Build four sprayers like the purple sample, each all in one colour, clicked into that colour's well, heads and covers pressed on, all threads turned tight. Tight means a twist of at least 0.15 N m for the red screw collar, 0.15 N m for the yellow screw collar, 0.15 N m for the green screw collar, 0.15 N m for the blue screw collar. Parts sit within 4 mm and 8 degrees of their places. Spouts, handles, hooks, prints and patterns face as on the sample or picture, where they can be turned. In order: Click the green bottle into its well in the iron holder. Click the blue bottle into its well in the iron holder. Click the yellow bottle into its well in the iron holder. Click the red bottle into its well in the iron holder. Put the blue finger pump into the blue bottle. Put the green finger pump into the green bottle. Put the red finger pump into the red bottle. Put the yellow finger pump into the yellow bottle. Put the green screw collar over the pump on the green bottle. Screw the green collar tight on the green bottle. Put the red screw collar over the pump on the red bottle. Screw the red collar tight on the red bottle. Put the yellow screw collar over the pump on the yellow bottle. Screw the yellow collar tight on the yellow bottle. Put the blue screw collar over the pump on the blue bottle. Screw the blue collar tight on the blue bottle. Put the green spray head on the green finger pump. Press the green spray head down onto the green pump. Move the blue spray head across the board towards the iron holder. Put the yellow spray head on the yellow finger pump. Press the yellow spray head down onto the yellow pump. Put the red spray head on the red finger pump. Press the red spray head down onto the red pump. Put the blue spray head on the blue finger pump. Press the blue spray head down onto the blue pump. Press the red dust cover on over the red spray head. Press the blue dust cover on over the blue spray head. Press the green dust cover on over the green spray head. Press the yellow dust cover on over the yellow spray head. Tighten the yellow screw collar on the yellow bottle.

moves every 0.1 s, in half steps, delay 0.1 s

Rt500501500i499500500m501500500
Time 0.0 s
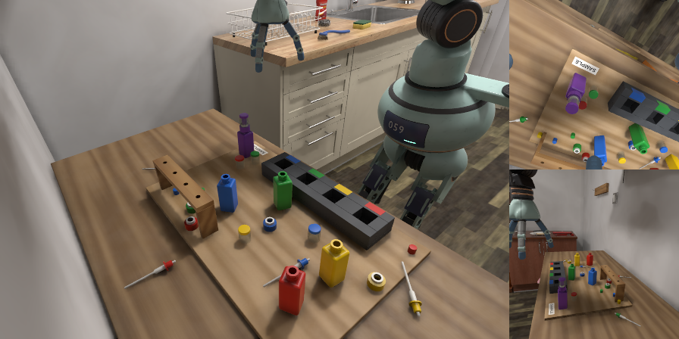C535 R510559467500600500557500418142t500418647i571541647m429541647e590459469

R512512493t500512500i490494500m510494500
R534530479
R546542472t500510499i491495499m509495499
R548546470t500507499i491495499m509495499
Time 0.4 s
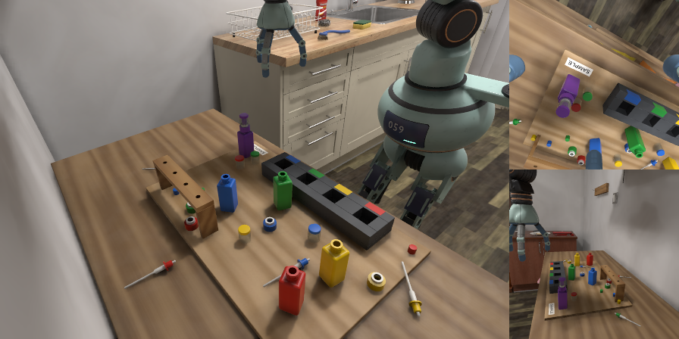C535 R517564463500600500557500418123t500430647i560535647m440535647e592458468

R534532479t500506500i490495500m510495500
R514514491t500505500i490494500m510494500
Rt500506500i489494500m511494500
R500500500t500507500i490494500m510494500
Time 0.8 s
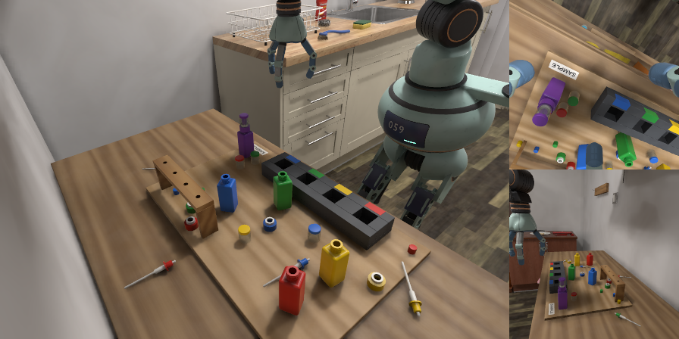C535 R521569460500600500557500418100t500438646i548528647m452528647e593458468

Rt500508500i490494500m510494500
Rt500509500i490494500m510494500 B502500500
Rt500509500i490494500m510494500 B511499502
Rt500509500i490494500m510494500 B526497504
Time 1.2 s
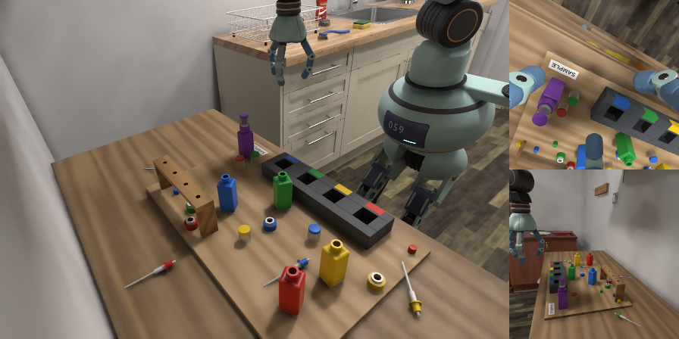C535 R520568459500600500557500418075t500448646i536521647m464521647e592458467

Rt500511500i490494500m510494500 B540496506
Rt500512500i489494500m510494500 B548496507
Rt500512500i490494500m510494500 B549496508
Rt500512500i495497500m505497500 B540496507
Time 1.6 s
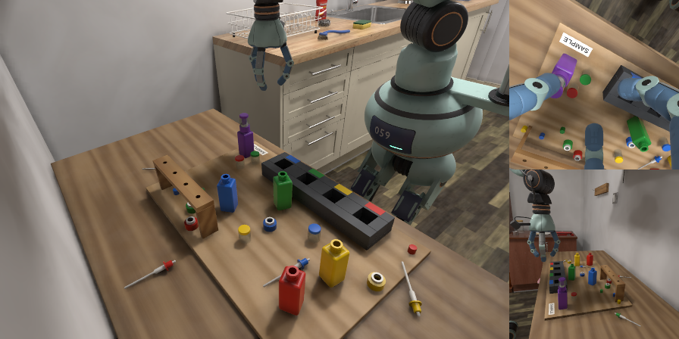C535 R503569447500600500559500419047t500462647i524514647m475514647e575458456

Rt500512500i496498500m504497500 B526497504
Rt500503500i498499499m502499499 B510499501
Rt500509497i485491494m516491494
Rt500505500i499499500m501500500
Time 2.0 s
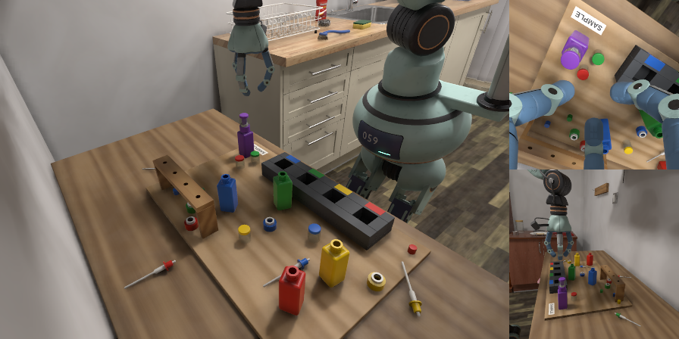C535 R497569443500600500559500419031t500472646i518511645m482510645e569458452

Rt500512496i488493494m512493494
Rt500500502i506504503m494504503
hold
Rt500496502
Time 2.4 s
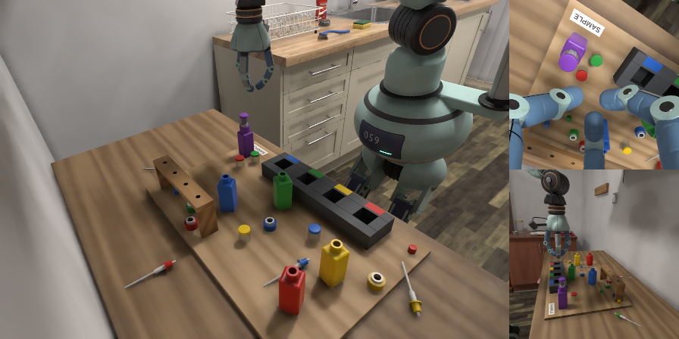C535 R497569443500600500559500419025t500478646i517510646m483510646e569458453

Rm496502501
hold
Ri501500500
R500498500
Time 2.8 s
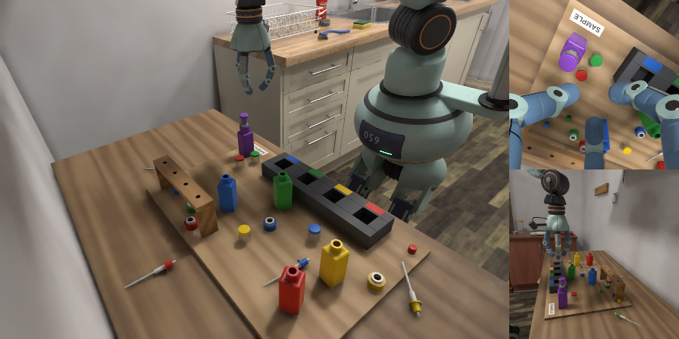C535 R497569443500600500559500419031t500477646i520512647m480512647e569458453

R498486499e500486500
R497466497e498466501
R495456497499500502500e496450501
R497462497e491448502
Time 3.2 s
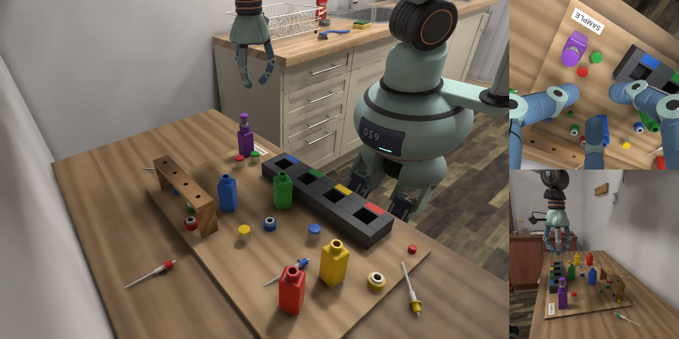C535 R497562443499600500559500419031t500477646i520512647m480512647e569451453

R501476502e491460502
R505494503501500498500
R505504503
hold
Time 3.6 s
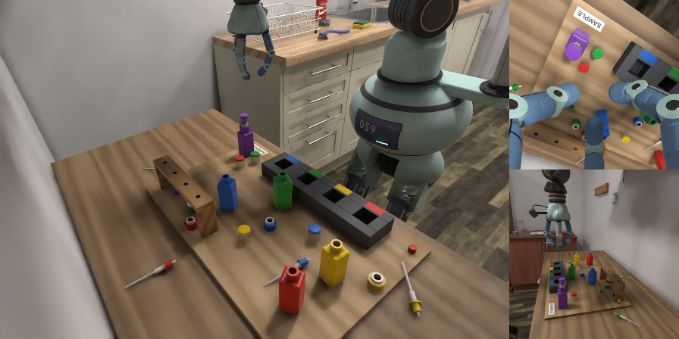C535 R497560443500600500559500420031t500477646i520512647m480512647e568446453

hold
hold
R504514476500498500500
R513528452500494500500
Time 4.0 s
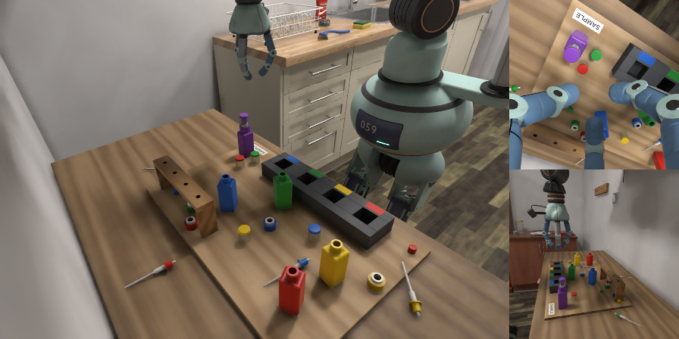C535 R498560441500600500560500420031t500477646i520512647m480512647e568447452

R520542427500488500500
R522550411500484500500
R524554405500480500500
R526554405500478500500
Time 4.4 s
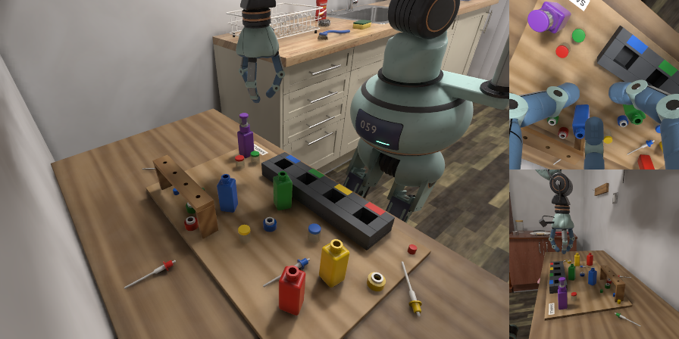C535 R502571423500600501569501427031t500477646i520512647m480512647e564450445

R526556403498478499500
R526556403498480499500
R526554405498480499500
R523554407498482499500
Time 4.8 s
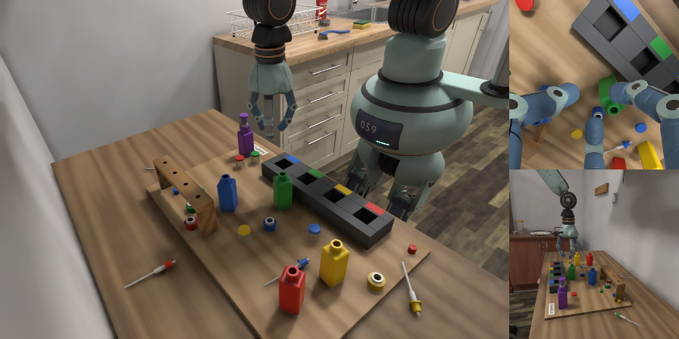C535 R508583402500600501580500439031t500477646i520512647m480512647e558456433

R520548427498488499500
R514540448498492501500
R507522475
R502506492
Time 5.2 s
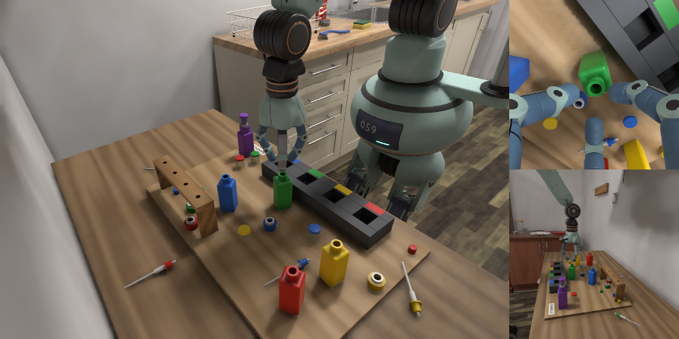C535 R511592390500600500583500445031t500477646i520512647m480512647e555462425

hold
hold
R498520501
R498540499501502498500
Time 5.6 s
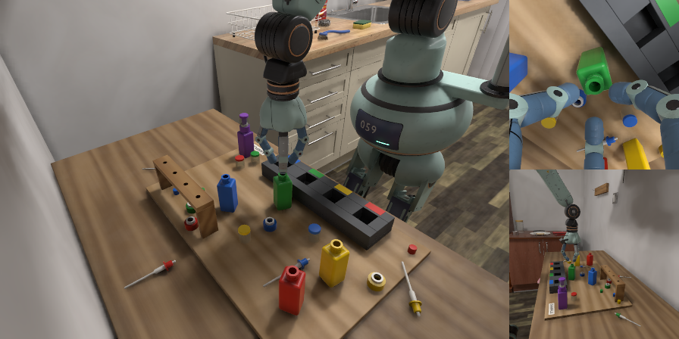C535 R511593390500600500583500445031t500477646i520512647m480512647e555463424

R498544499
R500534500
R502518501
hold
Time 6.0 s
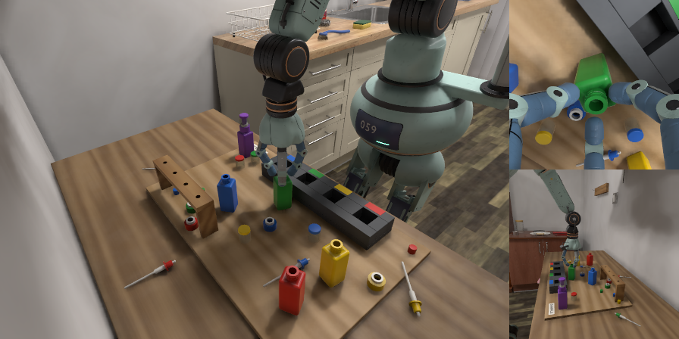C535 R511601390501600500583499444031t500477646i520512647m480512647e551467421

R500500500
hold
Rt500505500i495497500m504497500
hold
Ri495497500m505497500
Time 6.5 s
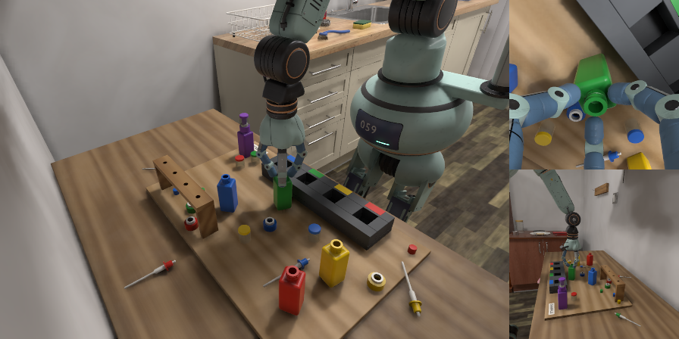C535 R511601390501600500583500444027t500479647i519511647m481511647e551467421

Rt500504498i494497497m505497497
Rt500511495i485492492m514492492
Rt500518491i477487485m523487486
R501496502t500520489i475485483m525486484
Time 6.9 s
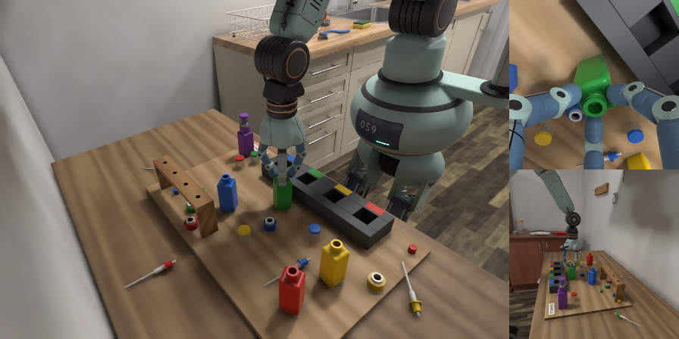C535 R511601390501600500583500444027t500479647i518511647m481510647e551467421

R508468508498494501500
R520440520493484502500t500520490
R544434543489468503500
R566448563484454504500
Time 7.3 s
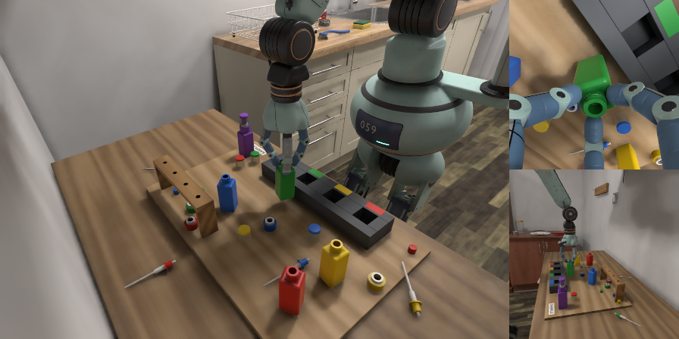C535 R516590395499600495590499456024t500480646i516510647m482510647e559458429

R567478566486460505500
R556502554491472504500i485490491m518489489
R531508529496484501500
R508502508
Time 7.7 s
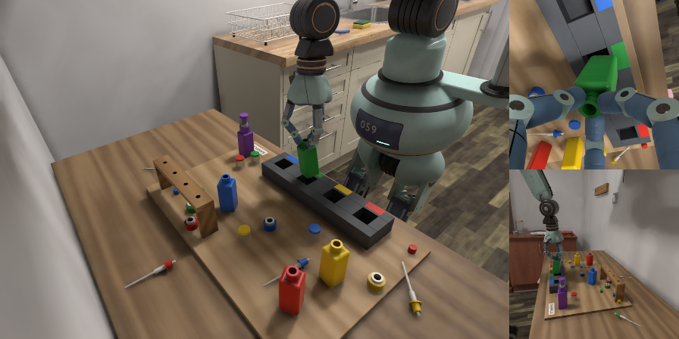C535 R528588406498599487597499477013t500483645i509507643m487508644e566451437

R500500500
hold
hold
R500500500499496504500
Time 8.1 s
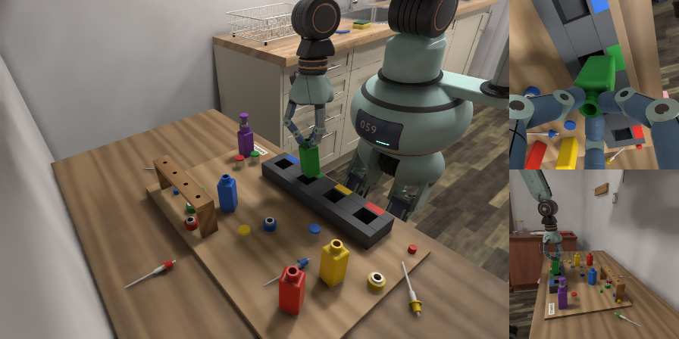C535 R528588406498599487597499477013t500483645i509507643m487508644e566451437

R500500500496492507500
R502500501493486511500
R504502501492482512500
R502500499494484513500
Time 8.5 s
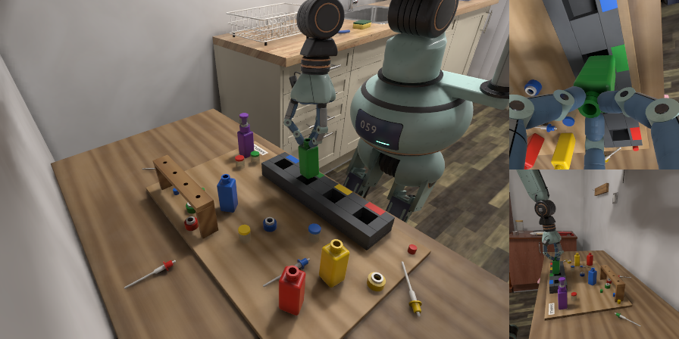C535 R528588406493598483599505487013t500483645i509507643m487508644e567450438

R500498500498490508500t500517491i485489489m517488489
R500498500
hold
hold
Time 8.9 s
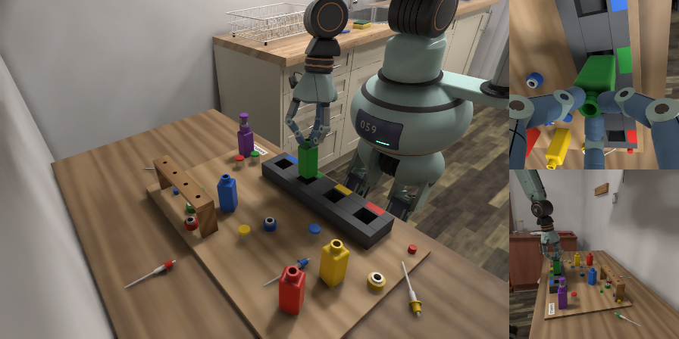C535 R528588406490598481599508491013t500483645i509506643m487508644e568449439

hold
R501500498501498502500
hold
hold
hold
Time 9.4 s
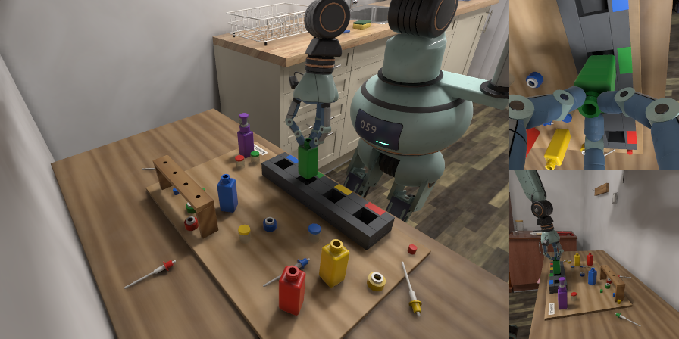C535 R528588406489598482599509492013t500483645i509506643m487508644e568449439

hold
R500500500500498500500
hold
hold
R501504498501492504500
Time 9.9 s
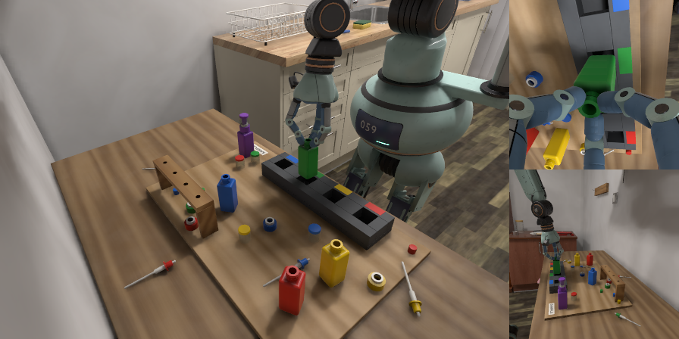C535 R528588406489598482599509493013t500483645i509506643m487508644e568449439

R502506494504486507500
R502504494503488505500
Rm516487489
hold
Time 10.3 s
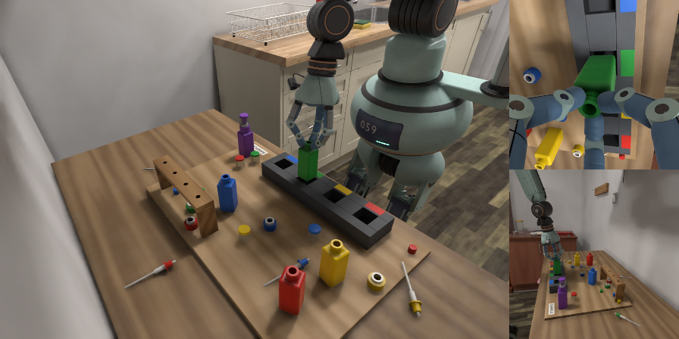C535 R528589405487598482599513501013t500483645i509506643m487507644e568450437

hold
hold
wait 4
R500498500499500502500i486488489m517488489
hold
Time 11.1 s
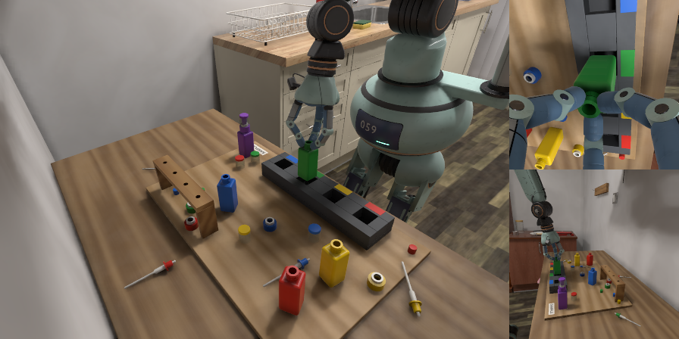C535 R528589405487598482599513500013t500483645i509506643m486507644e568450438

hold
hold
R500502500
R500502500502498501500
hold
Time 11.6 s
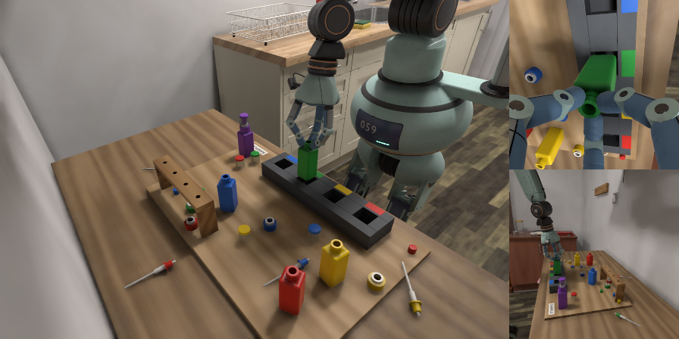C535 R528589405487598482599514501013t500483645i509506643m486507644e568450437

hold
hold
R499500496503498497500
R498502491507498496500
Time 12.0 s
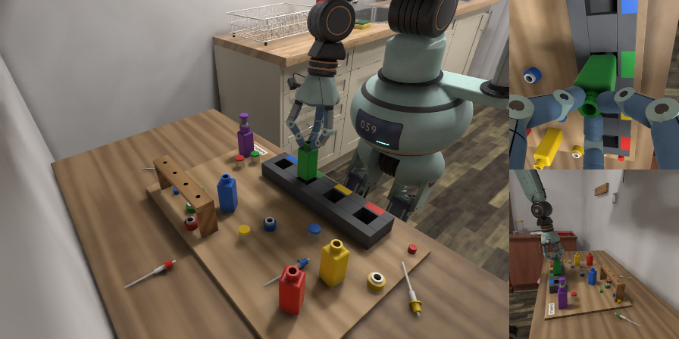C535 R528589405487598483599514502013t500483645i509506643m486507644e568450437

R498508493
R499514498502500501500
R499514502
R501512502
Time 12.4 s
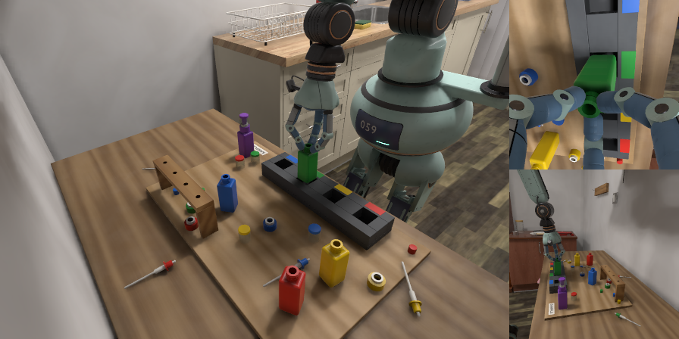C535 R528591404488598486599512503013t500483645i509506643m486507644e566451435

hold
hold
hold
R500502500
R500504500
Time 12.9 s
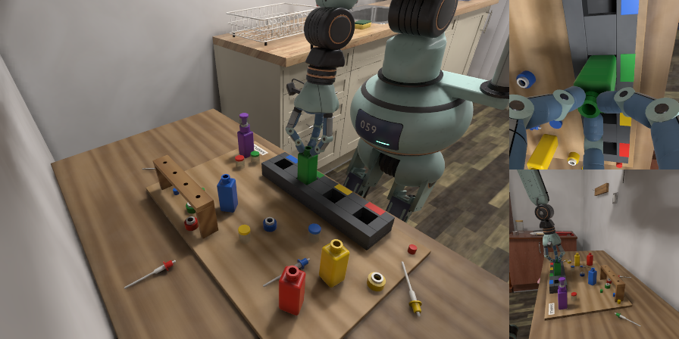C535 R528592404488598486599512503013t500483645i509506643m486507644e565452434

R501506498
R501508498
R500512500
R500512500
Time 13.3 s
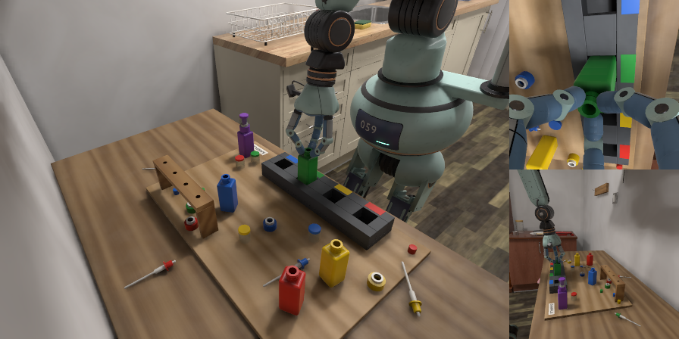C535 R528594404488598486599512503013t500483645i509506643m486507644e564453433

R500512500i487488490m516488490
R498510499
R498510499
R500510500
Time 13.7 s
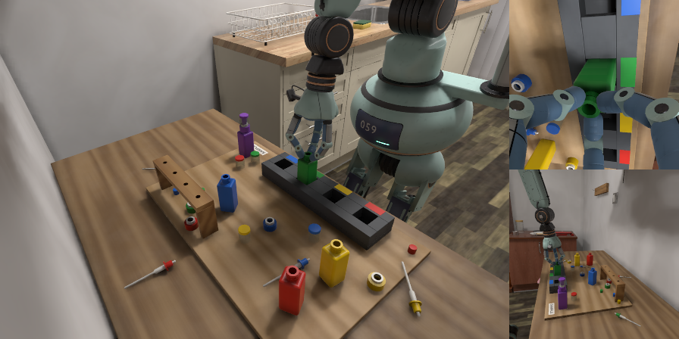C535 R528597404488598486599512503013t500483645i509506643m486507645e562455432

R500508500
hold
R500500500
hold
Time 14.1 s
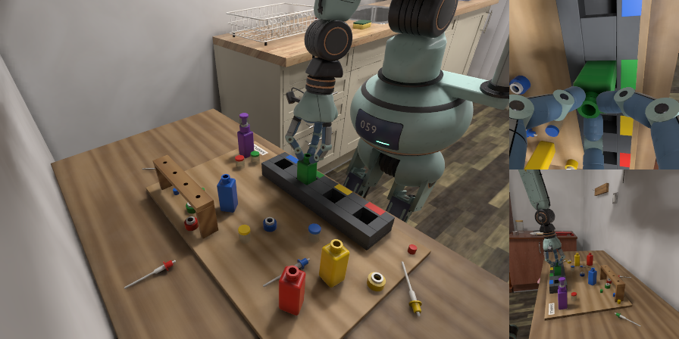C535 R528597404488598486599512503013t500483645i509506643m486507645e562455432

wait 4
Rt500510495i493493495m509493495
R500500500t500501500i499499500m501499500
Rt500498500i502501500m498501500
Rt500497500i503501500m497502500
hold
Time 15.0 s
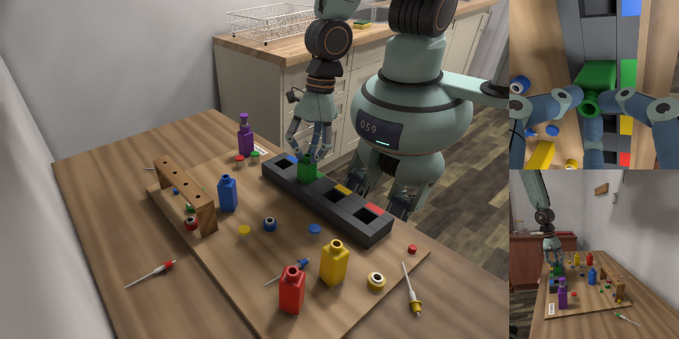C535 R528597404488598486599512503018t500480646i511507643m484508645e562455432

hold
Rt500501500i502501500
Rt500501500
R490492497500502500500
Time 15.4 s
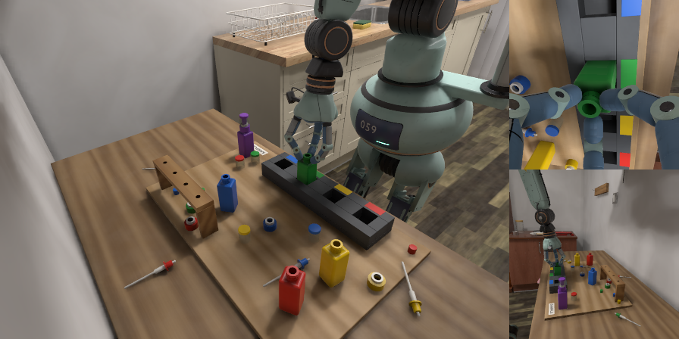C535 R528597404488598486599512503021t500480646i513508643m483509645e562455432

R471480492501504498500t500499500i502502501m499501500
R443474487503510495500i503502502m498501501
R411478478506518493500i503501502
R392486471507524489500t500499500i503501501
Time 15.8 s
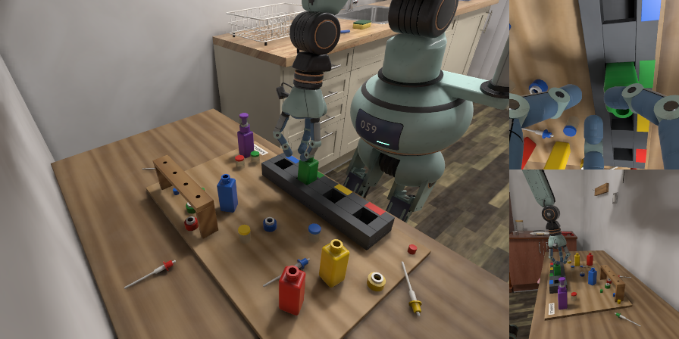C535 R516593401490599489599509495025t500479646i516510645m482510646e559456432

R387490467509526488500t500498501i503501501m499501501
R387492467509528490500
R389494468508528492500i502501501m499501500
R398496470508522494500m499501500
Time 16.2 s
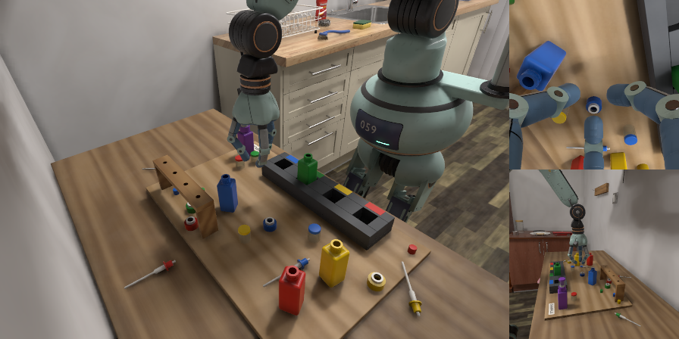C535 R491591394498600497597501475029t500477646i519511646m481511647e547467427

R416502475505516495500
R443504482502508499500
R473502491
R494500498499500502500
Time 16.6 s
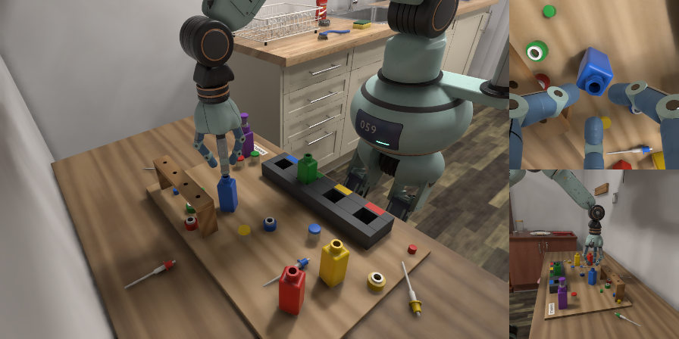C535 R478592390501600500595500468030t500477646i519511646m480511647e539477424

R502500501
hold
R502510501
R506528502
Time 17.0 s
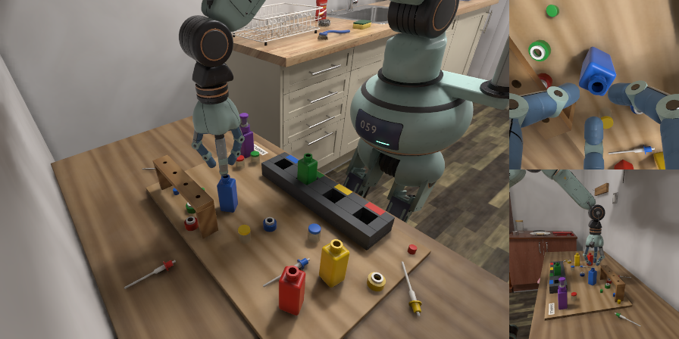C535 R479592391500600500595500468030t500477646i519511646m480511647e539477424

R506540502
R504540501
R502528501
R500514500
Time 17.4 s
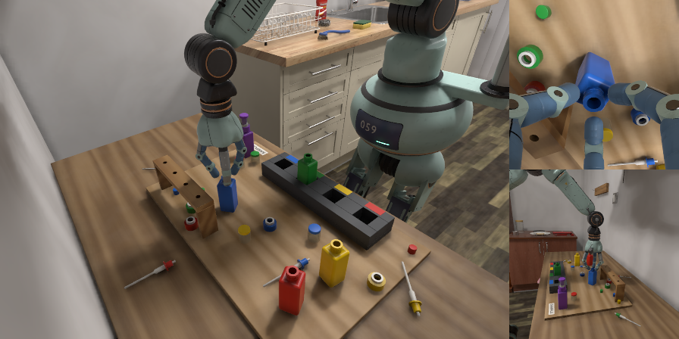C535 R480600391500600500595500468030t500477646i519511646m480511647e537480423

hold
hold
Rt500505500i497498500m504498500
hold
Rt500505500i496498500m504498500
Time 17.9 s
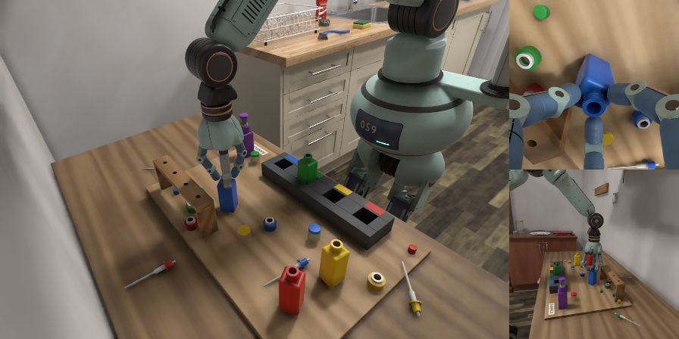C535 R480601391500600500595500468024t500480647i518510646m482510647e537481423

Rt500505500i496498500m504498500
Rt500505500i496498500m504498500
Rt500505500i496498500m504498500
Rt500503498i497498498m504498498
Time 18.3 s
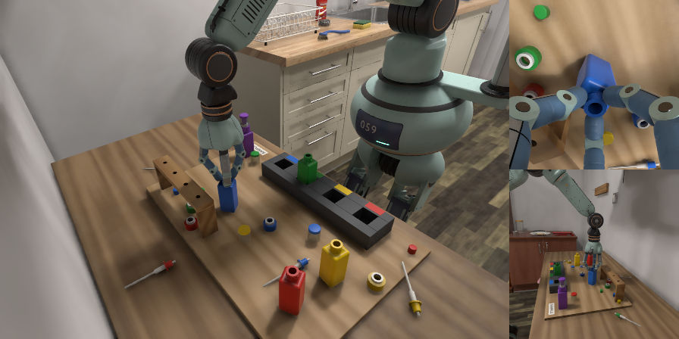C535 R479600391500600500595500468017t500485647i515509647m485509647e537480423

Rt500510495i488492493m513493493
Rt500516490i480488486m521488486
Rt500518489i477487484m523486484
R502496501500502500500t500518490i477488485
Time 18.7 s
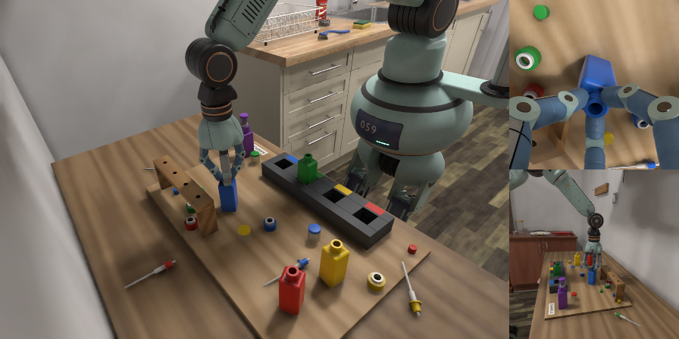C535 R480601391500600500595500468014t500486645i514507645m488508646e537481423

R509474506499506502500t500517491
R519448513499510502500m521486485
R545438533501524504500
R571444552502538507500
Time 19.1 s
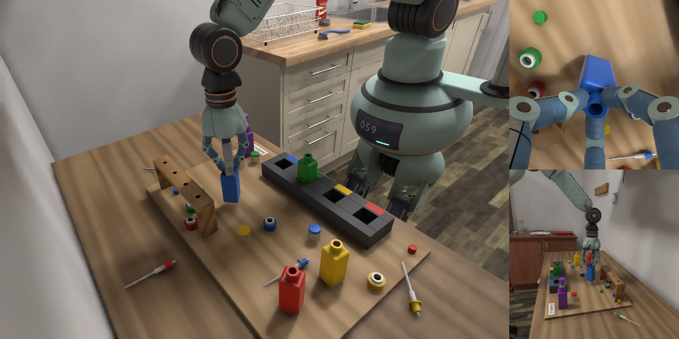C535 R485591395498600500591502458013t500486646i514508645m487508646e543471427

R584464564500548508500
R591486568497552510500
R595496571497552510500
R593500571498548508500
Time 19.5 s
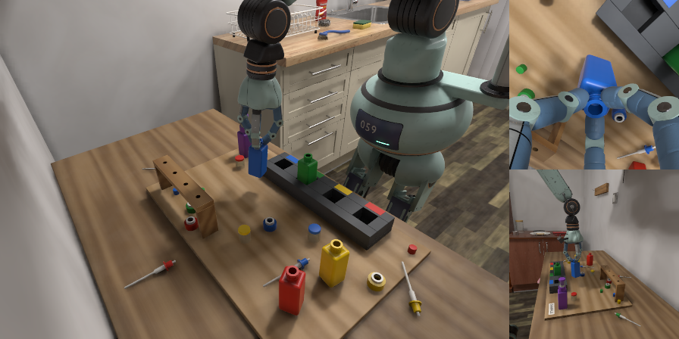C535 R504586409490599501569507428013t500486646i514508645m487508646e558456435

R581506561498536506500
R564510548499524502500
R534508526500512500500
R511504507
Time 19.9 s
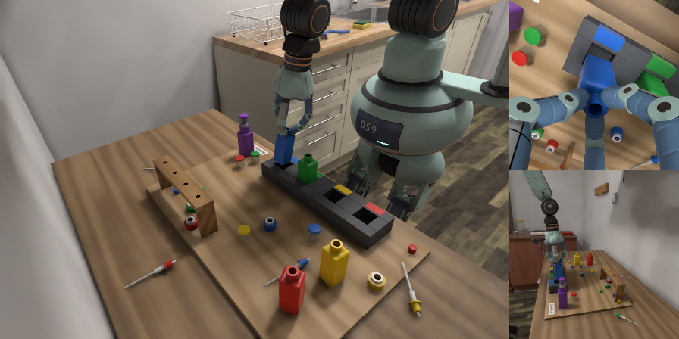C535 R518588419487599501553508416013t500486646i514508645m487508646e565451439

hold
R500500500
hold
R498502501500510500500
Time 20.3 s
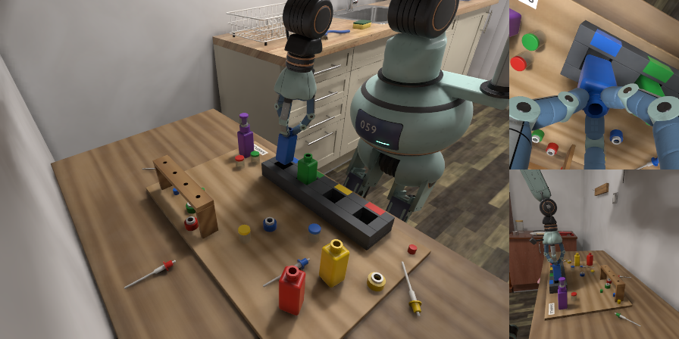C535 R518588420487599502553508416013t500486646i514508645m487508646e565451439

R495506503498520499500
R498508501498516499500
R500510500499508502500
R500512500
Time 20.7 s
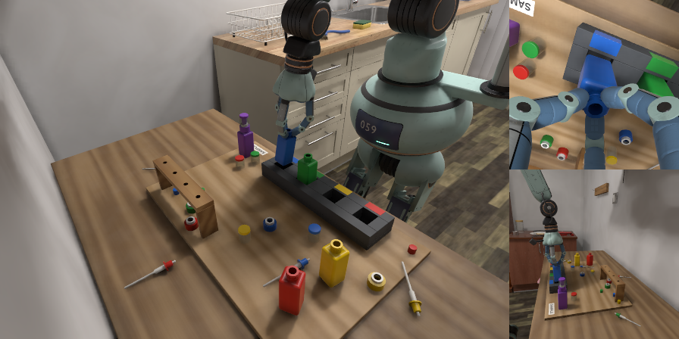C535 R517590420487599502544508410013t500486646i514508645m487508646e563451439

R500512500500500500500
R502508501i477489486m520485486
R506504500
R504504501499500498500
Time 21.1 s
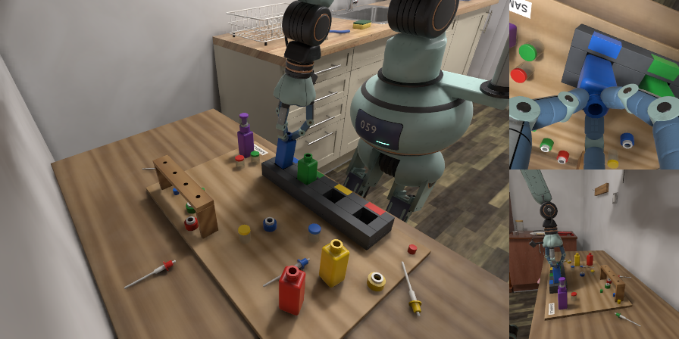C535 R518592420487599502543508410013t500486646i513508645m487507646e562452438

R496504501498500493500
R489506501499500489500
R489506501499500489500
R489506501498500491500
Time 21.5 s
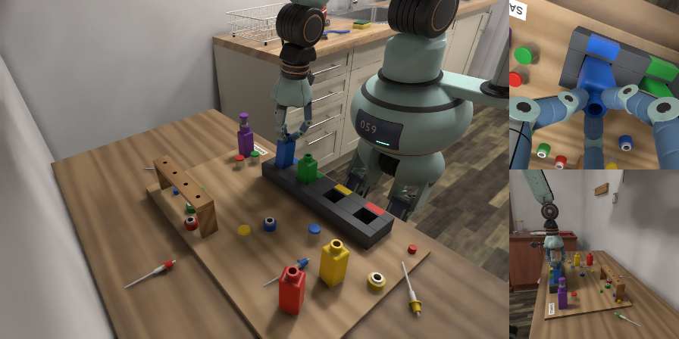C535 R517593420493600501544504410013t500486646i513508645m487507646e559454438

R491506502498500491500m522487485
R492508500498500493500t500514493i482491489m518489489
R494508500500500494500t500512494i485492491m515490491
R496510501
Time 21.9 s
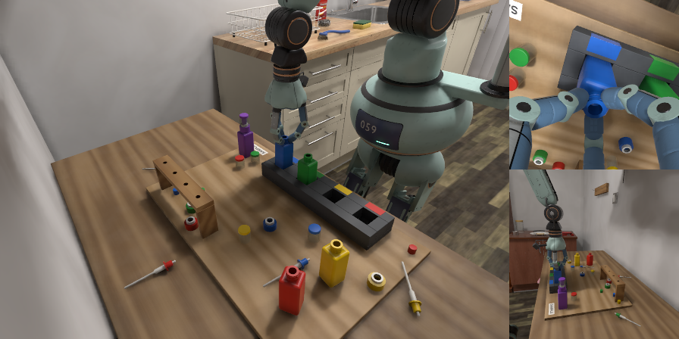C535 R515594420499600500544500410014t500486646i513508646m487507646e556456438

R498512501501500498500
R498510499
R500508500
R500510500
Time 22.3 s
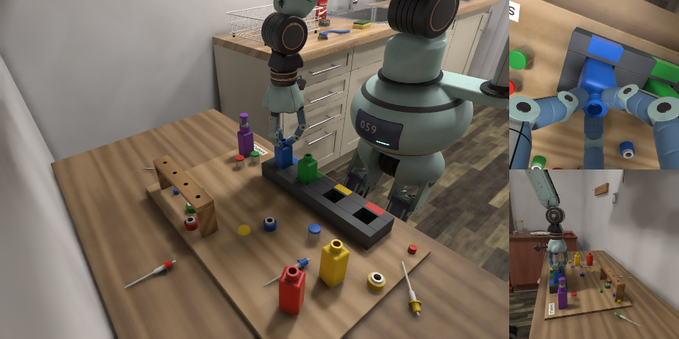C535 R515597420500600500544500410014t500486646i513508646m487507646e554458437

R500508500
hold
R500500500t500514493i482491490m518489489
hold
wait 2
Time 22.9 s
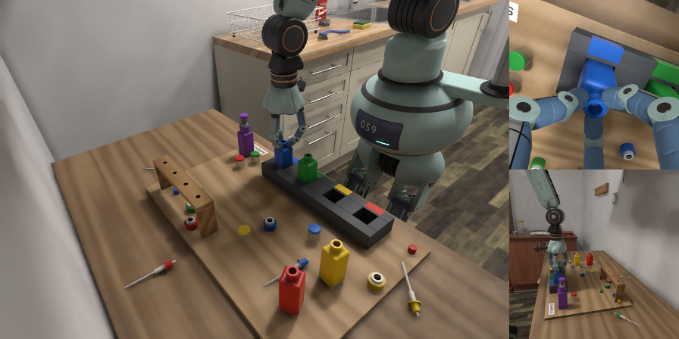C535 R515597420500600500544500410014t500486646i513508646m487507646e553458437

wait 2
Rt500508497i490494495m510494495
Rt500501500i499499500m501499500
Rt500498500i502501500m498501500
Rt500496500i503502500m497502500
Rt500493500i505504500m494503500
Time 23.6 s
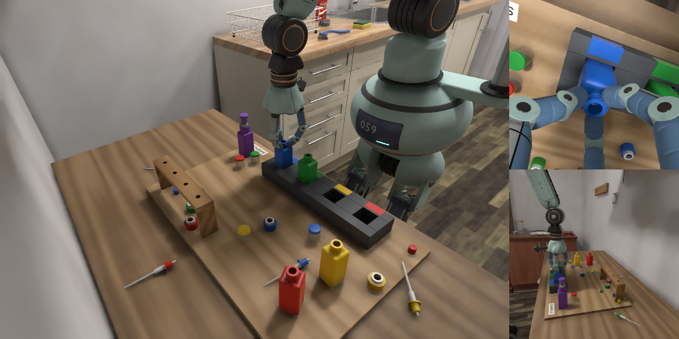C535 R515597420500600500544500410018t500484647i515509646m485508646e553458437

Rt500492500i506504500m494503500
Rt500495500i506503500m494503500
Ri505503501m495503500
Ri501500500m499501500
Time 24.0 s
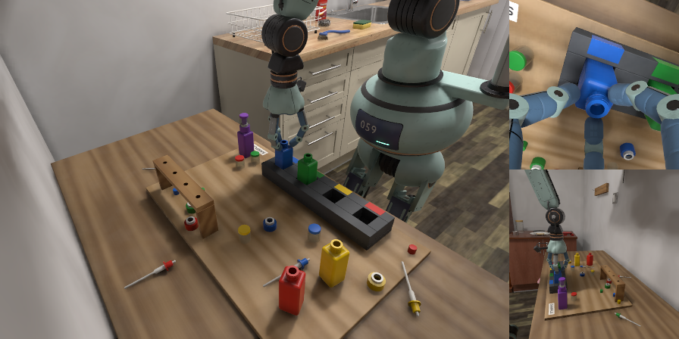C535 R515597420500600500544500410032t500476646i521512646m479512646e553458437

Ri499499500
R502488494i499499500m502499500
R504466478500498500500i499499501
R510458449500494500500
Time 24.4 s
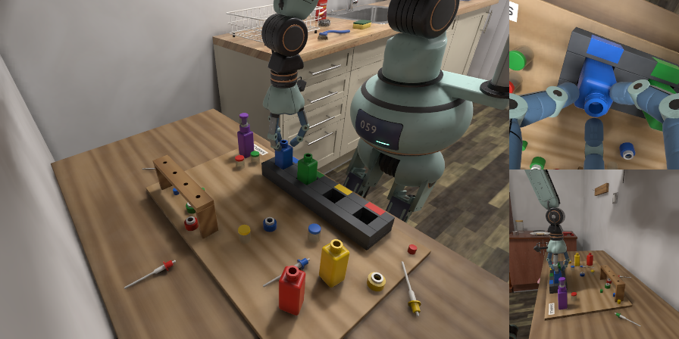C535 R515595419500600500544500410032t500476647i521512646m479512646e556456437

R518472410500492500500
R524488382500490500500
R524496374498488499500
R523500376499486498500
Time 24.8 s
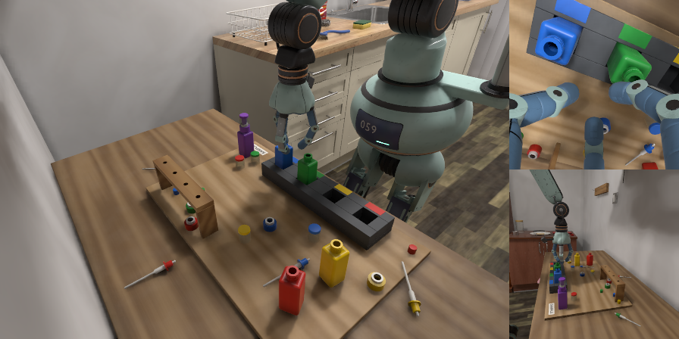C535 R519590399499600501550501413031t500476647i521512647m480512646e560457428

R524500374499486498500
R524500374498486499500
R524500374498486499500
R523500376498486499500
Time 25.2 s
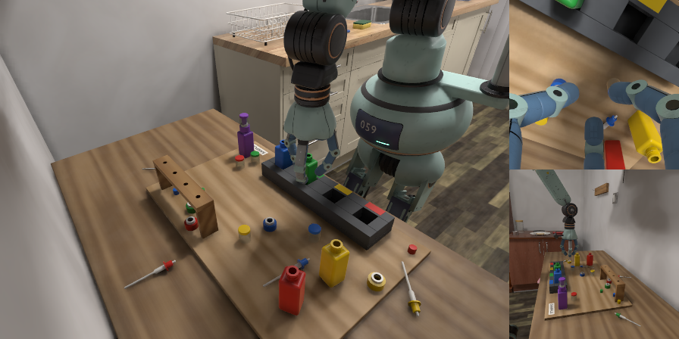C535 R524590371500600501559500419031t500476647i521512647m480512646e562464414

R524502374498488499500
R523504384498490499500
R517508405498494499500
R511508435498496499500
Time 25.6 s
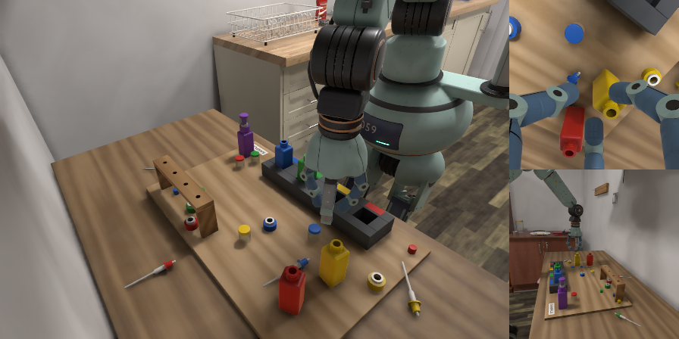C535 R529590345500600501565500424031t500476646i520512647m480512646e564474401

R505506472
hold
R499500502
hold
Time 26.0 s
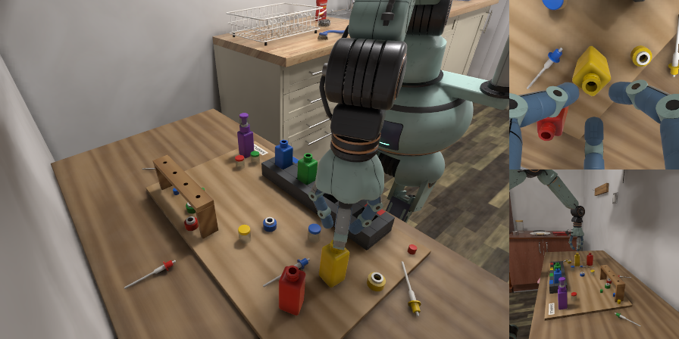C535 R530591339501600500566500425031t500476646i520512647m480512646e564476399

R498510499
R498530501499500502500
R495542503
R498538501
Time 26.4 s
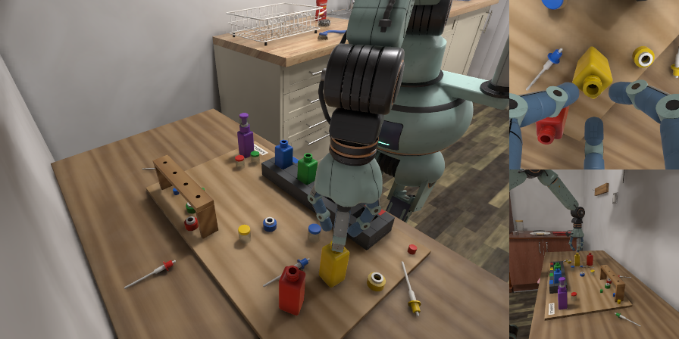C535 R529596339500600500566500425031t500476647i520512647m480512646e563479398

R499528502
hold
R500502500
hold
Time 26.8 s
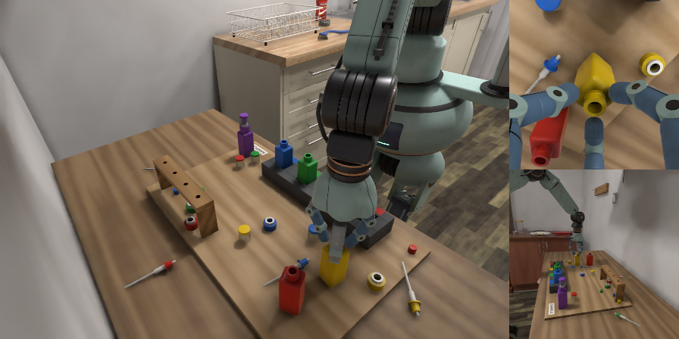C535 R529600339500600500566500425031t500476647i520512647m480512646e562481397

hold
Rt500505500i495497499m503498500
hold
Rt500505500i495497500m503498501
Rt500505500i496498500m504498500
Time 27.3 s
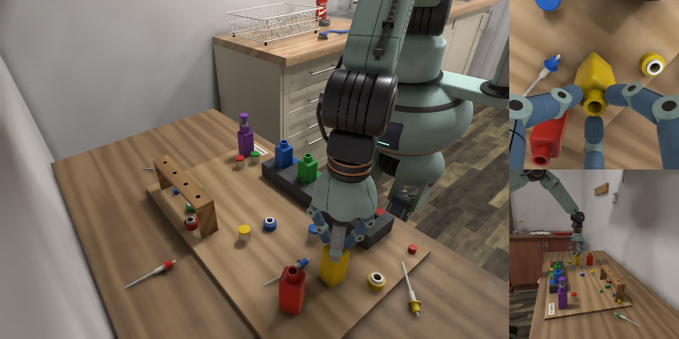C535 R529600339500600500566500425022t500481647i516509646m482510646e562481397

Rt500505500i496498500m504498500
Rt500505500i495498500m505497500
Rt500499500i499500500m502499500
Rt500506496i492495495m508495495
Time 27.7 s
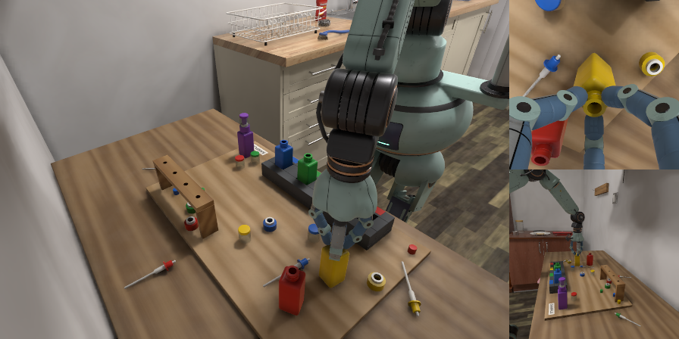C535 R529600339500600500566500425017t500484647i514508647m485509647e562481397

Rt500514492i483489488m517490489
Rt500520489i476486483m523487484
R501486504i478487485
R504458516498498499500
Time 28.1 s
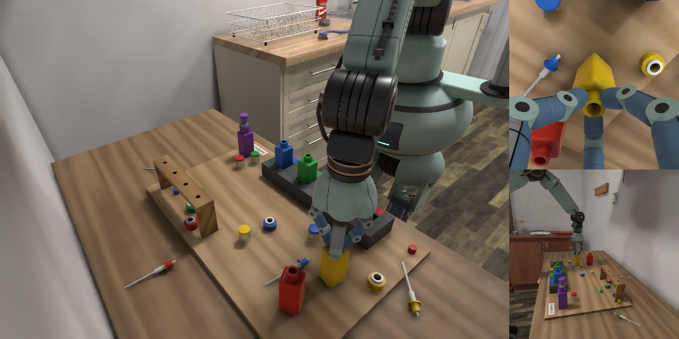C535 R529599340500600500566500425013t500486646i512507646m487507646e562480397

R507440541496496501500
R517440577494494500500
R524454604494492500500
R528476617491492502500
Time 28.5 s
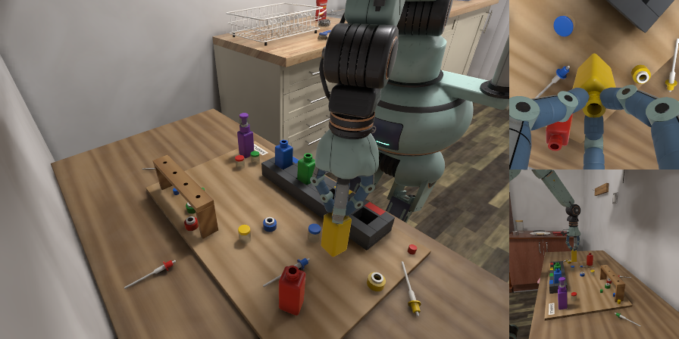C535 R532587354499600495570497428013t500486646i512507646m487507646e567464411

R527494623491492502500
R528500626491490502500
R527502615494492500500
R523508593498494501500
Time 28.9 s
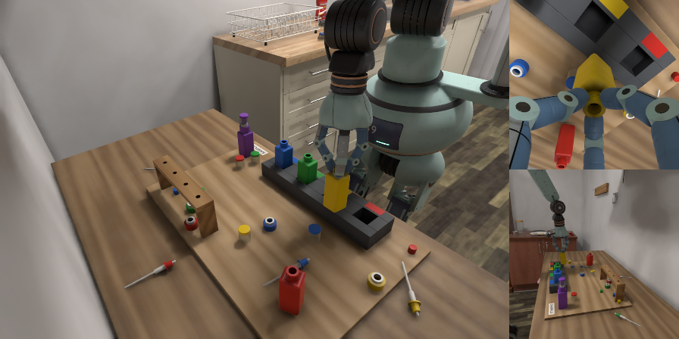C535 R539586381498599487574493433013t500486646i512507646m487507646e571452427

R514510562
R505506526
R500502506501500498500
hold
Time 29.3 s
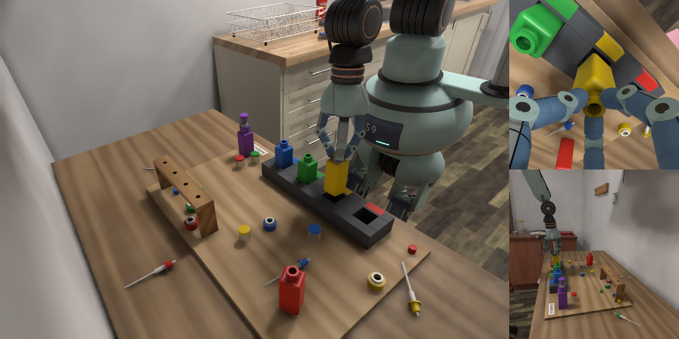C535 R541588389498599487575493434013t500486646i512507646m487507646e572451430

hold
hold
R501502498
R498508499500496500500
R498510499499494502500
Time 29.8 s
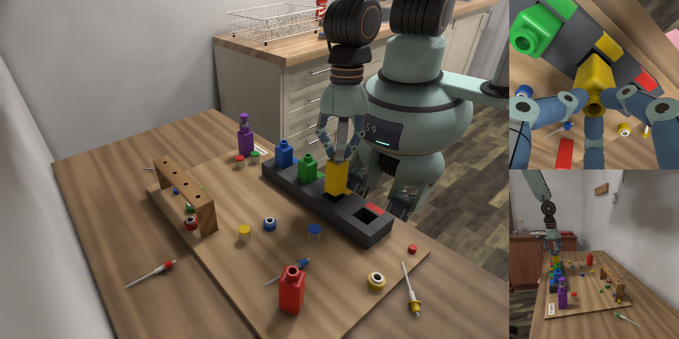C535 R541588389498599487575493435013t500486646i512507646m487507646e571451430

R498510499499496502500
R500512500500496500500i479486485
R500512500
R499508502
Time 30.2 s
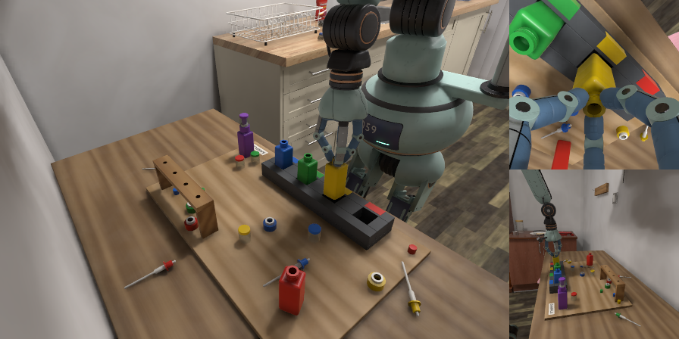C535 R540591389498599487578493437013t500486646i512507646m487508646e570452428

R501504504
R501504502502500499500
R499504496507500498500
R499504489511500499500
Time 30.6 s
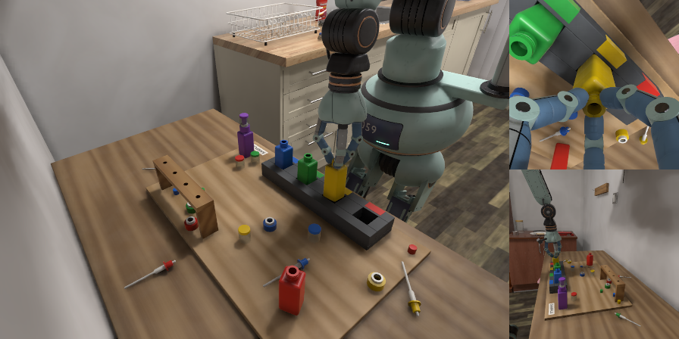C535 R540592389499599488578493437013t500486646i513507646m487507645e569453427

R499506489511500499500
R498506491509500498500
R496506491508500500500
R498508491506500500500
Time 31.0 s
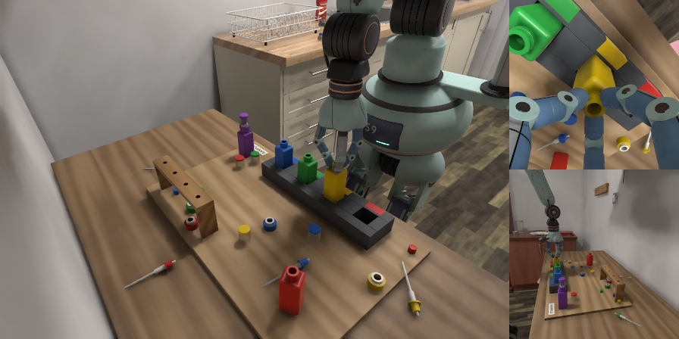C535 R540593387500600496578497437013t500486646i513507646m487508645e568455423

R500508494504500499500
R499510496504500499500
R499510498
R501510498
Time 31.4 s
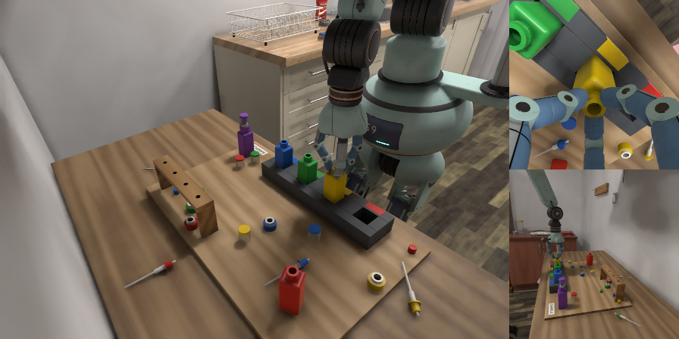C535 R540595386501600499578499437013t500486646i513507646m487508646e567457421

R500510500
R500510500
R500508500
hold
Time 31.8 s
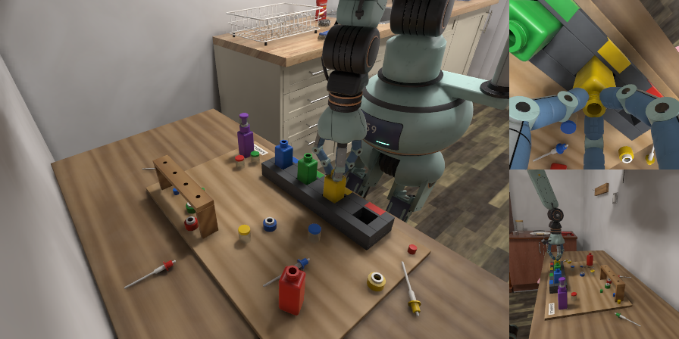C535 R540597386501600499578499437013t500486646i513507646m487508645e566458420

R500500500
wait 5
Rt500514493i482488489m518490489
Rt500506498i493495497m507496497
R500500500t500499500i501500500m499500500
Rt500497500i502501500m497501500
Rt500495499i504502499m496502499
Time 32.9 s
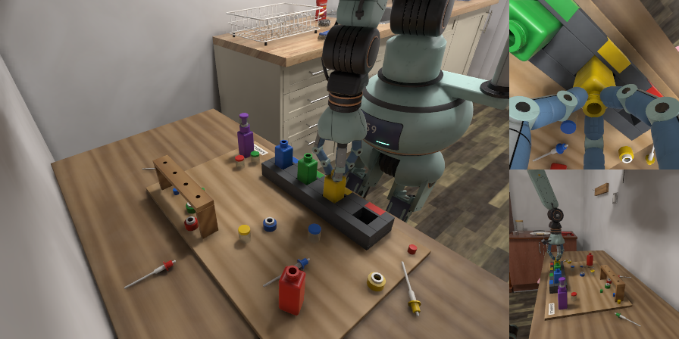C535 R540597386500600499578499437017t500484646i514508646m485508646e566458420

Rt500493500i506504500m494503500
hold
Rm497502501
hold
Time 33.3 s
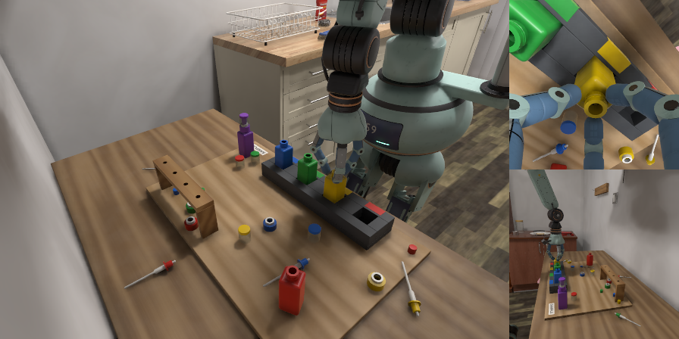C535 R540597386501600499578499437029t500477646i519511646m480511646e566458420

hold
R499498498
R491486481500504500500
R478474459500508500500
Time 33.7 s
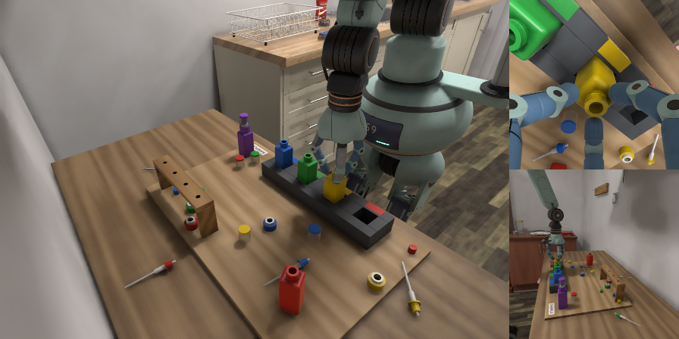C535 R539596384501600499577499436031t500477646i520512646m479512646e566458420

R463476428500514500500
R451486404500522500500
R446492394500528500500
R446494394500530500500
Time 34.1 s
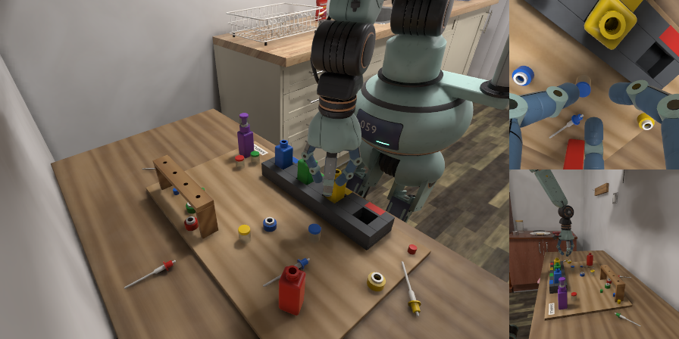C535 R529592365501600500566499425031t500477646i520512646m479512646e563465413

R446494394499532502500
R445494396499532502500
R446494394499530502500
R446494394499528502500
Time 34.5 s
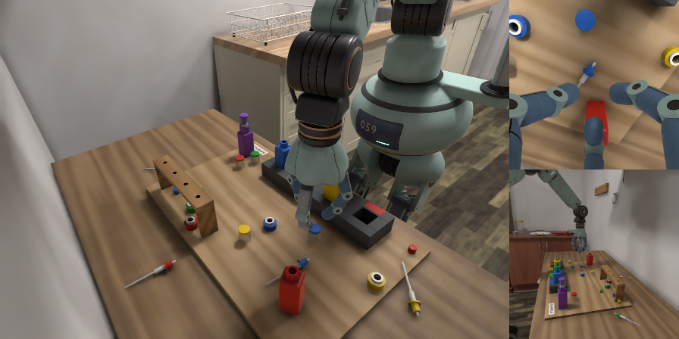C535 R517591342500600501546501411031t500477646i520512646m479512646e558479401

R456500411498520501500
R464506432498512501500
R479504463498506501500
hold
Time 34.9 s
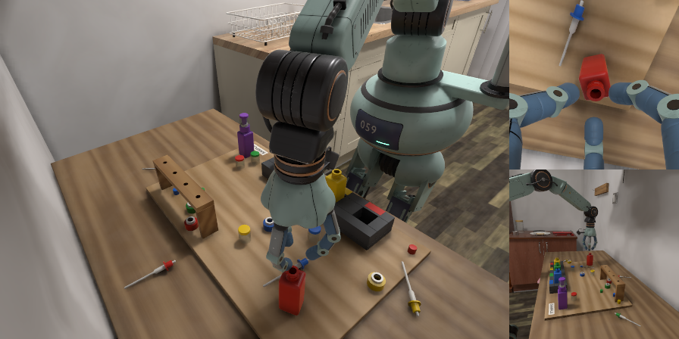C535 R509592327500600501536501407031t500477646i520512646m479512646e555494393

hold
R500500500
hold
R501502498
R500518500
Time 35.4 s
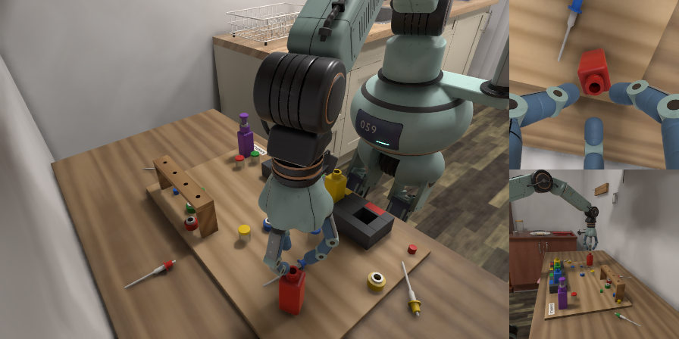C535 R509592327500600500536500407031t500477646i520512646m479512646e555494393

R498538499
R498542499
R499534498
R500520500
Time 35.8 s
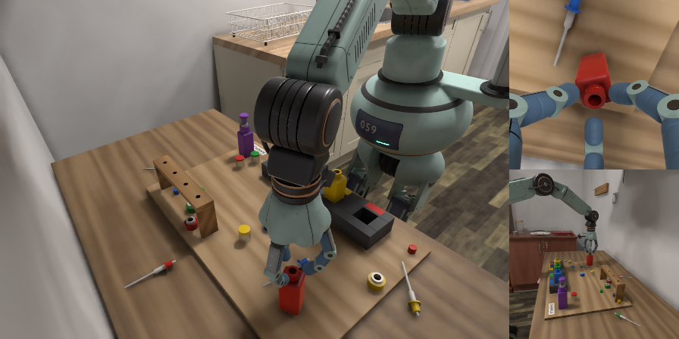C535 R509599327500600500536500407031t500477646i520512646m479512646e553499392

hold
hold
Rt500504500i496498500m504498500
hold
Rt500504500i496498500m504498500
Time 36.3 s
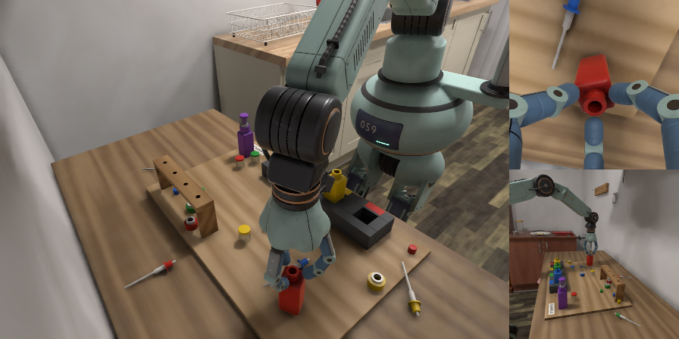C535 R509600327500600500536500407027t500479646i519511646m481511646e553499391

Rt500504500i496498500m504498500
Rt500504500i496498500m504498500
Rt500504500i496498500m504498500
Rt500504500i496497500m504498500
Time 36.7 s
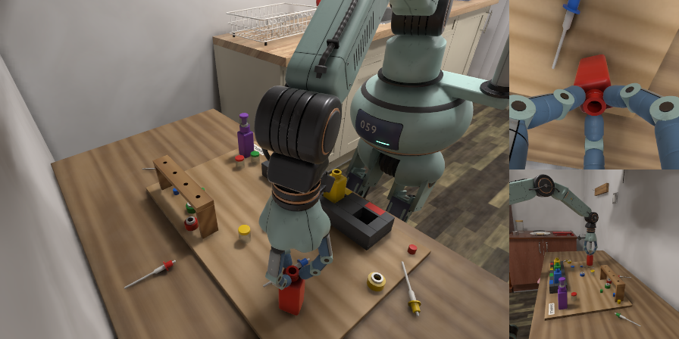C535 R509600327500600500536500407017t500484647i514509647m486508647e553499391

Rt500502499i496497498m504498498
Rt500509495i487492492m513492492
Rt500516491i479488486m521488486
R500498500t500519489i477487484m522487484
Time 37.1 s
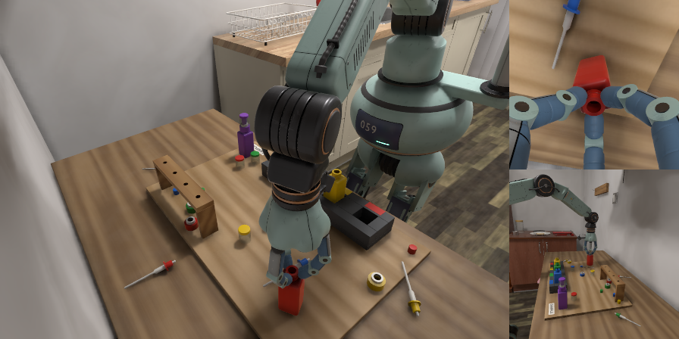C535 R509600327500600500536500407014t500485646i513507646m487507646e553499391

R507474506500502500500t500518490m522488485
R516448517498506499500
R539438541496514499500
R563444565496522499500
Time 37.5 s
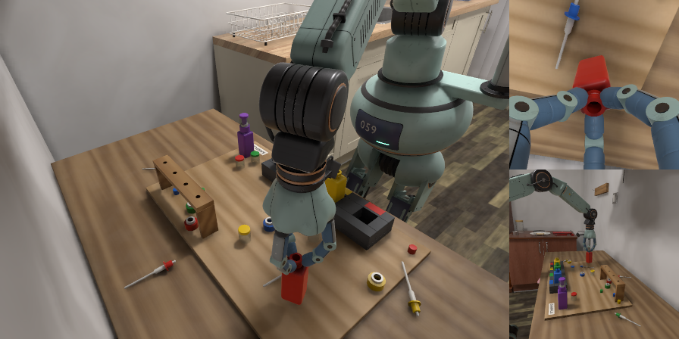C535 R513592331500600498531498405013t500485646i513507646m488507645e556487396

R578462581494528500500
R584484587492530500500
R588496590492532498500
R584500587495532497500
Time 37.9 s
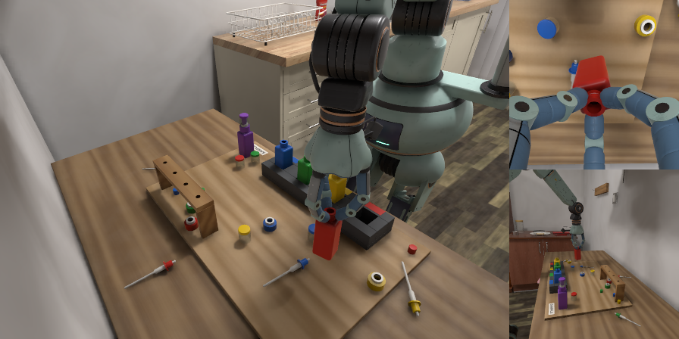C535 R531586349498600492510492401013t500485646i513507646m488507645e566465409

R586500589495532497500
R584502589493528496500
R573506576495520497500
R555510558499512498500
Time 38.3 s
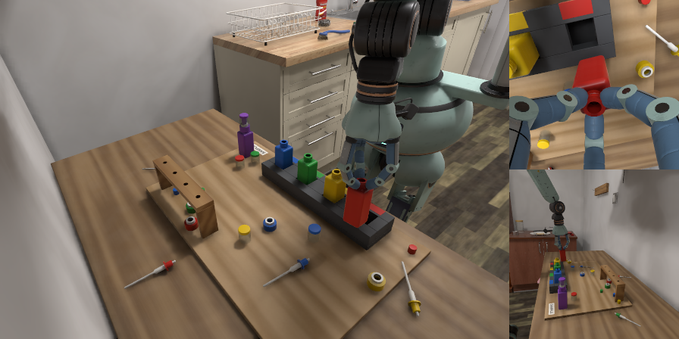C535 R549587368498599487489487401013t500485646i513507646m488507645e575454420

R531508531501506498500
R510504509m521487486
hold
hold
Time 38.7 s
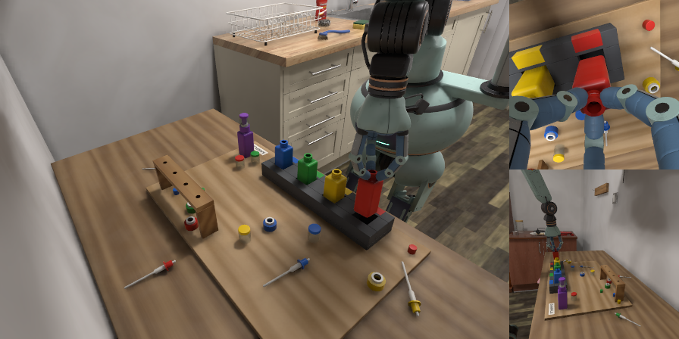C535 R553588372498599487486487402013t500485646i513507646m487507646e576453422

R500500500
R500504500
R500508500499498498500
R500510500
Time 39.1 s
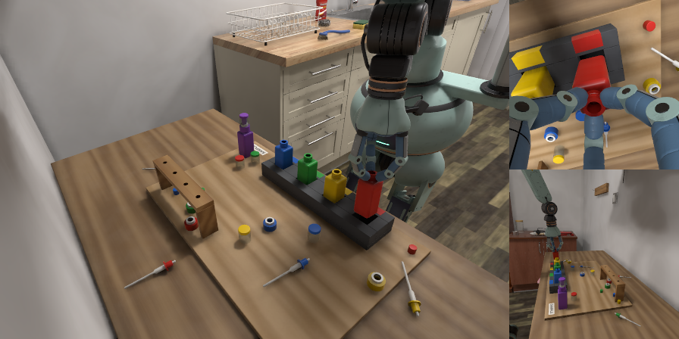C535 R553589372499599487487487402013t500485646i513507646m487507646e576453421

R499512502
R499512502
R501508502
R501504504
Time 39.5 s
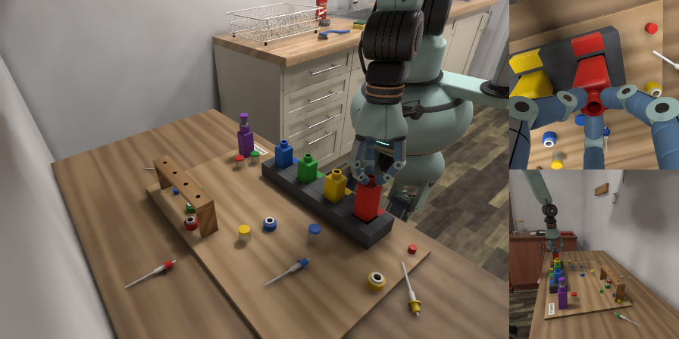C535 R553591372499599487487487402013t500485646i513507646m487507646e575454420

R501504502502500499500
R499506496507500498500
R498506491509500498500
R499506489511500499500
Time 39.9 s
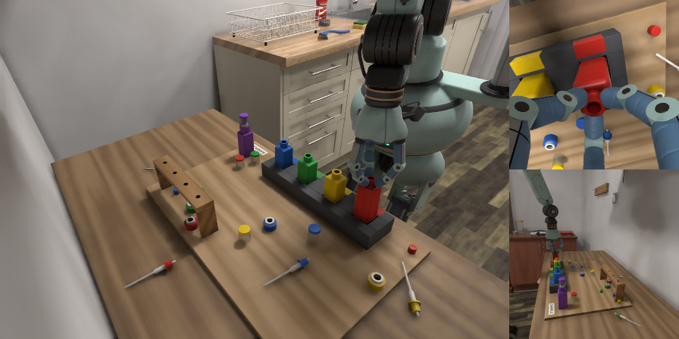C535 R553592372500600491487491401013t500485646i513507646m487507646e574456418

R499506489511500499500
R498506491509500498500
R498506491506500500500
R498508493504500499500
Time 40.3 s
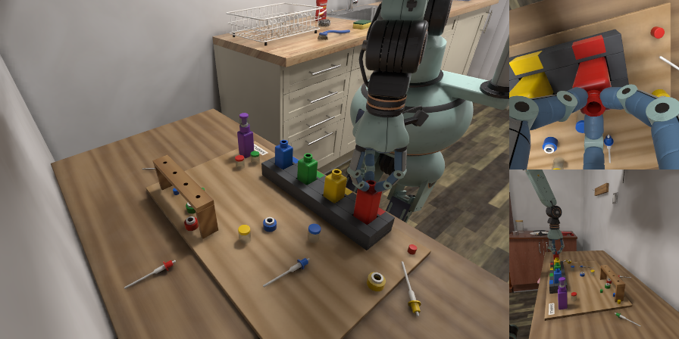C535 R552593370501600497487497401013t500485646i513507646m487507646e573458415

R499510496504500499500
R501510498
R501510498
R500510500
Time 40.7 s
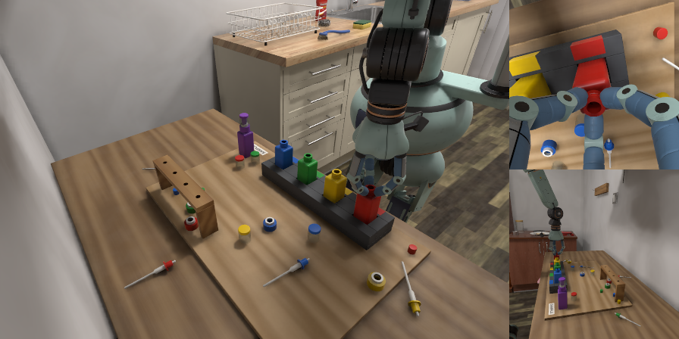C535 R552596369502600499487499401013t500485646i513507646m487507646e573460412

R500510500
R500508500
hold
hold
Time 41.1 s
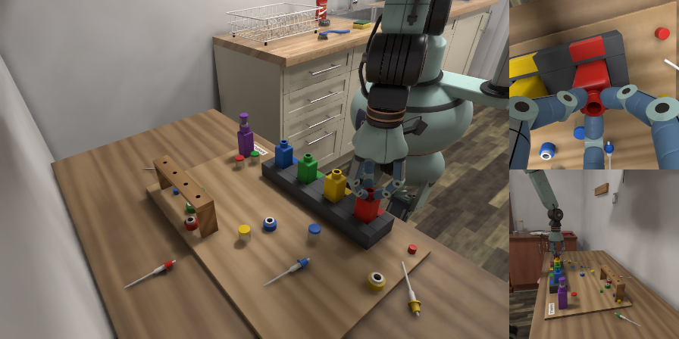C535 R552597369502600499487499401013t500485646i513507646m487507646e572461412

R500500500
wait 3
Rt500512493i484491490m515491491
Rt500504499i495497498m505497498
R499502502t500499500i501501500m499501500
Rt500497500i503502500m497502500
Rt500495500i505503500m495503500
Rt500493500i506503500m494503500
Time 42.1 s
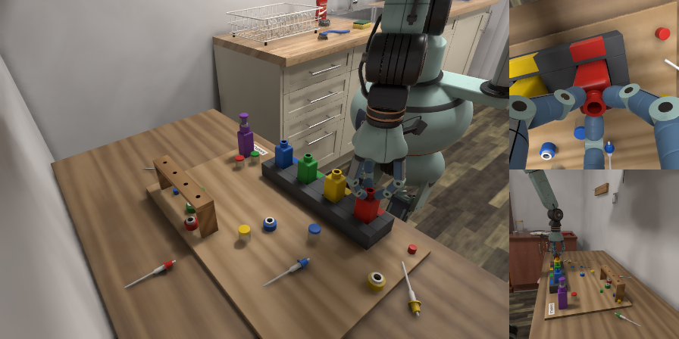C535 R552597369502600499487499401021t500482646i516509646m484509646e572461412

Rt500495500i504502500
Rt500498501m498501501
hold
hold
R497496497
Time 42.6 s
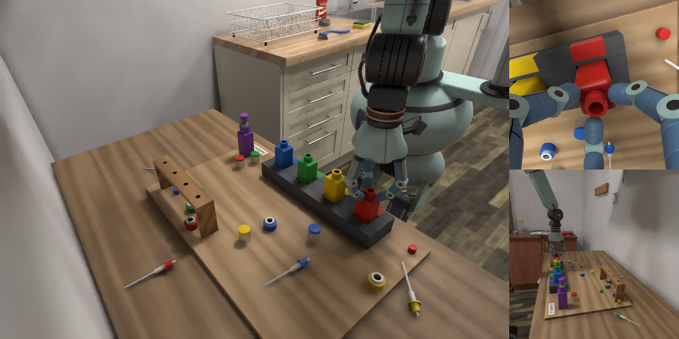C535 R552597369502600499487499401029t500477647i520511646m480511647e572461412

R483486487501500504500
R465478476500500508500
R442484462497498518500
R422496450495496526500t500499500
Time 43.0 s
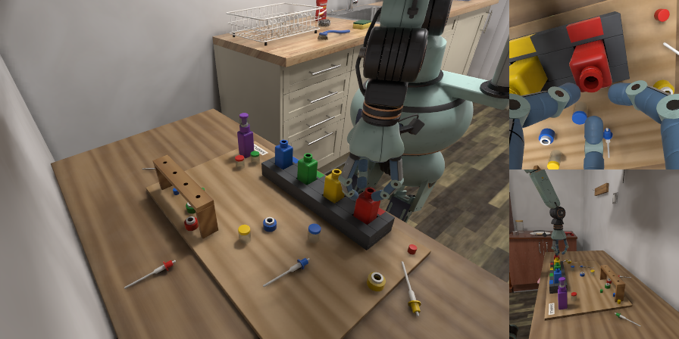C535 R544594364494600499488498401029t500478647i520511646m480511647e572461411

R416514444492494531500
R419532447489494532500
R426554453486492527500
R438568461484492521500
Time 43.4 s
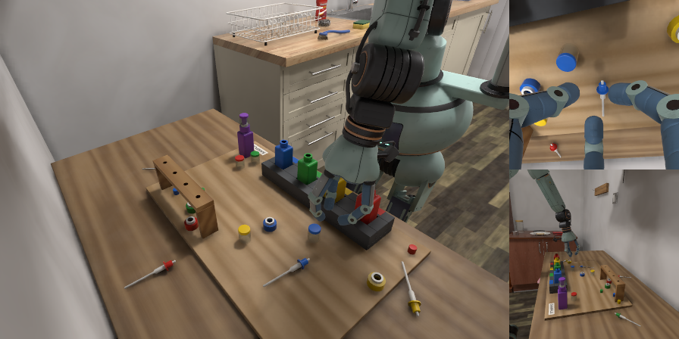C535 R526600353474596491494489401030t500477647i520511646m480511647e567470404

R456564472488492513500
R472548480492494508500
R484526490
hold
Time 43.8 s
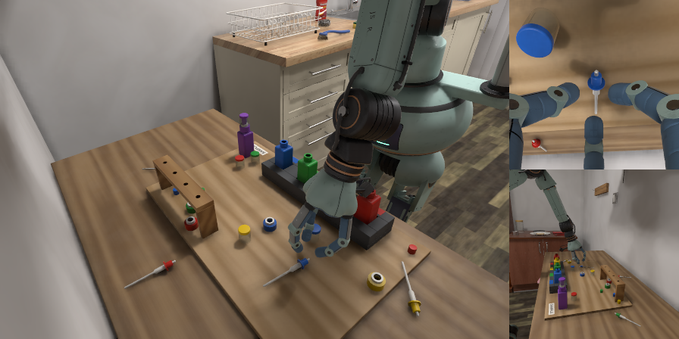C535 R519611348469594484499483402030t500477647i520511646m480511647e562479399

R500500500
hold
hold
hold
hold
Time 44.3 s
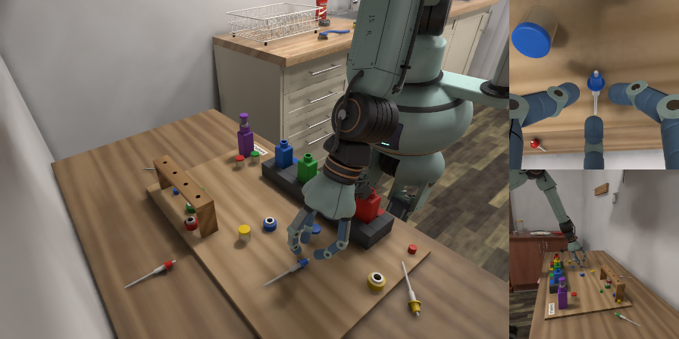C535 R519611348468593484499482402030t500477647i520511646m480511647e562479399

hold
Rt500502500i498499501m487508500
Rm484509501
Rt500502500m484510501
Rm483510500
Rm486508499
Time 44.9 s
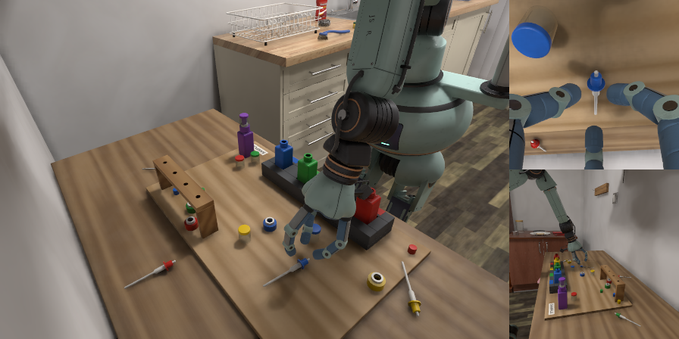C535 R519611348468593484499482402039t500479647i518511647m465520648e562479399

hold
hold
hold
hold
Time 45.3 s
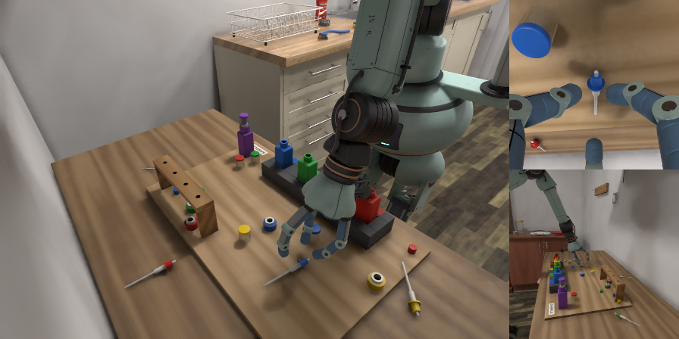C535 R519611348468593484499482402048t500479647i518510647m453527647e562479399

R495520495
R492538492
R489540493
R491530495
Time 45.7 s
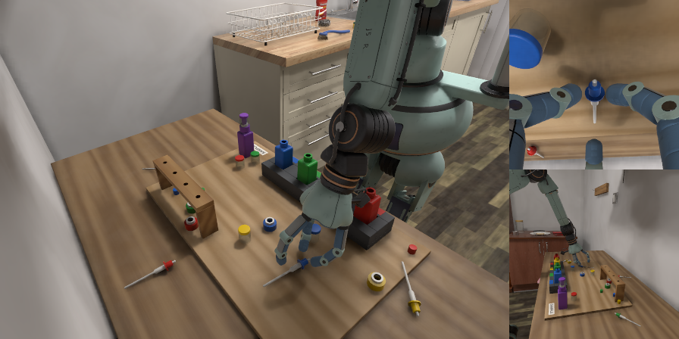C535 R518617347469594484499483402048t500479647i518510647m453527647e560484396

R495516497
hold
hold
Rt500503501i497498501
hold
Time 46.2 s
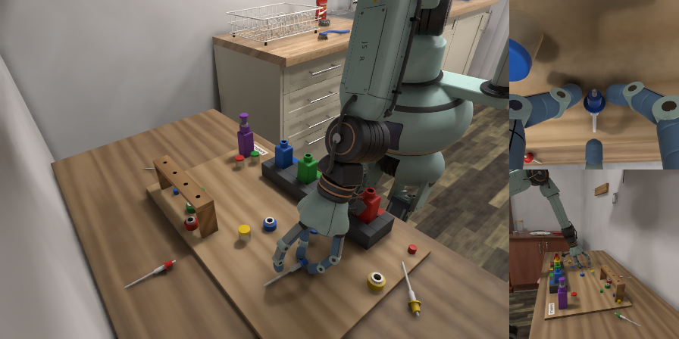C535 R517619346468593484499482402047t500479647i517510647m453527647e559486395

Rt500503501
Rt500504500i497498500
Rt500505500i497498500
Rt500506499i497498500
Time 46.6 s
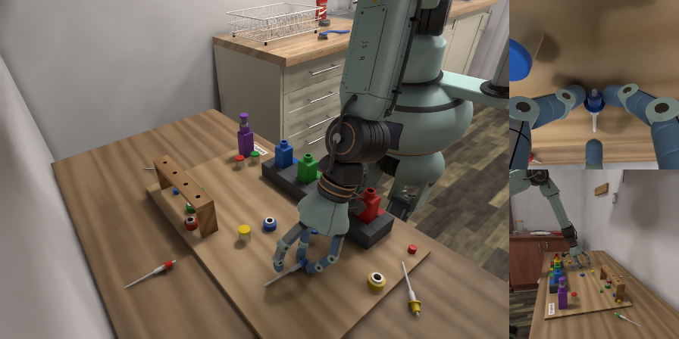C535 R517619346468593484499482402041t500484648i514508648m453527647e559486395

Rt500505499i496498499
Rt500506497i495497498
Rt500507496
hold
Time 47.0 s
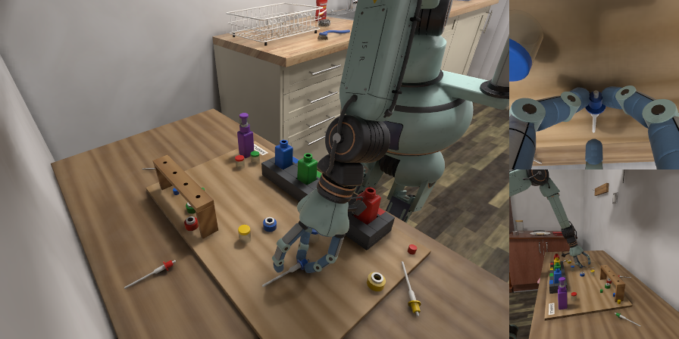C535 R517619346468593484499482402038t500489647i512509648m453527647e559486395

Rt500505497
Rt500503498
R499496502t500501500
R503470511505502503500
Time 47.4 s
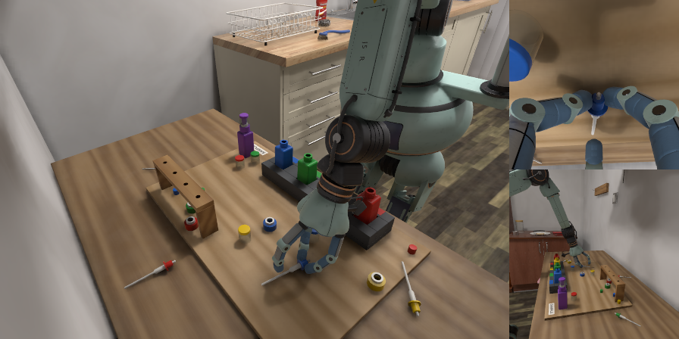C535 R517619347468593484499482402038t500490645i513510649m453527647e559485395

R505438520513504506500
R503412534527508509500
R500398548541514511500
R499394551550518505500
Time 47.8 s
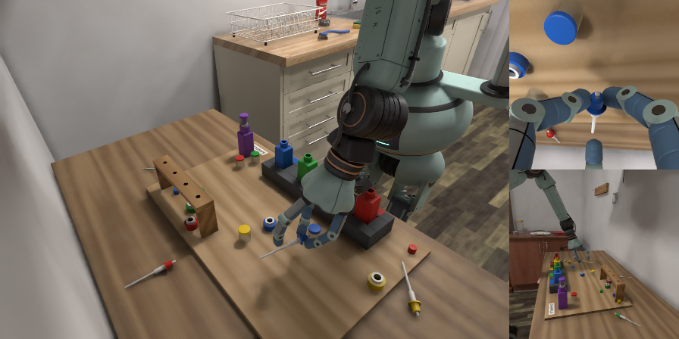C535 R517601354462592503494501400038t500489646i513509649m453527647e566474400

R497400551555518494500
R497404551559520481500
R493408556558520468500
R491422566549520455500
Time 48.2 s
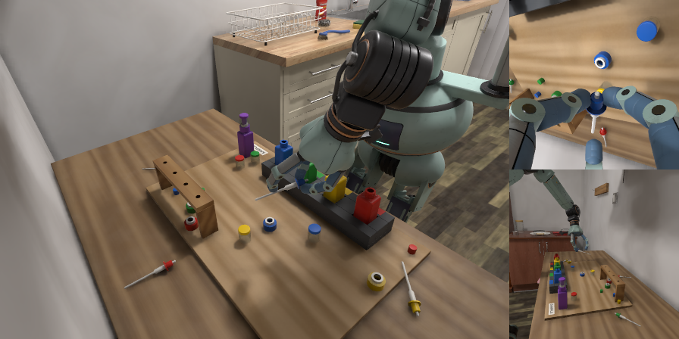C535 R517580367476586545484542411038t500489646i513509649m453527647e566474400

R489440580542520445500
R486462591532518436500
R486482600521518431500
R485496604507516427500
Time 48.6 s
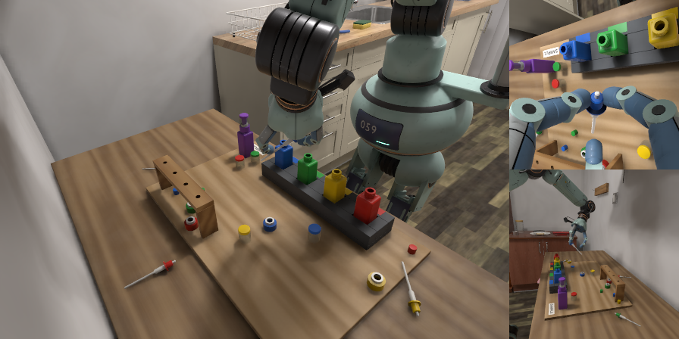C535 R516570387522574564499565424038t500489646i513509649m453527647e552481404

R484502605498516429500
R484504612490516431500
R487504610484514438500
R490508599486510453500
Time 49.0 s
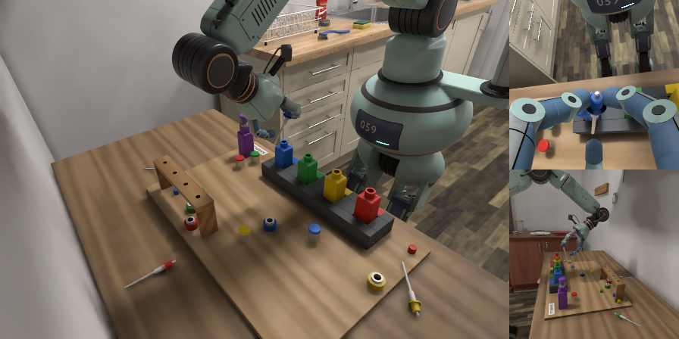C535 R514570410562556554522554419038t500489646i513509649m453527647e536487417

R492512575489506470500
R497508541494502484500
R500504515
hold
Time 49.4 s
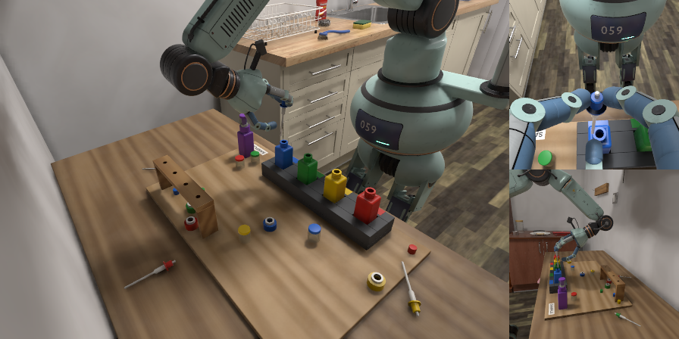C535 R513571421572549549527545415038t500489646i513509649m453527647e531490422

hold
R502514499493500496500
R503530497487500494500
R501538496487500501500
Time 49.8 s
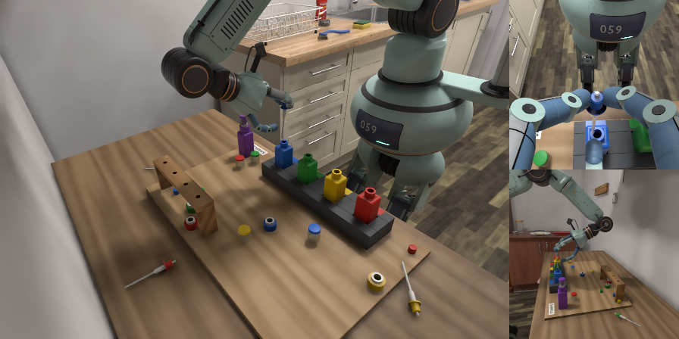C535 R514575420573550547528541413038t500489646i513509649m453527647e530491422

R499540496488500513500
R499536498482500528500
R498530499475500539500
R499526502472500544500
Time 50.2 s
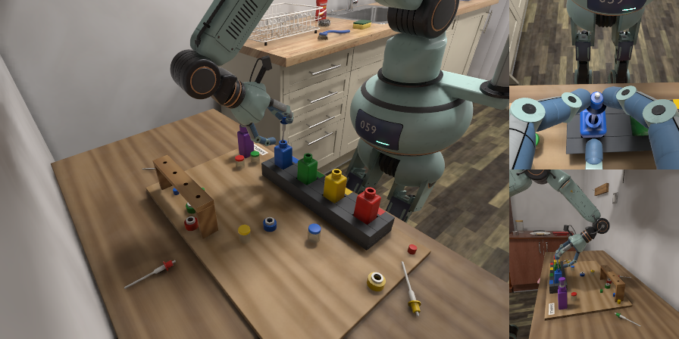C535 R513583419562568539521533408038t500489646i513509649m453527647e534484425

R501528502472500544500
R502534501481500530500
R500540500490500516500
R498532499
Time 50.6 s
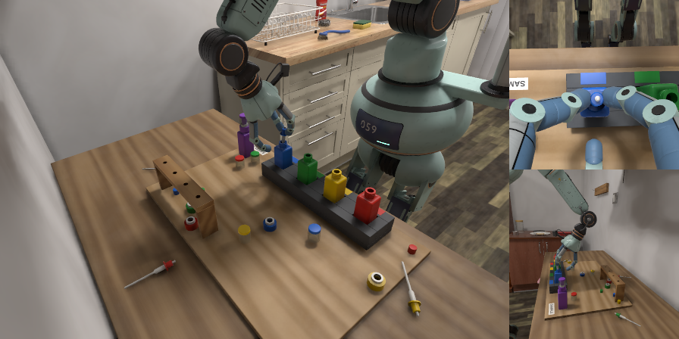C535 R513591419544585528515524404038t500488646i513509649m453527647e539475428

R498520499
hold
hold
hold
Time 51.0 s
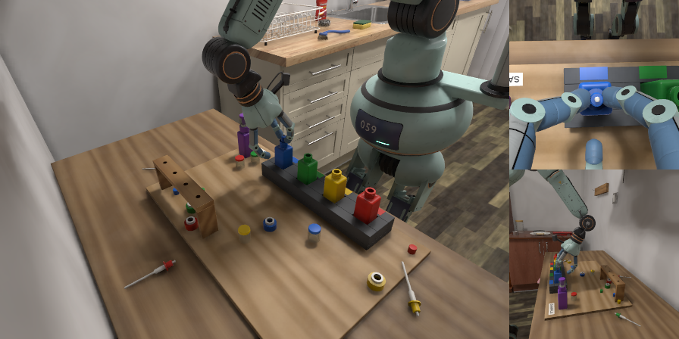C535 R513594419544585528515523404038t500488647i513509649m453527647e538476428

hold
Rt500497500i503501500
hold
Rt500497499i503502500
Rt500497499i503502500
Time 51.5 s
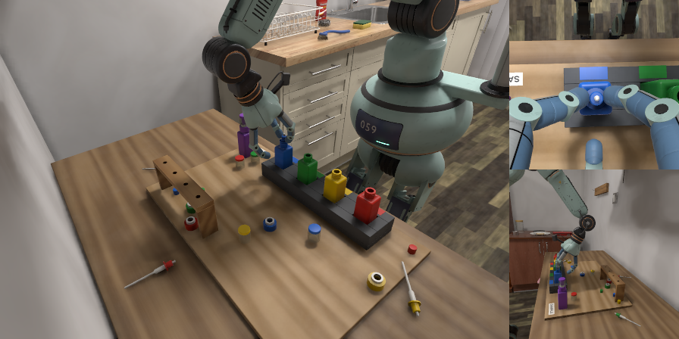C535 R513594419544586528515523404042t500486646i515510649m453527647e538476428

Rt500497500
Rt500495501i503501500
Rt500495501
hold
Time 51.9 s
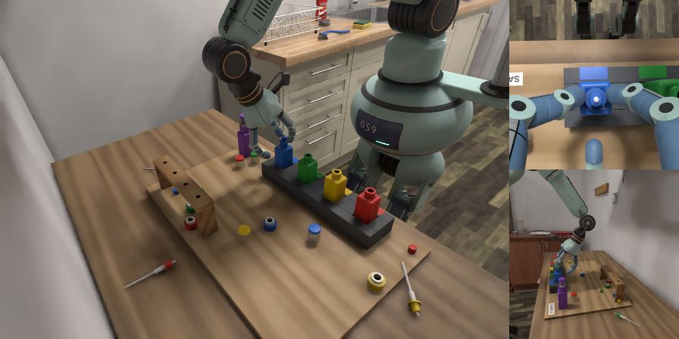C535 R513594419544586528515523404048t500481647i518512649m453527647e538476428

Ri501500499
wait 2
Ri500499499
R498496499
R488472499501502504500
R471448500502504509500
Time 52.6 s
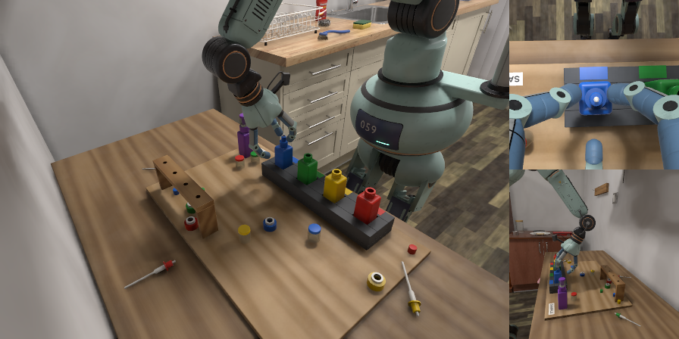C535 R513593419544586528514524404049t500479647i518511647m453527647e539474428

R435454509501510519500
R401474521500518529500
R385488527499524535500
R385496527500526539500
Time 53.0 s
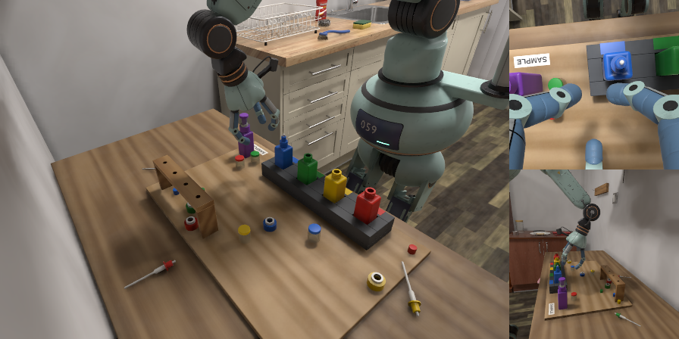C535 R496585422531592524500525403049t500479647i518511647m453527647e538472433

R385500527497528543500
R387504526494530546500
R389518526492532545500
R392534525490532545500
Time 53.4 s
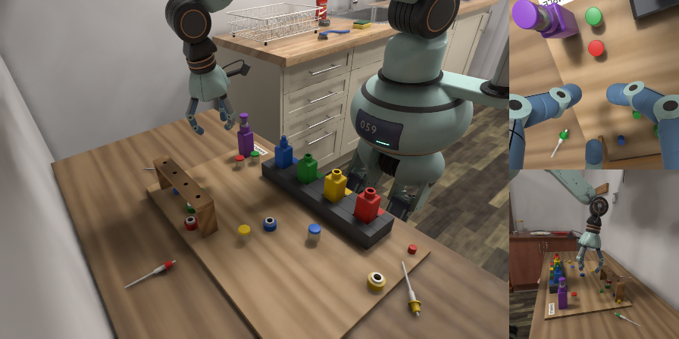C535 R470585428506598517472518406049t500479647i518511647m453527647e534475438

R403556521489530542500
R409572521487530542500
R416584519485526540500
R423588518485524533500
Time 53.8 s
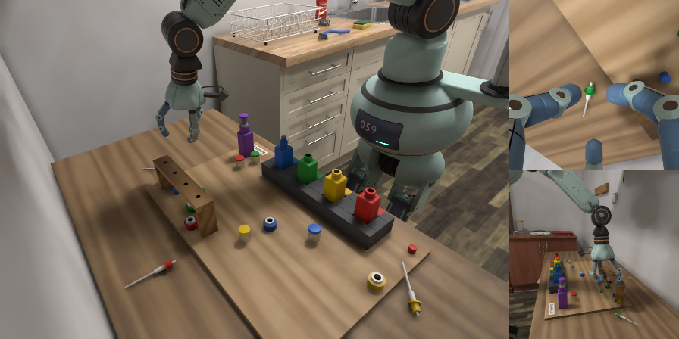C535 R448598432479597510448498414049t500479647i518511647m453527647e527484441

R434582515487518525500
R452564510491510516500
R474536505495504509500
hold
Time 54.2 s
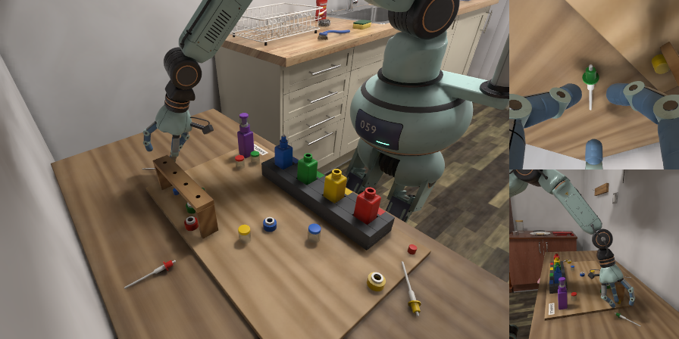C535 R435613435465594506440483422049t500479647i518511647m453527647e520496443

hold
hold
R499520502500502500500
R497538505
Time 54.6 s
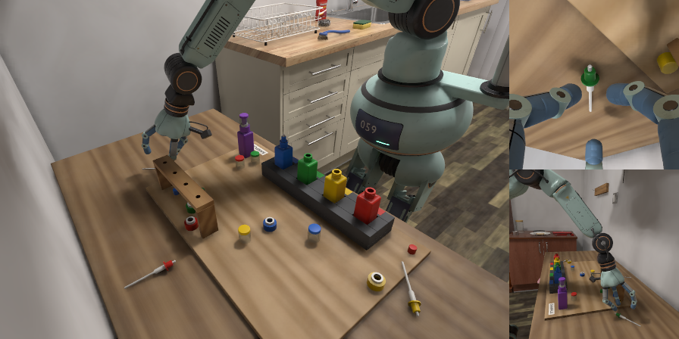C535 R435614436464593506440482422049t500479647i518511647m453527647e520497443

R492542506
R491532504
R496518501
hold
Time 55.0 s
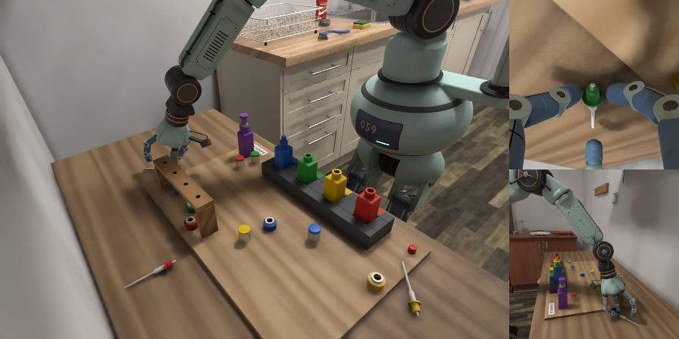C535 R433622437465593506440482422049t500479647i518511647m453527647e517503443

hold
Rt500503501i497499501
hold
Rt500503501
Rt500505500i498498500
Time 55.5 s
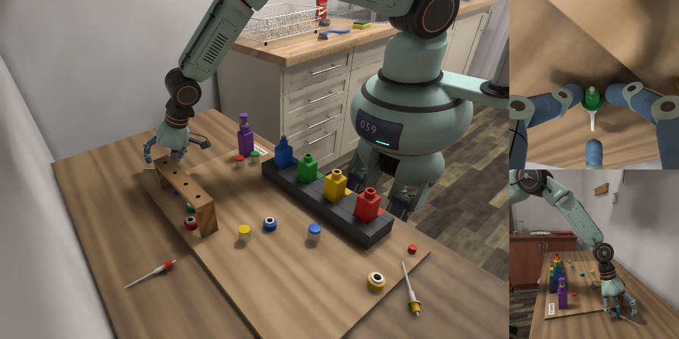C535 R433622436464593506440482422046t500481648i516510648m453527647e517503443

Rt500505499i498498500
Rt500506499i498498500
Ri497499500
Ri497498500
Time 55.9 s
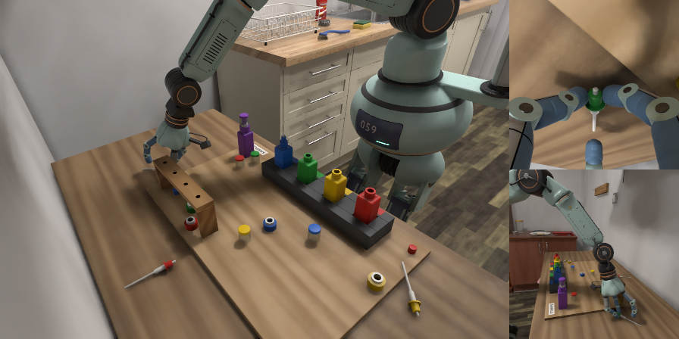C535 R433622436464593506440482422040t500487647i515508648m453527647e517503443

Rt500503499
Rt500503498i497498500
Rt500504497i496497499
hold
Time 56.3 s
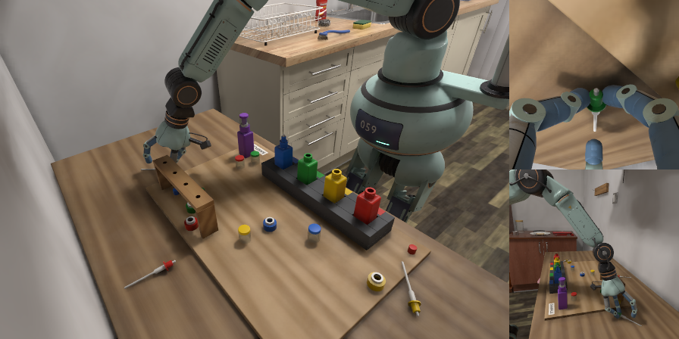C535 R433622436464593506440482422039t500489647i514509649m453527647e517503443

R502494501t500502498
R513470497503500497500t500501500
R527440491505498491500
R542416482509492482500
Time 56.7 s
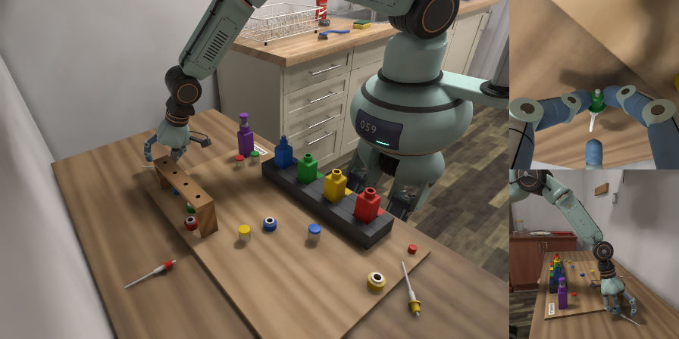C535 R435618436466594507440484422039t500488646i513509649m453527647e520497442

R556400478516488473500
R563398475518486465500
R563396474519484460500
R561400475520482458500
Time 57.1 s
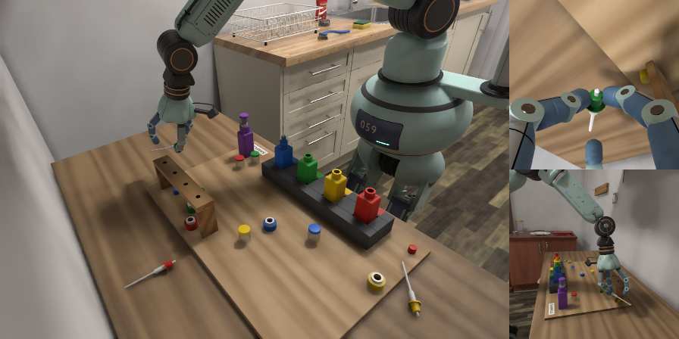C535 R448596431485598515446505416039t500488646i513509649m453527647e527484439

R563402474519480453500
R572410470518480449500
R582424466517480446500
R593450463514482448500
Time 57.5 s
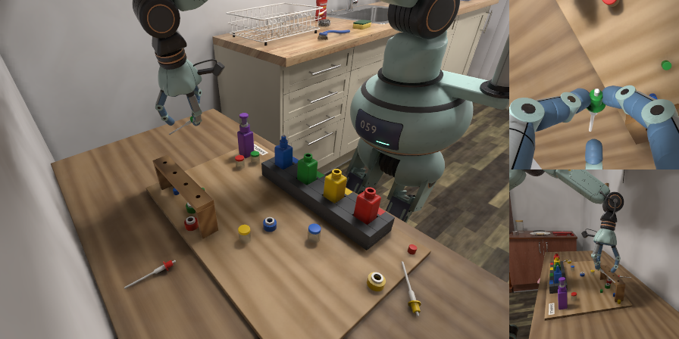C535 R463576426515595528465532412039t500488646i513509649m453527647e530483433

R602472459513482445500
R607490456513482445500
R611500455510484447500
R613504456508488448500
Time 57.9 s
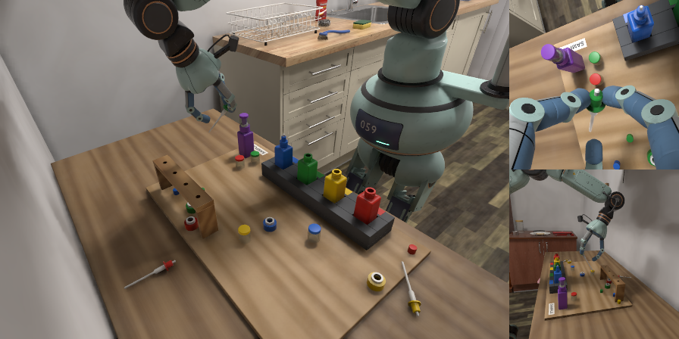C535 R487570417545580541494548413039t500488646i513509649m453527647e532487425

R613504456505488450500
R613506456504490455500
R613506458503494459500
R597508464502496469500
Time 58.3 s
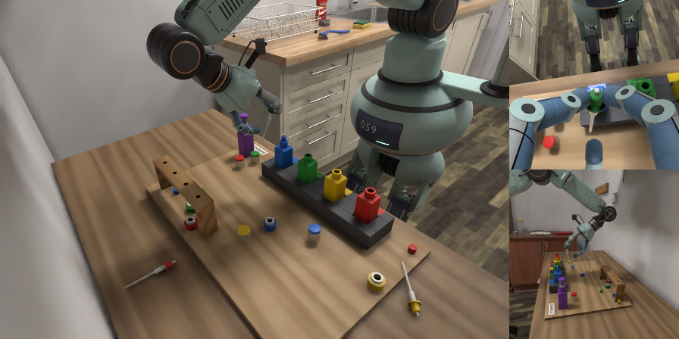C535 R512570408565559548518549415039t500488646i513509649m453527647e535488417

R574512472501498480500
R543510485
R514504495499500496500
hold
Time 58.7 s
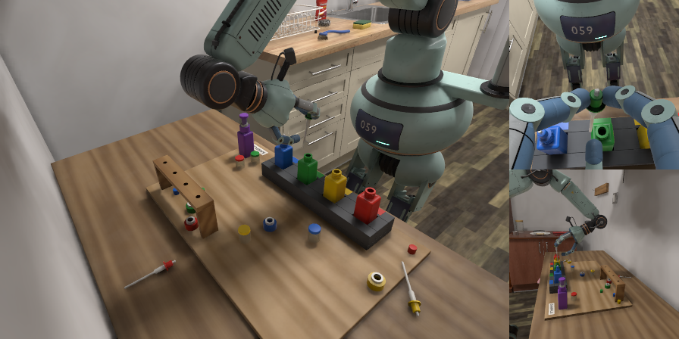C535 R526572403571550550525547416039t500488646i513509649m453527647e538489413

hold
R504504499489500493500
R507508498479500486500
R504520499484500490500
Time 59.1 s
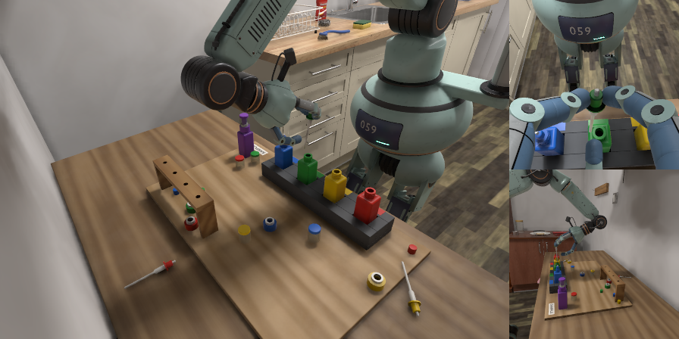C535 R526572403573550547527541413039t500488646i513509649m453527647e537489414

R499534498494500498500
R497540497493500511500
R497536497488500522500
R496530499481500532500
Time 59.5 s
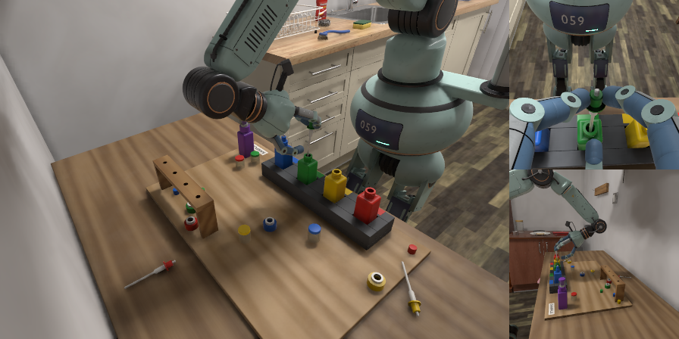C535 R526580402572555543527535410039t500488646i513509649m453527647e537489414

R498528499475500539500
R502526501474500543500
R502528501476500541500
R502534501484500527500
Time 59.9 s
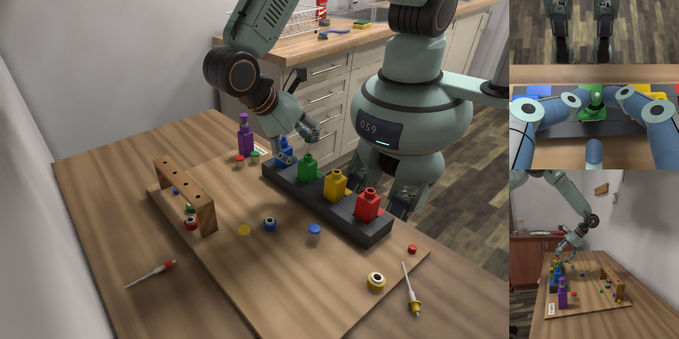C535 R525587402552579531518526405039t500488647i513509649m453527647e545475419

R500536500492500512500
R498530499
R500518500
R500508500
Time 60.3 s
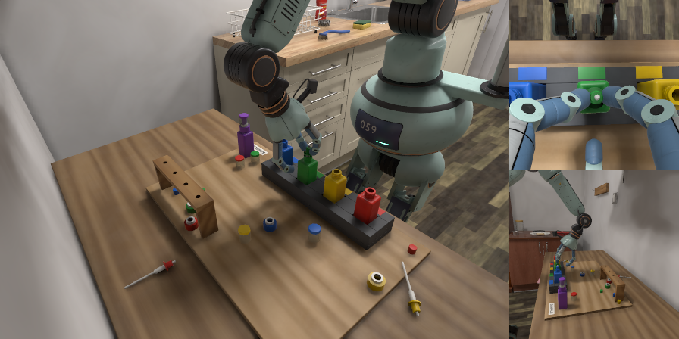C535 R525594402545585527516522404039t500488647i513509649m453527647e544475419

hold
hold
Rt500497499i502501500
Ri503502500
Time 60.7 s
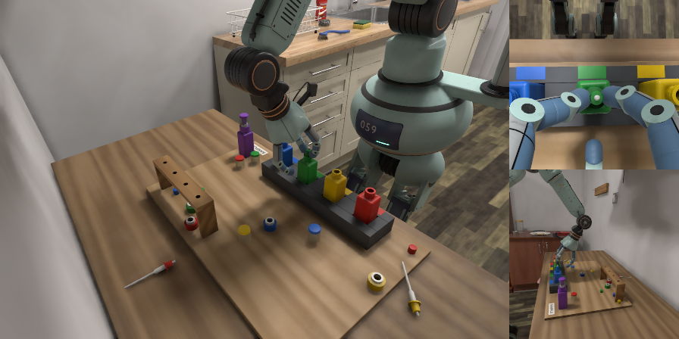C535 R525594402545585527516522404039t500488646i513509649m453527647e544475419

Rt500497499
Rt500497499
Rt500495501i503501500
Rt500494501
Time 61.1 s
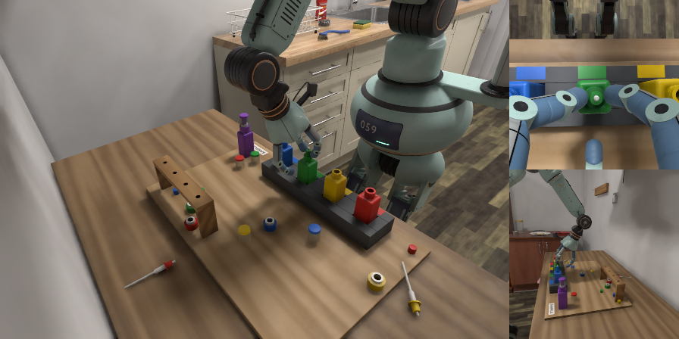C535 R525594402545585527516522404044t500484645i516510649m453527647e544475419

Rt500496501i503501500
Ri503501500
hold
hold
R481482487499500502500i499499498
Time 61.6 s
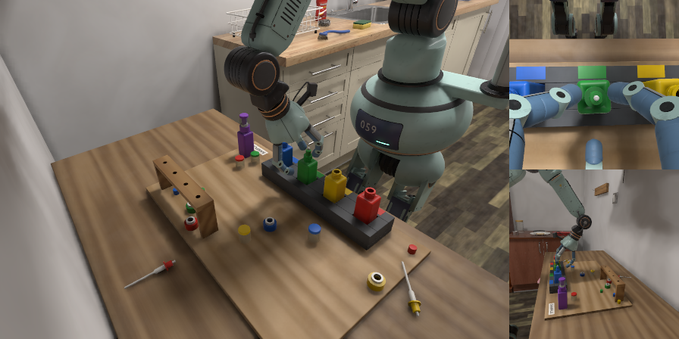C535 R525594402545585527516522404049t500479646i520512649m453527647e544475419

R458466472497500505500
R432470453492502512500i499499498
R413486439491504518500
R404494433489504524500
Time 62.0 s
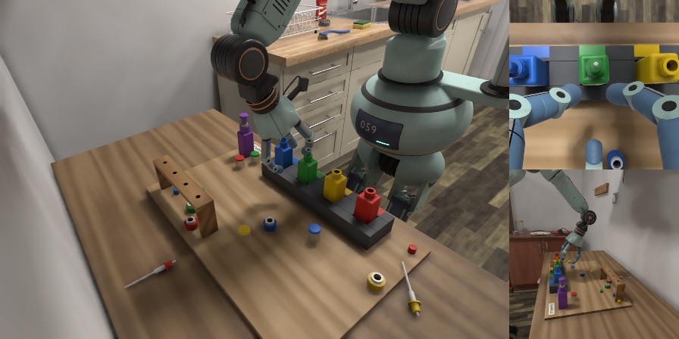C535 R514589394539589523513519403048t500479646i518510647m453527647e543478418

R404498433486504527500
R402500432483504531500
R404500435483504533500
R404500433480504534500
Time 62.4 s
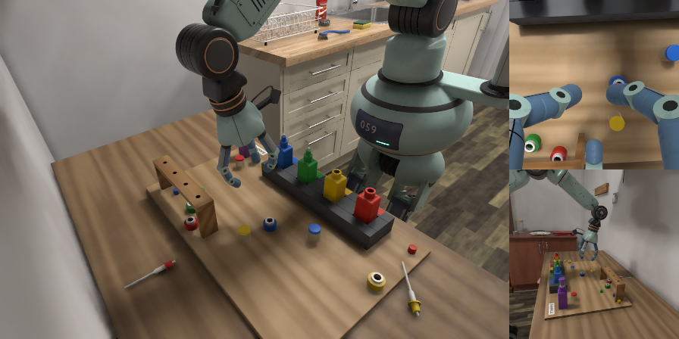C535 R492589379521597513507512401048t500479646i518510647m453527647e539484415

R404500433480506534500
R402500432480506534500
R404504433480504534500
R408520436480504534500
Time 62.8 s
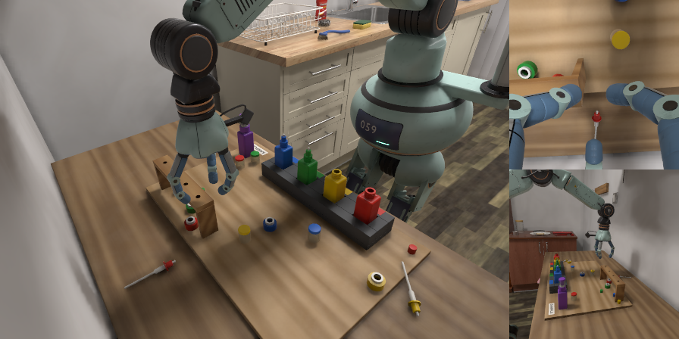C535 R470588364497600499502500400048t500479646i518510647m453527647e536493412

R415542440479506532500
R443578460482504528500
R470602480486504523500
R490598491487502517500
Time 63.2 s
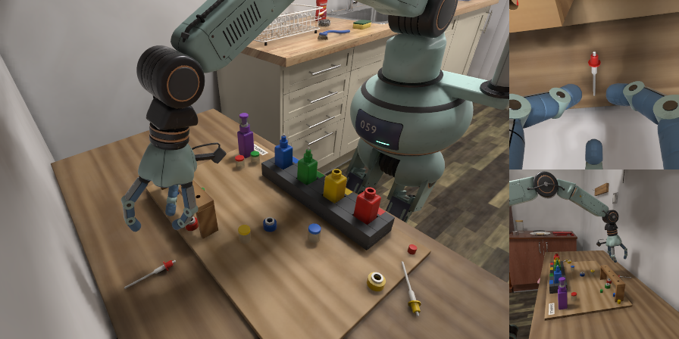C535 R454601353476596487500487401048t500479646i518510647m453527647e533505408

R497578497492502512500
R498544499496500507500
R500516500
hold
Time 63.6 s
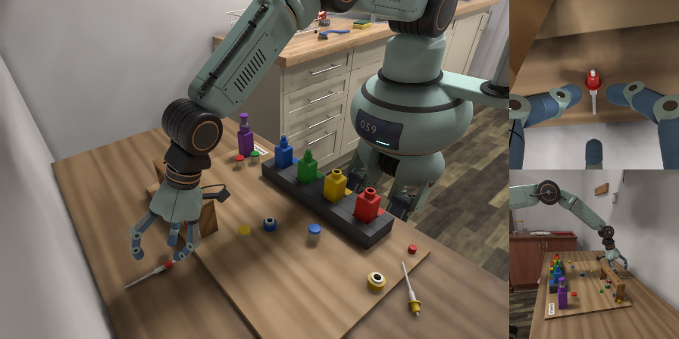C535 R453614352469593483501482402048t500479646i518510647m453527647e532509408

R502502501
hold
hold
R492518498
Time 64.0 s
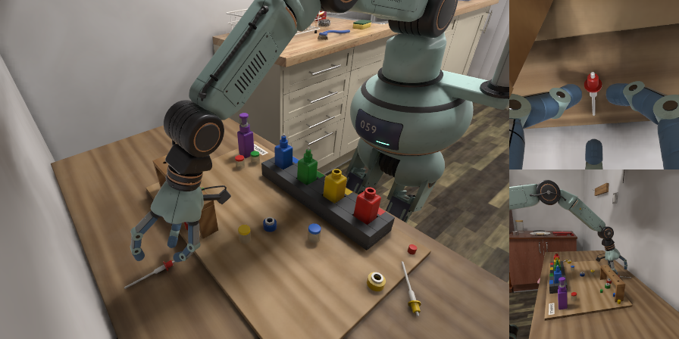C535 R453614352469593483501482402048t500479646i518510647m453527647e532509408

R486536496
R487540494
R489530495
R495518497
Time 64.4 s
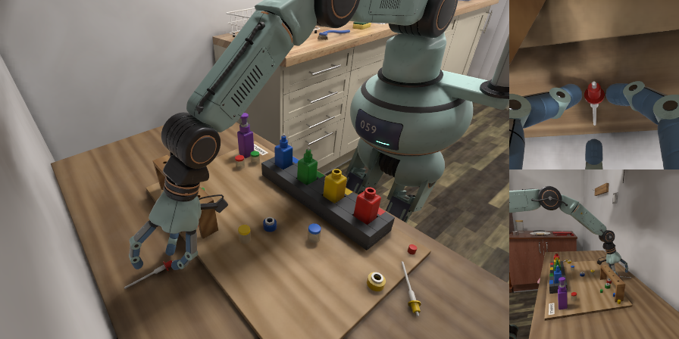C535 R451621352469593483501482402048t500479646i518510647m453527647e530518407

R498506499
hold
hold
Rt500503501i497499501
hold
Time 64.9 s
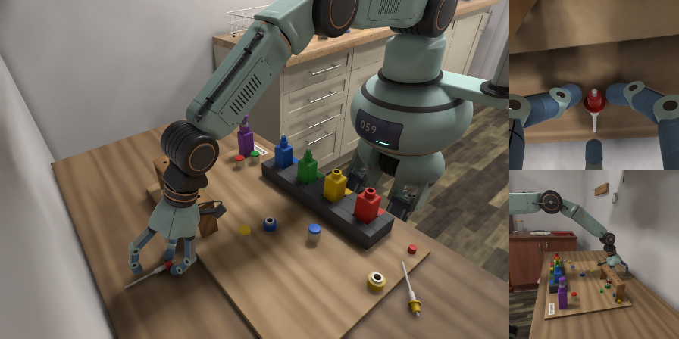C535 R450622351469593483501482402048t500479647i518510647m453527647e530519407

Rt500503501
Rt500504501i498498501
Rt500504500i498498500
Rt500506499i497498500
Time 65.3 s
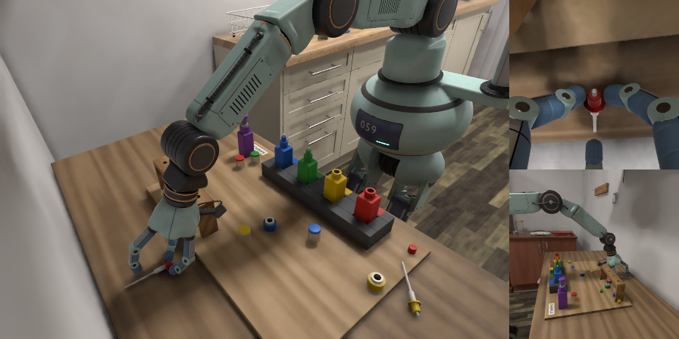C535 R450622351469593483501482402042t500484648i515509648m453527647e530519407

Rt500504499i496498499
Ri496498499
Rt500503499
Rt500504498i497497499
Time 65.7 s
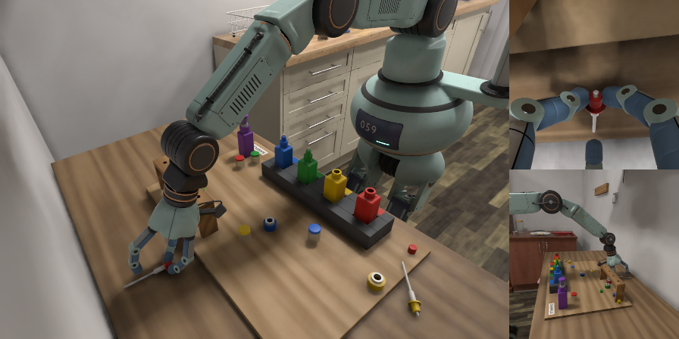C535 R450622351469593483501482402039t500487647i513508648m453527647e530519407

Rt500505497
Rt500505497
R502494501
R514468504504496499500t500502500
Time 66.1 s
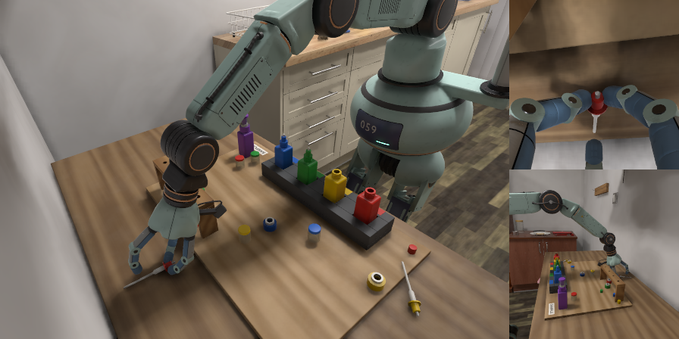C535 R451622351469593483501482402038t500490646i514509649m453527647e530518407

R529438506511492499500
R550412507523488498500
R566398508534482497500
R572396509541478494500
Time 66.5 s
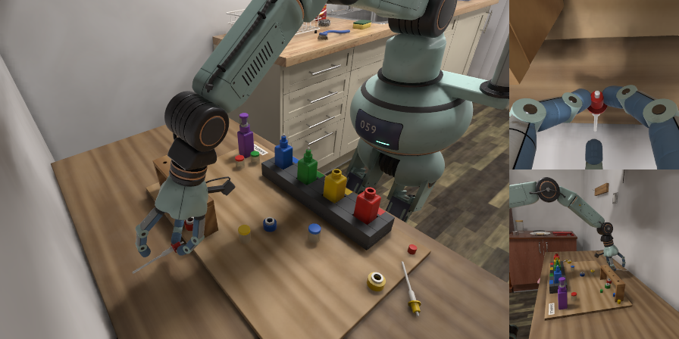C535 R461604353471595494510497401038t500489647i514509649m453527647e537501405

R572398509543476493500
R572398509546474490500
R577398508552472485500
R585410508555470482500
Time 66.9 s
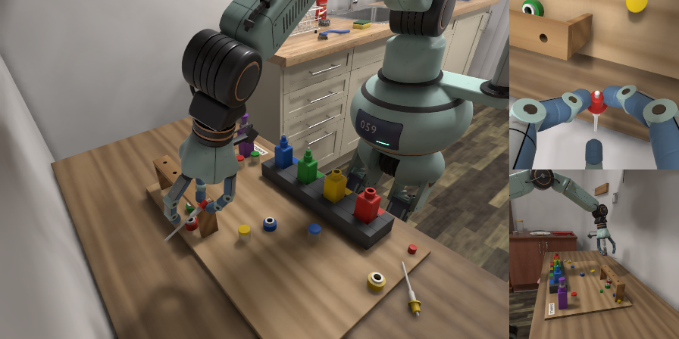C535 R477582356476595521530528409038t500489647i514509649m453527647e547490402

R594426511553470479500
R606452514552472477500
R616476515553472473500
R622492514551474470500
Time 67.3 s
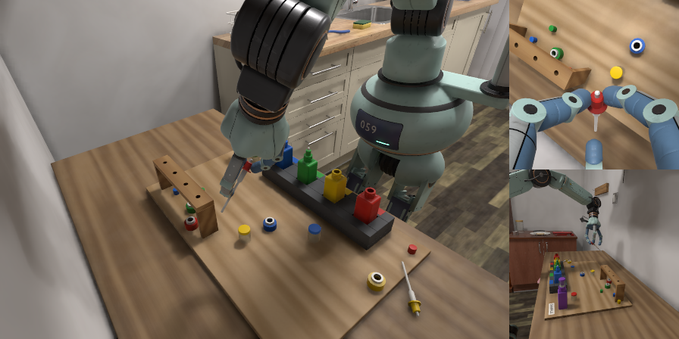C535 R499570360483584551555551435038t500489647i514509649m453527647e556489395

R624500515550478470500
R626504517548480469500
R624504517544482468500
R628504518539484469500
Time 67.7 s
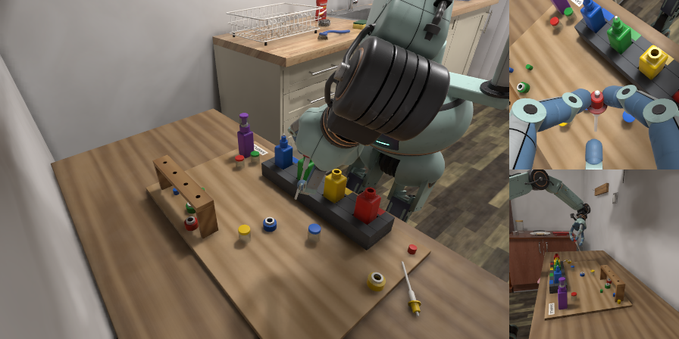C535 R527570364489565575576554464038t500489647i514509649m453527647e566491388

R626506517534488472500
R609510517527492478500
R584514512518496486500
R548510507
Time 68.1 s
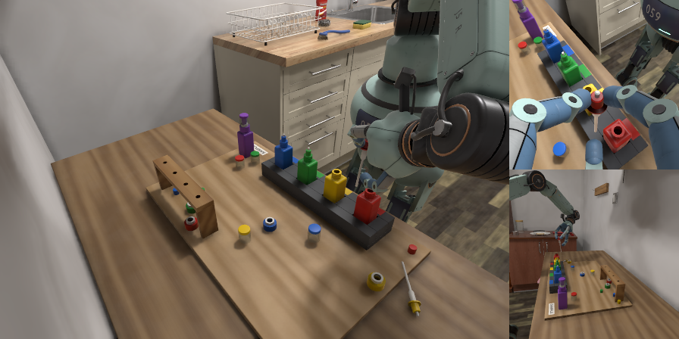C535 R550571367492551586586547480038t500489647i514509649m453527647e576491383

R516504502503502497500
hold
hold
R502516499500500494500
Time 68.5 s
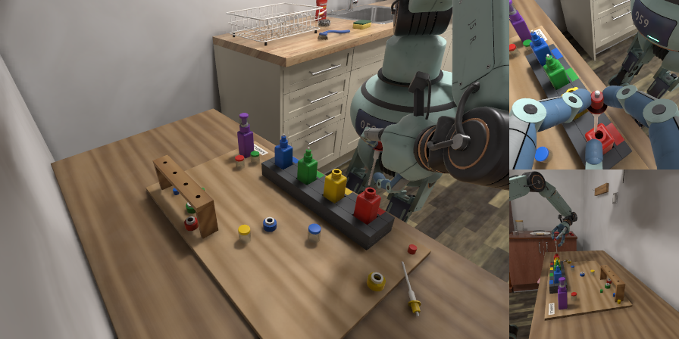C535 R552572368493550586586547480038t500489647i514509649m453527647e576492383

R503534497499500489500
R501540496492500492500
R499540496480500497500
R501534498465500499500
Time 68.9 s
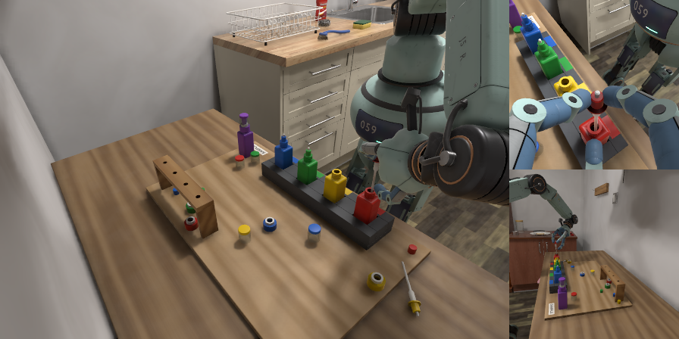C535 R552580367496556583589540477038t500489647i514509649m453527647e575494383

R500528500453500498500
R499524502447500496500
R499528504449500497500
R499534502465500499500
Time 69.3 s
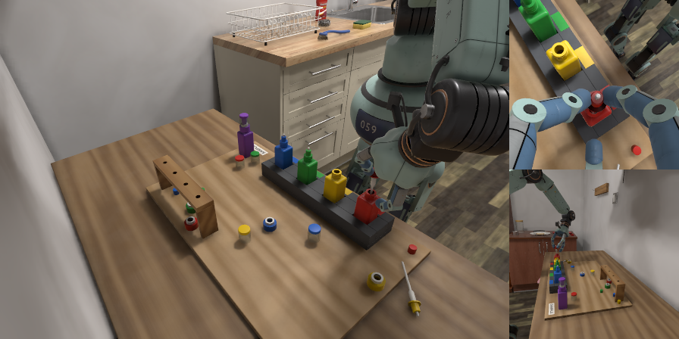C535 R552587367497582558589528465038t500489647i513509649m453527647e575478392

R500538500484500500500
R501532498494500498500
R501520498
R499508502
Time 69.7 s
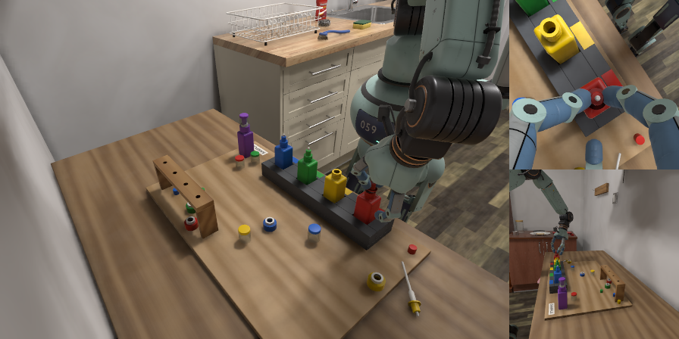C535 R552594366498586552589525463038t500489647i513509649m453527647e574478393

R499502502
hold
hold
Rt500497499i503502500
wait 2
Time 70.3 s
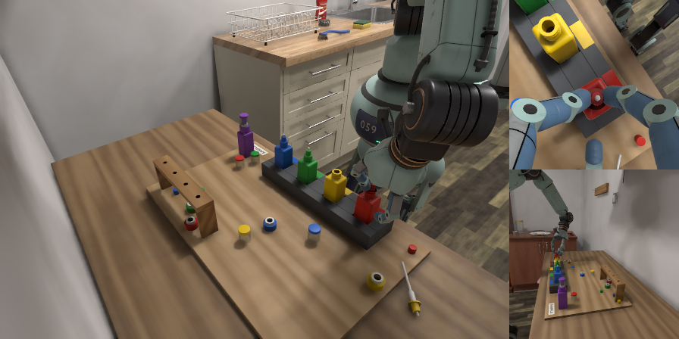C535 R552594367498586551589525463040t500488646i515510649m453527647e574478393

Rt500497499
Rt500495500i502500499
Rt500495501i503501500
Rt500495502i503501500
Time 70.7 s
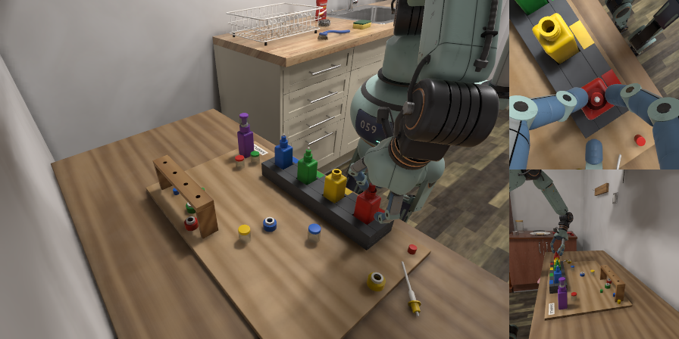C535 R552594367498586551589525463045t500483646i517511648m453527647e574478393

Rt500497501i501500499
Ri501500499
Ri500500499
Ri500500499
hold
R501500496499502502500
R504492478498512508500
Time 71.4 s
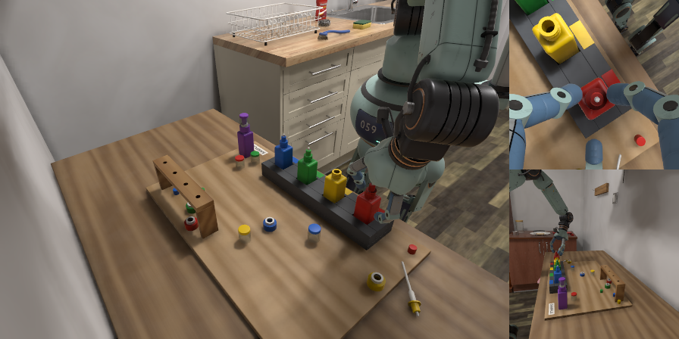C535 R552594366498586551589525462048t500479647i518511647m453527647e574478392

R508486461496528515500
R508496455491550527500
R509510453488568536500
R509518459488576538500
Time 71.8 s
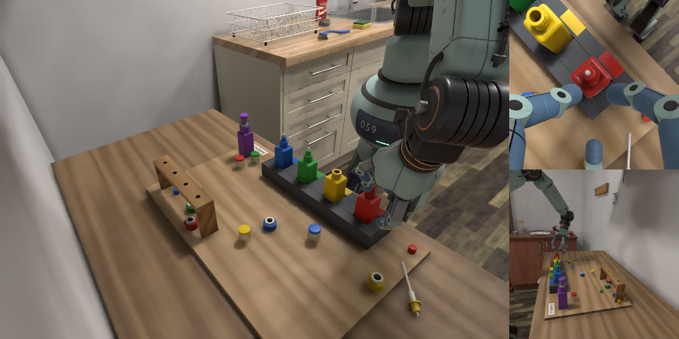C535 R554593358498588548570535438048t500479647i518511647m453527647e575481390

R509520465488578538500
R509518467488580536500
R506518469487580534500
R506518471487582534500
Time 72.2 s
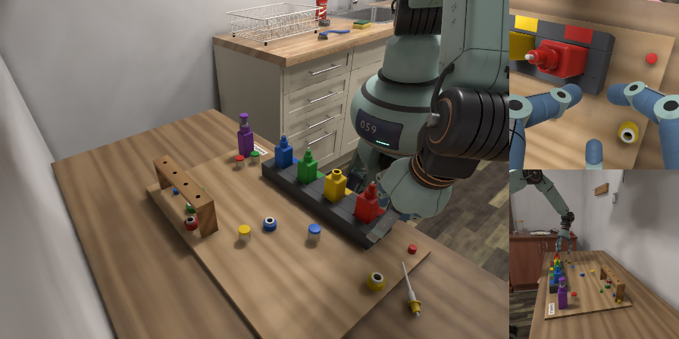C535 R556597350499591541512541409048t500479647i518511647m453527647e576484388

R505518472487582532500
R507516473488582530500
R507516473488582528500
R506516471489584526500
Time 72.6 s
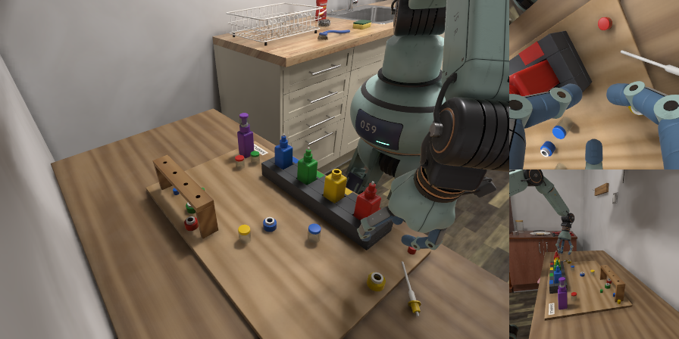C535 R557601343500595533447528420048t500479647i518511647m453527647e576486387

R506516471489584524500
R508518471487586524500
R508518471488584522500
R508518471489588518500
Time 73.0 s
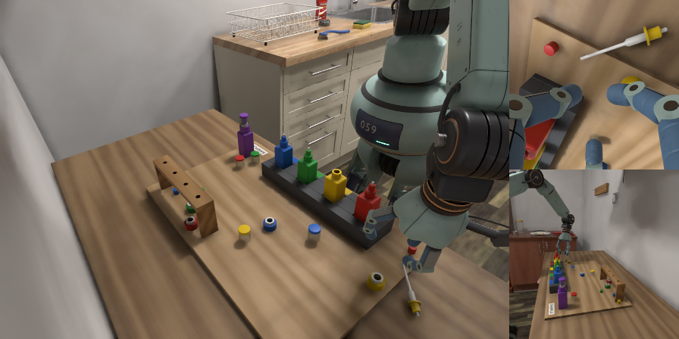C535 R559605337501597525406509467048t500479647i518511647m453527647e576488385

R506520469489588518500
R507524465490586516500
R510526463490584514500
R507528465491570510500
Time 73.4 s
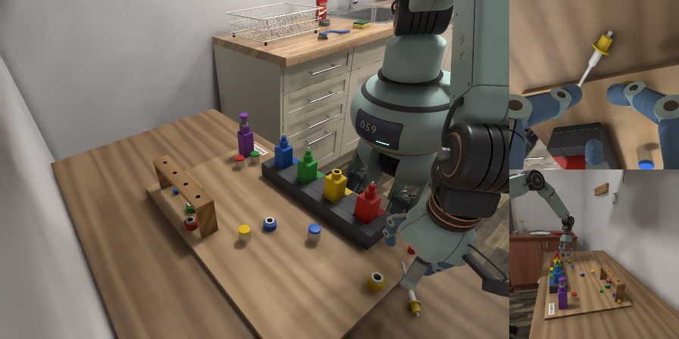C535 R560610329502599517405496531048t500479647i518511647m453527647e577492383

R506526469494554507500
R505518481497530503500
hold
hold
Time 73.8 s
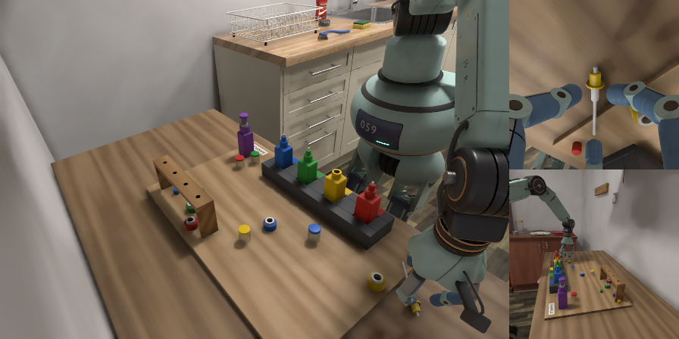C535 R562614324502599513421494561048t500479647i518511647m453527647e577496381

hold
Rm489507500
Rm488507500
Rm480512496
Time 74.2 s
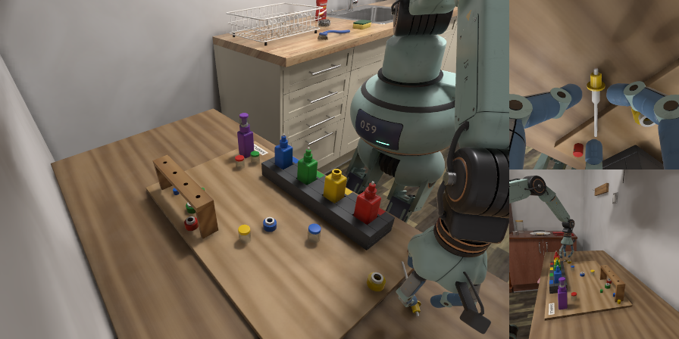C535 R562614324502599512421494561052t500479647i518511647m448530647e577496381

Rm477513492
Rm477513490
Rm482510491
Rm487508493
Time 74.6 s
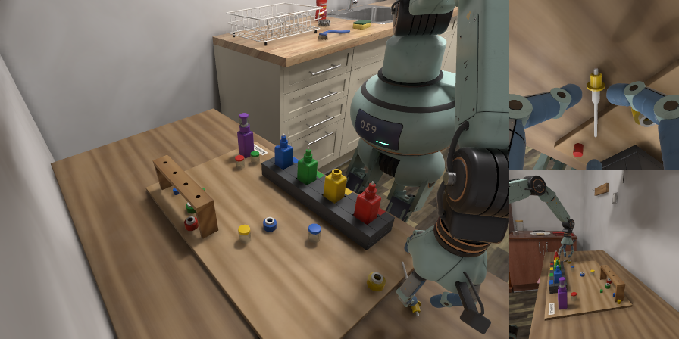C535 R562614324502599512421494561072t500479647i518511647m422545639e577496381

Rm490506495
Rm492505495
Rm492504495
Rm492504494
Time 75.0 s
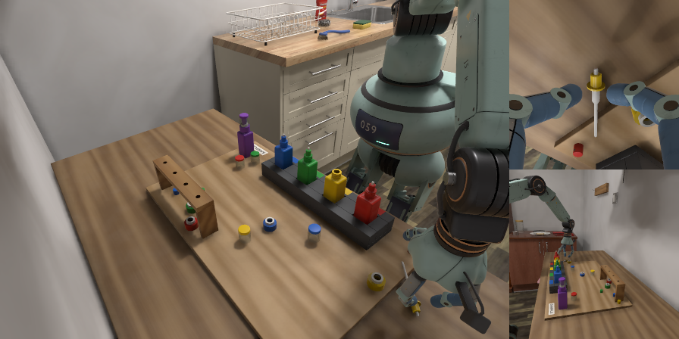C535 R562614324502599512421494561082t500479647i518511647m409553632e577496381

hold
R500502500
R500520500m499501498
R498536501m499501498
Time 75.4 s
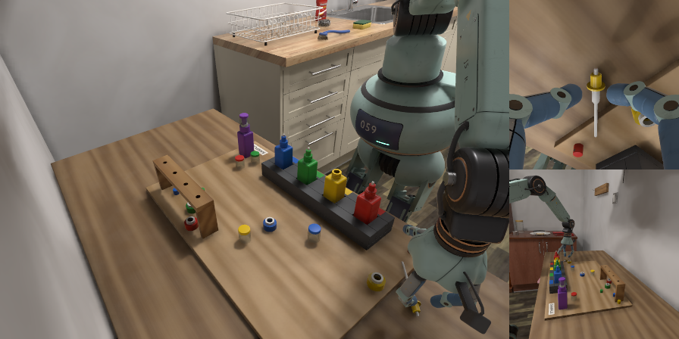C535 R562615324502599512421494561087t500479647i518511647m402556627e577497380

R498538501m499501499
R499534502m501500500
R501518502m501500501
Rm501500500
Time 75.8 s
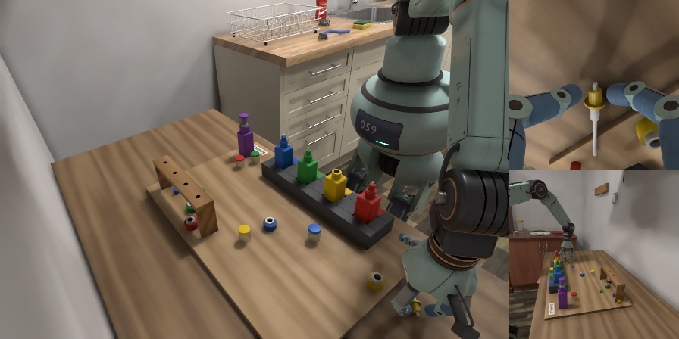C535 R561623324502599513421494561087t500479647i518511647m402557627e577502379

R500500500
hold
Rt500503501i498498501m498500499
Rm498500499
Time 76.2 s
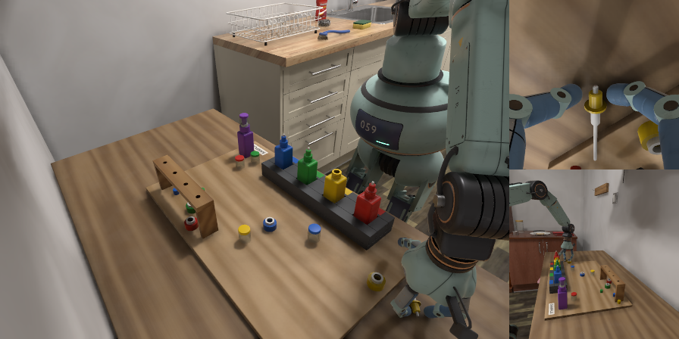C535 R562623324502599512421494561086t500479647i518511647m405556628e577502379

Rt500503501m499500499
Rt500505500i497499501
Rt500506499i497499500
Ri497499500m499501499
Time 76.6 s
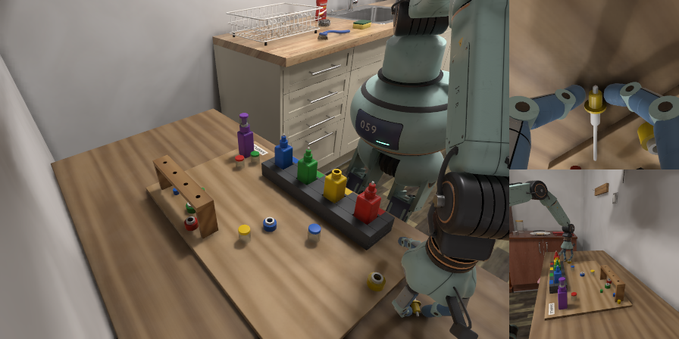C535 R561623324502599512421494561081t500484648i516509648m404555628e577502379

Ri497499500
Rt500502499i498498500
Rt500503499i498498500
Rt500504498i497497499
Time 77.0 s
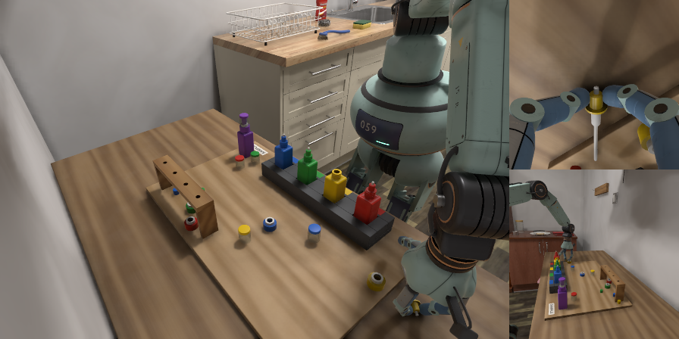C535 R561623324502599512421494561079t500487647i514509649m402557626e577502379

Rt500504498
hold
Rt500502499
R499496502500498500500t500501500
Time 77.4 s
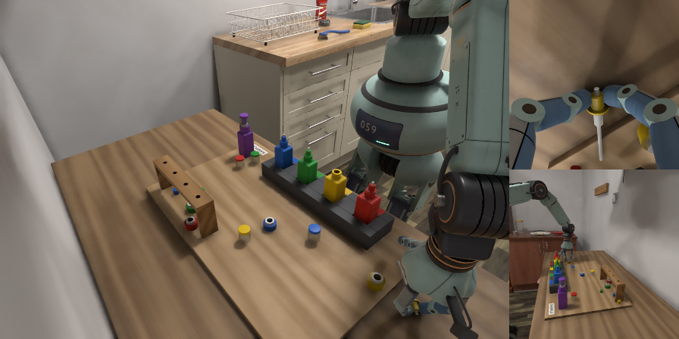C535 R561623324502599512421494561078t500489646i514509649m402557626e577501379

R498470508501492496500t500500501
R494440513503484490500
R491418527505466481500t500500501
R488408538508450471500
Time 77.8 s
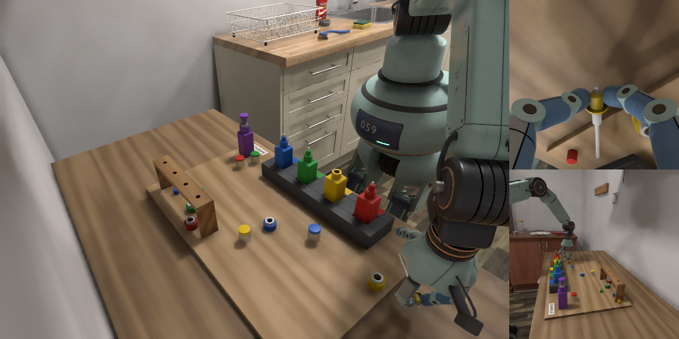C535 R561614327506599514415498552078t500488647i514508649m402557626e575494383

R487408542506440464500
R487412540505436460500
R489418541501436457500
R490422539498436454500
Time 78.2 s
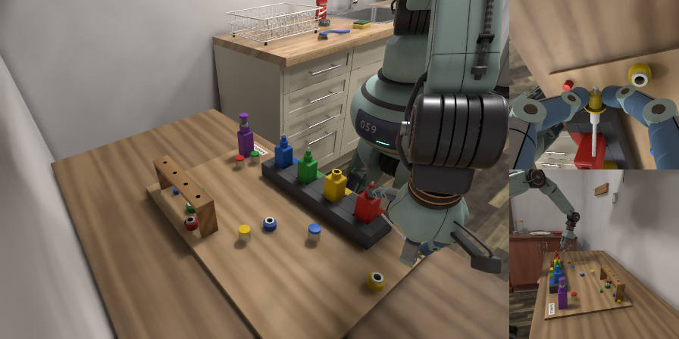C535 R559594336523594523403521511079t500487648i513508649m402557626e570486389

R487426542495436451500
R485434548491438448500
R482446557487440447500
R480458567485442446500
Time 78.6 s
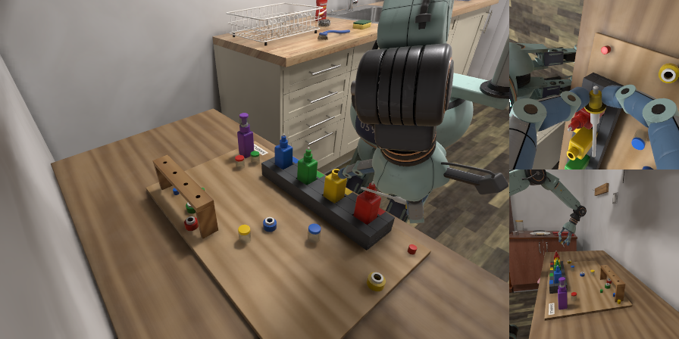C535 R556579346543584533423553465079t500487648i513508649m402557626e564484394

R480474575482446445500
R481488580480448445500
R479496585478452442500
R476502591474456441500
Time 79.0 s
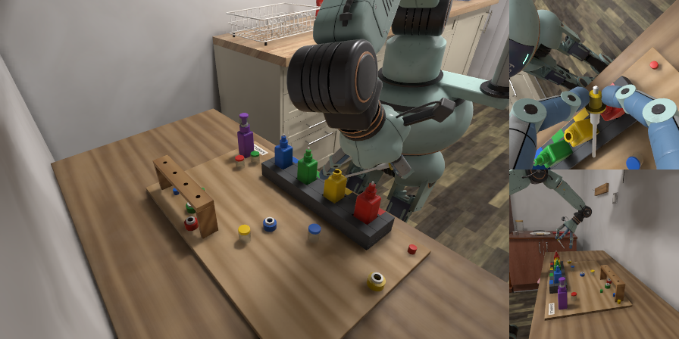C535 R553573363559568542470568433079t500487648i513508649m402557626e556484398

R474504595473460445500
R475504599473464447500
R478508587480474459500
R483512570486484474500
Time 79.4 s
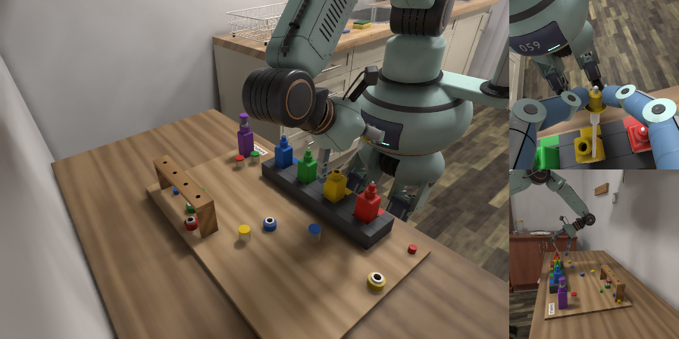C535 R548573384571551548517555418079t500487648i513508649m402557626e548486404

R492508539493492488500
hold
R501500498500498500500
hold
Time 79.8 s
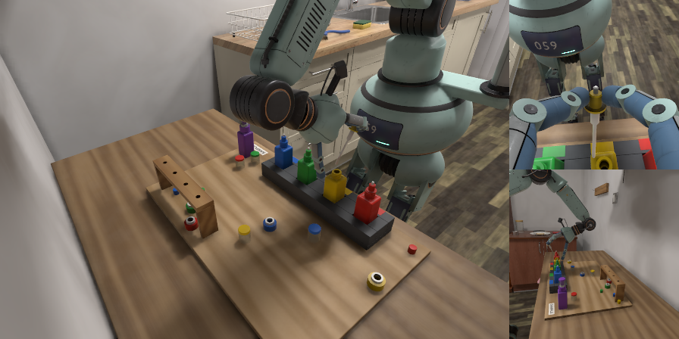C535 R546574391573547550525549417079t500487648i513508649m402557626e546486406

hold
R496510493493498496500
R490520483488496492500
R484528481491498495500
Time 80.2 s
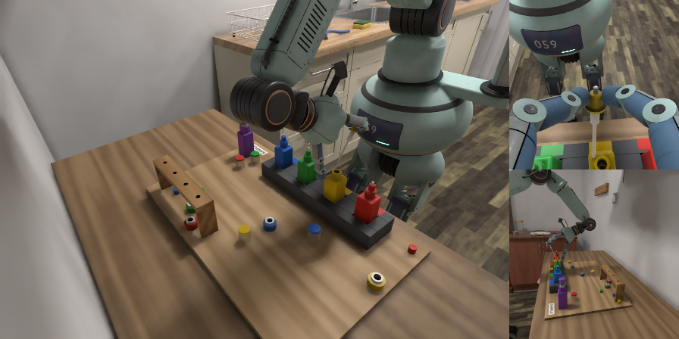C535 R546576390573547549528545415079t500487648i513508649m402557626e545489405

R478532482
R472530482497500505500
R470528481494500509500
R477532486493500511500
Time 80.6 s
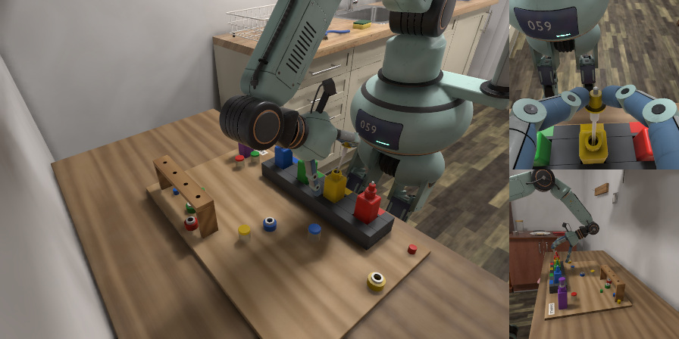C535 R540582386572550548528542414079t500487648i513508649m402557626e542495403

R488540491492500512500
R495542495494500509500
R500542500
R500532500
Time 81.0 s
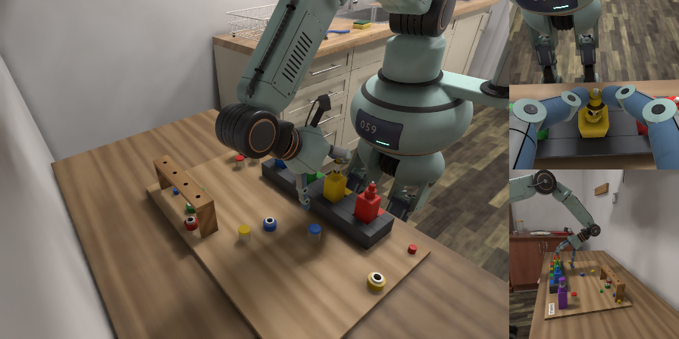C535 R538591384569556545525540412079t500487648i513508649m402557626e541499402

R498520499499500502500
R500510500
hold
hold
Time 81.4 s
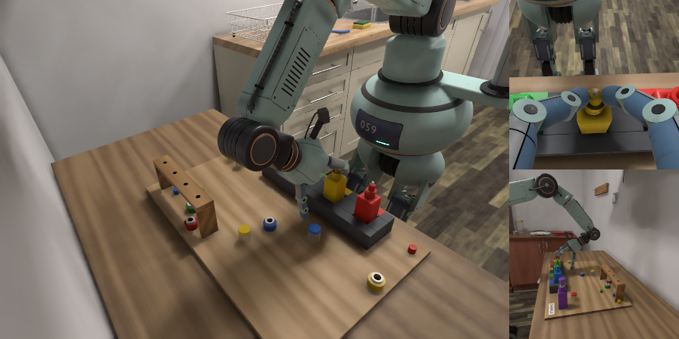C535 R538595384569557545525540412079t500487648i513508649m402557626e541501401

Rt500497499i503502500
hold
Rt500497499
Rt500497499i503501499
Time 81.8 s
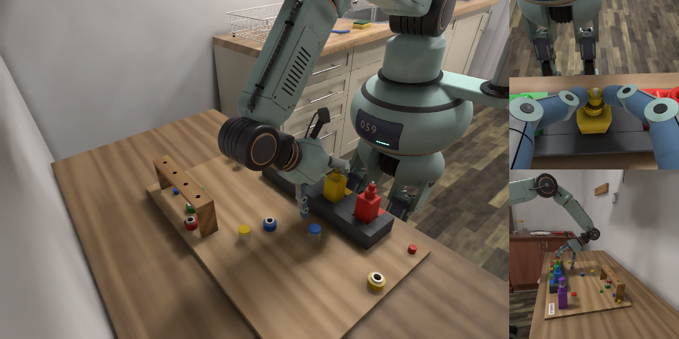C535 R538595384569557545525540412082t500484647i516509649m402557626e541501401

Rt500497499i503501500
Rt500496500i503501500
Rt500496500i501501499
Rt500498500i501501499
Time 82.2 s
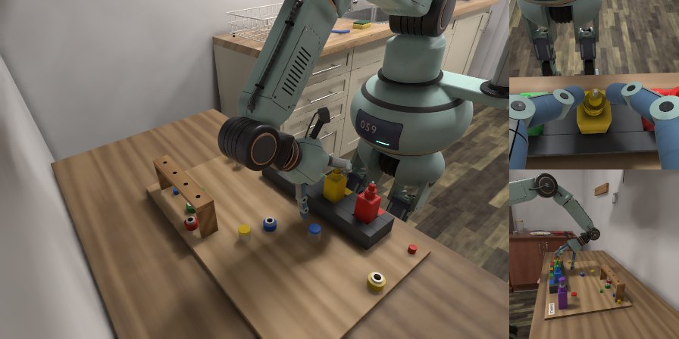C535 R538595384569557545525540412087t500480647i518510648m402557626e541501401

Ri500500499
hold
hold
R473484499497500505500
R444470501491500512500
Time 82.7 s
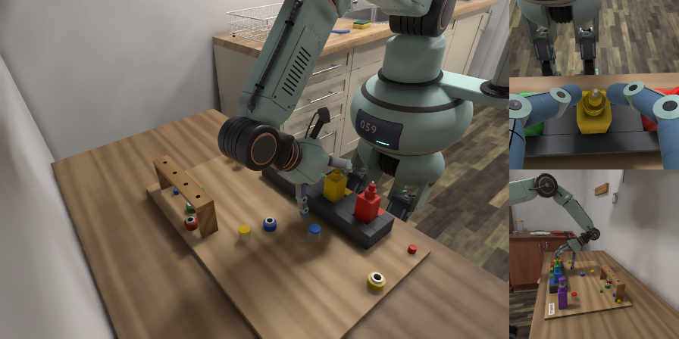C535 R536594384568558545524539411088t500479647i518511647m402557626e541500402

R414474510481500526500
R398484518473500538500
R390490522469500547500
R395496521465500553500
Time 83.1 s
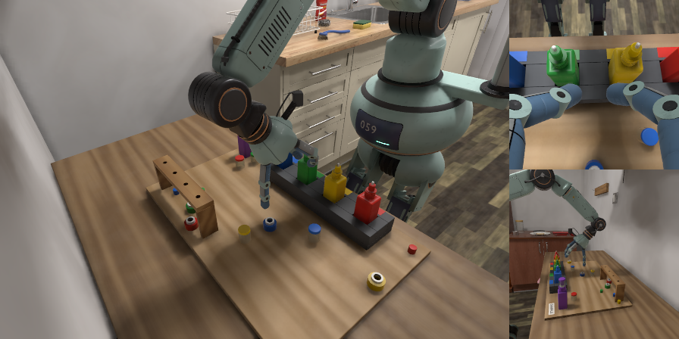C535 R514590387550581531515527405088t500479647i518511647m402557626e539489411

R397496522462498556500
R399498522460498557500
R401498523460498557500
R399500522462498558500
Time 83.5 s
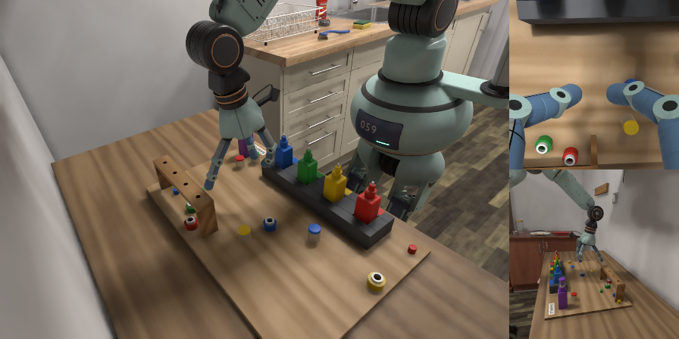C535 R490590391511599505510504401088t500479647i518511647m402557626e542474424

R394502523465500555500
R395510521469500547500
R415526516476498537500
R439538511485500525500
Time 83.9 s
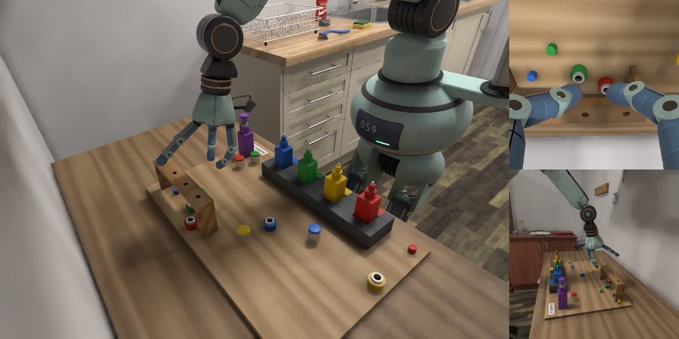C535 R468593395477596482513484402088t500479647i518511647m402557626e540472431

R470528504492500514500
R492510500
R500502500
hold
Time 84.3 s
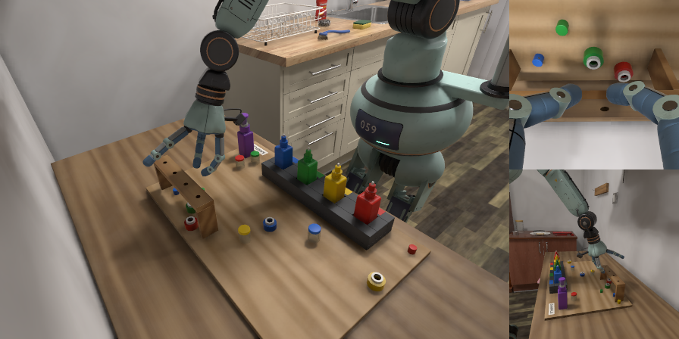C535 R464596395471593478514482403088t500479647i518511647m402557626e537474432

hold
hold
Rt500487500i511506499
hold
hold
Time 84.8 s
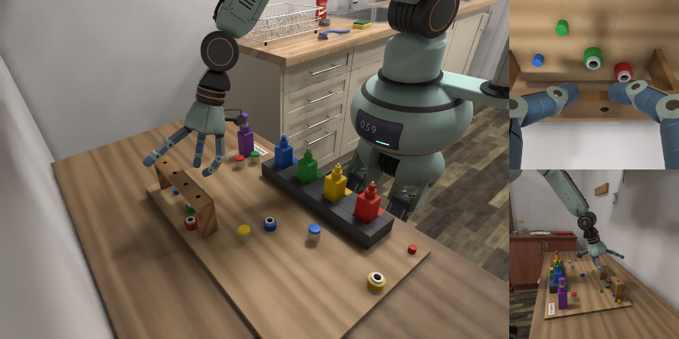C535 R464596395471593478514482403099t500470647i525514646m402557626e537474432

Ri504503500
hold
hold
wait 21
R493518496t500501499
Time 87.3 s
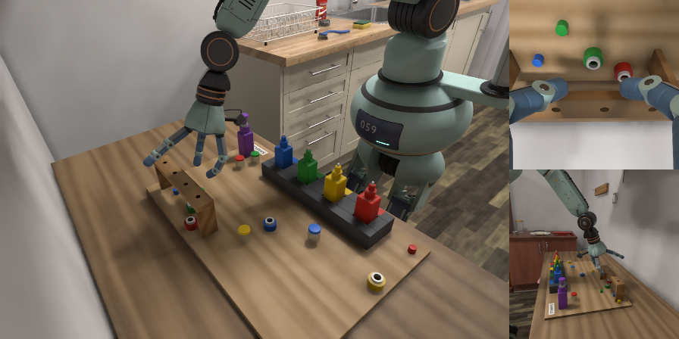C535 R464596395471593478514482403104t500466647i529517646m402557626e537474432

R485538494
R484546491t500501500
R482546489
R483546487
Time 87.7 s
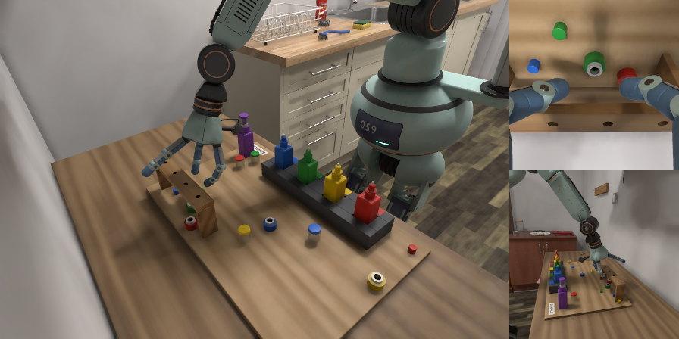C535 R461604394471593479514482403104t500467646i529517646m402557626e532482429

R483546487
R483546487
R485544488
R487536488
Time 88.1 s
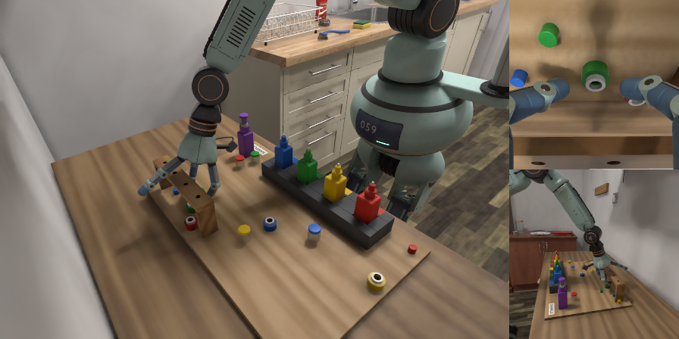C535 R457614391471593479514482403104t500467646i529517646m402557626e528491427

R490526491
R495514497
hold
hold
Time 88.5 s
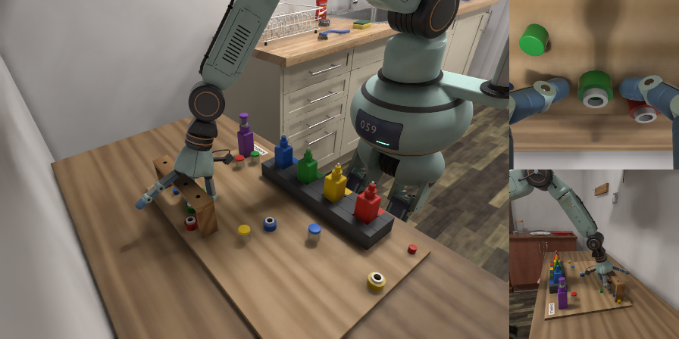C535 R455619390471593479514482403103t500468646i529517646m402557626e526495426

Rt500504500i498498501
Rt500502502
hold
Ri498499501
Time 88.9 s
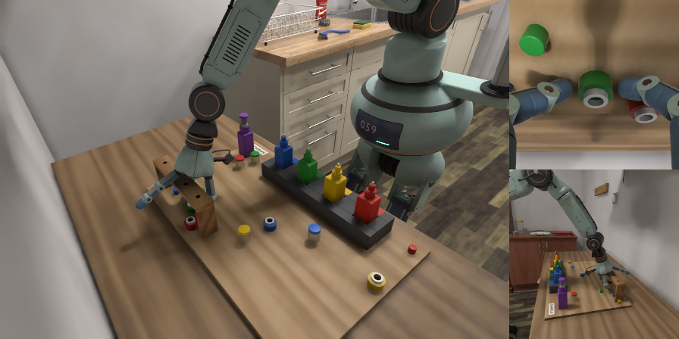C535 R455619390471593479514482403100t500470648i527515647m402557626e526495426

Ri497499501
hold
Ri497498500
Ri497498500
Ri496498500
Ri496498500
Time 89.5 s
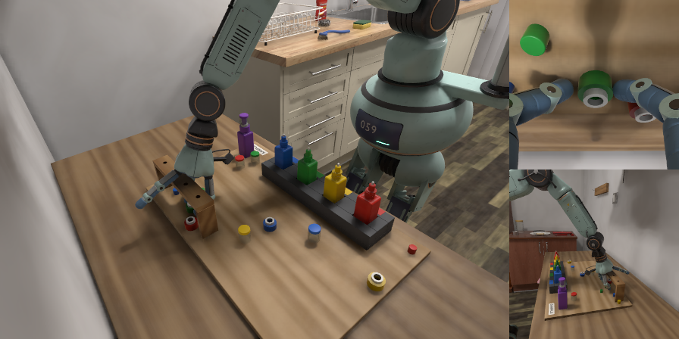C535 R455619390471593479514482403097t500471648i523513648m402557626e526495426

Ri496498499
Ri496497499
Ri496497499
Ri496498499
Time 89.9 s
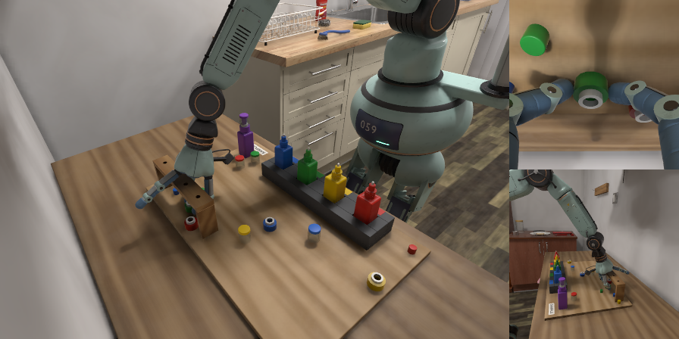C535 R455619390471593479514482403093t500471648i518511647m402557626e526495426

Ri496498499
Ri496497499
R500500500i497496499
Ri497495499
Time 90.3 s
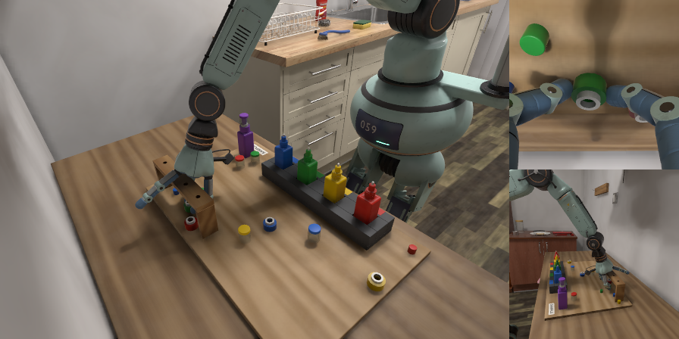C535 R455619390471593479514482403092t500470648i515510647m402557626e527495426

Ri497495499
Ri498494498
Rt500506499
Rt500507499i499495498
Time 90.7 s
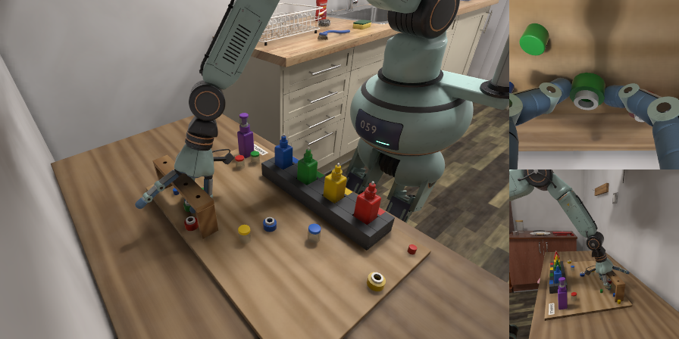C535 R455619390471593479514482403091t500470648i515508647m402557626e527495426

Rt500508498
Rt500509497i499496498
R499500498t500510497
Ri496494498
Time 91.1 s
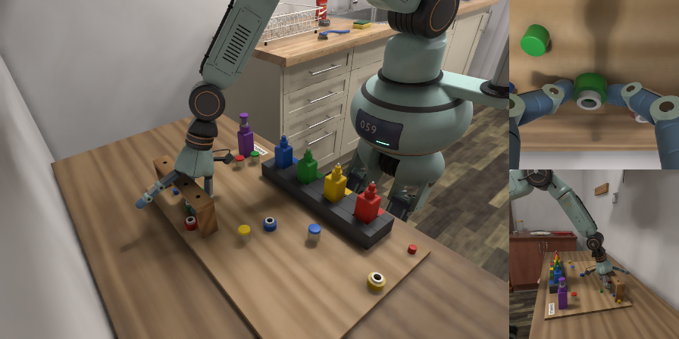C535 R455619390471593479514482403091t500473648i518510647m402557626e527495426

Rt500509497i496494498
hold
hold
hold
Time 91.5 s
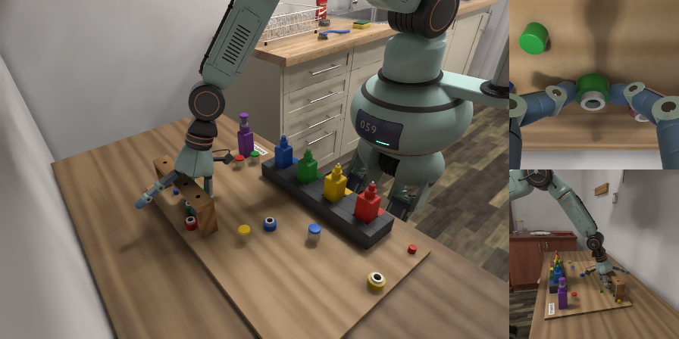C535 R455619390471593478514482403090t500475647i518512648m402557626e526495426

R512470509
R524436519
R534406526
R538390527
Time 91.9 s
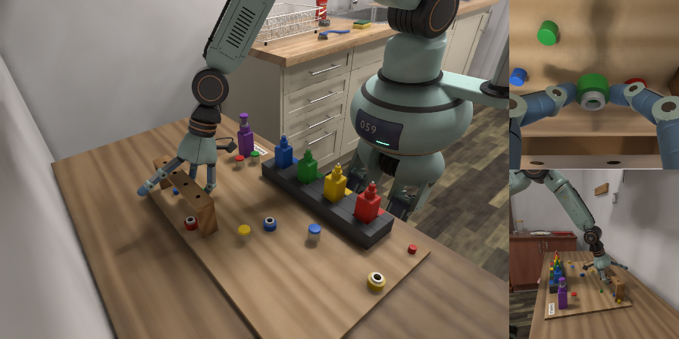C535 R460606393470593478514482403090t500475647i518512648m402557626e532483429

R528378520
R513372512
R505370505
R502370501502498499500
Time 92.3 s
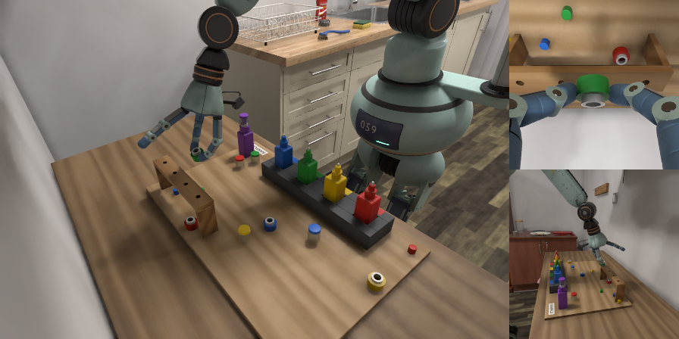C535 R464579396471593478514482403090t500475647i518512648m402557626e545465435

R509372496503486497500
R523384492503470497500
R556422478502454499500
R586472465501442498500
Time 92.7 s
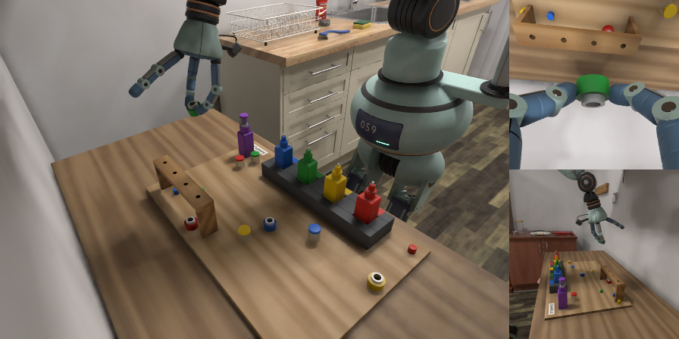C535 R470555393476594475533483407090t500475647i518512648m402557626e556456440

R584528465499438498500
R563576474498440499500
R531608486498454499500
R507624496498470499500
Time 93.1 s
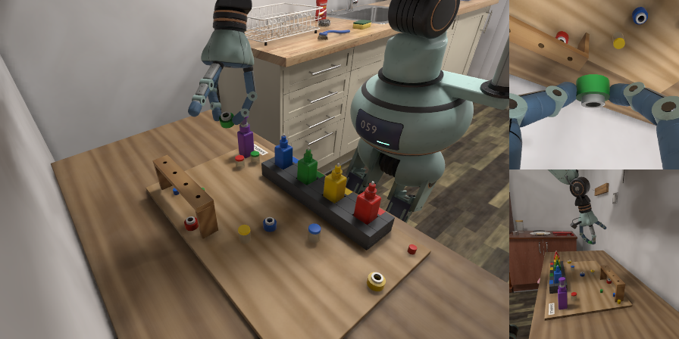C535 R484568387489594467568483429090t500475647i518512648m402557626e554457437

R500632500
R500630500498496501500
R500632500
R500628500
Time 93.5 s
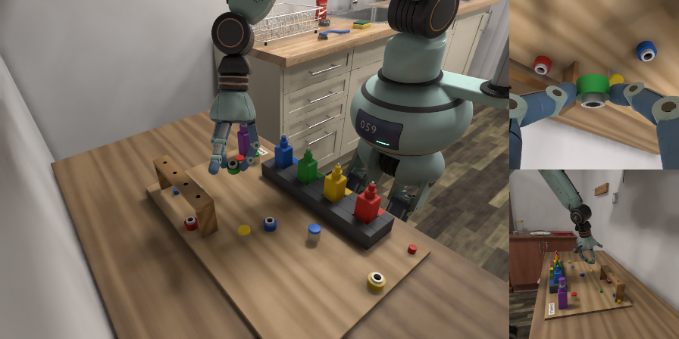C535 R484598387492593465573482434090t500475647i518512648m402557626e540471431

R500608500
R500584500
R500548500
hold
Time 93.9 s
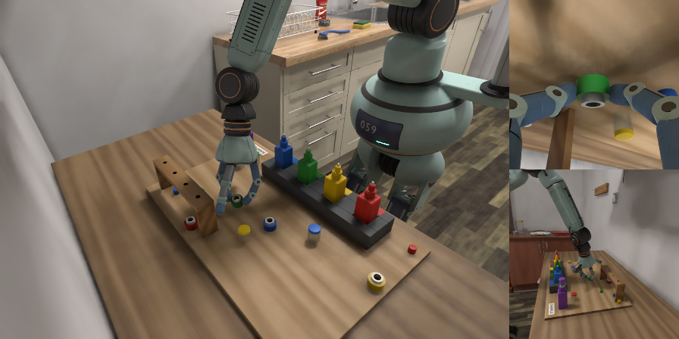C535 R484616387491593465573482434090t500475647i518512648m402557626e532483428

hold
hold
R500500500
R500502500494500500500
R498500501489500501500
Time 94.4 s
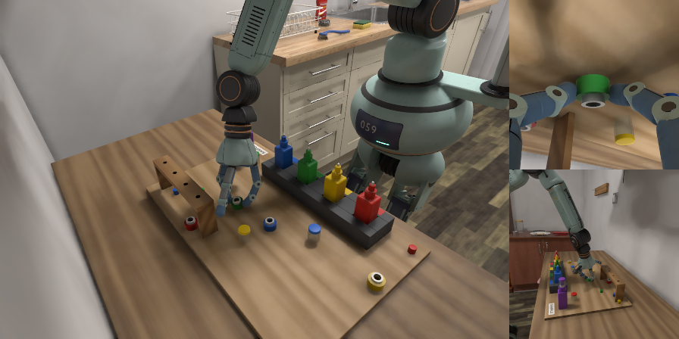C535 R484616387491593465573482434090t500475647i518512648m402557626e532484428

hold
R498500499498500499500
hold
hold
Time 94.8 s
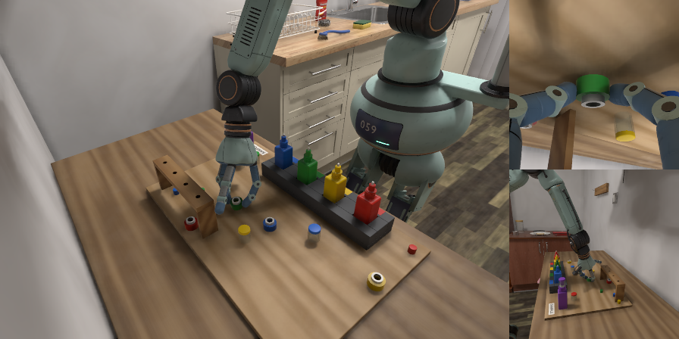C535 R484616387491592461573479435090t500475647i518512648m402557626e531484429

hold
hold
R500502500
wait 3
Rt500497499i502501499
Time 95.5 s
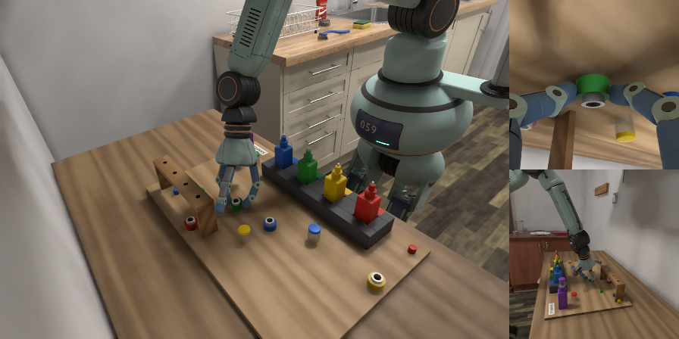C535 R484616387491592461573479435090t500475647i518512648m402557626e531484429

hold
Rt500497499i503501499
Rt500496499i503502499
Rt500494500i504502500
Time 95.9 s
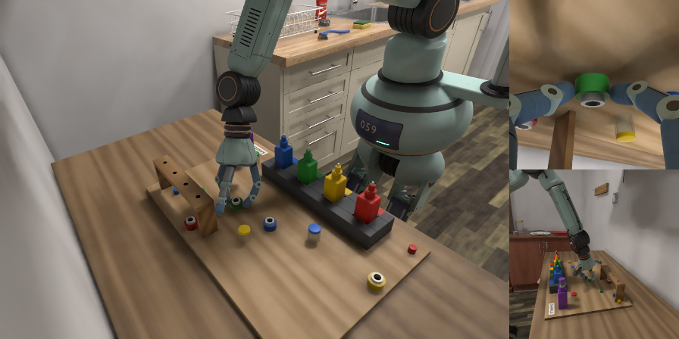C535 R484616387491592461573479435095t500471646i521513647m402557626e531484429

Rt500494501i504502500
Rt500497501i504502500
Ri504501500
Ri504501500
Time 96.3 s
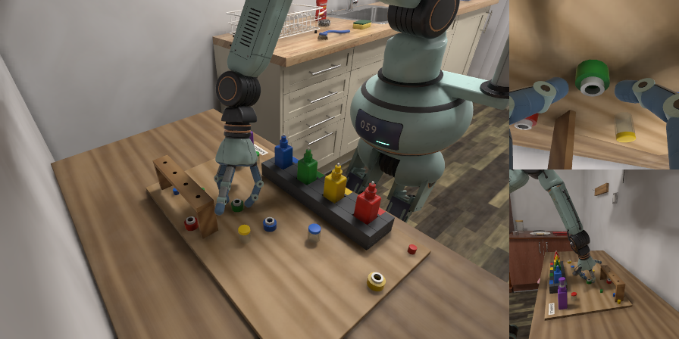C535 R484616387491592461573479435102t500466647i526515647m402557626e531484429

Ri504502500
hold
hold
R501484504502492501500
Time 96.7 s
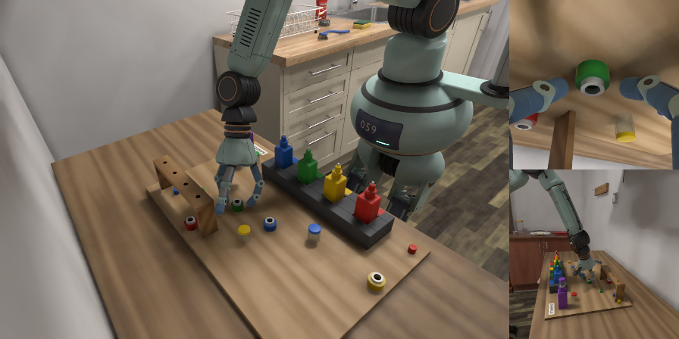C535 R484616387491592461573479435105t500466647i529517647m402557626e531484429

R500470506504482499500
R501474504515462498500
R501486504527444499500
R501490504537440502500
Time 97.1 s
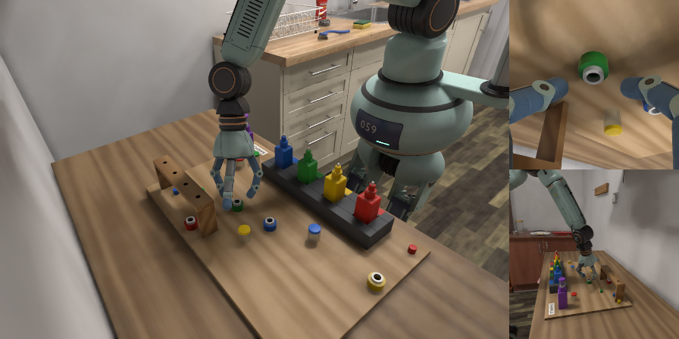C535 R485611389501595470588485455105t500466647i530517647m402557626e533482428

R501492504544444508500
R501500504539458510500
R501506504530474510500
R499506504517486507500
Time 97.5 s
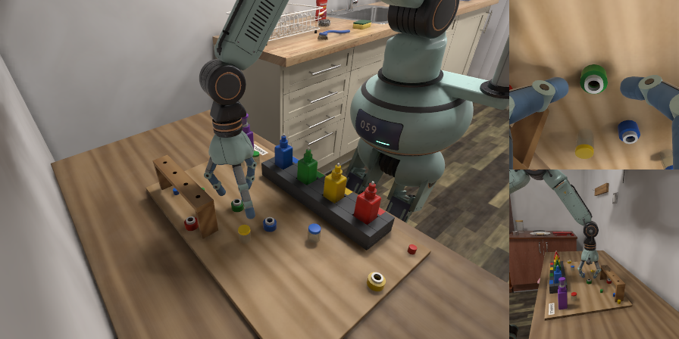C535 R485611390501600497598498483105t500466647i530517647m402557626e535484421

hold
hold
hold
Rt500505500i495497500m508495508
Rm521488517
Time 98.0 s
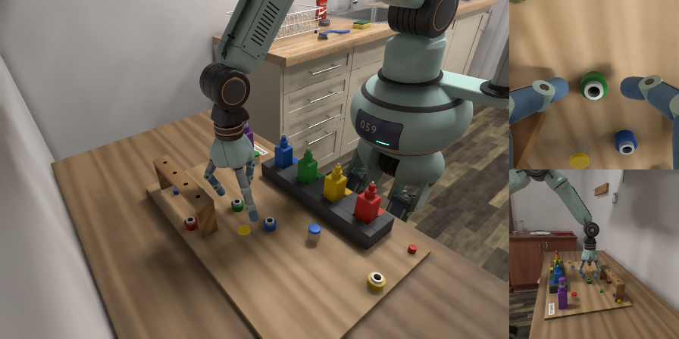C535 R485611391500600500599500485105t500466647i530517647m402556627e536484421

Rm520488516
Rm522487514
Rt500501500m523487511
Rm524486509
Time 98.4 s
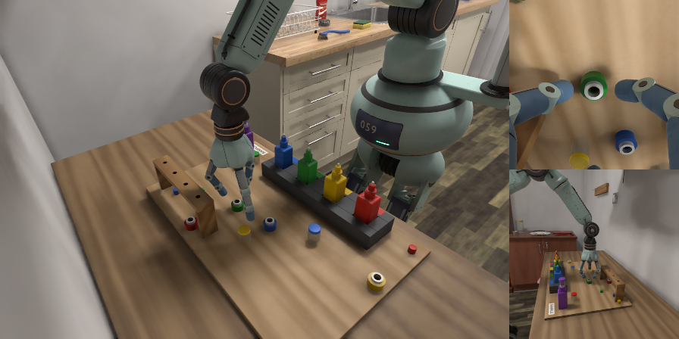C535 R485611391500600500599500485079t500471647i525515647m426542645e536484421

Rm524486506
Rm524486503
Rm519489501
Rm515492499
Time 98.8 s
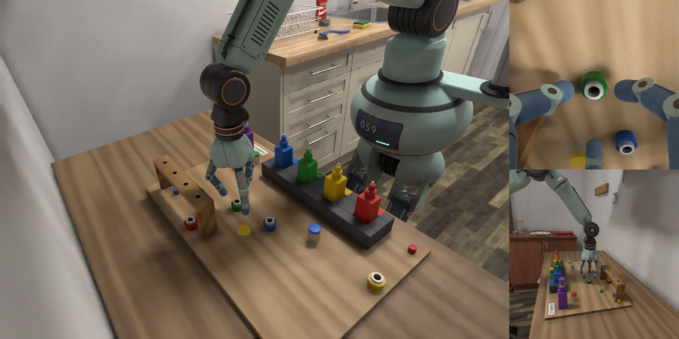C535 R485611391500600500599500485056t500472647i525514647m456525653e536484421

Rm511494498
Rm508495497
Rm501499497
Rm506496496
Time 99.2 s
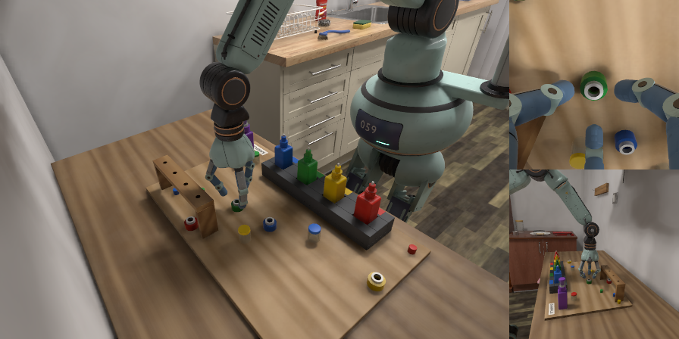C535 R485611391500600500599500485046t500472647i525514647m469518651e536484421

Rm506497497
hold
hold
hold
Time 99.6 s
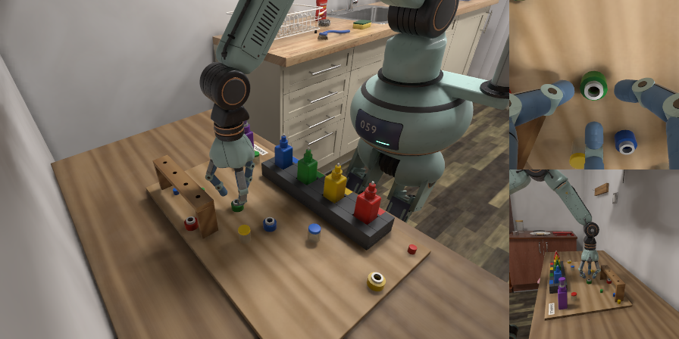C535 R485611391500600500599500485041t500472647i525514647m475515647e536484421

hold
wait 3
R501520498
R501540498
R499544498
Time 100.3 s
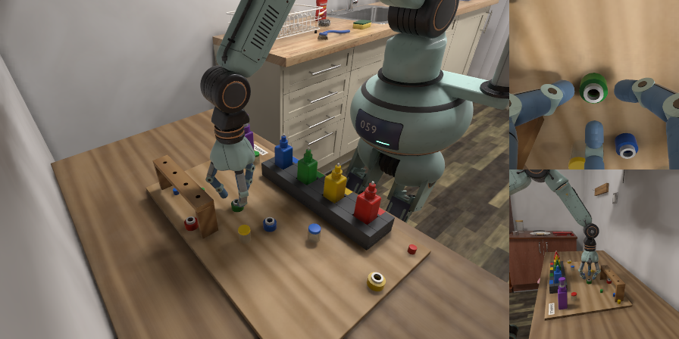C535 R485616390500600500599500485041t500472647i525514647m475515647e534487420

R500534500
R500518500
hold
hold
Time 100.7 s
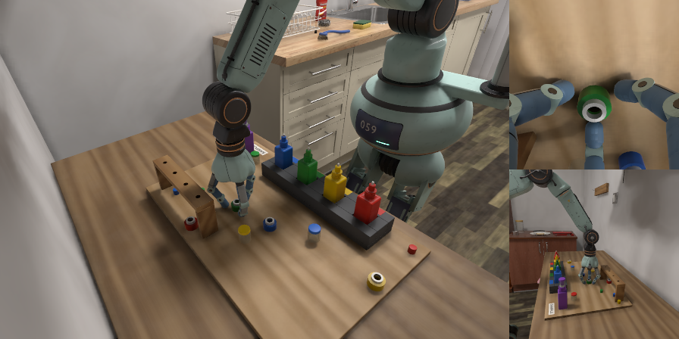C535 R484620390500600500599500485041t500472647i525514647m475515647e533491419

Rt500505500i495497500m505497500
hold
Rt500505500i495497500m505497500
Rt500505500i495497500m505497500
Rt500505500i495497500m505497500
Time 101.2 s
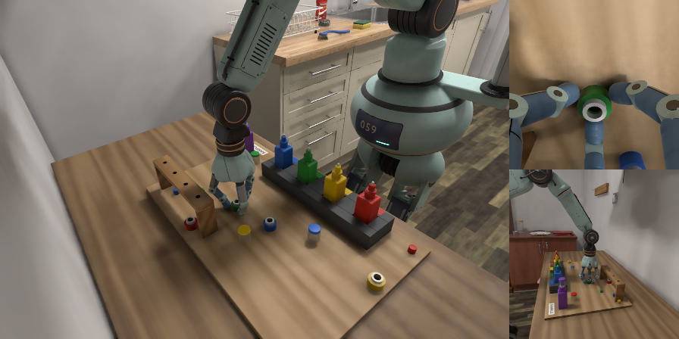C535 R484620390500600500599500485029t500478647i519511647m481511647e533491419

Rt500505500i495497500m505497500
Rt500503498i495497497m506497497
Rt500509496i488493493m513492493
Rt500514493i481489489m519489488
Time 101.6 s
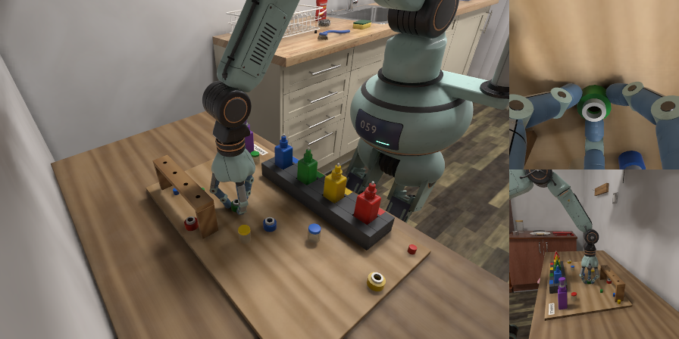C535 R485620390500600500599500485025t500479647i518510647m483510647e533491419

Rt500515493i481489489m519489489
R504496501
R517470505500496500500
R534442511500490500500
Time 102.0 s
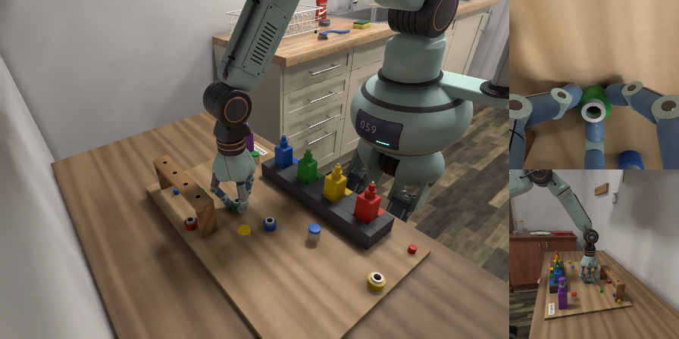C535 R486618391500600500599500486023t500480646i517509646m484510646e534488419

R559424518500480500500
R583418524500468500500
R592416527502460501500
R596416530502456499500
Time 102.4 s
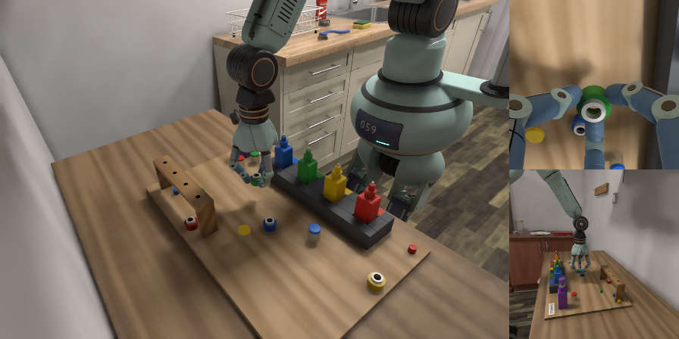C535 R502600396499600500600501508023t500480646i517509646m484510646e548468425

R596420530501458498500
R596422528501462498500
R584436525501470498500
R569452521501480498500
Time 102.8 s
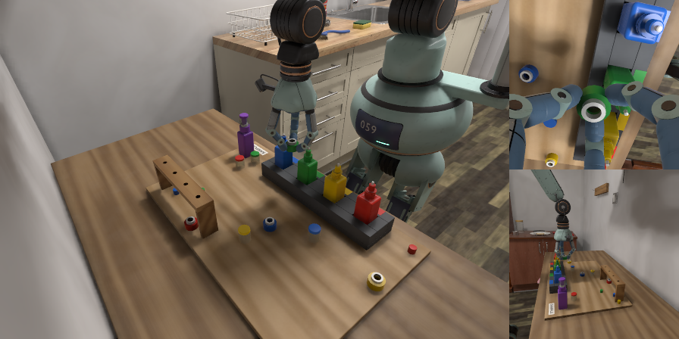C535 R522584402499600499593502535023t500480646i517509646m484510646e566452434

R538476512t500515493i481490490m517488490
R512492503
hold
hold
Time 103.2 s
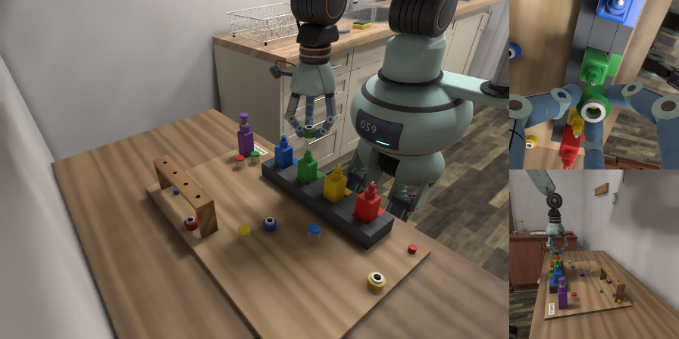C535 R527580403499600499592501539023t500480646i517509646m483509646e570449437

R501512496502500499500
R502524494
R499534496501500498500
R498538499
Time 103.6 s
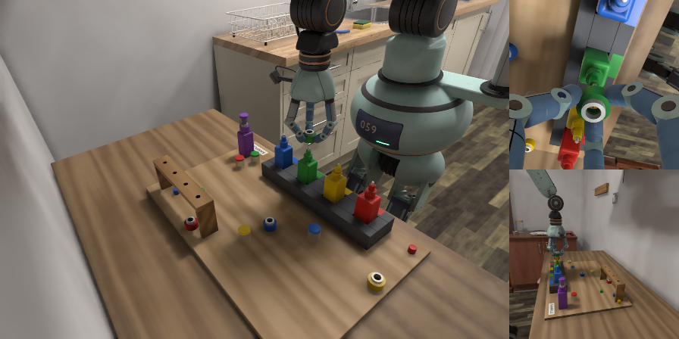C535 R527585402500600500592499539023t500480646i517510646m483509646e567451434

R500540500
R500538500
R500530500
R500520500
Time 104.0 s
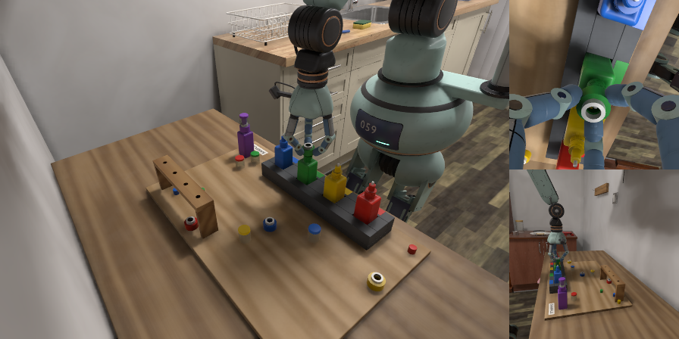C535 R527593402501600500592499539023t500480646i517509646m483509646e562455430

R500508500
hold
hold
R500502500
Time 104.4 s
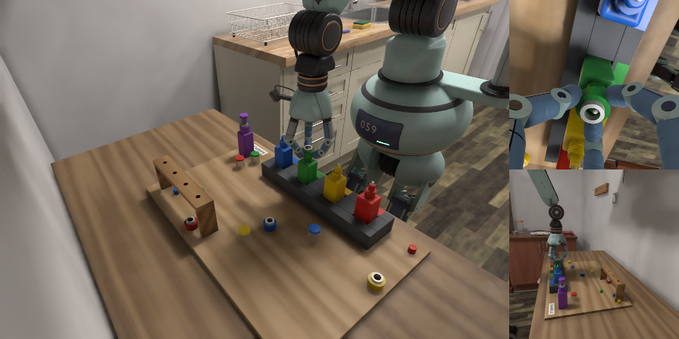C535 R527593402501600500592499539023t500480646i517509646m483509646e562456430

R499496502
hold
R499498502
R499502502
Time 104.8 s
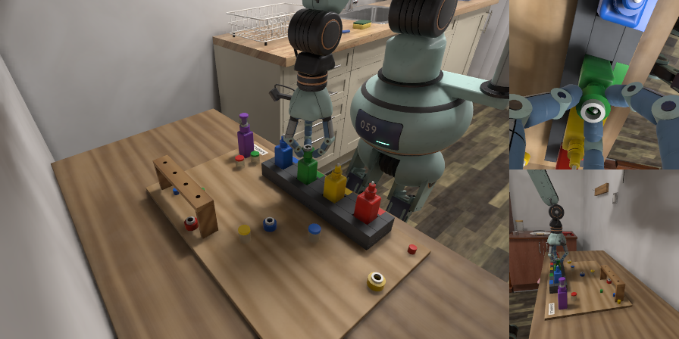C535 R527593403501600500592499539023t500480646i517510646m483509646e562455430

R499504502i482490490m518490490
R500506500
R500508500
hold
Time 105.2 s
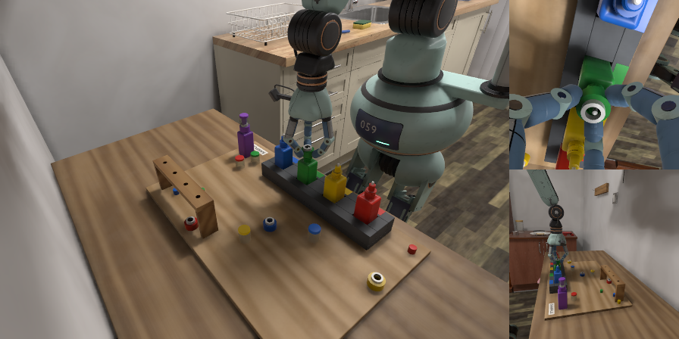C535 R527593403501600500592499539023t500480646i517510646m483509646e562455430

hold
R500502500
R501496498
hold
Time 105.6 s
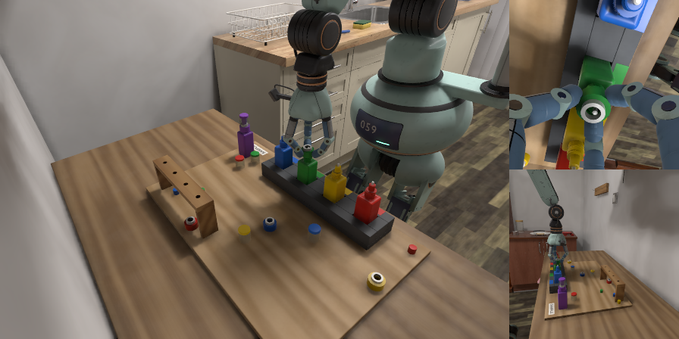C535 R527593403501600500592499539023t500480646i517510646m483509646e562455430

hold
R500502500
R500504500
R502506501
R502508501
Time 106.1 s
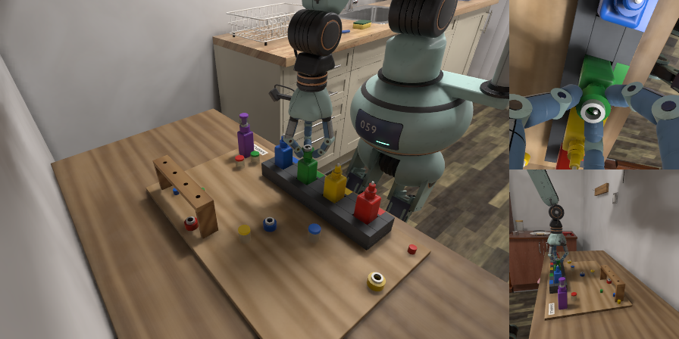C535 R527593403501600500592499539023t500480646i517510646m483509646e562455430

hold
R500506500t500516492i483489490
hold
hold
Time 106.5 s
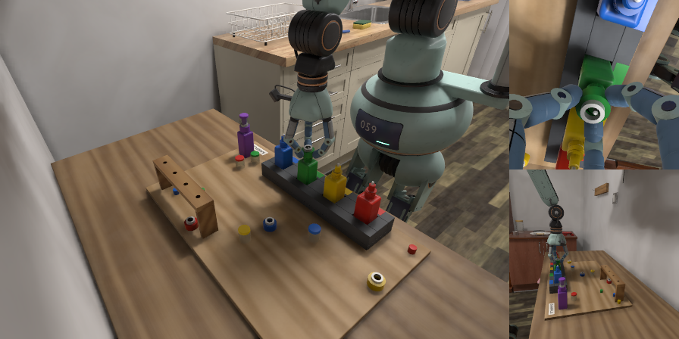C535 R527593403501600500592499539023t500480646i517509646m483509646e562455430

R500480500
R500454500
R500440500
R500444500
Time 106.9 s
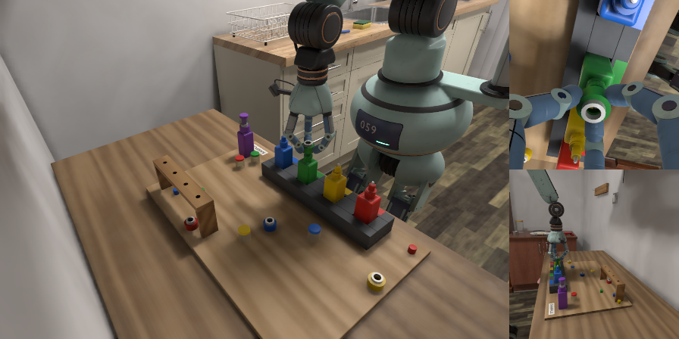C535 R527587403500600500592499539023t500480646i517509646m483510646e567451434

R500466500
hold
hold
hold
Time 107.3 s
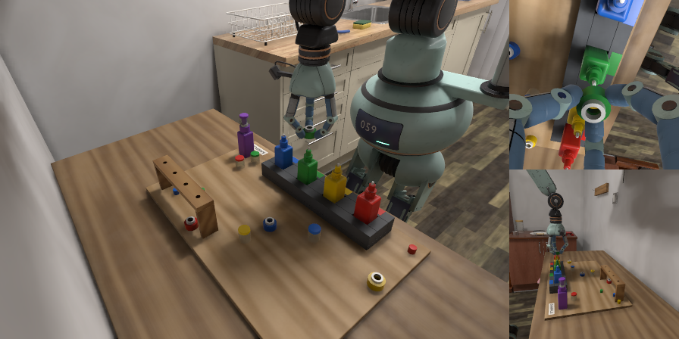C535 R527581403501600500592499539023t500480646i517509646m483510646e570450436

hold
R500514500
R500530500
R500540500
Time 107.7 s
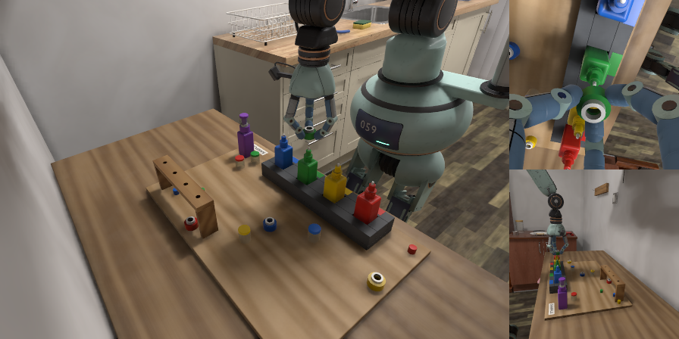C535 R527583403501600500592499539023t500480646i517509646m483510646e568451434

R498542499499500502500i482490491
R500538500
R502530501
R502522501
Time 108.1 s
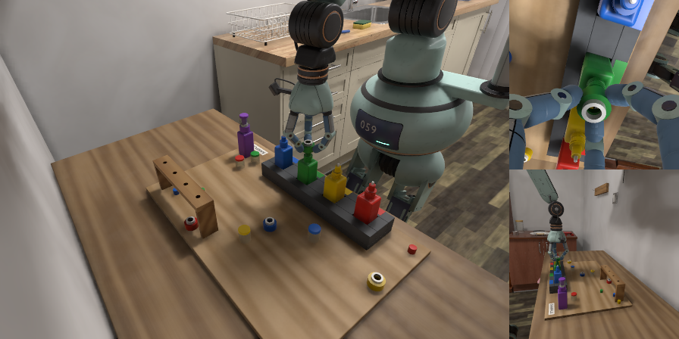C535 R527591403500600500592500539023t500480646i517510646m484510646e563455431

R500516500
hold
hold
R500500500m516488491
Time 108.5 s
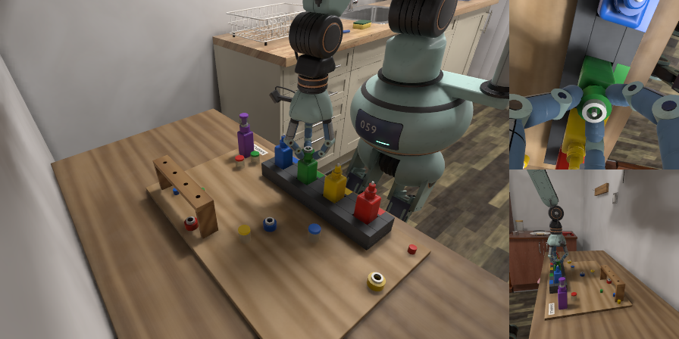C535 R527594403500600500592500539023t500480646i518510646m484510646e562456430

hold
hold
R500502500500502500500
R500506500500508500500t500514493i483490491m516489491
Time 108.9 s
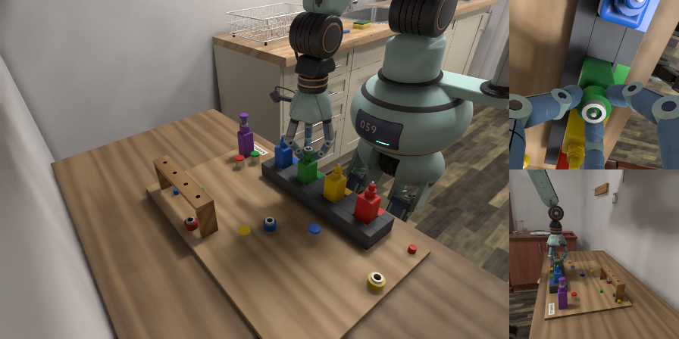C535 R527594403500600500592500539023t500480646i517510646m483510647e562456429

R500508500500528500500
R500508500500554500500i484491492
R500508500500578500500t500513494m515489492
R500506500500596500500
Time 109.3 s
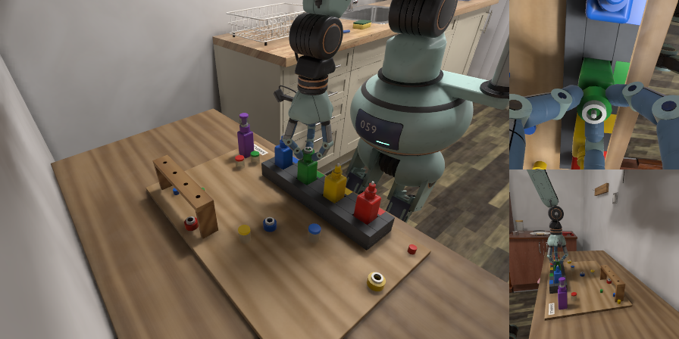C535 R527595403500600500599500510023t500481646i517510646m483510646e561456429

R500504500500602500500
R500504500500604500500
R501504498500606500500
R501506498498606499500
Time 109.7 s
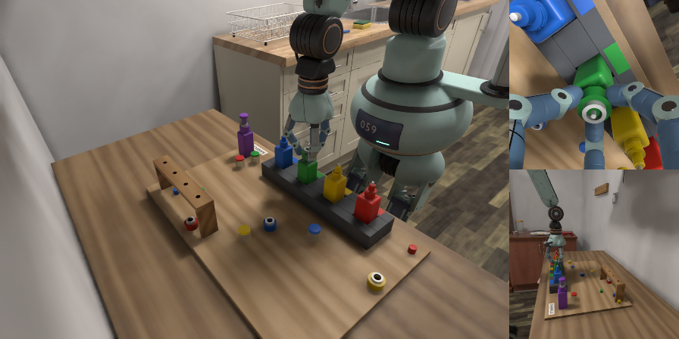C535 R527595403500600500579500439023t500481646i517510646m483510647e561456429

R500504500498608499500
R500504500500610500500
R500504500500610500500
R500504500500608500500
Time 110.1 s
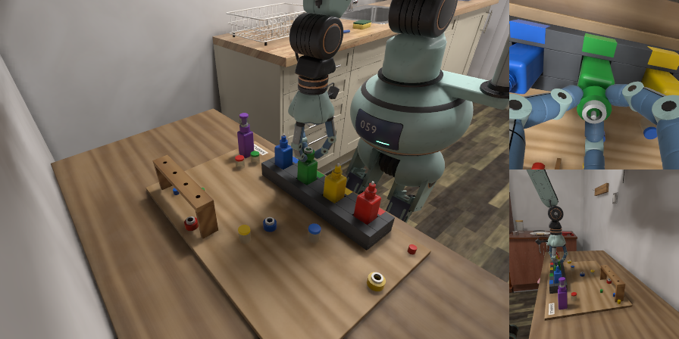C535 R527595403500600500511500401023t500481646i517510646m483510647e561456429

R500504500500608500500
R501504498498606499500
R501504498498606499500
R500504500501606498500
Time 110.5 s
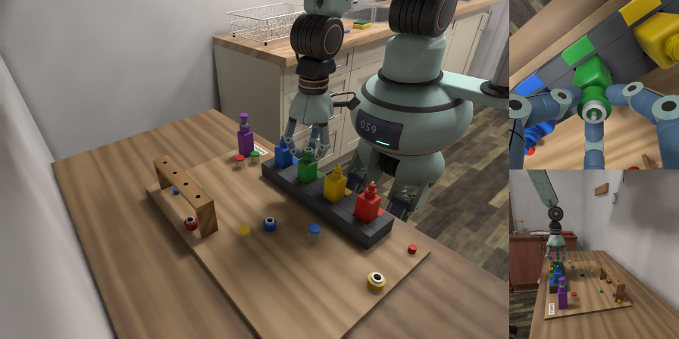C535 R528595403499600500436499423023t500481646i517510646m483510647e561456429

R500506500501606498500
R500504500500606500500
R500504500500606500500
R501504498500606500500
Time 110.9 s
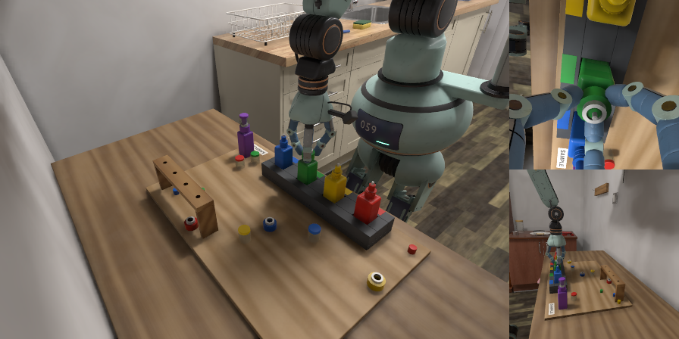C535 R528595403500600500400500491023t500481646i517510646m483510647e561456429

R500504500500608500500
R500504500500610500500
R500504500500608500500
R500504500500606500500
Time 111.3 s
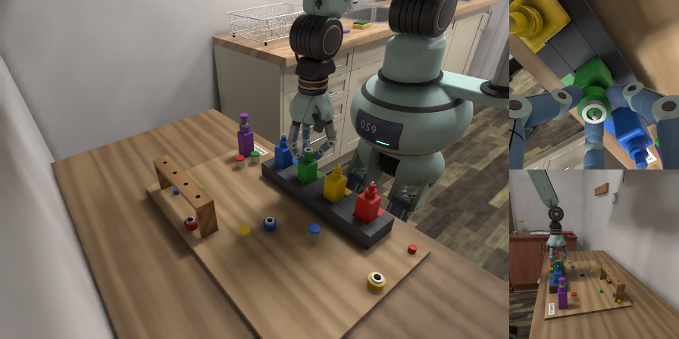C535 R528595403500600500425500566023t500481646i517510646m483510647e561456429

R500504500500604500500
R500506500500606500500
R501504498500606500500
R501504498500606500500
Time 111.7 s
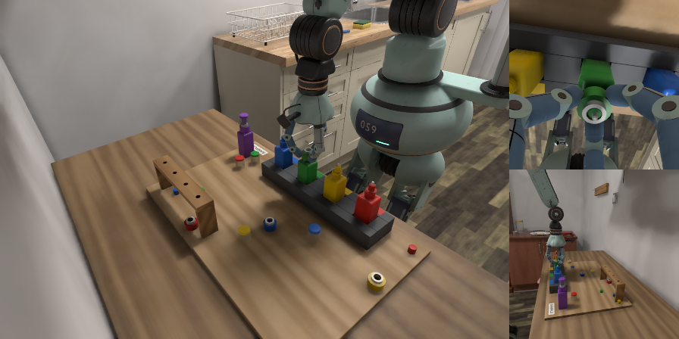C535 R527595403500600500494500600023t500481646i517510646m483510647e561456429

R500504500500610500500
R500504500500590500500
R500504500500554500500
R500504500500526500500
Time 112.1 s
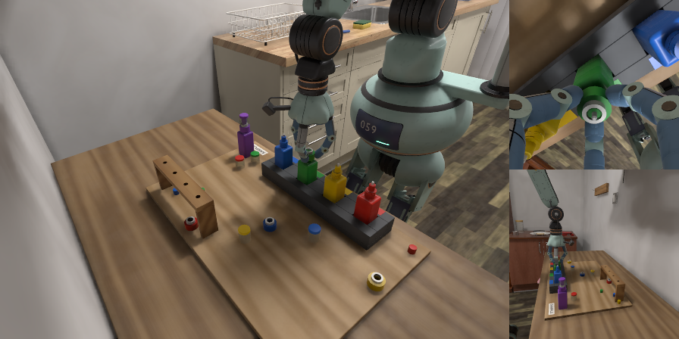C535 R527595403500600500560500580023t500481646i517510646m483510647e561456429

hold
hold
R500500500
hold
hold
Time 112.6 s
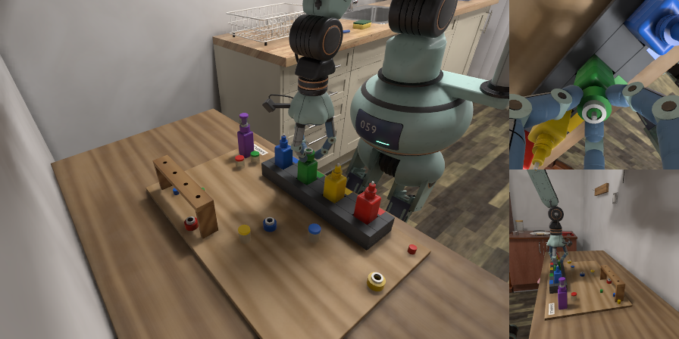C535 R527595403500600500565500576023t500481646i517510646m483510647e561456429

hold
R500502500t500511495i487492493m514491493
R501504498500498500500t500504498i494497497m506496497
R501504498500488500500t500499500i501500500m499500500
R500502500500472500500t500497500i502501500m497501500
R500502500500440500500t500496500i504502500m496502500
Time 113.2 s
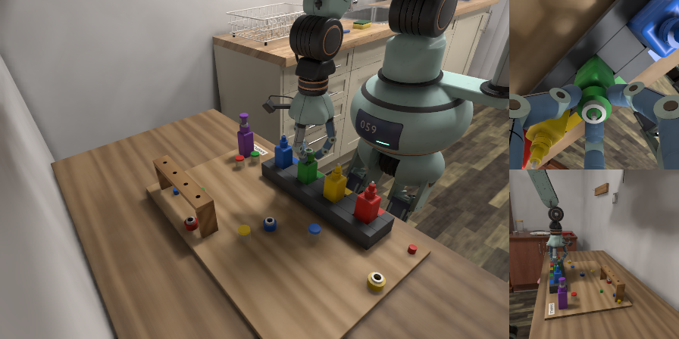C535 R528595403500600500557500582027t500478646i519511646m481511647e561456429

R500500500500408500500t500493500i506503500m493504500
R500498500500394500500m495503500
R500498500500392500500t500497501
R500498500500392500500
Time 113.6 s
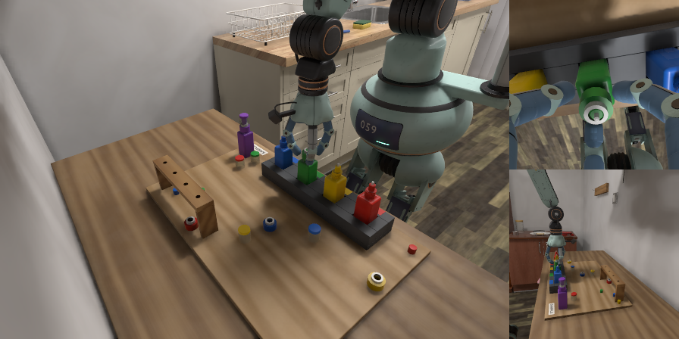C535 R528595402500600500486500599040t500472646i524514646m476514647e561456429

R500498500500390500500
R500500500500390500500
R500500500500392500500
R500500500500394500500
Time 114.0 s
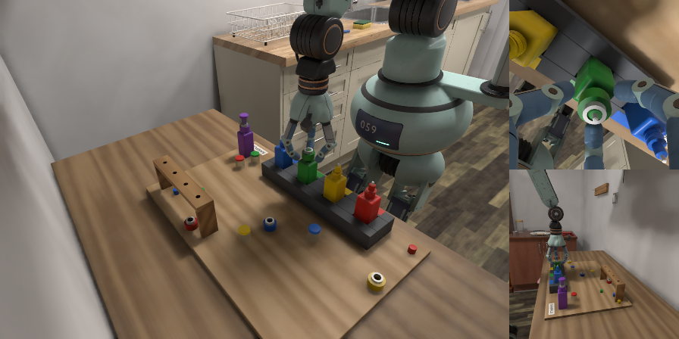C535 R527595402500600500417500556040t500472647i524514646m475514647e561456429

R500500500500390500500
R500500500500392500500
R500500500500392500500
R500500500500392500500
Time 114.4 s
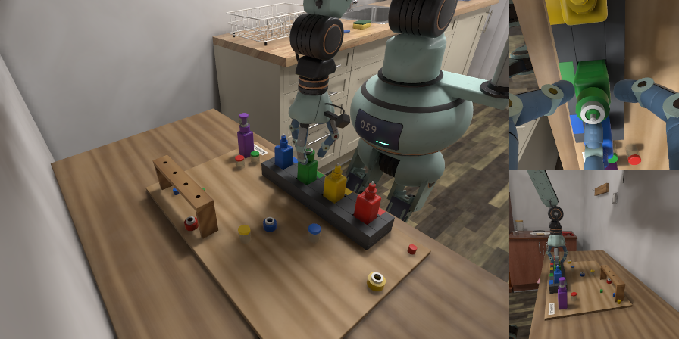C535 R528595402500600500403500478040t500472647i524514646m475514647e561456429

R500500500500390500500
R500500500502392501500
R500500500502390501500
R500500500500390500500
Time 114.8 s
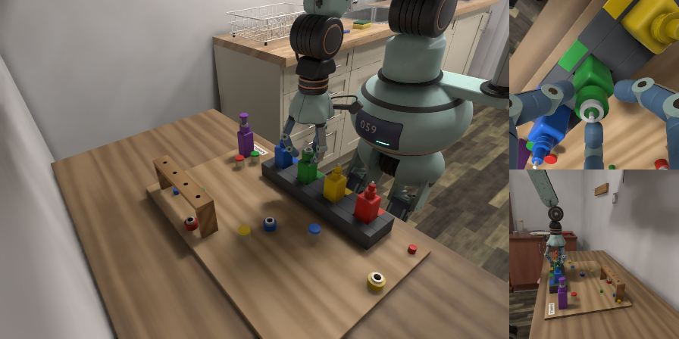C535 R528595402500600500451500413040t500472647i524514646m475514647e561456429

R500500500500392500500
R500500500500390500500
R500500500500390500500
R500500500500392500500
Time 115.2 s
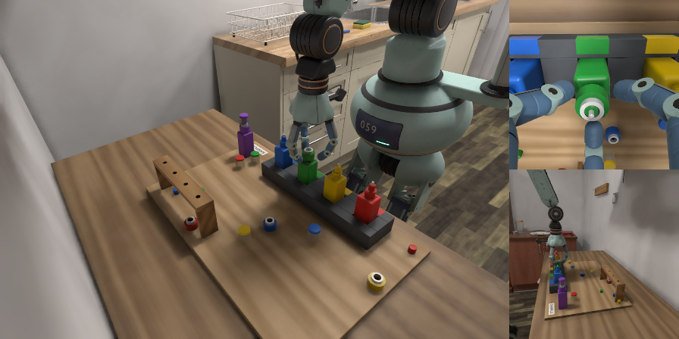C535 R527595402500600500531500405040t500472647i524514646m475514647e561456429

R500500500502390501500
R500500500502390501500
R500500500500390500500
R500500500500392500500
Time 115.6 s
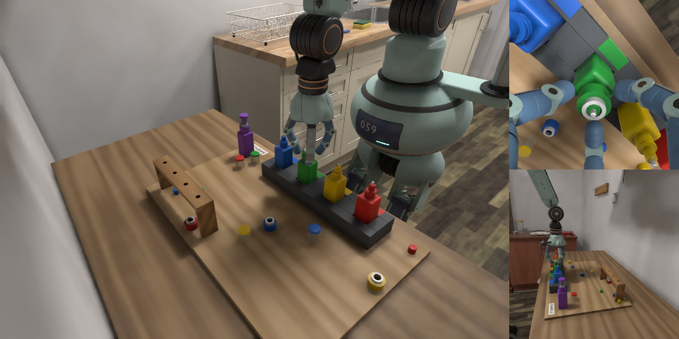C535 R528595402500600500591500459040t500472647i524514646m475514647e561456429

R499500502500392500500
R500500500500392500500
R500500500500400500500
R500500500500436500500
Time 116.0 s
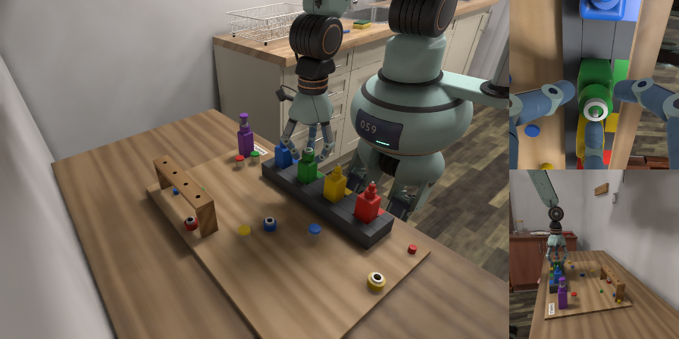C535 R527595402500600500593500536040t500472647i524514646m475514647e561456429

hold
hold
hold
Rt500505500i496498500m505497500
hold
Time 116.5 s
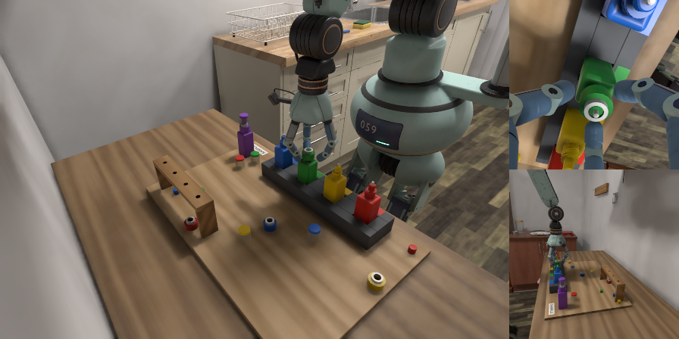C535 R527595403500600500589500545039t500473647i524514646m476514647e561456429

Rt500505500i496498500m505497500
Rt500505500i496498500m505497500
Rt500505500i496498500m505497500
Rt500505500i496497500m505497500
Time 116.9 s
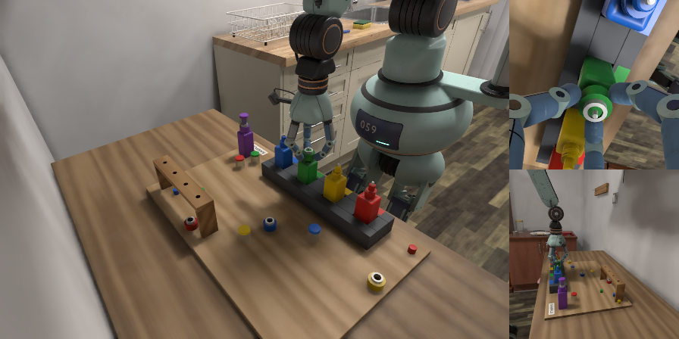C535 R527595403500600500589500545027t500479647i520512647m482510647e561456429

Rt500503499i497498499m504498498
R500502500t500507496i490494495m510494494
Rt500512493i484491491m516491490
Rt500513494i483491491m517490491
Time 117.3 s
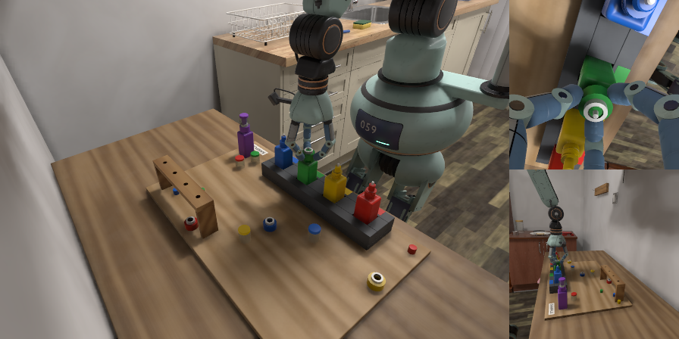C535 R527595403500600500589500545024t500481646i519510646m483509646e561456429

Rm516491491
hold
R500502500i484491492
hold
R500502500500508500500
R500502500500522500500
R500502500500542500500
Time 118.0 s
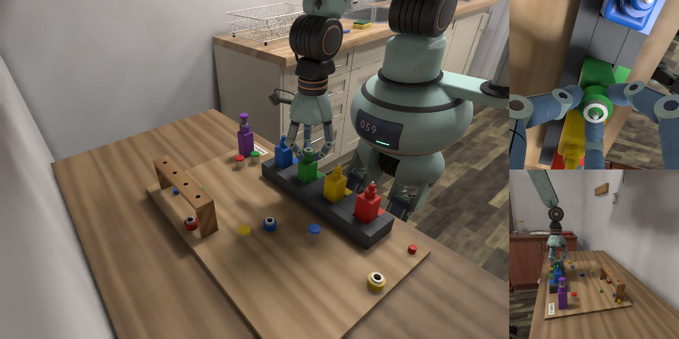C535 R527595402500600500593500538023t500481646i518510646m484510646e561456429

R500502500500562500500
R500502500500582500500
R500502500500598500500
R500502500500606500500
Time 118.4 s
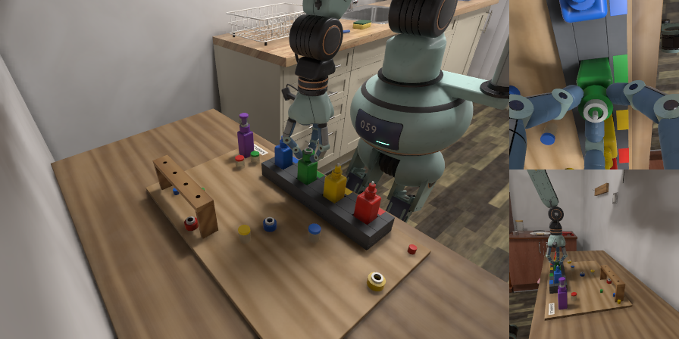C535 R527595403500600500598500480023t500481646i519510646m484510646e561456429

R500502500500608500500i483493491m514490492
R502502501500610500500
R502502501500610500500
R501502498498610499500
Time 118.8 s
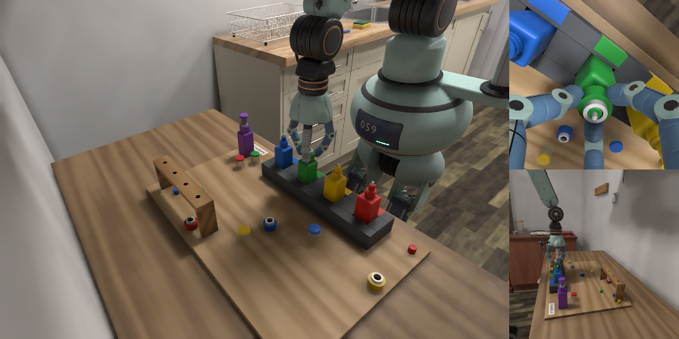C535 R527595403499600500551501414023t500481646i518510646m483509646e561456429

R501502498498610499500
R500502500500610500500
R500502500501610498500
R501502498498610499500
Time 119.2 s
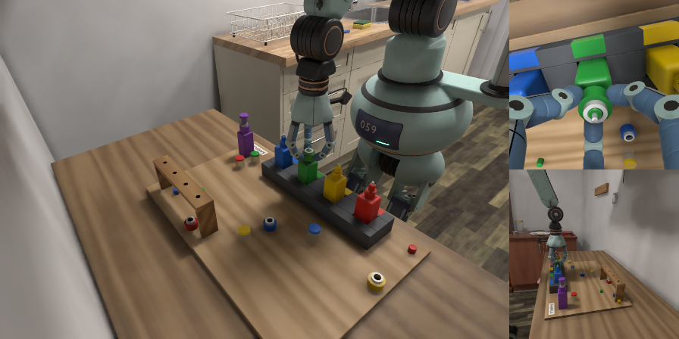C535 R528595403500600500471500404023t500481646i518510646m483509646e561456429

R499502498498608499500
R499502498498608499500
R500502500500610500500
R500502500500608500500
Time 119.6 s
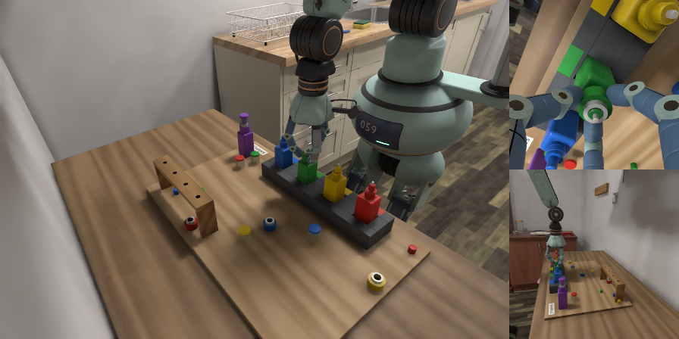C535 R528595403500600500410500456023t500481646i518510646m483509646e561456429

R499502498498610499500
R499502498498608499500
R498502499500612500500
R498502499500612500500
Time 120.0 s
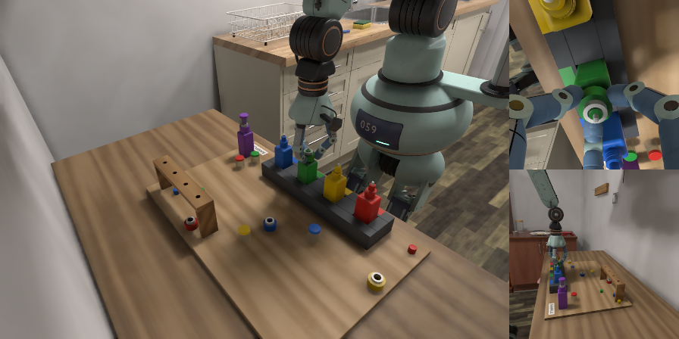C535 R528596403500600500407500537023t500481646i518511646m483509646e561457429

R500502500499610502500
R500502500499610502500
R498502499500610500500
R498502499500610500500
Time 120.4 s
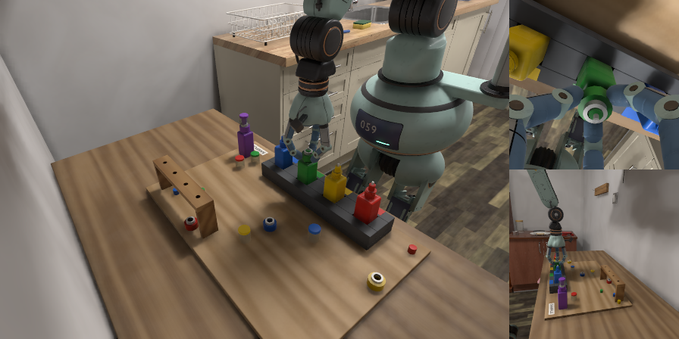C535 R528596403500600500465500594023t500481646i518511646m483509646e561457429

R498502499499610502500i485491492m516492492
R500502500499610502500
R500502500500610500500
R500502500500590500500
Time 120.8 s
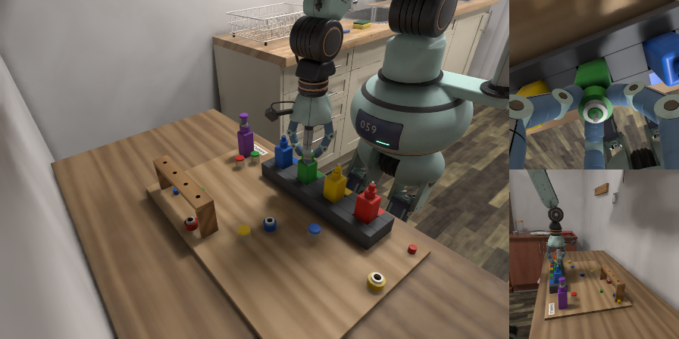C535 R528596403500600500546500589023t500481646i518510646m483510646e561457429

R498502499500550500500
R500500500500520500500
hold
R500502500
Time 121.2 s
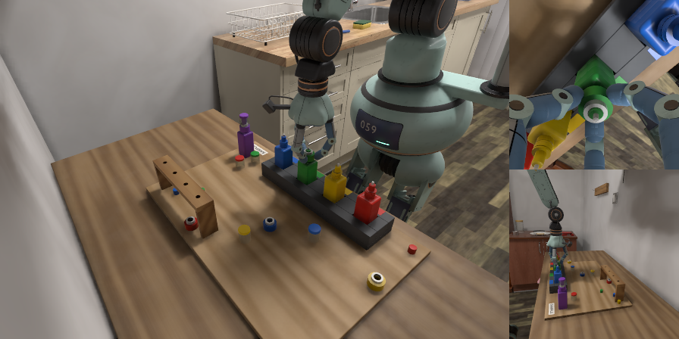C535 R528596403500600500565500576023t500481646i518510646m483510646e561457429

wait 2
Rt500506498i491496497m508495497
R500500500500496500500t500501500i499500500m501500500
R500500500500488500500t500498500i502501500m498501500
R500500500500474500500t500496500i503502500m497502500
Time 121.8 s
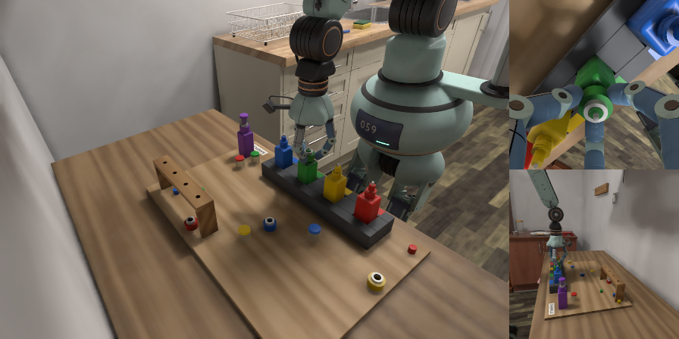C535 R528596403500600500562500578027t500480647i520511647m482511647e561457429

R500500500500440500500t500492500i506503500m494503500
R500498500500406500500t500493500i506503500m494503500
R500498500500392500500i502501500m496502500
R498500499500392500500t500499500
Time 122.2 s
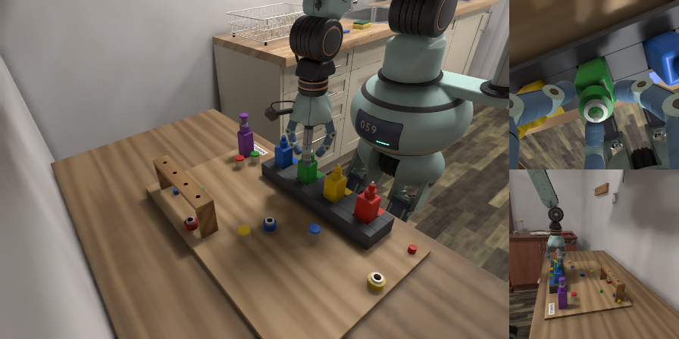C535 R528595403500600500505500600040t500472647i525514646m476514647e561456429

R498500499500394500500i499500500
R500500500500390500500
R502500501500390500500
R500500500500390500500
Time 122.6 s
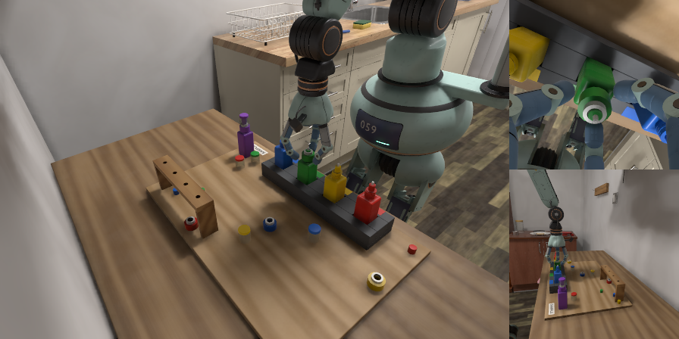C535 R528595402500600500431500572040t500472647i524514646m476514647e561457429

R500500500500390500500
R500500500500392500500
R500500500500390500500
R500500500500390500500
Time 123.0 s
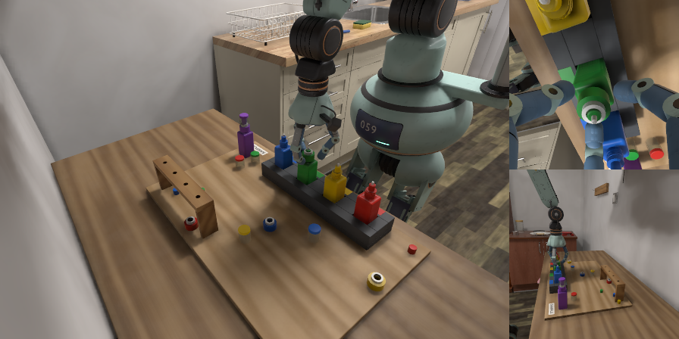C535 R527595402500600500400500498040t500472647i524514646m476514647e561456429

R500500500500390500500
R500500500500392500500
R500500500500390500500
R500500500500390500500
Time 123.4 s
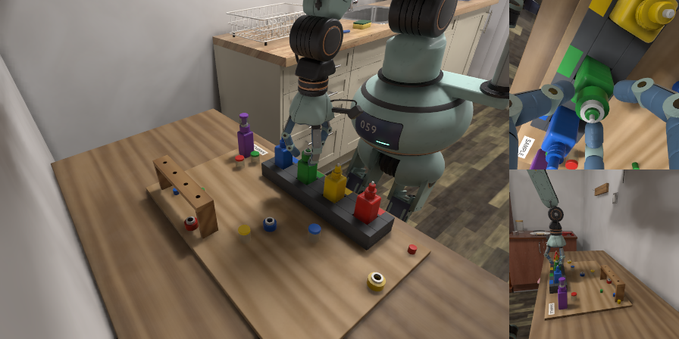C535 R528595402500600500434500425040t500472647i524514646m476514647e561456429

R500500500500390500500
R500500500500390500500
R500500500500390500500
R500500500502392501500
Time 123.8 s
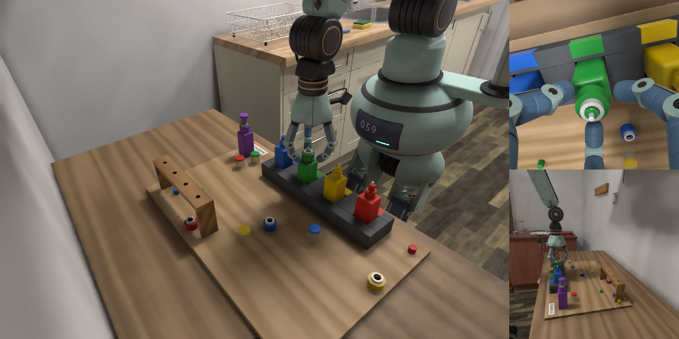C535 R528595402500600500511500401040t500472647i524514646m476514647e561456429

R500500500501392502500
R500500500500390500500
R500500500500392500500
R500502500500392500500
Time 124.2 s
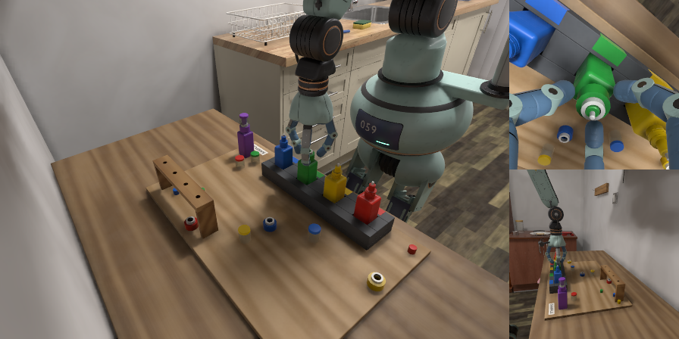C535 R527595402500600500580500440040t500472647i524514646m476514647e561456429

R500500500500390500500
R500500500500392500500
R500500500500392500500
R500500500500400500500
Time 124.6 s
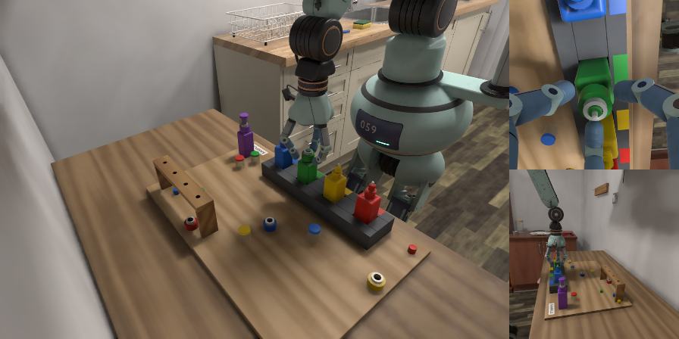C535 R527595402500600500598500518040t500472647i524514646m476514647e561457429

R500500500500436500500
hold
hold
hold
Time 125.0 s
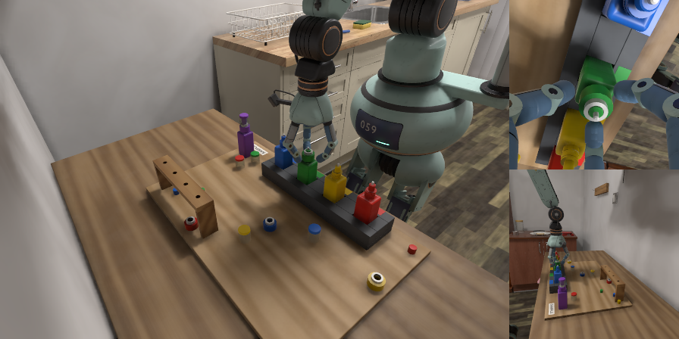C535 R527595402500600500589500545040t500472647i524514646m476514647e561457429

R500500500500500500500t500505500i496498500m504497500
hold
Rt500505500i496498500m504498500
Rt500505500i496497500m505498500
Rt500505500i496497500m504498500
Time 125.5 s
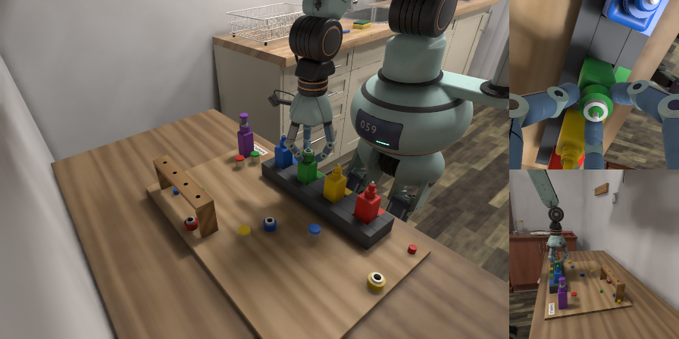C535 R527595402500600500589500545029t500478647i520512647m481511647e561457429

Rt500505500i496497500m504497500
Rt500503499i497498499m503498499
Rt500509496i489493494m511493494
Rt500514492i481489489m518489489
Rt500514493i482490490m517490490
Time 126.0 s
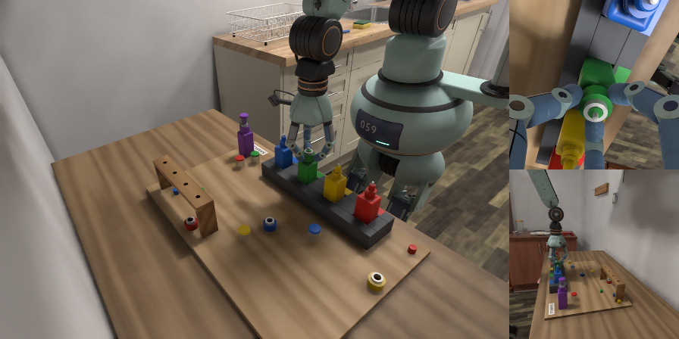C535 R527595402500600500589500545024t500481647i518511647m483510646e561457429

Rt500511495i486492493m514493493
hold
R500502500
hold
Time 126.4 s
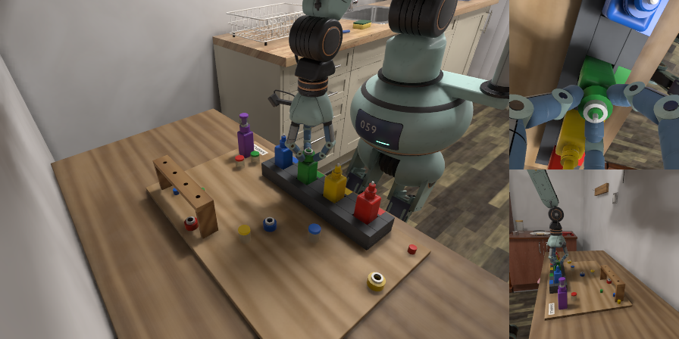C535 R527596402500600500589500545024t500481646i518511646m483510646e561457429

R500502500500508500500
R500502500500522500500
R500502500500542500500
R500502500500562500500t500512495i484491492m515491492
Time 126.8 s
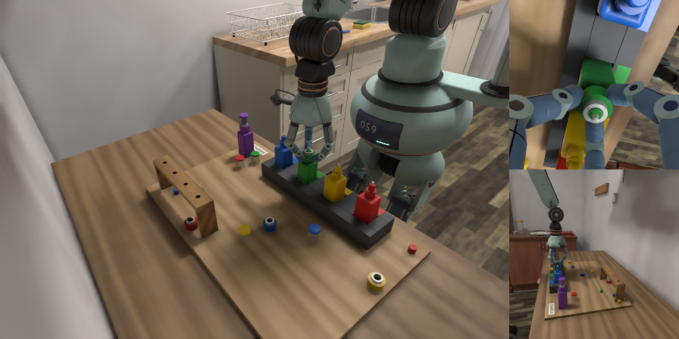C535 R527596402500600500596500529024t500481646i518510646m484510646e561457429

R500502500500582500500t500514493i482490490m517489490
R500502500500598500500t500515492i480489488m518488489
R500502500500606500500
R500502500500608500500t500515493
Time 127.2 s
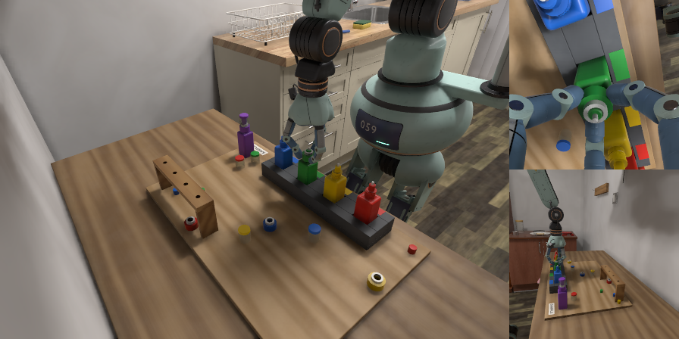C535 R527596403500600500592500460023t500481646i518510646m484510646e561457429

R500502500500608500500i480490489
R500502500500610500500
R500502500500608500500
R501502498500608500500
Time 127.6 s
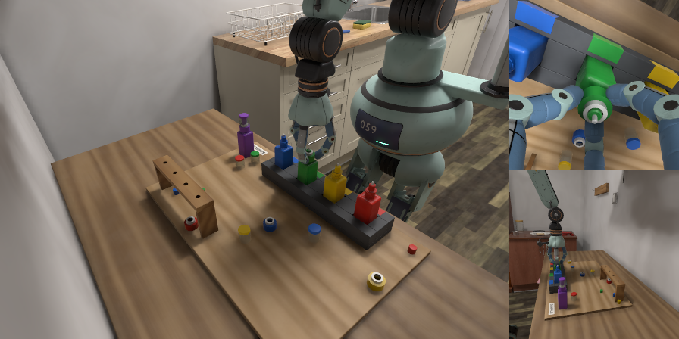C535 R527596403500600500533500406023t500481646i518510646m484510646e561457429

R501502498500610500500
R500502500500612500500
R500502500498610499500
R500502500498608499500
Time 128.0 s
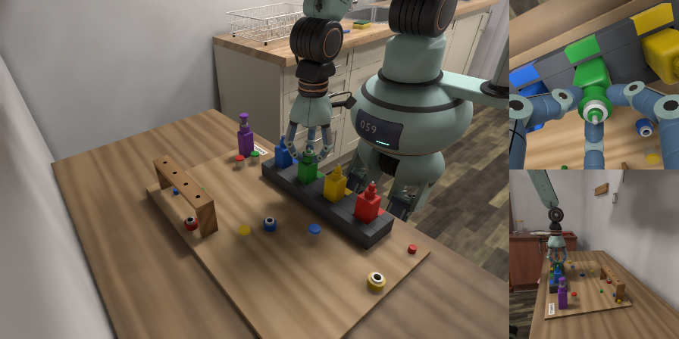C535 R528596403500600500452500412023t500481646i518510646m483510646e561457429

R498502499500598500500
R499502498500580500500
R501500498500568500500
R501500498500564500500
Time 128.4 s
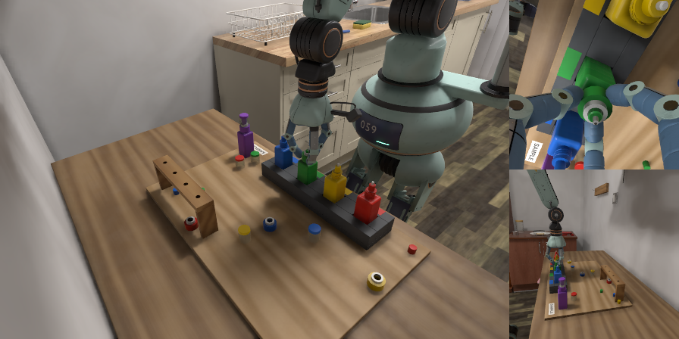C535 R528596403500600500409500458023t500481646i518510646m483510646e561457428

R500502500498562499500t500513494i483491491m516491491
R500502500498562499500t500511496i486493494m513492494
R500502500500564500500t500511495i485492493m514492493
R499502498500562500500t500513494i483491491m515491492
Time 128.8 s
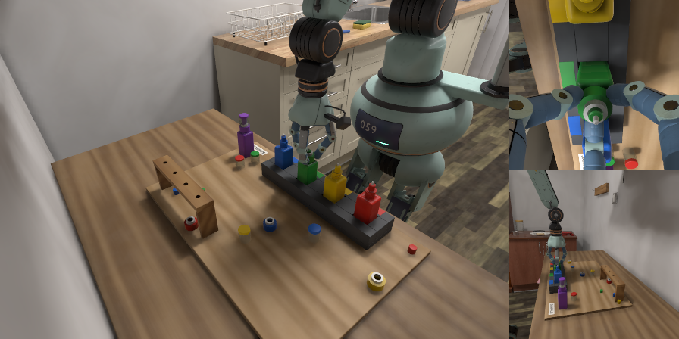C535 R528596403500600500400500506024t500481646i518510646m483510646e560457428

R499502498500562500500t500515493i481490489m517489490
R500502500500562500500t500516493i480489489m518489490
R500502500500562500500
R500502500500564500500i480490489
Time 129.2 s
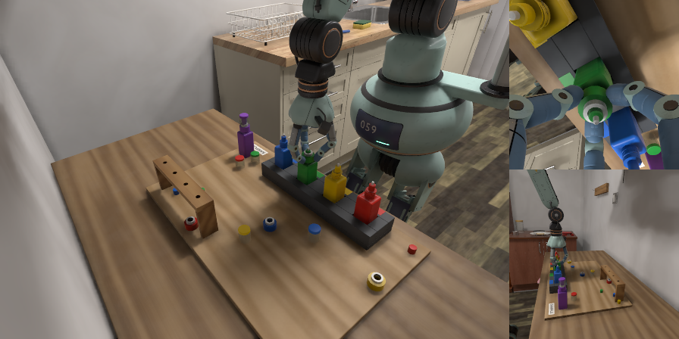C535 R528596403500600500414500550023t500481646i518510646m484510646e560457428

R498502499500564500500
R498502499500562500500
R500502500499562502500
R500502500499564502500
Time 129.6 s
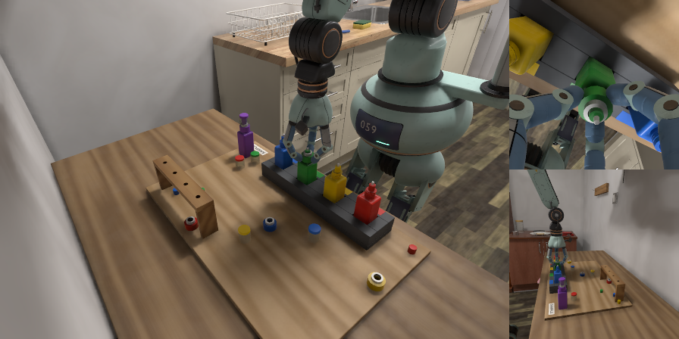C535 R528596403500600500446500584023t500481646i519509646m484511646e560457428

R500502500500564500500
R498502499498564499500i478493489m515485490
R498502499500554500500
R500500500500484500500i475497489m512482491
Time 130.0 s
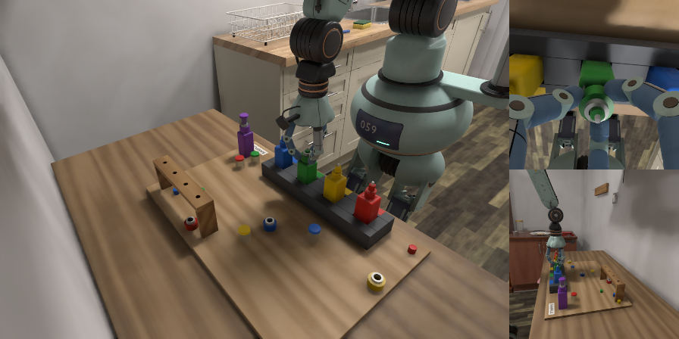C535 R528596403500600500488500599024t500481646i521506646m488514645e560457428

hold
Rt501515492i475497488m512482490
hold
hold
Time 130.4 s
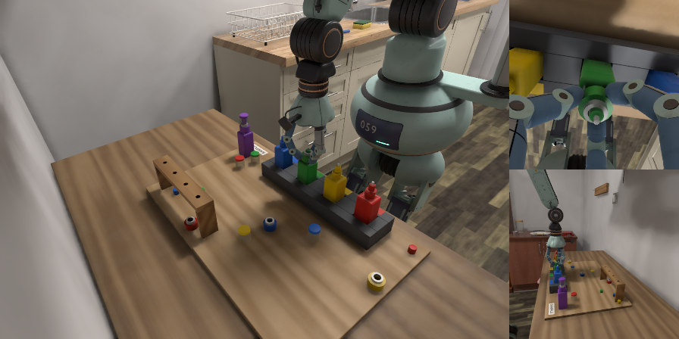C535 R528596403500600500472500596023t500481646i519509646m485512646e560457428

R498502499500496500500t501518491i473493486m518480486
R498510499500484500500t501519490i472493485m519479485
R500516500500474500500t501519490
R500518500500472500500t501519490
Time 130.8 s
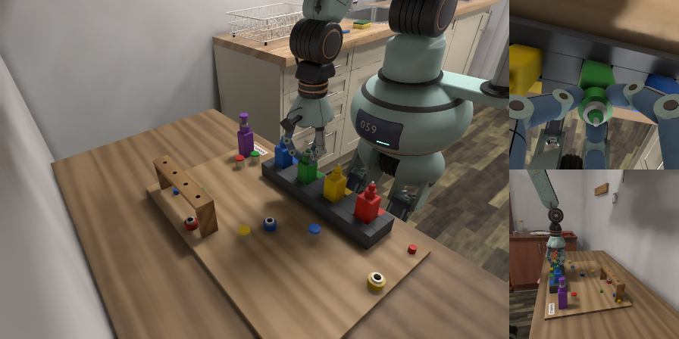C535 R528597403500600500461500592023t500482646i517510645m483510646e560457428

R500520500500476500500t501518490
R500520500i478485486m525487485
hold
R502518501
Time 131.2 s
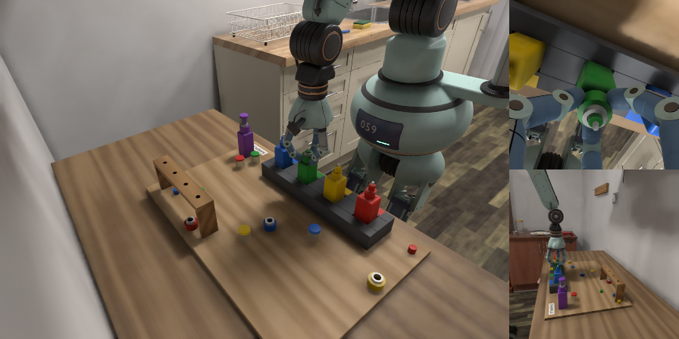C535 R527598402500600500452500588022t500482645i516511644m481509645e559458428

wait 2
R502514501t500512495i485490493m517491492
R502510501t500503499i496497499m505498499
R502508501t500498500i501501500m499500500
R500500500t500497500i503501500m497501500
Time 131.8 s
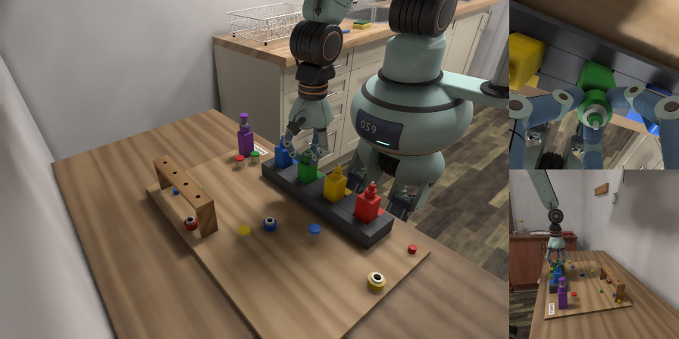C535 R528597402500600500452500588024t500481645i516512645m481510646e560458428

R492474498t500493500i506503500m495503500
R477448492501504498500t500487501i512505501m490507500
R440454478501512498500i510504501m491507500
R403476461502518499500t500493501m495505500
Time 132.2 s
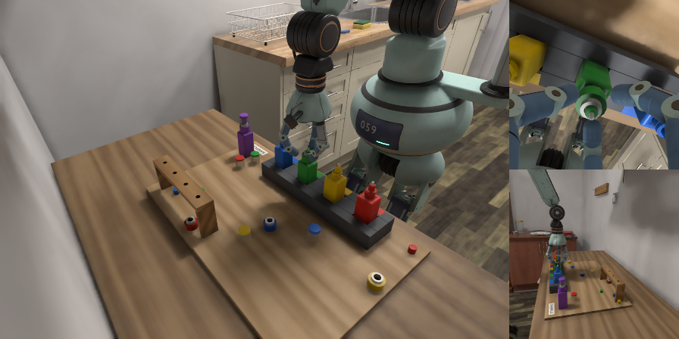C535 R524590401500600500454500589043t500471646i525515645m473514646e561456430

R382492454502522499500i502501501m499501501
R380498453502524499500
R384500454501526498500
R382500454500528500500m501500500
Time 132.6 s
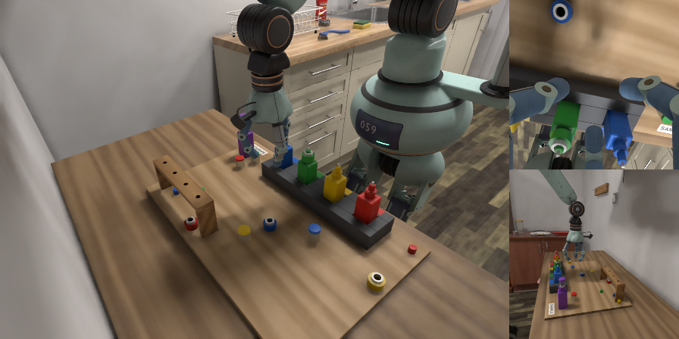C535 R499588391503600502470499595051t500467646i529517647m470517647e548468425

R382500454502526501500
R384502454502526501500
R388504455502522501500
R389506458502520501500
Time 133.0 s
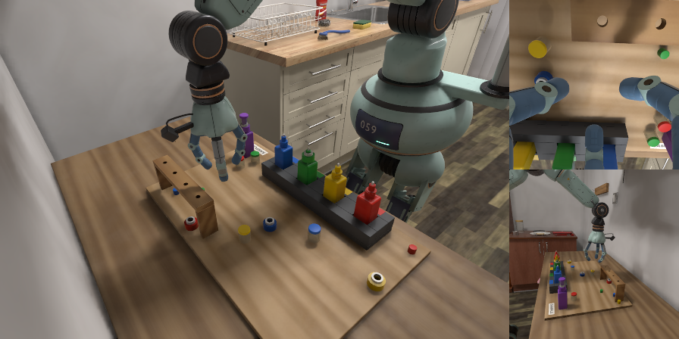C535 R473589382505600503490498599051t500467646i529517647m471517647e534488419

R412518466499516502500
R434532474499510502500
R462526486499504502500
R485512494499502502500
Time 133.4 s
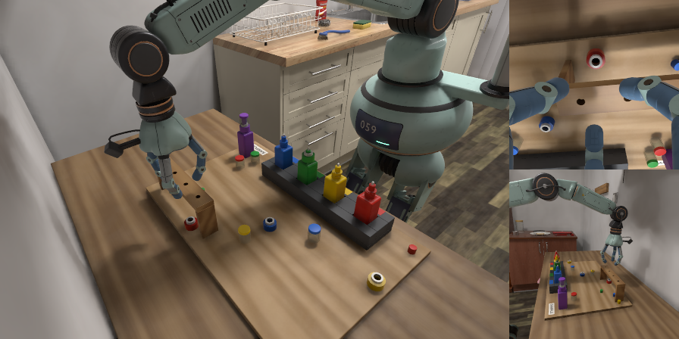C535 R456593375506600503500497600051t500467646i529517647m471517647e526512416

hold
hold
Rt500501500i499499500m493504500
Rm487507502
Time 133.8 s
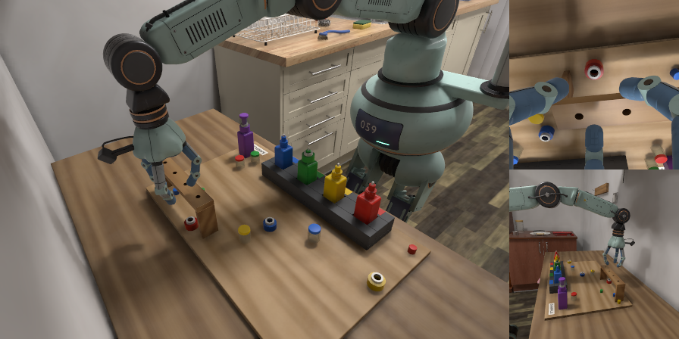C535 R455594375505600503500497600051t500467646i529517647m471517647e525513416

Rm487507501
Rm487507500
Rm487508499
Rm487508499
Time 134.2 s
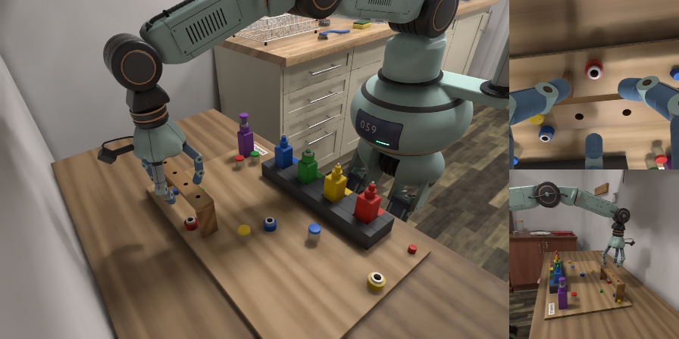C535 R455594375505600503500497600061t500468646i528516647m456525648e526512416

Rm487508498
Rm487507497
Rm487507497
Rm487507496
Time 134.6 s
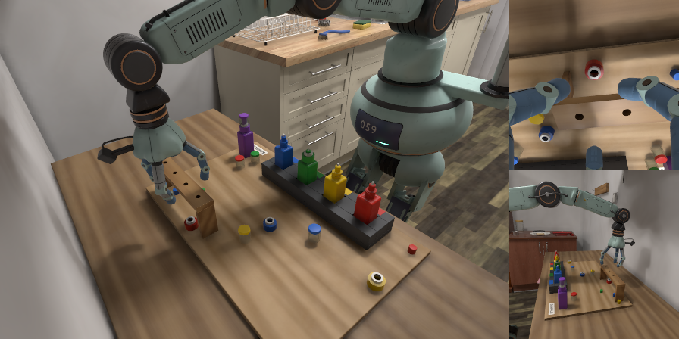C535 R455594375505600503500497600073t500468646i528516647m440535646e526512416

Rm487507495
Rm488507494
Rm505498504
Rm499501501
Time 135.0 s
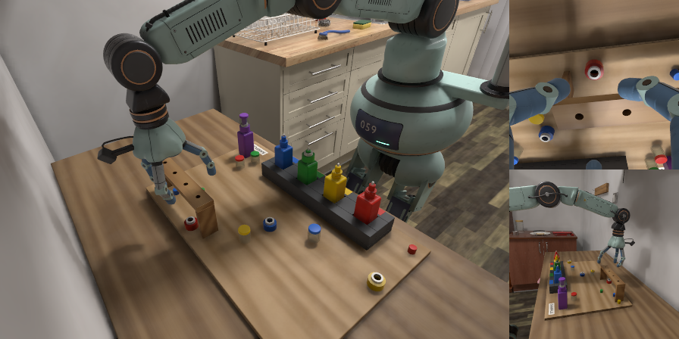C535 R455594375505600503500497600084t500468646i528516647m425543641e526512416

Rm490506494
Rm488507493
Rm488507492
Rm493504495
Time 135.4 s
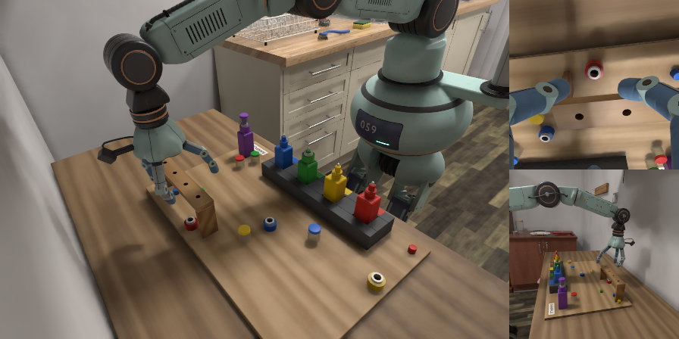C535 R455594375505600503500497600090t500468646i528516647m419547638e526512416

Rm494503497
Rm496502498
Rm496502498
Rm496502497
Rm496502497
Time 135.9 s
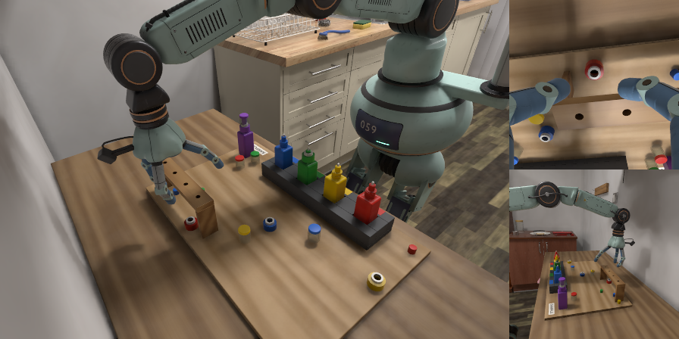C535 R455594375505600503500497600097t500468646i528516647m409552632e526512416

Rm496502497
hold
Rm497502498
Rm497502497
Rm497502497
Rm497502497
hold
Rm497502497
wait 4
R501522496501500498500
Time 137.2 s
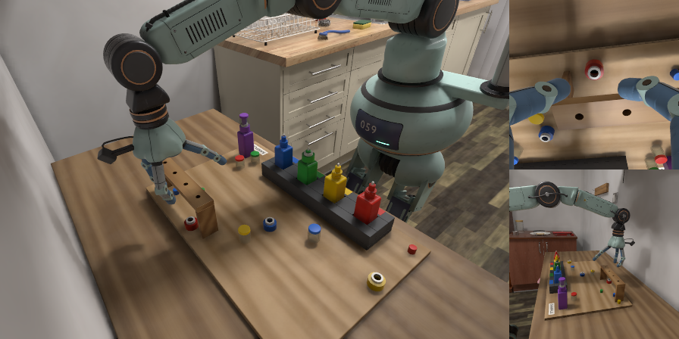C535 R455594375505600503500497600101t500468646i528516647m404556628e526512416

R502544494503500495500
R504552499503500495500
R507552504503500495500
R511550507503500495500
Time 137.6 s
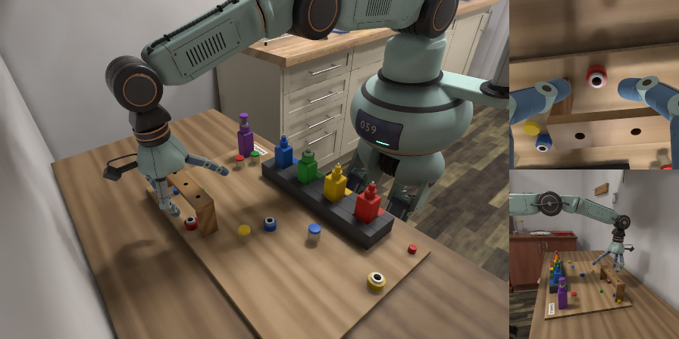C535 R456604375509599505500495600101t500468646i528516647m404556628e524524414

R514552510503500495500
R515550512502500494500
R513550512502500494500
R512542509503500495500
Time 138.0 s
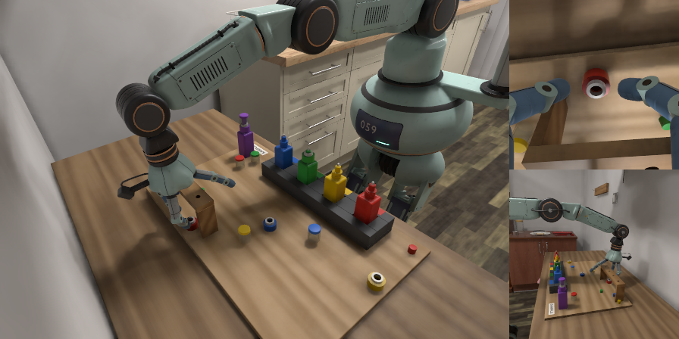C535 R459615377513599507500493600101t500468646i528516647m404556628e524529415

R511532507503500495500
R505516503
hold
hold
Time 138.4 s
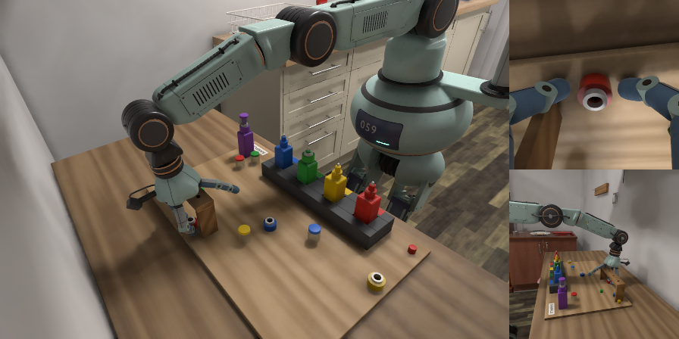C535 R461620378515598509500491600101t500468646i528516647m404556628e524534415

Rt500503502i498499501
hold
Rt500504501i498498501
Rt500506499i498498501
Rt500507499i498499501
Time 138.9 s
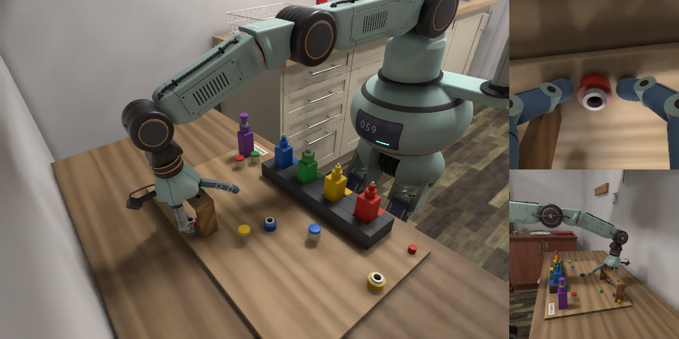C535 R461619378515598509500491600097t500472648i526515648m404556628e524534415

Rt500506499i497499501
Ri496498500
Ri495497499
Rt500502499i495496498
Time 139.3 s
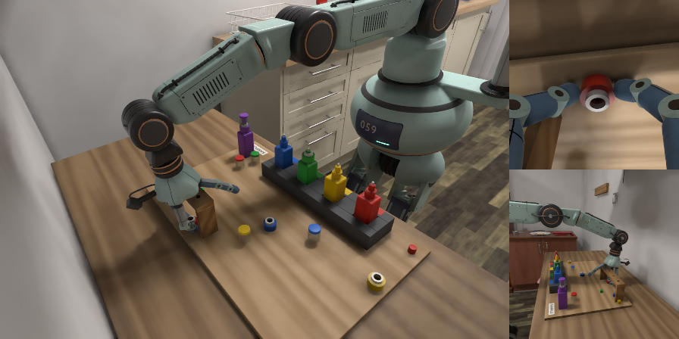C535 R461619378515598509500491600091t500478647i523514649m404556628e524534415

Rt500504498i495496498
Rt500506498
Rt500506498
R500498500t500506499
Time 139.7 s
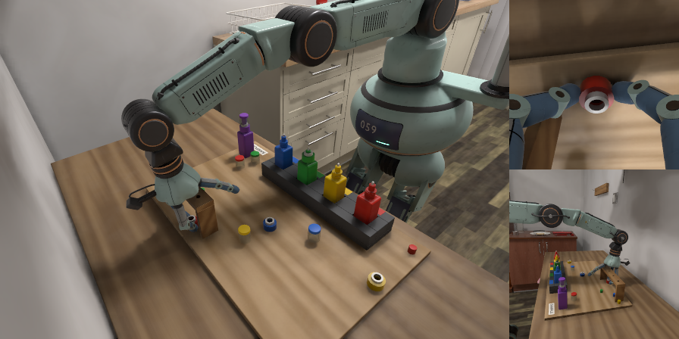C535 R461619378515598509500491600089t500479646i521514648m404556628e524534415

R495482497499498502500
R490464491497498505500
R489456489497500505500
R486452490497500505500
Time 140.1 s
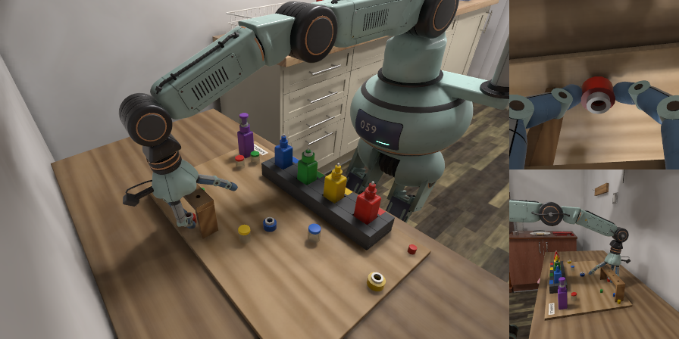C535 R459614377513599507499493600089t500480647i522515648m404556628e524529414

R486454490497500505500
R486452490497500505500
R490452491497500505500
R491450494497500505500
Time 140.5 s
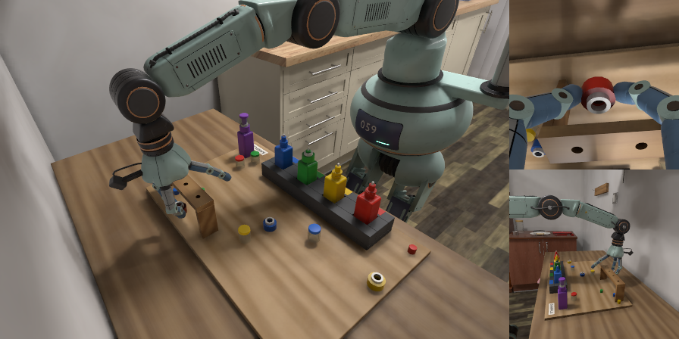C535 R456604374509599505499495600089t500480647i522515648m404556628e524522415

R495452497498500506500
R502458501498500506500
R524470511499494504500
R552484522502484501500
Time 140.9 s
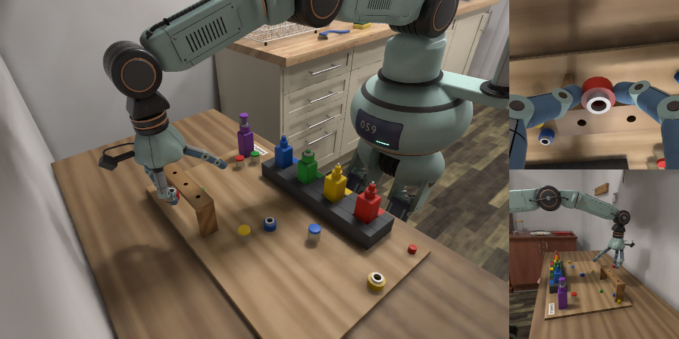C535 R456594374504600503499497600089t500480647i522515648m404556628e527508415

R578494532505470497500
R593504538505458495500
R595524540508450494500
R588544536510448494500
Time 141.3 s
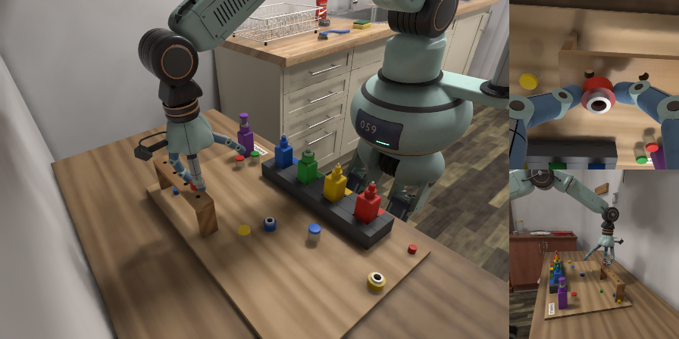C535 R473594381504600507473494596089t500480647i522515648m404556628e536487417

R569570529508450492500
R551588520506454491500
R533586515506466493500
R522564510505480495500
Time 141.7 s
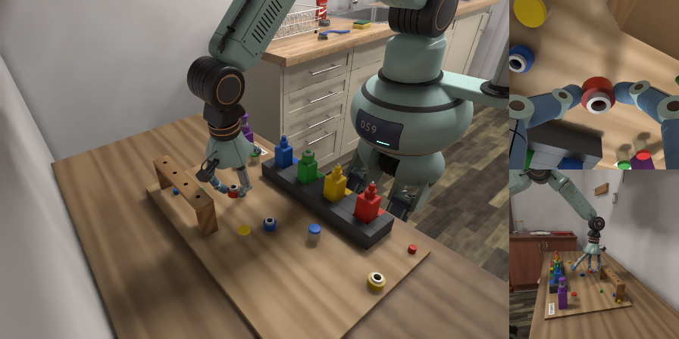C535 R487610387505599515440491580089t500480647i522515648m404556628e536490414

R512536503502490499500
R504512501
hold
hold
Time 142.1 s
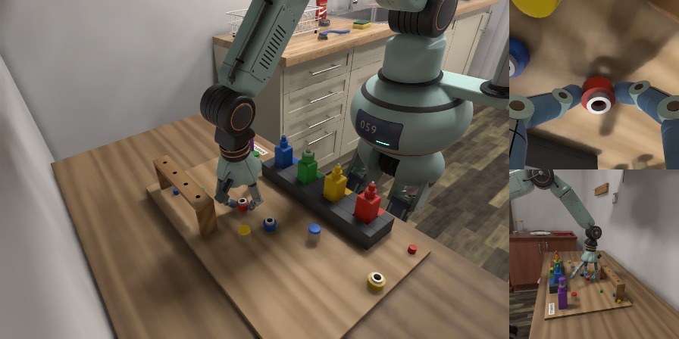C535 R489616388505598517435491575089t500480647i522515648m404556628e536492413

R500508500
R500516500
R500516500
R498510499
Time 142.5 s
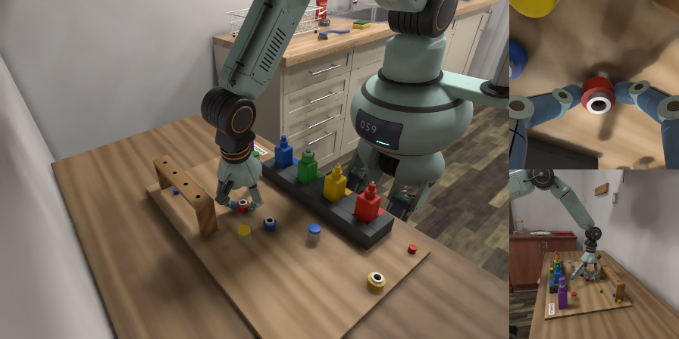C535 R490619388505598517435491576089t500480647i522515648m404556628e535494413

hold
hold
hold
R500502500
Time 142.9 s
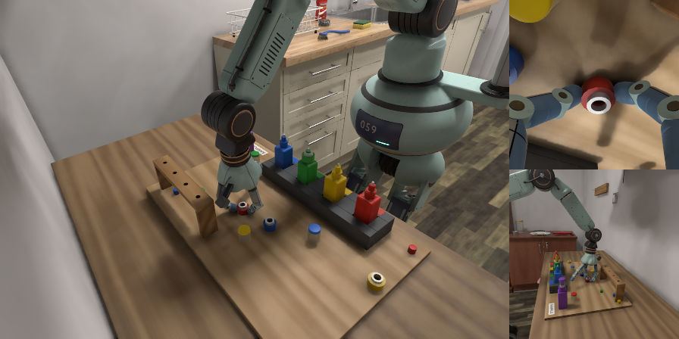C535 R489619388505598517435491576089t500480647i522515648m404556628e535494412

hold
hold
Rt500497499i504502500
Ri503502500
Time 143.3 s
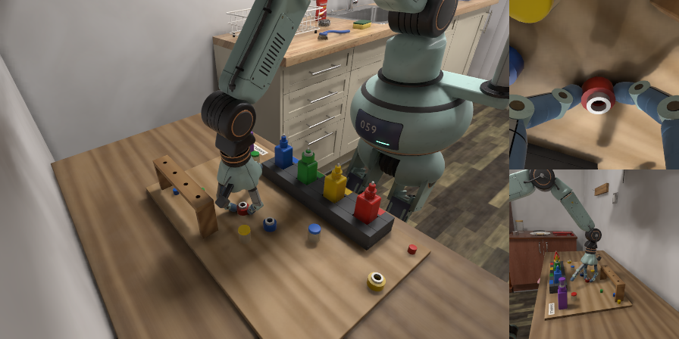C535 R489620388505598517435491576089t500480647i522515648m404556628e535494412

Rt500497499
Rt500497499i504502500
Rt500495500i505502501
Rt500494501i505502501
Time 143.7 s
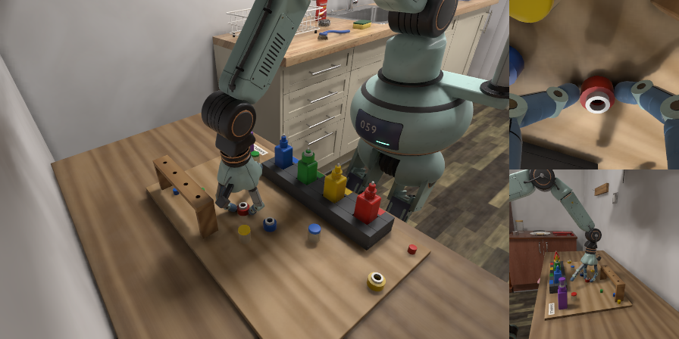C535 R489620388505598517435491576093t500476646i524516648m404556628e535494412

Rt500493501i505502501
Ri504502502
Rt500497500i503501501
Ri501500501
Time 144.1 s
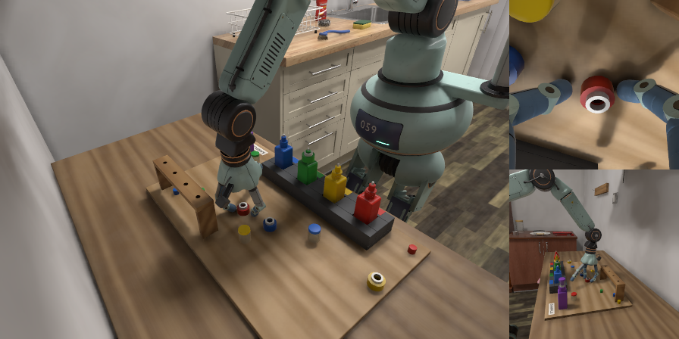C535 R489620388505598517435491576099t500468646i525517648m404556628e535494412

hold
Ri501500501
R500500500t500504500i500498498m523487516
R501490498497490497500m535479518
R499478496493478496500t500503500
R497474497488460499500m521488506
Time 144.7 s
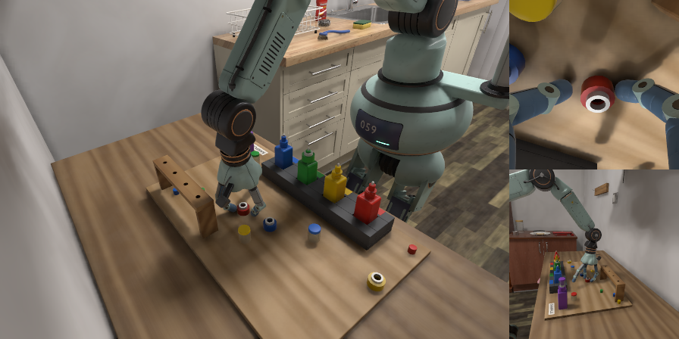C535 R489618388505599515431493572077t500472646i524515647m429541644e535492413

R498478499484442498500m515492502
R498482499484434500500m513493501
R498484499485436500500m511494500
R496486499487448501500m510494500
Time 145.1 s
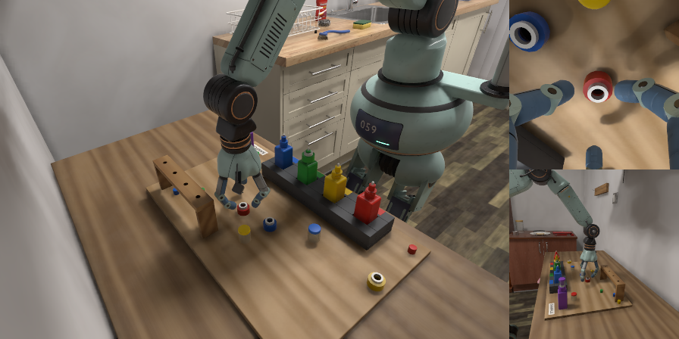C535 R489613387501600505407499537062t500472646i525515646m448530647e537486417

R496488499491462502500m510494500
R498492499496480501500m510494500
Rm510494500
Rm510494500
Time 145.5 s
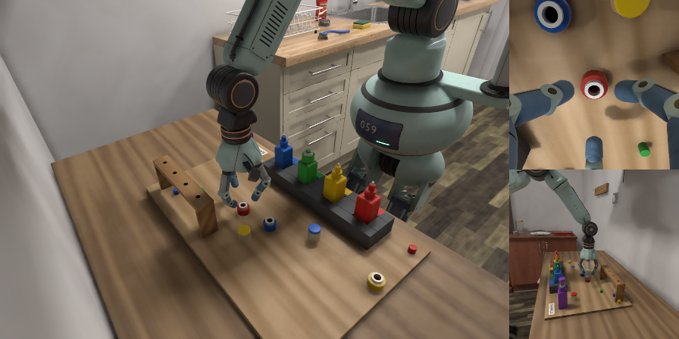C535 R488611387500600500401500514053t500472646i525515646m460523647e537484418

Rm510494500
Rm511494500
Rm501500500
Rm505497500
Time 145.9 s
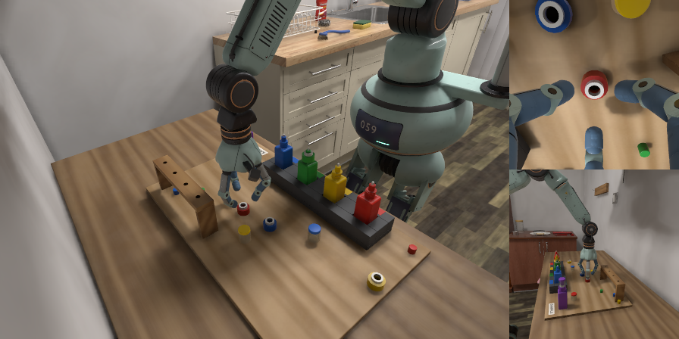C535 R488611387500600500401500515044t500472646i525515646m472516647e537484418

hold
hold
hold
hold
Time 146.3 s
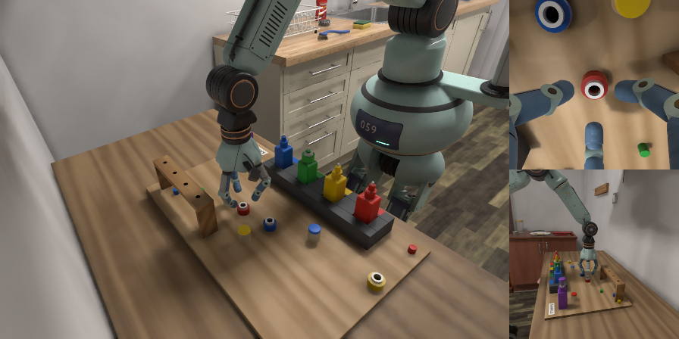C535 R488611387500600500401500515041t500472646i525515646m475514647e537484418

hold
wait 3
R500520500
R500540500
R500542500
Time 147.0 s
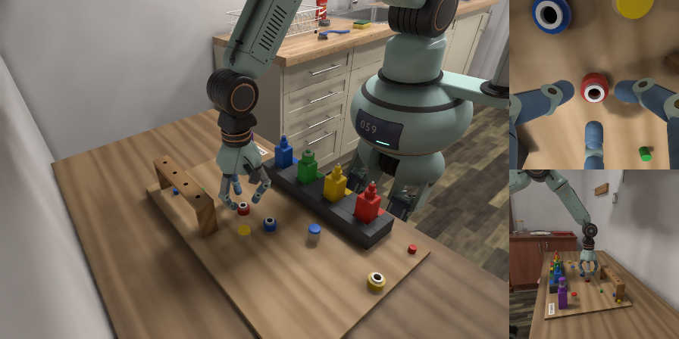C535 R488616387500600500401500515041t500472646i525515646m475514647e536487417

R500534500
R500518500
R500506500
hold
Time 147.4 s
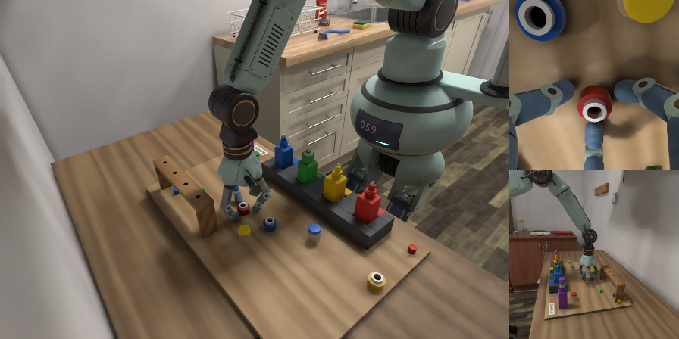C535 R488620387500600500401500515041t500472646i525515646m475514647e534490416

hold
Rt500505500i496498500m505497500
hold
Rt500505500i496498500
Rt500505500i496497500m505497500
Rt500505500m505497500
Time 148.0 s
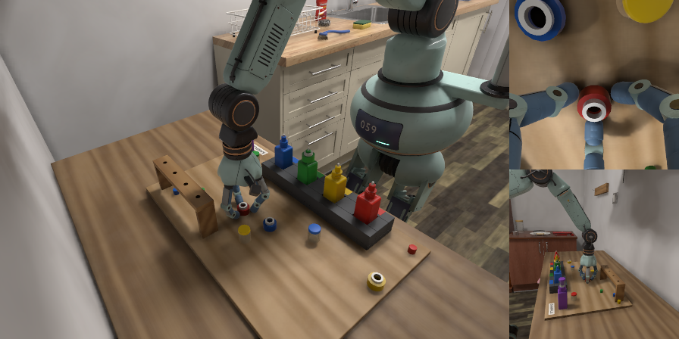C535 R488620387500600500401500515031t500477646i521513646m480512647e535490417

Rt500505500i496497500m505497500
Rt500501500i499499500m502499499
Rt500506497i492495496m509495495
Rt500512494i485491492m515491491
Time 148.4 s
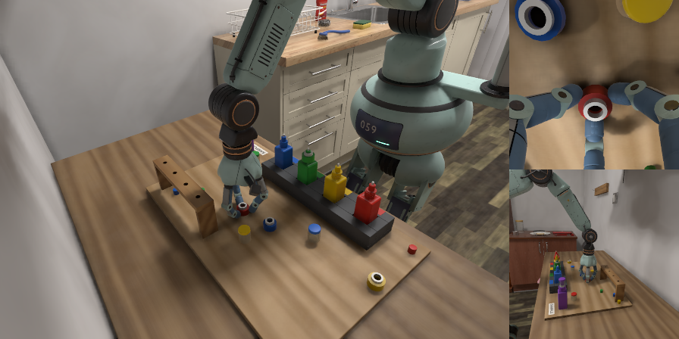C535 R488620387500600500401500515026t500479647i519511647m482511647e535490417

Rt500515492i481489489m519489489
R504486499500494500500i482490490
R511460497500480500500t500512495i485492493m515491492
R520440495500460500500t500509496i488493494m512492494
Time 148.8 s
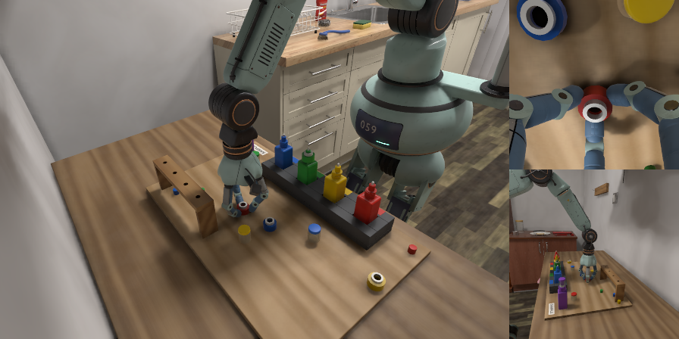C535 R489618387500600500401500511023t500481646i518511646m484510646e536487417

R529432491500436500500
R534436490500422500500t500510495i487492493m513492493
R534442490500416500500t500512495i485491493m515491492
R531448492500416500500t500514494i484491492m517490491
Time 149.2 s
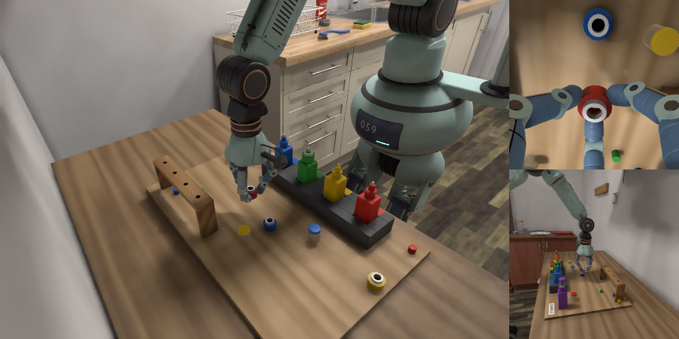C535 R495604385500600500408499462024t500480646i518510646m483510646e544475419

R529450491500416500500t500514493i483490491m518489490
R527452493501414498500
R527456493502416499500
R529458491502416501500
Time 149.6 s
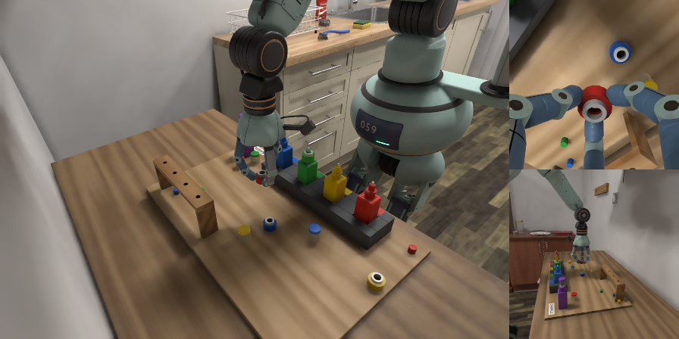C535 R501593383500600500449500414023t500481646i518511646m483510646e551467421

R529460491500416500500
R531464492501414498500
R534468490500414500500
R538474490500416500500
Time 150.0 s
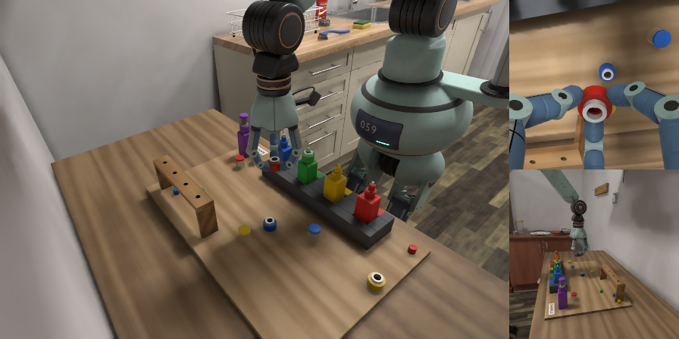C535 R508584381500600500512500401023t500481646i518511646m483510646e558461423

R542478489500414500500
R545482487501414498500
R545486487501414498500
R547492488500414500500
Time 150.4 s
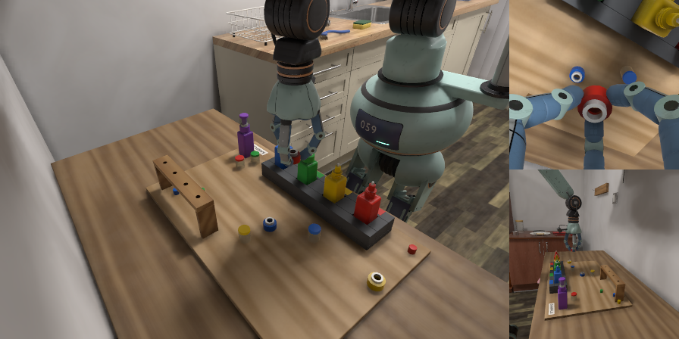C535 R517580378500600500569500428023t500481646i518511646m483510646e564457424

R549496486500414500500
R550498484500416500500
R552500485500416500500
R554500485500416500500
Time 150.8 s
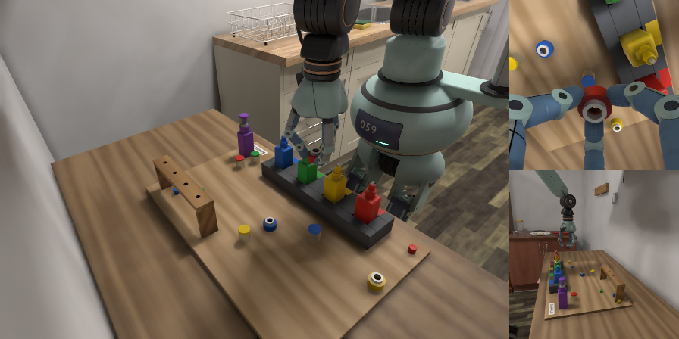C535 R528579375500600500599500485023t500481646i518511646m483510646e569455423

R556500484500416500500
R561500481500416500500
R567502481500416500500
R567504483501426498500
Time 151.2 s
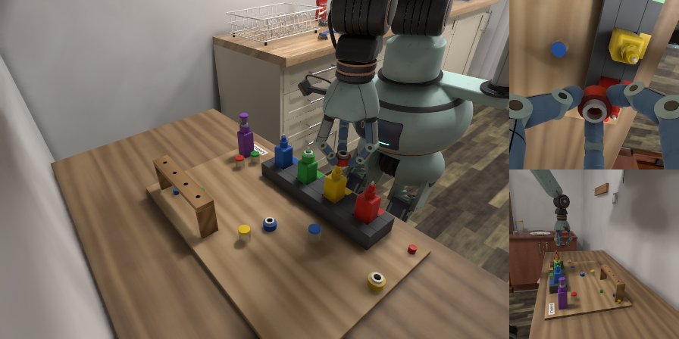C535 R541579372500600500588500547023t500481646i518511646m483510646e575453422

R560508483501444498500
R543508487498464499500
Rt500512495i486491493m515491492
R502500501t500509496i489493494m512492493
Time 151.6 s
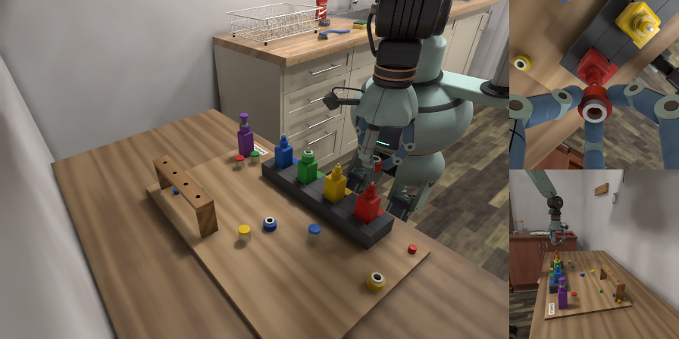C535 R553580368500600500564500576023t500481646i518511646m483510646e578453421

R499500502501500498500
Rm512492494
Rt500510496
R501508498
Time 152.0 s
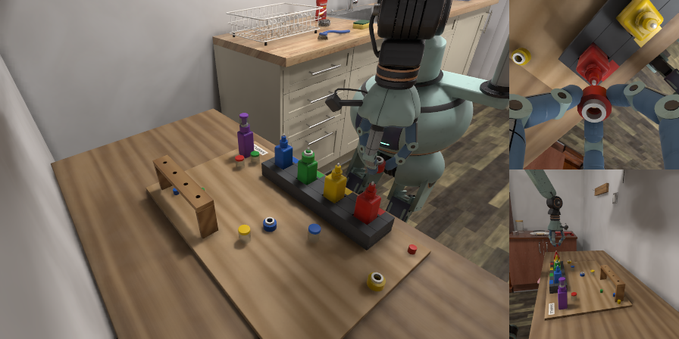C535 R553580369500600500564500577024t500480646i518510645m483509646e578453421

R501524498
R501536498
R499542498499500502500
R500540500
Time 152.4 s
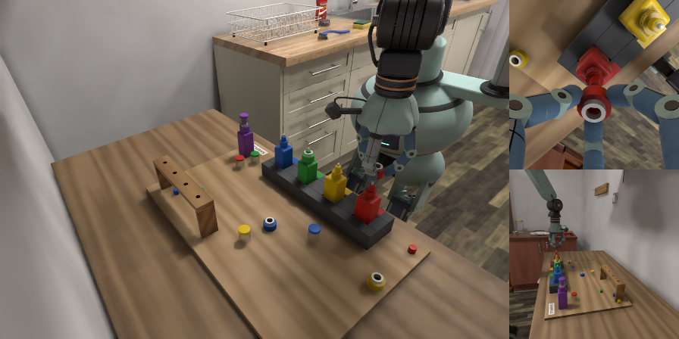C535 R553586368500600500564500577024t500480646i518510645m483509646e576456417

R502534501
R500526500
R500520500
R500510500
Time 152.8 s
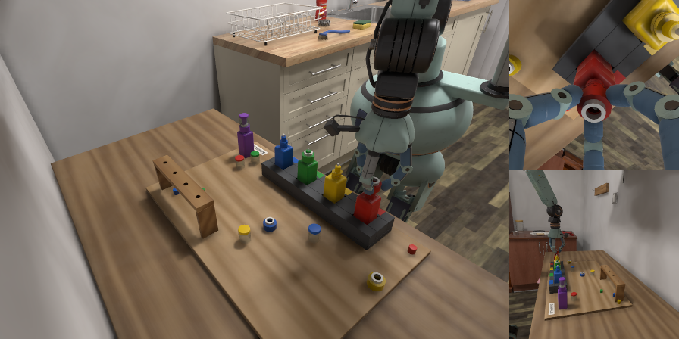C535 R553593368500600500564500577024t500480646i518510645m483509646e574459413

R500506500t500511495i489493495m514493493
Rt500513494i487492494m516492492
Rt500515493i486491493m518491491
Ri485490493m518490490
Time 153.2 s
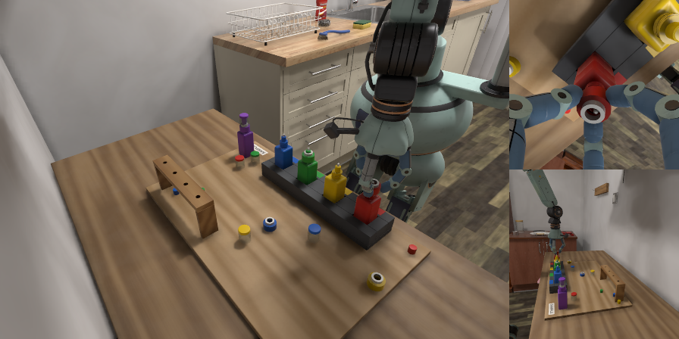C535 R553593368500600500564500577023t500480646i517510645m483509646e574459413

R499502502
R499498502
R499496502
hold
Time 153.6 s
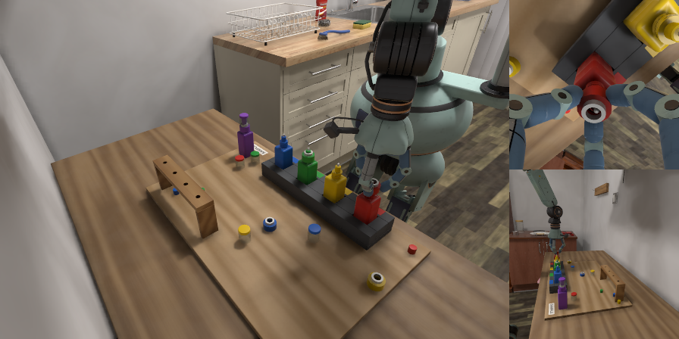C535 R553593368500600500564500577023t500481646i518510645m483509646e574459414

R500500500t500510495i489493495m512493494
R500504500
R498506499
R500506500
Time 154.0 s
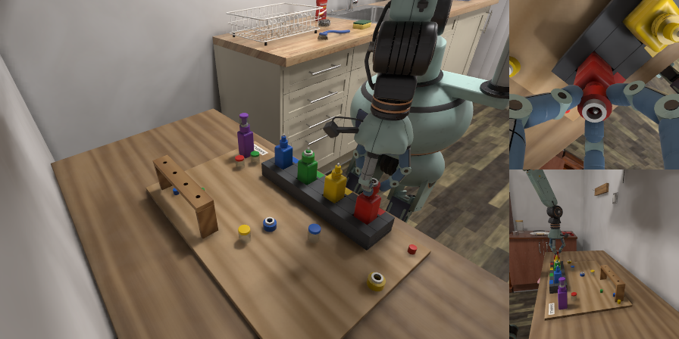C535 R553593368500600500564500577024t500480646i518510646m484510646e574459413

R500504500
hold
hold
Rt500510496m511492495
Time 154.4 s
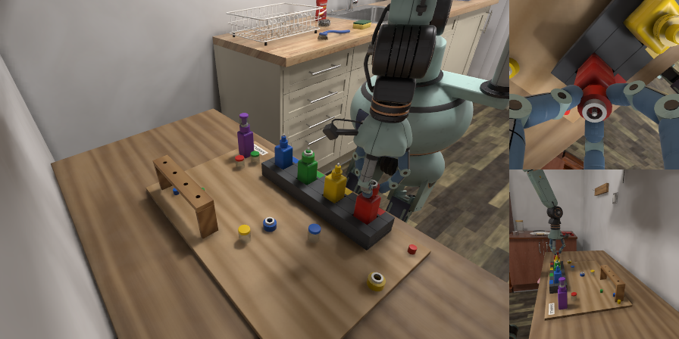C535 R553594368500600500564500577024t500480646i518510646m484510646e574459413

R501504498500506500500
R499508496500516500500i489494495m510492495
R499508498500540500500
R498508499500568500500i488493495m512492494
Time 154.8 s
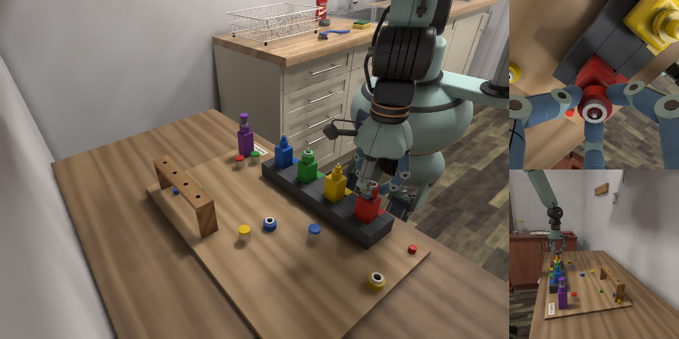C535 R552595368500600500575500566024t500480646i518510646m483509646e574460412

R500506500500588500500t500512495i486492493m513491493
R500506500500600500500t500513494i485492492m514490492
R498504499501602498500
R498504499501606498500i485492493
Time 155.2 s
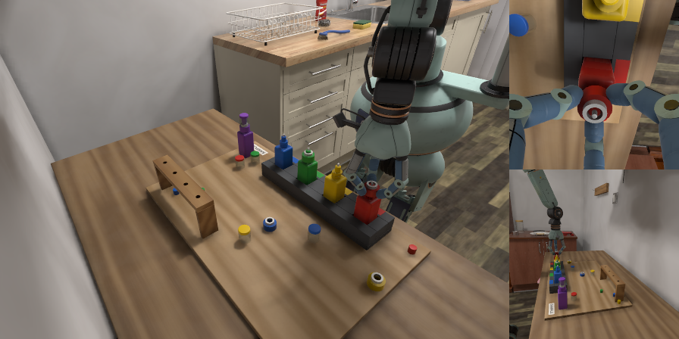C535 R552595368500600500600500501023t500481646i518510646m484509646e573460412

R500504500500606500500
R500504500500604500500
R500504500500608500500
R499504502500610500500
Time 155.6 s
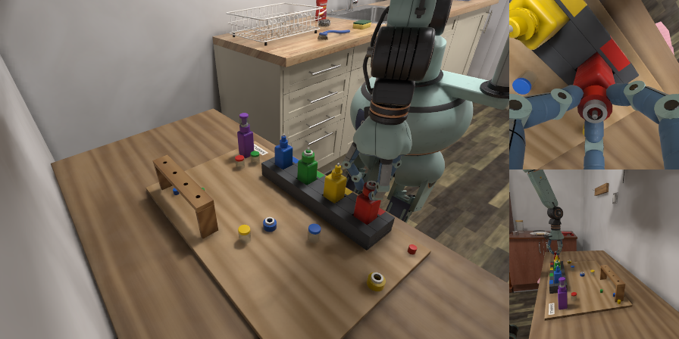C535 R552595368500600500570500429023t500481646i518510646m484509646e573460412

R500504500500608500500
R502504501500608500500
R502504501498606499500
R500504500498606499500
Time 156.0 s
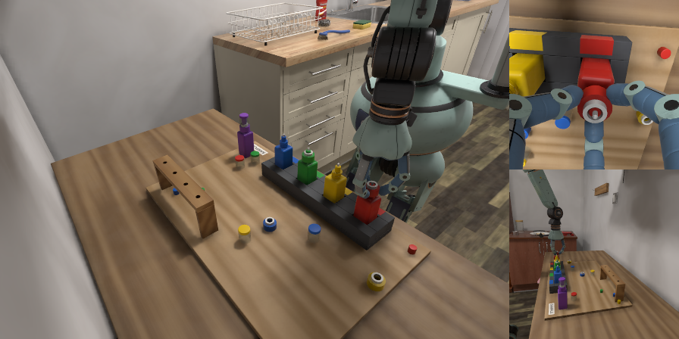C535 R552595369499600500498500400023t500481646i518510646m483509646e574460412

R500504500499606498500
R502504499501606498500
R502504499500606500500
R502504499500604500500
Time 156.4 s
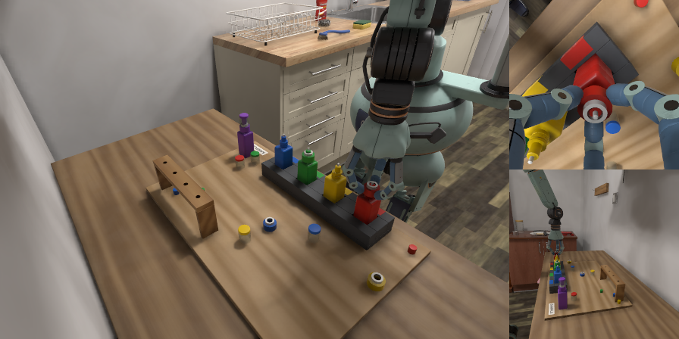C535 R552595369500600500428500431023t500481645i518510646m483509646e574460412

R501504498498608499500
R501504498498610499500
R501504498500608500500
R501504498500608500500
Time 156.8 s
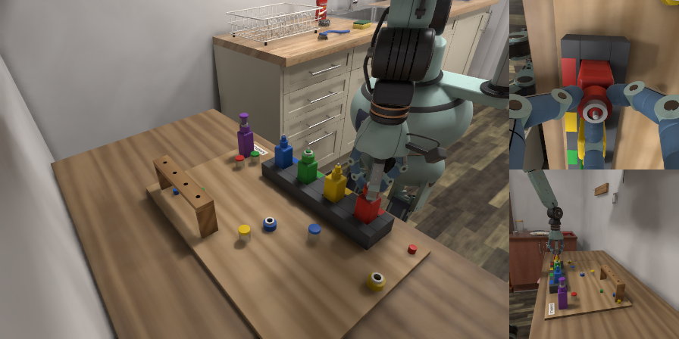C535 R553595368500600500400500505023t500481645i518510646m483509646e573460412

R501504498500606500500
R501504498498604499500
R501504498498608499500
R501504498500606500500
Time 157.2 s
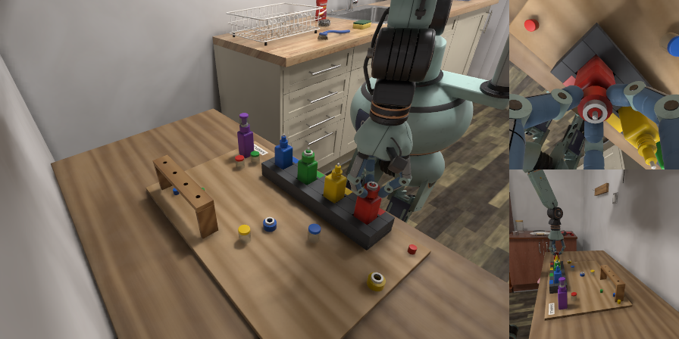C535 R553595368500600500434500575023t500481645i518510646m483509646e573460412

R499504498500604500500
R499504498499608502500
R499504498500604500500
R501502498500574500500
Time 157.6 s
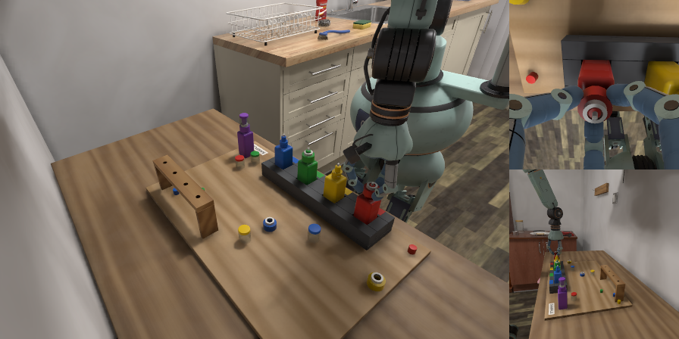C535 R553595368500600500506500600023t500481645i518510646m483509646e573460412

R500504500500538500500
R500504500500516500500
hold
hold
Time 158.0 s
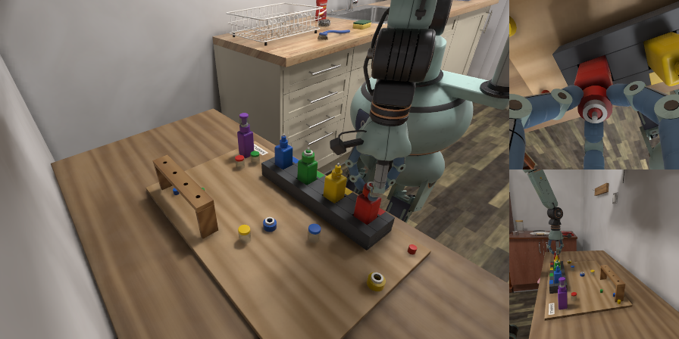C535 R553595368500600500524500597023t500481645i518510646m483509646e573460412

R498502499t500509496i488494494m510493495
R498502499500498500500t500503499i496498499m504497499
R498502499500488500500t500499500i501500500m499500500
R500502500500472500500t500497500i503501500m498501500
R500500500499440502500t500495500i504502500m496502500
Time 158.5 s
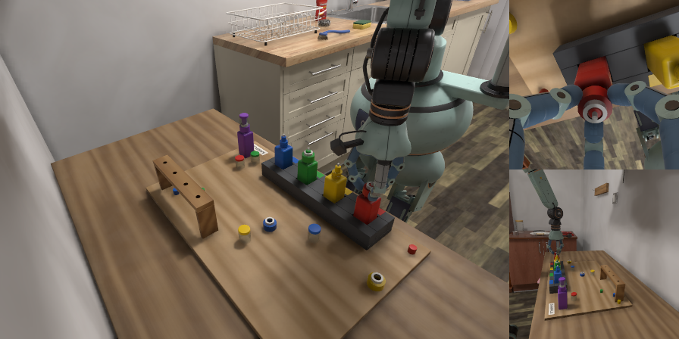C535 R553595368500600500513500599027t500479646i520511646m482510646e573460412

R500500500499408502500t500493500i505503500m494504500
R500498500500392500500
R500498500500392500500
R498498499500390500500t500499500
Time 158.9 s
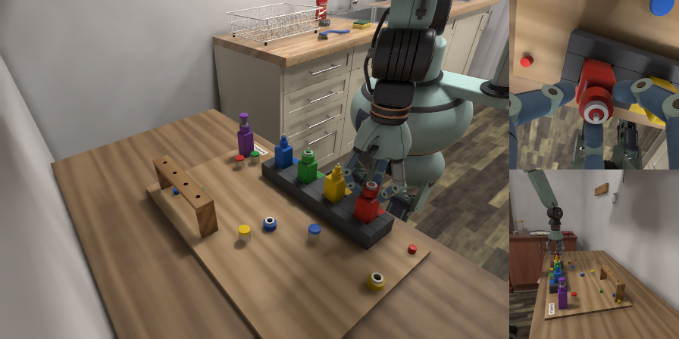C535 R553595368500600500442500582040t500472646i524514646m476514646e574460412

R500498500502392501500t500500501
R500498500502390501500
R500498500500390500500
R500500500500392500500
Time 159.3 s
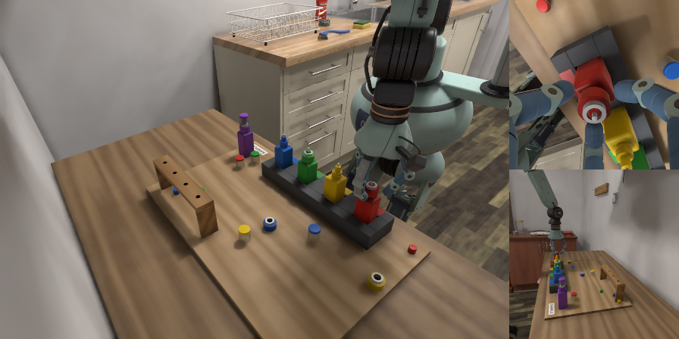C535 R552594368500600500401500513040t500472647i525514646m476514646e574460412

R500500500500392500500
R500500500500390500500
R500500500500392500500
R500500500500390500500
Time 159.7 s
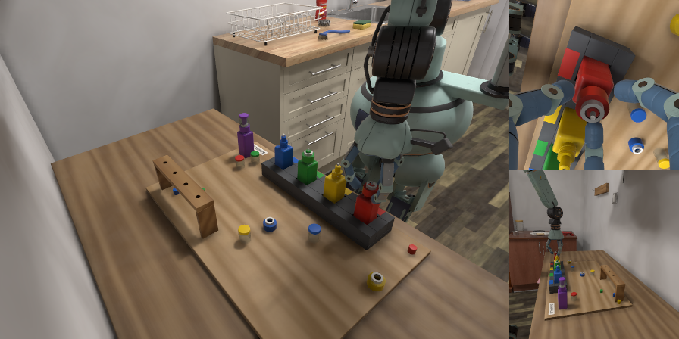C535 R552594368500600500424499435040t500472647i525514646m476514646e574459413

R500500500502392501500
R500500500502392501500
R500502500500392500500
R500500500500392500500
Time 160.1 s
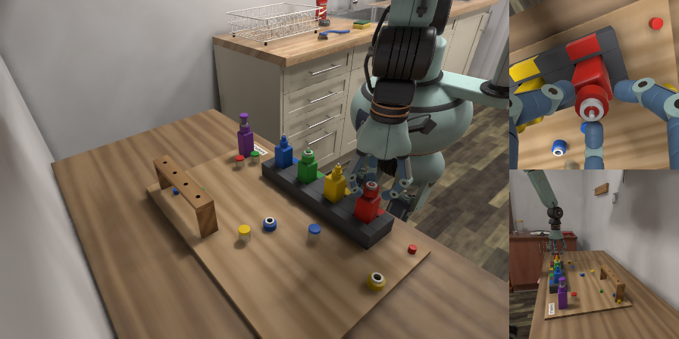C535 R552595368500600500495500400040t500472647i525514646m476514646e574460412

R500500500500390500500
R500500500500390500500
R500500500502392501500
R500500500502392501500
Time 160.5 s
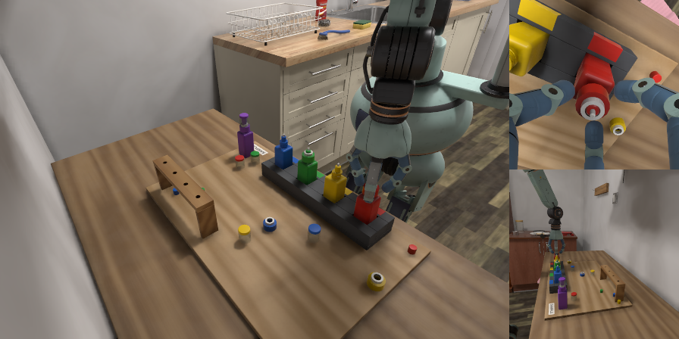C535 R552594368500600500571500429040t500472647i525514646m476514646e574460412

R500500500500392500500
R500500500500392500500
R500500500500392500500
R500500500500390500500
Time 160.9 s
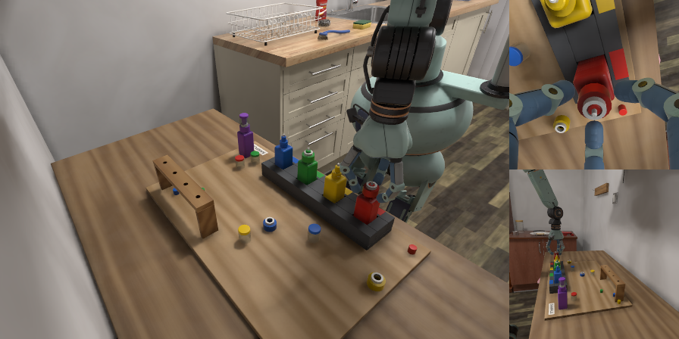C535 R552595368500600500600500504040t500472647i525514646m476514646e574460412

R500500500500392500500
R500500500500390500500
R500500500500398500500
R500500500500438500500
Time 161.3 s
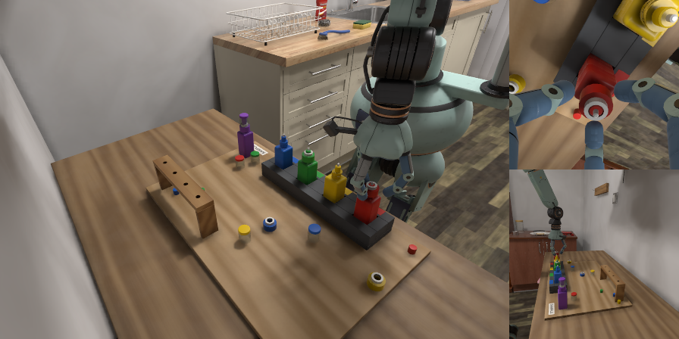C535 R552595368500600500567500574040t500472647i525514646m476514646e574460412

hold
R500500500500496500500
hold
hold
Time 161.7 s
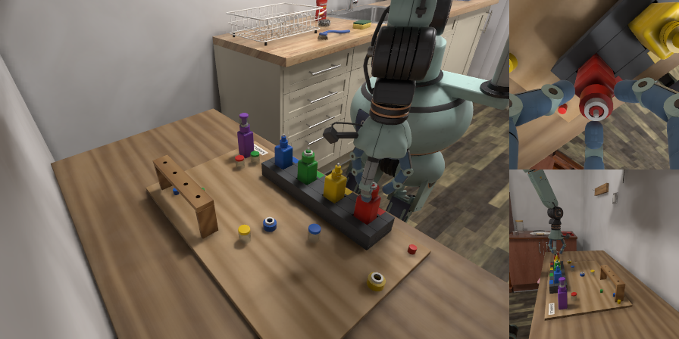C535 R552595368500600500559500581040t500472647i525514646m476514646e574460412

Rt500505500i497498500m504498500
hold
Rt500505500i497498500m504498500
Rt500505500i497498500m504498500
Rt500505500i497498500m504498500
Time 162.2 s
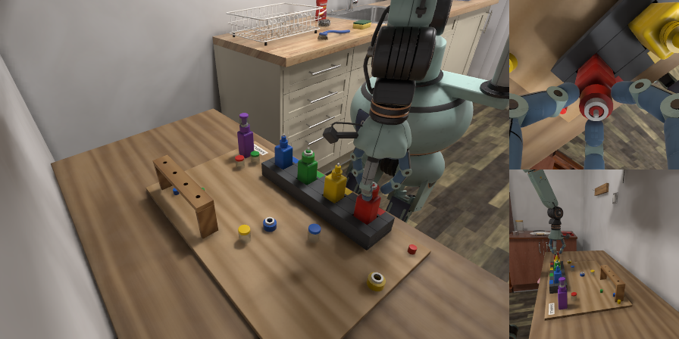C535 R552595368500600500559500581032t500478647i522512646m479512646e574460412

Rt500505500i497498500m504498500
Rt500501500i501500500m504497500
Rt500503498i496498498m503498498
Rt500508496i490494495m509494495
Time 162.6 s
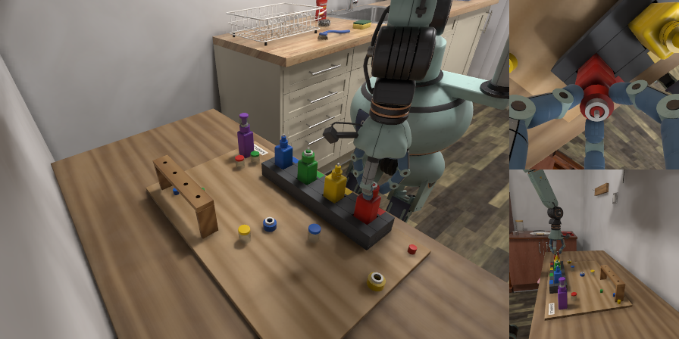C535 R552594368500600500559500581027t500480647i521512647m482511647e574460412

Rt500510495i487493494m510494494
Ri489493495
R500502500
hold
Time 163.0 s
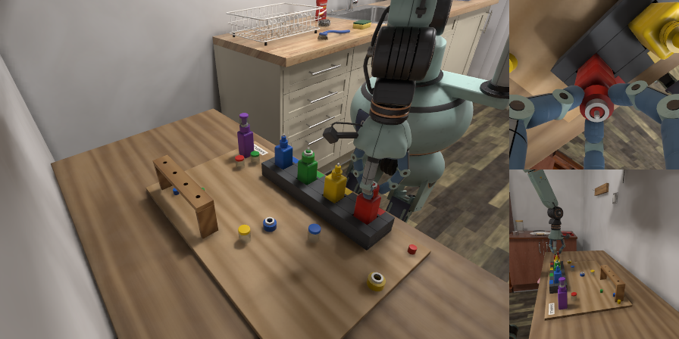C535 R552595368500600500559500581024t500482646i519511646m483510646e573460412

Ri489493495m510494495
R500500500500502500500
R500502500500516500500t500510496i488493495m511494495
R500502500498532499500i488492495
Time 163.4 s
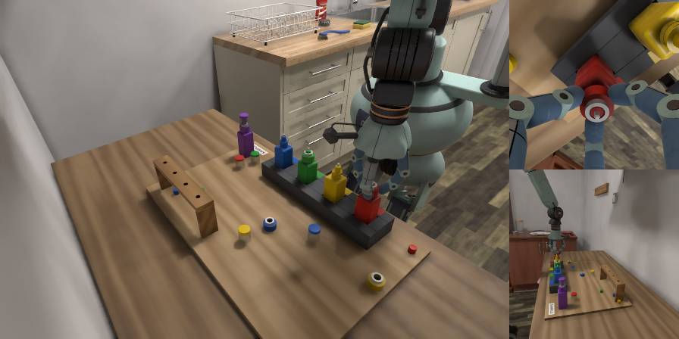C535 R552595368500600500560500580024t500482646i519511646m483510646e573460412

R500502500498552501500m512494495
R499502502500572500500t500511495i486492493m513492493
R500502500500590500500t500512495i484492493m514492493
R500502500500604500500
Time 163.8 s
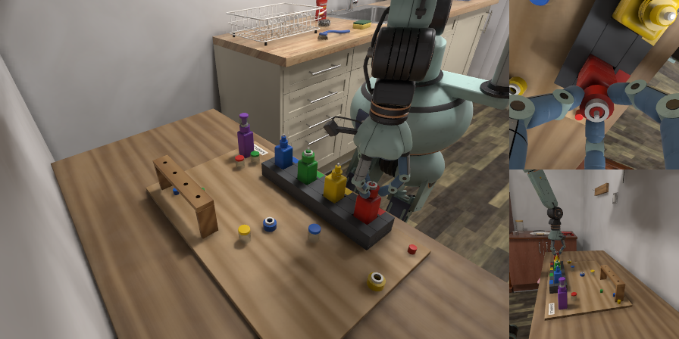C535 R552595368500600500589500545024t500482646i520510646m484510645e573460412

R502502501500608500500t500513494
R500502500500610500500m514491493
R500502500500608500500
R500502500500610500500
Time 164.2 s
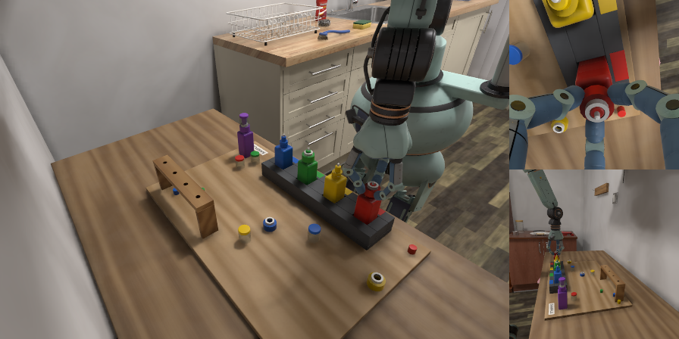C535 R552595368500600500594500466024t500482646i519511646m484510646e573460412

R500502500500610500500
R501502498498610499500
R501502498498610499500
R500502500500608500500
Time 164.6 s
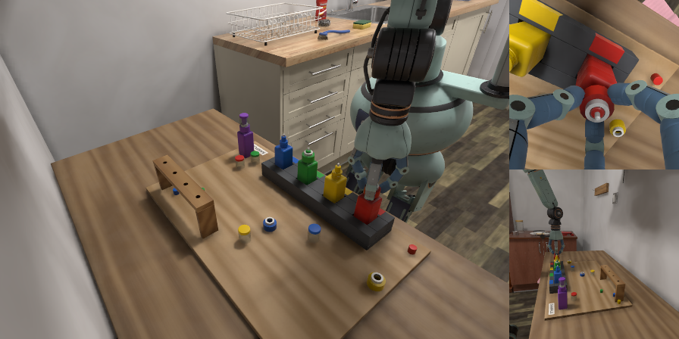C535 R552595368500600500538500407023t500482646i519511646m484510646e573460412

R500502500500608500500
R501502498500610500500
R501502498498610499500
R500502500498610499500
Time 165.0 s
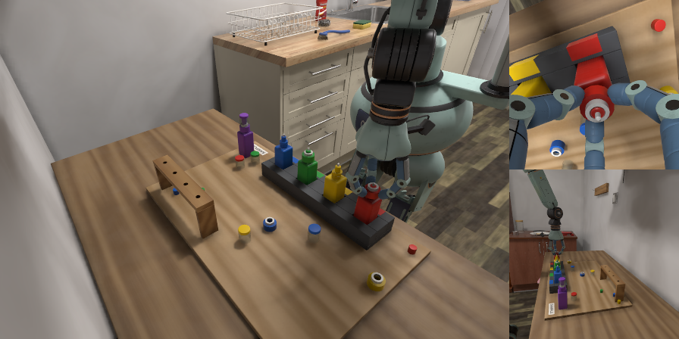C535 R553595368499600500457500409023t500482646i519511646m484510646e574460412

R500502500500610500500
R500502500500610500500
R500502500498610499500
R500502500498610499500
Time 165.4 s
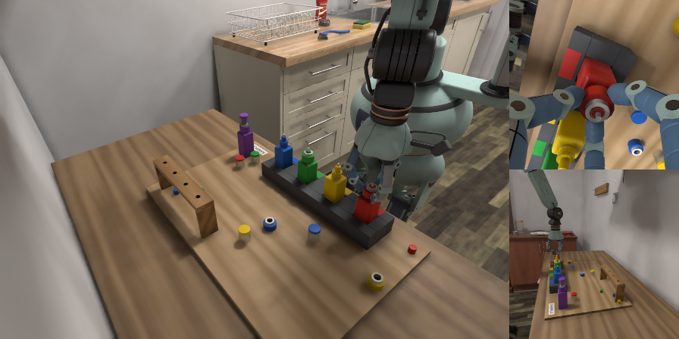C535 R553595368499600500405499470023t500482646i519511646m484510646e573460412

R498502499500610500500
R499502498500608500500
R501502498498610499500
R500502500498608499500
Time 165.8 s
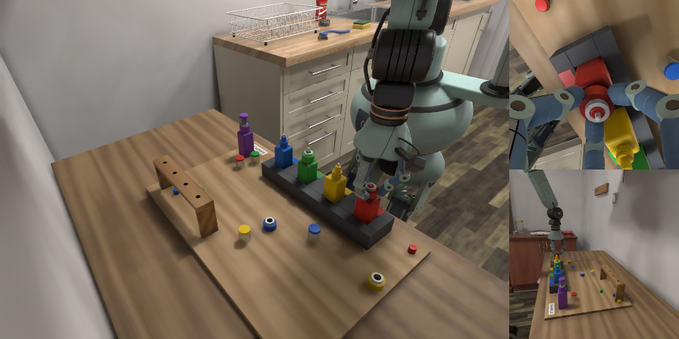C535 R552595368500600500413499550023t500482646i519511646m484510646e573460412

R500502500500610500500
R500502500500610500500
R500502500500610500500t500512495i484491492m514492493
R500502500498604499500
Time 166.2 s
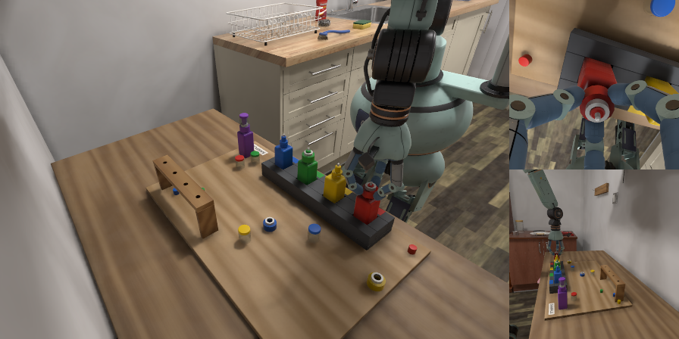C535 R553596368500600500479500598024t500482646i519511646m484510646e573460412

R500502500498570499500
R500502500500536500500
hold
hold
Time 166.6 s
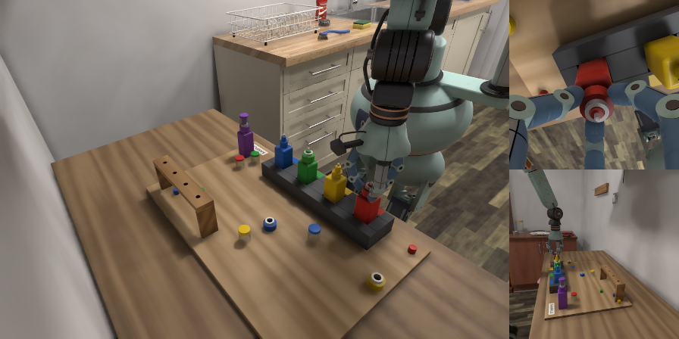C535 R553596368500600500523500597023t500482646i519511646m484510646e573460412

hold
R500500500500500500500t500506498i492495497m507496497
Rt500501500i499500500m501500500
R498500499500490500500t500498500i502501500m498501500
R498500499500472500500t500496500i503502500m497502500
R500500500500438500500t500491499i506503500m494503500
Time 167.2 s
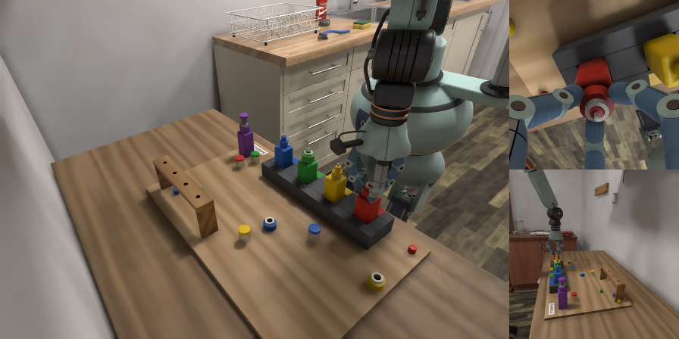C535 R552595368500600500518500598028t500480647i521512646m482511646e573460412

R500498500500408500500i506504500m494503500
R500498500500394500500t500495500i502501501
R500500500500392500500i499500500
R500500500500392500500
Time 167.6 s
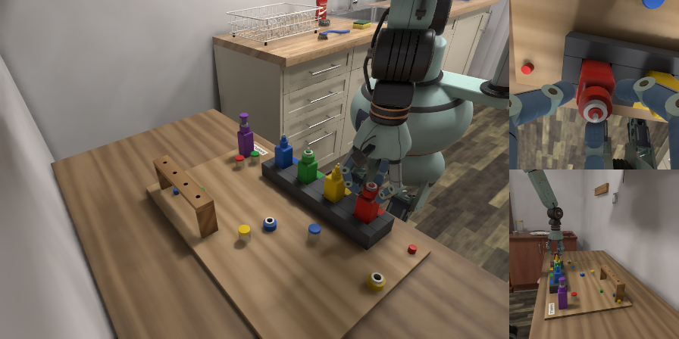C535 R552595368500600500451500587041t500472646i526515647m476514646e573460412

R500500500500392500500m500500501
R500500500500392500500
R500500500500390500500
R500500500500390500500
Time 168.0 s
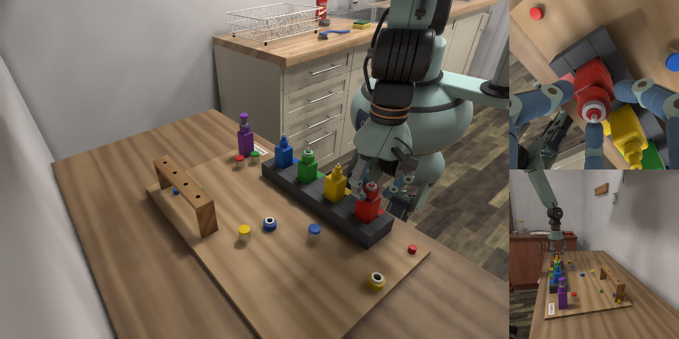C535 R552595368500600500403500524040t500472647i524514646m476514647e573460412

R500500500500390500500
R500500500502390501500
R500500500502390501500
R500500500500392500500
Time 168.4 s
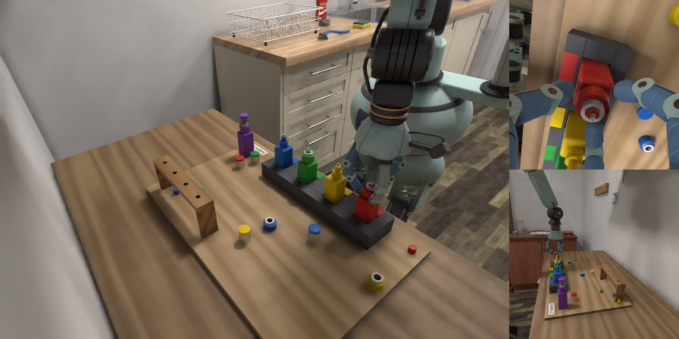C535 R552595368500600500417500444040t500472647i524514646m476514647e573460412

R500500500500390500500
R500500500500392500500
R500500500500390500500
R500500500500390500500
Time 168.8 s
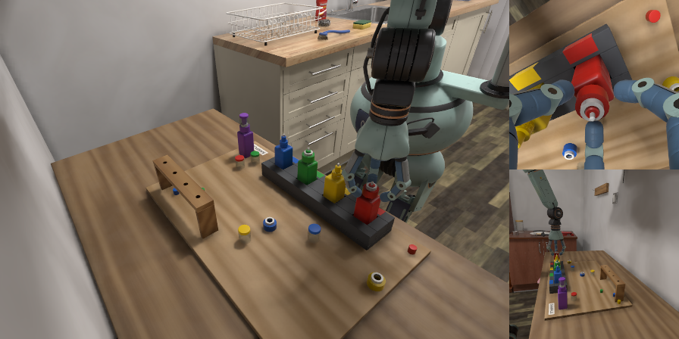C535 R552595368500600500485500401040t500472647i524514646m476514647e573460412

R500500500500390500500
R500500500502390501500
R500500500502392501500
R500500500500390500500
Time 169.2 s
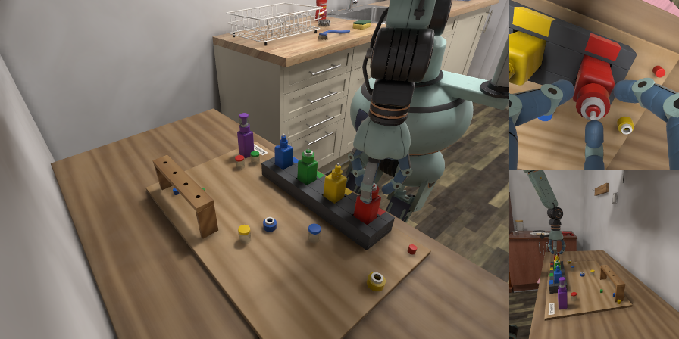C535 R552595368500600500563500422040t500472647i524514646m476514647e573460412

R500500500500392500500
R500500500500392500500
R500500500500390500500
R500500500500392500500
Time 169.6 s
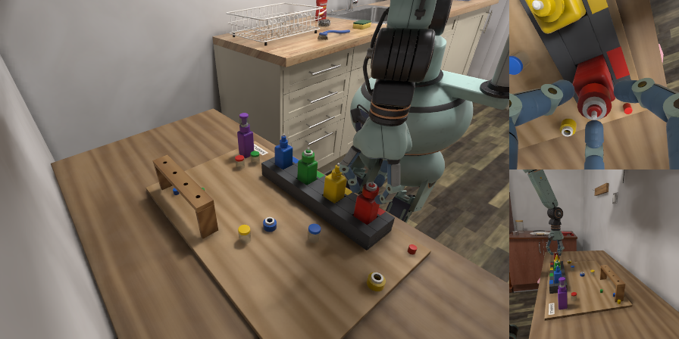C535 R552595368500600500600500494040t500472647i524514646m476514647e573460412

R500500500499392502500
R500500500500390500500
R500500500500398500500
R500500500500438500500
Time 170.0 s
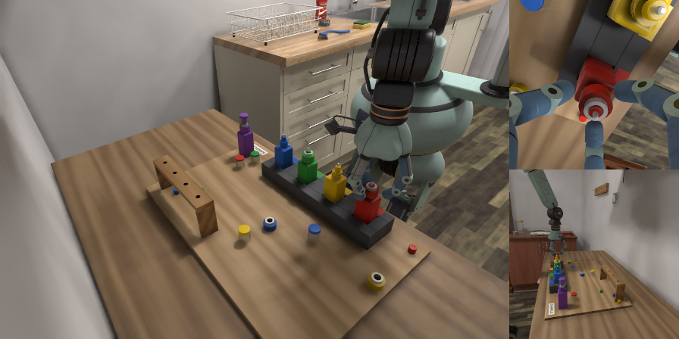C535 R552595368500600500573500568040t500472647i524514646m476514647e573460412

R500500500500476500500
hold
hold
Rt500505500i496498500m505497500
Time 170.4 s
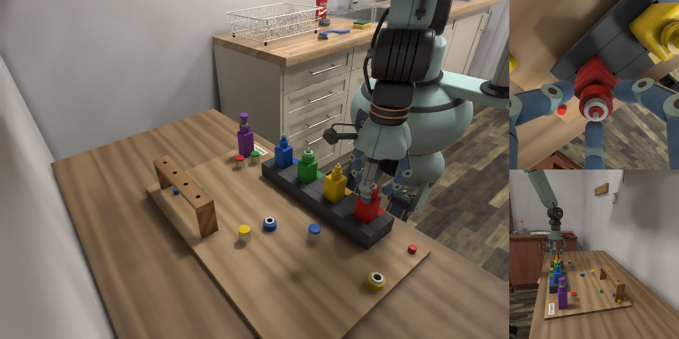C535 R552595368500600500558500581040t500472647i524514646m476514647e573460412

hold
Rt500505500m505497500
Rt500505500i496498500m505497500
Rt500505500i496498500m505497500
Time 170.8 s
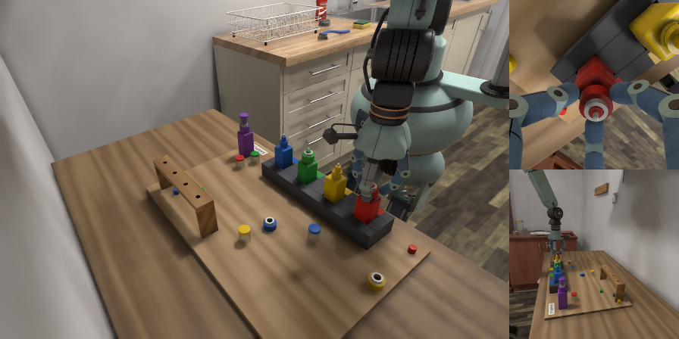C535 R552595368500600500559500581029t500478647i520512646m481511647e573460412

Rt500505500i496498500m505497500
Rt500503499i497498499m505497498
Rt500509496i489493494m512493493
Rt500514493i481489490m519489488
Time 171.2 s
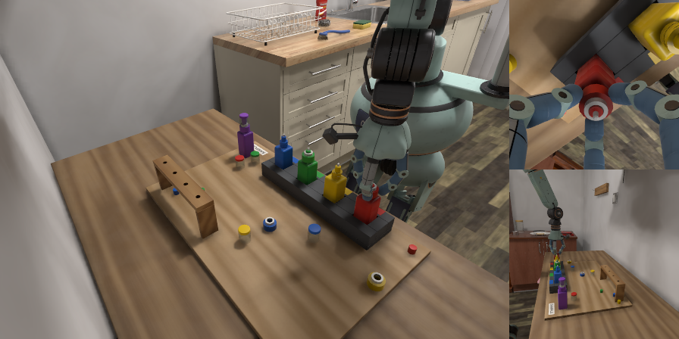C535 R552595368500600500559500581025t500480647i519511647m483510647e573460412

Rt500516492i479489488m521488487
Ri480489489m520489488
hold
R500502500
hold
R500502500500502500500
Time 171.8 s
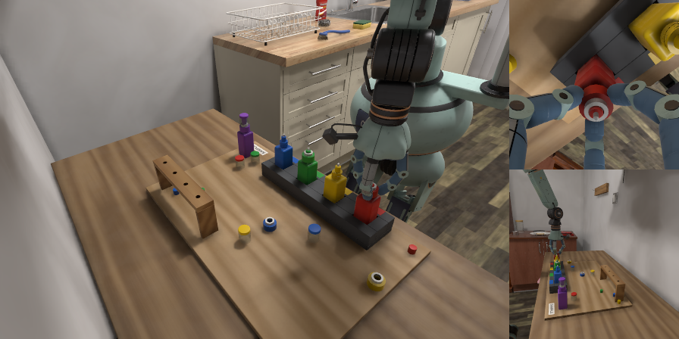C535 R552596368500600500559500581023t500481646i519511646m484509646e573460412

R500502500500516500500
R502502501500532500500
R500502500500552500500
R500502500500572500500
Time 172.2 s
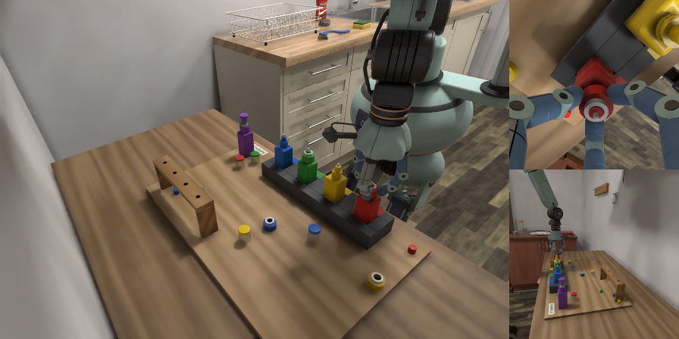C535 R553596368500600500572500570023t500481646i519510646m484510646e573460412

R500502500500590500500
R500502500498602499500
R500502500498608499500
R500502500500610500500i479491489m519488488
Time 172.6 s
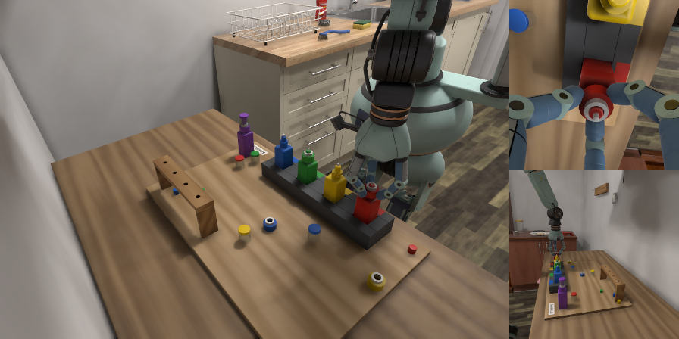C535 R552596368499600500600501506023t500481646i519510646m485510646e573460412

R500502500501610498500
R500502500501610498500
R500502500500610500500
R501502498500608500500
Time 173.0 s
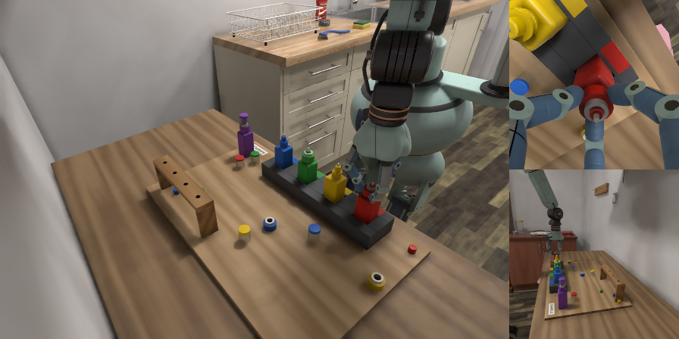C535 R552596368500600500572500431023t500482646i519511646m484510646e573460412

R501502498498610499500
R501502498498608499500
R501502498500608500500
R501502498500610500500
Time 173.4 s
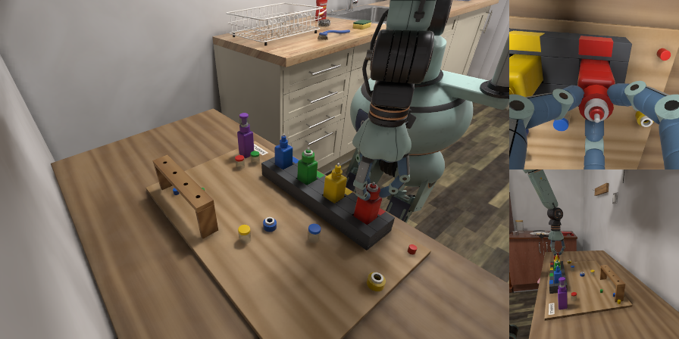C535 R552596368500600500498500400023t500481646i519511646m484510646e573460412

R501502498500612500500
R500502500498610499500
R500502500498610499500
R500502500500606500500
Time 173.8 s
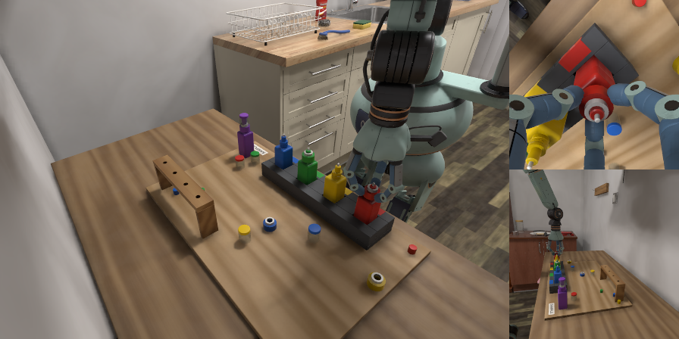C535 R553596368500600500425500434023t500482646i518511646m484510646e573460412

R501502498500596500500
R499502498500580500500
R498502499500570500500
R500502500499566502500
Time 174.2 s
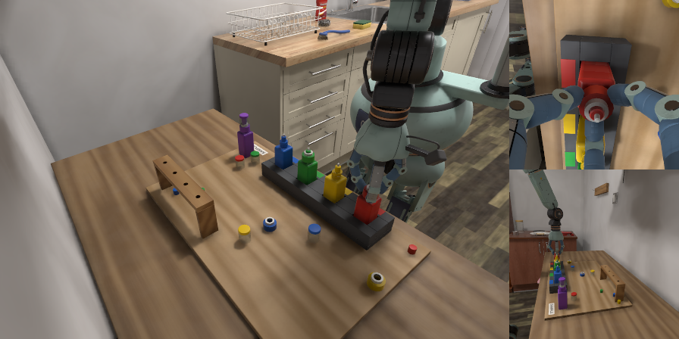C535 R553596368500600500400500496023t500482646i518511646m484510646e573460411

R500502500499564502500
R500502500500564500500
R498502499500564500500
R498502499500564500500
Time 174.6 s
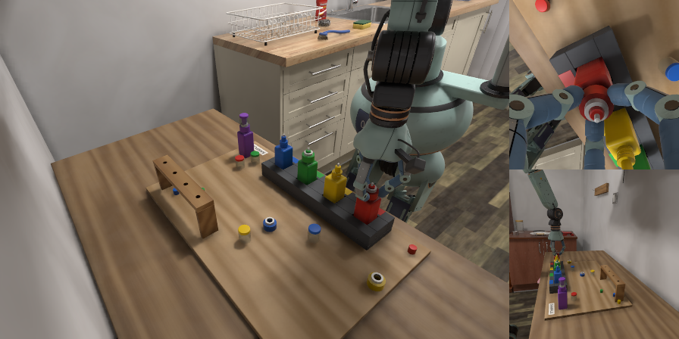C535 R553596368500600500410500543023t500482646i519510646m485510646e573460411

R501502498498562499500
R499502498498560499500i477494489m517486489
R500500500500500500500m515484490
Rt501514493i475497489m514482490
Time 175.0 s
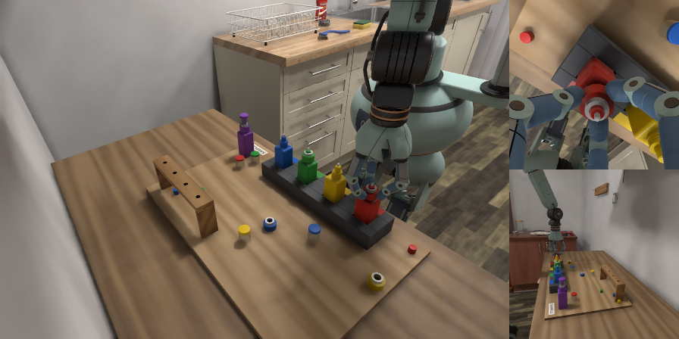C535 R553596368500600500434500575023t500482646i521507646m487513646e573460412

hold
Rt501514493i475495488
hold
hold
R498502499500508500500t501516492i473495486m517482487
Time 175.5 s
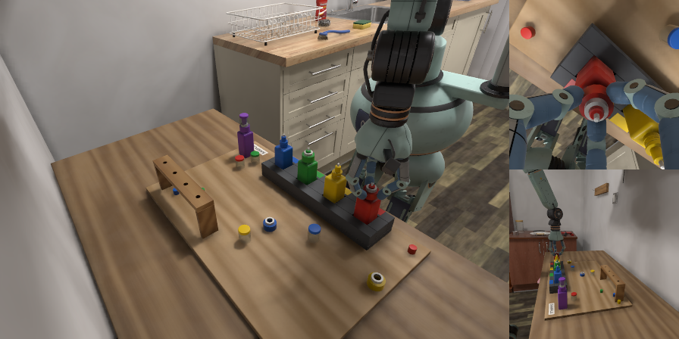C535 R553596368500600500426500567023t500482646i520509646m485511646e573460412

R498502499500518500500t501516492m518481487
R500500500500526500500t501516492
R500500500500496500500t501516492
hold
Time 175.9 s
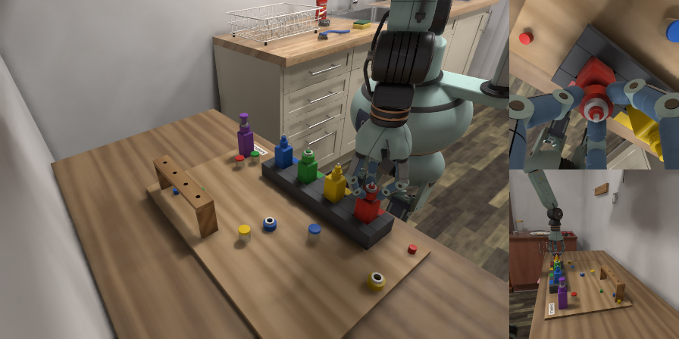C535 R553596368500600500433500575023t500482646i520509646m486512646e573460411

hold
hold
Rt501516491i473496486m518481486
R498502499500498500500t501517491i471495485m519480485
R500508500500484500500t501518490m520479484
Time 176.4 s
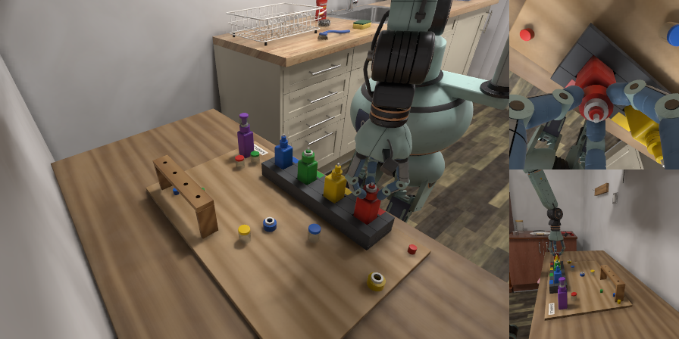C535 R553596368500600500428500569023t500482646i519510646m485511646e573460411

R500516500500472500500t501518491
R500518500500470500500t501518491i472493485
R500520500500472500500t501517491i474492486m523481484
R500520500500484500500t500518491i479484487m527487484
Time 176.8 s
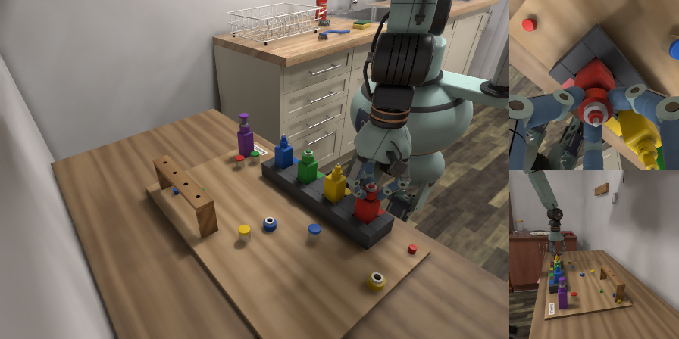C535 R553597368500600500416500554023t500482645i515513644m481508646e573461411

R500520500
R499520502
hold
hold
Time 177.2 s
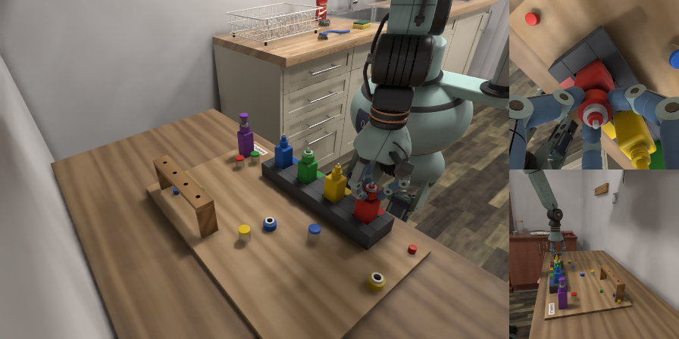C535 R553597368500600499413500550022t500482645i515512644m481508646e573461411

hold
R500524500t500523487i473481481m533483477
R500532500t500525485i472480479m535483475
R500534500i471480479
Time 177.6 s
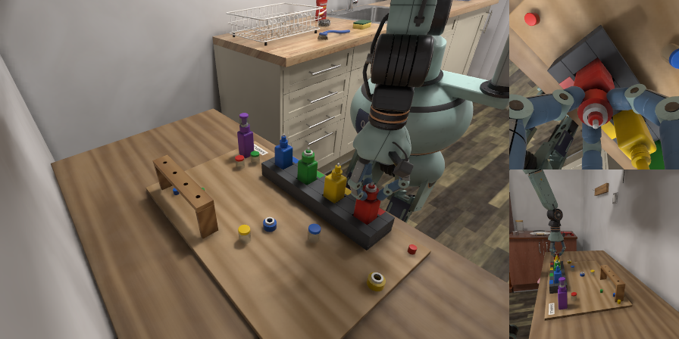C535 R553598368500600499413500550022t500482645i515512644m482508645e573461410

R500536500m535483476
R500538500
R500540500
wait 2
R500526500
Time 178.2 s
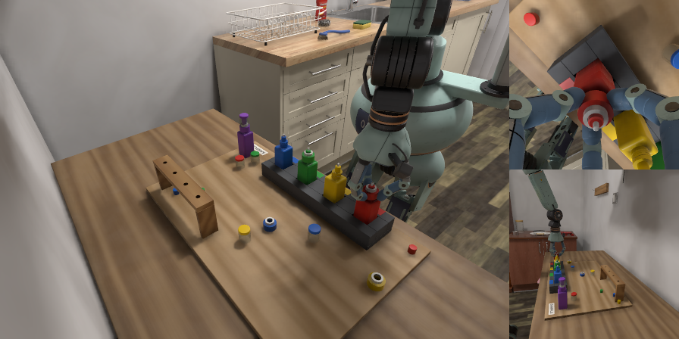C535 R553598368500600499413500550022t500483644i515512644m482508644e572462410

R500514500
R500514500
hold
R500514500
hold
Rt500519491i477484486m528486484
R500512500t500507497i492494496m510495496
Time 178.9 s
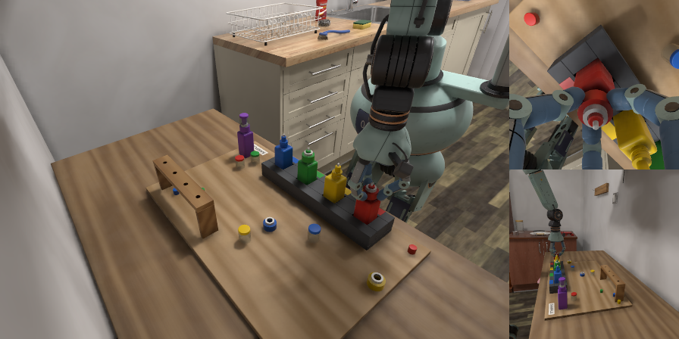C535 R553598368500600500413500550023t500482645i515512644m481508645e573461411

R500510500t500499500i501500500m499500500
R500508500t500497500i502501500m498502500
R500500500501498498500t500496500i503502500m497502500
R500474492500488500500
R499448481500474500500
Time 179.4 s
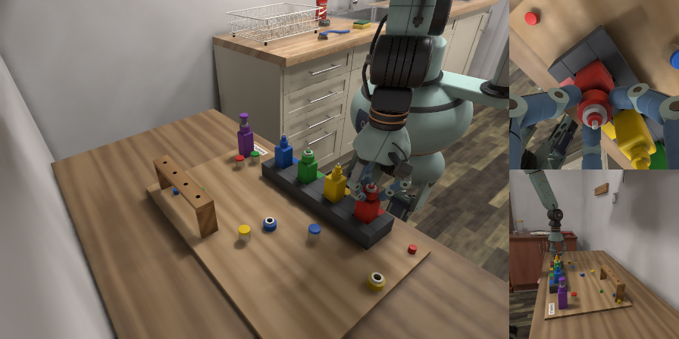C535 R552595368500600500412500547031t500478645i518514644m477510646e573460412

R494442459500450500500
R491452440500430500500t500498500i501500501m500501500
R490476431500420500500t500497501i503500501m499502500
R490496431500416500500t500496502i504500502m499503501
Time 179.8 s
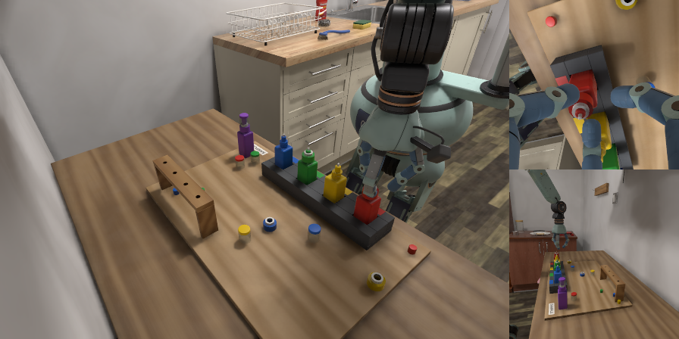C535 R551585356500600500400500500034t500476645i520514645m477511646e575460411

R491518440500416500500i504500502
R492536446500414500500t500498501i503500501
R493550457500416500500t500499500
R493558463500414500500t500499500
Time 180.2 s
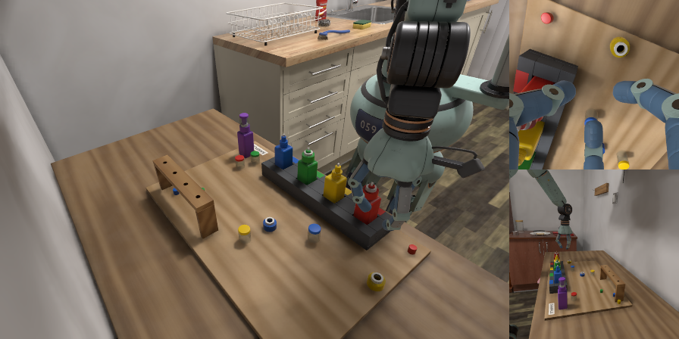C535 R549592344500600501420501440039t500473647i524514646m476514647e573469401

R495566465498416501500m500501500
R496572468498420501500
R497570474500436500500
R496562478500452500500
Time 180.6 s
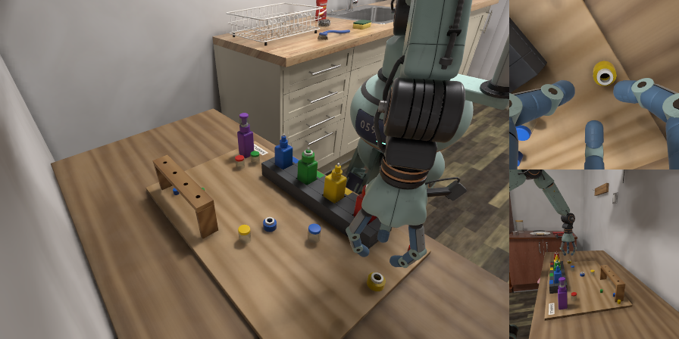C535 R548607337500600500466501406040t500472647i524514646m476514647e570481392

R497536487498476499500
R501514496498492499500
hold
hold
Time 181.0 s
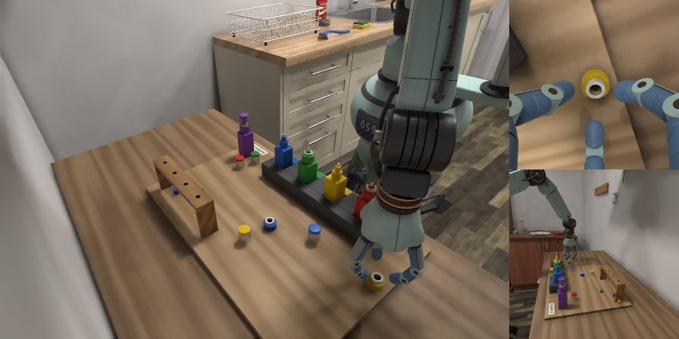C535 R547612335500600500477500403040t500472647i524514646m476514647e569485390

R502518501
R504538499
R502542499
R501532498499500502500
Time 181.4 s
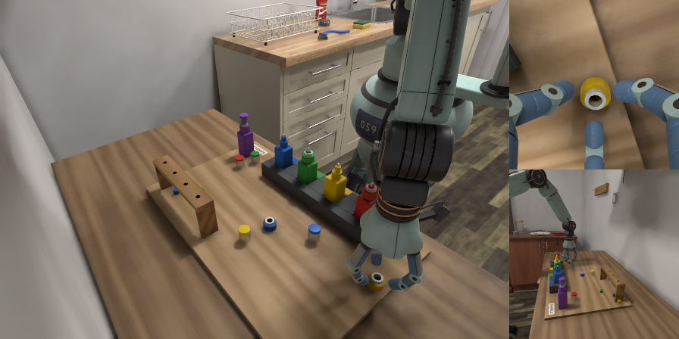C535 R548618335500600500477500403040t500472647i524514646m476514647e568489388

R500518500
hold
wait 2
Rt500505500i496497500m504497500
hold
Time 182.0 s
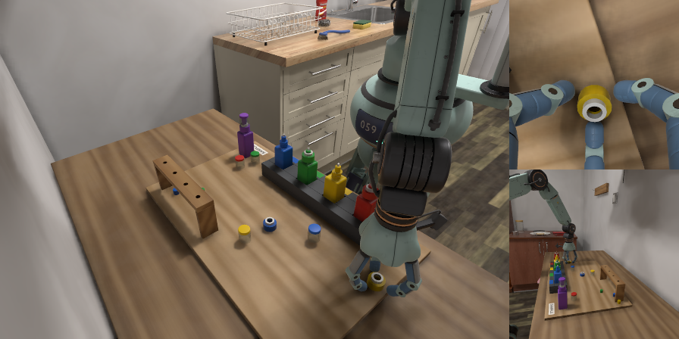C535 R548620335500600500477500403040t500472647i524514646m476514647e568490387

Rt500505500m504497500
Rt500505500i496498500m504497500
Rt500505500i496498500m504498500
Rt500505500i496498500m505498500
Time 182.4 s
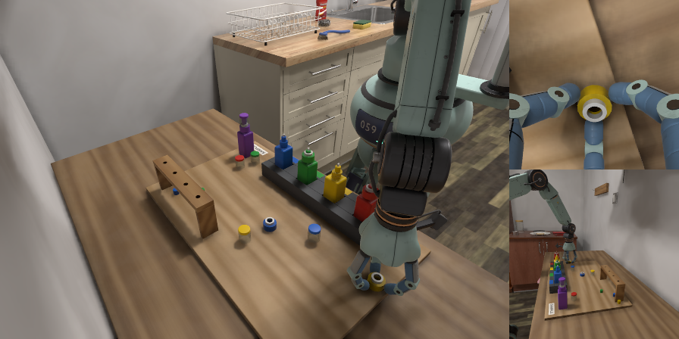C535 R548620335500600500477500403028t500479647i520511647m481511647e568490387

Rt500503498i496497498m505498498
Rt500508496i489493494m512493494
Rt500514493i482489489m518489489
Rt500515493i481489489m519489489
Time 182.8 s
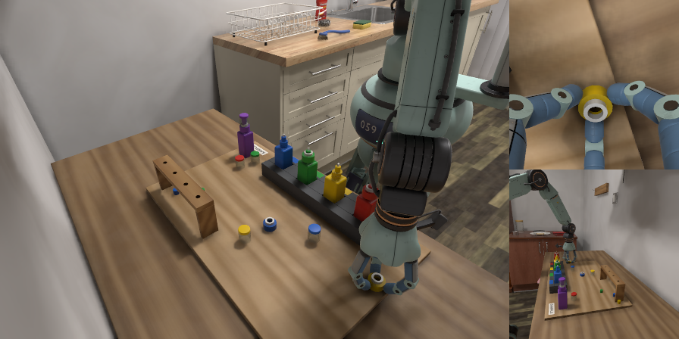C535 R548620335500600500477500403025t500480646i518510646m482510647e568490387

R499484504500494500500i482490491m518490490
R499456512500484500500i483490491
R497430520500464500500
R496420530502440501500
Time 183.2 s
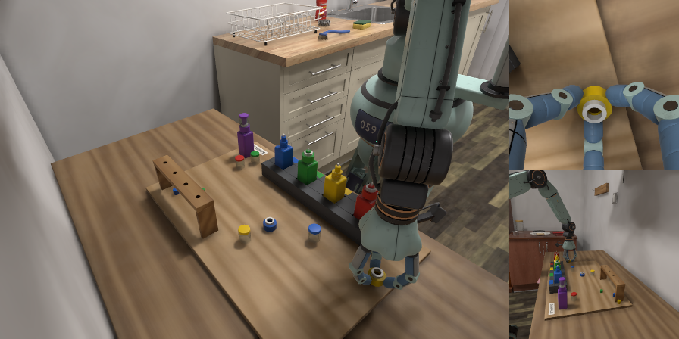C535 R548614337500600499486499401024t500481646i517510646m482509646e569483391

R495416534502424501500
R495424534502418499500
R493430533502416499500
R495436534502416501500
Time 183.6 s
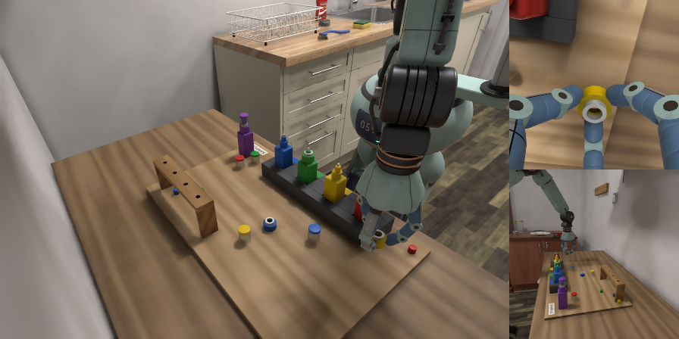C535 R547597344500600500542500409024t500481646i517510646m482509646e571470401

R494440536500416500500
R493446542500414500500
R491456549502414501500
R491466558502416501500
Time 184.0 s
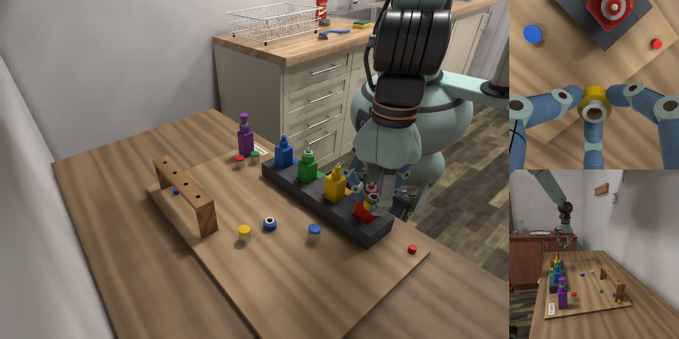C535 R545584353500600499588500453024t500481646i517510646m482509646e573460411

R489476563502416501500
R489486570502416501500
R487494577502416501500
R485498585502418499500
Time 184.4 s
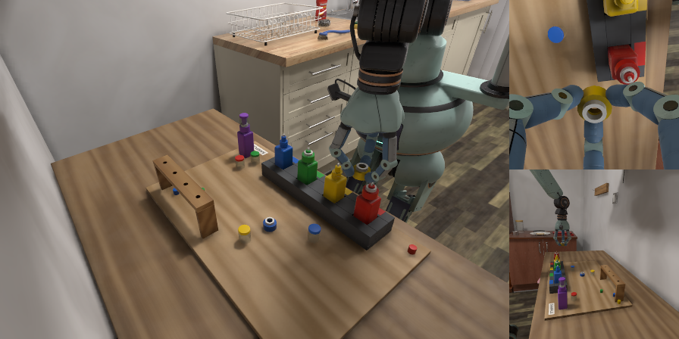C535 R543579367500600500599500515024t500481646i517510646m482509646e574454422

R486502581502430499500
R488508574500446500500
R492510552500466500500
R496506522
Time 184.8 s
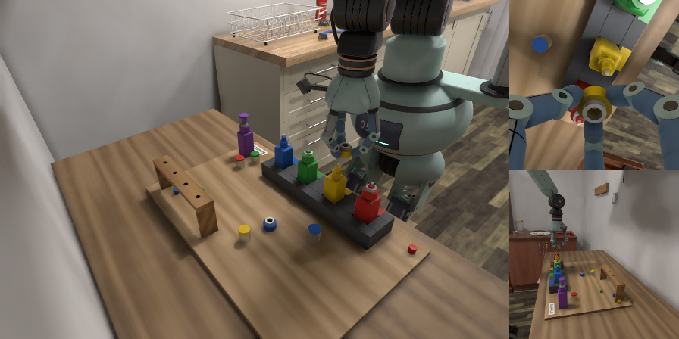C535 R540580384500600500582500558024t500481646i517510646m482509646e574450429

R499500504502496501500
Ri484489491m518491490
hold
R500506500
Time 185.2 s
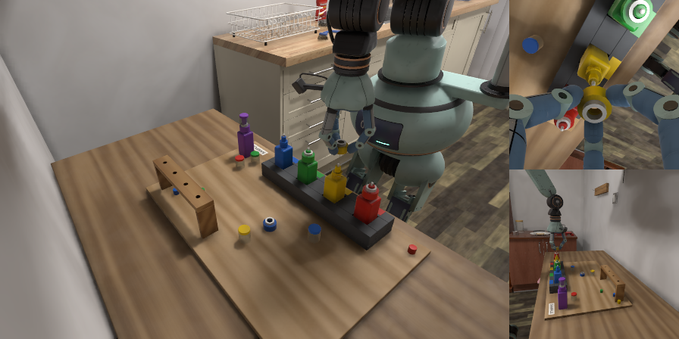C535 R540580386500600500579500561024t500481646i518510646m483510646e574450429

R499518498
R499528496
R501536498
R500540500
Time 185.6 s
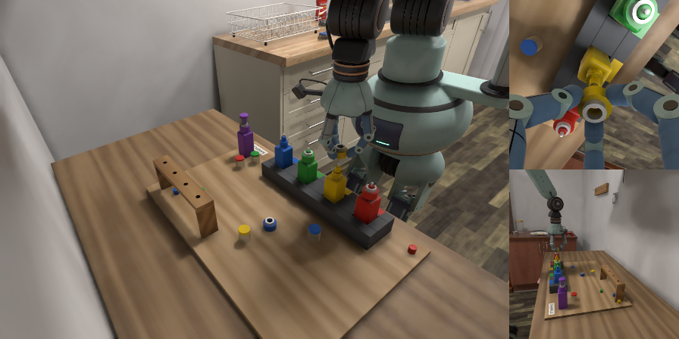C535 R540585385500600501579500561024t500481646i518510646m483510646e571453426

R500540500
R500534500498500501500
R500524500
R500512500
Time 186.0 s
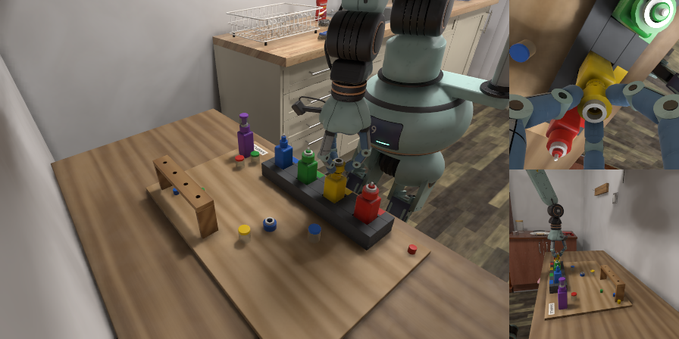C535 R540593385500600500579500561024t500481646i518510646m483510646e568456422

R500506500
hold
hold
R500502500500502500500
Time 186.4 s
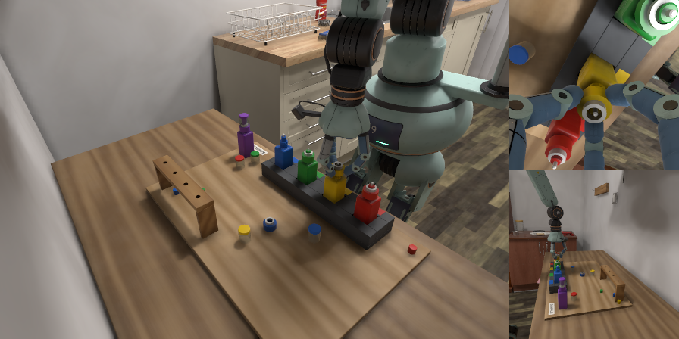C535 R540594385500600500579501561024t500481646i518510646m483510646e568457421

R500504500500506500500t500514493m516490491
R500506500500514500500t500513494i485491492m516491492
R500506500500540500500
R500504500500568500500m515491492
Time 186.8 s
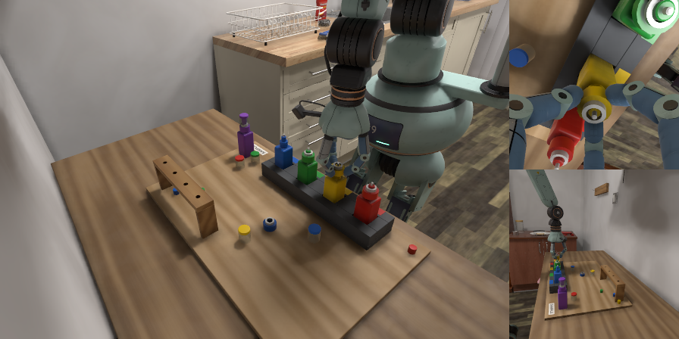C535 R540594385499600500585501553024t500481646i518509646m483510646e568457421

R500502500500588500500
R500502500501600498500i485492493
R500504500501604498500
R500504500500606500500
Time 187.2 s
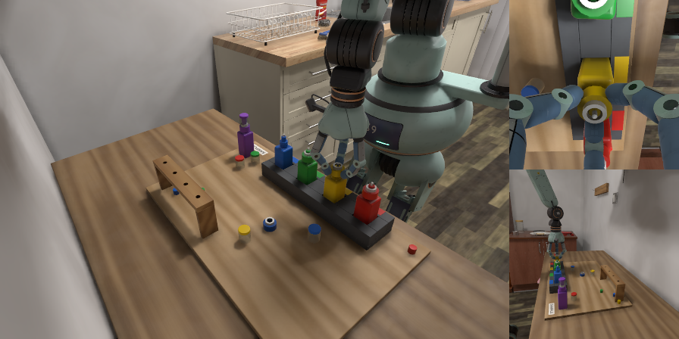C535 R540595385500600500599500488024t500481646i518509646m483510646e567457421

R500502500500604500500
R500504500500606500500
R500504500500608500500
R502504501498610499500
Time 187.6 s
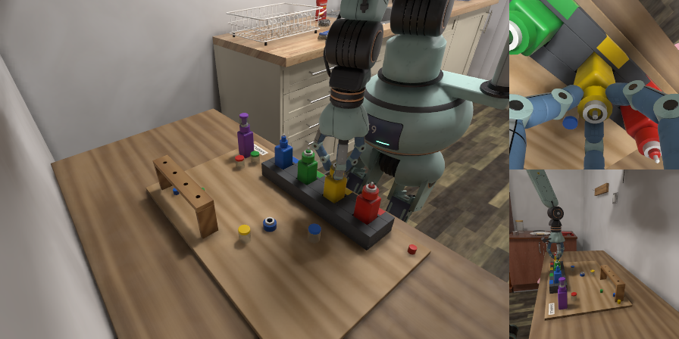C535 R540595385500600500562500421024t500481646i518509646m483510646e567457421

R502504501498608499500
R500502500500608500500
R500504500501606498500
R500504500498604499500
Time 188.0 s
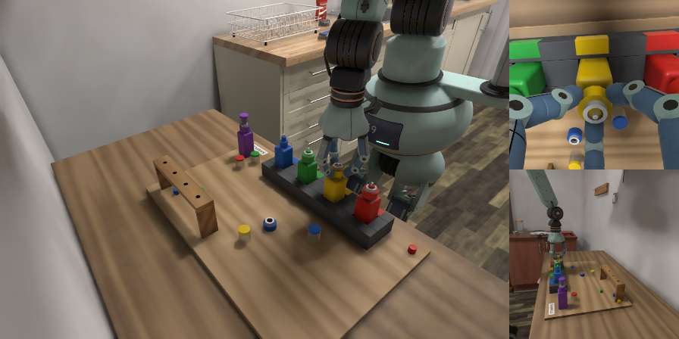C535 R540595385499600500485500401024t500481646i518509646m483510646e567457421

R500502500500606500500t500512494i484493492m514490492
R502504499500606500500
R501504498498606499500
R500504500498604499500
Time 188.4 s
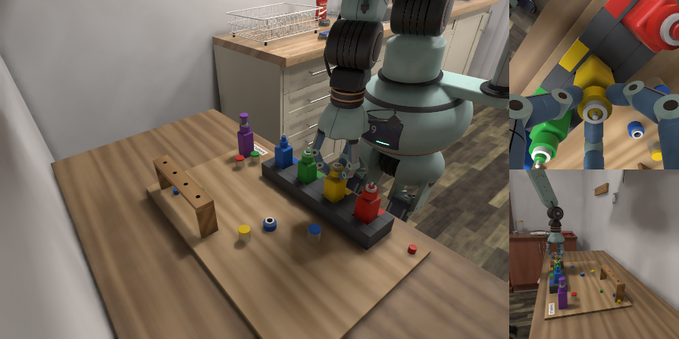C535 R540595385499600500419500441024t500481646i518510646m482509646e567457421

R500504500500606500500
R501502498500608500500
R501502498498608499500
R501504498498608499500
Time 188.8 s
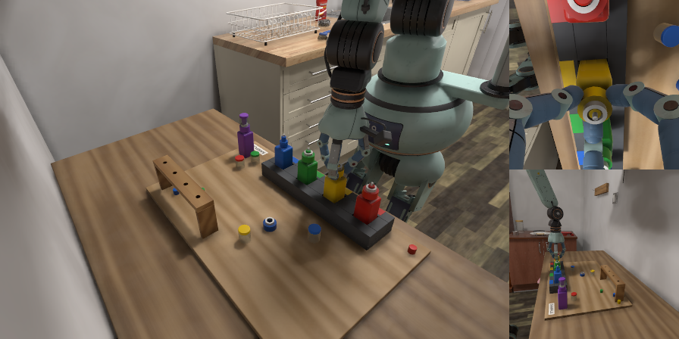C535 R540595385499600500401499517024t500481646i517510646m482509646e567457421

R500504500500606500500
R501504498500606500500
R501504498498604499500
R500504500498604499500
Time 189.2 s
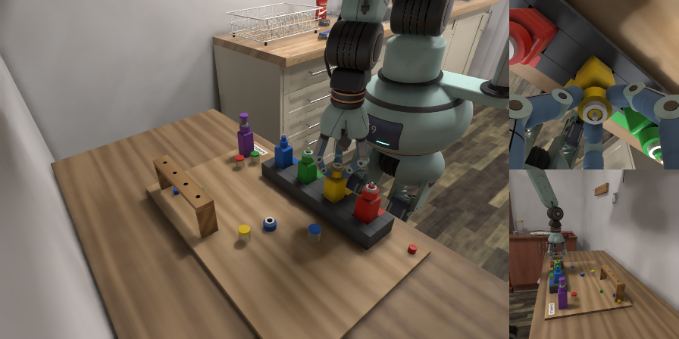C535 R540595385500600500443500582024t500481646i517510646m482509646e567457420

R500504500500606500500
R501502498500610500500t500512495i486491493m515492493
R501504498500604500500
R500504500500574500500
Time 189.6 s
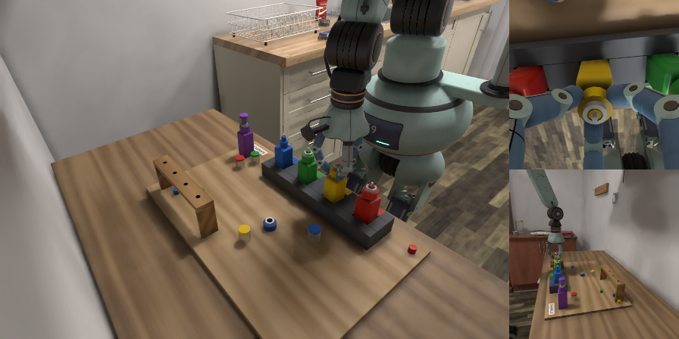C535 R540595385500600500519500598024t500481646i518510646m483510646e567457420

R500504500500538500500
R500504500500516500500
hold
hold
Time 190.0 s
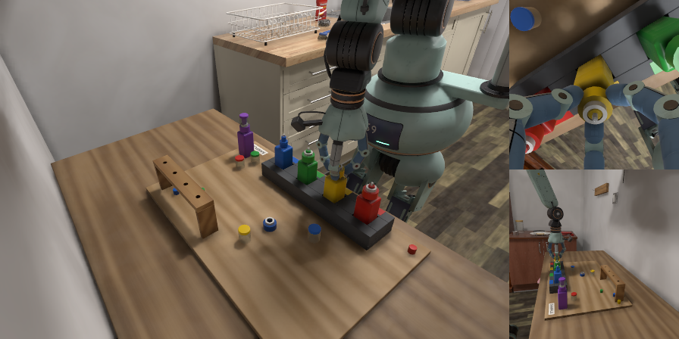C535 R540595385500600500544500590024t500481646i518510646m483510646e567457420

R500500500
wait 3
R500500500
hold
Ri484492493m514491493
hold
Rt500511495i485493493m513491493
R500502500t500505498i493496497m507496497
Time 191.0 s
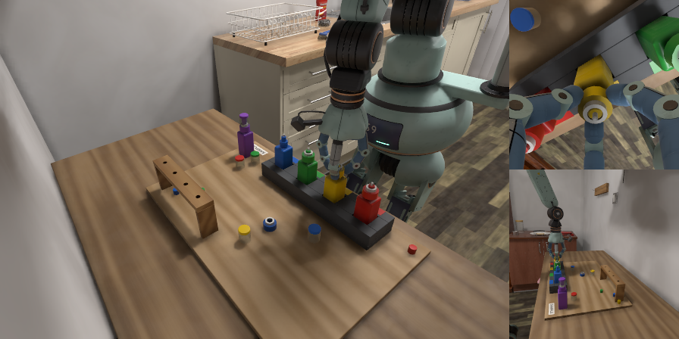C535 R540595385500600500544500590024t500481646i518510646m483510646e567457421

R500504500t500499500i501500500m500501500
R500504500500494500500t500498500i502501500m498501500
R500502500500484500500t500496500i504502500m497502500
R500502500500454500500t500494500i505503500m495503500
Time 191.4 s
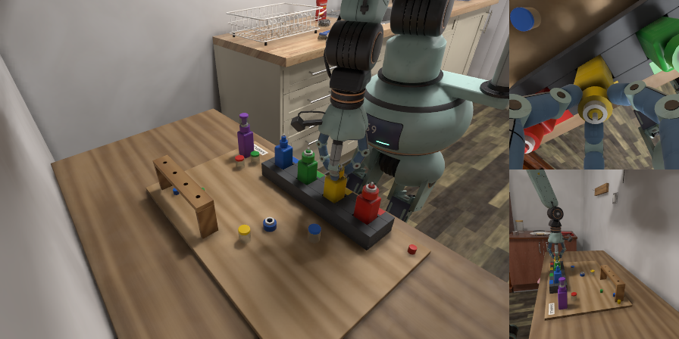C535 R540595385500600500541500591028t500479646i520511646m481511646e567457420

R500500500500418500500t500494500i505503500
R500498500500398500500i503502500
R500498500500392500500i501501500
R500498500500390500500
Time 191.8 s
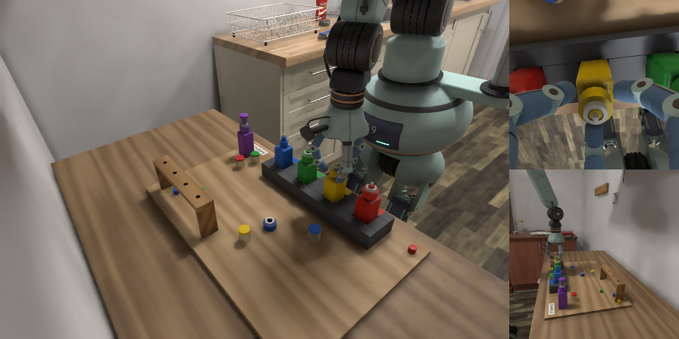C535 R540595385500600500480500598039t500473646i524514646m477513646e567457421

R500498500500390500500
R500498500500392500500
R500498500500392500500
R500500500500390500500
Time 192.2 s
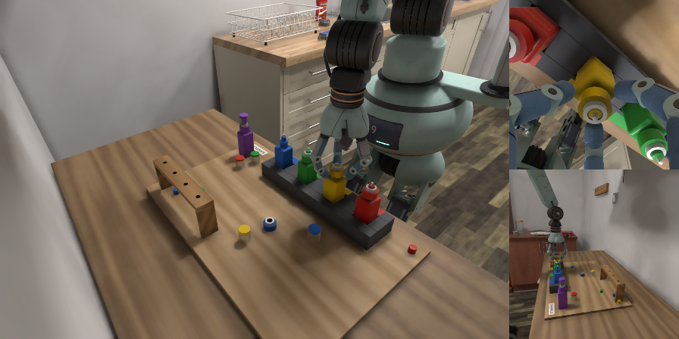C535 R540595385500600500414500552040t500472646i524514646m476514646e567457421

R500500500500390500500
R500500500500390500500
R500500500500390500500
R500500500502392501500
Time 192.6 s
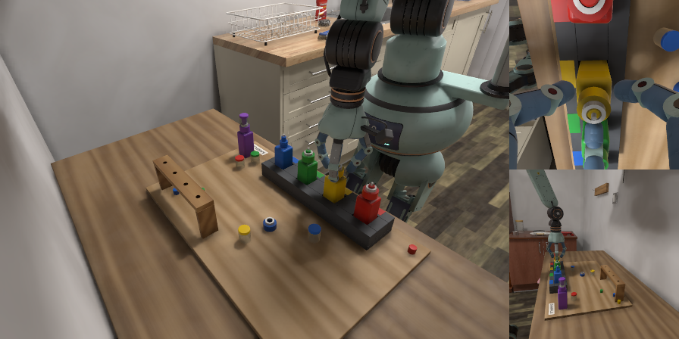C535 R540595385500600500404500471040t500472646i524514646m476514646e567457421

R500500500502392501500
R500500500500392500500
R500500500500390500500
R500500500500390500500
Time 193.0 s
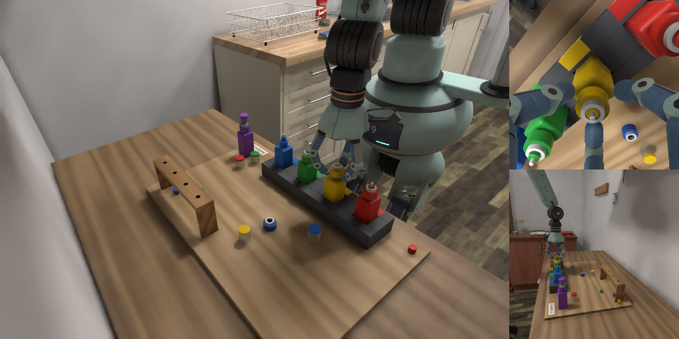C535 R540595385500600500456500410040t500472646i524514646m476514646e567457421

R500500500500392500500
R500500500500392500500
R500500500500390500500
R500500500500390500500
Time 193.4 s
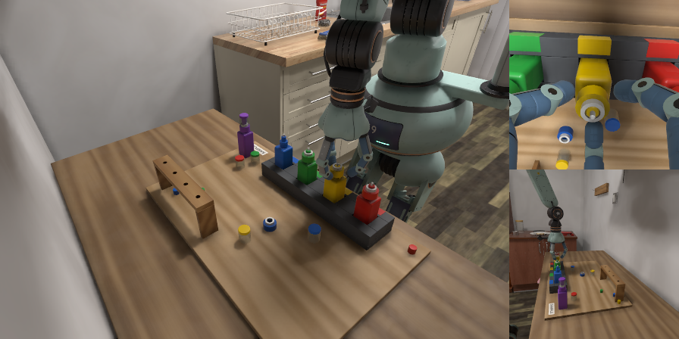C535 R540595385500600500536500407040t500472646i524514646m476514646e567457421

R500500500499390502500
R500500500499390502500
R500500500502392501500
R500500500502390501500
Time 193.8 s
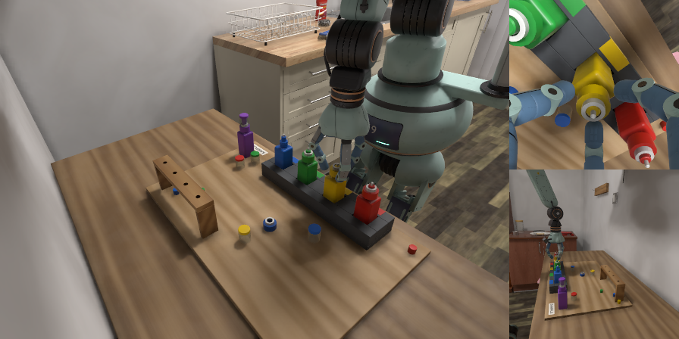C535 R540595385500600500593500464040t500472646i524514646m476514646e567457421

R500500500500392500500
R500500500500392500500
R500500500500392500500
R500500500500420500500
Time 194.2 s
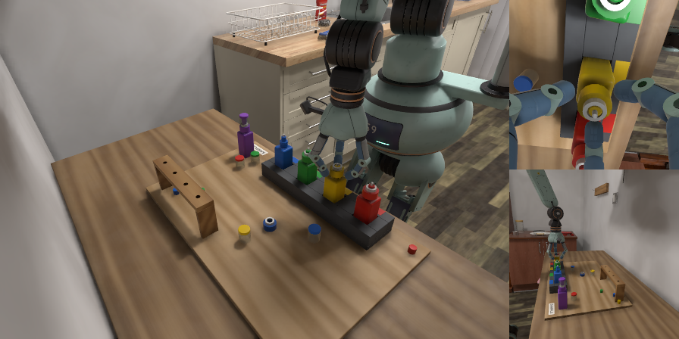C535 R540595385500600500590500545040t500472646i524514646m476514646e567457421

R500500500500464500500
hold
hold
Rt500504500i496498500m503498500
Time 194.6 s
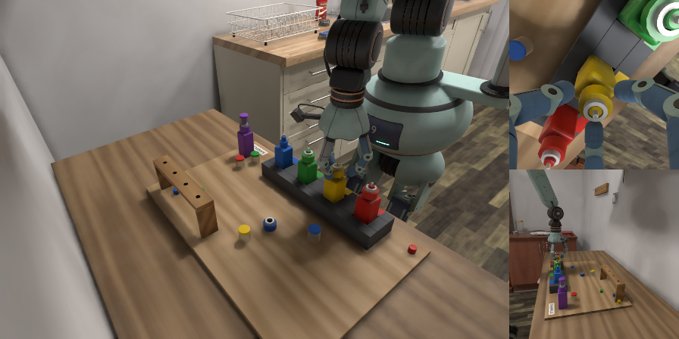C535 R540595385500600500575500566040t500472646i524514646m476514646e567457421

hold
Ri496498500
Rt500504500i496498500m503498500
Ri496498500m503498500
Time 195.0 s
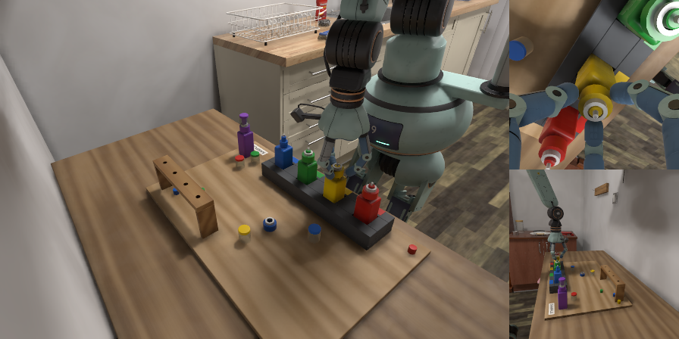C535 R540595385500600500575500566031t500477646i520512646m479512646e567457421

Rt500504500i496497500m503498500
Rt500504500i496497500m503498500
Rt500499500i499499499m500501500
Rt500504498i493496496m506497497
Rt500509496i487492493m513493494
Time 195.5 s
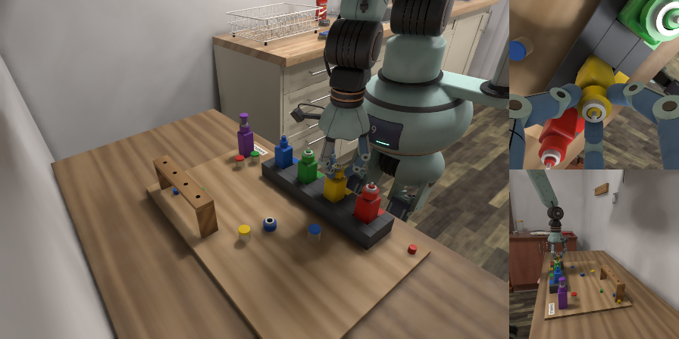C535 R540595385500600500575500566026t500479646i518511646m481511646e567457421

Rt500513495i484491492m516491492
R500502500t500512495
Rt500508497i490494495m509495496
hold
R500502500500504500500
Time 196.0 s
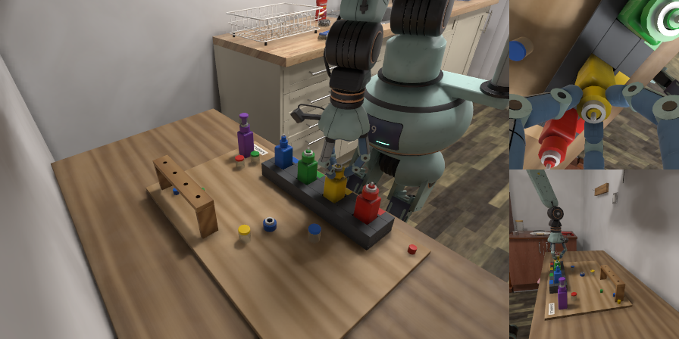C535 R540595385500600500575500566024t500480646i517510646m482510646e567457421

R500502500500516500500
R500502500500532500500
R500502500500554500500t500509496i488493494m511493495
R500502500500574500500t500510495i486493493m512492494
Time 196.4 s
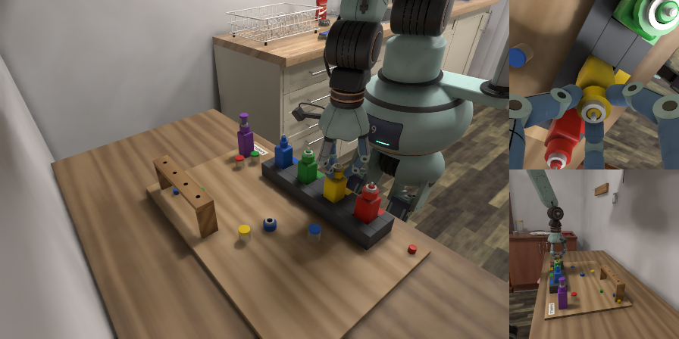C535 R540595385500600500586500551024t500480646i517510646m483510646e567457421

R500502500500592500500t500512495i484492492m514491493
R500502500500604500500
R500502500500608500500
R500502500500610500500
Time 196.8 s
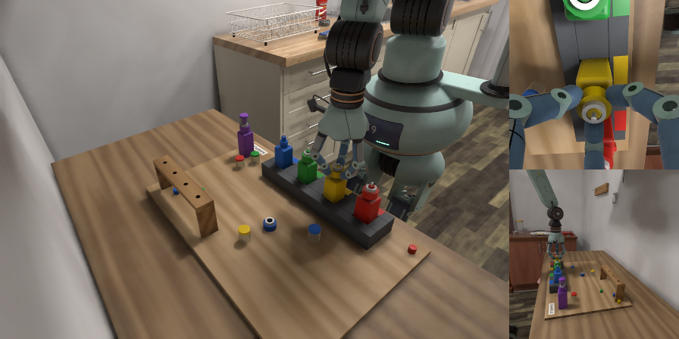C535 R540595385500600500598500483024t500480646i517510646m483510646e567457421

R500502500500610500500
R500502500500610500500
R500502500498610499500
R501502498498610499500
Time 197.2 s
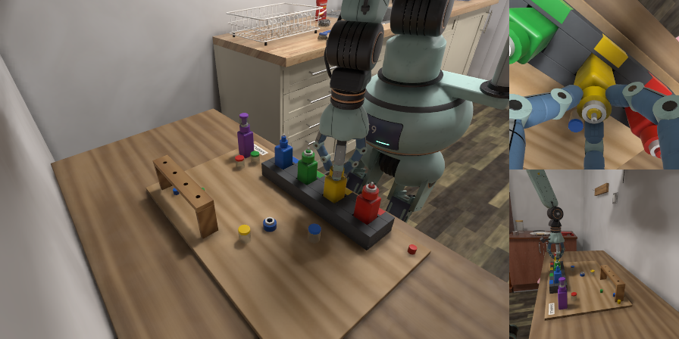C535 R540595385499600500554501416024t500480646i517510646m483510646e567457421

R501502498499610498500
R500502500501610498500
R500502500500610500500
R501502498500610500500
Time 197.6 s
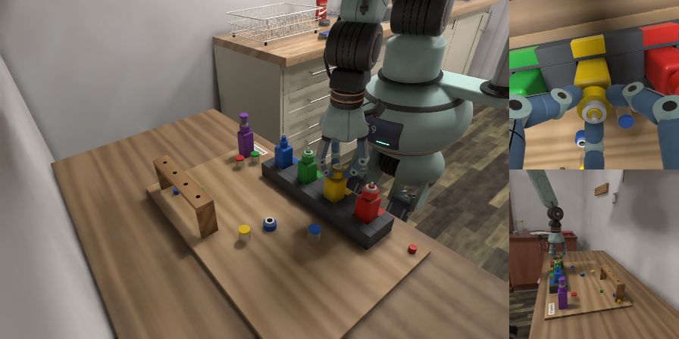C535 R540595385500600500474500404024t500480646i517510646m483510646e567457420

R501502498498610499500
R500502500498610499500
R500502500498610499500
R500502500500610500500
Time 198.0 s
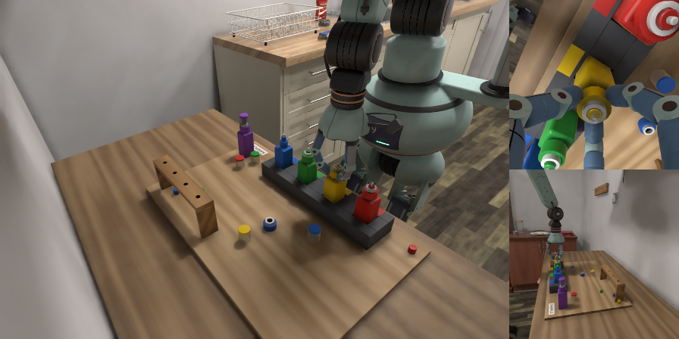C535 R540595385500600500411500455024t500480646i517510646m483510646e567458420

R500502500500608500500
R501502498498610499500
R501502498498608499500t500511495m513490493
R498502499500610500500
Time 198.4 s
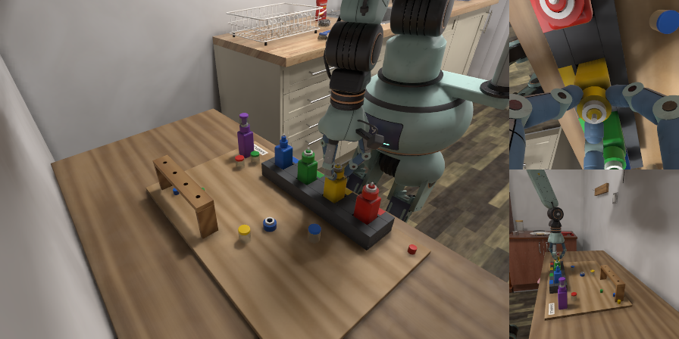C535 R540596385500600500406500534024t500480646i517510646m483510646e567458420

R498502499500610500500
R500502500499610502500
R500502500499608502500
R501502498500610500500
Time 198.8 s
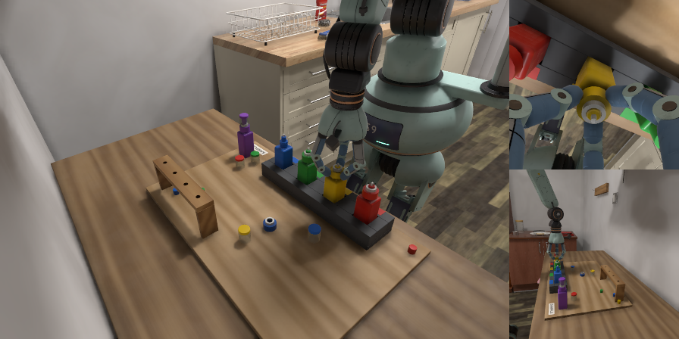C535 R540596385500600500462500593024t500480646i517510646m482509646e567458420

R500502500498610499500
R500502500500600500500
R500502500500566500500
R500502500500530500500i486491493m514491493
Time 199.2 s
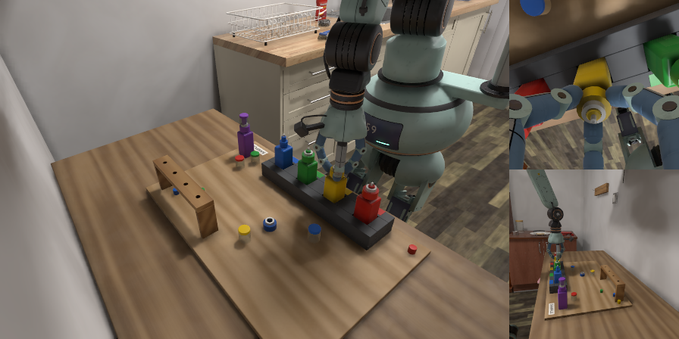C535 R540596385500600500537500593024t500480646i517510646m482509646e567458420

R500502500500510500500
hold
hold
Rt500508496i490494495m510494495
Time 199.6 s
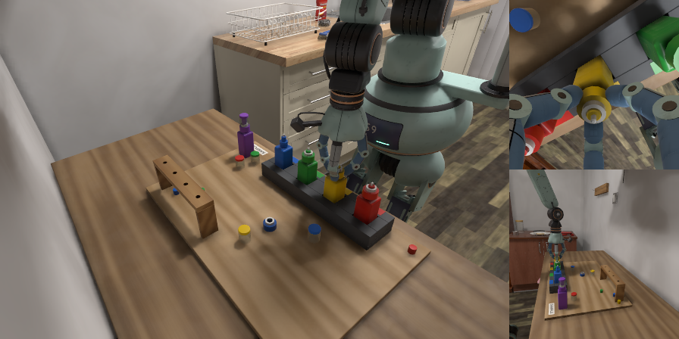C535 R540596385500600500544500590026t500479646i518511646m482510646e567458420

Rt500502499i497498499m503498499
R500500500t500499500i501501500m499501500
Rt500497500i503502500m497502500
Rt500495500i505503500m495502500
Rt500494500i506503500m494503500
Ri504502500m496502500
hold
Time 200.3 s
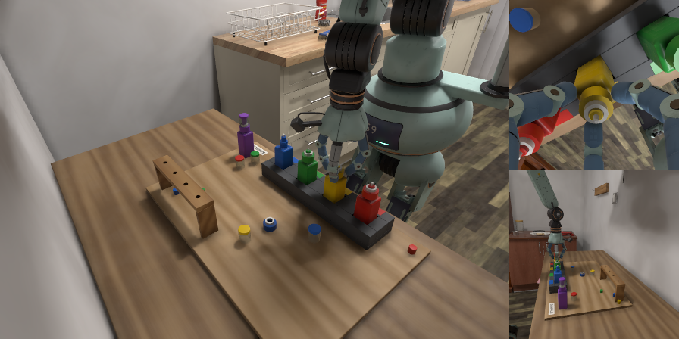C535 R540596385500600500544500590038t500473646i523514646m476513646e567458420

R500500500500498500500m500501501
R500500500500488500500t500500501m500501501
R500500500500470500500
R500498500500436500500
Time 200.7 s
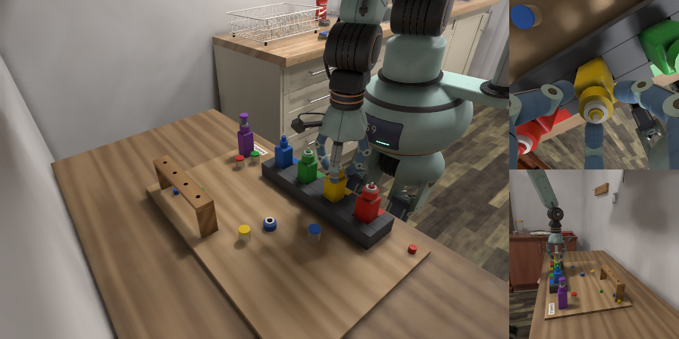C535 R540596385500600500534500594040t500472647i524514646m476514647e567458420

R500498500500406500500
R500498500500394500500
R500500500500392500500
R500500500500390500500
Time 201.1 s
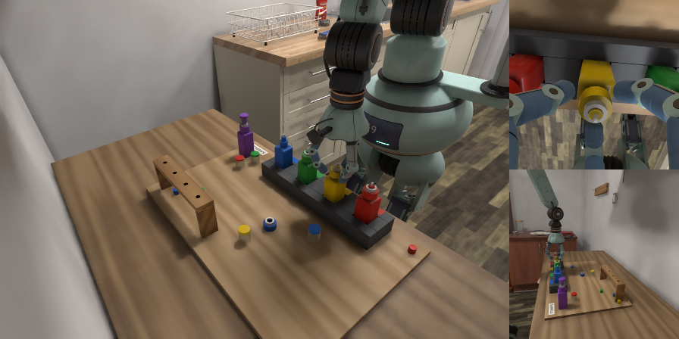C535 R540595385500600500460500592040t500472647i524514646m476514647e567458420

R500500500500390500500
R500500500500390500500
R500500500500392500500
R500500500500394500500
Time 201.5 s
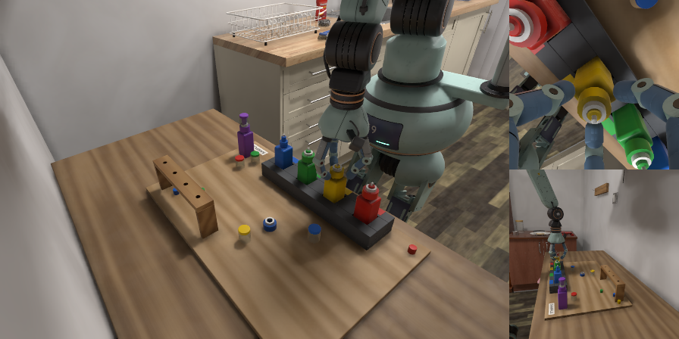C535 R540595385500600500405500533040t500472647i524514646m476514647e567458420

R500500500500390500500
R500500500500392500500
R500500500500390500500
R500500500500390500500
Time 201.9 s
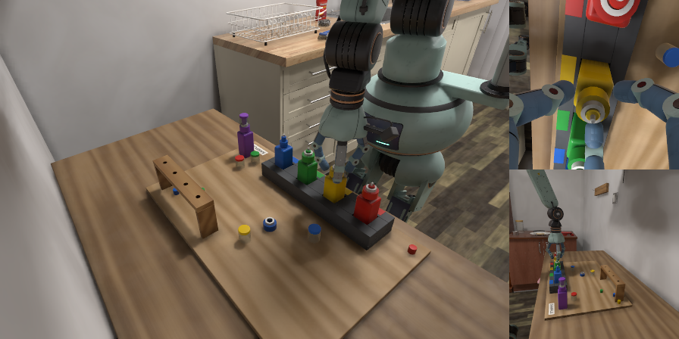C535 R540595385500600500412500453040t500472647i524514646m476514647e567457420

R500500500500390500500
R500500500500392500500
R500500500499392502500
R500500500499390502500
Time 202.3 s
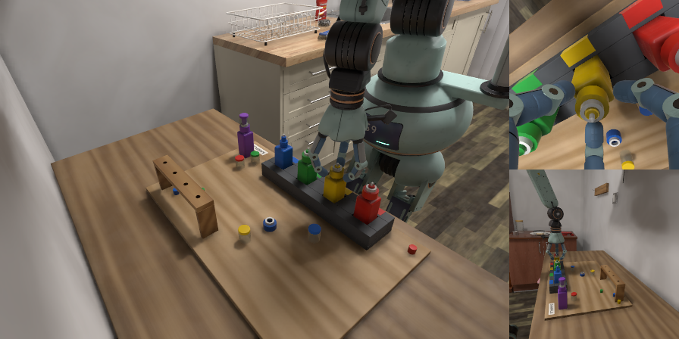C535 R540595385500600499475499403040t500472647i524514646m476514647e567457421

R500500500502390501500
R500500500502390501500
R500500500500390500500
R500500500500392500500
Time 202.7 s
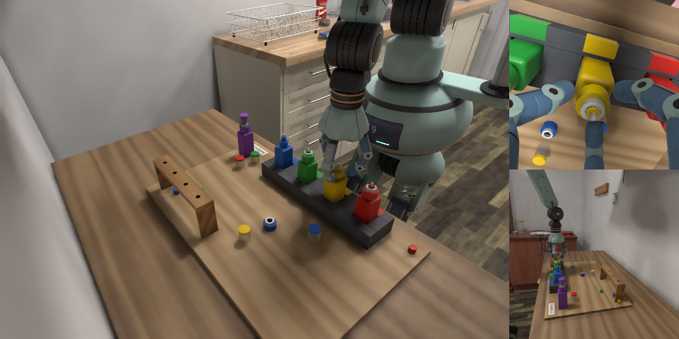C535 R540595385500600500555500417040t500472647i524514646m476514647e567457421

R500500500500392500500
R500500500500390500500
R500500500502390501500
R500500500501392502500
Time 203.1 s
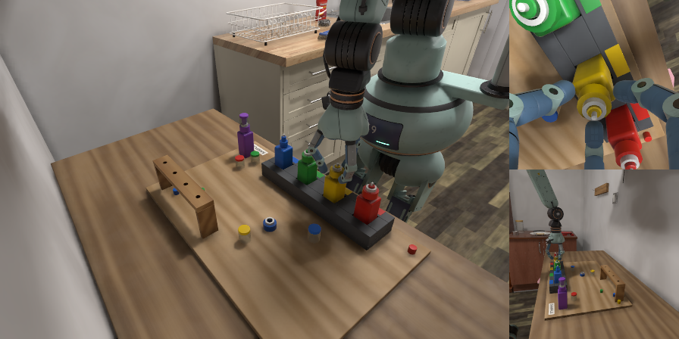C535 R540595385500600500599500484040t500472647i524514646m476514647e567458420

R500500500500390500500
R500500500500392500500
R500500500500402500500
R500500500500440500500
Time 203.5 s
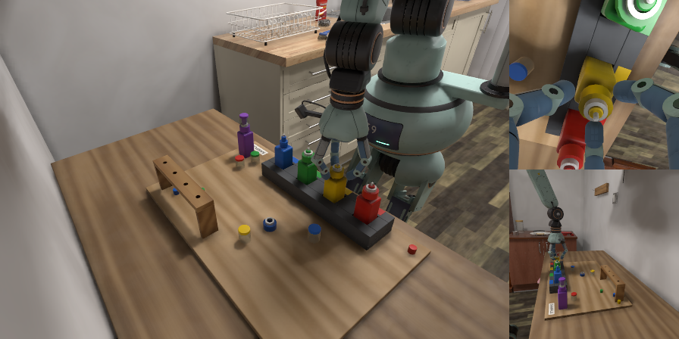C535 R540595385500600500581500559040t500472647i524514646m476514647e567457420

R500500500500480500500
hold
hold
Rt500506500i496498501m505497500
hold
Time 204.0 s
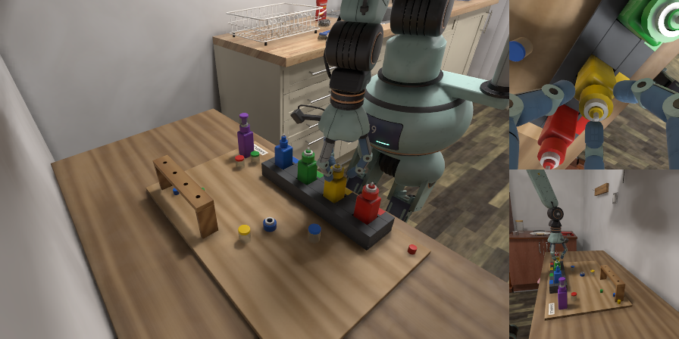C535 R540595385500600500575500566038t500474647i523514647m477514647e567457420

Rt500506500i496498500m505497500
Rt500506500i495497500m505497500
Rt500506500i495497500m505497500
Rt500501500i499499500m502498500
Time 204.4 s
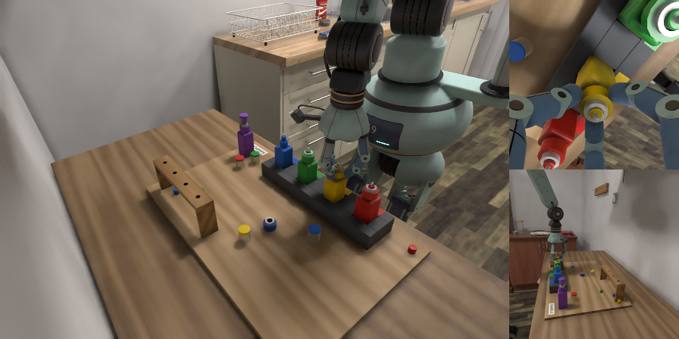C535 R540595385500600500575500566026t500480648i519512648m482511647e567457420

R500502500t500507496i491495495m509495495
Rt500513493i483490490m516491490
Rt500518491i479488487m521488487
Rt500516492m520488488
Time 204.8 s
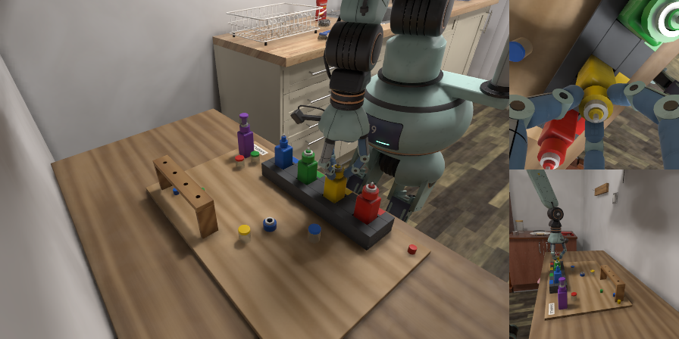C535 R540596385500600500575500566023t500481646i518511646m483510646e567458420

Rt500516492m519489489
R500502500i480489489
R500502500500504500500
R500502500500518500500
R500502500500534500500
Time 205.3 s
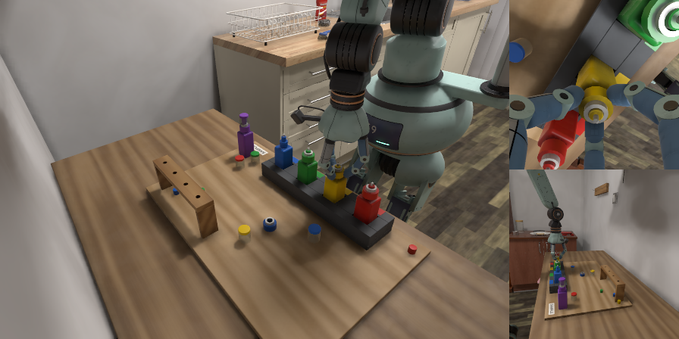C535 R540596385500600500577500564023t500482646i518511646m483510646e567458420

R500502500500554500500
R500502500500576500500
R500502500500592500500
R500502500500604500500
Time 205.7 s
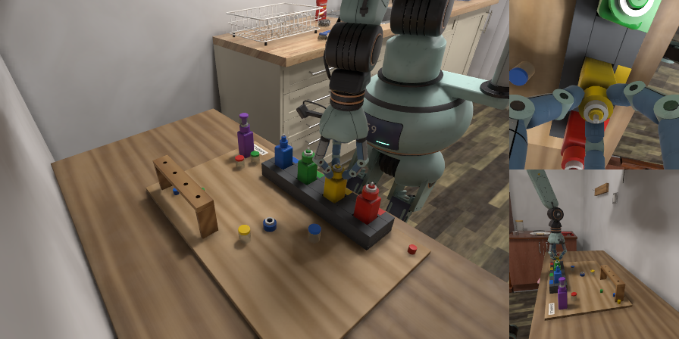C535 R540596385500600500598500521023t500482646i518510646m483510646e567458420

R500502500500608500500
R501502498498610499500
R501502498498608499500
R500502500500608500500
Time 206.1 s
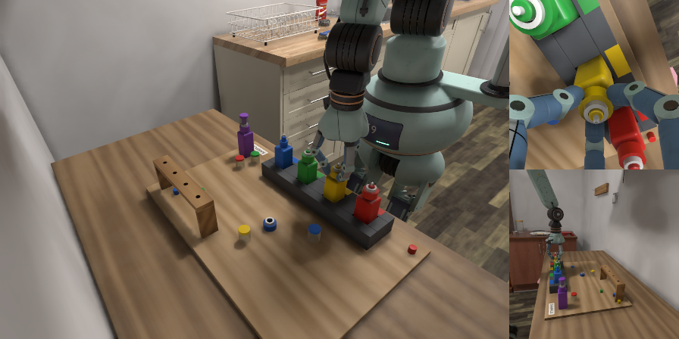C535 R540596385500600500582500443023t500482646i518510646m484510646e567458420

R500502500500610500500
R501502498500610500500
R501502498500608500500m518487489
R500502500498610499500
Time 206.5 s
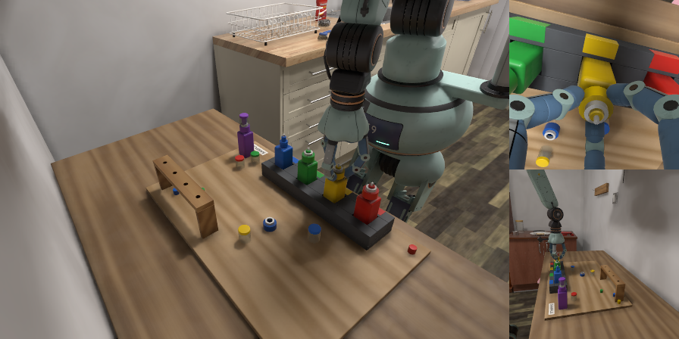C535 R540596385499600500514500401023t500482646i518510646m483510646e567458420

R500502500498608499500
R500502500498610499500
R501502498500610500500
R500502500500608500500
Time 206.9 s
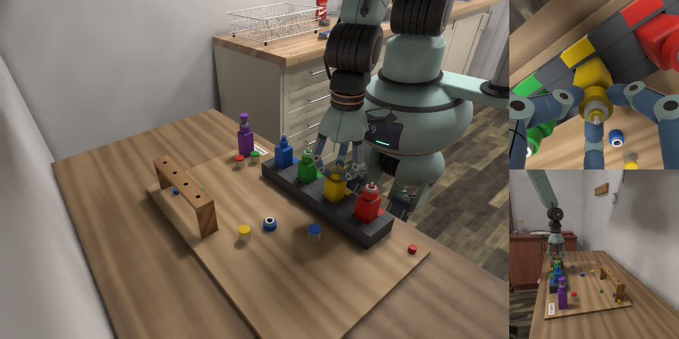C535 R540596385499600500436500423023t500482646i518511646m483510646e567458420

R500502500498610499500
R498502499498606499500
R498502499498588499500
R501502498500572500500
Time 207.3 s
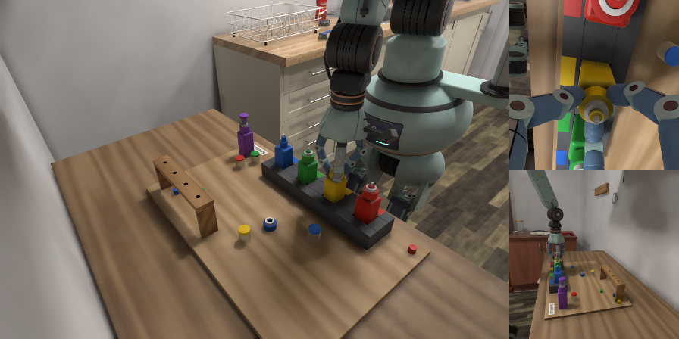C535 R540596385500600500400500491023t500482646i518511646m483510646e567458420

R501502498500566500500
R500502500500564500500
R498502499500562500500
R498502499498562499500
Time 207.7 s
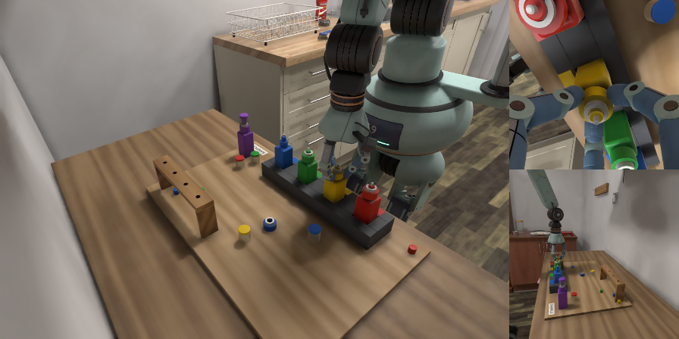C535 R540596385500600500408500540023t500482646i518510646m483510646e567458420

R500502500498562499500
R500500500500562500500
R498500499500564500500i478492489
R499502498499560502500i476494489m515485490
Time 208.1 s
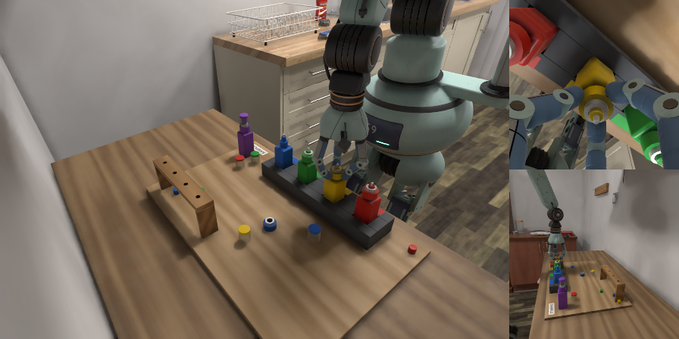C535 R540596385500600500436500577023t500482646i520507646m486512645e567458420

R498502499499546502500i475496488m513483490
R500500500501478498500i474497488m512481490
R498500499501462498500i473498488m511479490
hold
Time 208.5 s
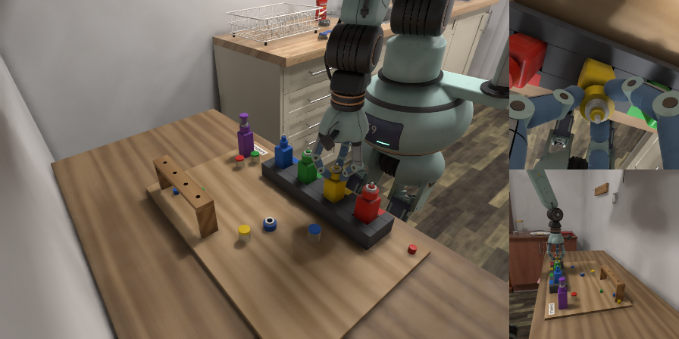C535 R540596385500600500443500582023t500482646i520508646m485512646e567458420

hold
hold
R500504500500492500500t501523487i468491481m524477481
R499512502500478500500t501527484i464488476m528475476
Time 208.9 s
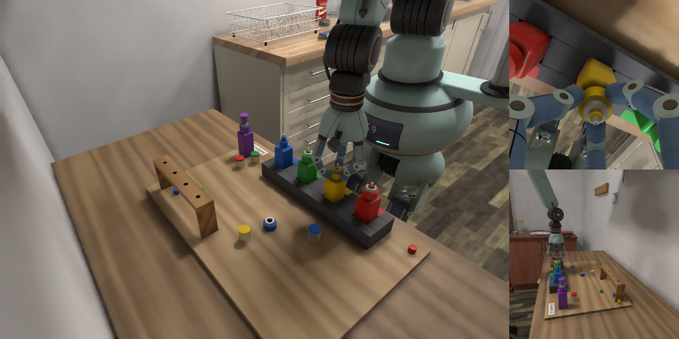C535 R540596385500600500439500580023t500482646i518509646m484511646e567458420

R500518500500470500500t501527484m529475476
R500524500500468500500
R500528500500476500500i469481477m534481475
R499532502500488500500
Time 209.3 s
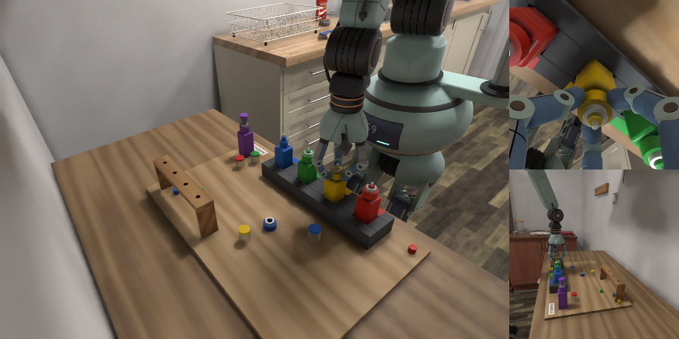C535 R540598385500600500424500565022t500483645i514512644m481508645e566459419

R499534502
R499536502
Rm535483477
hold
hold
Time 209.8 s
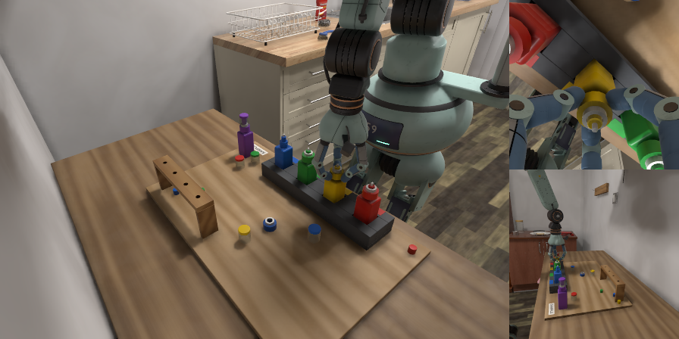C535 R540598385500600500423500564022t500482645i515511644m481508644e566459419

R501524502
R501514502
R501514502
hold
hold
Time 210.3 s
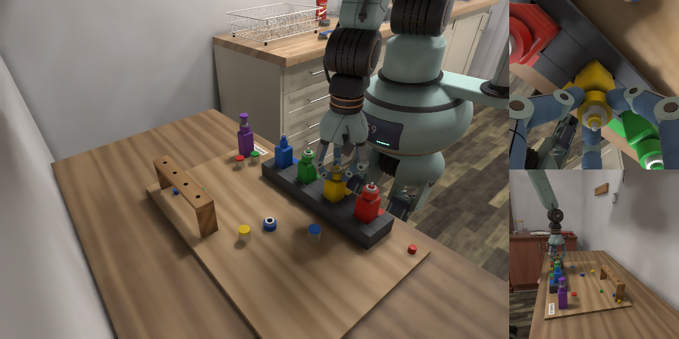C535 R540598385500600499423500564022t500482645i515511644m481508645e566459419

R501512502t500514493i484489491m519491491
R501508502t500501500i499500500m501500500
R501506502t500498500i501501500m499501500
R498502499t500496500i503502500m497502500
R481484495501494498500t500493500i505502501m496503501
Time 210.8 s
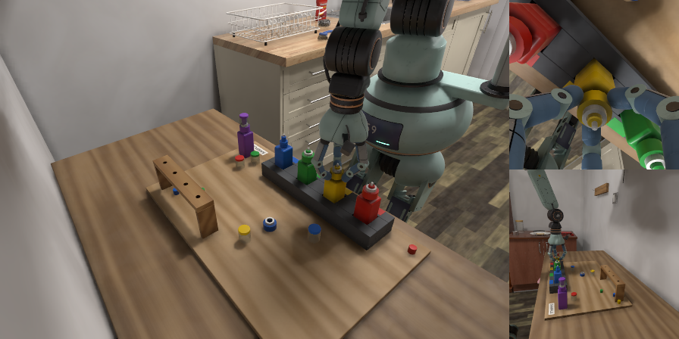C535 R540598385500600500423500563028t500479646i517513644m478509645e566459419

R456468488500482500500t500492500i508502501m495505501
R427472478500462500500t500493501i506501502m496506501
R410492474500442500500t500497500m499503500
R406514473500432500500m501500500
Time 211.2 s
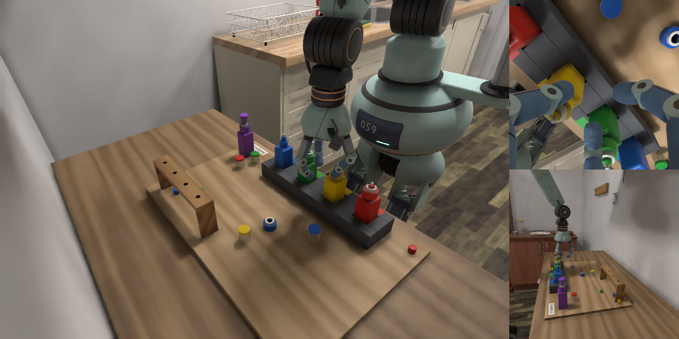C535 R525593381501600500408501540042t500471646i524514646m473515646e561461420

R410530474499428502500t500501500m502499500
R419552476499426502500
R433568480499432502500
R448572484499448502500
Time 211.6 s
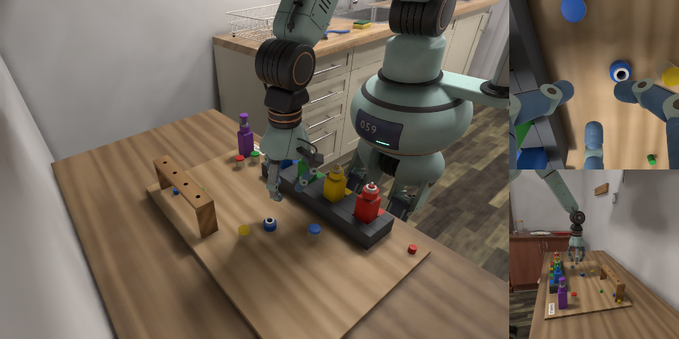C535 R508603376501600500401501487041t500472646i524515647m475514646e549474414

R464562488499466502500
R481536493499482502500
R496512499
hold
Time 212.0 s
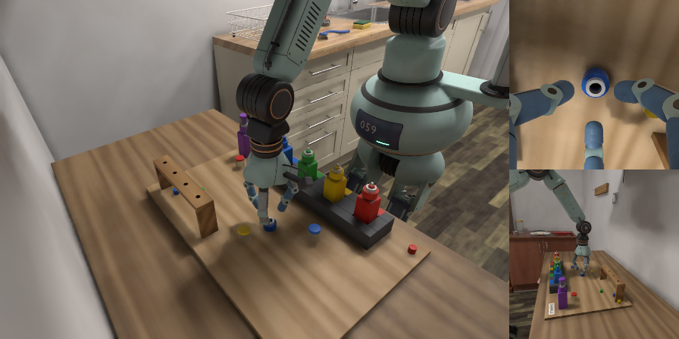C535 R502612374500600500404500471041t500472646i524515647m475514646e544482411

R502500501
R501504498
R501520498
R503536497
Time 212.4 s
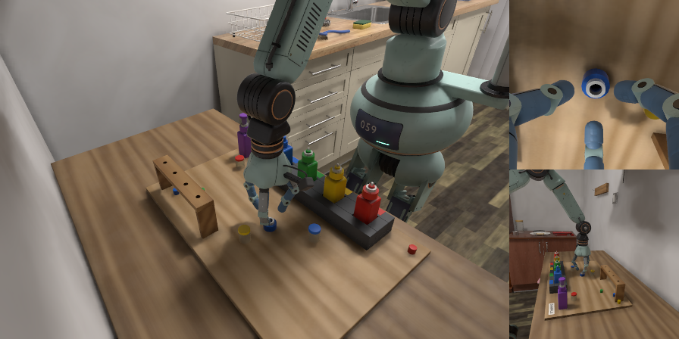C535 R503614374500600500404500471041t500472646i524515647m475514646e544483410

R503540497
R502534499
R500518500
R500508500
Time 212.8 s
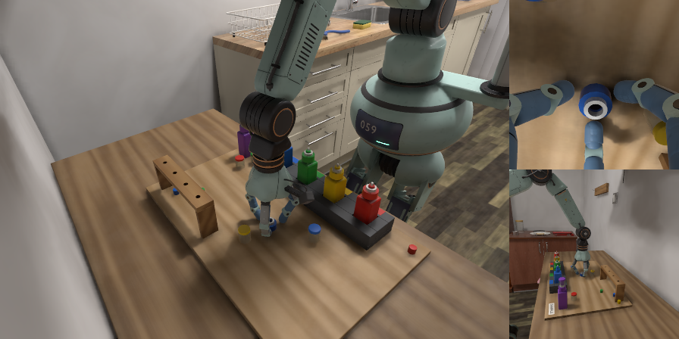C535 R503620374500600500404500471041t500472646i524515647m475514646e542488408

hold
Ri501500500
hold
R500498500
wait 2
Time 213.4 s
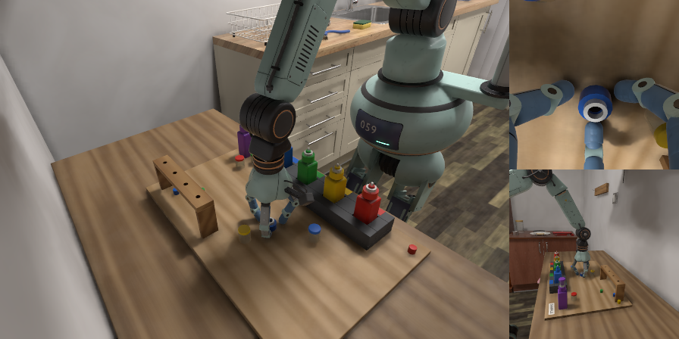C535 R503620374500600500404500471041t500472646i525514647m475514646e542488408

hold
Rt500505500i496497500m504498500
hold
Rt500505500i496498500m504498500
Rt500505500i496498500m504498500
Rt500504500i496498500m504498500
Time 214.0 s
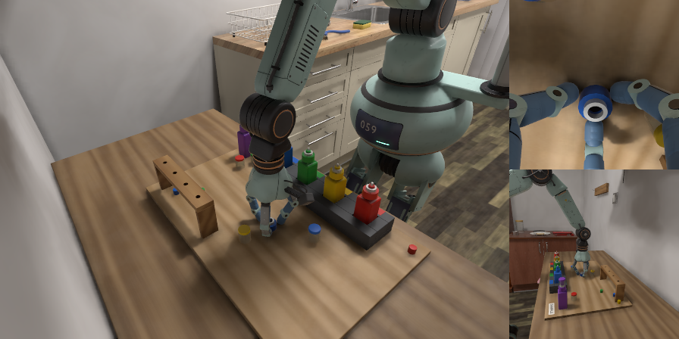C535 R503620374500600500404500471031t500477646i521512647m479512646e542488408

Rt500505500i496498500m504498500
Rt500501500i499499500m501500500
Rt500506497i492495496m507496496
Rt500511495i485491492m515491492
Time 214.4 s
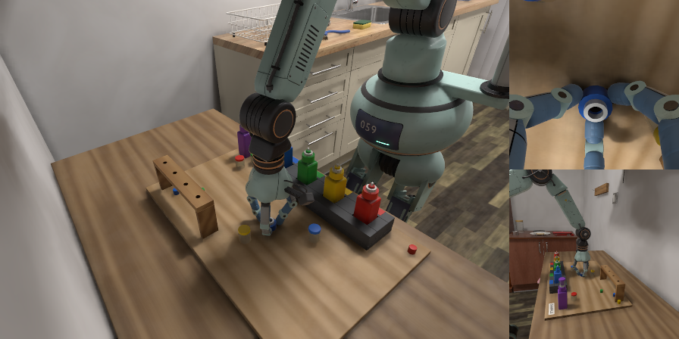C535 R503620374500600500404500471027t500480647i519511647m481511647e542488408

Rt500515493i481489489m519489490
R501486502500494500500m518490490
R502460509500482500500
R504440516500464500500
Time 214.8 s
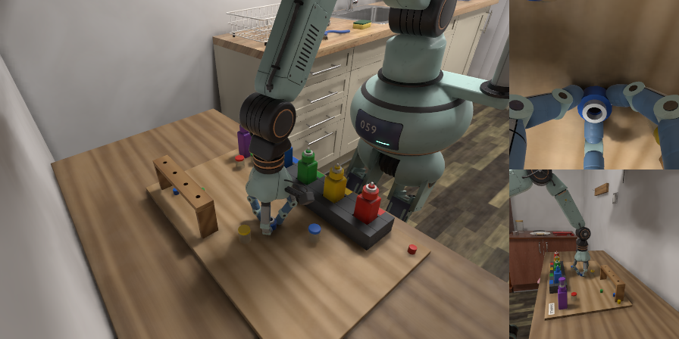C535 R503618374500600500405500468024t500481646i517510646m482510646e543484410

R506432522500442500500
R508432525500426500500
R506440524500422500500
R504444524502420499500
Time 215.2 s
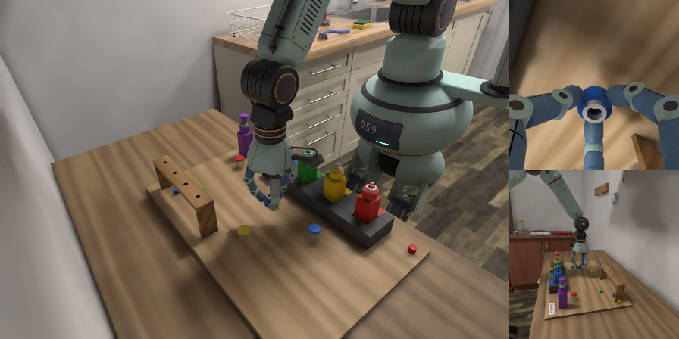C535 R504603379499600499430499429024t500481646i517510646m482510646e548473416

R504448522502420499500
R506450522502418501500
R506452522500418500500
R508454525500418500500
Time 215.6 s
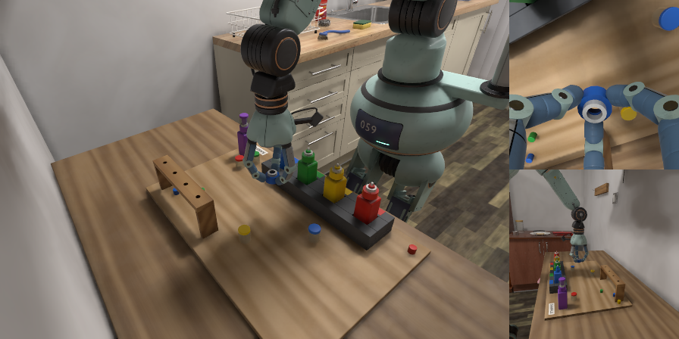C535 R506592384500600500483500401024t500481646i517510646m482510646e553465422

R507460529502418501500
R507464535502418501500t500514493i483489491m517491491
R508468539501418498500
R511474544501418498500
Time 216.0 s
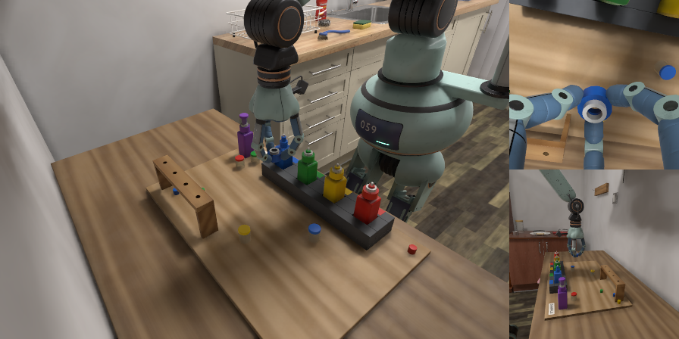C535 R507583391500600500544500410024t500481646i517510646m482510646e558458429

R512480547502420501500
R513486551502420501500
R514494556500418500500
R515498560500420500500
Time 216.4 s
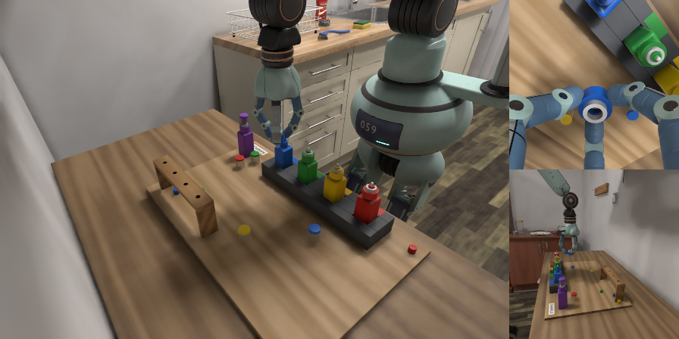C535 R510579402500600500588500452024t500481646i518510646m483510646e562453435

R515500566502420501500
R515504566502430501500
R515510560500446500500
R509510542500466500500
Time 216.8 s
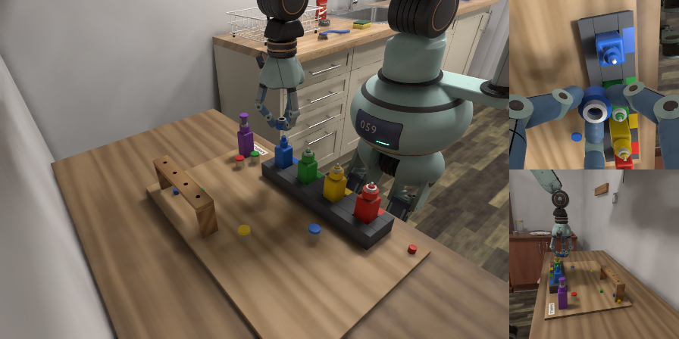C535 R514580416500600500600500505024t500481646i518510646m483510646e564450441

R505504520
hold
hold
hold
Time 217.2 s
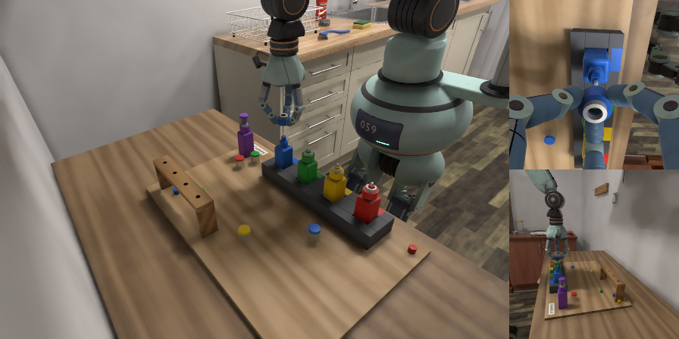C535 R515581420500600500599500515024t500481646i518510646m483510646e565450442

R500516500
R500532500
R500540500
R499542502
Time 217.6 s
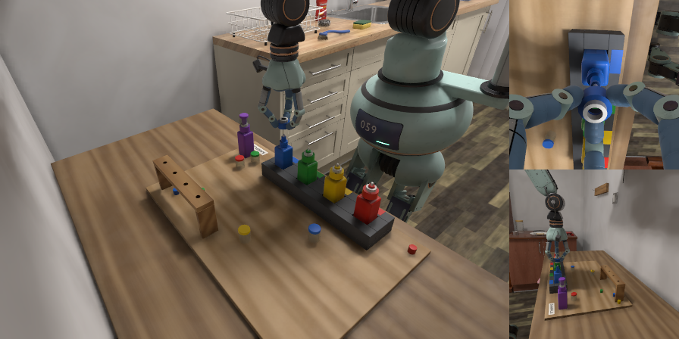C535 R515585420500600500599500515024t500481646i518510646m483510646e561452440

R499538502
R500530500
R500522500500498500500
R500514500
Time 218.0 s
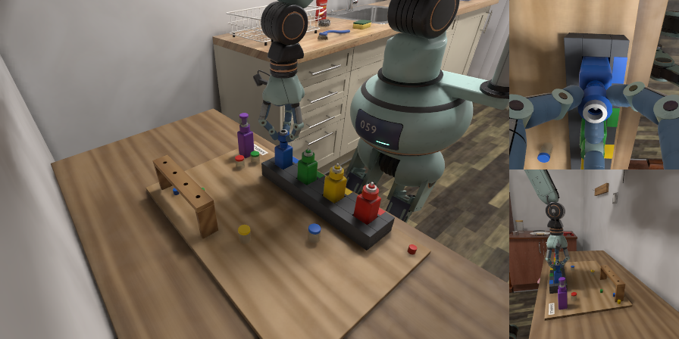C535 R515593420500600500599500515024t500481646i518510646m483510646e556456438

hold
R500502500
hold
Ri484488490m517490491
R500500500500502500500
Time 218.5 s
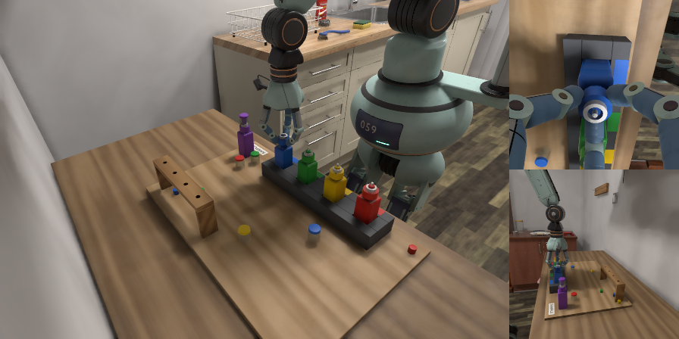C535 R515594420500600500599500516024t500481646i518510646m483510646e555456438

R501504498500506500500t500513494i484489492m516491492
R501508498500516500500
R501508498500540500500
R500508500500566500500t500512494i485490492m514491492
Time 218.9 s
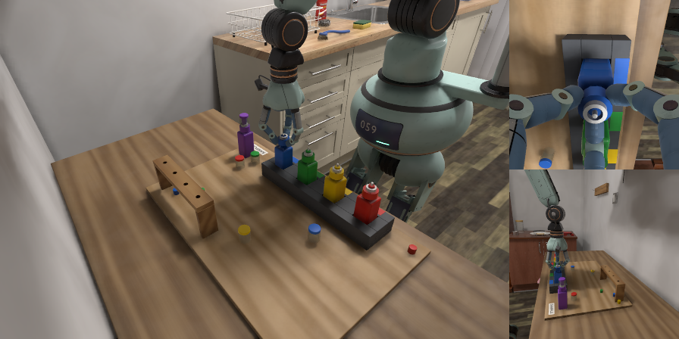C535 R515594420500600500600500506024t500481646i518510646m483511646e555457438

R500506500501588498500
R499504502501602498500m514491493
R499504502500604500500i485491492m513491493
R500504500500604500500
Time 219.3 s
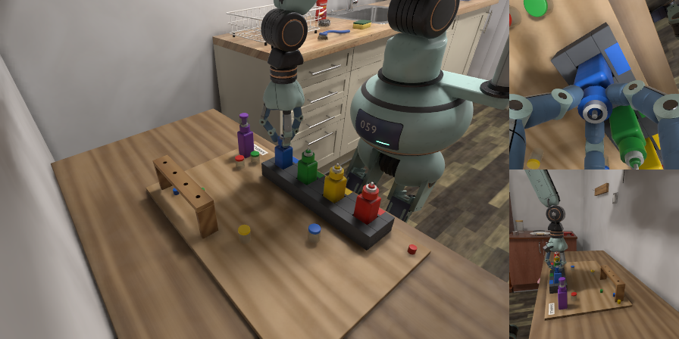C535 R515594420500600500582500443024t500481646i518509646m483510645e555457438

R500504500500608500500
R500504500500610500500
R500504500500608500500
R500504500500606500500
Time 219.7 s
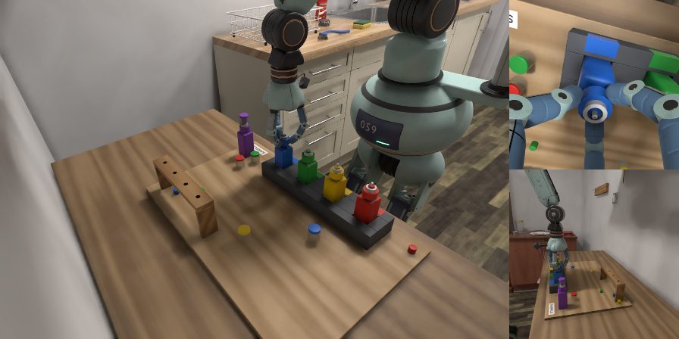C535 R515595420500600500515500401024t500481646i518509646m483510645e555457438

R500504500500606500500
R500504500500606500500
R500504500500606500500
R502504501500606500500i485492493
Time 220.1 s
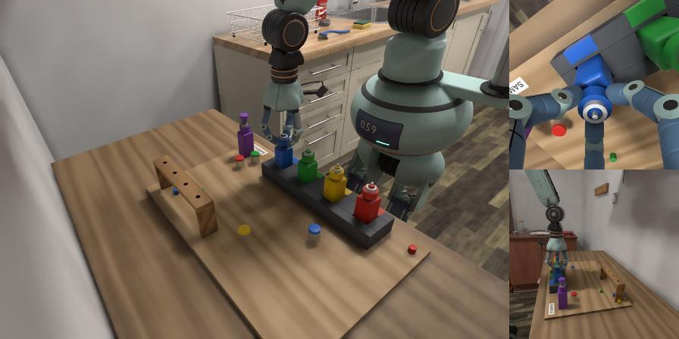C535 R515595420500600501441500420024t500481646i518509646m483510645e555457438

R502504501500608500500
R501504498500608500500
R501504498500610500500
R501504498500608500500
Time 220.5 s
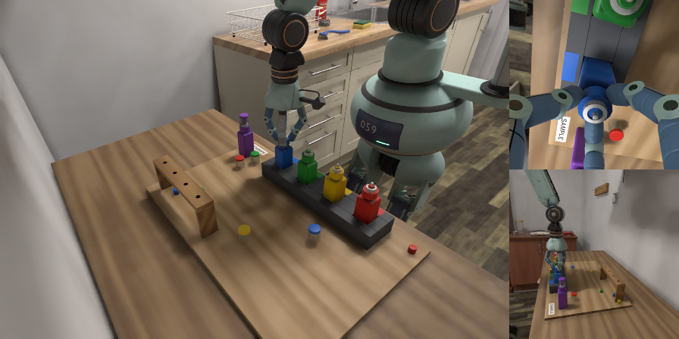C535 R515595420500600501401500488024t500481646i518510646m483510645e555457437

R501504498499604502500
R501504498499608502500
R500504500500606500500
R500504500500606500500
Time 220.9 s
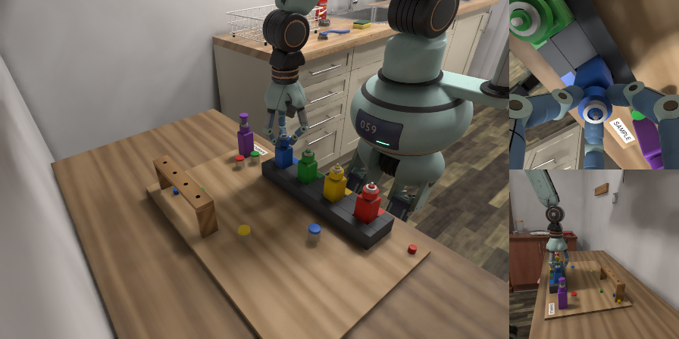C535 R515595420500600501422500562024t500481646i518510646m483510645e555457437

R499504498500606500500
R499504498500604500500
R501504498500606500500
R500504500500610500500
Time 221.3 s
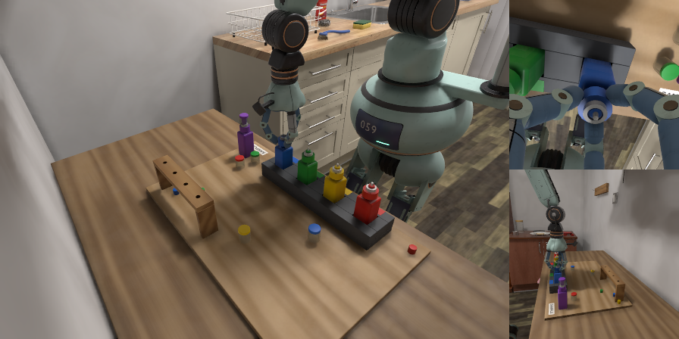C535 R515595420500600500488500599024t500481645i518510646m482510645e555457437

R498504499500610500500
R498504499500608500500
R498504499500602500500
R500504500500574500500
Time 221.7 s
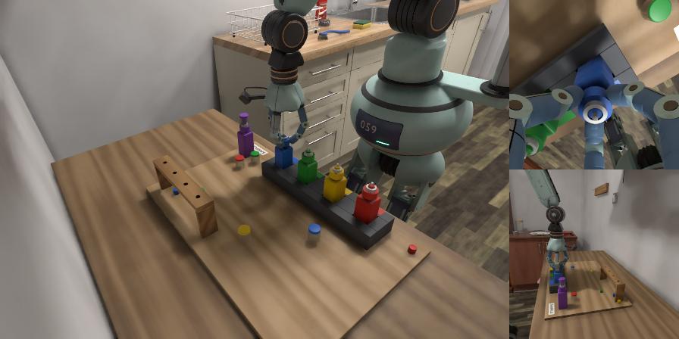C535 R515595420500600500564500577024t500481645i518510646m482510645e555457437

R500504500500544500500
R500504500502520501500
hold
R501504498500502500500
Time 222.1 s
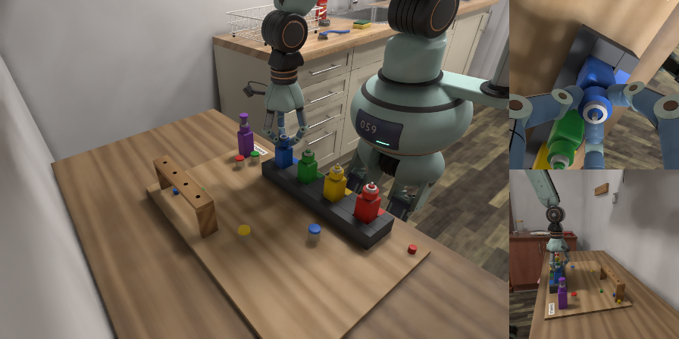C535 R515595420500600501583500556024t500481645i518510646m483510645e555457437

hold
hold
R500502500500502500500t500509496i488493494m510493495
R499502502t500503499i496498499m503498499
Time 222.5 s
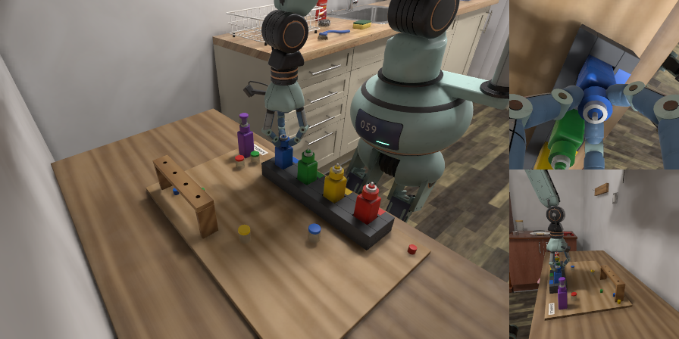C535 R515595420500600500584500555024t500481646i518510646m483510645e555457437

R499502502500492500500t500499500i501500500m499500500
R500502500500476500500t500497500i503501500m498502500
R500502500500444500500t500495500i504502500m496503500
R500500500500412500500t500493500i505503500m495503500
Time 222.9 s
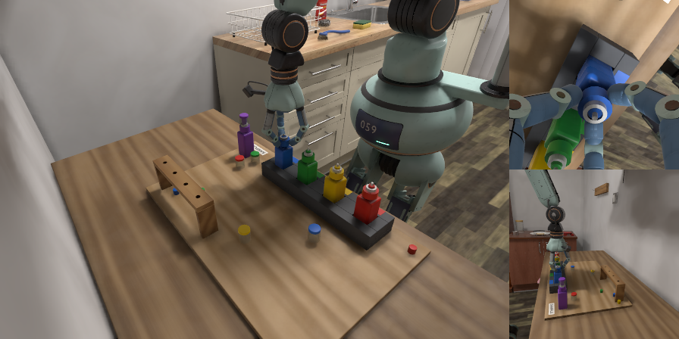C535 R515595420500600500576500566029t500478646i520511646m480511646e555457437

R500498500500400500500m496502501
R500498500500398500500t500497501
R500498500500398500500
R500498500500398500500
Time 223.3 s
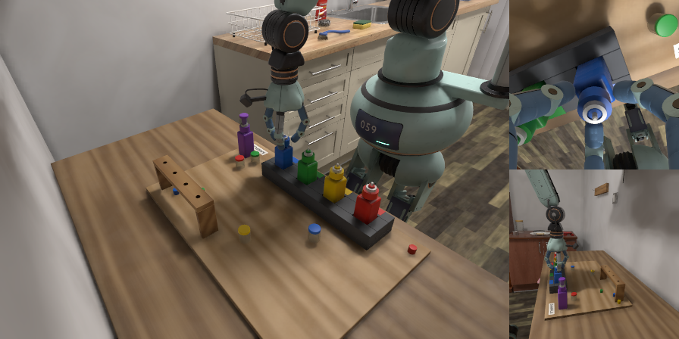C535 R515595420500600501510499599040t500472646i524514646m476514647e555457437

R500498500500398500500
R500498500501398498500
R500498500501400498500
R500500500500398500500
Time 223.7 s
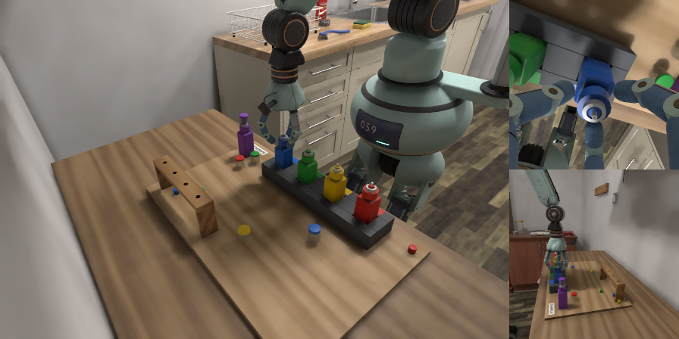C535 R515594420500600501438500578040t500472647i524514646m476514647e555456437

R500500500498398499500
R500500500500398500500
R500500500500396500500
R500500500500398500500
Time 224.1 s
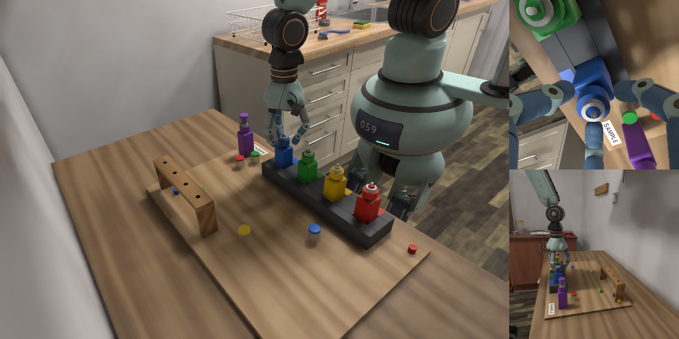C535 R515594420500600500401500513040t500472647i524514646m476514647e555456438

R500500500500398500500
R500500500500398500500
R500500500501398498500
R500500500500398500500
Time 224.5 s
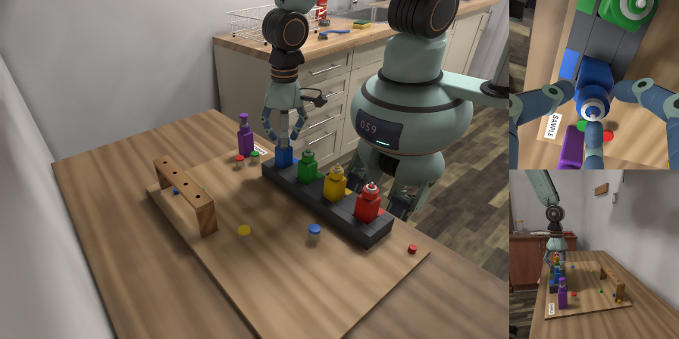C535 R515594420500600500420500440040t500472647i524514646m476514647e555456438

R500500500500398500500
R500500500500398500500
R500502500500396500500
R500500500500398500500
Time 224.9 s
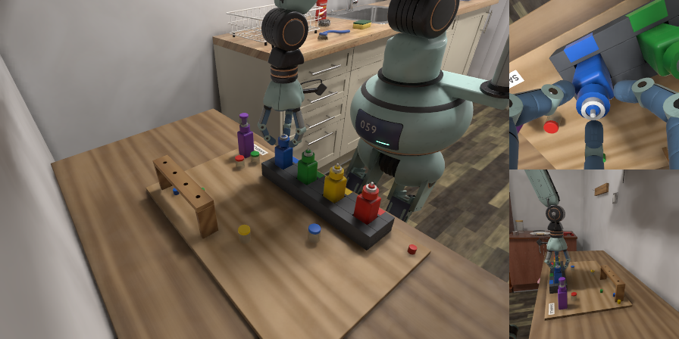C535 R515594420500600500485500401040t500472647i524514646m476514647e555456438

R500500500500398500500
R500500500500400500500
R500500500500398500500
R500500500500398500500
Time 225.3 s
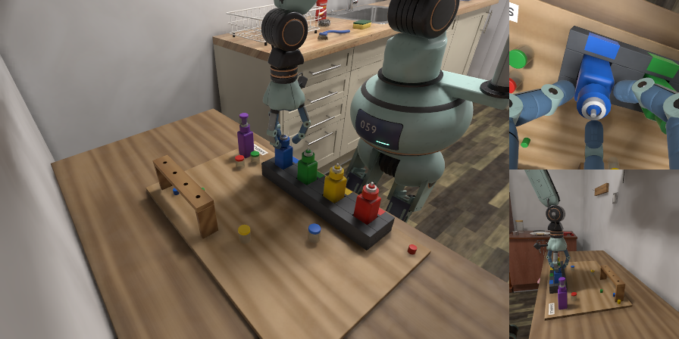C535 R515594420500600500559500419040t500472647i524514646m476514647e555457438

R500500500500400500500
R500500500500398500500
R500500500500398500500
R500500500499404502500
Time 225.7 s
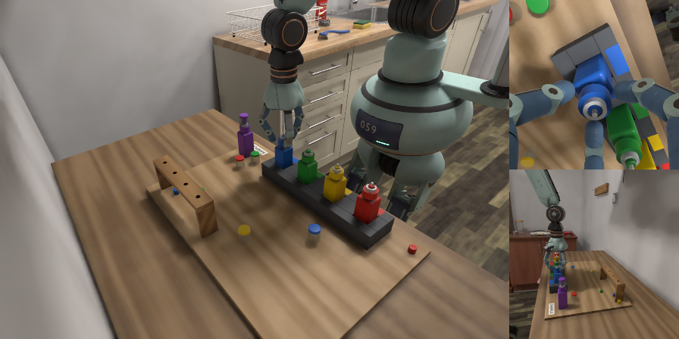C535 R515594420501600500599499483040t500472647i524514646m476514647e555457438

R500500500499440502500
R502500501500480500500
hold
hold
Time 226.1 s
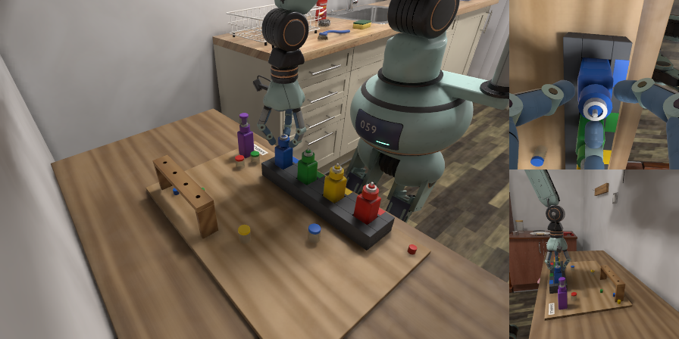C535 R515594420500600500598500519040t500472647i524514646m476514647e555456438

Rt500505500i496498500m504498500
hold
Rt500506500m504497500
Rt500505500i496498500m504497500
Rt500505500i496498500m504497500
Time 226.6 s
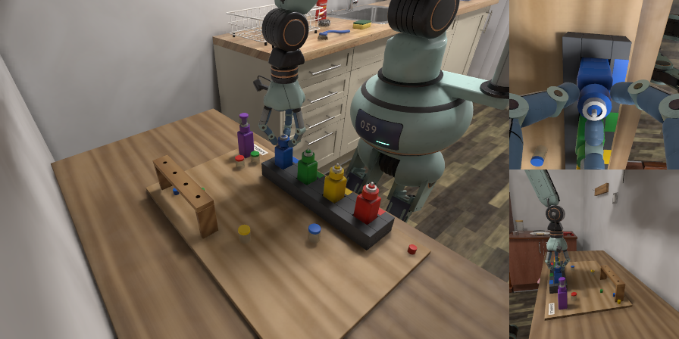C535 R515594420500600500598500519030t500478647i521512646m480511647e555456438

Rt500505500i496498500m505498500
Rt500503498i497498498m504498498
Rt500508496i491494496m510494495
Rt500512494i485491492m516491491
Rt500513494i484491492m516491491
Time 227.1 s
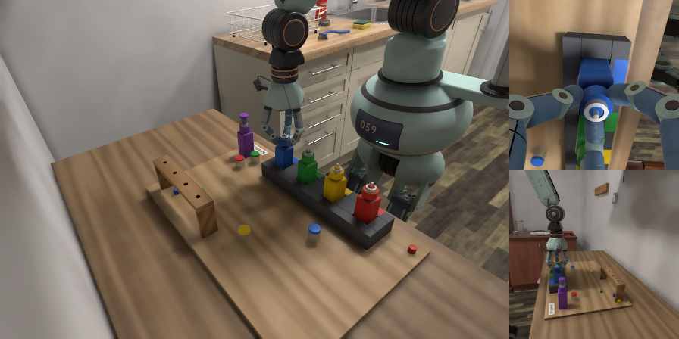C535 R515594420500600500598500519024t500481646i518511646m482510646e555456438

hold
hold
R498502499
hold
R500502500500502500500
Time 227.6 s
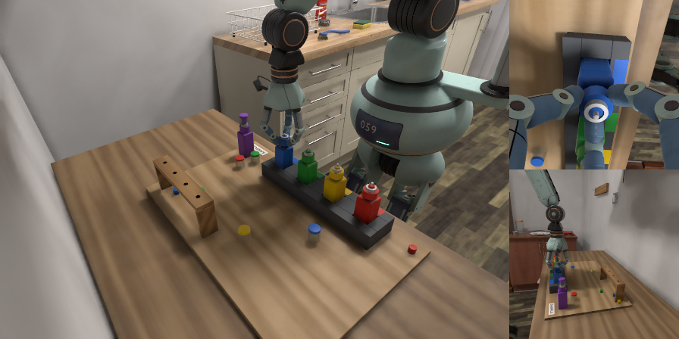C535 R515595420500600500598500519024t500482646i518511646m483510646e555457437

R500500500500516500500
R500502500500536500500
R500502500500556500500
R500500500500572500500
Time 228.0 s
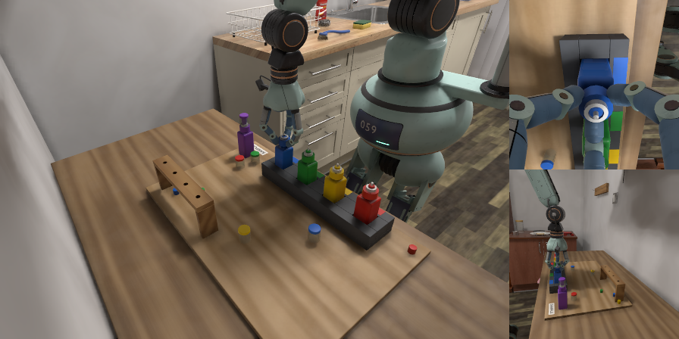C535 R515595420500600500600500500024t500482646i518510646m483510646e555457437

R500500500500590500500
R500502500500604500500
R500502500500608500500
R500502500500610500500
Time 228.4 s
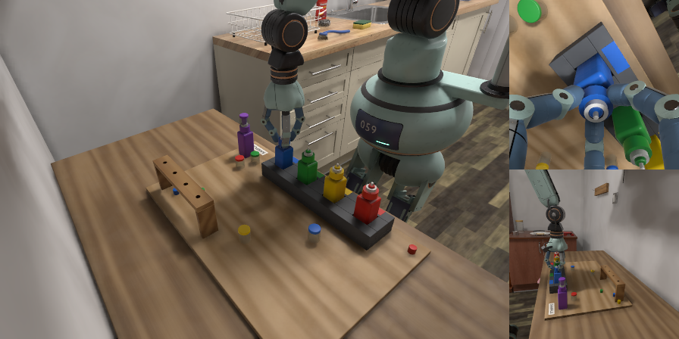C535 R515595420500600500576500435024t500482646i518510646m483510646e555457437

R500502500502610501500
R500502500502610501500m514490492
R500500500500608500500
R500500500500610500500
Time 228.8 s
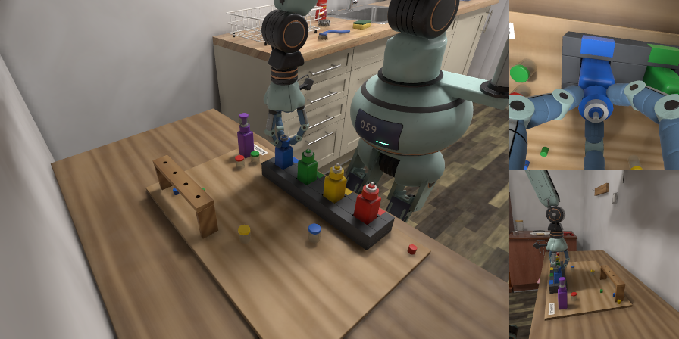C535 R515595420500600501503501400024t500481646i518510646m483510646e555457437

R500502500500608500500
R500502500500608500500
R500500500500608500500
R500500500500608500500
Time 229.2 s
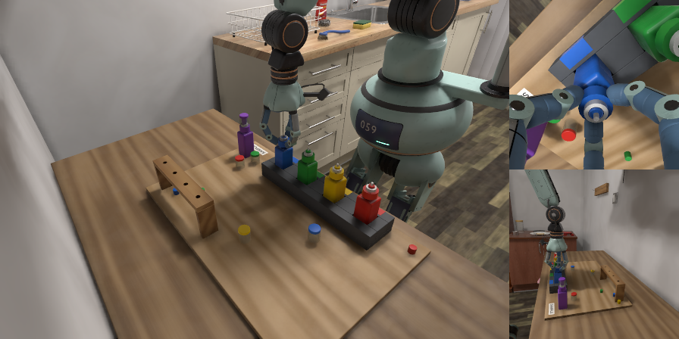C535 R515595420500600500428500430024t500481646i518510646m483509646e555457437

R500502500500608500500
R500502500500610500500
R500500500500610500500
R500500500500610500500
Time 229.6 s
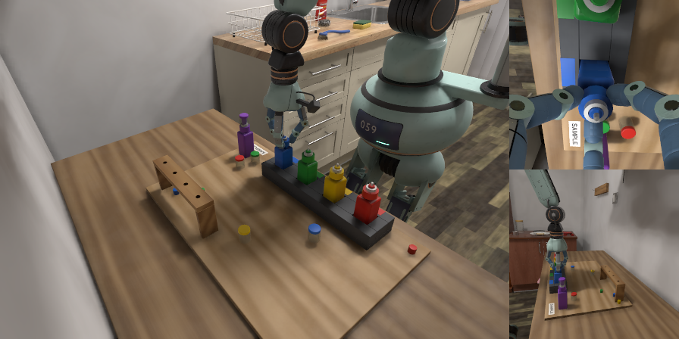C535 R515595420500600500400500505024t500481646i518511646m483509646e555457437

R500502500500610500500
R500502500500610500500
R500500500500610500500
R500500500500608500500
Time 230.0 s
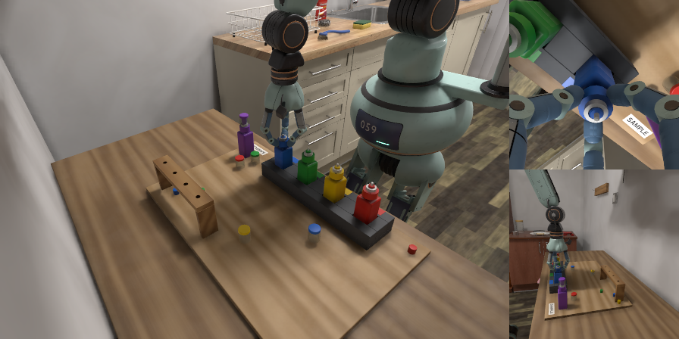C535 R515595420500600500437500578024t500481646i518511646m483509646e555457437

R500502500500610500500
R501502498500612500500i484492492m514492493
R501500498500610500500
R500500500500608500500
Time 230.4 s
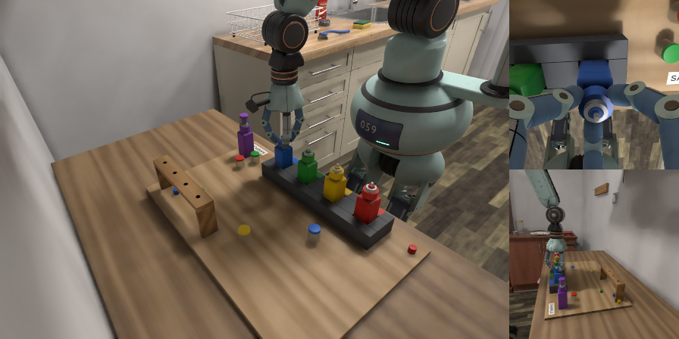C535 R515595420500600500514500599024t500481646i518511646m483509646e555457437

R498500499500610500500
R498500499500604500500
R500500500500568500500
R500500500500530500500
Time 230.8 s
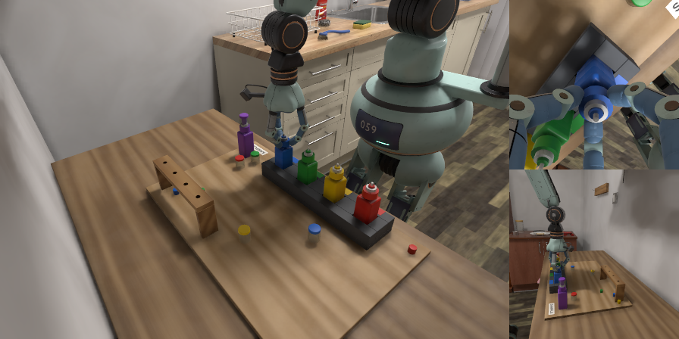C535 R515595420501600500579499561024t500481646i518511646m482509646e554457437

hold
hold
R500500500499502502500t500509496i489493494m511494495
R500500500499500502500t500503499i496497499m504498499
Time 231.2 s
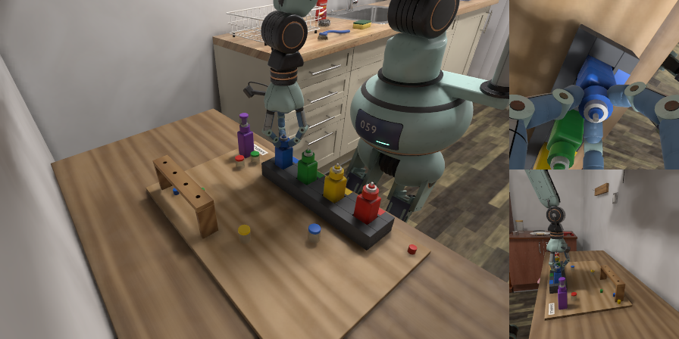C535 R515595420501600500584499555024t500481646i518511646m482509646e555457437

R500498500500490500500t500499500i501501500m499500500
R500498500500474500500t500497500i503502500m497502500
R500500500500440500500t500495500i504503500m496503500
R500500500500408500500t500492500i506503500m494504500
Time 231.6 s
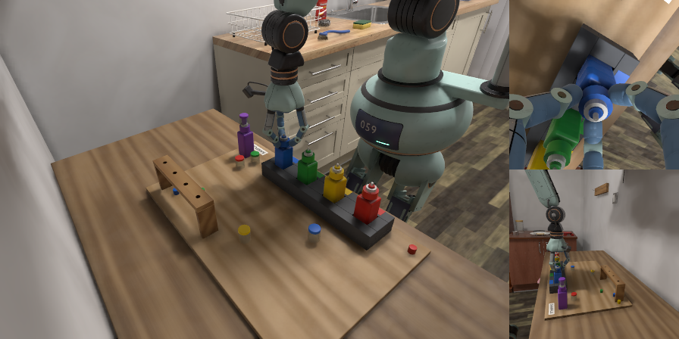C535 R515595420500600500575500566029t500479647i520513646m480510646e555457437

R500498500500392500500i503501500m496503500
R500498500500390500500t500497499
R500500500500390500500t500499500
R500500500500392500500
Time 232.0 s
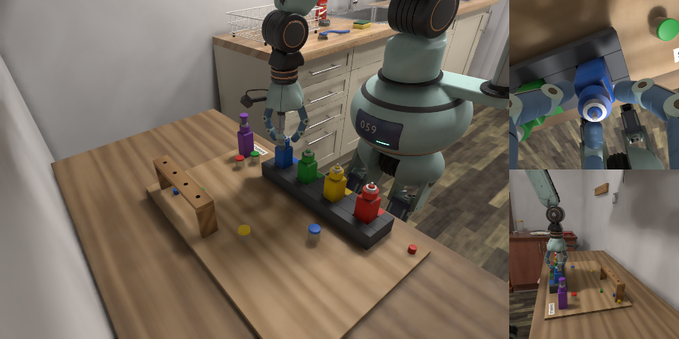C535 R515595420500600501504499600040t500472646i524514646m476513646e555457437

R500500500500392500500
R500500500500390500500
R500500500501390498500t500501500i500500501
R500500500501390498500
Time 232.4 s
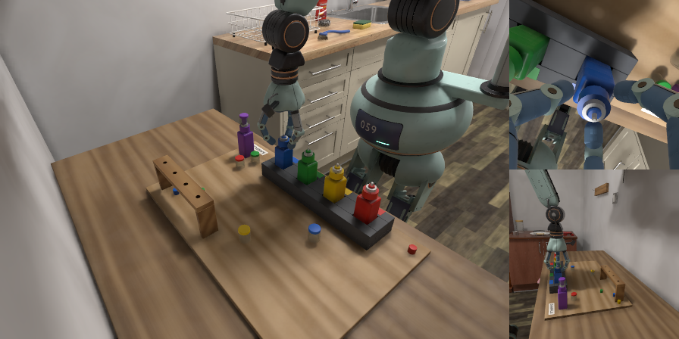C535 R515595420500600500429499571040t500471647i524514646m476514646e555457437

R500500500498390499500
R500500500498390499500
R500500500500392500500
R500500500500392500500
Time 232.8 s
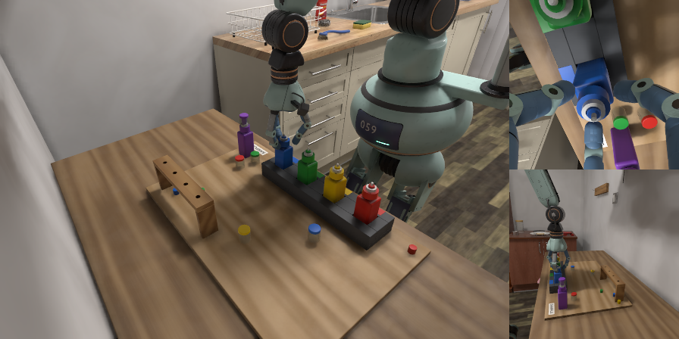C535 R515595420500600500400500495040t500472647i524514647m476514646e555457437

R500500500500390500500
R500500500500392500500
R500500500500390500500
R500500500500392500500
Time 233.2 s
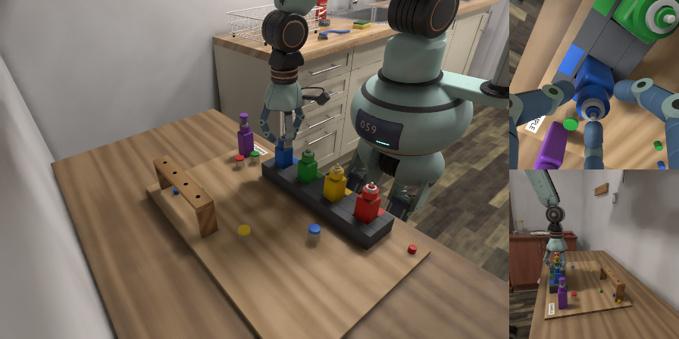C535 R515595420500600500436500423040t500472647i524514647m476514646e555457437

R500500500500392500500
R500500500500390500500
R500500500500392500500
R500500500500392500500
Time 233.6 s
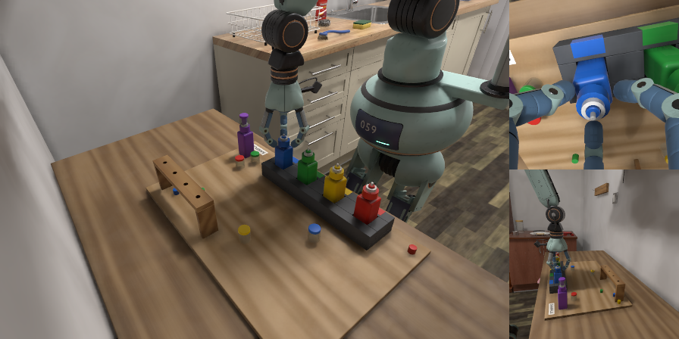C535 R515595420500600500513500401040t500472647i524514647m476514646e555457437

R500500500500390500500
R500500500500392500500
R500500500500392500500
R500500500500390500500
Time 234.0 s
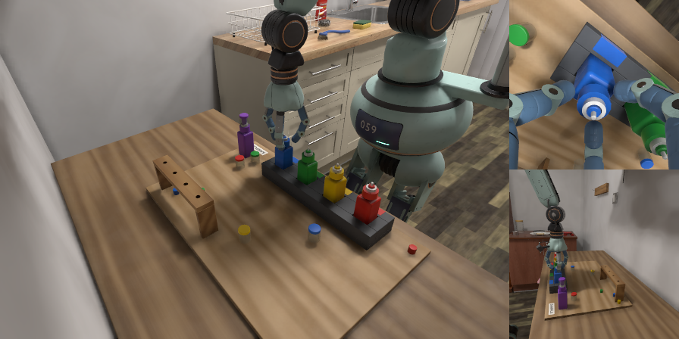C535 R515595420501600500582500443040t500472647i524514647m476514646e555457437

R500500500500392500500
R500500500500398500500
R500500500500436500500
hold
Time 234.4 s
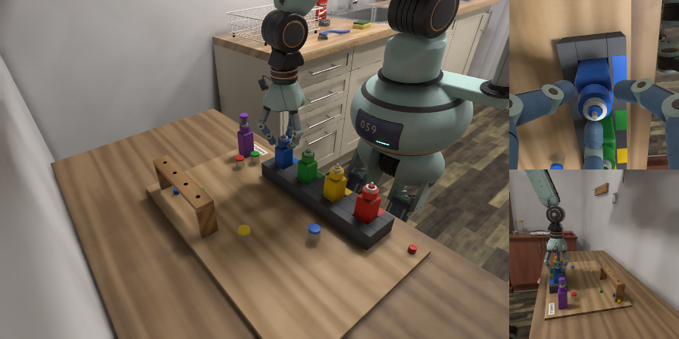C535 R515595420500600501599499515040t500472647i524514647m476514646e555457437

hold
hold
Rt500505500i495497500m504498501
hold
Rt500505500i495497500m504498500
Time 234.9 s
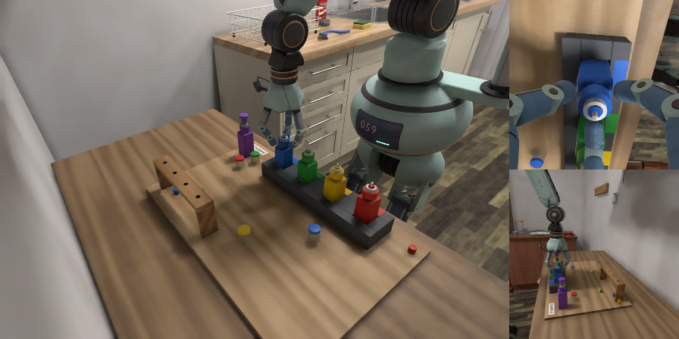C535 R515595420500600501598499519035t500475647i522513647m477513647e555457437

Rt500505500i495497500m505497500
Rt500505500i495497500m505497500
Rt500503500i499499500m505497500
Rt500504498i494496497m505497497
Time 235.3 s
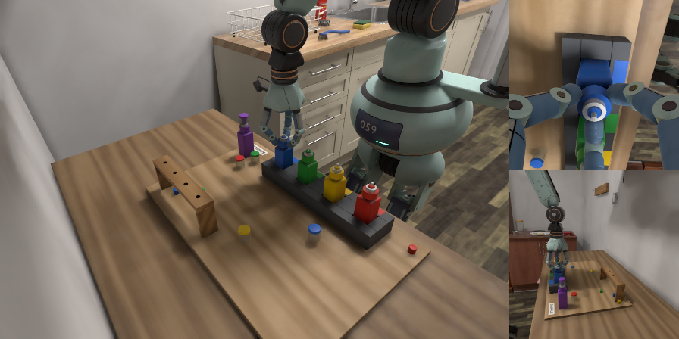C535 R515595420500600501598500518026t500479647i518511648m481511648e555457437

Rt500510495i486492492m513493493
Rt500515492i480488488m518490489
Rt500512495i484491492m514492493
R500500500t500511495
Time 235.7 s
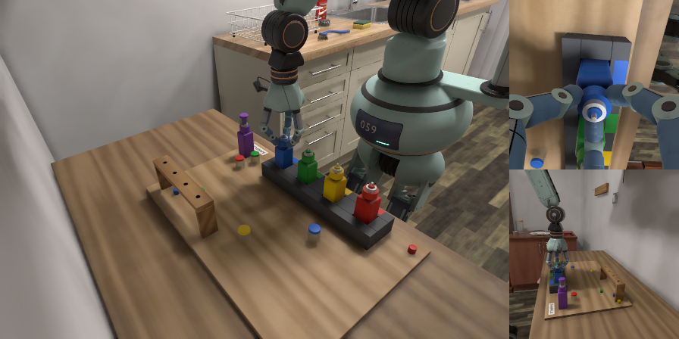C535 R515595420500600501598500518023t500481646i517510646m482510646e555457437

R500502500
Ri485490492
hold
R500502500500508500500
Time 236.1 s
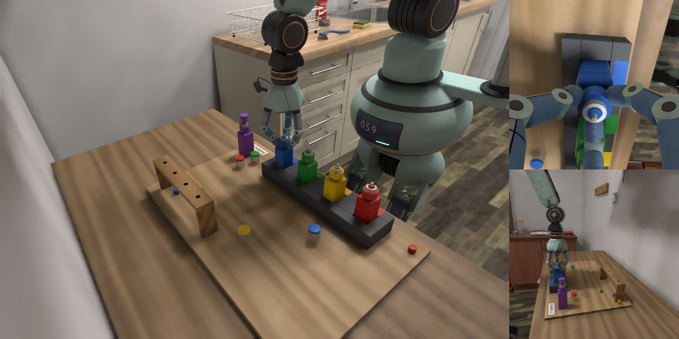C535 R515595420500600501598500518024t500481646i517510647m482510647e555457437

R500502500500526500500
R500502500500546500500
R500502500500564500500t500512495i483490491m516492491
R500502500500582500500t500513494i482489490m517491490
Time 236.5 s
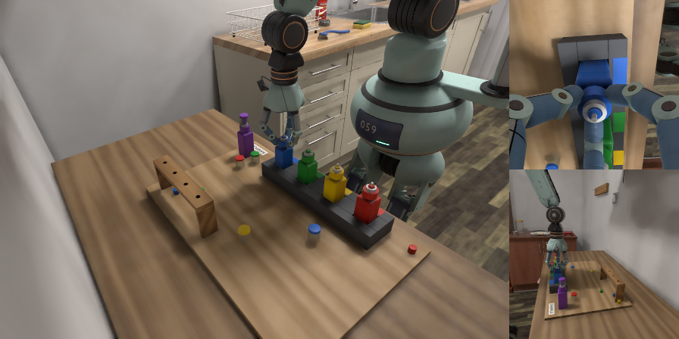C535 R515595420500600501600500493024t500481646i517510647m482510646e555457437

R500502500500598500500t500515493i480488488m519490489
R501502498499608502500i479488488m519489489
R501502498499610502500
R500500500500610500500
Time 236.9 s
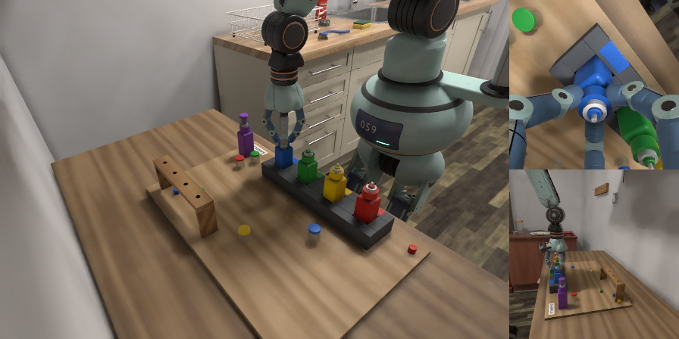C535 R515596420500600501568501427023t500481646i518509646m483510646e555457437

R498502499498608499500
R499502498498608499500
R500500500500610500500
R500502500500610500500
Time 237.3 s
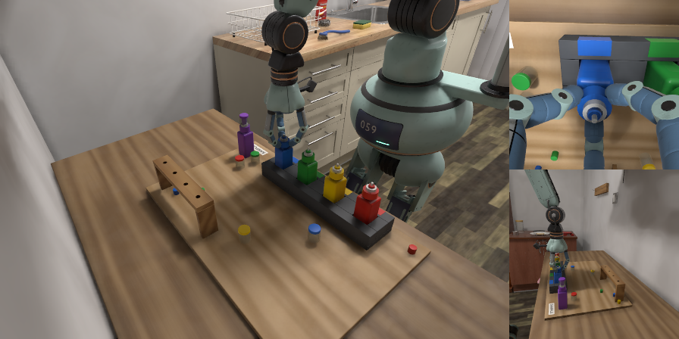C535 R515596420500600500492500400023t500481646i518509646m483510646e554457437

R499502498500608500500
R498500499500610500500
R500502500499612502500
R500502500499610502500
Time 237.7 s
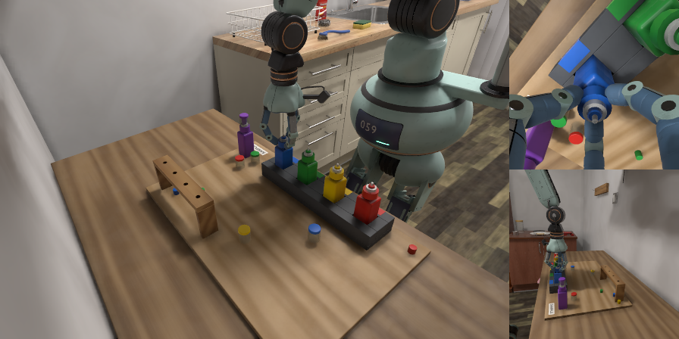C535 R515596420501600500421501438023t500481646i517509646m483510646e554457437

R500500500500610500500
R498502499500610500500
R498502499500610500500i478489488
R500500500500600500500
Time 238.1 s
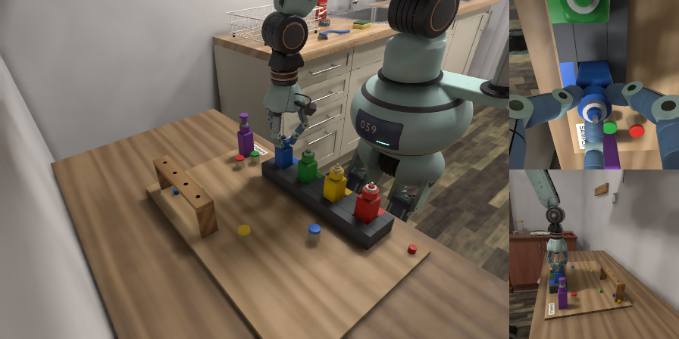C535 R515596420500600500401500516023t500481646i517509646m483510646e554457437

R500502500500580500500
R500502500502568501500
R500500500502564501500
R500500500500562500500
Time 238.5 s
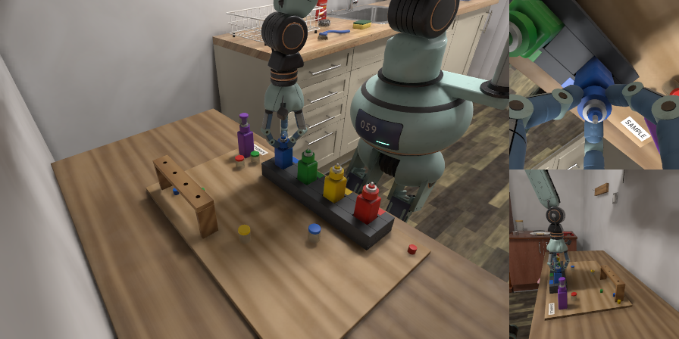C535 R515596420500600500428500569023t500481646i517510646m483510646e554457437

R499502502500564500500
R499502502500564500500
R500500500500562500500
R500500500500562500500
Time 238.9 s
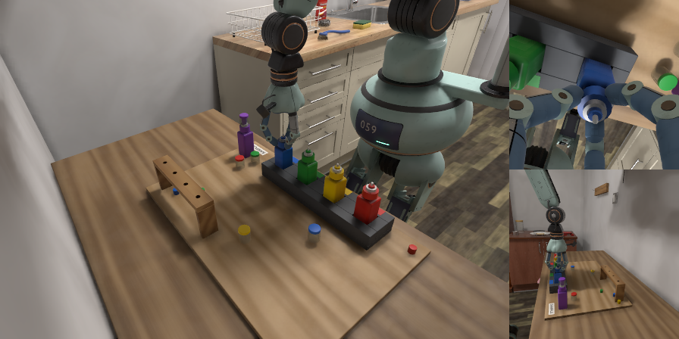C535 R515596420500600500468500595023t500481646i518508647m484511646e554457437

R500502500502564501500i476492488m516486490
R498502499502556501500
R500500500498478499500i473496487m512482490
R500500500498456499500
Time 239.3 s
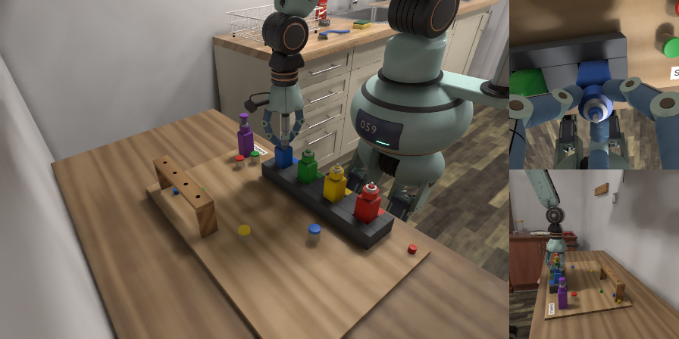C535 R515596420500600500503500600023t500481646i519505646m486514646e554457437

Rt501516492i476497488m515481488
Rt501516492i479496489
hold
R502500501500506500500t501517491i477495488m520481486
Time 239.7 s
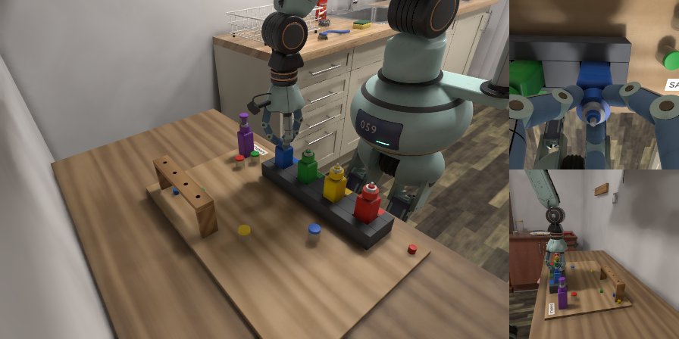C535 R515596420500600500487500599023t500481646i516508646m482512646e554457437

R502500501500516500500t501517491i476495488m520480486
R500500500500524500500t501517491
R500500500500528500500m519479486
R502500501500524500500t501517492i475497488m518478486
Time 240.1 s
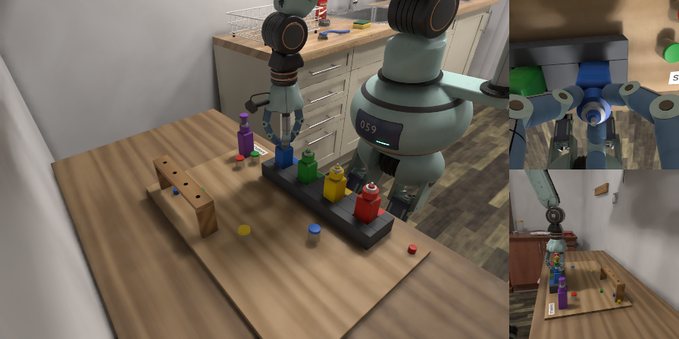C535 R515596420500600500502500600023t500481646i517506646m483514646e554457437

R500500500500488500500
Rt501517492i473499487m517475486
hold
hold
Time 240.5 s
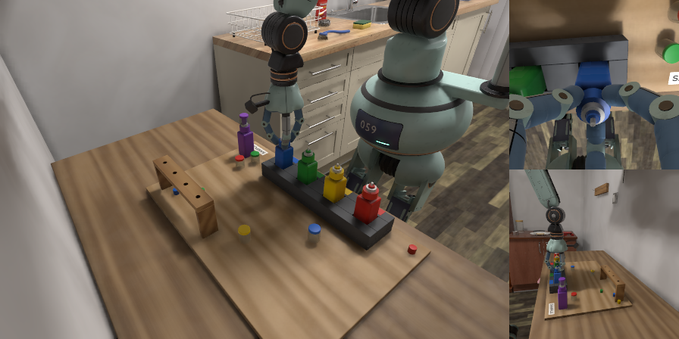C535 R515596420500600500496500600023t500481646i516507646m482512647e554457437

hold
R502504501500494500500t501525486i467493480m528472476
R502512501500478500500t501526484i465492477m530471473
R502518501500466500500t501527484m530471472
R502524501500466500500m531472473
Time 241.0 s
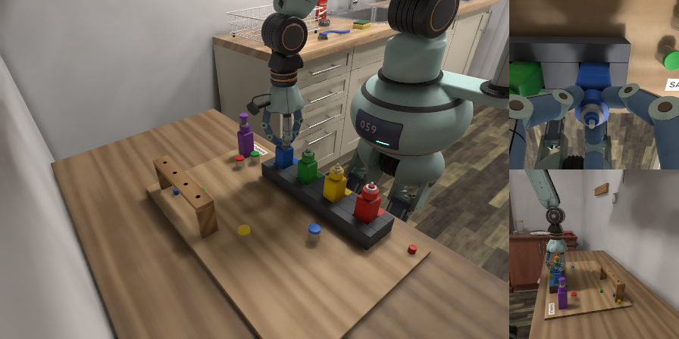C535 R514597420500600500481500598022t500482645i513509645m480510646e553458437

R506528500500474500500t500526485i470481476m536481475
R508532502
R508534502
R508536502
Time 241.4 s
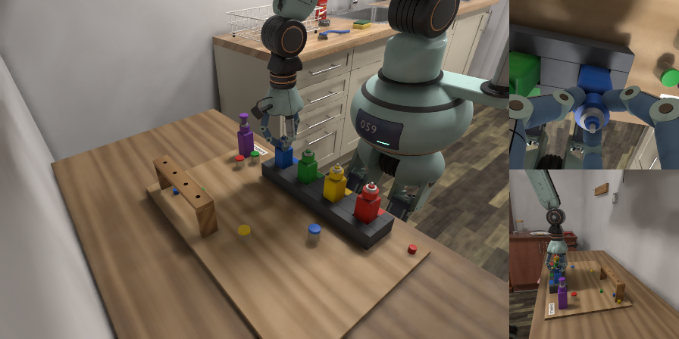C535 R514598419500600499470500595022t500483645i512509644m479510645e553459436

hold
R508536502501498498500
hold
Rm536481477
hold
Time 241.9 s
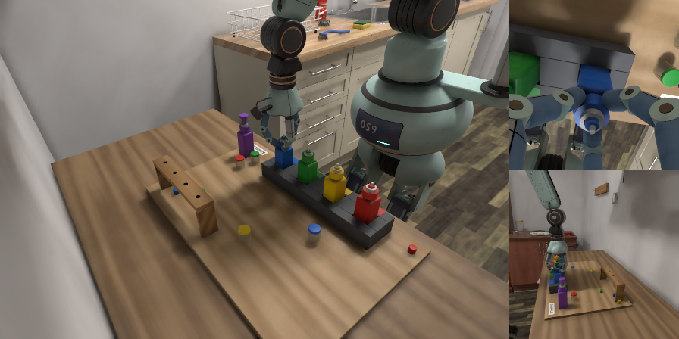C535 R514598419500600500470500595022t500483645i512509644m478510645e552459436

R508528502
R508518502i472482479
R508512502
hold
R508514502
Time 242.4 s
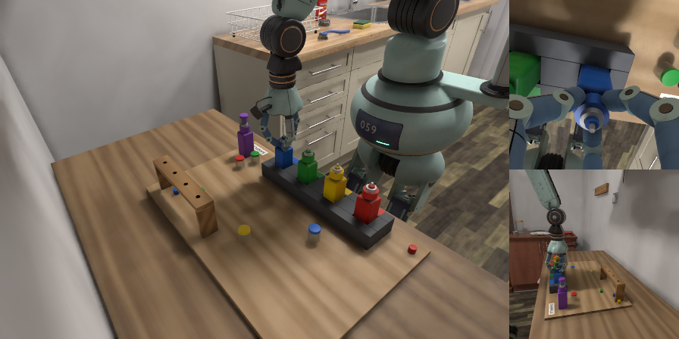C535 R514597419500600500470500595022t500483645i512509644m478511645e553459437

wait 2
R508512502t500513494i485490491m521489491
R508508502t500499500i499500500m501500500
R508506502t500498500i501501500m499501500
R506502502t500497500i503501500m497502500
R506478502t500497500i502501500m496502500
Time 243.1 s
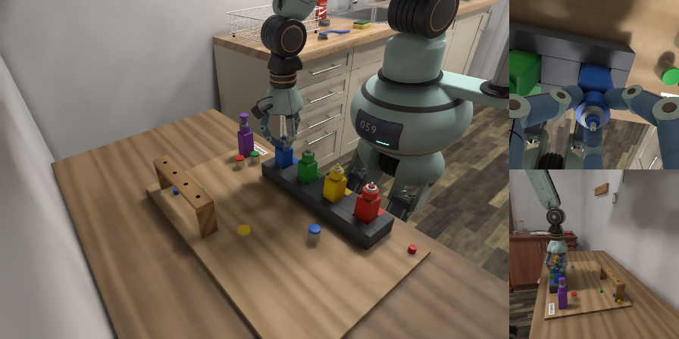C535 R515597420500600500470500595028t500479645i516511645m477512646e553458437

R503452503m497501500
R501436502m501499500
R500438500t500498500i504502500m502499500
R500462500t500496501i506502501m501500501
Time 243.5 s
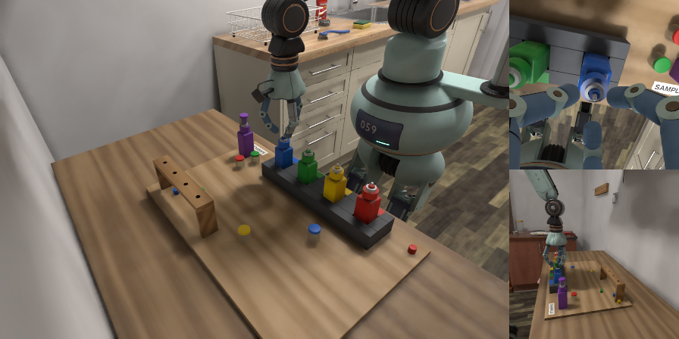C535 R515585420500600500470500595031t500477645i517512645m476512646e562452441

R500488500m500501500
Rt500497501i504501501m500502500
Rm500501500
hold
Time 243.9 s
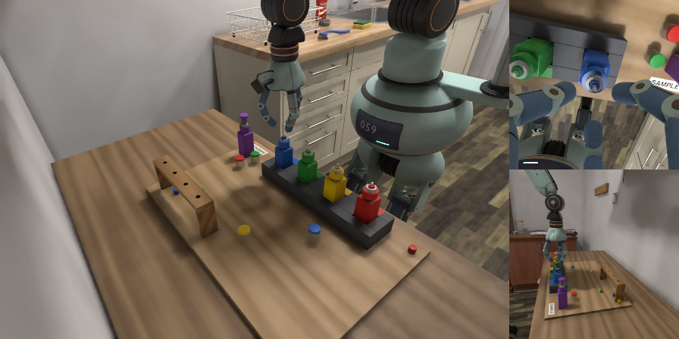C535 R515583420500600500470500595038t500473646i523514646m476514646e563451441

hold
B500499500
B500495500
Ri501500500 B500490500
B500485500
B500480500
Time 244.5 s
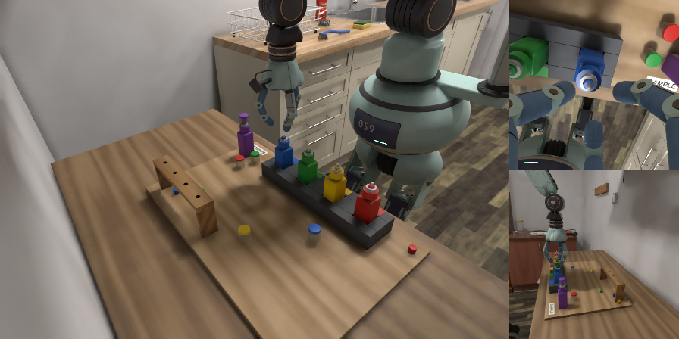C535 R513583423500600500470500595039t500473647i524514646m476514646e561451444

B500476500
B500473500
B499470500
B499467500
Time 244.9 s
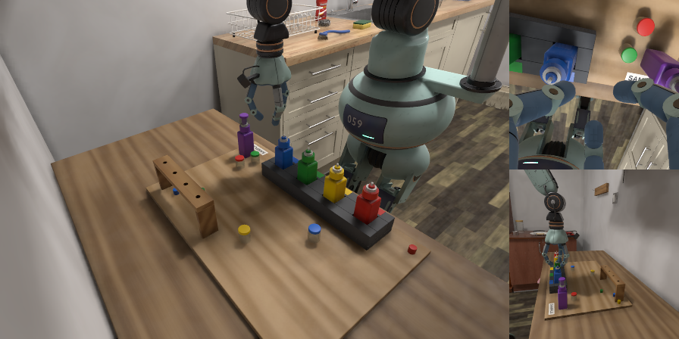C535 R506583432500600500470500595039t500473647i524514646m476514646e554451454

B500464500
B500463500
B500464500
R500500500 B500465500
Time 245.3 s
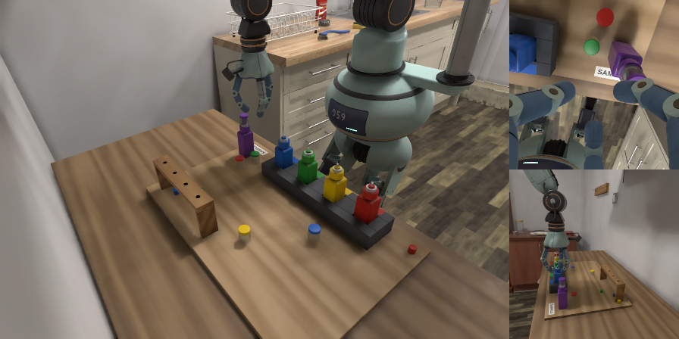C535 R496583446500600500470501595039t500473647i524514646m476514646e544451467

B500465500
B499467500
B499470500
B500473500
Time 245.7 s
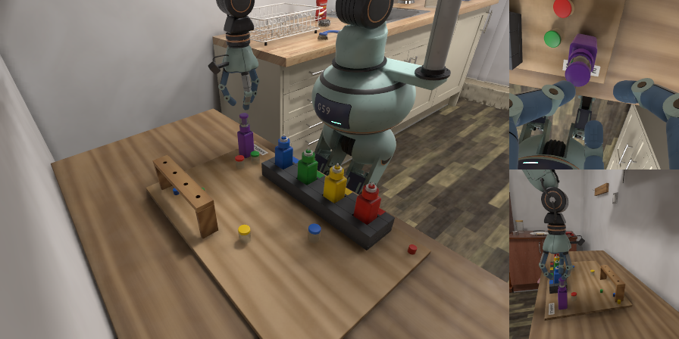C535 R488583458500600500470501595039t500473647i524514646m476514646e536451479

B500477500
B500481500
B500485500
B500490500
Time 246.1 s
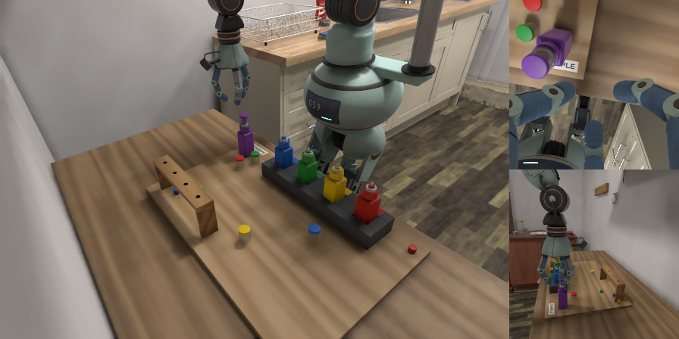C535 R483583465500600500470501595039t500473647i524514646m476514646e531451486

hold
hold
hold
hold
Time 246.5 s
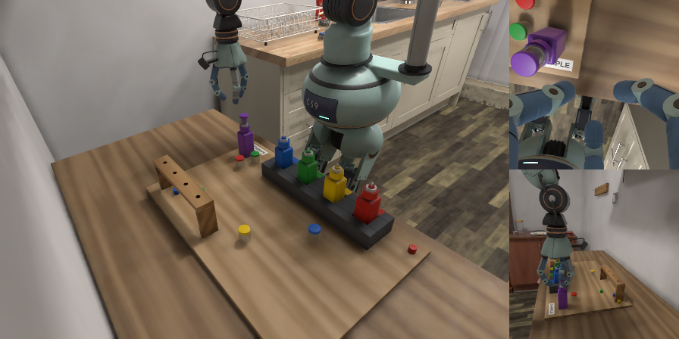C535 R482583465500600500470500595039t500473647i524514646m476514646e530451487

hold
hold
hold
R490500466500502500500t500502500i499499500m502499500
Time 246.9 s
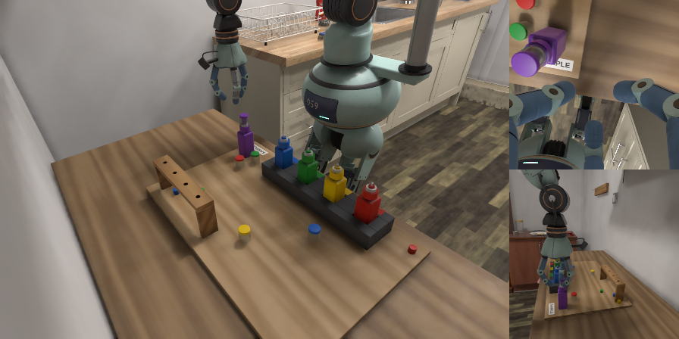C535 R482583465500600500470500595039t500473647i524514646m476514646e530451487

R477500432499504502500t500505500i497498500m504498500
R468500402497506503500
R463500384497508503500t500504500i497498500m504498500
R461502377497510505500i497498500m503498500
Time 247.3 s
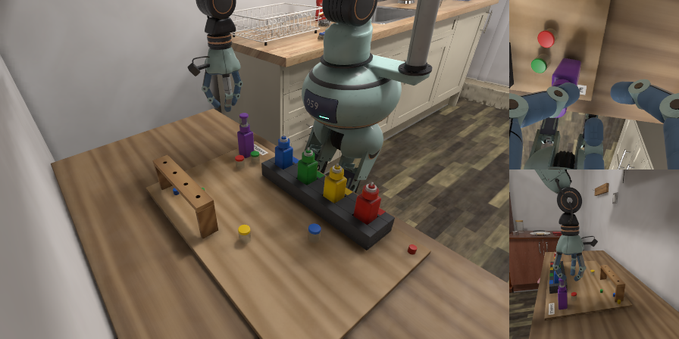C535 R476583446499600499474501597031t500478646i521512646m480512646e526456478

R461510377494512507500t500502499i498499499m503498499
R464536389495512505500t500511496i487493495m513493494
R467564400495512505500t500504499i496498499m504498499
R470588411494512507500t500508497i489494495m511494495
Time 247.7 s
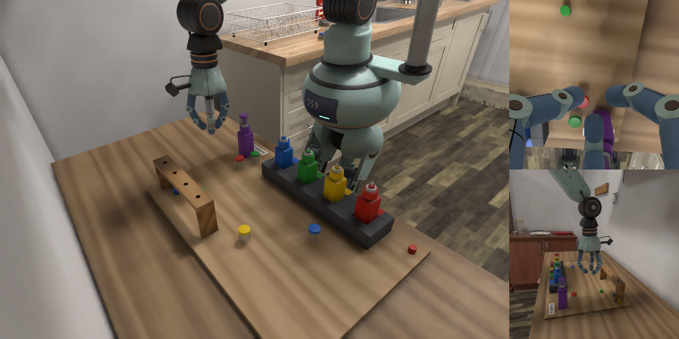C535 R467591421495600497483502598013t500485644i513508644m488507643e519469464

R475596425495510505500t500494502i505503503m494504503
R479588438495508503500
R485570457495504503500
R492540477
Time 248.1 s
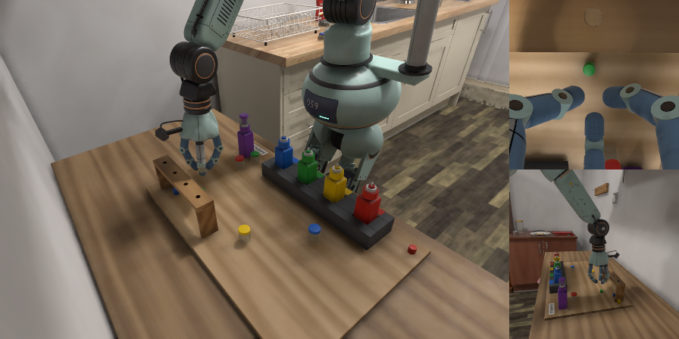C535 R463610407493600495488504599023t500480646i517510646m484510646e512485453

Rt500499501
hold
hold
R496522499
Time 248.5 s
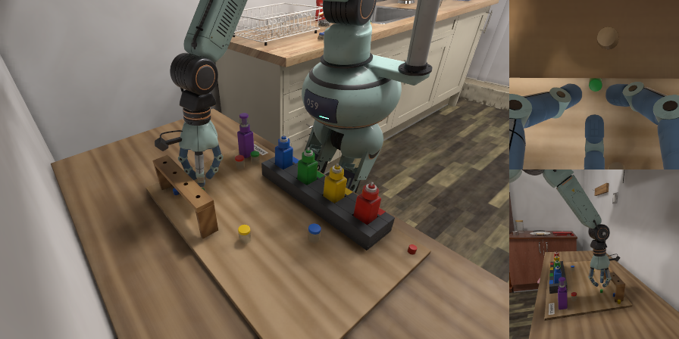C535 R462611406492599494488505599025t500479647i518510646m482511646e512487452

R494542498499502502500
R494544498
R497534497
R498518499
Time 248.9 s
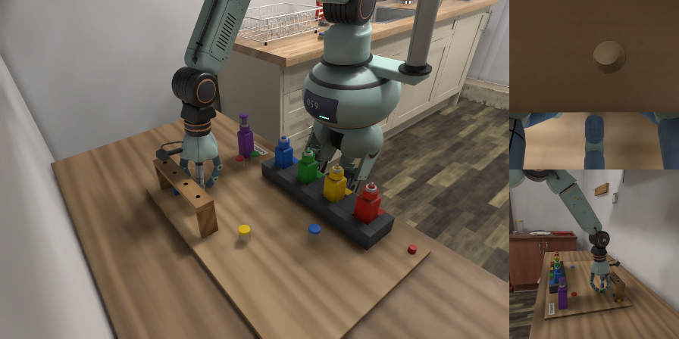C535 R461619406491599494489505599025t500479647i518510646m482511646e510493450

R500506500
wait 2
Rt500506499i496498500m503498500
hold
Rt500505500i496497500
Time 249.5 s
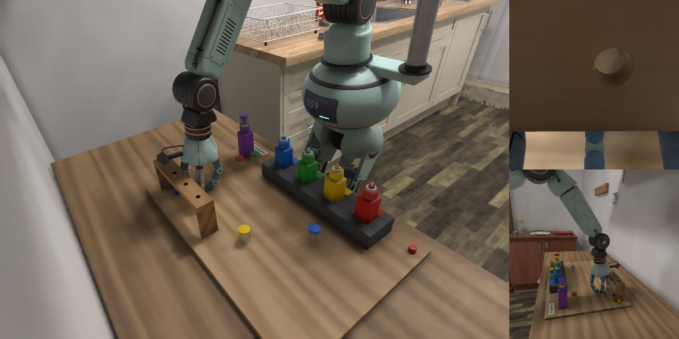C535 R461620406491599494489505599022t500482646i516510647m483510646e509493450

Rt500504500i496497500m503498500
Rt500504500i496497500m503498500
Rt500504500i496498500m503498500
Rt500500501i499500500m504498500
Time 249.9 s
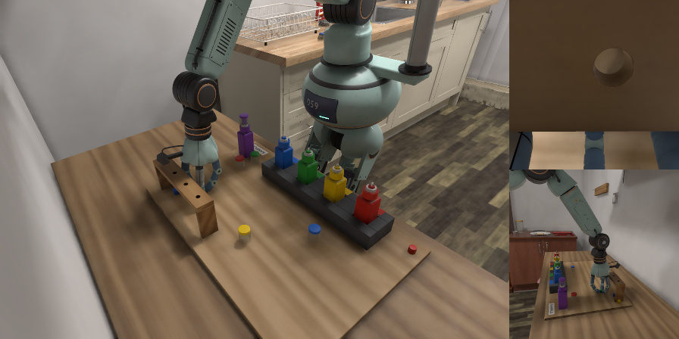C535 R461620406491599494489505599012t500487646i512507647m487508646e509493450

Rt500502499i496498498m503498499
Rt500507496i490494494m508495495
Rt500509495i488493493m510494494
R510488501500494500500t500508496i490494494
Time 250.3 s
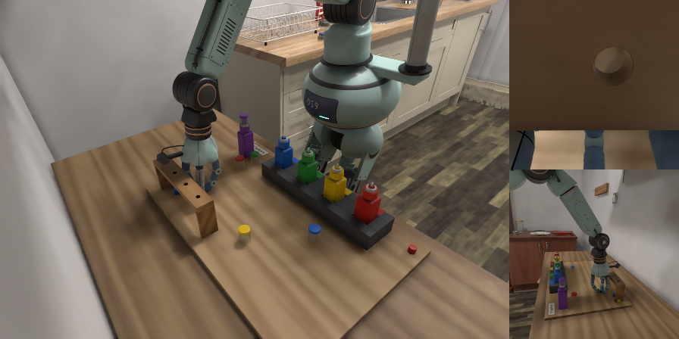C535 R461620406491599494489505599010t500488646i511506646m488507646e509493450

R529462500502484499500
R552444500502466499500
R573442499504444499500
R585448498507428498500i490494494m510494494
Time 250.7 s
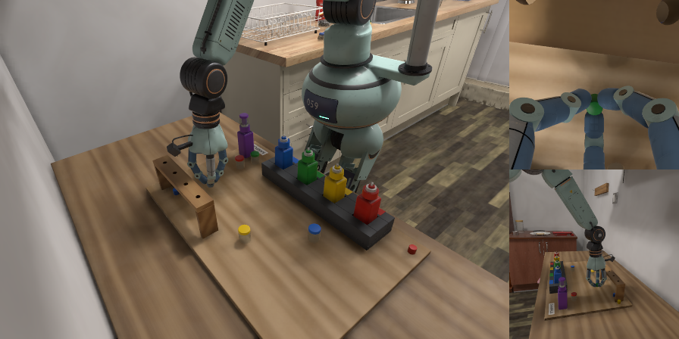C535 R472610405493600493464504593009t500488646i511506646m488507646e516482452

R584454496505420497500t500509495i488493493m512493493
R578458496503418497500t500510495i487492492m513493492
R575460498503418497500i486492492m514492492
R573462497503418497500
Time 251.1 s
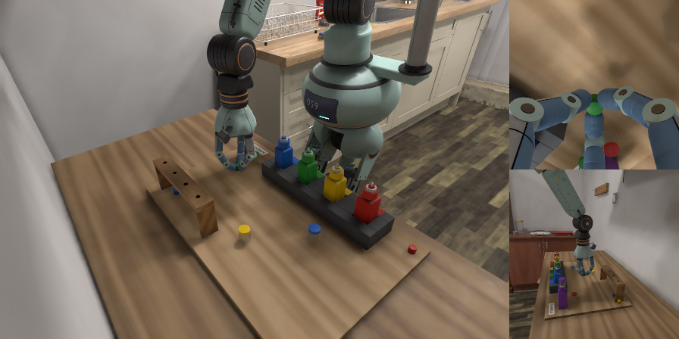C535 R490600405498600494416502555009t500489646i511506646m488507646e526471454

R573462497501416496500
R573460497501416496500
R575460498499418496500
R580458497497420495500
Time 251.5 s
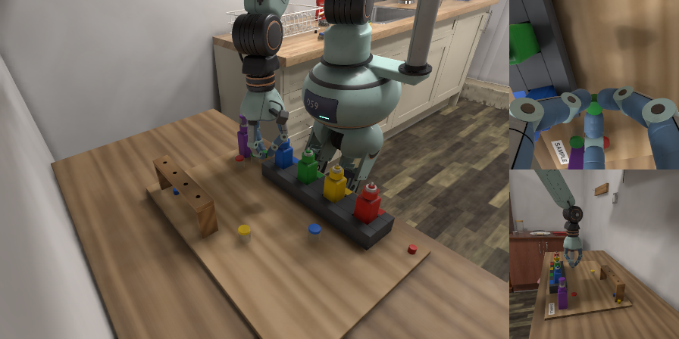C535 R506591404504600495400504495009t500489646i511506646m488507646e535464456

R584456496497420495500
R584458496497430497500
R577468498497450497500
R554480498499470498500
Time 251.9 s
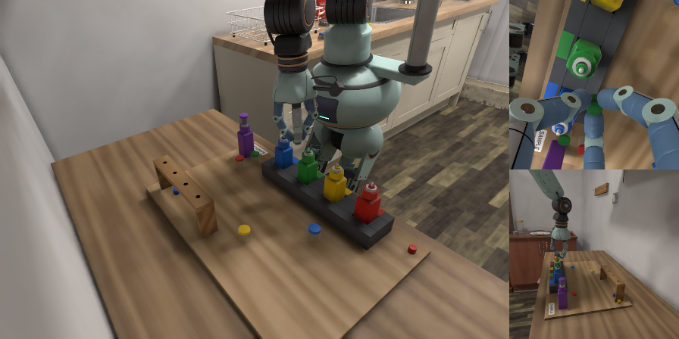C535 R524583403508600495416504447009t500489646i511506646m488507646e544457461

R523492498t500509496i489493494m511494494
R504498499501498498500t500507496i490494494m510495494
Ri491494495m509495495
hold
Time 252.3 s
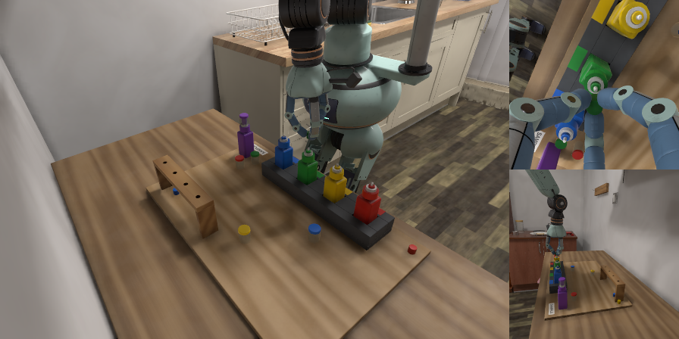C535 R527582403509599496419505442009t500488646i511506646m488507646e545456461

R500508500500504500500
R499522498500508500500
R499530498
R498528499500504500500
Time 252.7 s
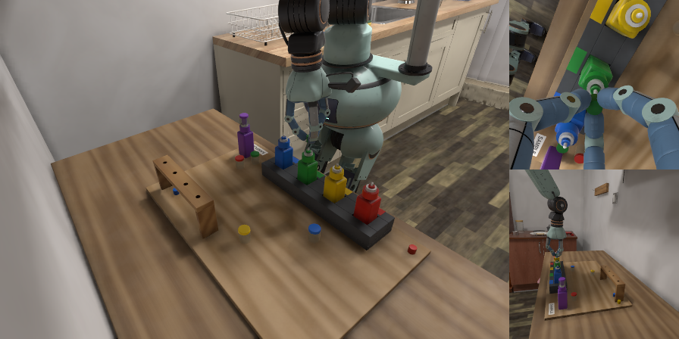C535 R527586403509599495417505445009t500488646i511506646m488507646e544458459

R500524500
R500516500
R500510500
hold
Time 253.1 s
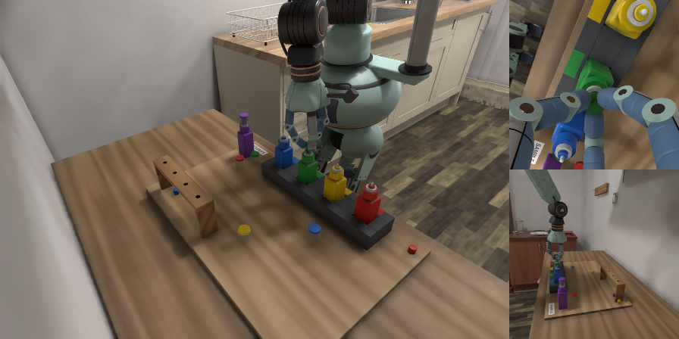C535 R527589403509599495416505446009t500488646i511506646m488507646e543459457

hold
hold
R500502500t500509496i489494494m511493494
R500506500t500512494i485492491m515491491
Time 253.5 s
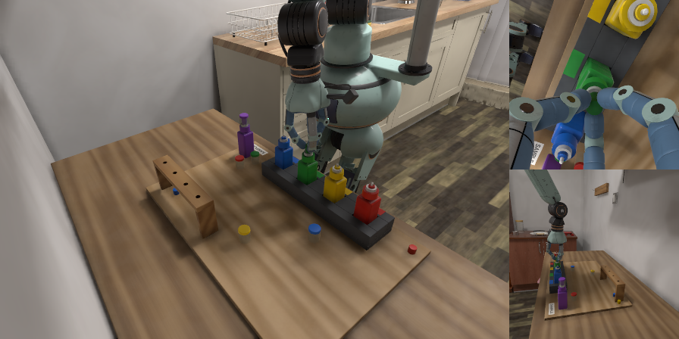C535 R527590403509599495416505446009t500488646i511506646m488507646e543460457

R500510500i484491491
R500514500t500514493i482490489m517490489
R500512500t500516491i480489487m519489487
Rt500517490i478488485m521487485
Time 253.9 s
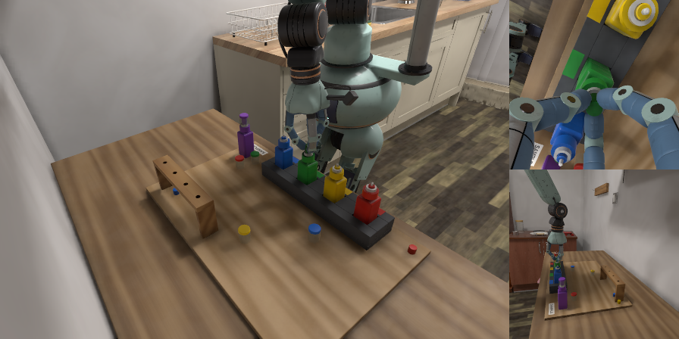C535 R527590403509599495416505446008t500489645i511505646m489507645e543460456

Rm521488486
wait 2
R500508500t500509496i488494494m511493494
R500506500t500499500i499500500m500499500
R500504500t500498500i502501500m498501500
R500502500500498500500t500496500i503502500m497502500
R500492500499488502500t500494500i506504500m495503500
R500480500499476504500t500493500i507504500m494504501
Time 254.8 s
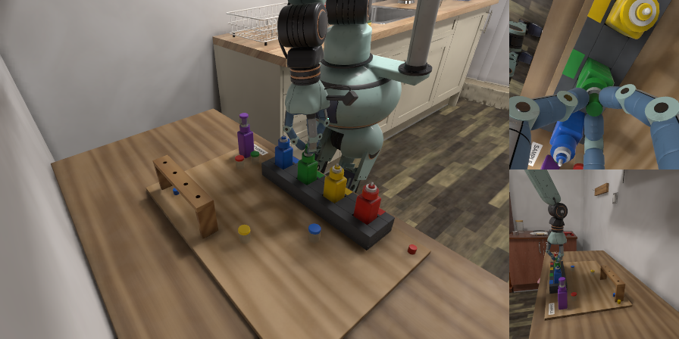C535 R527590403509600495418504443017t500484646i514507646m485508645e543460457

R500480500498456506500i504503500m497502501
R500488500498436508500t500498501
R500490500498426508500
R500492500500426508500
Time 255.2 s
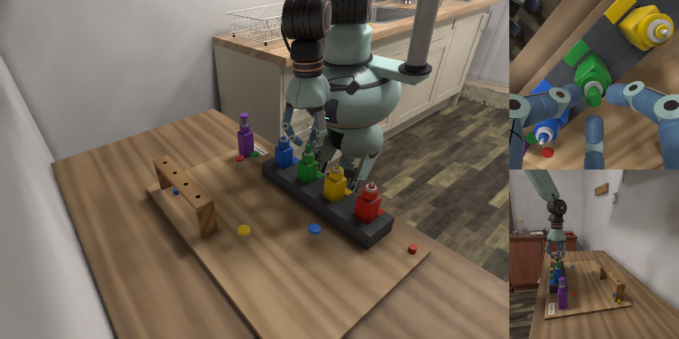C535 R527586403505600497450500413026t500479646i518510646m482511646e545458458

R500492500502426507500
R500492500502430507500
R502492499500438506500
R502492499501454504500
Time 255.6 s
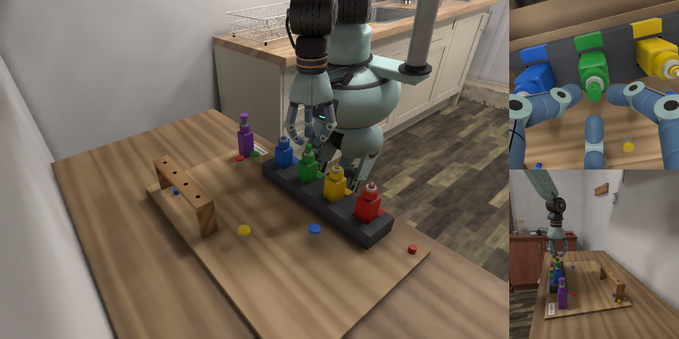C535 R527584403501600499500499400025t500479647i518510646m482511646e547457458

R500496500501476502500i500500501
R500500500500492500500
R500500500
hold
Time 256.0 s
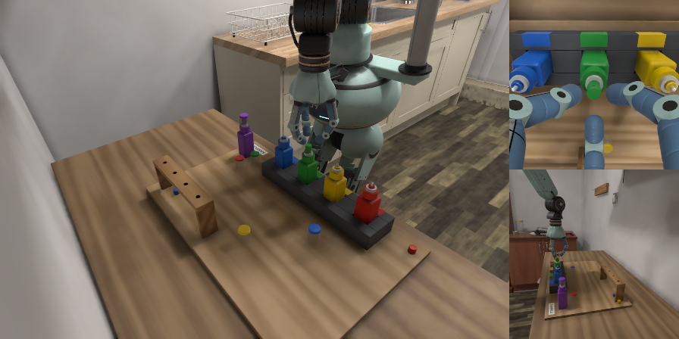C535 R527584403500600500512500401026t500479647i518510647m482510646e547457459

R500502500
R500516500
R500528500
R500526500
R501520498
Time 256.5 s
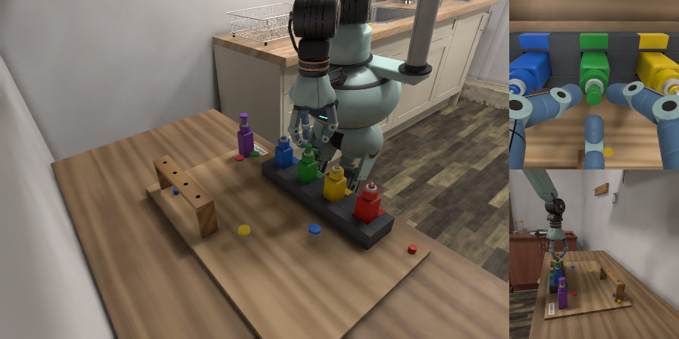C535 R527588403500600500511500401026t500479647i518510647m482510646e546459456

R500512500
hold
hold
Rt500505500i495497500m503498501
hold
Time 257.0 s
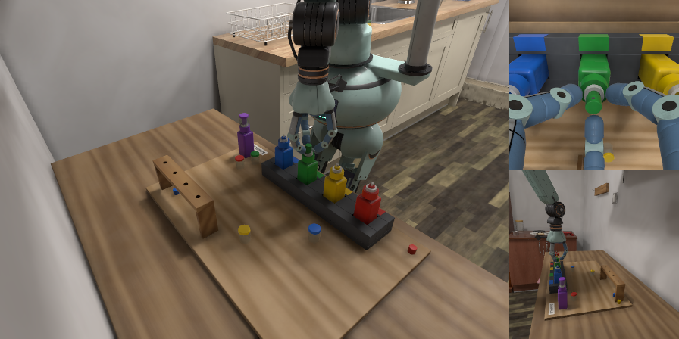C535 R527590403500600500511500401025t500480647i518510647m482510646e546460455

Rt500505500i495497499m504498500
Rt500505500i494497500m505497500
Rt500505500i495497500m505497500
Rt500501500i495497500m505497500
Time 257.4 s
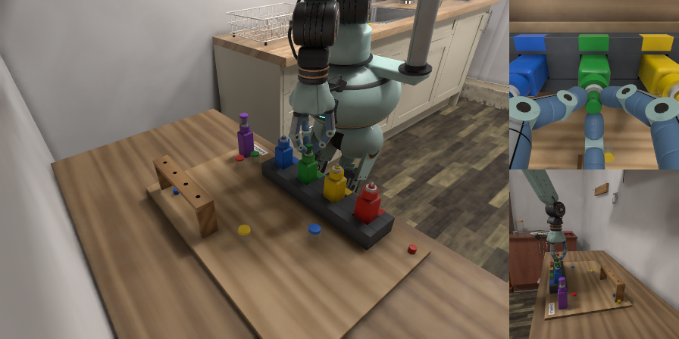C535 R527590403500600500511500401013t500486647i512507647m487508647e546460455

Rt500502499i497498499m502499499
Rt500507497i491495495m508496496
Rt500513494i486492491m513492492
Rt500515492i482490488m517490489
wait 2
R500502500
Ri484490489
hold
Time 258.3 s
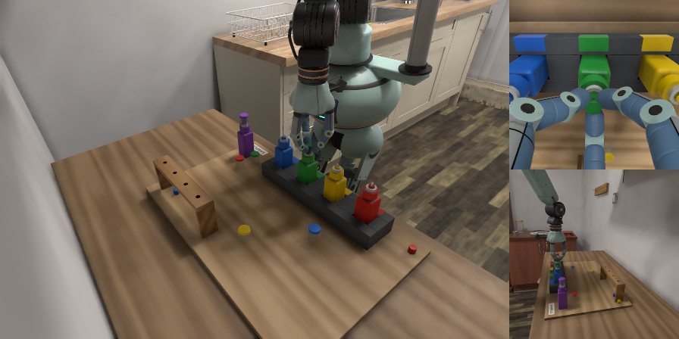C535 R527590403500600500511500401009t500487647i510506647m489507647e546460455

hold
R500502500
R500502500500508500500
R500502500502518501500
R500502500502522501500
R500502500500522500500
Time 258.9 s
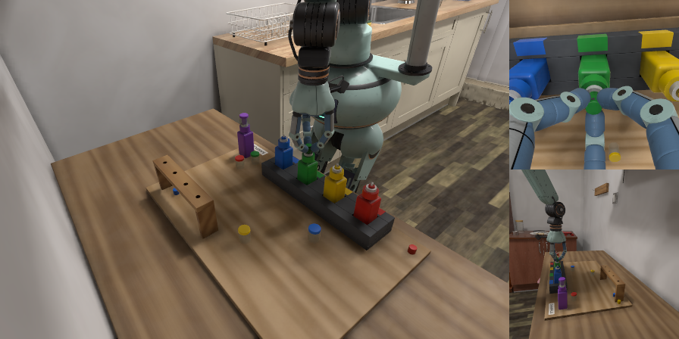C535 R527590403500600500501500400009t500488646i510505647m489507646e546460455

Rm515489490
R500502500500504500500
R500502500500502500500
hold
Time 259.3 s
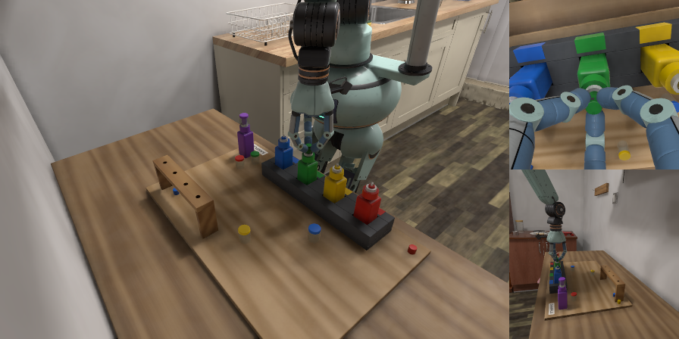C535 R527590403500600500495500400009t500488646i511505647m489507646e546460455

Rt500510495i487493492m511491493
Rt500503499i495498498m504497498
Rt500499500i501500500m499501500
Rt500497500i503501500m497502500
Rt500495500i504502500m496502500
Rt500492500i507505500m493503500
Rt500494500i506504500m495502500
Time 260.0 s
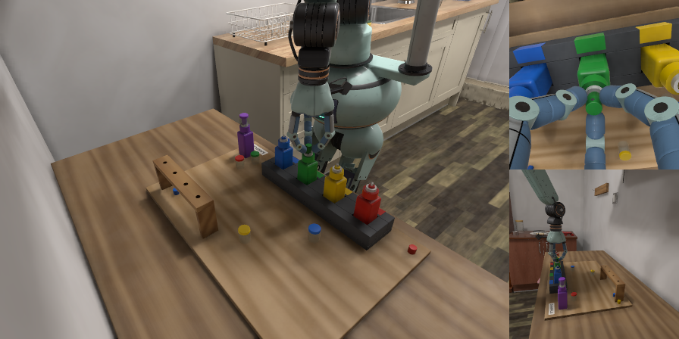C535 R527590403500600500495500400020t500482647i515508647m485510647e546460455

Rt500497500i503503500
Rm499500500
hold
R500496500
R500484500500494500500
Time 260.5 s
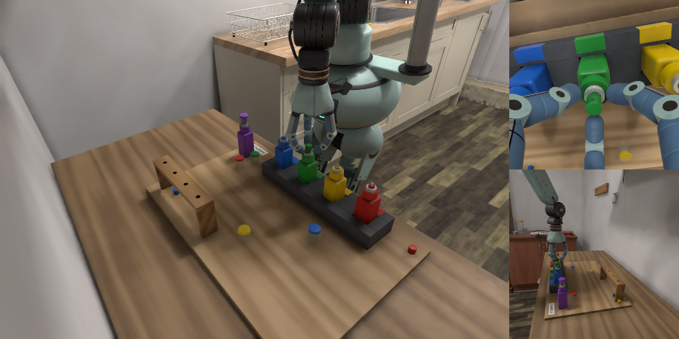C535 R527590403500600500495500400027t500478647i518511647m482511647e546460455

R500472500500486500500
R500472500500478500500
R500478500500476500500
R500488500500484500500
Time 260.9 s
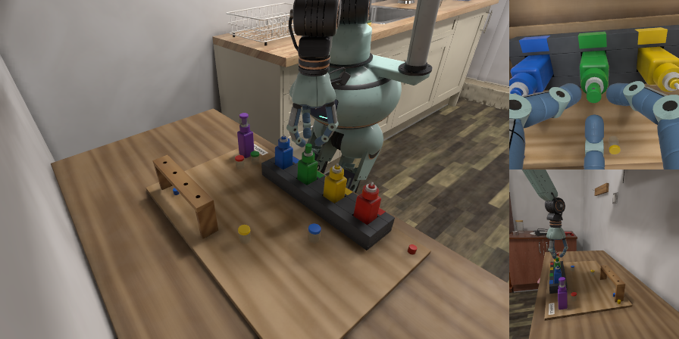C535 R527584403500600500509500400027t500478647i518511647m482511647e547457458

R500496500
hold
hold
R475490501504490507500t500497500i503502500m497502500
R447480504507478514500
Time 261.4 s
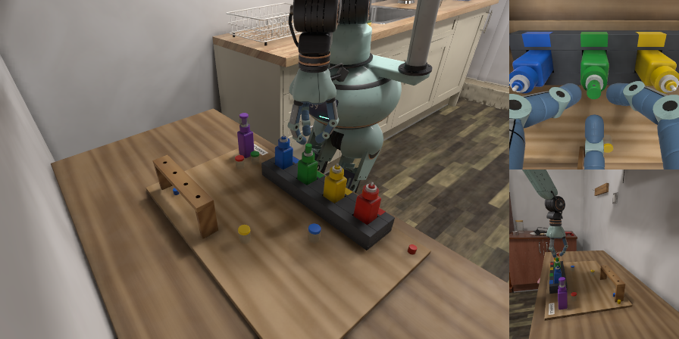C535 R527584403499600500512500401027t500478647i518511647m482511647e547457459

R423482508510464523500m497501500
R411490509514454531500
R407494508519446536500
R411500509521442537500
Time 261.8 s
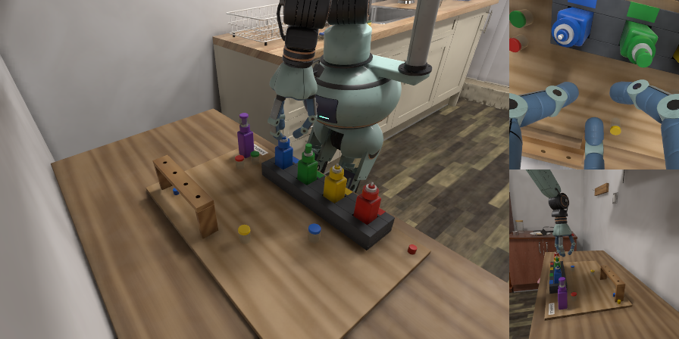C535 R509580405480598506540514409033t500476647i521512647m479512647e545458458

R413502508520440532500
R417502509521438530500
R417508509523434531500
R419516507524436527500
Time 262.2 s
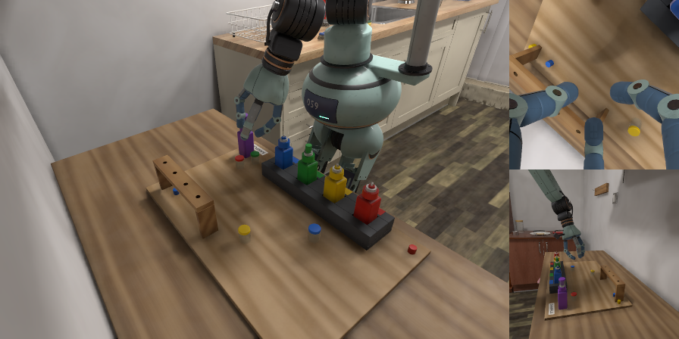C535 R489580407455589505570539440033t500476647i521512647m479512647e541460456

R419528509524436525500
R419542509525436523500
R423556508524438519500
R428566507522442516500
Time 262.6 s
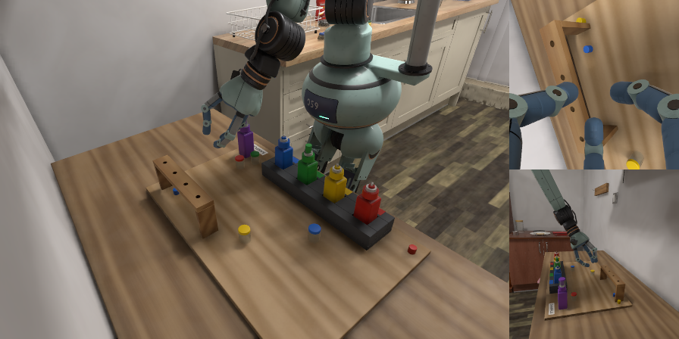C535 R471587408440580496580559486033t500475647i521512647m479512647e533467454

R438564506517456513500
R453552504511472507500
R474530503505486503500
hold
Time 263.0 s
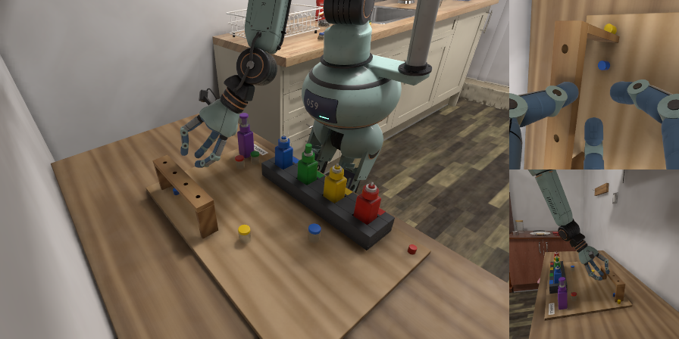C535 R459599410437577487575564515033t500475647i521512647m479512647e524475451

R500500500500498500500
hold
hold
Rt500489500i497498500m503498500
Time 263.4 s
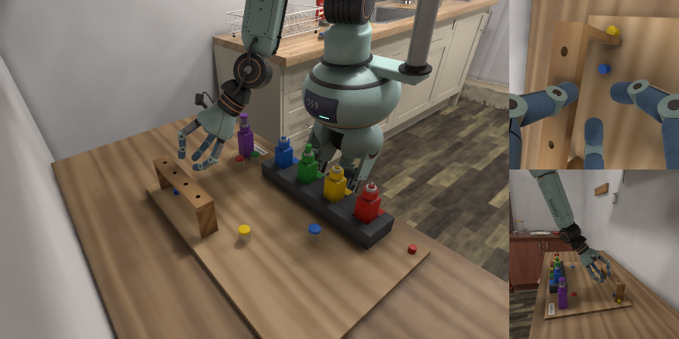C535 R459600410437577486575564517033t500475647i521512647m479512647e524475452

Rt500473501
Rt500465502m503499500
Rt500467499
Rt500466493
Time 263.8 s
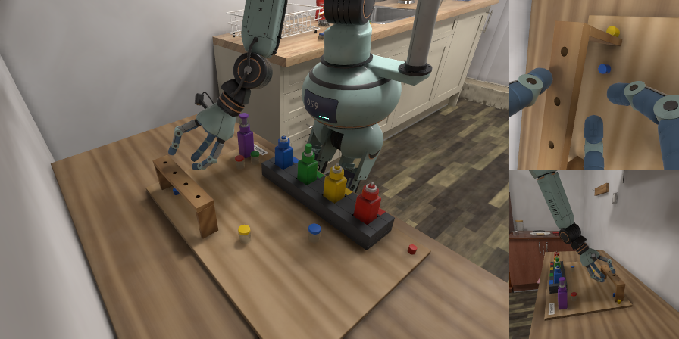C535 R459600410437577486575564517052t500440649i519511647m482511647e524475452

Rt500466489
Rt500474490
Rt500483493
Rt500489495
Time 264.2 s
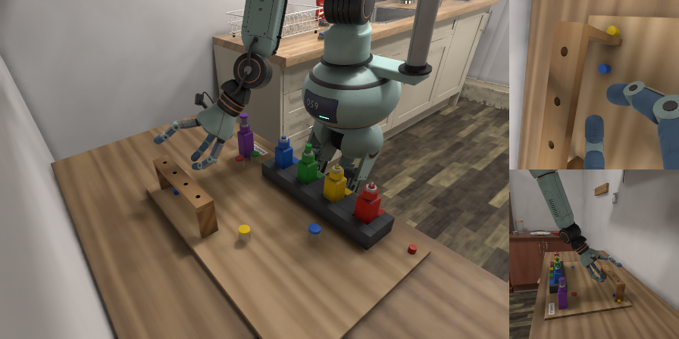C535 R459600410437577486575564516075t500405637i518511647m482511647e524475452

Rt500491496
Rt500491495
Rt500491495
Rt500509508
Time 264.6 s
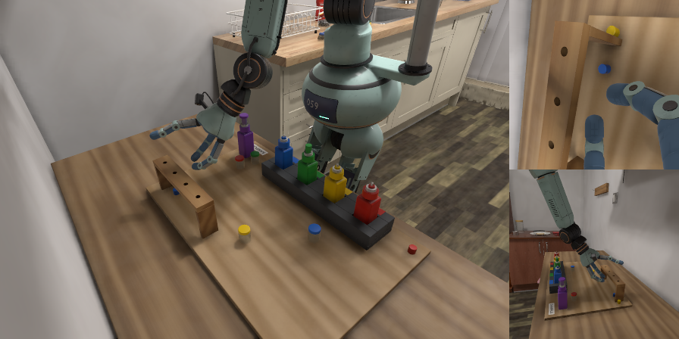C535 R459600410437577486575564516084t500393631i518511647m482511647e524475452

Rt500503504
Rt500491492
Rt500485486
Rt500491491
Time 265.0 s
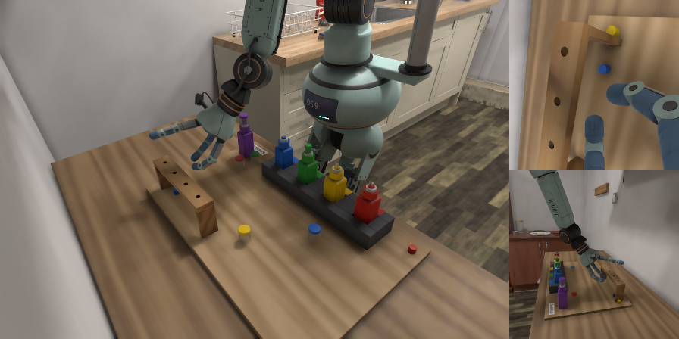C535 R459600410437577486575564516087t500388627i518511647m482511647e524475452

Rt500497497
Rt500498498
hold
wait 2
Rt500503503
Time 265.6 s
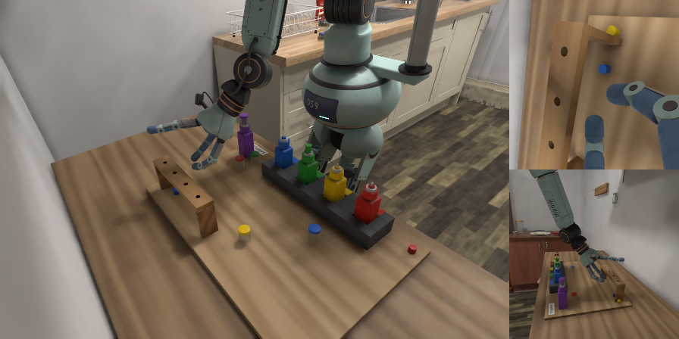C535 R459600410437577486575564516089t500384624i518511647m482511647e524475452

Rt500499500
hold
Rt500499499
Rt500501501
Rt500501501
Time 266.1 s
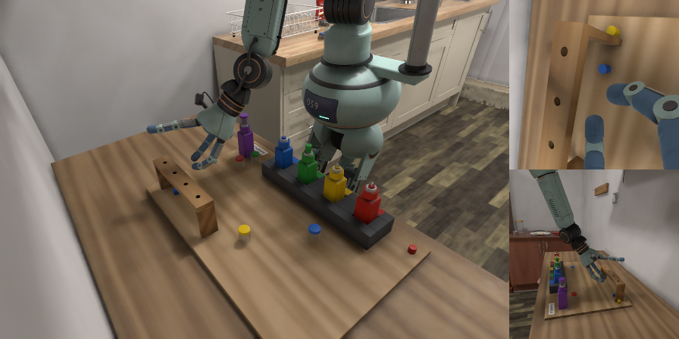C535 R459600410437577486575564516089t500384624i518511647m482511647e524475452

Rt500500499
Rt500499499
hold
Rt500497497
hold
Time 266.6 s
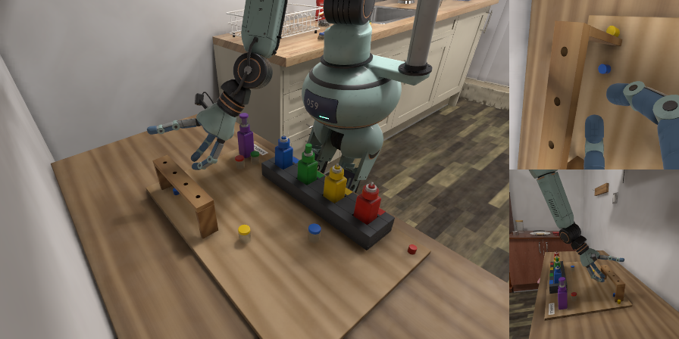C535 R459600410437577486575564516090t500383623i518511647m482511647e524475452

hold
R492518500t500499499
R482534499
R474540497t500499499
R471538494t500499499
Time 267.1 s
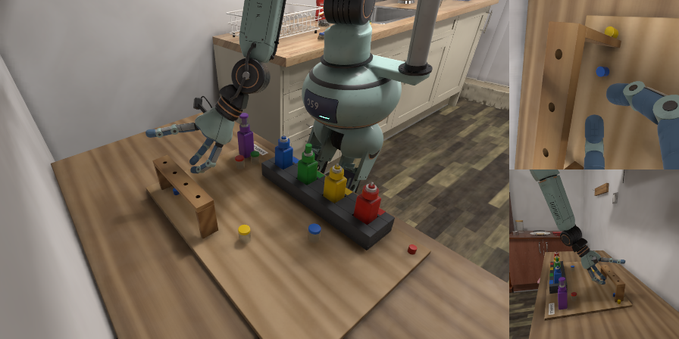C535 R456605409437577486575564517091t500382622i518511647m482511647e520480450

R471538494t500499499
R471538494
R471538494
R469536494
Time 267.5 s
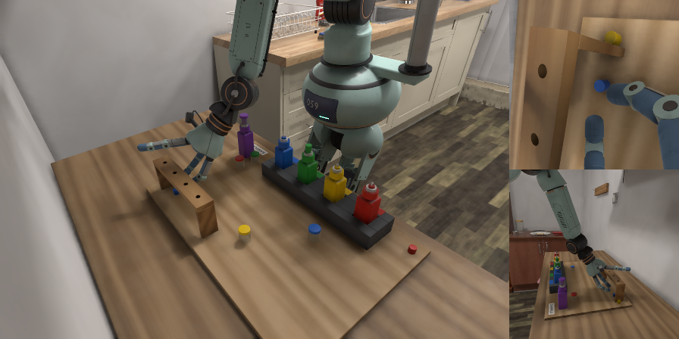C535 R449613408438577486575564516091t500381621i518511647m482511647e515489447

R475530493
R481522495
R490512497
hold
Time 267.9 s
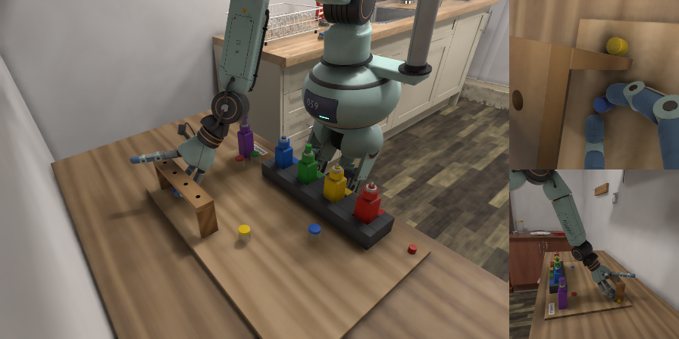C535 R444619407438577486575564516091t500381621i518511647m482511647e512494447

hold
Rt500502502i497499500m502498500
Rt500499500
Rt500499499i497498500m502498500
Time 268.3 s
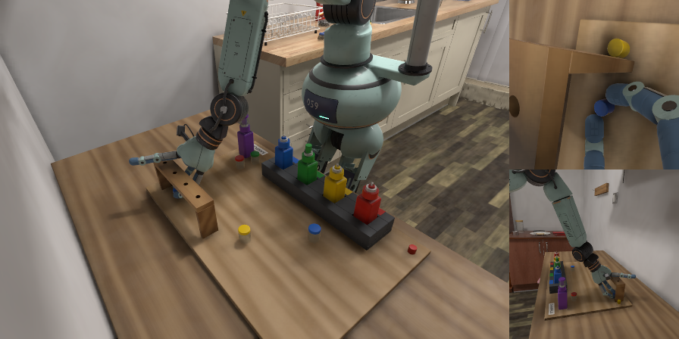C535 R444619407437577486575564516087t500384623i517510647m483510647e512494446

Rt500499499i498498500m503499500
Rt500499499i498498500m503499500
Rt500500499i497498500m503499500
Rt500499499m503498500
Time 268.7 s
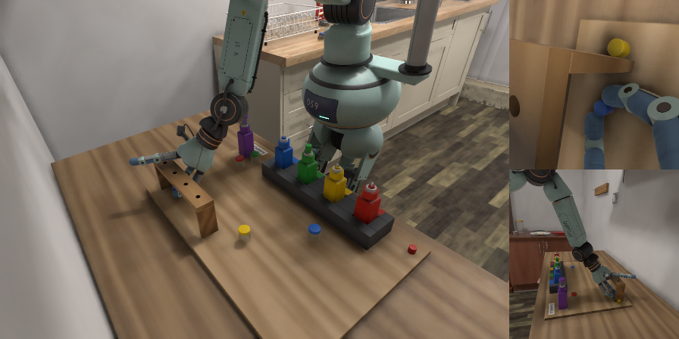C535 R444619407437577486575564516084t500383622i514508647m486508647e512494446

Ri497499500
Rt500499499
Rt500499499i496500500m503499500
Rm503500500
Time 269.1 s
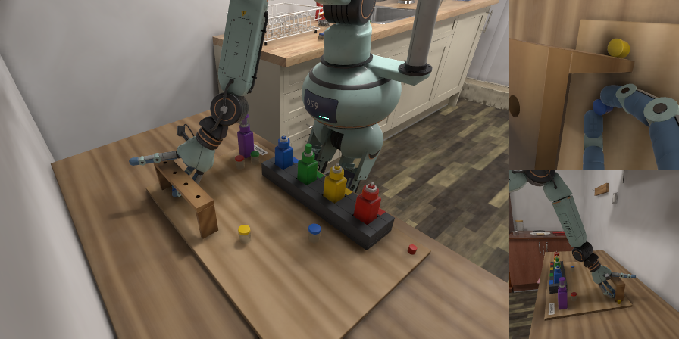C535 R444619407437577486575564516083t500382622i514507648m486507648e512494446

Ri494500499m504500500
R502496501i493499497m506500499
R520476503
R542452507499502502500
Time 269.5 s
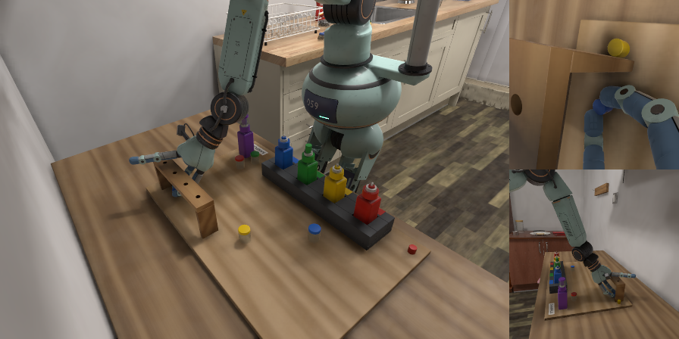C535 R446617407437577486575564517083t500381621i512507648m486508649e513492447

R566430509497512503500
R581428507495524505500
R592462488492542506500
R596504468492558506500
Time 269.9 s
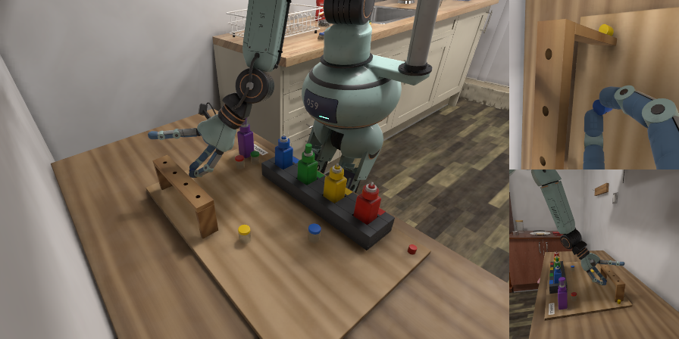C535 R462604408433574494574567500083t500381621i512507648m486508649e526480445

R595532455498568499500
R592546452504566493500
R577550459505550489500
R558544468505530489500
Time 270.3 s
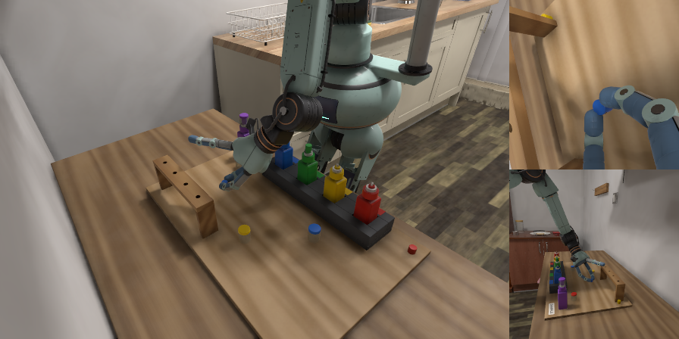C535 R481612399439575525568566468083t500381621i512507648m486508649e537494430

R534526482504516493500
hold
hold
hold
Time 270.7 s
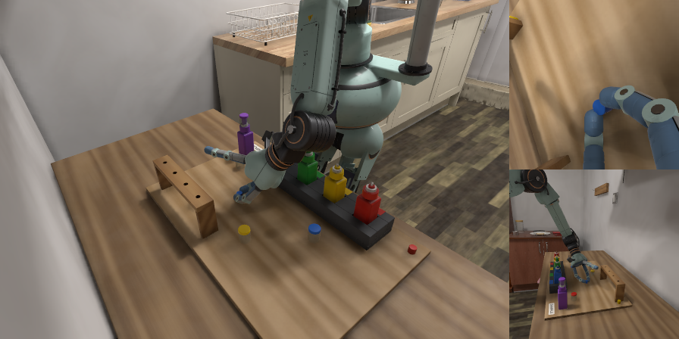C535 R486616397443576530567565464083t500381621i512507648m486508649e538498428

hold
R500508500
R500514500
R500514500
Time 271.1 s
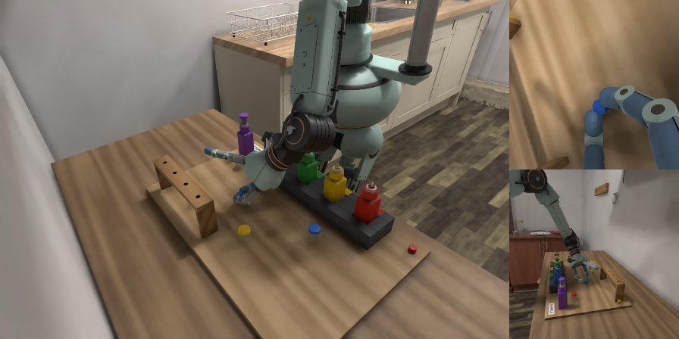C535 R486617397443576530568565464083t500381621i512507648m486508649e538499427

R498510499
R498506499
R500502500
hold
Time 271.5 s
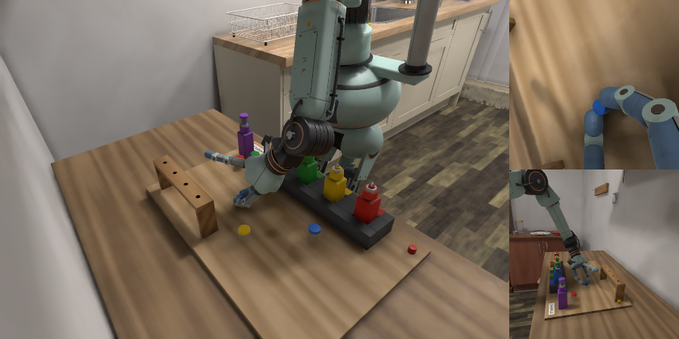C535 R486619397443576530568565464083t500381621i512507648m486508649e538500427

Ri497498498
Rt500502502i503501500m498501500
Rt500499500m497502500
Ri502503500
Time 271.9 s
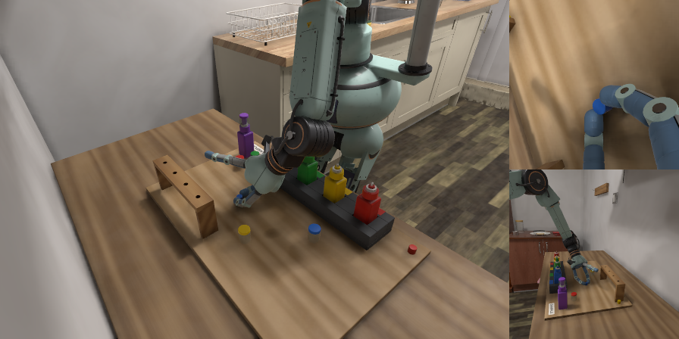C535 R486619397443576530568565464085t500382621i514507648m485508649e538500427

Ri502503500
hold
Ri503501500m498502500
Rt500499499
Ri502501499m497502499
hold
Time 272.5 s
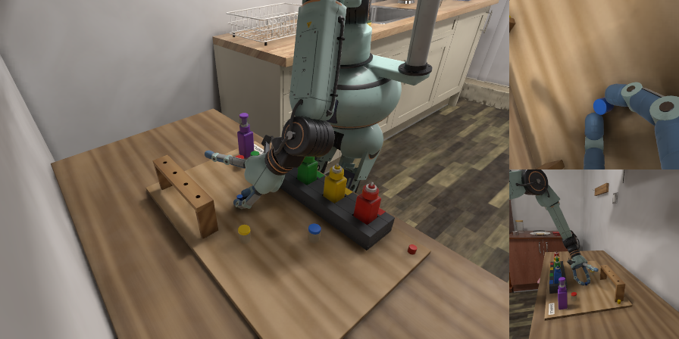C535 R486619397443576530568565464091t500381620i518510648m482511649e538500427

Rt500501501i500500499
Rm500499499
Rm501499499
Rt500499499
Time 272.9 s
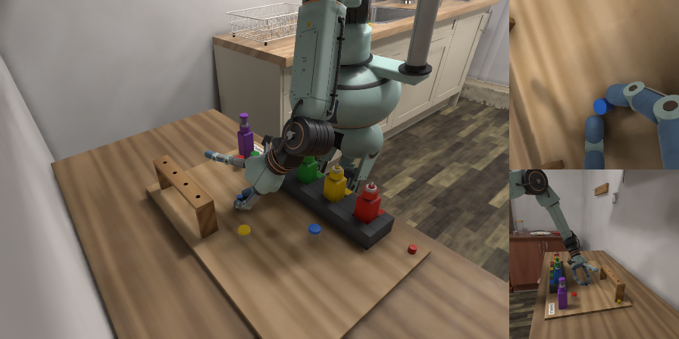C535 R486619397443576530568565464092t500381621i518510646m481511647e538500427

R500496500498502499500t500502502
R498472501496510501500
R493446504494524500500t500502502
R481432509487546501500t500499499
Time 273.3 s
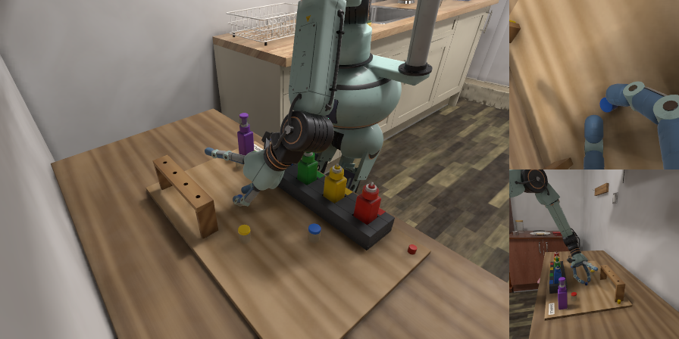C535 R485613397445577533564564457089t500384624i518510646m481511647e537497429

R469430514481566503500
R464436517481576503500t500499499
R464442517481580503500
R464446517482580504500
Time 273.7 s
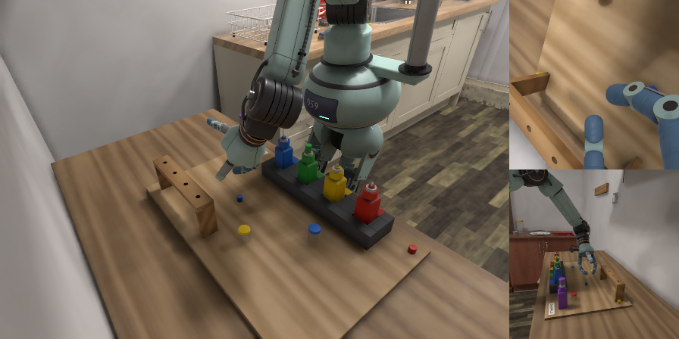C535 R478598401465582546528555422090t500383622i518510646m481511647e531493434

R464450519483580502500
R462454519485582502500
R459458520487582503500
R459466522487580501500
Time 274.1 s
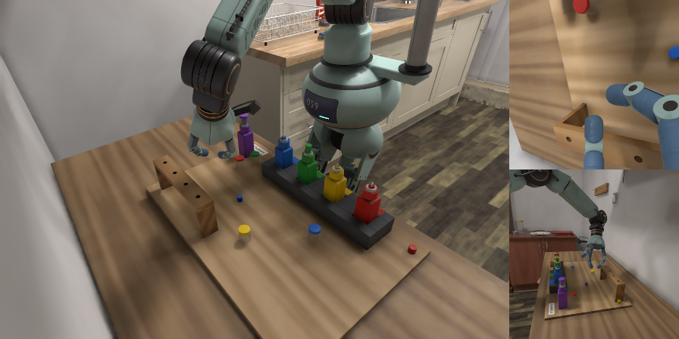C535 R471588405493587548474545415090t500383622i518510646m481511647e520495439

R456468523487582501500
R453476527488582499500
R453484529490580497500
R449492530491580495500
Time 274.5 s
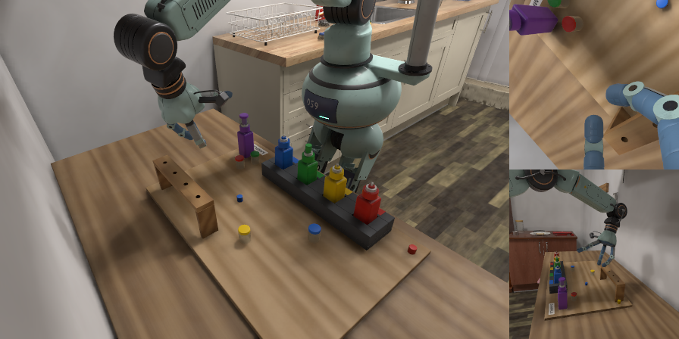C535 R462583410521591536428539443090t500383622i518510646m481511647e508501446

R448500532489580493500
R448510532490580491500
R448518532489580489500
R450528532489580487500
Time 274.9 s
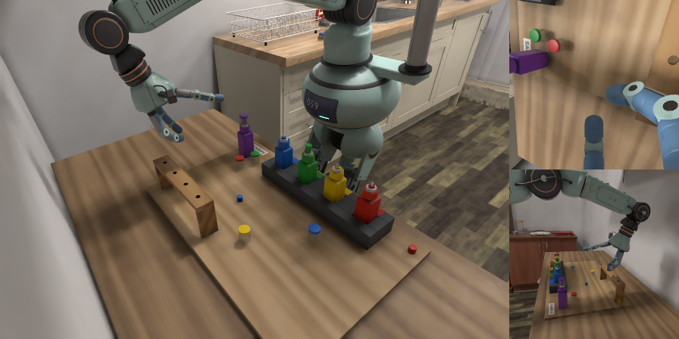C535 R451585417542591508410542493090t500383622i518510646m481511647e496509458

R452534531488578484500
R452544531486578482500
R454552531485576479500
R452560531483572477500
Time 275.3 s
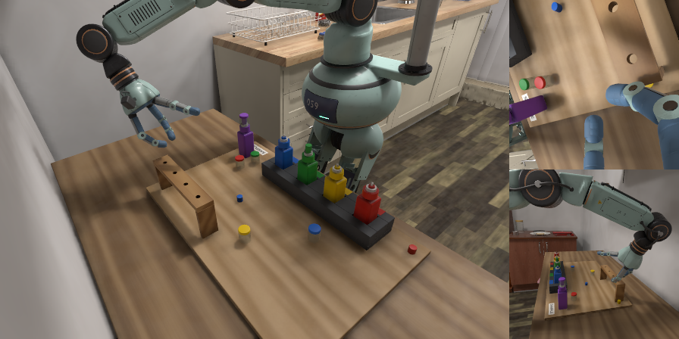C535 R441593422548583473426556539090t500383622i518510646m481511647e487514471

R452568533482568476500
R456568525484554481500
R466558518489538487500
R483534508493518494500
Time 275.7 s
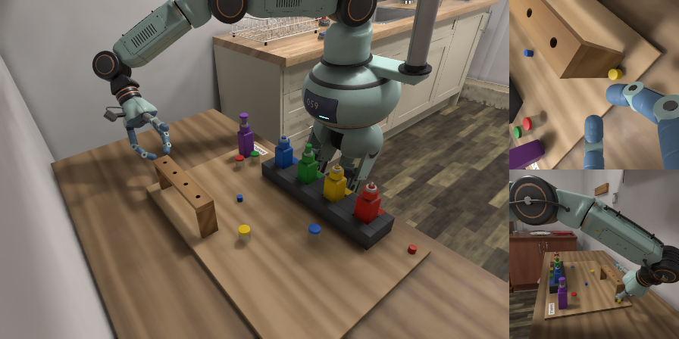C535 R431607427543571445456570557090t500383622i518510646m481511647e481526482

R496512501498506499500
hold
hold
Rt500509508
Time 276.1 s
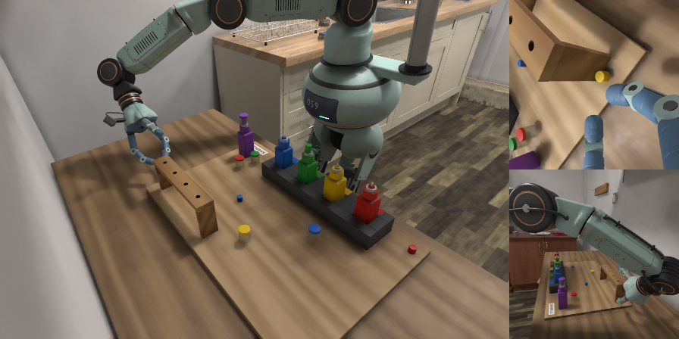C535 R431608427542571443458571557090t500383622i518510646m481511647e481527483

Rt500500501
hold
hold
hold
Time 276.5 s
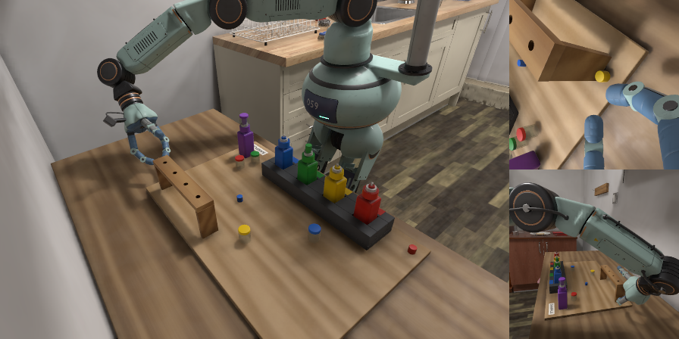C535 R431608427542571443458571557090t500384623i518510646m481511647e481527483

hold
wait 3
Rt500503503
Rt500500499
Rt500499499
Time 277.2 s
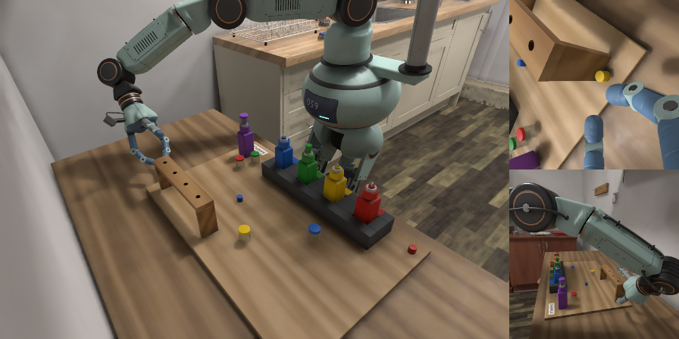C535 R431608427542571443458570557088t500386625i518510646m481511647e481527483

hold
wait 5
Rt500503503
Rt500500501
hold
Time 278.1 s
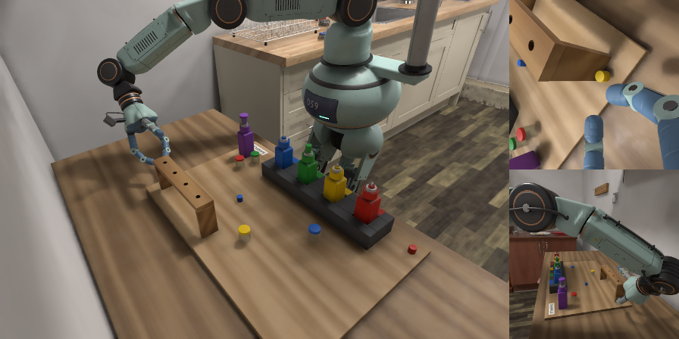C535 R431608427542571443458571557089t500384624i518510646m481511647e481527483

hold
hold
hold
hold
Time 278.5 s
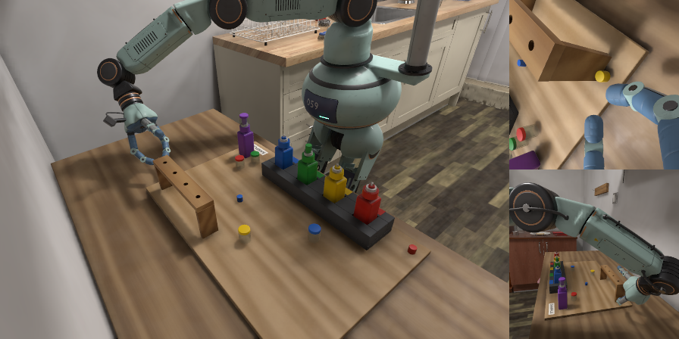C535 R431608427542571443458571557090t500383623i518510646m481511647e481527483

hold
hold
R506516487t500498498
R512530472
R516536465
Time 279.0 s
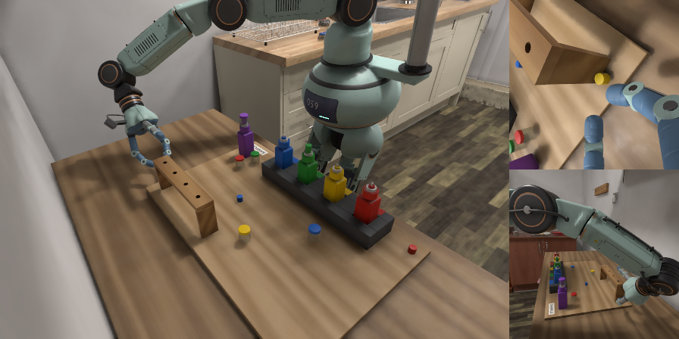C535 R432611424542571443458571557091t500382621i518510646m481511647e482529481

R519536468
R517532474
R516526479
R509514488
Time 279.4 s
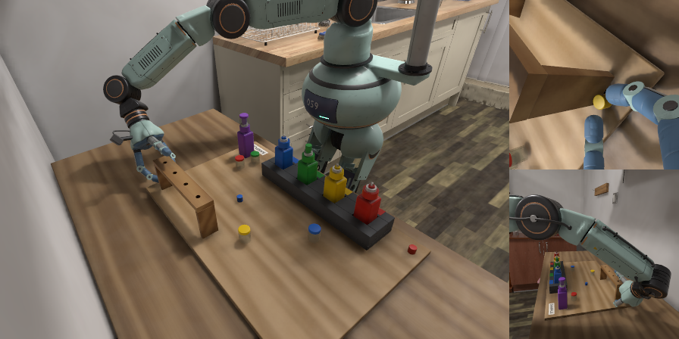C535 R436618418542571443458570557091t500382621i518510646m481511647e483532477

hold
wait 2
Ri497499500m503499500
hold
Ri497498500m503499500
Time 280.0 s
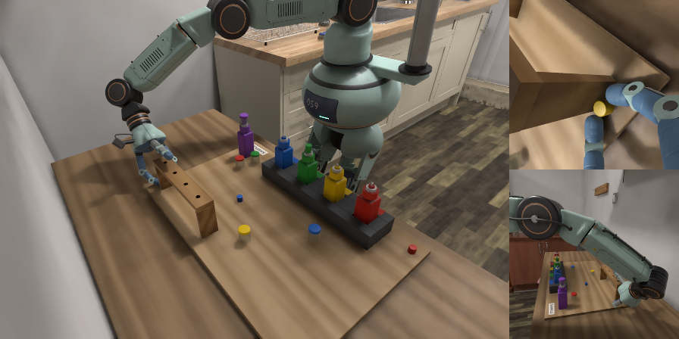C535 R436619418542571443458570557090t500382621i517510646m482510647e483532477

Ri498498500m502498500
Ri498498500m502498500
Rt500499499i498498500m502498500
Ri498498500m503499500
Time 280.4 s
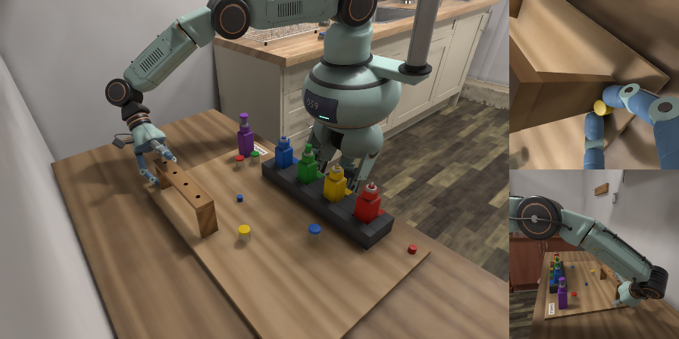C535 R436619418542571443458570557086t500382621i515509647m485508647e483532477

Ri498497500m503499500
Rt500501501m503499500
Ri498497500m503499500
Rm504499499
R501502498t500499499i498497500m505499498
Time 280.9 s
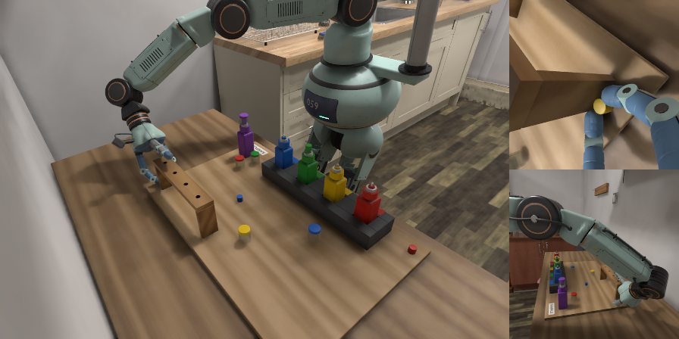C535 R436619418541571443458570557085t500382621i514508648m486508648e483532477

Ri497496499m507498497
R500498500
R490480514t500500501m504498499
R484462529i498498499m505497498
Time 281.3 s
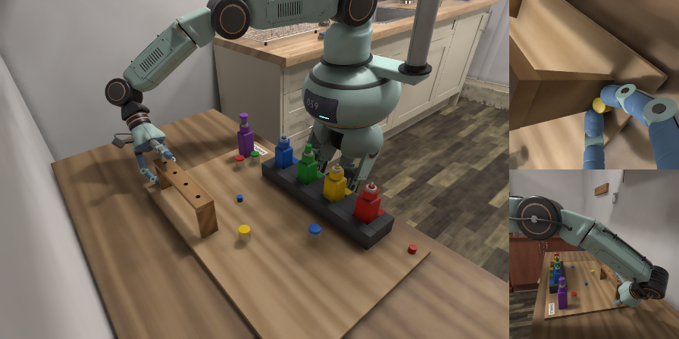C535 R436618419542571443458570557083t500381620i514507648m488507647e483532478

R516462533m506497497
R559472526t500500499m506498497
R594492507t500501500m506499497
R603512493t500501501m506500498
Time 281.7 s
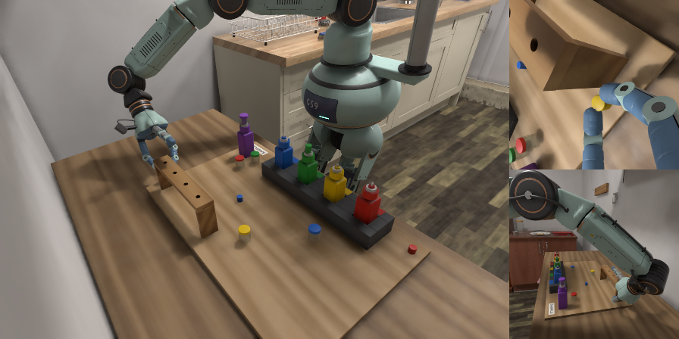C535 R443611424541571443458571557079t500385624i516506649m489505647e485512479

R590522489t500501500i497499499m506501498
R569522492
R536514495
hold
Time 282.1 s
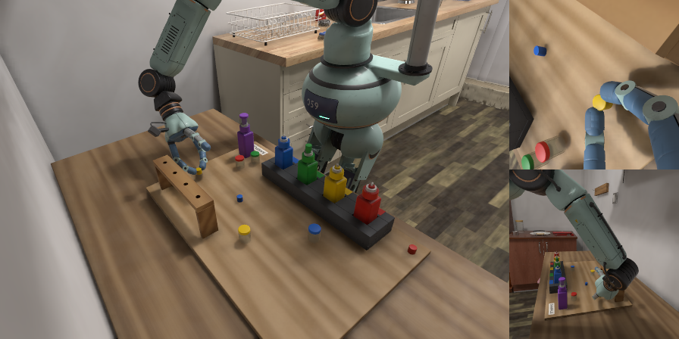C535 R461615422541571443458570557075t500392630i517505649m491507646e488504476

R500500500
hold
hold
R500508500
R500516500498500499500
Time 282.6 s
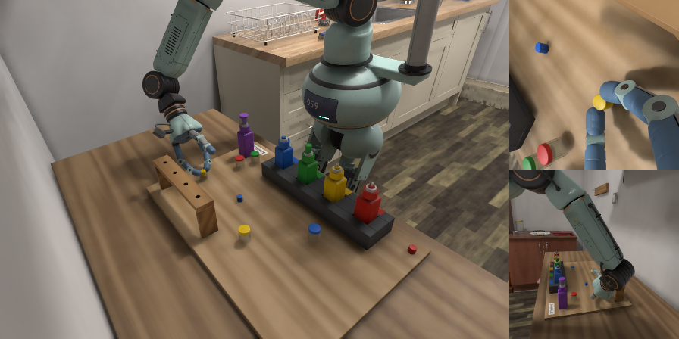C535 R461616422542571443458570557074t500394631i517505649m491507646e488505476

R500512500
hold
hold
Rt500503503i502501500m497501500
Ri503502500
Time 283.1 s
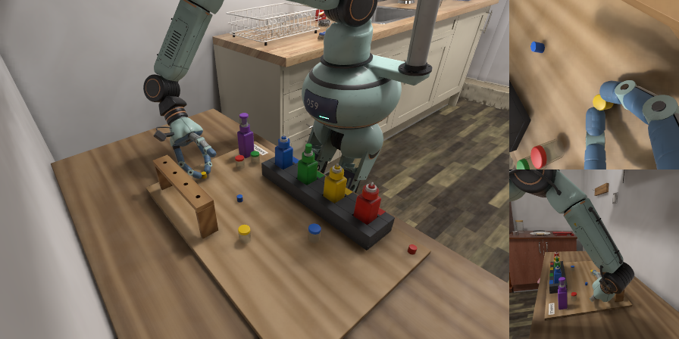C535 R461618422542570443458571557074t500394631i517505649m491507646e487506476

Rt500499500m497502500
Rt500495497m498502500
Rt500494495i500502499m497501499
Rt500494495i500503500m497501500
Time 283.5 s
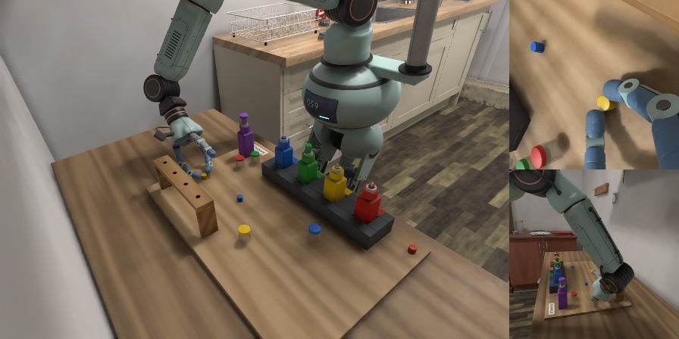C535 R461618422542570443458571557080t500391631i520507649m488509646e487506476

Rt500494494i500504499m496501500
Rm496502501
Rt500496495
Rt500498498i499500499
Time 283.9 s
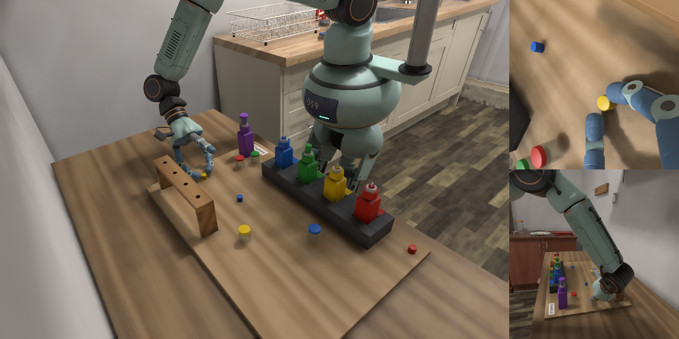C535 R461618422542570443458571557088t500385624i519510648m483510646e487506476

Rt500499499
Rm499500500
R500498500502500501500t500499499
R497484503513500499500
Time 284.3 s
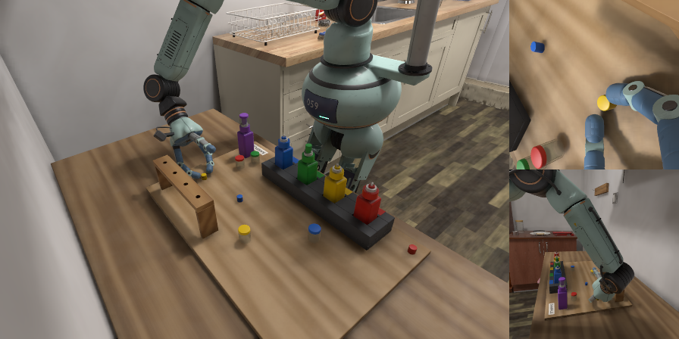C535 R461618422542571443458571557089t500384624i518510647m482511647e488506476

R495472505527500501500
R498474499550500507500
R502482494568502516500
R505486491570508533500
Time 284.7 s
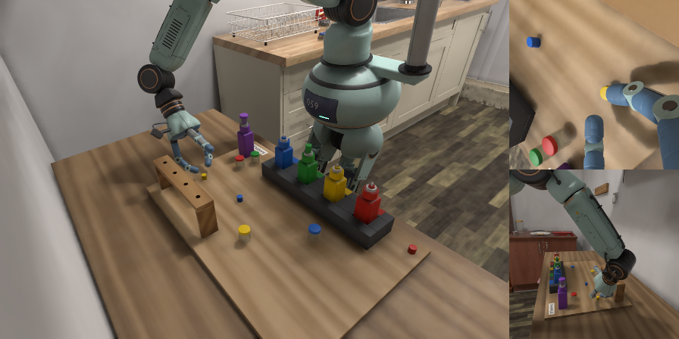C535 R460613423539585464456551574090t500383622i518510647m482511647e494497469

R505488489559512549500
R508492488540512550500
R508498488523508544500
R505500491510504525500
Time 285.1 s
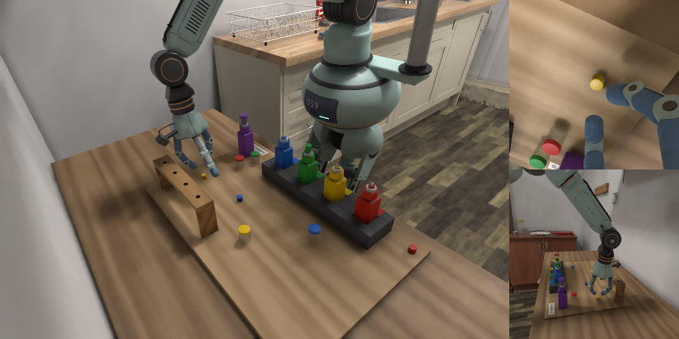C535 R461612422507600497455506589090t500383622i518510647m482511647e507486459

hold
hold
hold
Rt500520517
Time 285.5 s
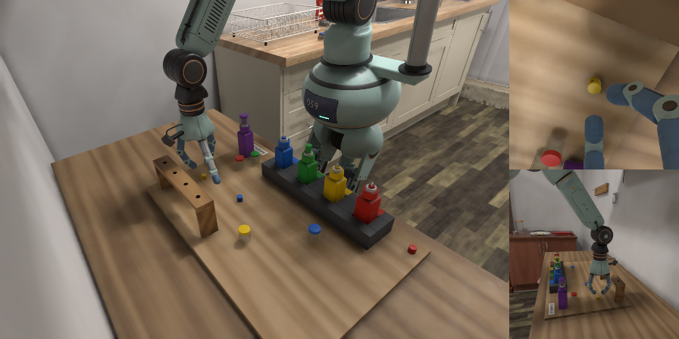C535 R461612421500600500455500589090t500383622i518510647m482511647e508485458

Rt500535524
Rt500530520
Rt500539515
Rt500541509
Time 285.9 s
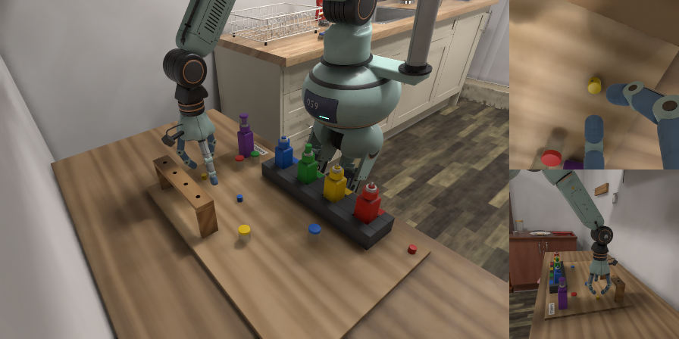C535 R461612421500600500455500589068t500415646i518510647m482511647e508485458

Rt500541505
Rt500536499
Rt500527495
Rt500518494
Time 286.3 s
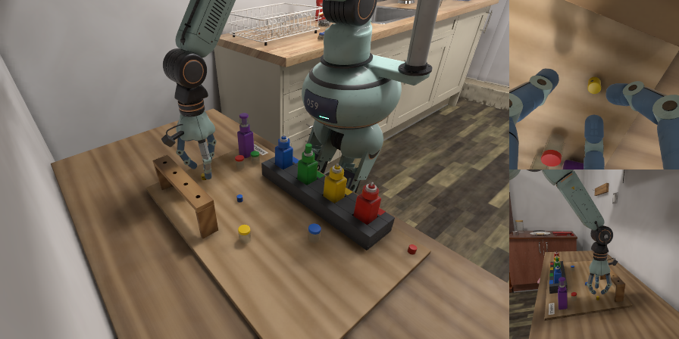C535 R461612421500600500455500589035t500466652i518510647m482511647e508485458

hold
hold
hold
R500510500500478500500
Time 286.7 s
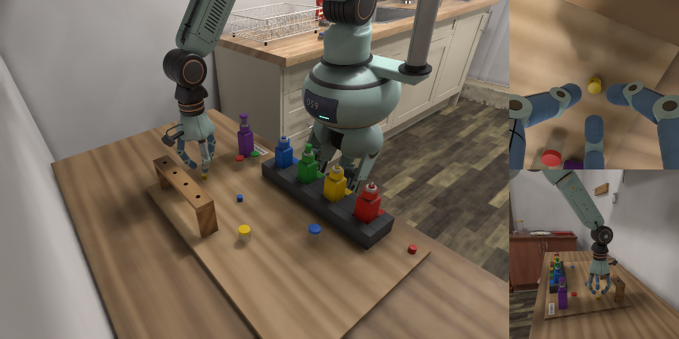C535 R461612421500600500455500589026t500479647i518510647m482511647e508485458

R500520500500458500500
R498530499500454500500
R498534499500460500500
R500530500500476500500
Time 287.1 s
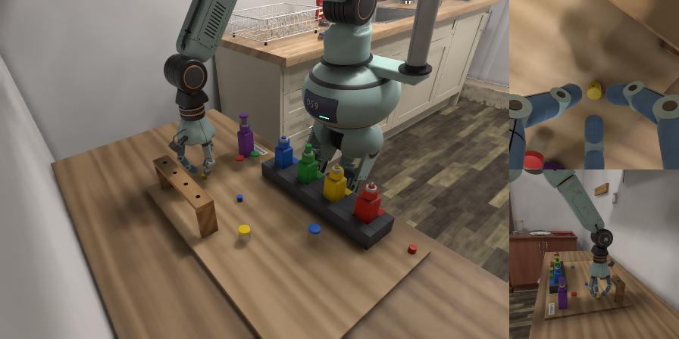C535 R461617421500600500432500573026t500479647i518510647m482511647e506489457

R500520500500492500500
R500510500
hold
hold
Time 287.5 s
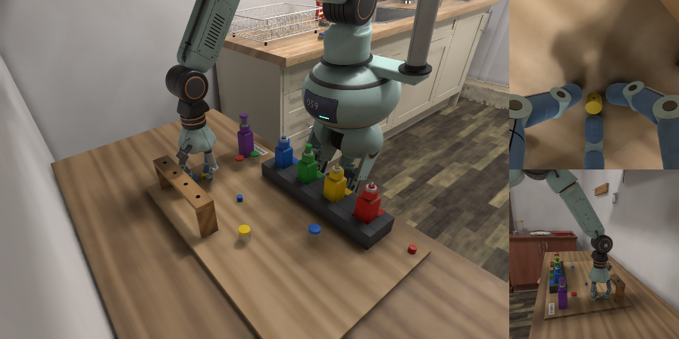C535 R461620421500600500427500569026t500479647i518510647m482511647e505491456

Rt500506500i495497500m504497500
hold
Rt500506500i495497500m505497500
Rt500506500i495497500m505498500
Rt500506500i495497500m505498500
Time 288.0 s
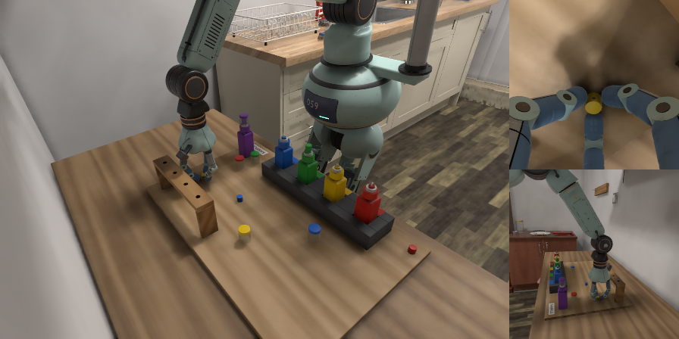C535 R461620421500600500427500569015t500485647i513507647m486508647e505491456

Rt500504500i495497500m505497500
Rt500504497i494497496m506496496
Rt500509494i488493492m511493492
R502498501500498500500t500513492i484491488m516491489
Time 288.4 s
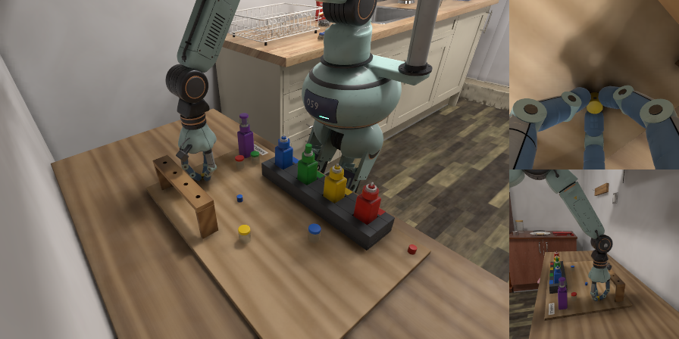C535 R461620421500600500427500569010t500487647i511506647m488507647e505491456

R512472495500492500500i485492491m515492491
R523440490500482500500t500511494
R542420482500462500500
R556414476500444500500
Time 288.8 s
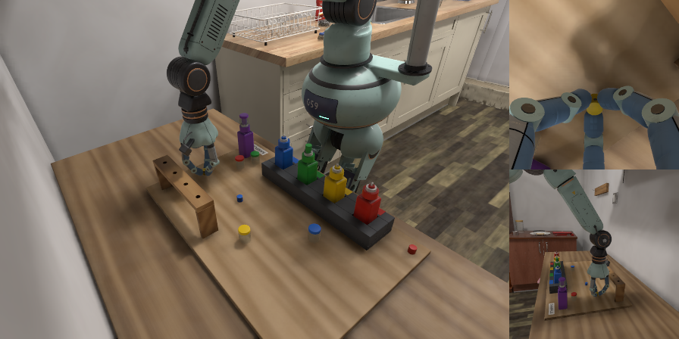C535 R464611420500600500420500560009t500489646i511506646m488506646e511482457

R561414473500434500500
R561418473500428500500
R561424473501424498500
R563432474502424499500
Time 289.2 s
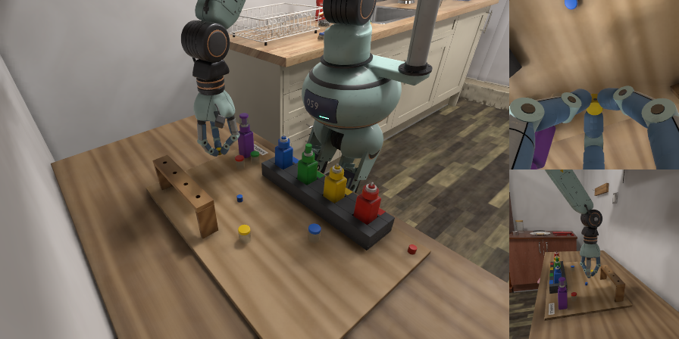C535 R477593414499600499401499513009t500489646i511506646m488506646e523468460

R568444471502424501500
R573456466501422498500
R580472466501422498500
R582484464501422498500
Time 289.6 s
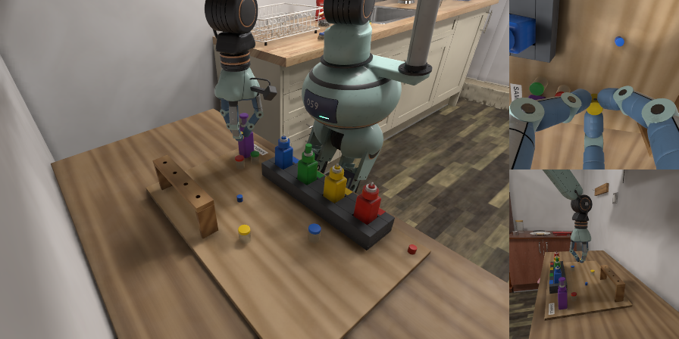C535 R493581407500600500410500456009t500489646i511506646m488506646e534461460

R585494463500422500500
R587498461500422500500
R591500460501424498500
R592500459501426498500
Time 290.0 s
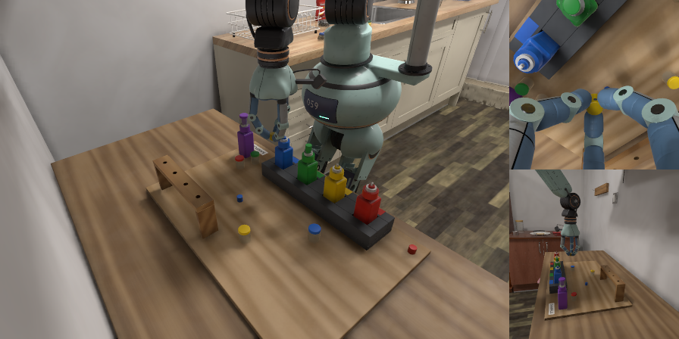C535 R512580399499600500451500413009t500489646i511506646m488506646e542460457

R599500456500430500500
R599502456500436500500
R589506462499450498500
R568510469499468498500
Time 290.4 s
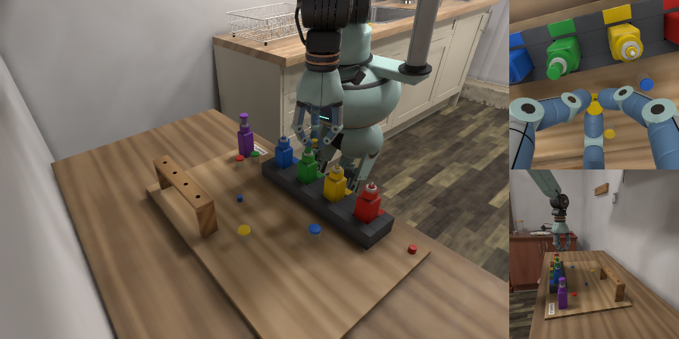C535 R533580389499600500499500400009t500489646i511506646m488506646e551460452

R538508481501484498500
R512502495
hold
hold
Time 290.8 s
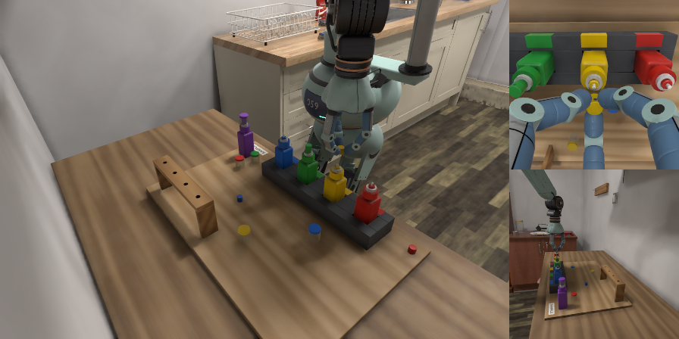C535 R540582386500600500510500401009t500489646i511506646m488506646e553461450

R498504501498496499500
R496510501498492499500
R496520501
R498526499
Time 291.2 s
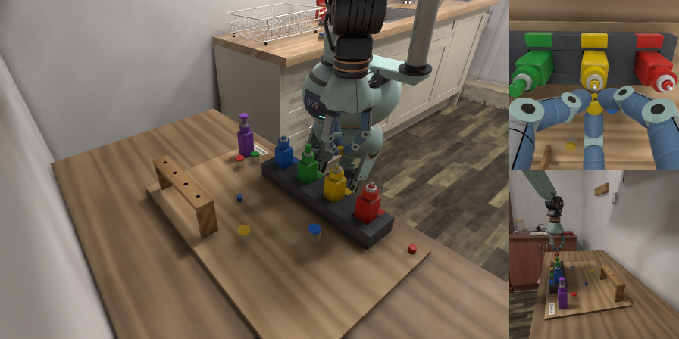C535 R540583386500600499514499401009t500489646i511506646m488506646e552462449

R500524500
R500522500
R500516500
R500512500
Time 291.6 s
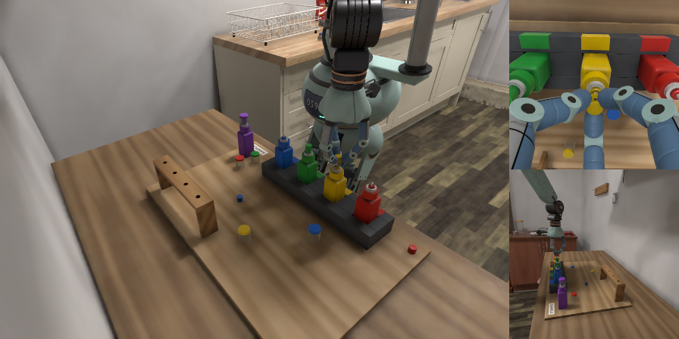C535 R540588386500600500514499401009t500489646i511506646m488506646e552464447

Rt500510495m516492491
hold
hold
hold
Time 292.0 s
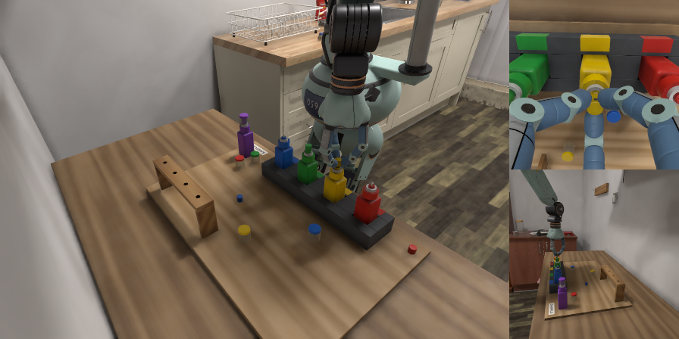C535 R540589386500600499514499401009t500489646i511506646m488507646e552465447

R500504500t500515492i479488486m522488486
R500510500t500517491i477487484m524487484
R500512500t500517490i477487483m524487483
R500514500
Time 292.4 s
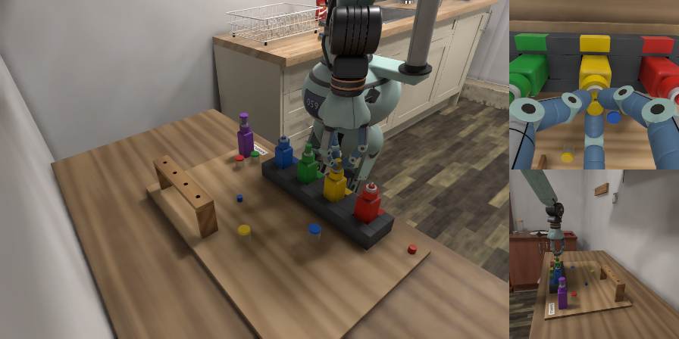C535 R540590386500600499514499401008t500489646i511506646m489507646e551465446

hold
hold
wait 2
R499508502t500509496i488493493m512493493
R499506502t500499500i499500500m501500500
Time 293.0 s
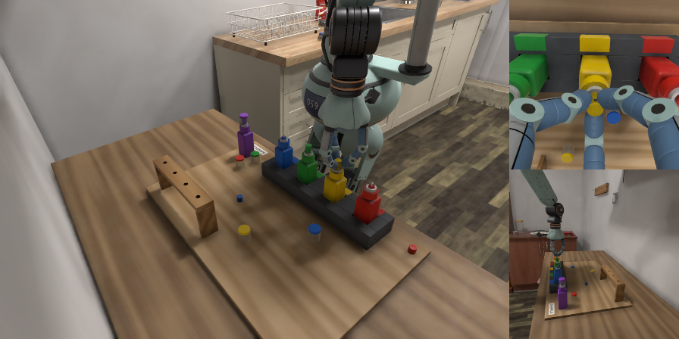C535 R540590386500600499514499401008t500489646i511506646m489507646e551465446

R500506500t500498500i502501500m498501500
R500502500t500496500i503502500m497502500
R500494500t500496500i503501500m497502500
R500484500i502501500m498501500
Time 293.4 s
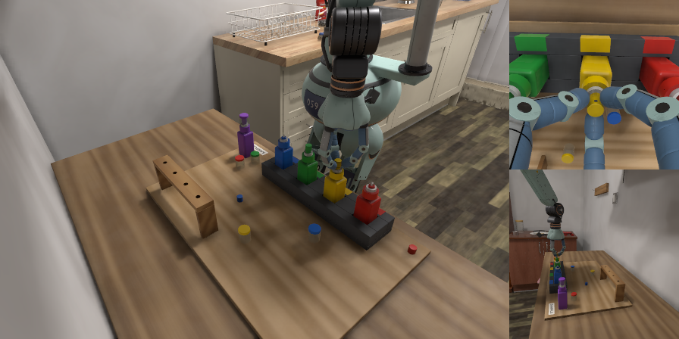C535 R540590386500600500514499401016t500485646i514508646m486509646e551465446

R500478500t500498500i502501500
R500478500t500498500
R501486498t500498500m499500500
Rt500498501i501501501
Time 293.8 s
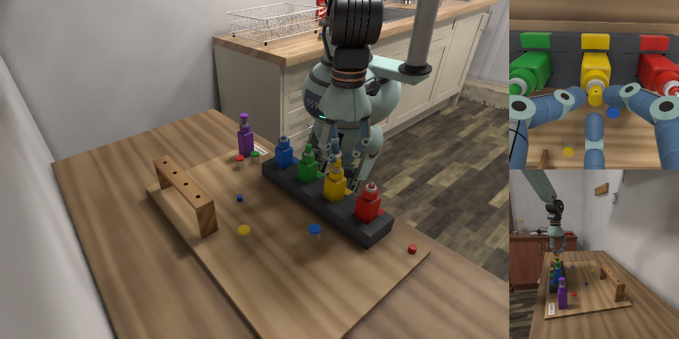C535 R540586386500600499514499401020t500482646i516509646m485509646e552463448

hold
hold
R500500500501498502500t500505500i495498500m503498501
R500498500i495497500
R500498500500500500500t500506500i495497500m504498501
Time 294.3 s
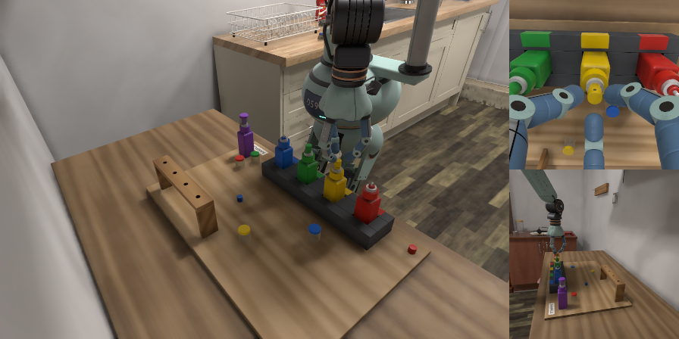C535 R540586386499600500514500401018t500484647i514508647m485508647e552463448

Rt500505500i495497500m505497500
Rt500505500i495497500m506497500
Rt500505500i495497499m506497499
R500502500t500505500i494497499m506497499
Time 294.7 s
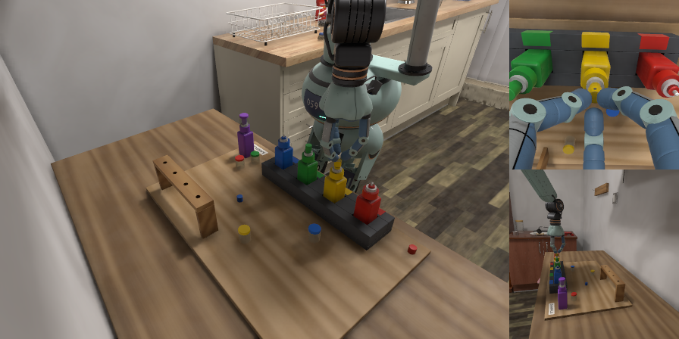C535 R540585386500600500514500401005t500490647i509505647m490505647e552463448

R500510500i497498499m504498499
R500518500t500508495i489494493m511494493
R500520500t500505498i494496497m506496497
R499522502t500504498
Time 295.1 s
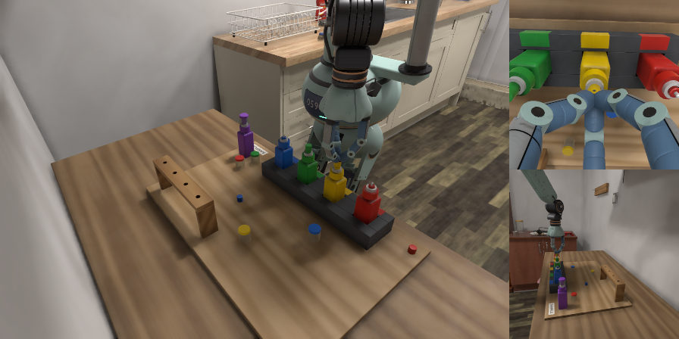C535 R540587385500600499514499401000t500493647i506503646m493504647e552464447

Rt500508496i490494495m511494494
R499520504i489494494m512493493
Rt500509495i488493493m513492492
Rt500510495i487493493m514492492
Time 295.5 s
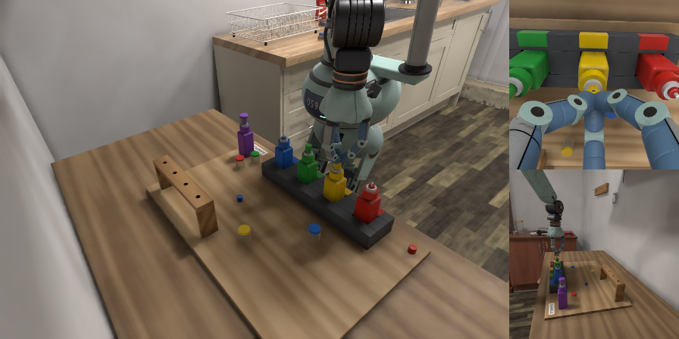C535 R540587385500600499514499401000t500493647i506503646m493504647e552464447

Rt500511494i486492492m515491490
Rt500512494i485491492m516491490
Rt500513493i484491491m517490489
R499514502i483490490m518489488
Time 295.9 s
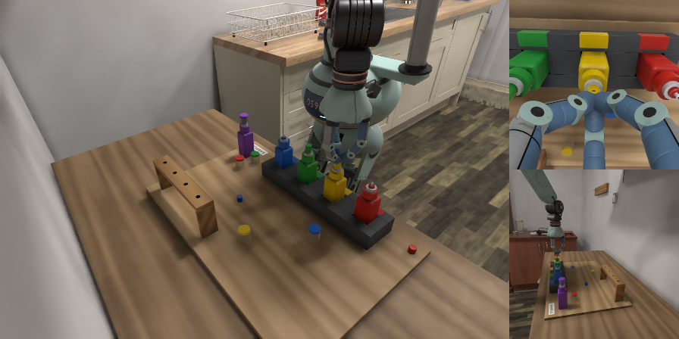C535 R540587385500600499514499401000t500493647i505503646m493504647e552464447

R499508502t500514492i482490489m519489487
R499504504t500515491i482489488m520488486
R499500504t500516491i481489487m521488485
Rt500517490i480488486m522487484
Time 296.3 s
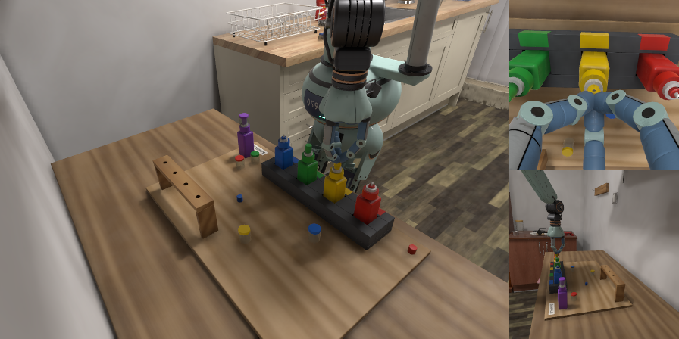C535 R540587386500600500514500401000t500494647i505503646m494504647e552464448

Rt500517489i479488484m522487483
Rt500518489i478487483m523486482
Rt500518488i477486482m524486481
R503500497500502500500
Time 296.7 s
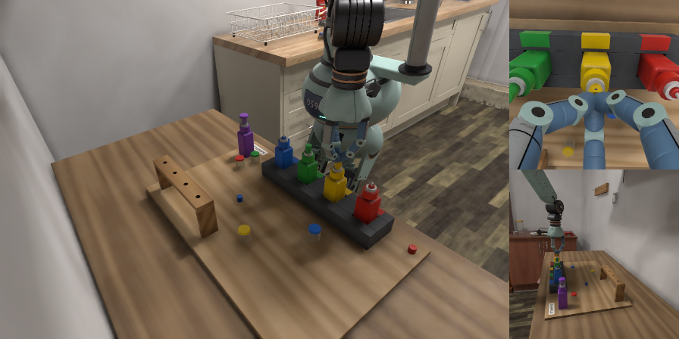C535 R540587386500600500514500401000t500494646i505503646m494504647e552464448

R520488479500510500500t500511492i485491488m516491487
R541476457500524500500t500496498i500500497m500500496
R560480438500546500500t500487500i512507500m489506500
R572492426500566500500t500487501i512507501m488507501
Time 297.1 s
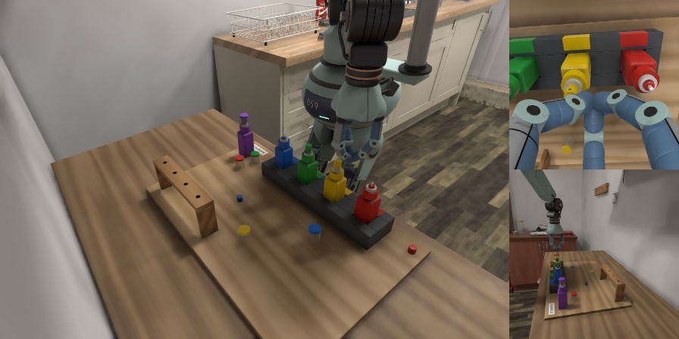C535 R547583377500600500495500400003t500489645i507504644m492504645e556465445

R573506422500576500500m490506502
R567520427498582499500
R560540438498584499500
R551560448499582498500
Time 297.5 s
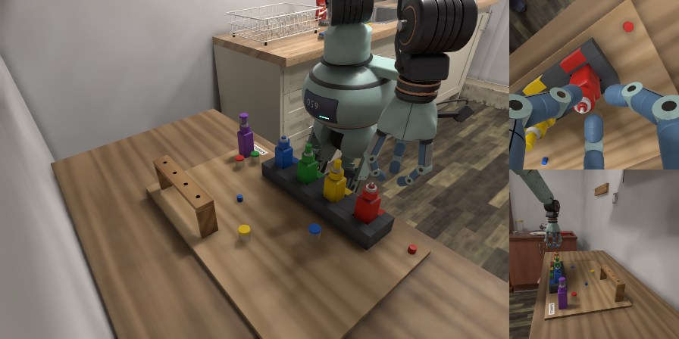C535 R562587362499600500439500421025t500480646i517510646m482510647e564476434

R541582455499580498500
R533596463498576499500
R524592473498558499500
R517578482498540499500
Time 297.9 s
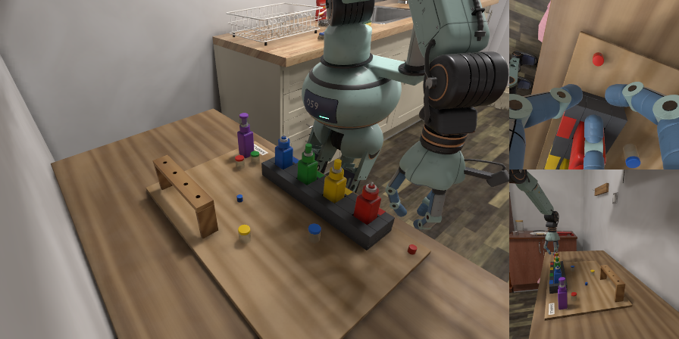C535 R570606354500600501407500463025t500480647i517510646m482510647e568492424

R509544490498520499500
R502516499
hold
hold
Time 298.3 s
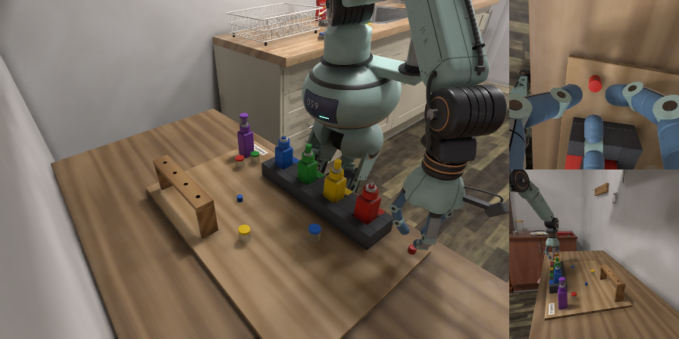C535 R571612352500600500404500471025t500480647i517510646m482510647e568496422

R501520498500520500500
R501540496500536500500
R501542496500526500500
R501532498
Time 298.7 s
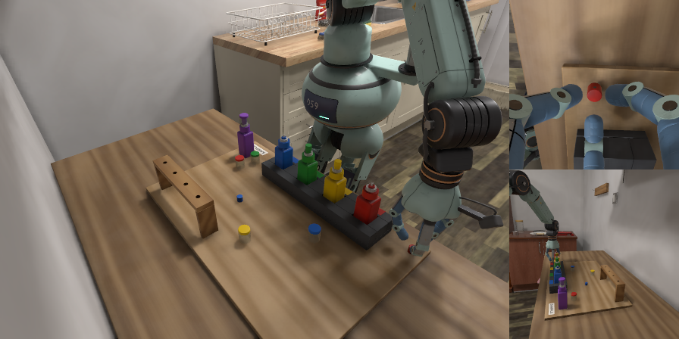C535 R571618352500600500401500488025t500480647i517510646m482510647e568501420

R500518500
hold
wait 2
R500502500t500505500i496498500m505498500
hold
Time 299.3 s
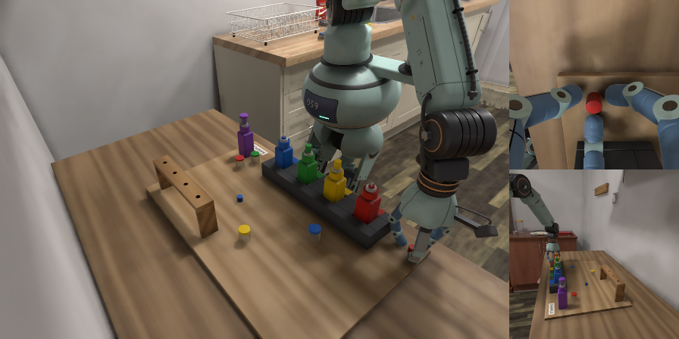C535 R571621352500600500401500488025t500480647i517510646m482510647e568503419

R500500500t500505500m505497500
Rt500505500i496498500m505497500
Rt500505500i496498500m505497500
Rt500505500i496498500m505497499
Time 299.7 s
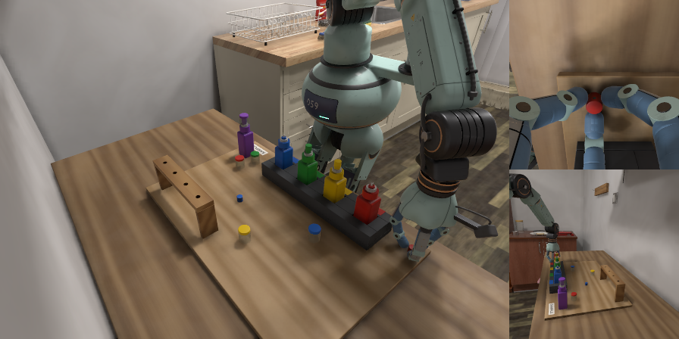C535 R571621352500600500401500488013t500486647i513508646m487508647e568503419

Rt500502499i498498499m504498498
Rt500506496i492495495m509495494
Rt500510494i487492491m514492491
Rt500512494i485492491m515491491
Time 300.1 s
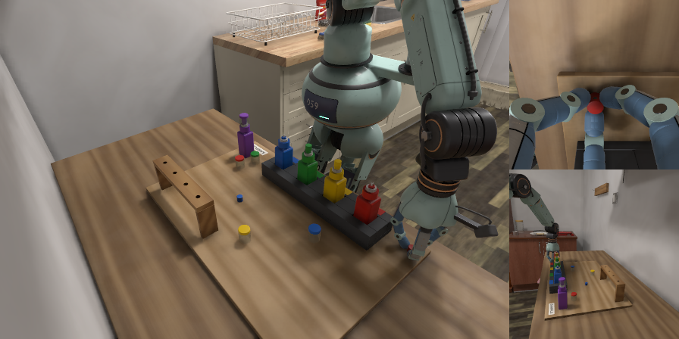C535 R571621352500600500401500488010t500488646i512507646m489507646e568503419

R499486502500496500500
R497460503500488500500
R492436506500472500500
R489424510500450500500
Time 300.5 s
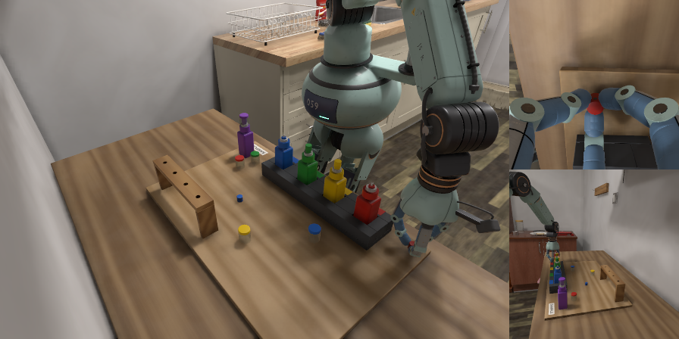C535 R571615352500600500402500481009t500488646i511507646m489506646e568497422

R489420511500434500500
R486424513500428500500
R486430513502426501500
R486434513502424501500
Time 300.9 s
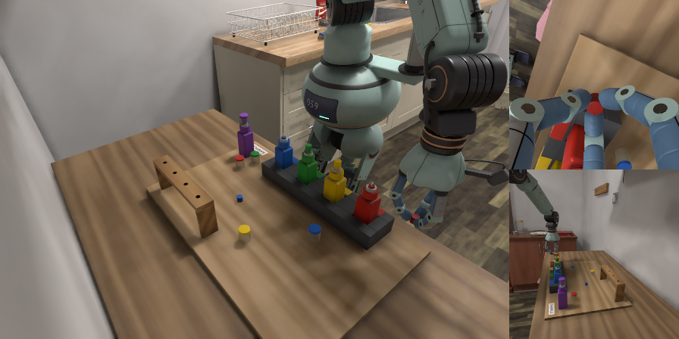C535 R568598355500600499423500436009t500488646i511507646m489506646e566484428

R484438514500426500500
R476440520500424500500
R465448530501424502500
R454464541501428502500
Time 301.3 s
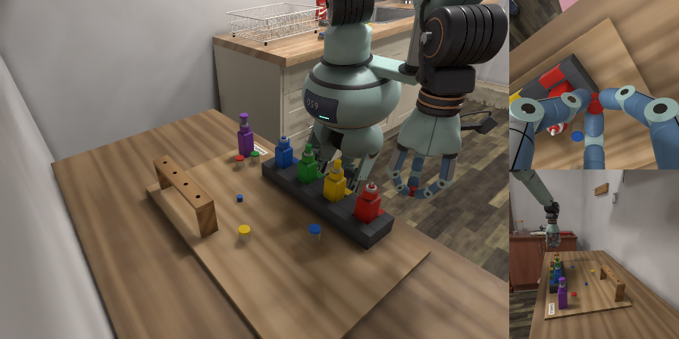C535 R563584359500600499470499405009t500488646i511507646m489506646e564475435

R449484544502440501500
R452502541502454501500
R466508528500472500500
R484506512
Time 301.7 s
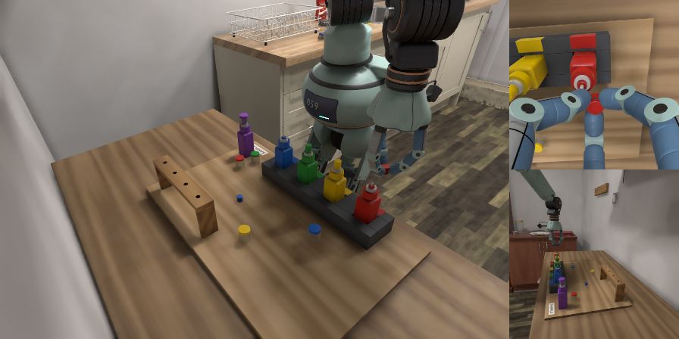C535 R553582368500600499510499401009t500488646i511507646m489506646e559469440

hold
hold
hold
hold
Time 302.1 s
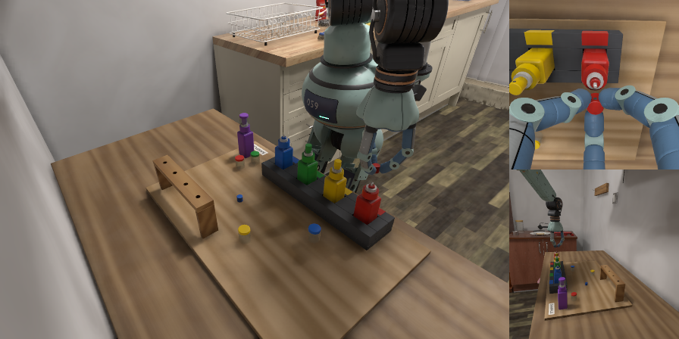C535 R552582369500600499513499401009t500488646i511507646m489506646e558469440

R500514500502502501500
R502526501502506501500
R500530500
R500526500
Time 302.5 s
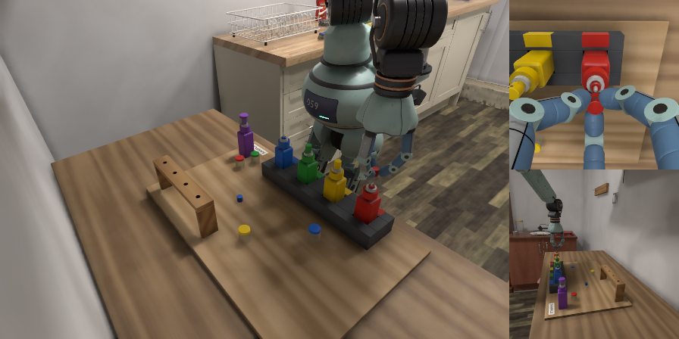C535 R552586369500600500510500401009t500488646i511507646m489506646e558472438

R500518500
R500512500
R500508500
hold
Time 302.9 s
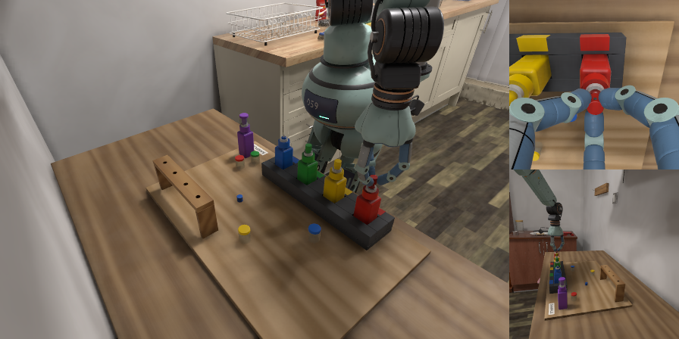C535 R552589369500600500510500400009t500489646i511507646m489506646e558473437

Ri486491491m514492492
hold
hold
R500500500
R500502500
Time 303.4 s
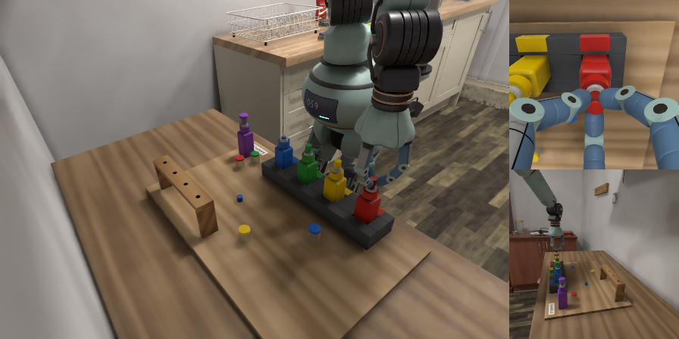C535 R552590369500600500510500400009t500489646i511507646m489506646e558473437

hold
R500502500
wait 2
Rt500508496i490493494m511494494
Rt500503498i496498498m504498498
R502500501t500499500i501501500m499500500
Rt500497500i502502500m497501500
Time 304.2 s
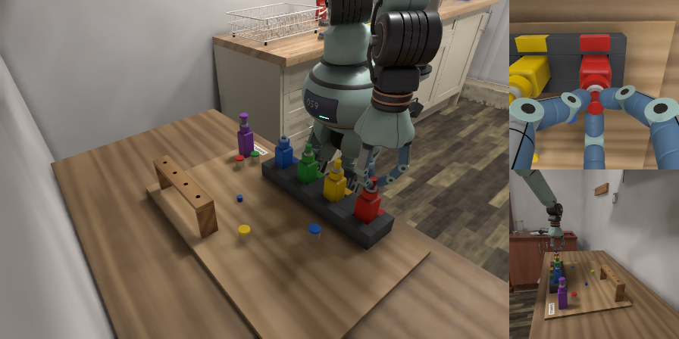C535 R552590369500600500510500400010t500488646i512507646m489507647e558473437

Rt500495500i504502500m496502500
hold
Ri501500500
Rt500498500i501500500
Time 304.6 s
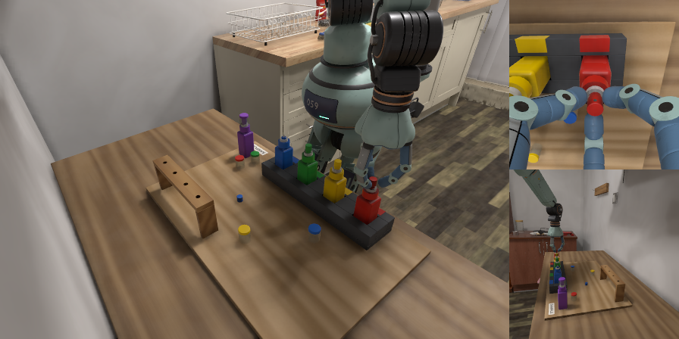C535 R552590369500600500510500400020t500483646i515509646m484509647e558473437

Rm499501500
hold
R500496500
R500482500
R500470500i501500501
R500478500
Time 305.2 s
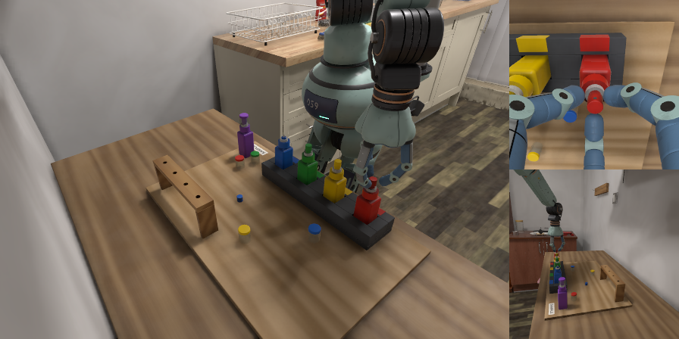C535 R552587369500600500510500400021t500482646i516509646m483510647e558471438

hold
hold
Rt500504501i495497500m505497500
R500502500
Rt500505500i494497500m505497500
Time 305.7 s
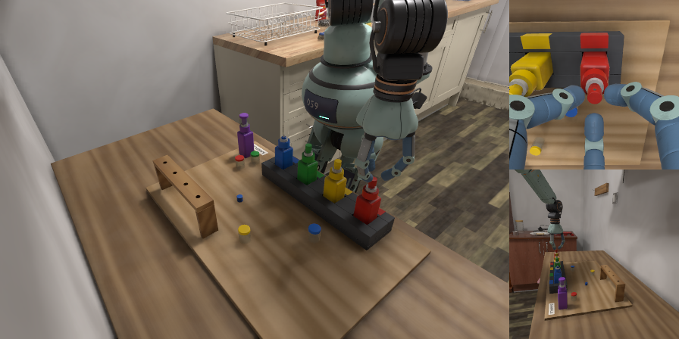C535 R552586369500600500510500400018t500483647i515508647m485509647e558471438

Rt500506500i494497500m505497500
Rt500506500i494497500m505497500
Rt500505500i494497500m505497500
Rt500506499i494497499m505497499
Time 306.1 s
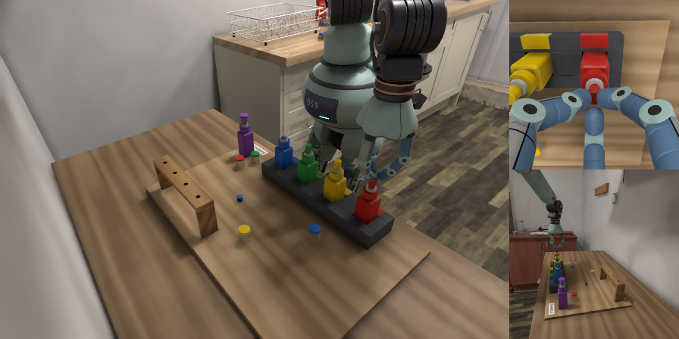C535 R552586369500600500510500400004t500490647i508505647m491505647e558471438

R500508500t500504498i495497497m504497497
R500518500t500513493i483490488m517490489
R500520500t500508496i489493493m510494494
R500522500t500504499i494497497m504498499
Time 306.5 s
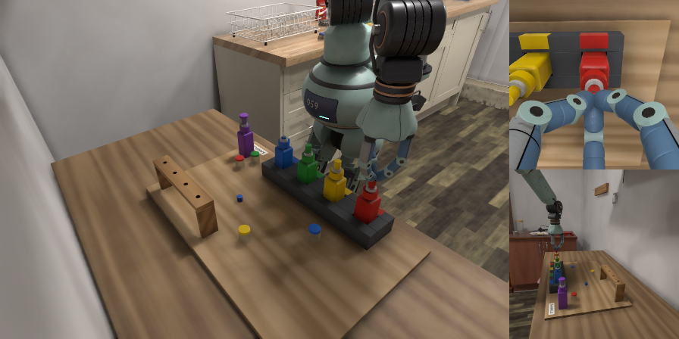C535 R552587368499600500510500400000t500493646i506503647m495503645e558472438

R499524502t500514492i481489487m516491489
R499524502502500499500t500525483i469483473m528484476
Rt500530477i463479463m534480467
Rt500529478i464479464
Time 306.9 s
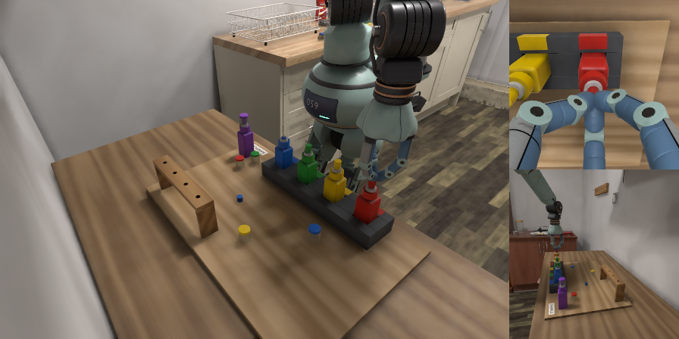C535 R553587368500600500510500400000t500494646i506503646m495503645e558472438

hold
Rm533481468
hold
R498516501
R498510501
R498506501
R498502501
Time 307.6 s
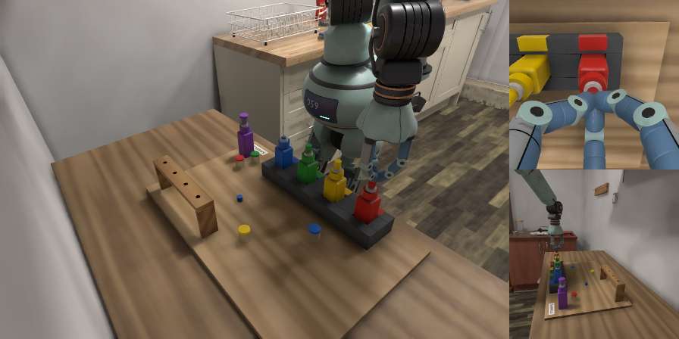C535 R553587368500600500510500401000t500494646i506503646m496503645e558472438

hold
hold
R500492500500498500500t500528479i465480465m532481468
R498482499t500519486i474485476m524486479
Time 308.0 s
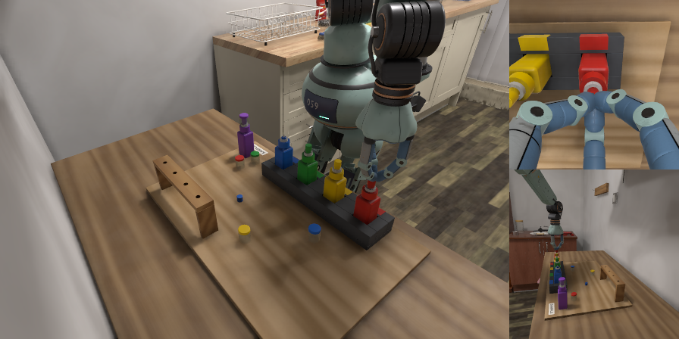C535 R552587369500600500510500401000t500494646i505503646m496503645e558472438

R498484499500498500500t500500496i495497493m504498495
Rt500487501i511506500m488507502
Rt500486501i512508501m487508502
Rt500489502
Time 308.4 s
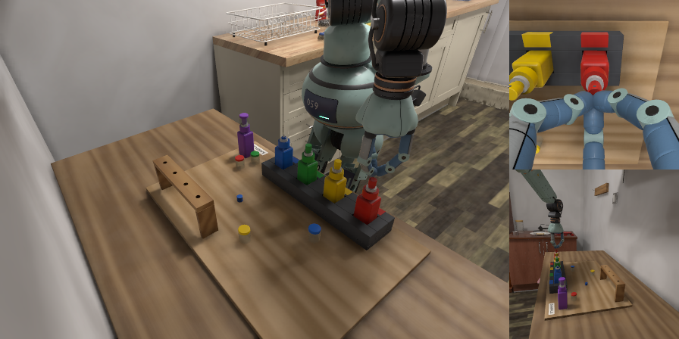C535 R552584368500600500511500401007t500487645i510505645m491505645e558471439

hold
hold
R481490509500504500500
R453478520500512500500
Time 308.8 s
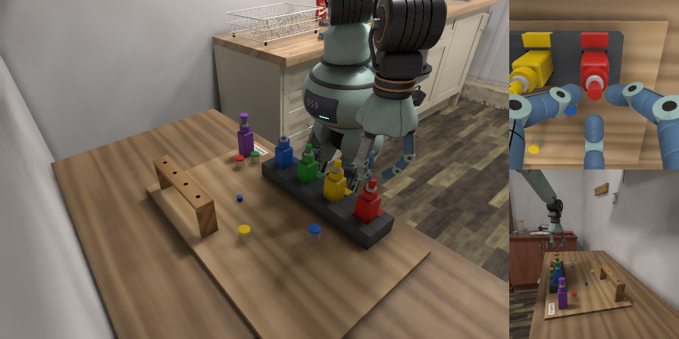C535 R552584369500600500511500401025t500479646i518510647m482510646e558470440

R423478533500526500500
R395488544500540500500
R383498549500550500500
R385500550500556500500
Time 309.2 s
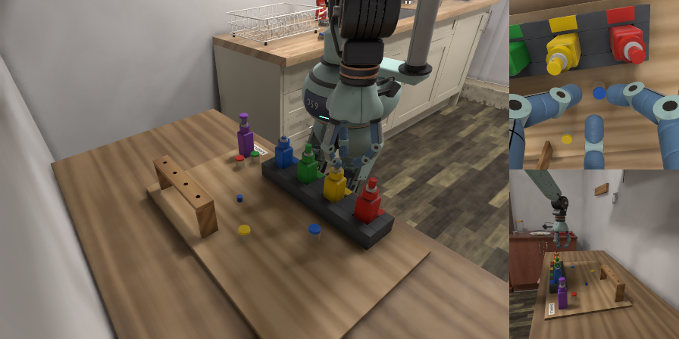C535 R533581377500600500488500401026t500479646i518511647m482510646e548466446

R388510548502560501500
R390524547501562502500
R400548541499562502500
R411570538500560500500
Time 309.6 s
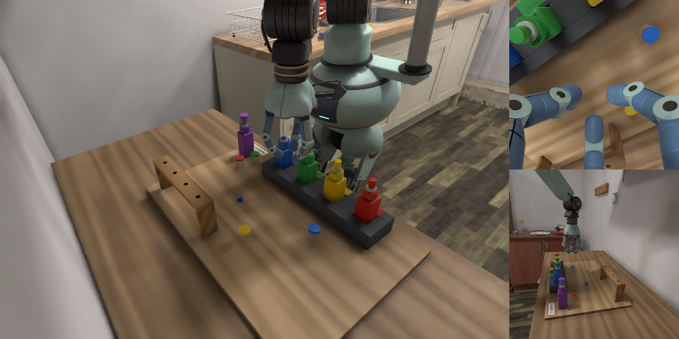C535 R508584387500600500445500417026t500479646i518511647m482510646e537469449

R418586534502558501500
R425594532501552502500
R439590527499540502500
R453576520499526502500
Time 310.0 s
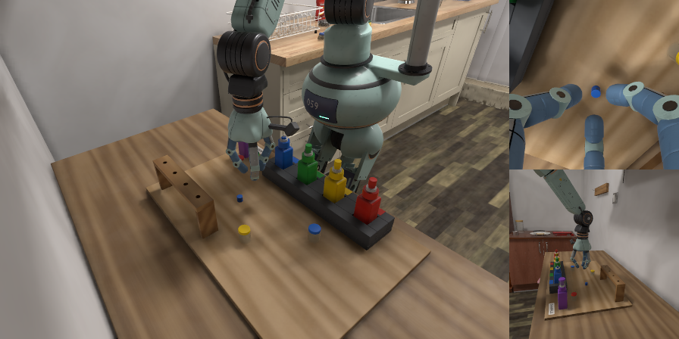C535 R491604395501600501415501447026t500479646i518511647m482510646e524481446

R472548513499514502500
R488520505499506502500
hold
hold
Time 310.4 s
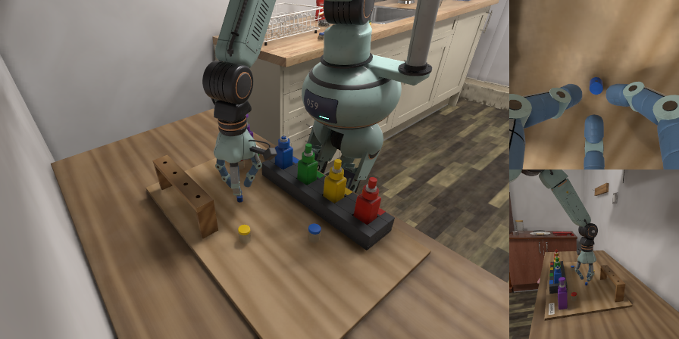C535 R486612397500600500410500455026t500479646i518511647m482510646e521485445

hold
R501520498
R499538496
R499542498
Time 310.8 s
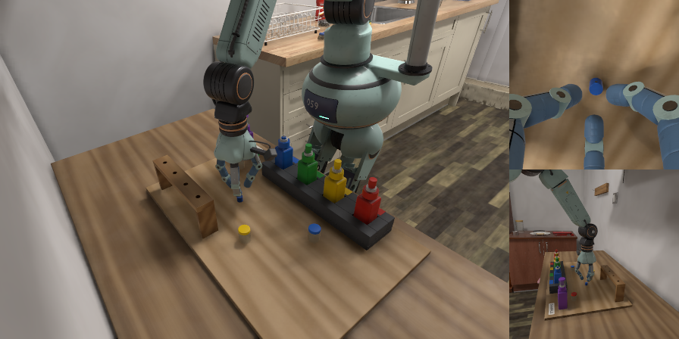C535 R486615397500600501411500455026t500479646i518511647m482510646e520488443

R500532500
R500518500
hold
hold
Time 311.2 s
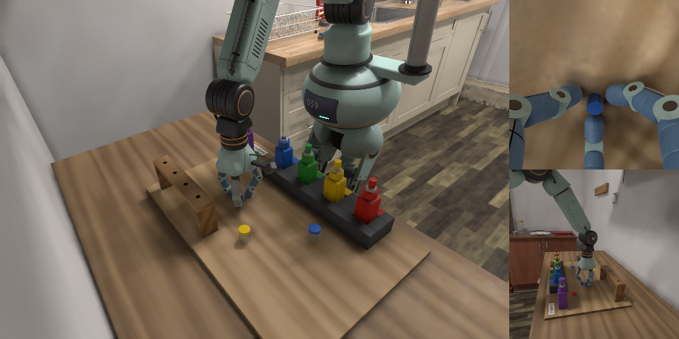C535 R486621397500600500411500455025t500479646i518510646m482510646e519491442

Rt500505500i496498500m504498500
hold
Rt500505500m504498500
Rt500505500i495497500m504497500
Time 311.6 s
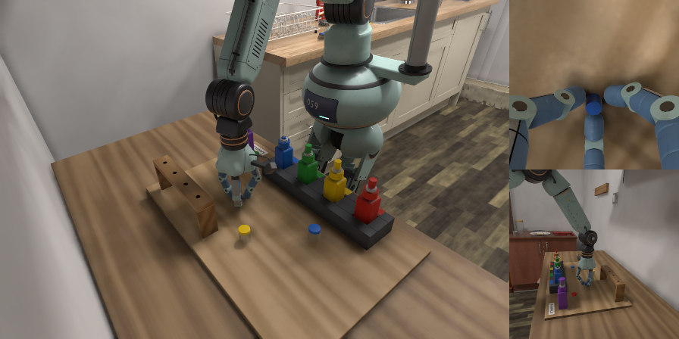C535 R486621397500600500411500455018t500484647i516509647m485509647e519491442

Rt500505500m504497500
R501502502t500505500i495497500m504497500
Rt500500499i494497499m500500499
Rt500499499i494496499m500500499
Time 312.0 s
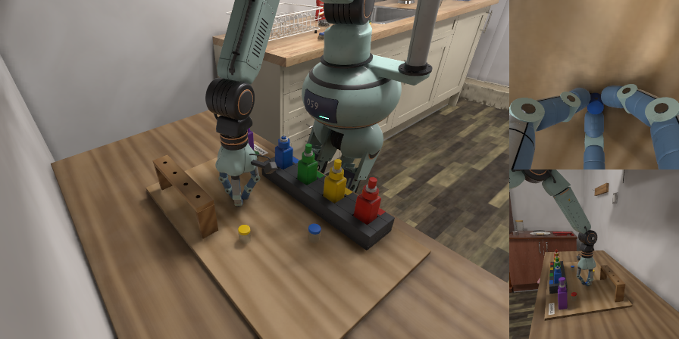C535 R486620397500600500411500455012t500487647i513508648m487508647e519491442

Ri494496499
Rt500506498i494496496m507496497
Rt500510496i488493492m512493494
Rt500513494i484491489m517490490
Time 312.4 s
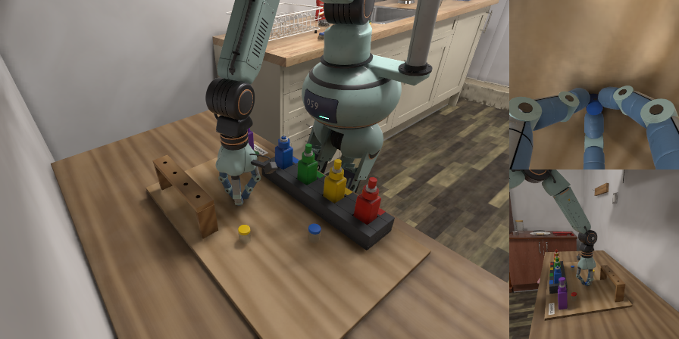C535 R486621397500600500411500455010t500488646i511506647m488507646e519491442

R501498502500498500500t500510495i487493492m514492492
R509476506500492500500t500508496i490494494m511494494
R519450515500482500500i490495495
R534434528500462500500
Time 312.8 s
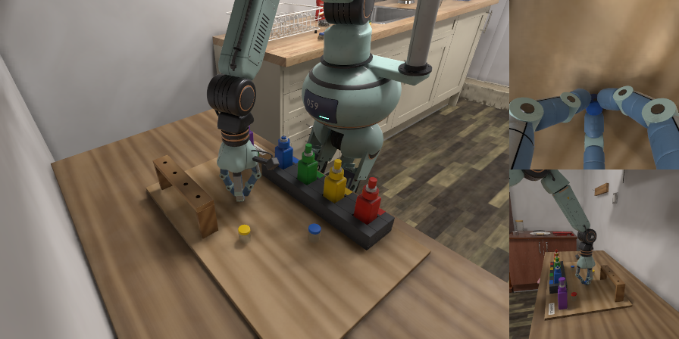C535 R488615398500600500414500449009t500488646i511506646m488507646e521486444

R544430537500442500500
R547434540500432500500t500509496i489494494m512493494
R547438540502426499500t500510495i487493493m513492493
R548442538502426499500t500512495i486492492m515491492
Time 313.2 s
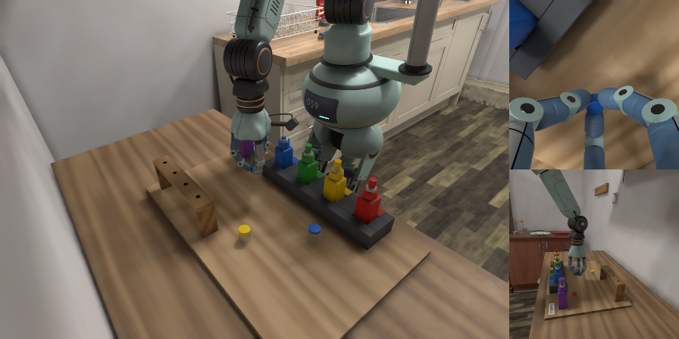C535 R498601407499600500448499415009t500488646i511506647m488507646e529470452

R548442538501426498500t500512494m516491490
R549442540501428498500
R551440541502434501500
R547448540502448501500
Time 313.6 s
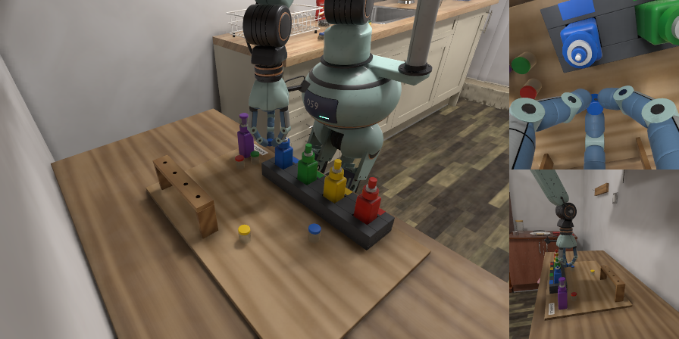C535 R509588416499600499500499400009t500489646i511506647m489507646e538457463

R539462531501468498500
R522478518501484498500
R507494506
hold
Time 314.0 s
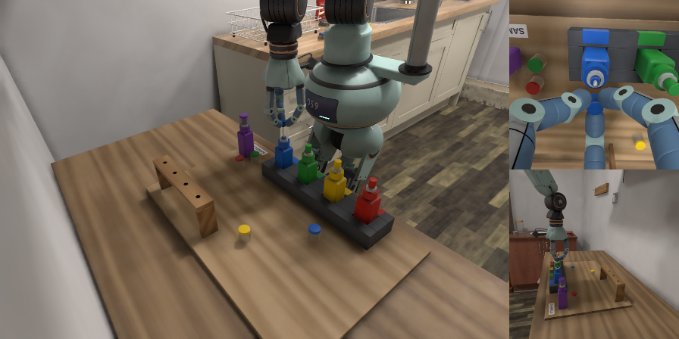C535 R514582420500600499515499401009t500489646i511506647m489507646e543453468

hold
R504504501502494501500
R506510502502488501500
R504524501
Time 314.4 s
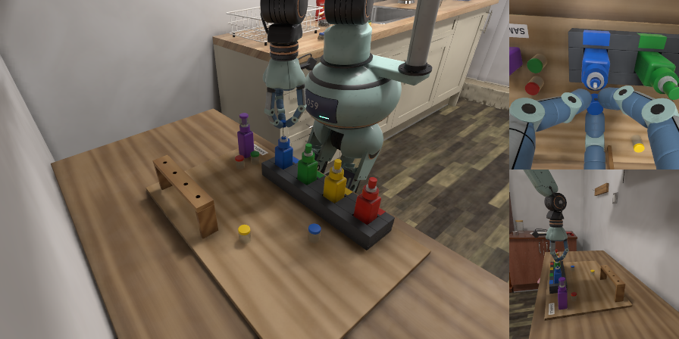C535 R515583420500600500520500402009t500489646i511506647m489507646e543453468

R500534500i485493492m515490491
R498530499
R500520500
hold
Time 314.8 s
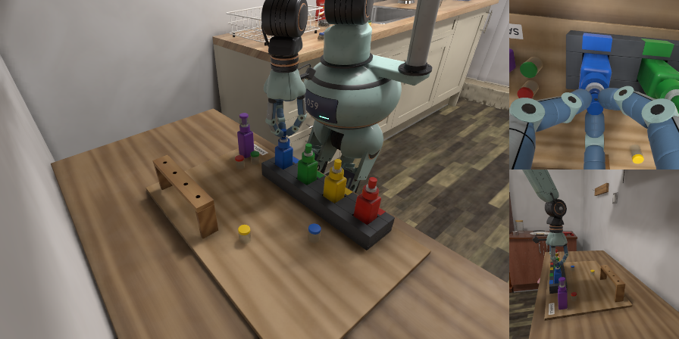C535 R515589420500600501520501402009t500489646i511507647m489507646e540456464

R500504500
hold
hold
hold
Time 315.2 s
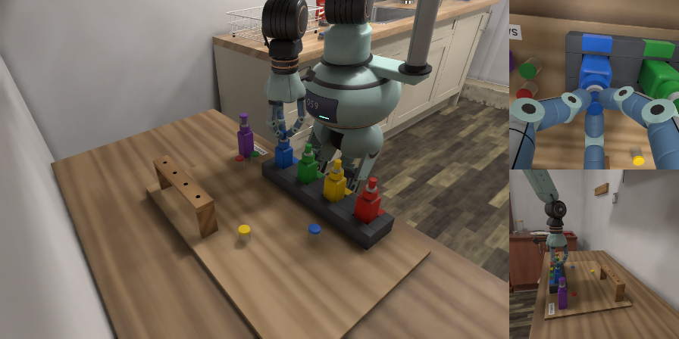C535 R515590420500600500520500402009t500489646i510507647m488507646e540456464

Rt500512493i487493492m516490490
hold
hold
R502500501
R501500502
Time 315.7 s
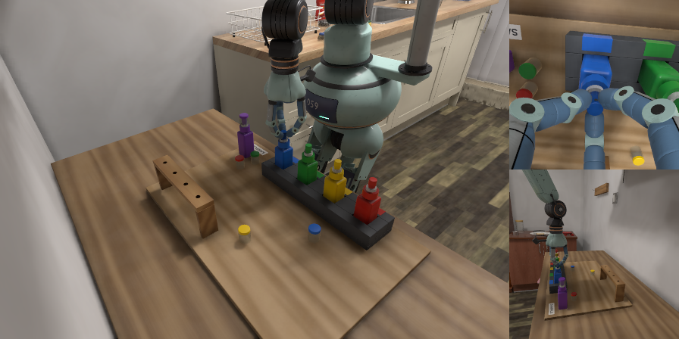C535 R515590420500600500520500402009t500489646i511507646m488507646e540456464

R499502502
hold
R498500499
R499500498
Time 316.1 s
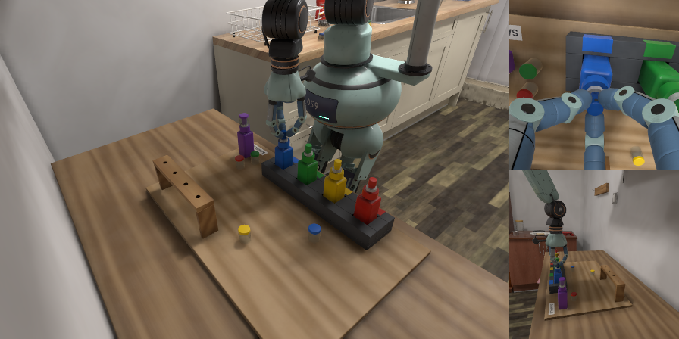C535 R515590420500600500520500402009t500489646i511507646m489507646e540456464

hold
Ri487494494m517490490
hold
hold
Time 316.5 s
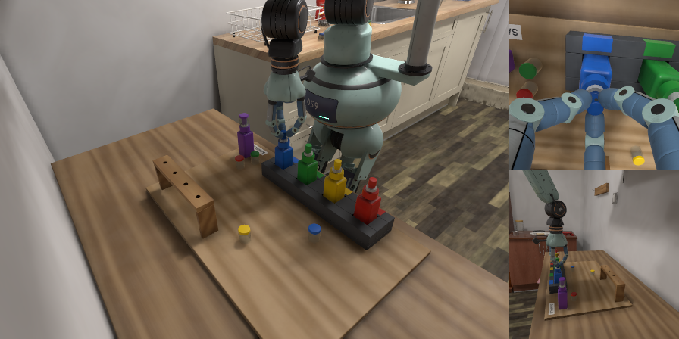C535 R515590420500600500520500402009t500489646i511507647m489507646e540456464

R500504500
R500506500
hold
hold
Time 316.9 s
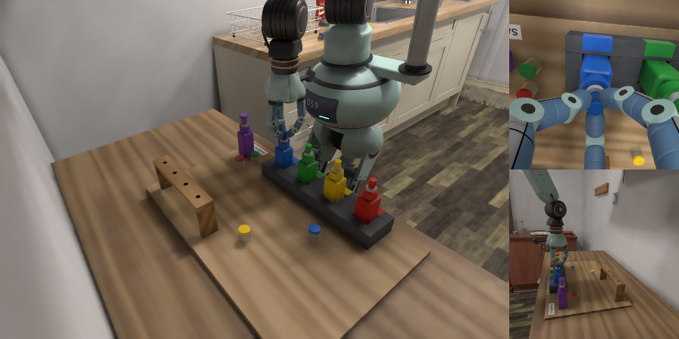C535 R515590420500600500520500402009t500489646i511507647m489507646e540456464

R500500500
hold
hold
hold
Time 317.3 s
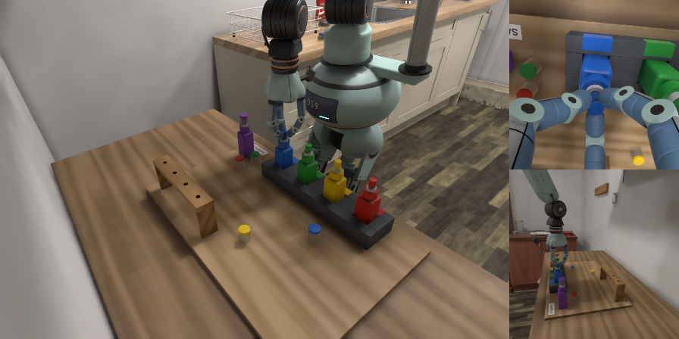C535 R515590420500600500520500402009t500489646i511507647m489508646e540456464

R500500500
hold
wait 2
Rt500508496i490495495m512493493
R500504500t500502499i497499499m504498498
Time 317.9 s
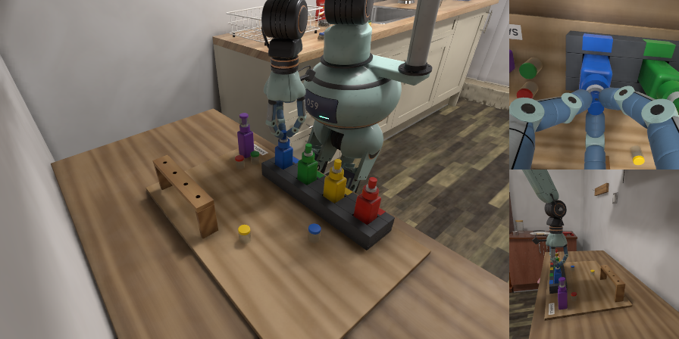C535 R515590420500600500520500402009t500489646i511507647m489508646e540456464

Rt500499500i501501500m499501500
R500504500t500497500i503502500m497502500
Rt500495500i506503500m496502500
Rt500494500i506503499m495502500
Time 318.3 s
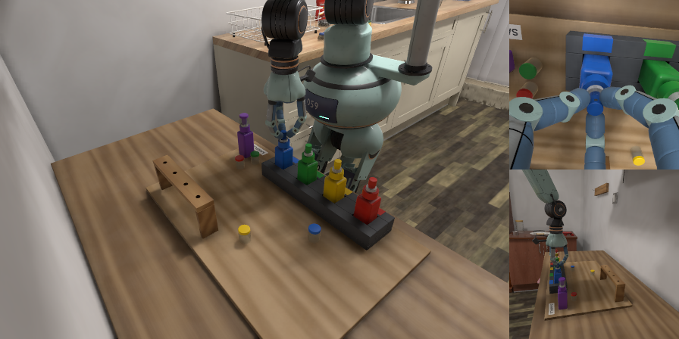C535 R515590420500600500520500402014t500486646i513508647m487509647e540456464

Ri503501499m497501500
Rm499500500
hold
hold
R500494500
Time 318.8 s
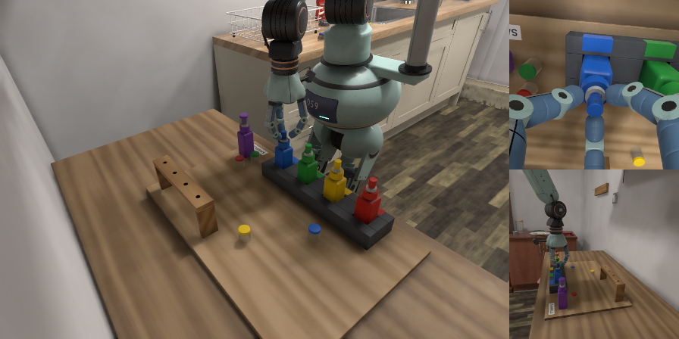C535 R515590420500600500520500402023t500481646i517510646m483510647e540456464

R501480498
R502472499
R502480501
hold
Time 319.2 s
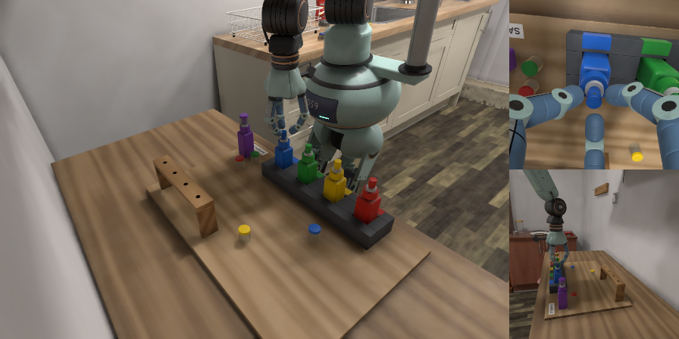C535 R515586420500600500520500402023t500481646i517510646m484510647e542454466

hold
Rm501499500
Rt500504500i496498500m504497500
hold
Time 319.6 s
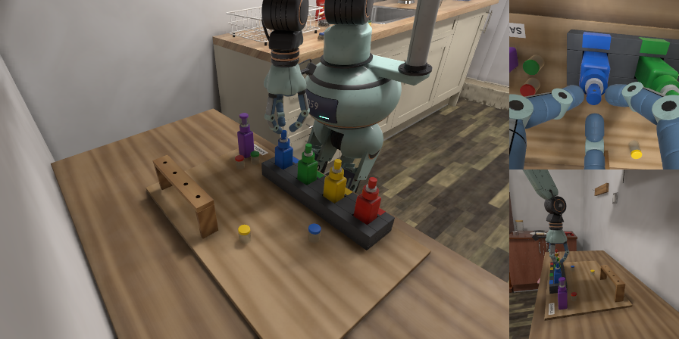C535 R515586420500600500520500402022t500481646i517510646m484510647e542454466

Ri496498500m504497500
Rt500504501i496498500m504497500
Ri496498500m504497500
Rt500504500i496497500m505497500
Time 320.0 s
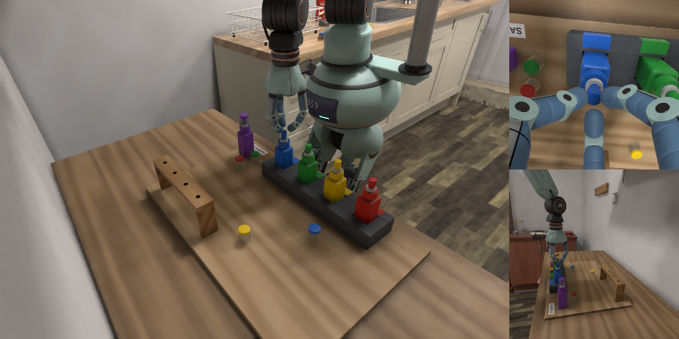C535 R515586420500600500520500402011t500486647i512507647m489506647e542454466

Rt500506500i496497500m505498500
Ri496497500m505498500
Rt500505500i495498500m504498500
Rt500505500i495497500
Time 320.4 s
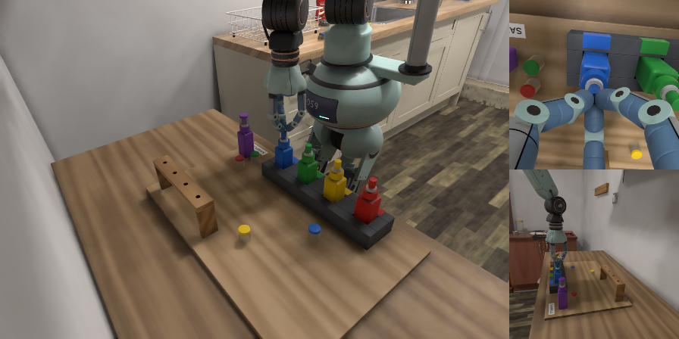C535 R515586420500600500520500402001t500492647i508504647m493504647e542454466

Rt500505498i494497497m506496497
Rt500506497i494496496m508495496
Ri495497496m507496496
Rt500506497i494496497m507495496
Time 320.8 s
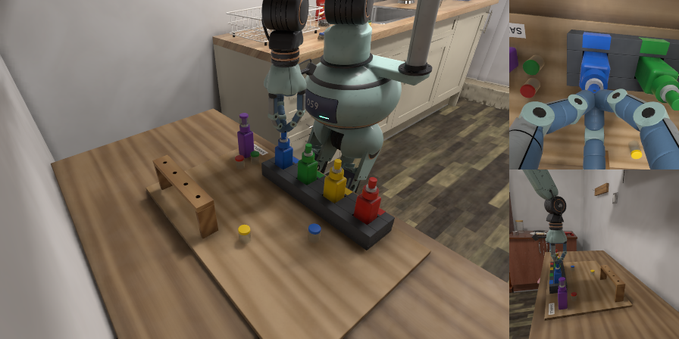C535 R515586420500600500520500402000t500493647i507504647m494504648e542454466

hold
R500506500
R498514499
R500520500
R501522502t500505497m506497497
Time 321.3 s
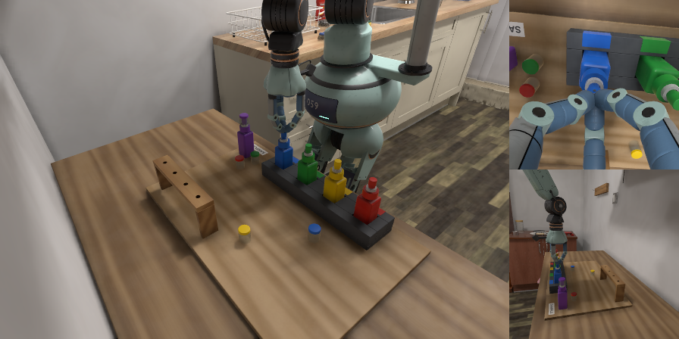C535 R515586420499600500520500402000t500493647i507503648m495503647e541455465

Rt500517490i479488485m521488486
Rt500528481i467482471m532481472
R501520502t500532476i462479462m537478463
Rm535479464
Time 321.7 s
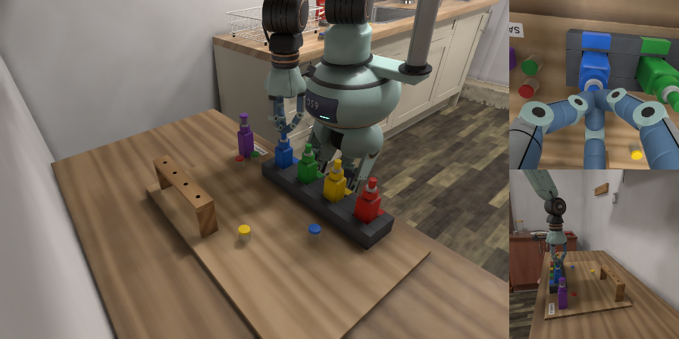C535 R515587420499600500520500402000t500494647i507503647m497503646e541455465

Ri463480463
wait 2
R500514500
R500506500
R500502500
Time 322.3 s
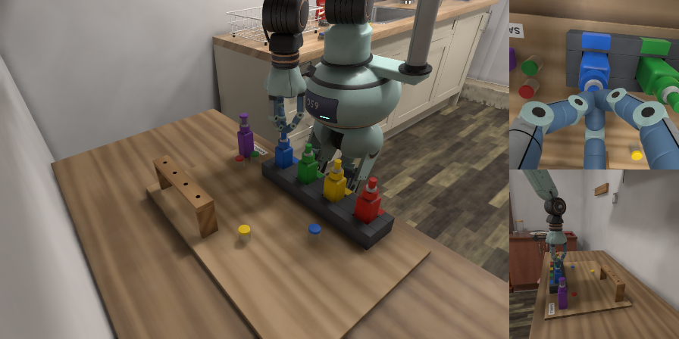C535 R515587420500600500520500402000t500494647i507503647m497503646e541455465

R500498500
R500496500
R498496499t500526482i468483472m530482473
Rt500523485i471485476m527483477
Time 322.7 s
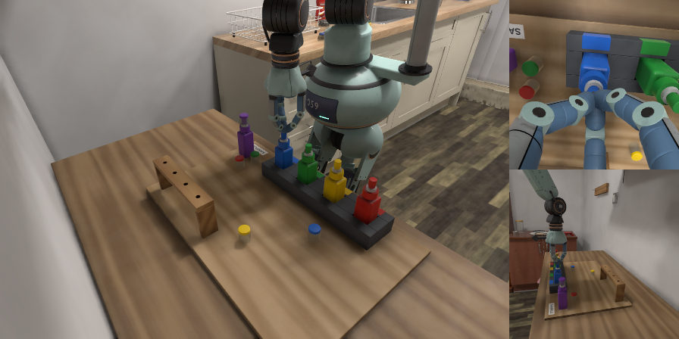C535 R515586420500600500520500402000t500495646i506502647m497503646e542454466

Rt500524484i471484475m528483476
Rt500525484i470484474m529482475
R500496500500506500500t500521486i474486478m524485479
R500488500500514500500t500506494i489495490m509494491
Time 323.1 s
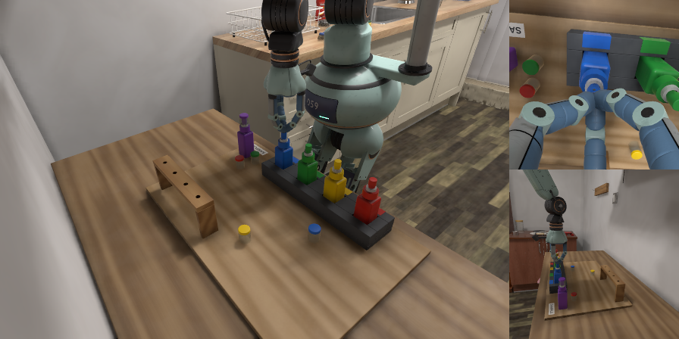C535 R515586420500600500518500402000t500494647i506503647m496504646e542454466

R500486500500514500500t500490499i506505498m491504499
R500492500500508500500t500485500i512508500m486507501
hold
hold
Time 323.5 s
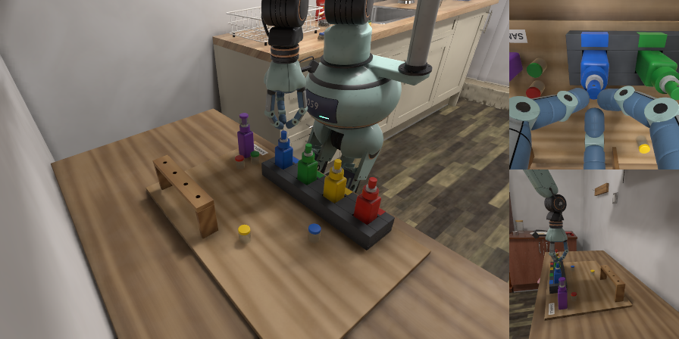C535 R515584420500600500512500401020t500481646i515509646m485509646e542453467

R500504500
R500516500
R500526500
R500528500
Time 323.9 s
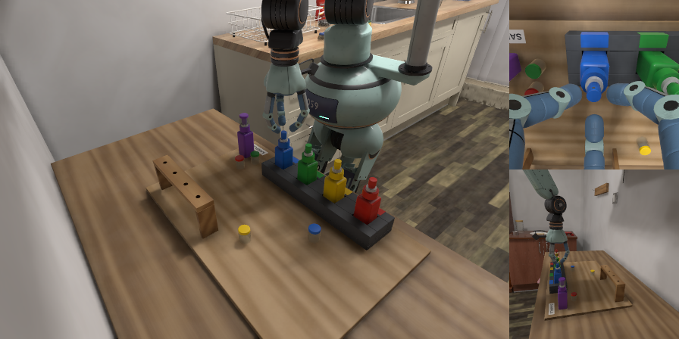C535 R515587420500600500512500401026t500479646i519511647m482511647e541455465

R500522500
hold
hold
hold
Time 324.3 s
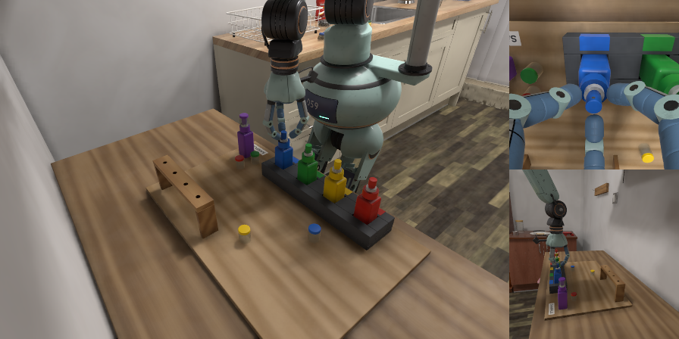C535 R515590420500600500512500401026t500479646i519511647m482511647e540456464

Rt500505500i496497500m505497500
R500502500
Rt500505500i496497500m505497499
Rt500505500i495498500m505497499
Rt500505500i495498500m505497500
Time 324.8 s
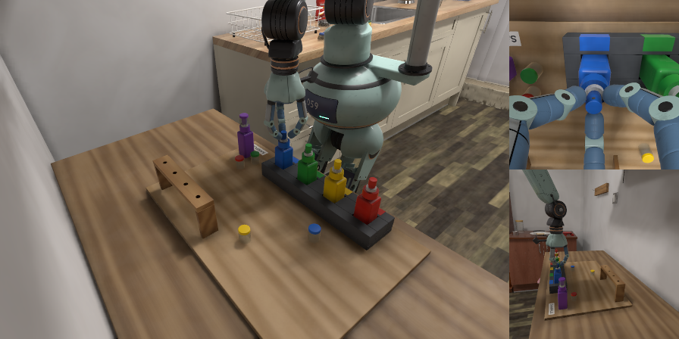C535 R515590420500600500512500401016t500484646i515508647m487508647e540456464

Rt500505500i495498500
Rt500499500i497498500m500500499
Rt500505497i493496496m507496495
Rt500510494i488493492m513492492
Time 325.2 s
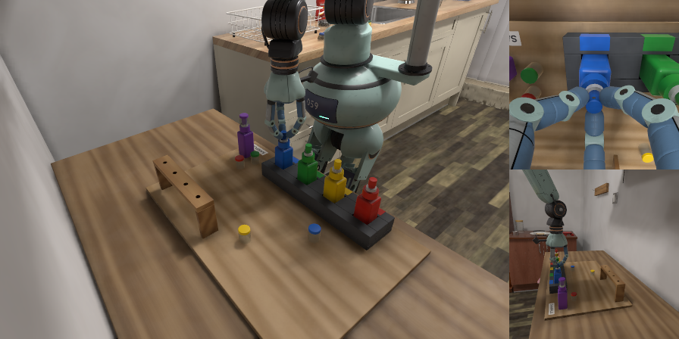C535 R515590420500600500512500401011t500486647i512507647m488507647e540456464

hold
hold
R500500500t500509496m511493494
hold
R500502500
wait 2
R500502500500506500500t500511495i488493493m513492493
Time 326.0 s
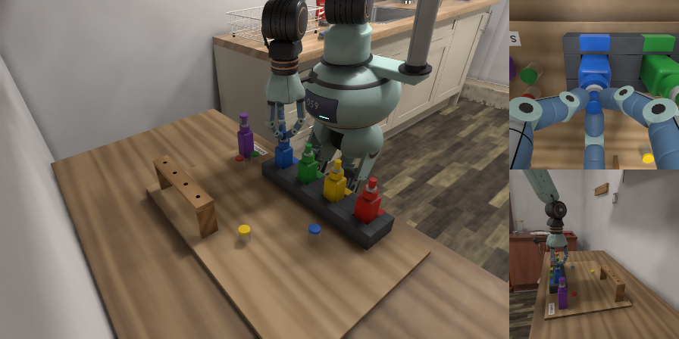C535 R515590420500600500512500401009t500487646i511506646m489506646e540456463

R500502500500516500500t500510495i489493493m512492493
R500502500500522500500t500511495i487492492m513491492
R500502500500524500500t500512494i485492491m515490491
R500502500500518500500t500513493i484492490m515490490
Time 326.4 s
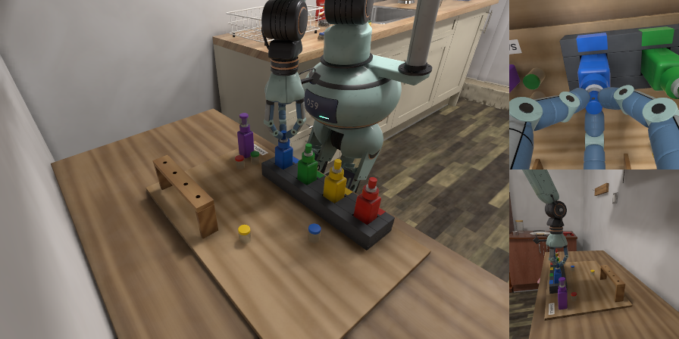C535 R515590420500600500497500400009t500487646i511506646m490506646e540456463

R500502500500510500500
hold
hold
Rt500510495i488494493m511492493
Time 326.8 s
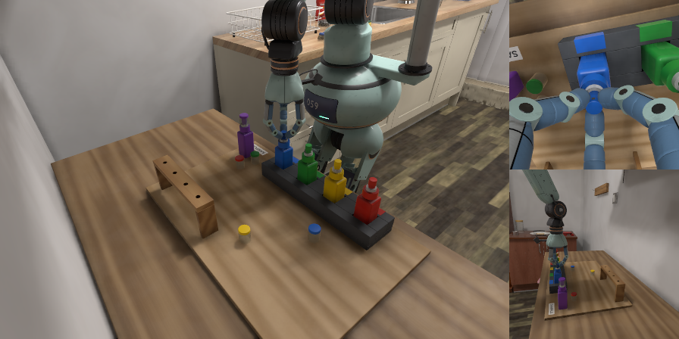C535 R515590420500600500493500400009t500487646i511506646m490506646e540456463

Rt500503499i496498498m504497498
R500500500t500499500i501500500m499501500
Rt500497500i503501500m497502500
Rt500495500i504502500m496502500
Rt500493500i506504500m493503500
Rt500495500i504503500
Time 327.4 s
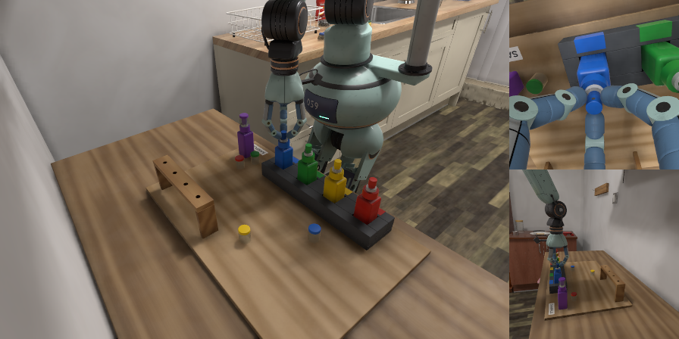C535 R515590420500600500493500400020t500482646i516508646m485509646e540456463

Rm497502500
hold
hold
R500496500500498500500
R500484500500492500500
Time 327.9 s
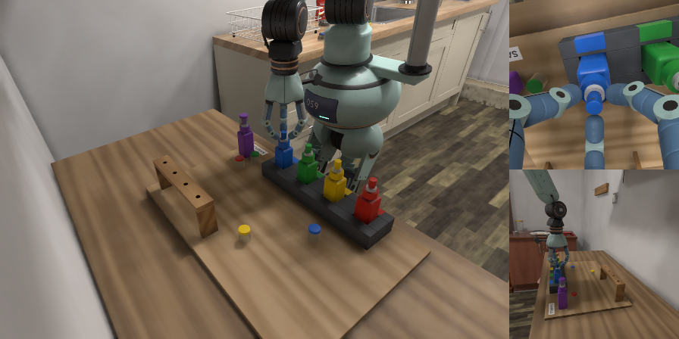C535 R515590420500600500493500400026t500479646i518510646m482511646e540456464

R502472501500486500500
R502472501500478500500
R500478500500472500500
R500490500501482498500
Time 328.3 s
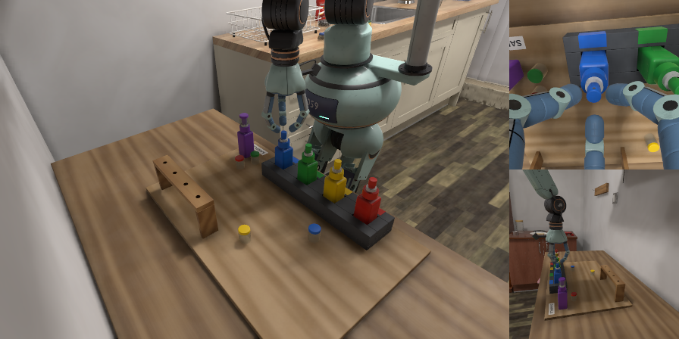C535 R515584420500600500509500400026t500479646i518510646m482511646e542454467

hold
hold
hold
R500514500
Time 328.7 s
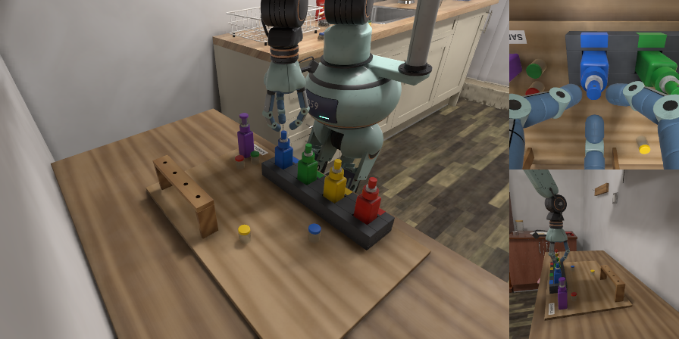C535 R515584420500600500511500401026t500479646i518510646m482511646e542453467

R500526500
R500528500
R500520500
R500512500
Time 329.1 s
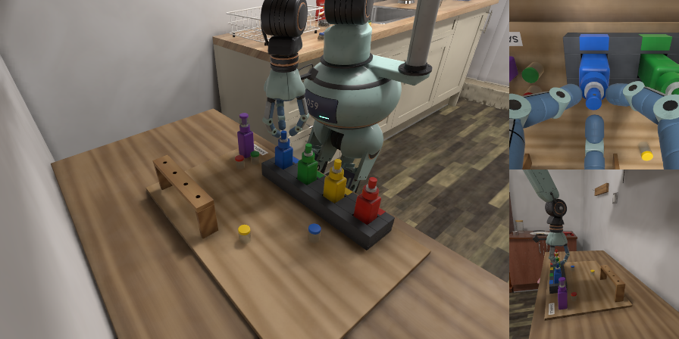C535 R515589420500600500511500401026t500479646i518510646m482511646e540456464

hold
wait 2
Rt500504500i496498500m503497500
hold
Rt500504500i496498500m504498500
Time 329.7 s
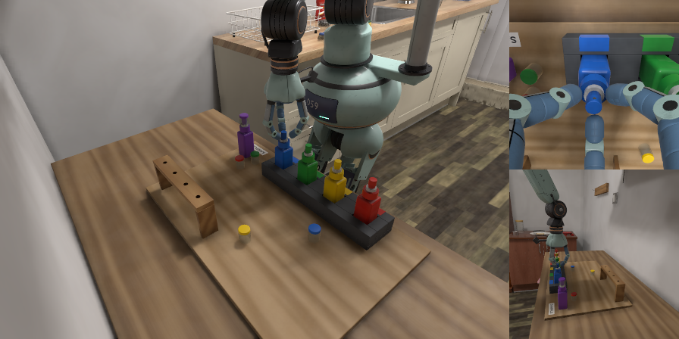C535 R515590420500600500511500401022t500481646i517509646m483510646e540456464

Rt500504500i496498500m504498500
Rt500504500i496498500m504498500
Rt500504500i496498500m504498500
Ri496498500m504497500
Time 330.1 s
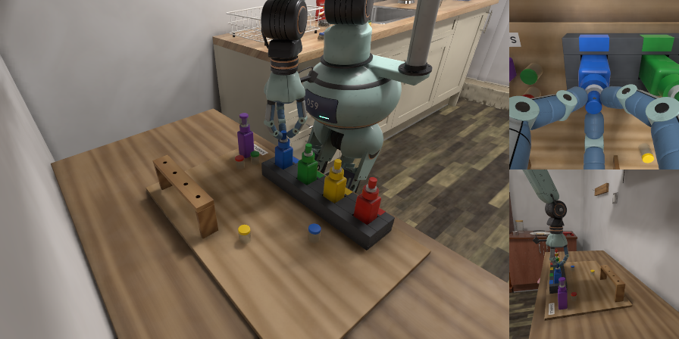C535 R515590420500600500511500401012t500486647i512507647m488507647e540456464

Rt500502499i497498498m503498498
Rt500507496i491494494m509494494
Rt500512493i485491490m515491490
Rt500513493i484491490m516491490
R500500500t500512494
hold
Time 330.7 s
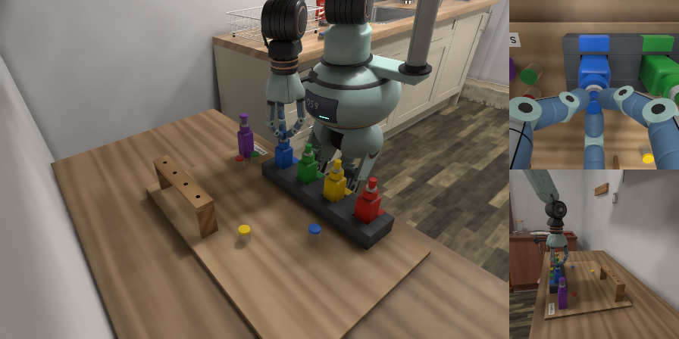C535 R515590420500600500511500401009t500487646i510506646m489506646e540456464

R500502500
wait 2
R500502500500492500500
R500502500499478502500
R500502500500476500500
hold
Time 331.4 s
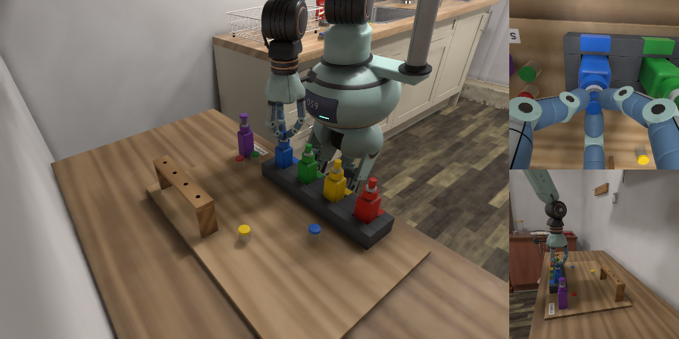C535 R515590420500600500521500402009t500487646i510506646m489506646e540456464

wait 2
Rt500506497i493495496m508496496
Rt500501500i499500500m501500500
Rt500498500i502501500m498501500
Rt500496500i503502500m497502500
Rt500493500i506503500m495503500
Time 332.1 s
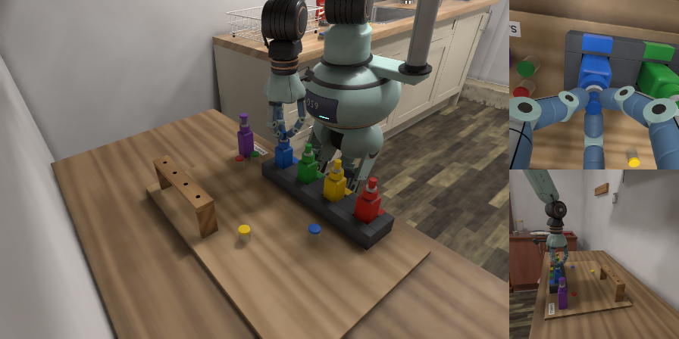C535 R515590420500600500524500403013t500486646i512507646m487507646e540456463

R500500500t500493500i507504500m494504500
Rt500496500i505502500m496502500
hold
hold
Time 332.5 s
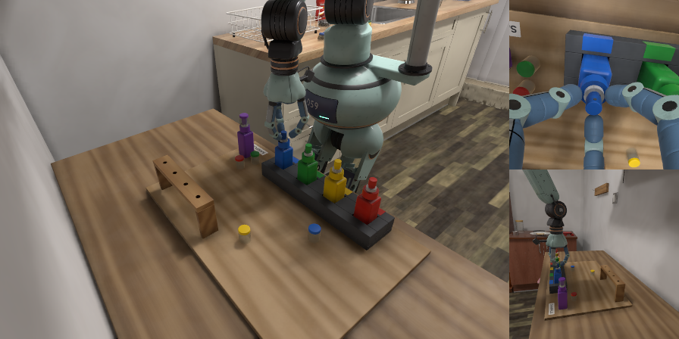C535 R515590420500600500524500403026t500479646i518510646m482510646e540456463

hold
R500492500500502500500
R500478500499506502500
R500472500499512502500
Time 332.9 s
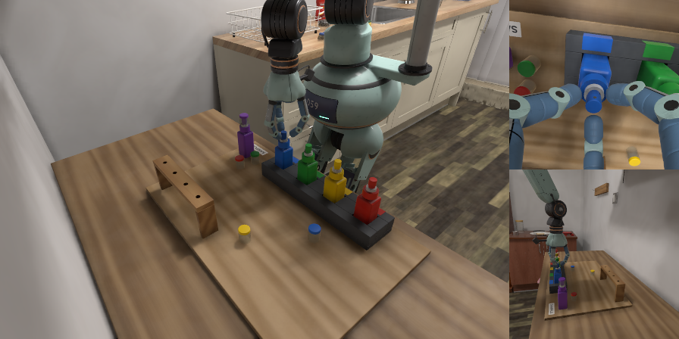C535 R515588420500600500522500402026t500479646i518510646m482510646e541455465

R500474500500518500500
R498482499500516500500
hold
R500498500500502500500
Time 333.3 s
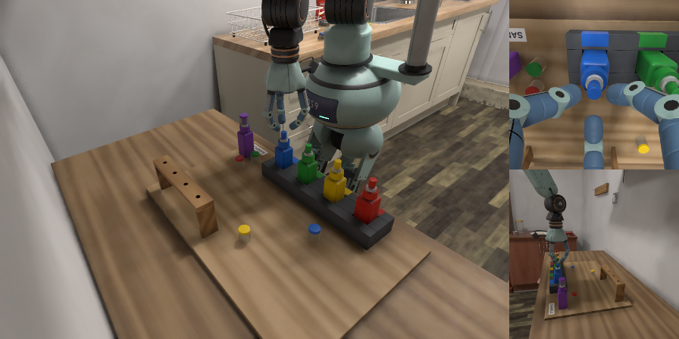C535 R515584420499600500512500401026t500479646i518510646m482510646e542453467

hold
hold
R479488509500520500500t500495500i504503500m496503500
R458478518500542500500
R444482524500560500500
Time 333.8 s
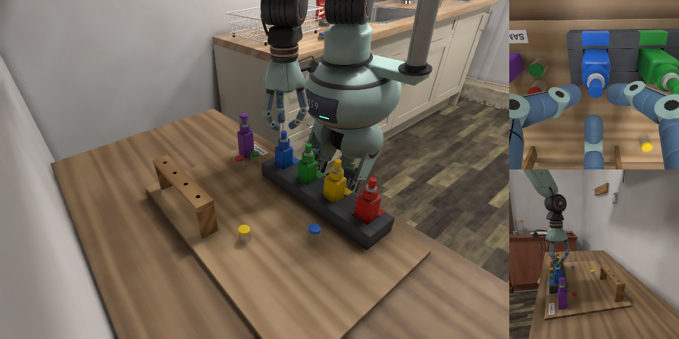C535 R512582421499600500501500400031t500476646i520511646m480511646e542452469

R439492527500574500500
R439506527500582500500
R446518525500584500500
R453532520500586500500
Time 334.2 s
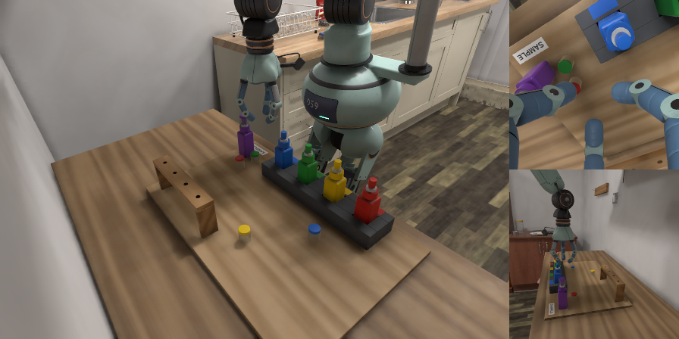C535 R499582427500600500447500415036t500474646i522513646m478513646e536454471

R460540516500584500500
R468548512500582500500
R472554511499584502500
R474560512499584502500
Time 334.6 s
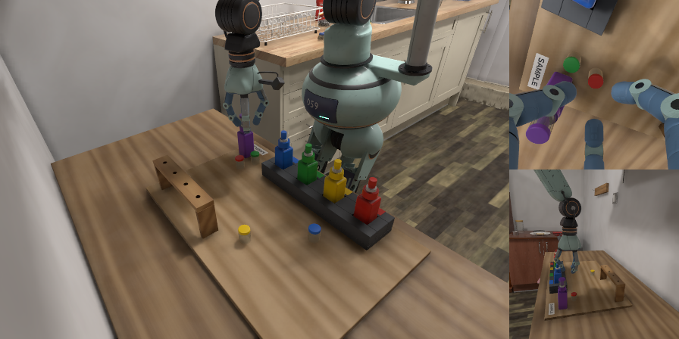C535 R491591430501600500407501463036t500474646i522513646m478513646e528460467

R474564512500580500500
R477562508500564500500
R483556508499546502500
R490532506499524502500
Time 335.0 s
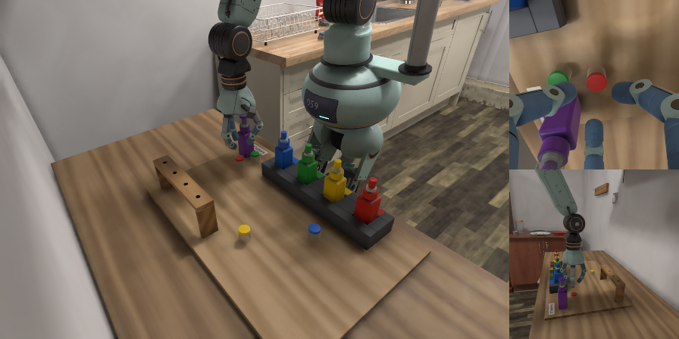C535 R485605433500600500401500517036t500474646i522513646m478513646e519469463

R498510501
hold
hold
R502520499500494500500
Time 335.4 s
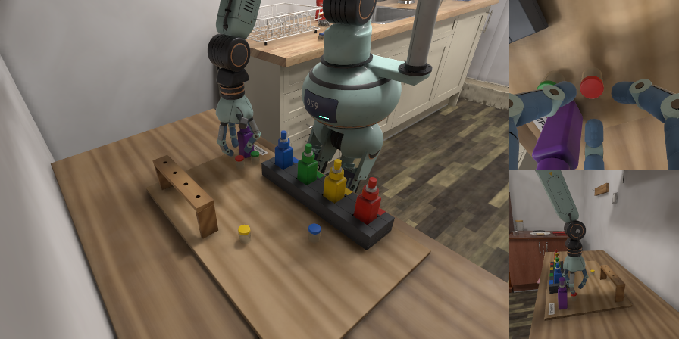C535 R485607433500600500403500523036t500474646i522513646m478513646e518470463

R504540499500490500500
R504542499
R502532501
R500518500
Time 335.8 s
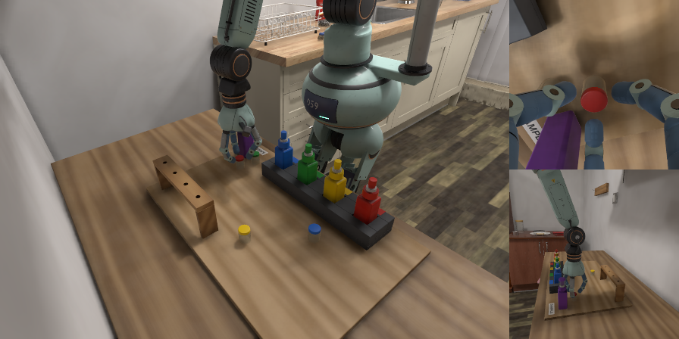C535 R485615433500600500402500519036t500474646i522513646m478513646e515475460

hold
hold
Rt500504500i497498500m504498500
hold
Ri497498500m504498500
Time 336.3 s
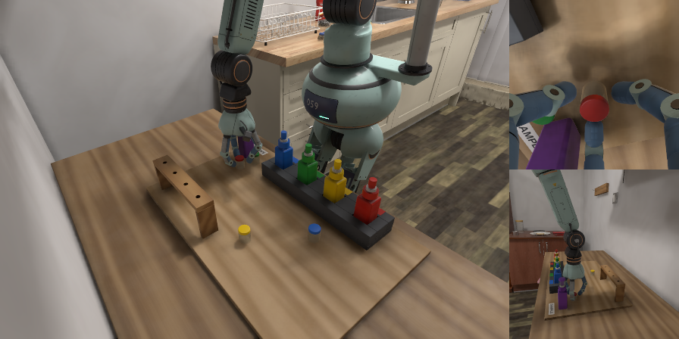C535 R485616433500600500402500519033t500476646i521512646m479512646e515476459

Rt500504500i497498500m504498500
Ri497498500m504498500
Rt500504500i497498500m504498500
Rt500504500i496498500m504497500
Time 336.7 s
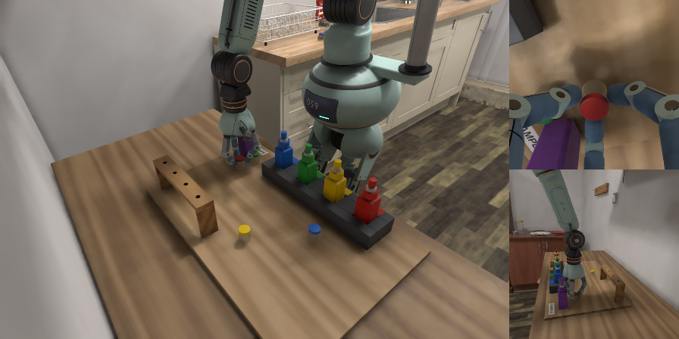C535 R485616433500600500402500519024t500480646i518510646m483510647e515476459

Rt500502499i497498498m503498498
Rt500507496i490494494m510494494
Rt500513493i483490490m517490489
R502496499500498500500t500514493i482490490m518490489
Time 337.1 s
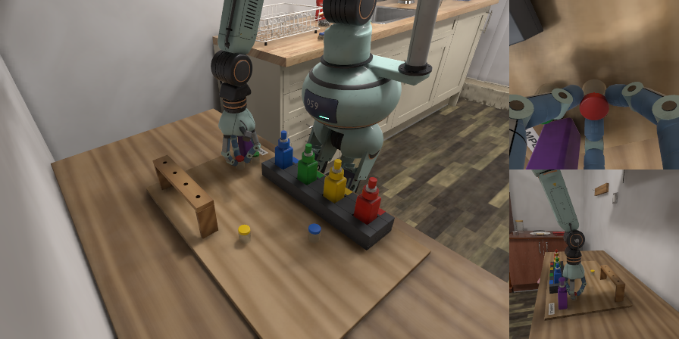C535 R485616433500600500402500519021t500481646i516509645m485509646e515476459

R508472492500494500500i483490491m516490491
R519444484500488500500
R533422470500474500500
R547412457500460500500m516491491
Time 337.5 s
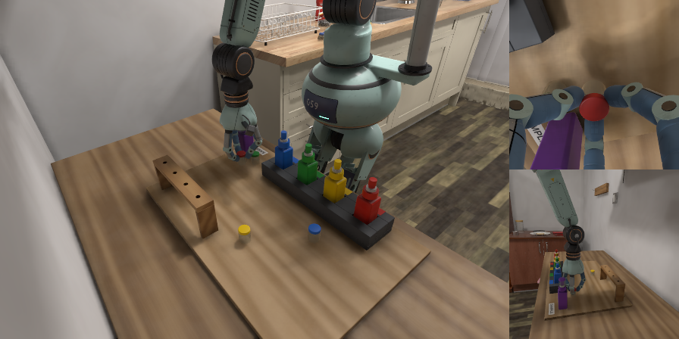C535 R488608430500600500401500512020t500482645i516509645m486508645e522468461

R555410451501452498500
R555414451502448499500
R553418448500442500500
R556424447501438498500
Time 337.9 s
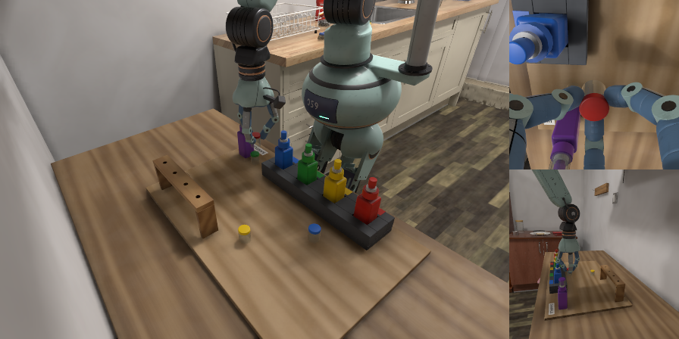C535 R500588419499600500403499474020t500482645i516509645m486508645e536458464

R564438441501436498500
R567454435500436500500
R573472431501436498500
R576486425501436498500
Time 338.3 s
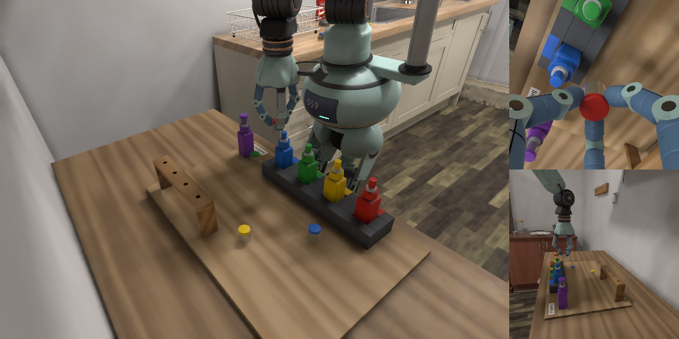C535 R514576406499600500427500431020t500482645i516509645m486508645e544455463

R578496426500438500500
R580500426498438499500
R580500426499442498500
R581502422501442498500
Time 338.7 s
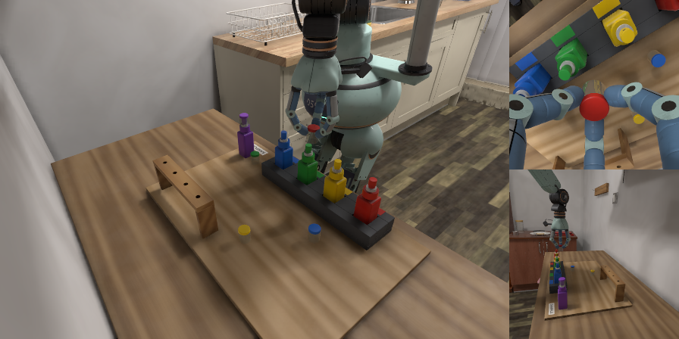C535 R531575390499600500467500406020t500482645i516509645m486508645e551459454

R584504419500446500500
R581508422498454499500
R564520441499466498500
R544532460499478498500
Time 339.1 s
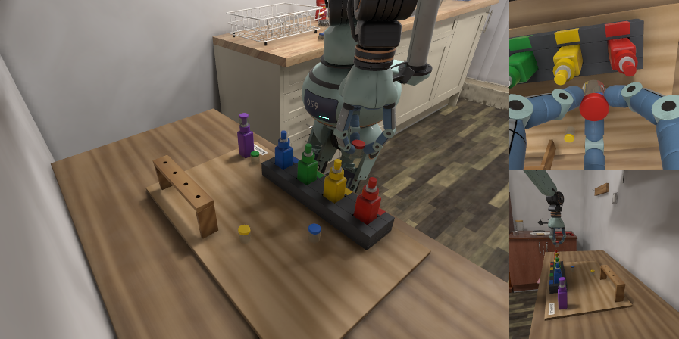C535 R549576373499600501505501400020t500482645i516509645m486508645e558466443

R520524479498490499500
hold
hold
hold
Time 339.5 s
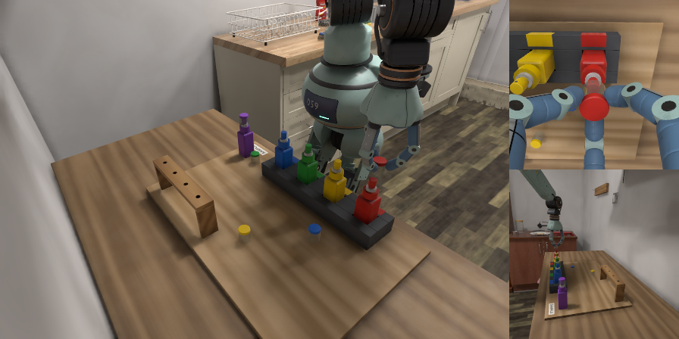C535 R553580369500600500512500401020t500482645i516509645m486508645e559469441

hold
hold
R496502499499500496500
R492506498500500492500
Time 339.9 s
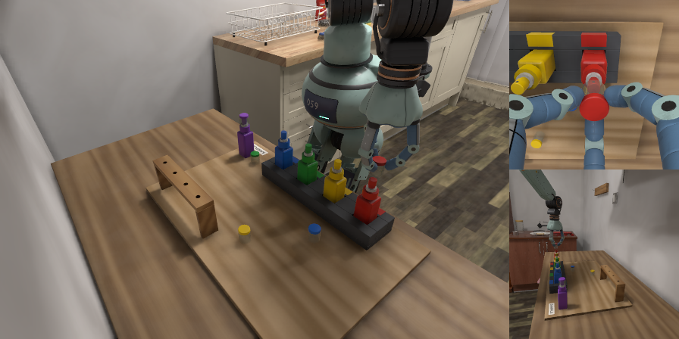C535 R553580369501600500512500401020t500482645i516509645m486508645e558469441

R492518498
R498528499
R500528500
R500526500
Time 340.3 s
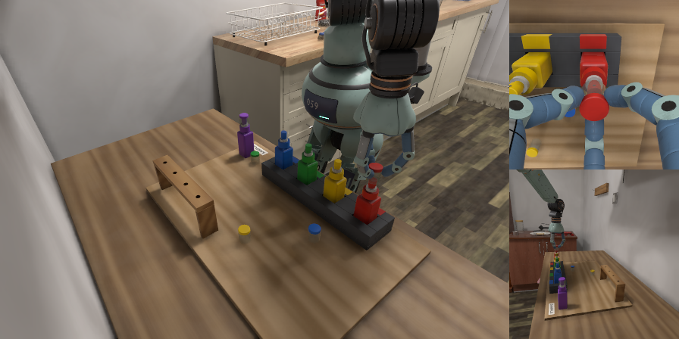C535 R552585368504600500512500401020t500482645i516509645m486508645e557471439

R500520500i484489491m515490492
R500512500
R500506500
hold
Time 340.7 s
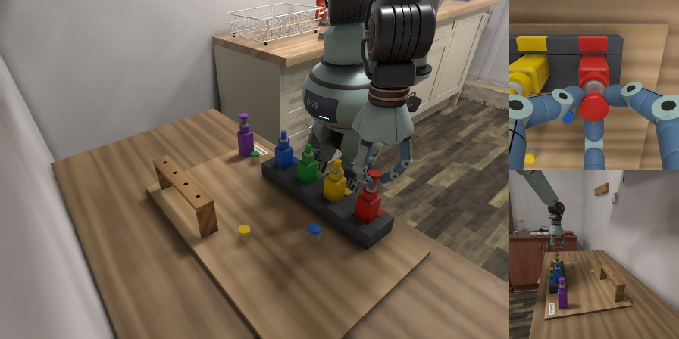C535 R552588368503600500512500401019t500482645i516509645m486508645e557473438

hold
R500490500
R500474500
R500464500
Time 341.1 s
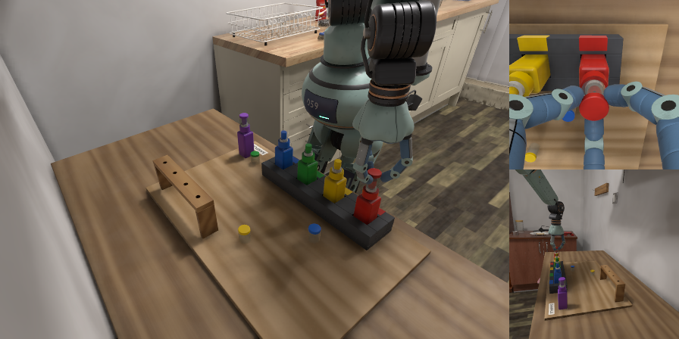C535 R552585368503600500512500401020t500482645i517509646m486508646e557471439

R500464500
R500478500
hold
hold
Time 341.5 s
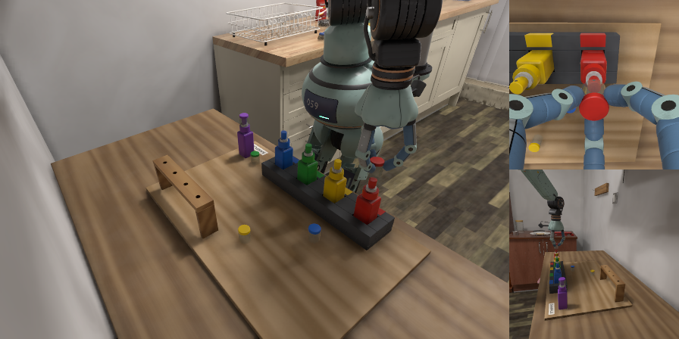C535 R552581368503600500512500401020t500482645i517509646m486508646e557469440

hold
R500514500
R498528499
R498532499
R501528498
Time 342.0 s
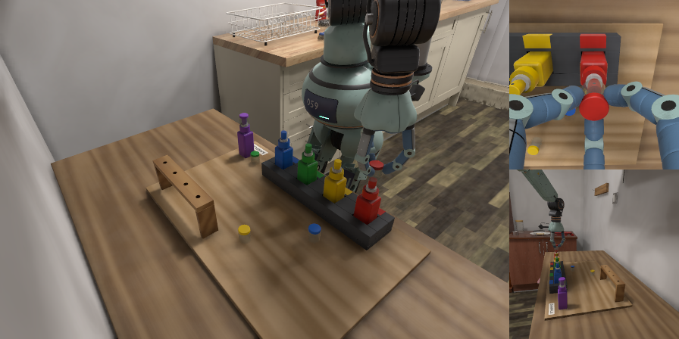C535 R552584368503600500512500401020t500482645i517509646m486508646e557471439

R500520500
R500514500
Ri483490490
hold
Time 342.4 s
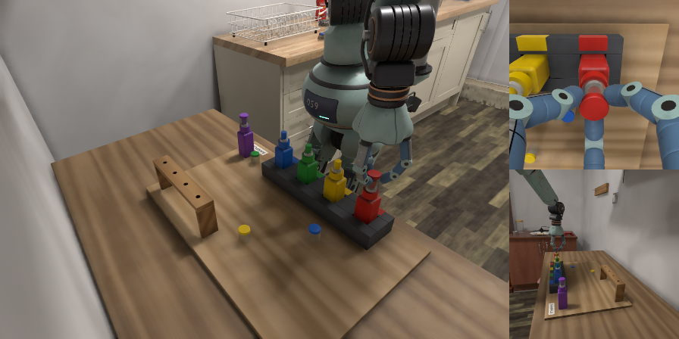C535 R552588368503600500512500401020t500482645i516509645m486508646e557473437

hold
R500504500t501521489i474485483m523485484
R500512500t501526484i468482476m529482477
R500516500t501527483i468481475m530482476
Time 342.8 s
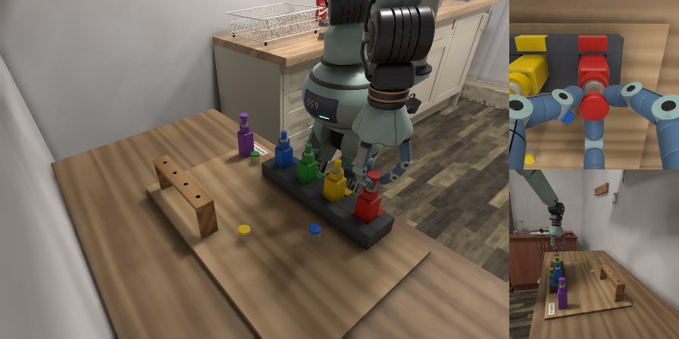C535 R552589368503600500512500401019t500482645i516509645m486508645e557473437

R500520500
R500524500500500500500t501526484m529482477
R500524500t500525485i468482475m531482475
R500524500
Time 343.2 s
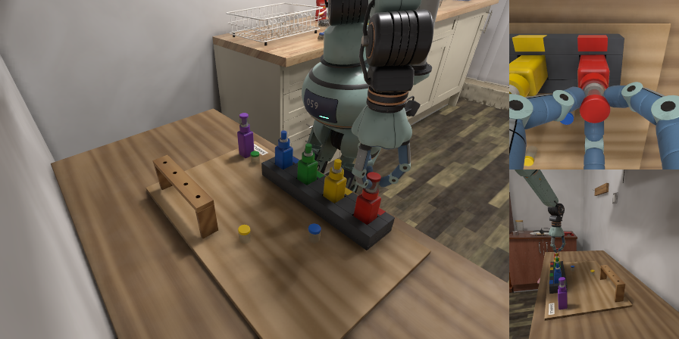C535 R552590368503600499512499401018t500483644i516509645m487508645e557474437

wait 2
R502518501t500513494i482490490m517490490
R502514501t500500501i499500500m501500500
R500512500t500498500i501501500m499501500
R500504500t500496500i503502500m497501500
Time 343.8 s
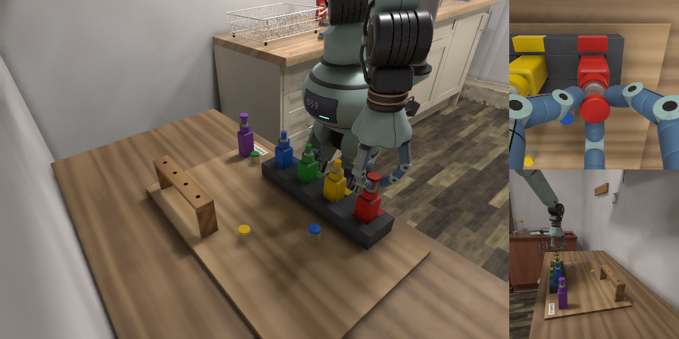C535 R552590368503600499512499401022t500481645i517510645m485509645e557474437

R498478499m498501500
R488452499
R455456492499500502500i501500500m498501500
R420478482t500498501i502501501m496502501
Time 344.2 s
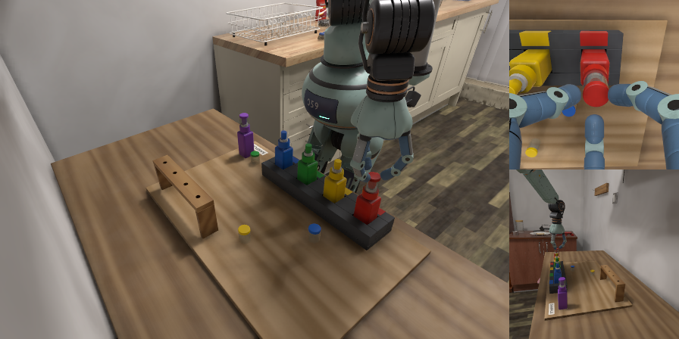C535 R548583368503600499511499401027t500478645i519512645m483510645e555471439

R411520476501500502500t500497501i503501501m495502501
R423560479t500497501m496502501
R442588486499500504500
R459596491499500504500t500498501m498501501
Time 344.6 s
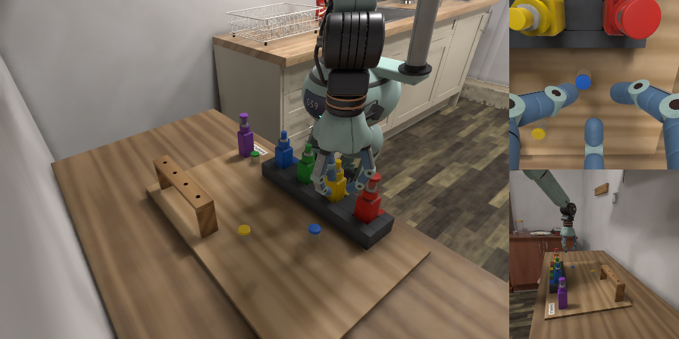C535 R530594363501600500511500401034t500475646i522512646m479512646e547482433

R473584493
R483568495499500502500
R490536497
R498512499
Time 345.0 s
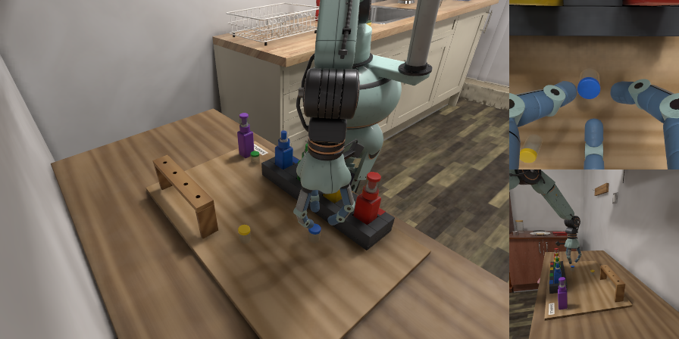C535 R526608362500600500512500401035t500474647i522513646m478513647e544491428

hold
hold
R497520503
R494540507
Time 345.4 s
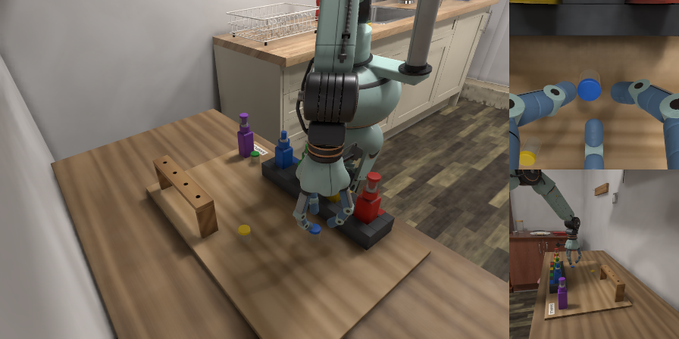C535 R526610363500600500512500401035t500474647i522513646m478513647e544492428

R495542505
R497534503
R500518500
R500506500
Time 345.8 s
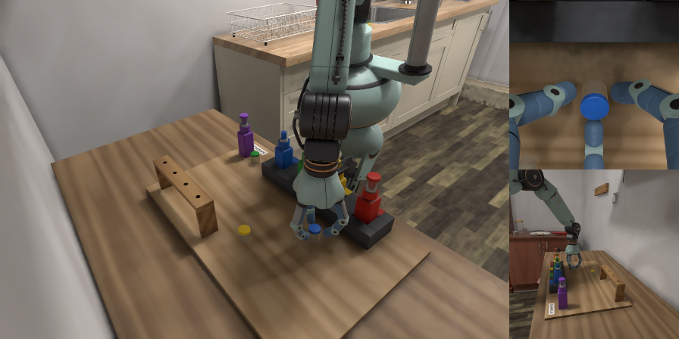C535 R525617363500600500511500401035t500474647i522513646m478513647e543497426

hold
hold
Rt500505500i496498500m504498500
hold
Rt500505500m505497500
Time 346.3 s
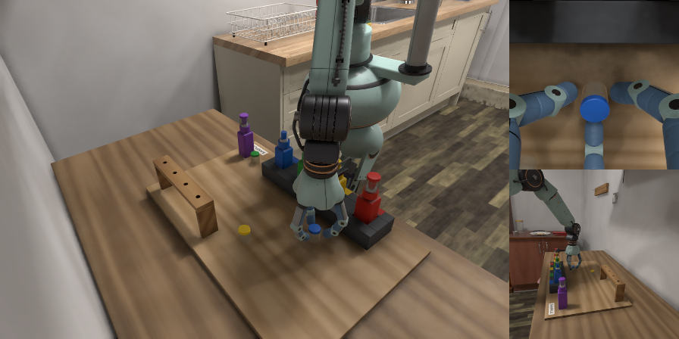C535 R525617363500600500512500401030t500478647i520511646m480512647e543497426

Rt500505500i496498500m505497500
Rt500505500i496498500m505497500
Rt500505500m505497500
Rt500503498i496498498m505497497
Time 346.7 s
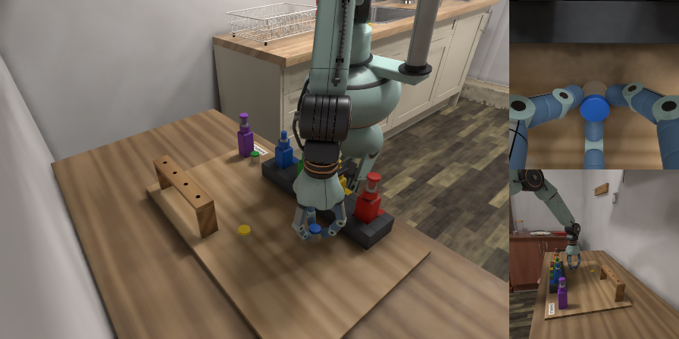C535 R525617363500600500512500401022t500482647i517510647m483510648e543496426

Rt500509495i489493494m512493493
Rt500514492i483489489m518489488
Rt500515493i482489490m518489489
R501486504
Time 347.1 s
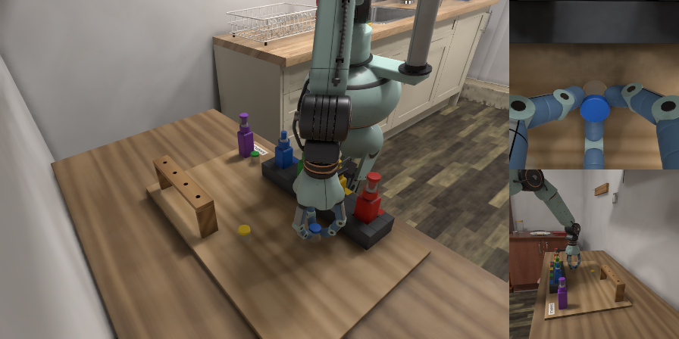C535 R525617363500600500512500401020t500482646i516509646m485508646e543497426

R499460512m517491490
R495432526
R492410539i483489490
R490400551
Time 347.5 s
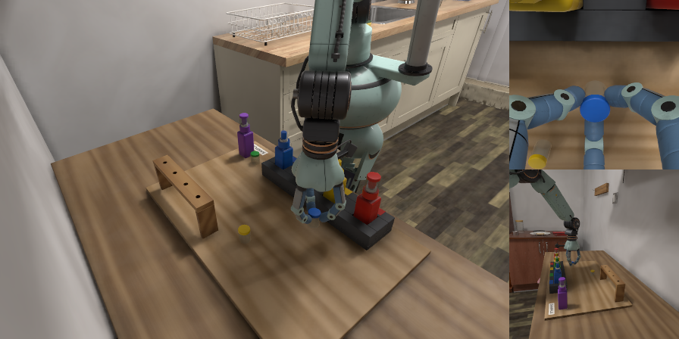C535 R524603369500600500512500401020t500483646i516510646m485509646e543484433

R488402559
R486412569
R483422580
R481444594
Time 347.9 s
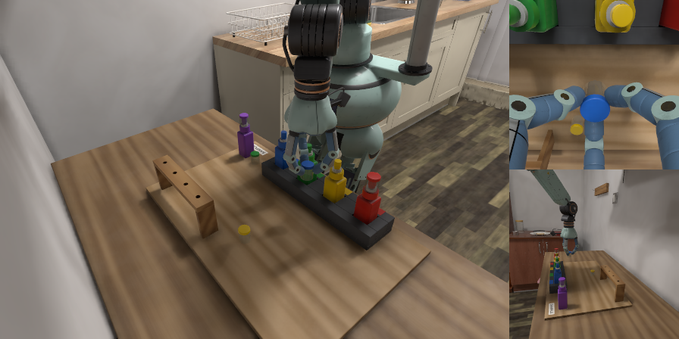C535 R521584384500600499512499401020t500483646i516510646m485509646e544466448

R478470604
R476486612
R476496614
R479504602
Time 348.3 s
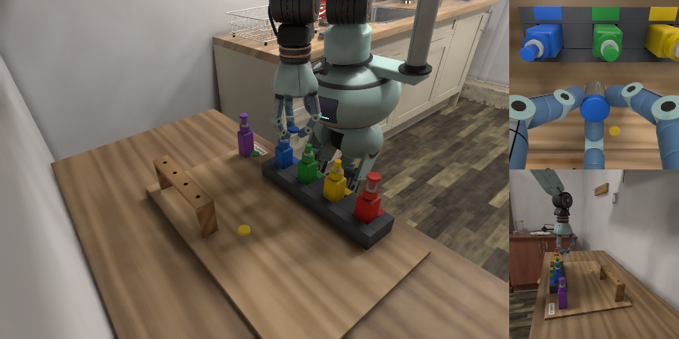C535 R516579407500600499512499401020t500483646i516510646m485509646e544455463

R483510580
R488510551
R496506522
hold
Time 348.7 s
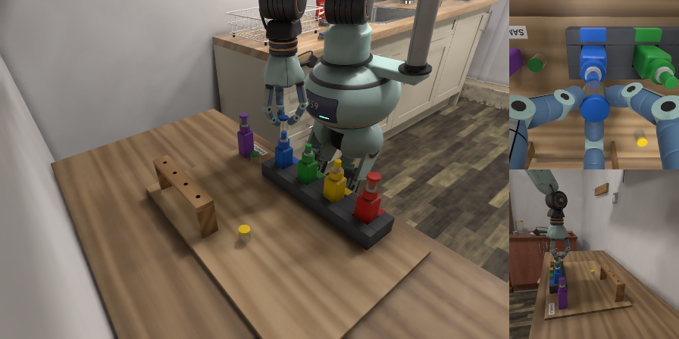C535 R514581420500600500512500401020t500483646i516510646m485509646e543452469

R501500498
hold
R501500502
R503502503
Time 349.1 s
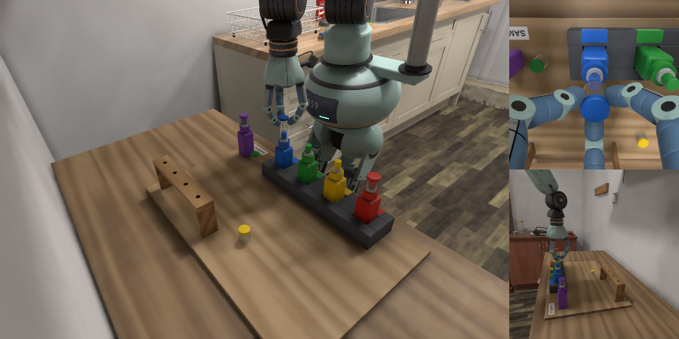C535 R514581420500600500512500401020t500483646i516510646m485509646e543452469

R503510503501500498500
R502522501
R500528500
R500526500
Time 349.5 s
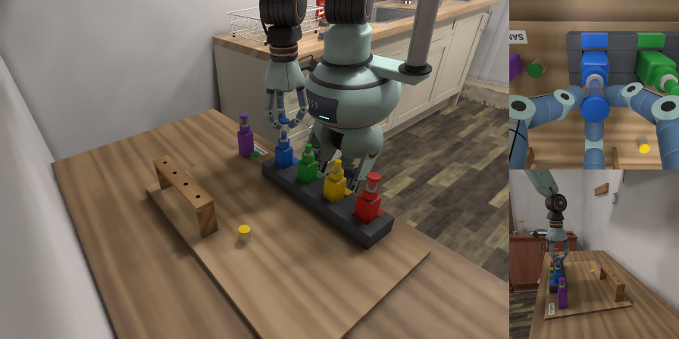C535 R515585420501600500512500401020t500483646i516510646m485509646e542454467

R500520500
R500516500
R500510500
hold
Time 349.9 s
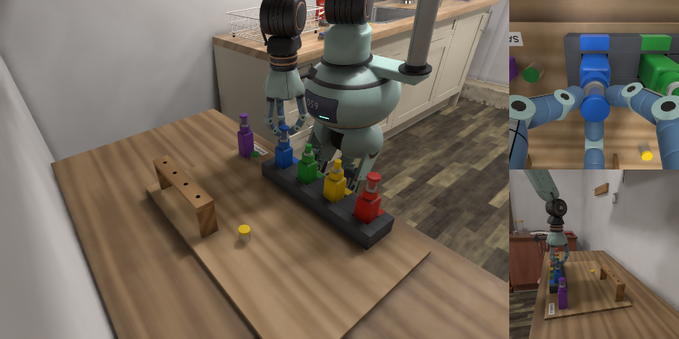C535 R515588420501600500512500401020t500483646i516510646m485509646e540456465

hold
Ri483488489m517491491
hold
R500504500t500521488i474483481m525486483
R500512500t500527483i468480474m531482476
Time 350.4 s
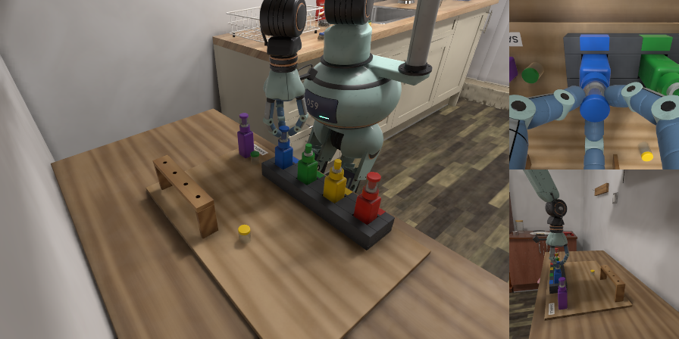C535 R515589420501600500512500401019t500483646i516509646m485509646e540456464

R500516500m532482475
R500520500i468480474m531482476
R500522500
R500520500i468481476m532481475
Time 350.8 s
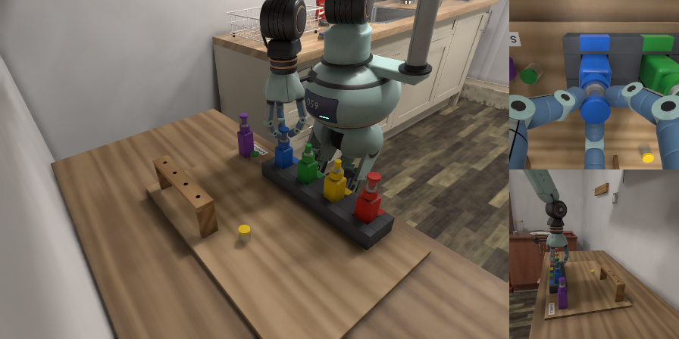C535 R514590420501600500512500401018t500484645i516509645m486509645e540456463

R500522500
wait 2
R500516500
R500512500
R500512500502500501500
hold
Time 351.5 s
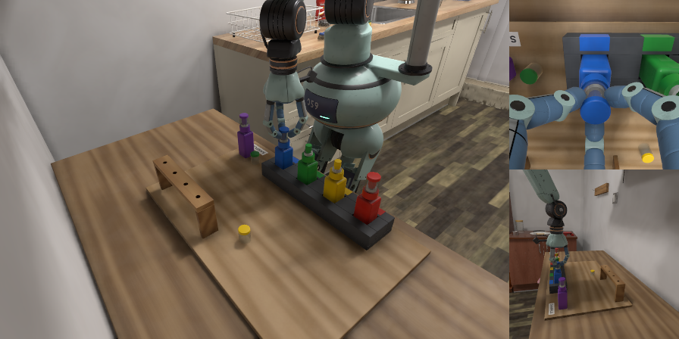C535 R514590420501600500512500401018t500484645i516509645m486509645e540456464

hold
R500510500t500520489i475485483m525485483
R500508500t500507497i490494496m509494496
R502506501t500499500i501500500m499500500
R502500501t500497500i502501500m498502500
R499474502502506501500t500496500i504502500m497502500
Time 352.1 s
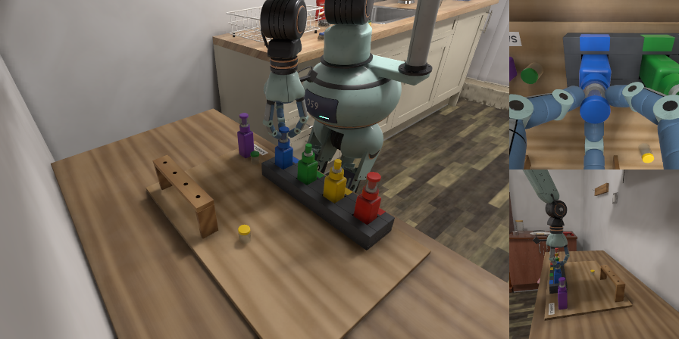C535 R515589420501600501512501401023t500481645i518510645m484510646e540456464

R492448508502514501500
R462452535503530505500
R431480562506546508500t500498500m497502500
R422516568508556510500t500497501i501501501m496502501
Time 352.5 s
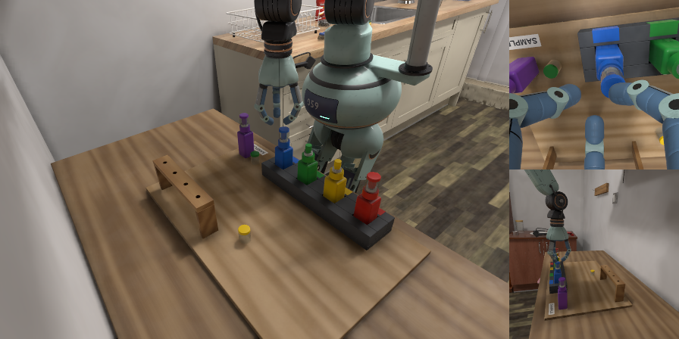C535 R507581427498600503490503401029t500478645i520512645m482511646e541452471

R432548558509560513500t500497501i502501501
R459582537507560512500
R482602514505556514500t500498500m498501500
R495596503503540511500t500499500
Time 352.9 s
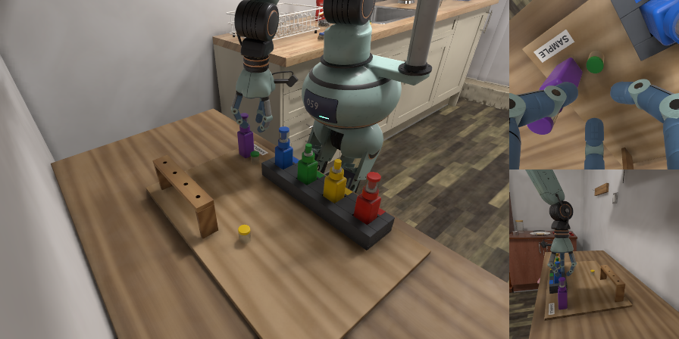C535 R497597436492599510448505415035t500475646i522513646m478513646e531460464

R499578502502526507500m499500500
R499544502501512504500
hold
hold
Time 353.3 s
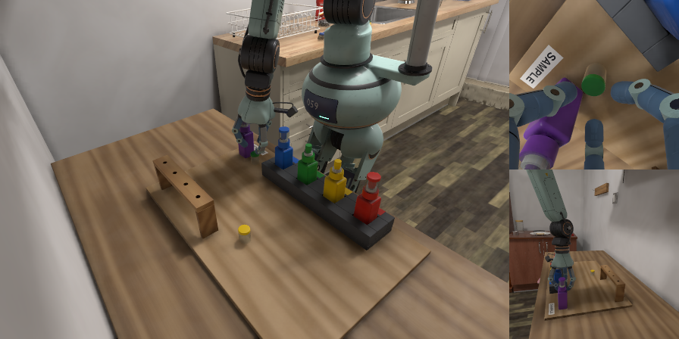C535 R496607436490599513438504422036t500474646i522513646m477513646e526467458

R502500501500500500500
R500504500
R499520502
R500538506
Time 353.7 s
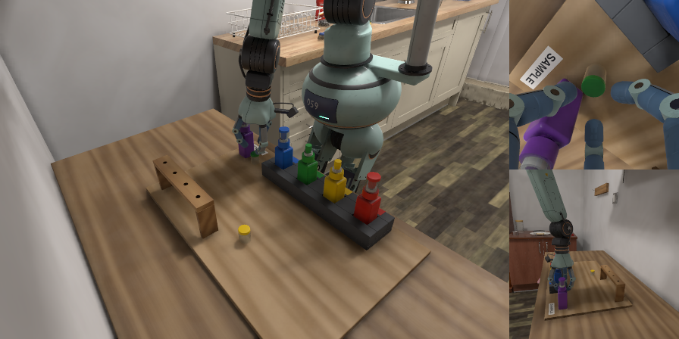C535 R496609437490599513438504422036t500474646i522513646m477513646e526468457

R500542506
R499534504
R498518501
hold
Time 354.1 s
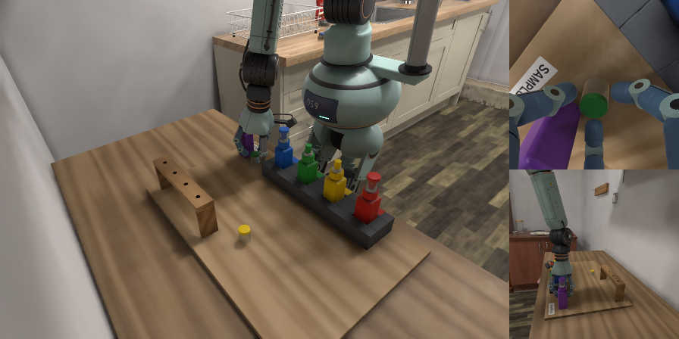C535 R496616438491599513438504422036t500474646i522513646m477513646e523473454

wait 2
Rt500504500i496498500m504498500
hold
Rt500504500i496498500m504498500
Rt500504500i496498500m504498500
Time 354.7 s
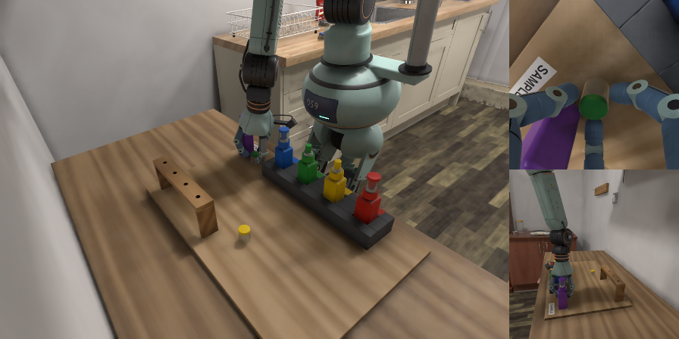C535 R496616438490599513438504422029t500478646i519511646m480511646e523473455

Rt500504500i496498500m504498500
Rt500504500i496498500m504498500
Rt500499500i500499500m500499500
Rt500505497i493495496m507496496
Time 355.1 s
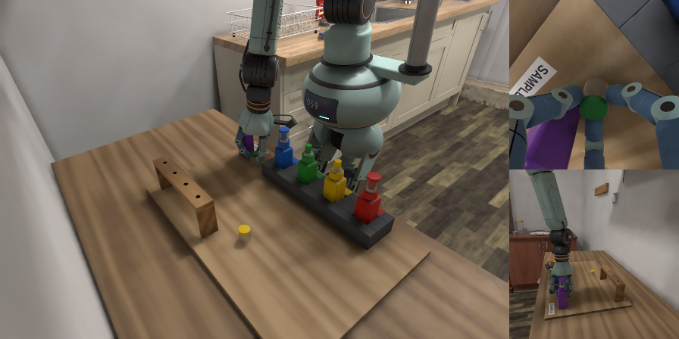C535 R496616438490599513438504422023t500480647i517510647m483510647e523473455

Rt500511495i486492492m514492492
Rt500515493i481490489m519490489
R500484500500498500500m517490490
R502452499500496500500i483490490
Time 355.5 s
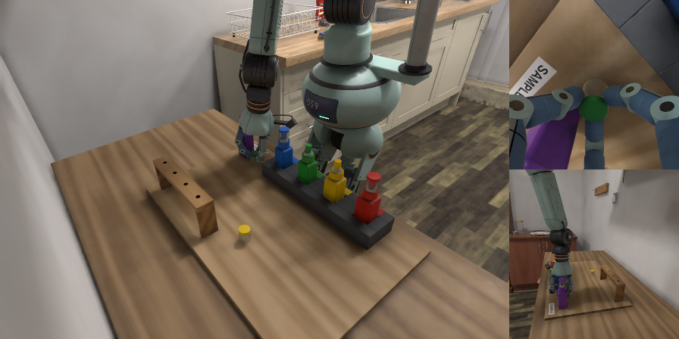C535 R496615438490599513438504421020t500482646i515509646m485509646e523472455

R502418499500488500500
R502392501501478498500
R505380497501470498500
R510380492499464498500
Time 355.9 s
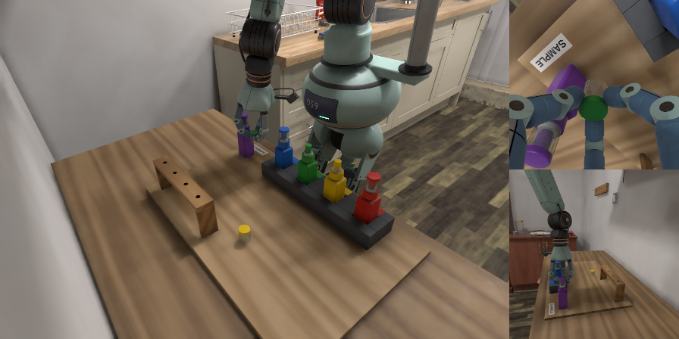C535 R497593437489599511451504413020t500482646i515509646m485509646e533458467

R526394472501460498500
R551424443500458500500
R569456421500458500500
R578484411502460501500
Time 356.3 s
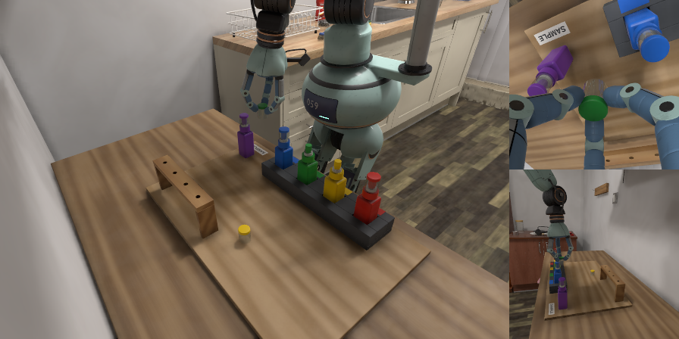C535 R507575426486599506481503402020t500482646i515509646m485509646e546449473

R581500406500462500500
R581504406500466500500
R569514421500472500500
R548530447500480500500
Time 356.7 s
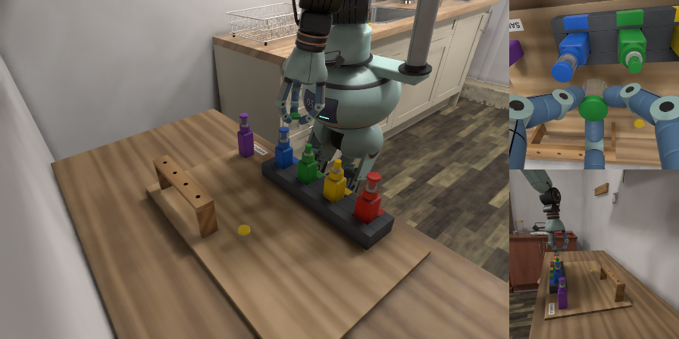C535 R523576406484599503506505400020t500482646i515509646m485509646e551453463

R524532471499490498500
R507516489
R501504498498500499500
hold
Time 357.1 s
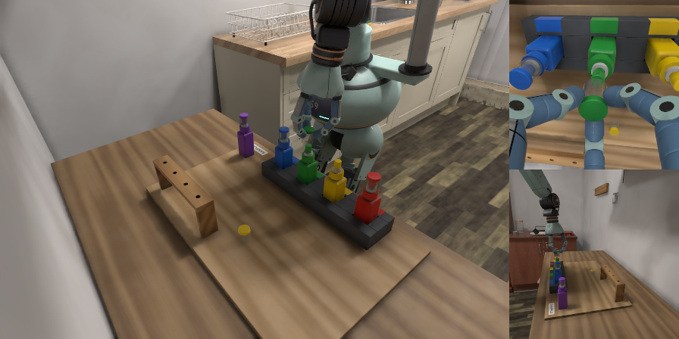C535 R527580402484599502511504401020t500482646i515509646m485509646e552455459

hold
R503502505497500495500
R505506505494500492500
R503516503m516489490
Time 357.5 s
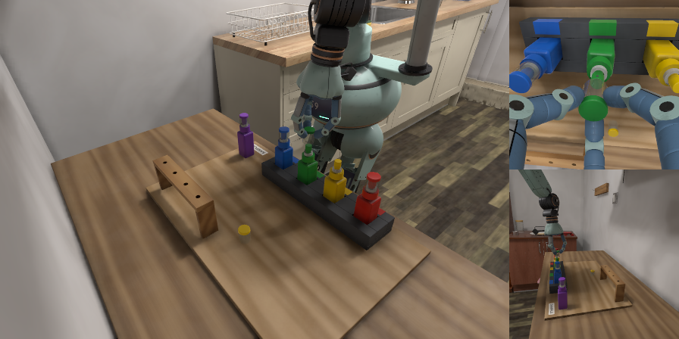C535 R527581403487599500511501401020t500482646i515509646m485509646e551455460

R502526501
R500530500
R500526500
R500518500
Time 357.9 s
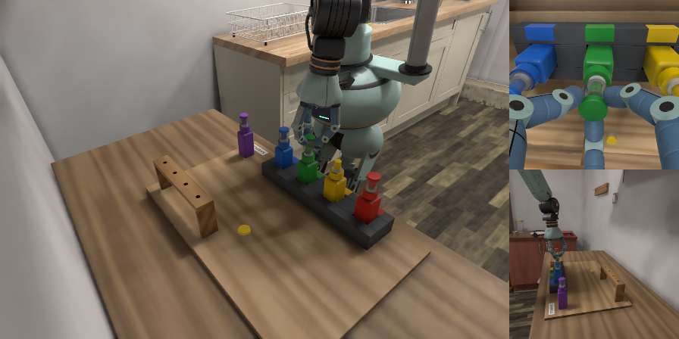C535 R528587403488599499511501401020t500482646i515509646m484509645e550457457

R500512500
R500506500
hold
hold
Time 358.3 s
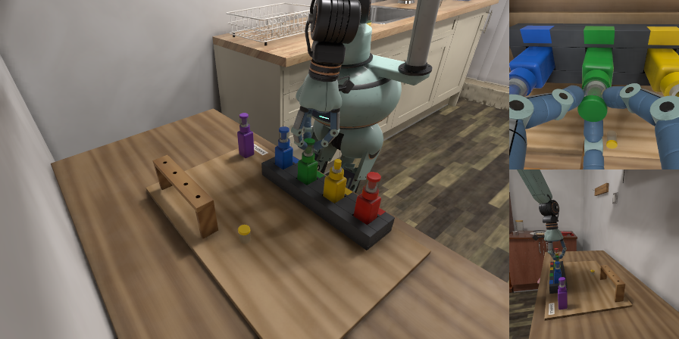C535 R528589403488599499511501401020t500482646i515509645m484508645e550458456

hold
R500502500t500517491i481488488m520488488
R500508500t500526484i471483478m530482478
R500514500t500527483i469482476m531481476
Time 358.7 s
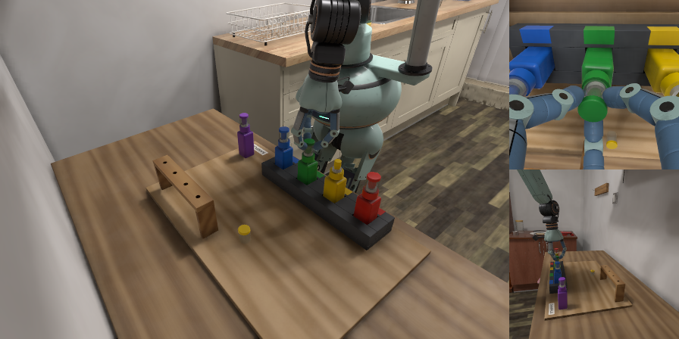C535 R528589403488599499511501401019t500482645i514509645m484509645e549458455

R499518502i469481476m532481476
R499520502
R499520502t500525485i469481476m533481475
R500522500
hold
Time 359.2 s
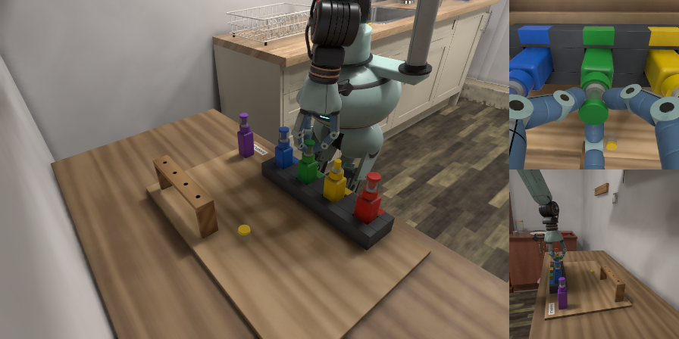C535 R528590403488599499511500401018t500483644i513509644m484509645e549459455

hold
R498518501t500519490i476485484m526485483
R498514501t500507497i491494496m510494496
R499510502t500499500i501500500m499500500
R498502499t500497500i502501500m498501500
R495476495501502498500t500496500i503502500m498502500
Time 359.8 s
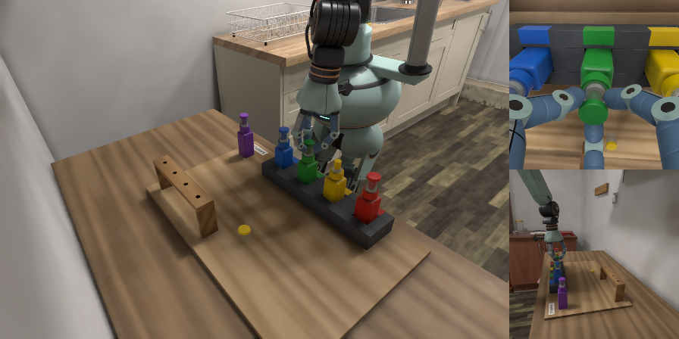C535 R528590403488599499511500401022t500482645i515510645m482510646e549459455

R486450484501506498500i502501500
R454452455499512496500
R425476426500518494500t500499500i503501500m498501500
R412498412498522493500t500498501i504501501m497501500
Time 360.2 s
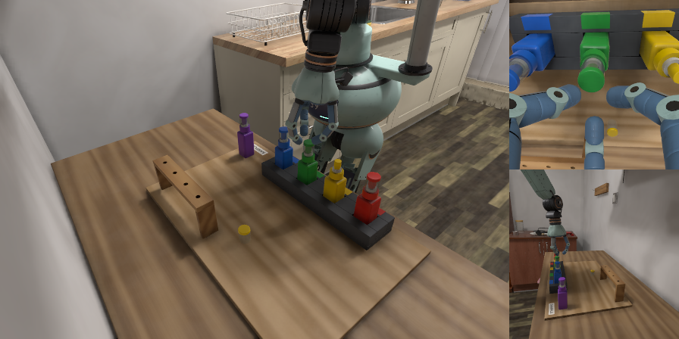C535 R521581396490600500504500400027t500478645i517511645m481511646e546460454

R412512410498526493500t500497502i504501502m497501501
R419534418498528493500t500497502i503501502
R423558425498528493500i502501501
R431582434497526495500t500499500
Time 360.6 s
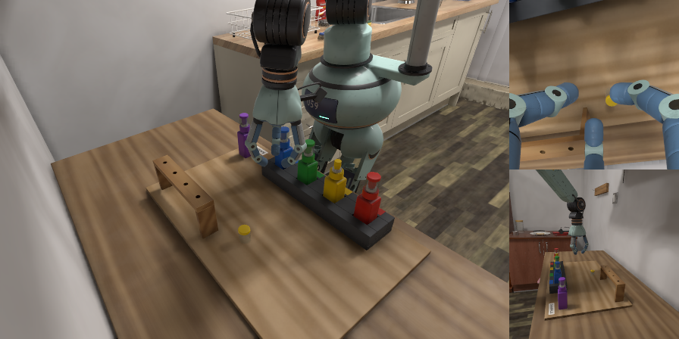C535 R502586377496600500484500401034t500475647i521513647m478513647e534479441

R443594443499522496500t500499500
R456588457499516498500
R471570469498510499500
R486540484498506499500
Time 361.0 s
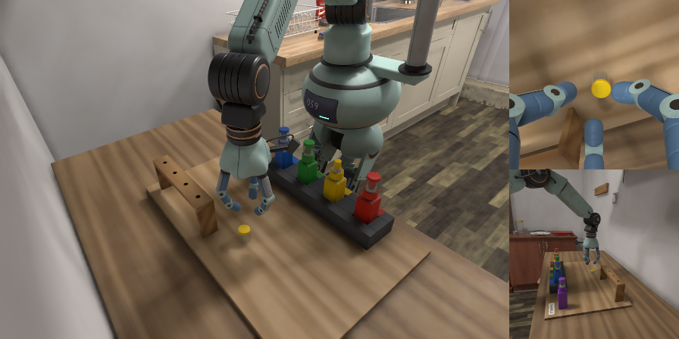C535 R491604366500600501470501405036t500474647i522513647m478513647e527501432

hold
R500502500
hold
R500504500
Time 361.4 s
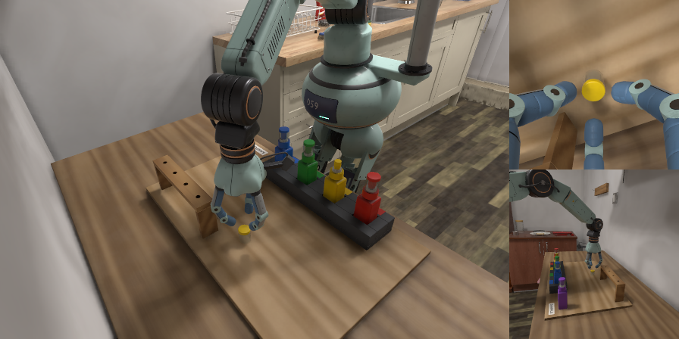C535 R489608365500600500469500405036t500474647i522513647m478513647e526503431

R498520501
R496538501
R496540499
R500534500
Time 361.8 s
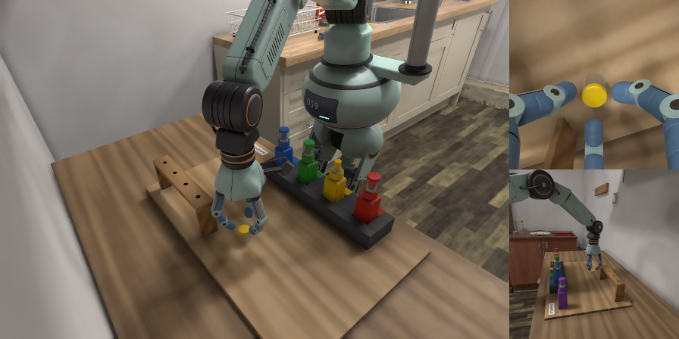C535 R489613365500600500469501405036t500474647i522513647m478513647e526507430

R499520502
hold
R500500500
hold
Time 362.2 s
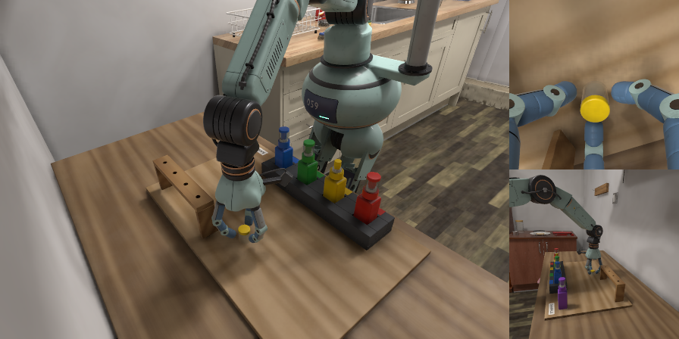C535 R489617365500600500469500405036t500474647i522513647m478513647e525509430

Rt500505500i496497500m505498500
hold
Rt500505500i496497500m505497500
Rt500505500i495497500m505497500
Rt500505500m504497500
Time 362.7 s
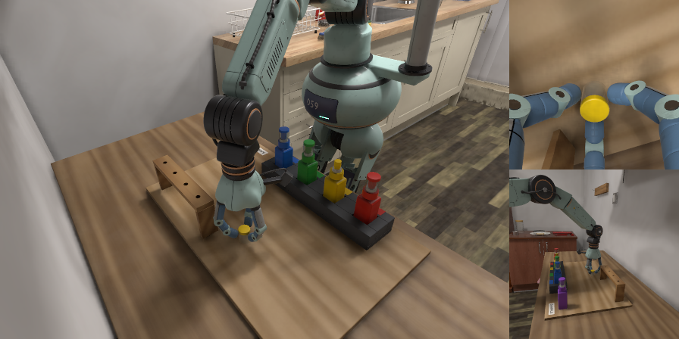C535 R489617365500600500469500405025t500479647i518510647m483510647e525509430

Rt500503500i498499500m502498500
Rt500505497i493496496m508495496
Rt500511494i485491491m515491491
R502496501t500515492i481489488m520489488
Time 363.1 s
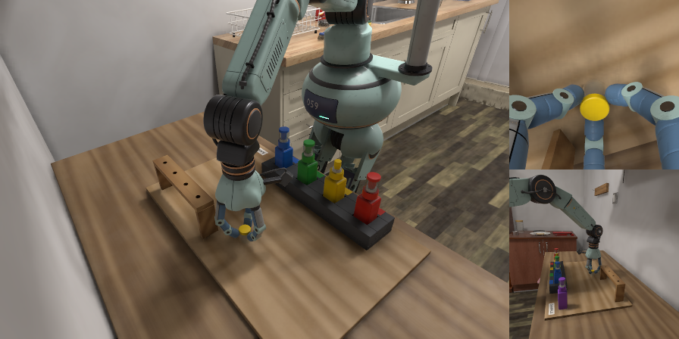C535 R489617365500600500469500405021t500481647i516510647m484509647e525509430

R509466505499498502500m519490489
R519434507499494502500i482489490
R536406514500486500500
R552392522501480498500
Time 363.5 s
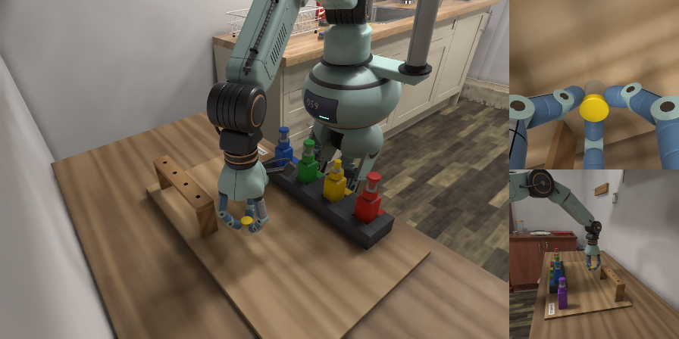C535 R492607366499600500472500404020t500482646i516509646m485508646e529496433

R564390525501476498500
R575398530500474500500
R591422537502472501500
R606448543502472499500
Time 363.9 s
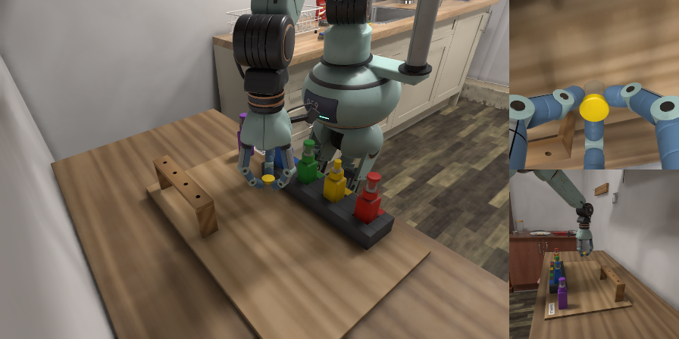C535 R507584372499600499490499401020t500482646i516509646m485509646e539474442

R617476548502474499500
R617496548502478499500
R603506542502484499500
R578510532501488498500
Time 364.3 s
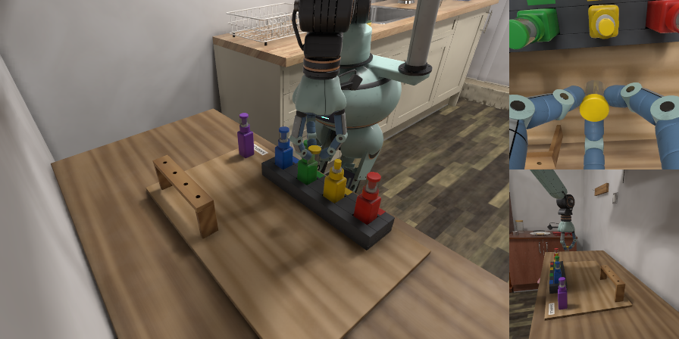C535 R531580382499600500508500400019t500482646i516509646m485509646e550462450

R543508518
hold
hold
R500500500
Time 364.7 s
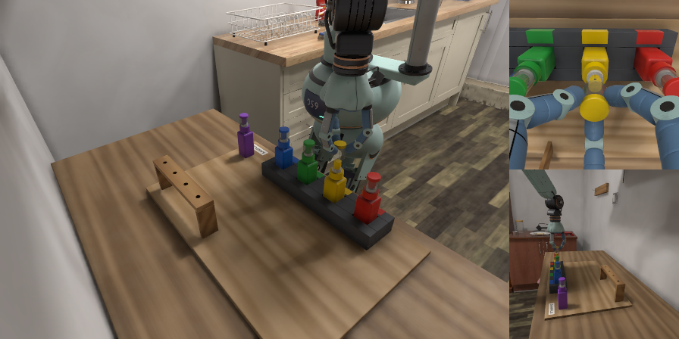C535 R539581386500600499512499401019t500482646i516509646m485509646e553461451

R502502501
R502514499502500499500
R501528498
R499530498
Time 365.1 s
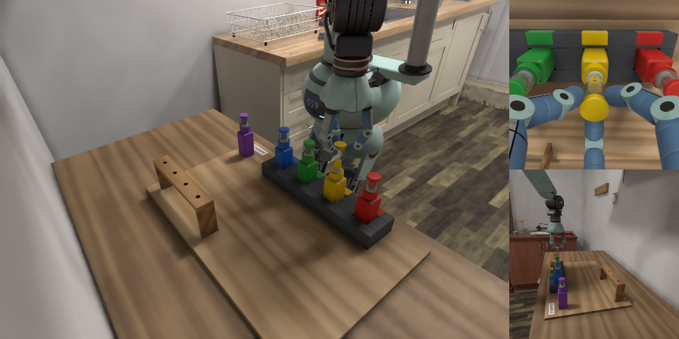C535 R540583386500600501512501401019t500482646i516509646m485509646e552463449

R500526500
R500520500500500500500
R500514500
hold
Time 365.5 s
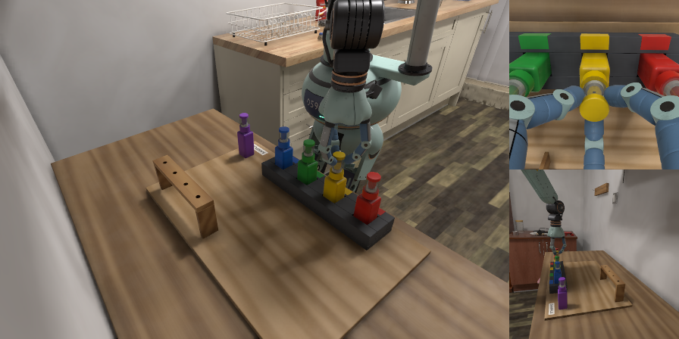C535 R540588386500600501512501401019t500482646i516509646m485509646e552465446

R500502500
Ri483488489
hold
Rt500517491i479486486m521488486
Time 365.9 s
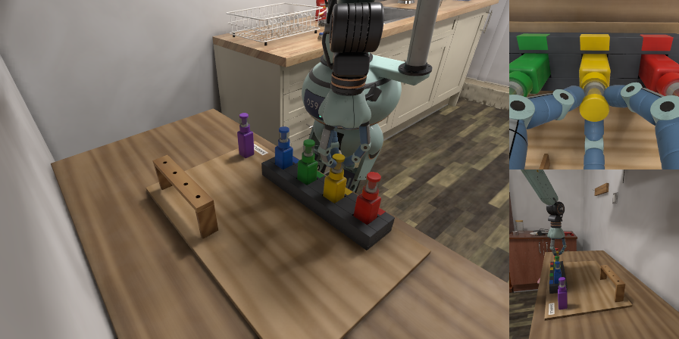C535 R539589386500600501512501401019t500482646i516509646m485509646e552465446

R500508500t500526485i469481476m531483476
R500514500t500527483i467481474m532482474
R500518500
R500522500
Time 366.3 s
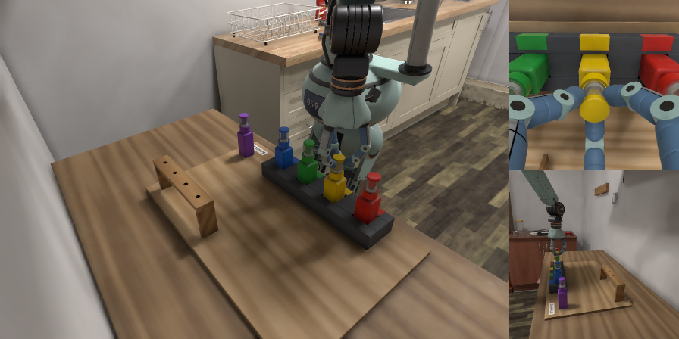C535 R539589385500600501512501401018t500483645i516509645m487509645e551466446

R500524500
R500524500
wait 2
R502518501t500514494i481490490m517489490
R502514501t500501500i499500500m501500500
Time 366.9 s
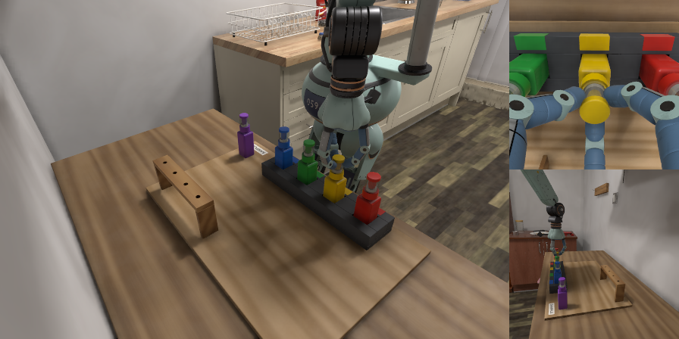C535 R539590385501600500512500401018t500483645i516509645m486509645e551466445

R502510501t500498500i502501500m499501500
R502508501t500496500i503502500m497502500
R500506500t500493500i506503500m494504500
Rt500492501i507504501m492504501
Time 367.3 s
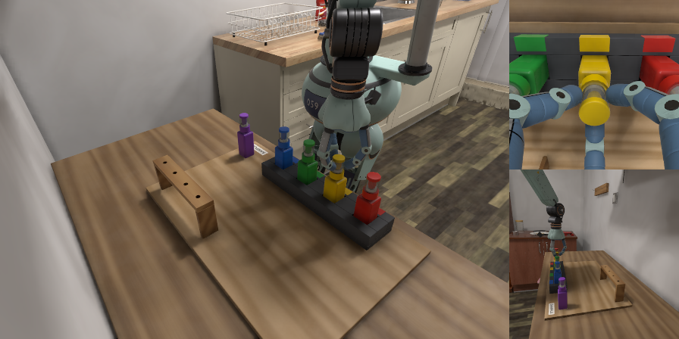C535 R540591385501600501512501401027t500478645i519511646m483511645e551466445

Rt500495501i505503501
hold
R502502501
R502514501
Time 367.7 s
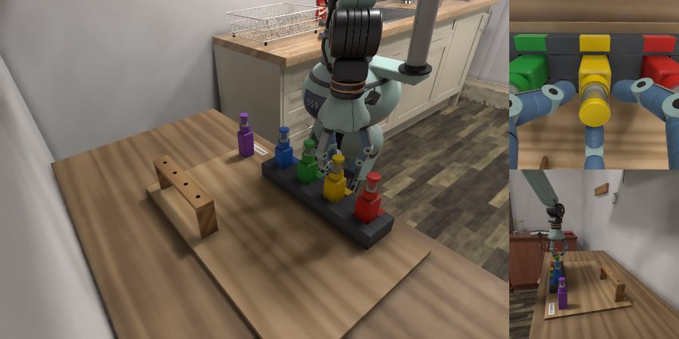C535 R539591385500600501512501401039t500473646i524514646m477514646e551466445

R501526502
R499530502
R500524500498500501500
R500514500
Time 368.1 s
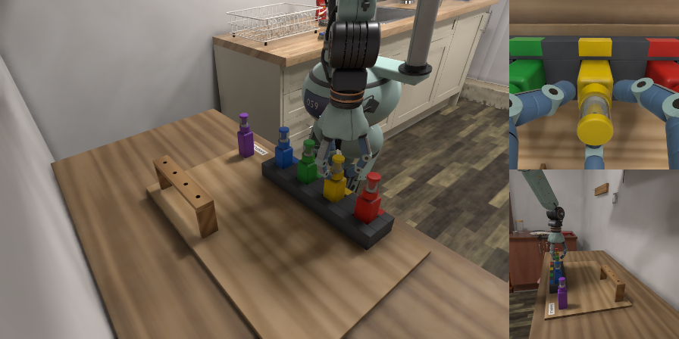C535 R540596386500600500512500401039t500473646i524514646m476514646e551469443

hold
R500500500
hold
Rt500504500i496498500m503498500
R500502500500504500500
R500504500500506500500t500504500i496498500
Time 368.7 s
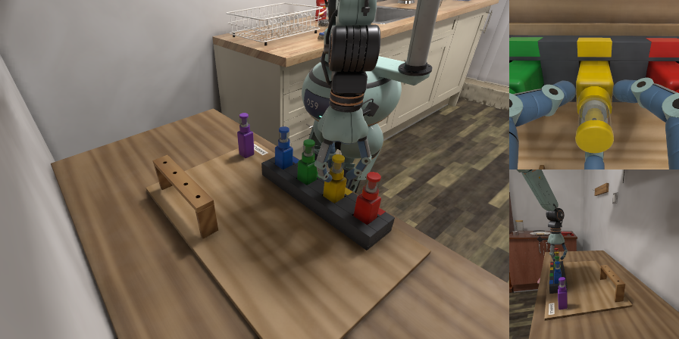C535 R540597386500600500511500401035t500475646i523513646m478513646e551469442

R500504500500506500500t500504500i496498500m503498500
R500504500500506500500t500504500i496498500m503498500
R500504500t500504500i496498500m503498500
R500508500t500500501i499500500m499500500
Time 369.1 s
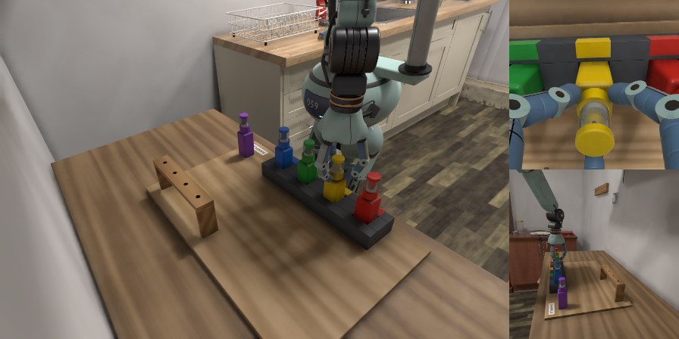C535 R540598386500600500507500400028t500479647i519511647m481511646e551469442

R500514500t500510495i486492493m512493494
R500522500t500521489i475485484m525486485
R500526500t500529483i468481477m533481476
R498528499t500528484i468482477
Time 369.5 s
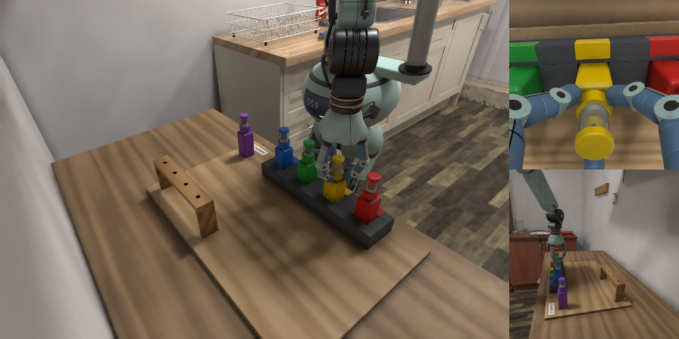C535 R540598386500600500507500400025t500479646i517510645m482511645e551470441

R498530499i469482478
hold
hold
R500518500t500522488i475485484m526484483
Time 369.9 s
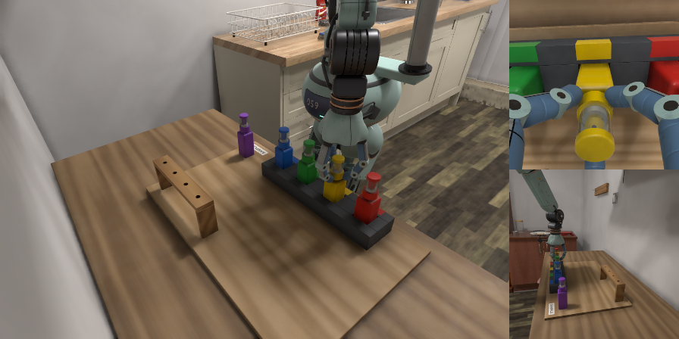C535 R540598386500600500507500400025t500480646i516510644m482511645e551470441

R500506500t500518492i479488489m521487488
R499504502t500515493i483490491m518489490
Rt500513494i485492493m515490492
Rt500512496i487493495m513492494
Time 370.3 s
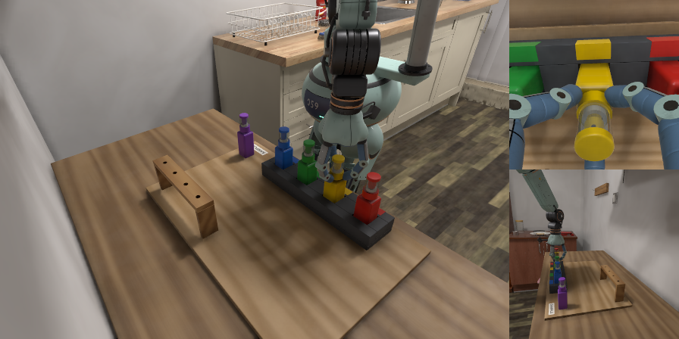C535 R540598386500600500507500400025t500479646i517509645m482511645e551470442

Rt500510496i488494496m512492495
R500500500i489494496m511493495
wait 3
Rt500508497i490495496m509494496
R500504500t500503499i496498499m504497499
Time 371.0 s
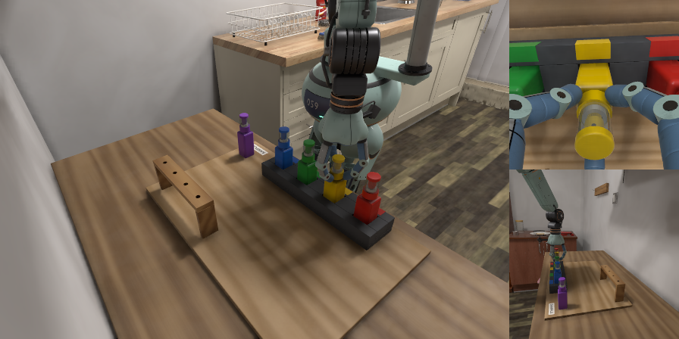C535 R540598386500600500507500400026t500479646i517510645m481512646e551469442

R499506502t500499500i501500500m499500500
Rt500497500i502502500m498502500
Rt500495500i504502500m496502500
Rt500487500i511506501m490505500
Rt500487500i513507502
Rt500493500i514508502m495503500
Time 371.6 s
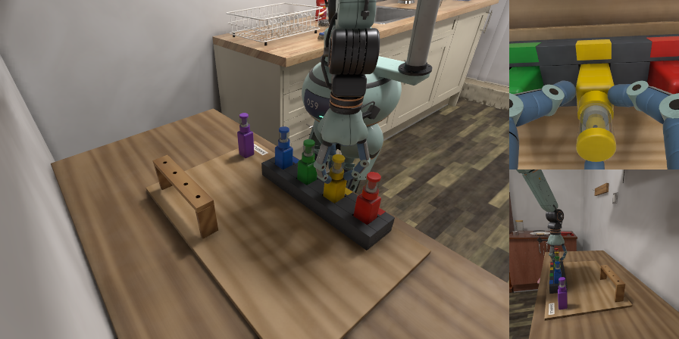C535 R540598386500600500507500400043t500468646i521513644m473516646e551469442

Rt500499500i514508503
R501502498i505503501
R501496498t500501500i498499500
R500474500
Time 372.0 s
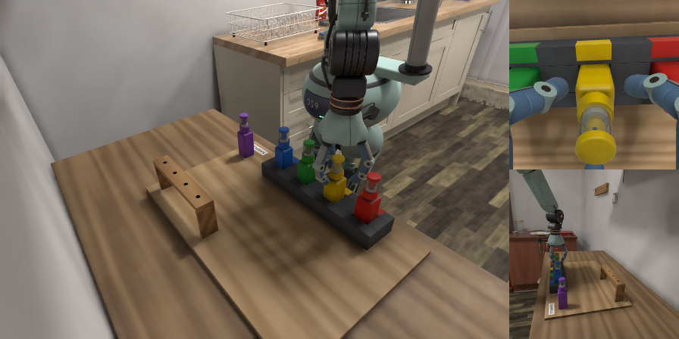C535 R540598386500600500507500400053t500466646i532519647m472517646e551470442

R500446500
R501422502i498499500
R503410503
R516406510
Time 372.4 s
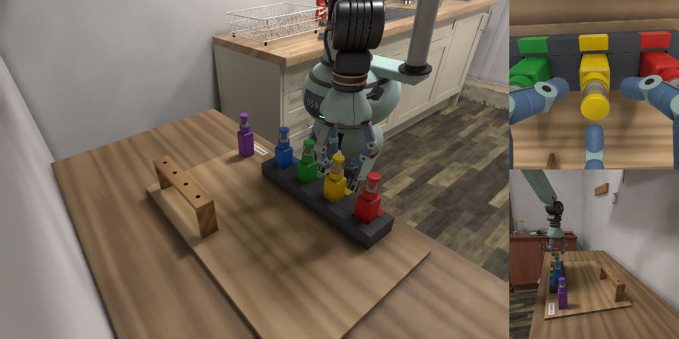C535 R540583386500600500507500400051t500467646i529517646m472517646e553461450

R528410520
R534420526
R534436526
R522462516
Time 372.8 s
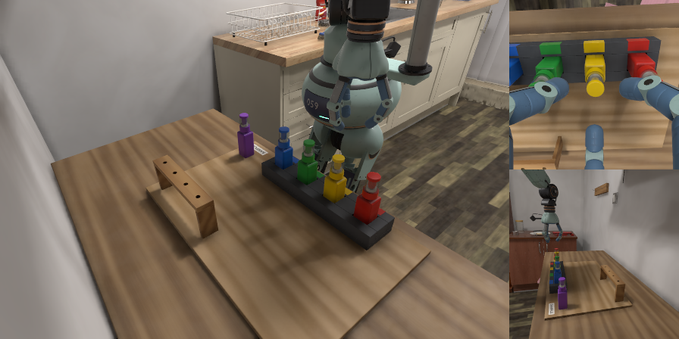C535 R547565391500600499507500400050t500467646i529517646m472517646e557452462

R509484506
hold
hold
hold
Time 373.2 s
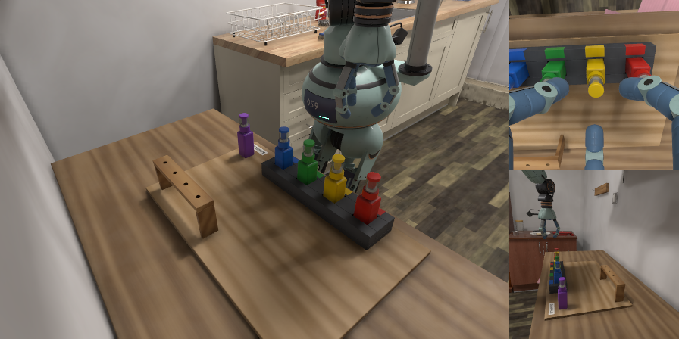C535 R548563392500600500507500400050t500467646i529517646m472517646e558451463

hold
hold
hold
hold
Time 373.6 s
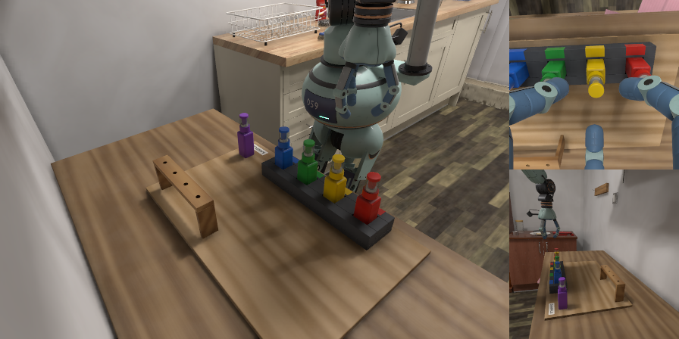C535 R548563392500600500507500400050t500467646i529517646m472517646e558451463

hold
hold
hold
hold
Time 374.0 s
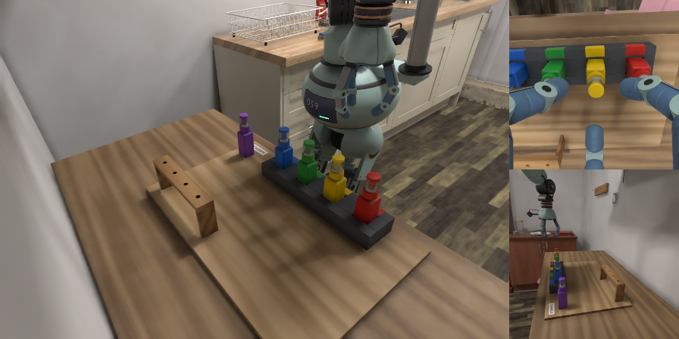C535 R548563392500600500507500400050t500467646i529517646m472517646e558451463

done
